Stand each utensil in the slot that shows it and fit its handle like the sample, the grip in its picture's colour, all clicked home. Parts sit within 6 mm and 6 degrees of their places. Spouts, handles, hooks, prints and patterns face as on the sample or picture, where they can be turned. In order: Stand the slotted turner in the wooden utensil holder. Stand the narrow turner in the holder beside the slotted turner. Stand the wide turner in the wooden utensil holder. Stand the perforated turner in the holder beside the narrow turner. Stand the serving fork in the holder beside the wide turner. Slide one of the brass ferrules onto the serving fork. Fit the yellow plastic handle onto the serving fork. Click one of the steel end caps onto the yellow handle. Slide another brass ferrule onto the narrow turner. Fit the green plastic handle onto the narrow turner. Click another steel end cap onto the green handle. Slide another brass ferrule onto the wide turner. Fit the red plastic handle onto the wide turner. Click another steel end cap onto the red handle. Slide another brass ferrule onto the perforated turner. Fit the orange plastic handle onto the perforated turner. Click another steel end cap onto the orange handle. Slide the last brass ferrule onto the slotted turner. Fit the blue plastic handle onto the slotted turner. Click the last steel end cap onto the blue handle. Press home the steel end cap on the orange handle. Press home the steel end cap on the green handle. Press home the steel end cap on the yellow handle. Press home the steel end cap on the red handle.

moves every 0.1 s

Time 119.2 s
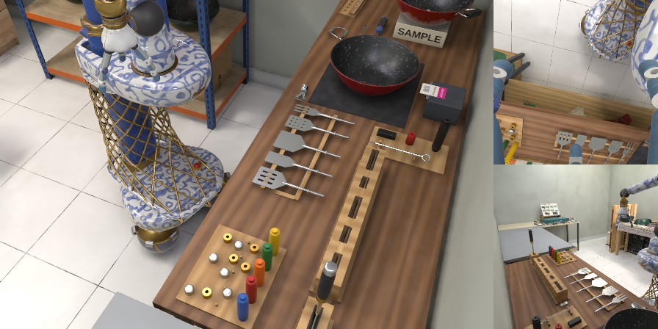C547 R416688505499600500565501576142t500418647i571541647m429541647e407606584

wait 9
R501500500
R504500499t500506500i495497500m505497500
R507500499t500512500i490494500m510494500
Rt500511500i490494500m510494500
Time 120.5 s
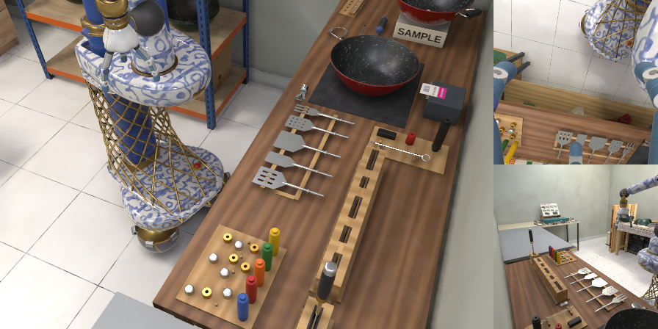C547 R417689505499600500565501576134t500425647i565537647m435537647e408606583

Rt500509499i491495499m509495499
Rt500506500i491495500m509495500
Rt500505500i490495500m510495500
Rt500506500i490494500m510494500
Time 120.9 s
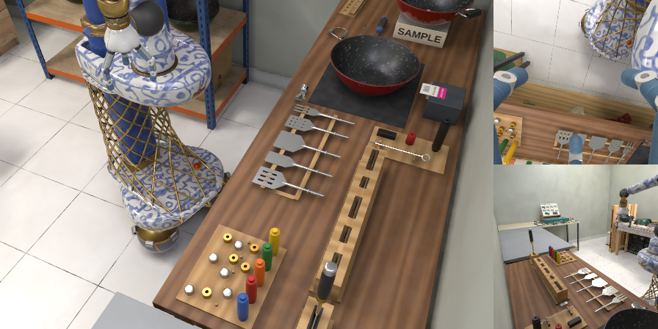C547 R417689505499600500565501576109t500435647i553531647m447531647e408606583

Rt500507500i490494500m510494500
Rt500508500i490494500m510494500 B501499501
Rt500508500i490494500m510494500 B505495503
Rt500508500i490494500m510494500 B512488507
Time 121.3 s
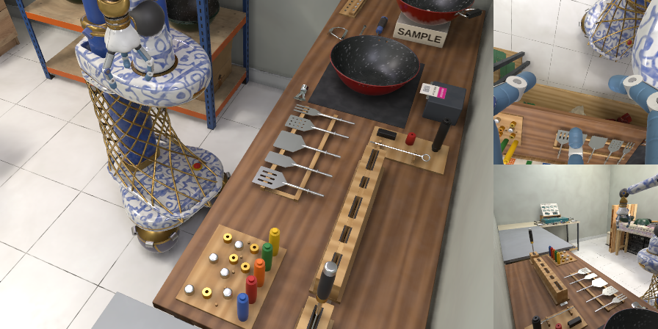C547 R418688504499600499564501577084t500445647i541524647m459524647e408606582

Rt500508500i490494500m510494500 B519479512
R501500498t500508500i489494500m511494500 B526472517
Rt500511500i489494500m511494500 B533465521
Rt500512500i489494500m511494500 B539460524
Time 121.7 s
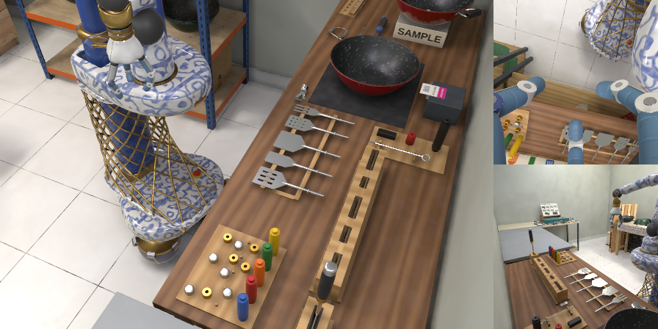C547 R423688490499600499561501579057t500456647i528516647m472516647e409606568

Rt500512500i495497500m505497500 B543456526
Rt500512500i495497500m505497500 B546453528
Rt500513500 B548451530
Rt500505498i492495497m508495497 B549450531
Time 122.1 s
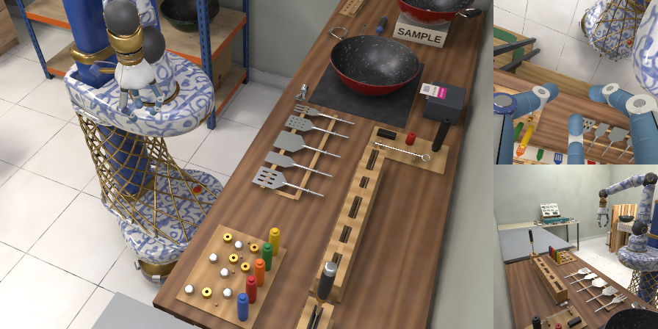C547 R433688464499600500554501584036t500472647i521512647m479512647e413606541

R500500500t500501500i499499500m501499500 B548451530
Rt500502499i498499499m502499499 B546453528
Rt500513496i488493494m512493494 B543457526
Rt500499500i502501500m498501500 B538461524
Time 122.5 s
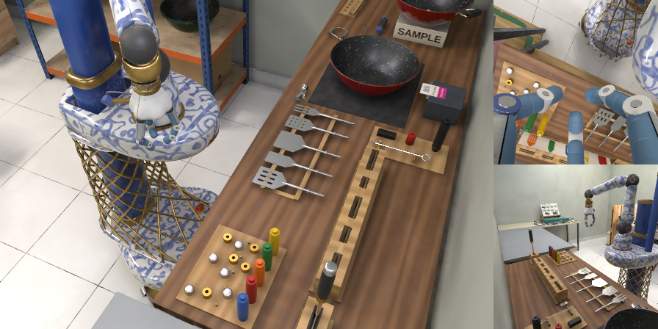C547 R446688439499600500547501588022t500478645i515509645m485509645e420606514

Rt500499502i505503502m495503502 B533466520
B526473516
B519480512
B511488507
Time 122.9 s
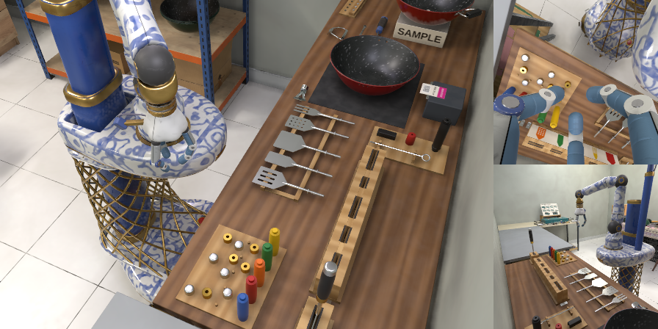C547 R455689424499600500543501591030t500477647i520511646m480511646e425606498

hold
hold
hold
hold
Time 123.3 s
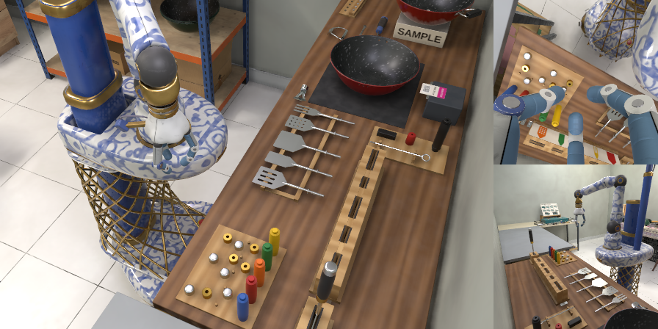C547 R456688424499600499542501591030t500477647i520511646m480511646e425606497

hold
hold
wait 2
R500501500e502494499
Re503488498
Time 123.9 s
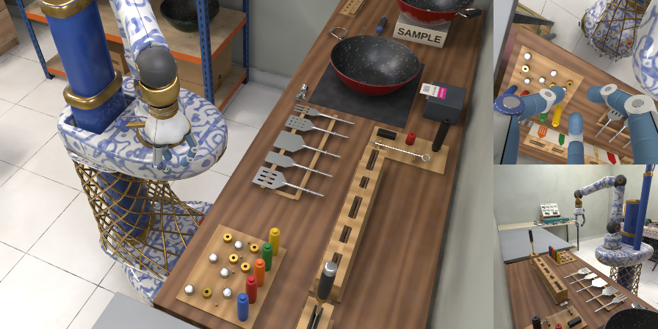C547 R456689423499600500542501591030t500477647i520511646m480511646e426605497

Re504484497
Re505483496
Re506481496
Re507480495
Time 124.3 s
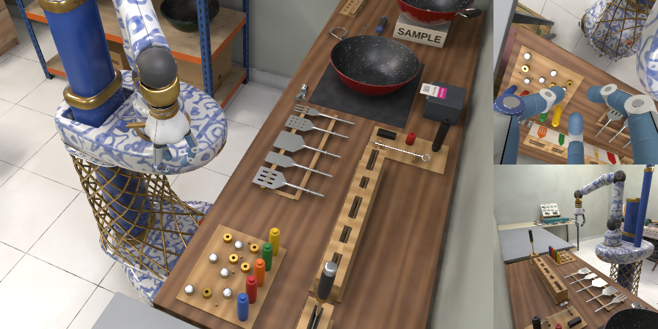C547 R456689423499600500542501591030t500477647i520511646m480511646e428598495

Re508479495
Re509479494
Re509479493
R500499500e509480493
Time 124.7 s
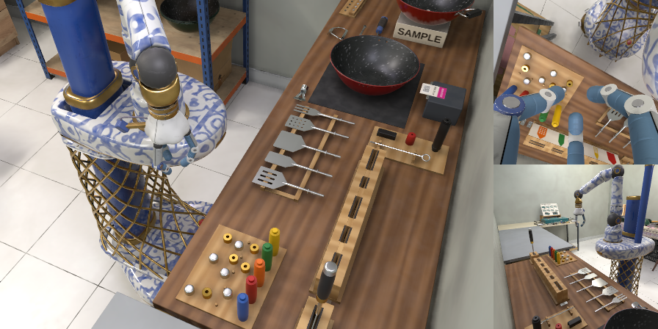C547 R456689423499600500542501591030t500477647i520511646m480511646e432589492

Re509482494
Re507485495
Re506488496
R500499500
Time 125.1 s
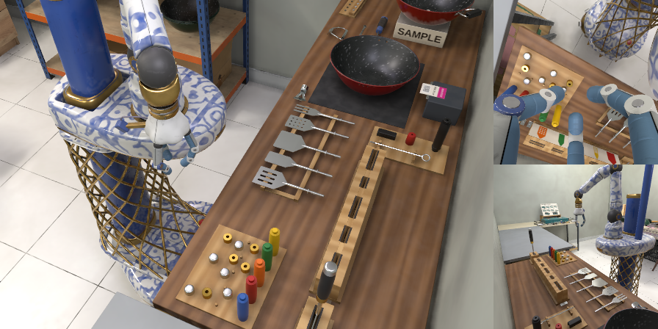C547 R456689423499600500542501591030t500477647i520511646m480511646e435583490

hold
hold
hold
R501499500
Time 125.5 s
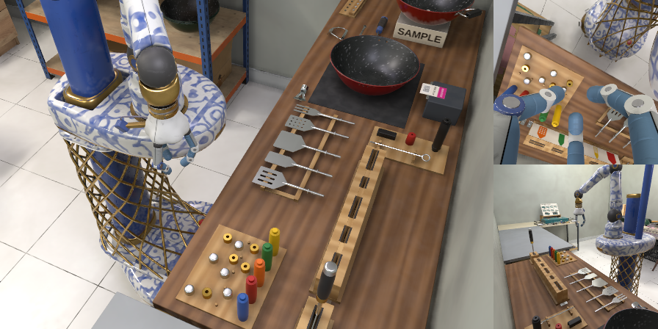C547 R456689423499600500542501591030t500477647i520511646m480511646e435582490

R503500501
R507503503
R516510507
R526517511
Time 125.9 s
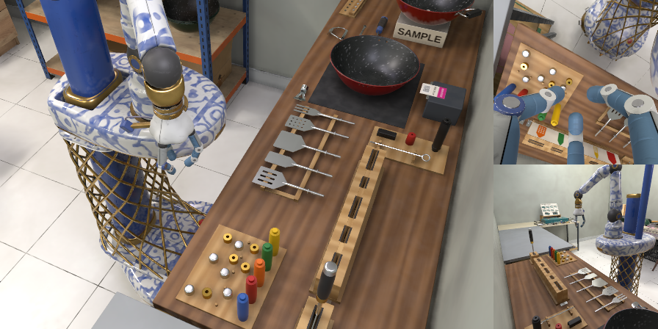C547 R459690425499600499542501591030t500477647i520511646m480511646e437582489

R535522515
R540526517
R542528518
R543528518
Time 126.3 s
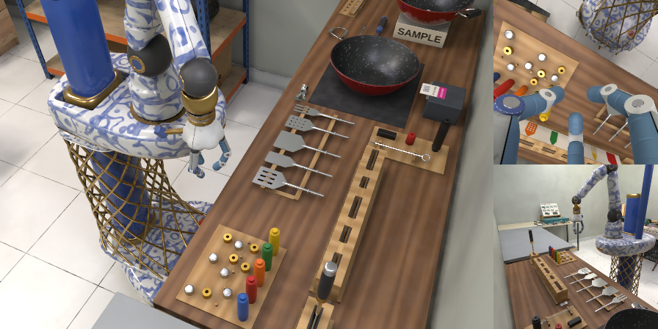C547 R475701431499600500542501591030t500477647i520511646m480511646e447584485

R543528518500501499500
R543528518
R543528518
R543528518
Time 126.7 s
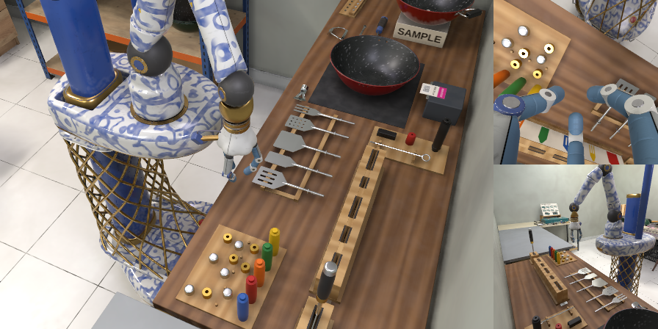C547 R494713438499600500543501590030t500477647i520511646m480511646e463588481

R543528517
R544528517
R544528517
R543528518e539522502
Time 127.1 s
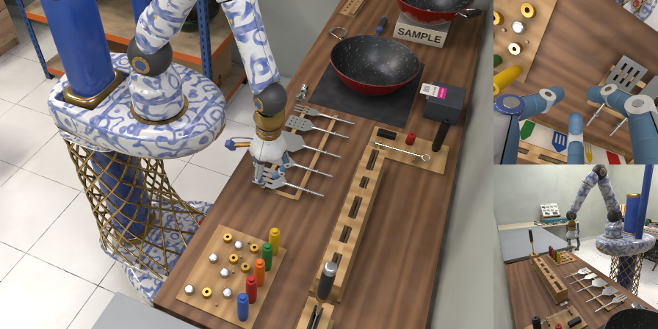C547 R512726445499600500543501590030t500477647i520511646m480511646e479596480

R544528518e538524504
R544528518e536526505
R544528517e533528506
R542527516e530529507
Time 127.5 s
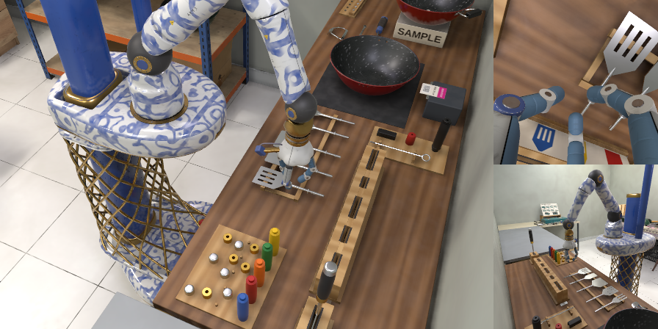C547 R530738453499600500543501590030t500477647i520511646m480511646e495607482

R536526514e526528506
R528524511
R516517506
R507510502
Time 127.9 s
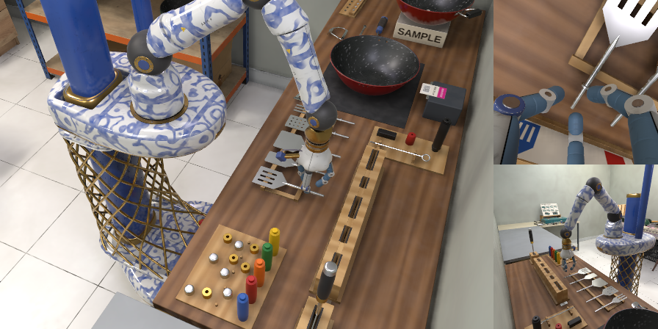C547 R542748457499600500543501591030t500477647i520511646m480511646e504617484

R502504500
hold
hold
hold
R500500501
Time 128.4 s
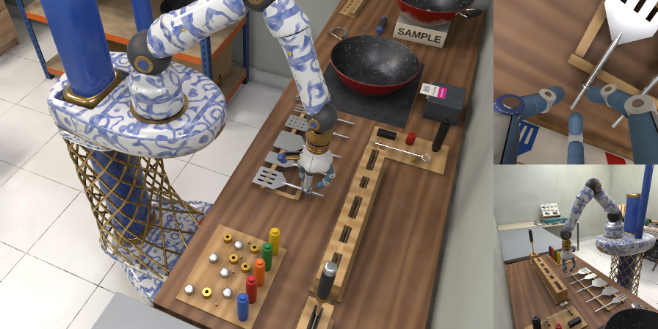C547 R542749457500600500543500590030t500477647i520511646m480511646e505618483

R502502502
R503504503
R503504503
R502504503
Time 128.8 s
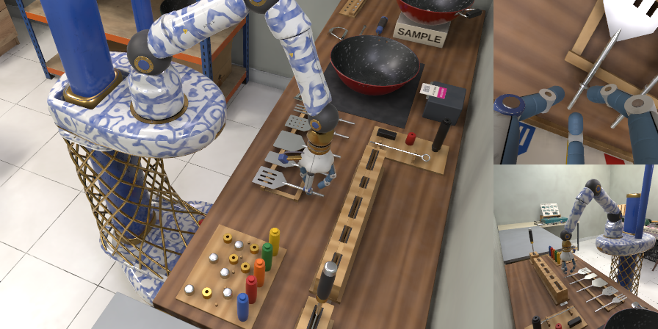C547 R544750459500600500543500591030t500477647i520511646m480511646e506619484

R502504502
R502505502
R502505502
R501505502
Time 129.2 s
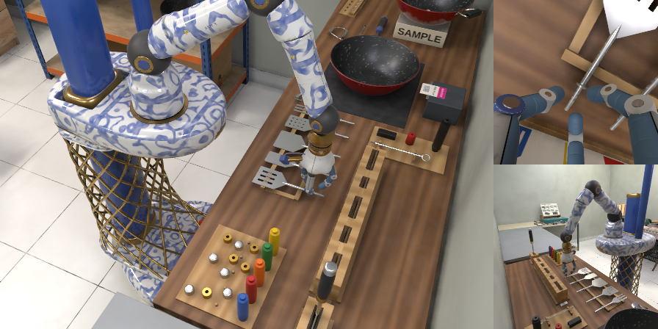C547 R544752460500600500543500590030t500477647i520511646m480511646e507621484

R501505501
R501505500
R500505500
R500505500
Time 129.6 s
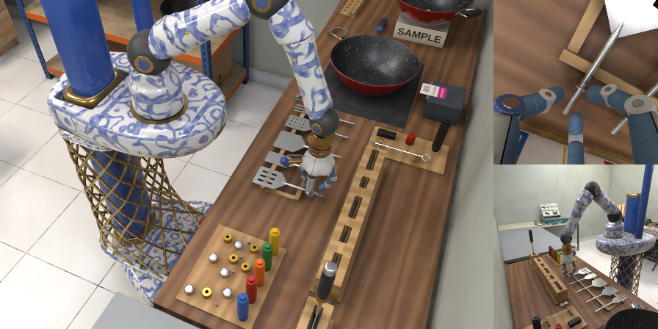C547 R545755460500600500543500590030t500477647i520511646m480511646e508622484

R500505500
R500505500
R500505500
R500505500
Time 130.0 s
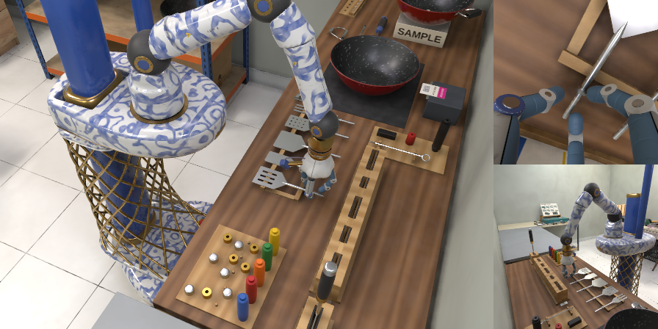C547 R545757460500600500543500590030t500477647i520512646m480511646e509624483

R500505500
R500505500
R500505500
R500505500
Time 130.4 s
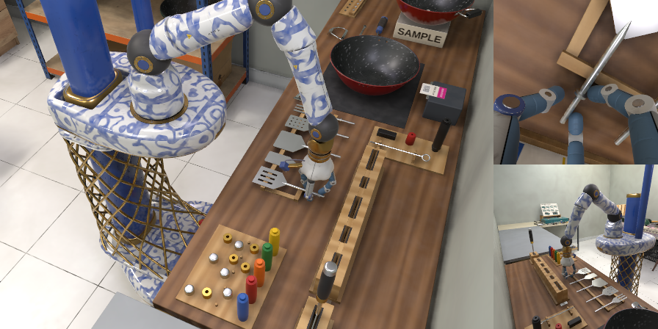C547 R545759460500600500543500590031t500477647i520512647m480511646e509626483

R500505500
R500505500
R500504500
R500499500
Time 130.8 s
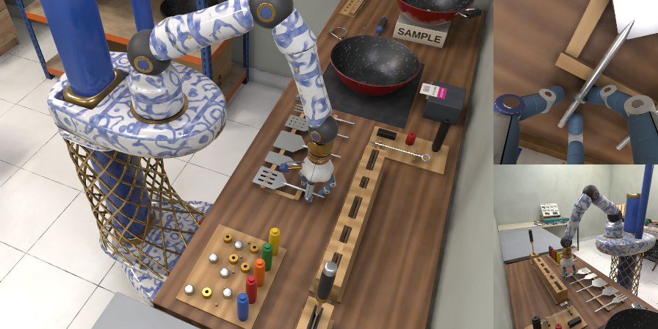C547 R545761460500600500543500590029t500477647i518511646m480511646e510627482

hold
hold
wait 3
R500499500501500500500t500502500i499499500m501499500
R501499500t500506500i496497500m504498500
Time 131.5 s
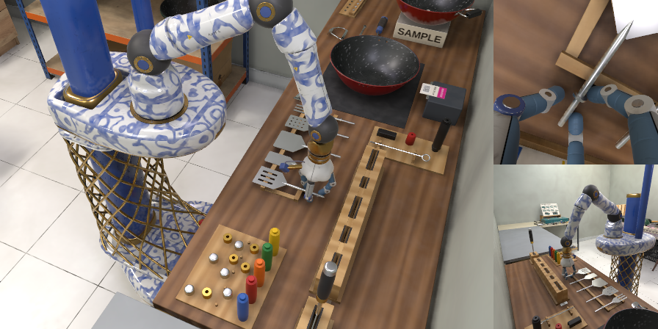C547 R545760460500600500543500590030t500477647i520512646m480511647e510627482

hold
R500499500t500506500i496497500m504498500
R499499500t500506500i495497500m504497500
R498500499t500506500m504497500
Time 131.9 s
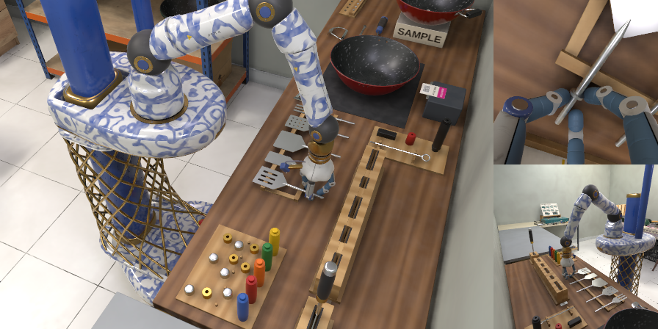C547 R545760460500600501543499590018t500484647i516509647m485509647e510626482

Rt500500499i500500499m504497500
R499499500m505498500
R499497500m505498500
R499495500m505498500
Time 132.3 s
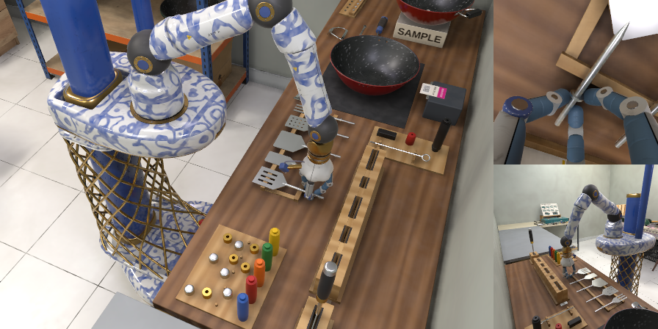C547 R544760460500600501543499590015t500484647i515510646m490506647e509626482

R500491500m505497500
R500486500m505497499
R498480500500501500500t500503499i497498499m503498498
R496476501500503500500t500508497i492495497m507495495
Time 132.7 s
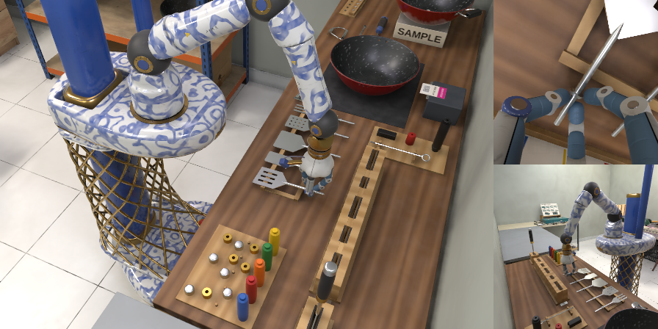C547 R544754460500600501543499590012t500483647i515509646m494504647e507622483

R494473503500508500500t500512495i488492494m510493492
R491472504500513501500m509492493
R487470505500517501500t500512494m508491494
R484470506500519500500t500511495i492494495m510492493
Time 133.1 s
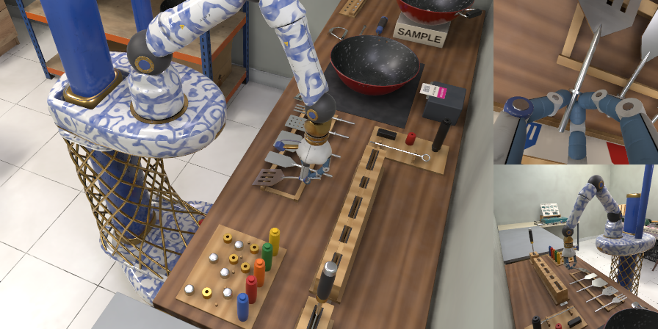C547 R540742461500600500558500582005t500486646i509506644m498504645e501612487

R481470507500519500500
R480471508500519501500
R478472509501518501500e477478517
R476474510501515501500m508492494
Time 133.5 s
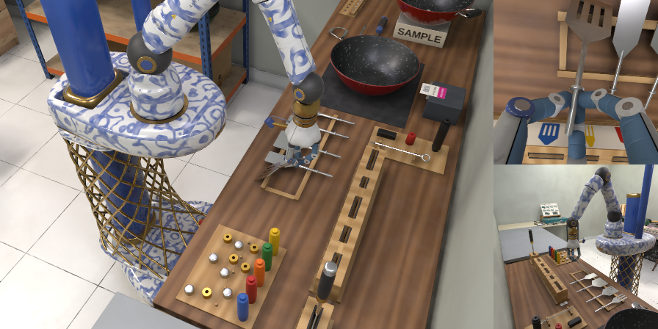C547 R532730465501600500578499563000t500490645i510505644m498502644e491602494

R476477510502508504500t500503498i495498498m504497497
R477481510503503508500t500498501i500501501m495502501
R480486509504500510500t500495502i503503503m489505503
R481489508504500510500m490505503
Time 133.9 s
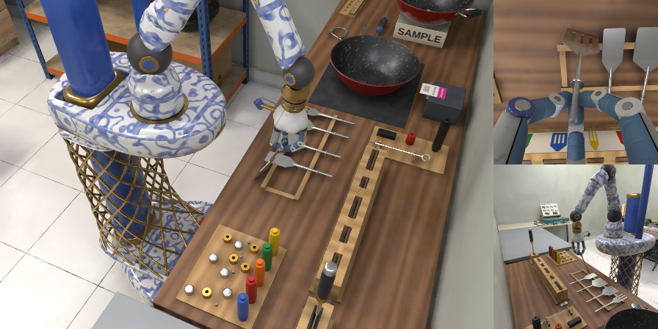C547 R522722469493600504582504557005t500488646i511506645m494504645e484596497

R483491507504499509500m493504502
R484492507503499508500
R486494507503500506500
R487495506502500505500
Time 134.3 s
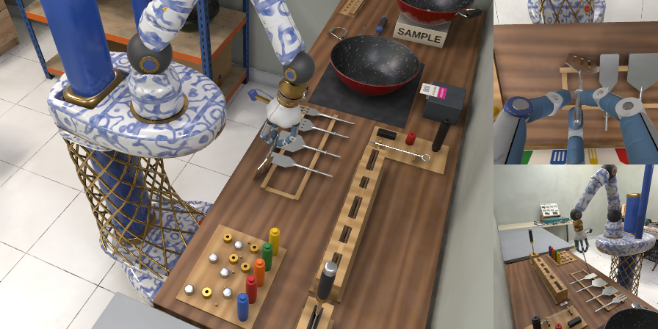C547 R516718472482598509581510558014t500485647i512507647m487508647e482595497

R488496505502500504500
R491497504t500503500i498499500m503498500
R493498503500500500500t500505500i496497500m505497500
R493499503499500498500t500505500i496497500m505497500
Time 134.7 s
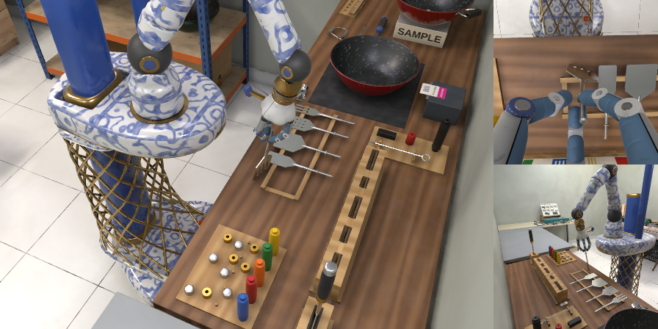C547 R511717474479597510581511558009t500488647i511506647m489506647e480594498

R491498504498500496500t500505500i495497500m506497499
R489497505497500493500t500505500i495498500m506497499
R487498506496500492500t500505500i495497500
R485498506496500492500t500503498i495497497m505497497
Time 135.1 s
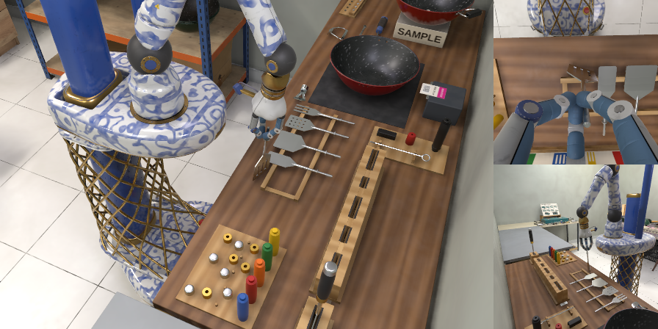C547 R507716476488599506582506557000t500492647i507504648m493504648e472589498

R486498506496500492500t500505497i493496496m507496496
R486498506497500492500
R489497505498500494500m507496497
R493496503498500496500t500505498
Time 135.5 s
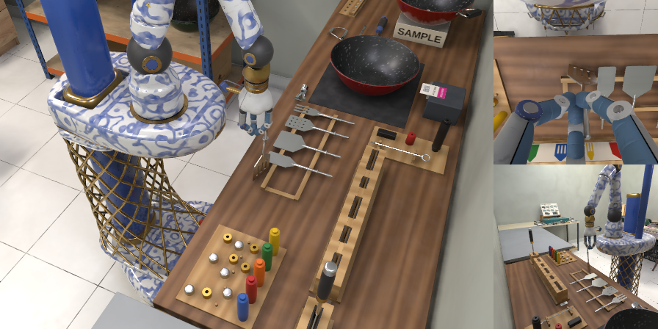C547 R502715479499600502582500557000t500493647i507504647m494504647e461585498

R497494502
R499492500
R501485499
R504478497
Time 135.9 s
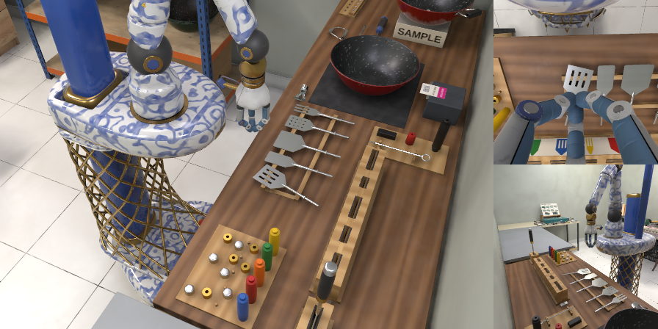C547 R502711479500600500582499557000t500493647i507504647m494504648e455584497

R510472492
R517470486
R526475479
R534482473
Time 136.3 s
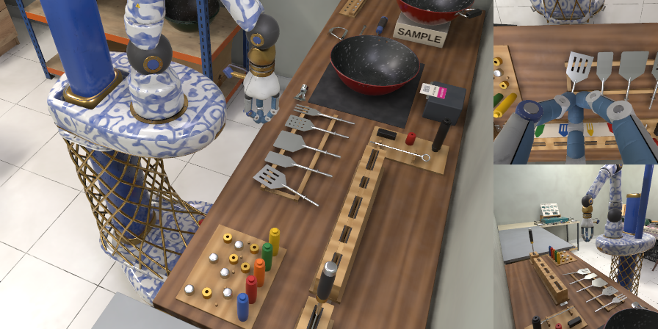C547 R508700473500600501582499557000t500493647i507504647m494504648e451583495

R539488469m506497497e538509508
R541492468
R541493468t500504498
R541493467i494496497
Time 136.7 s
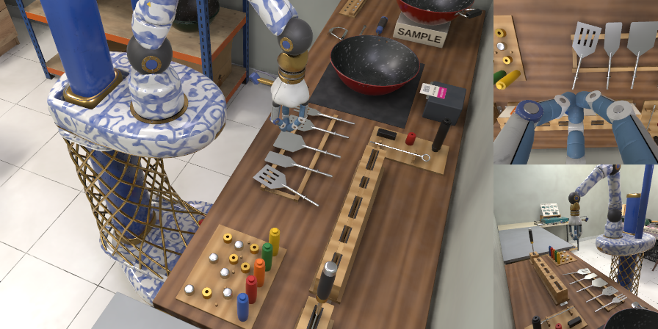C547 R524696460499600501582500557000t500493647i507504647m494504648e468588497

R542494467
R542494467
R542495468500499499500
R542496470
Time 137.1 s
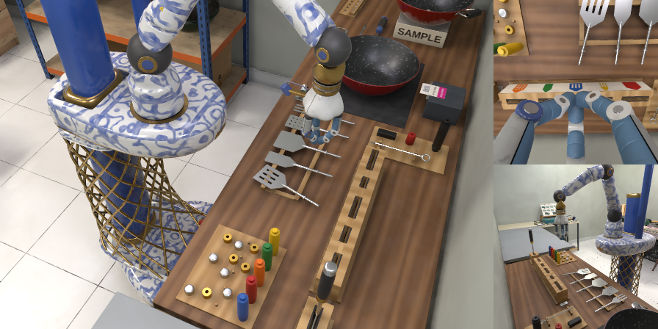C547 R542693446499600501582500558000t500492647i507503648m494504648e484596492

R543497473
R541499475e531529485
R534500481
R526501486
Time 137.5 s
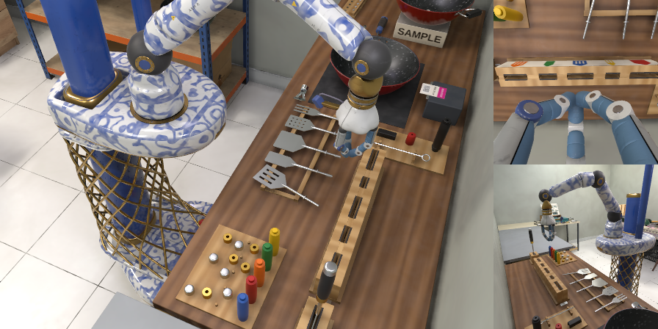C547 R558693435499600501581500558000t500492647i507503648m494504648e497608484

R516500492
R508500496
R503499499
hold
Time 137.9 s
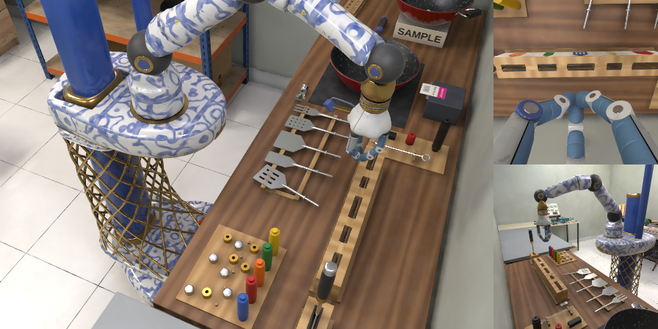C547 R563693433500600501582500558000t500492647i507503648m494504648e500612482

R500500500
Ri495497497m506498497
Rt500504498m505498497
R499502501t500499499i499499498m500500498
R497506502500499500500t500490499i508504499m492505499
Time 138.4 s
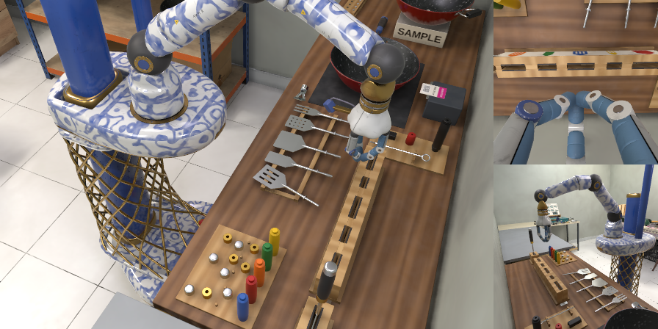C547 R563693433500600501582500558000t500492647i507504647m494504647e500612482

R493517506500497500500t500484499i513508499m486509499
R490529509499496500500t500486500i513507500m487508500
R486539513499495500500t500493500i508505500
R484545515500494500500
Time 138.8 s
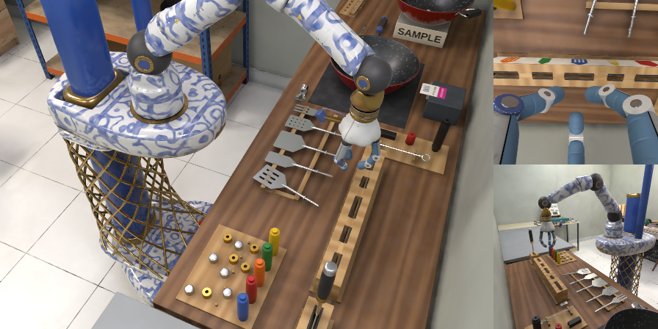C547 R559704437500600500578500562030t500476646i519511646m481512646e499611484

R483547515500494500500m499500500e504504507
R483548515500494500500e506506506
R483548515499493500500t500501500e506507504
R483547515499493500500i499500500e507509501
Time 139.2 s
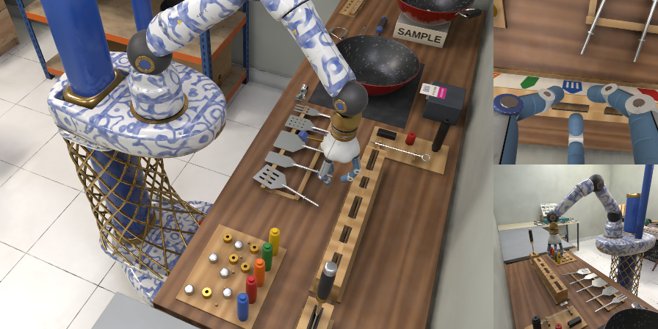C547 R552725443500600500572500569031t500477646i521511646m479512646e502613486

R483547515500493500500e509512499
R484546515500494500500
R487542512500495500500
R490534509500496499500
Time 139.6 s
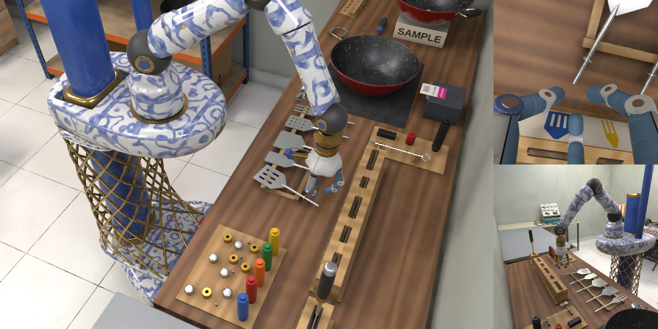C547 R546744449500600500566500576030t500477646i520511646m479512646e506619485

R494522505
R497512502
R500505500
hold
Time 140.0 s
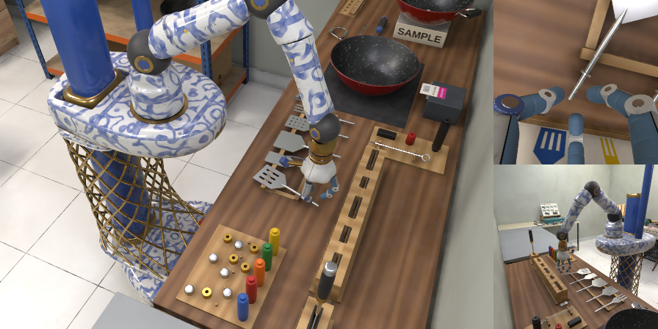C547 R544751451501600500564500577030t500477646i520511646m479512646e507622483

hold
hold
R500503501500500501500
R500508503
R500514503
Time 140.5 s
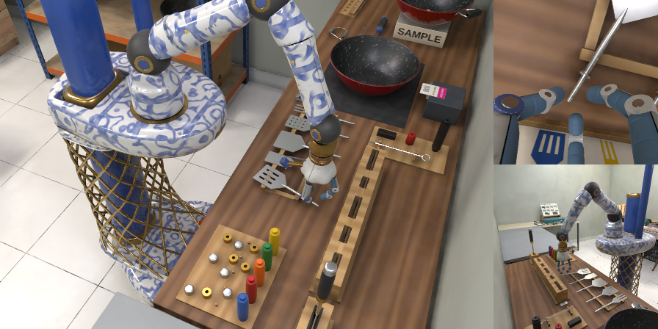C547 R544752451500600500564500577030t500477646i520511646m479512646e508623483

R500517502500499500500
R500515501
R500512500t500502500i498499500m502499500
R499507501t500504500i497498500m504497500
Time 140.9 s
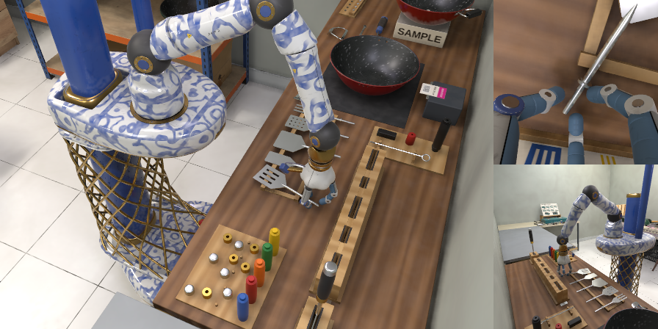C547 R544759452500600500563500577030t500478646i519511646m480512646e510628482

R499503500i496498500
R499500500t500504500i496498500m504497500
R499500500t500504500i496498500m504498500
R499500500t500504500i496498500m504498500
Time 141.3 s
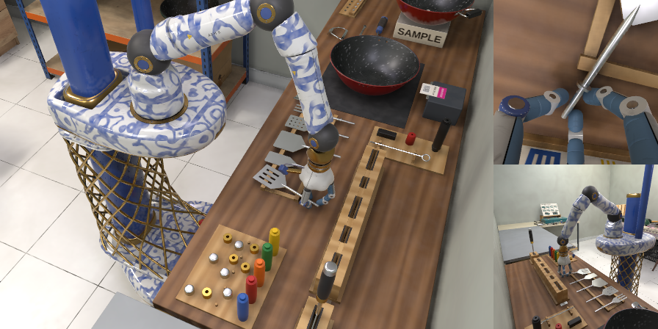C547 R544760452500600500563500577019t500483646i515509646m484509647e510628481

R499500500t500504500i496498500m504498500
R498499500t500504500i496497500m504498500
Rt500504500i496497500m504497500
R499498500t500499500i496497500m505497500
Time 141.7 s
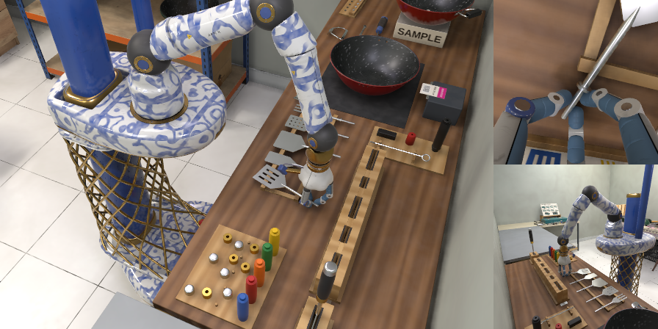C547 R543760452500600500563500577011t500486647i511507647m488507647e510628481

R499496500i495497500m505497500
R500491500i495496499m506496499
R500485500i495496499m501499499
R499480501500501500500t500506498i496497497m504497497
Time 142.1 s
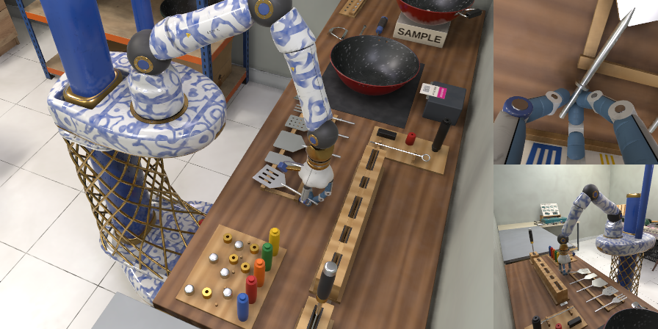C547 R543756452500600500564500577007t500484647i507505647m493505647e509625482

R497476502500503500500t500510496i491494494m510494494e492484512
R494473504500508500500t500513494i487492490m514492491e490481515
R492472506500514500500
R488471508500517501500i487492491
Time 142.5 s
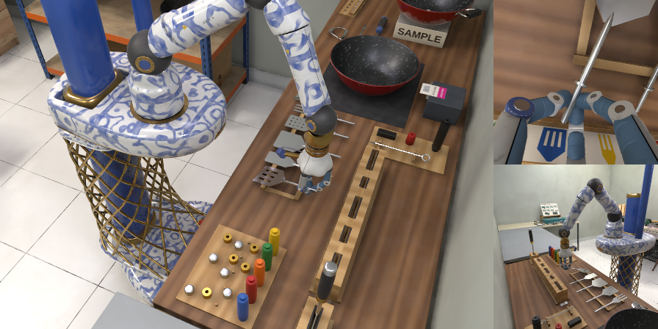C547 R541745454500600500572500570002t500486646i506504646m495504646e505617487

R486470510500518501500m512492492
R484470512500519501500
R483470513500520500500
R481472515500518500500t500501502i498501501m502501501
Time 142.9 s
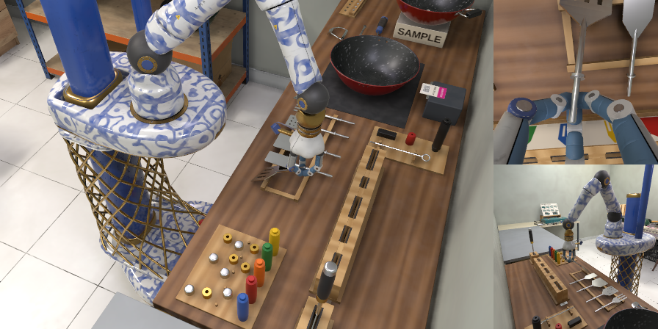C547 R535733458500600499588500547000t500491644i506501645m495501645e497607495

R479474516501514501500t500496502i506506501m493506501
R479478516503508504500t500495501i507506501m493506501
R481481515504503507500t500495500m494504500
R483485514506500508500
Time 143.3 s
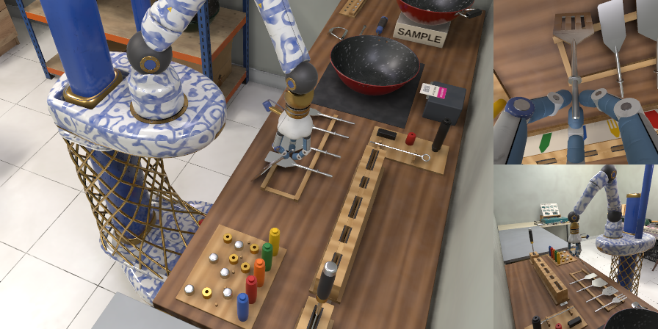C547 R526723465496600503594502535012t500486646i512507647m488507646e488599500

R484488513507500509500t500499500e496497504
R485491511506500508500
R487493510505500507500
R487495510504500505500
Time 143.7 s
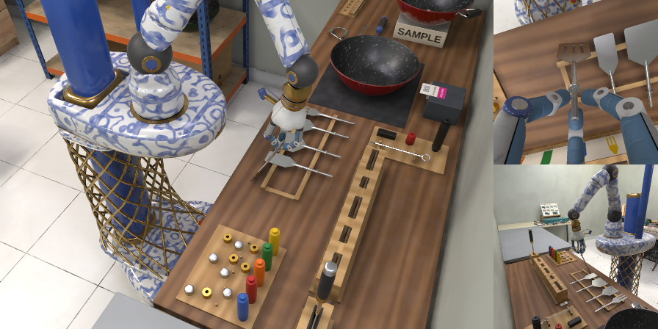C547 R520719470486598511593509535015t500485646i513508647m487508647e486598501

R488495509504500504500
R490496508503500503500
R492497506t500502500i497498500m502499500
R494498505t500505500i495497500m504498500
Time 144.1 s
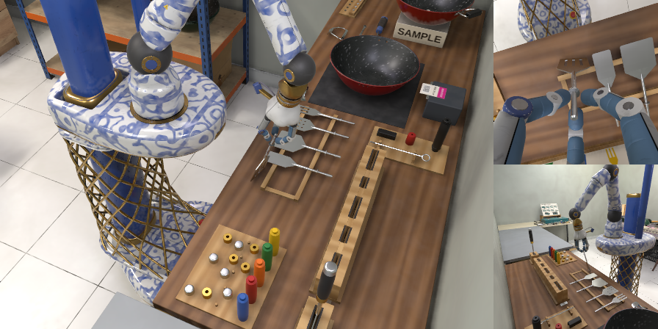C547 R515717474482597515593512535014t500485646i513507647m487508647e484596501

R494499505498499499500
R493498506496499496500t500505500i495497500m505497500
R491498507495500494500t500499500i495497500m500499500
R488498509495500493500t500501499i498499499m502499499
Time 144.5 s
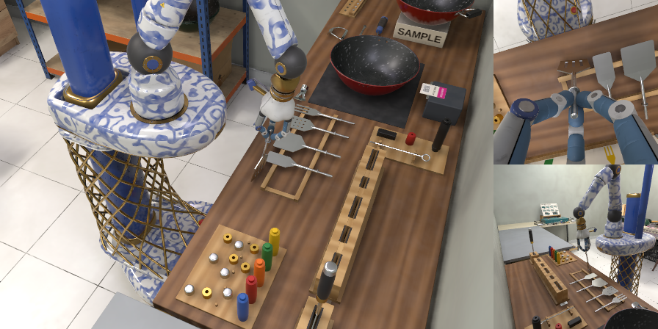C547 R513716476487599510593509536005t500489647i507504647m490506648e478593502

R487498509495500493500t500505497i495497496m507496496
R487498510494500493500t500509496i492495494m511493494
R489498509494500494500
R491497507496500495500
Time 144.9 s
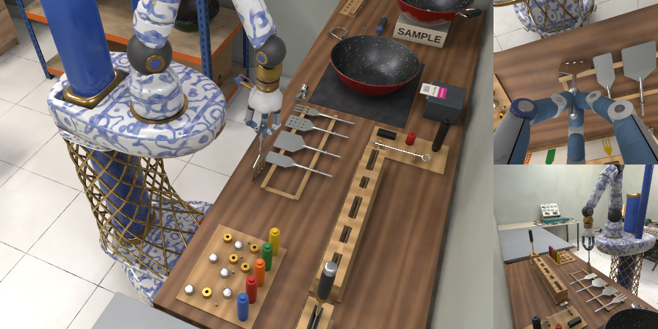C547 R508716480497600502594502535003t500490646i506503646m491506647e467588504

R494495505498500497500
R497494502m509493494
R499491501t500508496i492496495m510493494
R501484499t500509496i490495494m511492493
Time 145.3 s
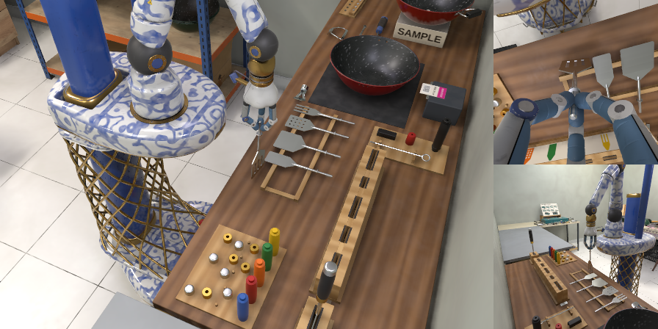C547 R506713482500600500594500535003t500490646i506503646m491506647e462586503

R504477497t500510495i489494493m512491492
R510471492500498500500m513490491
R518470486500497500500
R527475478500496500500e509503503
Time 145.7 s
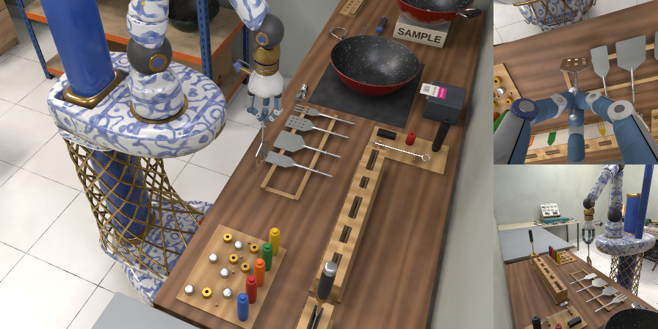C547 R510702478500600500593500537002t500490646i506503646m491506646e455583499

R534481472500495500500e526508509
R539487469499494500500
R541491467499493500500
R541493466500493499500
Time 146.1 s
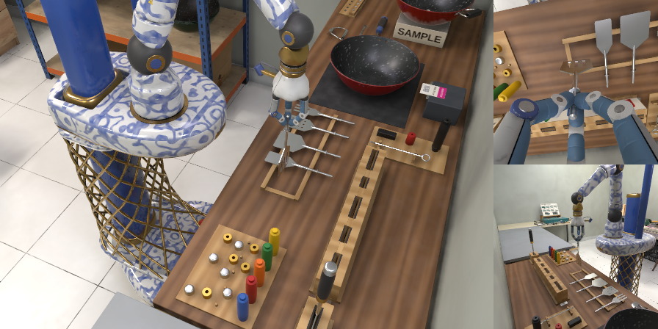C547 R525696465499600500589501545002t500490646i506503646m491506646e468588502

R541494466500493499500
R541494466500494499500
R542493467500494499500
R543494468499494499500e536525485
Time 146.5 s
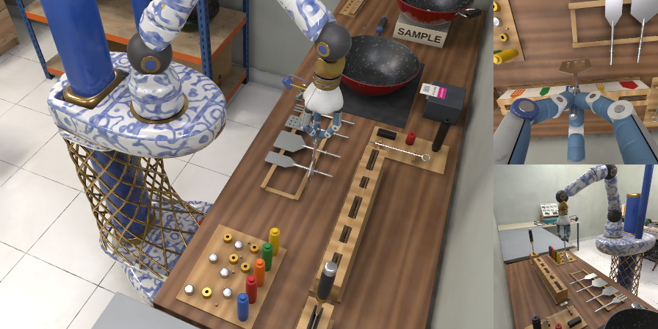C547 R542693451499600500585501553002t500490646i506503646m491506646e485597497

R543495469499495499500e535528484
R543497472500496499500t500511494i490495494m512489491
R541498475
R534499480499499499500
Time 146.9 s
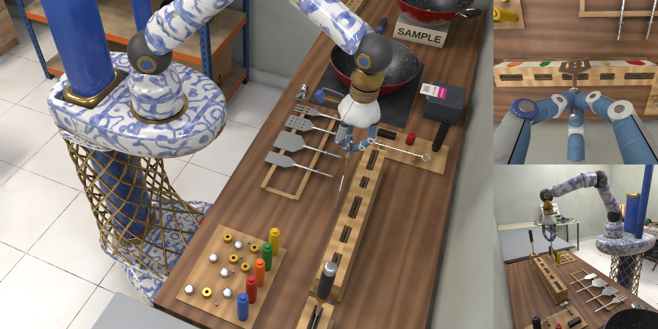C547 R560692439498600500581501558002t500490646i506503646m491506646e499610488

R527500487499499498500
R517500493
R509499496500500499500
hold
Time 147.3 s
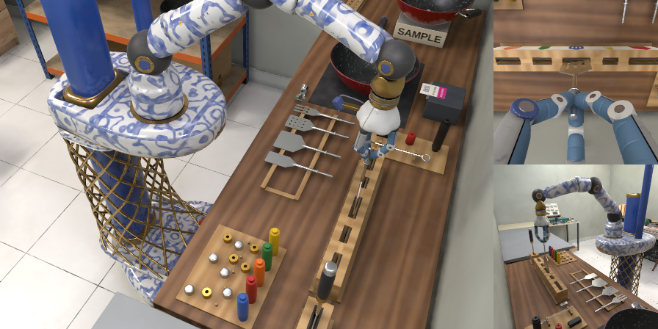C547 R568692435499600500581501559002t500490646i506503646m491506646e504616483

R501499500
hold
hold
hold
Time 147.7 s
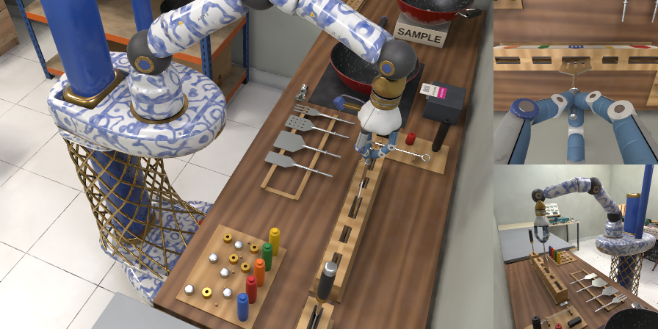C547 R568692435499600500581501559002t500490646i506503646m491506646e504617483

R501501499500503500500
R503502499500507500500
R504503500500507500500
R503503501500506500500m512488490
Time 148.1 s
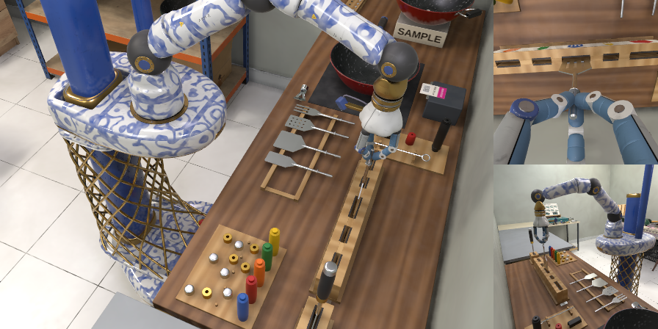C547 R569693435499600500585501553002t500490646i506503646m491506646e505618483

R502503500
R501504500
R500504500
R499504500
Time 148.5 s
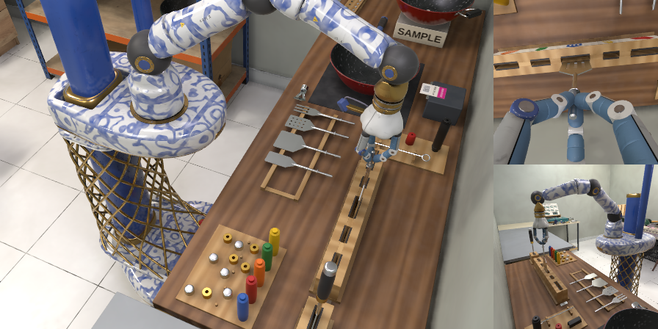C547 R570695435499600500586501550002t500490646i506503646m491505646e505619483

R500504500
R500504500
Ri491496495m512488491
hold
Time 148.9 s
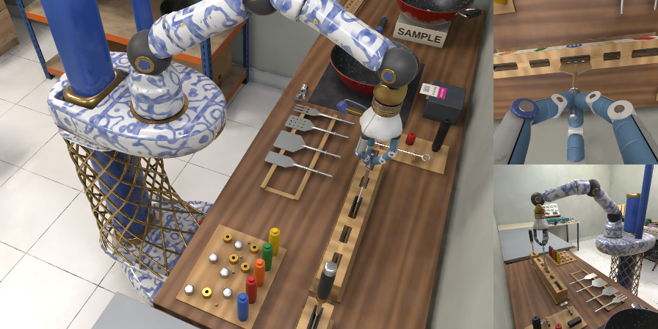C547 R570697435499600500586501551002t500490646i505503646m491505646e506619483

hold
R499504500
R499508501
R499514501
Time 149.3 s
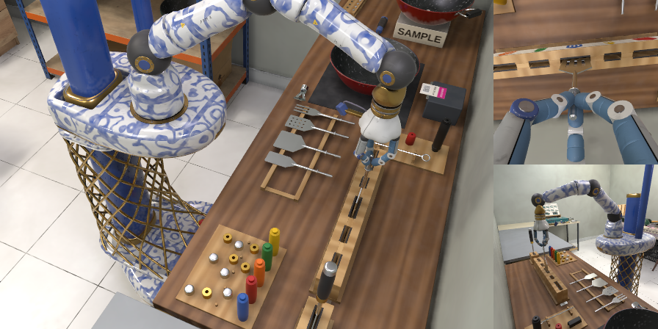C547 R569699435499600500586501551002t500490646i505503646m491505646e506620483

R498518501
R498520501e504505505
R498519502
R499518502
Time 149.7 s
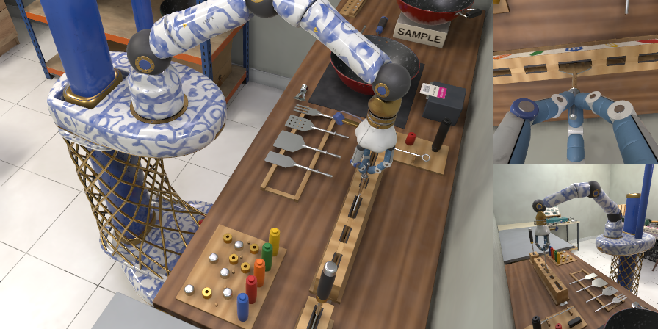C547 R569707435499600500586501551002t500490646i505503646m491505646e507622484

R499516501
R500511500
R500507500
R502503499
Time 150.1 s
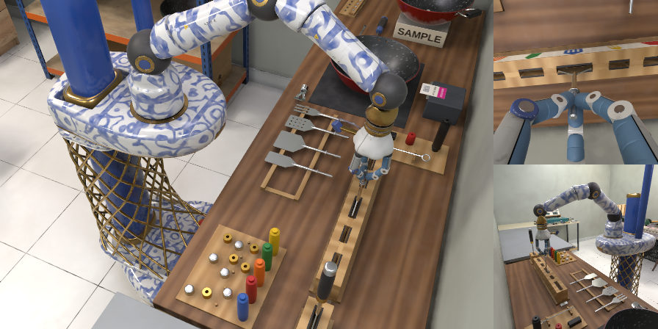C547 R569712436499600500586501551002t500490646i505503646m491505646e508623484

R503501498t499511494i492495496m513488491
hold
R501499500
hold
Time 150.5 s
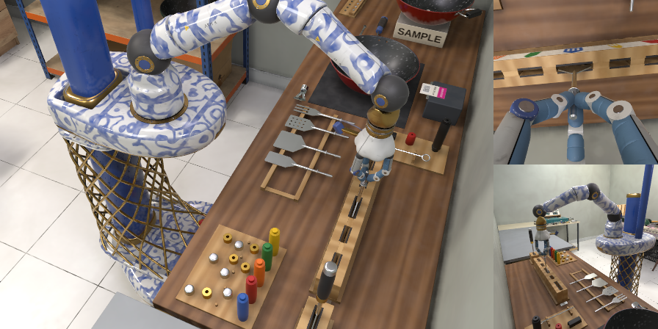C547 R570713435499600500586501551002t500490646i506503646m491505646e509625483

hold
Rt499509495i494497496m510491493
R500498499t500503499i498499499m503497498
Rt500499500i501500500m499500500
R500498500t500499500i501501500m499501500
R500495500t500499500i501501500m498501500
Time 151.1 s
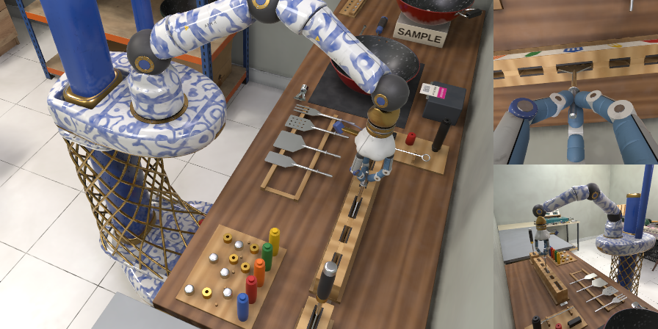C547 R570712435499600500586501551006t500488647i507504647m489506647e509624483

R500490500t500498500i502501500
R499479501t500495500i506504500m495502500
R498470503500499500500t500489500i512507500m491505500
R496473511500495500500t500492500
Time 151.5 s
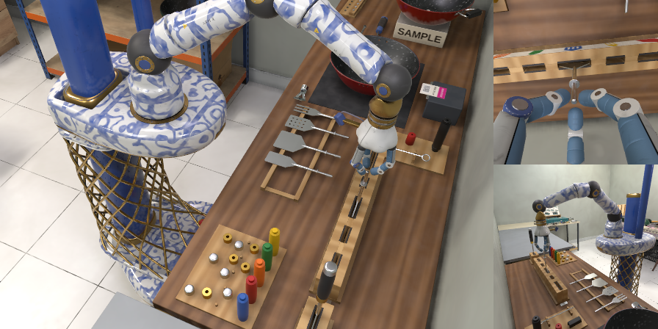C547 R570704436500600500586500551018t500482647i513507647m485509647e507621484

R493485520500492500500t500495500i507504500m495503500
R491507527500489500500
R489526531500487500500e496493520
R489537532500487500500e499498520
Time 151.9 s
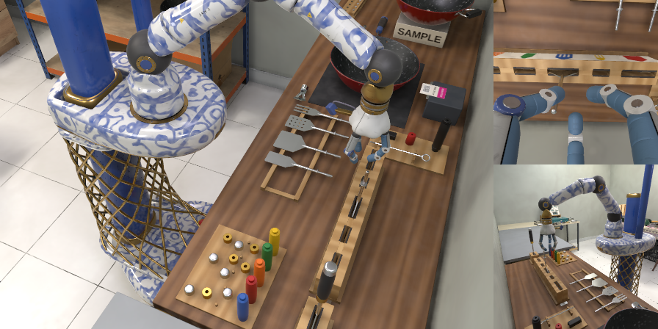C547 R566706446500600500577500563030t500477647i520511647m480511647e504615491

R489540532500487500500e501501517
R489541531500487500500
R489542530500487500500
R489542531500487500500
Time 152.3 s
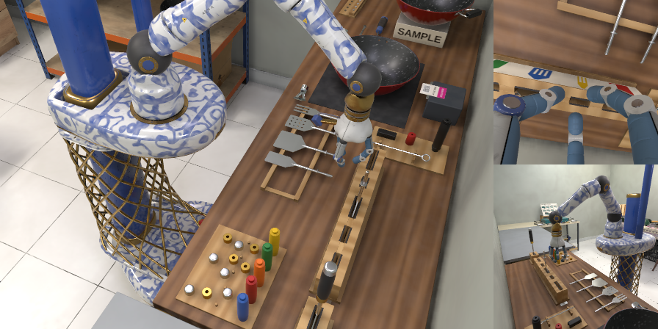C547 R562723459500600500564500577030t500477647i520511647m480511647e504616497

R489541531500487500500
R489541530500487500500
R490540529500488500500
R491537525500490500500e509514509
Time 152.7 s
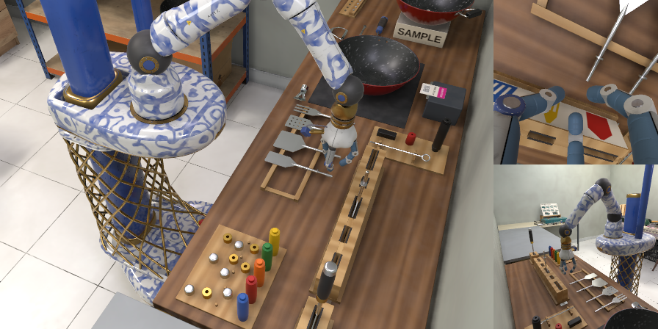C547 R558741472500600500549500587030t500477647i520511647m480511647e507620500

R493531519500492500500e508514507
R496521511500495500500e506510503
R498512505e503506500
Re502503500
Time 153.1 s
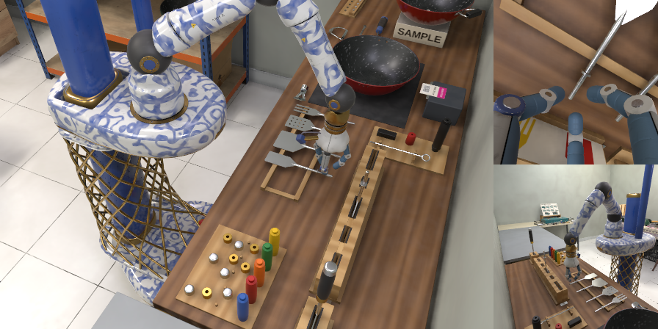C547 R556750477500600499542500591030t500477647i520511647m480511647e510625502

R500501500
hold
hold
R500504501
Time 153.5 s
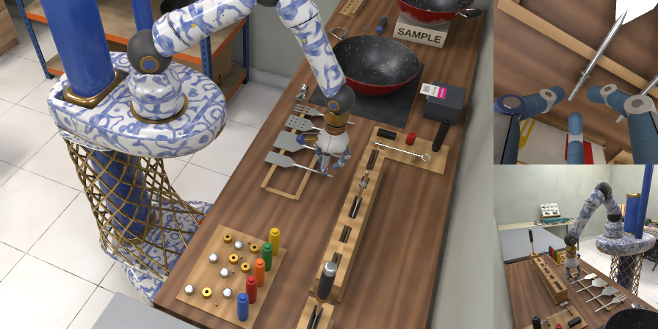C547 R556751477500600500542500591030t500477647i520511647m480511647e510625502

R500509502
R501514503
R501516502501499500500
R500515501
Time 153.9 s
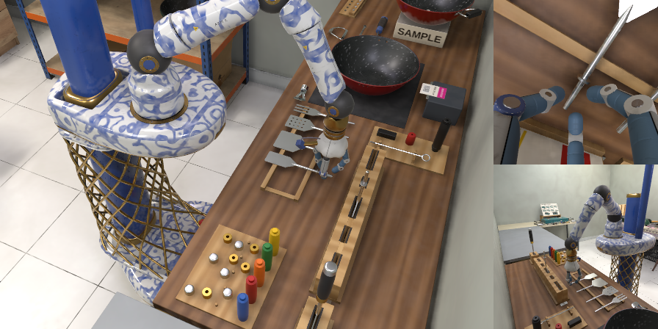C547 R557757478500600500541500591030t500477647i520511647m480511647e512629501

R500512500t500503500i497499500m503499500
R499507500t500506500i495497500m505498500
R499503500m504497500
Rt500506500i495497500m505497500
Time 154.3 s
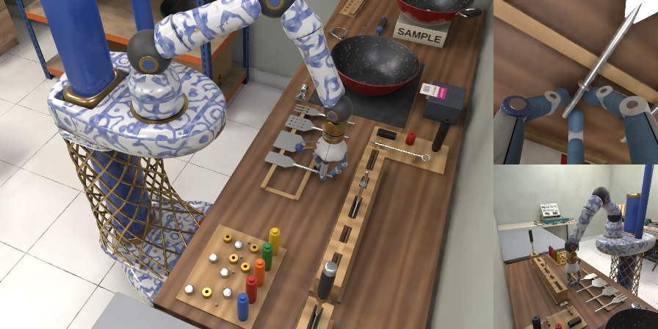C547 R556760478500600501541500591020t500483647i515509647m484509647e513631500

R499500500t500506500i495497500m505497500
R498500500t500506500i495497500m505497500
Rt500506500i495497500m505497500
Rt500500499i495497499m505497499
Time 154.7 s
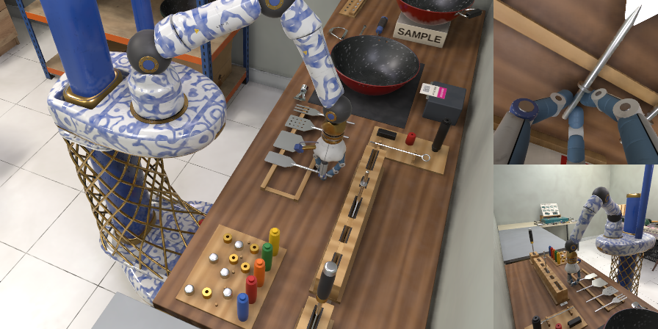C547 R556760478500600501541499591010t500488648i511507648m489507648e513631500

R499499499i494496499m506496499
R499498499i495496499m505496499
R499495500i495497500m505497500
R500491500t500503499i497498498m503498498
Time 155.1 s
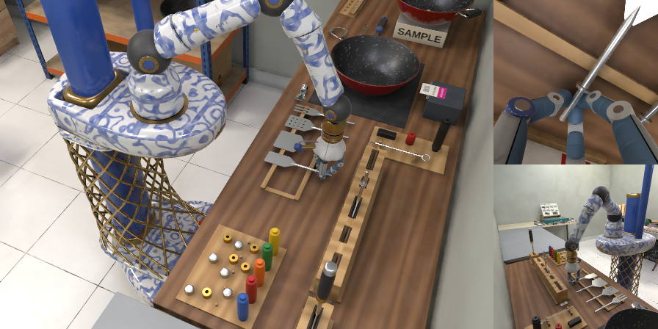C547 R555759478500600501541499591004t500486647i507504648m493504648e513630500

R500486500t500508497i492495494m508496494
R498481500500501500500t500511495i487493491m512493491
R497476501500503500500t500510495i487493491m512494492
R494474502500508500500m513494492
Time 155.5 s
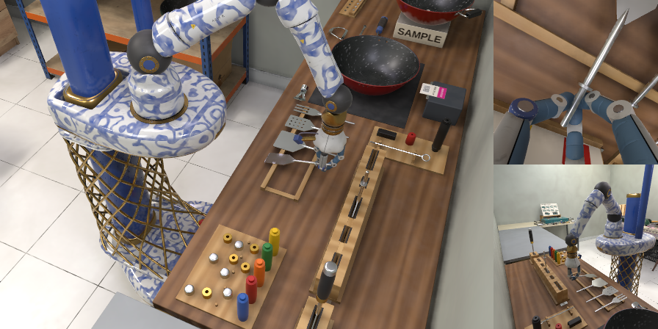C547 R555750479500600501544499590000t500491645i505502646m494502645e510624501

R492472503500514500500t500497501i499500501m501501501e486480513
R489471504500517500500t500499501i498500500m501501500
R486470505500518501500t500504498i493497496m507498496
R482470506500519501500t500509495i487494491m513494492
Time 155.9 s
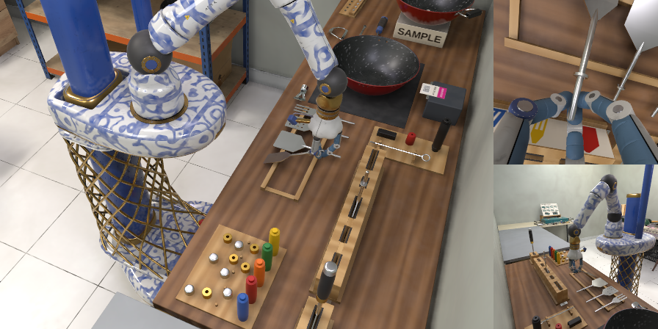C547 R550738480501600500565499576000t500490646i506502646m494502646e503615506

R479469508500520501500t500510495i486493491m514494492
R476471509500518501500m513494492
R475474509500514501500i487494492
R475478509501508504500t500504498i492497495m508497495e479483510
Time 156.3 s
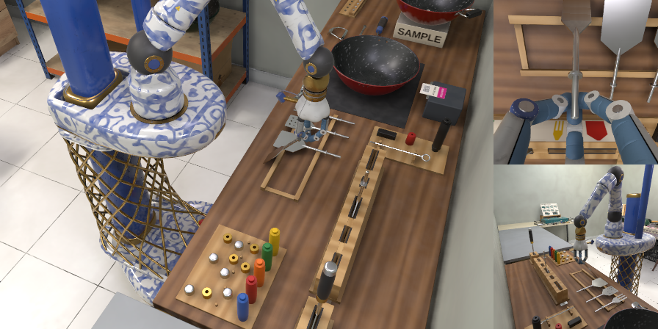C547 R540726484500600500581499559000t500492645i505501646m494502646e492604511

R477481510503503507500t500498500i501502499m500502499e485489507
R480485509504500510500t500494502i507506501m494505501
R481488508504500510500t500494502i507505501m493505501
R483491507504500509500t500496501
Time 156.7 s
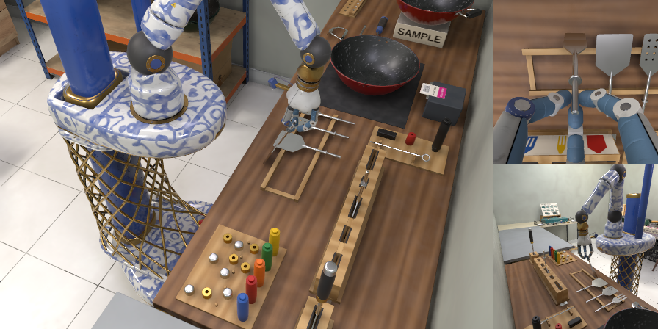C547 R531720488488599506581506558011t500486647i511507646m489506646e487601513

R484493507503500508500t500498500
R486494506503499506500
R487495506502499505500
R488496505502500504500
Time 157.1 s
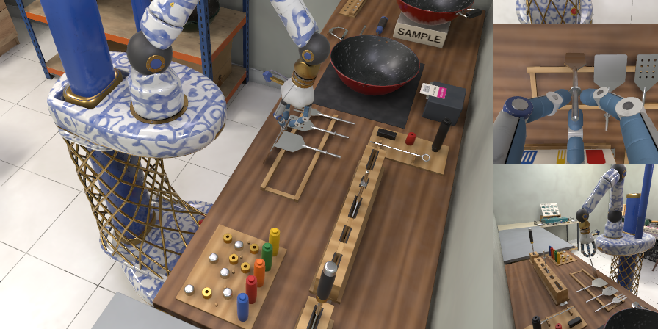C547 R525718491480598509580511559015t500485647i513507647m486508647e486599512

R490497504t500503500i497499500m503499500
R493498503500500500500t500505500i495497500m505498500
R493498503499500498500t500505500m505497500
R491498504498500496500t500505500i495497500m505497500
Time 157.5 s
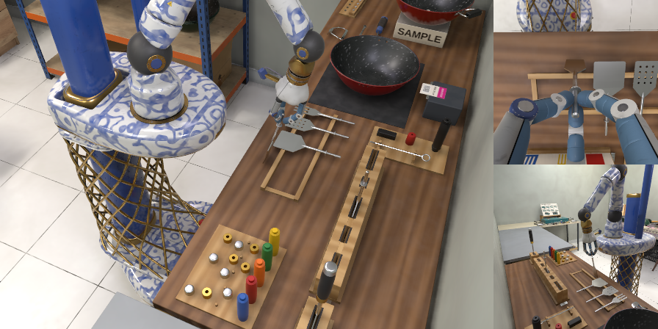C547 R522717493481598509580510559006t500489647i509505647m490506647e483597512

R489498504497500493500t500503500i495497500m501499500
R487498505496500492500t500502499i496498498m504497498
R485499506496500492500t500506496i491495494m510494494
R485499506496500492500t500508495i490494492m512493492
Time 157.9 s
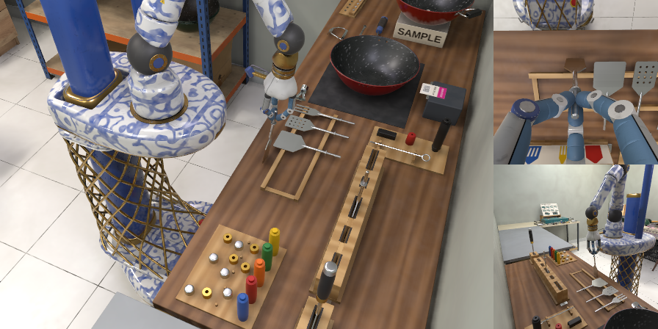C547 R516716495493600504581504558003t500490646i507504647m491505647e473592512

R486499506497500493500i491495494m511494493
R489497505498500494500m510494494
R493495503498500496500
R496493501
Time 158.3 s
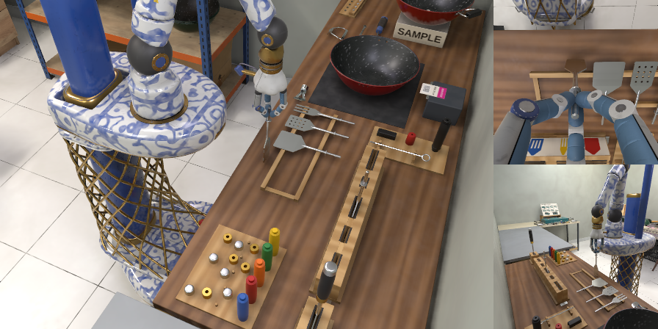C547 R513715497500600500581499558003t500491646i507504646m491505647e465588511

R499491500e491497500
R501483498e487495496
R503475494t500508496i489494493m512492493e482493490
R506471485t500510495i487493492m513492492
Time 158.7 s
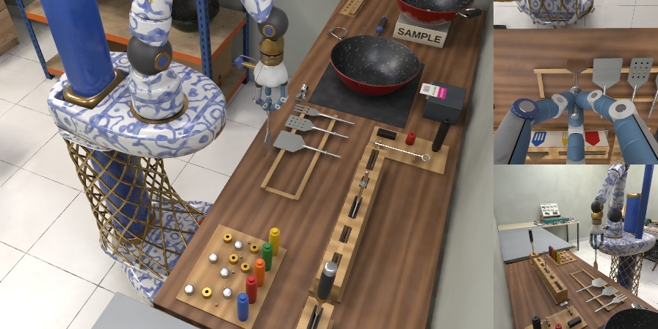C547 R513707495500600500581500558003t500491646i507504646m491505647e459585509

R511471475
R516477464
R519484456500500500500m514491491
R522490451
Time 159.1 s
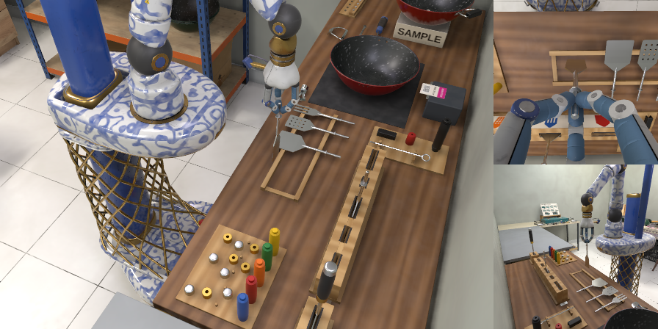C547 R520698479500600501581499558002t500491646i507504646m491505647e459585504

R524493448
R524494447
R523494447
R523494448e535516488
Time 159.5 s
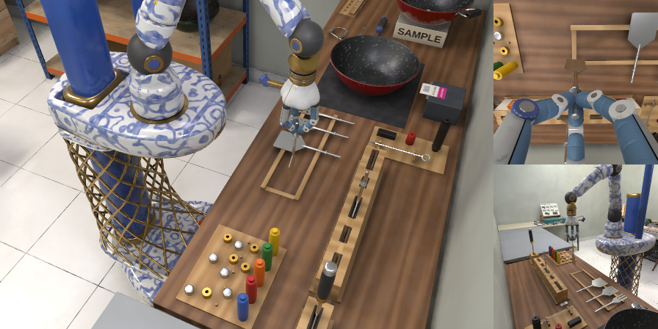C547 R529695457500600501581500558002t500491646i507504646m491505647e473590502

R523494448e535518485
R524495447e533520480
R524495447e530522475
R526495449499499499500e529524472
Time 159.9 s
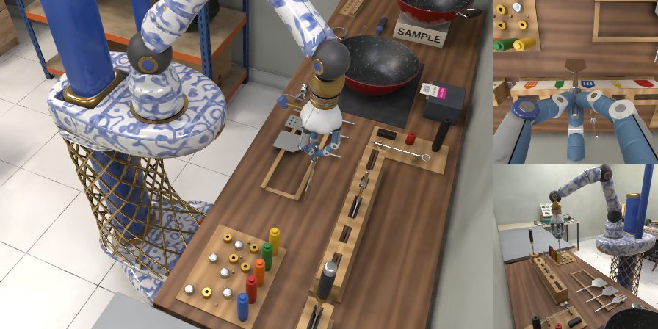C547 R539693434499600501581500559002t500491646i507504646m491505647e488599493

R529495452e528527470
R533497458e527530469
R535498463e524532469
R532499473e519530473
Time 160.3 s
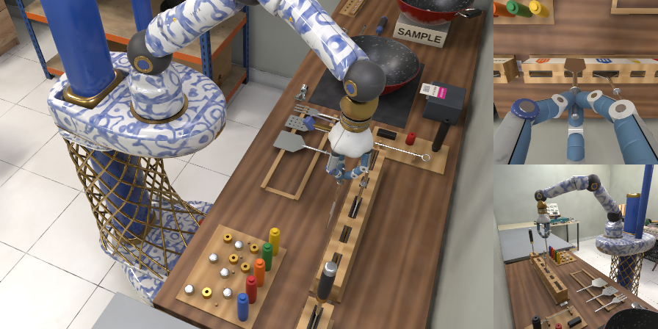C547 R552692417499600501580500559002t500491646i507504646m491505647e499612479

R527500481e514526479
R518500490
R510499496
R504499499
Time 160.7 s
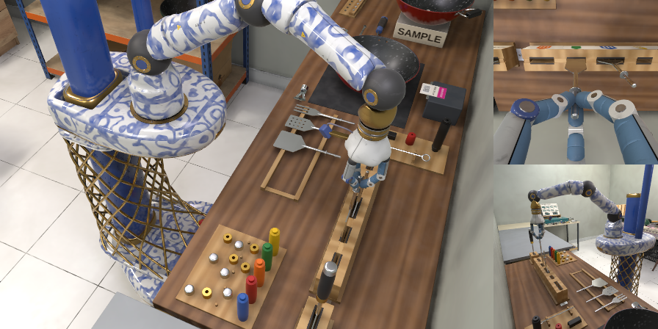C547 R558693413500600500580500559002t500491646i507504646m491505647e503620472

hold
hold
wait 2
R501500500500499499500
R502502499
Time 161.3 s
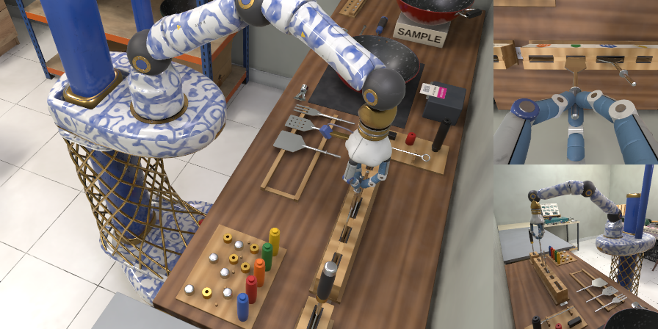C547 R559693413501600500580499560002t500491646i507504646m491505647e503620472

R502502499500498500500
R502503499
R501503500
R500504500
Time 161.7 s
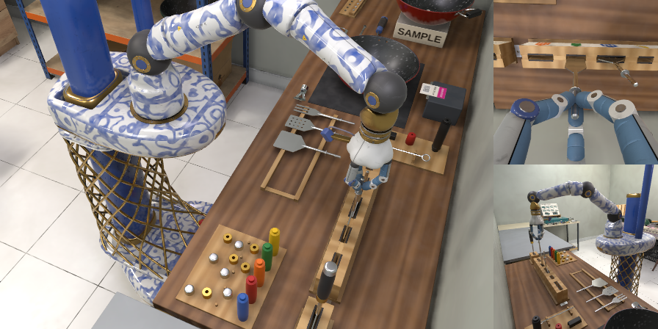C547 R560694413500600500579500561002t500491646i507504646m491505647e504621472

R500504500
R500504500
R500504500
R499503500m513490491
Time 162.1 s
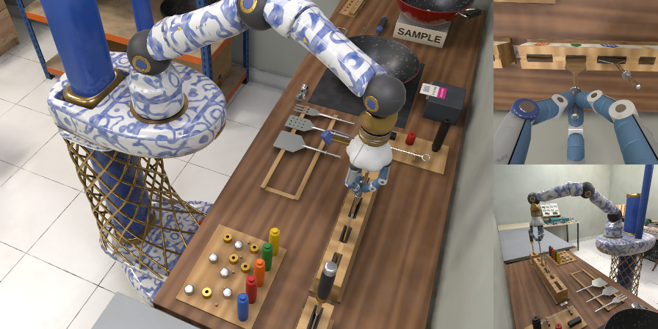C547 R560696413500600500579500561002t500491646i507504646m491505647e504622472

R499502500
R500500500
hold
hold
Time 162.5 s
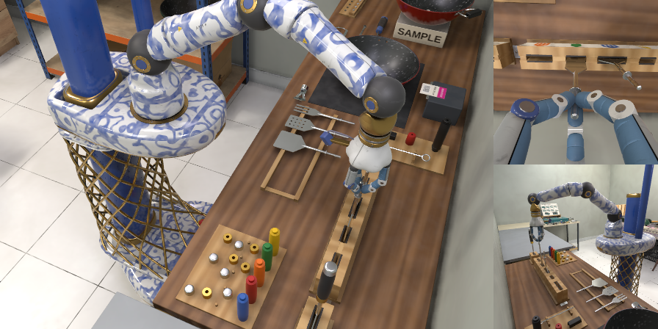C547 R560697413500600500579500561002t500491646i507504646m491505647e504622472

R499503500
R499508500
R499514501
R498519501
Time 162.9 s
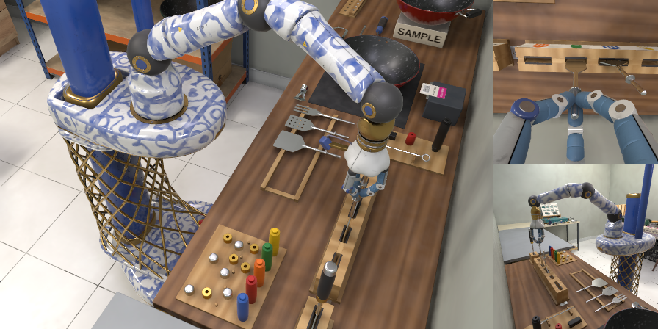C547 R559701413500600500579499561002t500491646i507504646m491505647e505622472

R498521501
R498521501
R499519501
R499516500
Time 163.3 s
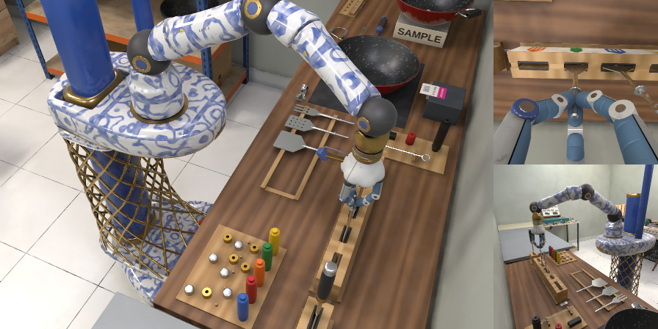C547 R559710413500600500579499561002t500491646i507504646m491505646e506625472

R499512500
R500507500
R502503499
R504501498
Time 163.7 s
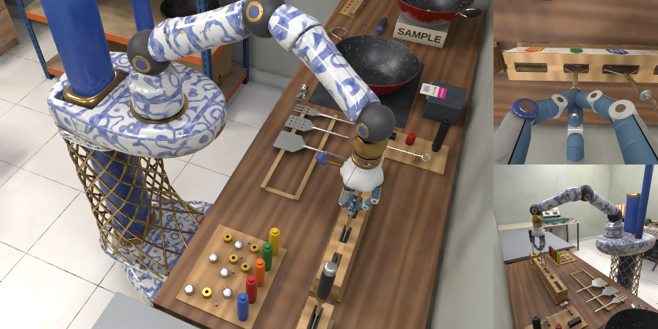C547 R559713413500600500579499561002t500491646i507504646m491505646e507626471

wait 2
R500499500
hold
Rt500508496i491495495m510493494
Rt500503499i497498498m504498498
R500498500t500499500i501500500m499500500
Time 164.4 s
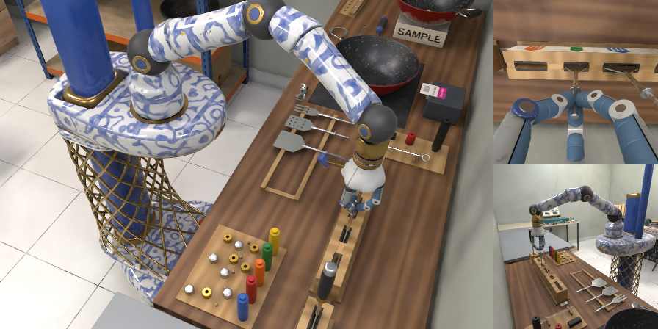C547 R560713413500600500579499561004t500490647i508504647m491505647e507627471

Rt500499500i501501500m499500500
R500498500t500498500i501501500m499500500
R500495500t500498499i502501499m498501499
R500489500t500495499i505503499m495503499
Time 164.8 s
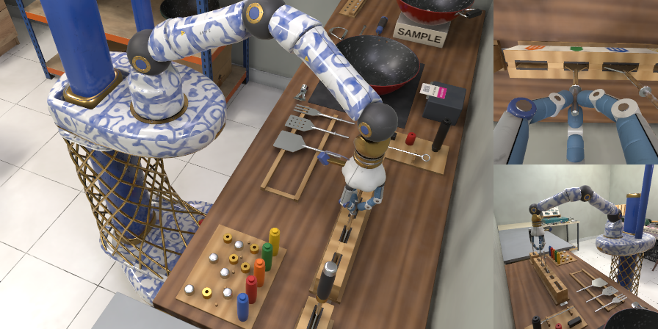C547 R560711413500600500579499561009t500487646i510505646m489506646e507627471

R499477500t500489500i510506500m491506500e497493503
R498465501500499500500e495489505
R494459507
R488461515500497500500i503502500
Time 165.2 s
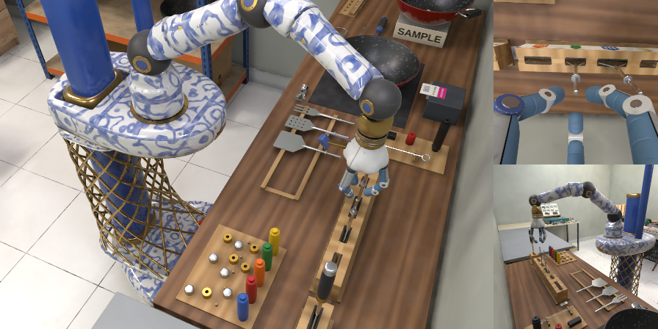C547 R558697414501600500578499562029t500477646i519511646m481511647e504621473

R484478528500495500500
R483497538500494501500
R490515544500493501500
R499526545500493501500
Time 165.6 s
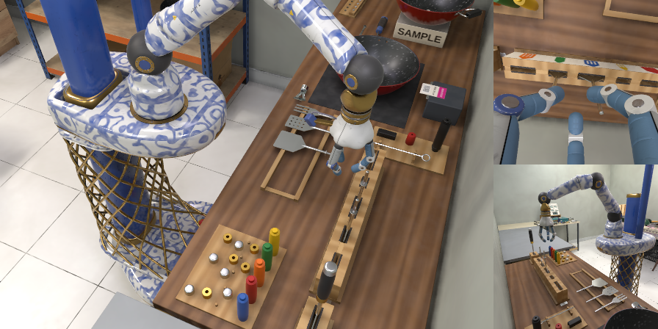C547 R553697430501600500572500569030t500477646i520511646m480512647e498610485

R504532546500493501500e503500525
R507533546500493500500e505503524
R507533546500492500500e505505522
R507533545500492500500e506507520
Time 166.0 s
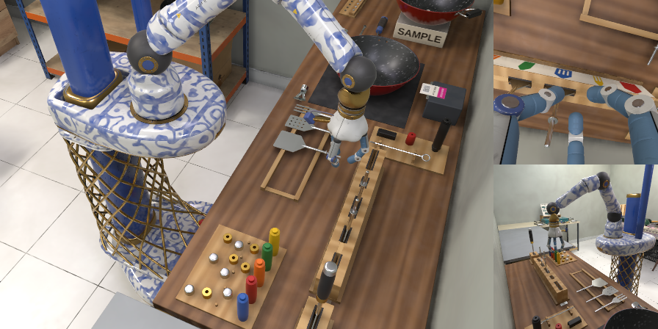C547 R556711449501600500564500577030t500477646i520511646m480512647e500610495

R507533544500493500500e507508520
R507533545500493500500e508510520
R507533545501493500500e508512519
R507533545500493500500
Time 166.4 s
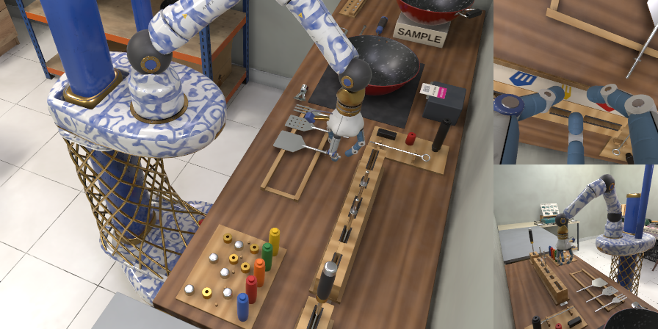C547 R560726468500600500556500583030t500477646i520511646m480512647e503615503

R507533545500493500500
R507533545500493500500
R507533544500493500500
R507532543500493499500
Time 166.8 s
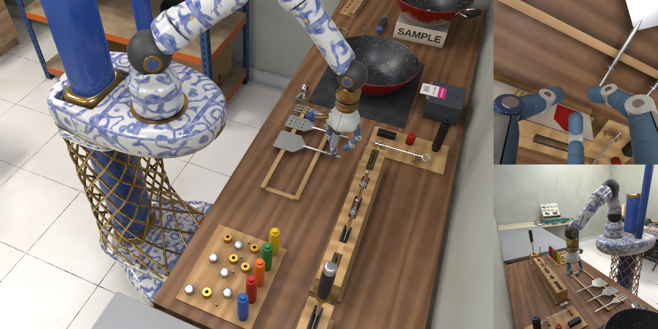C547 R563740487500600499547501588030t500477646i520511646m480512647e507622511

R506530537500494499500e507520518
R505527528501495500500e507520515
R503519517e505514508
R501511507
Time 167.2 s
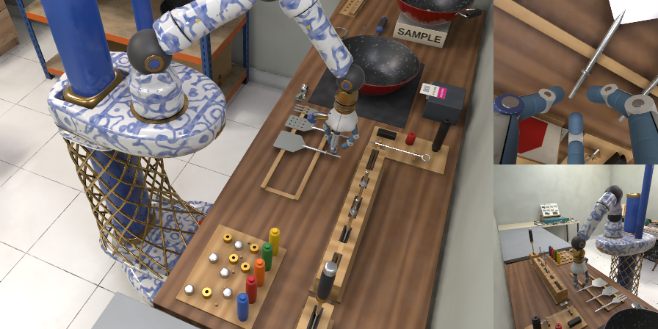C547 R565750497500600500542500591030t500477646i520511646m480512647e510630517

R500504501500500499500
hold
hold
hold
hold
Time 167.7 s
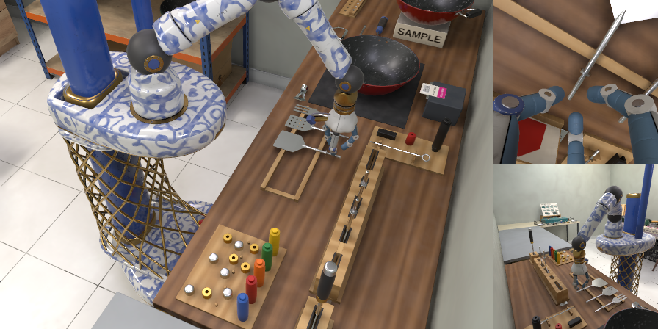C547 R565751497501600500542500591030t500477646i520511646m480512647e510630517

R500504501
R500509502
R500514503500499501500
R500517502
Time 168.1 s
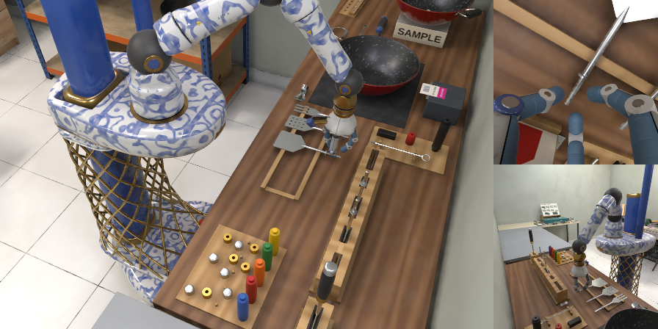C547 R565755498500600500541500591030t500477646i520511646m480512647e511633517

R500516501
R499513500t500503500i498499500m503498500
R499507500t500505500i496498500m505497500
R499503500t500505500
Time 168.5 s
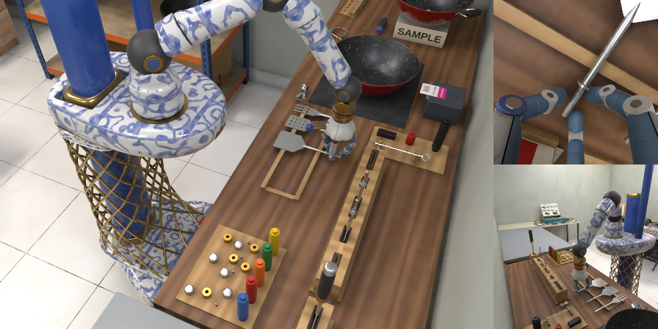C547 R565759498500600500541500591024t500481647i518510646m483510647e513637517

R499501500t500505500i496498500m505497499
R498500500t500505500i496498500m505497499
R498500500t500505500i496498500m505497500
R498500500t500505500i496498500
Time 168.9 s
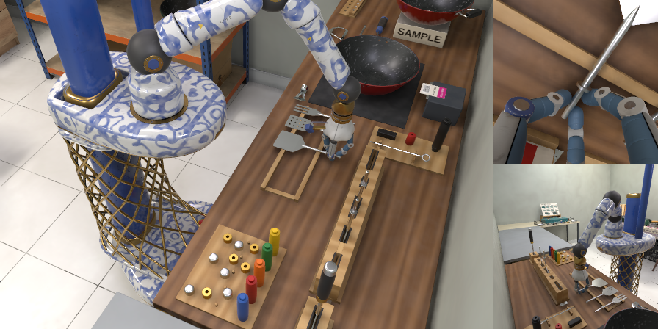C547 R565760498500600500541500591013t500486647i513508646m488507647e513636517

Rt500500499i496497500m504497500
R499499500t500499500i496497500m505497500
R499498500i496497500m505496499
R499495500i495497500m506496499
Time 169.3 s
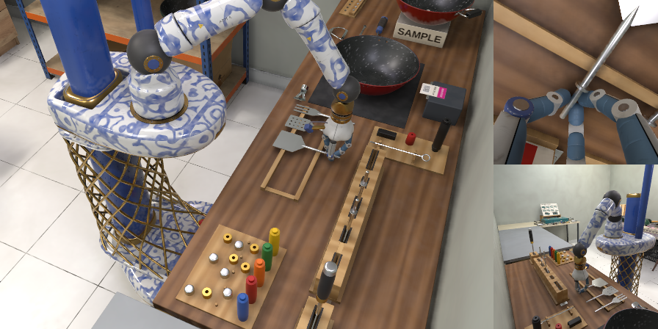C547 R564759498500600500541500591008t500484647i509506647m493505647e513636517

R500490500
R500486500i495497499m501499499
R499481500500501500500t500507497i494496496m505496496
R497477501500503500500t500511495i490494493m511493493
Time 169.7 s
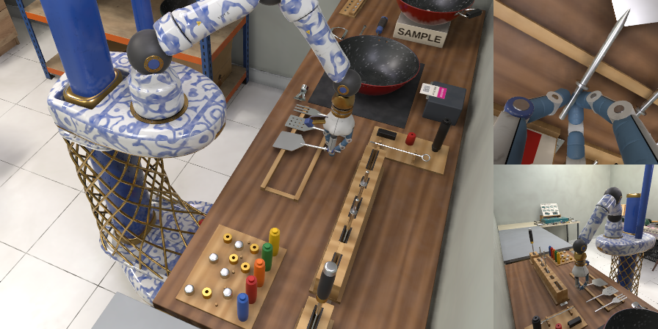C547 R564753499500600500542500591004t500485647i507504647m494504647e511632517

R495473501500508500500t500513493i486492490m515491490
R492472502500514500500t500511495i487492491e486481510
R489471504500517500500e484480513
R486470505500518500500t500507497
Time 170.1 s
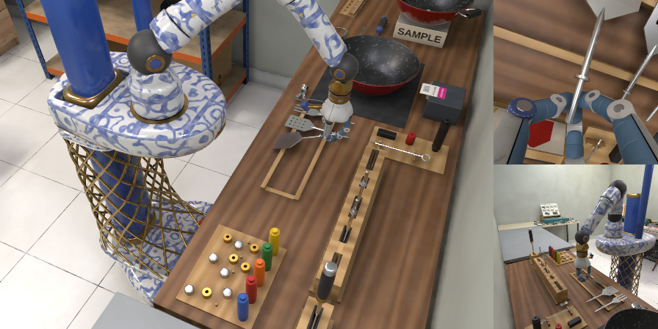C547 R560741500501600500559500580000t500490645i506501646m495501646e505623521

R482469506500519501500t500498502i497500501m501501501
R479469508500520501500t500501500i496500498m504499498
R476470510500518501500t500500501i498501500m502501500
R475473510500514501500t500500501i503503500m496504500
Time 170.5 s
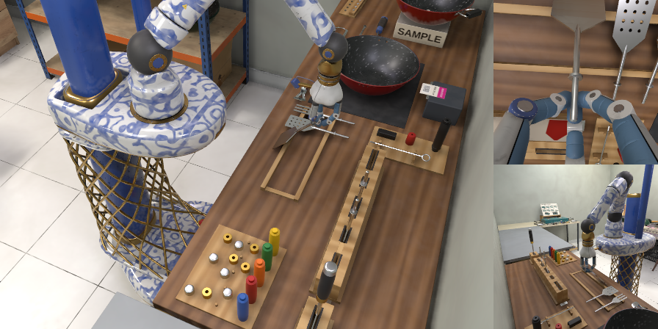C547 R551728504501600500579499562001t500489647i507503647m494502647e495612525

R476478509501508504500t500496500i506505500m493506500
R477482509503503507500t500496500e486489503
R480485509504500510500
R481488509504500510500m498501500
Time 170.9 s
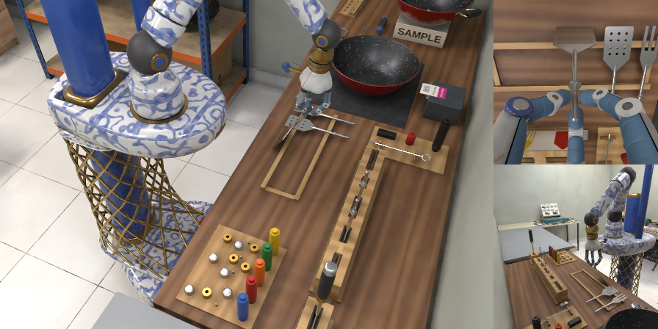C547 R542721508491600504581505558014t500485647i512507647m487508647e488606526

R483491507504500509500
R484493507503500508500
R486494506503500507500
R487495506502500505500
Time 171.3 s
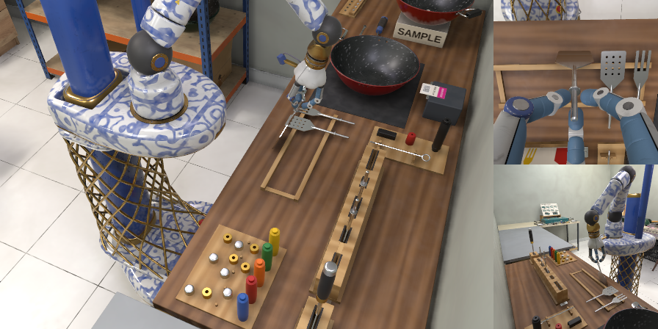C547 R535718511481598509581510558014t500485647i513508647m487508647e487605525

R488496504502500504500
R490497504t500503500i497498500m503498500
R493498503500499500500t500506500i495497500m504497500
R493498503499499498500m505497500
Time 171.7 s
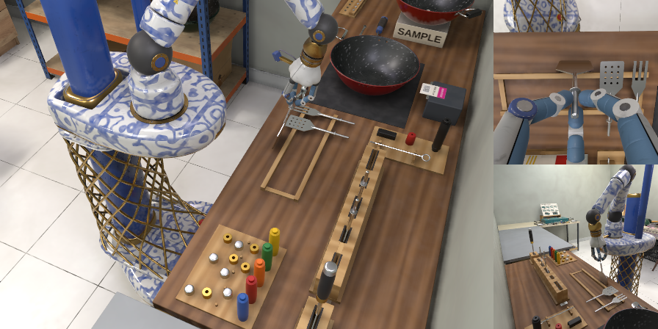C547 R531717512479597509580511559008t500489647i510506647m489506647e485603525

R491498504498500495500t500506500i495497500m505497500
R489498504497501493500t500501500i495497500m501500500
R487498506496500492500t500502499i498499499m503498498
R485498507496500492500t500506496i493496495m509494495e475488505
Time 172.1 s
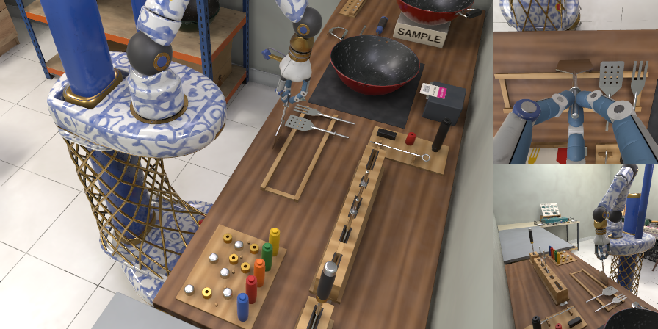C547 R527716515489599505581506558004t500490647i508505647m490506648e477598526

R485499506496500492500t500510495i490494493m512492493
R486499505497500493500
R489497504497500494500
R493495503498500496500
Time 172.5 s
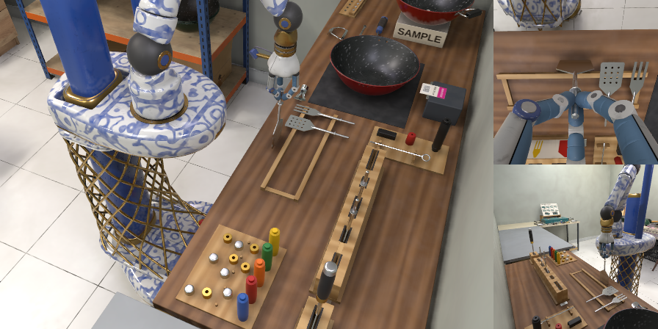C547 R522715517499600500581500558003t500491647i507504647m491506647e468594526

R497493502
R499492500
R501484499
R504476497t500510495i489494493m513492492
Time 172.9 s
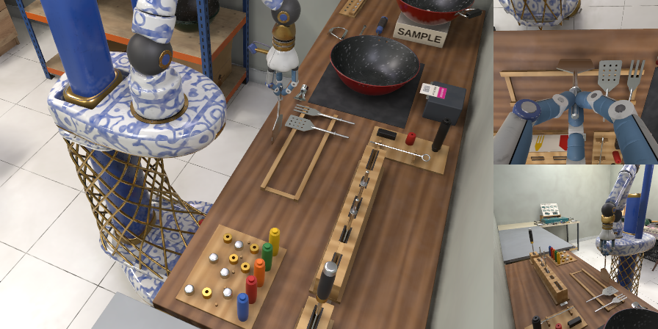C547 R522710517500600500581500558003t500491647i507504647m491506647e464591525

R510471494t500511494i487493492m514491491
R519470489i487493491m515490490
R529475483e509503499
R537481478t500511494e521509504
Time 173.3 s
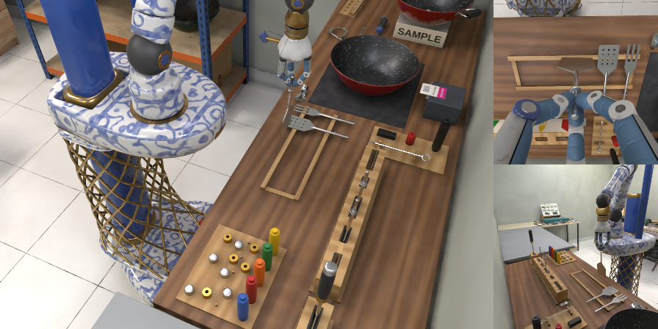C547 R531699511500600500582500558002t500491647i507504646m491506647e463590521

R542487475500499500500e530513504
R544491472e534516501
R545493472e536519499
R545493473
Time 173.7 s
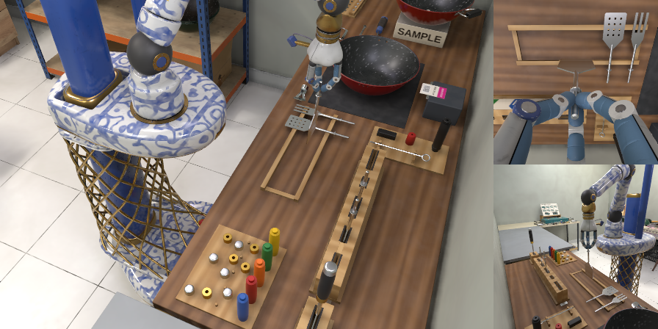C547 R549695499499600500581501559002t500491647i507504646m491506647e477597522

R545493473
R545493473
R545494473
R546495474e536529484
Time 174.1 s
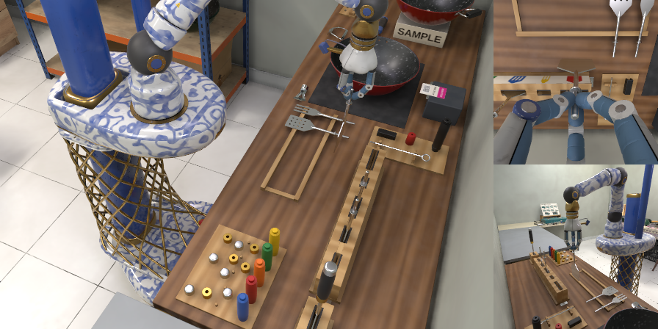C547 R568693488499600500581501559002t500491647i507504646m491506647e493607516

R545496476e534532482
R542498479
R535499483
R527500487500500498500
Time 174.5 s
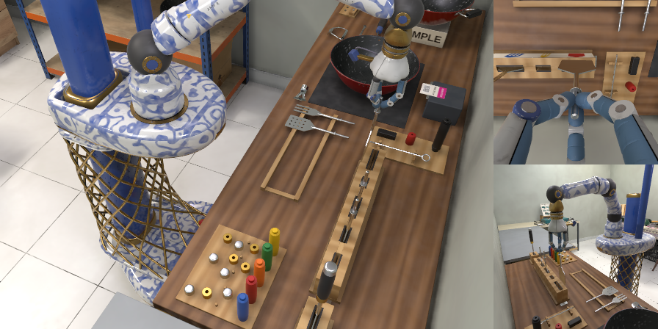C547 R584692479499600500581501559002t500491647i507504646m491506647e507621507

R517499493
R509499497
R503499499
hold
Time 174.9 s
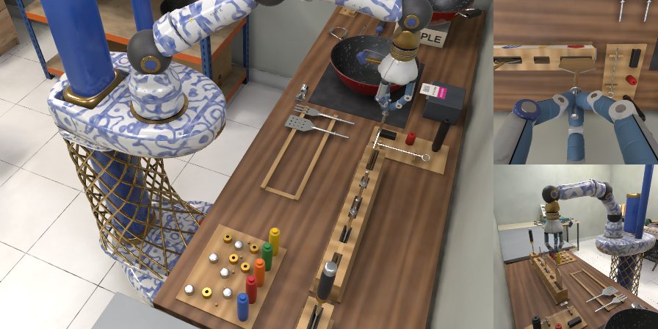C547 R587692478500600500581500559002t500491647i507504646m491505647e510625503

hold
R500499500
hold
R501501499500499500500
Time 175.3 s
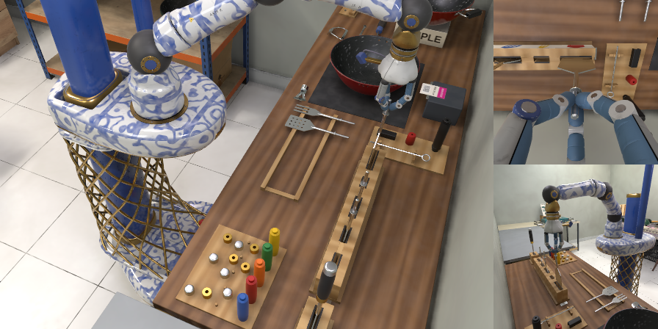C547 R587692478500600500581500559002t500491647i507504646m491505647e510625503

R502502497
R502504497500499500500
R502504497500499500500i488493492m514489490
R501503499
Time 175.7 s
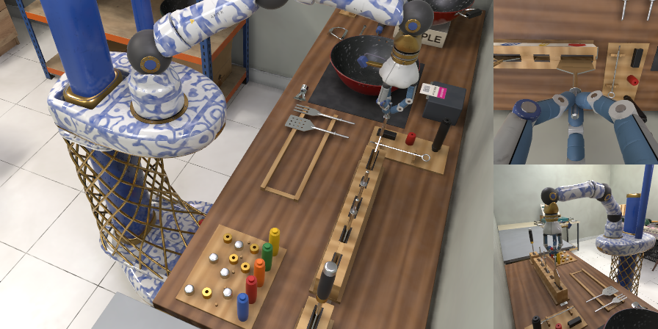C547 R588694477500600500580500560002t500491647i507504646m491505647e511626502

R500503499
R500504500
R500504500
R500503500
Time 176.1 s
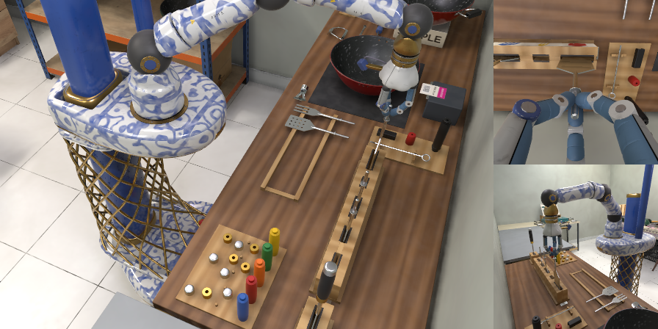C547 R588696476500600500580500560002t500491647i507504646m491505647e511627502

R499503500
R499502500
hold
hold
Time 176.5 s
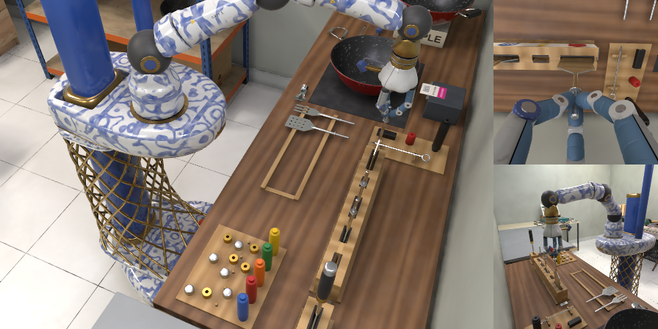C547 R588697476500600500580500560002t500491647i507504646m491505647e511627502

R500503501
R499508501
R499514501
R498518501
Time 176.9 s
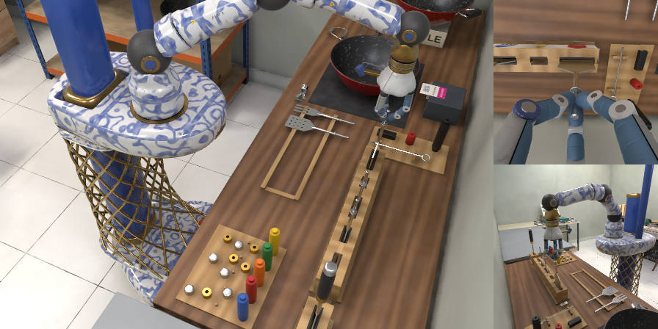C547 R588702477500600500580500560002t500491647i507504646m491505647e511628503

R498521501
R498521501
R499518501
R499516501e502506505
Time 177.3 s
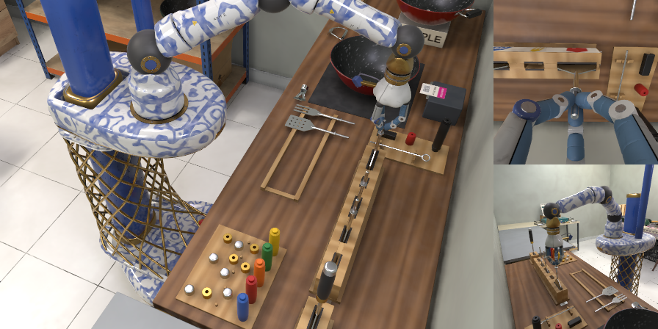C547 R588710477500600500580500560002t500491647i507504646m491505647e512630504

R499512501
R500507500
R502502499
R503500498
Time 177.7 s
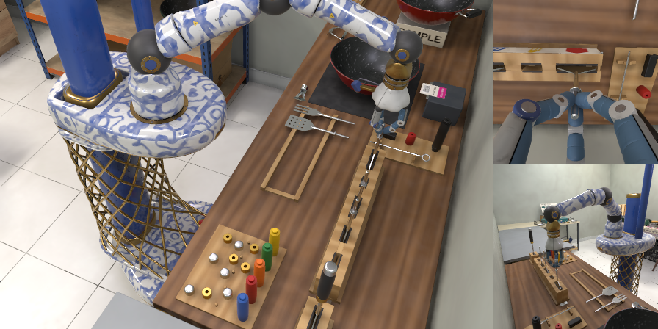C547 R588713477500600500580500560002t500491647i507504646m491505647e513632505

hold
R501500499
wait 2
Rt500506497i494497497m507495496
Rt500501500i499500500m500500501
R500499500t500499500i501500500m499500500
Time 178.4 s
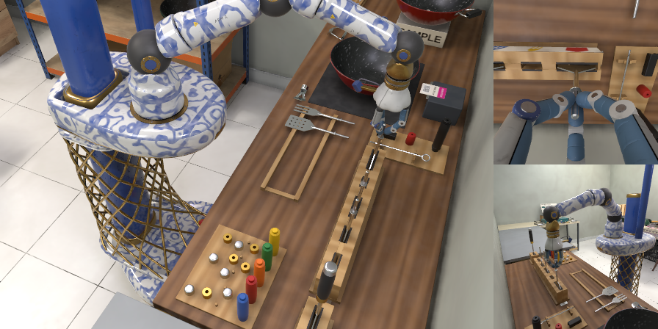C547 R588713477500600500580500560005t500490647i508505647m490506648e513632504

Rt500498500i501501500m499500500
R501496500t500498499i502501499m498501499
R500491500t500498499i502501499m498501499
R499479500500499500500t500492500i508504500m493504500
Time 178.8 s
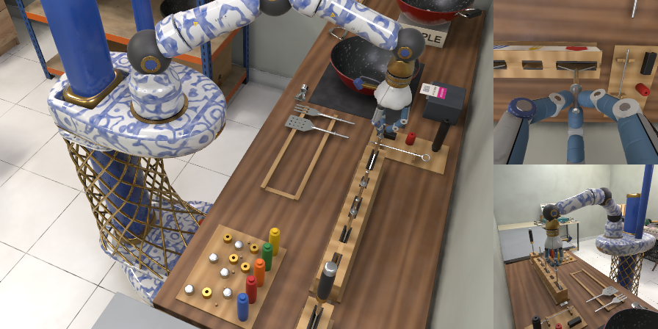C547 R588710477500600500580500560010t500487646i510506646m488507647e513632504

R498470503500498500500t500489500i510506500m491505500
R496472511500496500500
R493484520500494500500
R490506527500491500500
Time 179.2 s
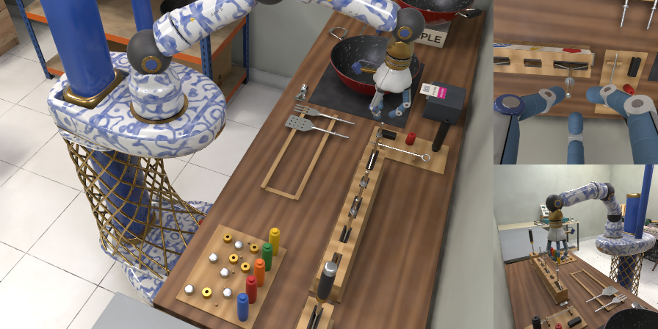C547 R587701483501600500575500566030t500477646i519511646m480511647e510626506

R489525531500490500500
R489537532500489500500e496503524
R489541531500489500500e498507524
R489541531500490500500
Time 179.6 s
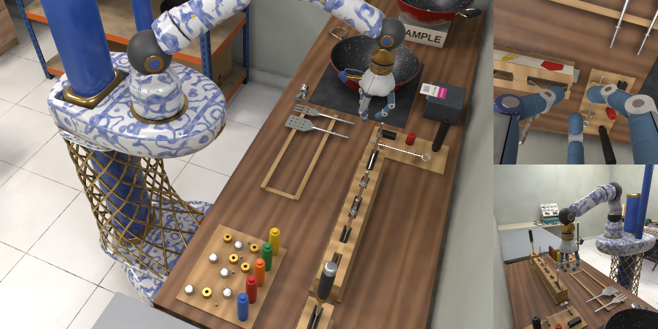C547 R582717496500600500564500577030t500477646i520512646m480512647e508626516

R488541531500490500500
R488541530500490500500
R489541531500489500500
R489541530500489500500
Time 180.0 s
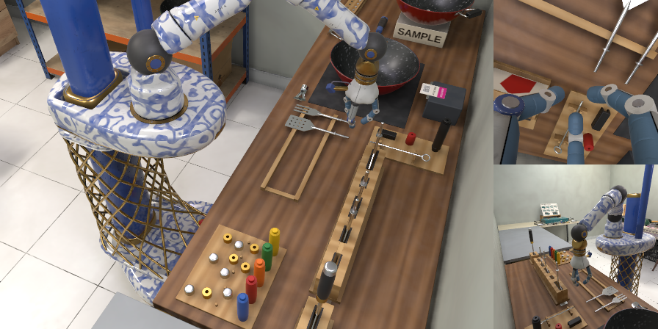C547 R578734509500600500552500586030t500477646i520512646m480512647e508630523

R490539529500490500500
R491536524500492500500
R493531519500494500500e502517512
R496521510
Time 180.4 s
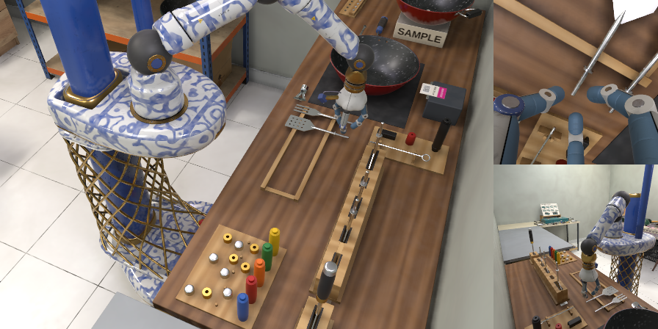C547 R574749518500600500542500591030t500477646i520512646m480512647e509637528

R498511504500499500500
R499504501
hold
R500500500
hold
R500500500
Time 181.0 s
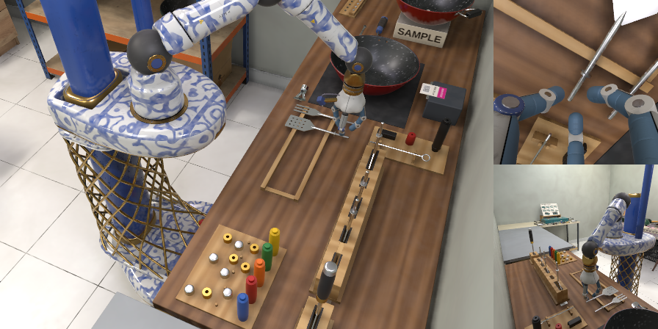C547 R574751519500600500542500591030t500477646i520512646m480512647e509639529

R500504501
R501509502500499499500
R501514502
R501516502
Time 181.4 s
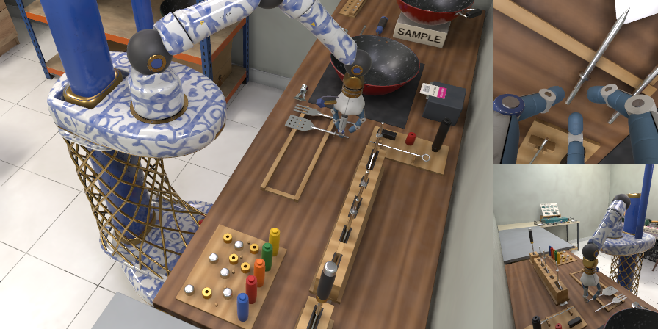C547 R575754520500600500541500591030t500477646i520512646m480512647e510641529

R501515501
R500512500t500503500i498499500m503498500
R499508500t500505500i496498500m505497500
R499503500t500505500
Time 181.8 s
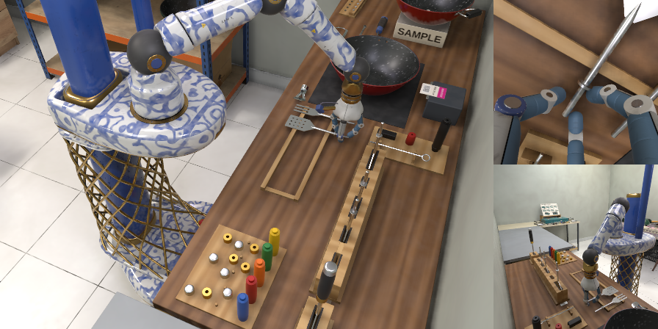C547 R575760520500600500541500591026t500480647i518511646m482510647e511645528

R499500500t500505500i496498500m505497499
Rt500505500i496498500m505497499
R498500500t500505500i496498500m505497500
Rt500505500i496497500m504498500
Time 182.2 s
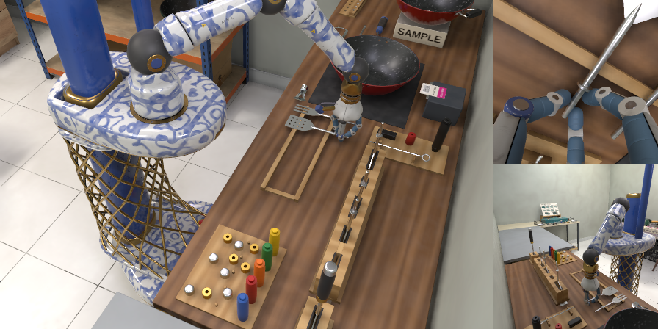C547 R574760520501600500541500591014t500486647i514508646m488507647e511645529

R498500499t500500499i496497500m504497500
R498499499t500499500i496497500m505497500
R499498500i496497500m505496500
R500495500i495497500m505496499
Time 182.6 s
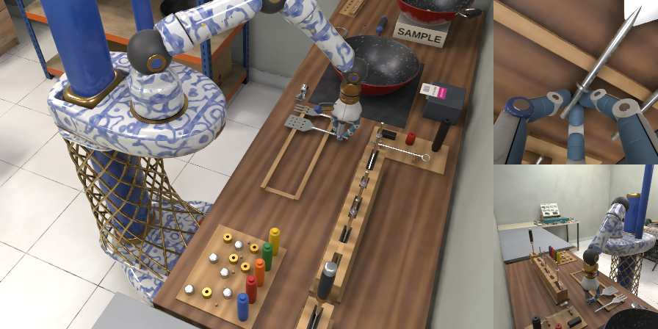C547 R574760520501600500541500591009t500485647i510506647m492505648e511644529

R500491500i495497500m505497499
R499486500t500502499m502498499
R498481500500501500500t500507497i495496496m506496496
R497476501500503500500t500511495i490493492m512493492e493485504
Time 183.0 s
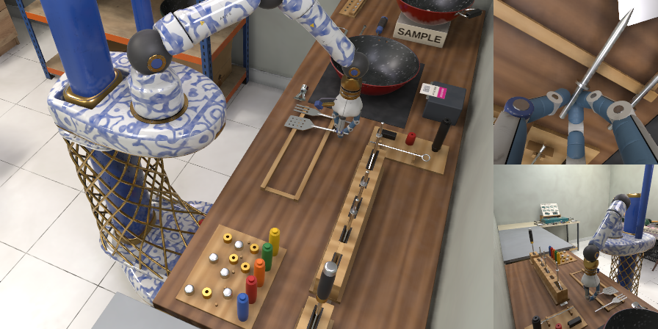C547 R573754520501600500541500591005t500485647i507504648m494504647e510640529

R495473502500508500500t500513494i486492490m515491490e490483507
R492472503500514501500e488481508
R489471503500517501500t500507497i488495493m512494493e486479508
R486470504500518500500t500497502i499501501m501501501e483477509
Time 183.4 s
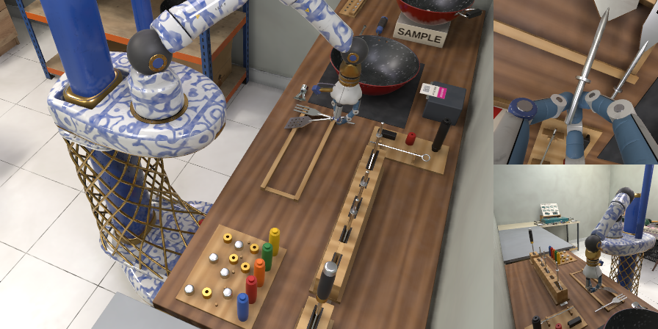C547 R570743521500600500556500583000t500490645i506502646m495501646e505632532

R482469507500519500500t500499500i497500499m503500499e479475511
R479469508500520501500t500505498i491497495m509496495
R476471509500518501500t500504501i496499500m502500500
R475474510500514501500t500500501i498500500m501501500
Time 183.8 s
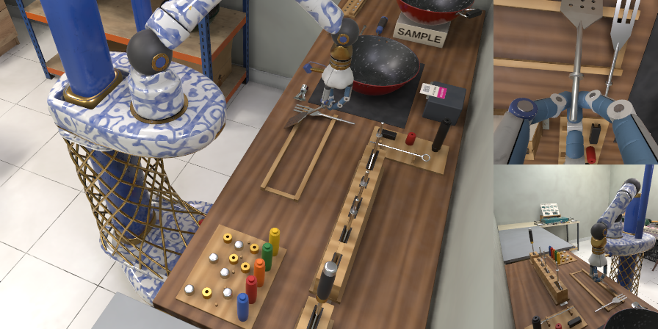C547 R562730524501600500577499564000t500490646i507503647m494502647e495621536

R475477510501508504500t500498500i500501499m499501499
R477481510503503507500t500496499i503503499m496503499
R480485508504500509500t500496500i506504499m494504499
R481488508504500510500t500497500m494504500
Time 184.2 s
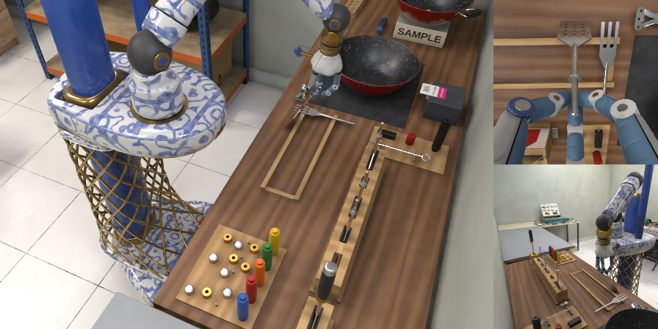C547 R552722529494600504581503558008t500486647i509506647m491505646e489613536

R483490507503500510500e499499499
R485493507503500508500e499499500
R486495506503499506500e498498500
R486495505502500505500e498497499
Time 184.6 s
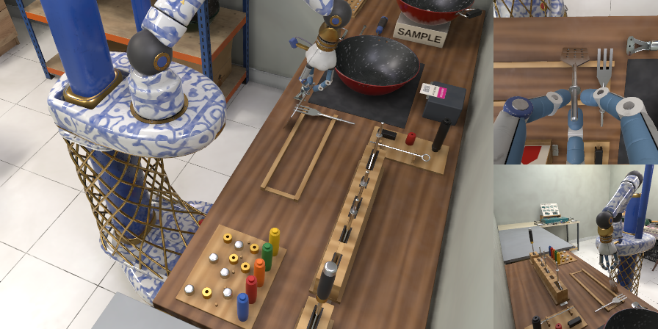C547 R545718532483598508580509559015t500485647i513507646m486508647e488612536

R488496505502500504500
R491497505t500503500i498499500m503499500
R493498503500500500500t500505500i496498500m505498500
R493498502499500498500t500505500m505497500
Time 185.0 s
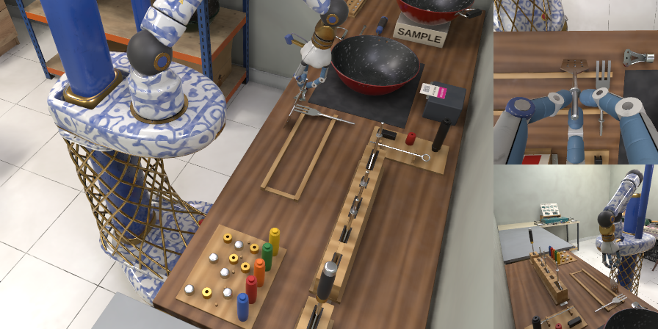C547 R541717534480597510580511559010t500488647i512507647m488507647e486610535

R491498503498500496500t500505500i496498500m505497500
R489498504497500494500t500501500i496498500m501499499
R486498506496500492500t500499500i496497500
R485498507496500491500t500504498i496498498m506496497
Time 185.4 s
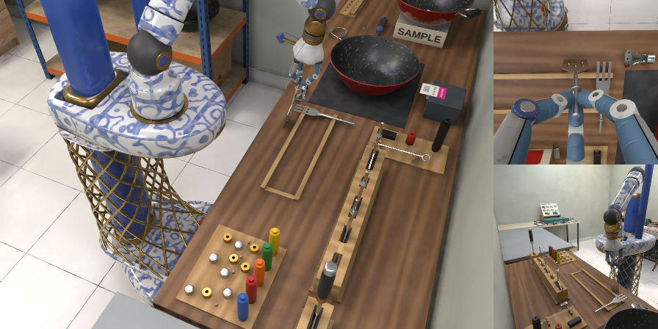C547 R537716535488599506581506558006t500489647i508505647m490506647e479606537

R485499506496500492500t500509496i492496494m511493494
R486499505496500493500t500510496i491495494m513493494
R489497504497500494500m511494494
R492495503498500496500t500508496m511493494
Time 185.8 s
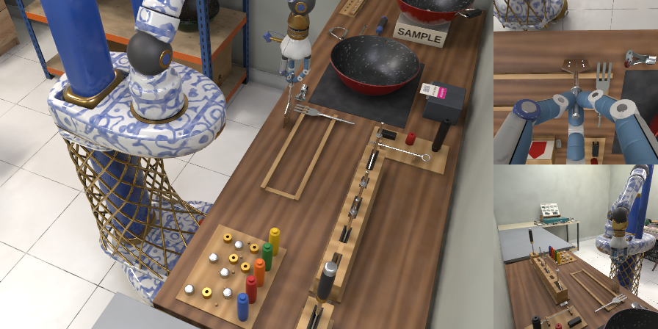C547 R532716538499600501581500558003t500491647i508505647m492505647e469601538

hold
R499498501i490494494
Ri490494493m512492493
Rt500509495i488493493m513491492
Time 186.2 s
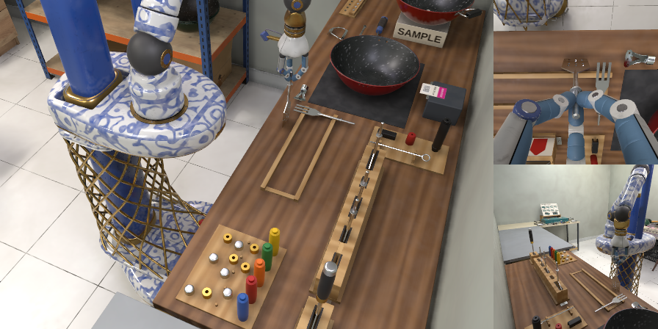C547 R531715538500600500581500558003t500491647i508505646m492505647e468600538

Rt500511494i487492492m515491491
R500496500i487493492
R500492499e495498500
R500484497m514491491e492494497
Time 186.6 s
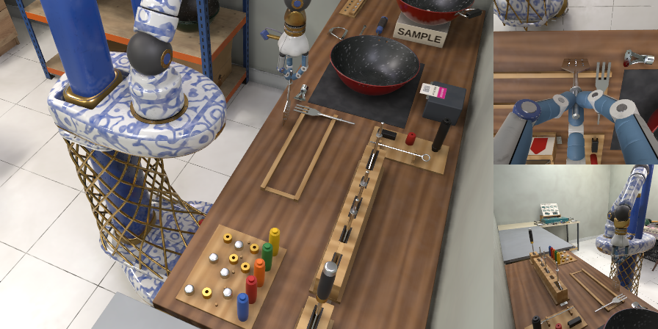C547 R531713538500600500581500558002t500491647i508504646m492505647e467599538

R500476494e490490491
R501471485e490486485
R501471475e491486480
R502478463e496487478
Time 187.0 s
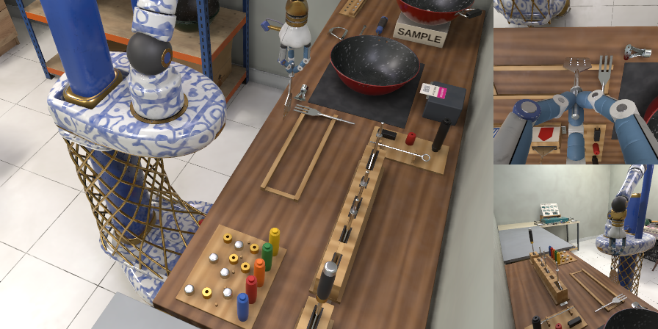C547 R531702532500600500581500558002t500491647i508504646m492505647e463594532

R502485453e501490478
R503491447500500500500e505493479
R503495446e507495481
R503497444e510497482
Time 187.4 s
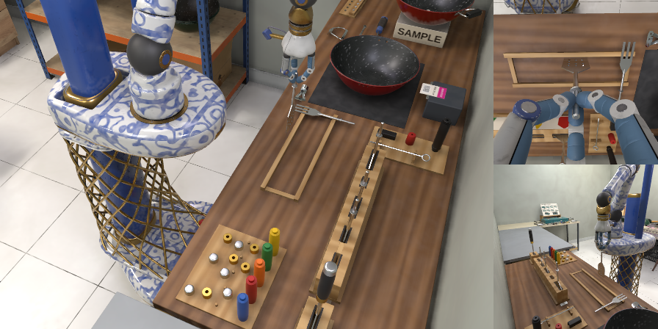C547 R532698511500600501581499558002t500491647i508505646m492505647e464591523

R503497444e511498483
R503496445e512500483
R503496445e514501484
R504496445e516503484
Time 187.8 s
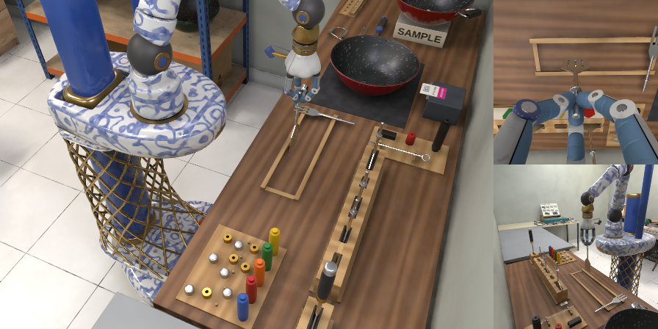C547 R533697488500600501581500558002t500491647i508505646m492505647e469591516

R504497445499499500500e518504484
R503496444e519506483
R503496444e520507482
R503496445500500499500e520509480
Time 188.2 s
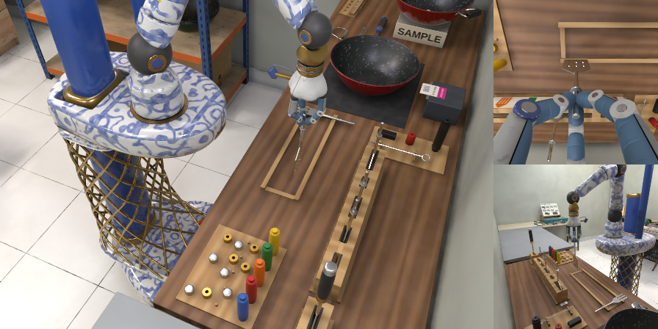C547 R533695464500600500581500559002t500491647i508505646m492505647e477593508

R503497445
R503496444
R504496444
R504496445
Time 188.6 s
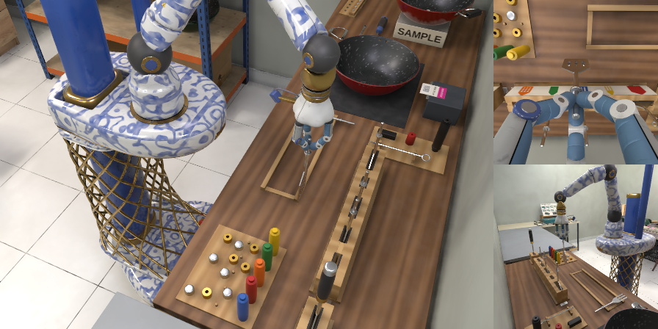C547 R534694441500600501581499559002t500491647i508505646m492505647e486598497

R503496445e520516471
R503496445499500499500e519518470
R504497444
R508497445
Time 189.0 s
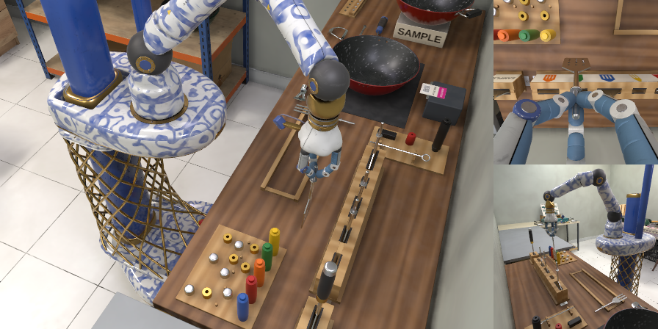C547 R535693417500600501581499559002t500491647i508505646m492505647e494606483

R512497447
R519498453
R525499460i487493491m513490491
R527500470
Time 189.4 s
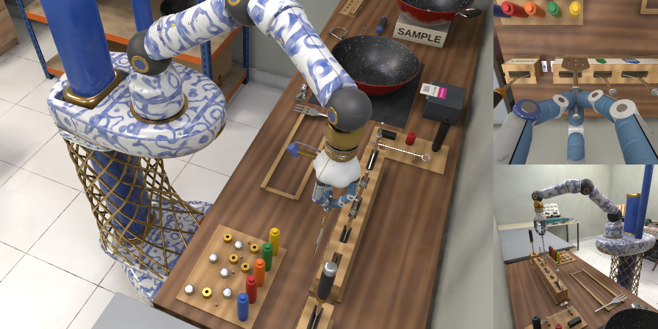C547 R542692397500600501581500559002t500491647i508504646m492505647e499619465

R524500480499500499500
R516500490
R509499496
R504499499
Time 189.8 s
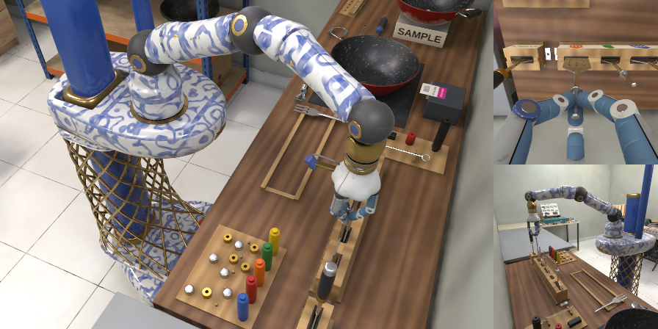C547 R549693391500600500580500559002t500491647i508504646m491505647e501627457

hold
hold
hold
hold
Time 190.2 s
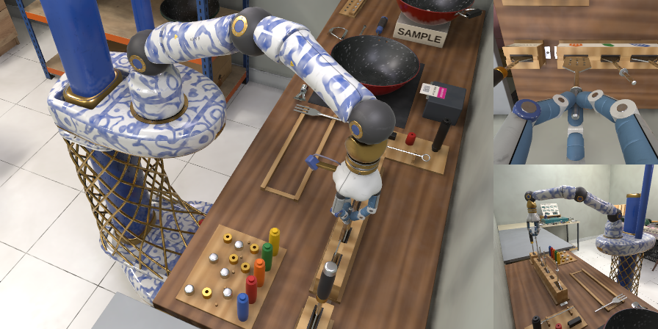C547 R550693391500600500581500559002t500491647i508504646m491505647e501628457

R501501500500499500500
R502502499
R501503499500499500500
R501503500500499500500
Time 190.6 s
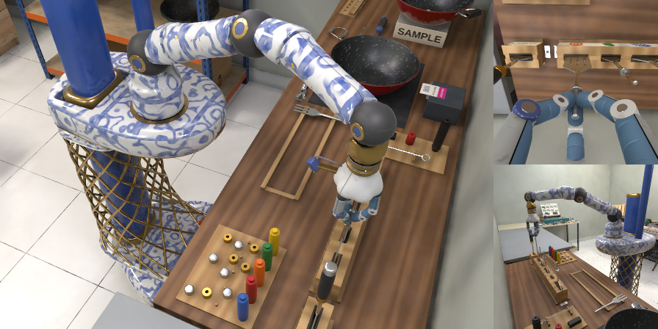C547 R550694391500600500580500560002t500491647i508504646m491505647e501629456

R501503500
R500503500
R500503500
R500503501
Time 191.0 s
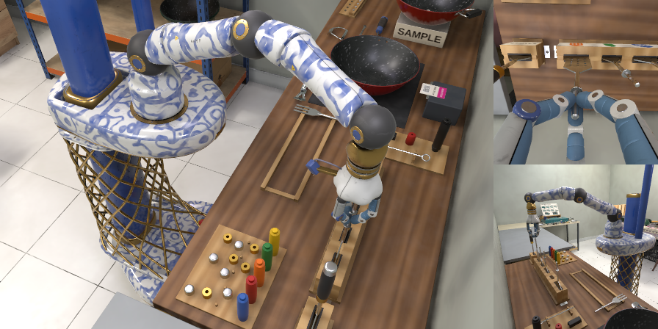C547 R550695391500600500579500561002t500491647i508504646m491505647e501629456

R500504500
R500504500
hold
hold
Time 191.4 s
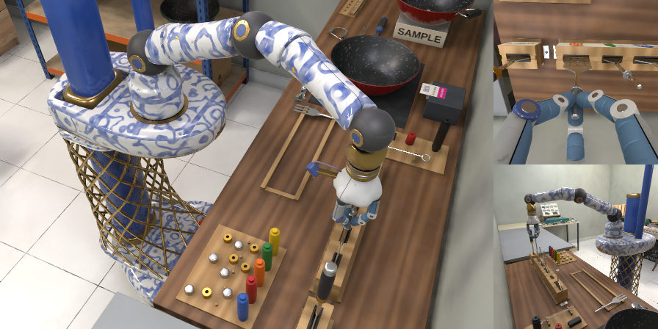C547 R550697391500600500579500561002t500491647i508504646m491505647e501630456

hold
R499504500
R499508501
R499514502e505503506
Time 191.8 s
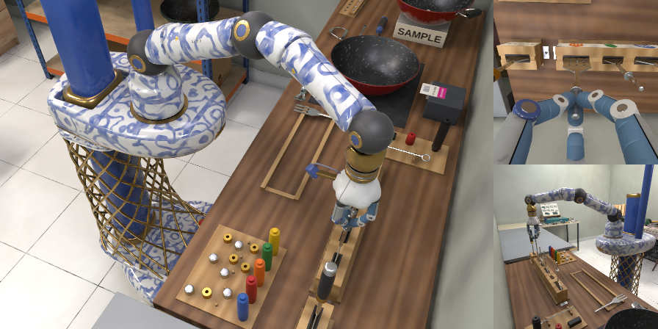C547 R550699391500600500579500561002t500491647i508504646m491505647e502630457

R498518502
R498521502
R498521502
R499519502
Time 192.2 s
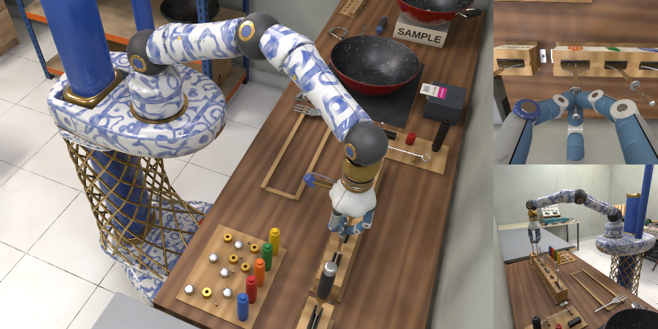C547 R550707392500600500579500561002t500491647i508504646m491505647e504631458

R499516501
R500512501i488493492m514492491
R500508500
R502503499
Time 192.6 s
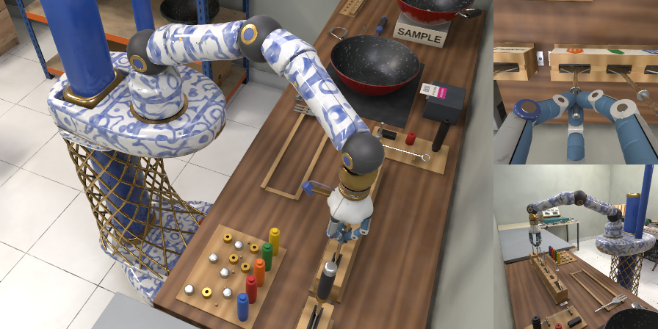C547 R550713392500600500579500561002t500491647i508504646m492505647e505633459

R503500498
R503499499
hold
hold
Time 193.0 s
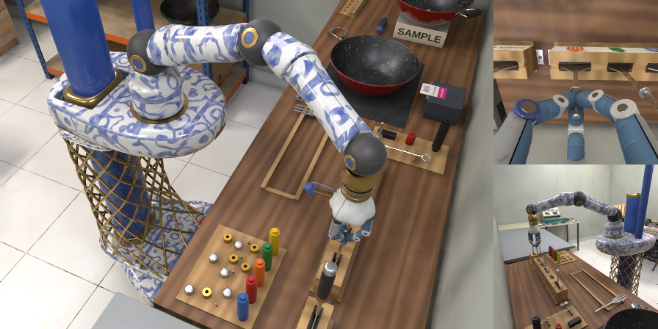C547 R551713392500600500579500561003t500491647i508505646m492505647e505634458

hold
Rt500506497i493497496m507495496
Rt500499500i499500500m501500500
R500498500i501500500m499500500
Rt500499500i501501500m499501500
R500495500t500498499i502501499m499501499
R500490500t500498499i502501499m498501499
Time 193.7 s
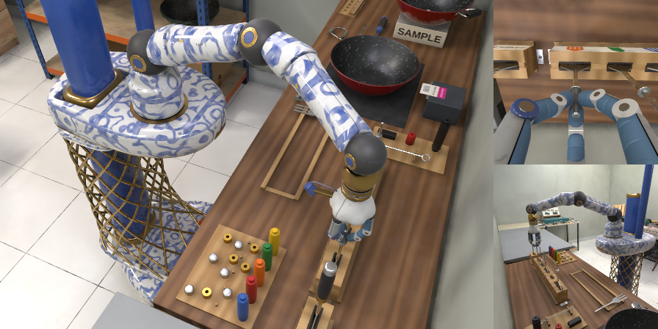C547 R551712392500600500579500561007t500489647i510506646m490506647e505634458

R499477500t500492500i507504500m493504500
R498465501t500489500i510506501m490505500
R494459507500499500500i508504501m492504500
R490461515500498500500e494473518
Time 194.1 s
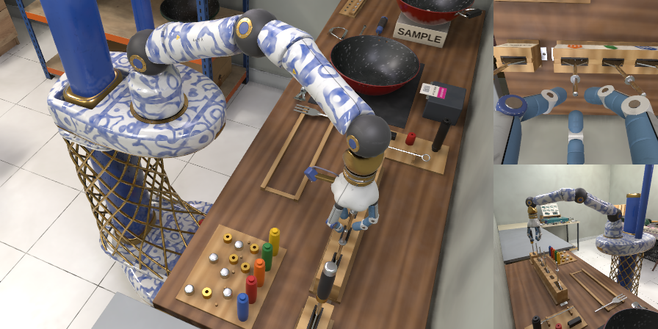C547 R550700393501600500579499561027t500479646i518511647m482511647e502628459

R487474528500497500500i502501500
R486491540500496501500
R493506547500495501500
R503514550500495501500
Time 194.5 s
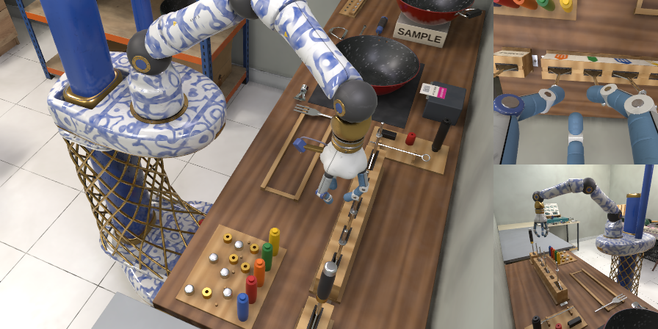C547 R545694408501600500576500565030t500477646i520511647m480511647e500615474

R510518551500495501500e501491534
R513520551501495501500e503496533
R513520551501495500500e503498530
R513520551500495500500
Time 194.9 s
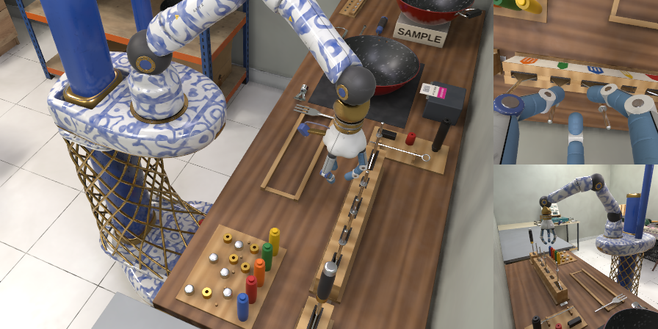C547 R551702429501600500571500571030t500477646i520511647m480511647e501612488

R513519551500495500500
R514519550500495501500
R514519550500495501500
R513519550500496500500e503505526
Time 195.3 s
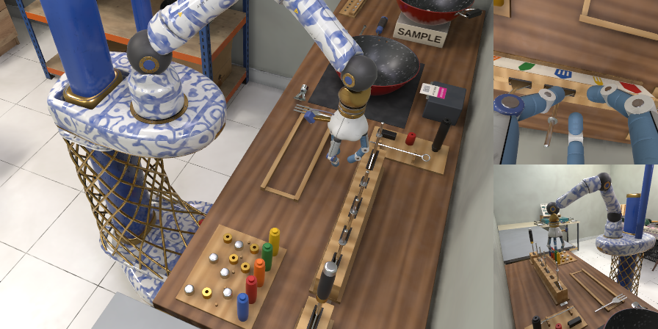C547 R557710450500600499565501576030t500477646i520511647m480511647e501612499

R513519550501496500500e503507526
R513520550501495500500e503509524
R514519550500495500500e503509523
R513519550500495500500e503511524
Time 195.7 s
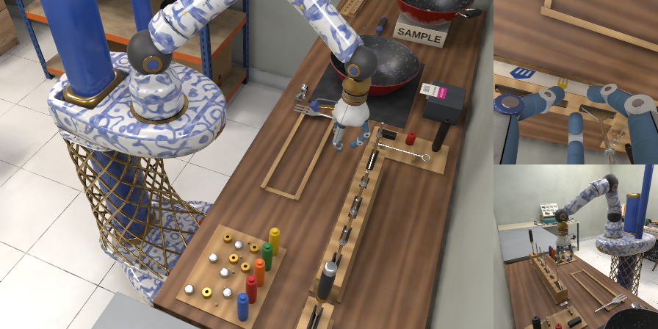C547 R563719471500600500560501580030t500477646i520511647m480511647e503615509

R513519550500495500500
R514520550500495499500
R514519550500495499500
R513519550501495500500
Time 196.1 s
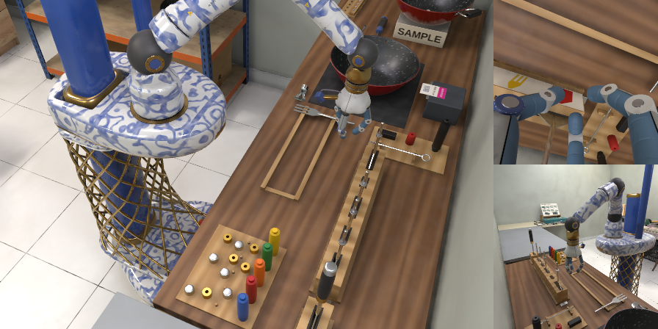C547 R569727492500600499554501584030t500477646i520511647m480511647e504621519

R514519550501495500500e504521522
R514519550500495500500e504524524
R513519550500495499500e504524522
R513520550500495499500
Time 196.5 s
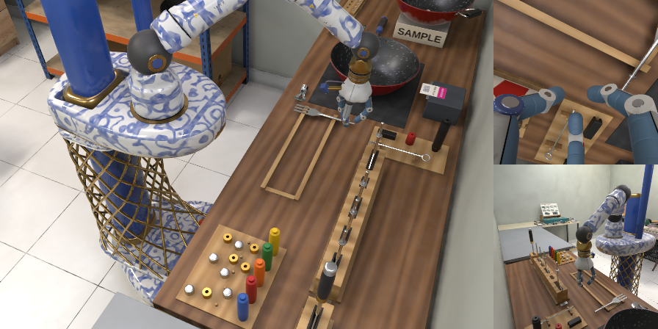C547 R575735514500600499548501588030t500477646i520511647m480511647e506631528

R513521548501496499500
R513522546501496500500
R510524536501496500500
R507526526
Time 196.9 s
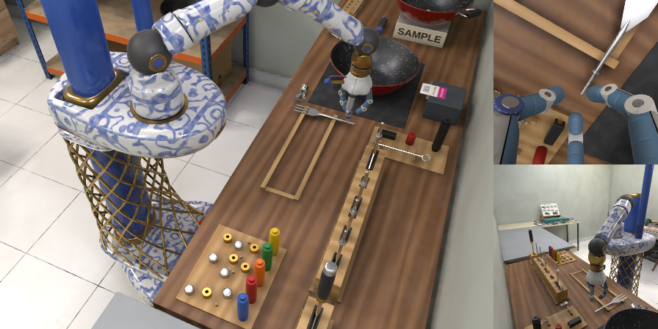C547 R580745532499600499542501591030t500477646i520511647m480511647e509643533

R504520514500499499500
R502511505
R501504500
hold
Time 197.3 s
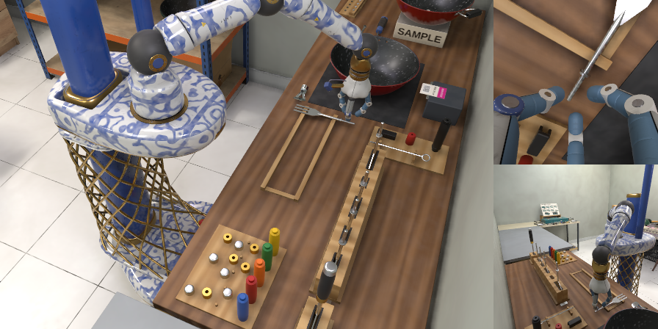C547 R582751536500600499542501591030t500477646i520511647m480511647e510649534

hold
hold
R500504501
R500509502501500500500
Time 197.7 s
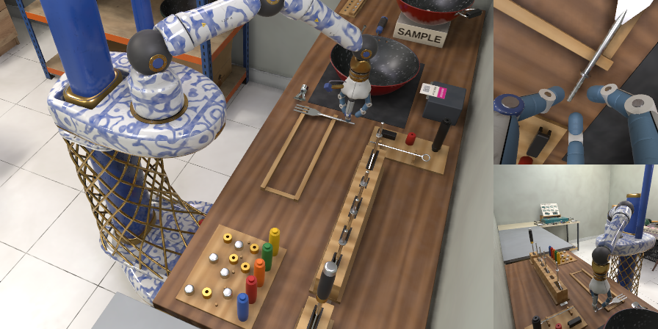C547 R582752536500600499542501591030t500477646i520511647m480511647e510649534

R500514502
R500516502
R500515501
R500512500t500502500i498499500m503499500
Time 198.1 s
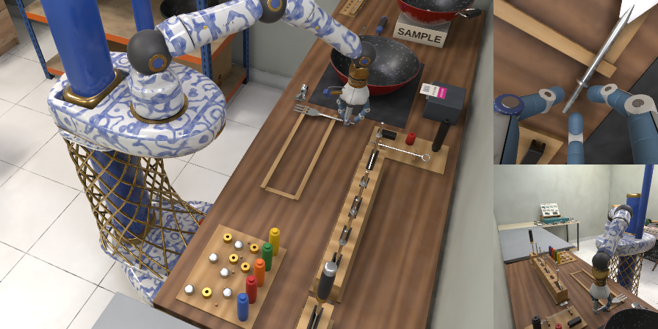C547 R582758537500600500542500591030t500477646i520511647m480511647e511654534

R499507500t500504500i496498500m505497500e500506502
R499503500t500504500i496498500e499503503
R499500500500499500500t500504500i496498500m505497500
R499500500t500504500i496497500m505497500
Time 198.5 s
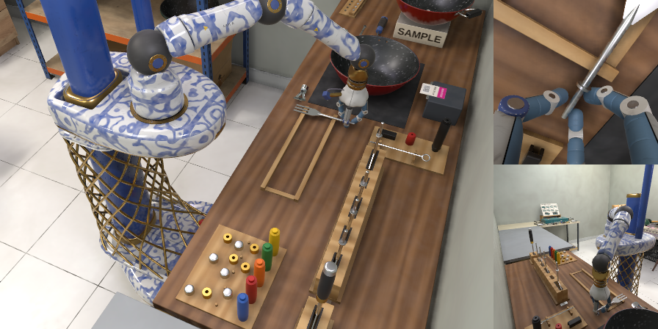C547 R581760537500600500541500591019t500482646i516509647m486508647e511655534

R498500499t500504500i496497500m505497500
Rt500504501i495497500m505497500
R498499500t500504501i495497500m505497500
Rt500499500i495497500m505497500
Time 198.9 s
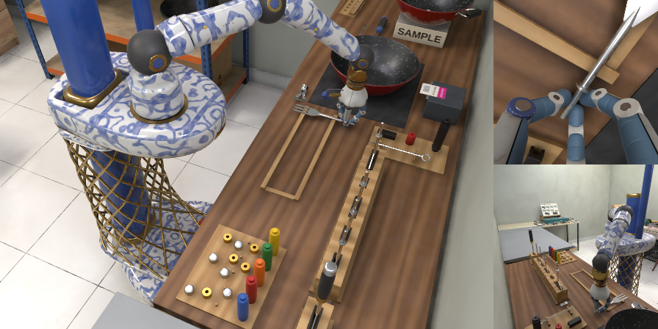C547 R581760536500600500541500591009t500486648i511506647m491506648e511655534

R499498500t500499499i495497499m506496499
R500496500i494497499
R500491500i495497499m502498499
R499486500t500506498i495497497m506496496
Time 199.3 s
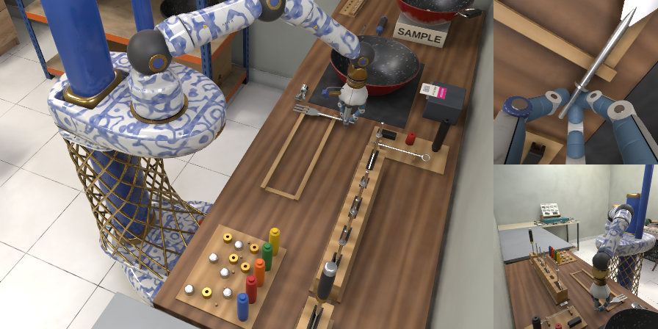C547 R581757537500600500541500591006t500483647i507504647m493503648e510653534

R498480500500501500500t500510495i491494493m511494492
R497476501500503500500t500513494i487492490m515492490
R495473501500508500500
R492472502500514500500t500506497i490496494m512495493
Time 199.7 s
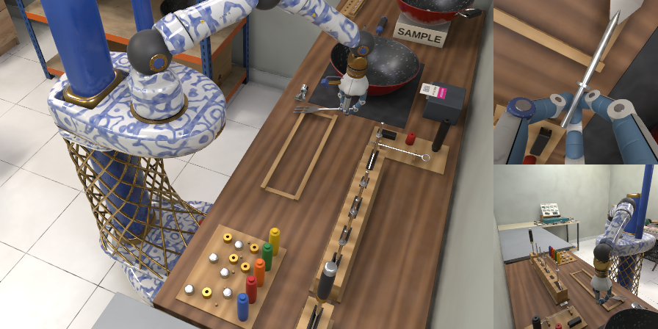C547 R579747537500600500548499588000t500490644i506501645m495501646e508645536

R489471503500517500500t500495502i500502501m501501501
R486470505500518501500t500497502m501501500e483477512
R482469506500519501500t500503499i494498497m507498496
R479469508500519501500t500509496i488494493m513495492
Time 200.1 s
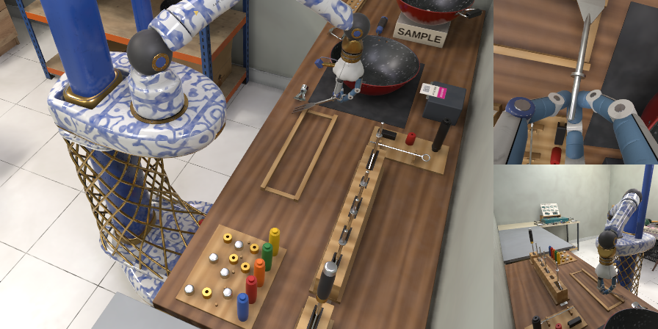C547 R573735539501600501570499572000t500488646i507502646m495501646e501635540

R476471509500518501500t500510495i486493491m514494491
R475473509500515501500t500508496
R475477510501508504500t500504498i491497495m508497495
R477481510502503507500t500499501i500503499m499502499
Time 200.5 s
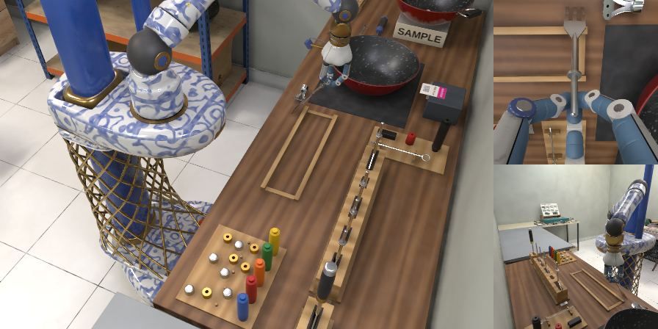C547 R562724544498600502581500558000t500490645i506501646m495501646e492624543

R480485509503500510500t500495502i506506501m493506501
R481488508504499510500i507505501m493506501e499496497
R483490507504499509500t500496501m494504501
R484493506503500508500
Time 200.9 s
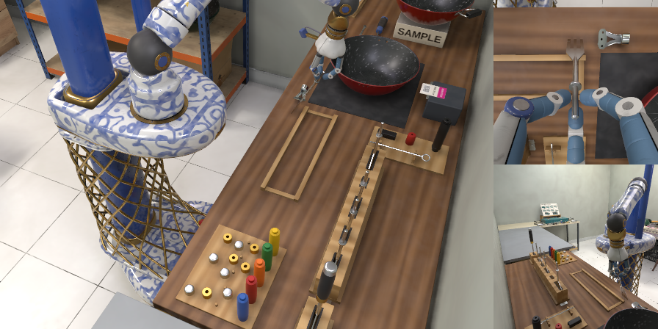C547 R554719547485599507580508559014t500485647i513507646m487507647e491621542

R485494506503500507500i501501500
R486495506502500505500
R489496505502500503500
R491497504501500502500t500503500i498499500m503499500
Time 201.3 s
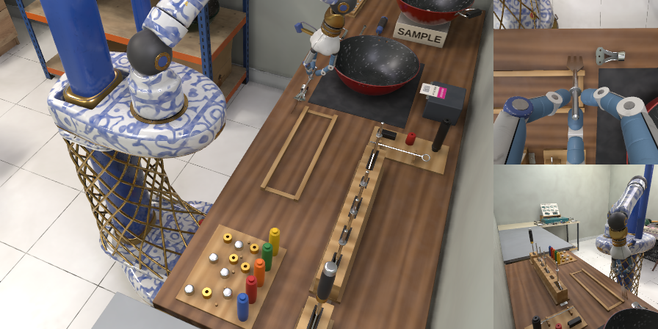C547 R549717550479597510580511559015t500485647i513508646m487508647e490619541

R492498503500500501500t500505500i496498500m505497500
R492498503499500498500t500505500
R491498504498500495500t500505500i496498500m505497500
R490498504497500493500t500505500i496498500m505497500
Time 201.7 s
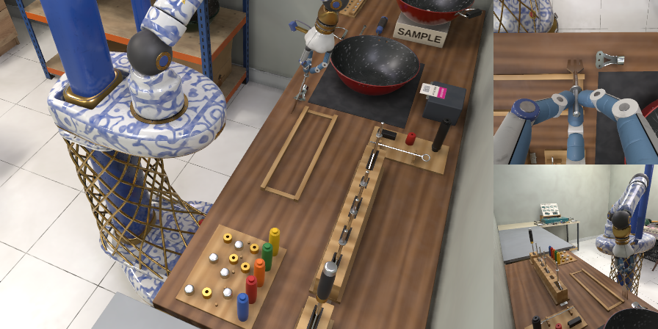C547 R546716551483598508580509559005t500490647i510506647m491505648e486616543

R487498505496500492500t500501500i499499500m502499499
R485498505496500492500t500505497i494496496m507496495e473488510
R485499506496500492500t500509494i489493492m512493491
R486499506496500492500t500511493i486492490m515492490
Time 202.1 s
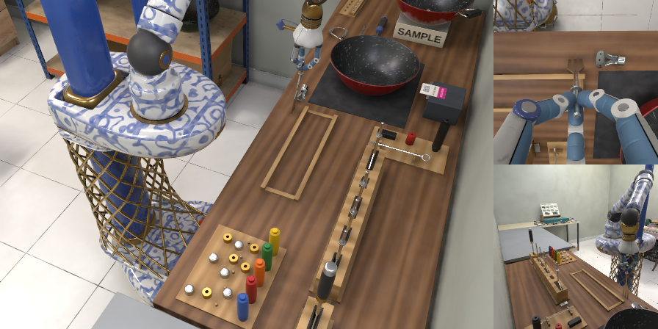C547 R540716554495600503581502559003t500492646i509505646m492505646e475611546

R489497504497500494500t500510494i486493491m514492491
R493494503498500496500t500508496i489494494m512493493
R497493501t500506497i491496495m510495494
R499491500t500507496i489495494m511494493
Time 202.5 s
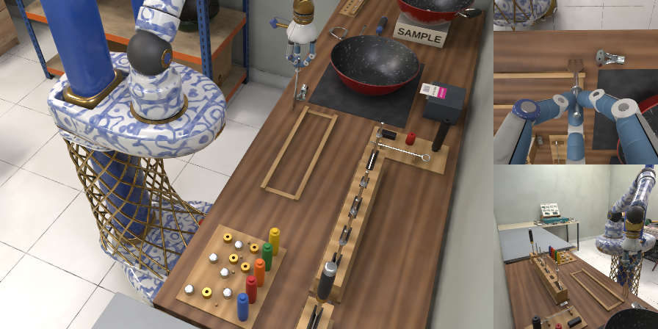C547 R538714555500600500581500558003t500491646i509505646m492505646e469607547

R500483498t500509495i488494493m512493492
R502475494t500510495i486493492m514492492
R504471484
R508471474
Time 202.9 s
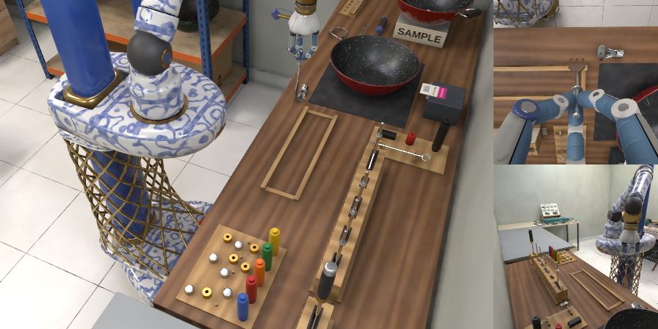C547 R539703550500600500581499558002t500492646i509505646m492504647e467603543

R511477462e504489484
R514484453e509493484
R516491448e514496483
R517494446e517498482
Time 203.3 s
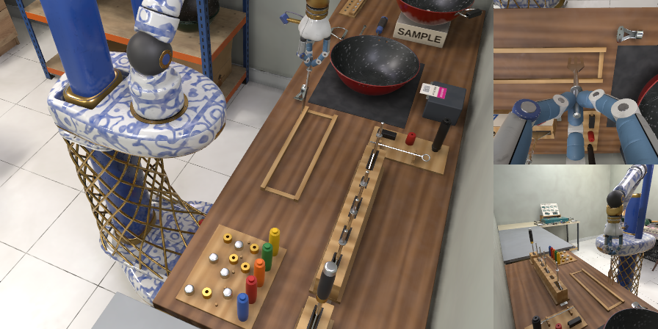C547 R545697530500600501581500558002t500492646i509505646m492504647e470600536

R516495446e518499482
R516495445e518500482
R516495445e520502481
R517495445e521504481
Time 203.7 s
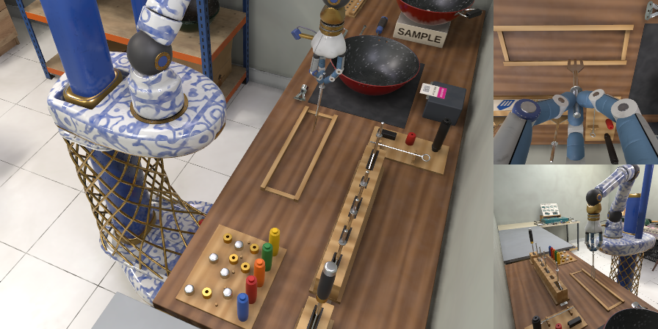C547 R551696507500600501581500558002t500492646i509505646m492504647e478600528

R517495446e521506480
R517495446500499499500e522507479
R517495445e523508478
R518495445e524510477
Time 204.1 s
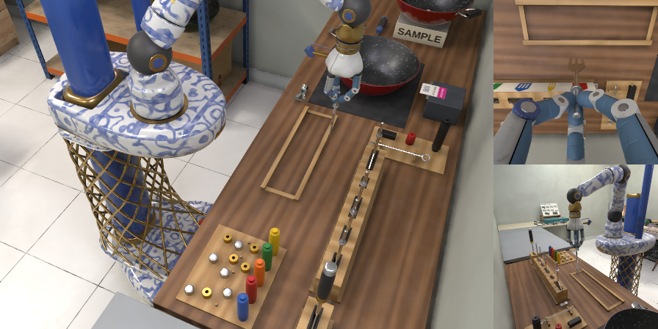C547 R558694484500600501581500559002t500492646i509505646m492504647e487603519

R520496447
R523496450
R528497455
R532499461
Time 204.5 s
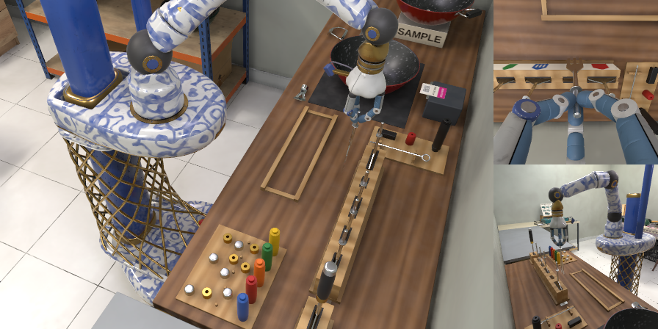C547 R568692464499600501581500559002t500492646i509505646m492504647e499610507

R531500471
R526500481i486494492m514493491
R517500490
R509500495
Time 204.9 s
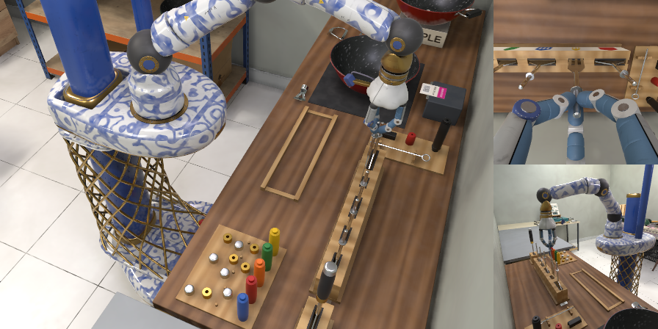C547 R577693456499600501581500559002t500492646i509505646m492504647e507620497

hold
hold
hold
R501500500500501499500
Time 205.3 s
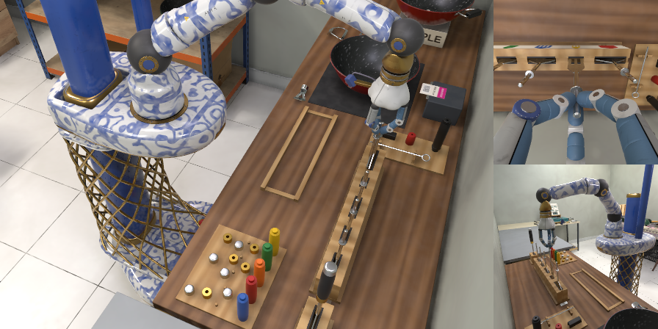C547 R578693456500600501581500559002t500492646i509505646m492504647e507620496

R502501499500502500500
R503501499500503500500
R503501499500503500500
R502502499
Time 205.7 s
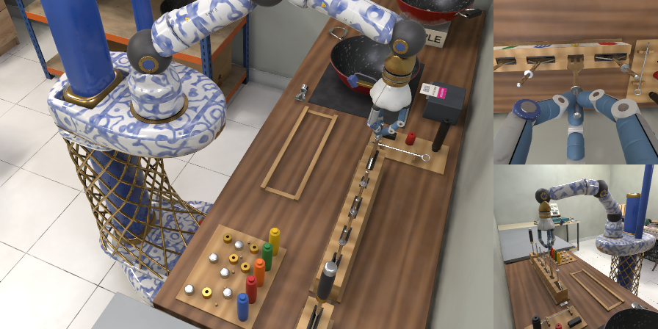C547 R579694456500600501583499556002t500492646i509505646m492504647e508621496

R501503499
R500504500
R500504500e502504504
R500504500e502504504
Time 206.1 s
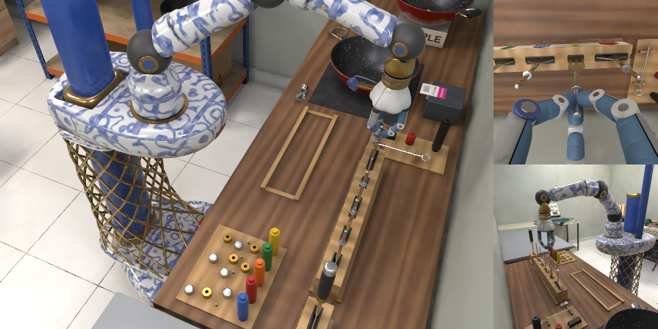C547 R579695455500600501583499556002t500492646i509505646m492504647e509622496

R500504500e501502502
hold
R499501500
hold
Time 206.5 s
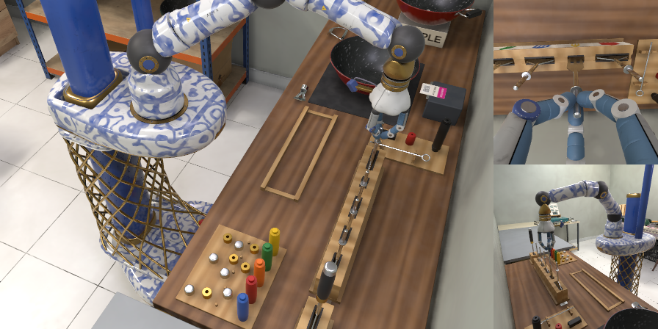C547 R579697455500600501583499556002t500492646i509505646m492504647e509623496

hold
R500499500
R500501500
R500506500
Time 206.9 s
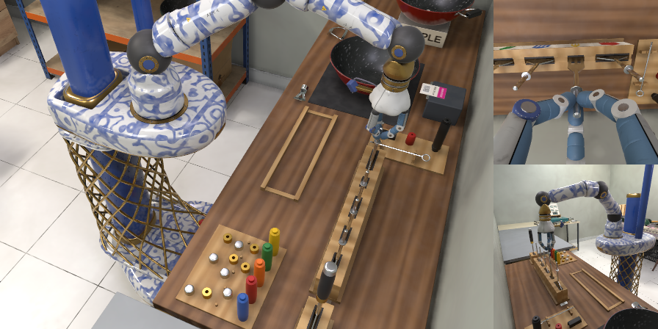C547 R579697455500600501583499556002t500492646i509505646m492504647e509623496

R499511501
R498516501
R498520501
R498521501
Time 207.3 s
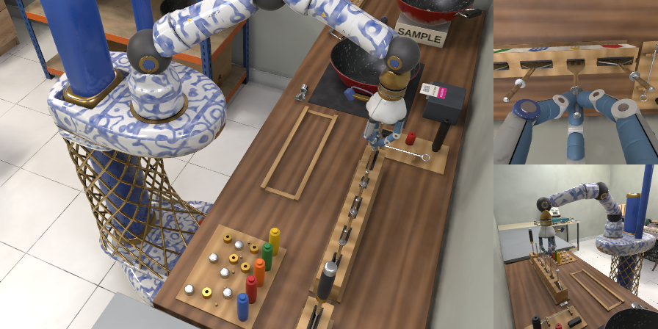C547 R578705456500600501583499556002t500492646i509505646m492504647e510624497

R499520501
R499518501
R499515500
R500509500
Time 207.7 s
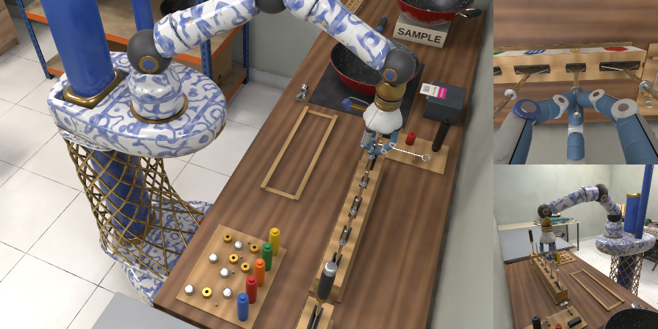C547 R578712456500600501583499556002t500492646i509505646m492504647e511627498

R501505499
R503502498
R504500498
hold
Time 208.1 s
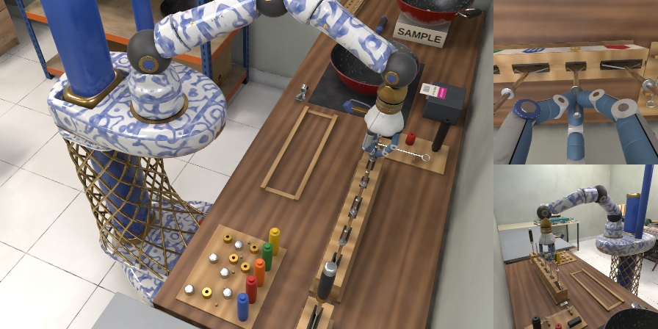C547 R579713456500600501583499556002t500492646i509505646m493504646e512628497

R500499500
hold
Rt501509495i485494491m515494491
Rt500505498i492497496m508497496
R500499500t500500501i500499500m500499500
R500498500t500499500i501500500m499500500
Rt500499499i501501499m499501499
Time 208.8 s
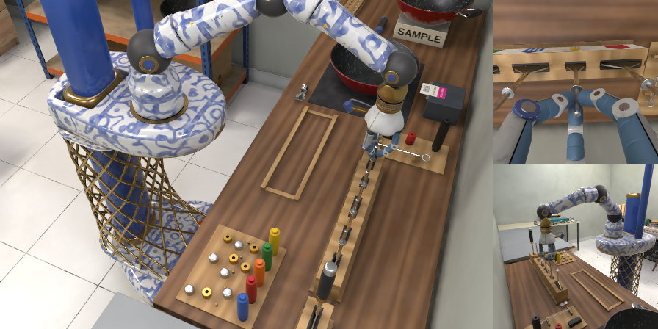C547 R579712456500600501583499556006t500490647i511506647m491505647e512628497

R500497500t500498499i501501499m499501499
R500493500t500497500i502502500m498501500
R498483499t500492500i507504500m492504500
R496470498t500487500i511507500m488507500
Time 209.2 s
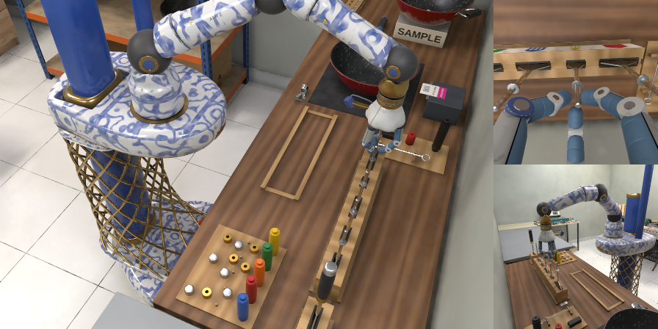C547 R579707455500600501583499556017t500484646i515508646m486508646e511627497

R489465496500498500500i508505500e489482503
R477471492500494500500
R465487488500491500500
R457505483500489501500
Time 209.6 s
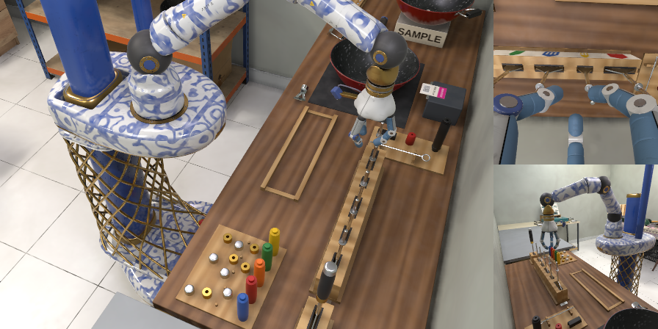C547 R568698451501600501577499563034t500475646i521512646m478513646e505617498

R453519481499488501500
R452526481499488501500
R451527482500488500500e488486495
R451528482500488500500
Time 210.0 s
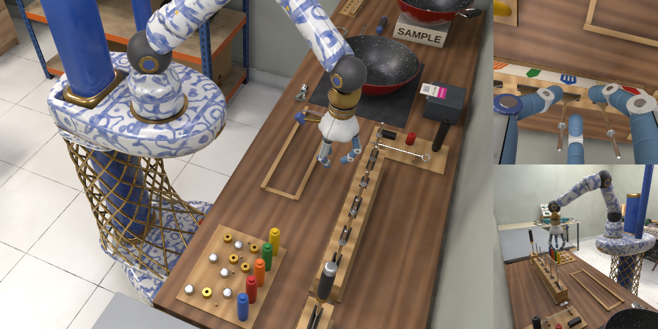C547 R548709444501600501565499576034t500475646i521512646m478513646e498608496

R452528481499489501500
R452527481499489501500
R452527481499488500500
R452527482500488500500
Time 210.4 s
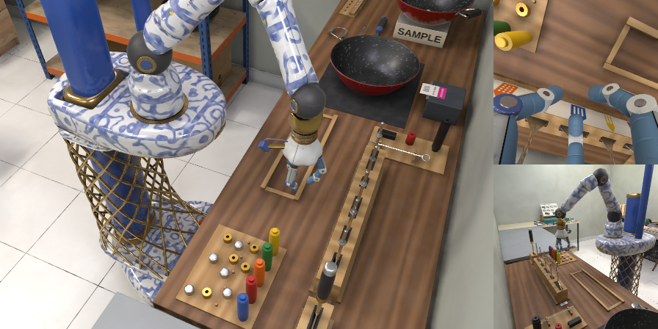C547 R527721436501600500551499586034t500475646i521512646m478513646e494605489

R452527482500488501500
R453527481499488501500
R453527481499488500500e494502470
R452527481500488500500e492504465
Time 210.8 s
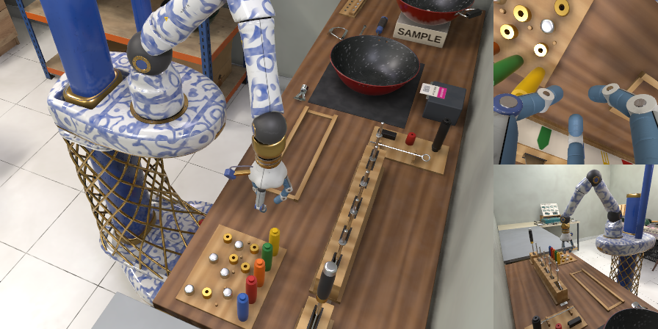C547 R507733429501600500536500593034t500475646i521512646m478513646e491604477

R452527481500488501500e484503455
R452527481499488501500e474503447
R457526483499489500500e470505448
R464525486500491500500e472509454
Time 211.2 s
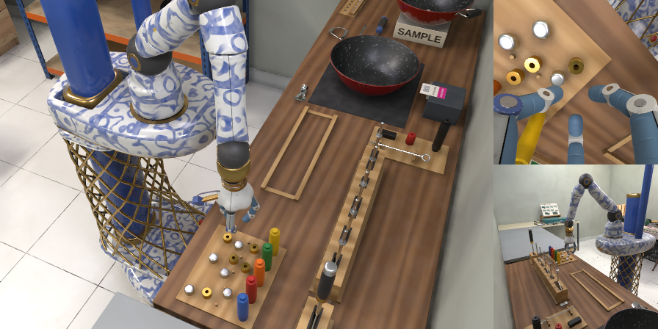C547 R488744422500600500520500598034t500475646i521512646m478513646e481606457

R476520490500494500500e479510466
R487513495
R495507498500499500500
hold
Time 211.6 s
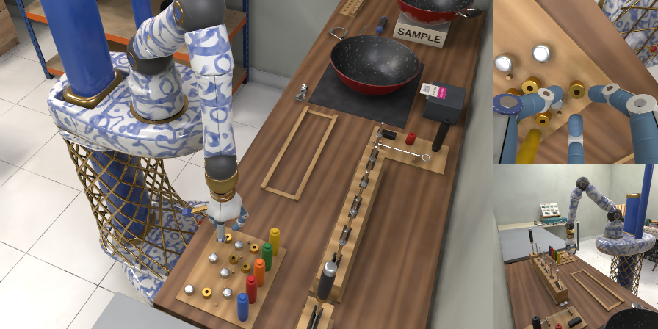C547 R483749420500600500515500599034t500475646i521512646m478513646e475610447

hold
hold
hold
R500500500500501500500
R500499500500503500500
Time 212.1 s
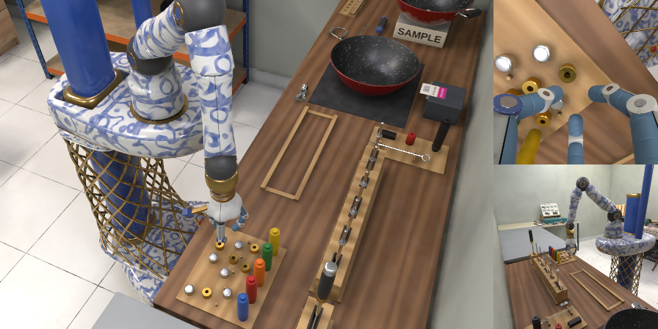C547 R483749420500600500516500599034t500475646i521512646m478513646e475610447

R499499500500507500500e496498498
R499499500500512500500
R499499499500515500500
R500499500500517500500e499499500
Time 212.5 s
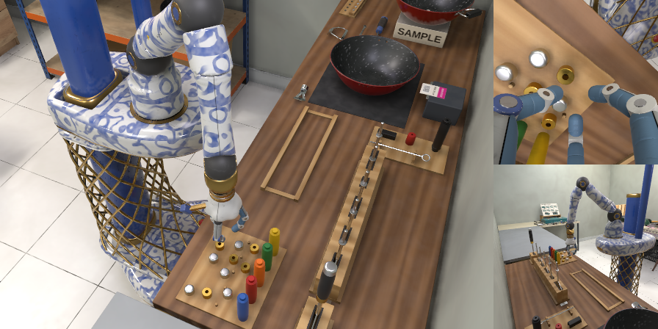C547 R483749419500600500531500595034t500475646i521512646m478513646e475609446

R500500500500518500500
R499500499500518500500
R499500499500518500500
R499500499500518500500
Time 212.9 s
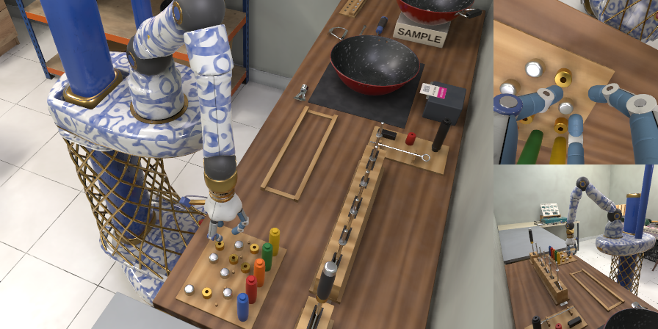C547 R483749419500600500554500584034t500475646i521512646m478513646e475609447

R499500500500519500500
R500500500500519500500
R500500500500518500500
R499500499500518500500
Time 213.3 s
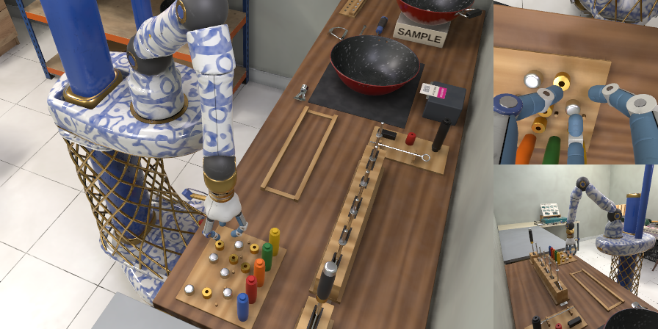C547 R483749419500600500575500566034t500475646i521512646m478513646e477610448

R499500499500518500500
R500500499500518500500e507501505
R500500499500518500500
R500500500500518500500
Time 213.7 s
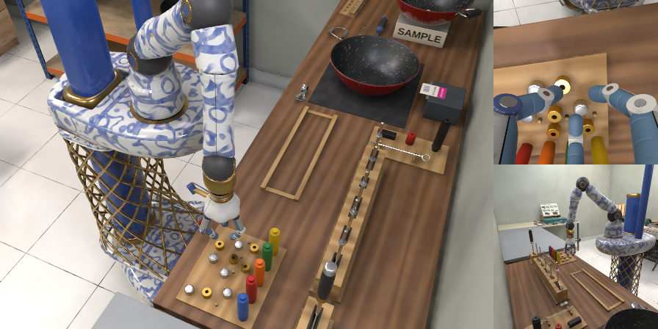C547 R482749419500600500590500544034t500475646i521512646m478513646e479610449

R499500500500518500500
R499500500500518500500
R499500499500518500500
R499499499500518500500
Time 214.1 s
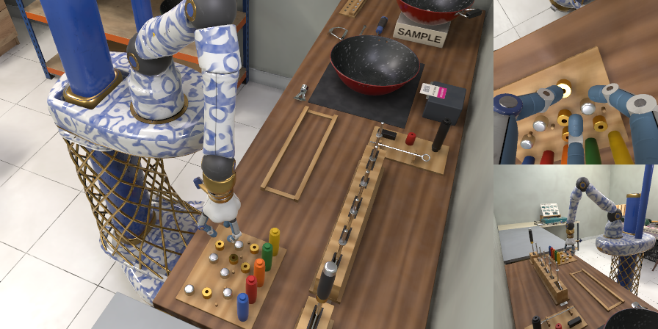C547 R482749419500600500598500519034t500475646i521512646m478513646e481611450

R499499499500518500500
R499500499500518500500
R500500500500518500500
R500500500500518500500e508503505
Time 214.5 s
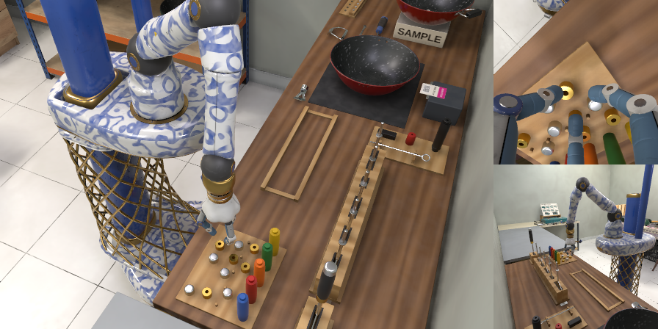C547 R482749418500600499600500493034t500475646i521512646m478513646e482611451

R499500500500518500500
R499500499500518500500
R499500499500516500500
R500500499500513500500
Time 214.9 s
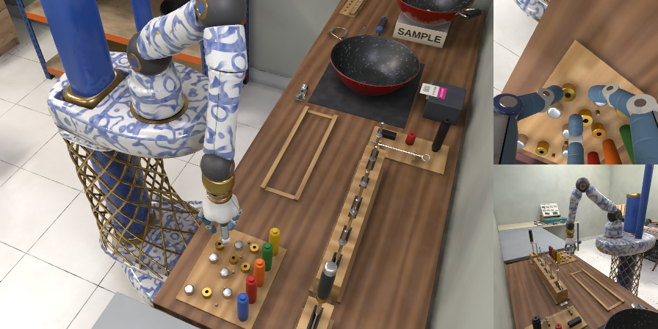C547 R481749418500600499595500468034t500475646i521512646m478513646e485612453

R500500500500508500500
R500500500500504500500
R500500500500502500500
hold
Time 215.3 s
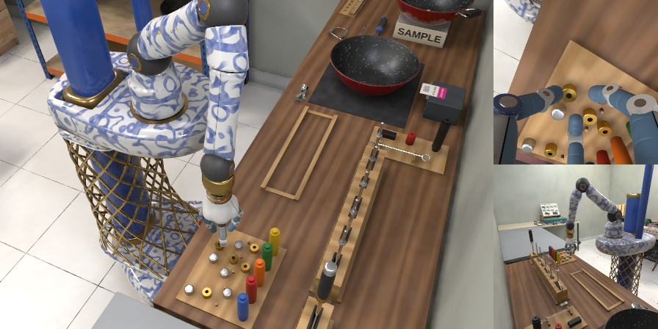C547 R481749418500600499591500460034t500475646i521512646m478513646e486613453

hold
R499499500500499500500
R499498499500497500500
R498499497500492500500
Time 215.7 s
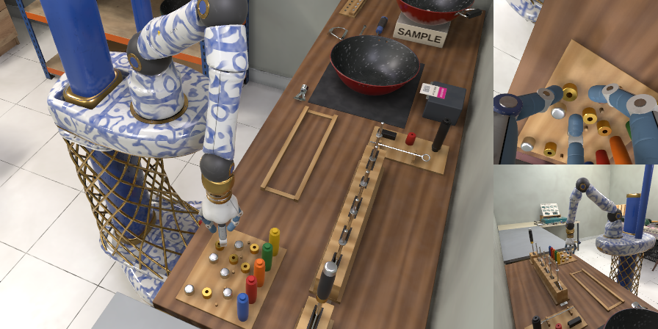C547 R481749418500600499593500462034t500475646i521512646m478513646e486612453

R497499496500487500500
R496500496501485500500
R496500496501486500500
R497500497500490500500
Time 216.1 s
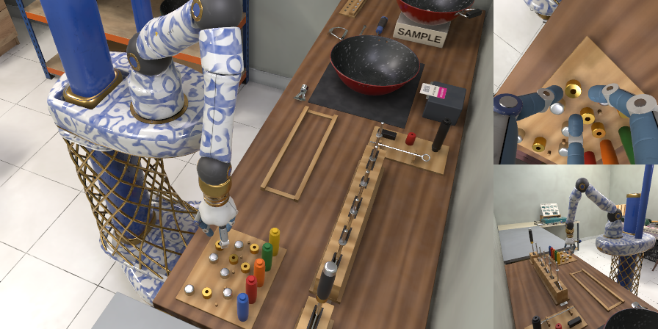C547 R480749416500600500598500481034t500475646i521512646m478513646e483612451

R498500498500494500500
hold
hold
hold
R500501500
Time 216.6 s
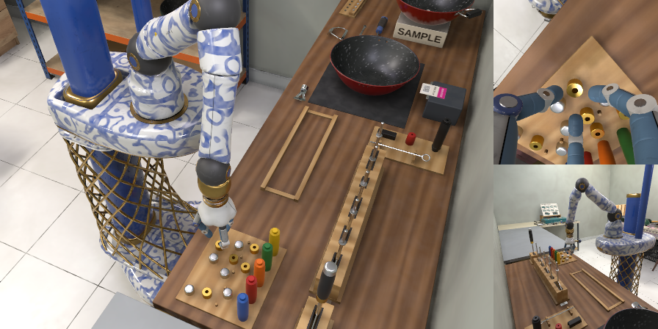C547 R479749416500600500599500485034t500475646i521512646m478513646e482612450

R499503500
R499505500
R499506500
R500506499e502504497
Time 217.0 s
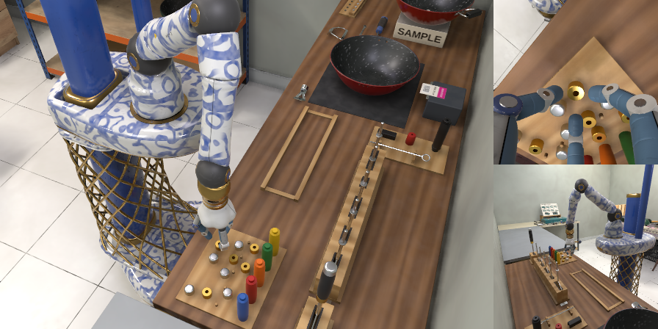C547 R479751416500600500599500485034t500475646i521512646m478513646e482613448

R500505500499500500500e502504497
R500505500e501504497
R499505500
R499506500
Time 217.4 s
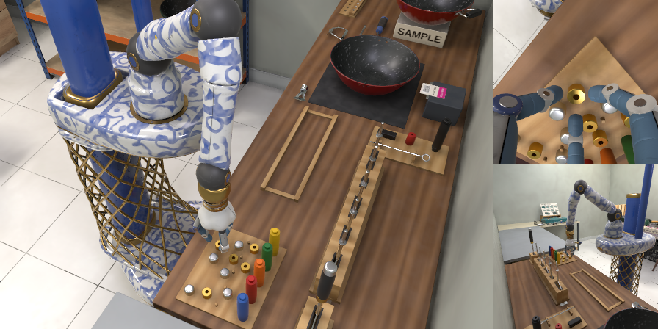C547 R479754416500600500599500485034t500475646i521512646m478513646e483615447

R500506500
R500506500
R500505500
R500505500
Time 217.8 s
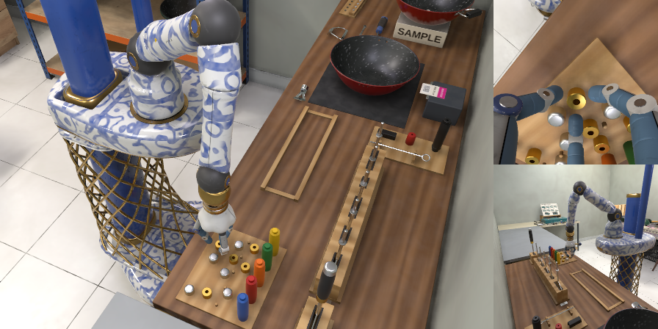C547 R479756416500600500599500485034t500475646i521512646m478513646e482617445

R500505499
R500505499
R500506500
R500506501
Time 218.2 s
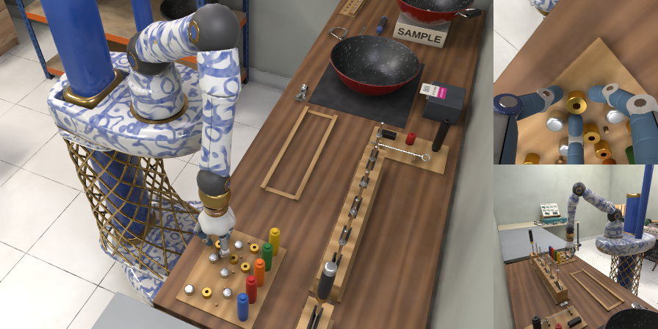C547 R479759415500600500599500485034t500475646i521512646m478513646e482618443

R500506500
R500504500
R500500500
hold
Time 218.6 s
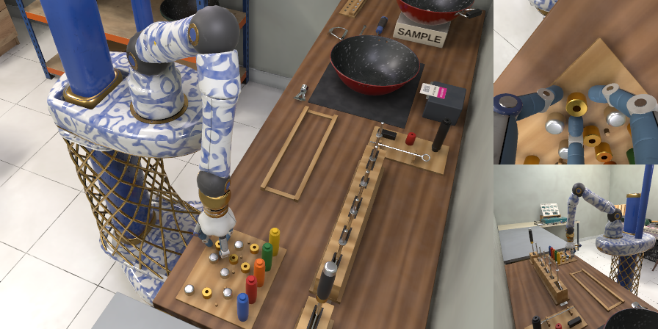C547 R479759415500600499599500485034t500475646i521513646m478513646e482619442

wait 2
Rt500499501
hold
Rt500502500i499499500m502499500
R501500500t500505500i497498500m504498500
R501499499501501500500t500505500m504498500
Rt500505500i497498500m504498500
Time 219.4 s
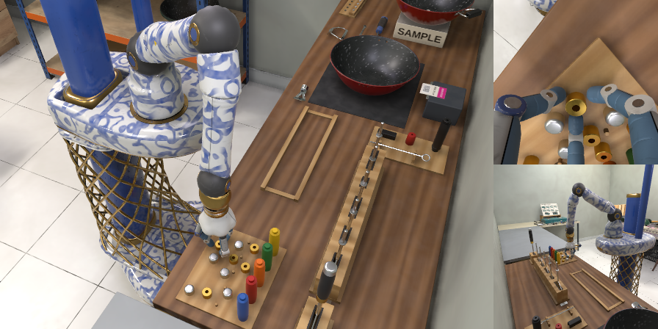C547 R479759415500600500599500484027t500480647i519511646m481511646e482619443

Rt500505500i497498500m504497500
Rt500505500i497498500m504497500
Rt500505500i496498500m504497500
Rt500502499i497499499m503498499
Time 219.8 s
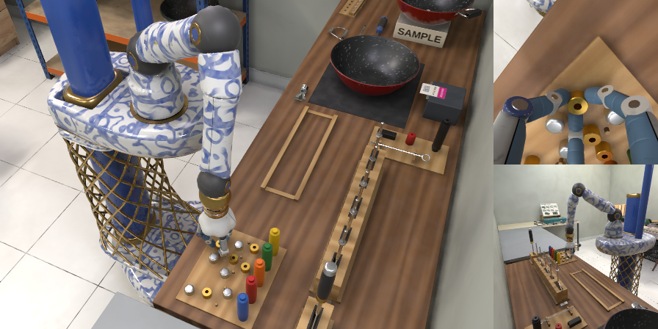C547 R479759415500600500599500484020t500484647i517510647m484509647e483619443

R500499500t500506496i491495495m509495495
R500496500t500511494i485491492m515492491
R502491501500499500500t500512493i484491491m516492490
R508481504500498500500t500512494m515492491
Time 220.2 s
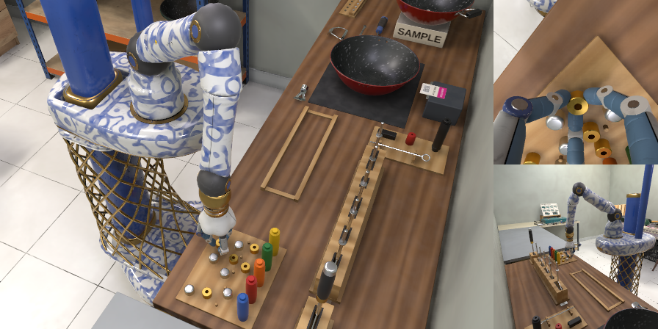C547 R479757415500600500599500485017t500485646i516509646m486508646e483618444

R516473508500496500500m514493492
R528469514500493500500t500511495i484491491
R538470518500491500500
R544472520500490500500
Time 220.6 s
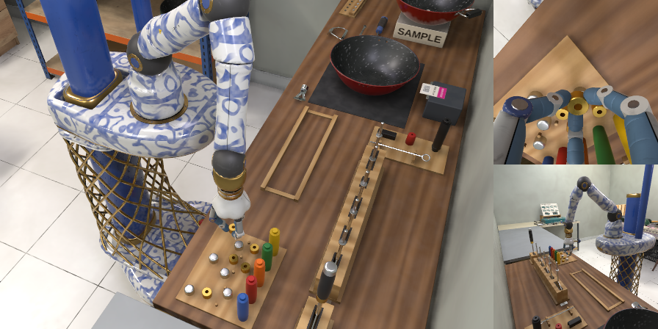C547 R490745420500600500600500494017t500485646i516509646m486508646e488610459

R545473521500489500500
R545474522500489500500e511492540
R546474522501489500500
R546474522501489500500
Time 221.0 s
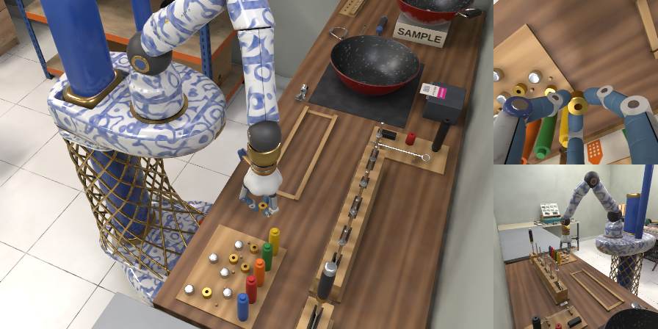C547 R509734429500600500600500509017t500485646i516509646m486508646e492606475

R546474521500489500500
R545474521500489499500
R546474521500488499500
R545474521500489500500
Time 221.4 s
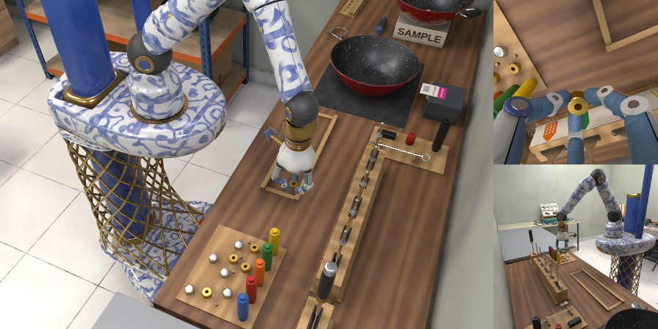C547 R529723438500600500597500526017t500486646i516509646m486508646e493604486

R545474521500489500500e505503518
R546474521501489500500i484490491m515494493e506505515
R546474521501489499500e507506511
R546474521500489499500
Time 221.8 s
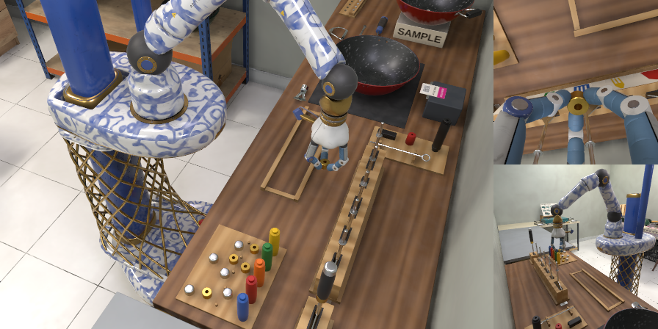C547 R548712446500600500591500541017t500486646i516509646m486508646e496606492

R545474521500489499500
R546475520500489500500
R546477516500490500500
R544483510501492499500
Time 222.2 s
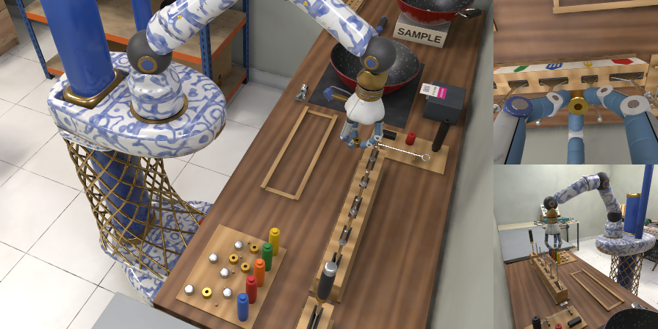C547 R568701454499600500584501554017t500486646i516509646m486508646e501612494

R538490503501495499500
R525496498500497499500
R514499498
R505499498
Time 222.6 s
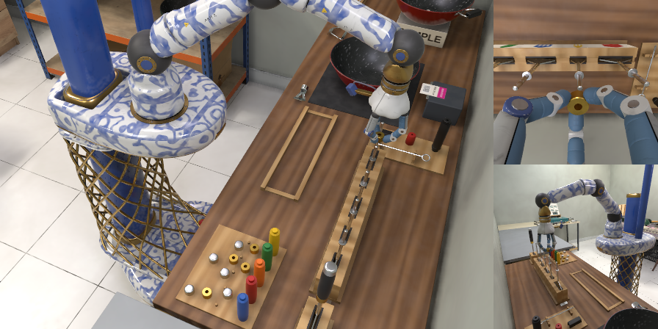C547 R579699455500600500581501559017t500486646i516509646m486508646e507620490

R502500499
hold
hold
hold
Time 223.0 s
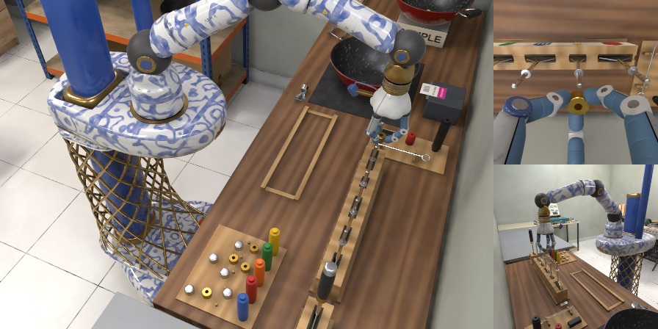C547 R580699454500600500581500559017t500486646i516509646m486508646e507621490

R499502501
R499504501
R499505502
R499505502
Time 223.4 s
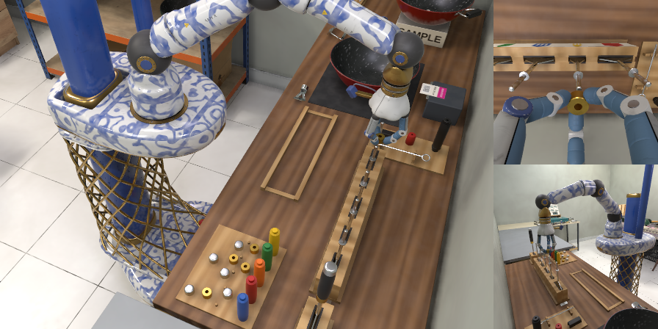C547 R579700455500600500581500559017t500486646i516509646m486508646e507621490

R499505501i483492491
R499505501
R500505501
R500505501
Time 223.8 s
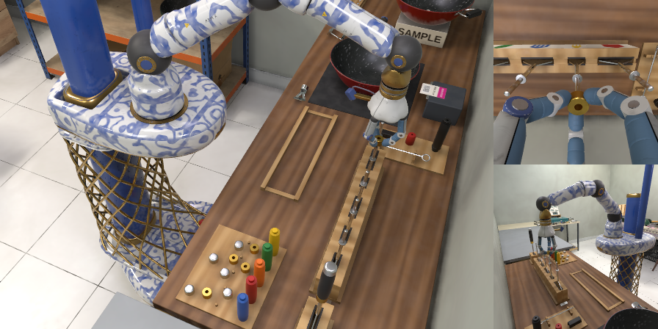C547 R579703455500600500581500559017t500486646i516509646m486509646e508621490

R500506500
R500506500
R500506500
R499506500
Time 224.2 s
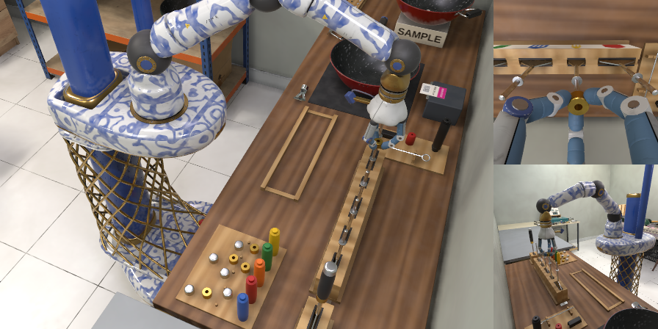C547 R579705455500600500581500559017t500486646i516509646m486509646e508622490

R499506500t501510495
R499505500
R500505500
R500505500
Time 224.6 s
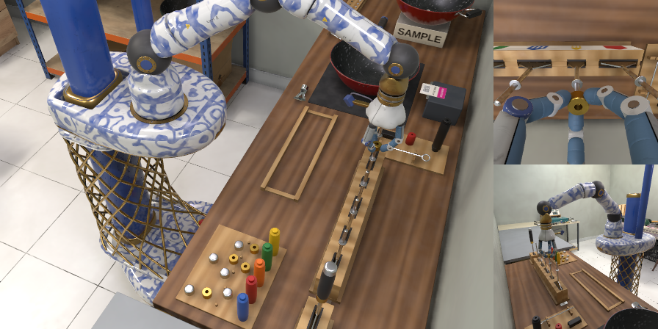C547 R579708456500600500581500559017t500486646i516509646m486509646e508622490

R499505500
R499505500
R499505500
R500506500e502504503
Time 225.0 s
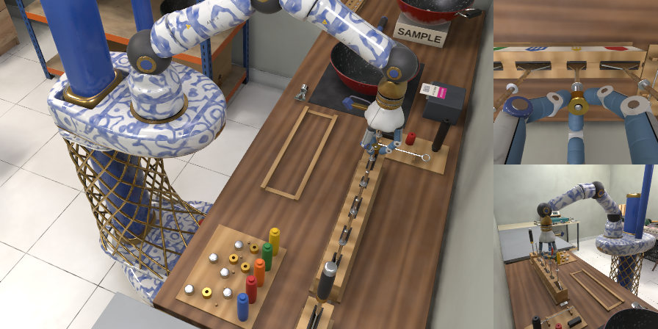C547 R579710456500600500581500559017t500486646i516509646m486509646e509623490

R500505500
R500505500
R499506500t501510495i483490490m515494491
R499506500
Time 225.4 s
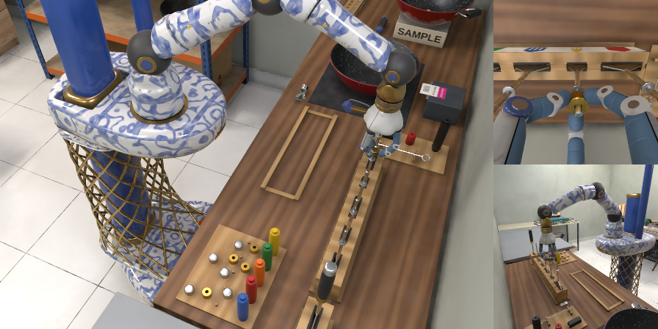C547 R579713456500600500581500559017t500486646i516509646m486509646e509624491

R500506500
R500505500
R500505500
R500505500
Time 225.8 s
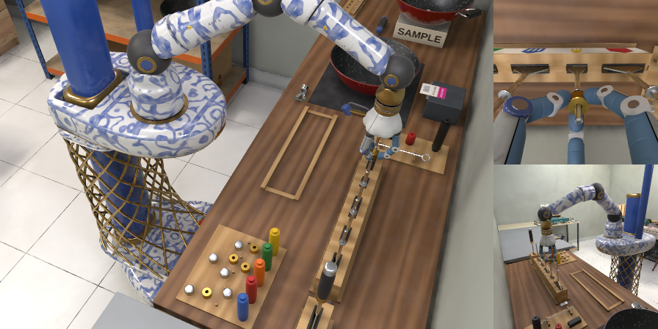C547 R579715456500600500581500559017t500486646i516509646m486509645e510625491

R500505500
R500504500
R500503500
R500502500t501510496i483491490m514494493
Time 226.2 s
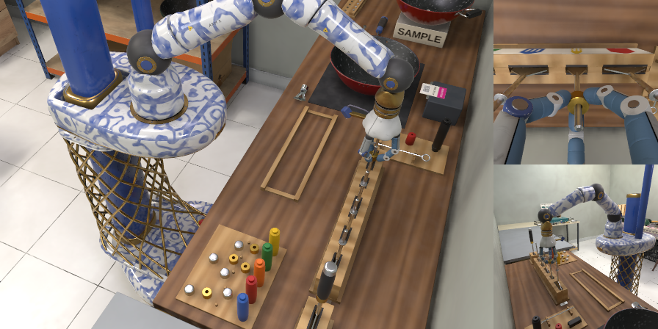C547 R579717456500600500581500559017t500486646i516509646m486509645e510626491

R500501500
hold
Rt501508496i485493492m512495495
Rt501506497i487494493m509496496
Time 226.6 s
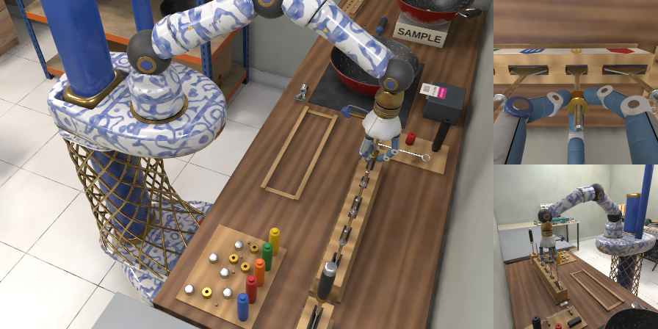C547 R579717456500600500581500559017t500486646i516509646m486509646e510626491

Rt501504498i490495495m507497497
Rt500502500i497498499m503499499
Rt500499500i501500500m500500499
R500500500i501500500m499501500
R500499500t500498500i501501500
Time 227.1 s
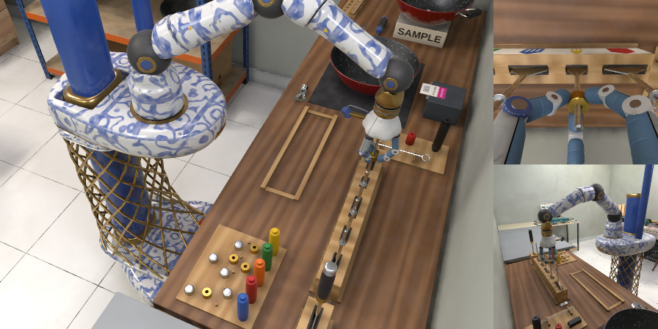C547 R579717456500600500581500559021t500484647i518510646m484509646e510626491

R499495500t500498500i502501500m498501500
R499489500t500493500i505503500m495503500
R499476499t500492500i506503500m494503500
R498465498i503502500
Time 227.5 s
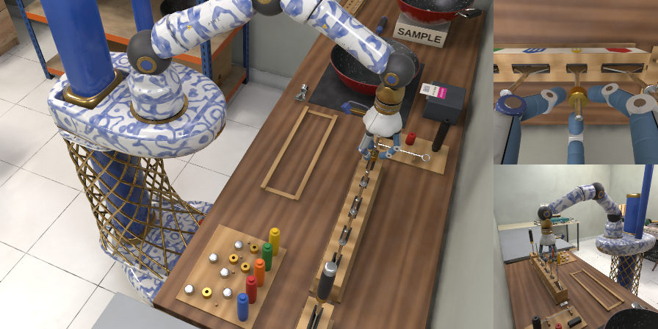C547 R579712456500600500581500559031t500477647i522512646m480512646e509624491

R490460493500501500500t500497500
R481464486500502500500
R470480479501504500500e484477498
R462499473501505501500
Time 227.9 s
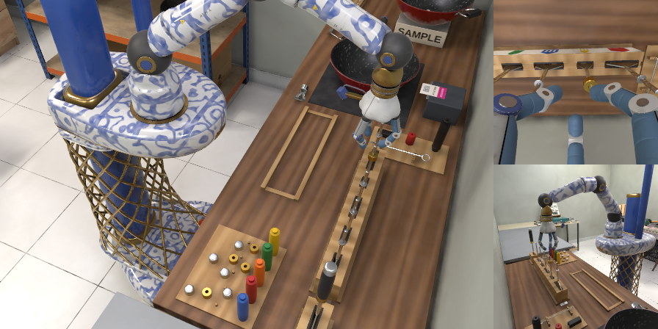C547 R571698450501600500583499556036t500475647i523513646m478513646e503614490

R459514471500505501500
R457521470499505501500
R457523470500505501500
R458523470500505500500
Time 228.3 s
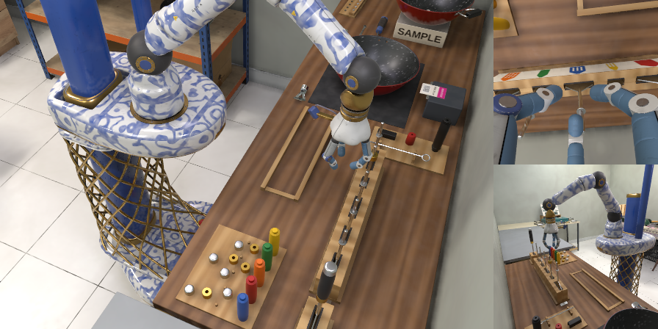C547 R553706438500600500587500550036t500474647i523513646m478513646e497608486

R458524470500505500500
R458524471499505501500
R458523470499505501500e497501484
R458523470500505501500e498503482
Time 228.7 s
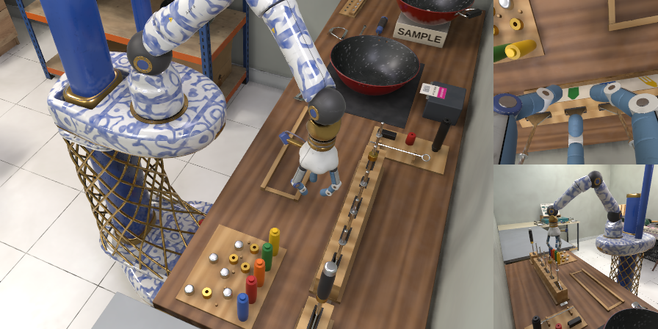C547 R535716426500600500590500544036t500474647i523513646m478513646e494607479

R458524470500505500500e497504479
R459524471500505500500
R465522476500504500500
R473521481499503501500
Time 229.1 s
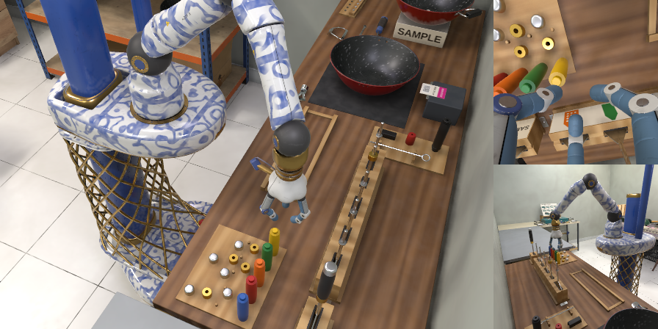C547 R518726414500600501593499537036t500474647i523513646m478513646e493609470

R484516489
R493510495
R498504499500500500500
hold
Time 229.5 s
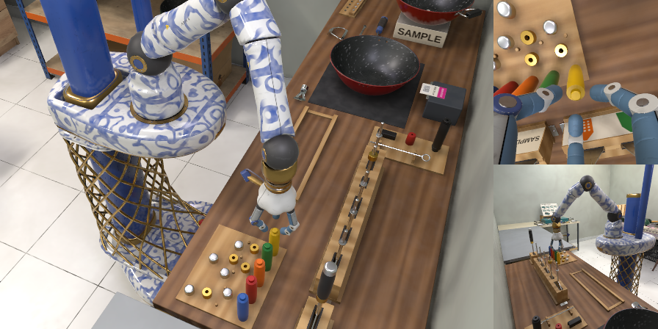C547 R514731411500600500593500536036t500474647i523513646m478513646e493611466

hold
R500503500
R500508499
R501513499
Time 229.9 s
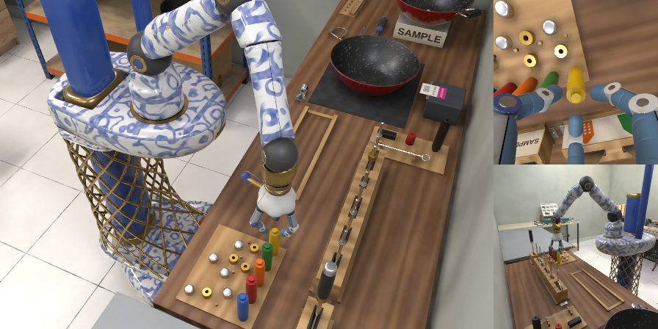C547 R514733411499600500593500536036t500474647i523513646m478513646e494612465

R501516499
R500516500
R500513500t500503500i499499500m502499500
R500509500t500505500i497498500m504498500
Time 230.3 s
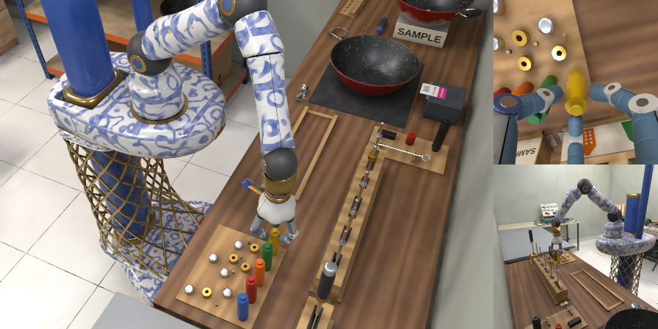C547 R514739411500600500593500536034t500476647i523513646m479512646e495616463

R500506501t500505500
Rt500505500i497498500m504498500
Rt500505500i497498500m504498500
Rt500505500i497498500m504498500
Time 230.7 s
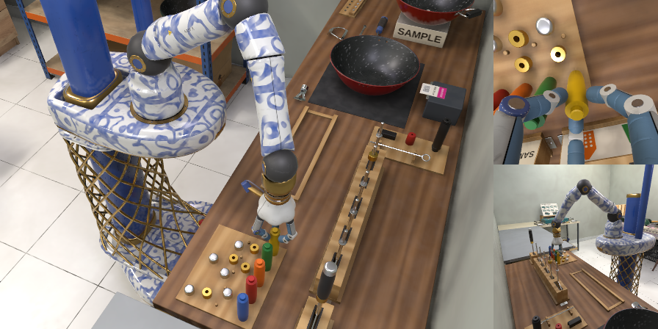C547 R514741411500600500593500536025t500482647i519511646m483511647e496616462

Rt500499500i496498501m499500500
hold
Rt500512495i488493494m514491493
R500496499t500522489i478488485m525485485
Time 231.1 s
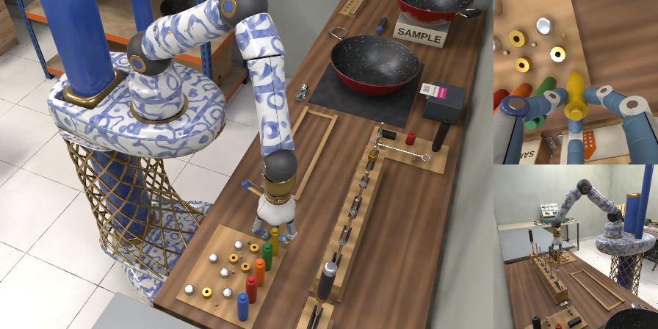C547 R514740411500600500593500536021t500483647i516509646m483510646e496616462

R500490500t500523488i476487483m527485483
R504478504
R510468509500499499500m525484483e495483520
R520463517500498499500t500523487i474485481m528482480
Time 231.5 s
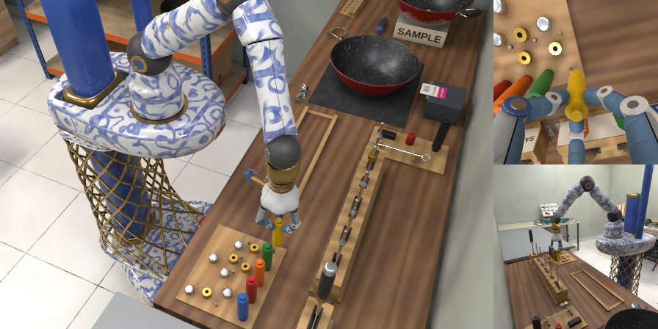C547 R517730413501600500593499537020t500484646i516509646m484511646e494612467

R528463523500496500500t500526484i471483478m531480476
R534465527500495501500t500528483i468482475m534478473
R536468529500495501500t500528482
R538469531501496500500
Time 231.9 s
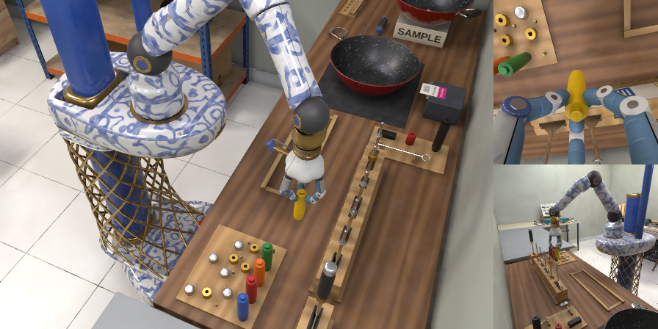C547 R532716425500600499590500543019t500484646i515509646m484511646e493606478

R538468531501496500500
R537468530500495500500
R537469530500495500500e503499519
R537469530500495499500e504501517
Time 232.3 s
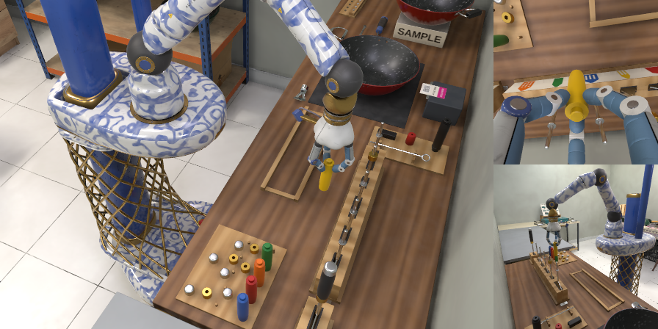C547 R548702437500600499587501549019t500484646i515509646m484511646e493604487

R538468530501495499500e505503514
R537468530501495500500
R537469529500495500500
R539470528500495500500
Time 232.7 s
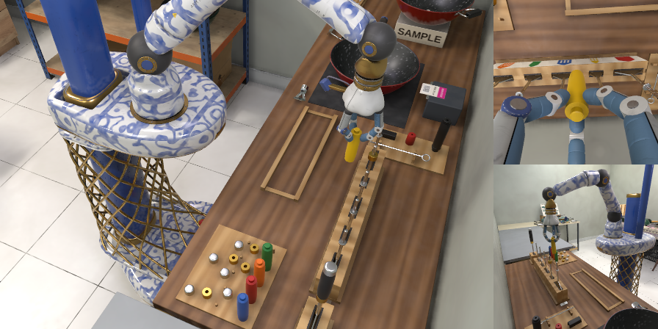C547 R564689450500600499583501555019t500484646i515509646m484511646e496606492

R539472525501496500500
R538479516501497499500
R535487508500498499500
R525494501i468483476
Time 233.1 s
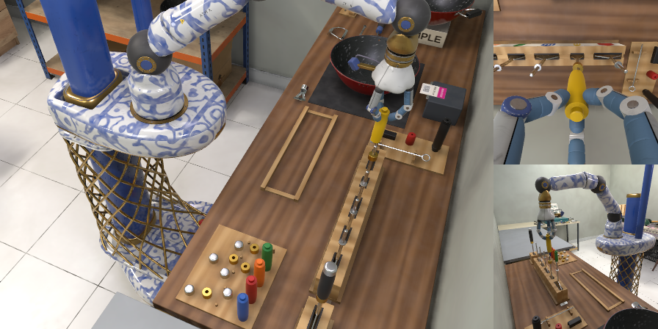C547 R579681456500600499581501558019t500484646i515509646m484511646e503615490

R514499498
R505500498
hold
hold
hold
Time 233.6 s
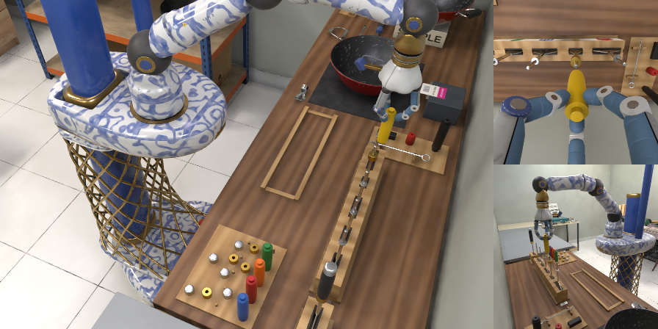C547 R581681455500600500581500558019t500484646i515509646m484511646e506619488

R499501500
R497503501i468484476m533477472
R496504501
R496504500
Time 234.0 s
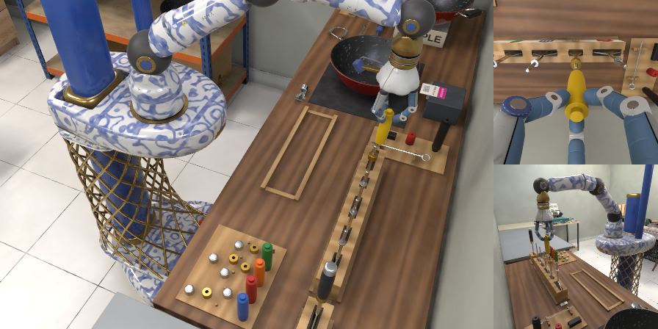C547 R580683455500600500581500558019t500484646i515509646m484511646e505618489

R497504500
R498505501
R498505501
R499506500
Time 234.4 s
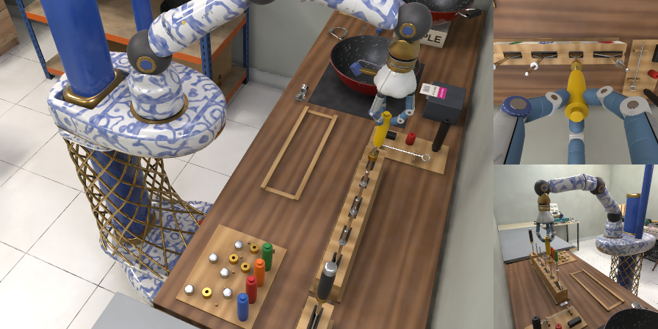C547 R579685456500600500581500558019t500484646i515509646m484511646e505617490

R499505500t500523487i474487483m528480479
R500506500t500520489i477489486m525482482
R500506500
R500506500
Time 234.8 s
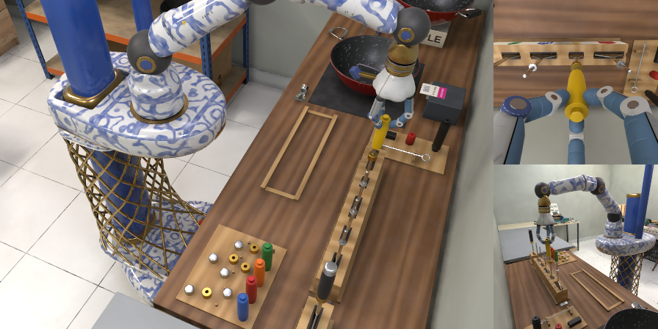C547 R579687456500600500581500558020t500484646i515509646m484511646e505617490

R498505501
R500500500t500524486i473486481m530480477
R502500499t500525485i471485480m531479475
hold
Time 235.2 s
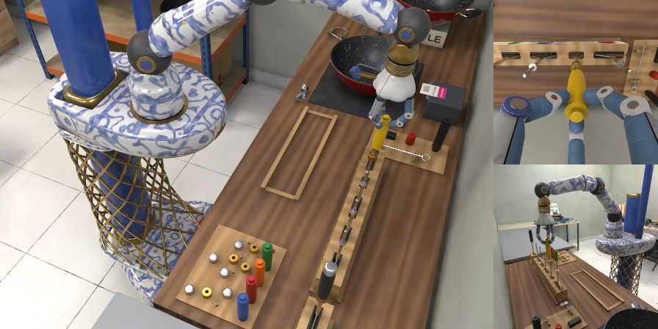C547 R579687455500600500581500558019t500484646i515509646m484511646e505617490

hold
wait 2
R500498500t501527484i470485478m533478473
R501495500t501528483i469484477m534477471
R502489499t501526485i471485480m532479475
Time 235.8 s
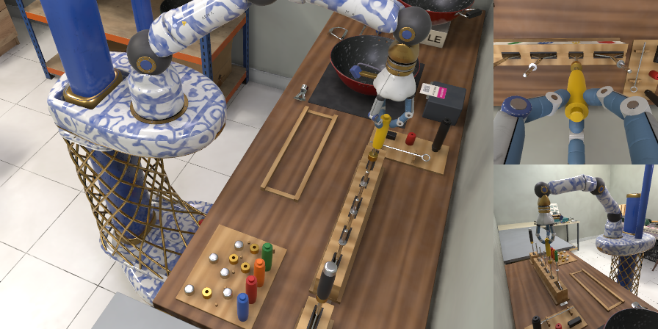C547 R580686456500600500581500558019t500484646i515509646m484510646e505618490

R503486498t501520489i478489486m526482481
R503488498
R503493499
hold
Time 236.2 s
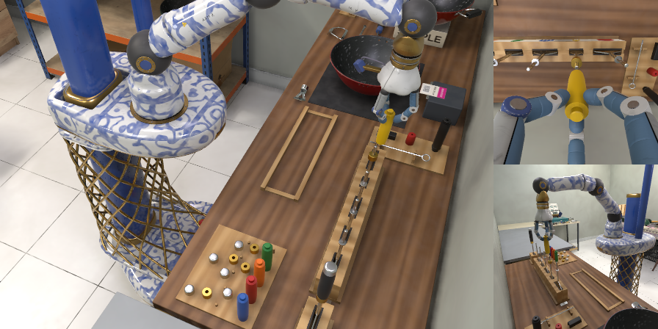C547 R581682455500600500581500558020t500484646i515509646m484511646e506619488

hold
R500499500
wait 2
R498501500
R496503501
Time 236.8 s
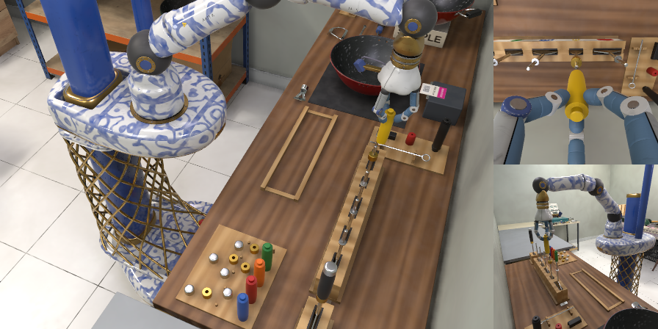C547 R581682455500600500581500558020t500484646i515509646m484511646e506618488

R496504501
R496504501
R497504501
R497504501
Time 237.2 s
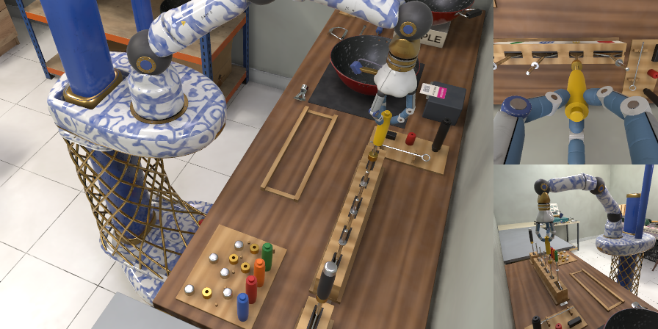C547 R579684455500600500581500558020t500484646i515509646m484511646e505617489

R498505501
R499505500
R500505500
R500506500
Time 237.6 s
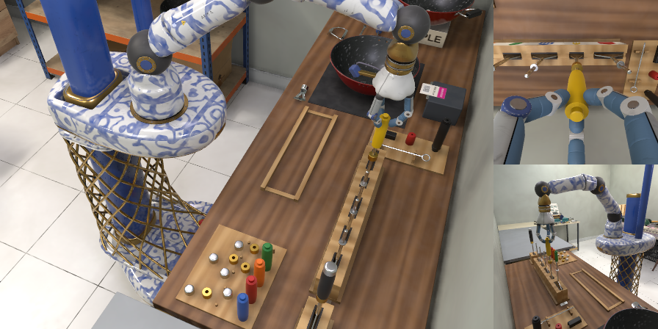C547 R579686456500600500581500558020t500484646i515509646m484511646e505617490

R500506500t501520489i478489487
R499505500
R498505501
R498505501
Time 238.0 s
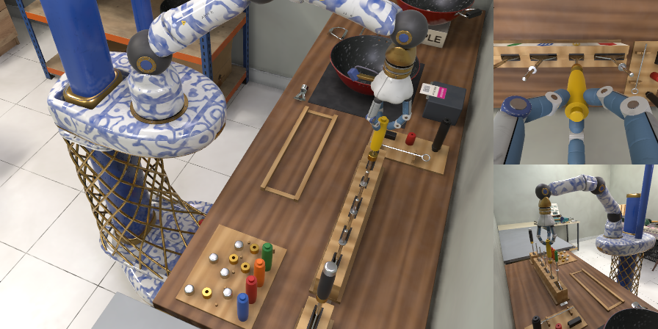C547 R578689456500600500581500558020t500484646i515509646m484511646e505617490

R498505501
R497505501
R497504501
R497504501
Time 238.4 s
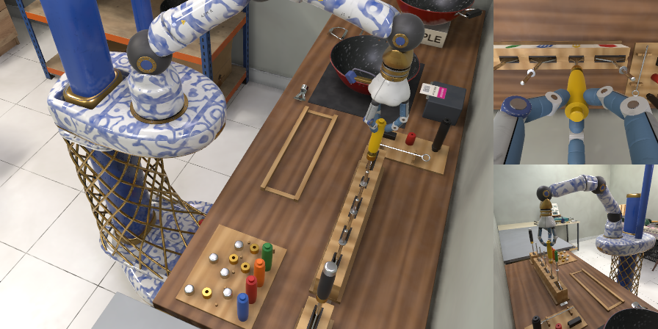C547 R577691456500600500581500558020t500484646i515509646m484511646e504616491

R497505501
R498505501
R498505501
R499505500
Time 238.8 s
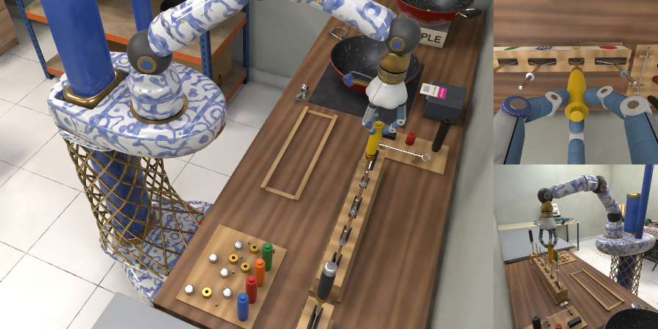C547 R577693457500600500581500558020t500484646i515509646m484511646e504615491

R499504500
R500504500
R500503501
R500504500
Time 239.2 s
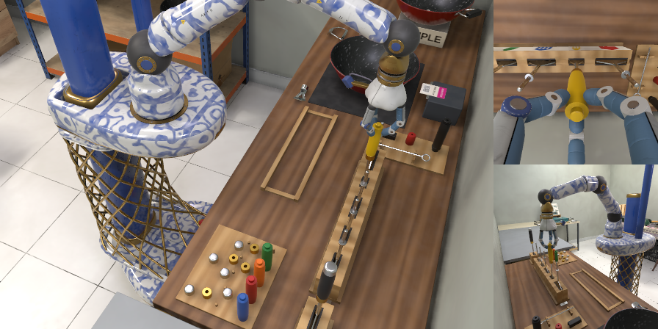C547 R577694457501600500581500558020t500484646i515509646m484511646e504616492

Rt501523487i475488485m529480477
R500500500t501527484i470485480m533478472
Rt501528482i469484478m534477470
Rt501528482
Rt501528483
hold
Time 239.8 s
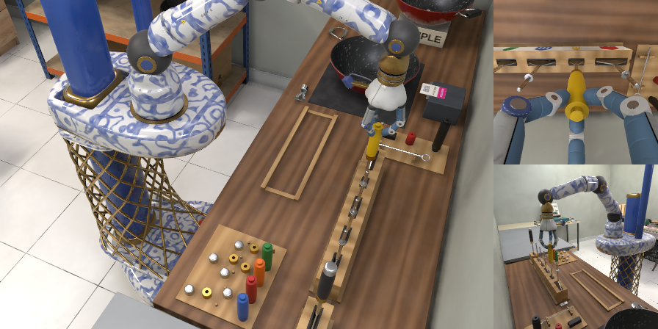C547 R577694457500600499581500558020t500484646i516509646m484511646e504616492

hold
Rt501524486i473486482m530480476
Rt500511495i488494494m514491492
R499499500t500499500i500500501m500500501
Rt500499500i501501500m499500500
Rt500499500i501501500m499500500
Rt500499499i501501499m499500499
Rt500496499i503502499m497502499
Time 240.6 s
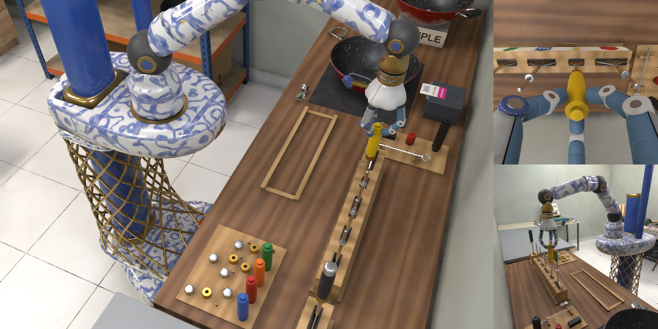C547 R576694457500600500581500558026t500481646i518511646m482512646e504615492

Rt500493500i504502500m495502500
hold
Rm498500501
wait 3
Rm500499500
R500499500
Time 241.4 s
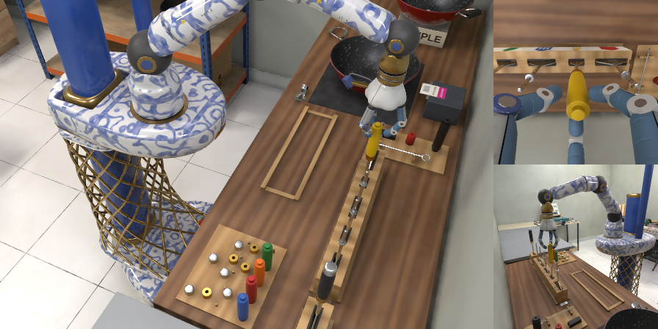C547 R576694457500600500581500558035t500474646i521513646m478513647e504615492

R500496500
R500492500
R499480499
R497468497
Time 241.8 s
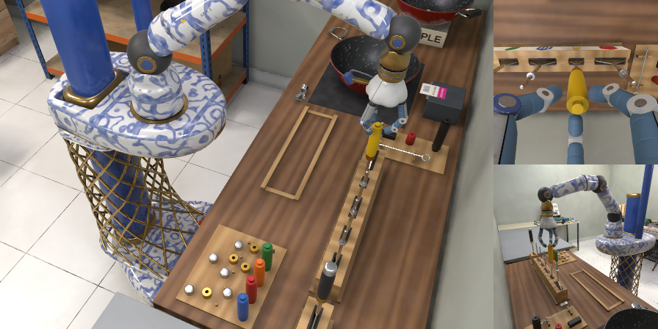C547 R576690457500600500581500558035t500474646i522513646m478513647e503614491

R489466492500501500500
R479473486500502500500
R470490480501504500500
R463507475501505501500
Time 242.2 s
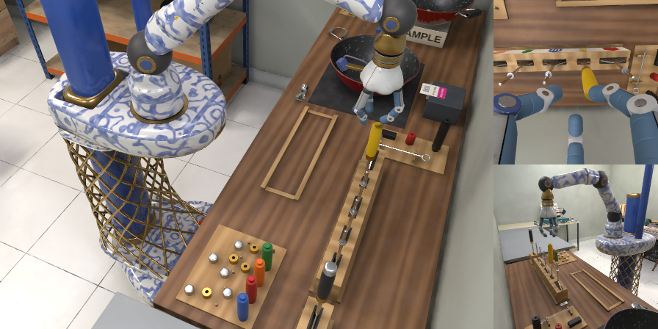C547 R569680451501600500583499556035t500474646i522513646m478513647e497607490

R460519473500505501500
R459524473500505500500
R459526474500506500500e488490497
R459526474500506501500
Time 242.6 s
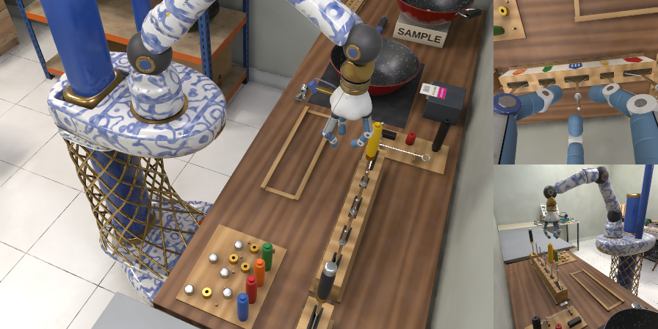C547 R551689440501600501587499549035t500474646i522513646m478513647e490601488

R460526474499505501500
R460525473499505500500
R459526473500505501500
R460526473500505501500
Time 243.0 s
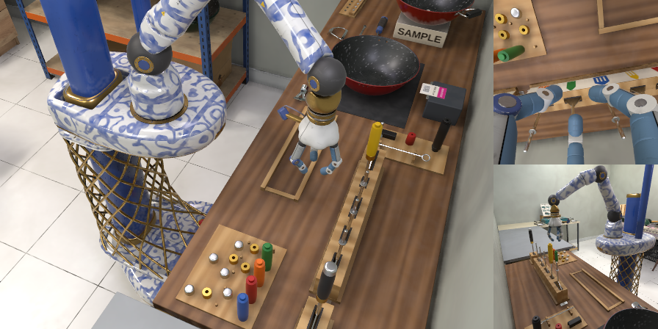C547 R534700430500600500591500542035t500474646i522513646m478513647e486599483

R460526473500505500500
R460525473499506500500
R460525474499506501500
R460526474500505501500
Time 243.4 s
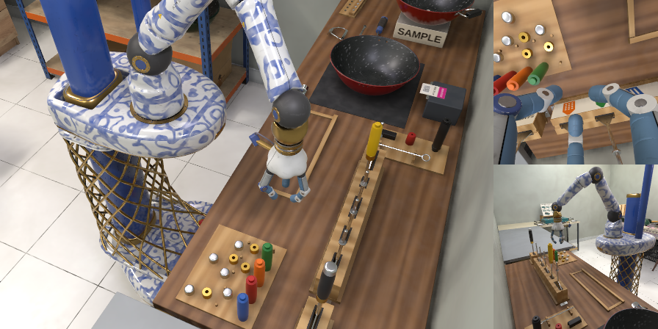C547 R517711418500600500594500535035t500474646i522513646m478513647e485600476

R460526474500505500500e501508477
R460526473500505500500
R460526473499505500500
R460526473499506500500
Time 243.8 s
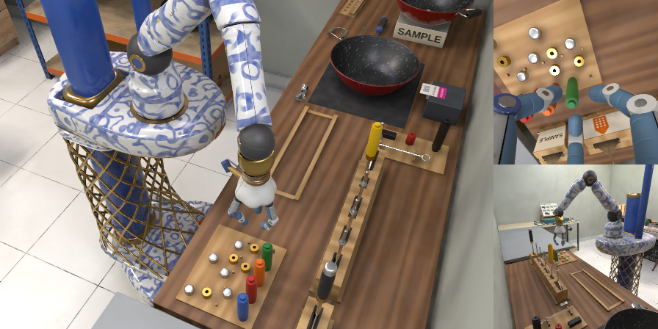C547 R500723408500600501596500528035t500474646i522513646m478513647e484604464

R460525473500506501500
R460525474500505501500
R460525473499505500500
R460525473499505500500e490518468
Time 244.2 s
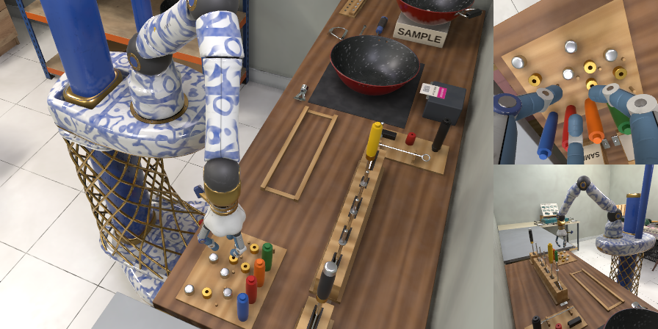C547 R483734397500600501598500521035t500474646i522513646m478513647e480610451

R460526473500505500500e489521468
R461526474500505500500
R466525478499505500500
R473523482499504500500
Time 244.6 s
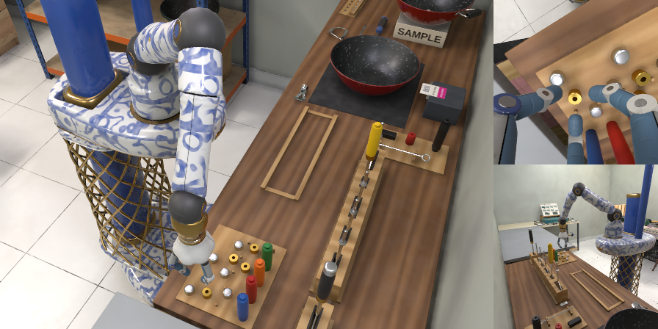C547 R467745386500600501599500513035t500474646i522513646m478513647e475619437

R483517489
R492511495
R498505499
hold
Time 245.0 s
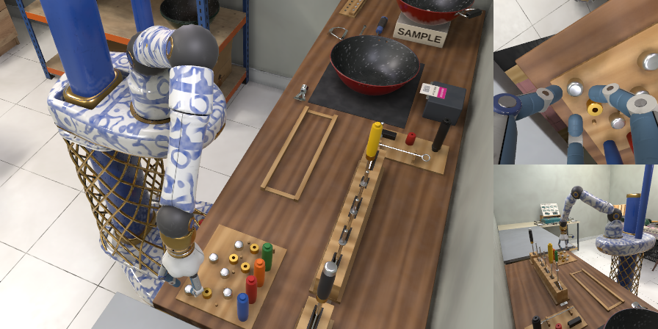C547 R462750383500600501599500512035t500474646i522513646m478513647e472623433

hold
R500503500500501500500
R499507500
R499511499499501500500
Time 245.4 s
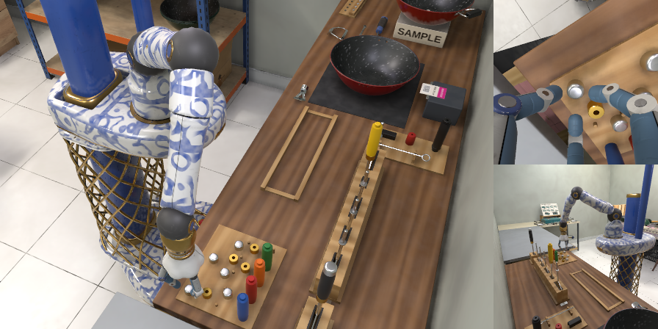C547 R462752383500600500599500511035t500474646i522513646m478513647e472624432

R499514499
R500515500
R500512500t500502500i498499500m503499500
R500508500t500505500i496498500m505498500
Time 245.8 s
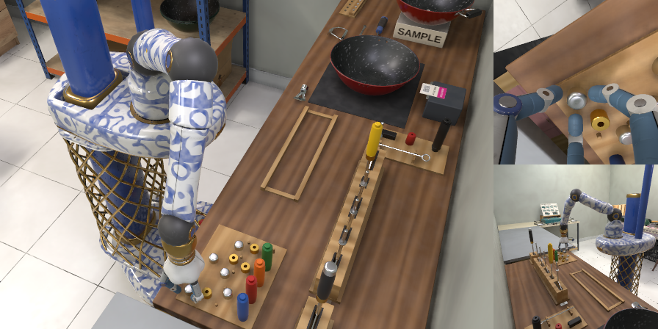C547 R462758383500600500599500510033t500476646i521512646m479512647e472628429

R500505500m505498500
Rt500504500i496498500m505497500
Rt500504500i496498500m504497500
R500500501t500504500i496497500m505497500
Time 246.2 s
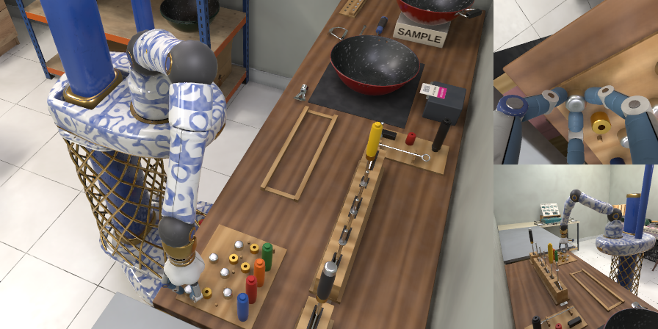C547 R462759383500600500599500510023t500481647i517510647m484510647e471629429

Rt500501500i499499500m502499499
R500500500t500511495i486492492m515491491
Rt500521488i474485481m527484480
R500496500t500528482i466481473m534480472
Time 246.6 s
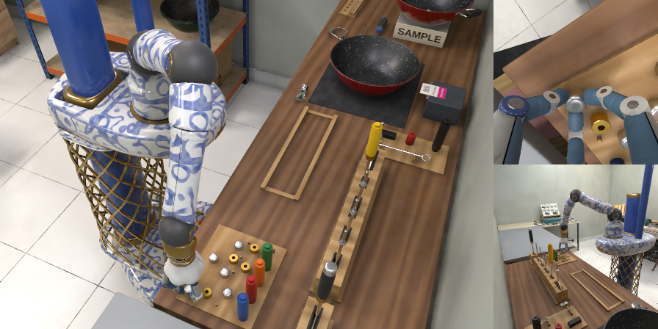C547 R462759383500600500599500510019t500482646i515509645m486509646e471629429

R501490501i468482475m533481473
R507480505
R515473510500498500500t500526484e512480520
R525469518500496500500
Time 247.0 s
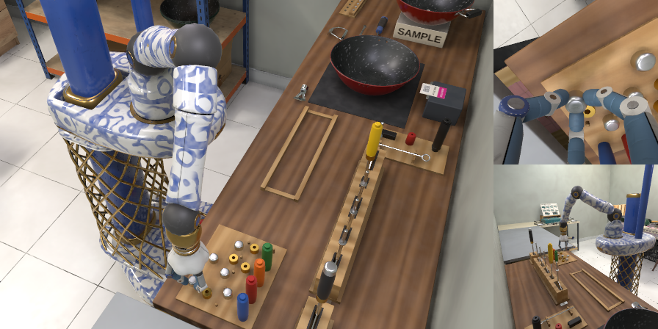C547 R466750386500600499599500512018t500483645i514509645m486509646e474623434

R534470525500495500500
R538472528501495500500
R540473529501494501500
R540473529501494501500
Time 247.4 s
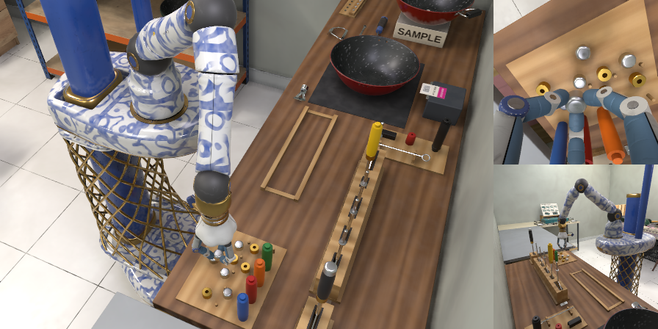C547 R482738397499600499598501520018t500483645i514509645m486509646e481613447

R540474529501495500500
R540474529501495500500e511484536
R540474529500494500500e510486536
R541473530500494500500e506487534
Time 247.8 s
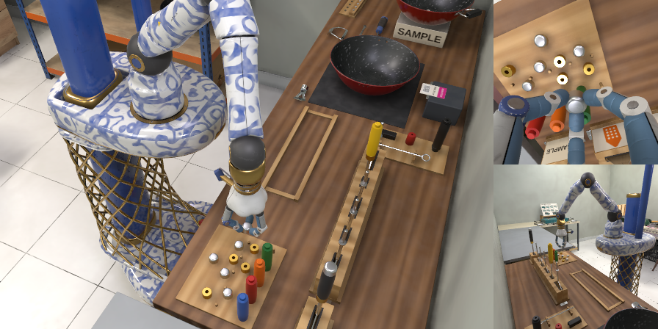C547 R499727409499600499596501528018t500483645i514509645m486509646e485606463

R541473529501494500500e503489531
R540474528501494500500e502491529
R540474529501494500500m532479473e502492527
R541473529500495499500e501492525
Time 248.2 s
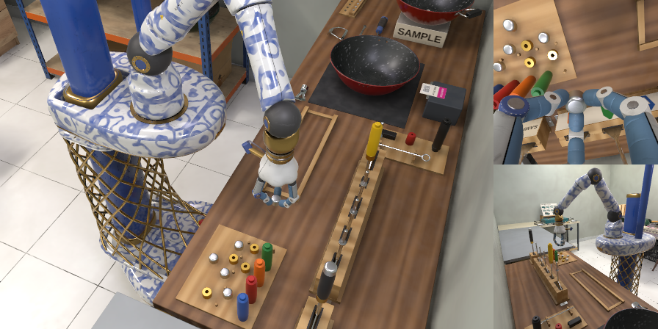C547 R517715421499600500593501536018t500483645i514509645m486509646e487601476

R540474528500495499500e501494523
R540474528500494500500
R540474529501494500500
R541473529501494500500
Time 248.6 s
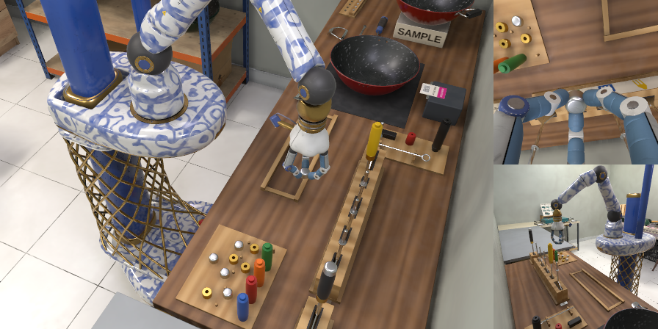C547 R534704433500600500590501543018t500483645i514509645m486509646e487599485

R541473529501494500500
R540474529500494500500
R540474528500495499500
R540473528500495499500
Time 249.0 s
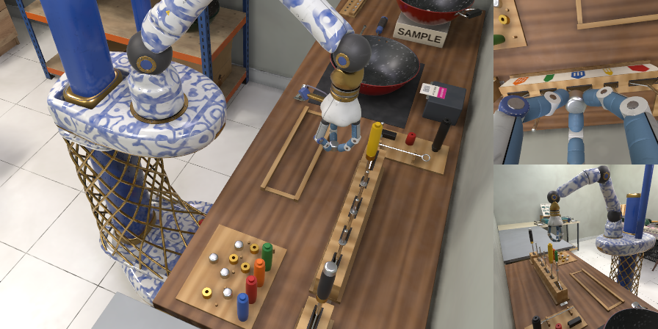C547 R551693445500600499587501550018t500483645i514509645m486509646e489600490

R541473528501494500500
R542475527501494500500e517515508
R542477524500495500500e520520505
R540483515500496499500e522524498
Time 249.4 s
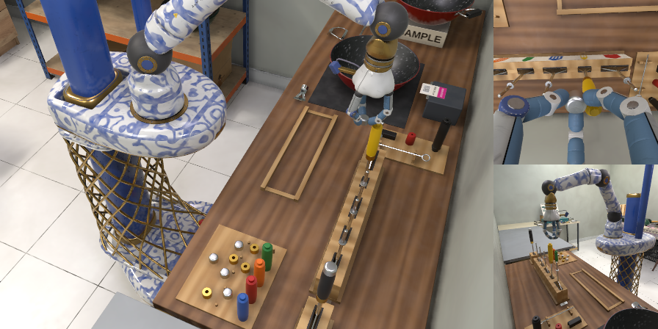C547 R569683456499600499582501557018t500483645i514509645m486509646e496606493

R536490506501497499500e523526491
R525496500
R514500498
R505500498
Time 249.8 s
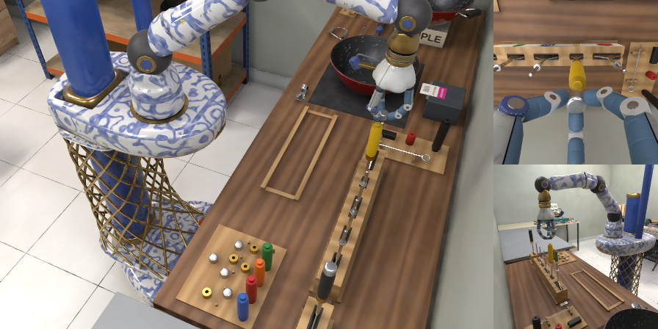C547 R578681456499600500581500558018t500483645i514509645m486509646e504615490

hold
hold
hold
R499501500
R498503501
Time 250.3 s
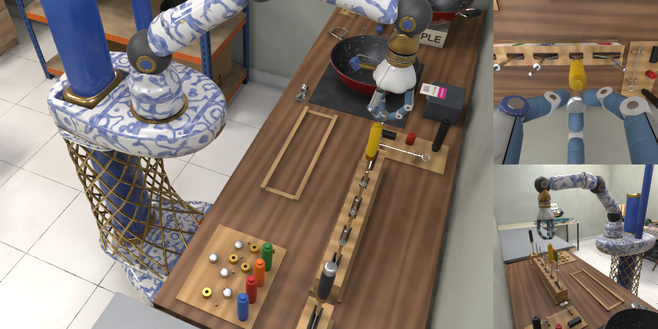C547 R578681456500600500581500558018t500483645i514509645m486509646e504615489

R498504502
R498504502
R498505501
R498505501i470481476
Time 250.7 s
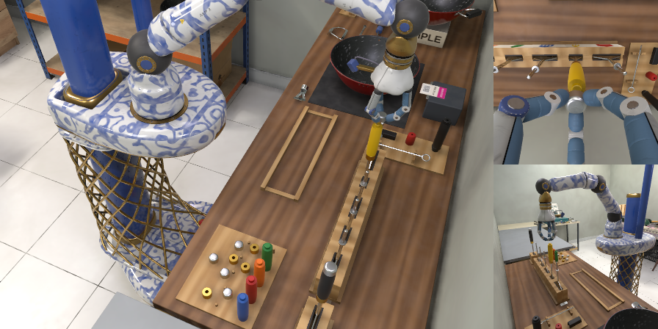C547 R577683456500600500581500558018t500483645i514509645m486509646e503614490

R498505500
R499505500
R499505500
R499506500
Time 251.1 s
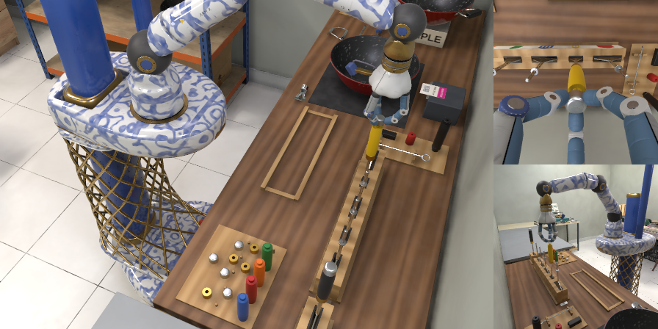C547 R577686457500600500581500558018t500483645i514509645m486509646e503614491

R500505500
R502505500
R503505499
R503504498
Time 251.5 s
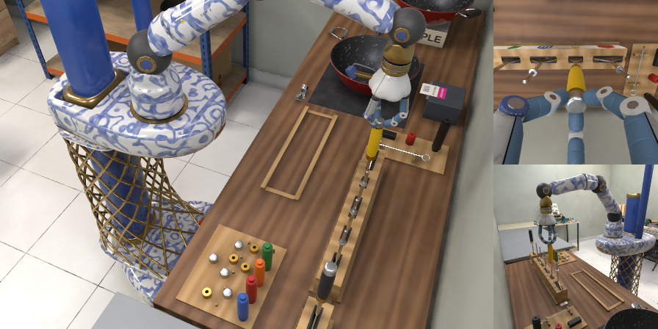C547 R577688457500600500581500558018t500483645i514509645m486509646e504615491

R503504498
R501503499
R500502500
hold
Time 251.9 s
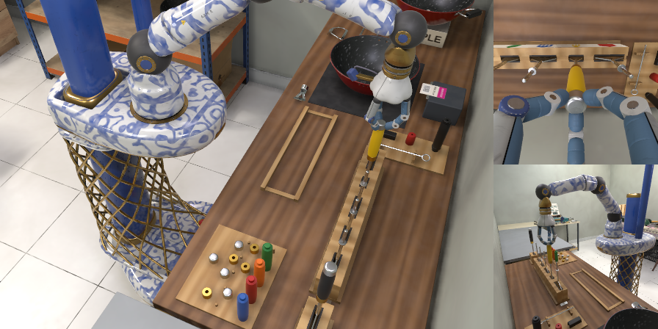C547 R578689456500600500581500558018t500483645i514509645m486509646e504616490

hold
R500505501
R500507501
R500509501
R501512500
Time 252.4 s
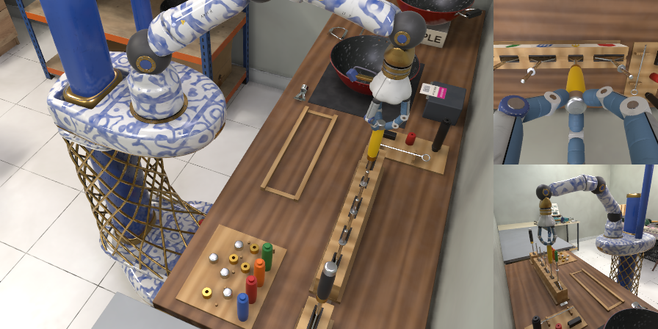C547 R578689456500600500581500558018t500483645i514509645m486509645e505616490

R500513500
R500511500i470482476m530480475
R500512500
hold
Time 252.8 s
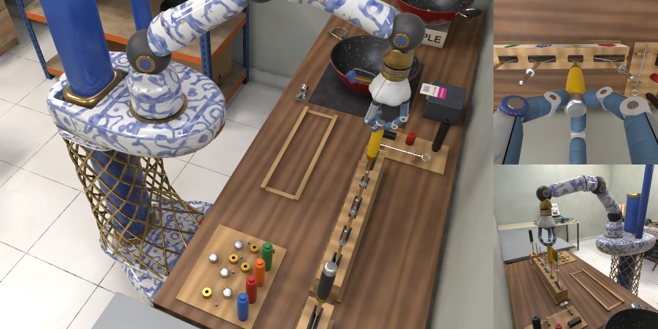C547 R578691456501600500581500558016t500484645i513509644m489510644e505617490

R500511500500500501500
hold
Rt500520489i476485484m523483483
R501508500t500507497i491495496m509494496
R501505500t500499500i500500501m500500501
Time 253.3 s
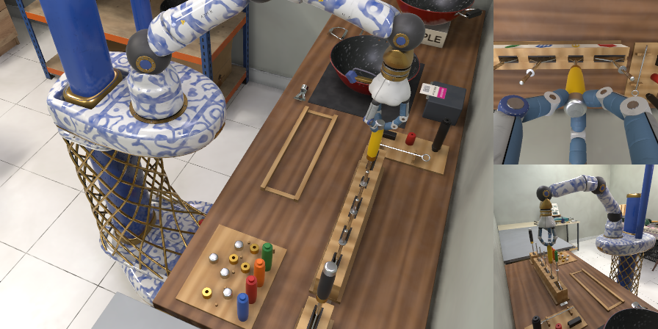C547 R578691456500600500581500558017t500483645i514509644m489511644e505617490

R501502499t500499500i501500500m499501500
R500500499t500499500i501500500m499500500
Rt500498499i501501499m498500499
R500499501t500498500i502501500m498501500
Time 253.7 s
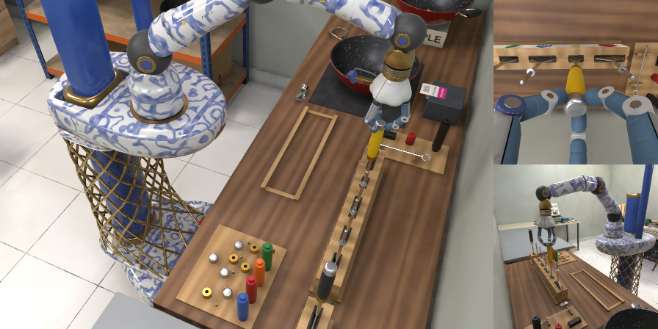C547 R578691456500600500581500558022t500480645i516510645m487512645e505617490

R500496501t500498500i502501500m498501500
R499491500t500499500i501500500
R496481497500501500500m498501500
R491475493500503500500m498500500
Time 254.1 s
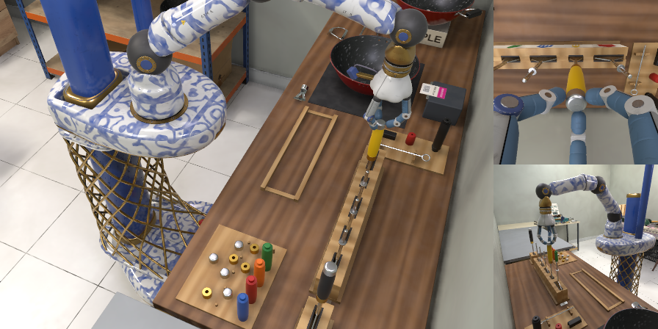C547 R578687456500600500582500558026t500479645i517511645m485513645e504615490

R480482485500505500500t500499501i501500501m497500501
R470496478500508500500t500498501i502501501m496500501
R464511474500510500500t500497501i503501501m496500501e484482501
R462521472500511500500t500498501i503501501
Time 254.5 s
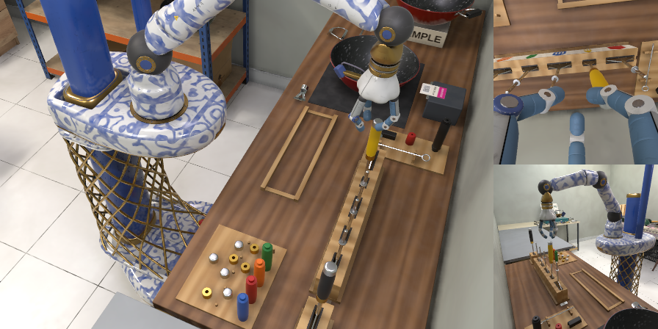C547 R566684448500600500587500549030t500477646i519512646m481513646e497608490

R461526472500511501500m498500501
R460527471500512501500
R461526471499511500500
R462526471499511500500
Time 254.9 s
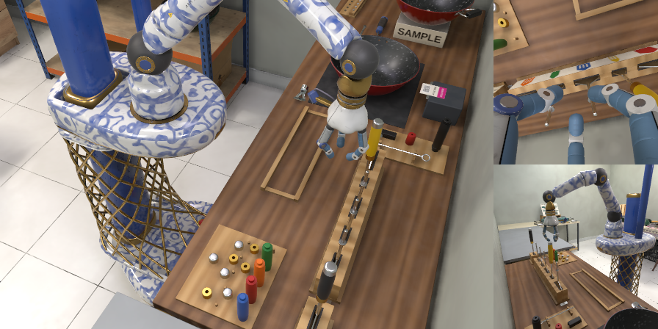C547 R550695436500600500594500534033t500476647i521512646m479513647e492603487

R461526472500511501500
R461526471500511501500
R461526471500511500500e500502487
R461526471499511500500
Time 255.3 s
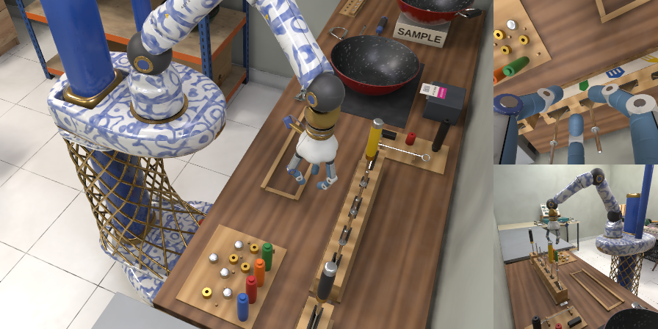C547 R533706424500600500598500519033t500476647i521512646m479513647e491603481

R461526471499512500500
R462526471500512500500
R461526471500511501500
R462526472500511501500
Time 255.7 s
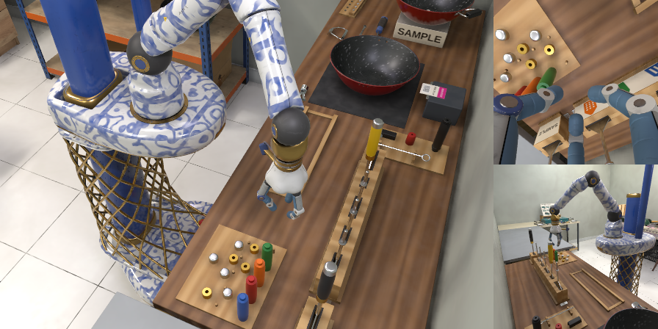C547 R517718412500600500600500502033t500476647i521512646m479513647e491606472

R462526472499511500500
R461526471499511500500
R461525471499511500500e498515472
R462525471500511500500e498517471
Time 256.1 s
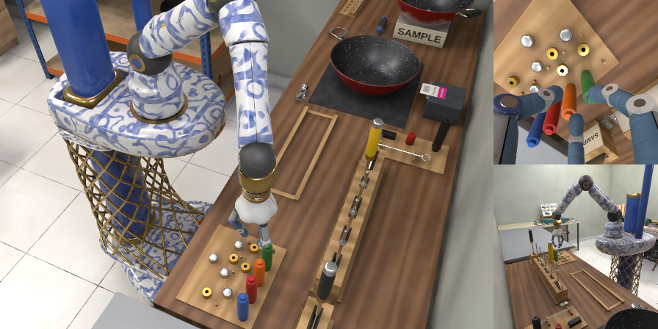C547 R500729401500600500599500486033t500476647i521512646m479513647e490611460

R462526471500511500500
R461526471499511500500
R461526472499511500500
R463525472499511500500
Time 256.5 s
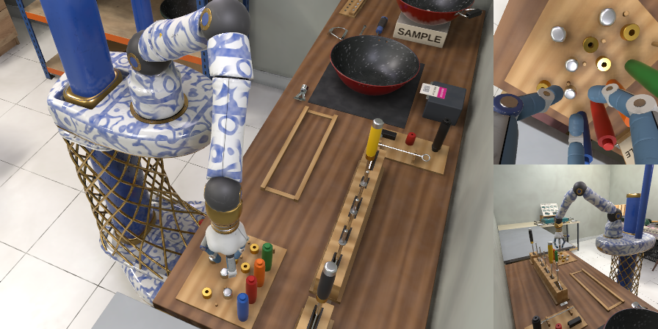C547 R484740389500600500595500470033t500476647i521512646m479513647e486619447

R469524476500509500500
R476522482500507500500
R486516490499504500500
R494510495499502500500
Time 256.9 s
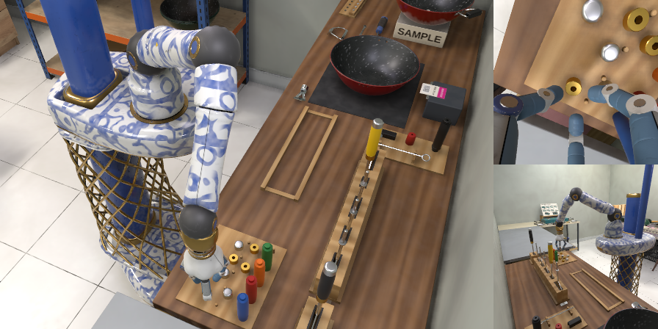C547 R473749381500600500592500460033t500476647i521512646m479513647e482627437

R499504499
hold
hold
R500500500
hold
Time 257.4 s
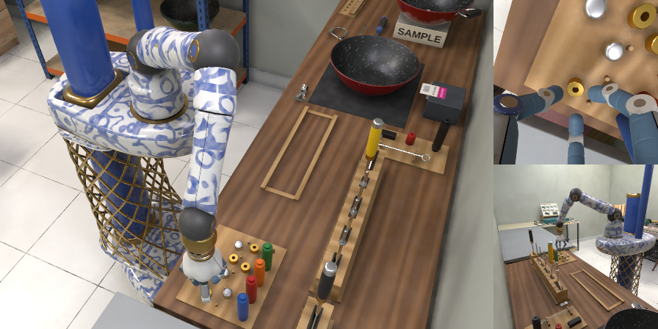C547 R473750381500600500592500460033t500476647i521512646m479513647e482627436

R500503500
R500507501
R499512501
R499515500e503512496
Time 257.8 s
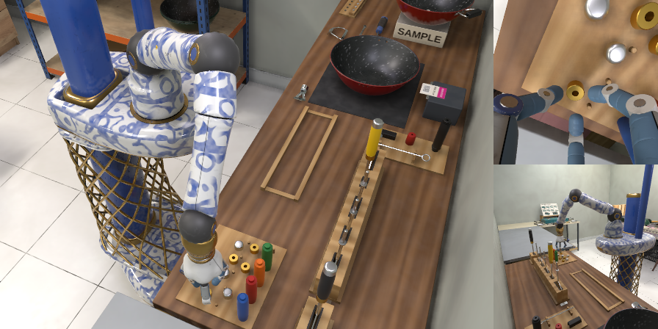C547 R473753381500600500592500460033t500476647i521512646m479513647e482629435

R500515500
R500512500t500503500i498499500m502498500
R499508500t500505500i496498500m504497500
R500505500t500505500m504497500
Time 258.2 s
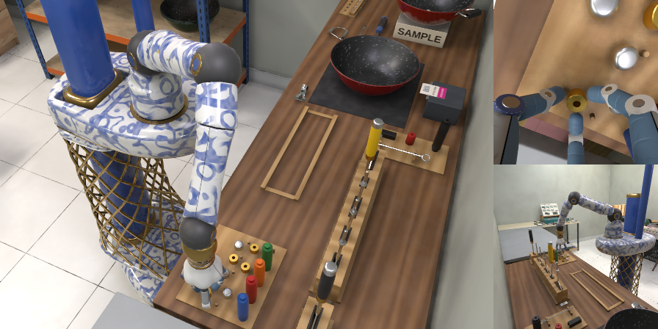C547 R472758381500600500592500460029t500478647i519511646m480511647e482633433

Rt500505500i496498500m505497500
Rt500505500i496498500m505497500
R500500500t500505500i496498500m505497500
Rt500501499i499499499m502499499
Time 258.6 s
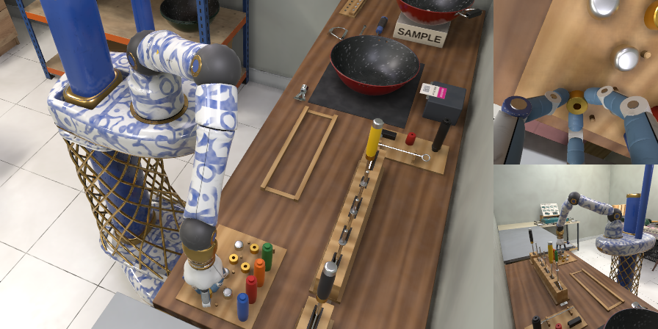C547 R473759381500600500592500460020t500483647i516510647m484509647e482633433

Rt500505497i493495496m508496496
Rt500510495i487492493m514492492
R500496500t500513494i484490491m516491490
R501490501i484491491
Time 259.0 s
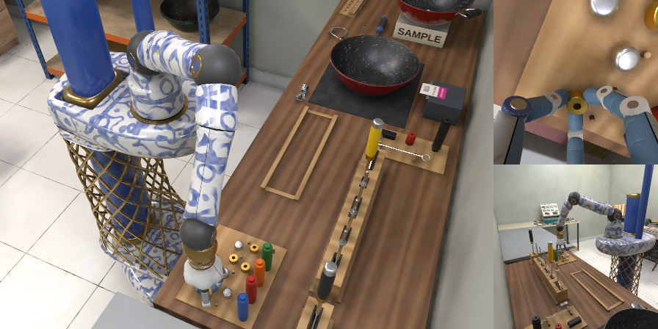C547 R473759381500600500592500460017t500484646i516509646m486508646e482633433

R507479505500497500500m515492491
R514469509500494500500
R523464515500490500500
R531463520501487500500m515493492
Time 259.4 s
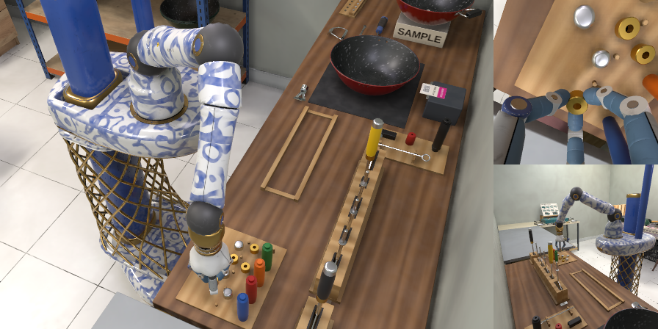C547 R478747384500600499594500467017t500484646i516509646m486507646e484624440

R536464523501484500500
R538465524500484501500e511477534
R539466524500483500500e510480534
R540466523501483500500e506482531
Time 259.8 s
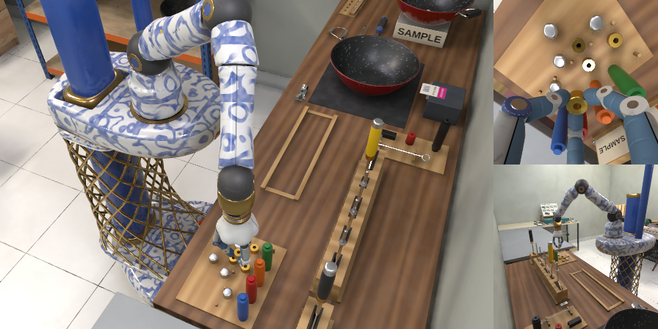C547 R494732394500600499600500490017t500484646i516509646m486508646e488614454

R541467522501483500500
R542469521500484500500
R544471520500484500500
R546472518501483500500
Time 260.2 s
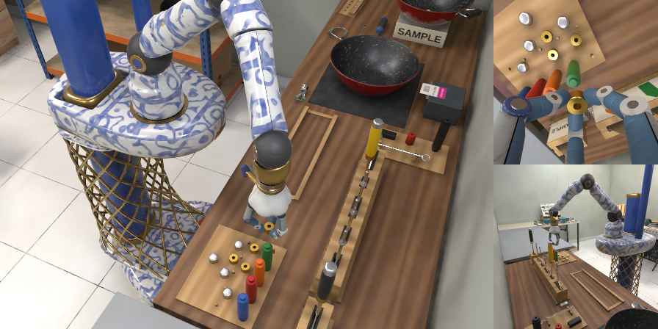C547 R512719403500600499599500514017t500484646i516509646m486508646e489608465

R548474517501483500500
R548475516500484500500
R549476516500484500500
R549476515500483500500e512508508
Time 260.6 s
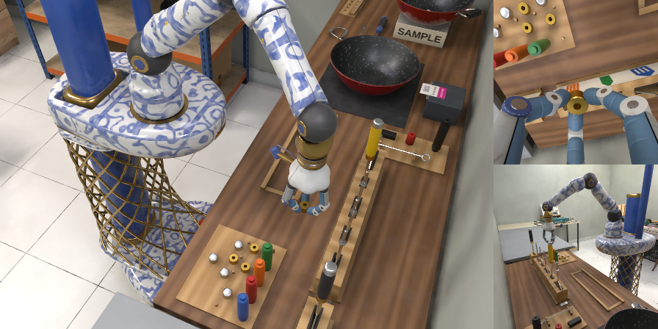C547 R533708409499600499593501538017t500484646i516509646m486508646e492608470

R549477513500484499500e514512505
R549480512501485499500
R545485506501489499500
R539491500500492499500
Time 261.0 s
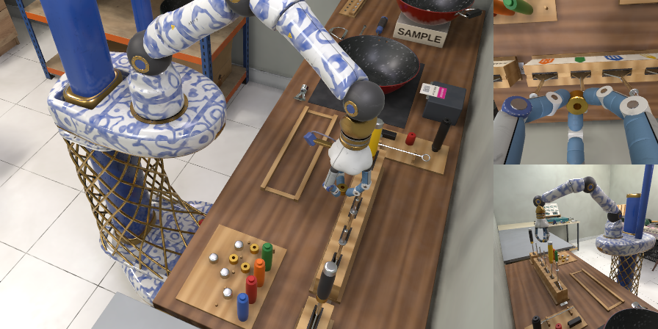C547 R553700414499600500583501556017t500484646i516509646m486508646e499615471

R526497497
R514500497
R506500498
R502500499500500500500
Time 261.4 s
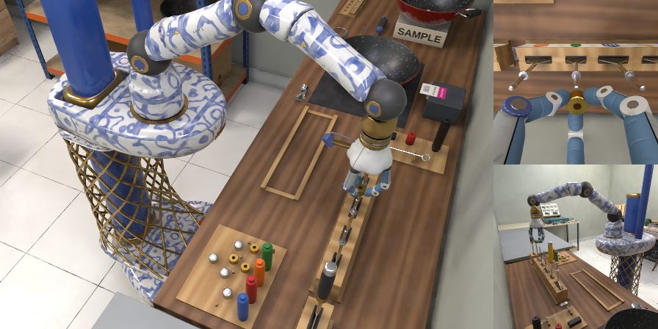C547 R560699413500600500581500559017t500484646i516509646m486508646e502621468

hold
hold
hold
R499501500
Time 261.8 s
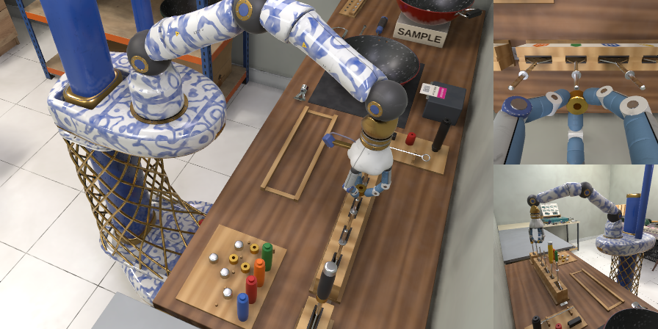C547 R560699413500600500581500559017t500484646i516509646m486508646e502621467

R499504500
R499505500i484490491m515494493
R499506500
R499505500
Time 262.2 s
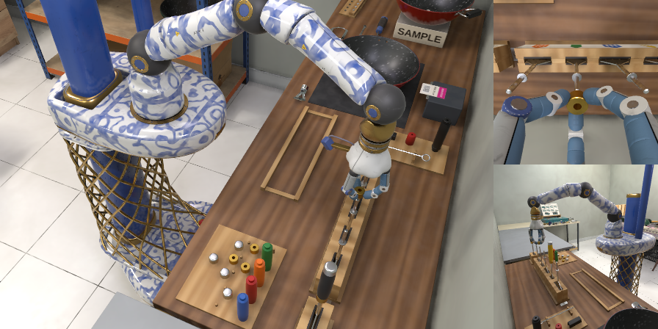C547 R560701413500600500581500559017t500484646i516509646m486508646e502621467

R499505500
R499505500
R500506500
R500506500
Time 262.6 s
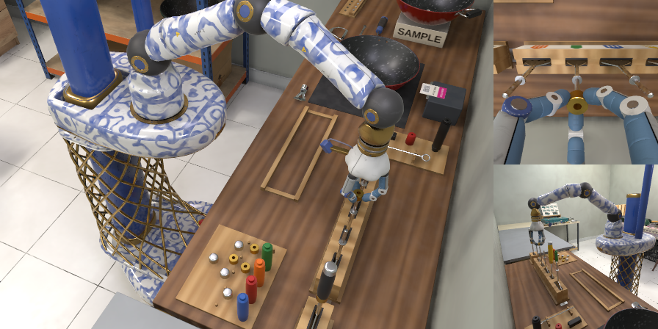C547 R560704413500600500581500559017t500484646i516509646m486508646e502622467

R500506500
R500506500
R500506500
R499505500
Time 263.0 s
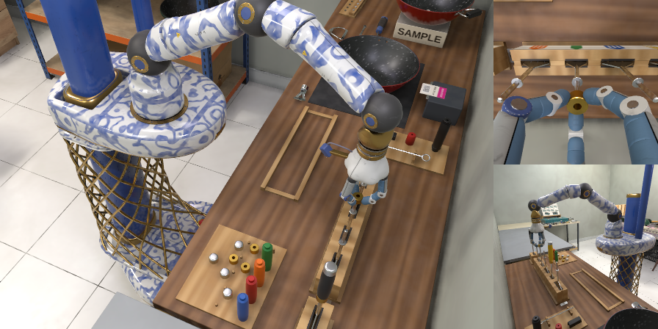C547 R560706413500600500581500559017t500484646i516509646m486508646e503623467

R499505500
R499505500
R499505500
R499505500
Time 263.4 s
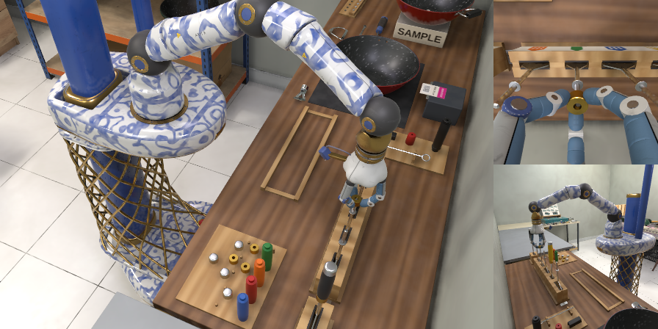C547 R560709413500600500581500559017t500484646i516509646m486508646e503623467

R499505500
R499505500
R499505500t501511494i483491490
R500506500
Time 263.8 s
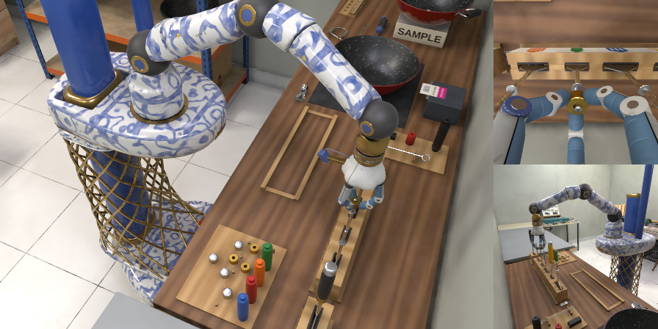C547 R559711413500600500581500559017t500485646i515509646m486508646e503624467

R500506500
R500506500
R499505500
R500505500
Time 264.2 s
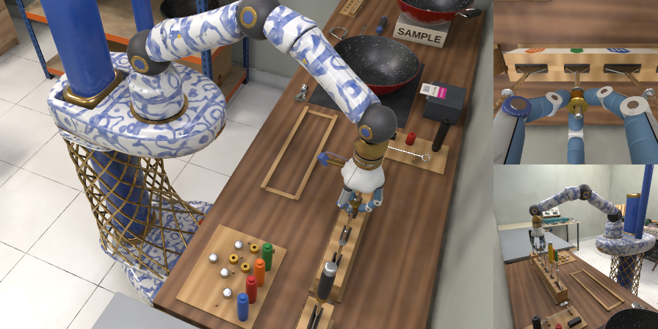C547 R559714413500600500581500559017t500485646i515510646m486508647e504625467

R500506500
R500506500
R500505500
R500504500
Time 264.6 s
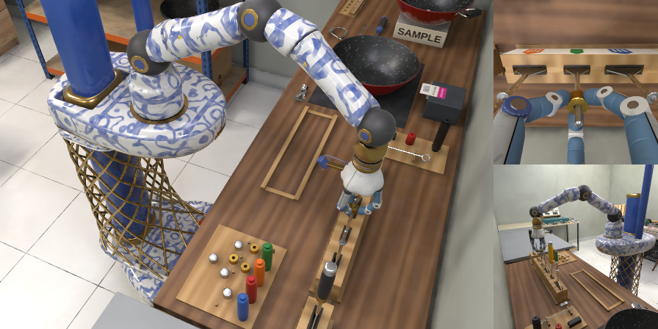C547 R559716413500600500581500559017t500485646i515510646m486508647e504626467

R500504500
R499503500
R499503500
hold
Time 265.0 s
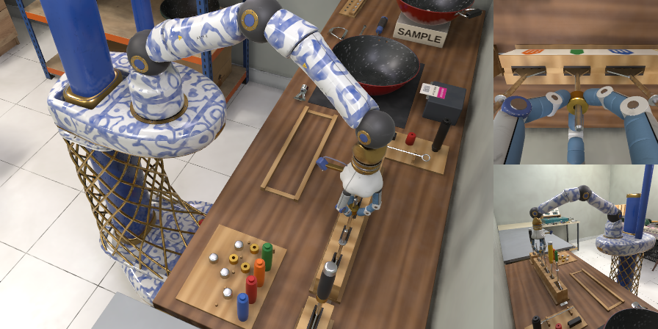C547 R559717413500600500581500559017t500485645i515510646m486508646e505626466

R500500500
Rt501510495i484490491m516493491
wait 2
R500500500
hold
Rt501509496i486492493m513495493
Rt500504498i494497497m506498497
R500499500t500499500i501500500m499500500
Rt500499500i501500500m499500500
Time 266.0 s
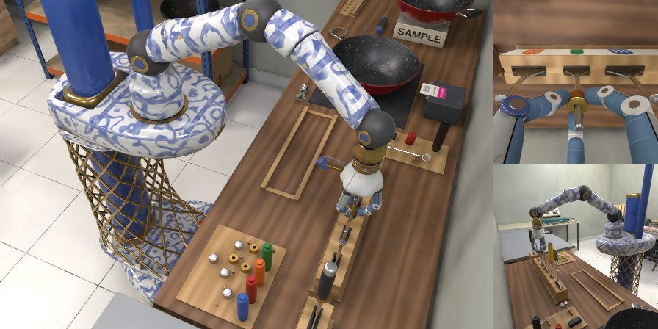C547 R559717413500600500581500559020t500483646i517510646m485509646e504626466

R500499500t500498500i501500500m499501500
R500496500t500498500i501501500m499501500
R500491500t500496500i503502500m496503500
R500479500t500494500i505503500m494504500
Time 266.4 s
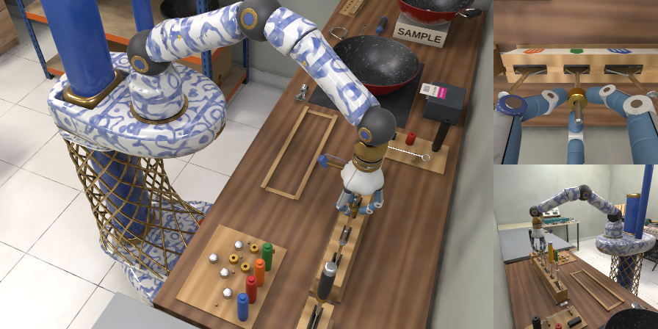C547 R559714413500600500581500559026t500480646i519511646m482511647e504625467

R499467500t500494500
R496457501i502501500
R492453501500501500500
R479463501500502500500m499500500
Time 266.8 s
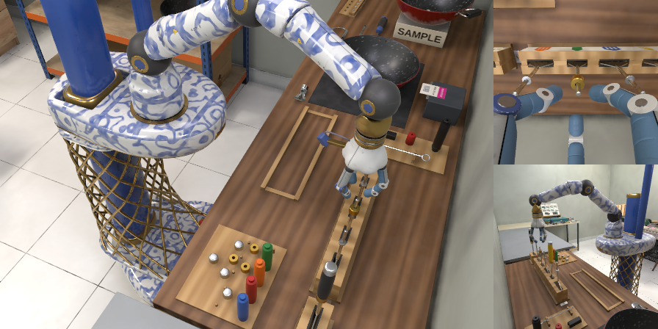C547 R557697413500600499581500558035t500475646i522513646m478513647e500618468

R466480502500504500500t500499501
R458501499501506500500
R457518494501506501500e486484504
R458530488500506501500e492493498
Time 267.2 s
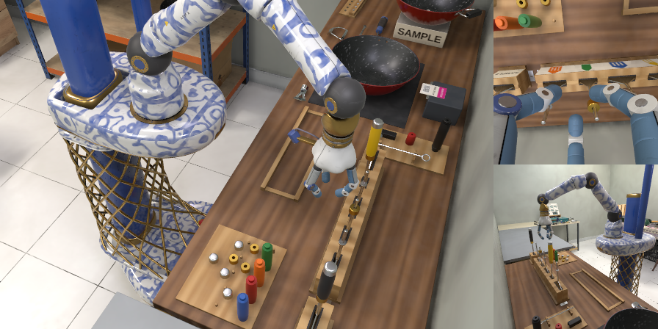C547 R540699412500600500586500552036t500474647i522513646m478513647e492607471

R460535485500506500500e495498493
R460537484500507500500
R461538484500507501500
R462538484500506501500
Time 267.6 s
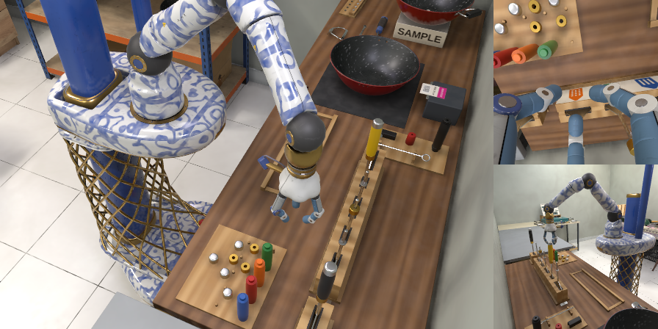C547 R523715405500600500590500543036t500474647i522513646m478513647e490608467

R463537485500506500500
R467534487499505500500
R473530489499504500500
R484522493500503500500
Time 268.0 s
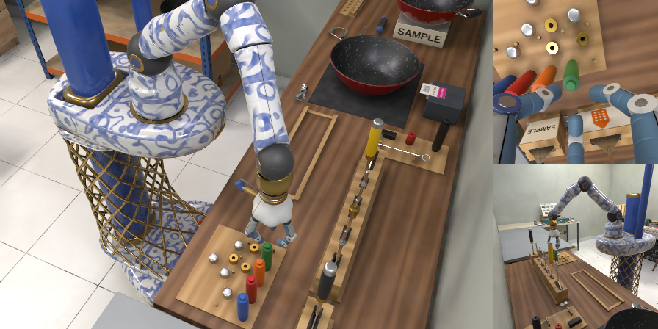C547 R510729400500600500593500537036t500474647i522513646m478513647e489611459

R493513497
R498505499
hold
R500500500
hold
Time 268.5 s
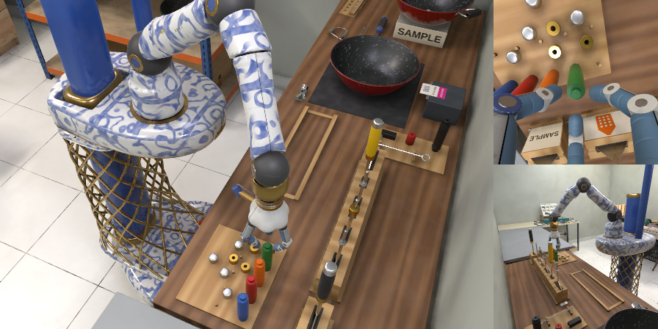C547 R509731400500600500593500536036t500474647i522513646m478513647e489613457

hold
R500503500
R500507500
R500512500
R500516500499500501500
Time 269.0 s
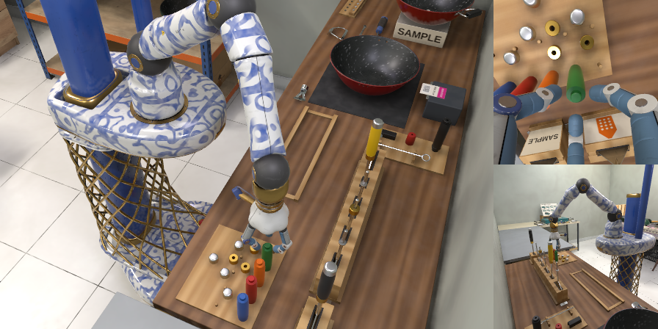C547 R509734400500600500593500536036t500474647i522513646m478513647e490614456

R500516500
R500515500t500503500i499499500m501499500
R499511500t500506500i496498500m504497500e504507498
R500507500t500506500e504505499
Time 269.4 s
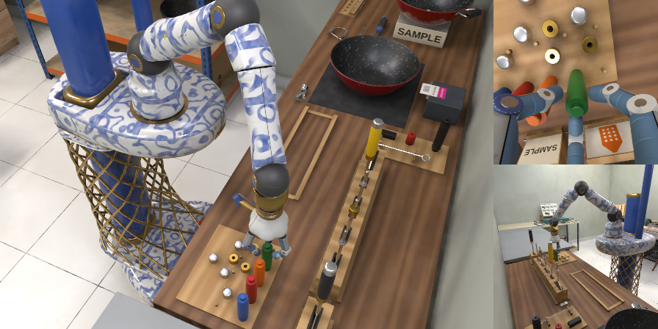C547 R509740400499600500593501536032t500477647i521512646m479512647e492618454

Rt500506500i496498500m505498500e502502500
Rt500506500i496498500m505498500
Rt500506500i496498500m505498500
Rt500504498i496497498m505497498
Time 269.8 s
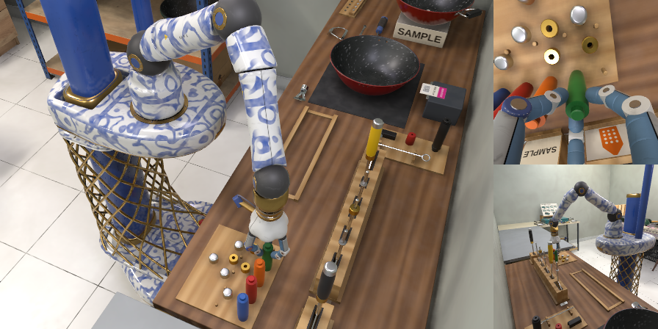C547 R509741400499600499593501536023t500482648i518511647m483511647e492619454

Rt500515491i482489489m519488488
Rt500525484i470482478m530482477
R500496500t500528482i466480473m534480472
R500491500i467480474
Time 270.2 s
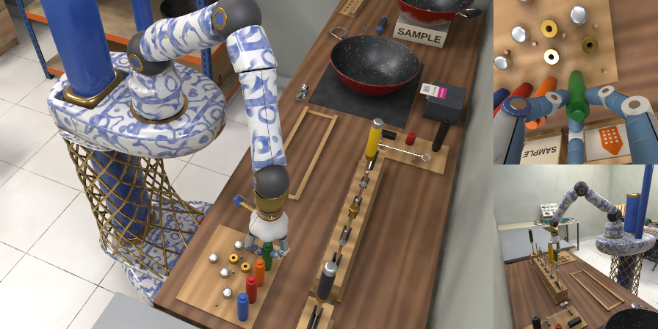C547 R509740400499600499593501536020t500484646i516510646m485509646e492618454

R504479502m532481474
R509467503500499500500
R518458507501497500500
R527455510501495500500
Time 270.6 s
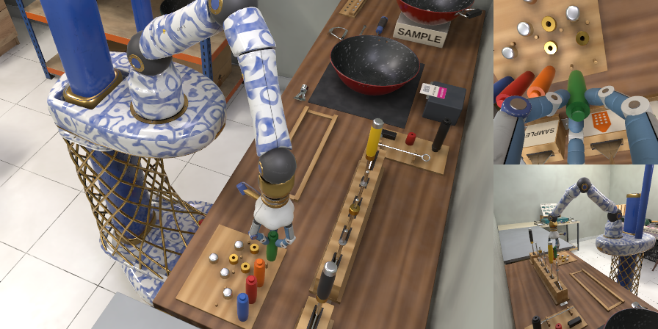C547 R513728401500600500593500538019t500484646i516510646m485509646e490612460

R535455512500494500500
R538457514500494500500e503492521
R538457514500494500500e504495518
R538457514500493500500e503496514
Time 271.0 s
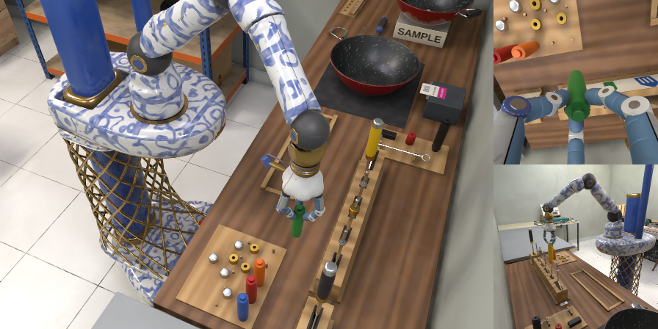C547 R529709407500600499589501546019t500484646i516510646m485509646e491608468

R538457513500493500500e503498510
R539458513501493500500e505502507
R540459512501494500500
R541461511500494500500
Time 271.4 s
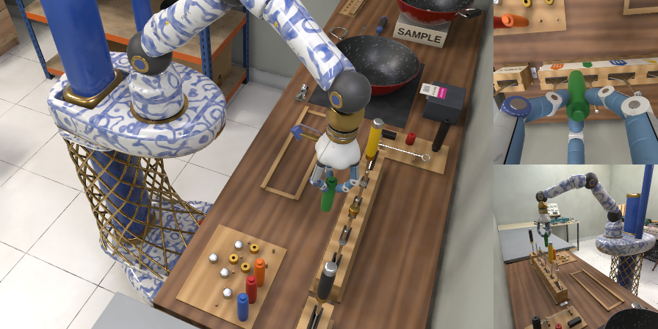C547 R545691412499600500584501554019t500484646i516510646m485509646e493608471

R540469506500495499500
R537479501501496499500
R527490497
R516498496
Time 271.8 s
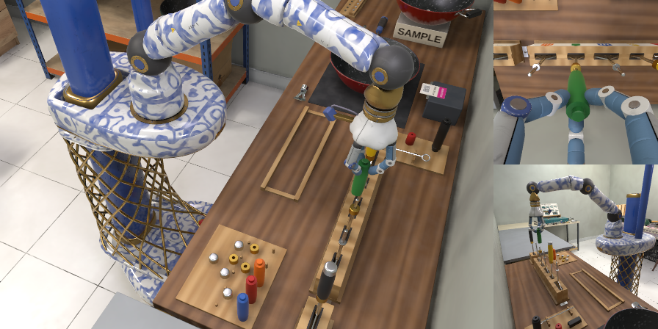C547 R560681413499600500581501559019t500484646i516510646m485509646e499617467

R507500498
hold
hold
hold
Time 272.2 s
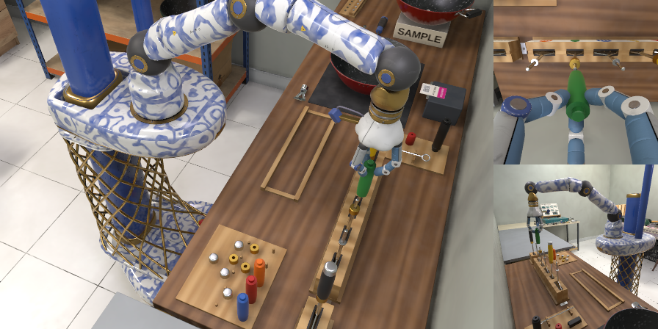C547 R562682413500600500581500559019t500484646i516510646m485509646e500619466

R499502499
R498504499
R498505499t500526484i467479473m533481474
R498504500
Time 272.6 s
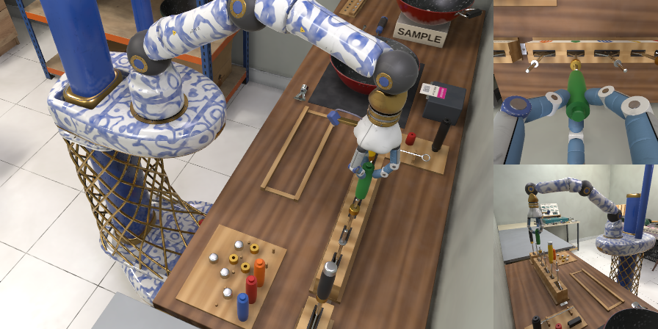C547 R561683412500600500581500559019t500484646i516510646m485509646e499619466

R498505500
R499505500
R499505500
R499506500
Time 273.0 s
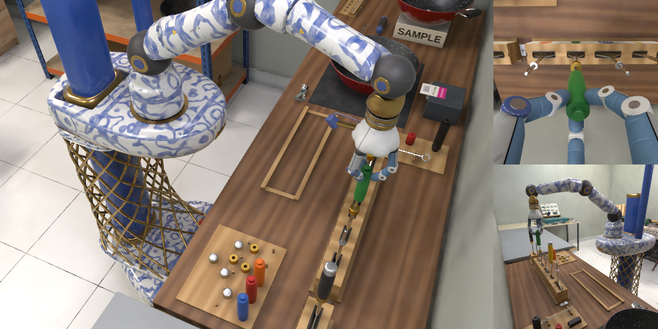C547 R560686412500600500581500559019t500484646i516510646m485509646e499618466

R500505500
R500505500
R500505500
R499505500
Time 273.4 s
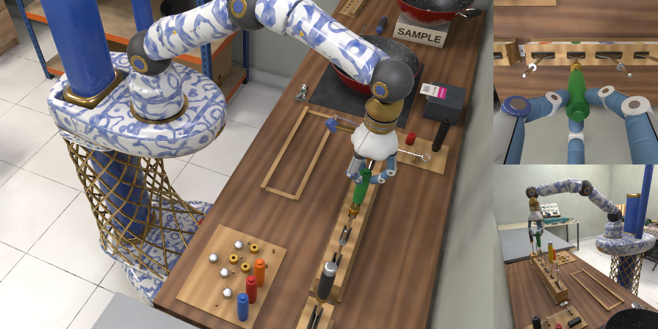C547 R560688412500600500581500559019t500484646i516510646m485509646e500619466

R499506500
R498505501
R497505501
R497504501499500500500
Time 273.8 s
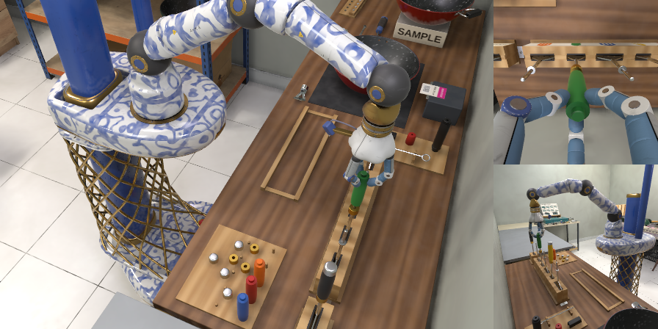C547 R559690412500600500581500559019t500484646i516510646m485509646e499618467

R498505501
R498505501
R497505501
R497505501
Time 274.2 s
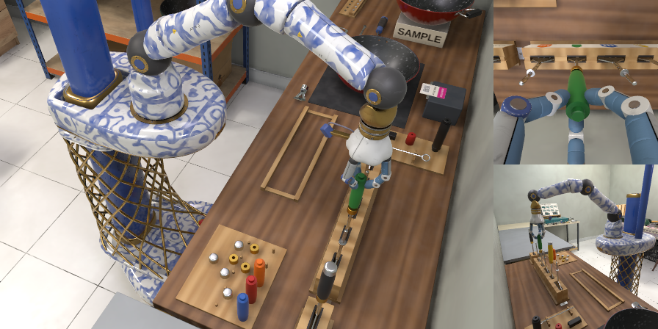C547 R559693413500600499581500559019t500484646i516510646m485509646e499617468

R498505501
R499505500
R500504500
R500503500
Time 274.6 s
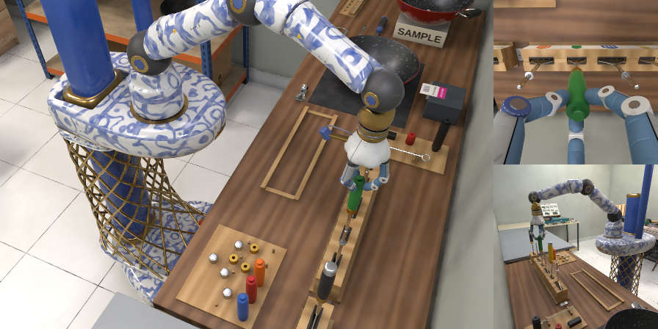C547 R558694413500600499581500559019t500484646i516510646m485509646e499617468

R500503500
R499505500
hold
R500500500
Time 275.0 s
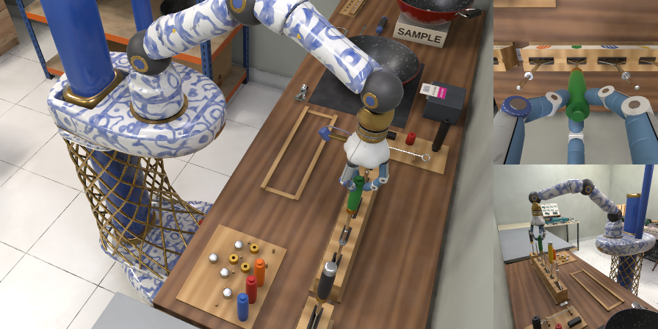C547 R558695413500600499581500559019t500484646i516510645m485509646e499617468

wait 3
R500500500
hold
Rt500517491i477485485m523487485
Rt500504498i494496497m506497497
Rt500499500i501500500m499500500
Rt500499500i501501500m499501500
R500500500t500499500i501501500m499501500
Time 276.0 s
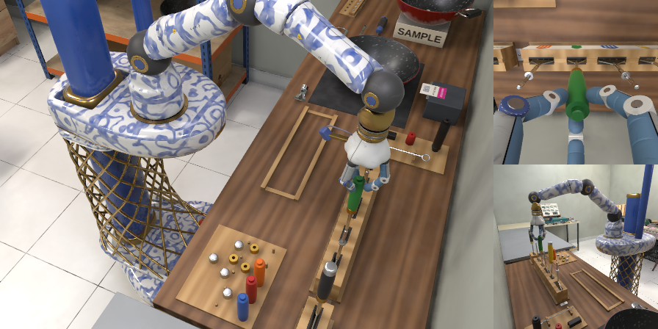C547 R558695413500600499581500559025t500481646i518512646m482511646e499617468

Rt500498500i501501500m499501500
Rt500494500i504502500m496502500
Rt500494500i505502500m496502500
Ri503501500
hold
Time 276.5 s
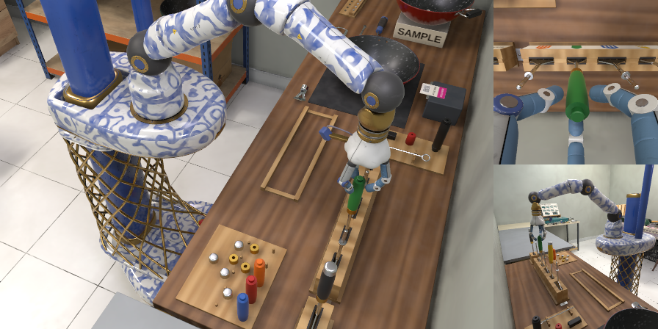C547 R558695413500600499581500559035t500475646i522513646m479513646e499617468

Ri499499500
R499499500
hold
R500499500
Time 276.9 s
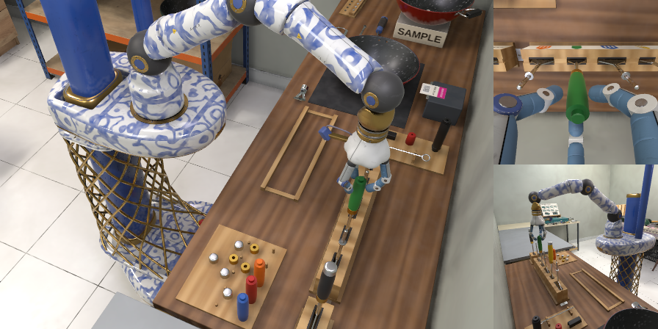C547 R558695413500600499581500559034t500475646i522513646m478513646e499617468

R500498500
R500495500
R499487500
R498474499
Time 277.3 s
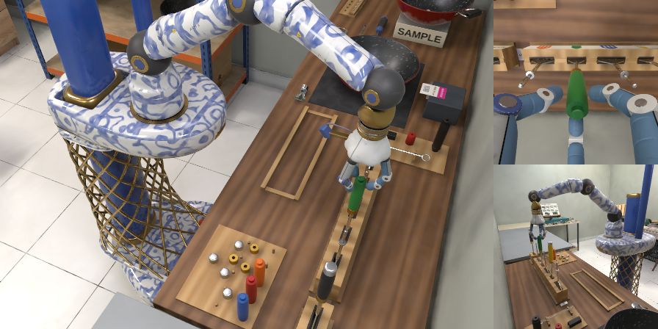C547 R558692413500600499581500559034t500475646i522513646m478513646e499616468

R493466499500502500500
R481471498500507500500
R470485497501511500500
R460505496501514500500
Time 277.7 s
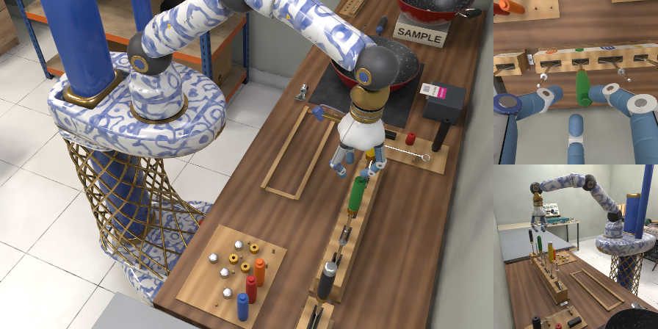C547 R551681412500600500586500551034t500475646i522513646m478513646e493609470

R455522495500516501500
R454531496500517501500
R454533496500517501500e489489506
R454533495500517500500e492492503
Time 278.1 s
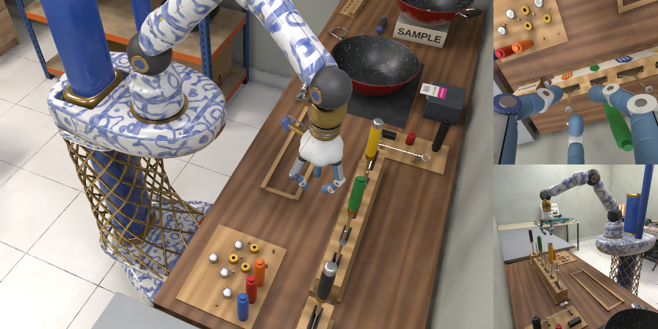C547 R532693411500600500596500529034t500475646i522513646m478513646e487602473

R454533495500517500500
R454534495500517501500
R454534495500517501500
R455533496500516501500
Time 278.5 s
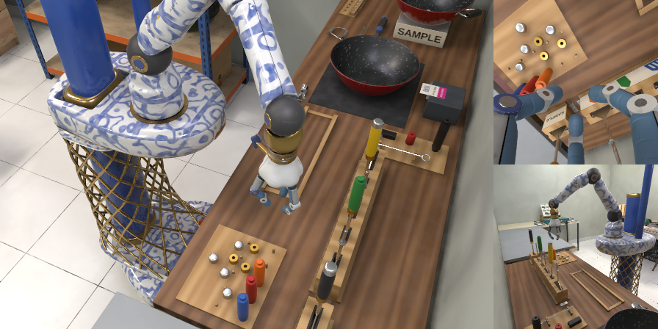C547 R513707409500600500600500505034t500475646i522513646m478513646e484600471

R455533496500516500500
R454533495500517500500
R454534495500517501500
R456535495500516501500
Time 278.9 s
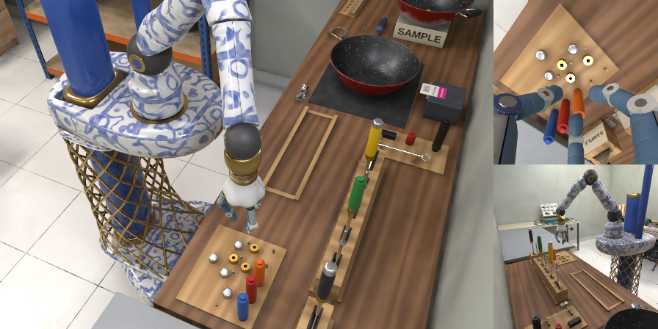C547 R493721407500600500598500481034t500475646i522513646m478513646e482602465

R459537496500515501500e501514476
R464541496500513500500e501518472
R472544497500510500500
R482542497500507500500
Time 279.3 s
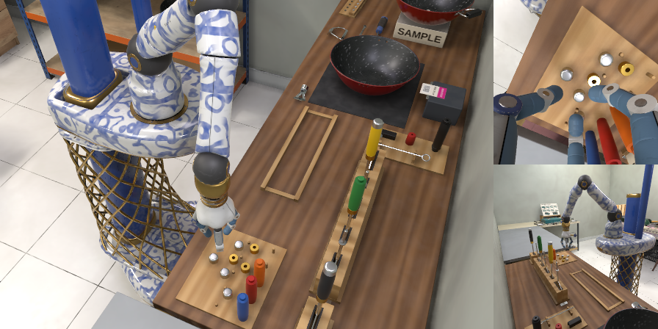C547 R478739406500600501593500463034t500475646i522513646m478513646e481609453

R489536499
R496523500499501500500
R499512500
hold
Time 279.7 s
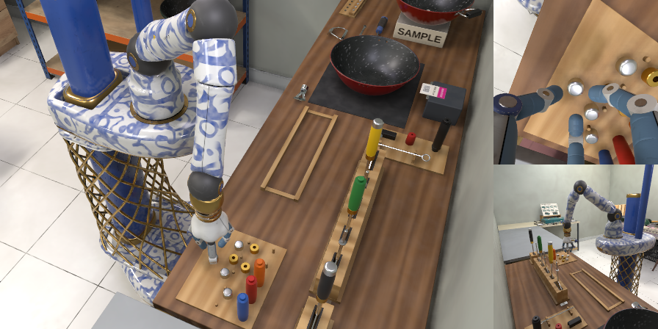C547 R476750406500600500592500460034t500475646i522513646m478513646e481615445

R500501500500500500500
hold
hold
R500503500
R500507499
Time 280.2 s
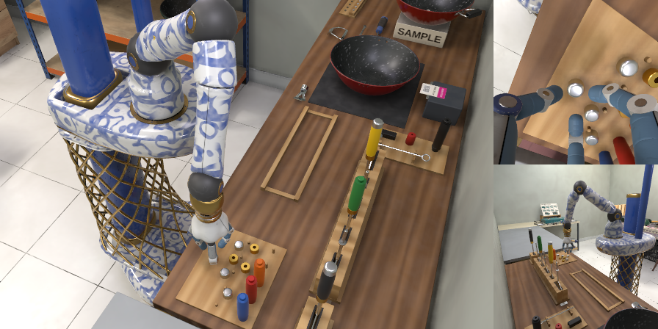C547 R476750406500600500592500460034t500475646i522513646m478513646e481616445

R500512499
R500515499
R500515500
R499512500t500502500i499499500m502499500
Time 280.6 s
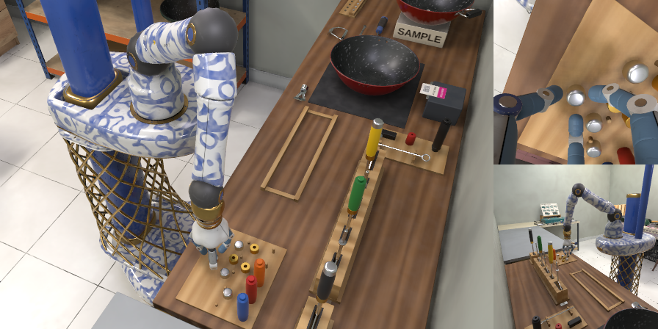C547 R475756405500600500591500460034t500475646i522513646m478513646e481620441

R500508500t500504500i497498500m504498500
R500505500t500504500
Rt500504500i497498500m504497500
R500501500t500504500i497498500m504497500
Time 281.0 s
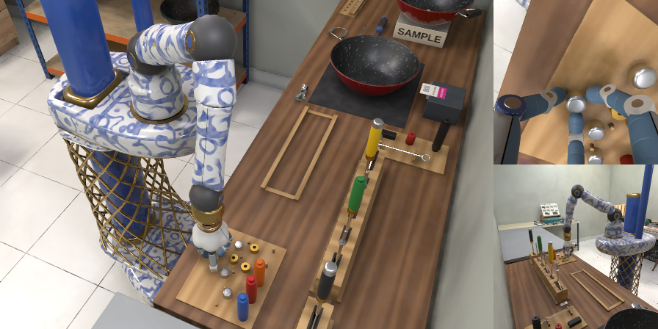C547 R475759405500600500592500460026t500479646i519511646m482511646e480622439

Rt500504500i497498500m504497500
Rt500504500i496498500m504498500
Rt500505498i493496497m507496497
R500499500t500516492i480489488m521488487
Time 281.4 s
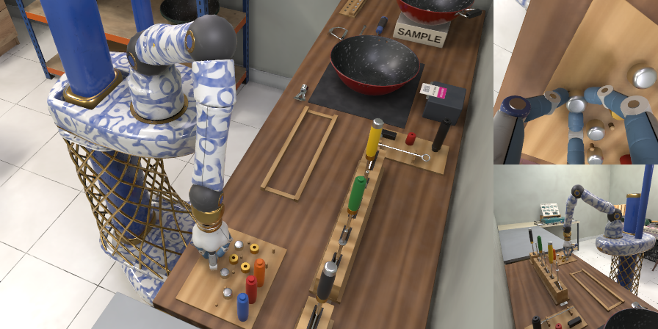C547 R475759405500600500592500460021t500483647i517509646m485509647e480622439

R500496500t500525484i469482476m531482475
R502490500t500527483i467481474m533481472
R507478501499498500500
R514467503500494500500t500525485m532481474
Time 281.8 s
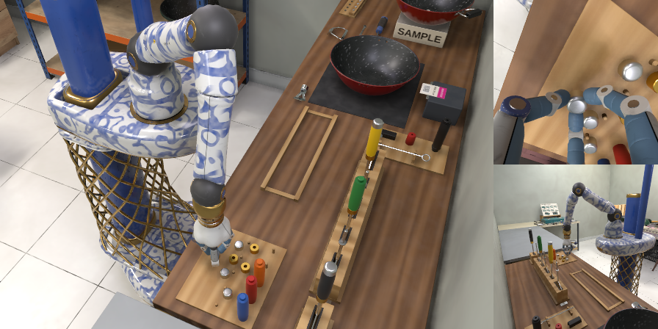C547 R478752406500600500592500462018t500484645i516509645m486508646e481618442

R525461506500489500500t500525484e512478535
R534459507500486500500
R540459508500484500500
R541459508501483501500
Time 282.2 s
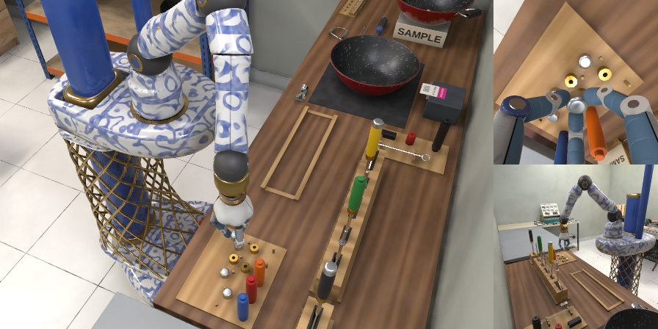C547 R492735408500600500598500481018t500484645i516509645m486508646e485609457

R541460508500482501500
R541460508500483500500
R541460508500483500500
R541460507501483500500
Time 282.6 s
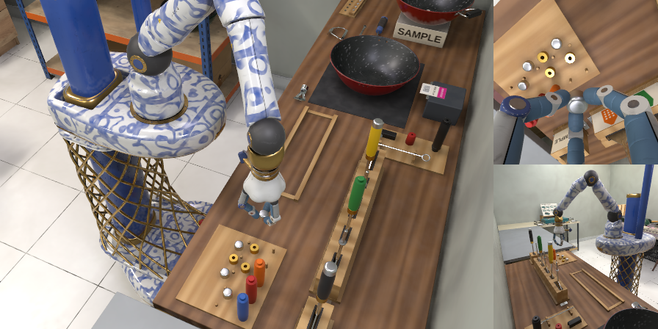C547 R509718411499600499600501506018t500484645i516509645m486508646e485603469

R542460508501483500500
R541460508500483500500e501495514
R541460508500482500500i467483475m532482474e503497512
R542460508500482499500e503500507
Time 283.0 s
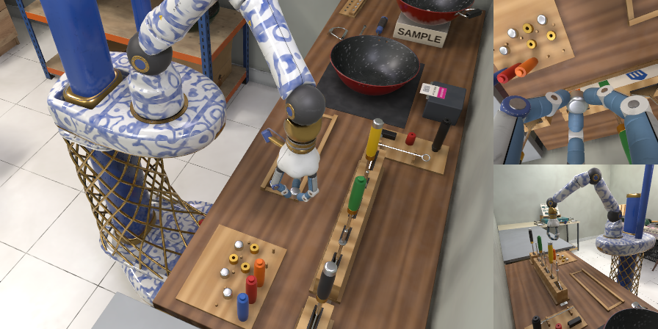C547 R526701414499600499595501531018t500485645i516509645m486509646e486601474

R541460507501483499500e504502504
R541461507501483500500
R544464504500485500500
R546470500500487499500
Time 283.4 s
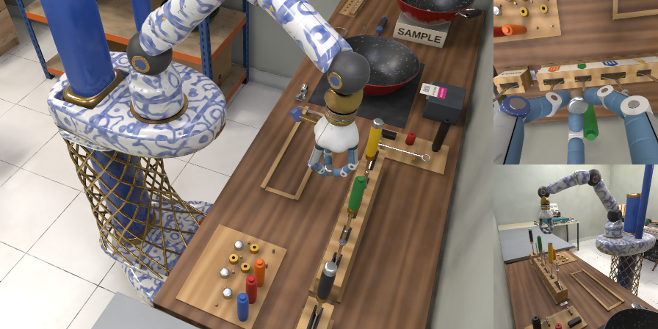C547 R544685417499600499585501552018t500485645i516509645m486509646e489603475

R544480494500490499500
R540489491500494499500
R528497492501497499500
R515500495
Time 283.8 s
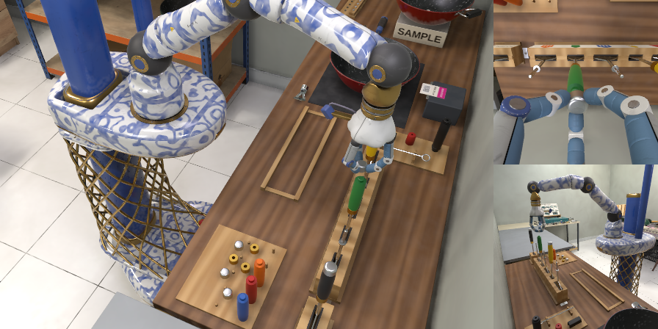C547 R558681414499600500581500559018t500485645i516509645m486509646e497614468

R505501497500500499500
hold
Rt500524485i466483474
hold
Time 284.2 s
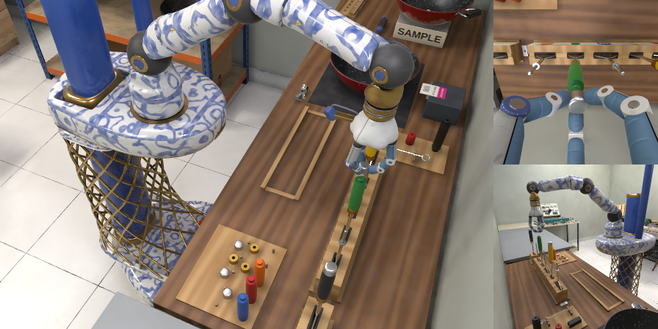C547 R559681413500600500581500559018t500485645i516509645m486509646e498615467

hold
R500502499
R500504499
R500506499
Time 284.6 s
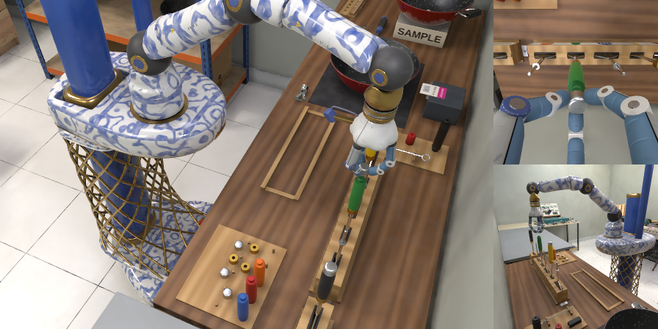C547 R559682413500600500581500559018t500485645i516509645m486509646e498616467

R499506499
R499505499
R500505499
R500506499
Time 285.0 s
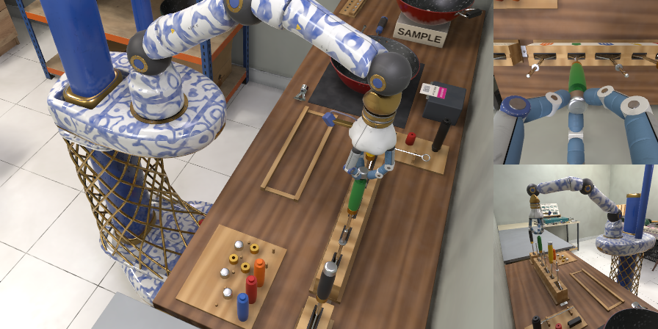C547 R559685413500600500581500559018t500485645i516509645m486509646e498616467

R500506500
R500505500
R500505500
R499505500
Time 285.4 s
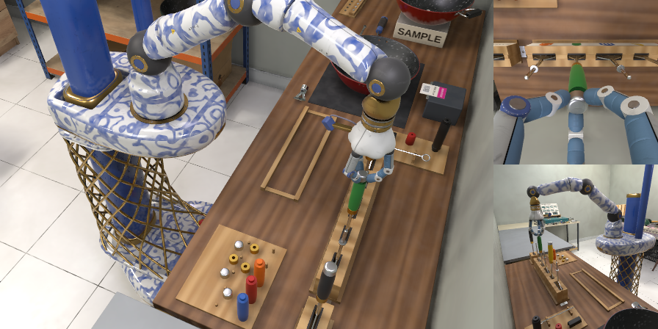C547 R559687412500600500581500559018t500485645i516509645m486509646e498616467

R499505500m533483474
R499504501
R500504500
R500503500
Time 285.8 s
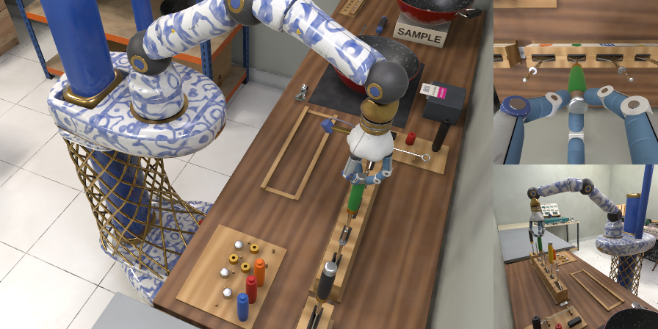C547 R559689413500600500581500559018t500485645i516510645m486509646e498616467

R500503500
hold
R500503500
hold
hold
R500500500t500523486i466482473m533482473
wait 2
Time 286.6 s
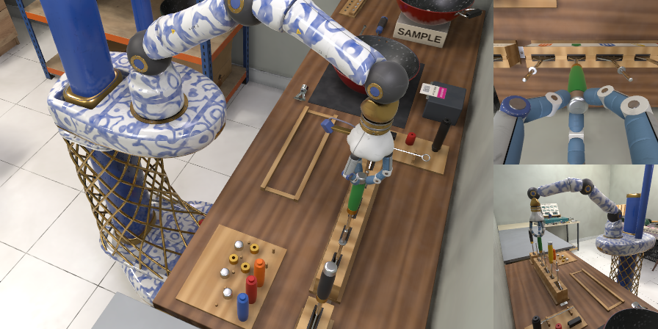C547 R559689413500600500581500559018t500485645i516509645m486509646e498616467

hold
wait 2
R499503500
R499506500
R500508500
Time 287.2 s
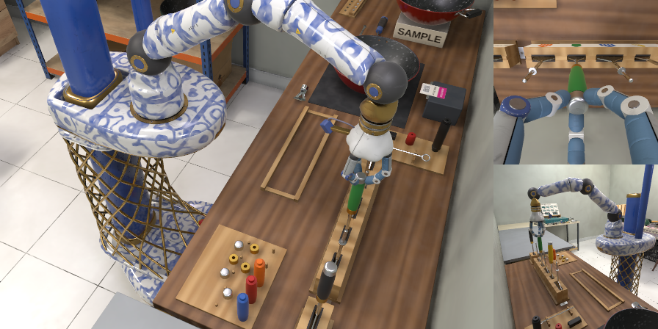C547 R558689413500600500581500559018t500485645i516509645m486509645e498616467

R501510499
R500509499i466483474m532484475
R500511499
Rt500524485i468481476m531483476
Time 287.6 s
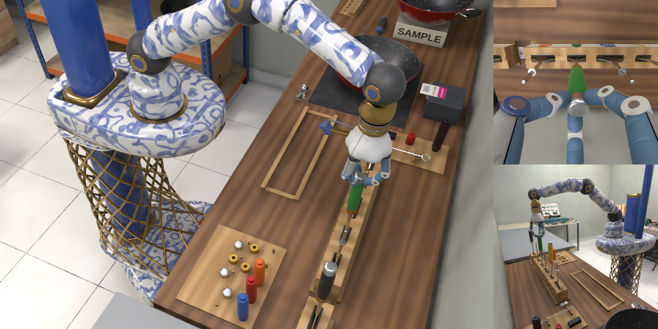C547 R558690413501600500581500559016t500486644i515510645m486507644e498616467

R501511499
hold
hold
R500513499
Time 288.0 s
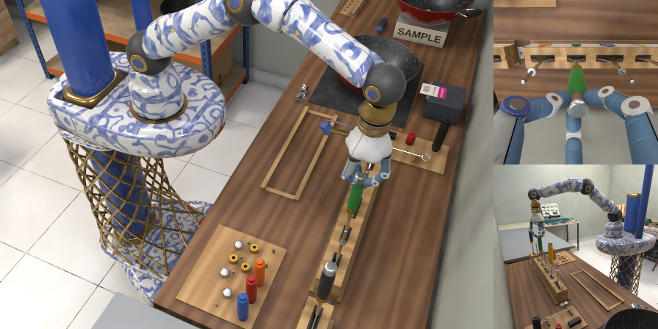C547 R558690413501600500581499559016t500486644i515510644m485505644e498617467

R500515499
R501517499
R501519499
R501521499
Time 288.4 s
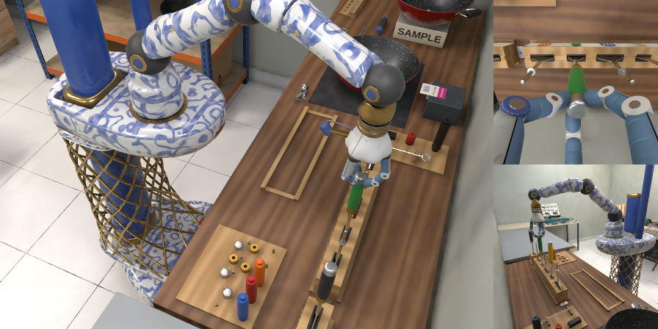C547 R558691413501600500581499559016t500486644i515509643m485505644e498616467

R500522499i470482478
R501522499
hold
hold
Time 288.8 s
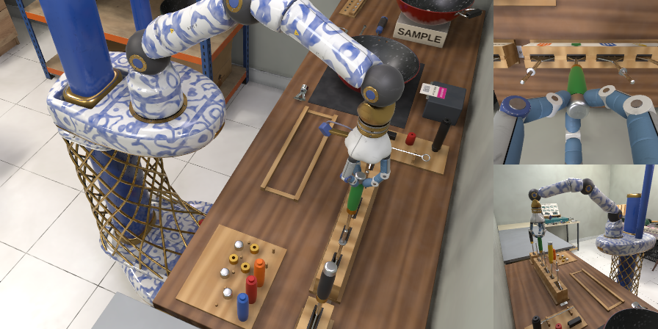C547 R558691413502600499581499559016t500486644i516509642m486504643e498616467

R501522499
R501523499
R501524499
R501525499
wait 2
R501518499t500512494i483490492m517492491
R501511499t500499500i499499500m501500500
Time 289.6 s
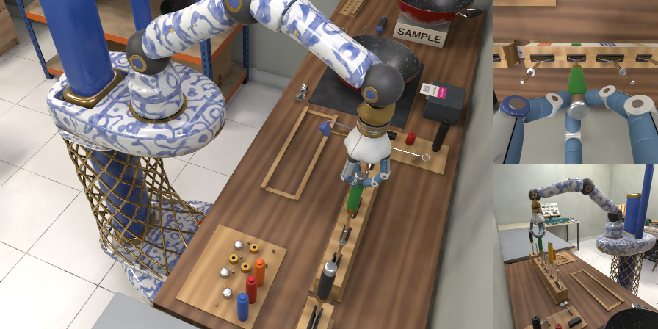C547 R558691413501600499581499559016t500486643i516511643m485504643e498616467

R501506499i500499500m499500500
R500501500t500498500i500499499m499501500
R500499500t500498500i501500500m499501500
R500499499
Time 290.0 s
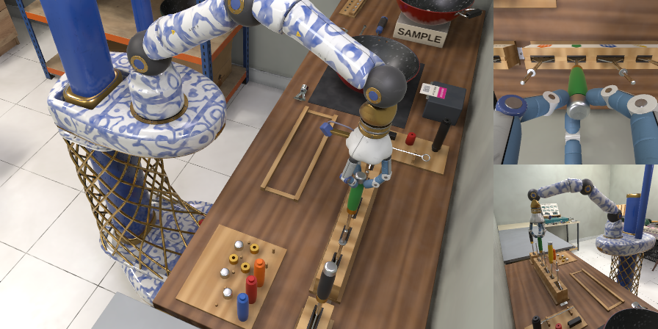C547 R559691413500600500581500559022t500483644i518511643m483505644e498617467

R500496499m500501500
R500493500i500499500
R500488500
R500485500t500497503i504502504m499505503
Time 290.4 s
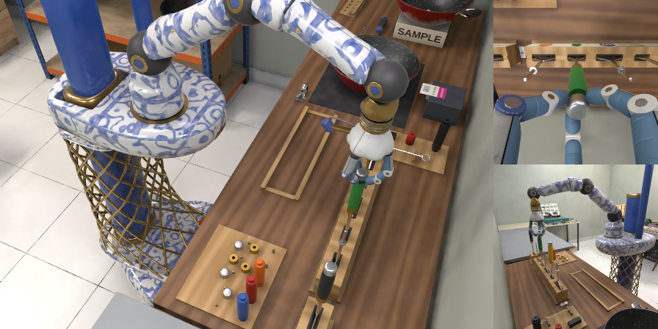C547 R559687413500600500581500559023t500482644i519511643m483506644e498616467

R500487500t500499503i502501504m501503503
R500492500t500501502i500500502m502502502
R500496500t500504500i496498500m504499500
Rt500505500i495497500m505498500
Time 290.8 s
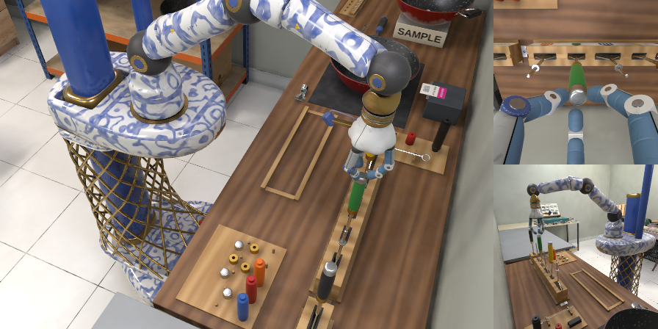C547 R559684413500600500581500559021t500483647i519511647m485509647e497615467

Rt500505500m504497500
Rt500505500i496498500m504497500
R500501500t500505500i495497500m505497500
Rt500505500m505498500
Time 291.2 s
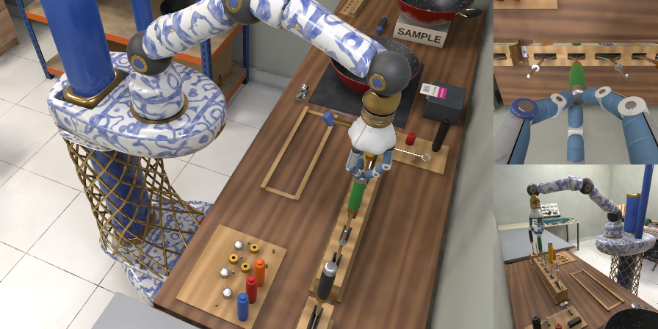C547 R559684413500600500581500559009t500490647i514508647m490505647e497615467

R500502500t500505500i495497500m505497500
R499503500t500505500i495497500m505497500
R499504500i495497500
R500507500t500503498i496498498m504498498
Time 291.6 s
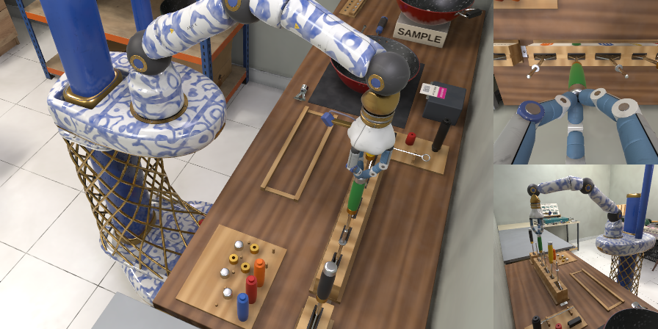C547 R558684413501600500581500559003t500493648i511506648m493504648e497615467

R501510499t500503497i495498496m505497496
R500512499i495498497
R500513499t500506497i492497496m508496496
R500515500i493496497
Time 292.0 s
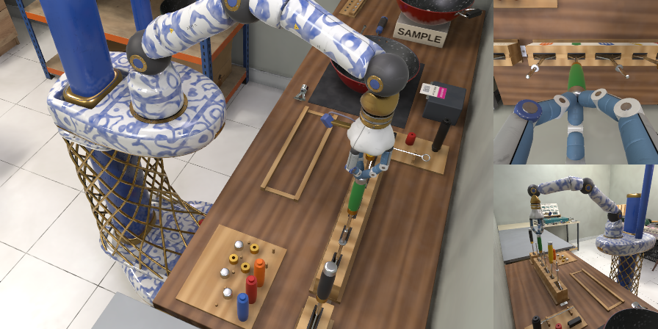C547 R559685413501600500581499559002t500493647i510506646m494503645e497615467

R500517499
R500518499
R501521499
R501523499
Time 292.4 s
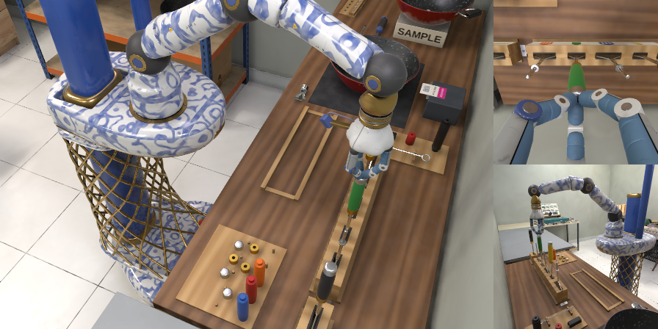C547 R558685413502600499581499559002t500493646i510507646m494503645e497615467

R501523499
hold
hold
R501516499
R501510499
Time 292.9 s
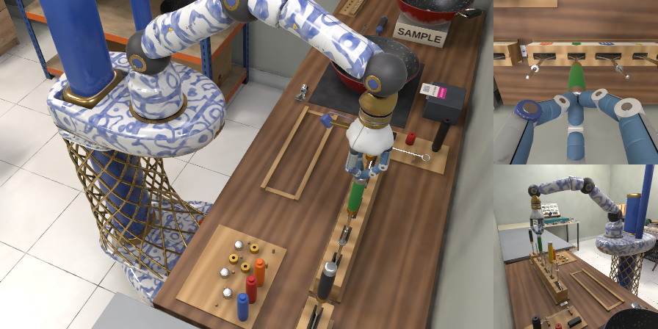C547 R558685413501600499581499559002t500493646i510507646m494503645e497615467

R501505499
R501500499
R500497499
R500495500m506496496
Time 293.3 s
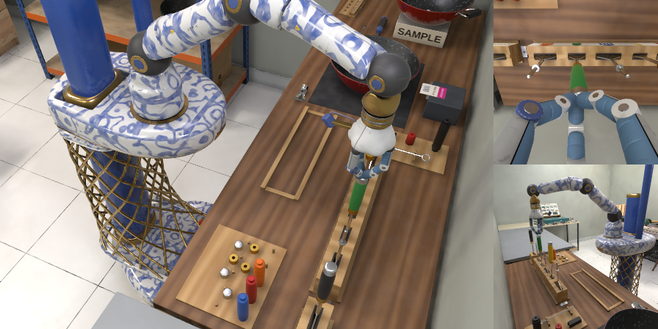C547 R559685412500600500581500559000t500494646i508505645m494504647e497616466

R499492501t500499499i500500499m501499498
R497491501t500489500i508504501m491504500
R488490503500501500500t500483500i513507501m485508500
R476491505500502500500t500485501i512507502m486508501
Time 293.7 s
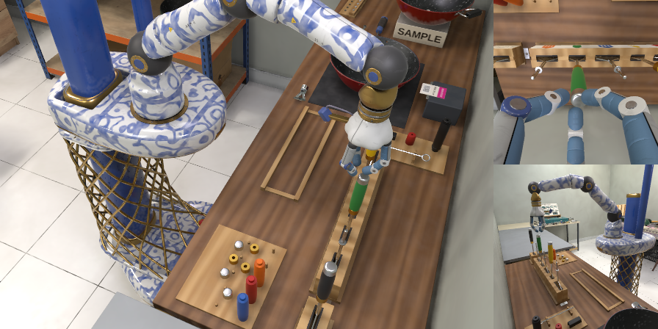C547 R555681413500600500581500558022t500480646i516509646m485509646e495613467

R466501507500503500500e482474517
R460516505500504501500t500497500
R462531503500505501500
R466539500500505501500
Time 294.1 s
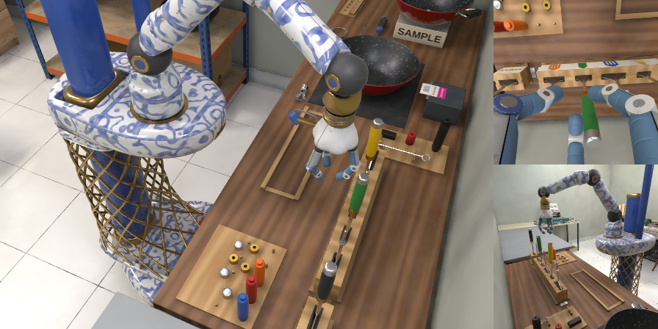C547 R540689415500600500585500553033t500475647i521512647m479512647e488603473

R469544498500504501500
R470545497500504500500
R470546497500504500500
R469545497500504500500
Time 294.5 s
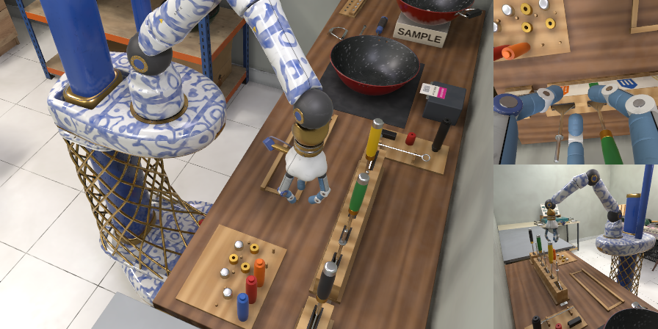C547 R527708414500600500588500548034t500475647i521512647m478512647e486602472

R470545497500505501500e505507491
R470544497500505501500e507509489
R470545497500504500500e506511485
R470545497499504500500
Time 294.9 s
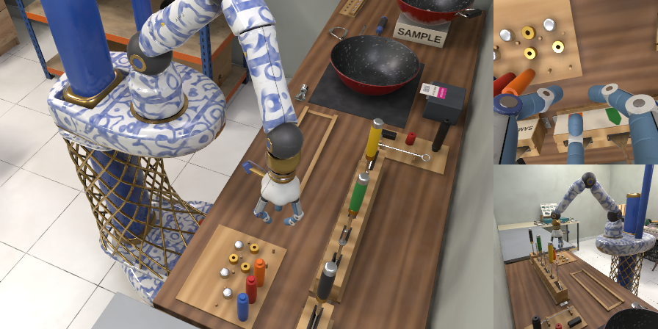C547 R514727413500600500591500542034t500475647i521512647m478512647e488606466

R470545497499504500500
R471543498500504500500
R475539498500504500500
R481533498500503500500
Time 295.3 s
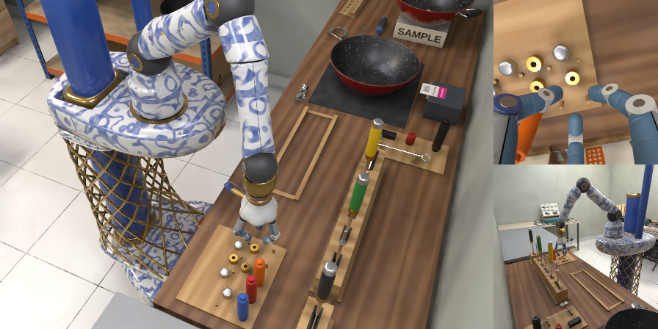C547 R503745412500600500593500537034t500475647i521512647m478512647e489613456

R490523499
R496513500
R498505500
hold
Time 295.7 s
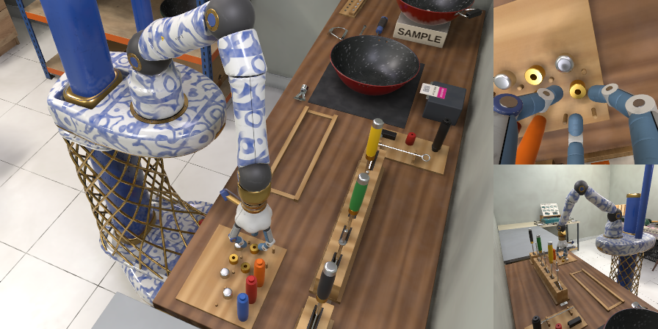C547 R501750412500600500593500536034t500475647i521512647m478512647e489617452

hold
hold
R501503500
R502507500
R502512501500501500500
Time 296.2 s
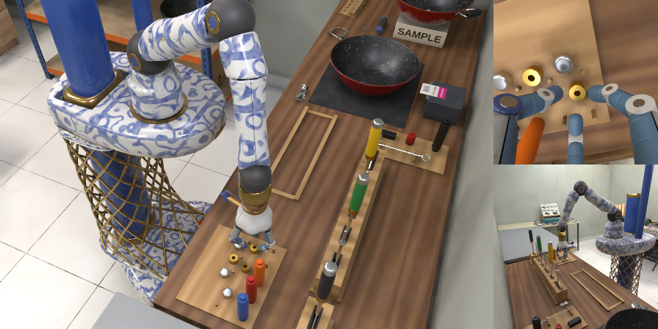C547 R502752412500600500593500536034t500475647i521512647m478512647e489618451

R502515501
R501515500
R500513500t500503500i497498500m503498500
R500509500t500505500i495497500m505497500
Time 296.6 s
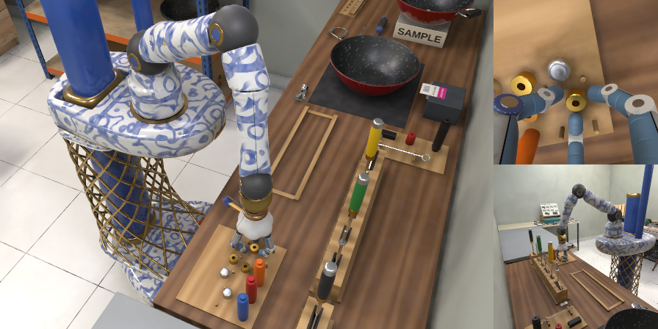C547 R502758413500600500593500536030t500477647i520512647m480512647e491622449

R500505500t500505500
R500502500t500505500i495497500m505497500
Rt500505500i495497500m505497500
R500500500t500505500i495497500m505497500
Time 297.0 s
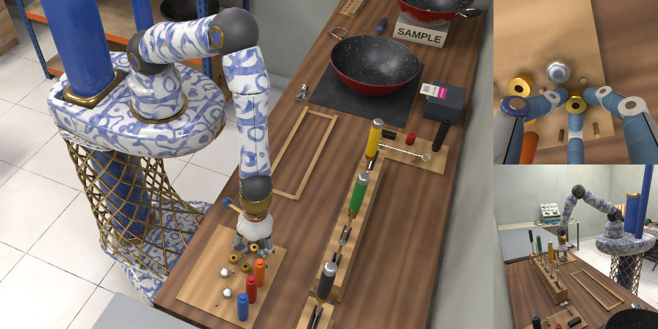C547 R502759413500600500593500536020t500482647i515509648m484509648e491623448

Rt500503498i495497497m505497497
Rt500508495i489494493m511494493
R500500500t500512493i483490489m516491489
R500496500t500513494
R501490501
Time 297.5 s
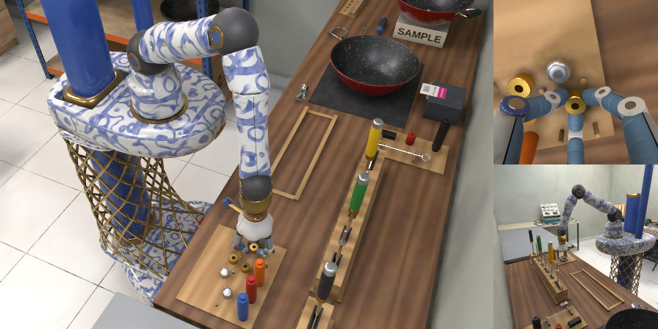C547 R502758413500600500593500536018t500483646i514508646m486508646e491623448

R505481506500499500500m515491492
R511473512e503481524
R520470522500498500500e506480533
R528471529500497500500e507481538
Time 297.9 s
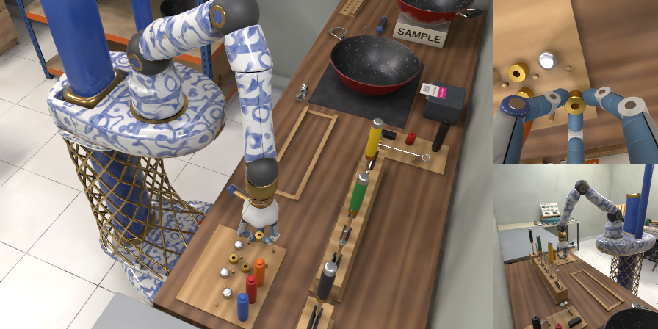C547 R507748417500600500593500537018t500483646i514508646m485508646e492615457

R531473534500496500500
R533474535500496500500
R533474536500496500500
R533474536500496500500
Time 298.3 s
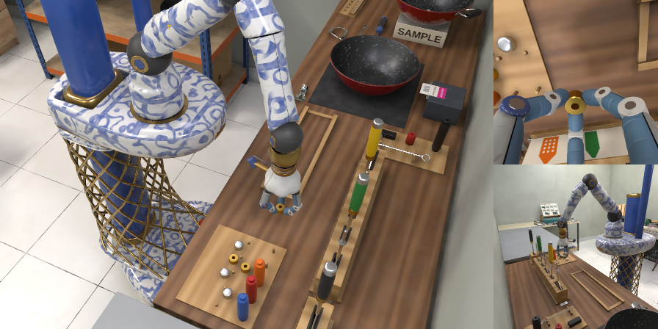C547 R521737432500600499591500542018t500483646i514508646m485508646e494609473

R533474536501497500500
R533475535501497500500
R533474535500496500500e500494530
R533474536500496500500e500495529
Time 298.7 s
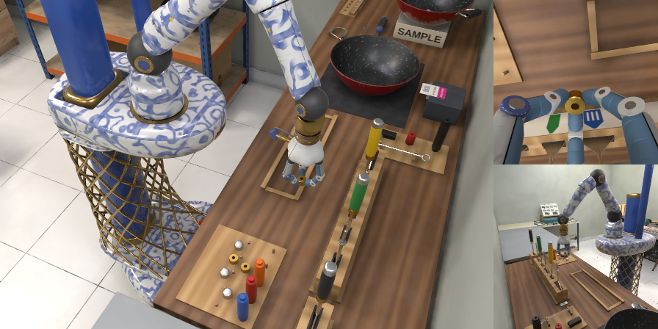C547 R535726446500600499588500547018t500483646i514508646m485508646e494605486

R533474536501496500500e499497525
R533475535501496500500
R533475535500496500500i485490491
R533474535500497500500
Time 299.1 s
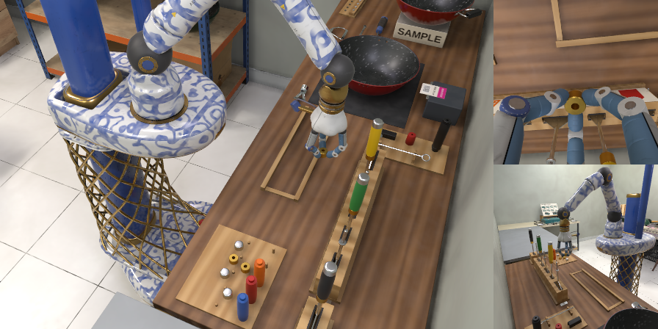C547 R549715461500600499586500552018t500483646i514508646m485508646e493604496

R533474535501497500500
R534475535501496500500
R537476532500496500500
R540477527500497500500
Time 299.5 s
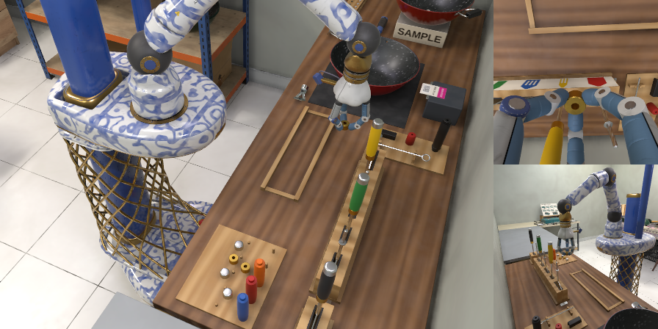C547 R564705475499600499583501556018t500483646i514508646m486508646e495606502

R544482518500497499500
R547487507
R545493498501499499500
R539498492
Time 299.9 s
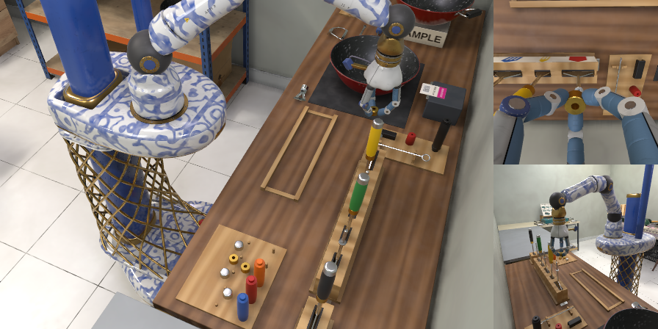C547 R583699480499600499581501558018t500483646i514508646m486508646e506618500

R526500491
R514500494
hold
R501500499
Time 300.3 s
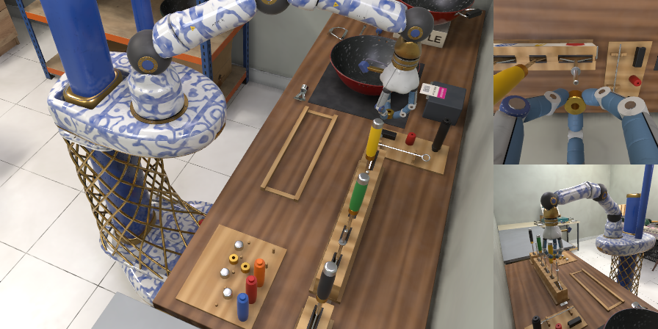C547 R590699477500600500581500558018t500483646i514508646m486508646e511626496

hold
hold
Ri485489491m514491492
R498501500
R497503501
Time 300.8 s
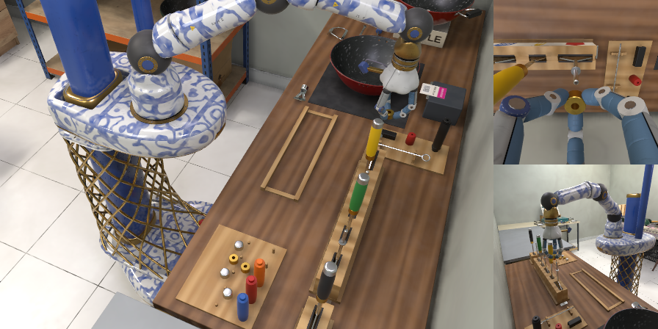C547 R590699477500600500581500558018t500483646i514508646m486508646e511626496

R497504501
R497504501
R497504501
R497505502e500500506
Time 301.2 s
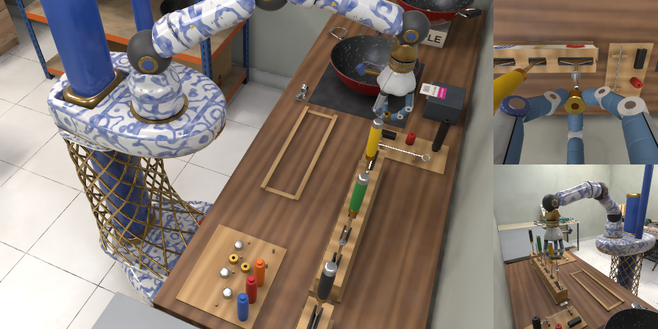C547 R588701478500600500581500558018t500483646i514508646m485508646e510625497

R498505502
R498506501
R499505500
R499505500
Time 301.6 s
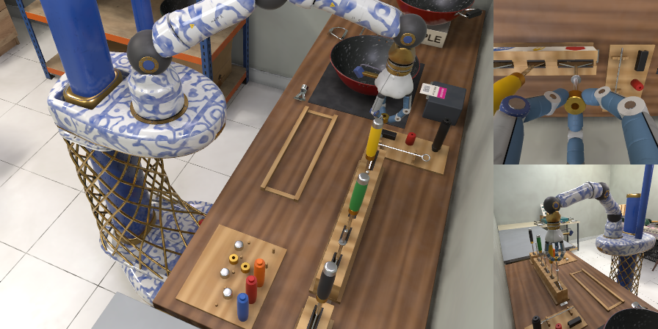C547 R588703478500600500581500558018t500483646i514508646m485508646e510625499

R500506500
R500506500
R500506500
R500505500
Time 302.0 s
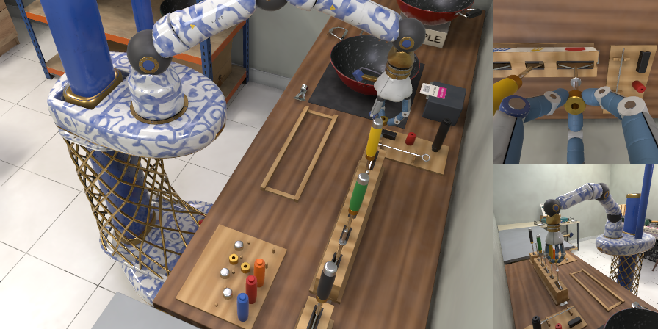C547 R588706478500600500581500558018t500483646i514508646m485508646e510626499

R500505500
R500505499
R500506500
R500506500
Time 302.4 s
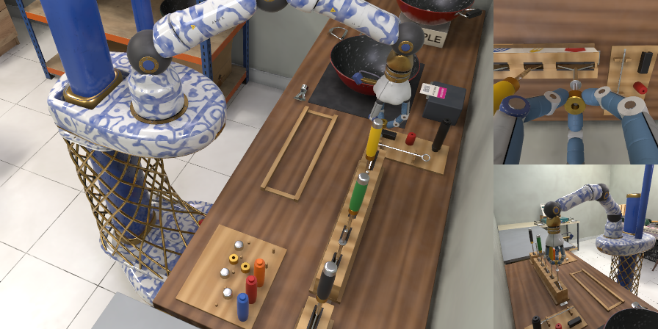C547 R588708478500600500581500558018t500483646i514508646m485508646e511626499

R499505500
R499505499
R500506499
R500506500
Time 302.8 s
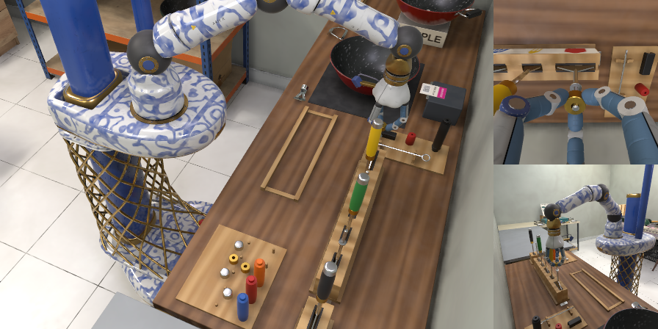C547 R588711478500600500581500558018t500483646i514508646m485508646e511627499

R500506500
R500505500
R500505500
R500505500
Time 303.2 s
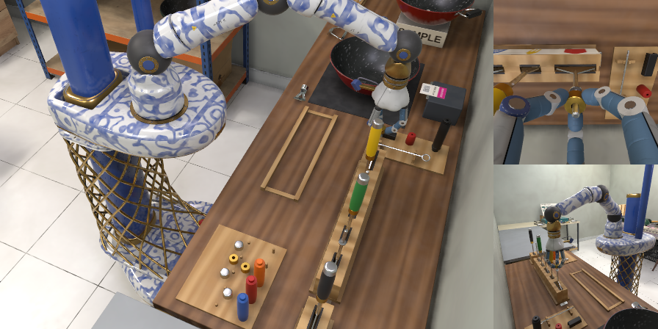C547 R588713478500600500581500558018t500483646i514508646m485508646e512628499

R499506500
R499506500
R500504500
R500503500
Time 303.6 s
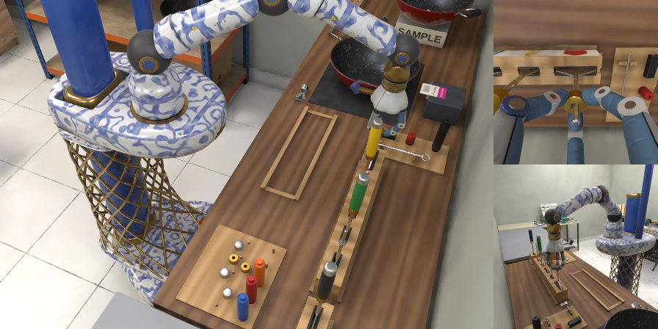C547 R588716478500600500581500558018t500483646i514508646m485508646e512629499

R500503500
R500503500
R500502500
hold
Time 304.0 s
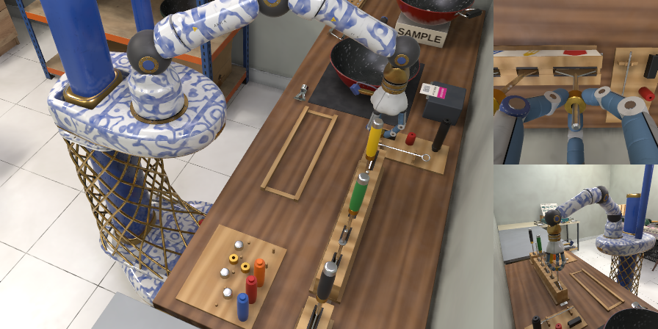C547 R588717478500600500581500558018t500483646i514508646m485508646e512629499

hold
Rt500513493i486489491m513491493
Rt500511494i488490492m511492494
Rt500505498i495496497m505497498
R500499499t500499500i500501500m500501500
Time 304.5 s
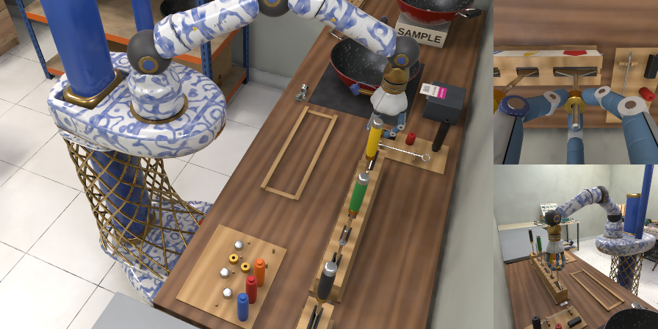C547 R588717478500600500581500558018t500483646i515508646m485508646e512629499

Rt500499500i501501500m499501500
Rt500498500m498500500
R500496500t500498500i501500500m498500500
R500491500t500496500i504502500m496502500
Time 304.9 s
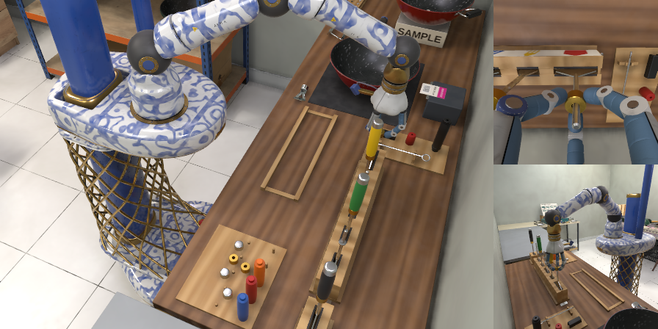C547 R588716478500600500581500558023t500480646i516509647m483509646e512629499

R499478500t500495500i507504500m495503500
R498465500t500495500
R492455500i503502500m497502500
R484454499
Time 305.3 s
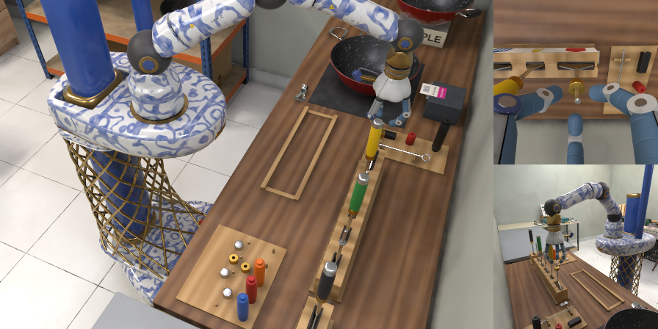C547 R587703478501600500581500558035t500474646i523513647m478512646e509623499

R470463498500500501500
R457476496e467458510
R450490489e465461507
R449500481
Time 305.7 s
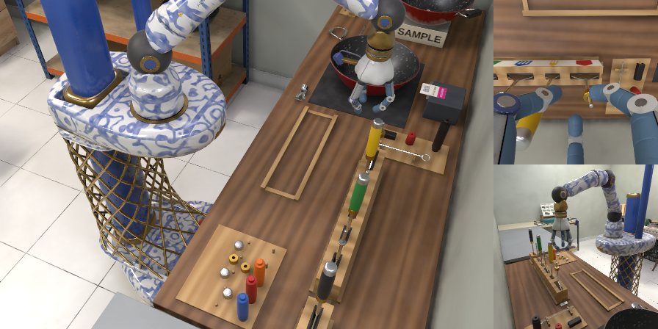C547 R571692476501600500581500558036t500474646i523513647m478513646e496606501

R454509471
R460513463
R465516457
R469517453
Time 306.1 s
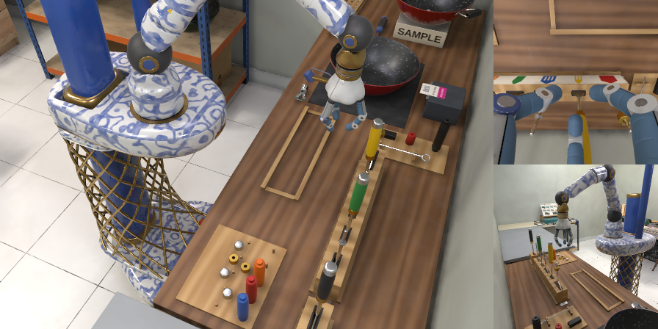C547 R553697462500600500581500558036t500474646i523513647m478513646e488599496

R471517452
R471517452e501501481
R471516453e501503481
R471516453499499500500e501504478
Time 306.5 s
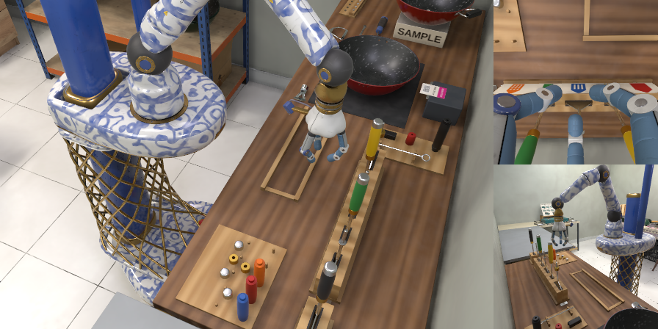C547 R540704442500600500581500558036t500474646i523513647m478513646e487599487

R471516453e501505475
R471517453e502507474
R471517452e503509472
R471516452
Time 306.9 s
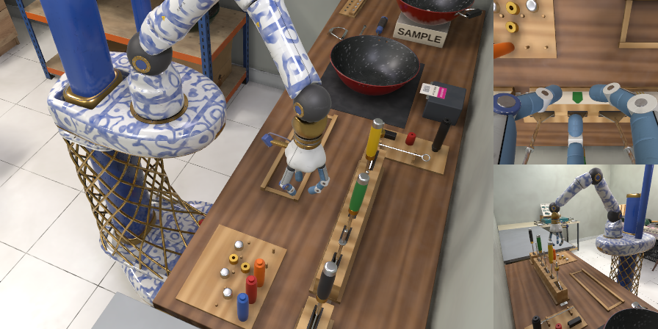C547 R528711422500600500581500559036t500474646i523513647m478513646e488602476

R471516452
R471517452
R472517453
R472516453
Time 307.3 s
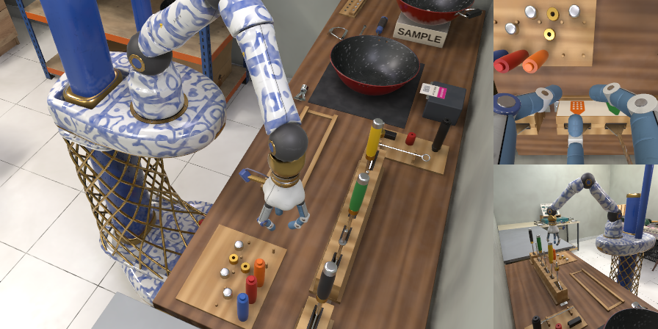C547 R515719402500600500581500559036t500474646i523513647m478513646e487607462

R471516453e497520467
R471517453e496521468
R475517459
R480517467
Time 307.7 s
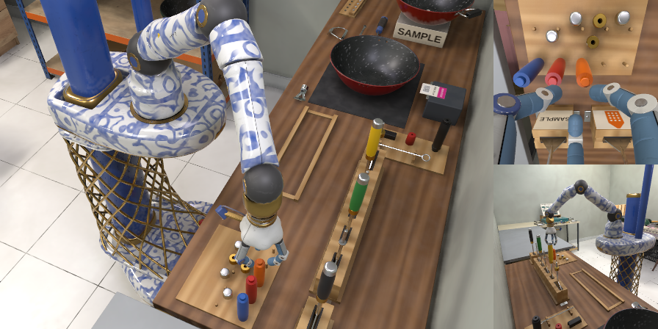C547 R503726383500600500581500559036t500474646i523513647m478513646e485616448

R487514479
R494510490
R498505497
hold
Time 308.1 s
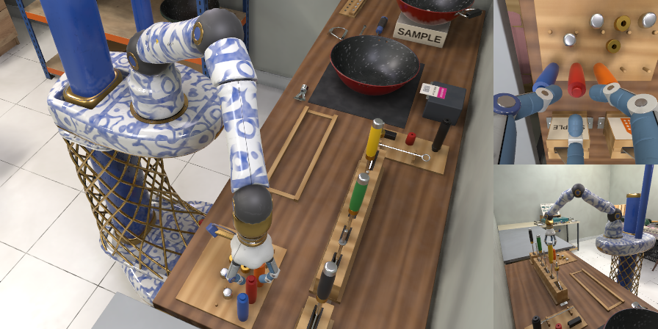C547 R500730378500600500580500559036t500474646i523513647m478513646e484621443

hold
hold
R500503500
R500508501
R500514501
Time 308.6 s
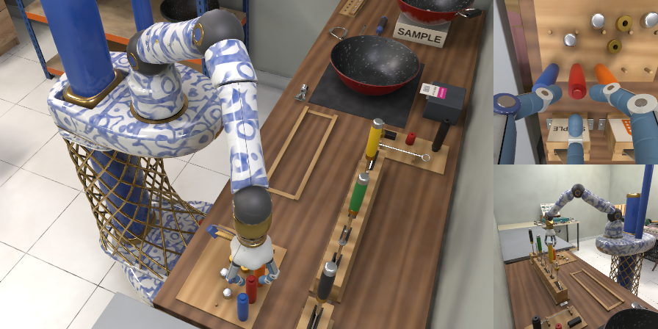C547 R500732378500600500581500559036t500474646i523513647m478513646e484621442

R499517501
R499517501
R500515501t500502500i497499500m502499500
R500510500t500504500i496498500m504498500
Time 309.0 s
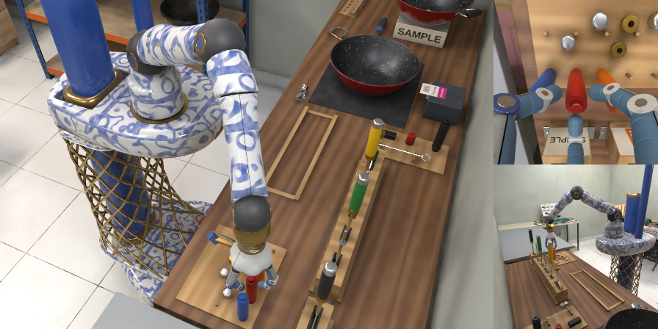C547 R499739378500600500581500559035t500474646i522513647m478512646e485625440

R500506500i496497500m504498500
R500502500t500504500i496497500m504498500
Rt500504500i496497500m504498500
R500500500t500504500i495498500m504498500
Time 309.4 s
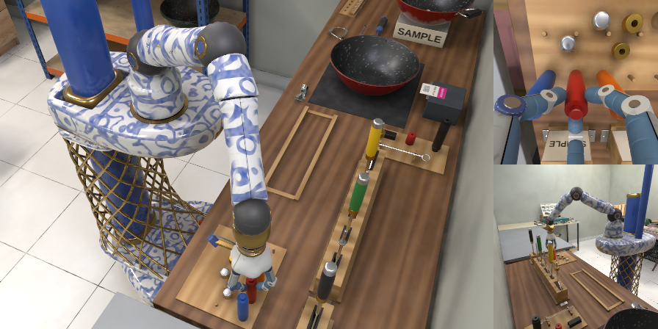C547 R499741378500600500581500559025t500480646i518510647m482510647e485626440

Rt500504501i499500500m501500500
Rt500504498i492496496m508496496
Rt500515492i478488486m521488487
R500496500t500524485i467481475m532481476
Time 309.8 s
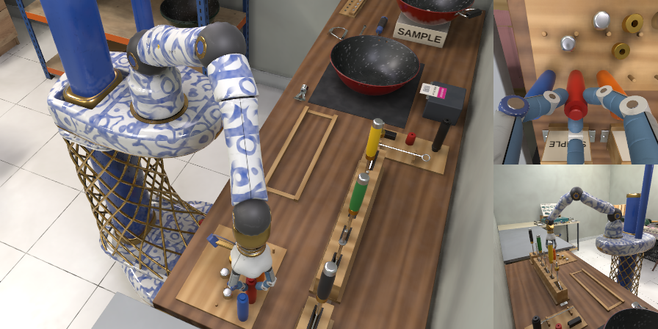C547 R499741378500600500581500559020t500483646i516509646m484509646e485626440

R500489500t500526483i466481472m534481473
R500475501t500525484i466481473
R501462502e497480514
R503451506500501500500t500524485e496474520
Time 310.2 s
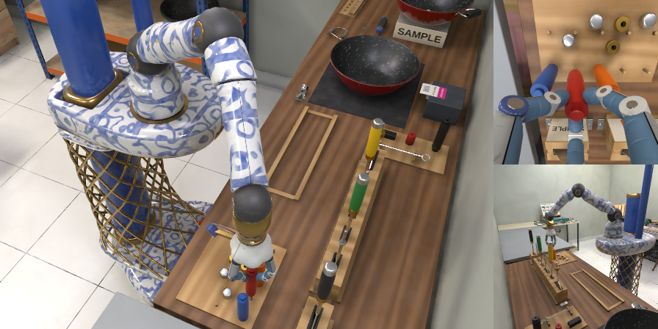C547 R500729379500600500581500559019t500484645i515508646m484509646e484620443

R506448511e494471523
R510451521e494470528
R514457531e496471532
R518465540e497474535
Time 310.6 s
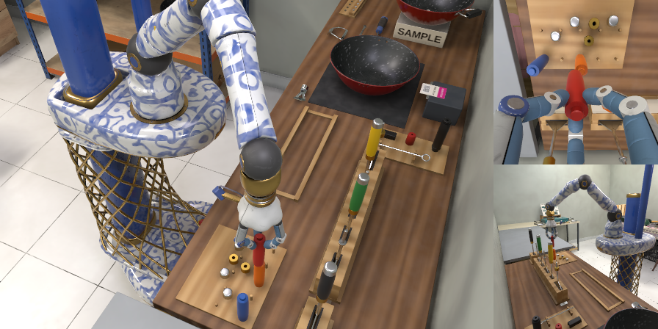C547 R505709389500600499581500559019t500483645i515508646m484509646e482608455

R521472546e496477536
R523477548e496480535
R524479550e495481534
R524480550e493483532
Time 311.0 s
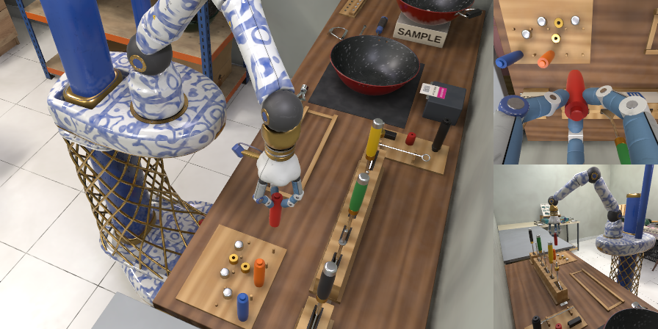C547 R515699409500600499581501558019t500484645i515508646m484509646e480598470

R524481550e492486530
R526482549e493489527
R528482548e494492524
R530483546e497495521
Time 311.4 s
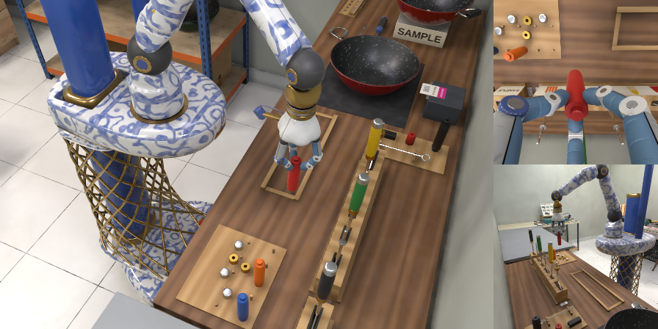C547 R526691429500600499581501558019t500484645i515508646m484509646e477593482

R533485544e502498518
R537488543e508502516
R540490541
R542492539
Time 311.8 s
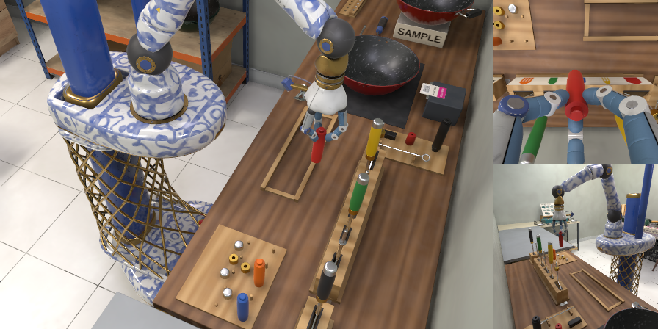C547 R542686446499600499581501558019t500484645i515508646m484509646e479593489

R543492537
R545493537
R545493537
R544494537
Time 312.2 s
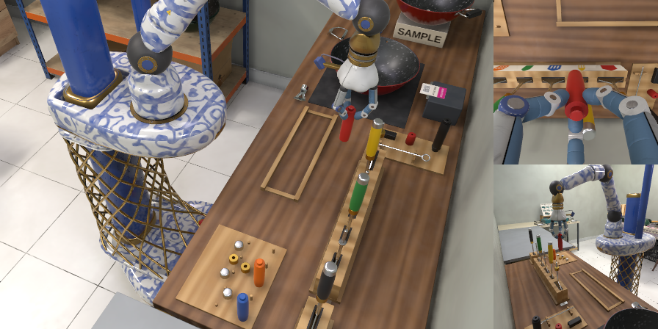C547 R561684462499600499581501558019t500484645i515508646m484509646e488599494

R544494536
R545494534
R546494530
R544496521
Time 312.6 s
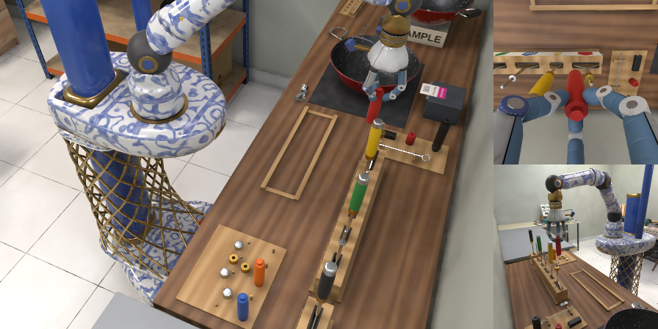C547 R581681475499600499581501558019t500484645i515508646m484509646e500611496

R539499511
R527501502
R515501498501499499500i466482472m534482473
hold
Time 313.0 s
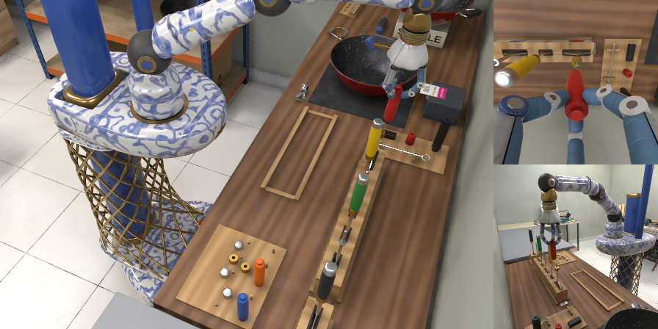C547 R590682476500600500581501559019t500484645i515509646m484509646e510626493

R502499499
hold
hold
R499500499
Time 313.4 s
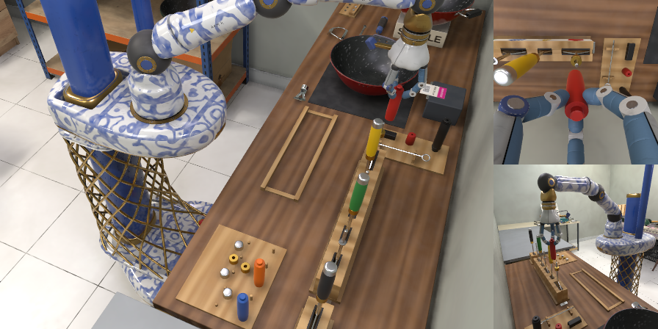C547 R591681476500600500581500559019t500484645i515509646m484509646e511626492

R498501501
R497502502
R496503503
R496503503
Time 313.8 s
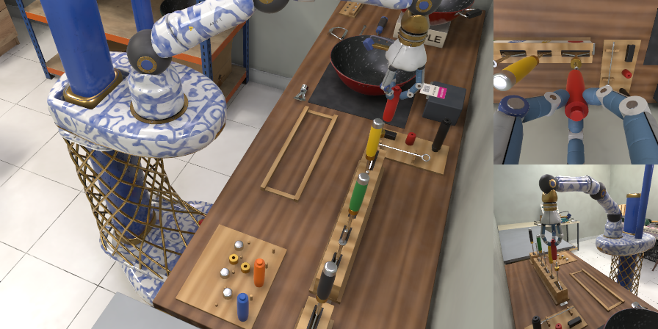C547 R589683477500600500581500559019t500484645i515509646m484509646e510624493

R497504503
R497504502
R497505502
R498505501
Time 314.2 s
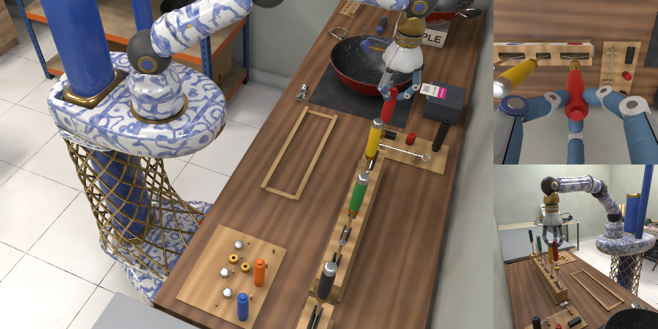C547 R588685478500600500581500559019t500484645i515509646m484509646e508622495

R499505501e500501505
R500505501
R500506501
R500506500
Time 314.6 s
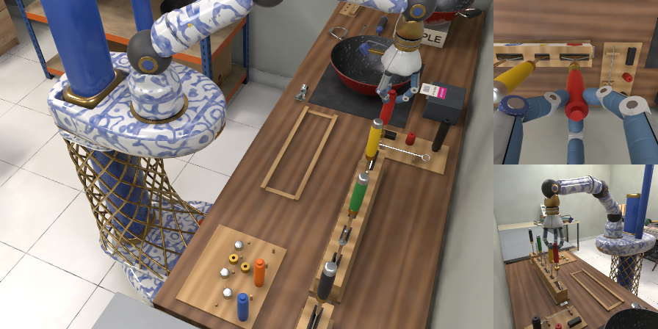C547 R588687478500600500581500559019t500484645i515509646m484509646e508622496

R499505499
R499505500
R499505500
R499505501t500524486i465482473m535482473
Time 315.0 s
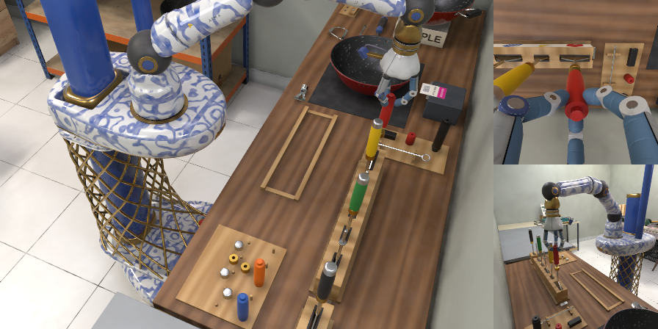C547 R588690478500600500581500559019t500484645i515509646m484509646e508622497

R499505501
R498505501
R498505500
R499505500
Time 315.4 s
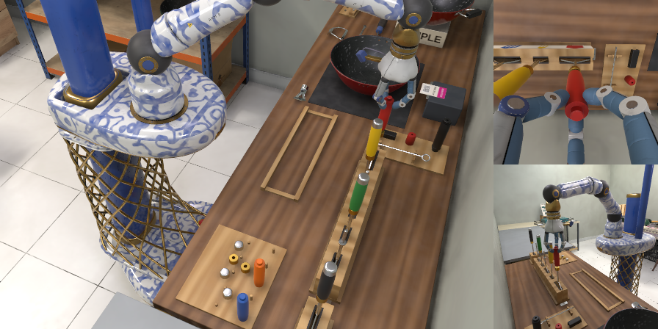C547 R587692479500600500581500559019t500484645i515509646m484509646e508622497

R499505501
R499505501
R499504500
R500504500
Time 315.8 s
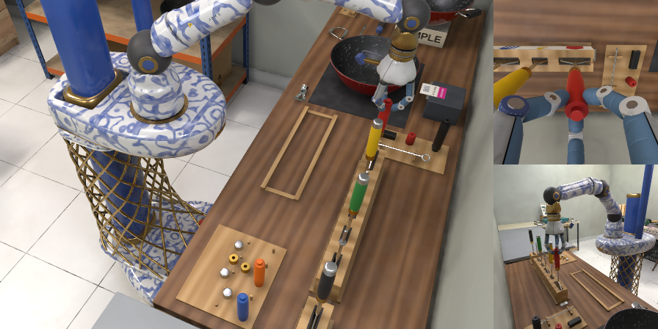C547 R587694479500600500581500559019t500484645i515509646m484509646e508622498

R500503500
R500503500
hold
hold
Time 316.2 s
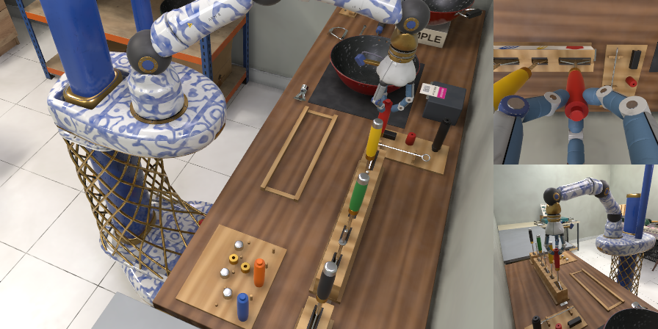C547 R587695479500600500581500559019t500484645i515509646m484509646e508622498

R500500500
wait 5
Rt500512494i480491489m520490489
Rt500499500i499500500m501500500
R500499500i501500500m499500500
Rt500499500i501501500m499501500
R500500500t500499499i501501499m499501499
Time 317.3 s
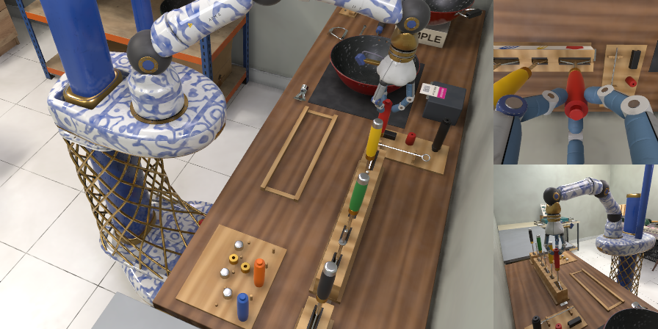C547 R587694479500600500581500559025t500480645i518510646m482510646e508622497

Rt500498500i501501500m499501500
Rt500497500i503502500m497502500
Rt500498500i502501500
Rm499501500
Rt500499500i502501500m499501500
Rt500498501
Rt500498501i502501500
Rt500498501i501501500m499500500
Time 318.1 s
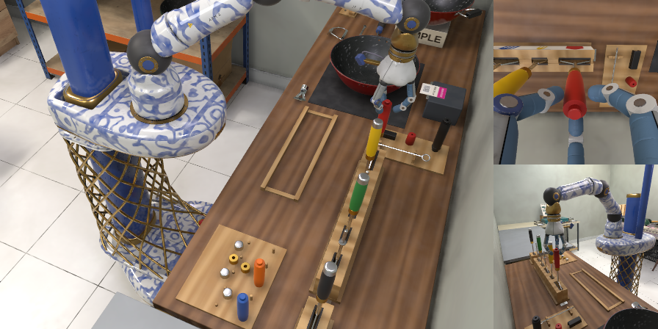C547 R587694479500600500581500559033t500476646i522512646m479513646e508622497

R500499500
R500497500
R500493500t500499500
R499484500
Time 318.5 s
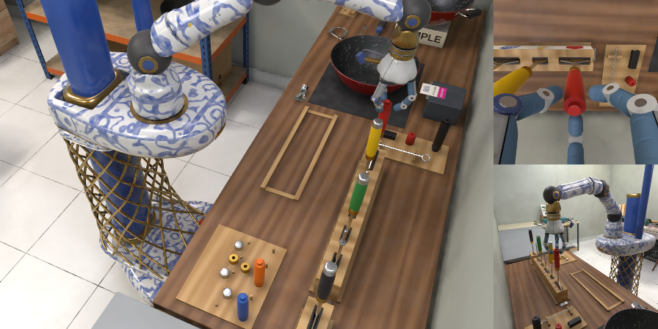C547 R587692479500600500581500559035t500475646i522513646m478512646e508622497

R499471500
R495461500
R487459500500501500500
R475469498500502500500
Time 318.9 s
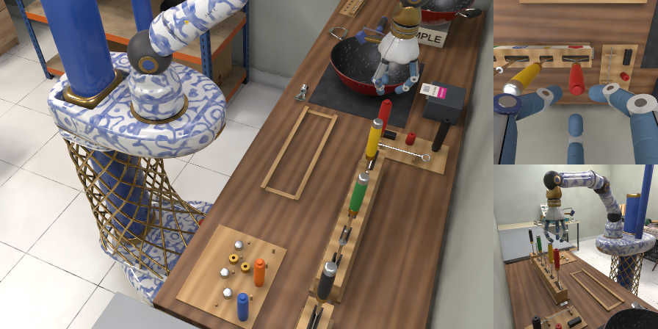C547 R584677479501600500581500558035t500475646i522513646m478512646e505617497

R462486494500503501500
R457505488500503501500
R458520480500503501500
R461528475500503500500
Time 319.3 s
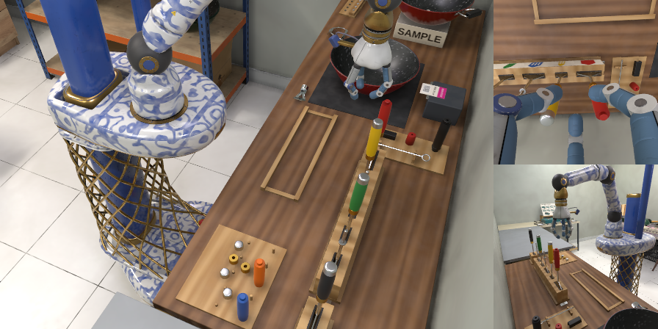C547 R567681473500600500584500555035t500475646i522513646m478512646e492602498

R462531472500503500500
R463531472500503501500e487490496
R464531472499503501500
R465532472499503501500
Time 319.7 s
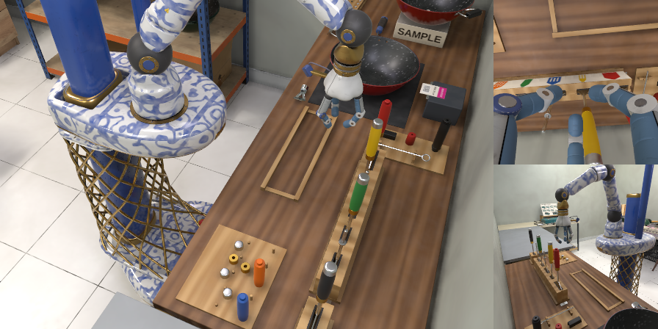C547 R551694462500600500586500551035t500475646i522513646m478512646e485597496

R464532471500503500500
R464531471500503500500
R464531472499503501500
R464531472499503501500
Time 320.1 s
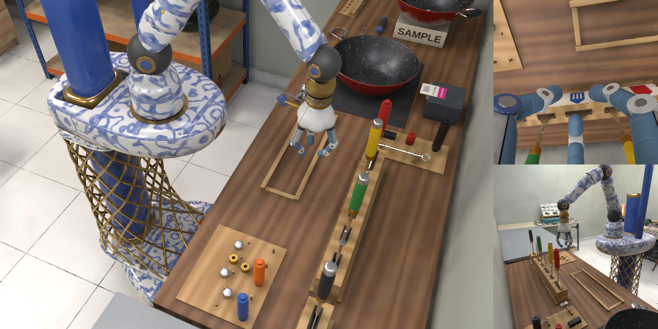C547 R536708450500600500588500547035t500474646i522513646m478512646e483596491

R465531472500503500500
R465531472500503500500
R464531472500503500500
R464532471499503500500
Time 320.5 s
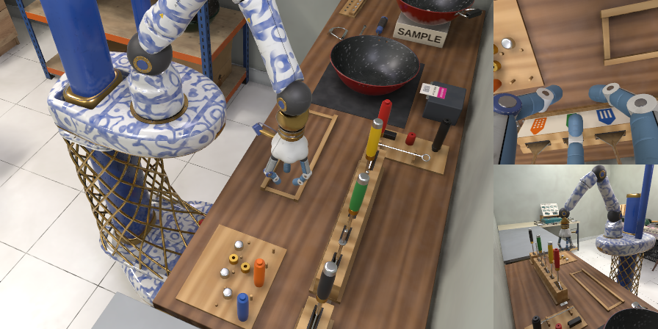C547 R521721438500600500590500544035t500474646i522513646m478512646e484598482

R464531471499503500500e507511475
R464531472500503501500
R465531472500503501500
R465532472499503500500
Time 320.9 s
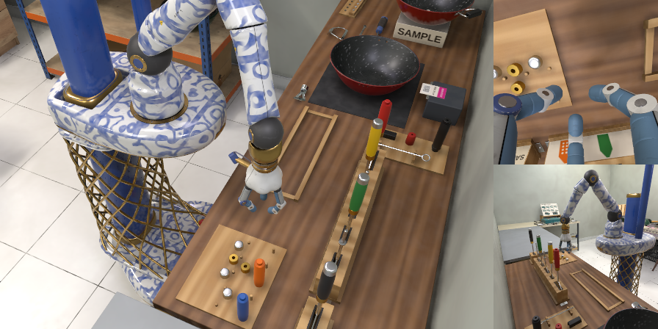C547 R505734426499600500592500540035t500474646i522513646m478512646e486603469

R465531471499503500500
R468530474500503500500
R474528479500503500500
R482522486
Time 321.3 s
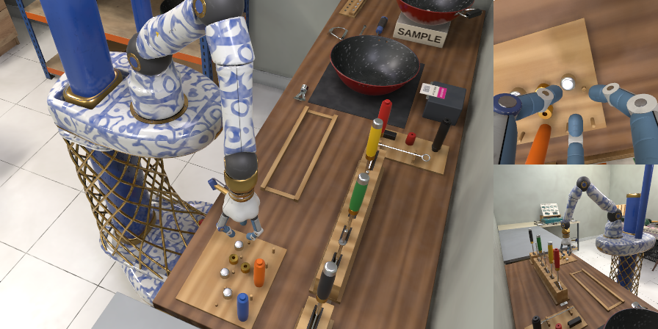C547 R493747417499600500593500536035t500474646i522513646m478512646e484610454

R490514493
R497507498
hold
R500500500
hold
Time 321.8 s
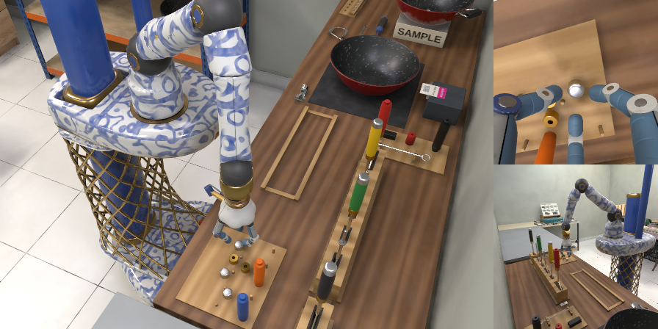C547 R491750415500600500593500536035t500474646i522513646m478512646e483613450

hold
R501503500
R501507500
R501512499
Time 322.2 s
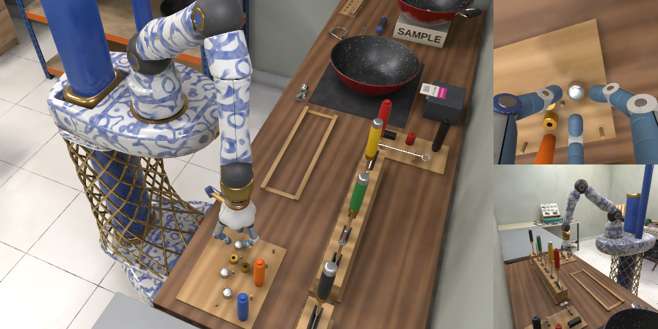C547 R491752415499600500593500536035t500474646i522513646m478512646e483614449

R501515499
R500515499
R500513500t500502500i498499500m502499500
R500509500t500505500i496498500m504498500
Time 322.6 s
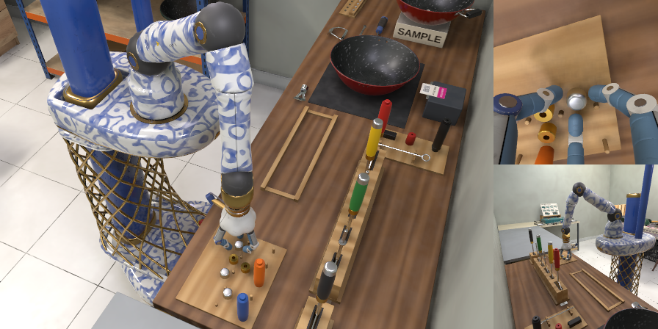C547 R492758415499600500593500536033t500476646i521512646m479512646e484619445

R500506500
Rt500505500i496498500m504498500
Rt500505500i496498500m504498500
Rt500505500i496498500
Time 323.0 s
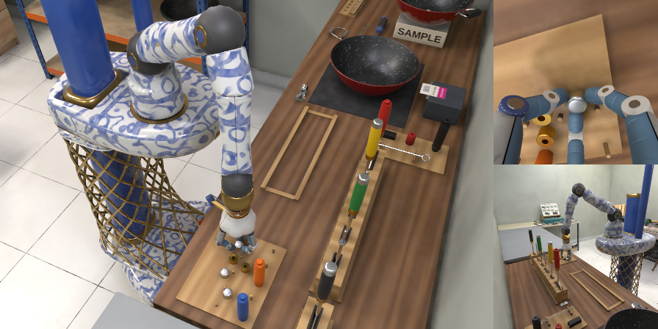C547 R492759415500600500593500536023t500482647i517510647m483510647e484620444

Rt500501500i499500500m500499500
Rt500510495i486492493m513492493
Rt500520488i474484482m526485482
R500496500t500527482i466480472m534481472
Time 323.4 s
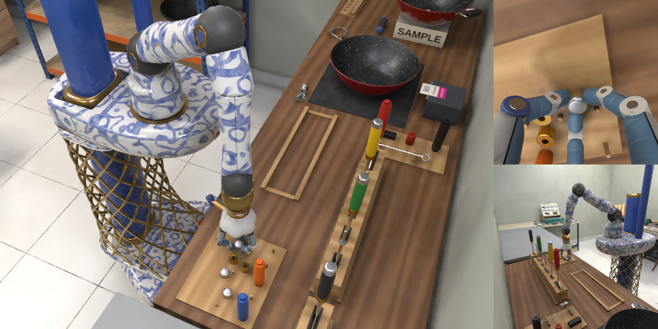C547 R492759415500600500593500536018t500484645i515509646m484509645e484620444

R501490501t500526483i467481473m533482474
R507479506t500525484e502484518
R514470512500499499500t500524485e504478529
R524465520500498499500e507476538
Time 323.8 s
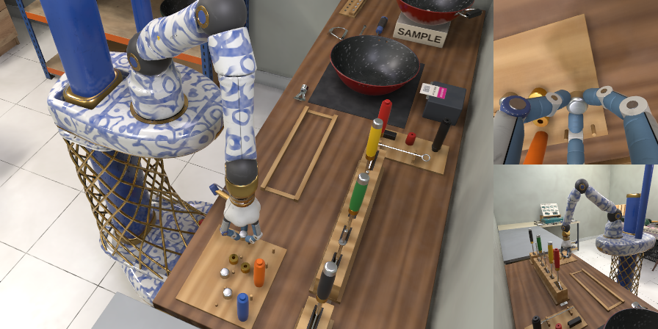C547 R496749418501600500593500537018t500485645i515509646m485509645e485614451

R531465526500497500500
R536467530500496501500
R538468531500496501500
R538468531500497500500
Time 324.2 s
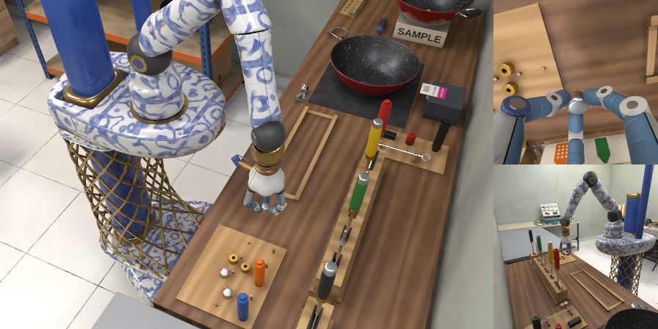C547 R511735431500600499591500541018t500485645i515509646m485509645e488605469

R538468531501497500500
R538468532501496500500
R538468531500496500500
R537468531500497500500
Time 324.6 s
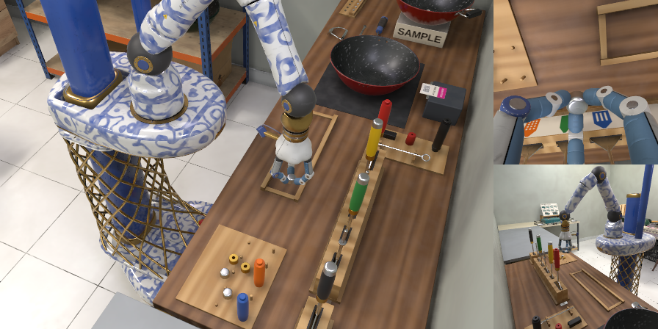C547 R527721443500600499589500546018t500485645i515509646m485509645e488600483

R537468531501497500500
R538468531501496500500e499497523
R538468531500496500500
R538468531500496500500
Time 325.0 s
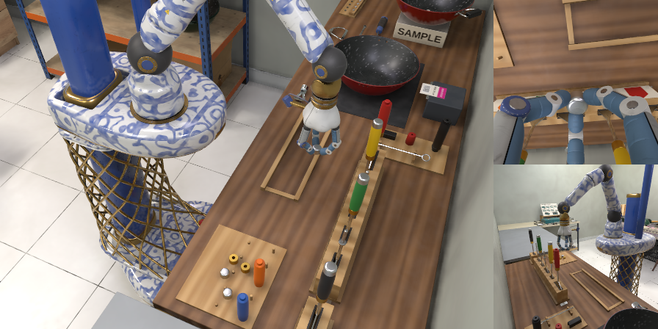C547 R543708456500600499586501550018t500485645i515509646m485509645e487599493

R538468530501497500500
R538468530501497500500
R538468531500497499500
R538468531500496499500
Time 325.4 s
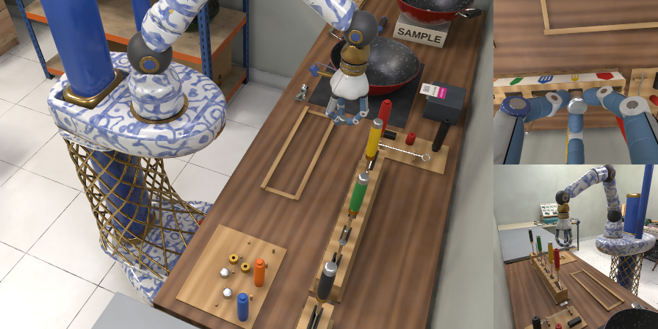C547 R560694469500600499584500554018t500485645i515509646m485509645e489600498

R539469530501496500500
R542471526501497500500
R544475519500497500500
R544483509
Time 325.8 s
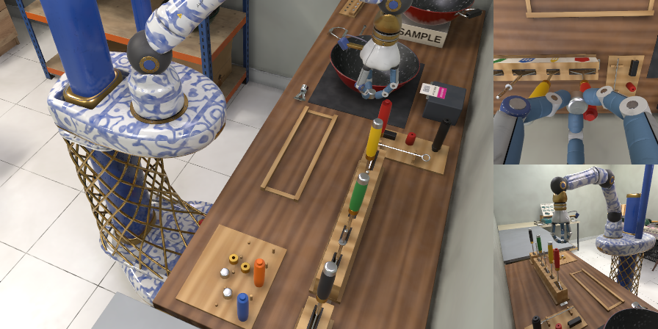C547 R577682479499600499581501558018t500485645i515509646m485509645e497608500

R540491500t500524486i466482473m533483475
R527497496501499499500
R514500496
R506500497
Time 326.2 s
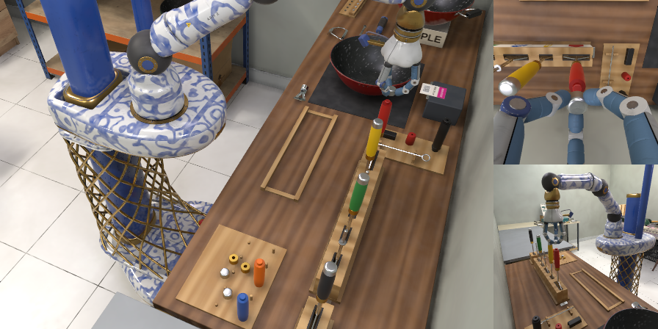C547 R587681478500600500581500559018t500485645i515509646m485509645e507620496

hold
hold
hold
R499500500
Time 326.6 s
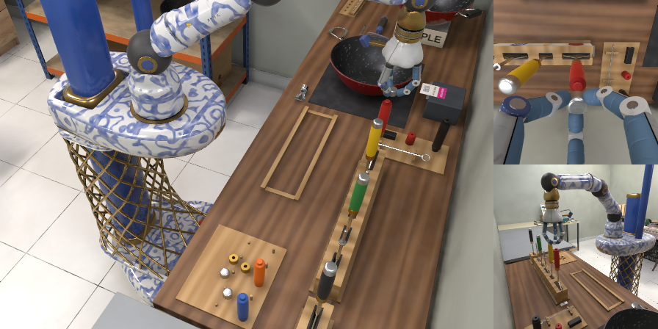C547 R587681478500600500581500559018t500485645i515509646m485509645e508621495

R499502500
R498504500
R498505500
R498505501
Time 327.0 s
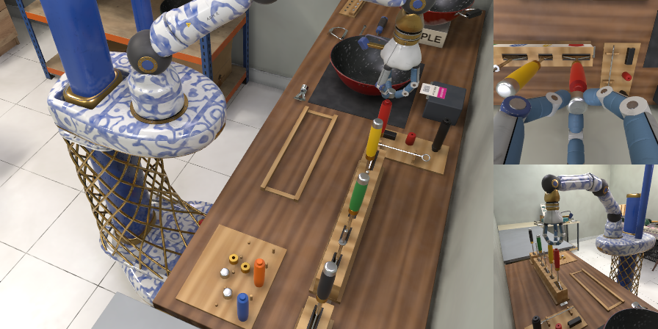C547 R587683478500600500581500559018t500485645i515509646m485509645e507620496

R498506501
R499505500
R499505500
R500505500
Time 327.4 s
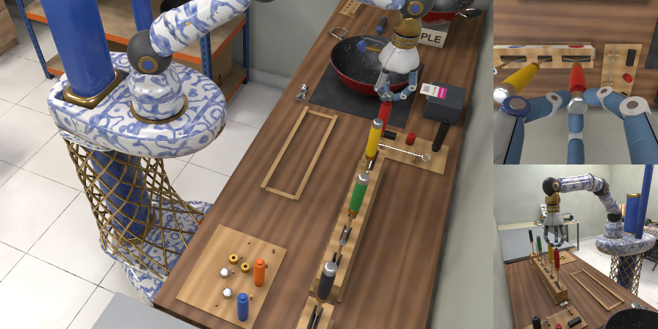C547 R586685478500600500581500559018t500485645i515509646m485509645e507619496

R500505500
R500506500
R500506500e501502504
R501505499
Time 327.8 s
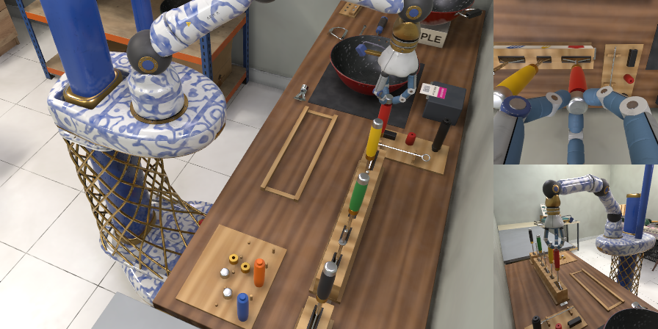C547 R586687478500600500581500559018t500485645i515509646m485509645e507620497

R503504499t500523486i466481472m534483474
R503505498
R500500500
R500499500
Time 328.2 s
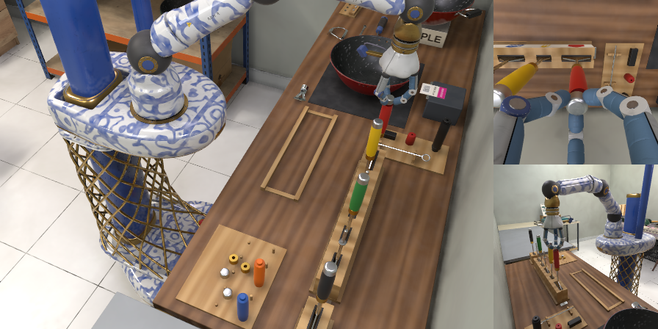C547 R587687478500600500581500559018t500485645i515509645m485509645e508621497

hold
hold
hold
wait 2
R501499500
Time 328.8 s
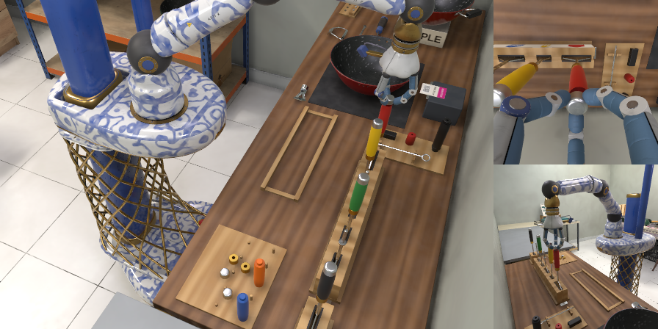C547 R587688478500600500581500559018t500485645i515509645m485509645e508621497

R501496500i466483473
R501493500
R500488500
R500485500
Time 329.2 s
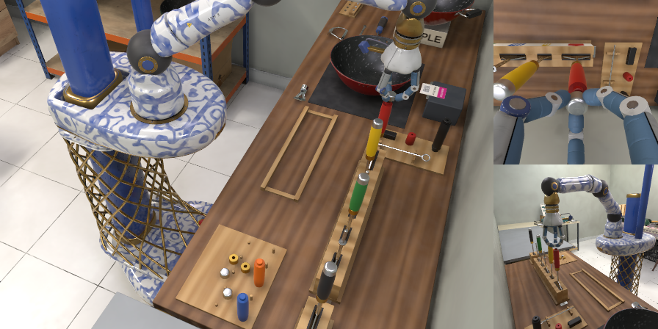C547 R588684478500600500581500559018t500485645i515509645m485509645e508621496

R500487500
R500491500
hold
hold
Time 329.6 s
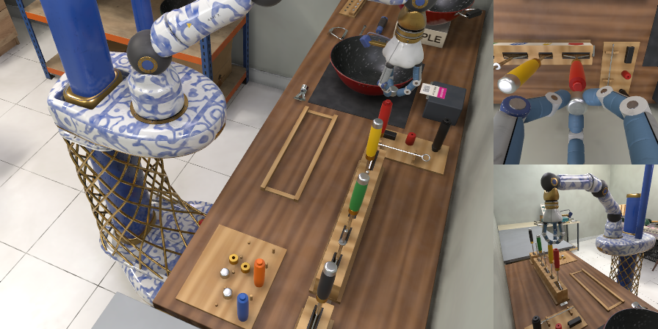C547 R588681478500600500581500559018t500485645i515509645m485509645e508621495

hold
R500501501
R499503501
R498505501
R498505501
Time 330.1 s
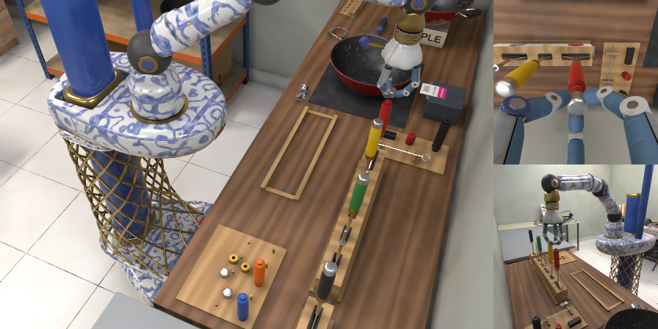C547 R587682478500600500581500559018t500485645i515509645m485509645e508621496

R499505501
R499505501
R499506501
R499505501
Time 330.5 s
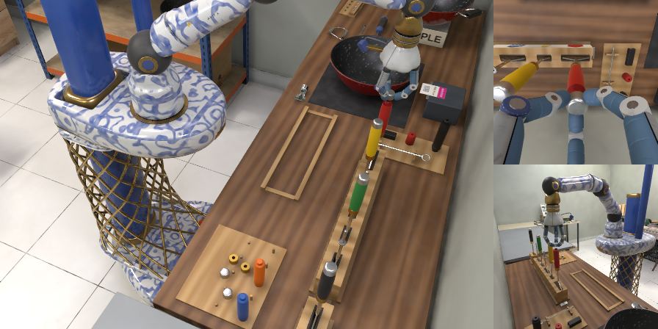C547 R587685478500600500581500559018t500485645i515509645m485509645e507620497

R500506500
R500506500
R500506500
R500505500
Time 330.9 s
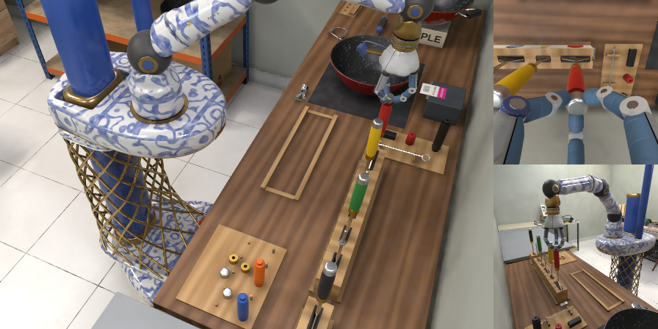C547 R587687478500600500581500559018t500485645i515509645m485509645e507620497

R501504500
R502504499
R502505499
R501504499
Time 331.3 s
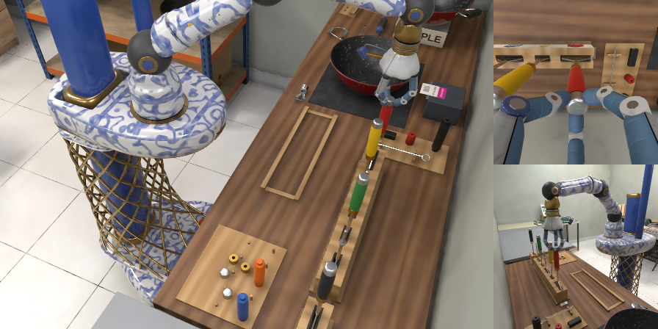C547 R588689478500600500581500559018t500485645i515509645m485509645e508621497

R500502500
hold
hold
R500500500t500518490i472487481m527487482
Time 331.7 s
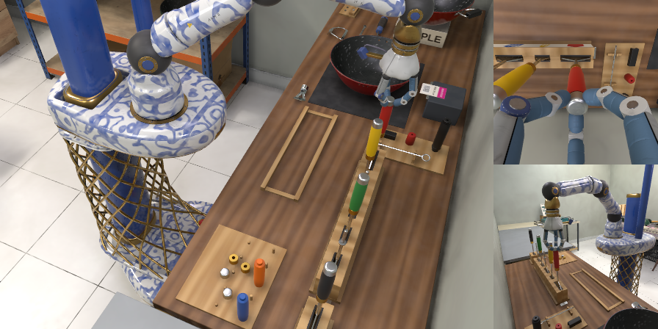C547 R588689478500600500581500559018t500485645i515509645m485509645e508622497

R500499500t500506497i490495495m510495495
R500499500t500499500i500500501m500500501
R500499500t500499500i501500500m499500500
Rt500498500i501501500m499501500
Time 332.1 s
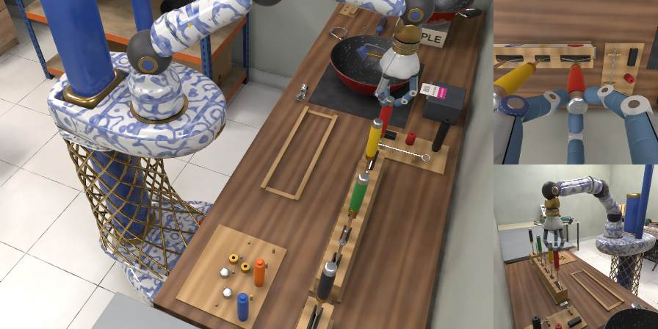C547 R588689478500600500581500559023t500483645i517510646m483510646e508622497

R500499500t500498500i501501499m499501499
R500495500t500497500i502502499m498502499
R500492500t500500501i498499500m498501500
R500490500t500502501m498501501
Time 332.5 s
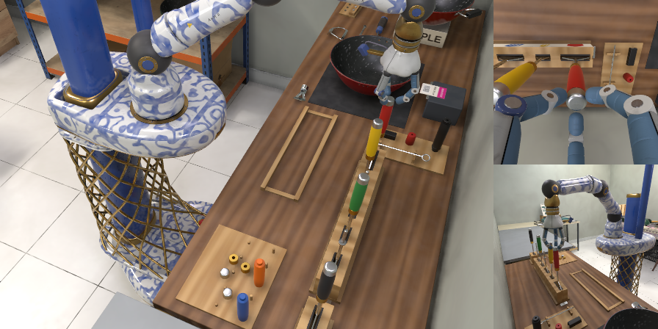C547 R588687478500600500581500559026t500481646i518510646m481512645e508621496

R500491500m497501501
Rt500504501i497498501
Rt500504500i497498500
Rt500505500i496498500
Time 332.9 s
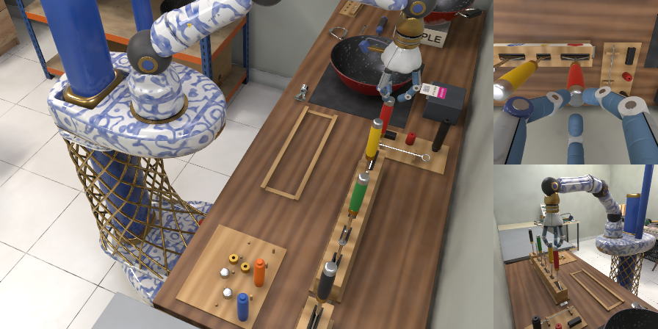C547 R588685478500600500581500559022t500485647i514508647m478513646e508621496

Rt500505500i495497500
Rt500505500
Rt500505500i495497500
R500501500t500505500i495497500
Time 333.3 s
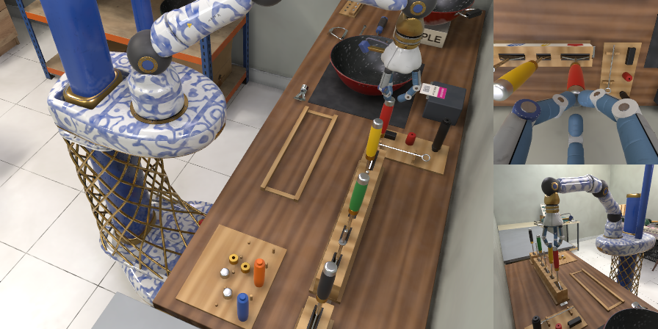C547 R588685478500600500581500559014t500492647i509505647m478513646e508621496

R499502500t500505500i499500500
R499504500t500505497i493496496m507496498
R500507500i493495495
R501508500
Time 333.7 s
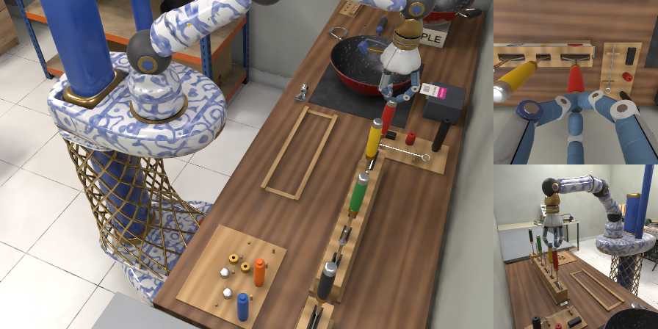C547 R587686478501600500581500559009t500494646i508505646m481511646e508621496

R500509500
R500511499
R500513499
R501515499i494496497
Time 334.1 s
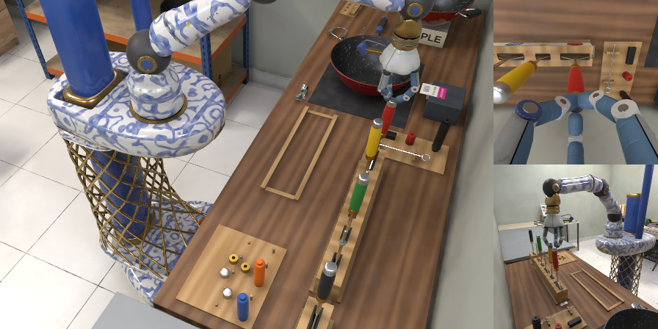C547 R587686478502600500581499559009t500494645i508506646m480511645e507620496

R501517500
R501520500
R501521500
hold
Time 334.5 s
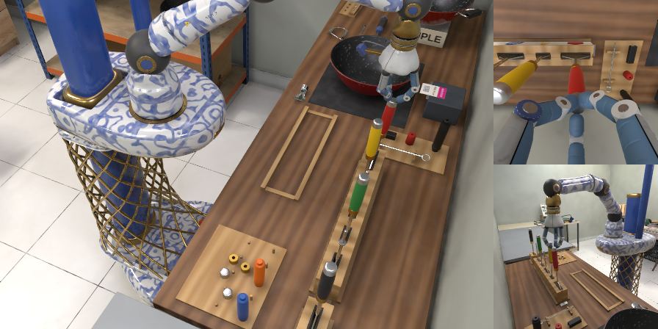C547 R587686478503600499581498559010t500496644i508506646m480513645e507620497

R502521500
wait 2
R502515500t500501500
R501510500
R501505500
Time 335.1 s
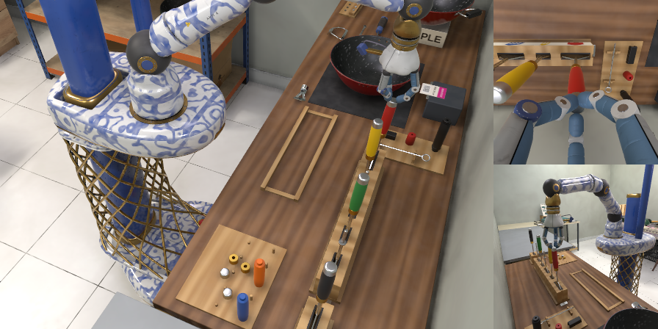C547 R587686478502600499581499559010t500495644i508506646m480512645e507620497

R501501500
R501498500
R500496500
R499493500t500498500i499499498m502499499
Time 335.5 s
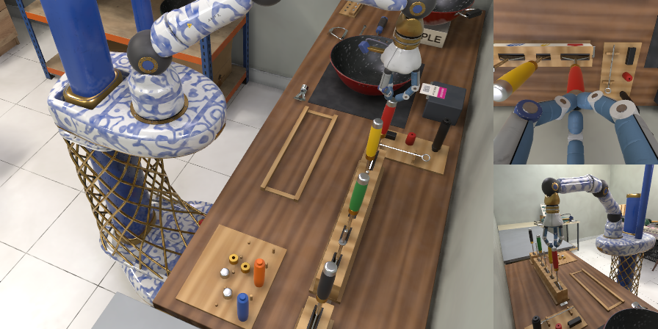C547 R588685478500600500581500559006t500494645i507505646m484509645e508621496

R496491499500501500500t500488501i508504500m497502501
R487488499500502500500t500482502i514507501m495503502
R476487498500504500500t500485501i513507501m495503502
R464495493500506500500e471465511
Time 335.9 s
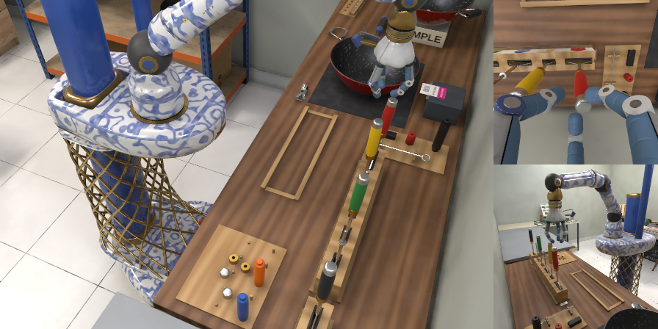C547 R581680477501600500583500555030t500477647i519511646m479512647e503614497

R456507487500508500500
R456519479500509501500
R459525472500509501500
R462529469500509501500
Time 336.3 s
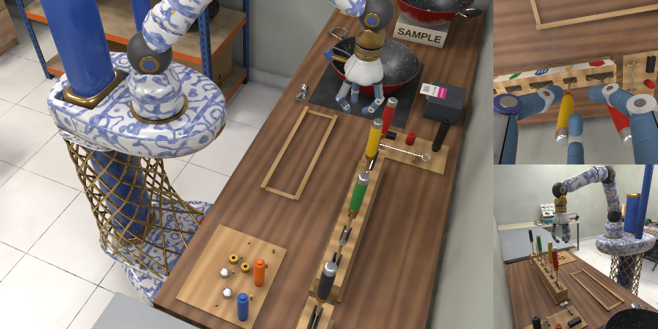C547 R563689468501600500590499544034t500475646i521512646m478512647e491602499

R463529468500509501500
R463528468500509501500
R464529468500509500500
R464529468499509500500
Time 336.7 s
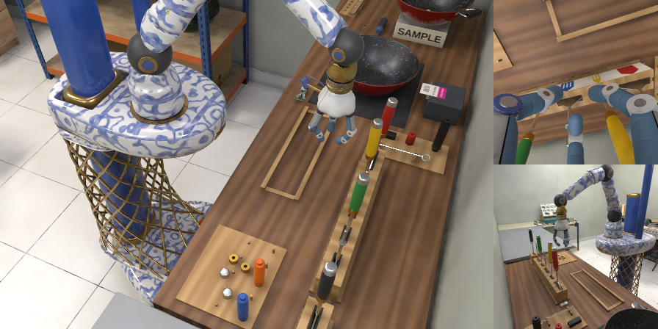C547 R547701455501600500595499532034t500475646i521512646m478512647e487599494

R464529469499508501500e500500490
R464529469500508501500e502502489
R463529468500509500500
R463529467500509500500
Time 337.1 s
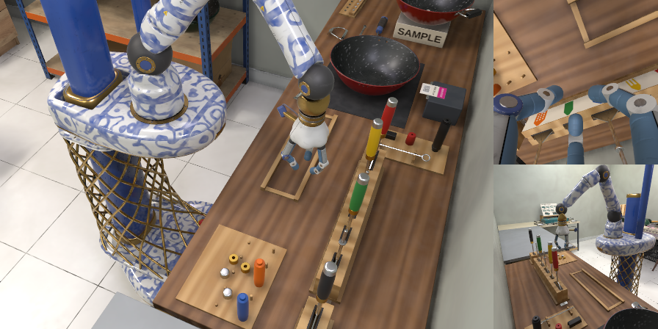C547 R532713442500600500598499520034t500475646i521512646m478512647e487599489

R464528468499509500500
R464528469499509500500
R464529468500509500500
R464529468500509501500
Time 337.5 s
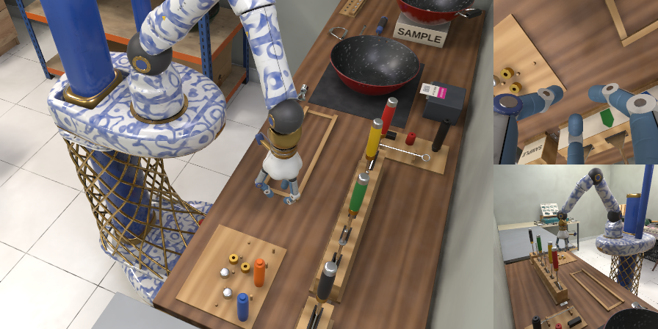C547 R516726429501600501600499507034t500475646i521512646m478512647e488602478

R464529468500509501500
R464528468499509500500e502514468
R463528468499508500500e500516466
R464528468499508500500e498517464
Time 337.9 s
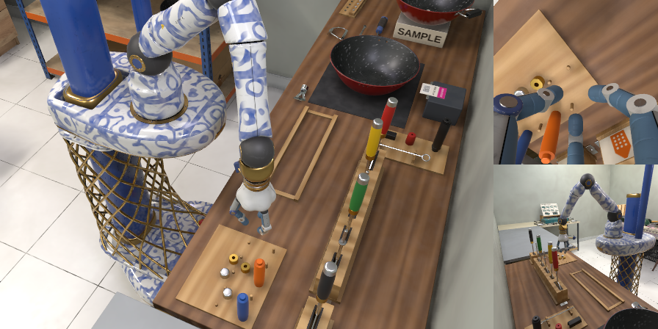C547 R501738416500600500600500495034t500475646i521512646m478512647e489608464

R465528469500509500500e495519463
R470527474500508500500
R477524480499505500500
R487517488499503500500
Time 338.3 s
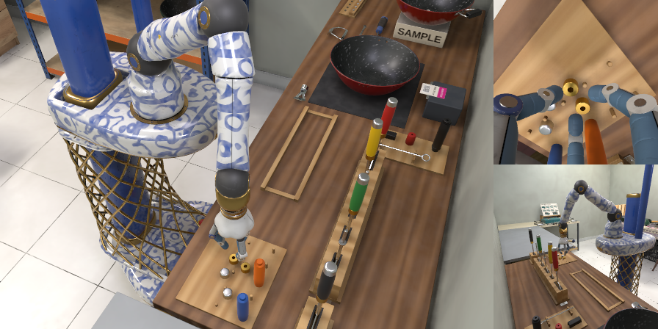C547 R489749406500600500599500485034t500475646i521512646m478512647e486616450

R494510495
R499505499
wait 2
R500499500
hold
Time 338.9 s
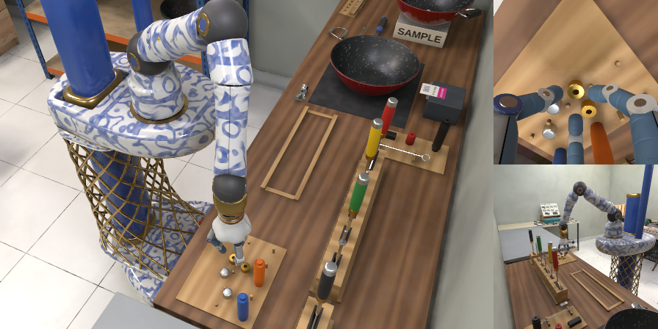C547 R488750405500600500599500485034t500475646i521512646m478512647e486618447

hold
R500505499
R500510499
R501515499
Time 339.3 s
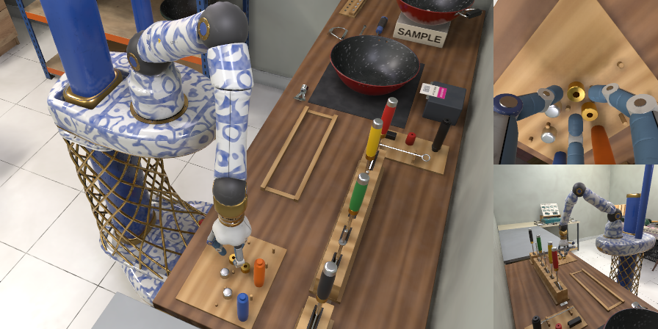C547 R488753405500600500599500485034t500475646i521512646m478512647e486619446

R501517499t500503500i498499500m503499500
R500515500t500505500i496498500m505497500
R500510500t500505500
Rt500505500i496498500m505497500
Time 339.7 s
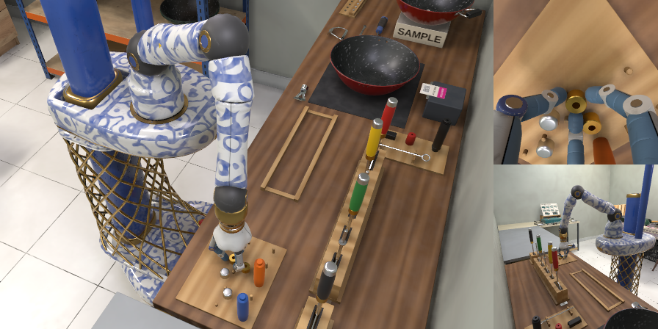C547 R489759405500600500599500485025t500480646i518510646m483510647e486623443

R500501500t500505500i496498500m505497500
Rt500505500i496499500m505497500
Rt500501500i499500500m502499499
Rt500505497i493497496m508496495
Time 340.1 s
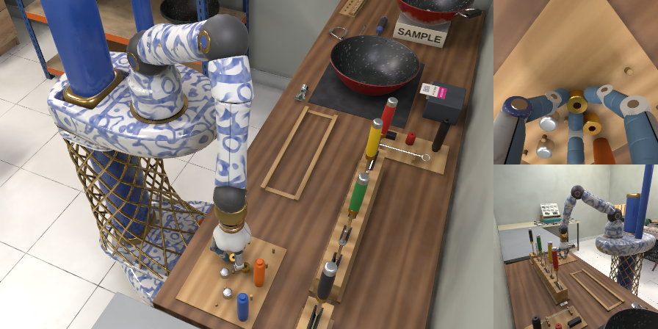C547 R488759405500600500599500485020t500483647i517509647m485509647e486623443

Rt500510495i486493493m514492492
R500496500t500513493i483491490m516490490
R500489500t500512494i483492491
R502476500m515491491
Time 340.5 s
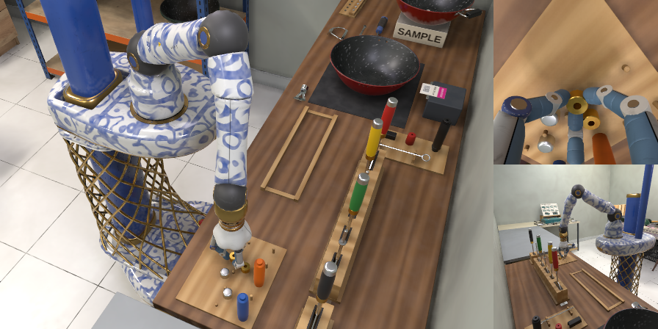C547 R489756405500600500599500485017t500485646i516509646m486508646e486622444

R504463500501499500500m515492492
R510454498500496500500
R518451497500492500500e502477529
R530454495500488501500
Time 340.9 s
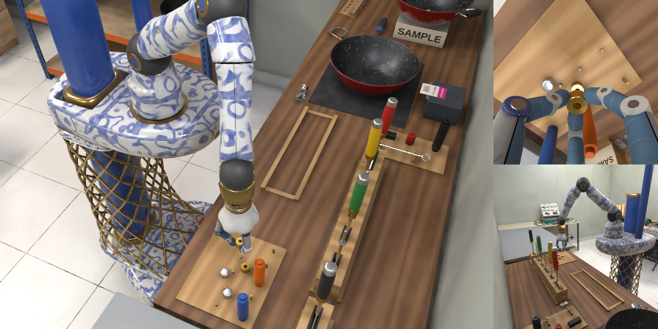C547 R494737404501600500600499493017t500485646i516509646m486508646e485612454

R538459494501485501500
R543463493501482500500
R546465492500481500500
R547466492500481500500
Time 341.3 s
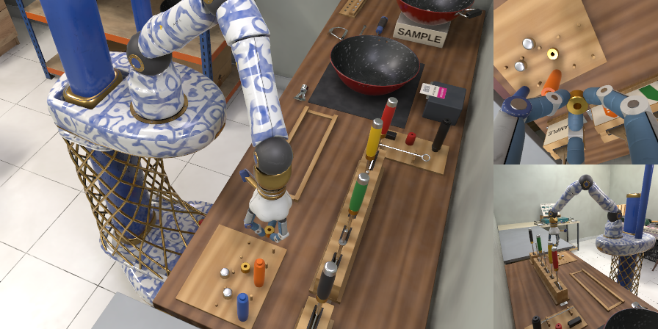C547 R512721400500600500598500518017t500485646i516509646m486508646e488609460

R547466492500481500500
R546466492500481499500
R546467492500482499500
R547468491500482499500
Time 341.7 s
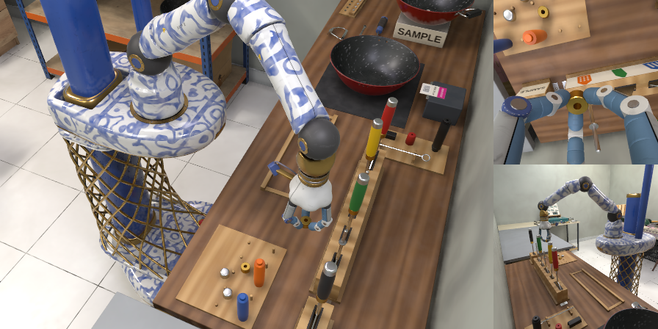C547 R532707397499600500590500544017t500485646i516509646m486508646e490612460

R547471491500483499500e514522491
R544478489500487500500
R538487489500491500500i484491491m516493491
R526495491
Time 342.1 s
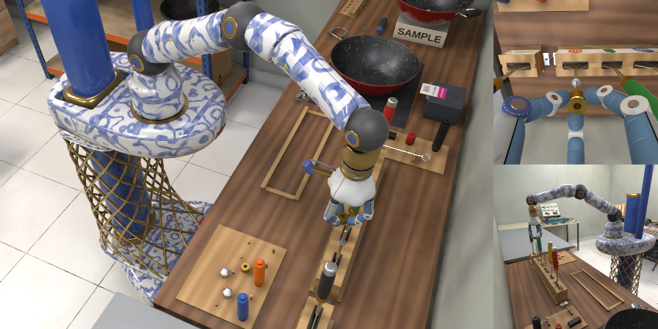C547 R549699392499600500581501558017t500485646i516508646m487508646e496623455

R513499495
R505500499
R502501499500500499500
R500500499
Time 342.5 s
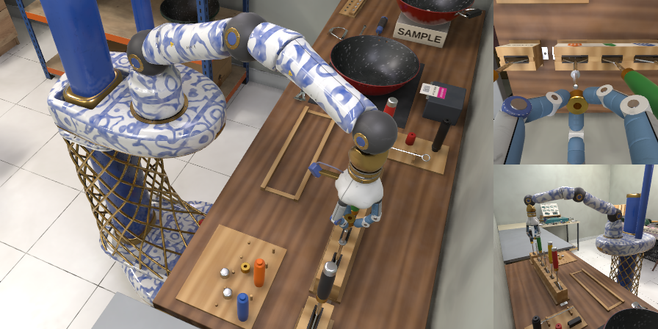C547 R551699391500600500581500559017t500485646i517508646m487508646e498628452

hold
hold
R500502500m515492492
R499505499
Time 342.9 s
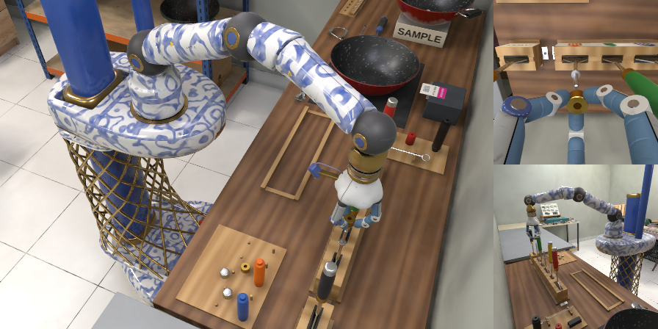C547 R551699391500600500581500559017t500485646i517508646m487508646e497628452

R499506499
R499505499
R499505499
R499505500
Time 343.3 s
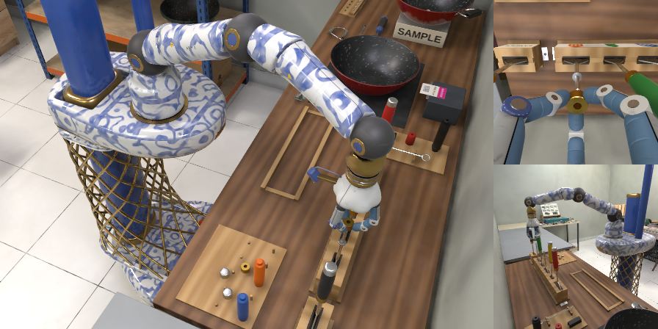C547 R551702391500600500581500559017t500485646i517508646m487508646e498628452

R499506500
R500506500
R500505499
R500505500
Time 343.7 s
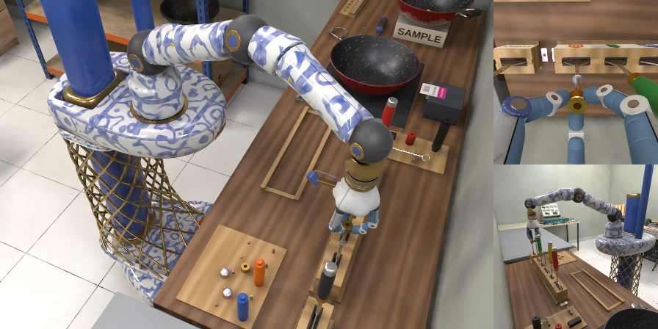C547 R551704391500600500581500559017t500485646i517508646m487508646e498629452

R499506500
R500506500
R500505500
R499505500
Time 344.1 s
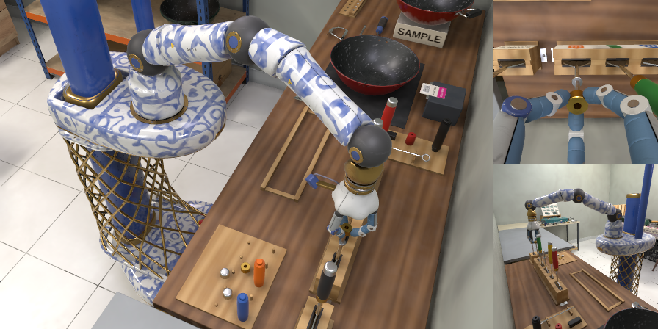C547 R551707391500600500581500559017t500485646i517508646m487508646e498629452

R499506500
R499506500
R500505501
R500505501
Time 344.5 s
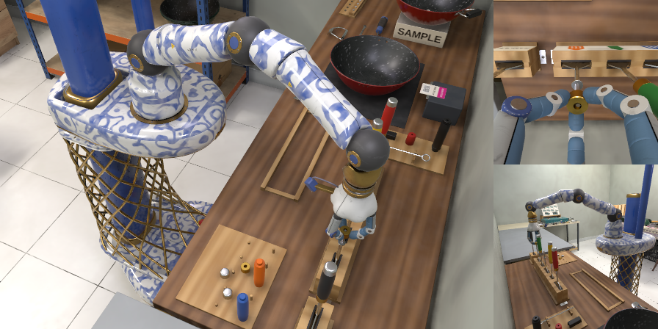C547 R550709391500600500581500559017t500485646i517508646m487508646e498630452

R499505500
R499505500
R499505500
R500506501
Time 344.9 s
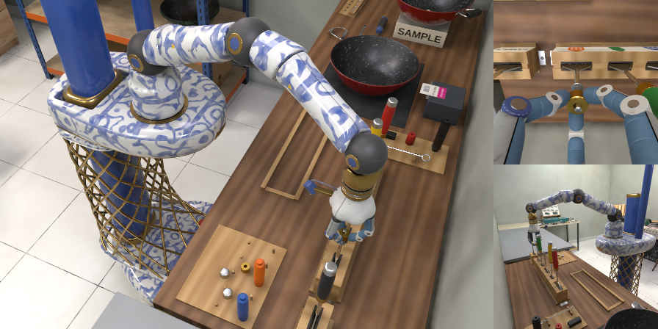C547 R550711391500600500581500559017t500485646i517508646m487508646e499630452

R500506500
R500505500
R500505500t501511495i483492491m514492493
R500505500
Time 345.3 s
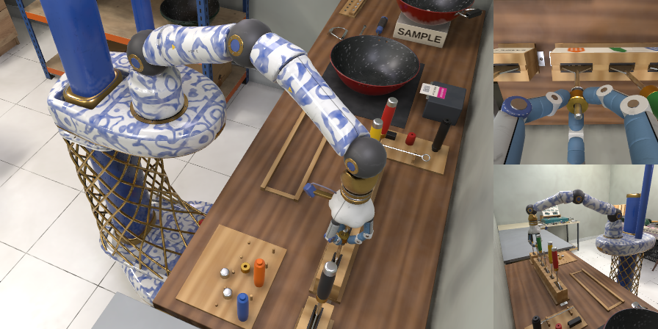C547 R550714391500600500581500559017t500485646i516508646m487508646e499631451

R500506500
R500506500
R500505500
R500504500
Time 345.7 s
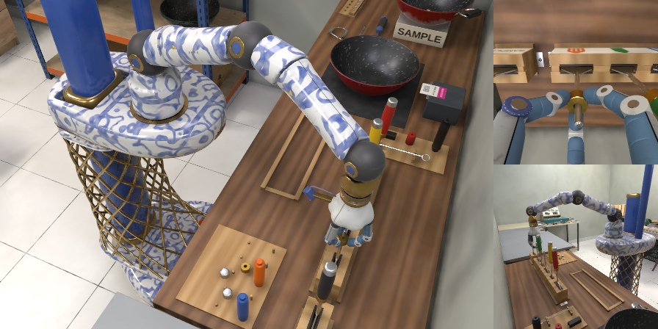C547 R550716391500600500581500559017t500485646i516509646m486508646e499632451

R500503500
R500503500
hold
R500500500
hold
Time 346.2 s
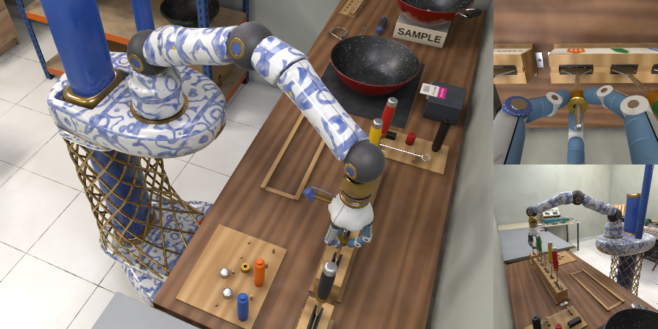C547 R550717391500600500581500559017t500485646i516509646m486508646e499632451

hold
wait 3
R499499500t501510496i484492492m513493493
Rt500504498i493496497m506497497
Rt500500499i501500500m499500500
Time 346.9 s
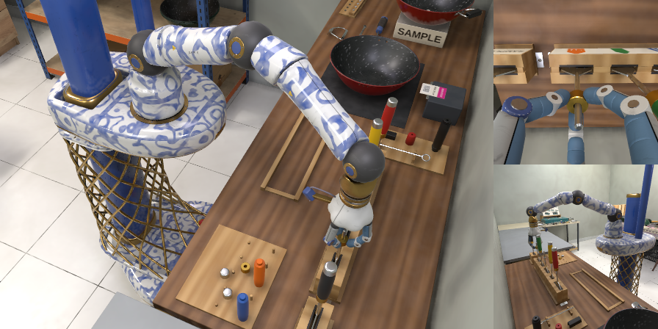C547 R550717391500600500581500559018t500484646i517509646m486508647e499632451

R500499500t500499500
R500495500t500499500i501501500m499501500
R500490500t500498500i501501500m499501500
R500478500t500496500i503502500m497502500
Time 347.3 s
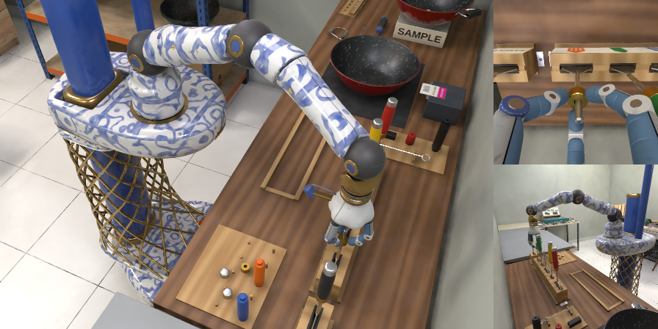C547 R550714391500600500581500559023t500482646i519510646m484510647e499631451

R499466500t500493500i505504500m493504500
R497456500t500493500i504503500
R492455502i501501500
R480465504
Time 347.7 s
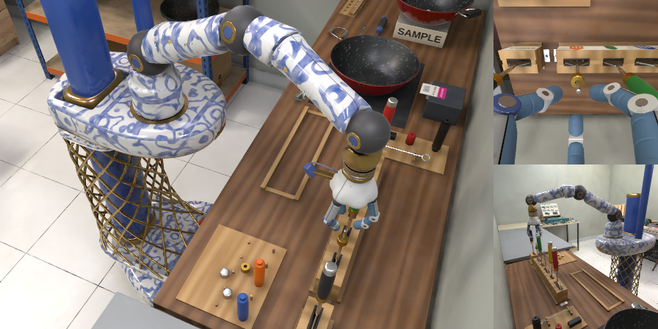C547 R548696392500600500581500559036t500475646i523513646m478513647e496624453

R468480506
R460500504
R459518501
R460531497
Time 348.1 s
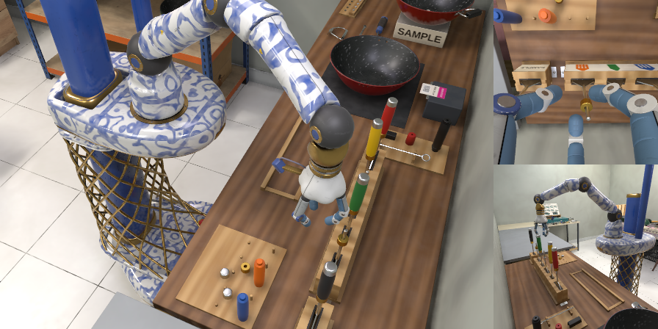C547 R532699393500600500581499559036t500474646i522513646m477513647e488612457

R462536495e494495499
R464538494499499500500
R464539494
R464539494
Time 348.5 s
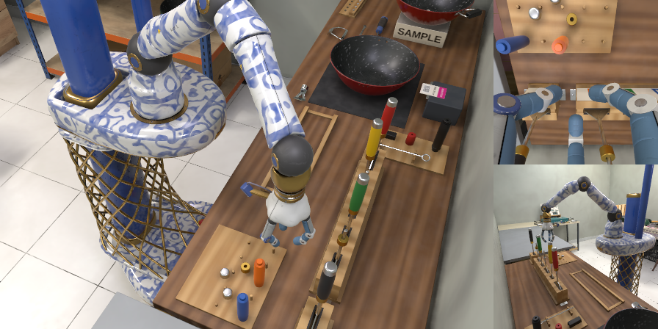C547 R516715391501600500580500559036t500474646i522513646m477513647e485611455

R465538494i501500500
R471534495
R478530496
R487520497
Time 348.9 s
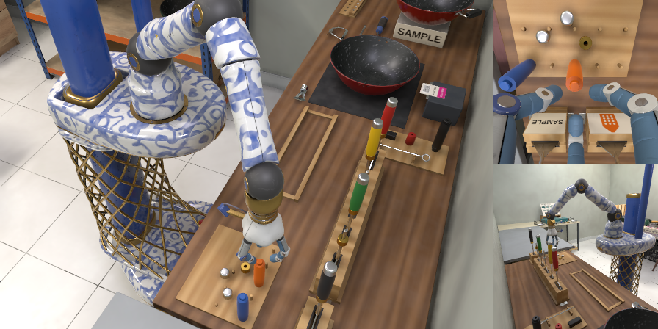C547 R505729389500600500581500559036t500474646i523513646m477513647e483614449

R495511499
R499504500
hold
hold
hold
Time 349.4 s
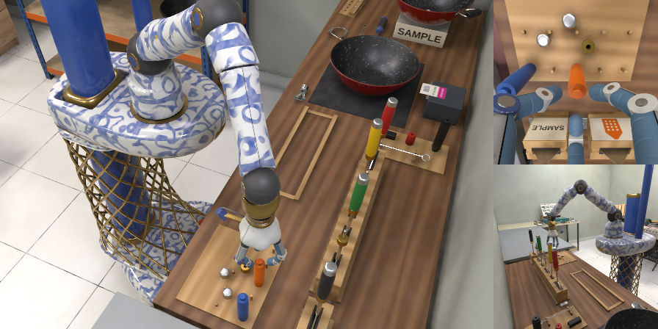C547 R504731389500600500580500559036t500474646i523513646m477513647e483615448

R500503501
R500508501
R500514501500501501500
R500517500
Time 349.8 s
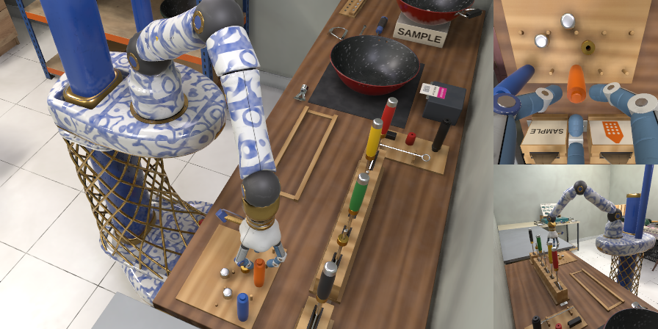C547 R504734389500600500581500559036t500474646i523513646m477513647e484617447

R500516500
R500513500t500502500i498499500m503498499
R500509500t500504500i496498500m505497499
R500506500i496498500m505497500
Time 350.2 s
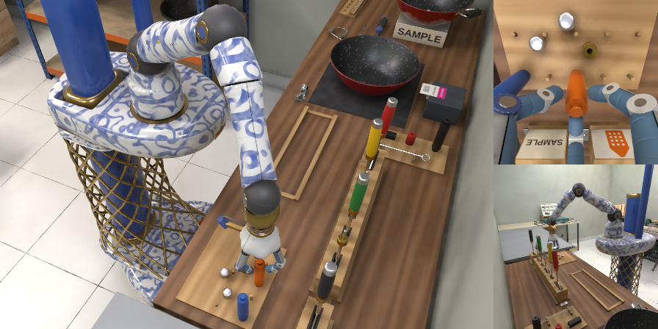C547 R504740389499600500581501559032t500476646i521512646m480512646e485620445

R500503500t500504500i496498500
Rt500504500i496498500m504498500
Rt500504501i496498500m504497500
Rt500504501i500501500m500499500
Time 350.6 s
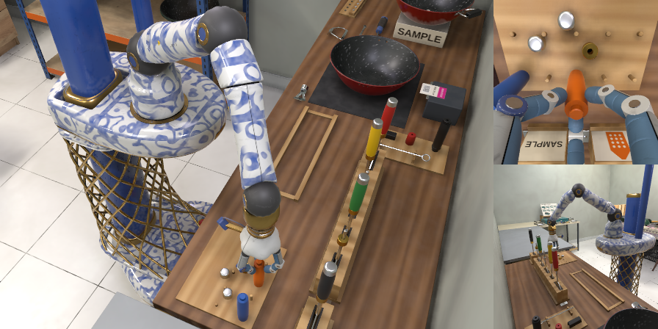C547 R504741389500600500581501559024t500481647i518510647m483510647e485620444

Rt500504498i492496496m508496496
Rt500515491i479488487m522488486
R500496500t500524484i468481476m532481475
R501489500t500526484i466481474m534481473
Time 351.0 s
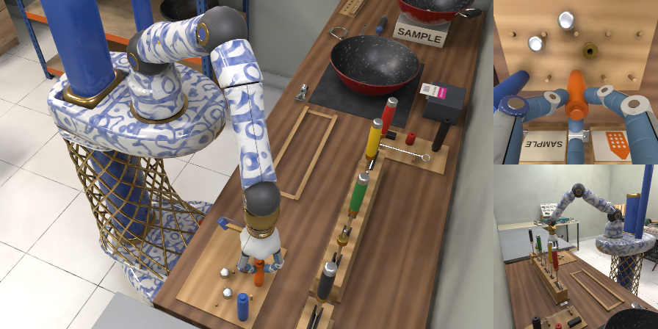C547 R504740389500600500581501559020t500483645i517509646m485509646e485620445

R504477501
R509465502m533481474e499485515
R517457503e501484519
R526454504e502486519
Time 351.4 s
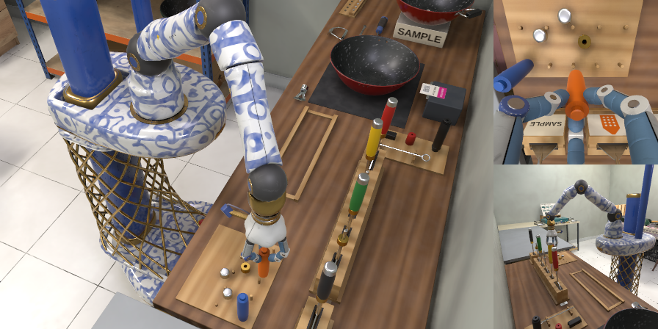C547 R508727390500600499581501559019t500484645i516509646m485509646e485614450

R532454505e503489516
R534455506501500500500e504493514
R535455506e505496512
R535455505
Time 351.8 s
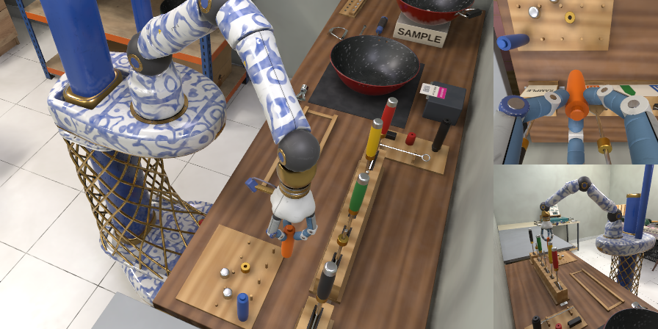C547 R522708392499600500581501559019t500484645i516509646m485509646e486611457

R535455505
R535456505
R537459503
R539463501
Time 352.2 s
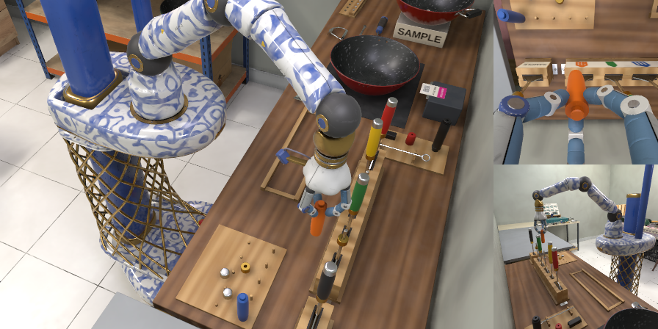C547 R537689393499600500581501558019t500484645i516509646m485509646e489612458

R539474496
R536485493
R525494492
R514499495
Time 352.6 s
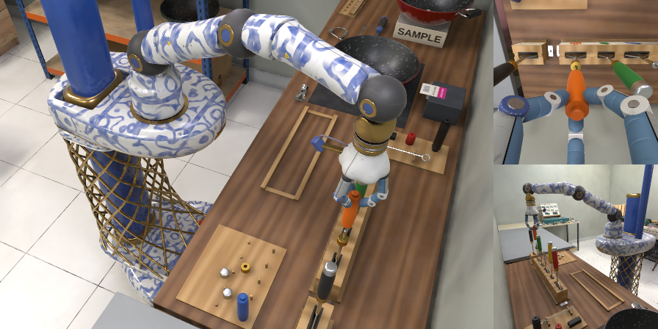C547 R551681391499600500581501558019t500484645i516509646m485509646e495627450

R505501497
Ri466483474m533482474
hold
hold
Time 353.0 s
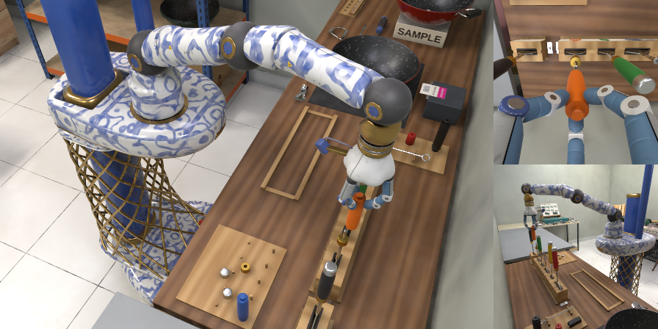C547 R552681391499600500581500558019t500484645i516509646m485509646e496630448

hold
R499502501
R497504501
R496504502
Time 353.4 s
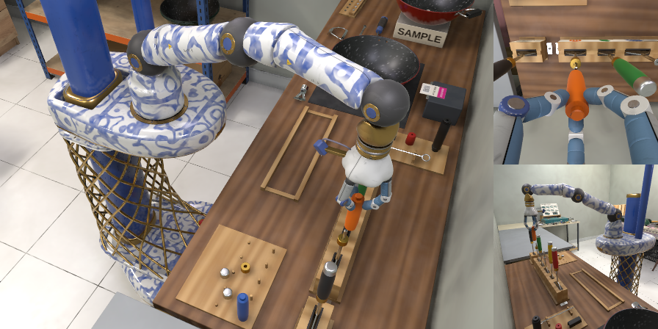C547 R552683391500600500581500558019t500484645i516509646m485509646e496629449

R497504501
R498504501
R498505501
R498505501
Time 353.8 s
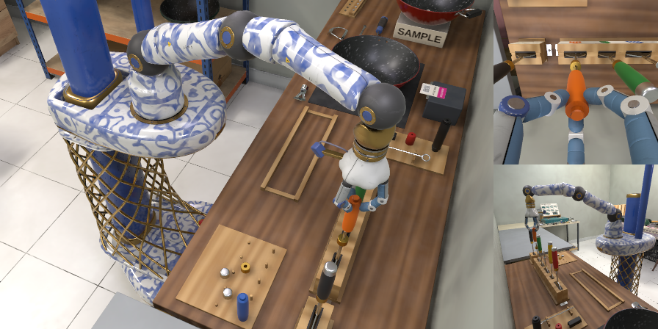C547 R551685391500600500581500558019t500484645i516509646m485509646e495626451

R499505500
R499505500
R500506500
R500505500
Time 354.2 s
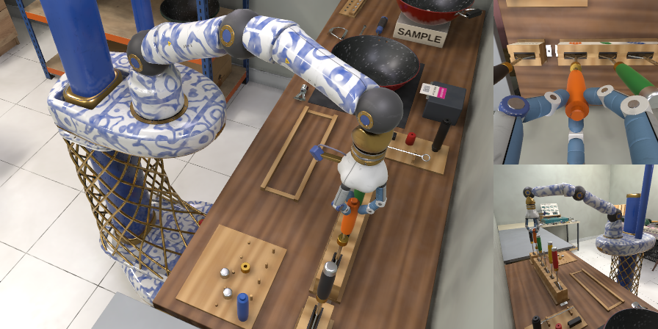C547 R551687391500600500581500558019t500484645i516509646m485509646e495625451

R500506500
R499505500
R498505501
R497505501
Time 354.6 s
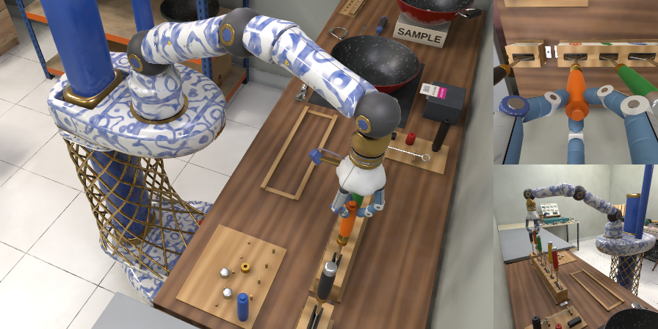C547 R550690392500600500581500558019t500484645i516509646m485509646e495625452

R498505501
R498504501
R498504501
R497505501
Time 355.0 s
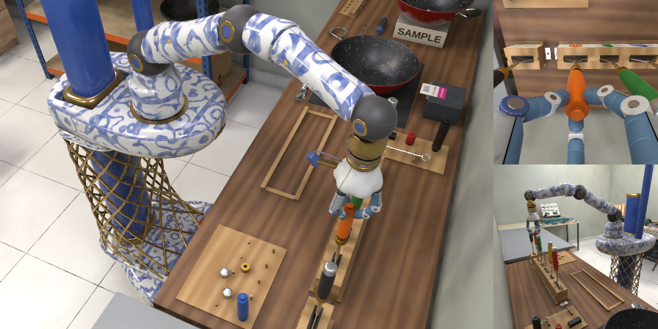C547 R549692392500600500581500558019t500484645i516509646m485509646e495624453

R497505501
R498505501
R499505501
R499504501
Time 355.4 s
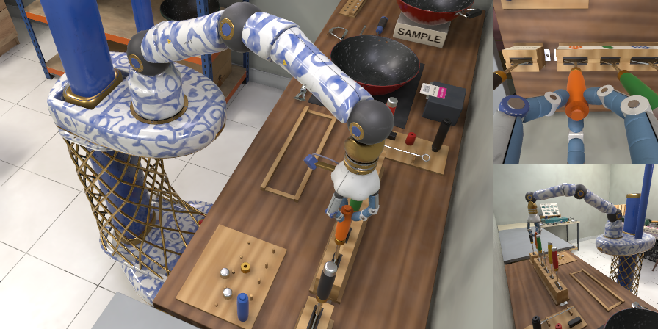C547 R549694392500600500581500559019t500484645i516509646m485509646e495623453

R499503500
R500503500
R500504500
Ri465483474m533483474
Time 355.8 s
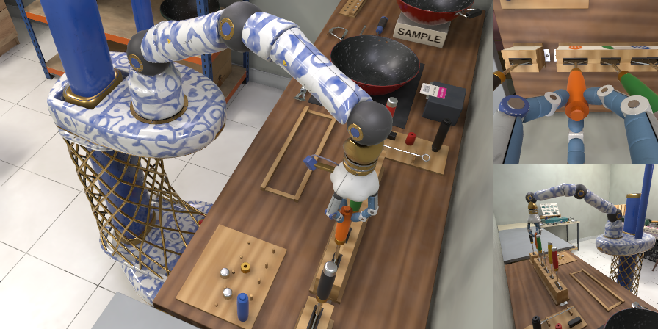C547 R549695392500600500581500558019t500484645i516509645m485509645e495623453

R500500500
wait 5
Rt500520488i471486480m528485481
Rt500508496i488494494m512494494
Rt500499500i500500501m500500501
R500500500t500499500i501501500m499501500
Rt500499500i501501500m499501500
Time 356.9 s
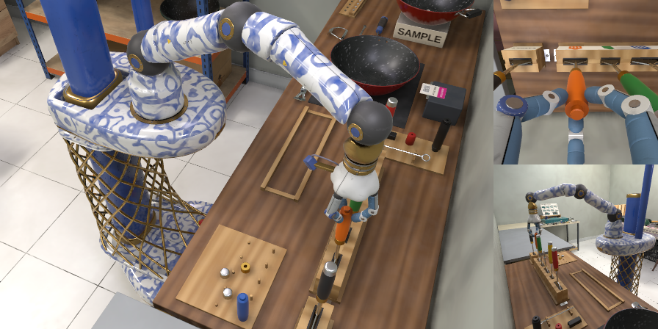C547 R549694392500600500581500558024t500481646i518510646m483510646e495623453

Rt500499499i501501499m499501499
R500500500t500497500i502502500m498502500
Rt500497500i502502500m498502500
Ri501501500m498501500
Rt500498500i501501500m498501500
Rt500498501i501501500m498501500
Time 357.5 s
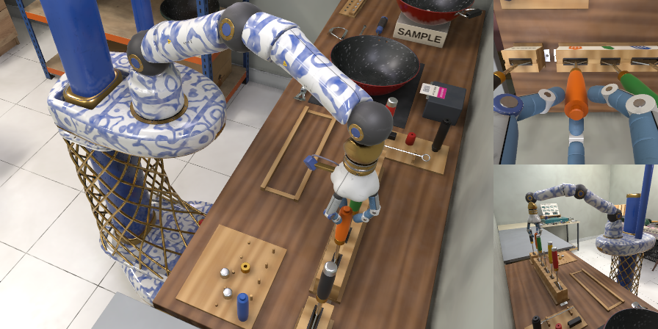C547 R549695392500600500581500558032t500477646i521512646m480513646e495623453

Rt500498501m498500500
R500499500t500498501
hold
R500499500i501500500
R500496500
R499491500
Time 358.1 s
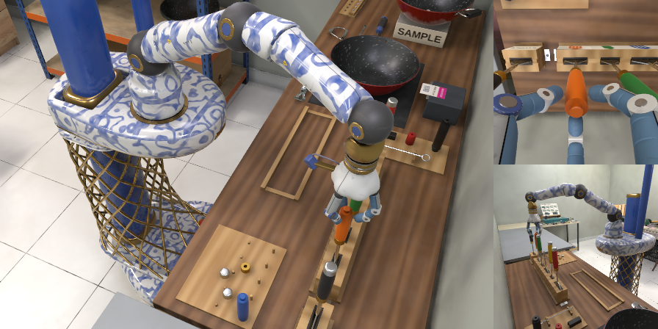C547 R549693392500600500581500558034t500475646i522513646m479512646e495623453

R499478500
R499466500
R493460502
R484461504500501500500
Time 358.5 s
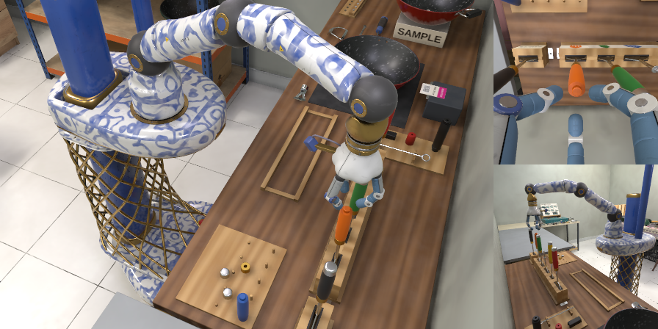C547 R547680393500600500581500558034t500475646i522513646m479512646e493620453

R472476506500502500500
R462497507500503500500
R460518506500504500500
R462532503500504501500
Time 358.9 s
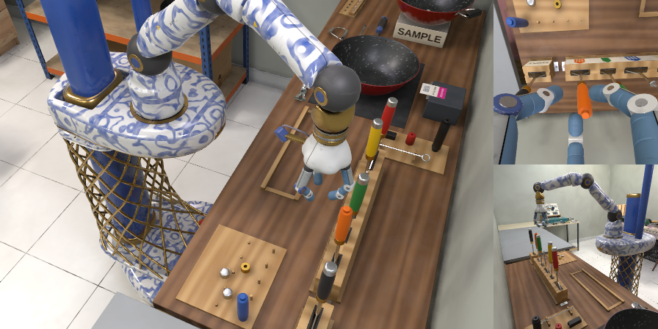C547 R532681395501600500584500554034t500475646i522513646m479512646e485607460

R465541500501504501500
R466544499500504501500
R467544499500504500500e497498500
R468544500500504500500
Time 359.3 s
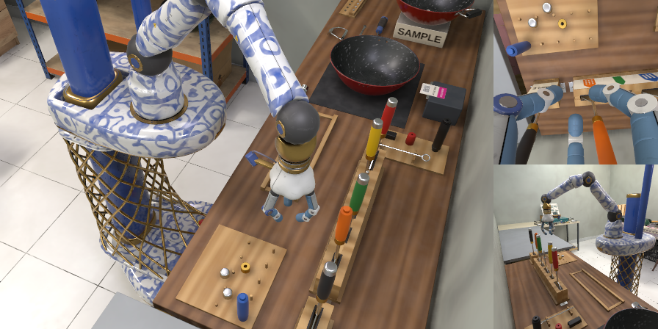C547 R518699395500600500587500549034t500475646i522513646m479512646e481604461

R468544499500504500500
R467544499500504501500
R467544499500504501500
R468544499499504500500
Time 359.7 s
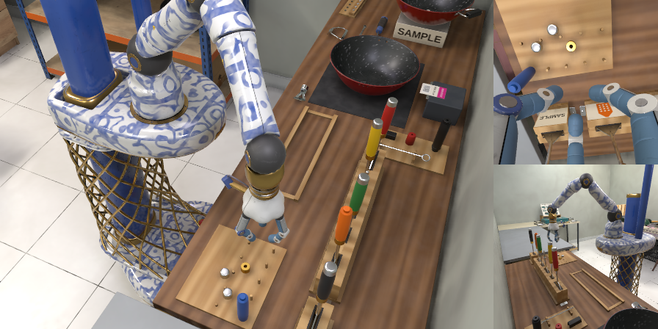C547 R504718395500600500590500544034t500475646i522513646m479512646e480606457

R468544498499504500500
R468543498500504500500
R468544499500504500500
R469543499500503500500
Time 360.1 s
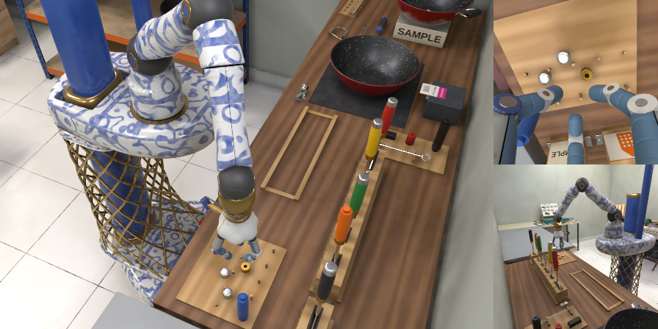C547 R491737395500600500592500539034t500475646i522513646m479512646e479611448

R473539499499503500500e498518479
R479533499499503500500
R487523500
R494513500
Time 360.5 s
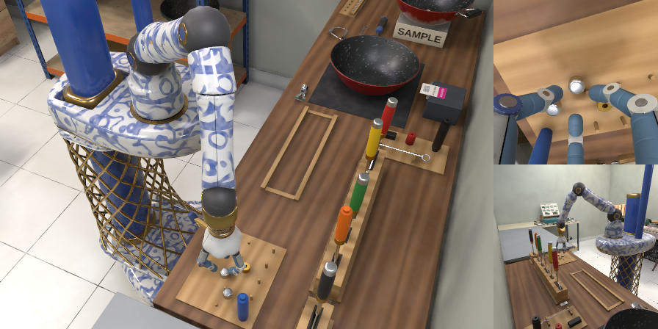C547 R483749395500600500593500537034t500475646i522513646m479512646e477618440

R499505500
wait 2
R500500500
hold
R500503500
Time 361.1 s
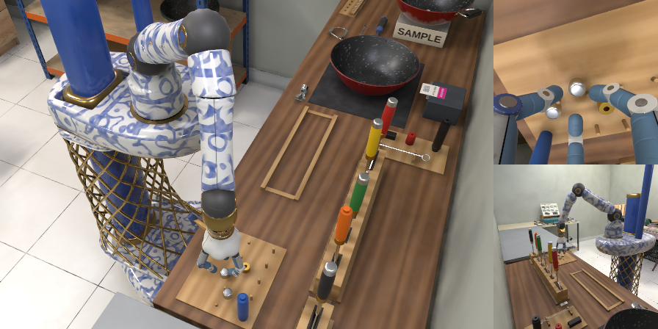C547 R483750394500600500593500537034t500475646i522513646m479512646e477619439

R501506501
R501511501501501500500
R501515501
R500516500
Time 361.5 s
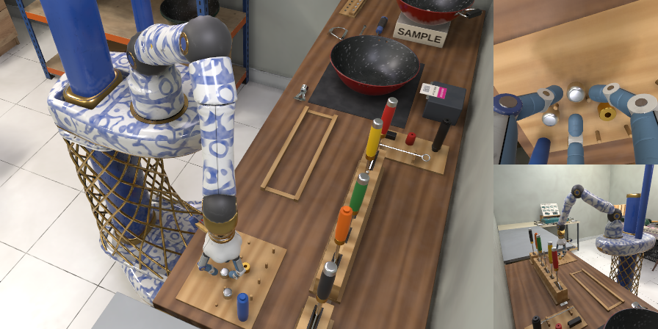C547 R483755395500600501593500536034t500475646i522513646m479512646e478622437

R500513500t500502500i499500500m501500500
R500509500t500505500i497498500m503498500
R500505500
R500503500t500505500i497498500m503498500
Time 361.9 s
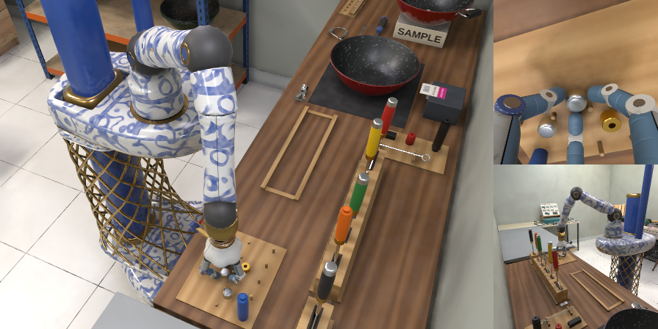C547 R483759395500600500593500536028t500479646i520511646m481511646e478625435

Rt500505500i496498500m503498500
Rt500505500m503498500
Rt500505500i496498500m503498500
Rt500504498i495497498m505498498
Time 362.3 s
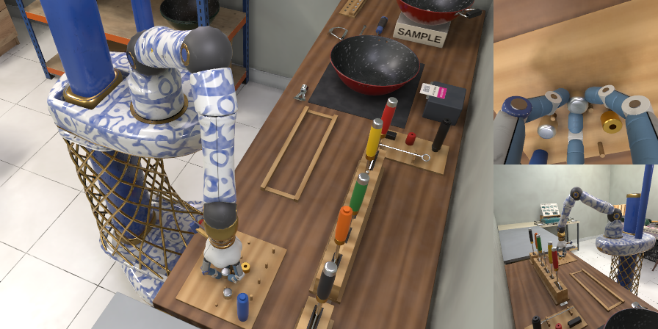C547 R483759395500600500593500536022t500483647i518510647m483510647e478625435

Rt500514492i481489489m518490489
R500496500t500524485i470482478m530483478
R500490500t500527483i467480473m533481474
R503478501500499500500t500525484i467481474
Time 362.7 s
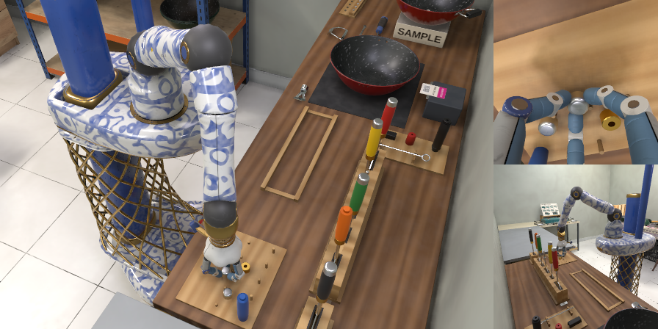C547 R483757395500600500593500536018t500486645i516509646m485509645e478624436

R508465501m532482475
R516456500500498500500
R525453501500496500500
R532453501500495500500e509480529
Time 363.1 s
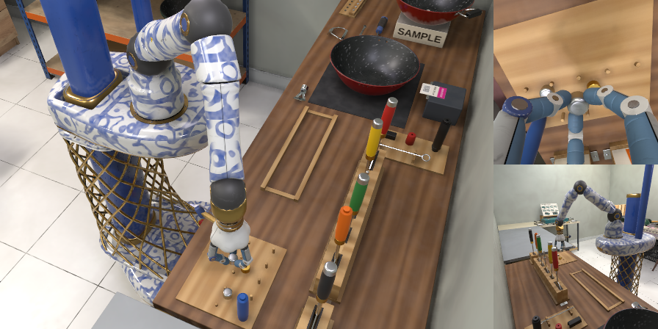C547 R490741395500600500592500539018t500486645i516509646m485509645e479614445

R535454502501495500500
R537454502501495500500
R537454501500495500500
R537455501500495500500
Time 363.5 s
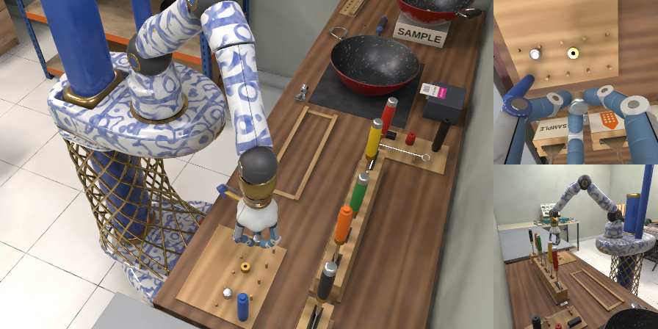C547 R505721395500600500589500545018t500486645i516509646m485509645e481607455

R537456502500495500500
R537455501500495500500
R536455501501495500500
R537455501501495500500
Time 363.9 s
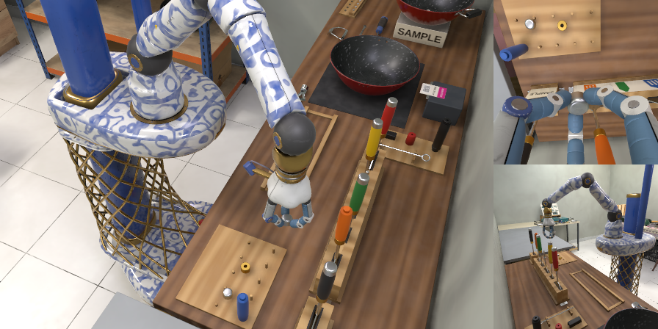C547 R520702396500600500586500552018t500486645i516509646m485509645e483605460

R537456501500495500500
R540460499500495500500
R542465496500496500500e518521492
R542476491500497499500e522530485
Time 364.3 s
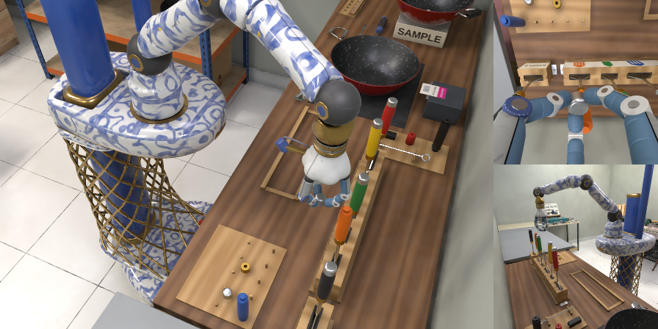C547 R536684395499600500582501557018t500486645i516509646m485509645e487610459

R539486489501498499500
R528495490
R516500493
hold
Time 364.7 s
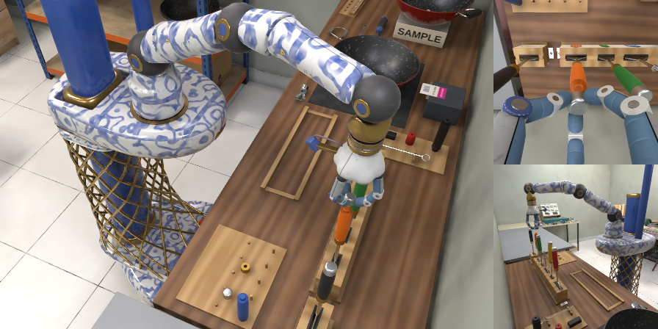C547 R549681392499600501581500559018t500486645i516509646m485509645e494623451

hold
Ri466482474m533483475
hold
hold
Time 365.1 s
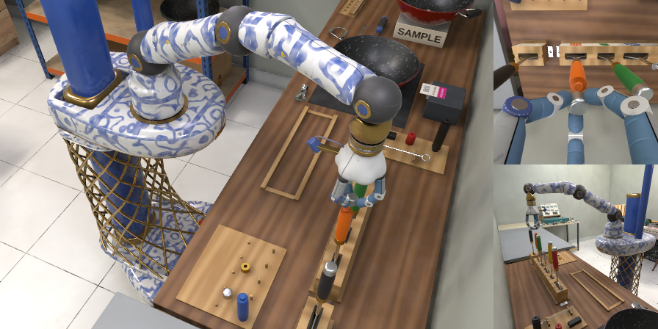C547 R549681391500600501581500559018t500486645i516509646m485509645e494624451

R499502500
R498504501
R498505501
R498505501
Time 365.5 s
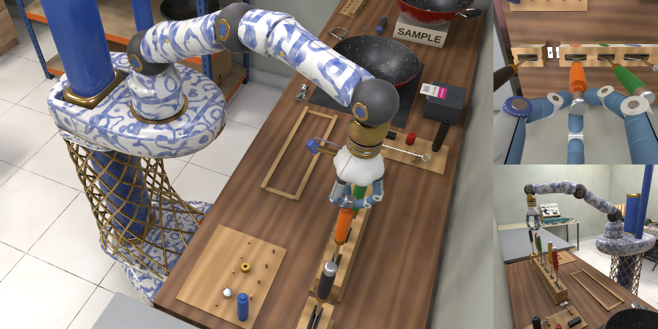C547 R548683392500600501581500559018t500486645i516510646m485509645e494623452

R499506500
R499506500
R499505500
R499505500
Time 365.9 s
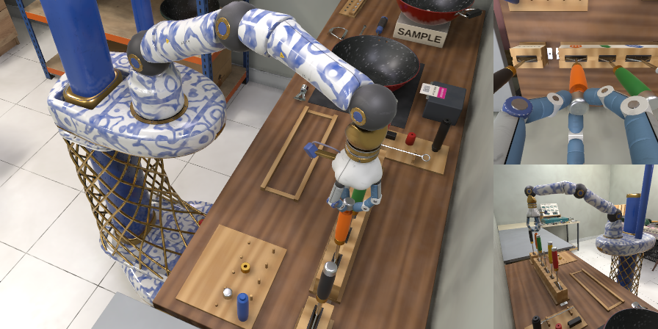C547 R548685392500600501581500559018t500486645i516510646m485509645e494622452

R499506501
R500506500
R501505500
R501505499
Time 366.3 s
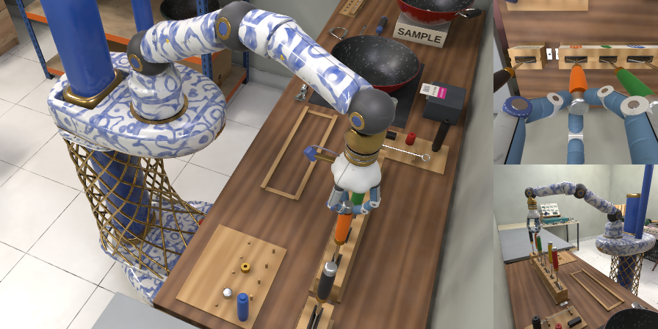C547 R548687392500600501581500559017t500486645i516509646m485509645e494622452

R502505499
R503505499t500523486i466482473
R502505499
R500500500
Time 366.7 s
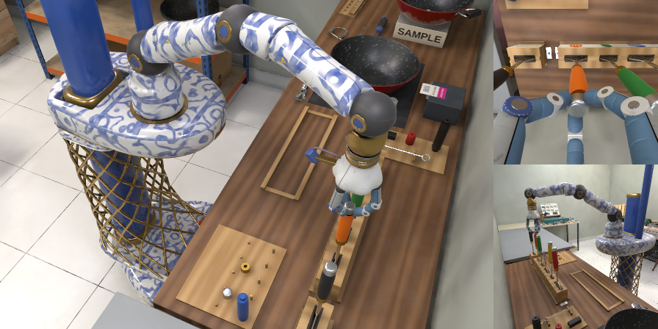C547 R549688391500600501581499559017t500486645i515510645m484508645e494623452

Ri468482475m533484475
hold
hold
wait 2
R501499500t500517491i476486484m526489484
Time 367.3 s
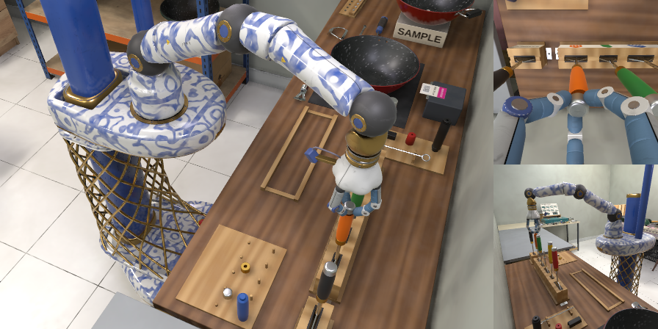C547 R549688391500600501581500559017t500486645i515510645m484508645e494623452

R501498500t500505498i492495497m508496497
R500497500t500499500i500501500m499500500
Ri500501500m499500500
Rt500499499i501501499m500500499
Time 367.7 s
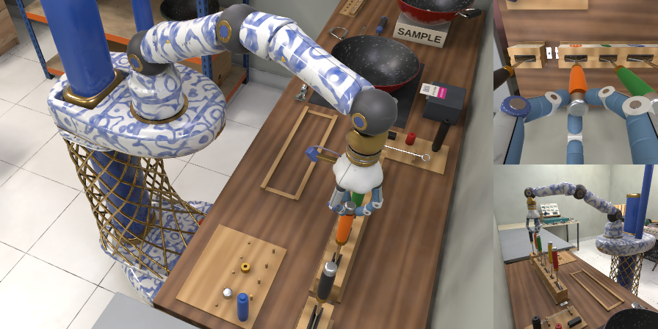C547 R549687391500600501581500559022t500484646i517511646m481510646e494623452

R500499500t500498499i501501499m500500499
R500495500t500496499i503502499m498501499
R500492500t500496502i501499502m499502501
R501491500t500496502i500498502m498502501
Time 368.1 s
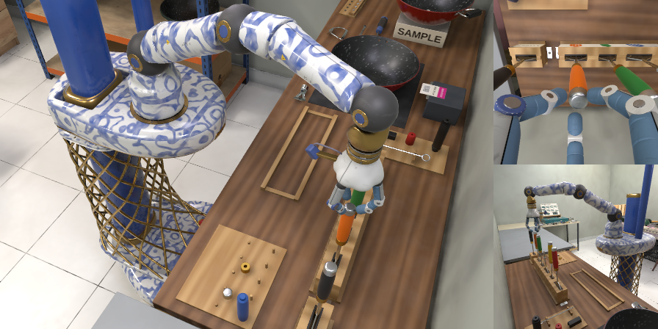C547 R549685391500600501581500559028t500480646i519512646m480511646e494623452

R501491500t500497501
Rt500498500i496497500
Ri495497500
Ri495497500
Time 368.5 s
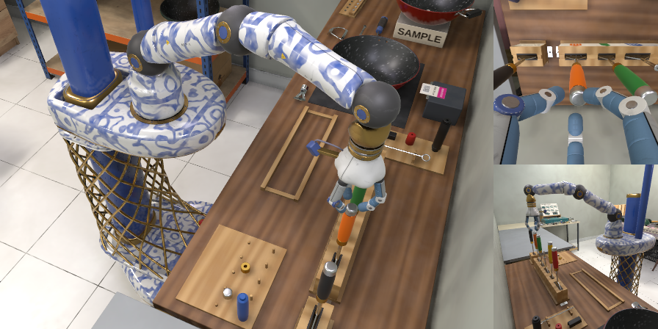C547 R549683391500600501581500559027t500477646i515508647m479512646e494624451

Ri495497500
Ri495497500
R500500500i495497499
R500501500i495497499
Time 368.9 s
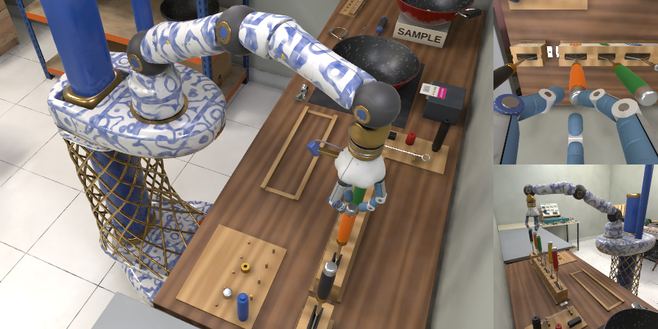C547 R549683391500600501581500559022t500477646i509505647m479512646e494624451

R500502500i495497500
R500504500i496498500
R500506500t500501500i499500500m501500500
R500506500t500512495i487493490m515492493
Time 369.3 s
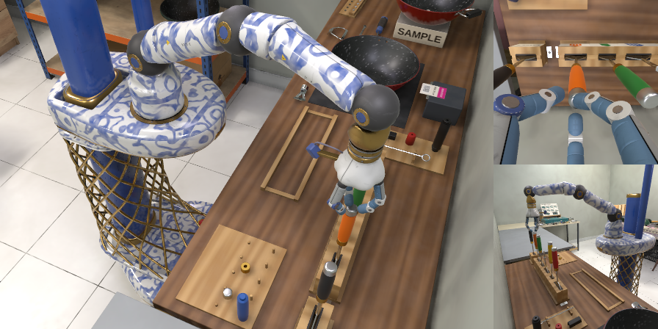C547 R549685392500600501581500559017t500478646i504502645m480511646e494624451

R500507500t500522489i477487479m527484483
R500508499t500526485i472484473m531482477
R500507500t500517490i481489483m522487484
R500506500t500510496i495497498m510491493
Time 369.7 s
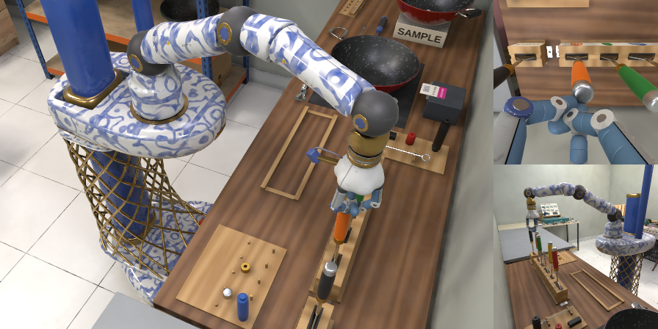C547 R549688391500600500581500559008t500494639i479488624m499506637e494624451

R499508503t500506497i506503509m507491495
R498509503t500506496i505503507m507490494
R498510503t500507496i501500501m508490493
R498510503t500508496i499500499m509490493
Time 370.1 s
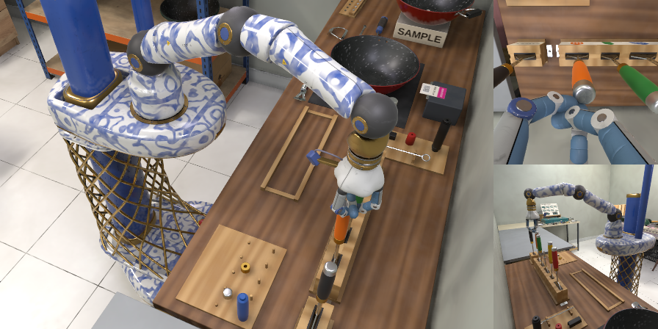C547 R550689390501600500581499559006t500494639i482489629m499505637e494624451

Rt500505498i502501502m506491496
Rt500501500i506504506m501494500
Rt500498502i510506509m497497503
R497509503t500494503i513508511m492499505
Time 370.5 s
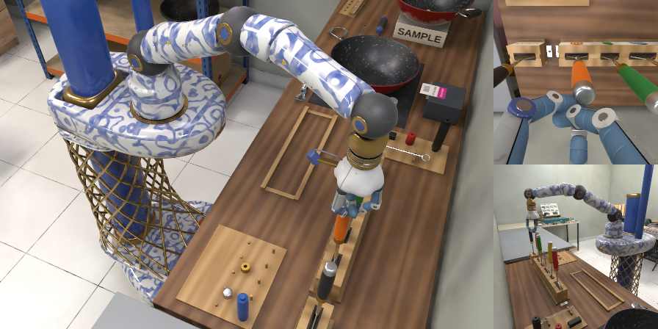C547 R549690391500600500581499559006t500491641i485491632m497506639e494624451

R498511503t500491505i516510513m489502507
R499508503t500501502i507505510m503498501
R500511502t500506500i510505509m505497500
R501513502t500508499i510505509m507496498
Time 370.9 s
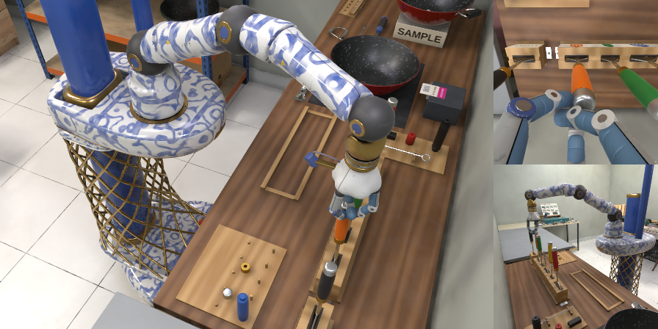C547 R549691391501600500581499559010t500489645i483492633m493505644e494624452

R501515502t500509497i507503507m508495496
R500517502t500509496i506502507m509494496
R501517502t500510496i506502507m510494495
Rt500511495i505502506m511494494
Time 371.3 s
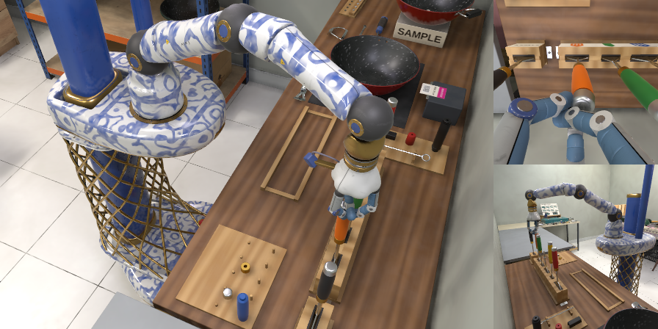C547 R549691391501600499581499559010t500490646i482490633m493504644e494623452

Ri505502505m512494493
R501517502501500501500t500512493i504502504m513493492
hold
Rt500510494i508503507m512492492
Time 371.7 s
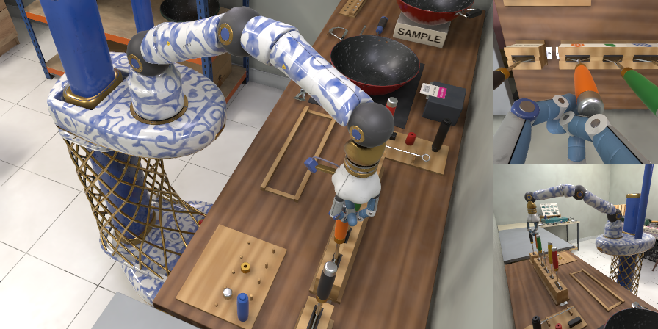C547 R549694390501600500581500559010t500494644i476488628m496504643e495624452

Rt500510494i508503508m512491491
Rt500512493i508503507m514490490
R499506503t500516492i507503507m517488489
R499508503t500517492i506503506m518487489
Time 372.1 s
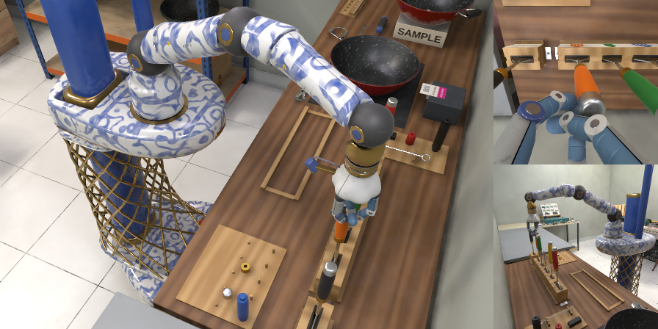C547 R549694391501600500581499559009t500495645i476488628m497504643e495624452

R499511503t500517491i505502505m519487487
R499513503t500518489i505501504m520485485
R499515504t500519488i505501504m521484483
R499516504m522484482
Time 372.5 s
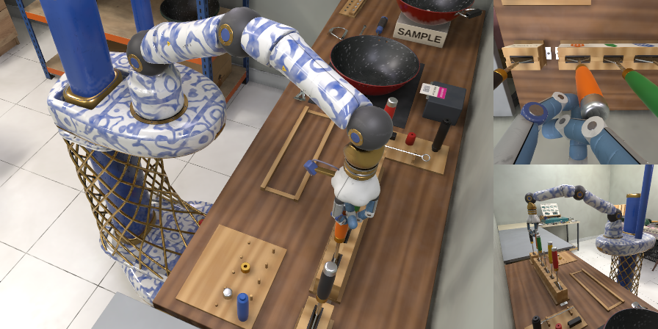C547 R549696390501600500581499559012t500496646i472485622m498506644e495625451

R500516504t500520487m522483481
R500516505t500520486m523482480
R499517505i509504510m524481480
Rt500521485i508504510m524481479
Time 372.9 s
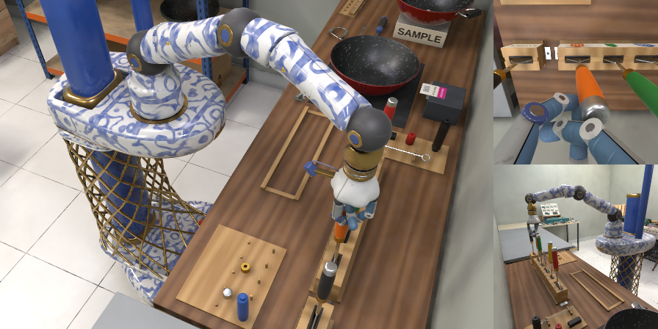C547 R549696390501600500581499559013t500497646i470484620m498506644e495625451

R500518504t500522484i508503509m525480477
Ri507503508m526480476
Rt500523483i507503508m527479475
R499514505t500523482m527478474
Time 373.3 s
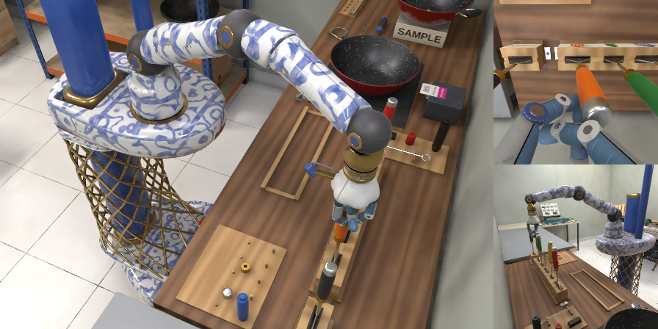C547 R549697390501600500581499559014t500498646i468483619m499507644e495626451

R499509505t500524481i508503508m528478472
R499504505m528477472
R499500505t500525480i506503506m529477470
R499497505i506502506m529476469
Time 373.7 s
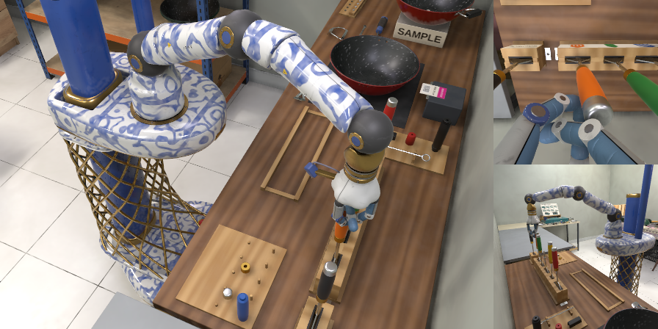C547 R549697390500600501581499558013t500498645i470483620m499508644e495625451

R499495506t500526479i504502505m530476468
R499494506t500525480i504502505m530478469
R499491505t500514488i515508513m520484482
R498486505t500496496i529516519m498497496
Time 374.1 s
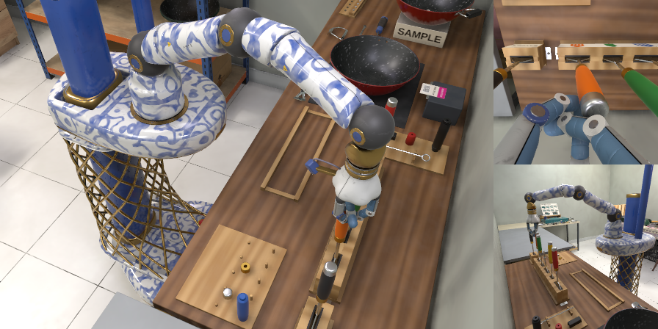C547 R549694390500600500581500559009t500498645i477487627m499508644e495625451

R498474505t500480502i545526521m482506502
R496464505500499500500t500481502i544525518m481507503
R489461506500497500500t500484503i541523513m484505504
R479467506500494500500i522512505m492501501
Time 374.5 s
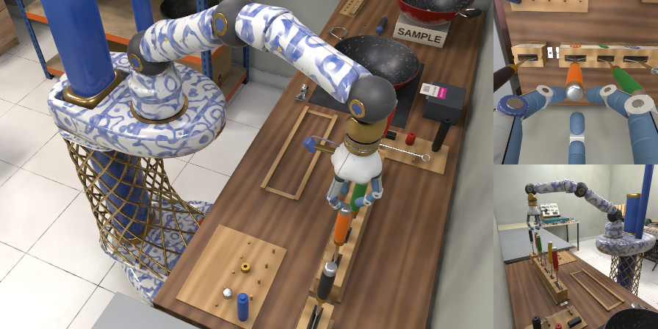C547 R546680393500600500579500561033t500477647i523513646m480513647e492620453

R468486507500491500500t500497499i505502501
R462508509500488501500t500499499i497498500e480467520
R463528507500486501500e484476515
R467541504500486501500i497499500
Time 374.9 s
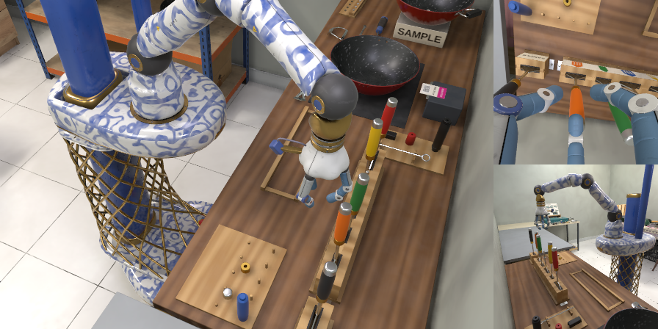C547 R531685396500600500567500574035t500475646i523513647m478513646e484607460

R470547502500487501500
R472549502500487500500
R472548502499487500500
R472548502499487500500
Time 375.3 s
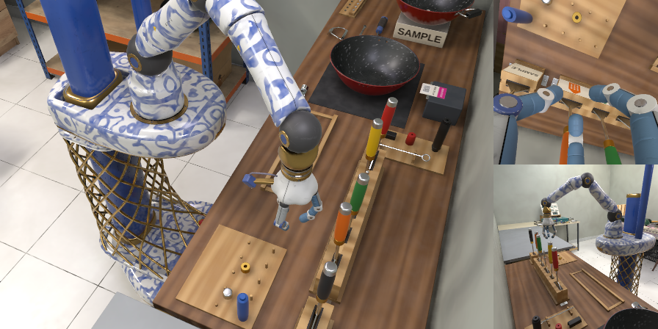C547 R519706397500600500552500585034t500475646i522513647m478513646e481605458

R472548502500487500500
R472548501500487500500
R472548501499487500500
R472548501499487500500e500513483
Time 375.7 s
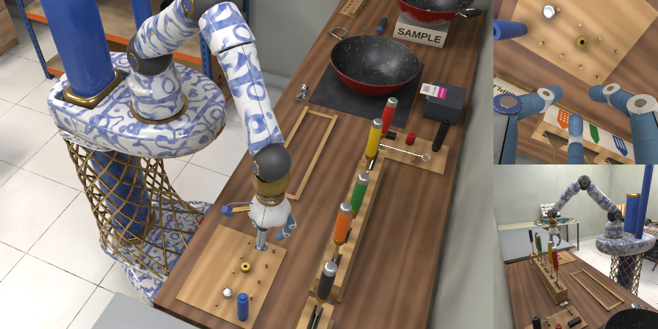C547 R508726397500600500534500594034t500475646i522513647m478513646e479608452

R473548502500487500500
R474547502500487500500
R478542501499489500500
R483534501499492500500
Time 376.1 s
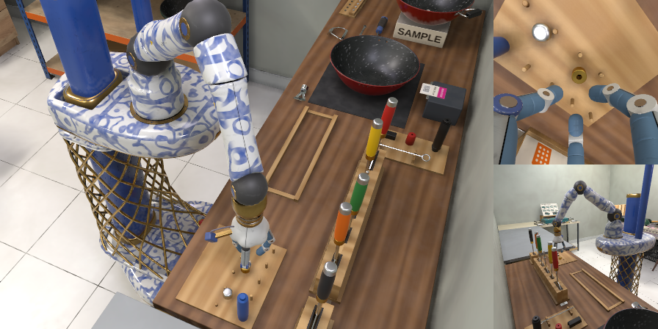C547 R498745398500600500518500598034t500475646i522513647m478513646e478615443

R491522501
R496512500500499500500
R499505500
hold
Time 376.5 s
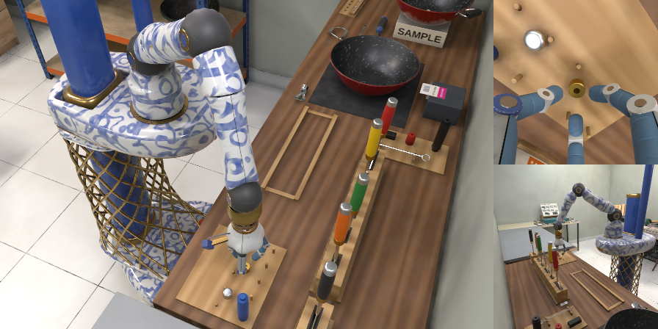C547 R496750398500600500516500599034t500475646i522513647m478513646e478619440

hold
hold
R500503500
R500507500
R500512500500499500500
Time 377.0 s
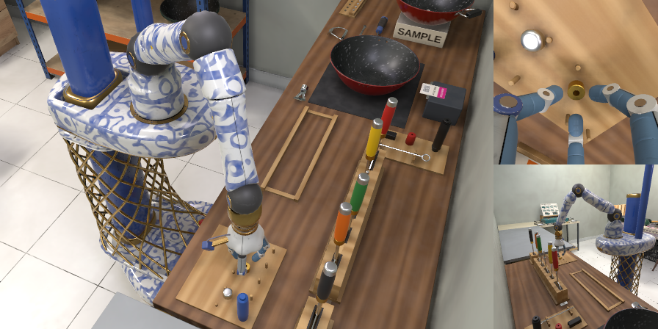C547 R496752398500600500516500599034t500475646i522513647m478513646e478620439

R500514500
R500515501500500500500
R500513501t500502500i498498500m502499500
R500509501t500505500i496497500m504498500
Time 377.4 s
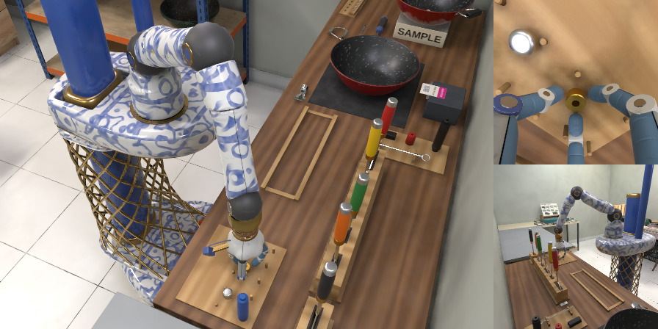C547 R496758399500600500515500599032t500476646i521512647m479512647e479624436

R500505500i496497500m504498500
Rt500505500i496497500m504497500
Rt500505500i496498500m504497500
R500500500t500505500i495498500m504497500
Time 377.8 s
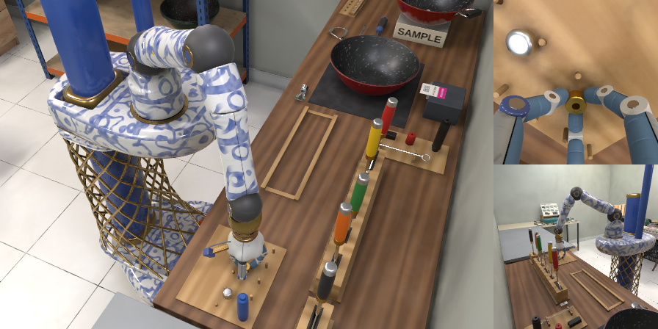C547 R496759399500600500515500599021t500482647i516509647m483509647e479625436

Rt500500501i498499500m502499500
Rt500504498i494496497m506496497
R500500500t500509495i488492493m512493493
R500496500t500513493i484490490m517491490
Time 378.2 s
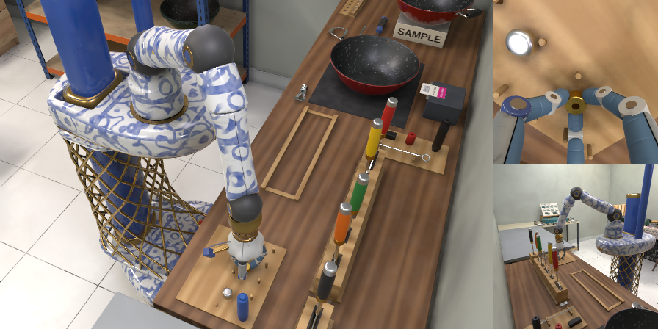C547 R496759399500600500515500599018t500483646i515508646m485509646e479625436

R501490501m516491491
R507479505500502500500i485491491m515491492
R515469509500505500500m514491492e507479522
R525464516500509500500
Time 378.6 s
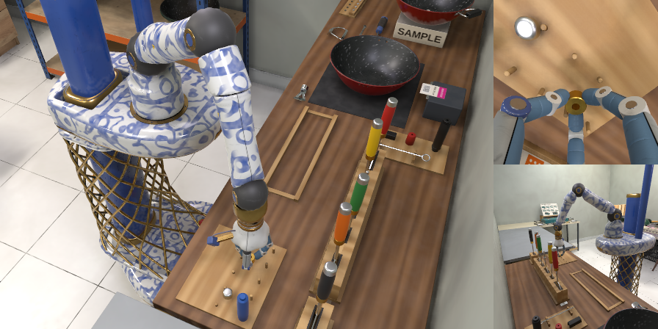C547 R500749401500600499520501598018t500484646i515508646m485509646e480619441

R534464522501512500500
R539466525501514500500
R540466525500514500500
R540466526500514501500
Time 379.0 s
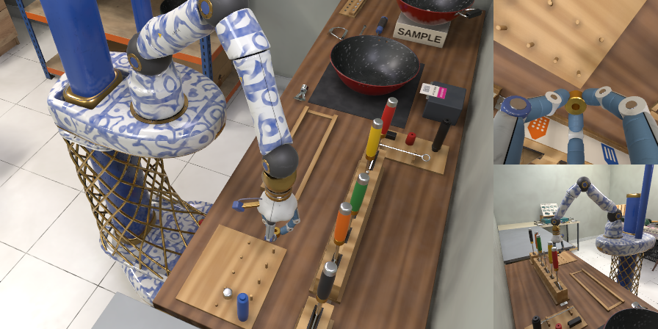C547 R517734411500600499539500592018t500484646i515508646m485509646e486611455

R540467526501514501500
R541467526501514500500
R541467526500514500500e509494530
R540467526500514500500e509496529
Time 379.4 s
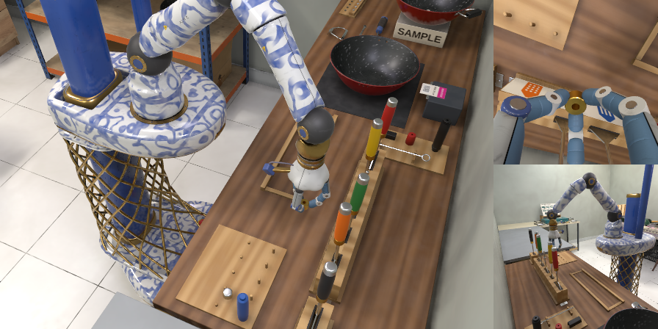C547 R534720422499600500557501582018t500484646i515508646m485509646e490607468

R541467526500514500500e509498525
R540466525501514500500e508500521
R541467524501514500500
R542469522500513500500
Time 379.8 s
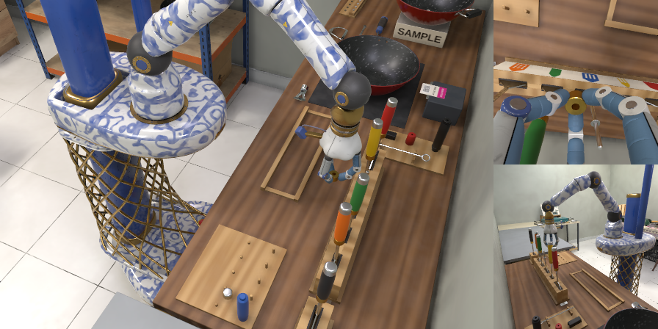C547 R551706432499600500572500569018t500484646i515508646m485509646e494607478

R544472518500512500500
R542480510500510499500
R538489502500506499500
R526496498
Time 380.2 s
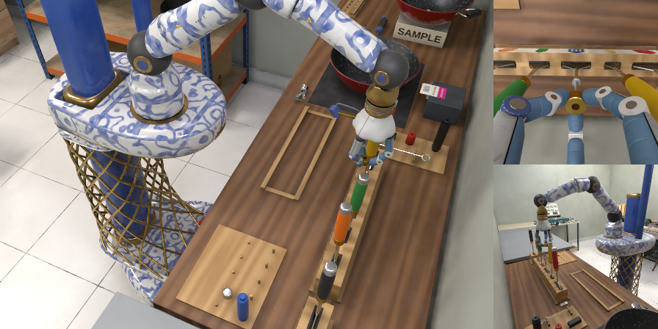C547 R568699436499600499580501560018t500484646i514508646m485509646e501614479

R514499497501501500500
R505500497
hold
Ri486490492m514490492
hold
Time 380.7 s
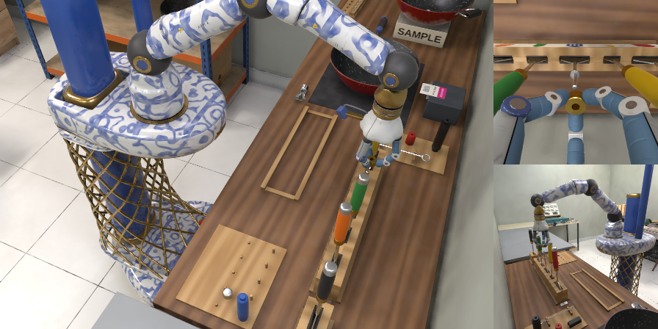C547 R570699435499600500581500559018t500484646i515508646m485508646e503618477

hold
R499502500
R499504500
R499505500
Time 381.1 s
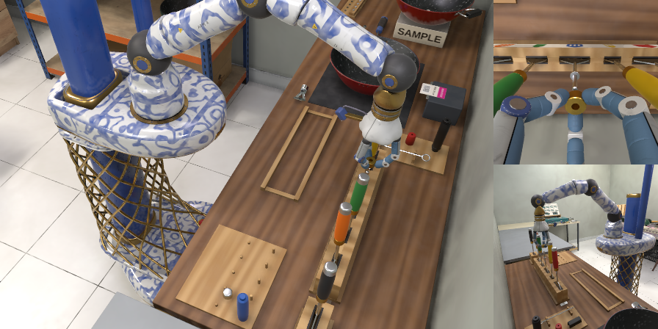C547 R570700435500600500581500559018t500483646i515508646m485508646e503618477

R499506499
R499506499
R499505500
R499505500
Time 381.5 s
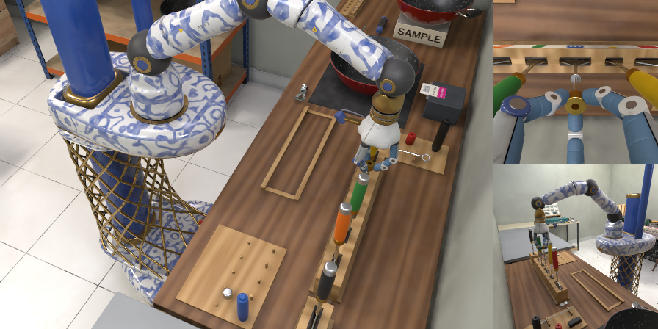C547 R570702435499600500581500559018t500483646i515508646m485508646e504619477

R499505500
R500505500
R500505500
R500506500
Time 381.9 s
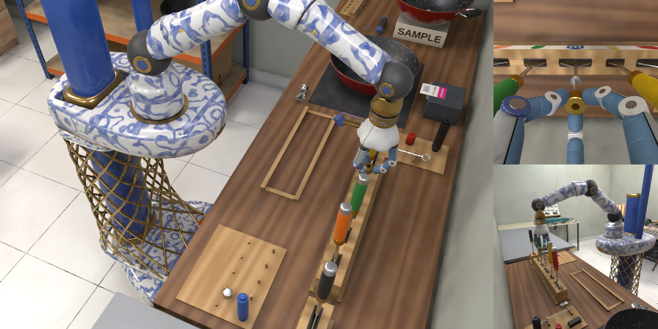C547 R570705434500600500581500559018t500483646i515508646m485508646e504619477

R500506500
R499506500
R499505500
R499505500
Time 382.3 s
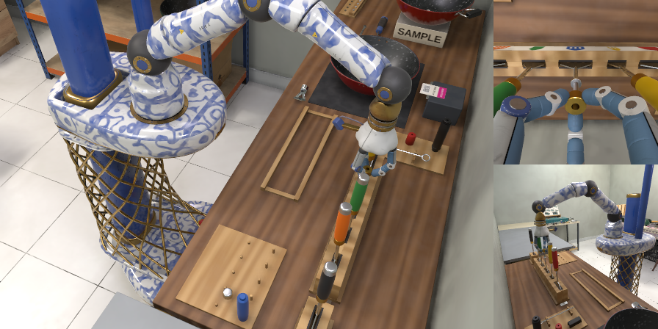C547 R570707434500600500581500559018t500483646i515508646m485508646e504620477

R500505500
R500506500
R499506500
R499505500
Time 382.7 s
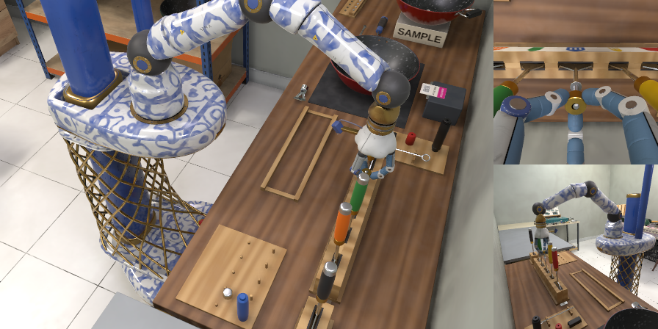C547 R569710434499600500580500559018t500483646i515508646m485508646e505621477

R499505500
R499505500
R500505500
R500505500
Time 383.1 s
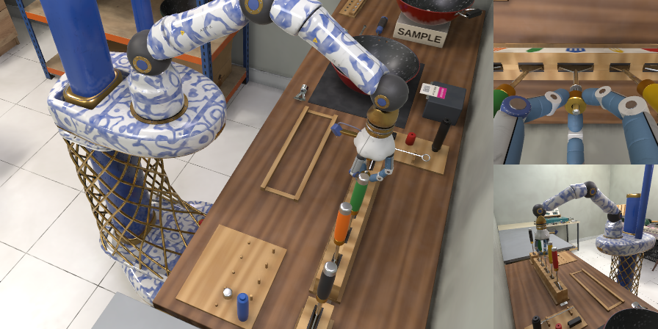C547 R569712435500600500580500559018t500483646i515508646m485508646e505621477

R500506500t500513494i487489492m513491493
R499506500
R500506500
R500505500
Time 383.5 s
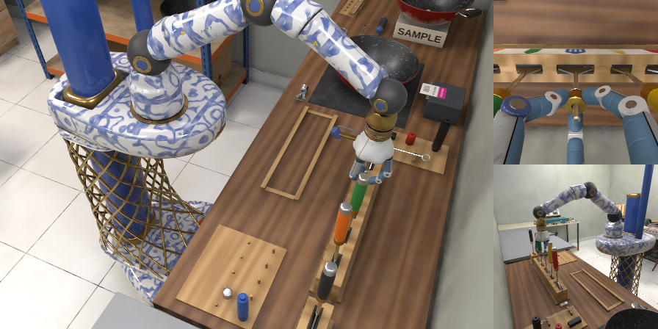C547 R569715435500600500580500559018t500483646i515507646m485508646e506622477

R500505500
R499505500
R500504500
R500503500
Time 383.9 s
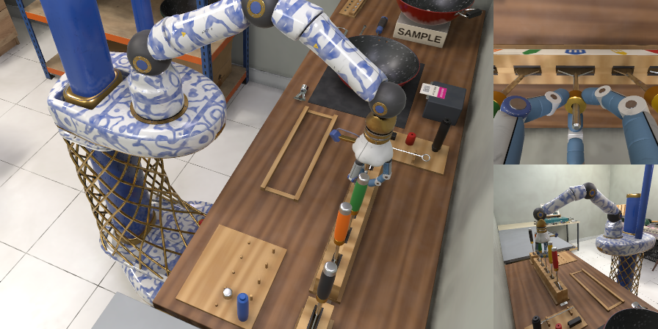C547 R569717435500600500580500559018t500483646i515507646m485508646e506623476

R500503500
hold
R500500500
hold
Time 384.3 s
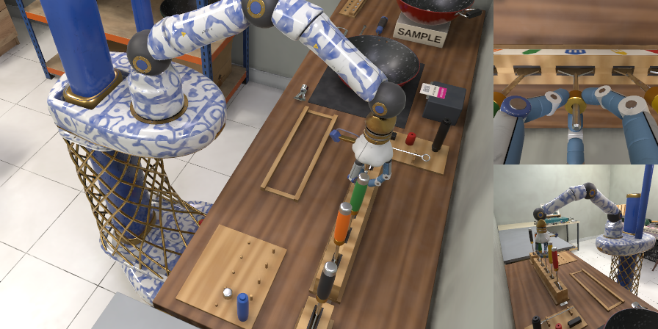C547 R569717435500600500581500559018t500483646i515507646m485508646e506623476

hold
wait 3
R500499500t500509496i491494495m508494496
Rt500502499i498498499m502498499
Rt500499500i501500500m499500500
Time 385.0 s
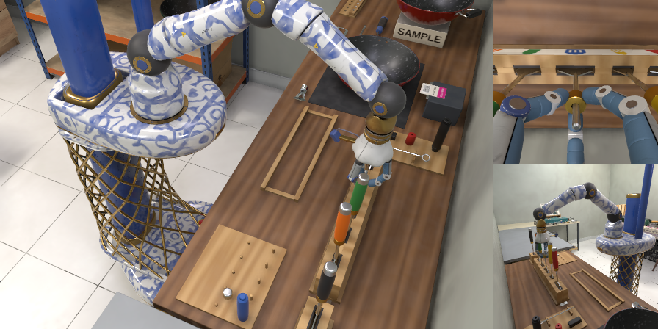C547 R569717435500600500581500559020t500482646i516508646m484509646e506623476

R500498499t500499500i501500500m499501500
R500495499t500498500i501501500m499501500
R499490500t500498500i502501500m498501500
R499477500t500494500i505503500m495503500
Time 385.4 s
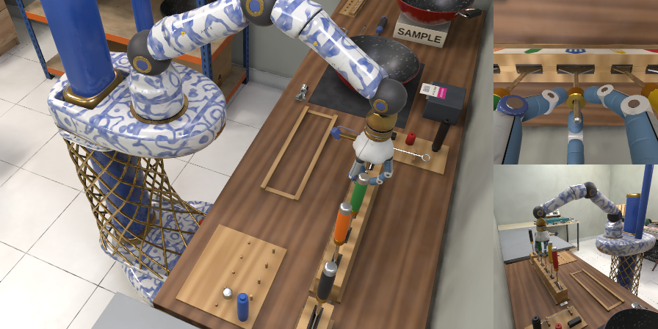C547 R569714435500600500581500559025t500480647i518509646m482510646e506622476

R498465500t500494500i505504500m495503500
R493456500
R484456500
R470464499500500500500m499501500
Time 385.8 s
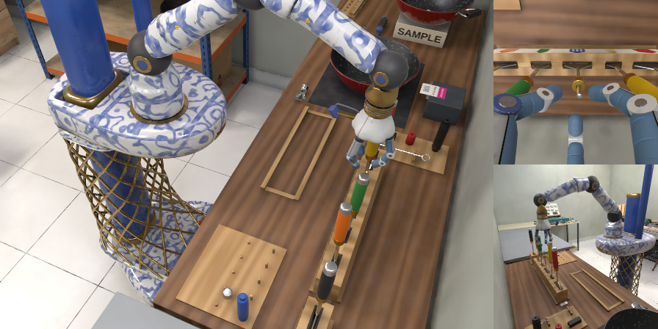C547 R565696435500600500581500559035t500474647i522513647m478512646e500614478

R459476498
R452491493
R450503487
R454511477e482486496
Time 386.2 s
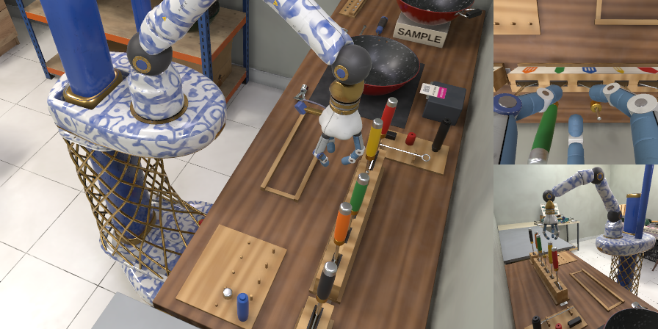C547 R545693431501600500581499559036t500474647i522513647m478513646e487601480

R459516469e490495490
R465520464
R469521460
R471521458
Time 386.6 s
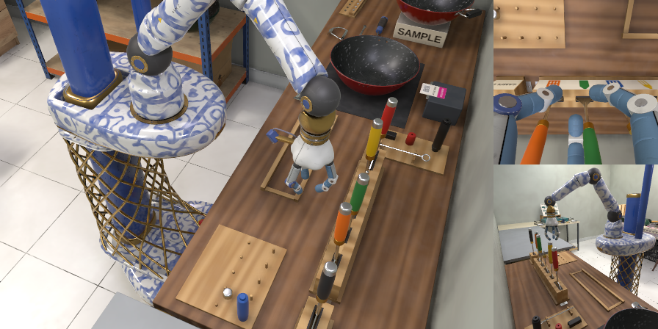C547 R530702416500600501581500559036t500474647i522513647m478513646e484601473

R471522458499500500500
R471522458
R471521459
R471521459
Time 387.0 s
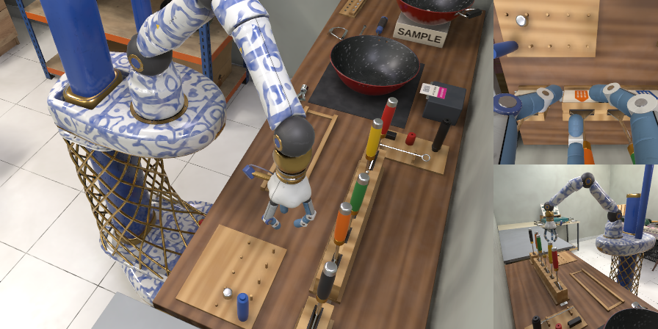C547 R518711398500600500580500559036t500474647i522513647m478513646e484605461

R471521458e499517472
R471522458499501500500e498519471
R471522458e496521470
R470521459
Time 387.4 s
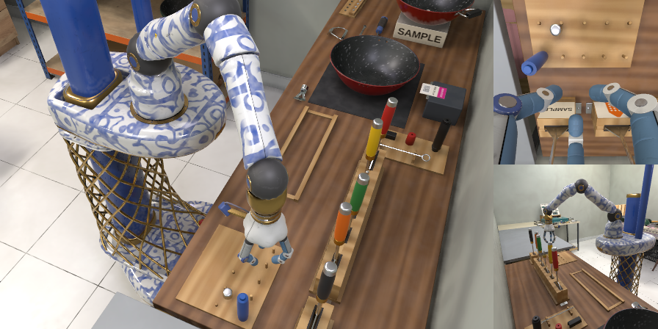C547 R505720381500600500581500559036t500474647i522513647m478513646e482614448

R472521460
R476521466
R482520473
R489515485
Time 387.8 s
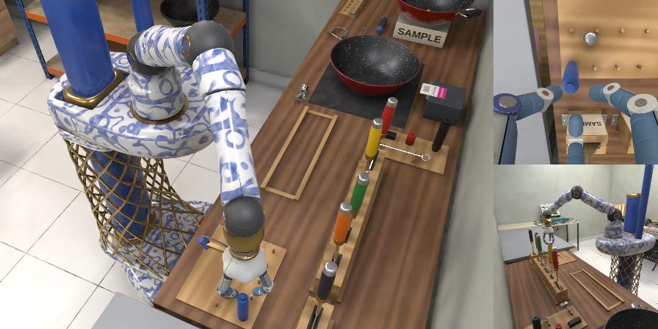C547 R495729368500600500581500559036t500474647i522513647m478513646e479623437

R495510493
hold
hold
hold
hold
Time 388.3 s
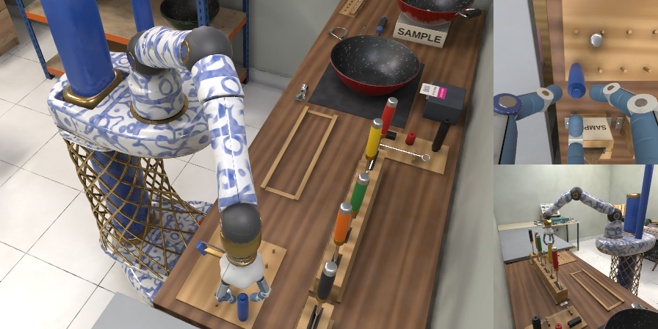C547 R495731367500600500581500559036t500474647i522513647m478513646e478625435

hold
R500504501
R500509501
R500514501
R500516500
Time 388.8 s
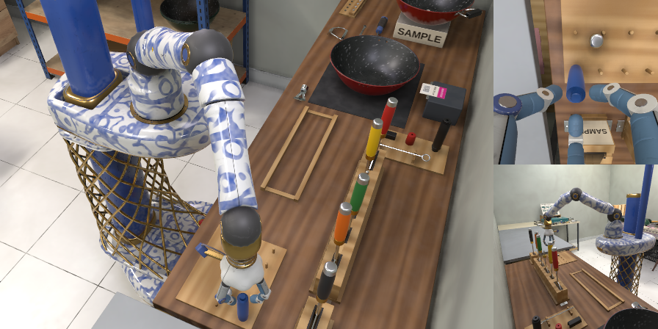C547 R495734367500600500581500559036t500474647i522513647m478513646e479627434

R500517500
R500515500t500503500i498499500m502499500
R500510500t500505500i496498500m504498500
R500506500t500505500i496498500m504498500
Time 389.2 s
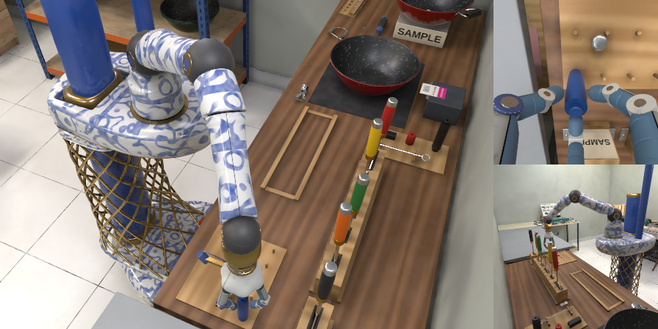C547 R495740367500600500581500559032t500477647i521512647m479512646e479630433

Rt500505500i496498500m504498500
Rt500505500i496497500m504497500
Rt500505500i496497500m504497500
Rt500501499i498499499m501499499
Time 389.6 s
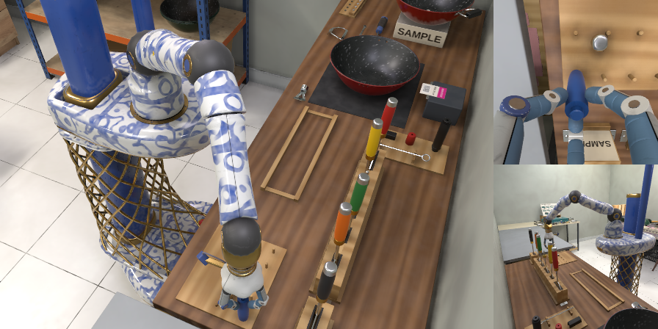C547 R495741367500600500581500559023t500482647i518510647m483510647e479631432

Rt500511494i485492492m514492492
Rt500522487i473484481m527484481
R500496500t500528482i466480472m534481473
R500489501t500527483i467481473m533481474
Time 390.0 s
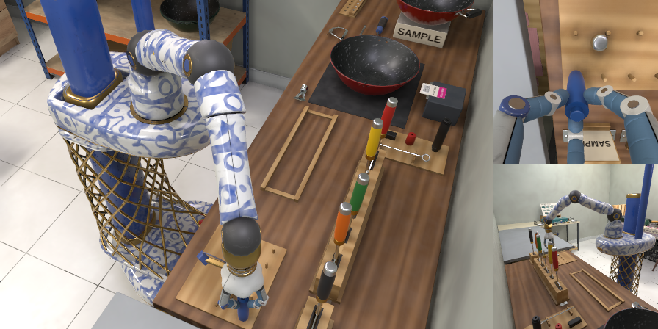C547 R495740367500600500581500559019t500484645i516509646m484509645e479630432

R502478505i467481474e501485510
R506468511t500526484e503478516
R514464522e504472523
R520464531e505470529
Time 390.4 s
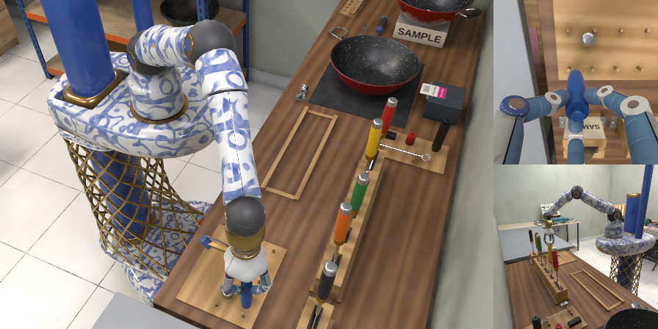C547 R498729372500600499581500559019t500484645i516509646m484509645e480622439

R524467537e506471532
R526469540e506473534
R526470541e504475534
R526470541501499500500e502478533
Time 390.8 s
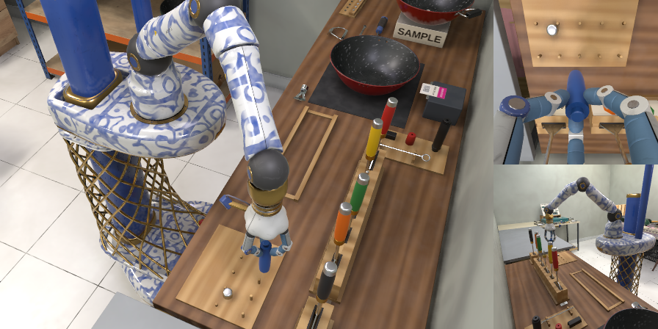C547 R508715388500600499581500559019t500484645i516509646m484509645e482610453

R528470541
R530471540501500500500
R531473539
R532474538
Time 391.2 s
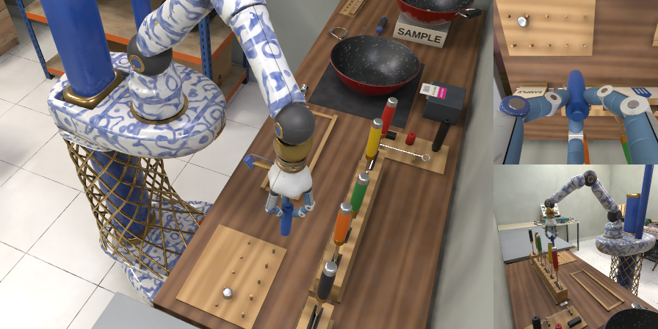C547 R521703404500600499581500559019t500484645i516509646m484509645e482602466

R535475536
R537476535
R539477535
R539477534e511502517
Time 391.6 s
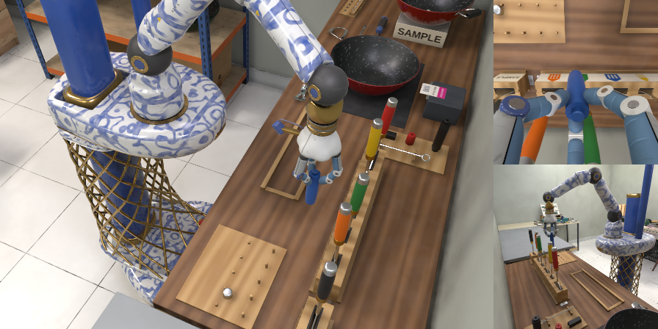C547 R537693419500600499581500559019t500484645i516509646m484509645e484600475

R540478534
R541479533
R543481528
R545484521
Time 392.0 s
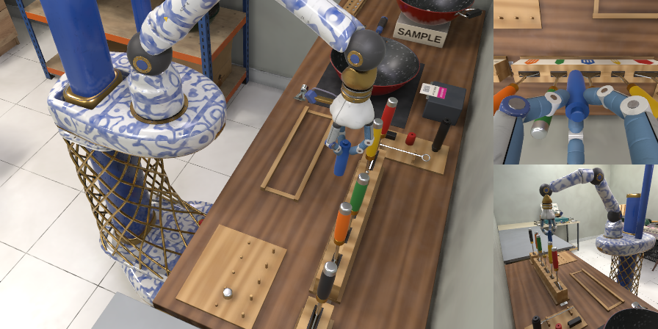C547 R554684432500600499581500559019t500484645i516509646m484509645e490603480

R544490510
R539494501
R526498496t500525485i466482474
R514500497
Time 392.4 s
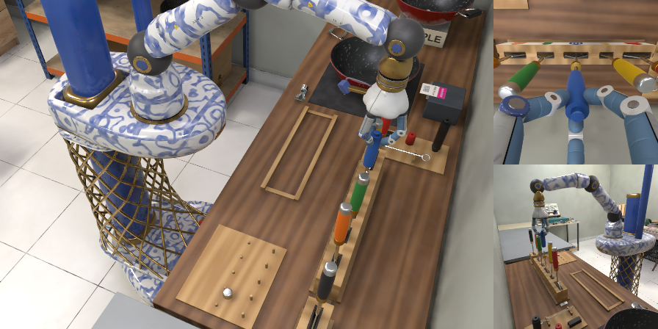C547 R570681434500600499581501559019t500484645i516509646m484509645e500614477

R505500499
hold
hold
hold
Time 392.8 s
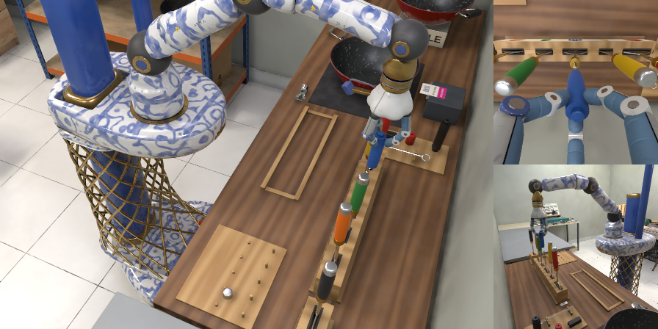C547 R571681434500600500581500559019t500484645i516509646m484509645e501615476

R499501499
R498503500
R498504500
R498504500
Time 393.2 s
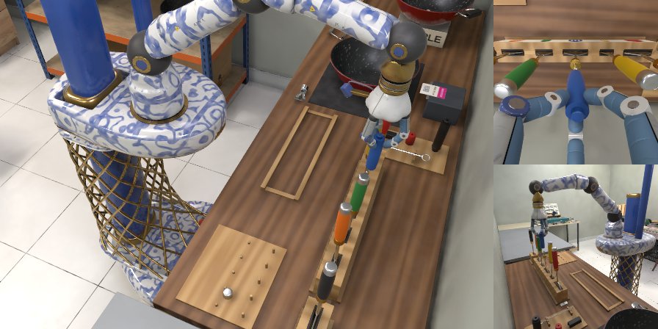C547 R571683434500600500581500559019t500484645i516509646m484509645e500615476

R498505500
R498505500
R499505501
R499505500
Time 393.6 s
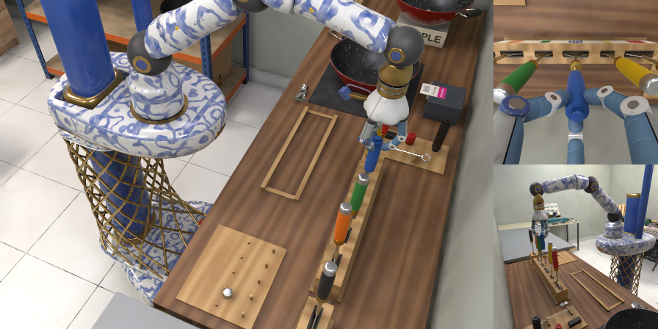C547 R570685434501600500581500559019t500484645i516509646m484509645e500614476

R500506500
R500506500
R500506500
R499505500
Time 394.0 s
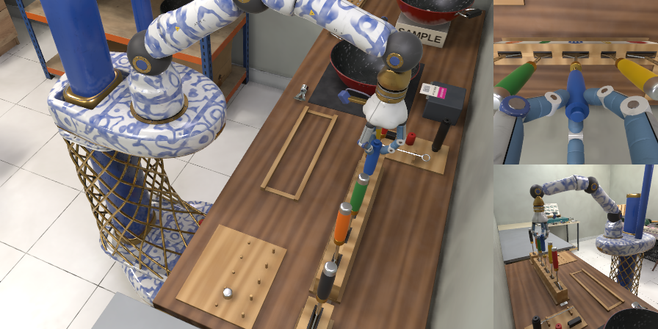C547 R570688434500600500581500559019t500484645i516509646m484509645e501615477

R499505500i466481473m533482474
R498505501
R498505501
R497504501
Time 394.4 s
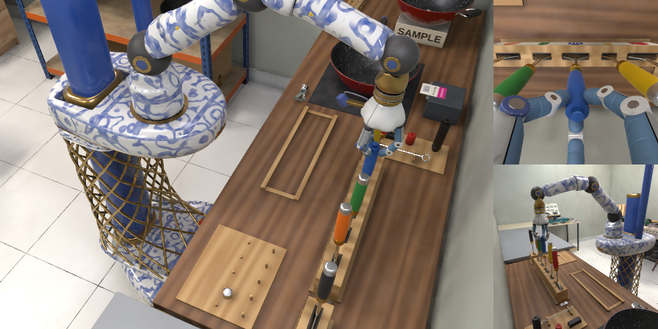C547 R569690434501600500581500559019t500484645i516509646m484509645e500614477

R497505501
R497505501
R498505501
R498505501
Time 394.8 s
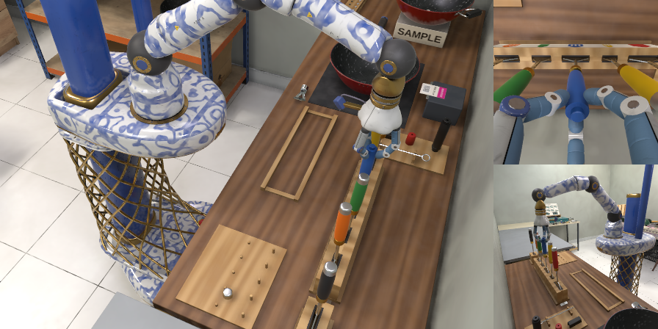C547 R568692435500600500581500559019t500484645i516509646m484509645e500614477

R498505501
R498504500
R498504500
R499504500
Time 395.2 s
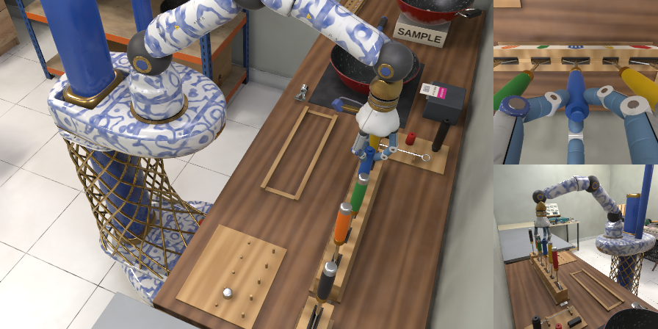C547 R568694435501600500581500559019t500484645i516509646m484509645e500613478

R500504500
R500503500
R500503500
R500503500
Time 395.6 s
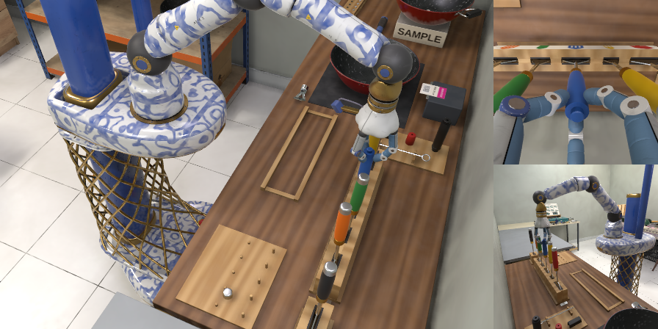C547 R568695435501600500581500559019t500484645i516509646m484509645e500614478

hold
hold
R500500500
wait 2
R500500500
Rt500516492i477488486m522489487
R500501500t500503499i496498498m504498498
R500502500t500499500i501500500m499500500
Rt500499500i501500500m499500500
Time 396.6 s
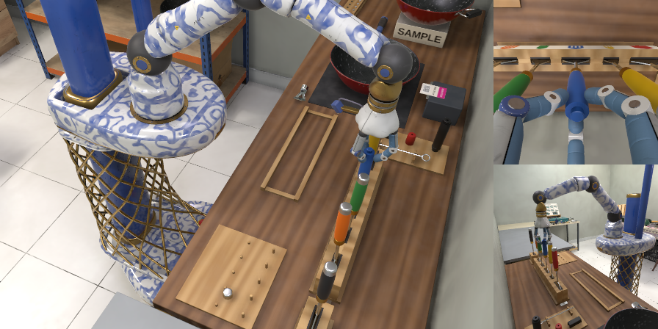C547 R568695435501600500581500559022t500482646i517510646m483510646e500614478

Rt500498500i501501500m499501500
Rt500498500i501501500m499501500
Rt500497500i503502500m498502500
Rm498502500
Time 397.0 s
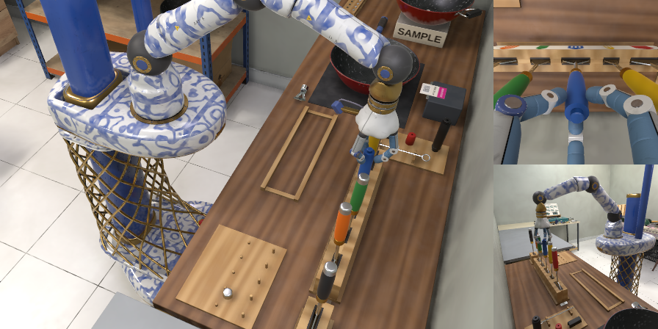C547 R568695435501600500581500559027t500480646i519511646m481511646e500614478

Rt500497500m498501500
Rt500497500
Rm498500500
hold
Rt500499501m499501501
R500499500
R500498500i501501500
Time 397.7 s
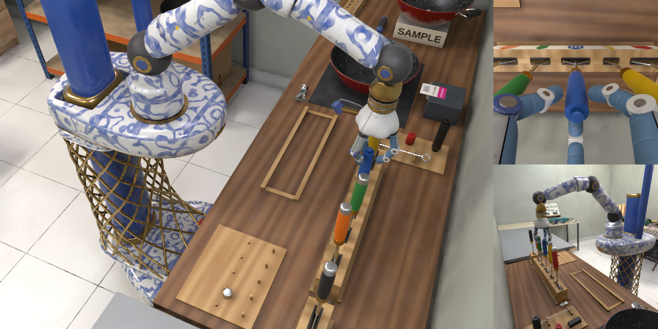C547 R568695435501600500581500559034t500475647i521512646m478513647e500614478

R500494500
R500486500
R499473500
R496463500
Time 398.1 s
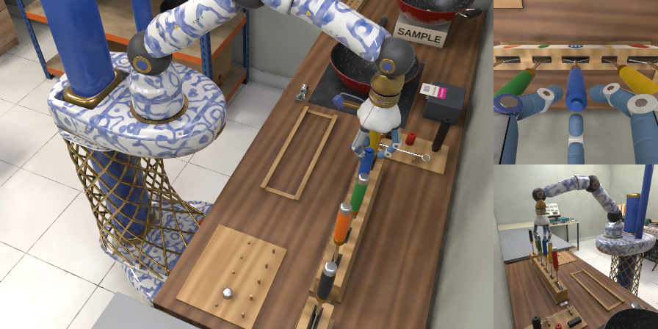C547 R568689435501600500581500559035t500475647i522513646m478513647e499612478

R489458500500502500500
R479465499500504501500
R467482496501507501500
R460502490501509500500
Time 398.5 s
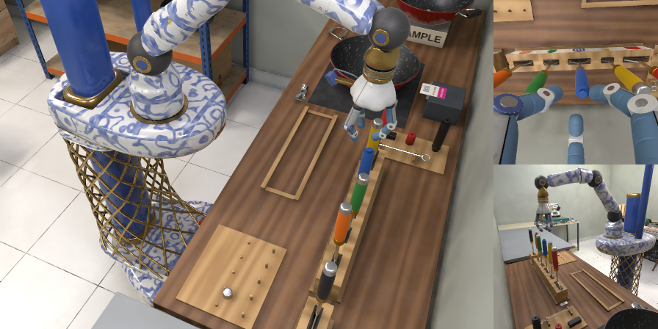C547 R560676435500600500584500554035t500475647i522513646m478513647e491604479

R459518483500509500500
R462529478500510501500
R465534475500510501500
R466535474500510501500
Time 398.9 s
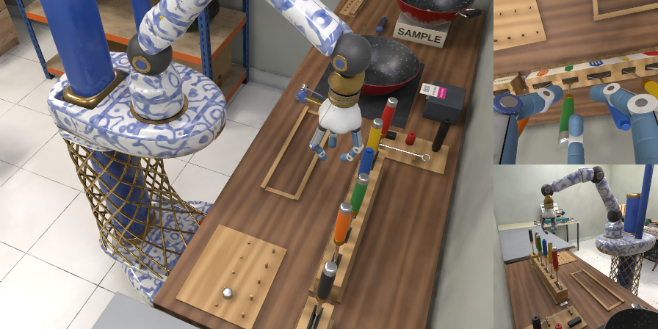C547 R543687426500600500591500542035t500475647i522513646m478513647e485599478

R466535474500510500500e501503491
R467535473500510500500
R468535473500510500500
R466535473500510501500
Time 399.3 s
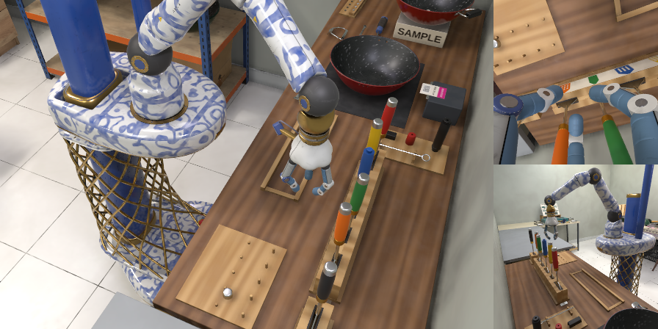C547 R529701415500600501596499528035t500475647i522513646m478513647e485601473

R466535473499509501500
R467535474499510500500
R467534473499510500500
R467534473500510500500
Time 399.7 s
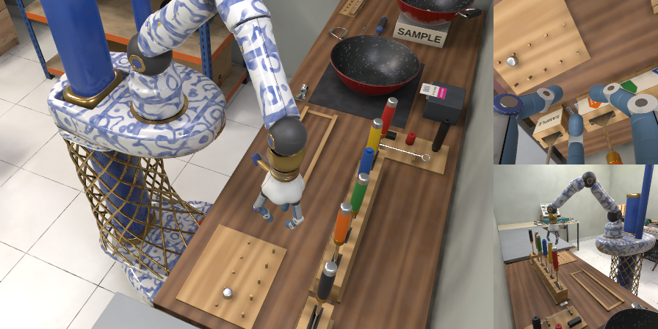C547 R515716404500600500599500514035t500475647i522513646m478513647e486606464

R467535473500510500500
R467535473500510500500
R467535474499509500500
R467535474499509500500
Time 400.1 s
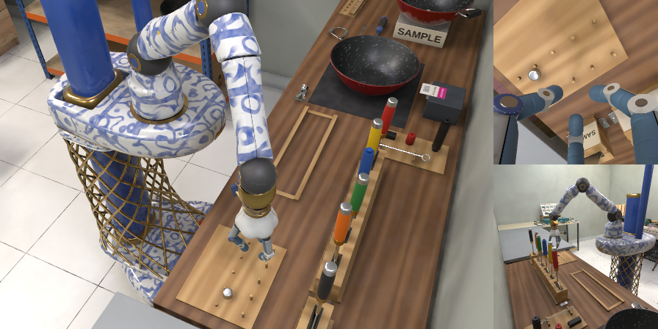C547 R501731393500600501600500500035t500475647i522513646m478513647e485613451

R467534473499510501500
R470533475500509500500e497525473
R475531480500508500500e496524476
R481526486499506500500e496519482
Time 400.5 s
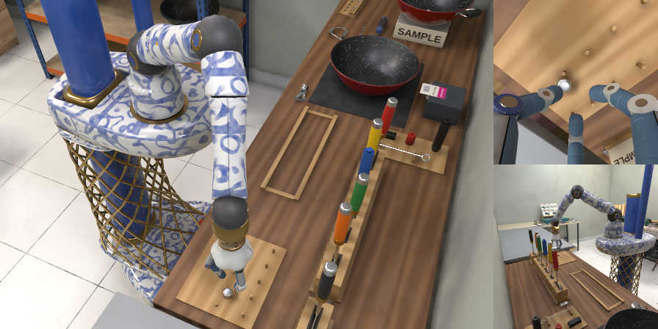C547 R488746383500600501599500487035t500475647i522513646m478513647e483624439

R490517492
R496508497
R499503499
hold
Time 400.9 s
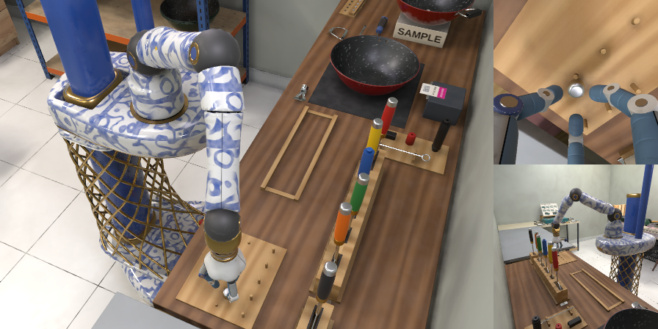C547 R485751381500600500599500485035t500475647i522513646m478513647e482627436

hold
hold
R500504500
R501510500
R501515500
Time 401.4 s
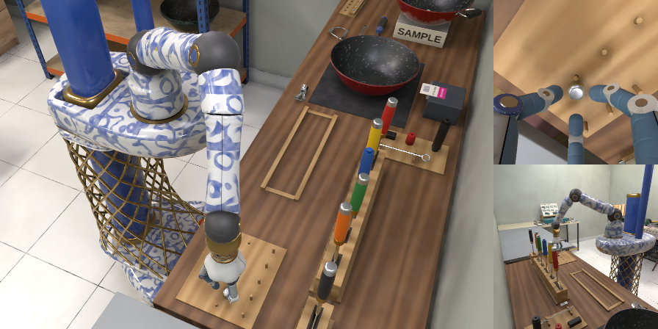C547 R485753381500600500599500485035t500475647i522513646m478513647e482629436

R501517500t500503500i498499501m503498500
R500515500t500506500i496498501m505497500
R500510500i496497500m505497500
Rt500506500i495497500m505497500
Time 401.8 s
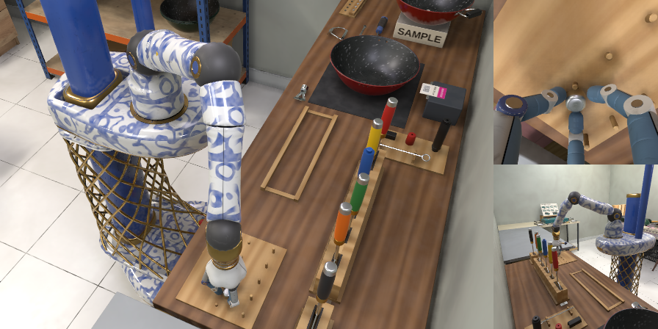C547 R485759381500600500599500485026t500480647i519511647m482511647e483633433

Rt500506500i495497500m505497500
Rt500501500i495497500m503498500
Rt500506497i492495496m508495496
Rt500517490i479487486m522487485
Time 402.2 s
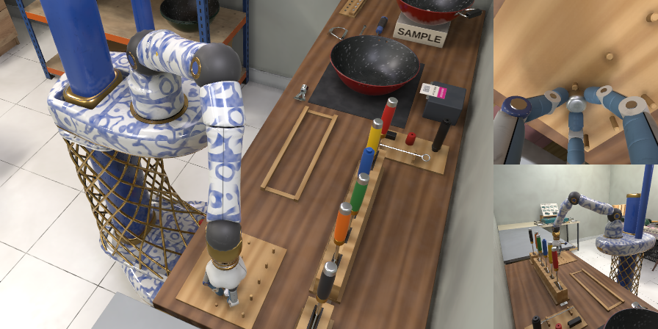C547 R485759381500600500599500485021t500482647i516509648m484509648e482633433

Rt500527483i468482475m533481474
R500496500t500529482i466481472m534480472
R501490501
R505478506500499500500t500527483
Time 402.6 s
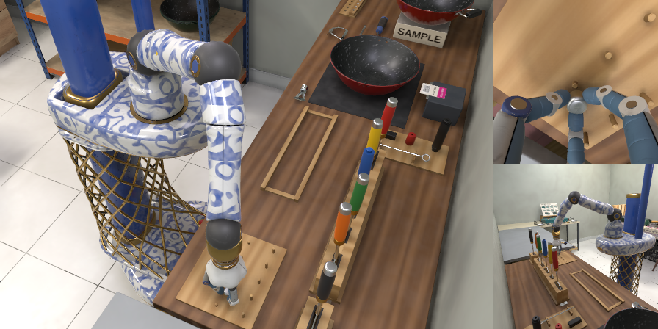C547 R486757381500600500599500485018t500485646i516509646m485509646e482632434

R510468512500496500500m534480472
R519461520500493500500
R526460526500491500500
R530460530501490500500
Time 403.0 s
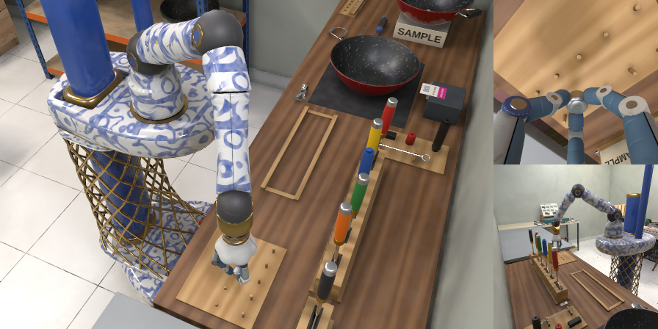C547 R493742389500600499600500493018t500485646i516509646m485509646e484619444

R530461531501489500500e506473536
R530461532501489500500
R531461532501489500500
R532462531500489500500
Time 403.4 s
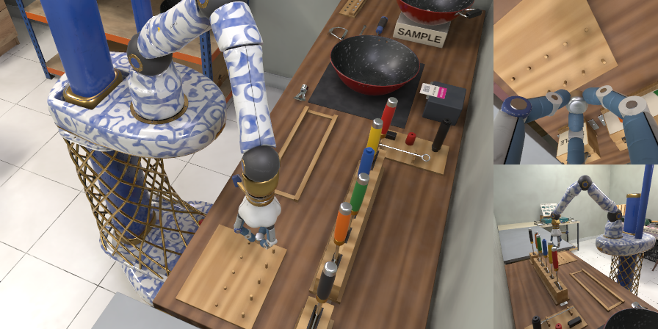C547 R506725402500600500600500509018t500485646i516509646m485509646e485608459

R533463530500489500500
R535464530501488501500
R536464529501488501500
R538466527501489500500i466482472
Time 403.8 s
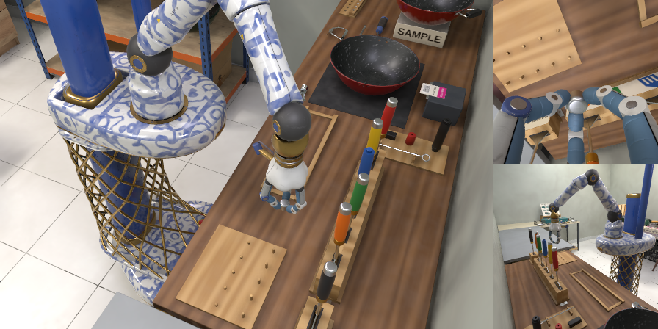C547 R521710414499600500597501526018t500485646i516509646m485509646e484601471

R540467526501489499500
R542469526500489500500
R543469526500489500500
R543469525500489500500e511505512
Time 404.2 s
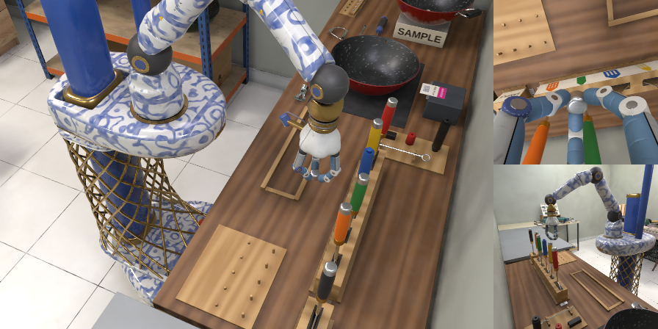C547 R538696425500600499591501541018t500485646i515509646m485509646e485600477

R543469524501489500500
R544471523501489500500
R544473520500490499500
R542480513500492499500
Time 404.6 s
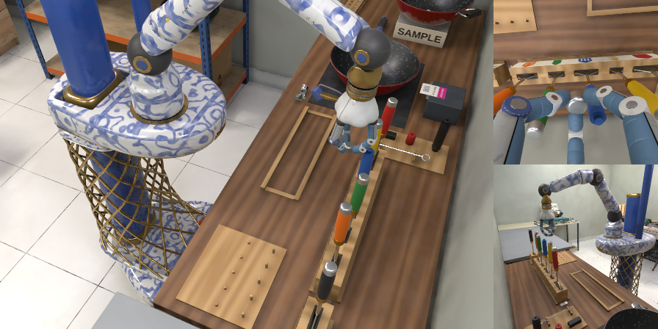C547 R557684434499600500584501554018t500485646i515509646m485509646e491604480

R538488506501495499500
R527495500501497500500
R514499497
R505500498
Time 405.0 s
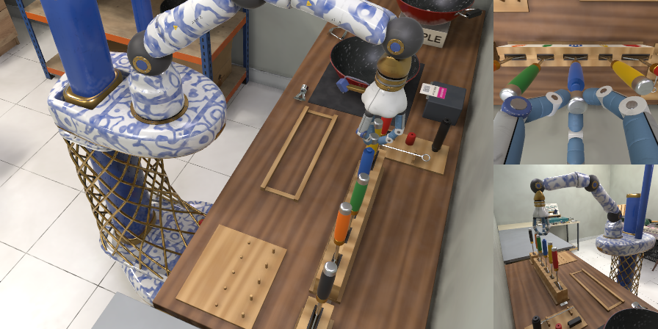C547 R568681435499600500581501559018t500485646i515509646m485509646e499613477

R501500499500500499500
R500500499
hold
hold
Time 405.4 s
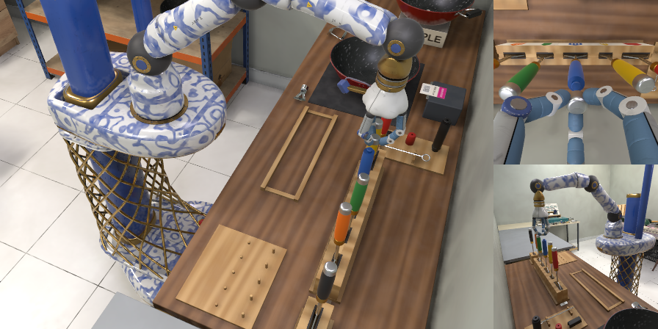C547 R569681435500600500581500559018t500485646i515509646m485509646e499613476

R499502500
R498504500
R498505500
R498505499
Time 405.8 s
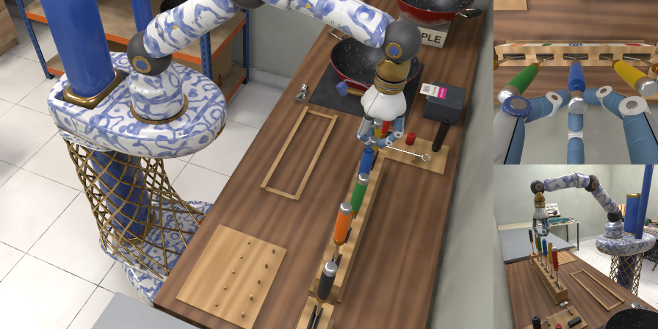C547 R568683435500600500581500559018t500485646i515509646m485509646e498612477

R498505500
R498505500
R499505500
R500506500
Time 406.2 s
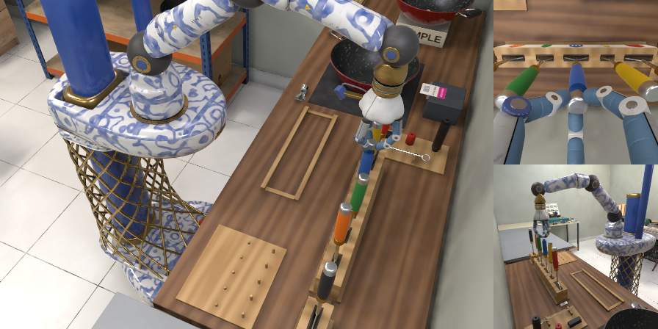C547 R568685435500600500581500559018t500485646i515509646m485509646e498612477

R500506500t500526484i466482472m535481471
R499506500
R500505500
R501505499
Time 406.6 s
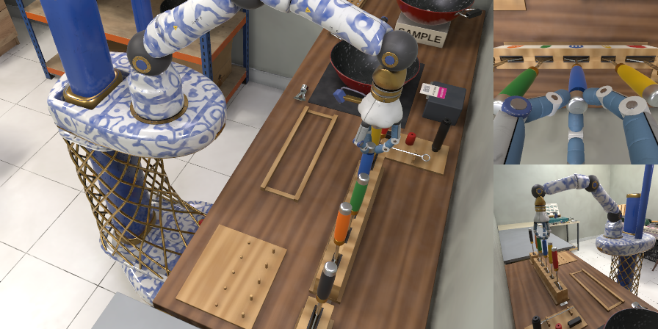C547 R568687435500600500581500559018t500485646i515509646m485509646e499612477

R503504499
R503504499
R502505499
R501506499i467483474m535482472
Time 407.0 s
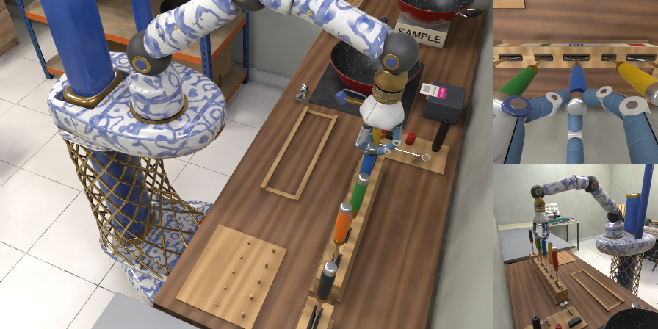C547 R568688434500600500581500559017t500484646i514509645m485508646e499614476

R500500500
hold
hold
hold
hold
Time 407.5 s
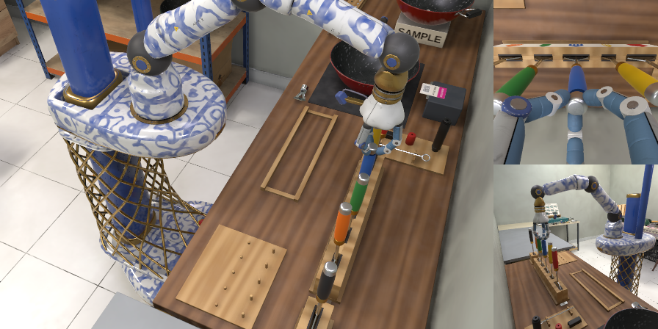C547 R568688434500600500581500559017t500485646i514509645m485508646e499614476

hold
R500498500t500519489i476487484m527487482
Rt500506497i492496496m509496496
R500497500t500499500i499500500m499500500
Rt500499500i500501500m499500500
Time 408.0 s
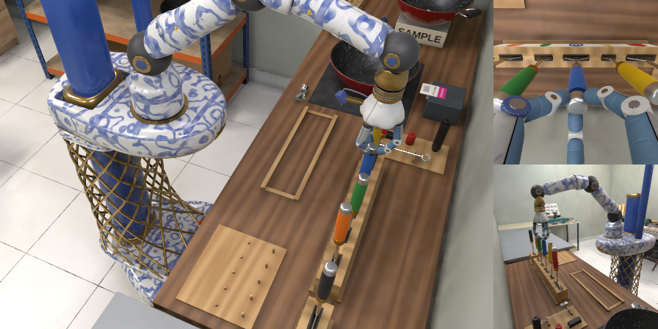C547 R569687434500600500581500559020t500483646i516510646m483509647e499614476

Rt500498500i501501500m499500500
R500499499m499500499
R500495499t500494500i504502500m496502499
R500492500t500502501i500499501m501501500
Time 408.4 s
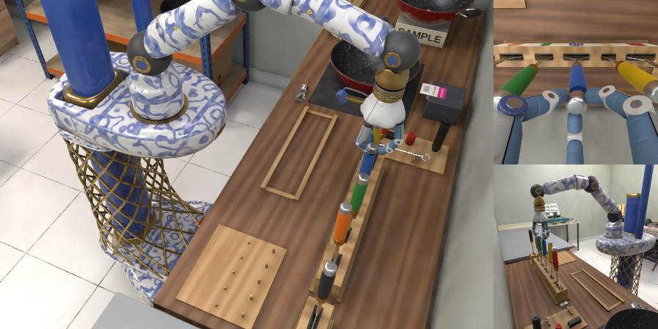C547 R569686434500600500581500559026t500480646i518511646m481510646e499613476

R500491500i498498501m500501501
R500491500t500505500m500501500
Rt500506500i496497500m499501500
Rt500506500i495497500
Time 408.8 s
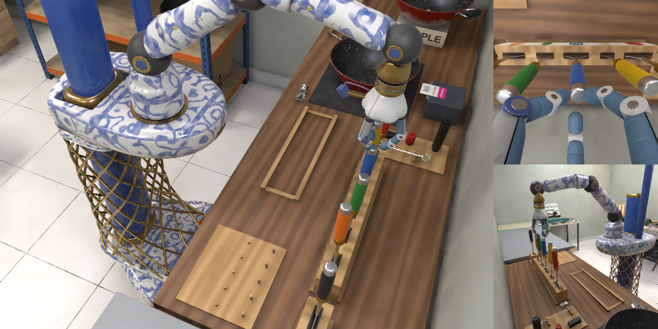C547 R569683434500600500581500559022t500485647i516509647m481511647e499613476

Rt500506500i495497500
Rt500506500i495497500
Rt500506500i495497500
R500500500t500506500i495497500
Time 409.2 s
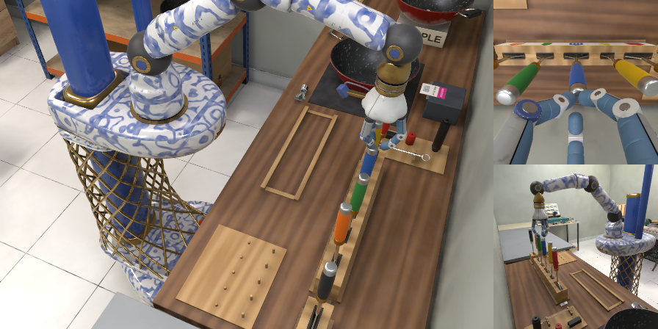C547 R569683434500600500581500559012t500492647i510506647m480511647e499613476

R500501500i495497499
R500502500t500502499m501500500
R500504500t500505497i494496496m506497498
R500506500t500501499i496498499m502499500
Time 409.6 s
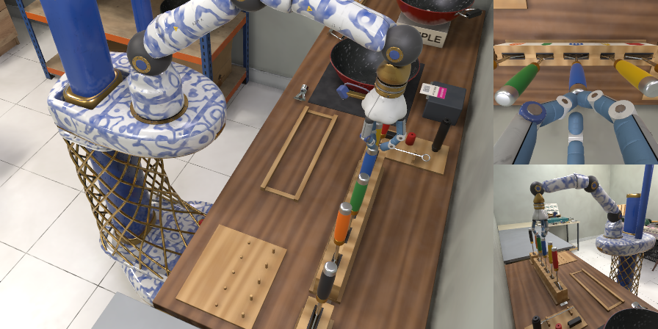C547 R569684434500600500581500559008t500495647i508505647m482511646e499613476

R500507500i496497499m504498500
R500508500m503498501
R500510500
R500512499m504497500
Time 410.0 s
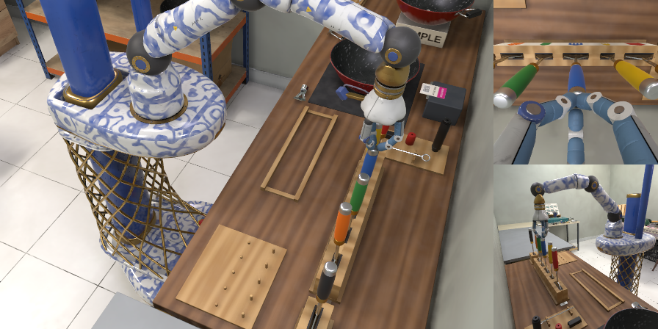C547 R569685434501600500581499559004t500494647i505505647m486508647e499613476

R500515499m505497500
R500517499t500506497i495495497m506497497
R501519499t500508496i494495496m507496496
R501522499
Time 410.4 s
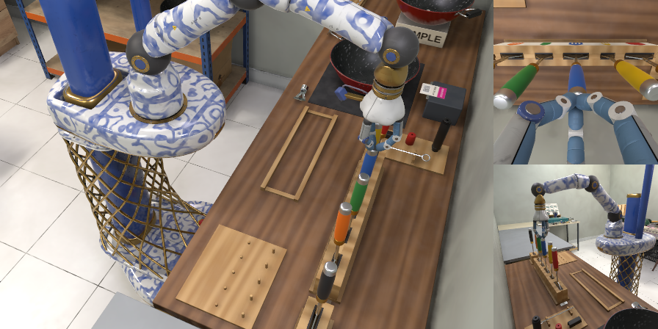C547 R568685434501600500581499559003t500494647i505505646m487508647e499613476

Rt500507497
hold
hold
R501515499
R501509499
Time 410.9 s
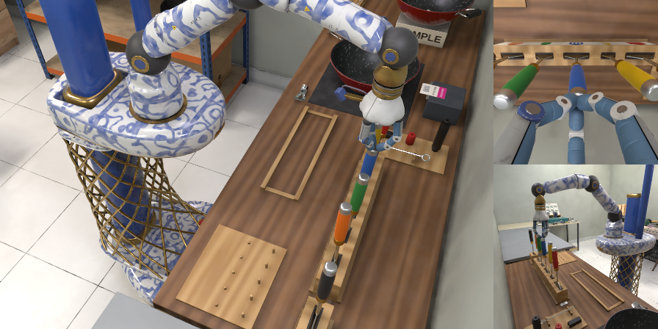C547 R568685434501600500581499559004t500495647i505506645m487509646e499613476

R502503499
R501499500
R500496500
R500493500t500505497m503498498
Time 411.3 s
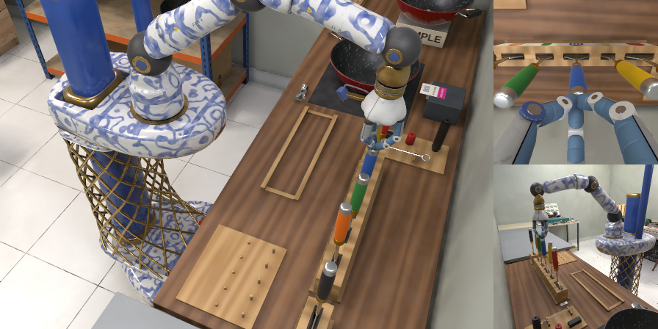C547 R569685434500600500581500559000t500496647i506506646m491506645e499613476

R500491500t500497499i501498499m497501500
R499488500t500482500i513505500m488507501
R495479502t500474500i522510500m482510502
R488470505t500478500i520511501m484509502
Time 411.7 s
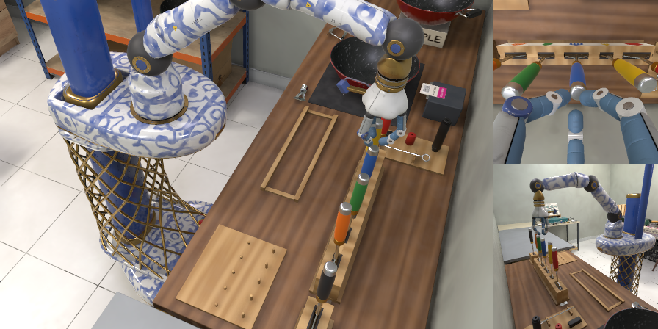C547 R568679434500600500581500559025t500479647i516509646m481511646e498612476

R475470511t500488500
R462475516
R453482520
R450487522
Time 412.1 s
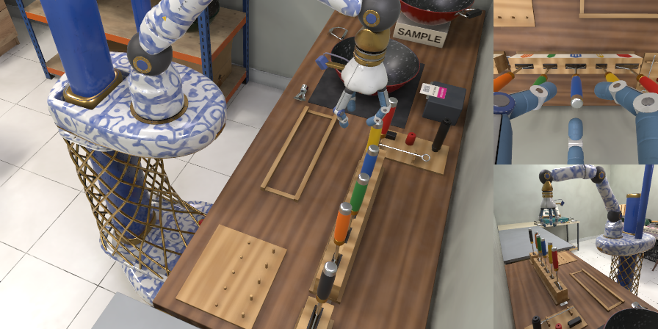C547 R554668440501600500581499559049t500467647i528516647m472516647e484598482

R454491520
R460493517
R473496512
R485498506
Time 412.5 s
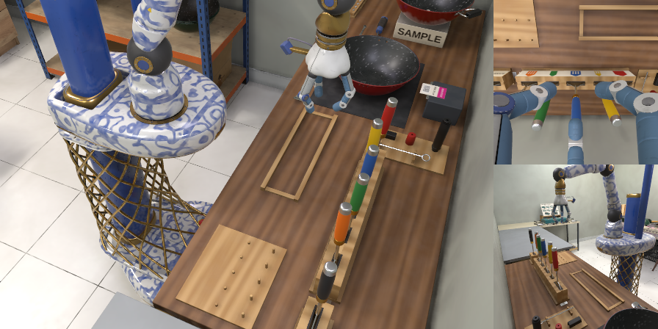C547 R538665448501600500581499559050t500467647i528516647m472516647e468588488

R495499502
hold
hold
hold
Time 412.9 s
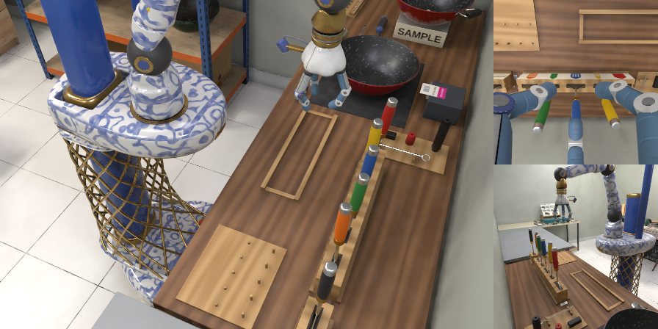C547 R537665448500600500581500559050t500467647i528516647m472516647e467588488

R501501497t500506500i495497500m505497500
R501501493t500511500i490494500m510494500
R504503482t500512500i489494500m511494500
R507505470t500512500i489494500m511494500e519509492
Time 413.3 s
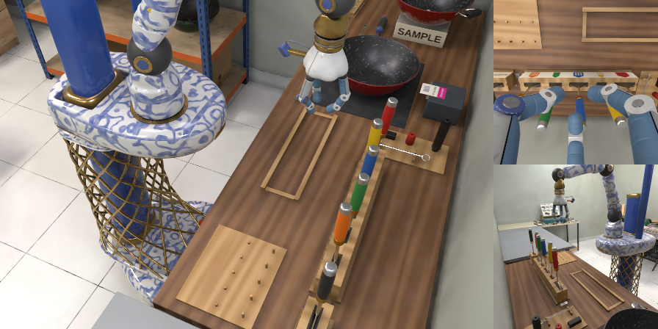C547 R538665443500600500581500559028t500479647i519511647m481511647e469589487

R509509459t500509500i491495500m508495500
R511511454t500509496i488493494m512493494
R511511452t500502499i498498499m503499499
R511511451t500502499i496498498m504498498
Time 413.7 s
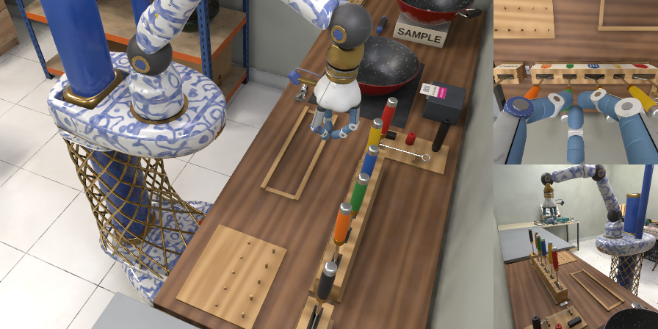C547 R542670424499600501581500559008t500487645i510506645m490506645e480596479

R511511451t500513494i484491490m516491490
R511511451t500499502i501501502m499501502
R511511451t500501500i498499500m502499500
R510511453t500498501i501501501m499501501
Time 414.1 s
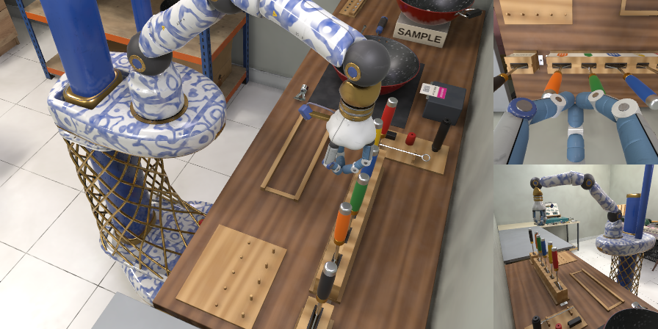C547 R546674404499600501581500559002t500490645i507504644m493504644e489608464

R509512460t500501500i498499500m502499500
R507512469499500499500t500509496i488493493m512493493
R504510481t500517491i480488485m520488485
R502507491t500497502i504503502m496503502
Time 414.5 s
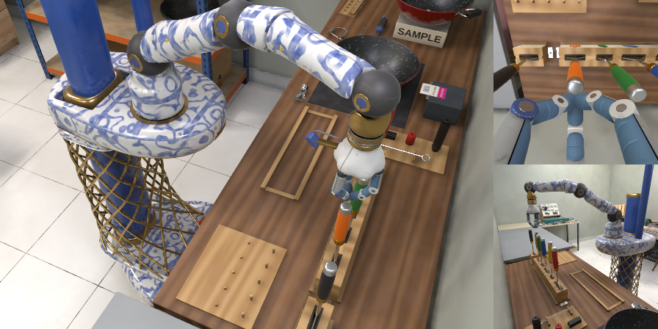C547 R548679392500600500581500559000t500493644i506503644m494503644e493621452

hold
hold
hold
R499503500
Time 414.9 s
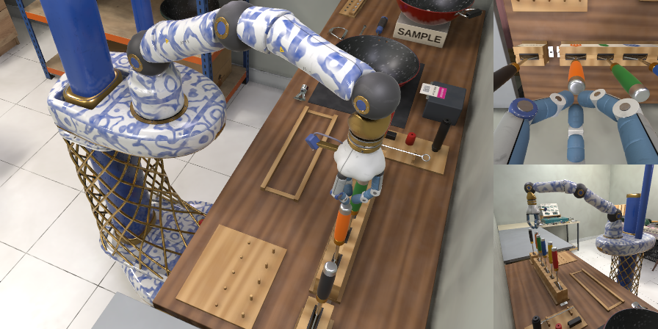C547 R548680392500600500581500559007t500489647i510506646m490506646e493622452

R499508500
R499511501
R498512501
R499509501
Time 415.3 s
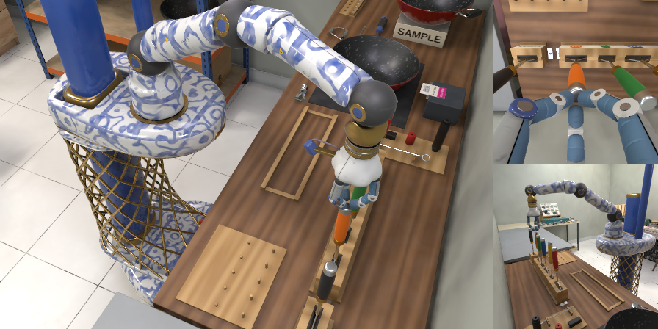C547 R548684392500600500581500559007t500489647i510506646m490506646e493621453

R500507500
R500506500
R500507500
R500509500i500500501
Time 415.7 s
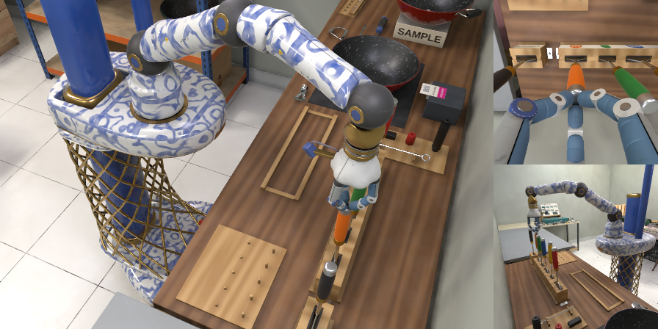C547 R548685392501600500581500559007t500489647i510505645m490505646e493620453

R500512500
R500514499m501501501
R500517499
R500519499i501502503m501501502
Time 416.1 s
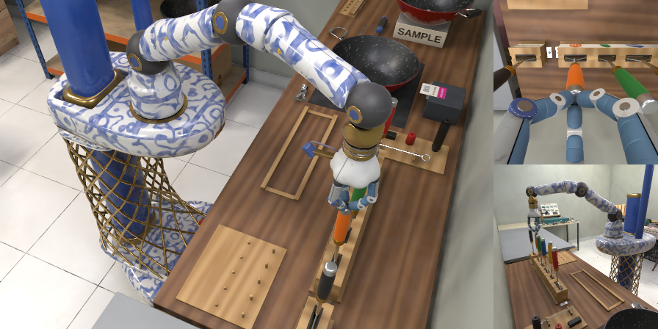C547 R548686393502600499581499559007t500488647i509504645m489505645e493620453

R500521499t500503499i499500500m502500500
R500522498t500506497i495498498m506498497
hold
R500521499501501502500m506498498
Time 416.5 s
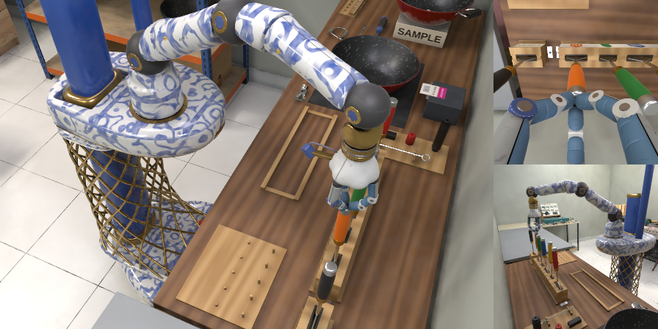C547 R547686392502600499581499559004t500491645i506504643m489507644e493620453

hold
R501520500501500502500
R501519500
R501515500
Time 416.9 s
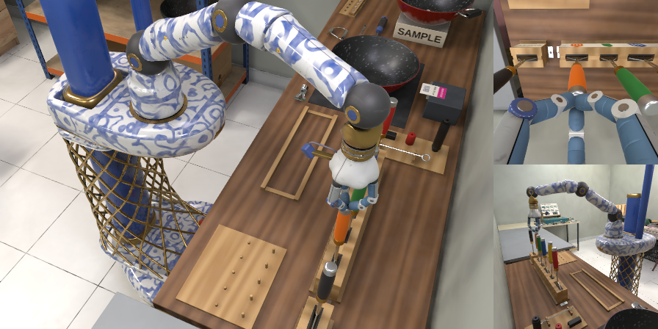C547 R547686392502600498581500559003t500491645i506504643m489507644e493619454

R501510500
R501506500
R501503500
R501503500
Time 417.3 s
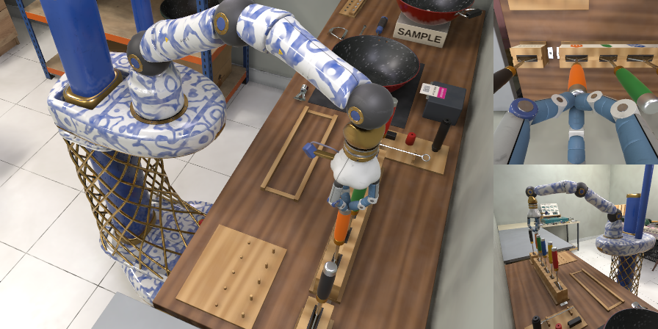C547 R548686392501600499581500559002t500491645i506503644m491506644e493620454

R502503499
R504503499
R505503498
R505503498
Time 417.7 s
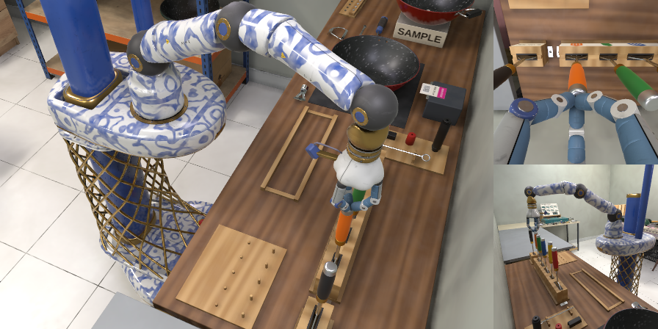C547 R549686391500600499581500559002t500491645i506503644m491506645e494622452

hold
R502503500
R501503500
hold
hold
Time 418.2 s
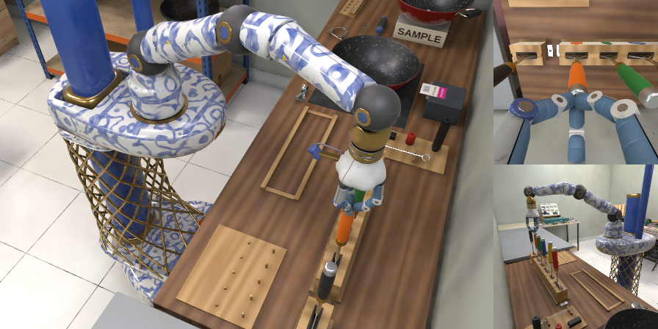C547 R550686391500600499581500559002t500491645i506503644m491506645e494624452

hold
R501503500
R502503500
hold
R501503500
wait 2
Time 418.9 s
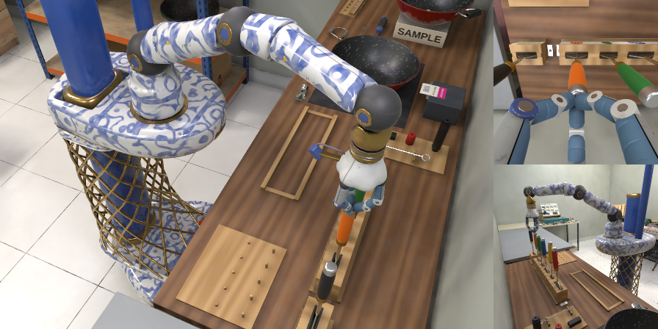C547 R550686391500600499581500559002t500491645i506503644m491506645e494624451

R501501500
R501499500
R500498500
R500497500
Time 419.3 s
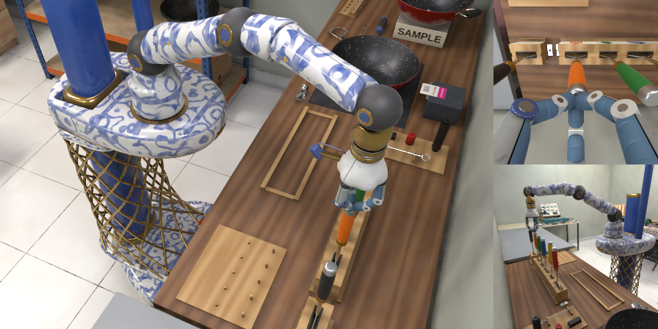C547 R550685391500600500581500559000t500492645i506503644m492505644e494624451

R500497500t500497502i504502503m498501503
R500497500
Rm498501502
hold
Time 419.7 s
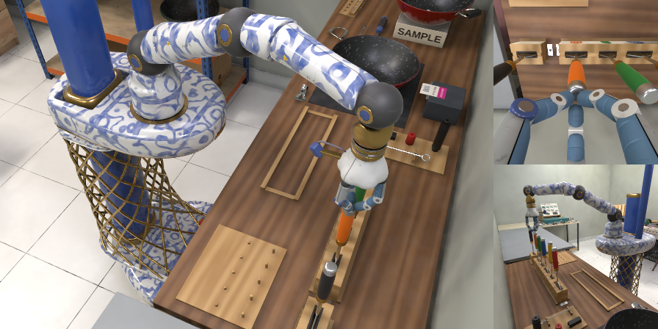C547 R550684391500600499581500559006t500489647i509505647m490506647e494624451

hold
hold
R500498501t500496500i503502500m497501500
R502495504t500491500i508505500m492504500
R506492514t500486500i512507500m488507500
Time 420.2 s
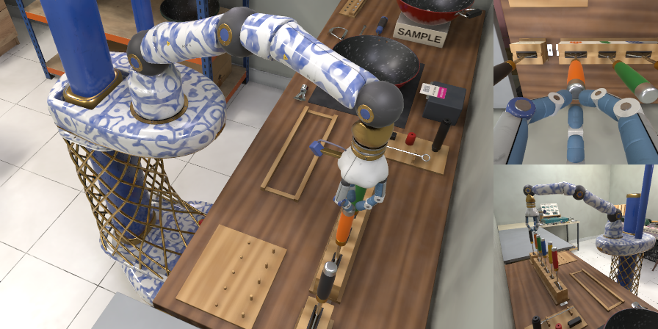C547 R551683392500600500581500559014t500485647i512507647m487507647e494624451

R511490524i510506500
R515489533
R518491537
R516495535
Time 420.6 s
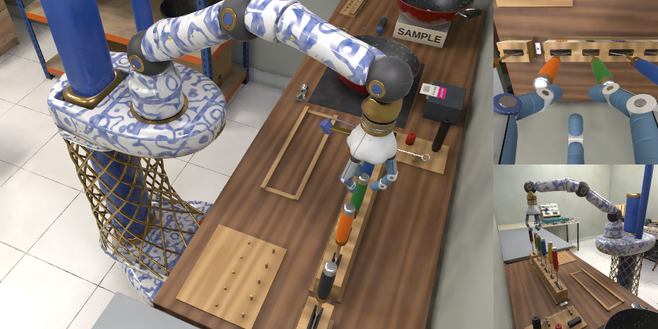C547 R557679404500600499581500559035t500474647i522513647m478513647e496619459

R513499528
R507502516501499500500
R503503507
R501502502
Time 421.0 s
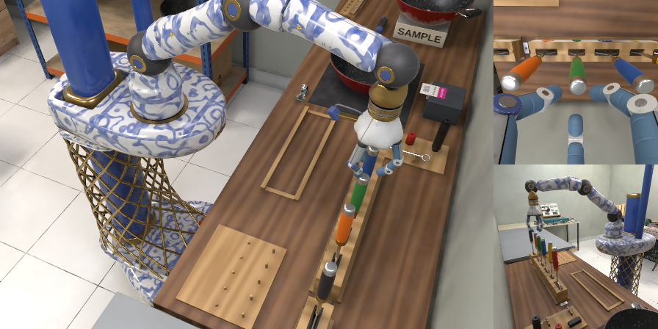C547 R561680412500600500581500559036t500474647i522513647m478513647e497617463

hold
R500500500
hold
hold
R499504501
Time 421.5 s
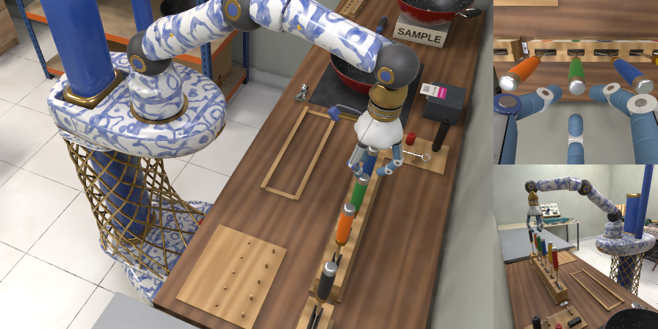C547 R561680412500600500581500559036t500474647i522513647m478513647e497617463

R499508501
R499512501
R499515501
R499515501
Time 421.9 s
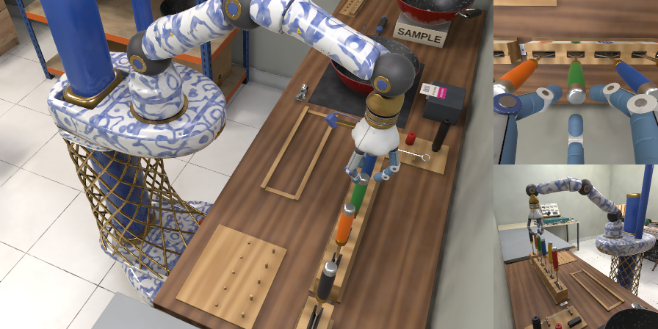C547 R560686412500600500581500559036t500474647i522513647m478513647e497617464

R500513501
R500510500
R500507500t500503500i498499500m503498500
R500503500500501500500t500506500i496497500m505497500
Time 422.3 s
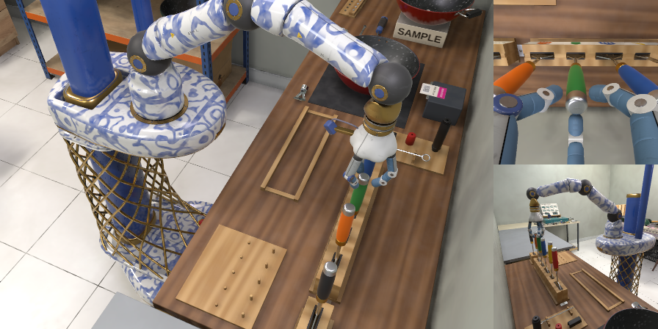C547 R560689413500600500581500559033t500476647i521512647m479512647e497617464

Rm505497500
R500500500t500506500i496497500m505497500
Rt500506500i495498500m505497500
R499500501t500506500i495498500m505497500
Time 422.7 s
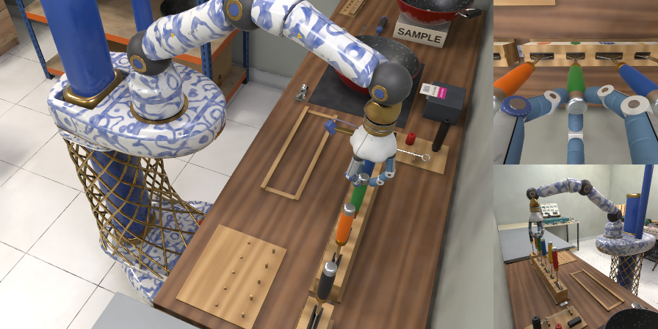C547 R560690413500600500581500559022t500482647i517510647m484509648e498617464

R497500501t500502499i498499499m503498499
R496500502t500505497i493496496m508495495
R496500502t500509495i488493493m513493492
R497500501t500511494i486492492m515492491
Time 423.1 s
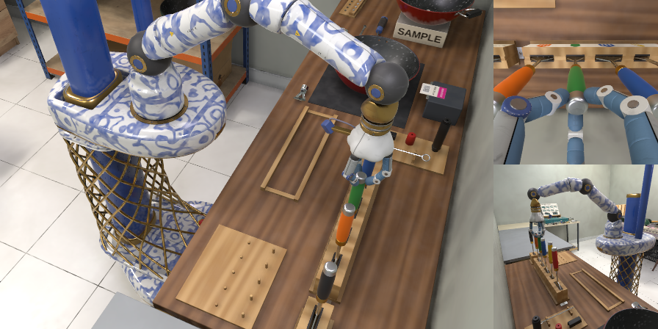C547 R559690413500600500581500559019t500484646i517509646m485508646e497616465

R497499501m514493493
Rt500510495
hold
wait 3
R499498500
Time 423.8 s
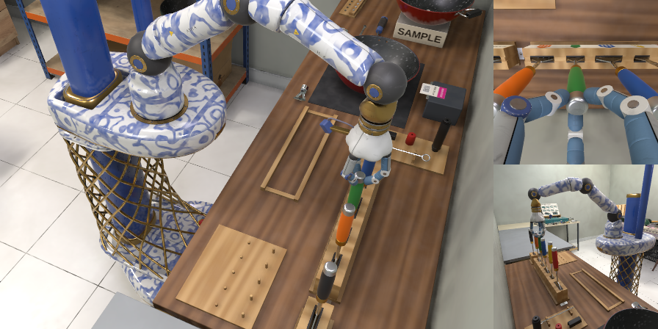C547 R558690413500600500581500559019t500484646i516509646m485508646e496615465

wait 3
Rt500507497i489494495m511495495
R500498500t500503499i496498498m504498498
Rt500499500i501500500m499500500
Rt500499500i501501500m499501500
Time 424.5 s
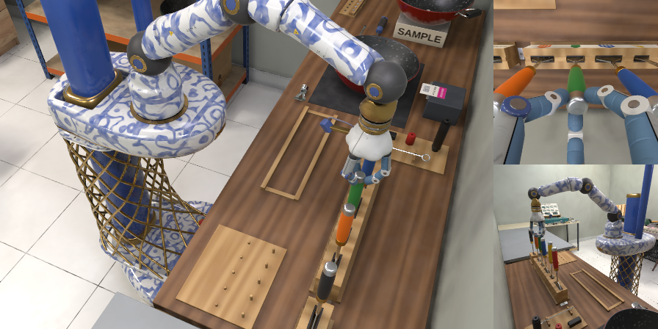C547 R558689413500600500581500559021t500483647i517510647m484509647e496615465

Rt500498500i501501500m499501500
Rt500498499i501501499m499501499
Rt500494499i504503499m495503499
Rt500494500i505503500m494503500
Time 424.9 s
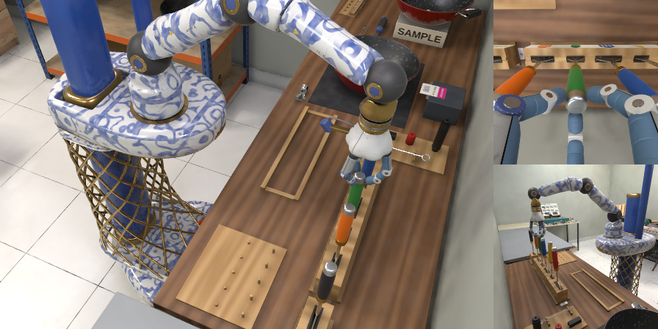C547 R558689413500600500581500559030t500478646i520512646m481511646e496615465

Ri503502501
Rt500498501
Rm499501500
Rt500499500
hold
R500499500
R500498500
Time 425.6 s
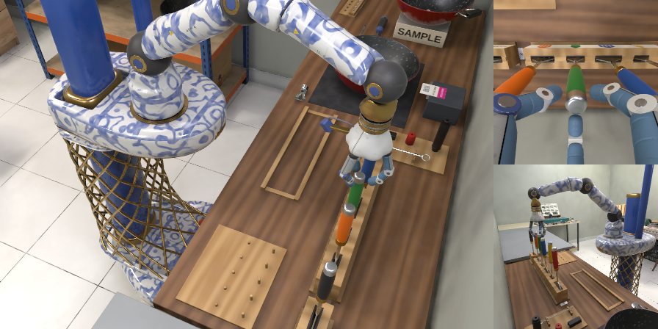C547 R558689413500600500581500559036t500474646i523513647m477513646e496615465

R500495500
R500490501
R502478506
R505470513
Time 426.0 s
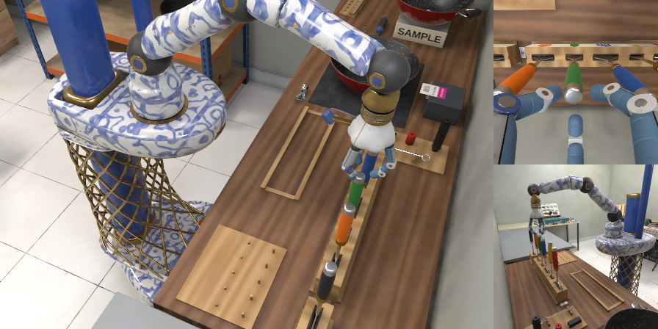C547 R559682415500600500581500559036t500474646i523513647m477513646e495614466

R511472526
R516481538
R520491548e506496526
R521499553500500501500e508498528
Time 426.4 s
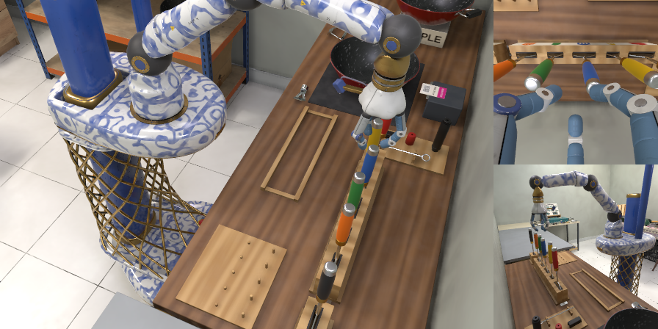C547 R566676431500600500581500559036t500474646i523513647m477513646e496611473

R522502554
R522503552
R519505546
R515507537
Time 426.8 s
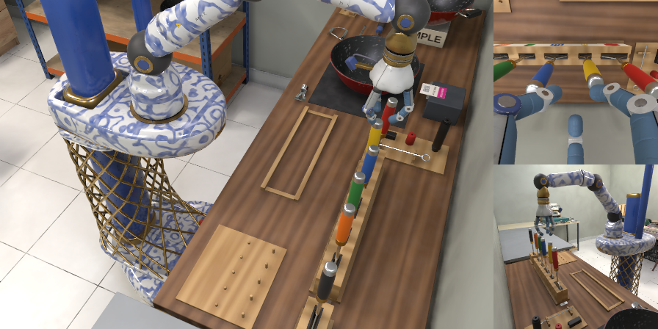C547 R575678452499600500581501559036t500474646i523513647m477513646e500612483

R509507523
R504506510
R501503503
hold
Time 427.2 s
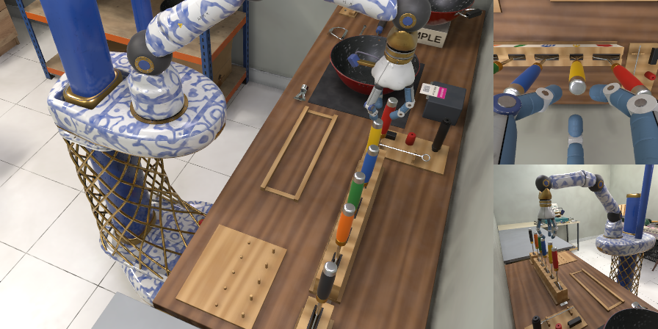C547 R577680456500600500581500559036t500474646i523513647m477513646e501613486

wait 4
R500500500
hold
hold
R500504500
R499509501
R499513501
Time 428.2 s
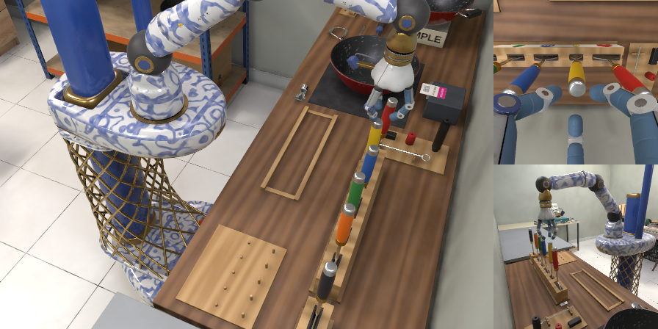C547 R577682457500600500581500559036t500474646i523513647m477513646e501613486

R500515501
R499515501
R500513501
R499510500
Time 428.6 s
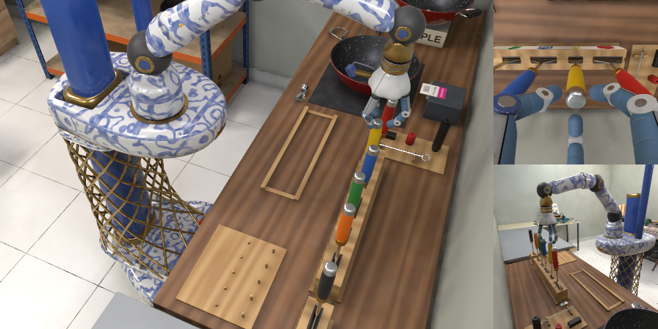C547 R577688457500600500581500559036t500474646i523513647m477513646e502613486

R500507500t500502500i497498500m502499500
R500504500t500505500i495497500m504498500
Rm504498500
Rt500505500i495497499m504498500
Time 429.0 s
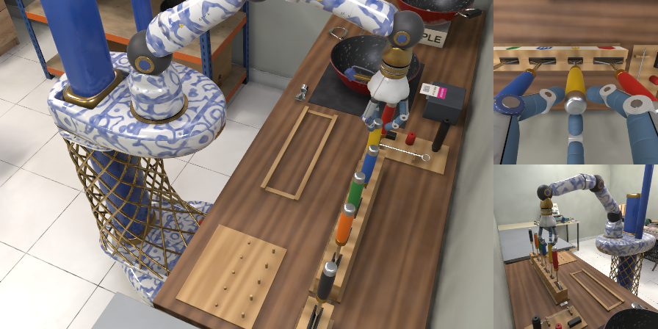C547 R577690457500600500581500559029t500478646i519511647m480511646e502614486

Rt500505500i495497499m504498500
R501499499t500505500i495497500m504498500
R503499498t500502500i498499500m504498500
R504500498t500502498i497498498m503498498
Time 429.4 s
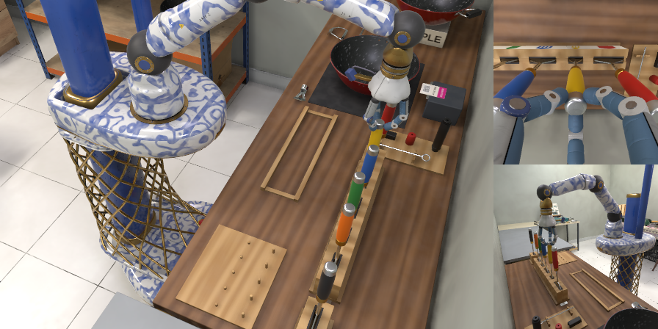C547 R577690457500600500581500559022t500482647i516509647m483510647e502614486

R504500498t500507497i491495495m508495496
R504500498t500511495i487492492m513493493
R503499498i487492493m513493493
R502499499
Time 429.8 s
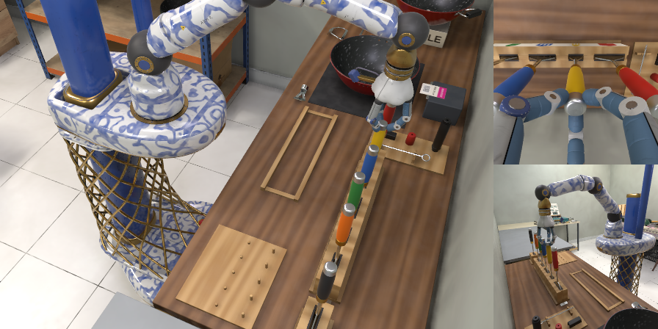C547 R579690456500600500581500559019t500483646i514509646m484509646e504616485

Rm512492493
hold
hold
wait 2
R500498501
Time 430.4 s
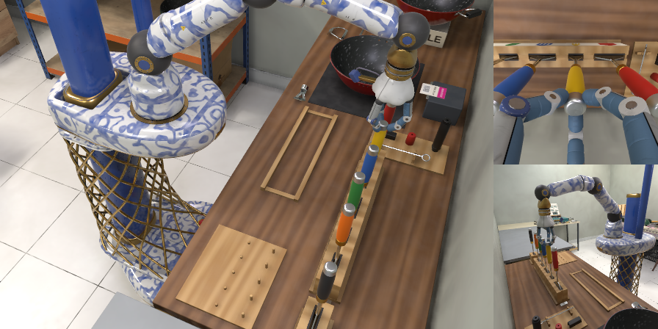C547 R579690456500600500581500559019t500483646i514509646m484509646e504616485

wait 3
Rt500505498i494496497m506496497
Rt500501500i499500500m501500500
Rt500499500i501500500m499500500
Rt500498500i501501500m499501500
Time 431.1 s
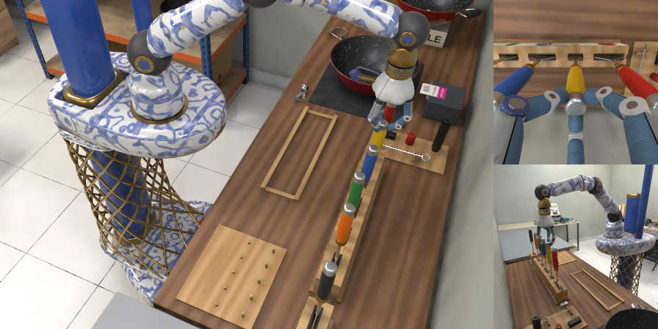C547 R579690456500600500581500559023t500481647i516510647m483510647e504616485

Rt500498499i502501499m499501499
Rt500498499m498501499
Rt500495500i505503500m495503500
Ri505503501m496502501
Rt500496501
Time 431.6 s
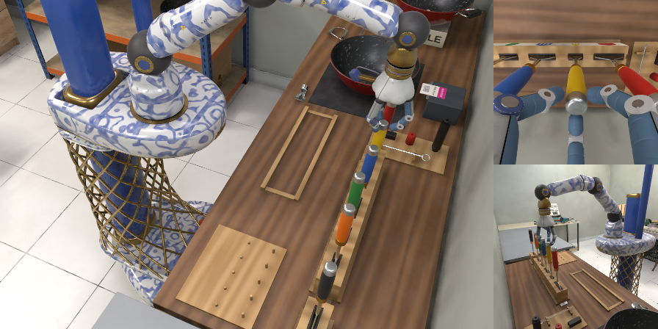C547 R579689456500600500581500559032t500476646i520512646m479512646e504616485

Rt500498500
Ri501500500m499500500
R500499500i501500500
hold
hold
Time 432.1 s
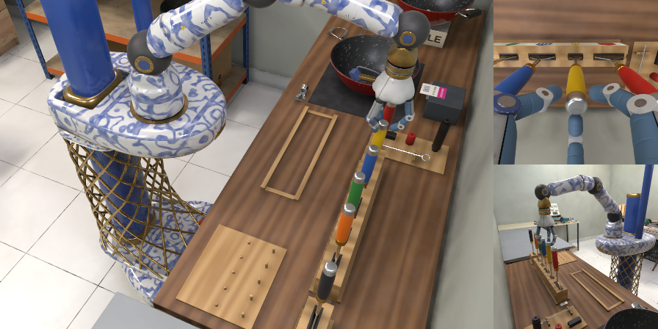C547 R579689456500600500581500559036t500474646i522513647m478513647e504616485

R499497500
R499493500
R501484503
R505473508
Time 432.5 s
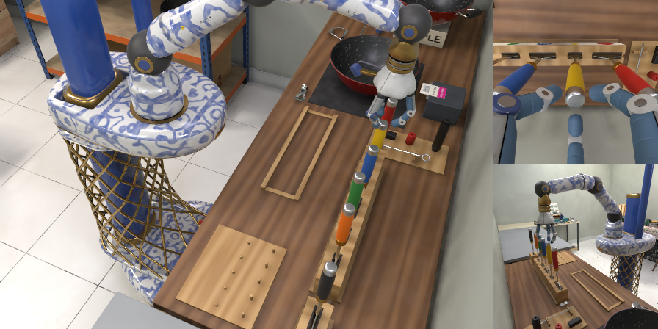C547 R580684457500600500581500559036t500474646i522513647m478513647e503616485

R510471519500499500500
R516478532
R520490539
R520502538
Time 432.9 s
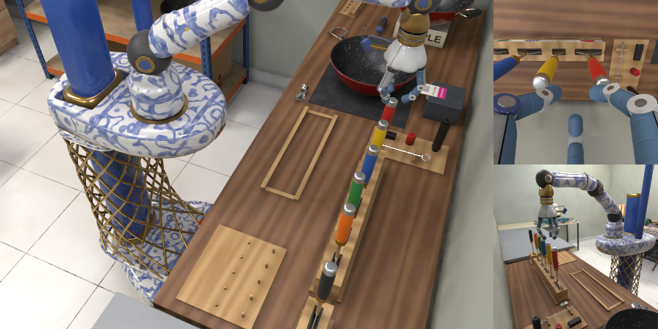C547 R587677470500600500581500559036t500474646i522513647m478513647e507620488

R515508529
R508508517
R503504507
R501502501
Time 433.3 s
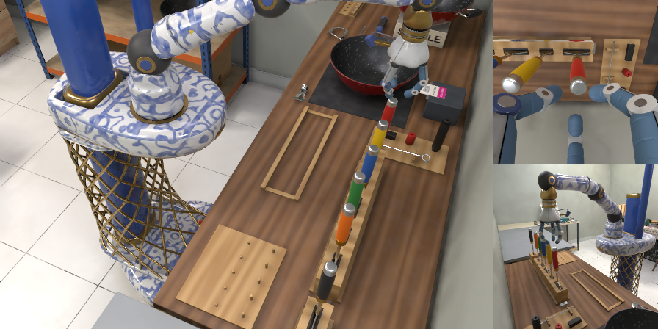C547 R590680476500600500581500559036t500474646i522513647m478513647e510625491

hold
hold
hold
R499503501
R499508502
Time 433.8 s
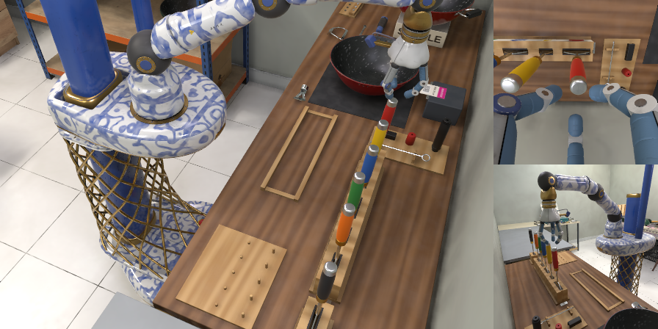C547 R590680476500600500581500559036t500474646i522513647m478513647e510625491

R499512502
R499514502
R499515502
R500513501
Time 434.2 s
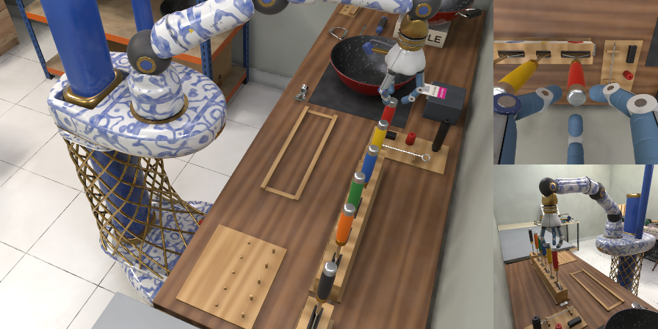C547 R590686477500600500581500559036t500474646i522513647m478513647e509624492

R500510500
R500507500t500502500i497498500m503499500
Rt500505500i496497500m505498500
R500501500500501499500i496497500m505497500
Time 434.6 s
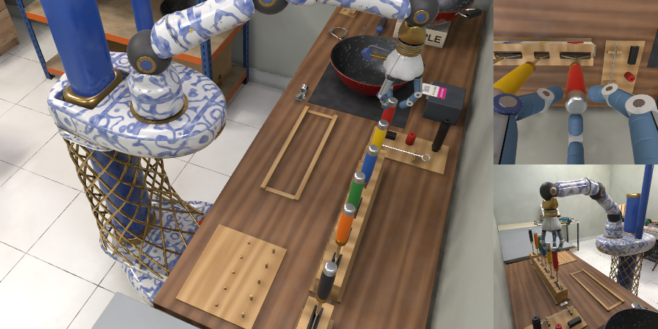C547 R590689477500600500581500559031t500476646i520512647m480512647e510624492

Rt500505500i495497500m505497500
Rt500505500i495498500m505497500e500500505
R498499501t500504500i495497500m505497500
R497499502t500501500i498499499m501499499
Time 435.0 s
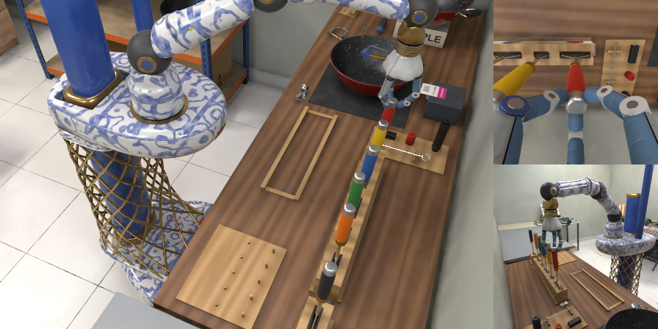C547 R590690477501600500581500559022t500481647i517510648m484509647e509623494

R496499502t500504498i493496496m506496496
R495500501t500508496i488493493m511494493
R495500502t500511495i485492492m515492492
R496499501m514493493
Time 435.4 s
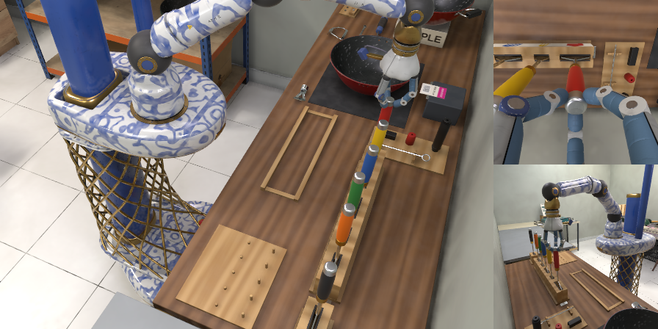C547 R588690478501600500581500559019t500482646i516509647m485508646e508621495

hold
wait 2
Rt500505498i493496497m507497497
Rt500499500i499500500m501500500
R500498500i501500500m499500500
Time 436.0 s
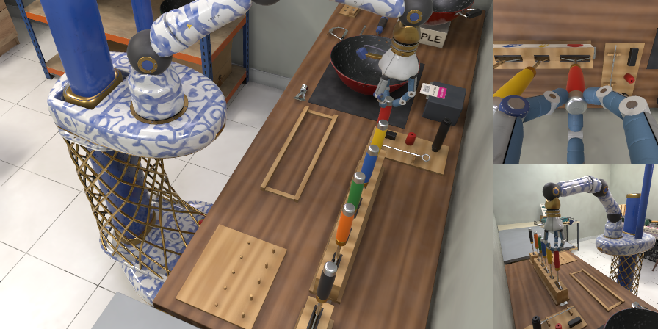C547 R587690478501600500581500559020t500482646i516509647m485508646e507620495

Rt500499500i501501500m499501500
Rt500498499i501501499m499501499
Rt500497499i502501499m498501499
Rt500492500i508504499m492504500
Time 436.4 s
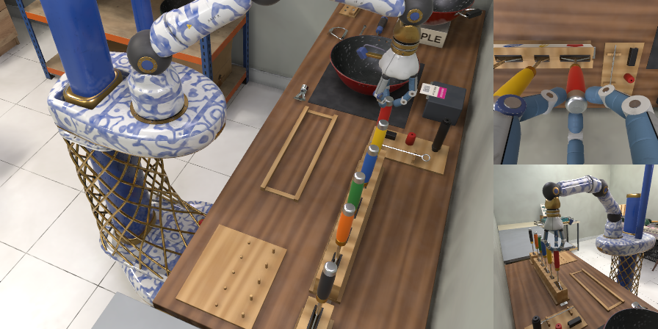C547 R588689478501600500581500559025t500479646i518511647m483509646e507620495

Rt500488501i511506500m489507501
Ri509505500
Rm494504500
Ri501501500
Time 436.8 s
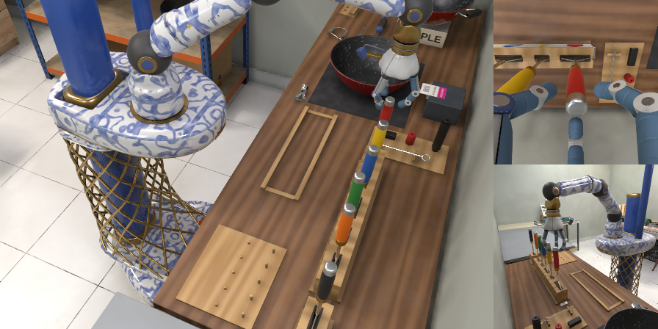C547 R587689478501600500581500559049t500467647i528516646m473516647e507620495

hold
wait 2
R499499500
hold
R500497500
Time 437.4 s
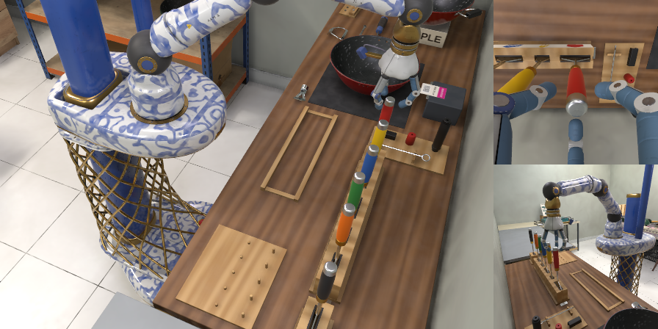C547 R587689478501600500581500559050t500467647i528516646m471517646e507620495

R500493500
R497484501
R492473503
R482468508
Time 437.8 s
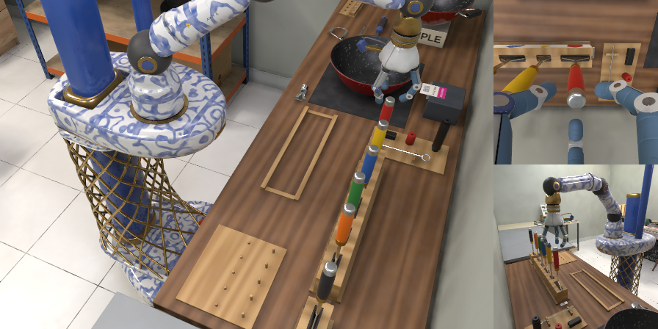C547 R586683479501600500581499559050t500467647i528516646m471517646e505618495

R468472513
R457478518
R450484521
R451489521
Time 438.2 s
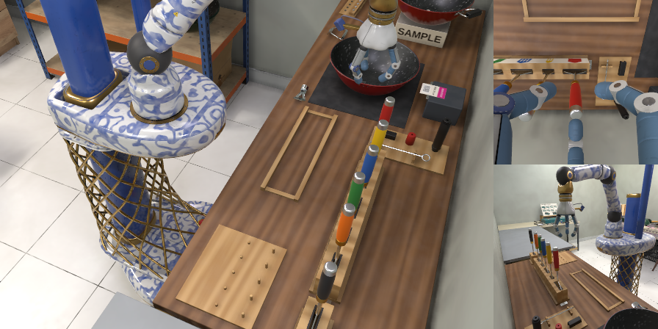C547 R570673486502600500581499559050t500467647i528516646m471517646e489601501

R456492518
R467494514
R480496508
R490498504
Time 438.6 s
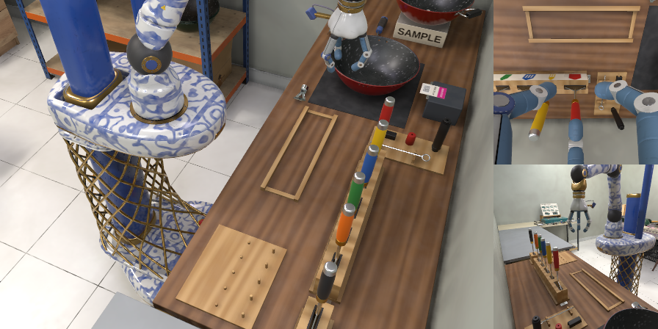C547 R556670492502600500581499559050t500467647i528516646m471517646e476592502

hold
hold
hold
hold
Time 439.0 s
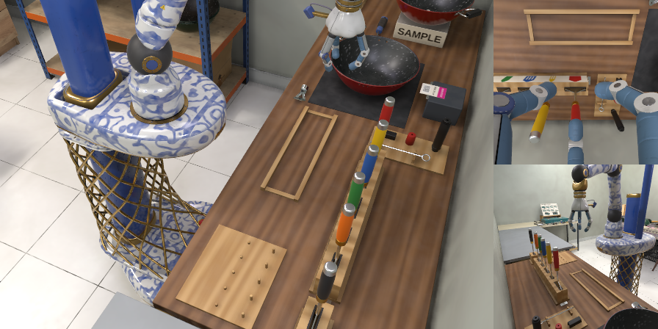C547 R555670493501600500581499559050t500467647i528516646m471517646e475591502

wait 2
R500501500
hold
R500500500
hold
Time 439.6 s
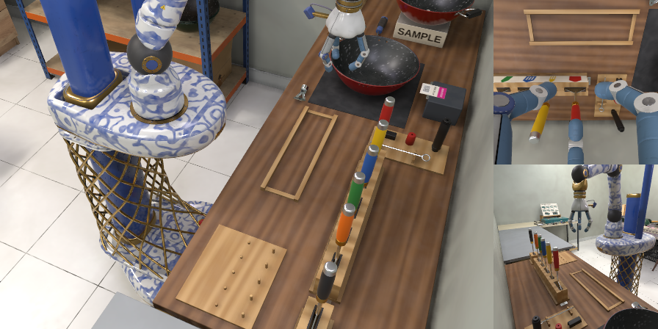C547 R555671493501600500581499559050t500467647i528516646m471517646e475591502

hold
hold
hold
hold
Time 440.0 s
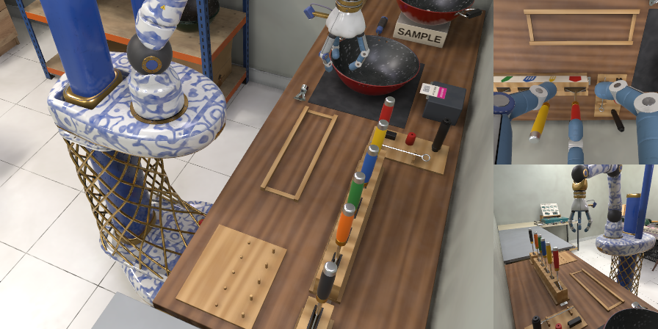C547 R555671493501600500581499559050t500467647i528516646m471517646e475591502

hold
hold
hold
hold
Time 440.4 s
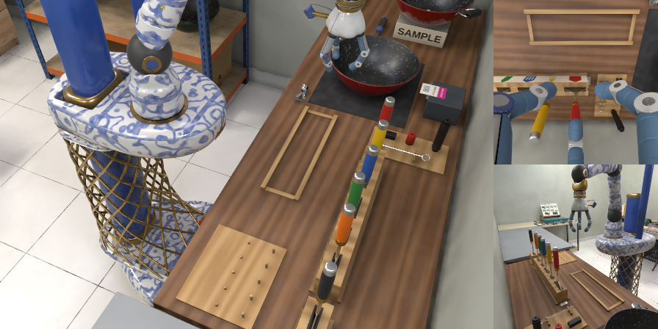C547 R555671493501600500581499559050t500467647i528516646m471517646e475591502

done
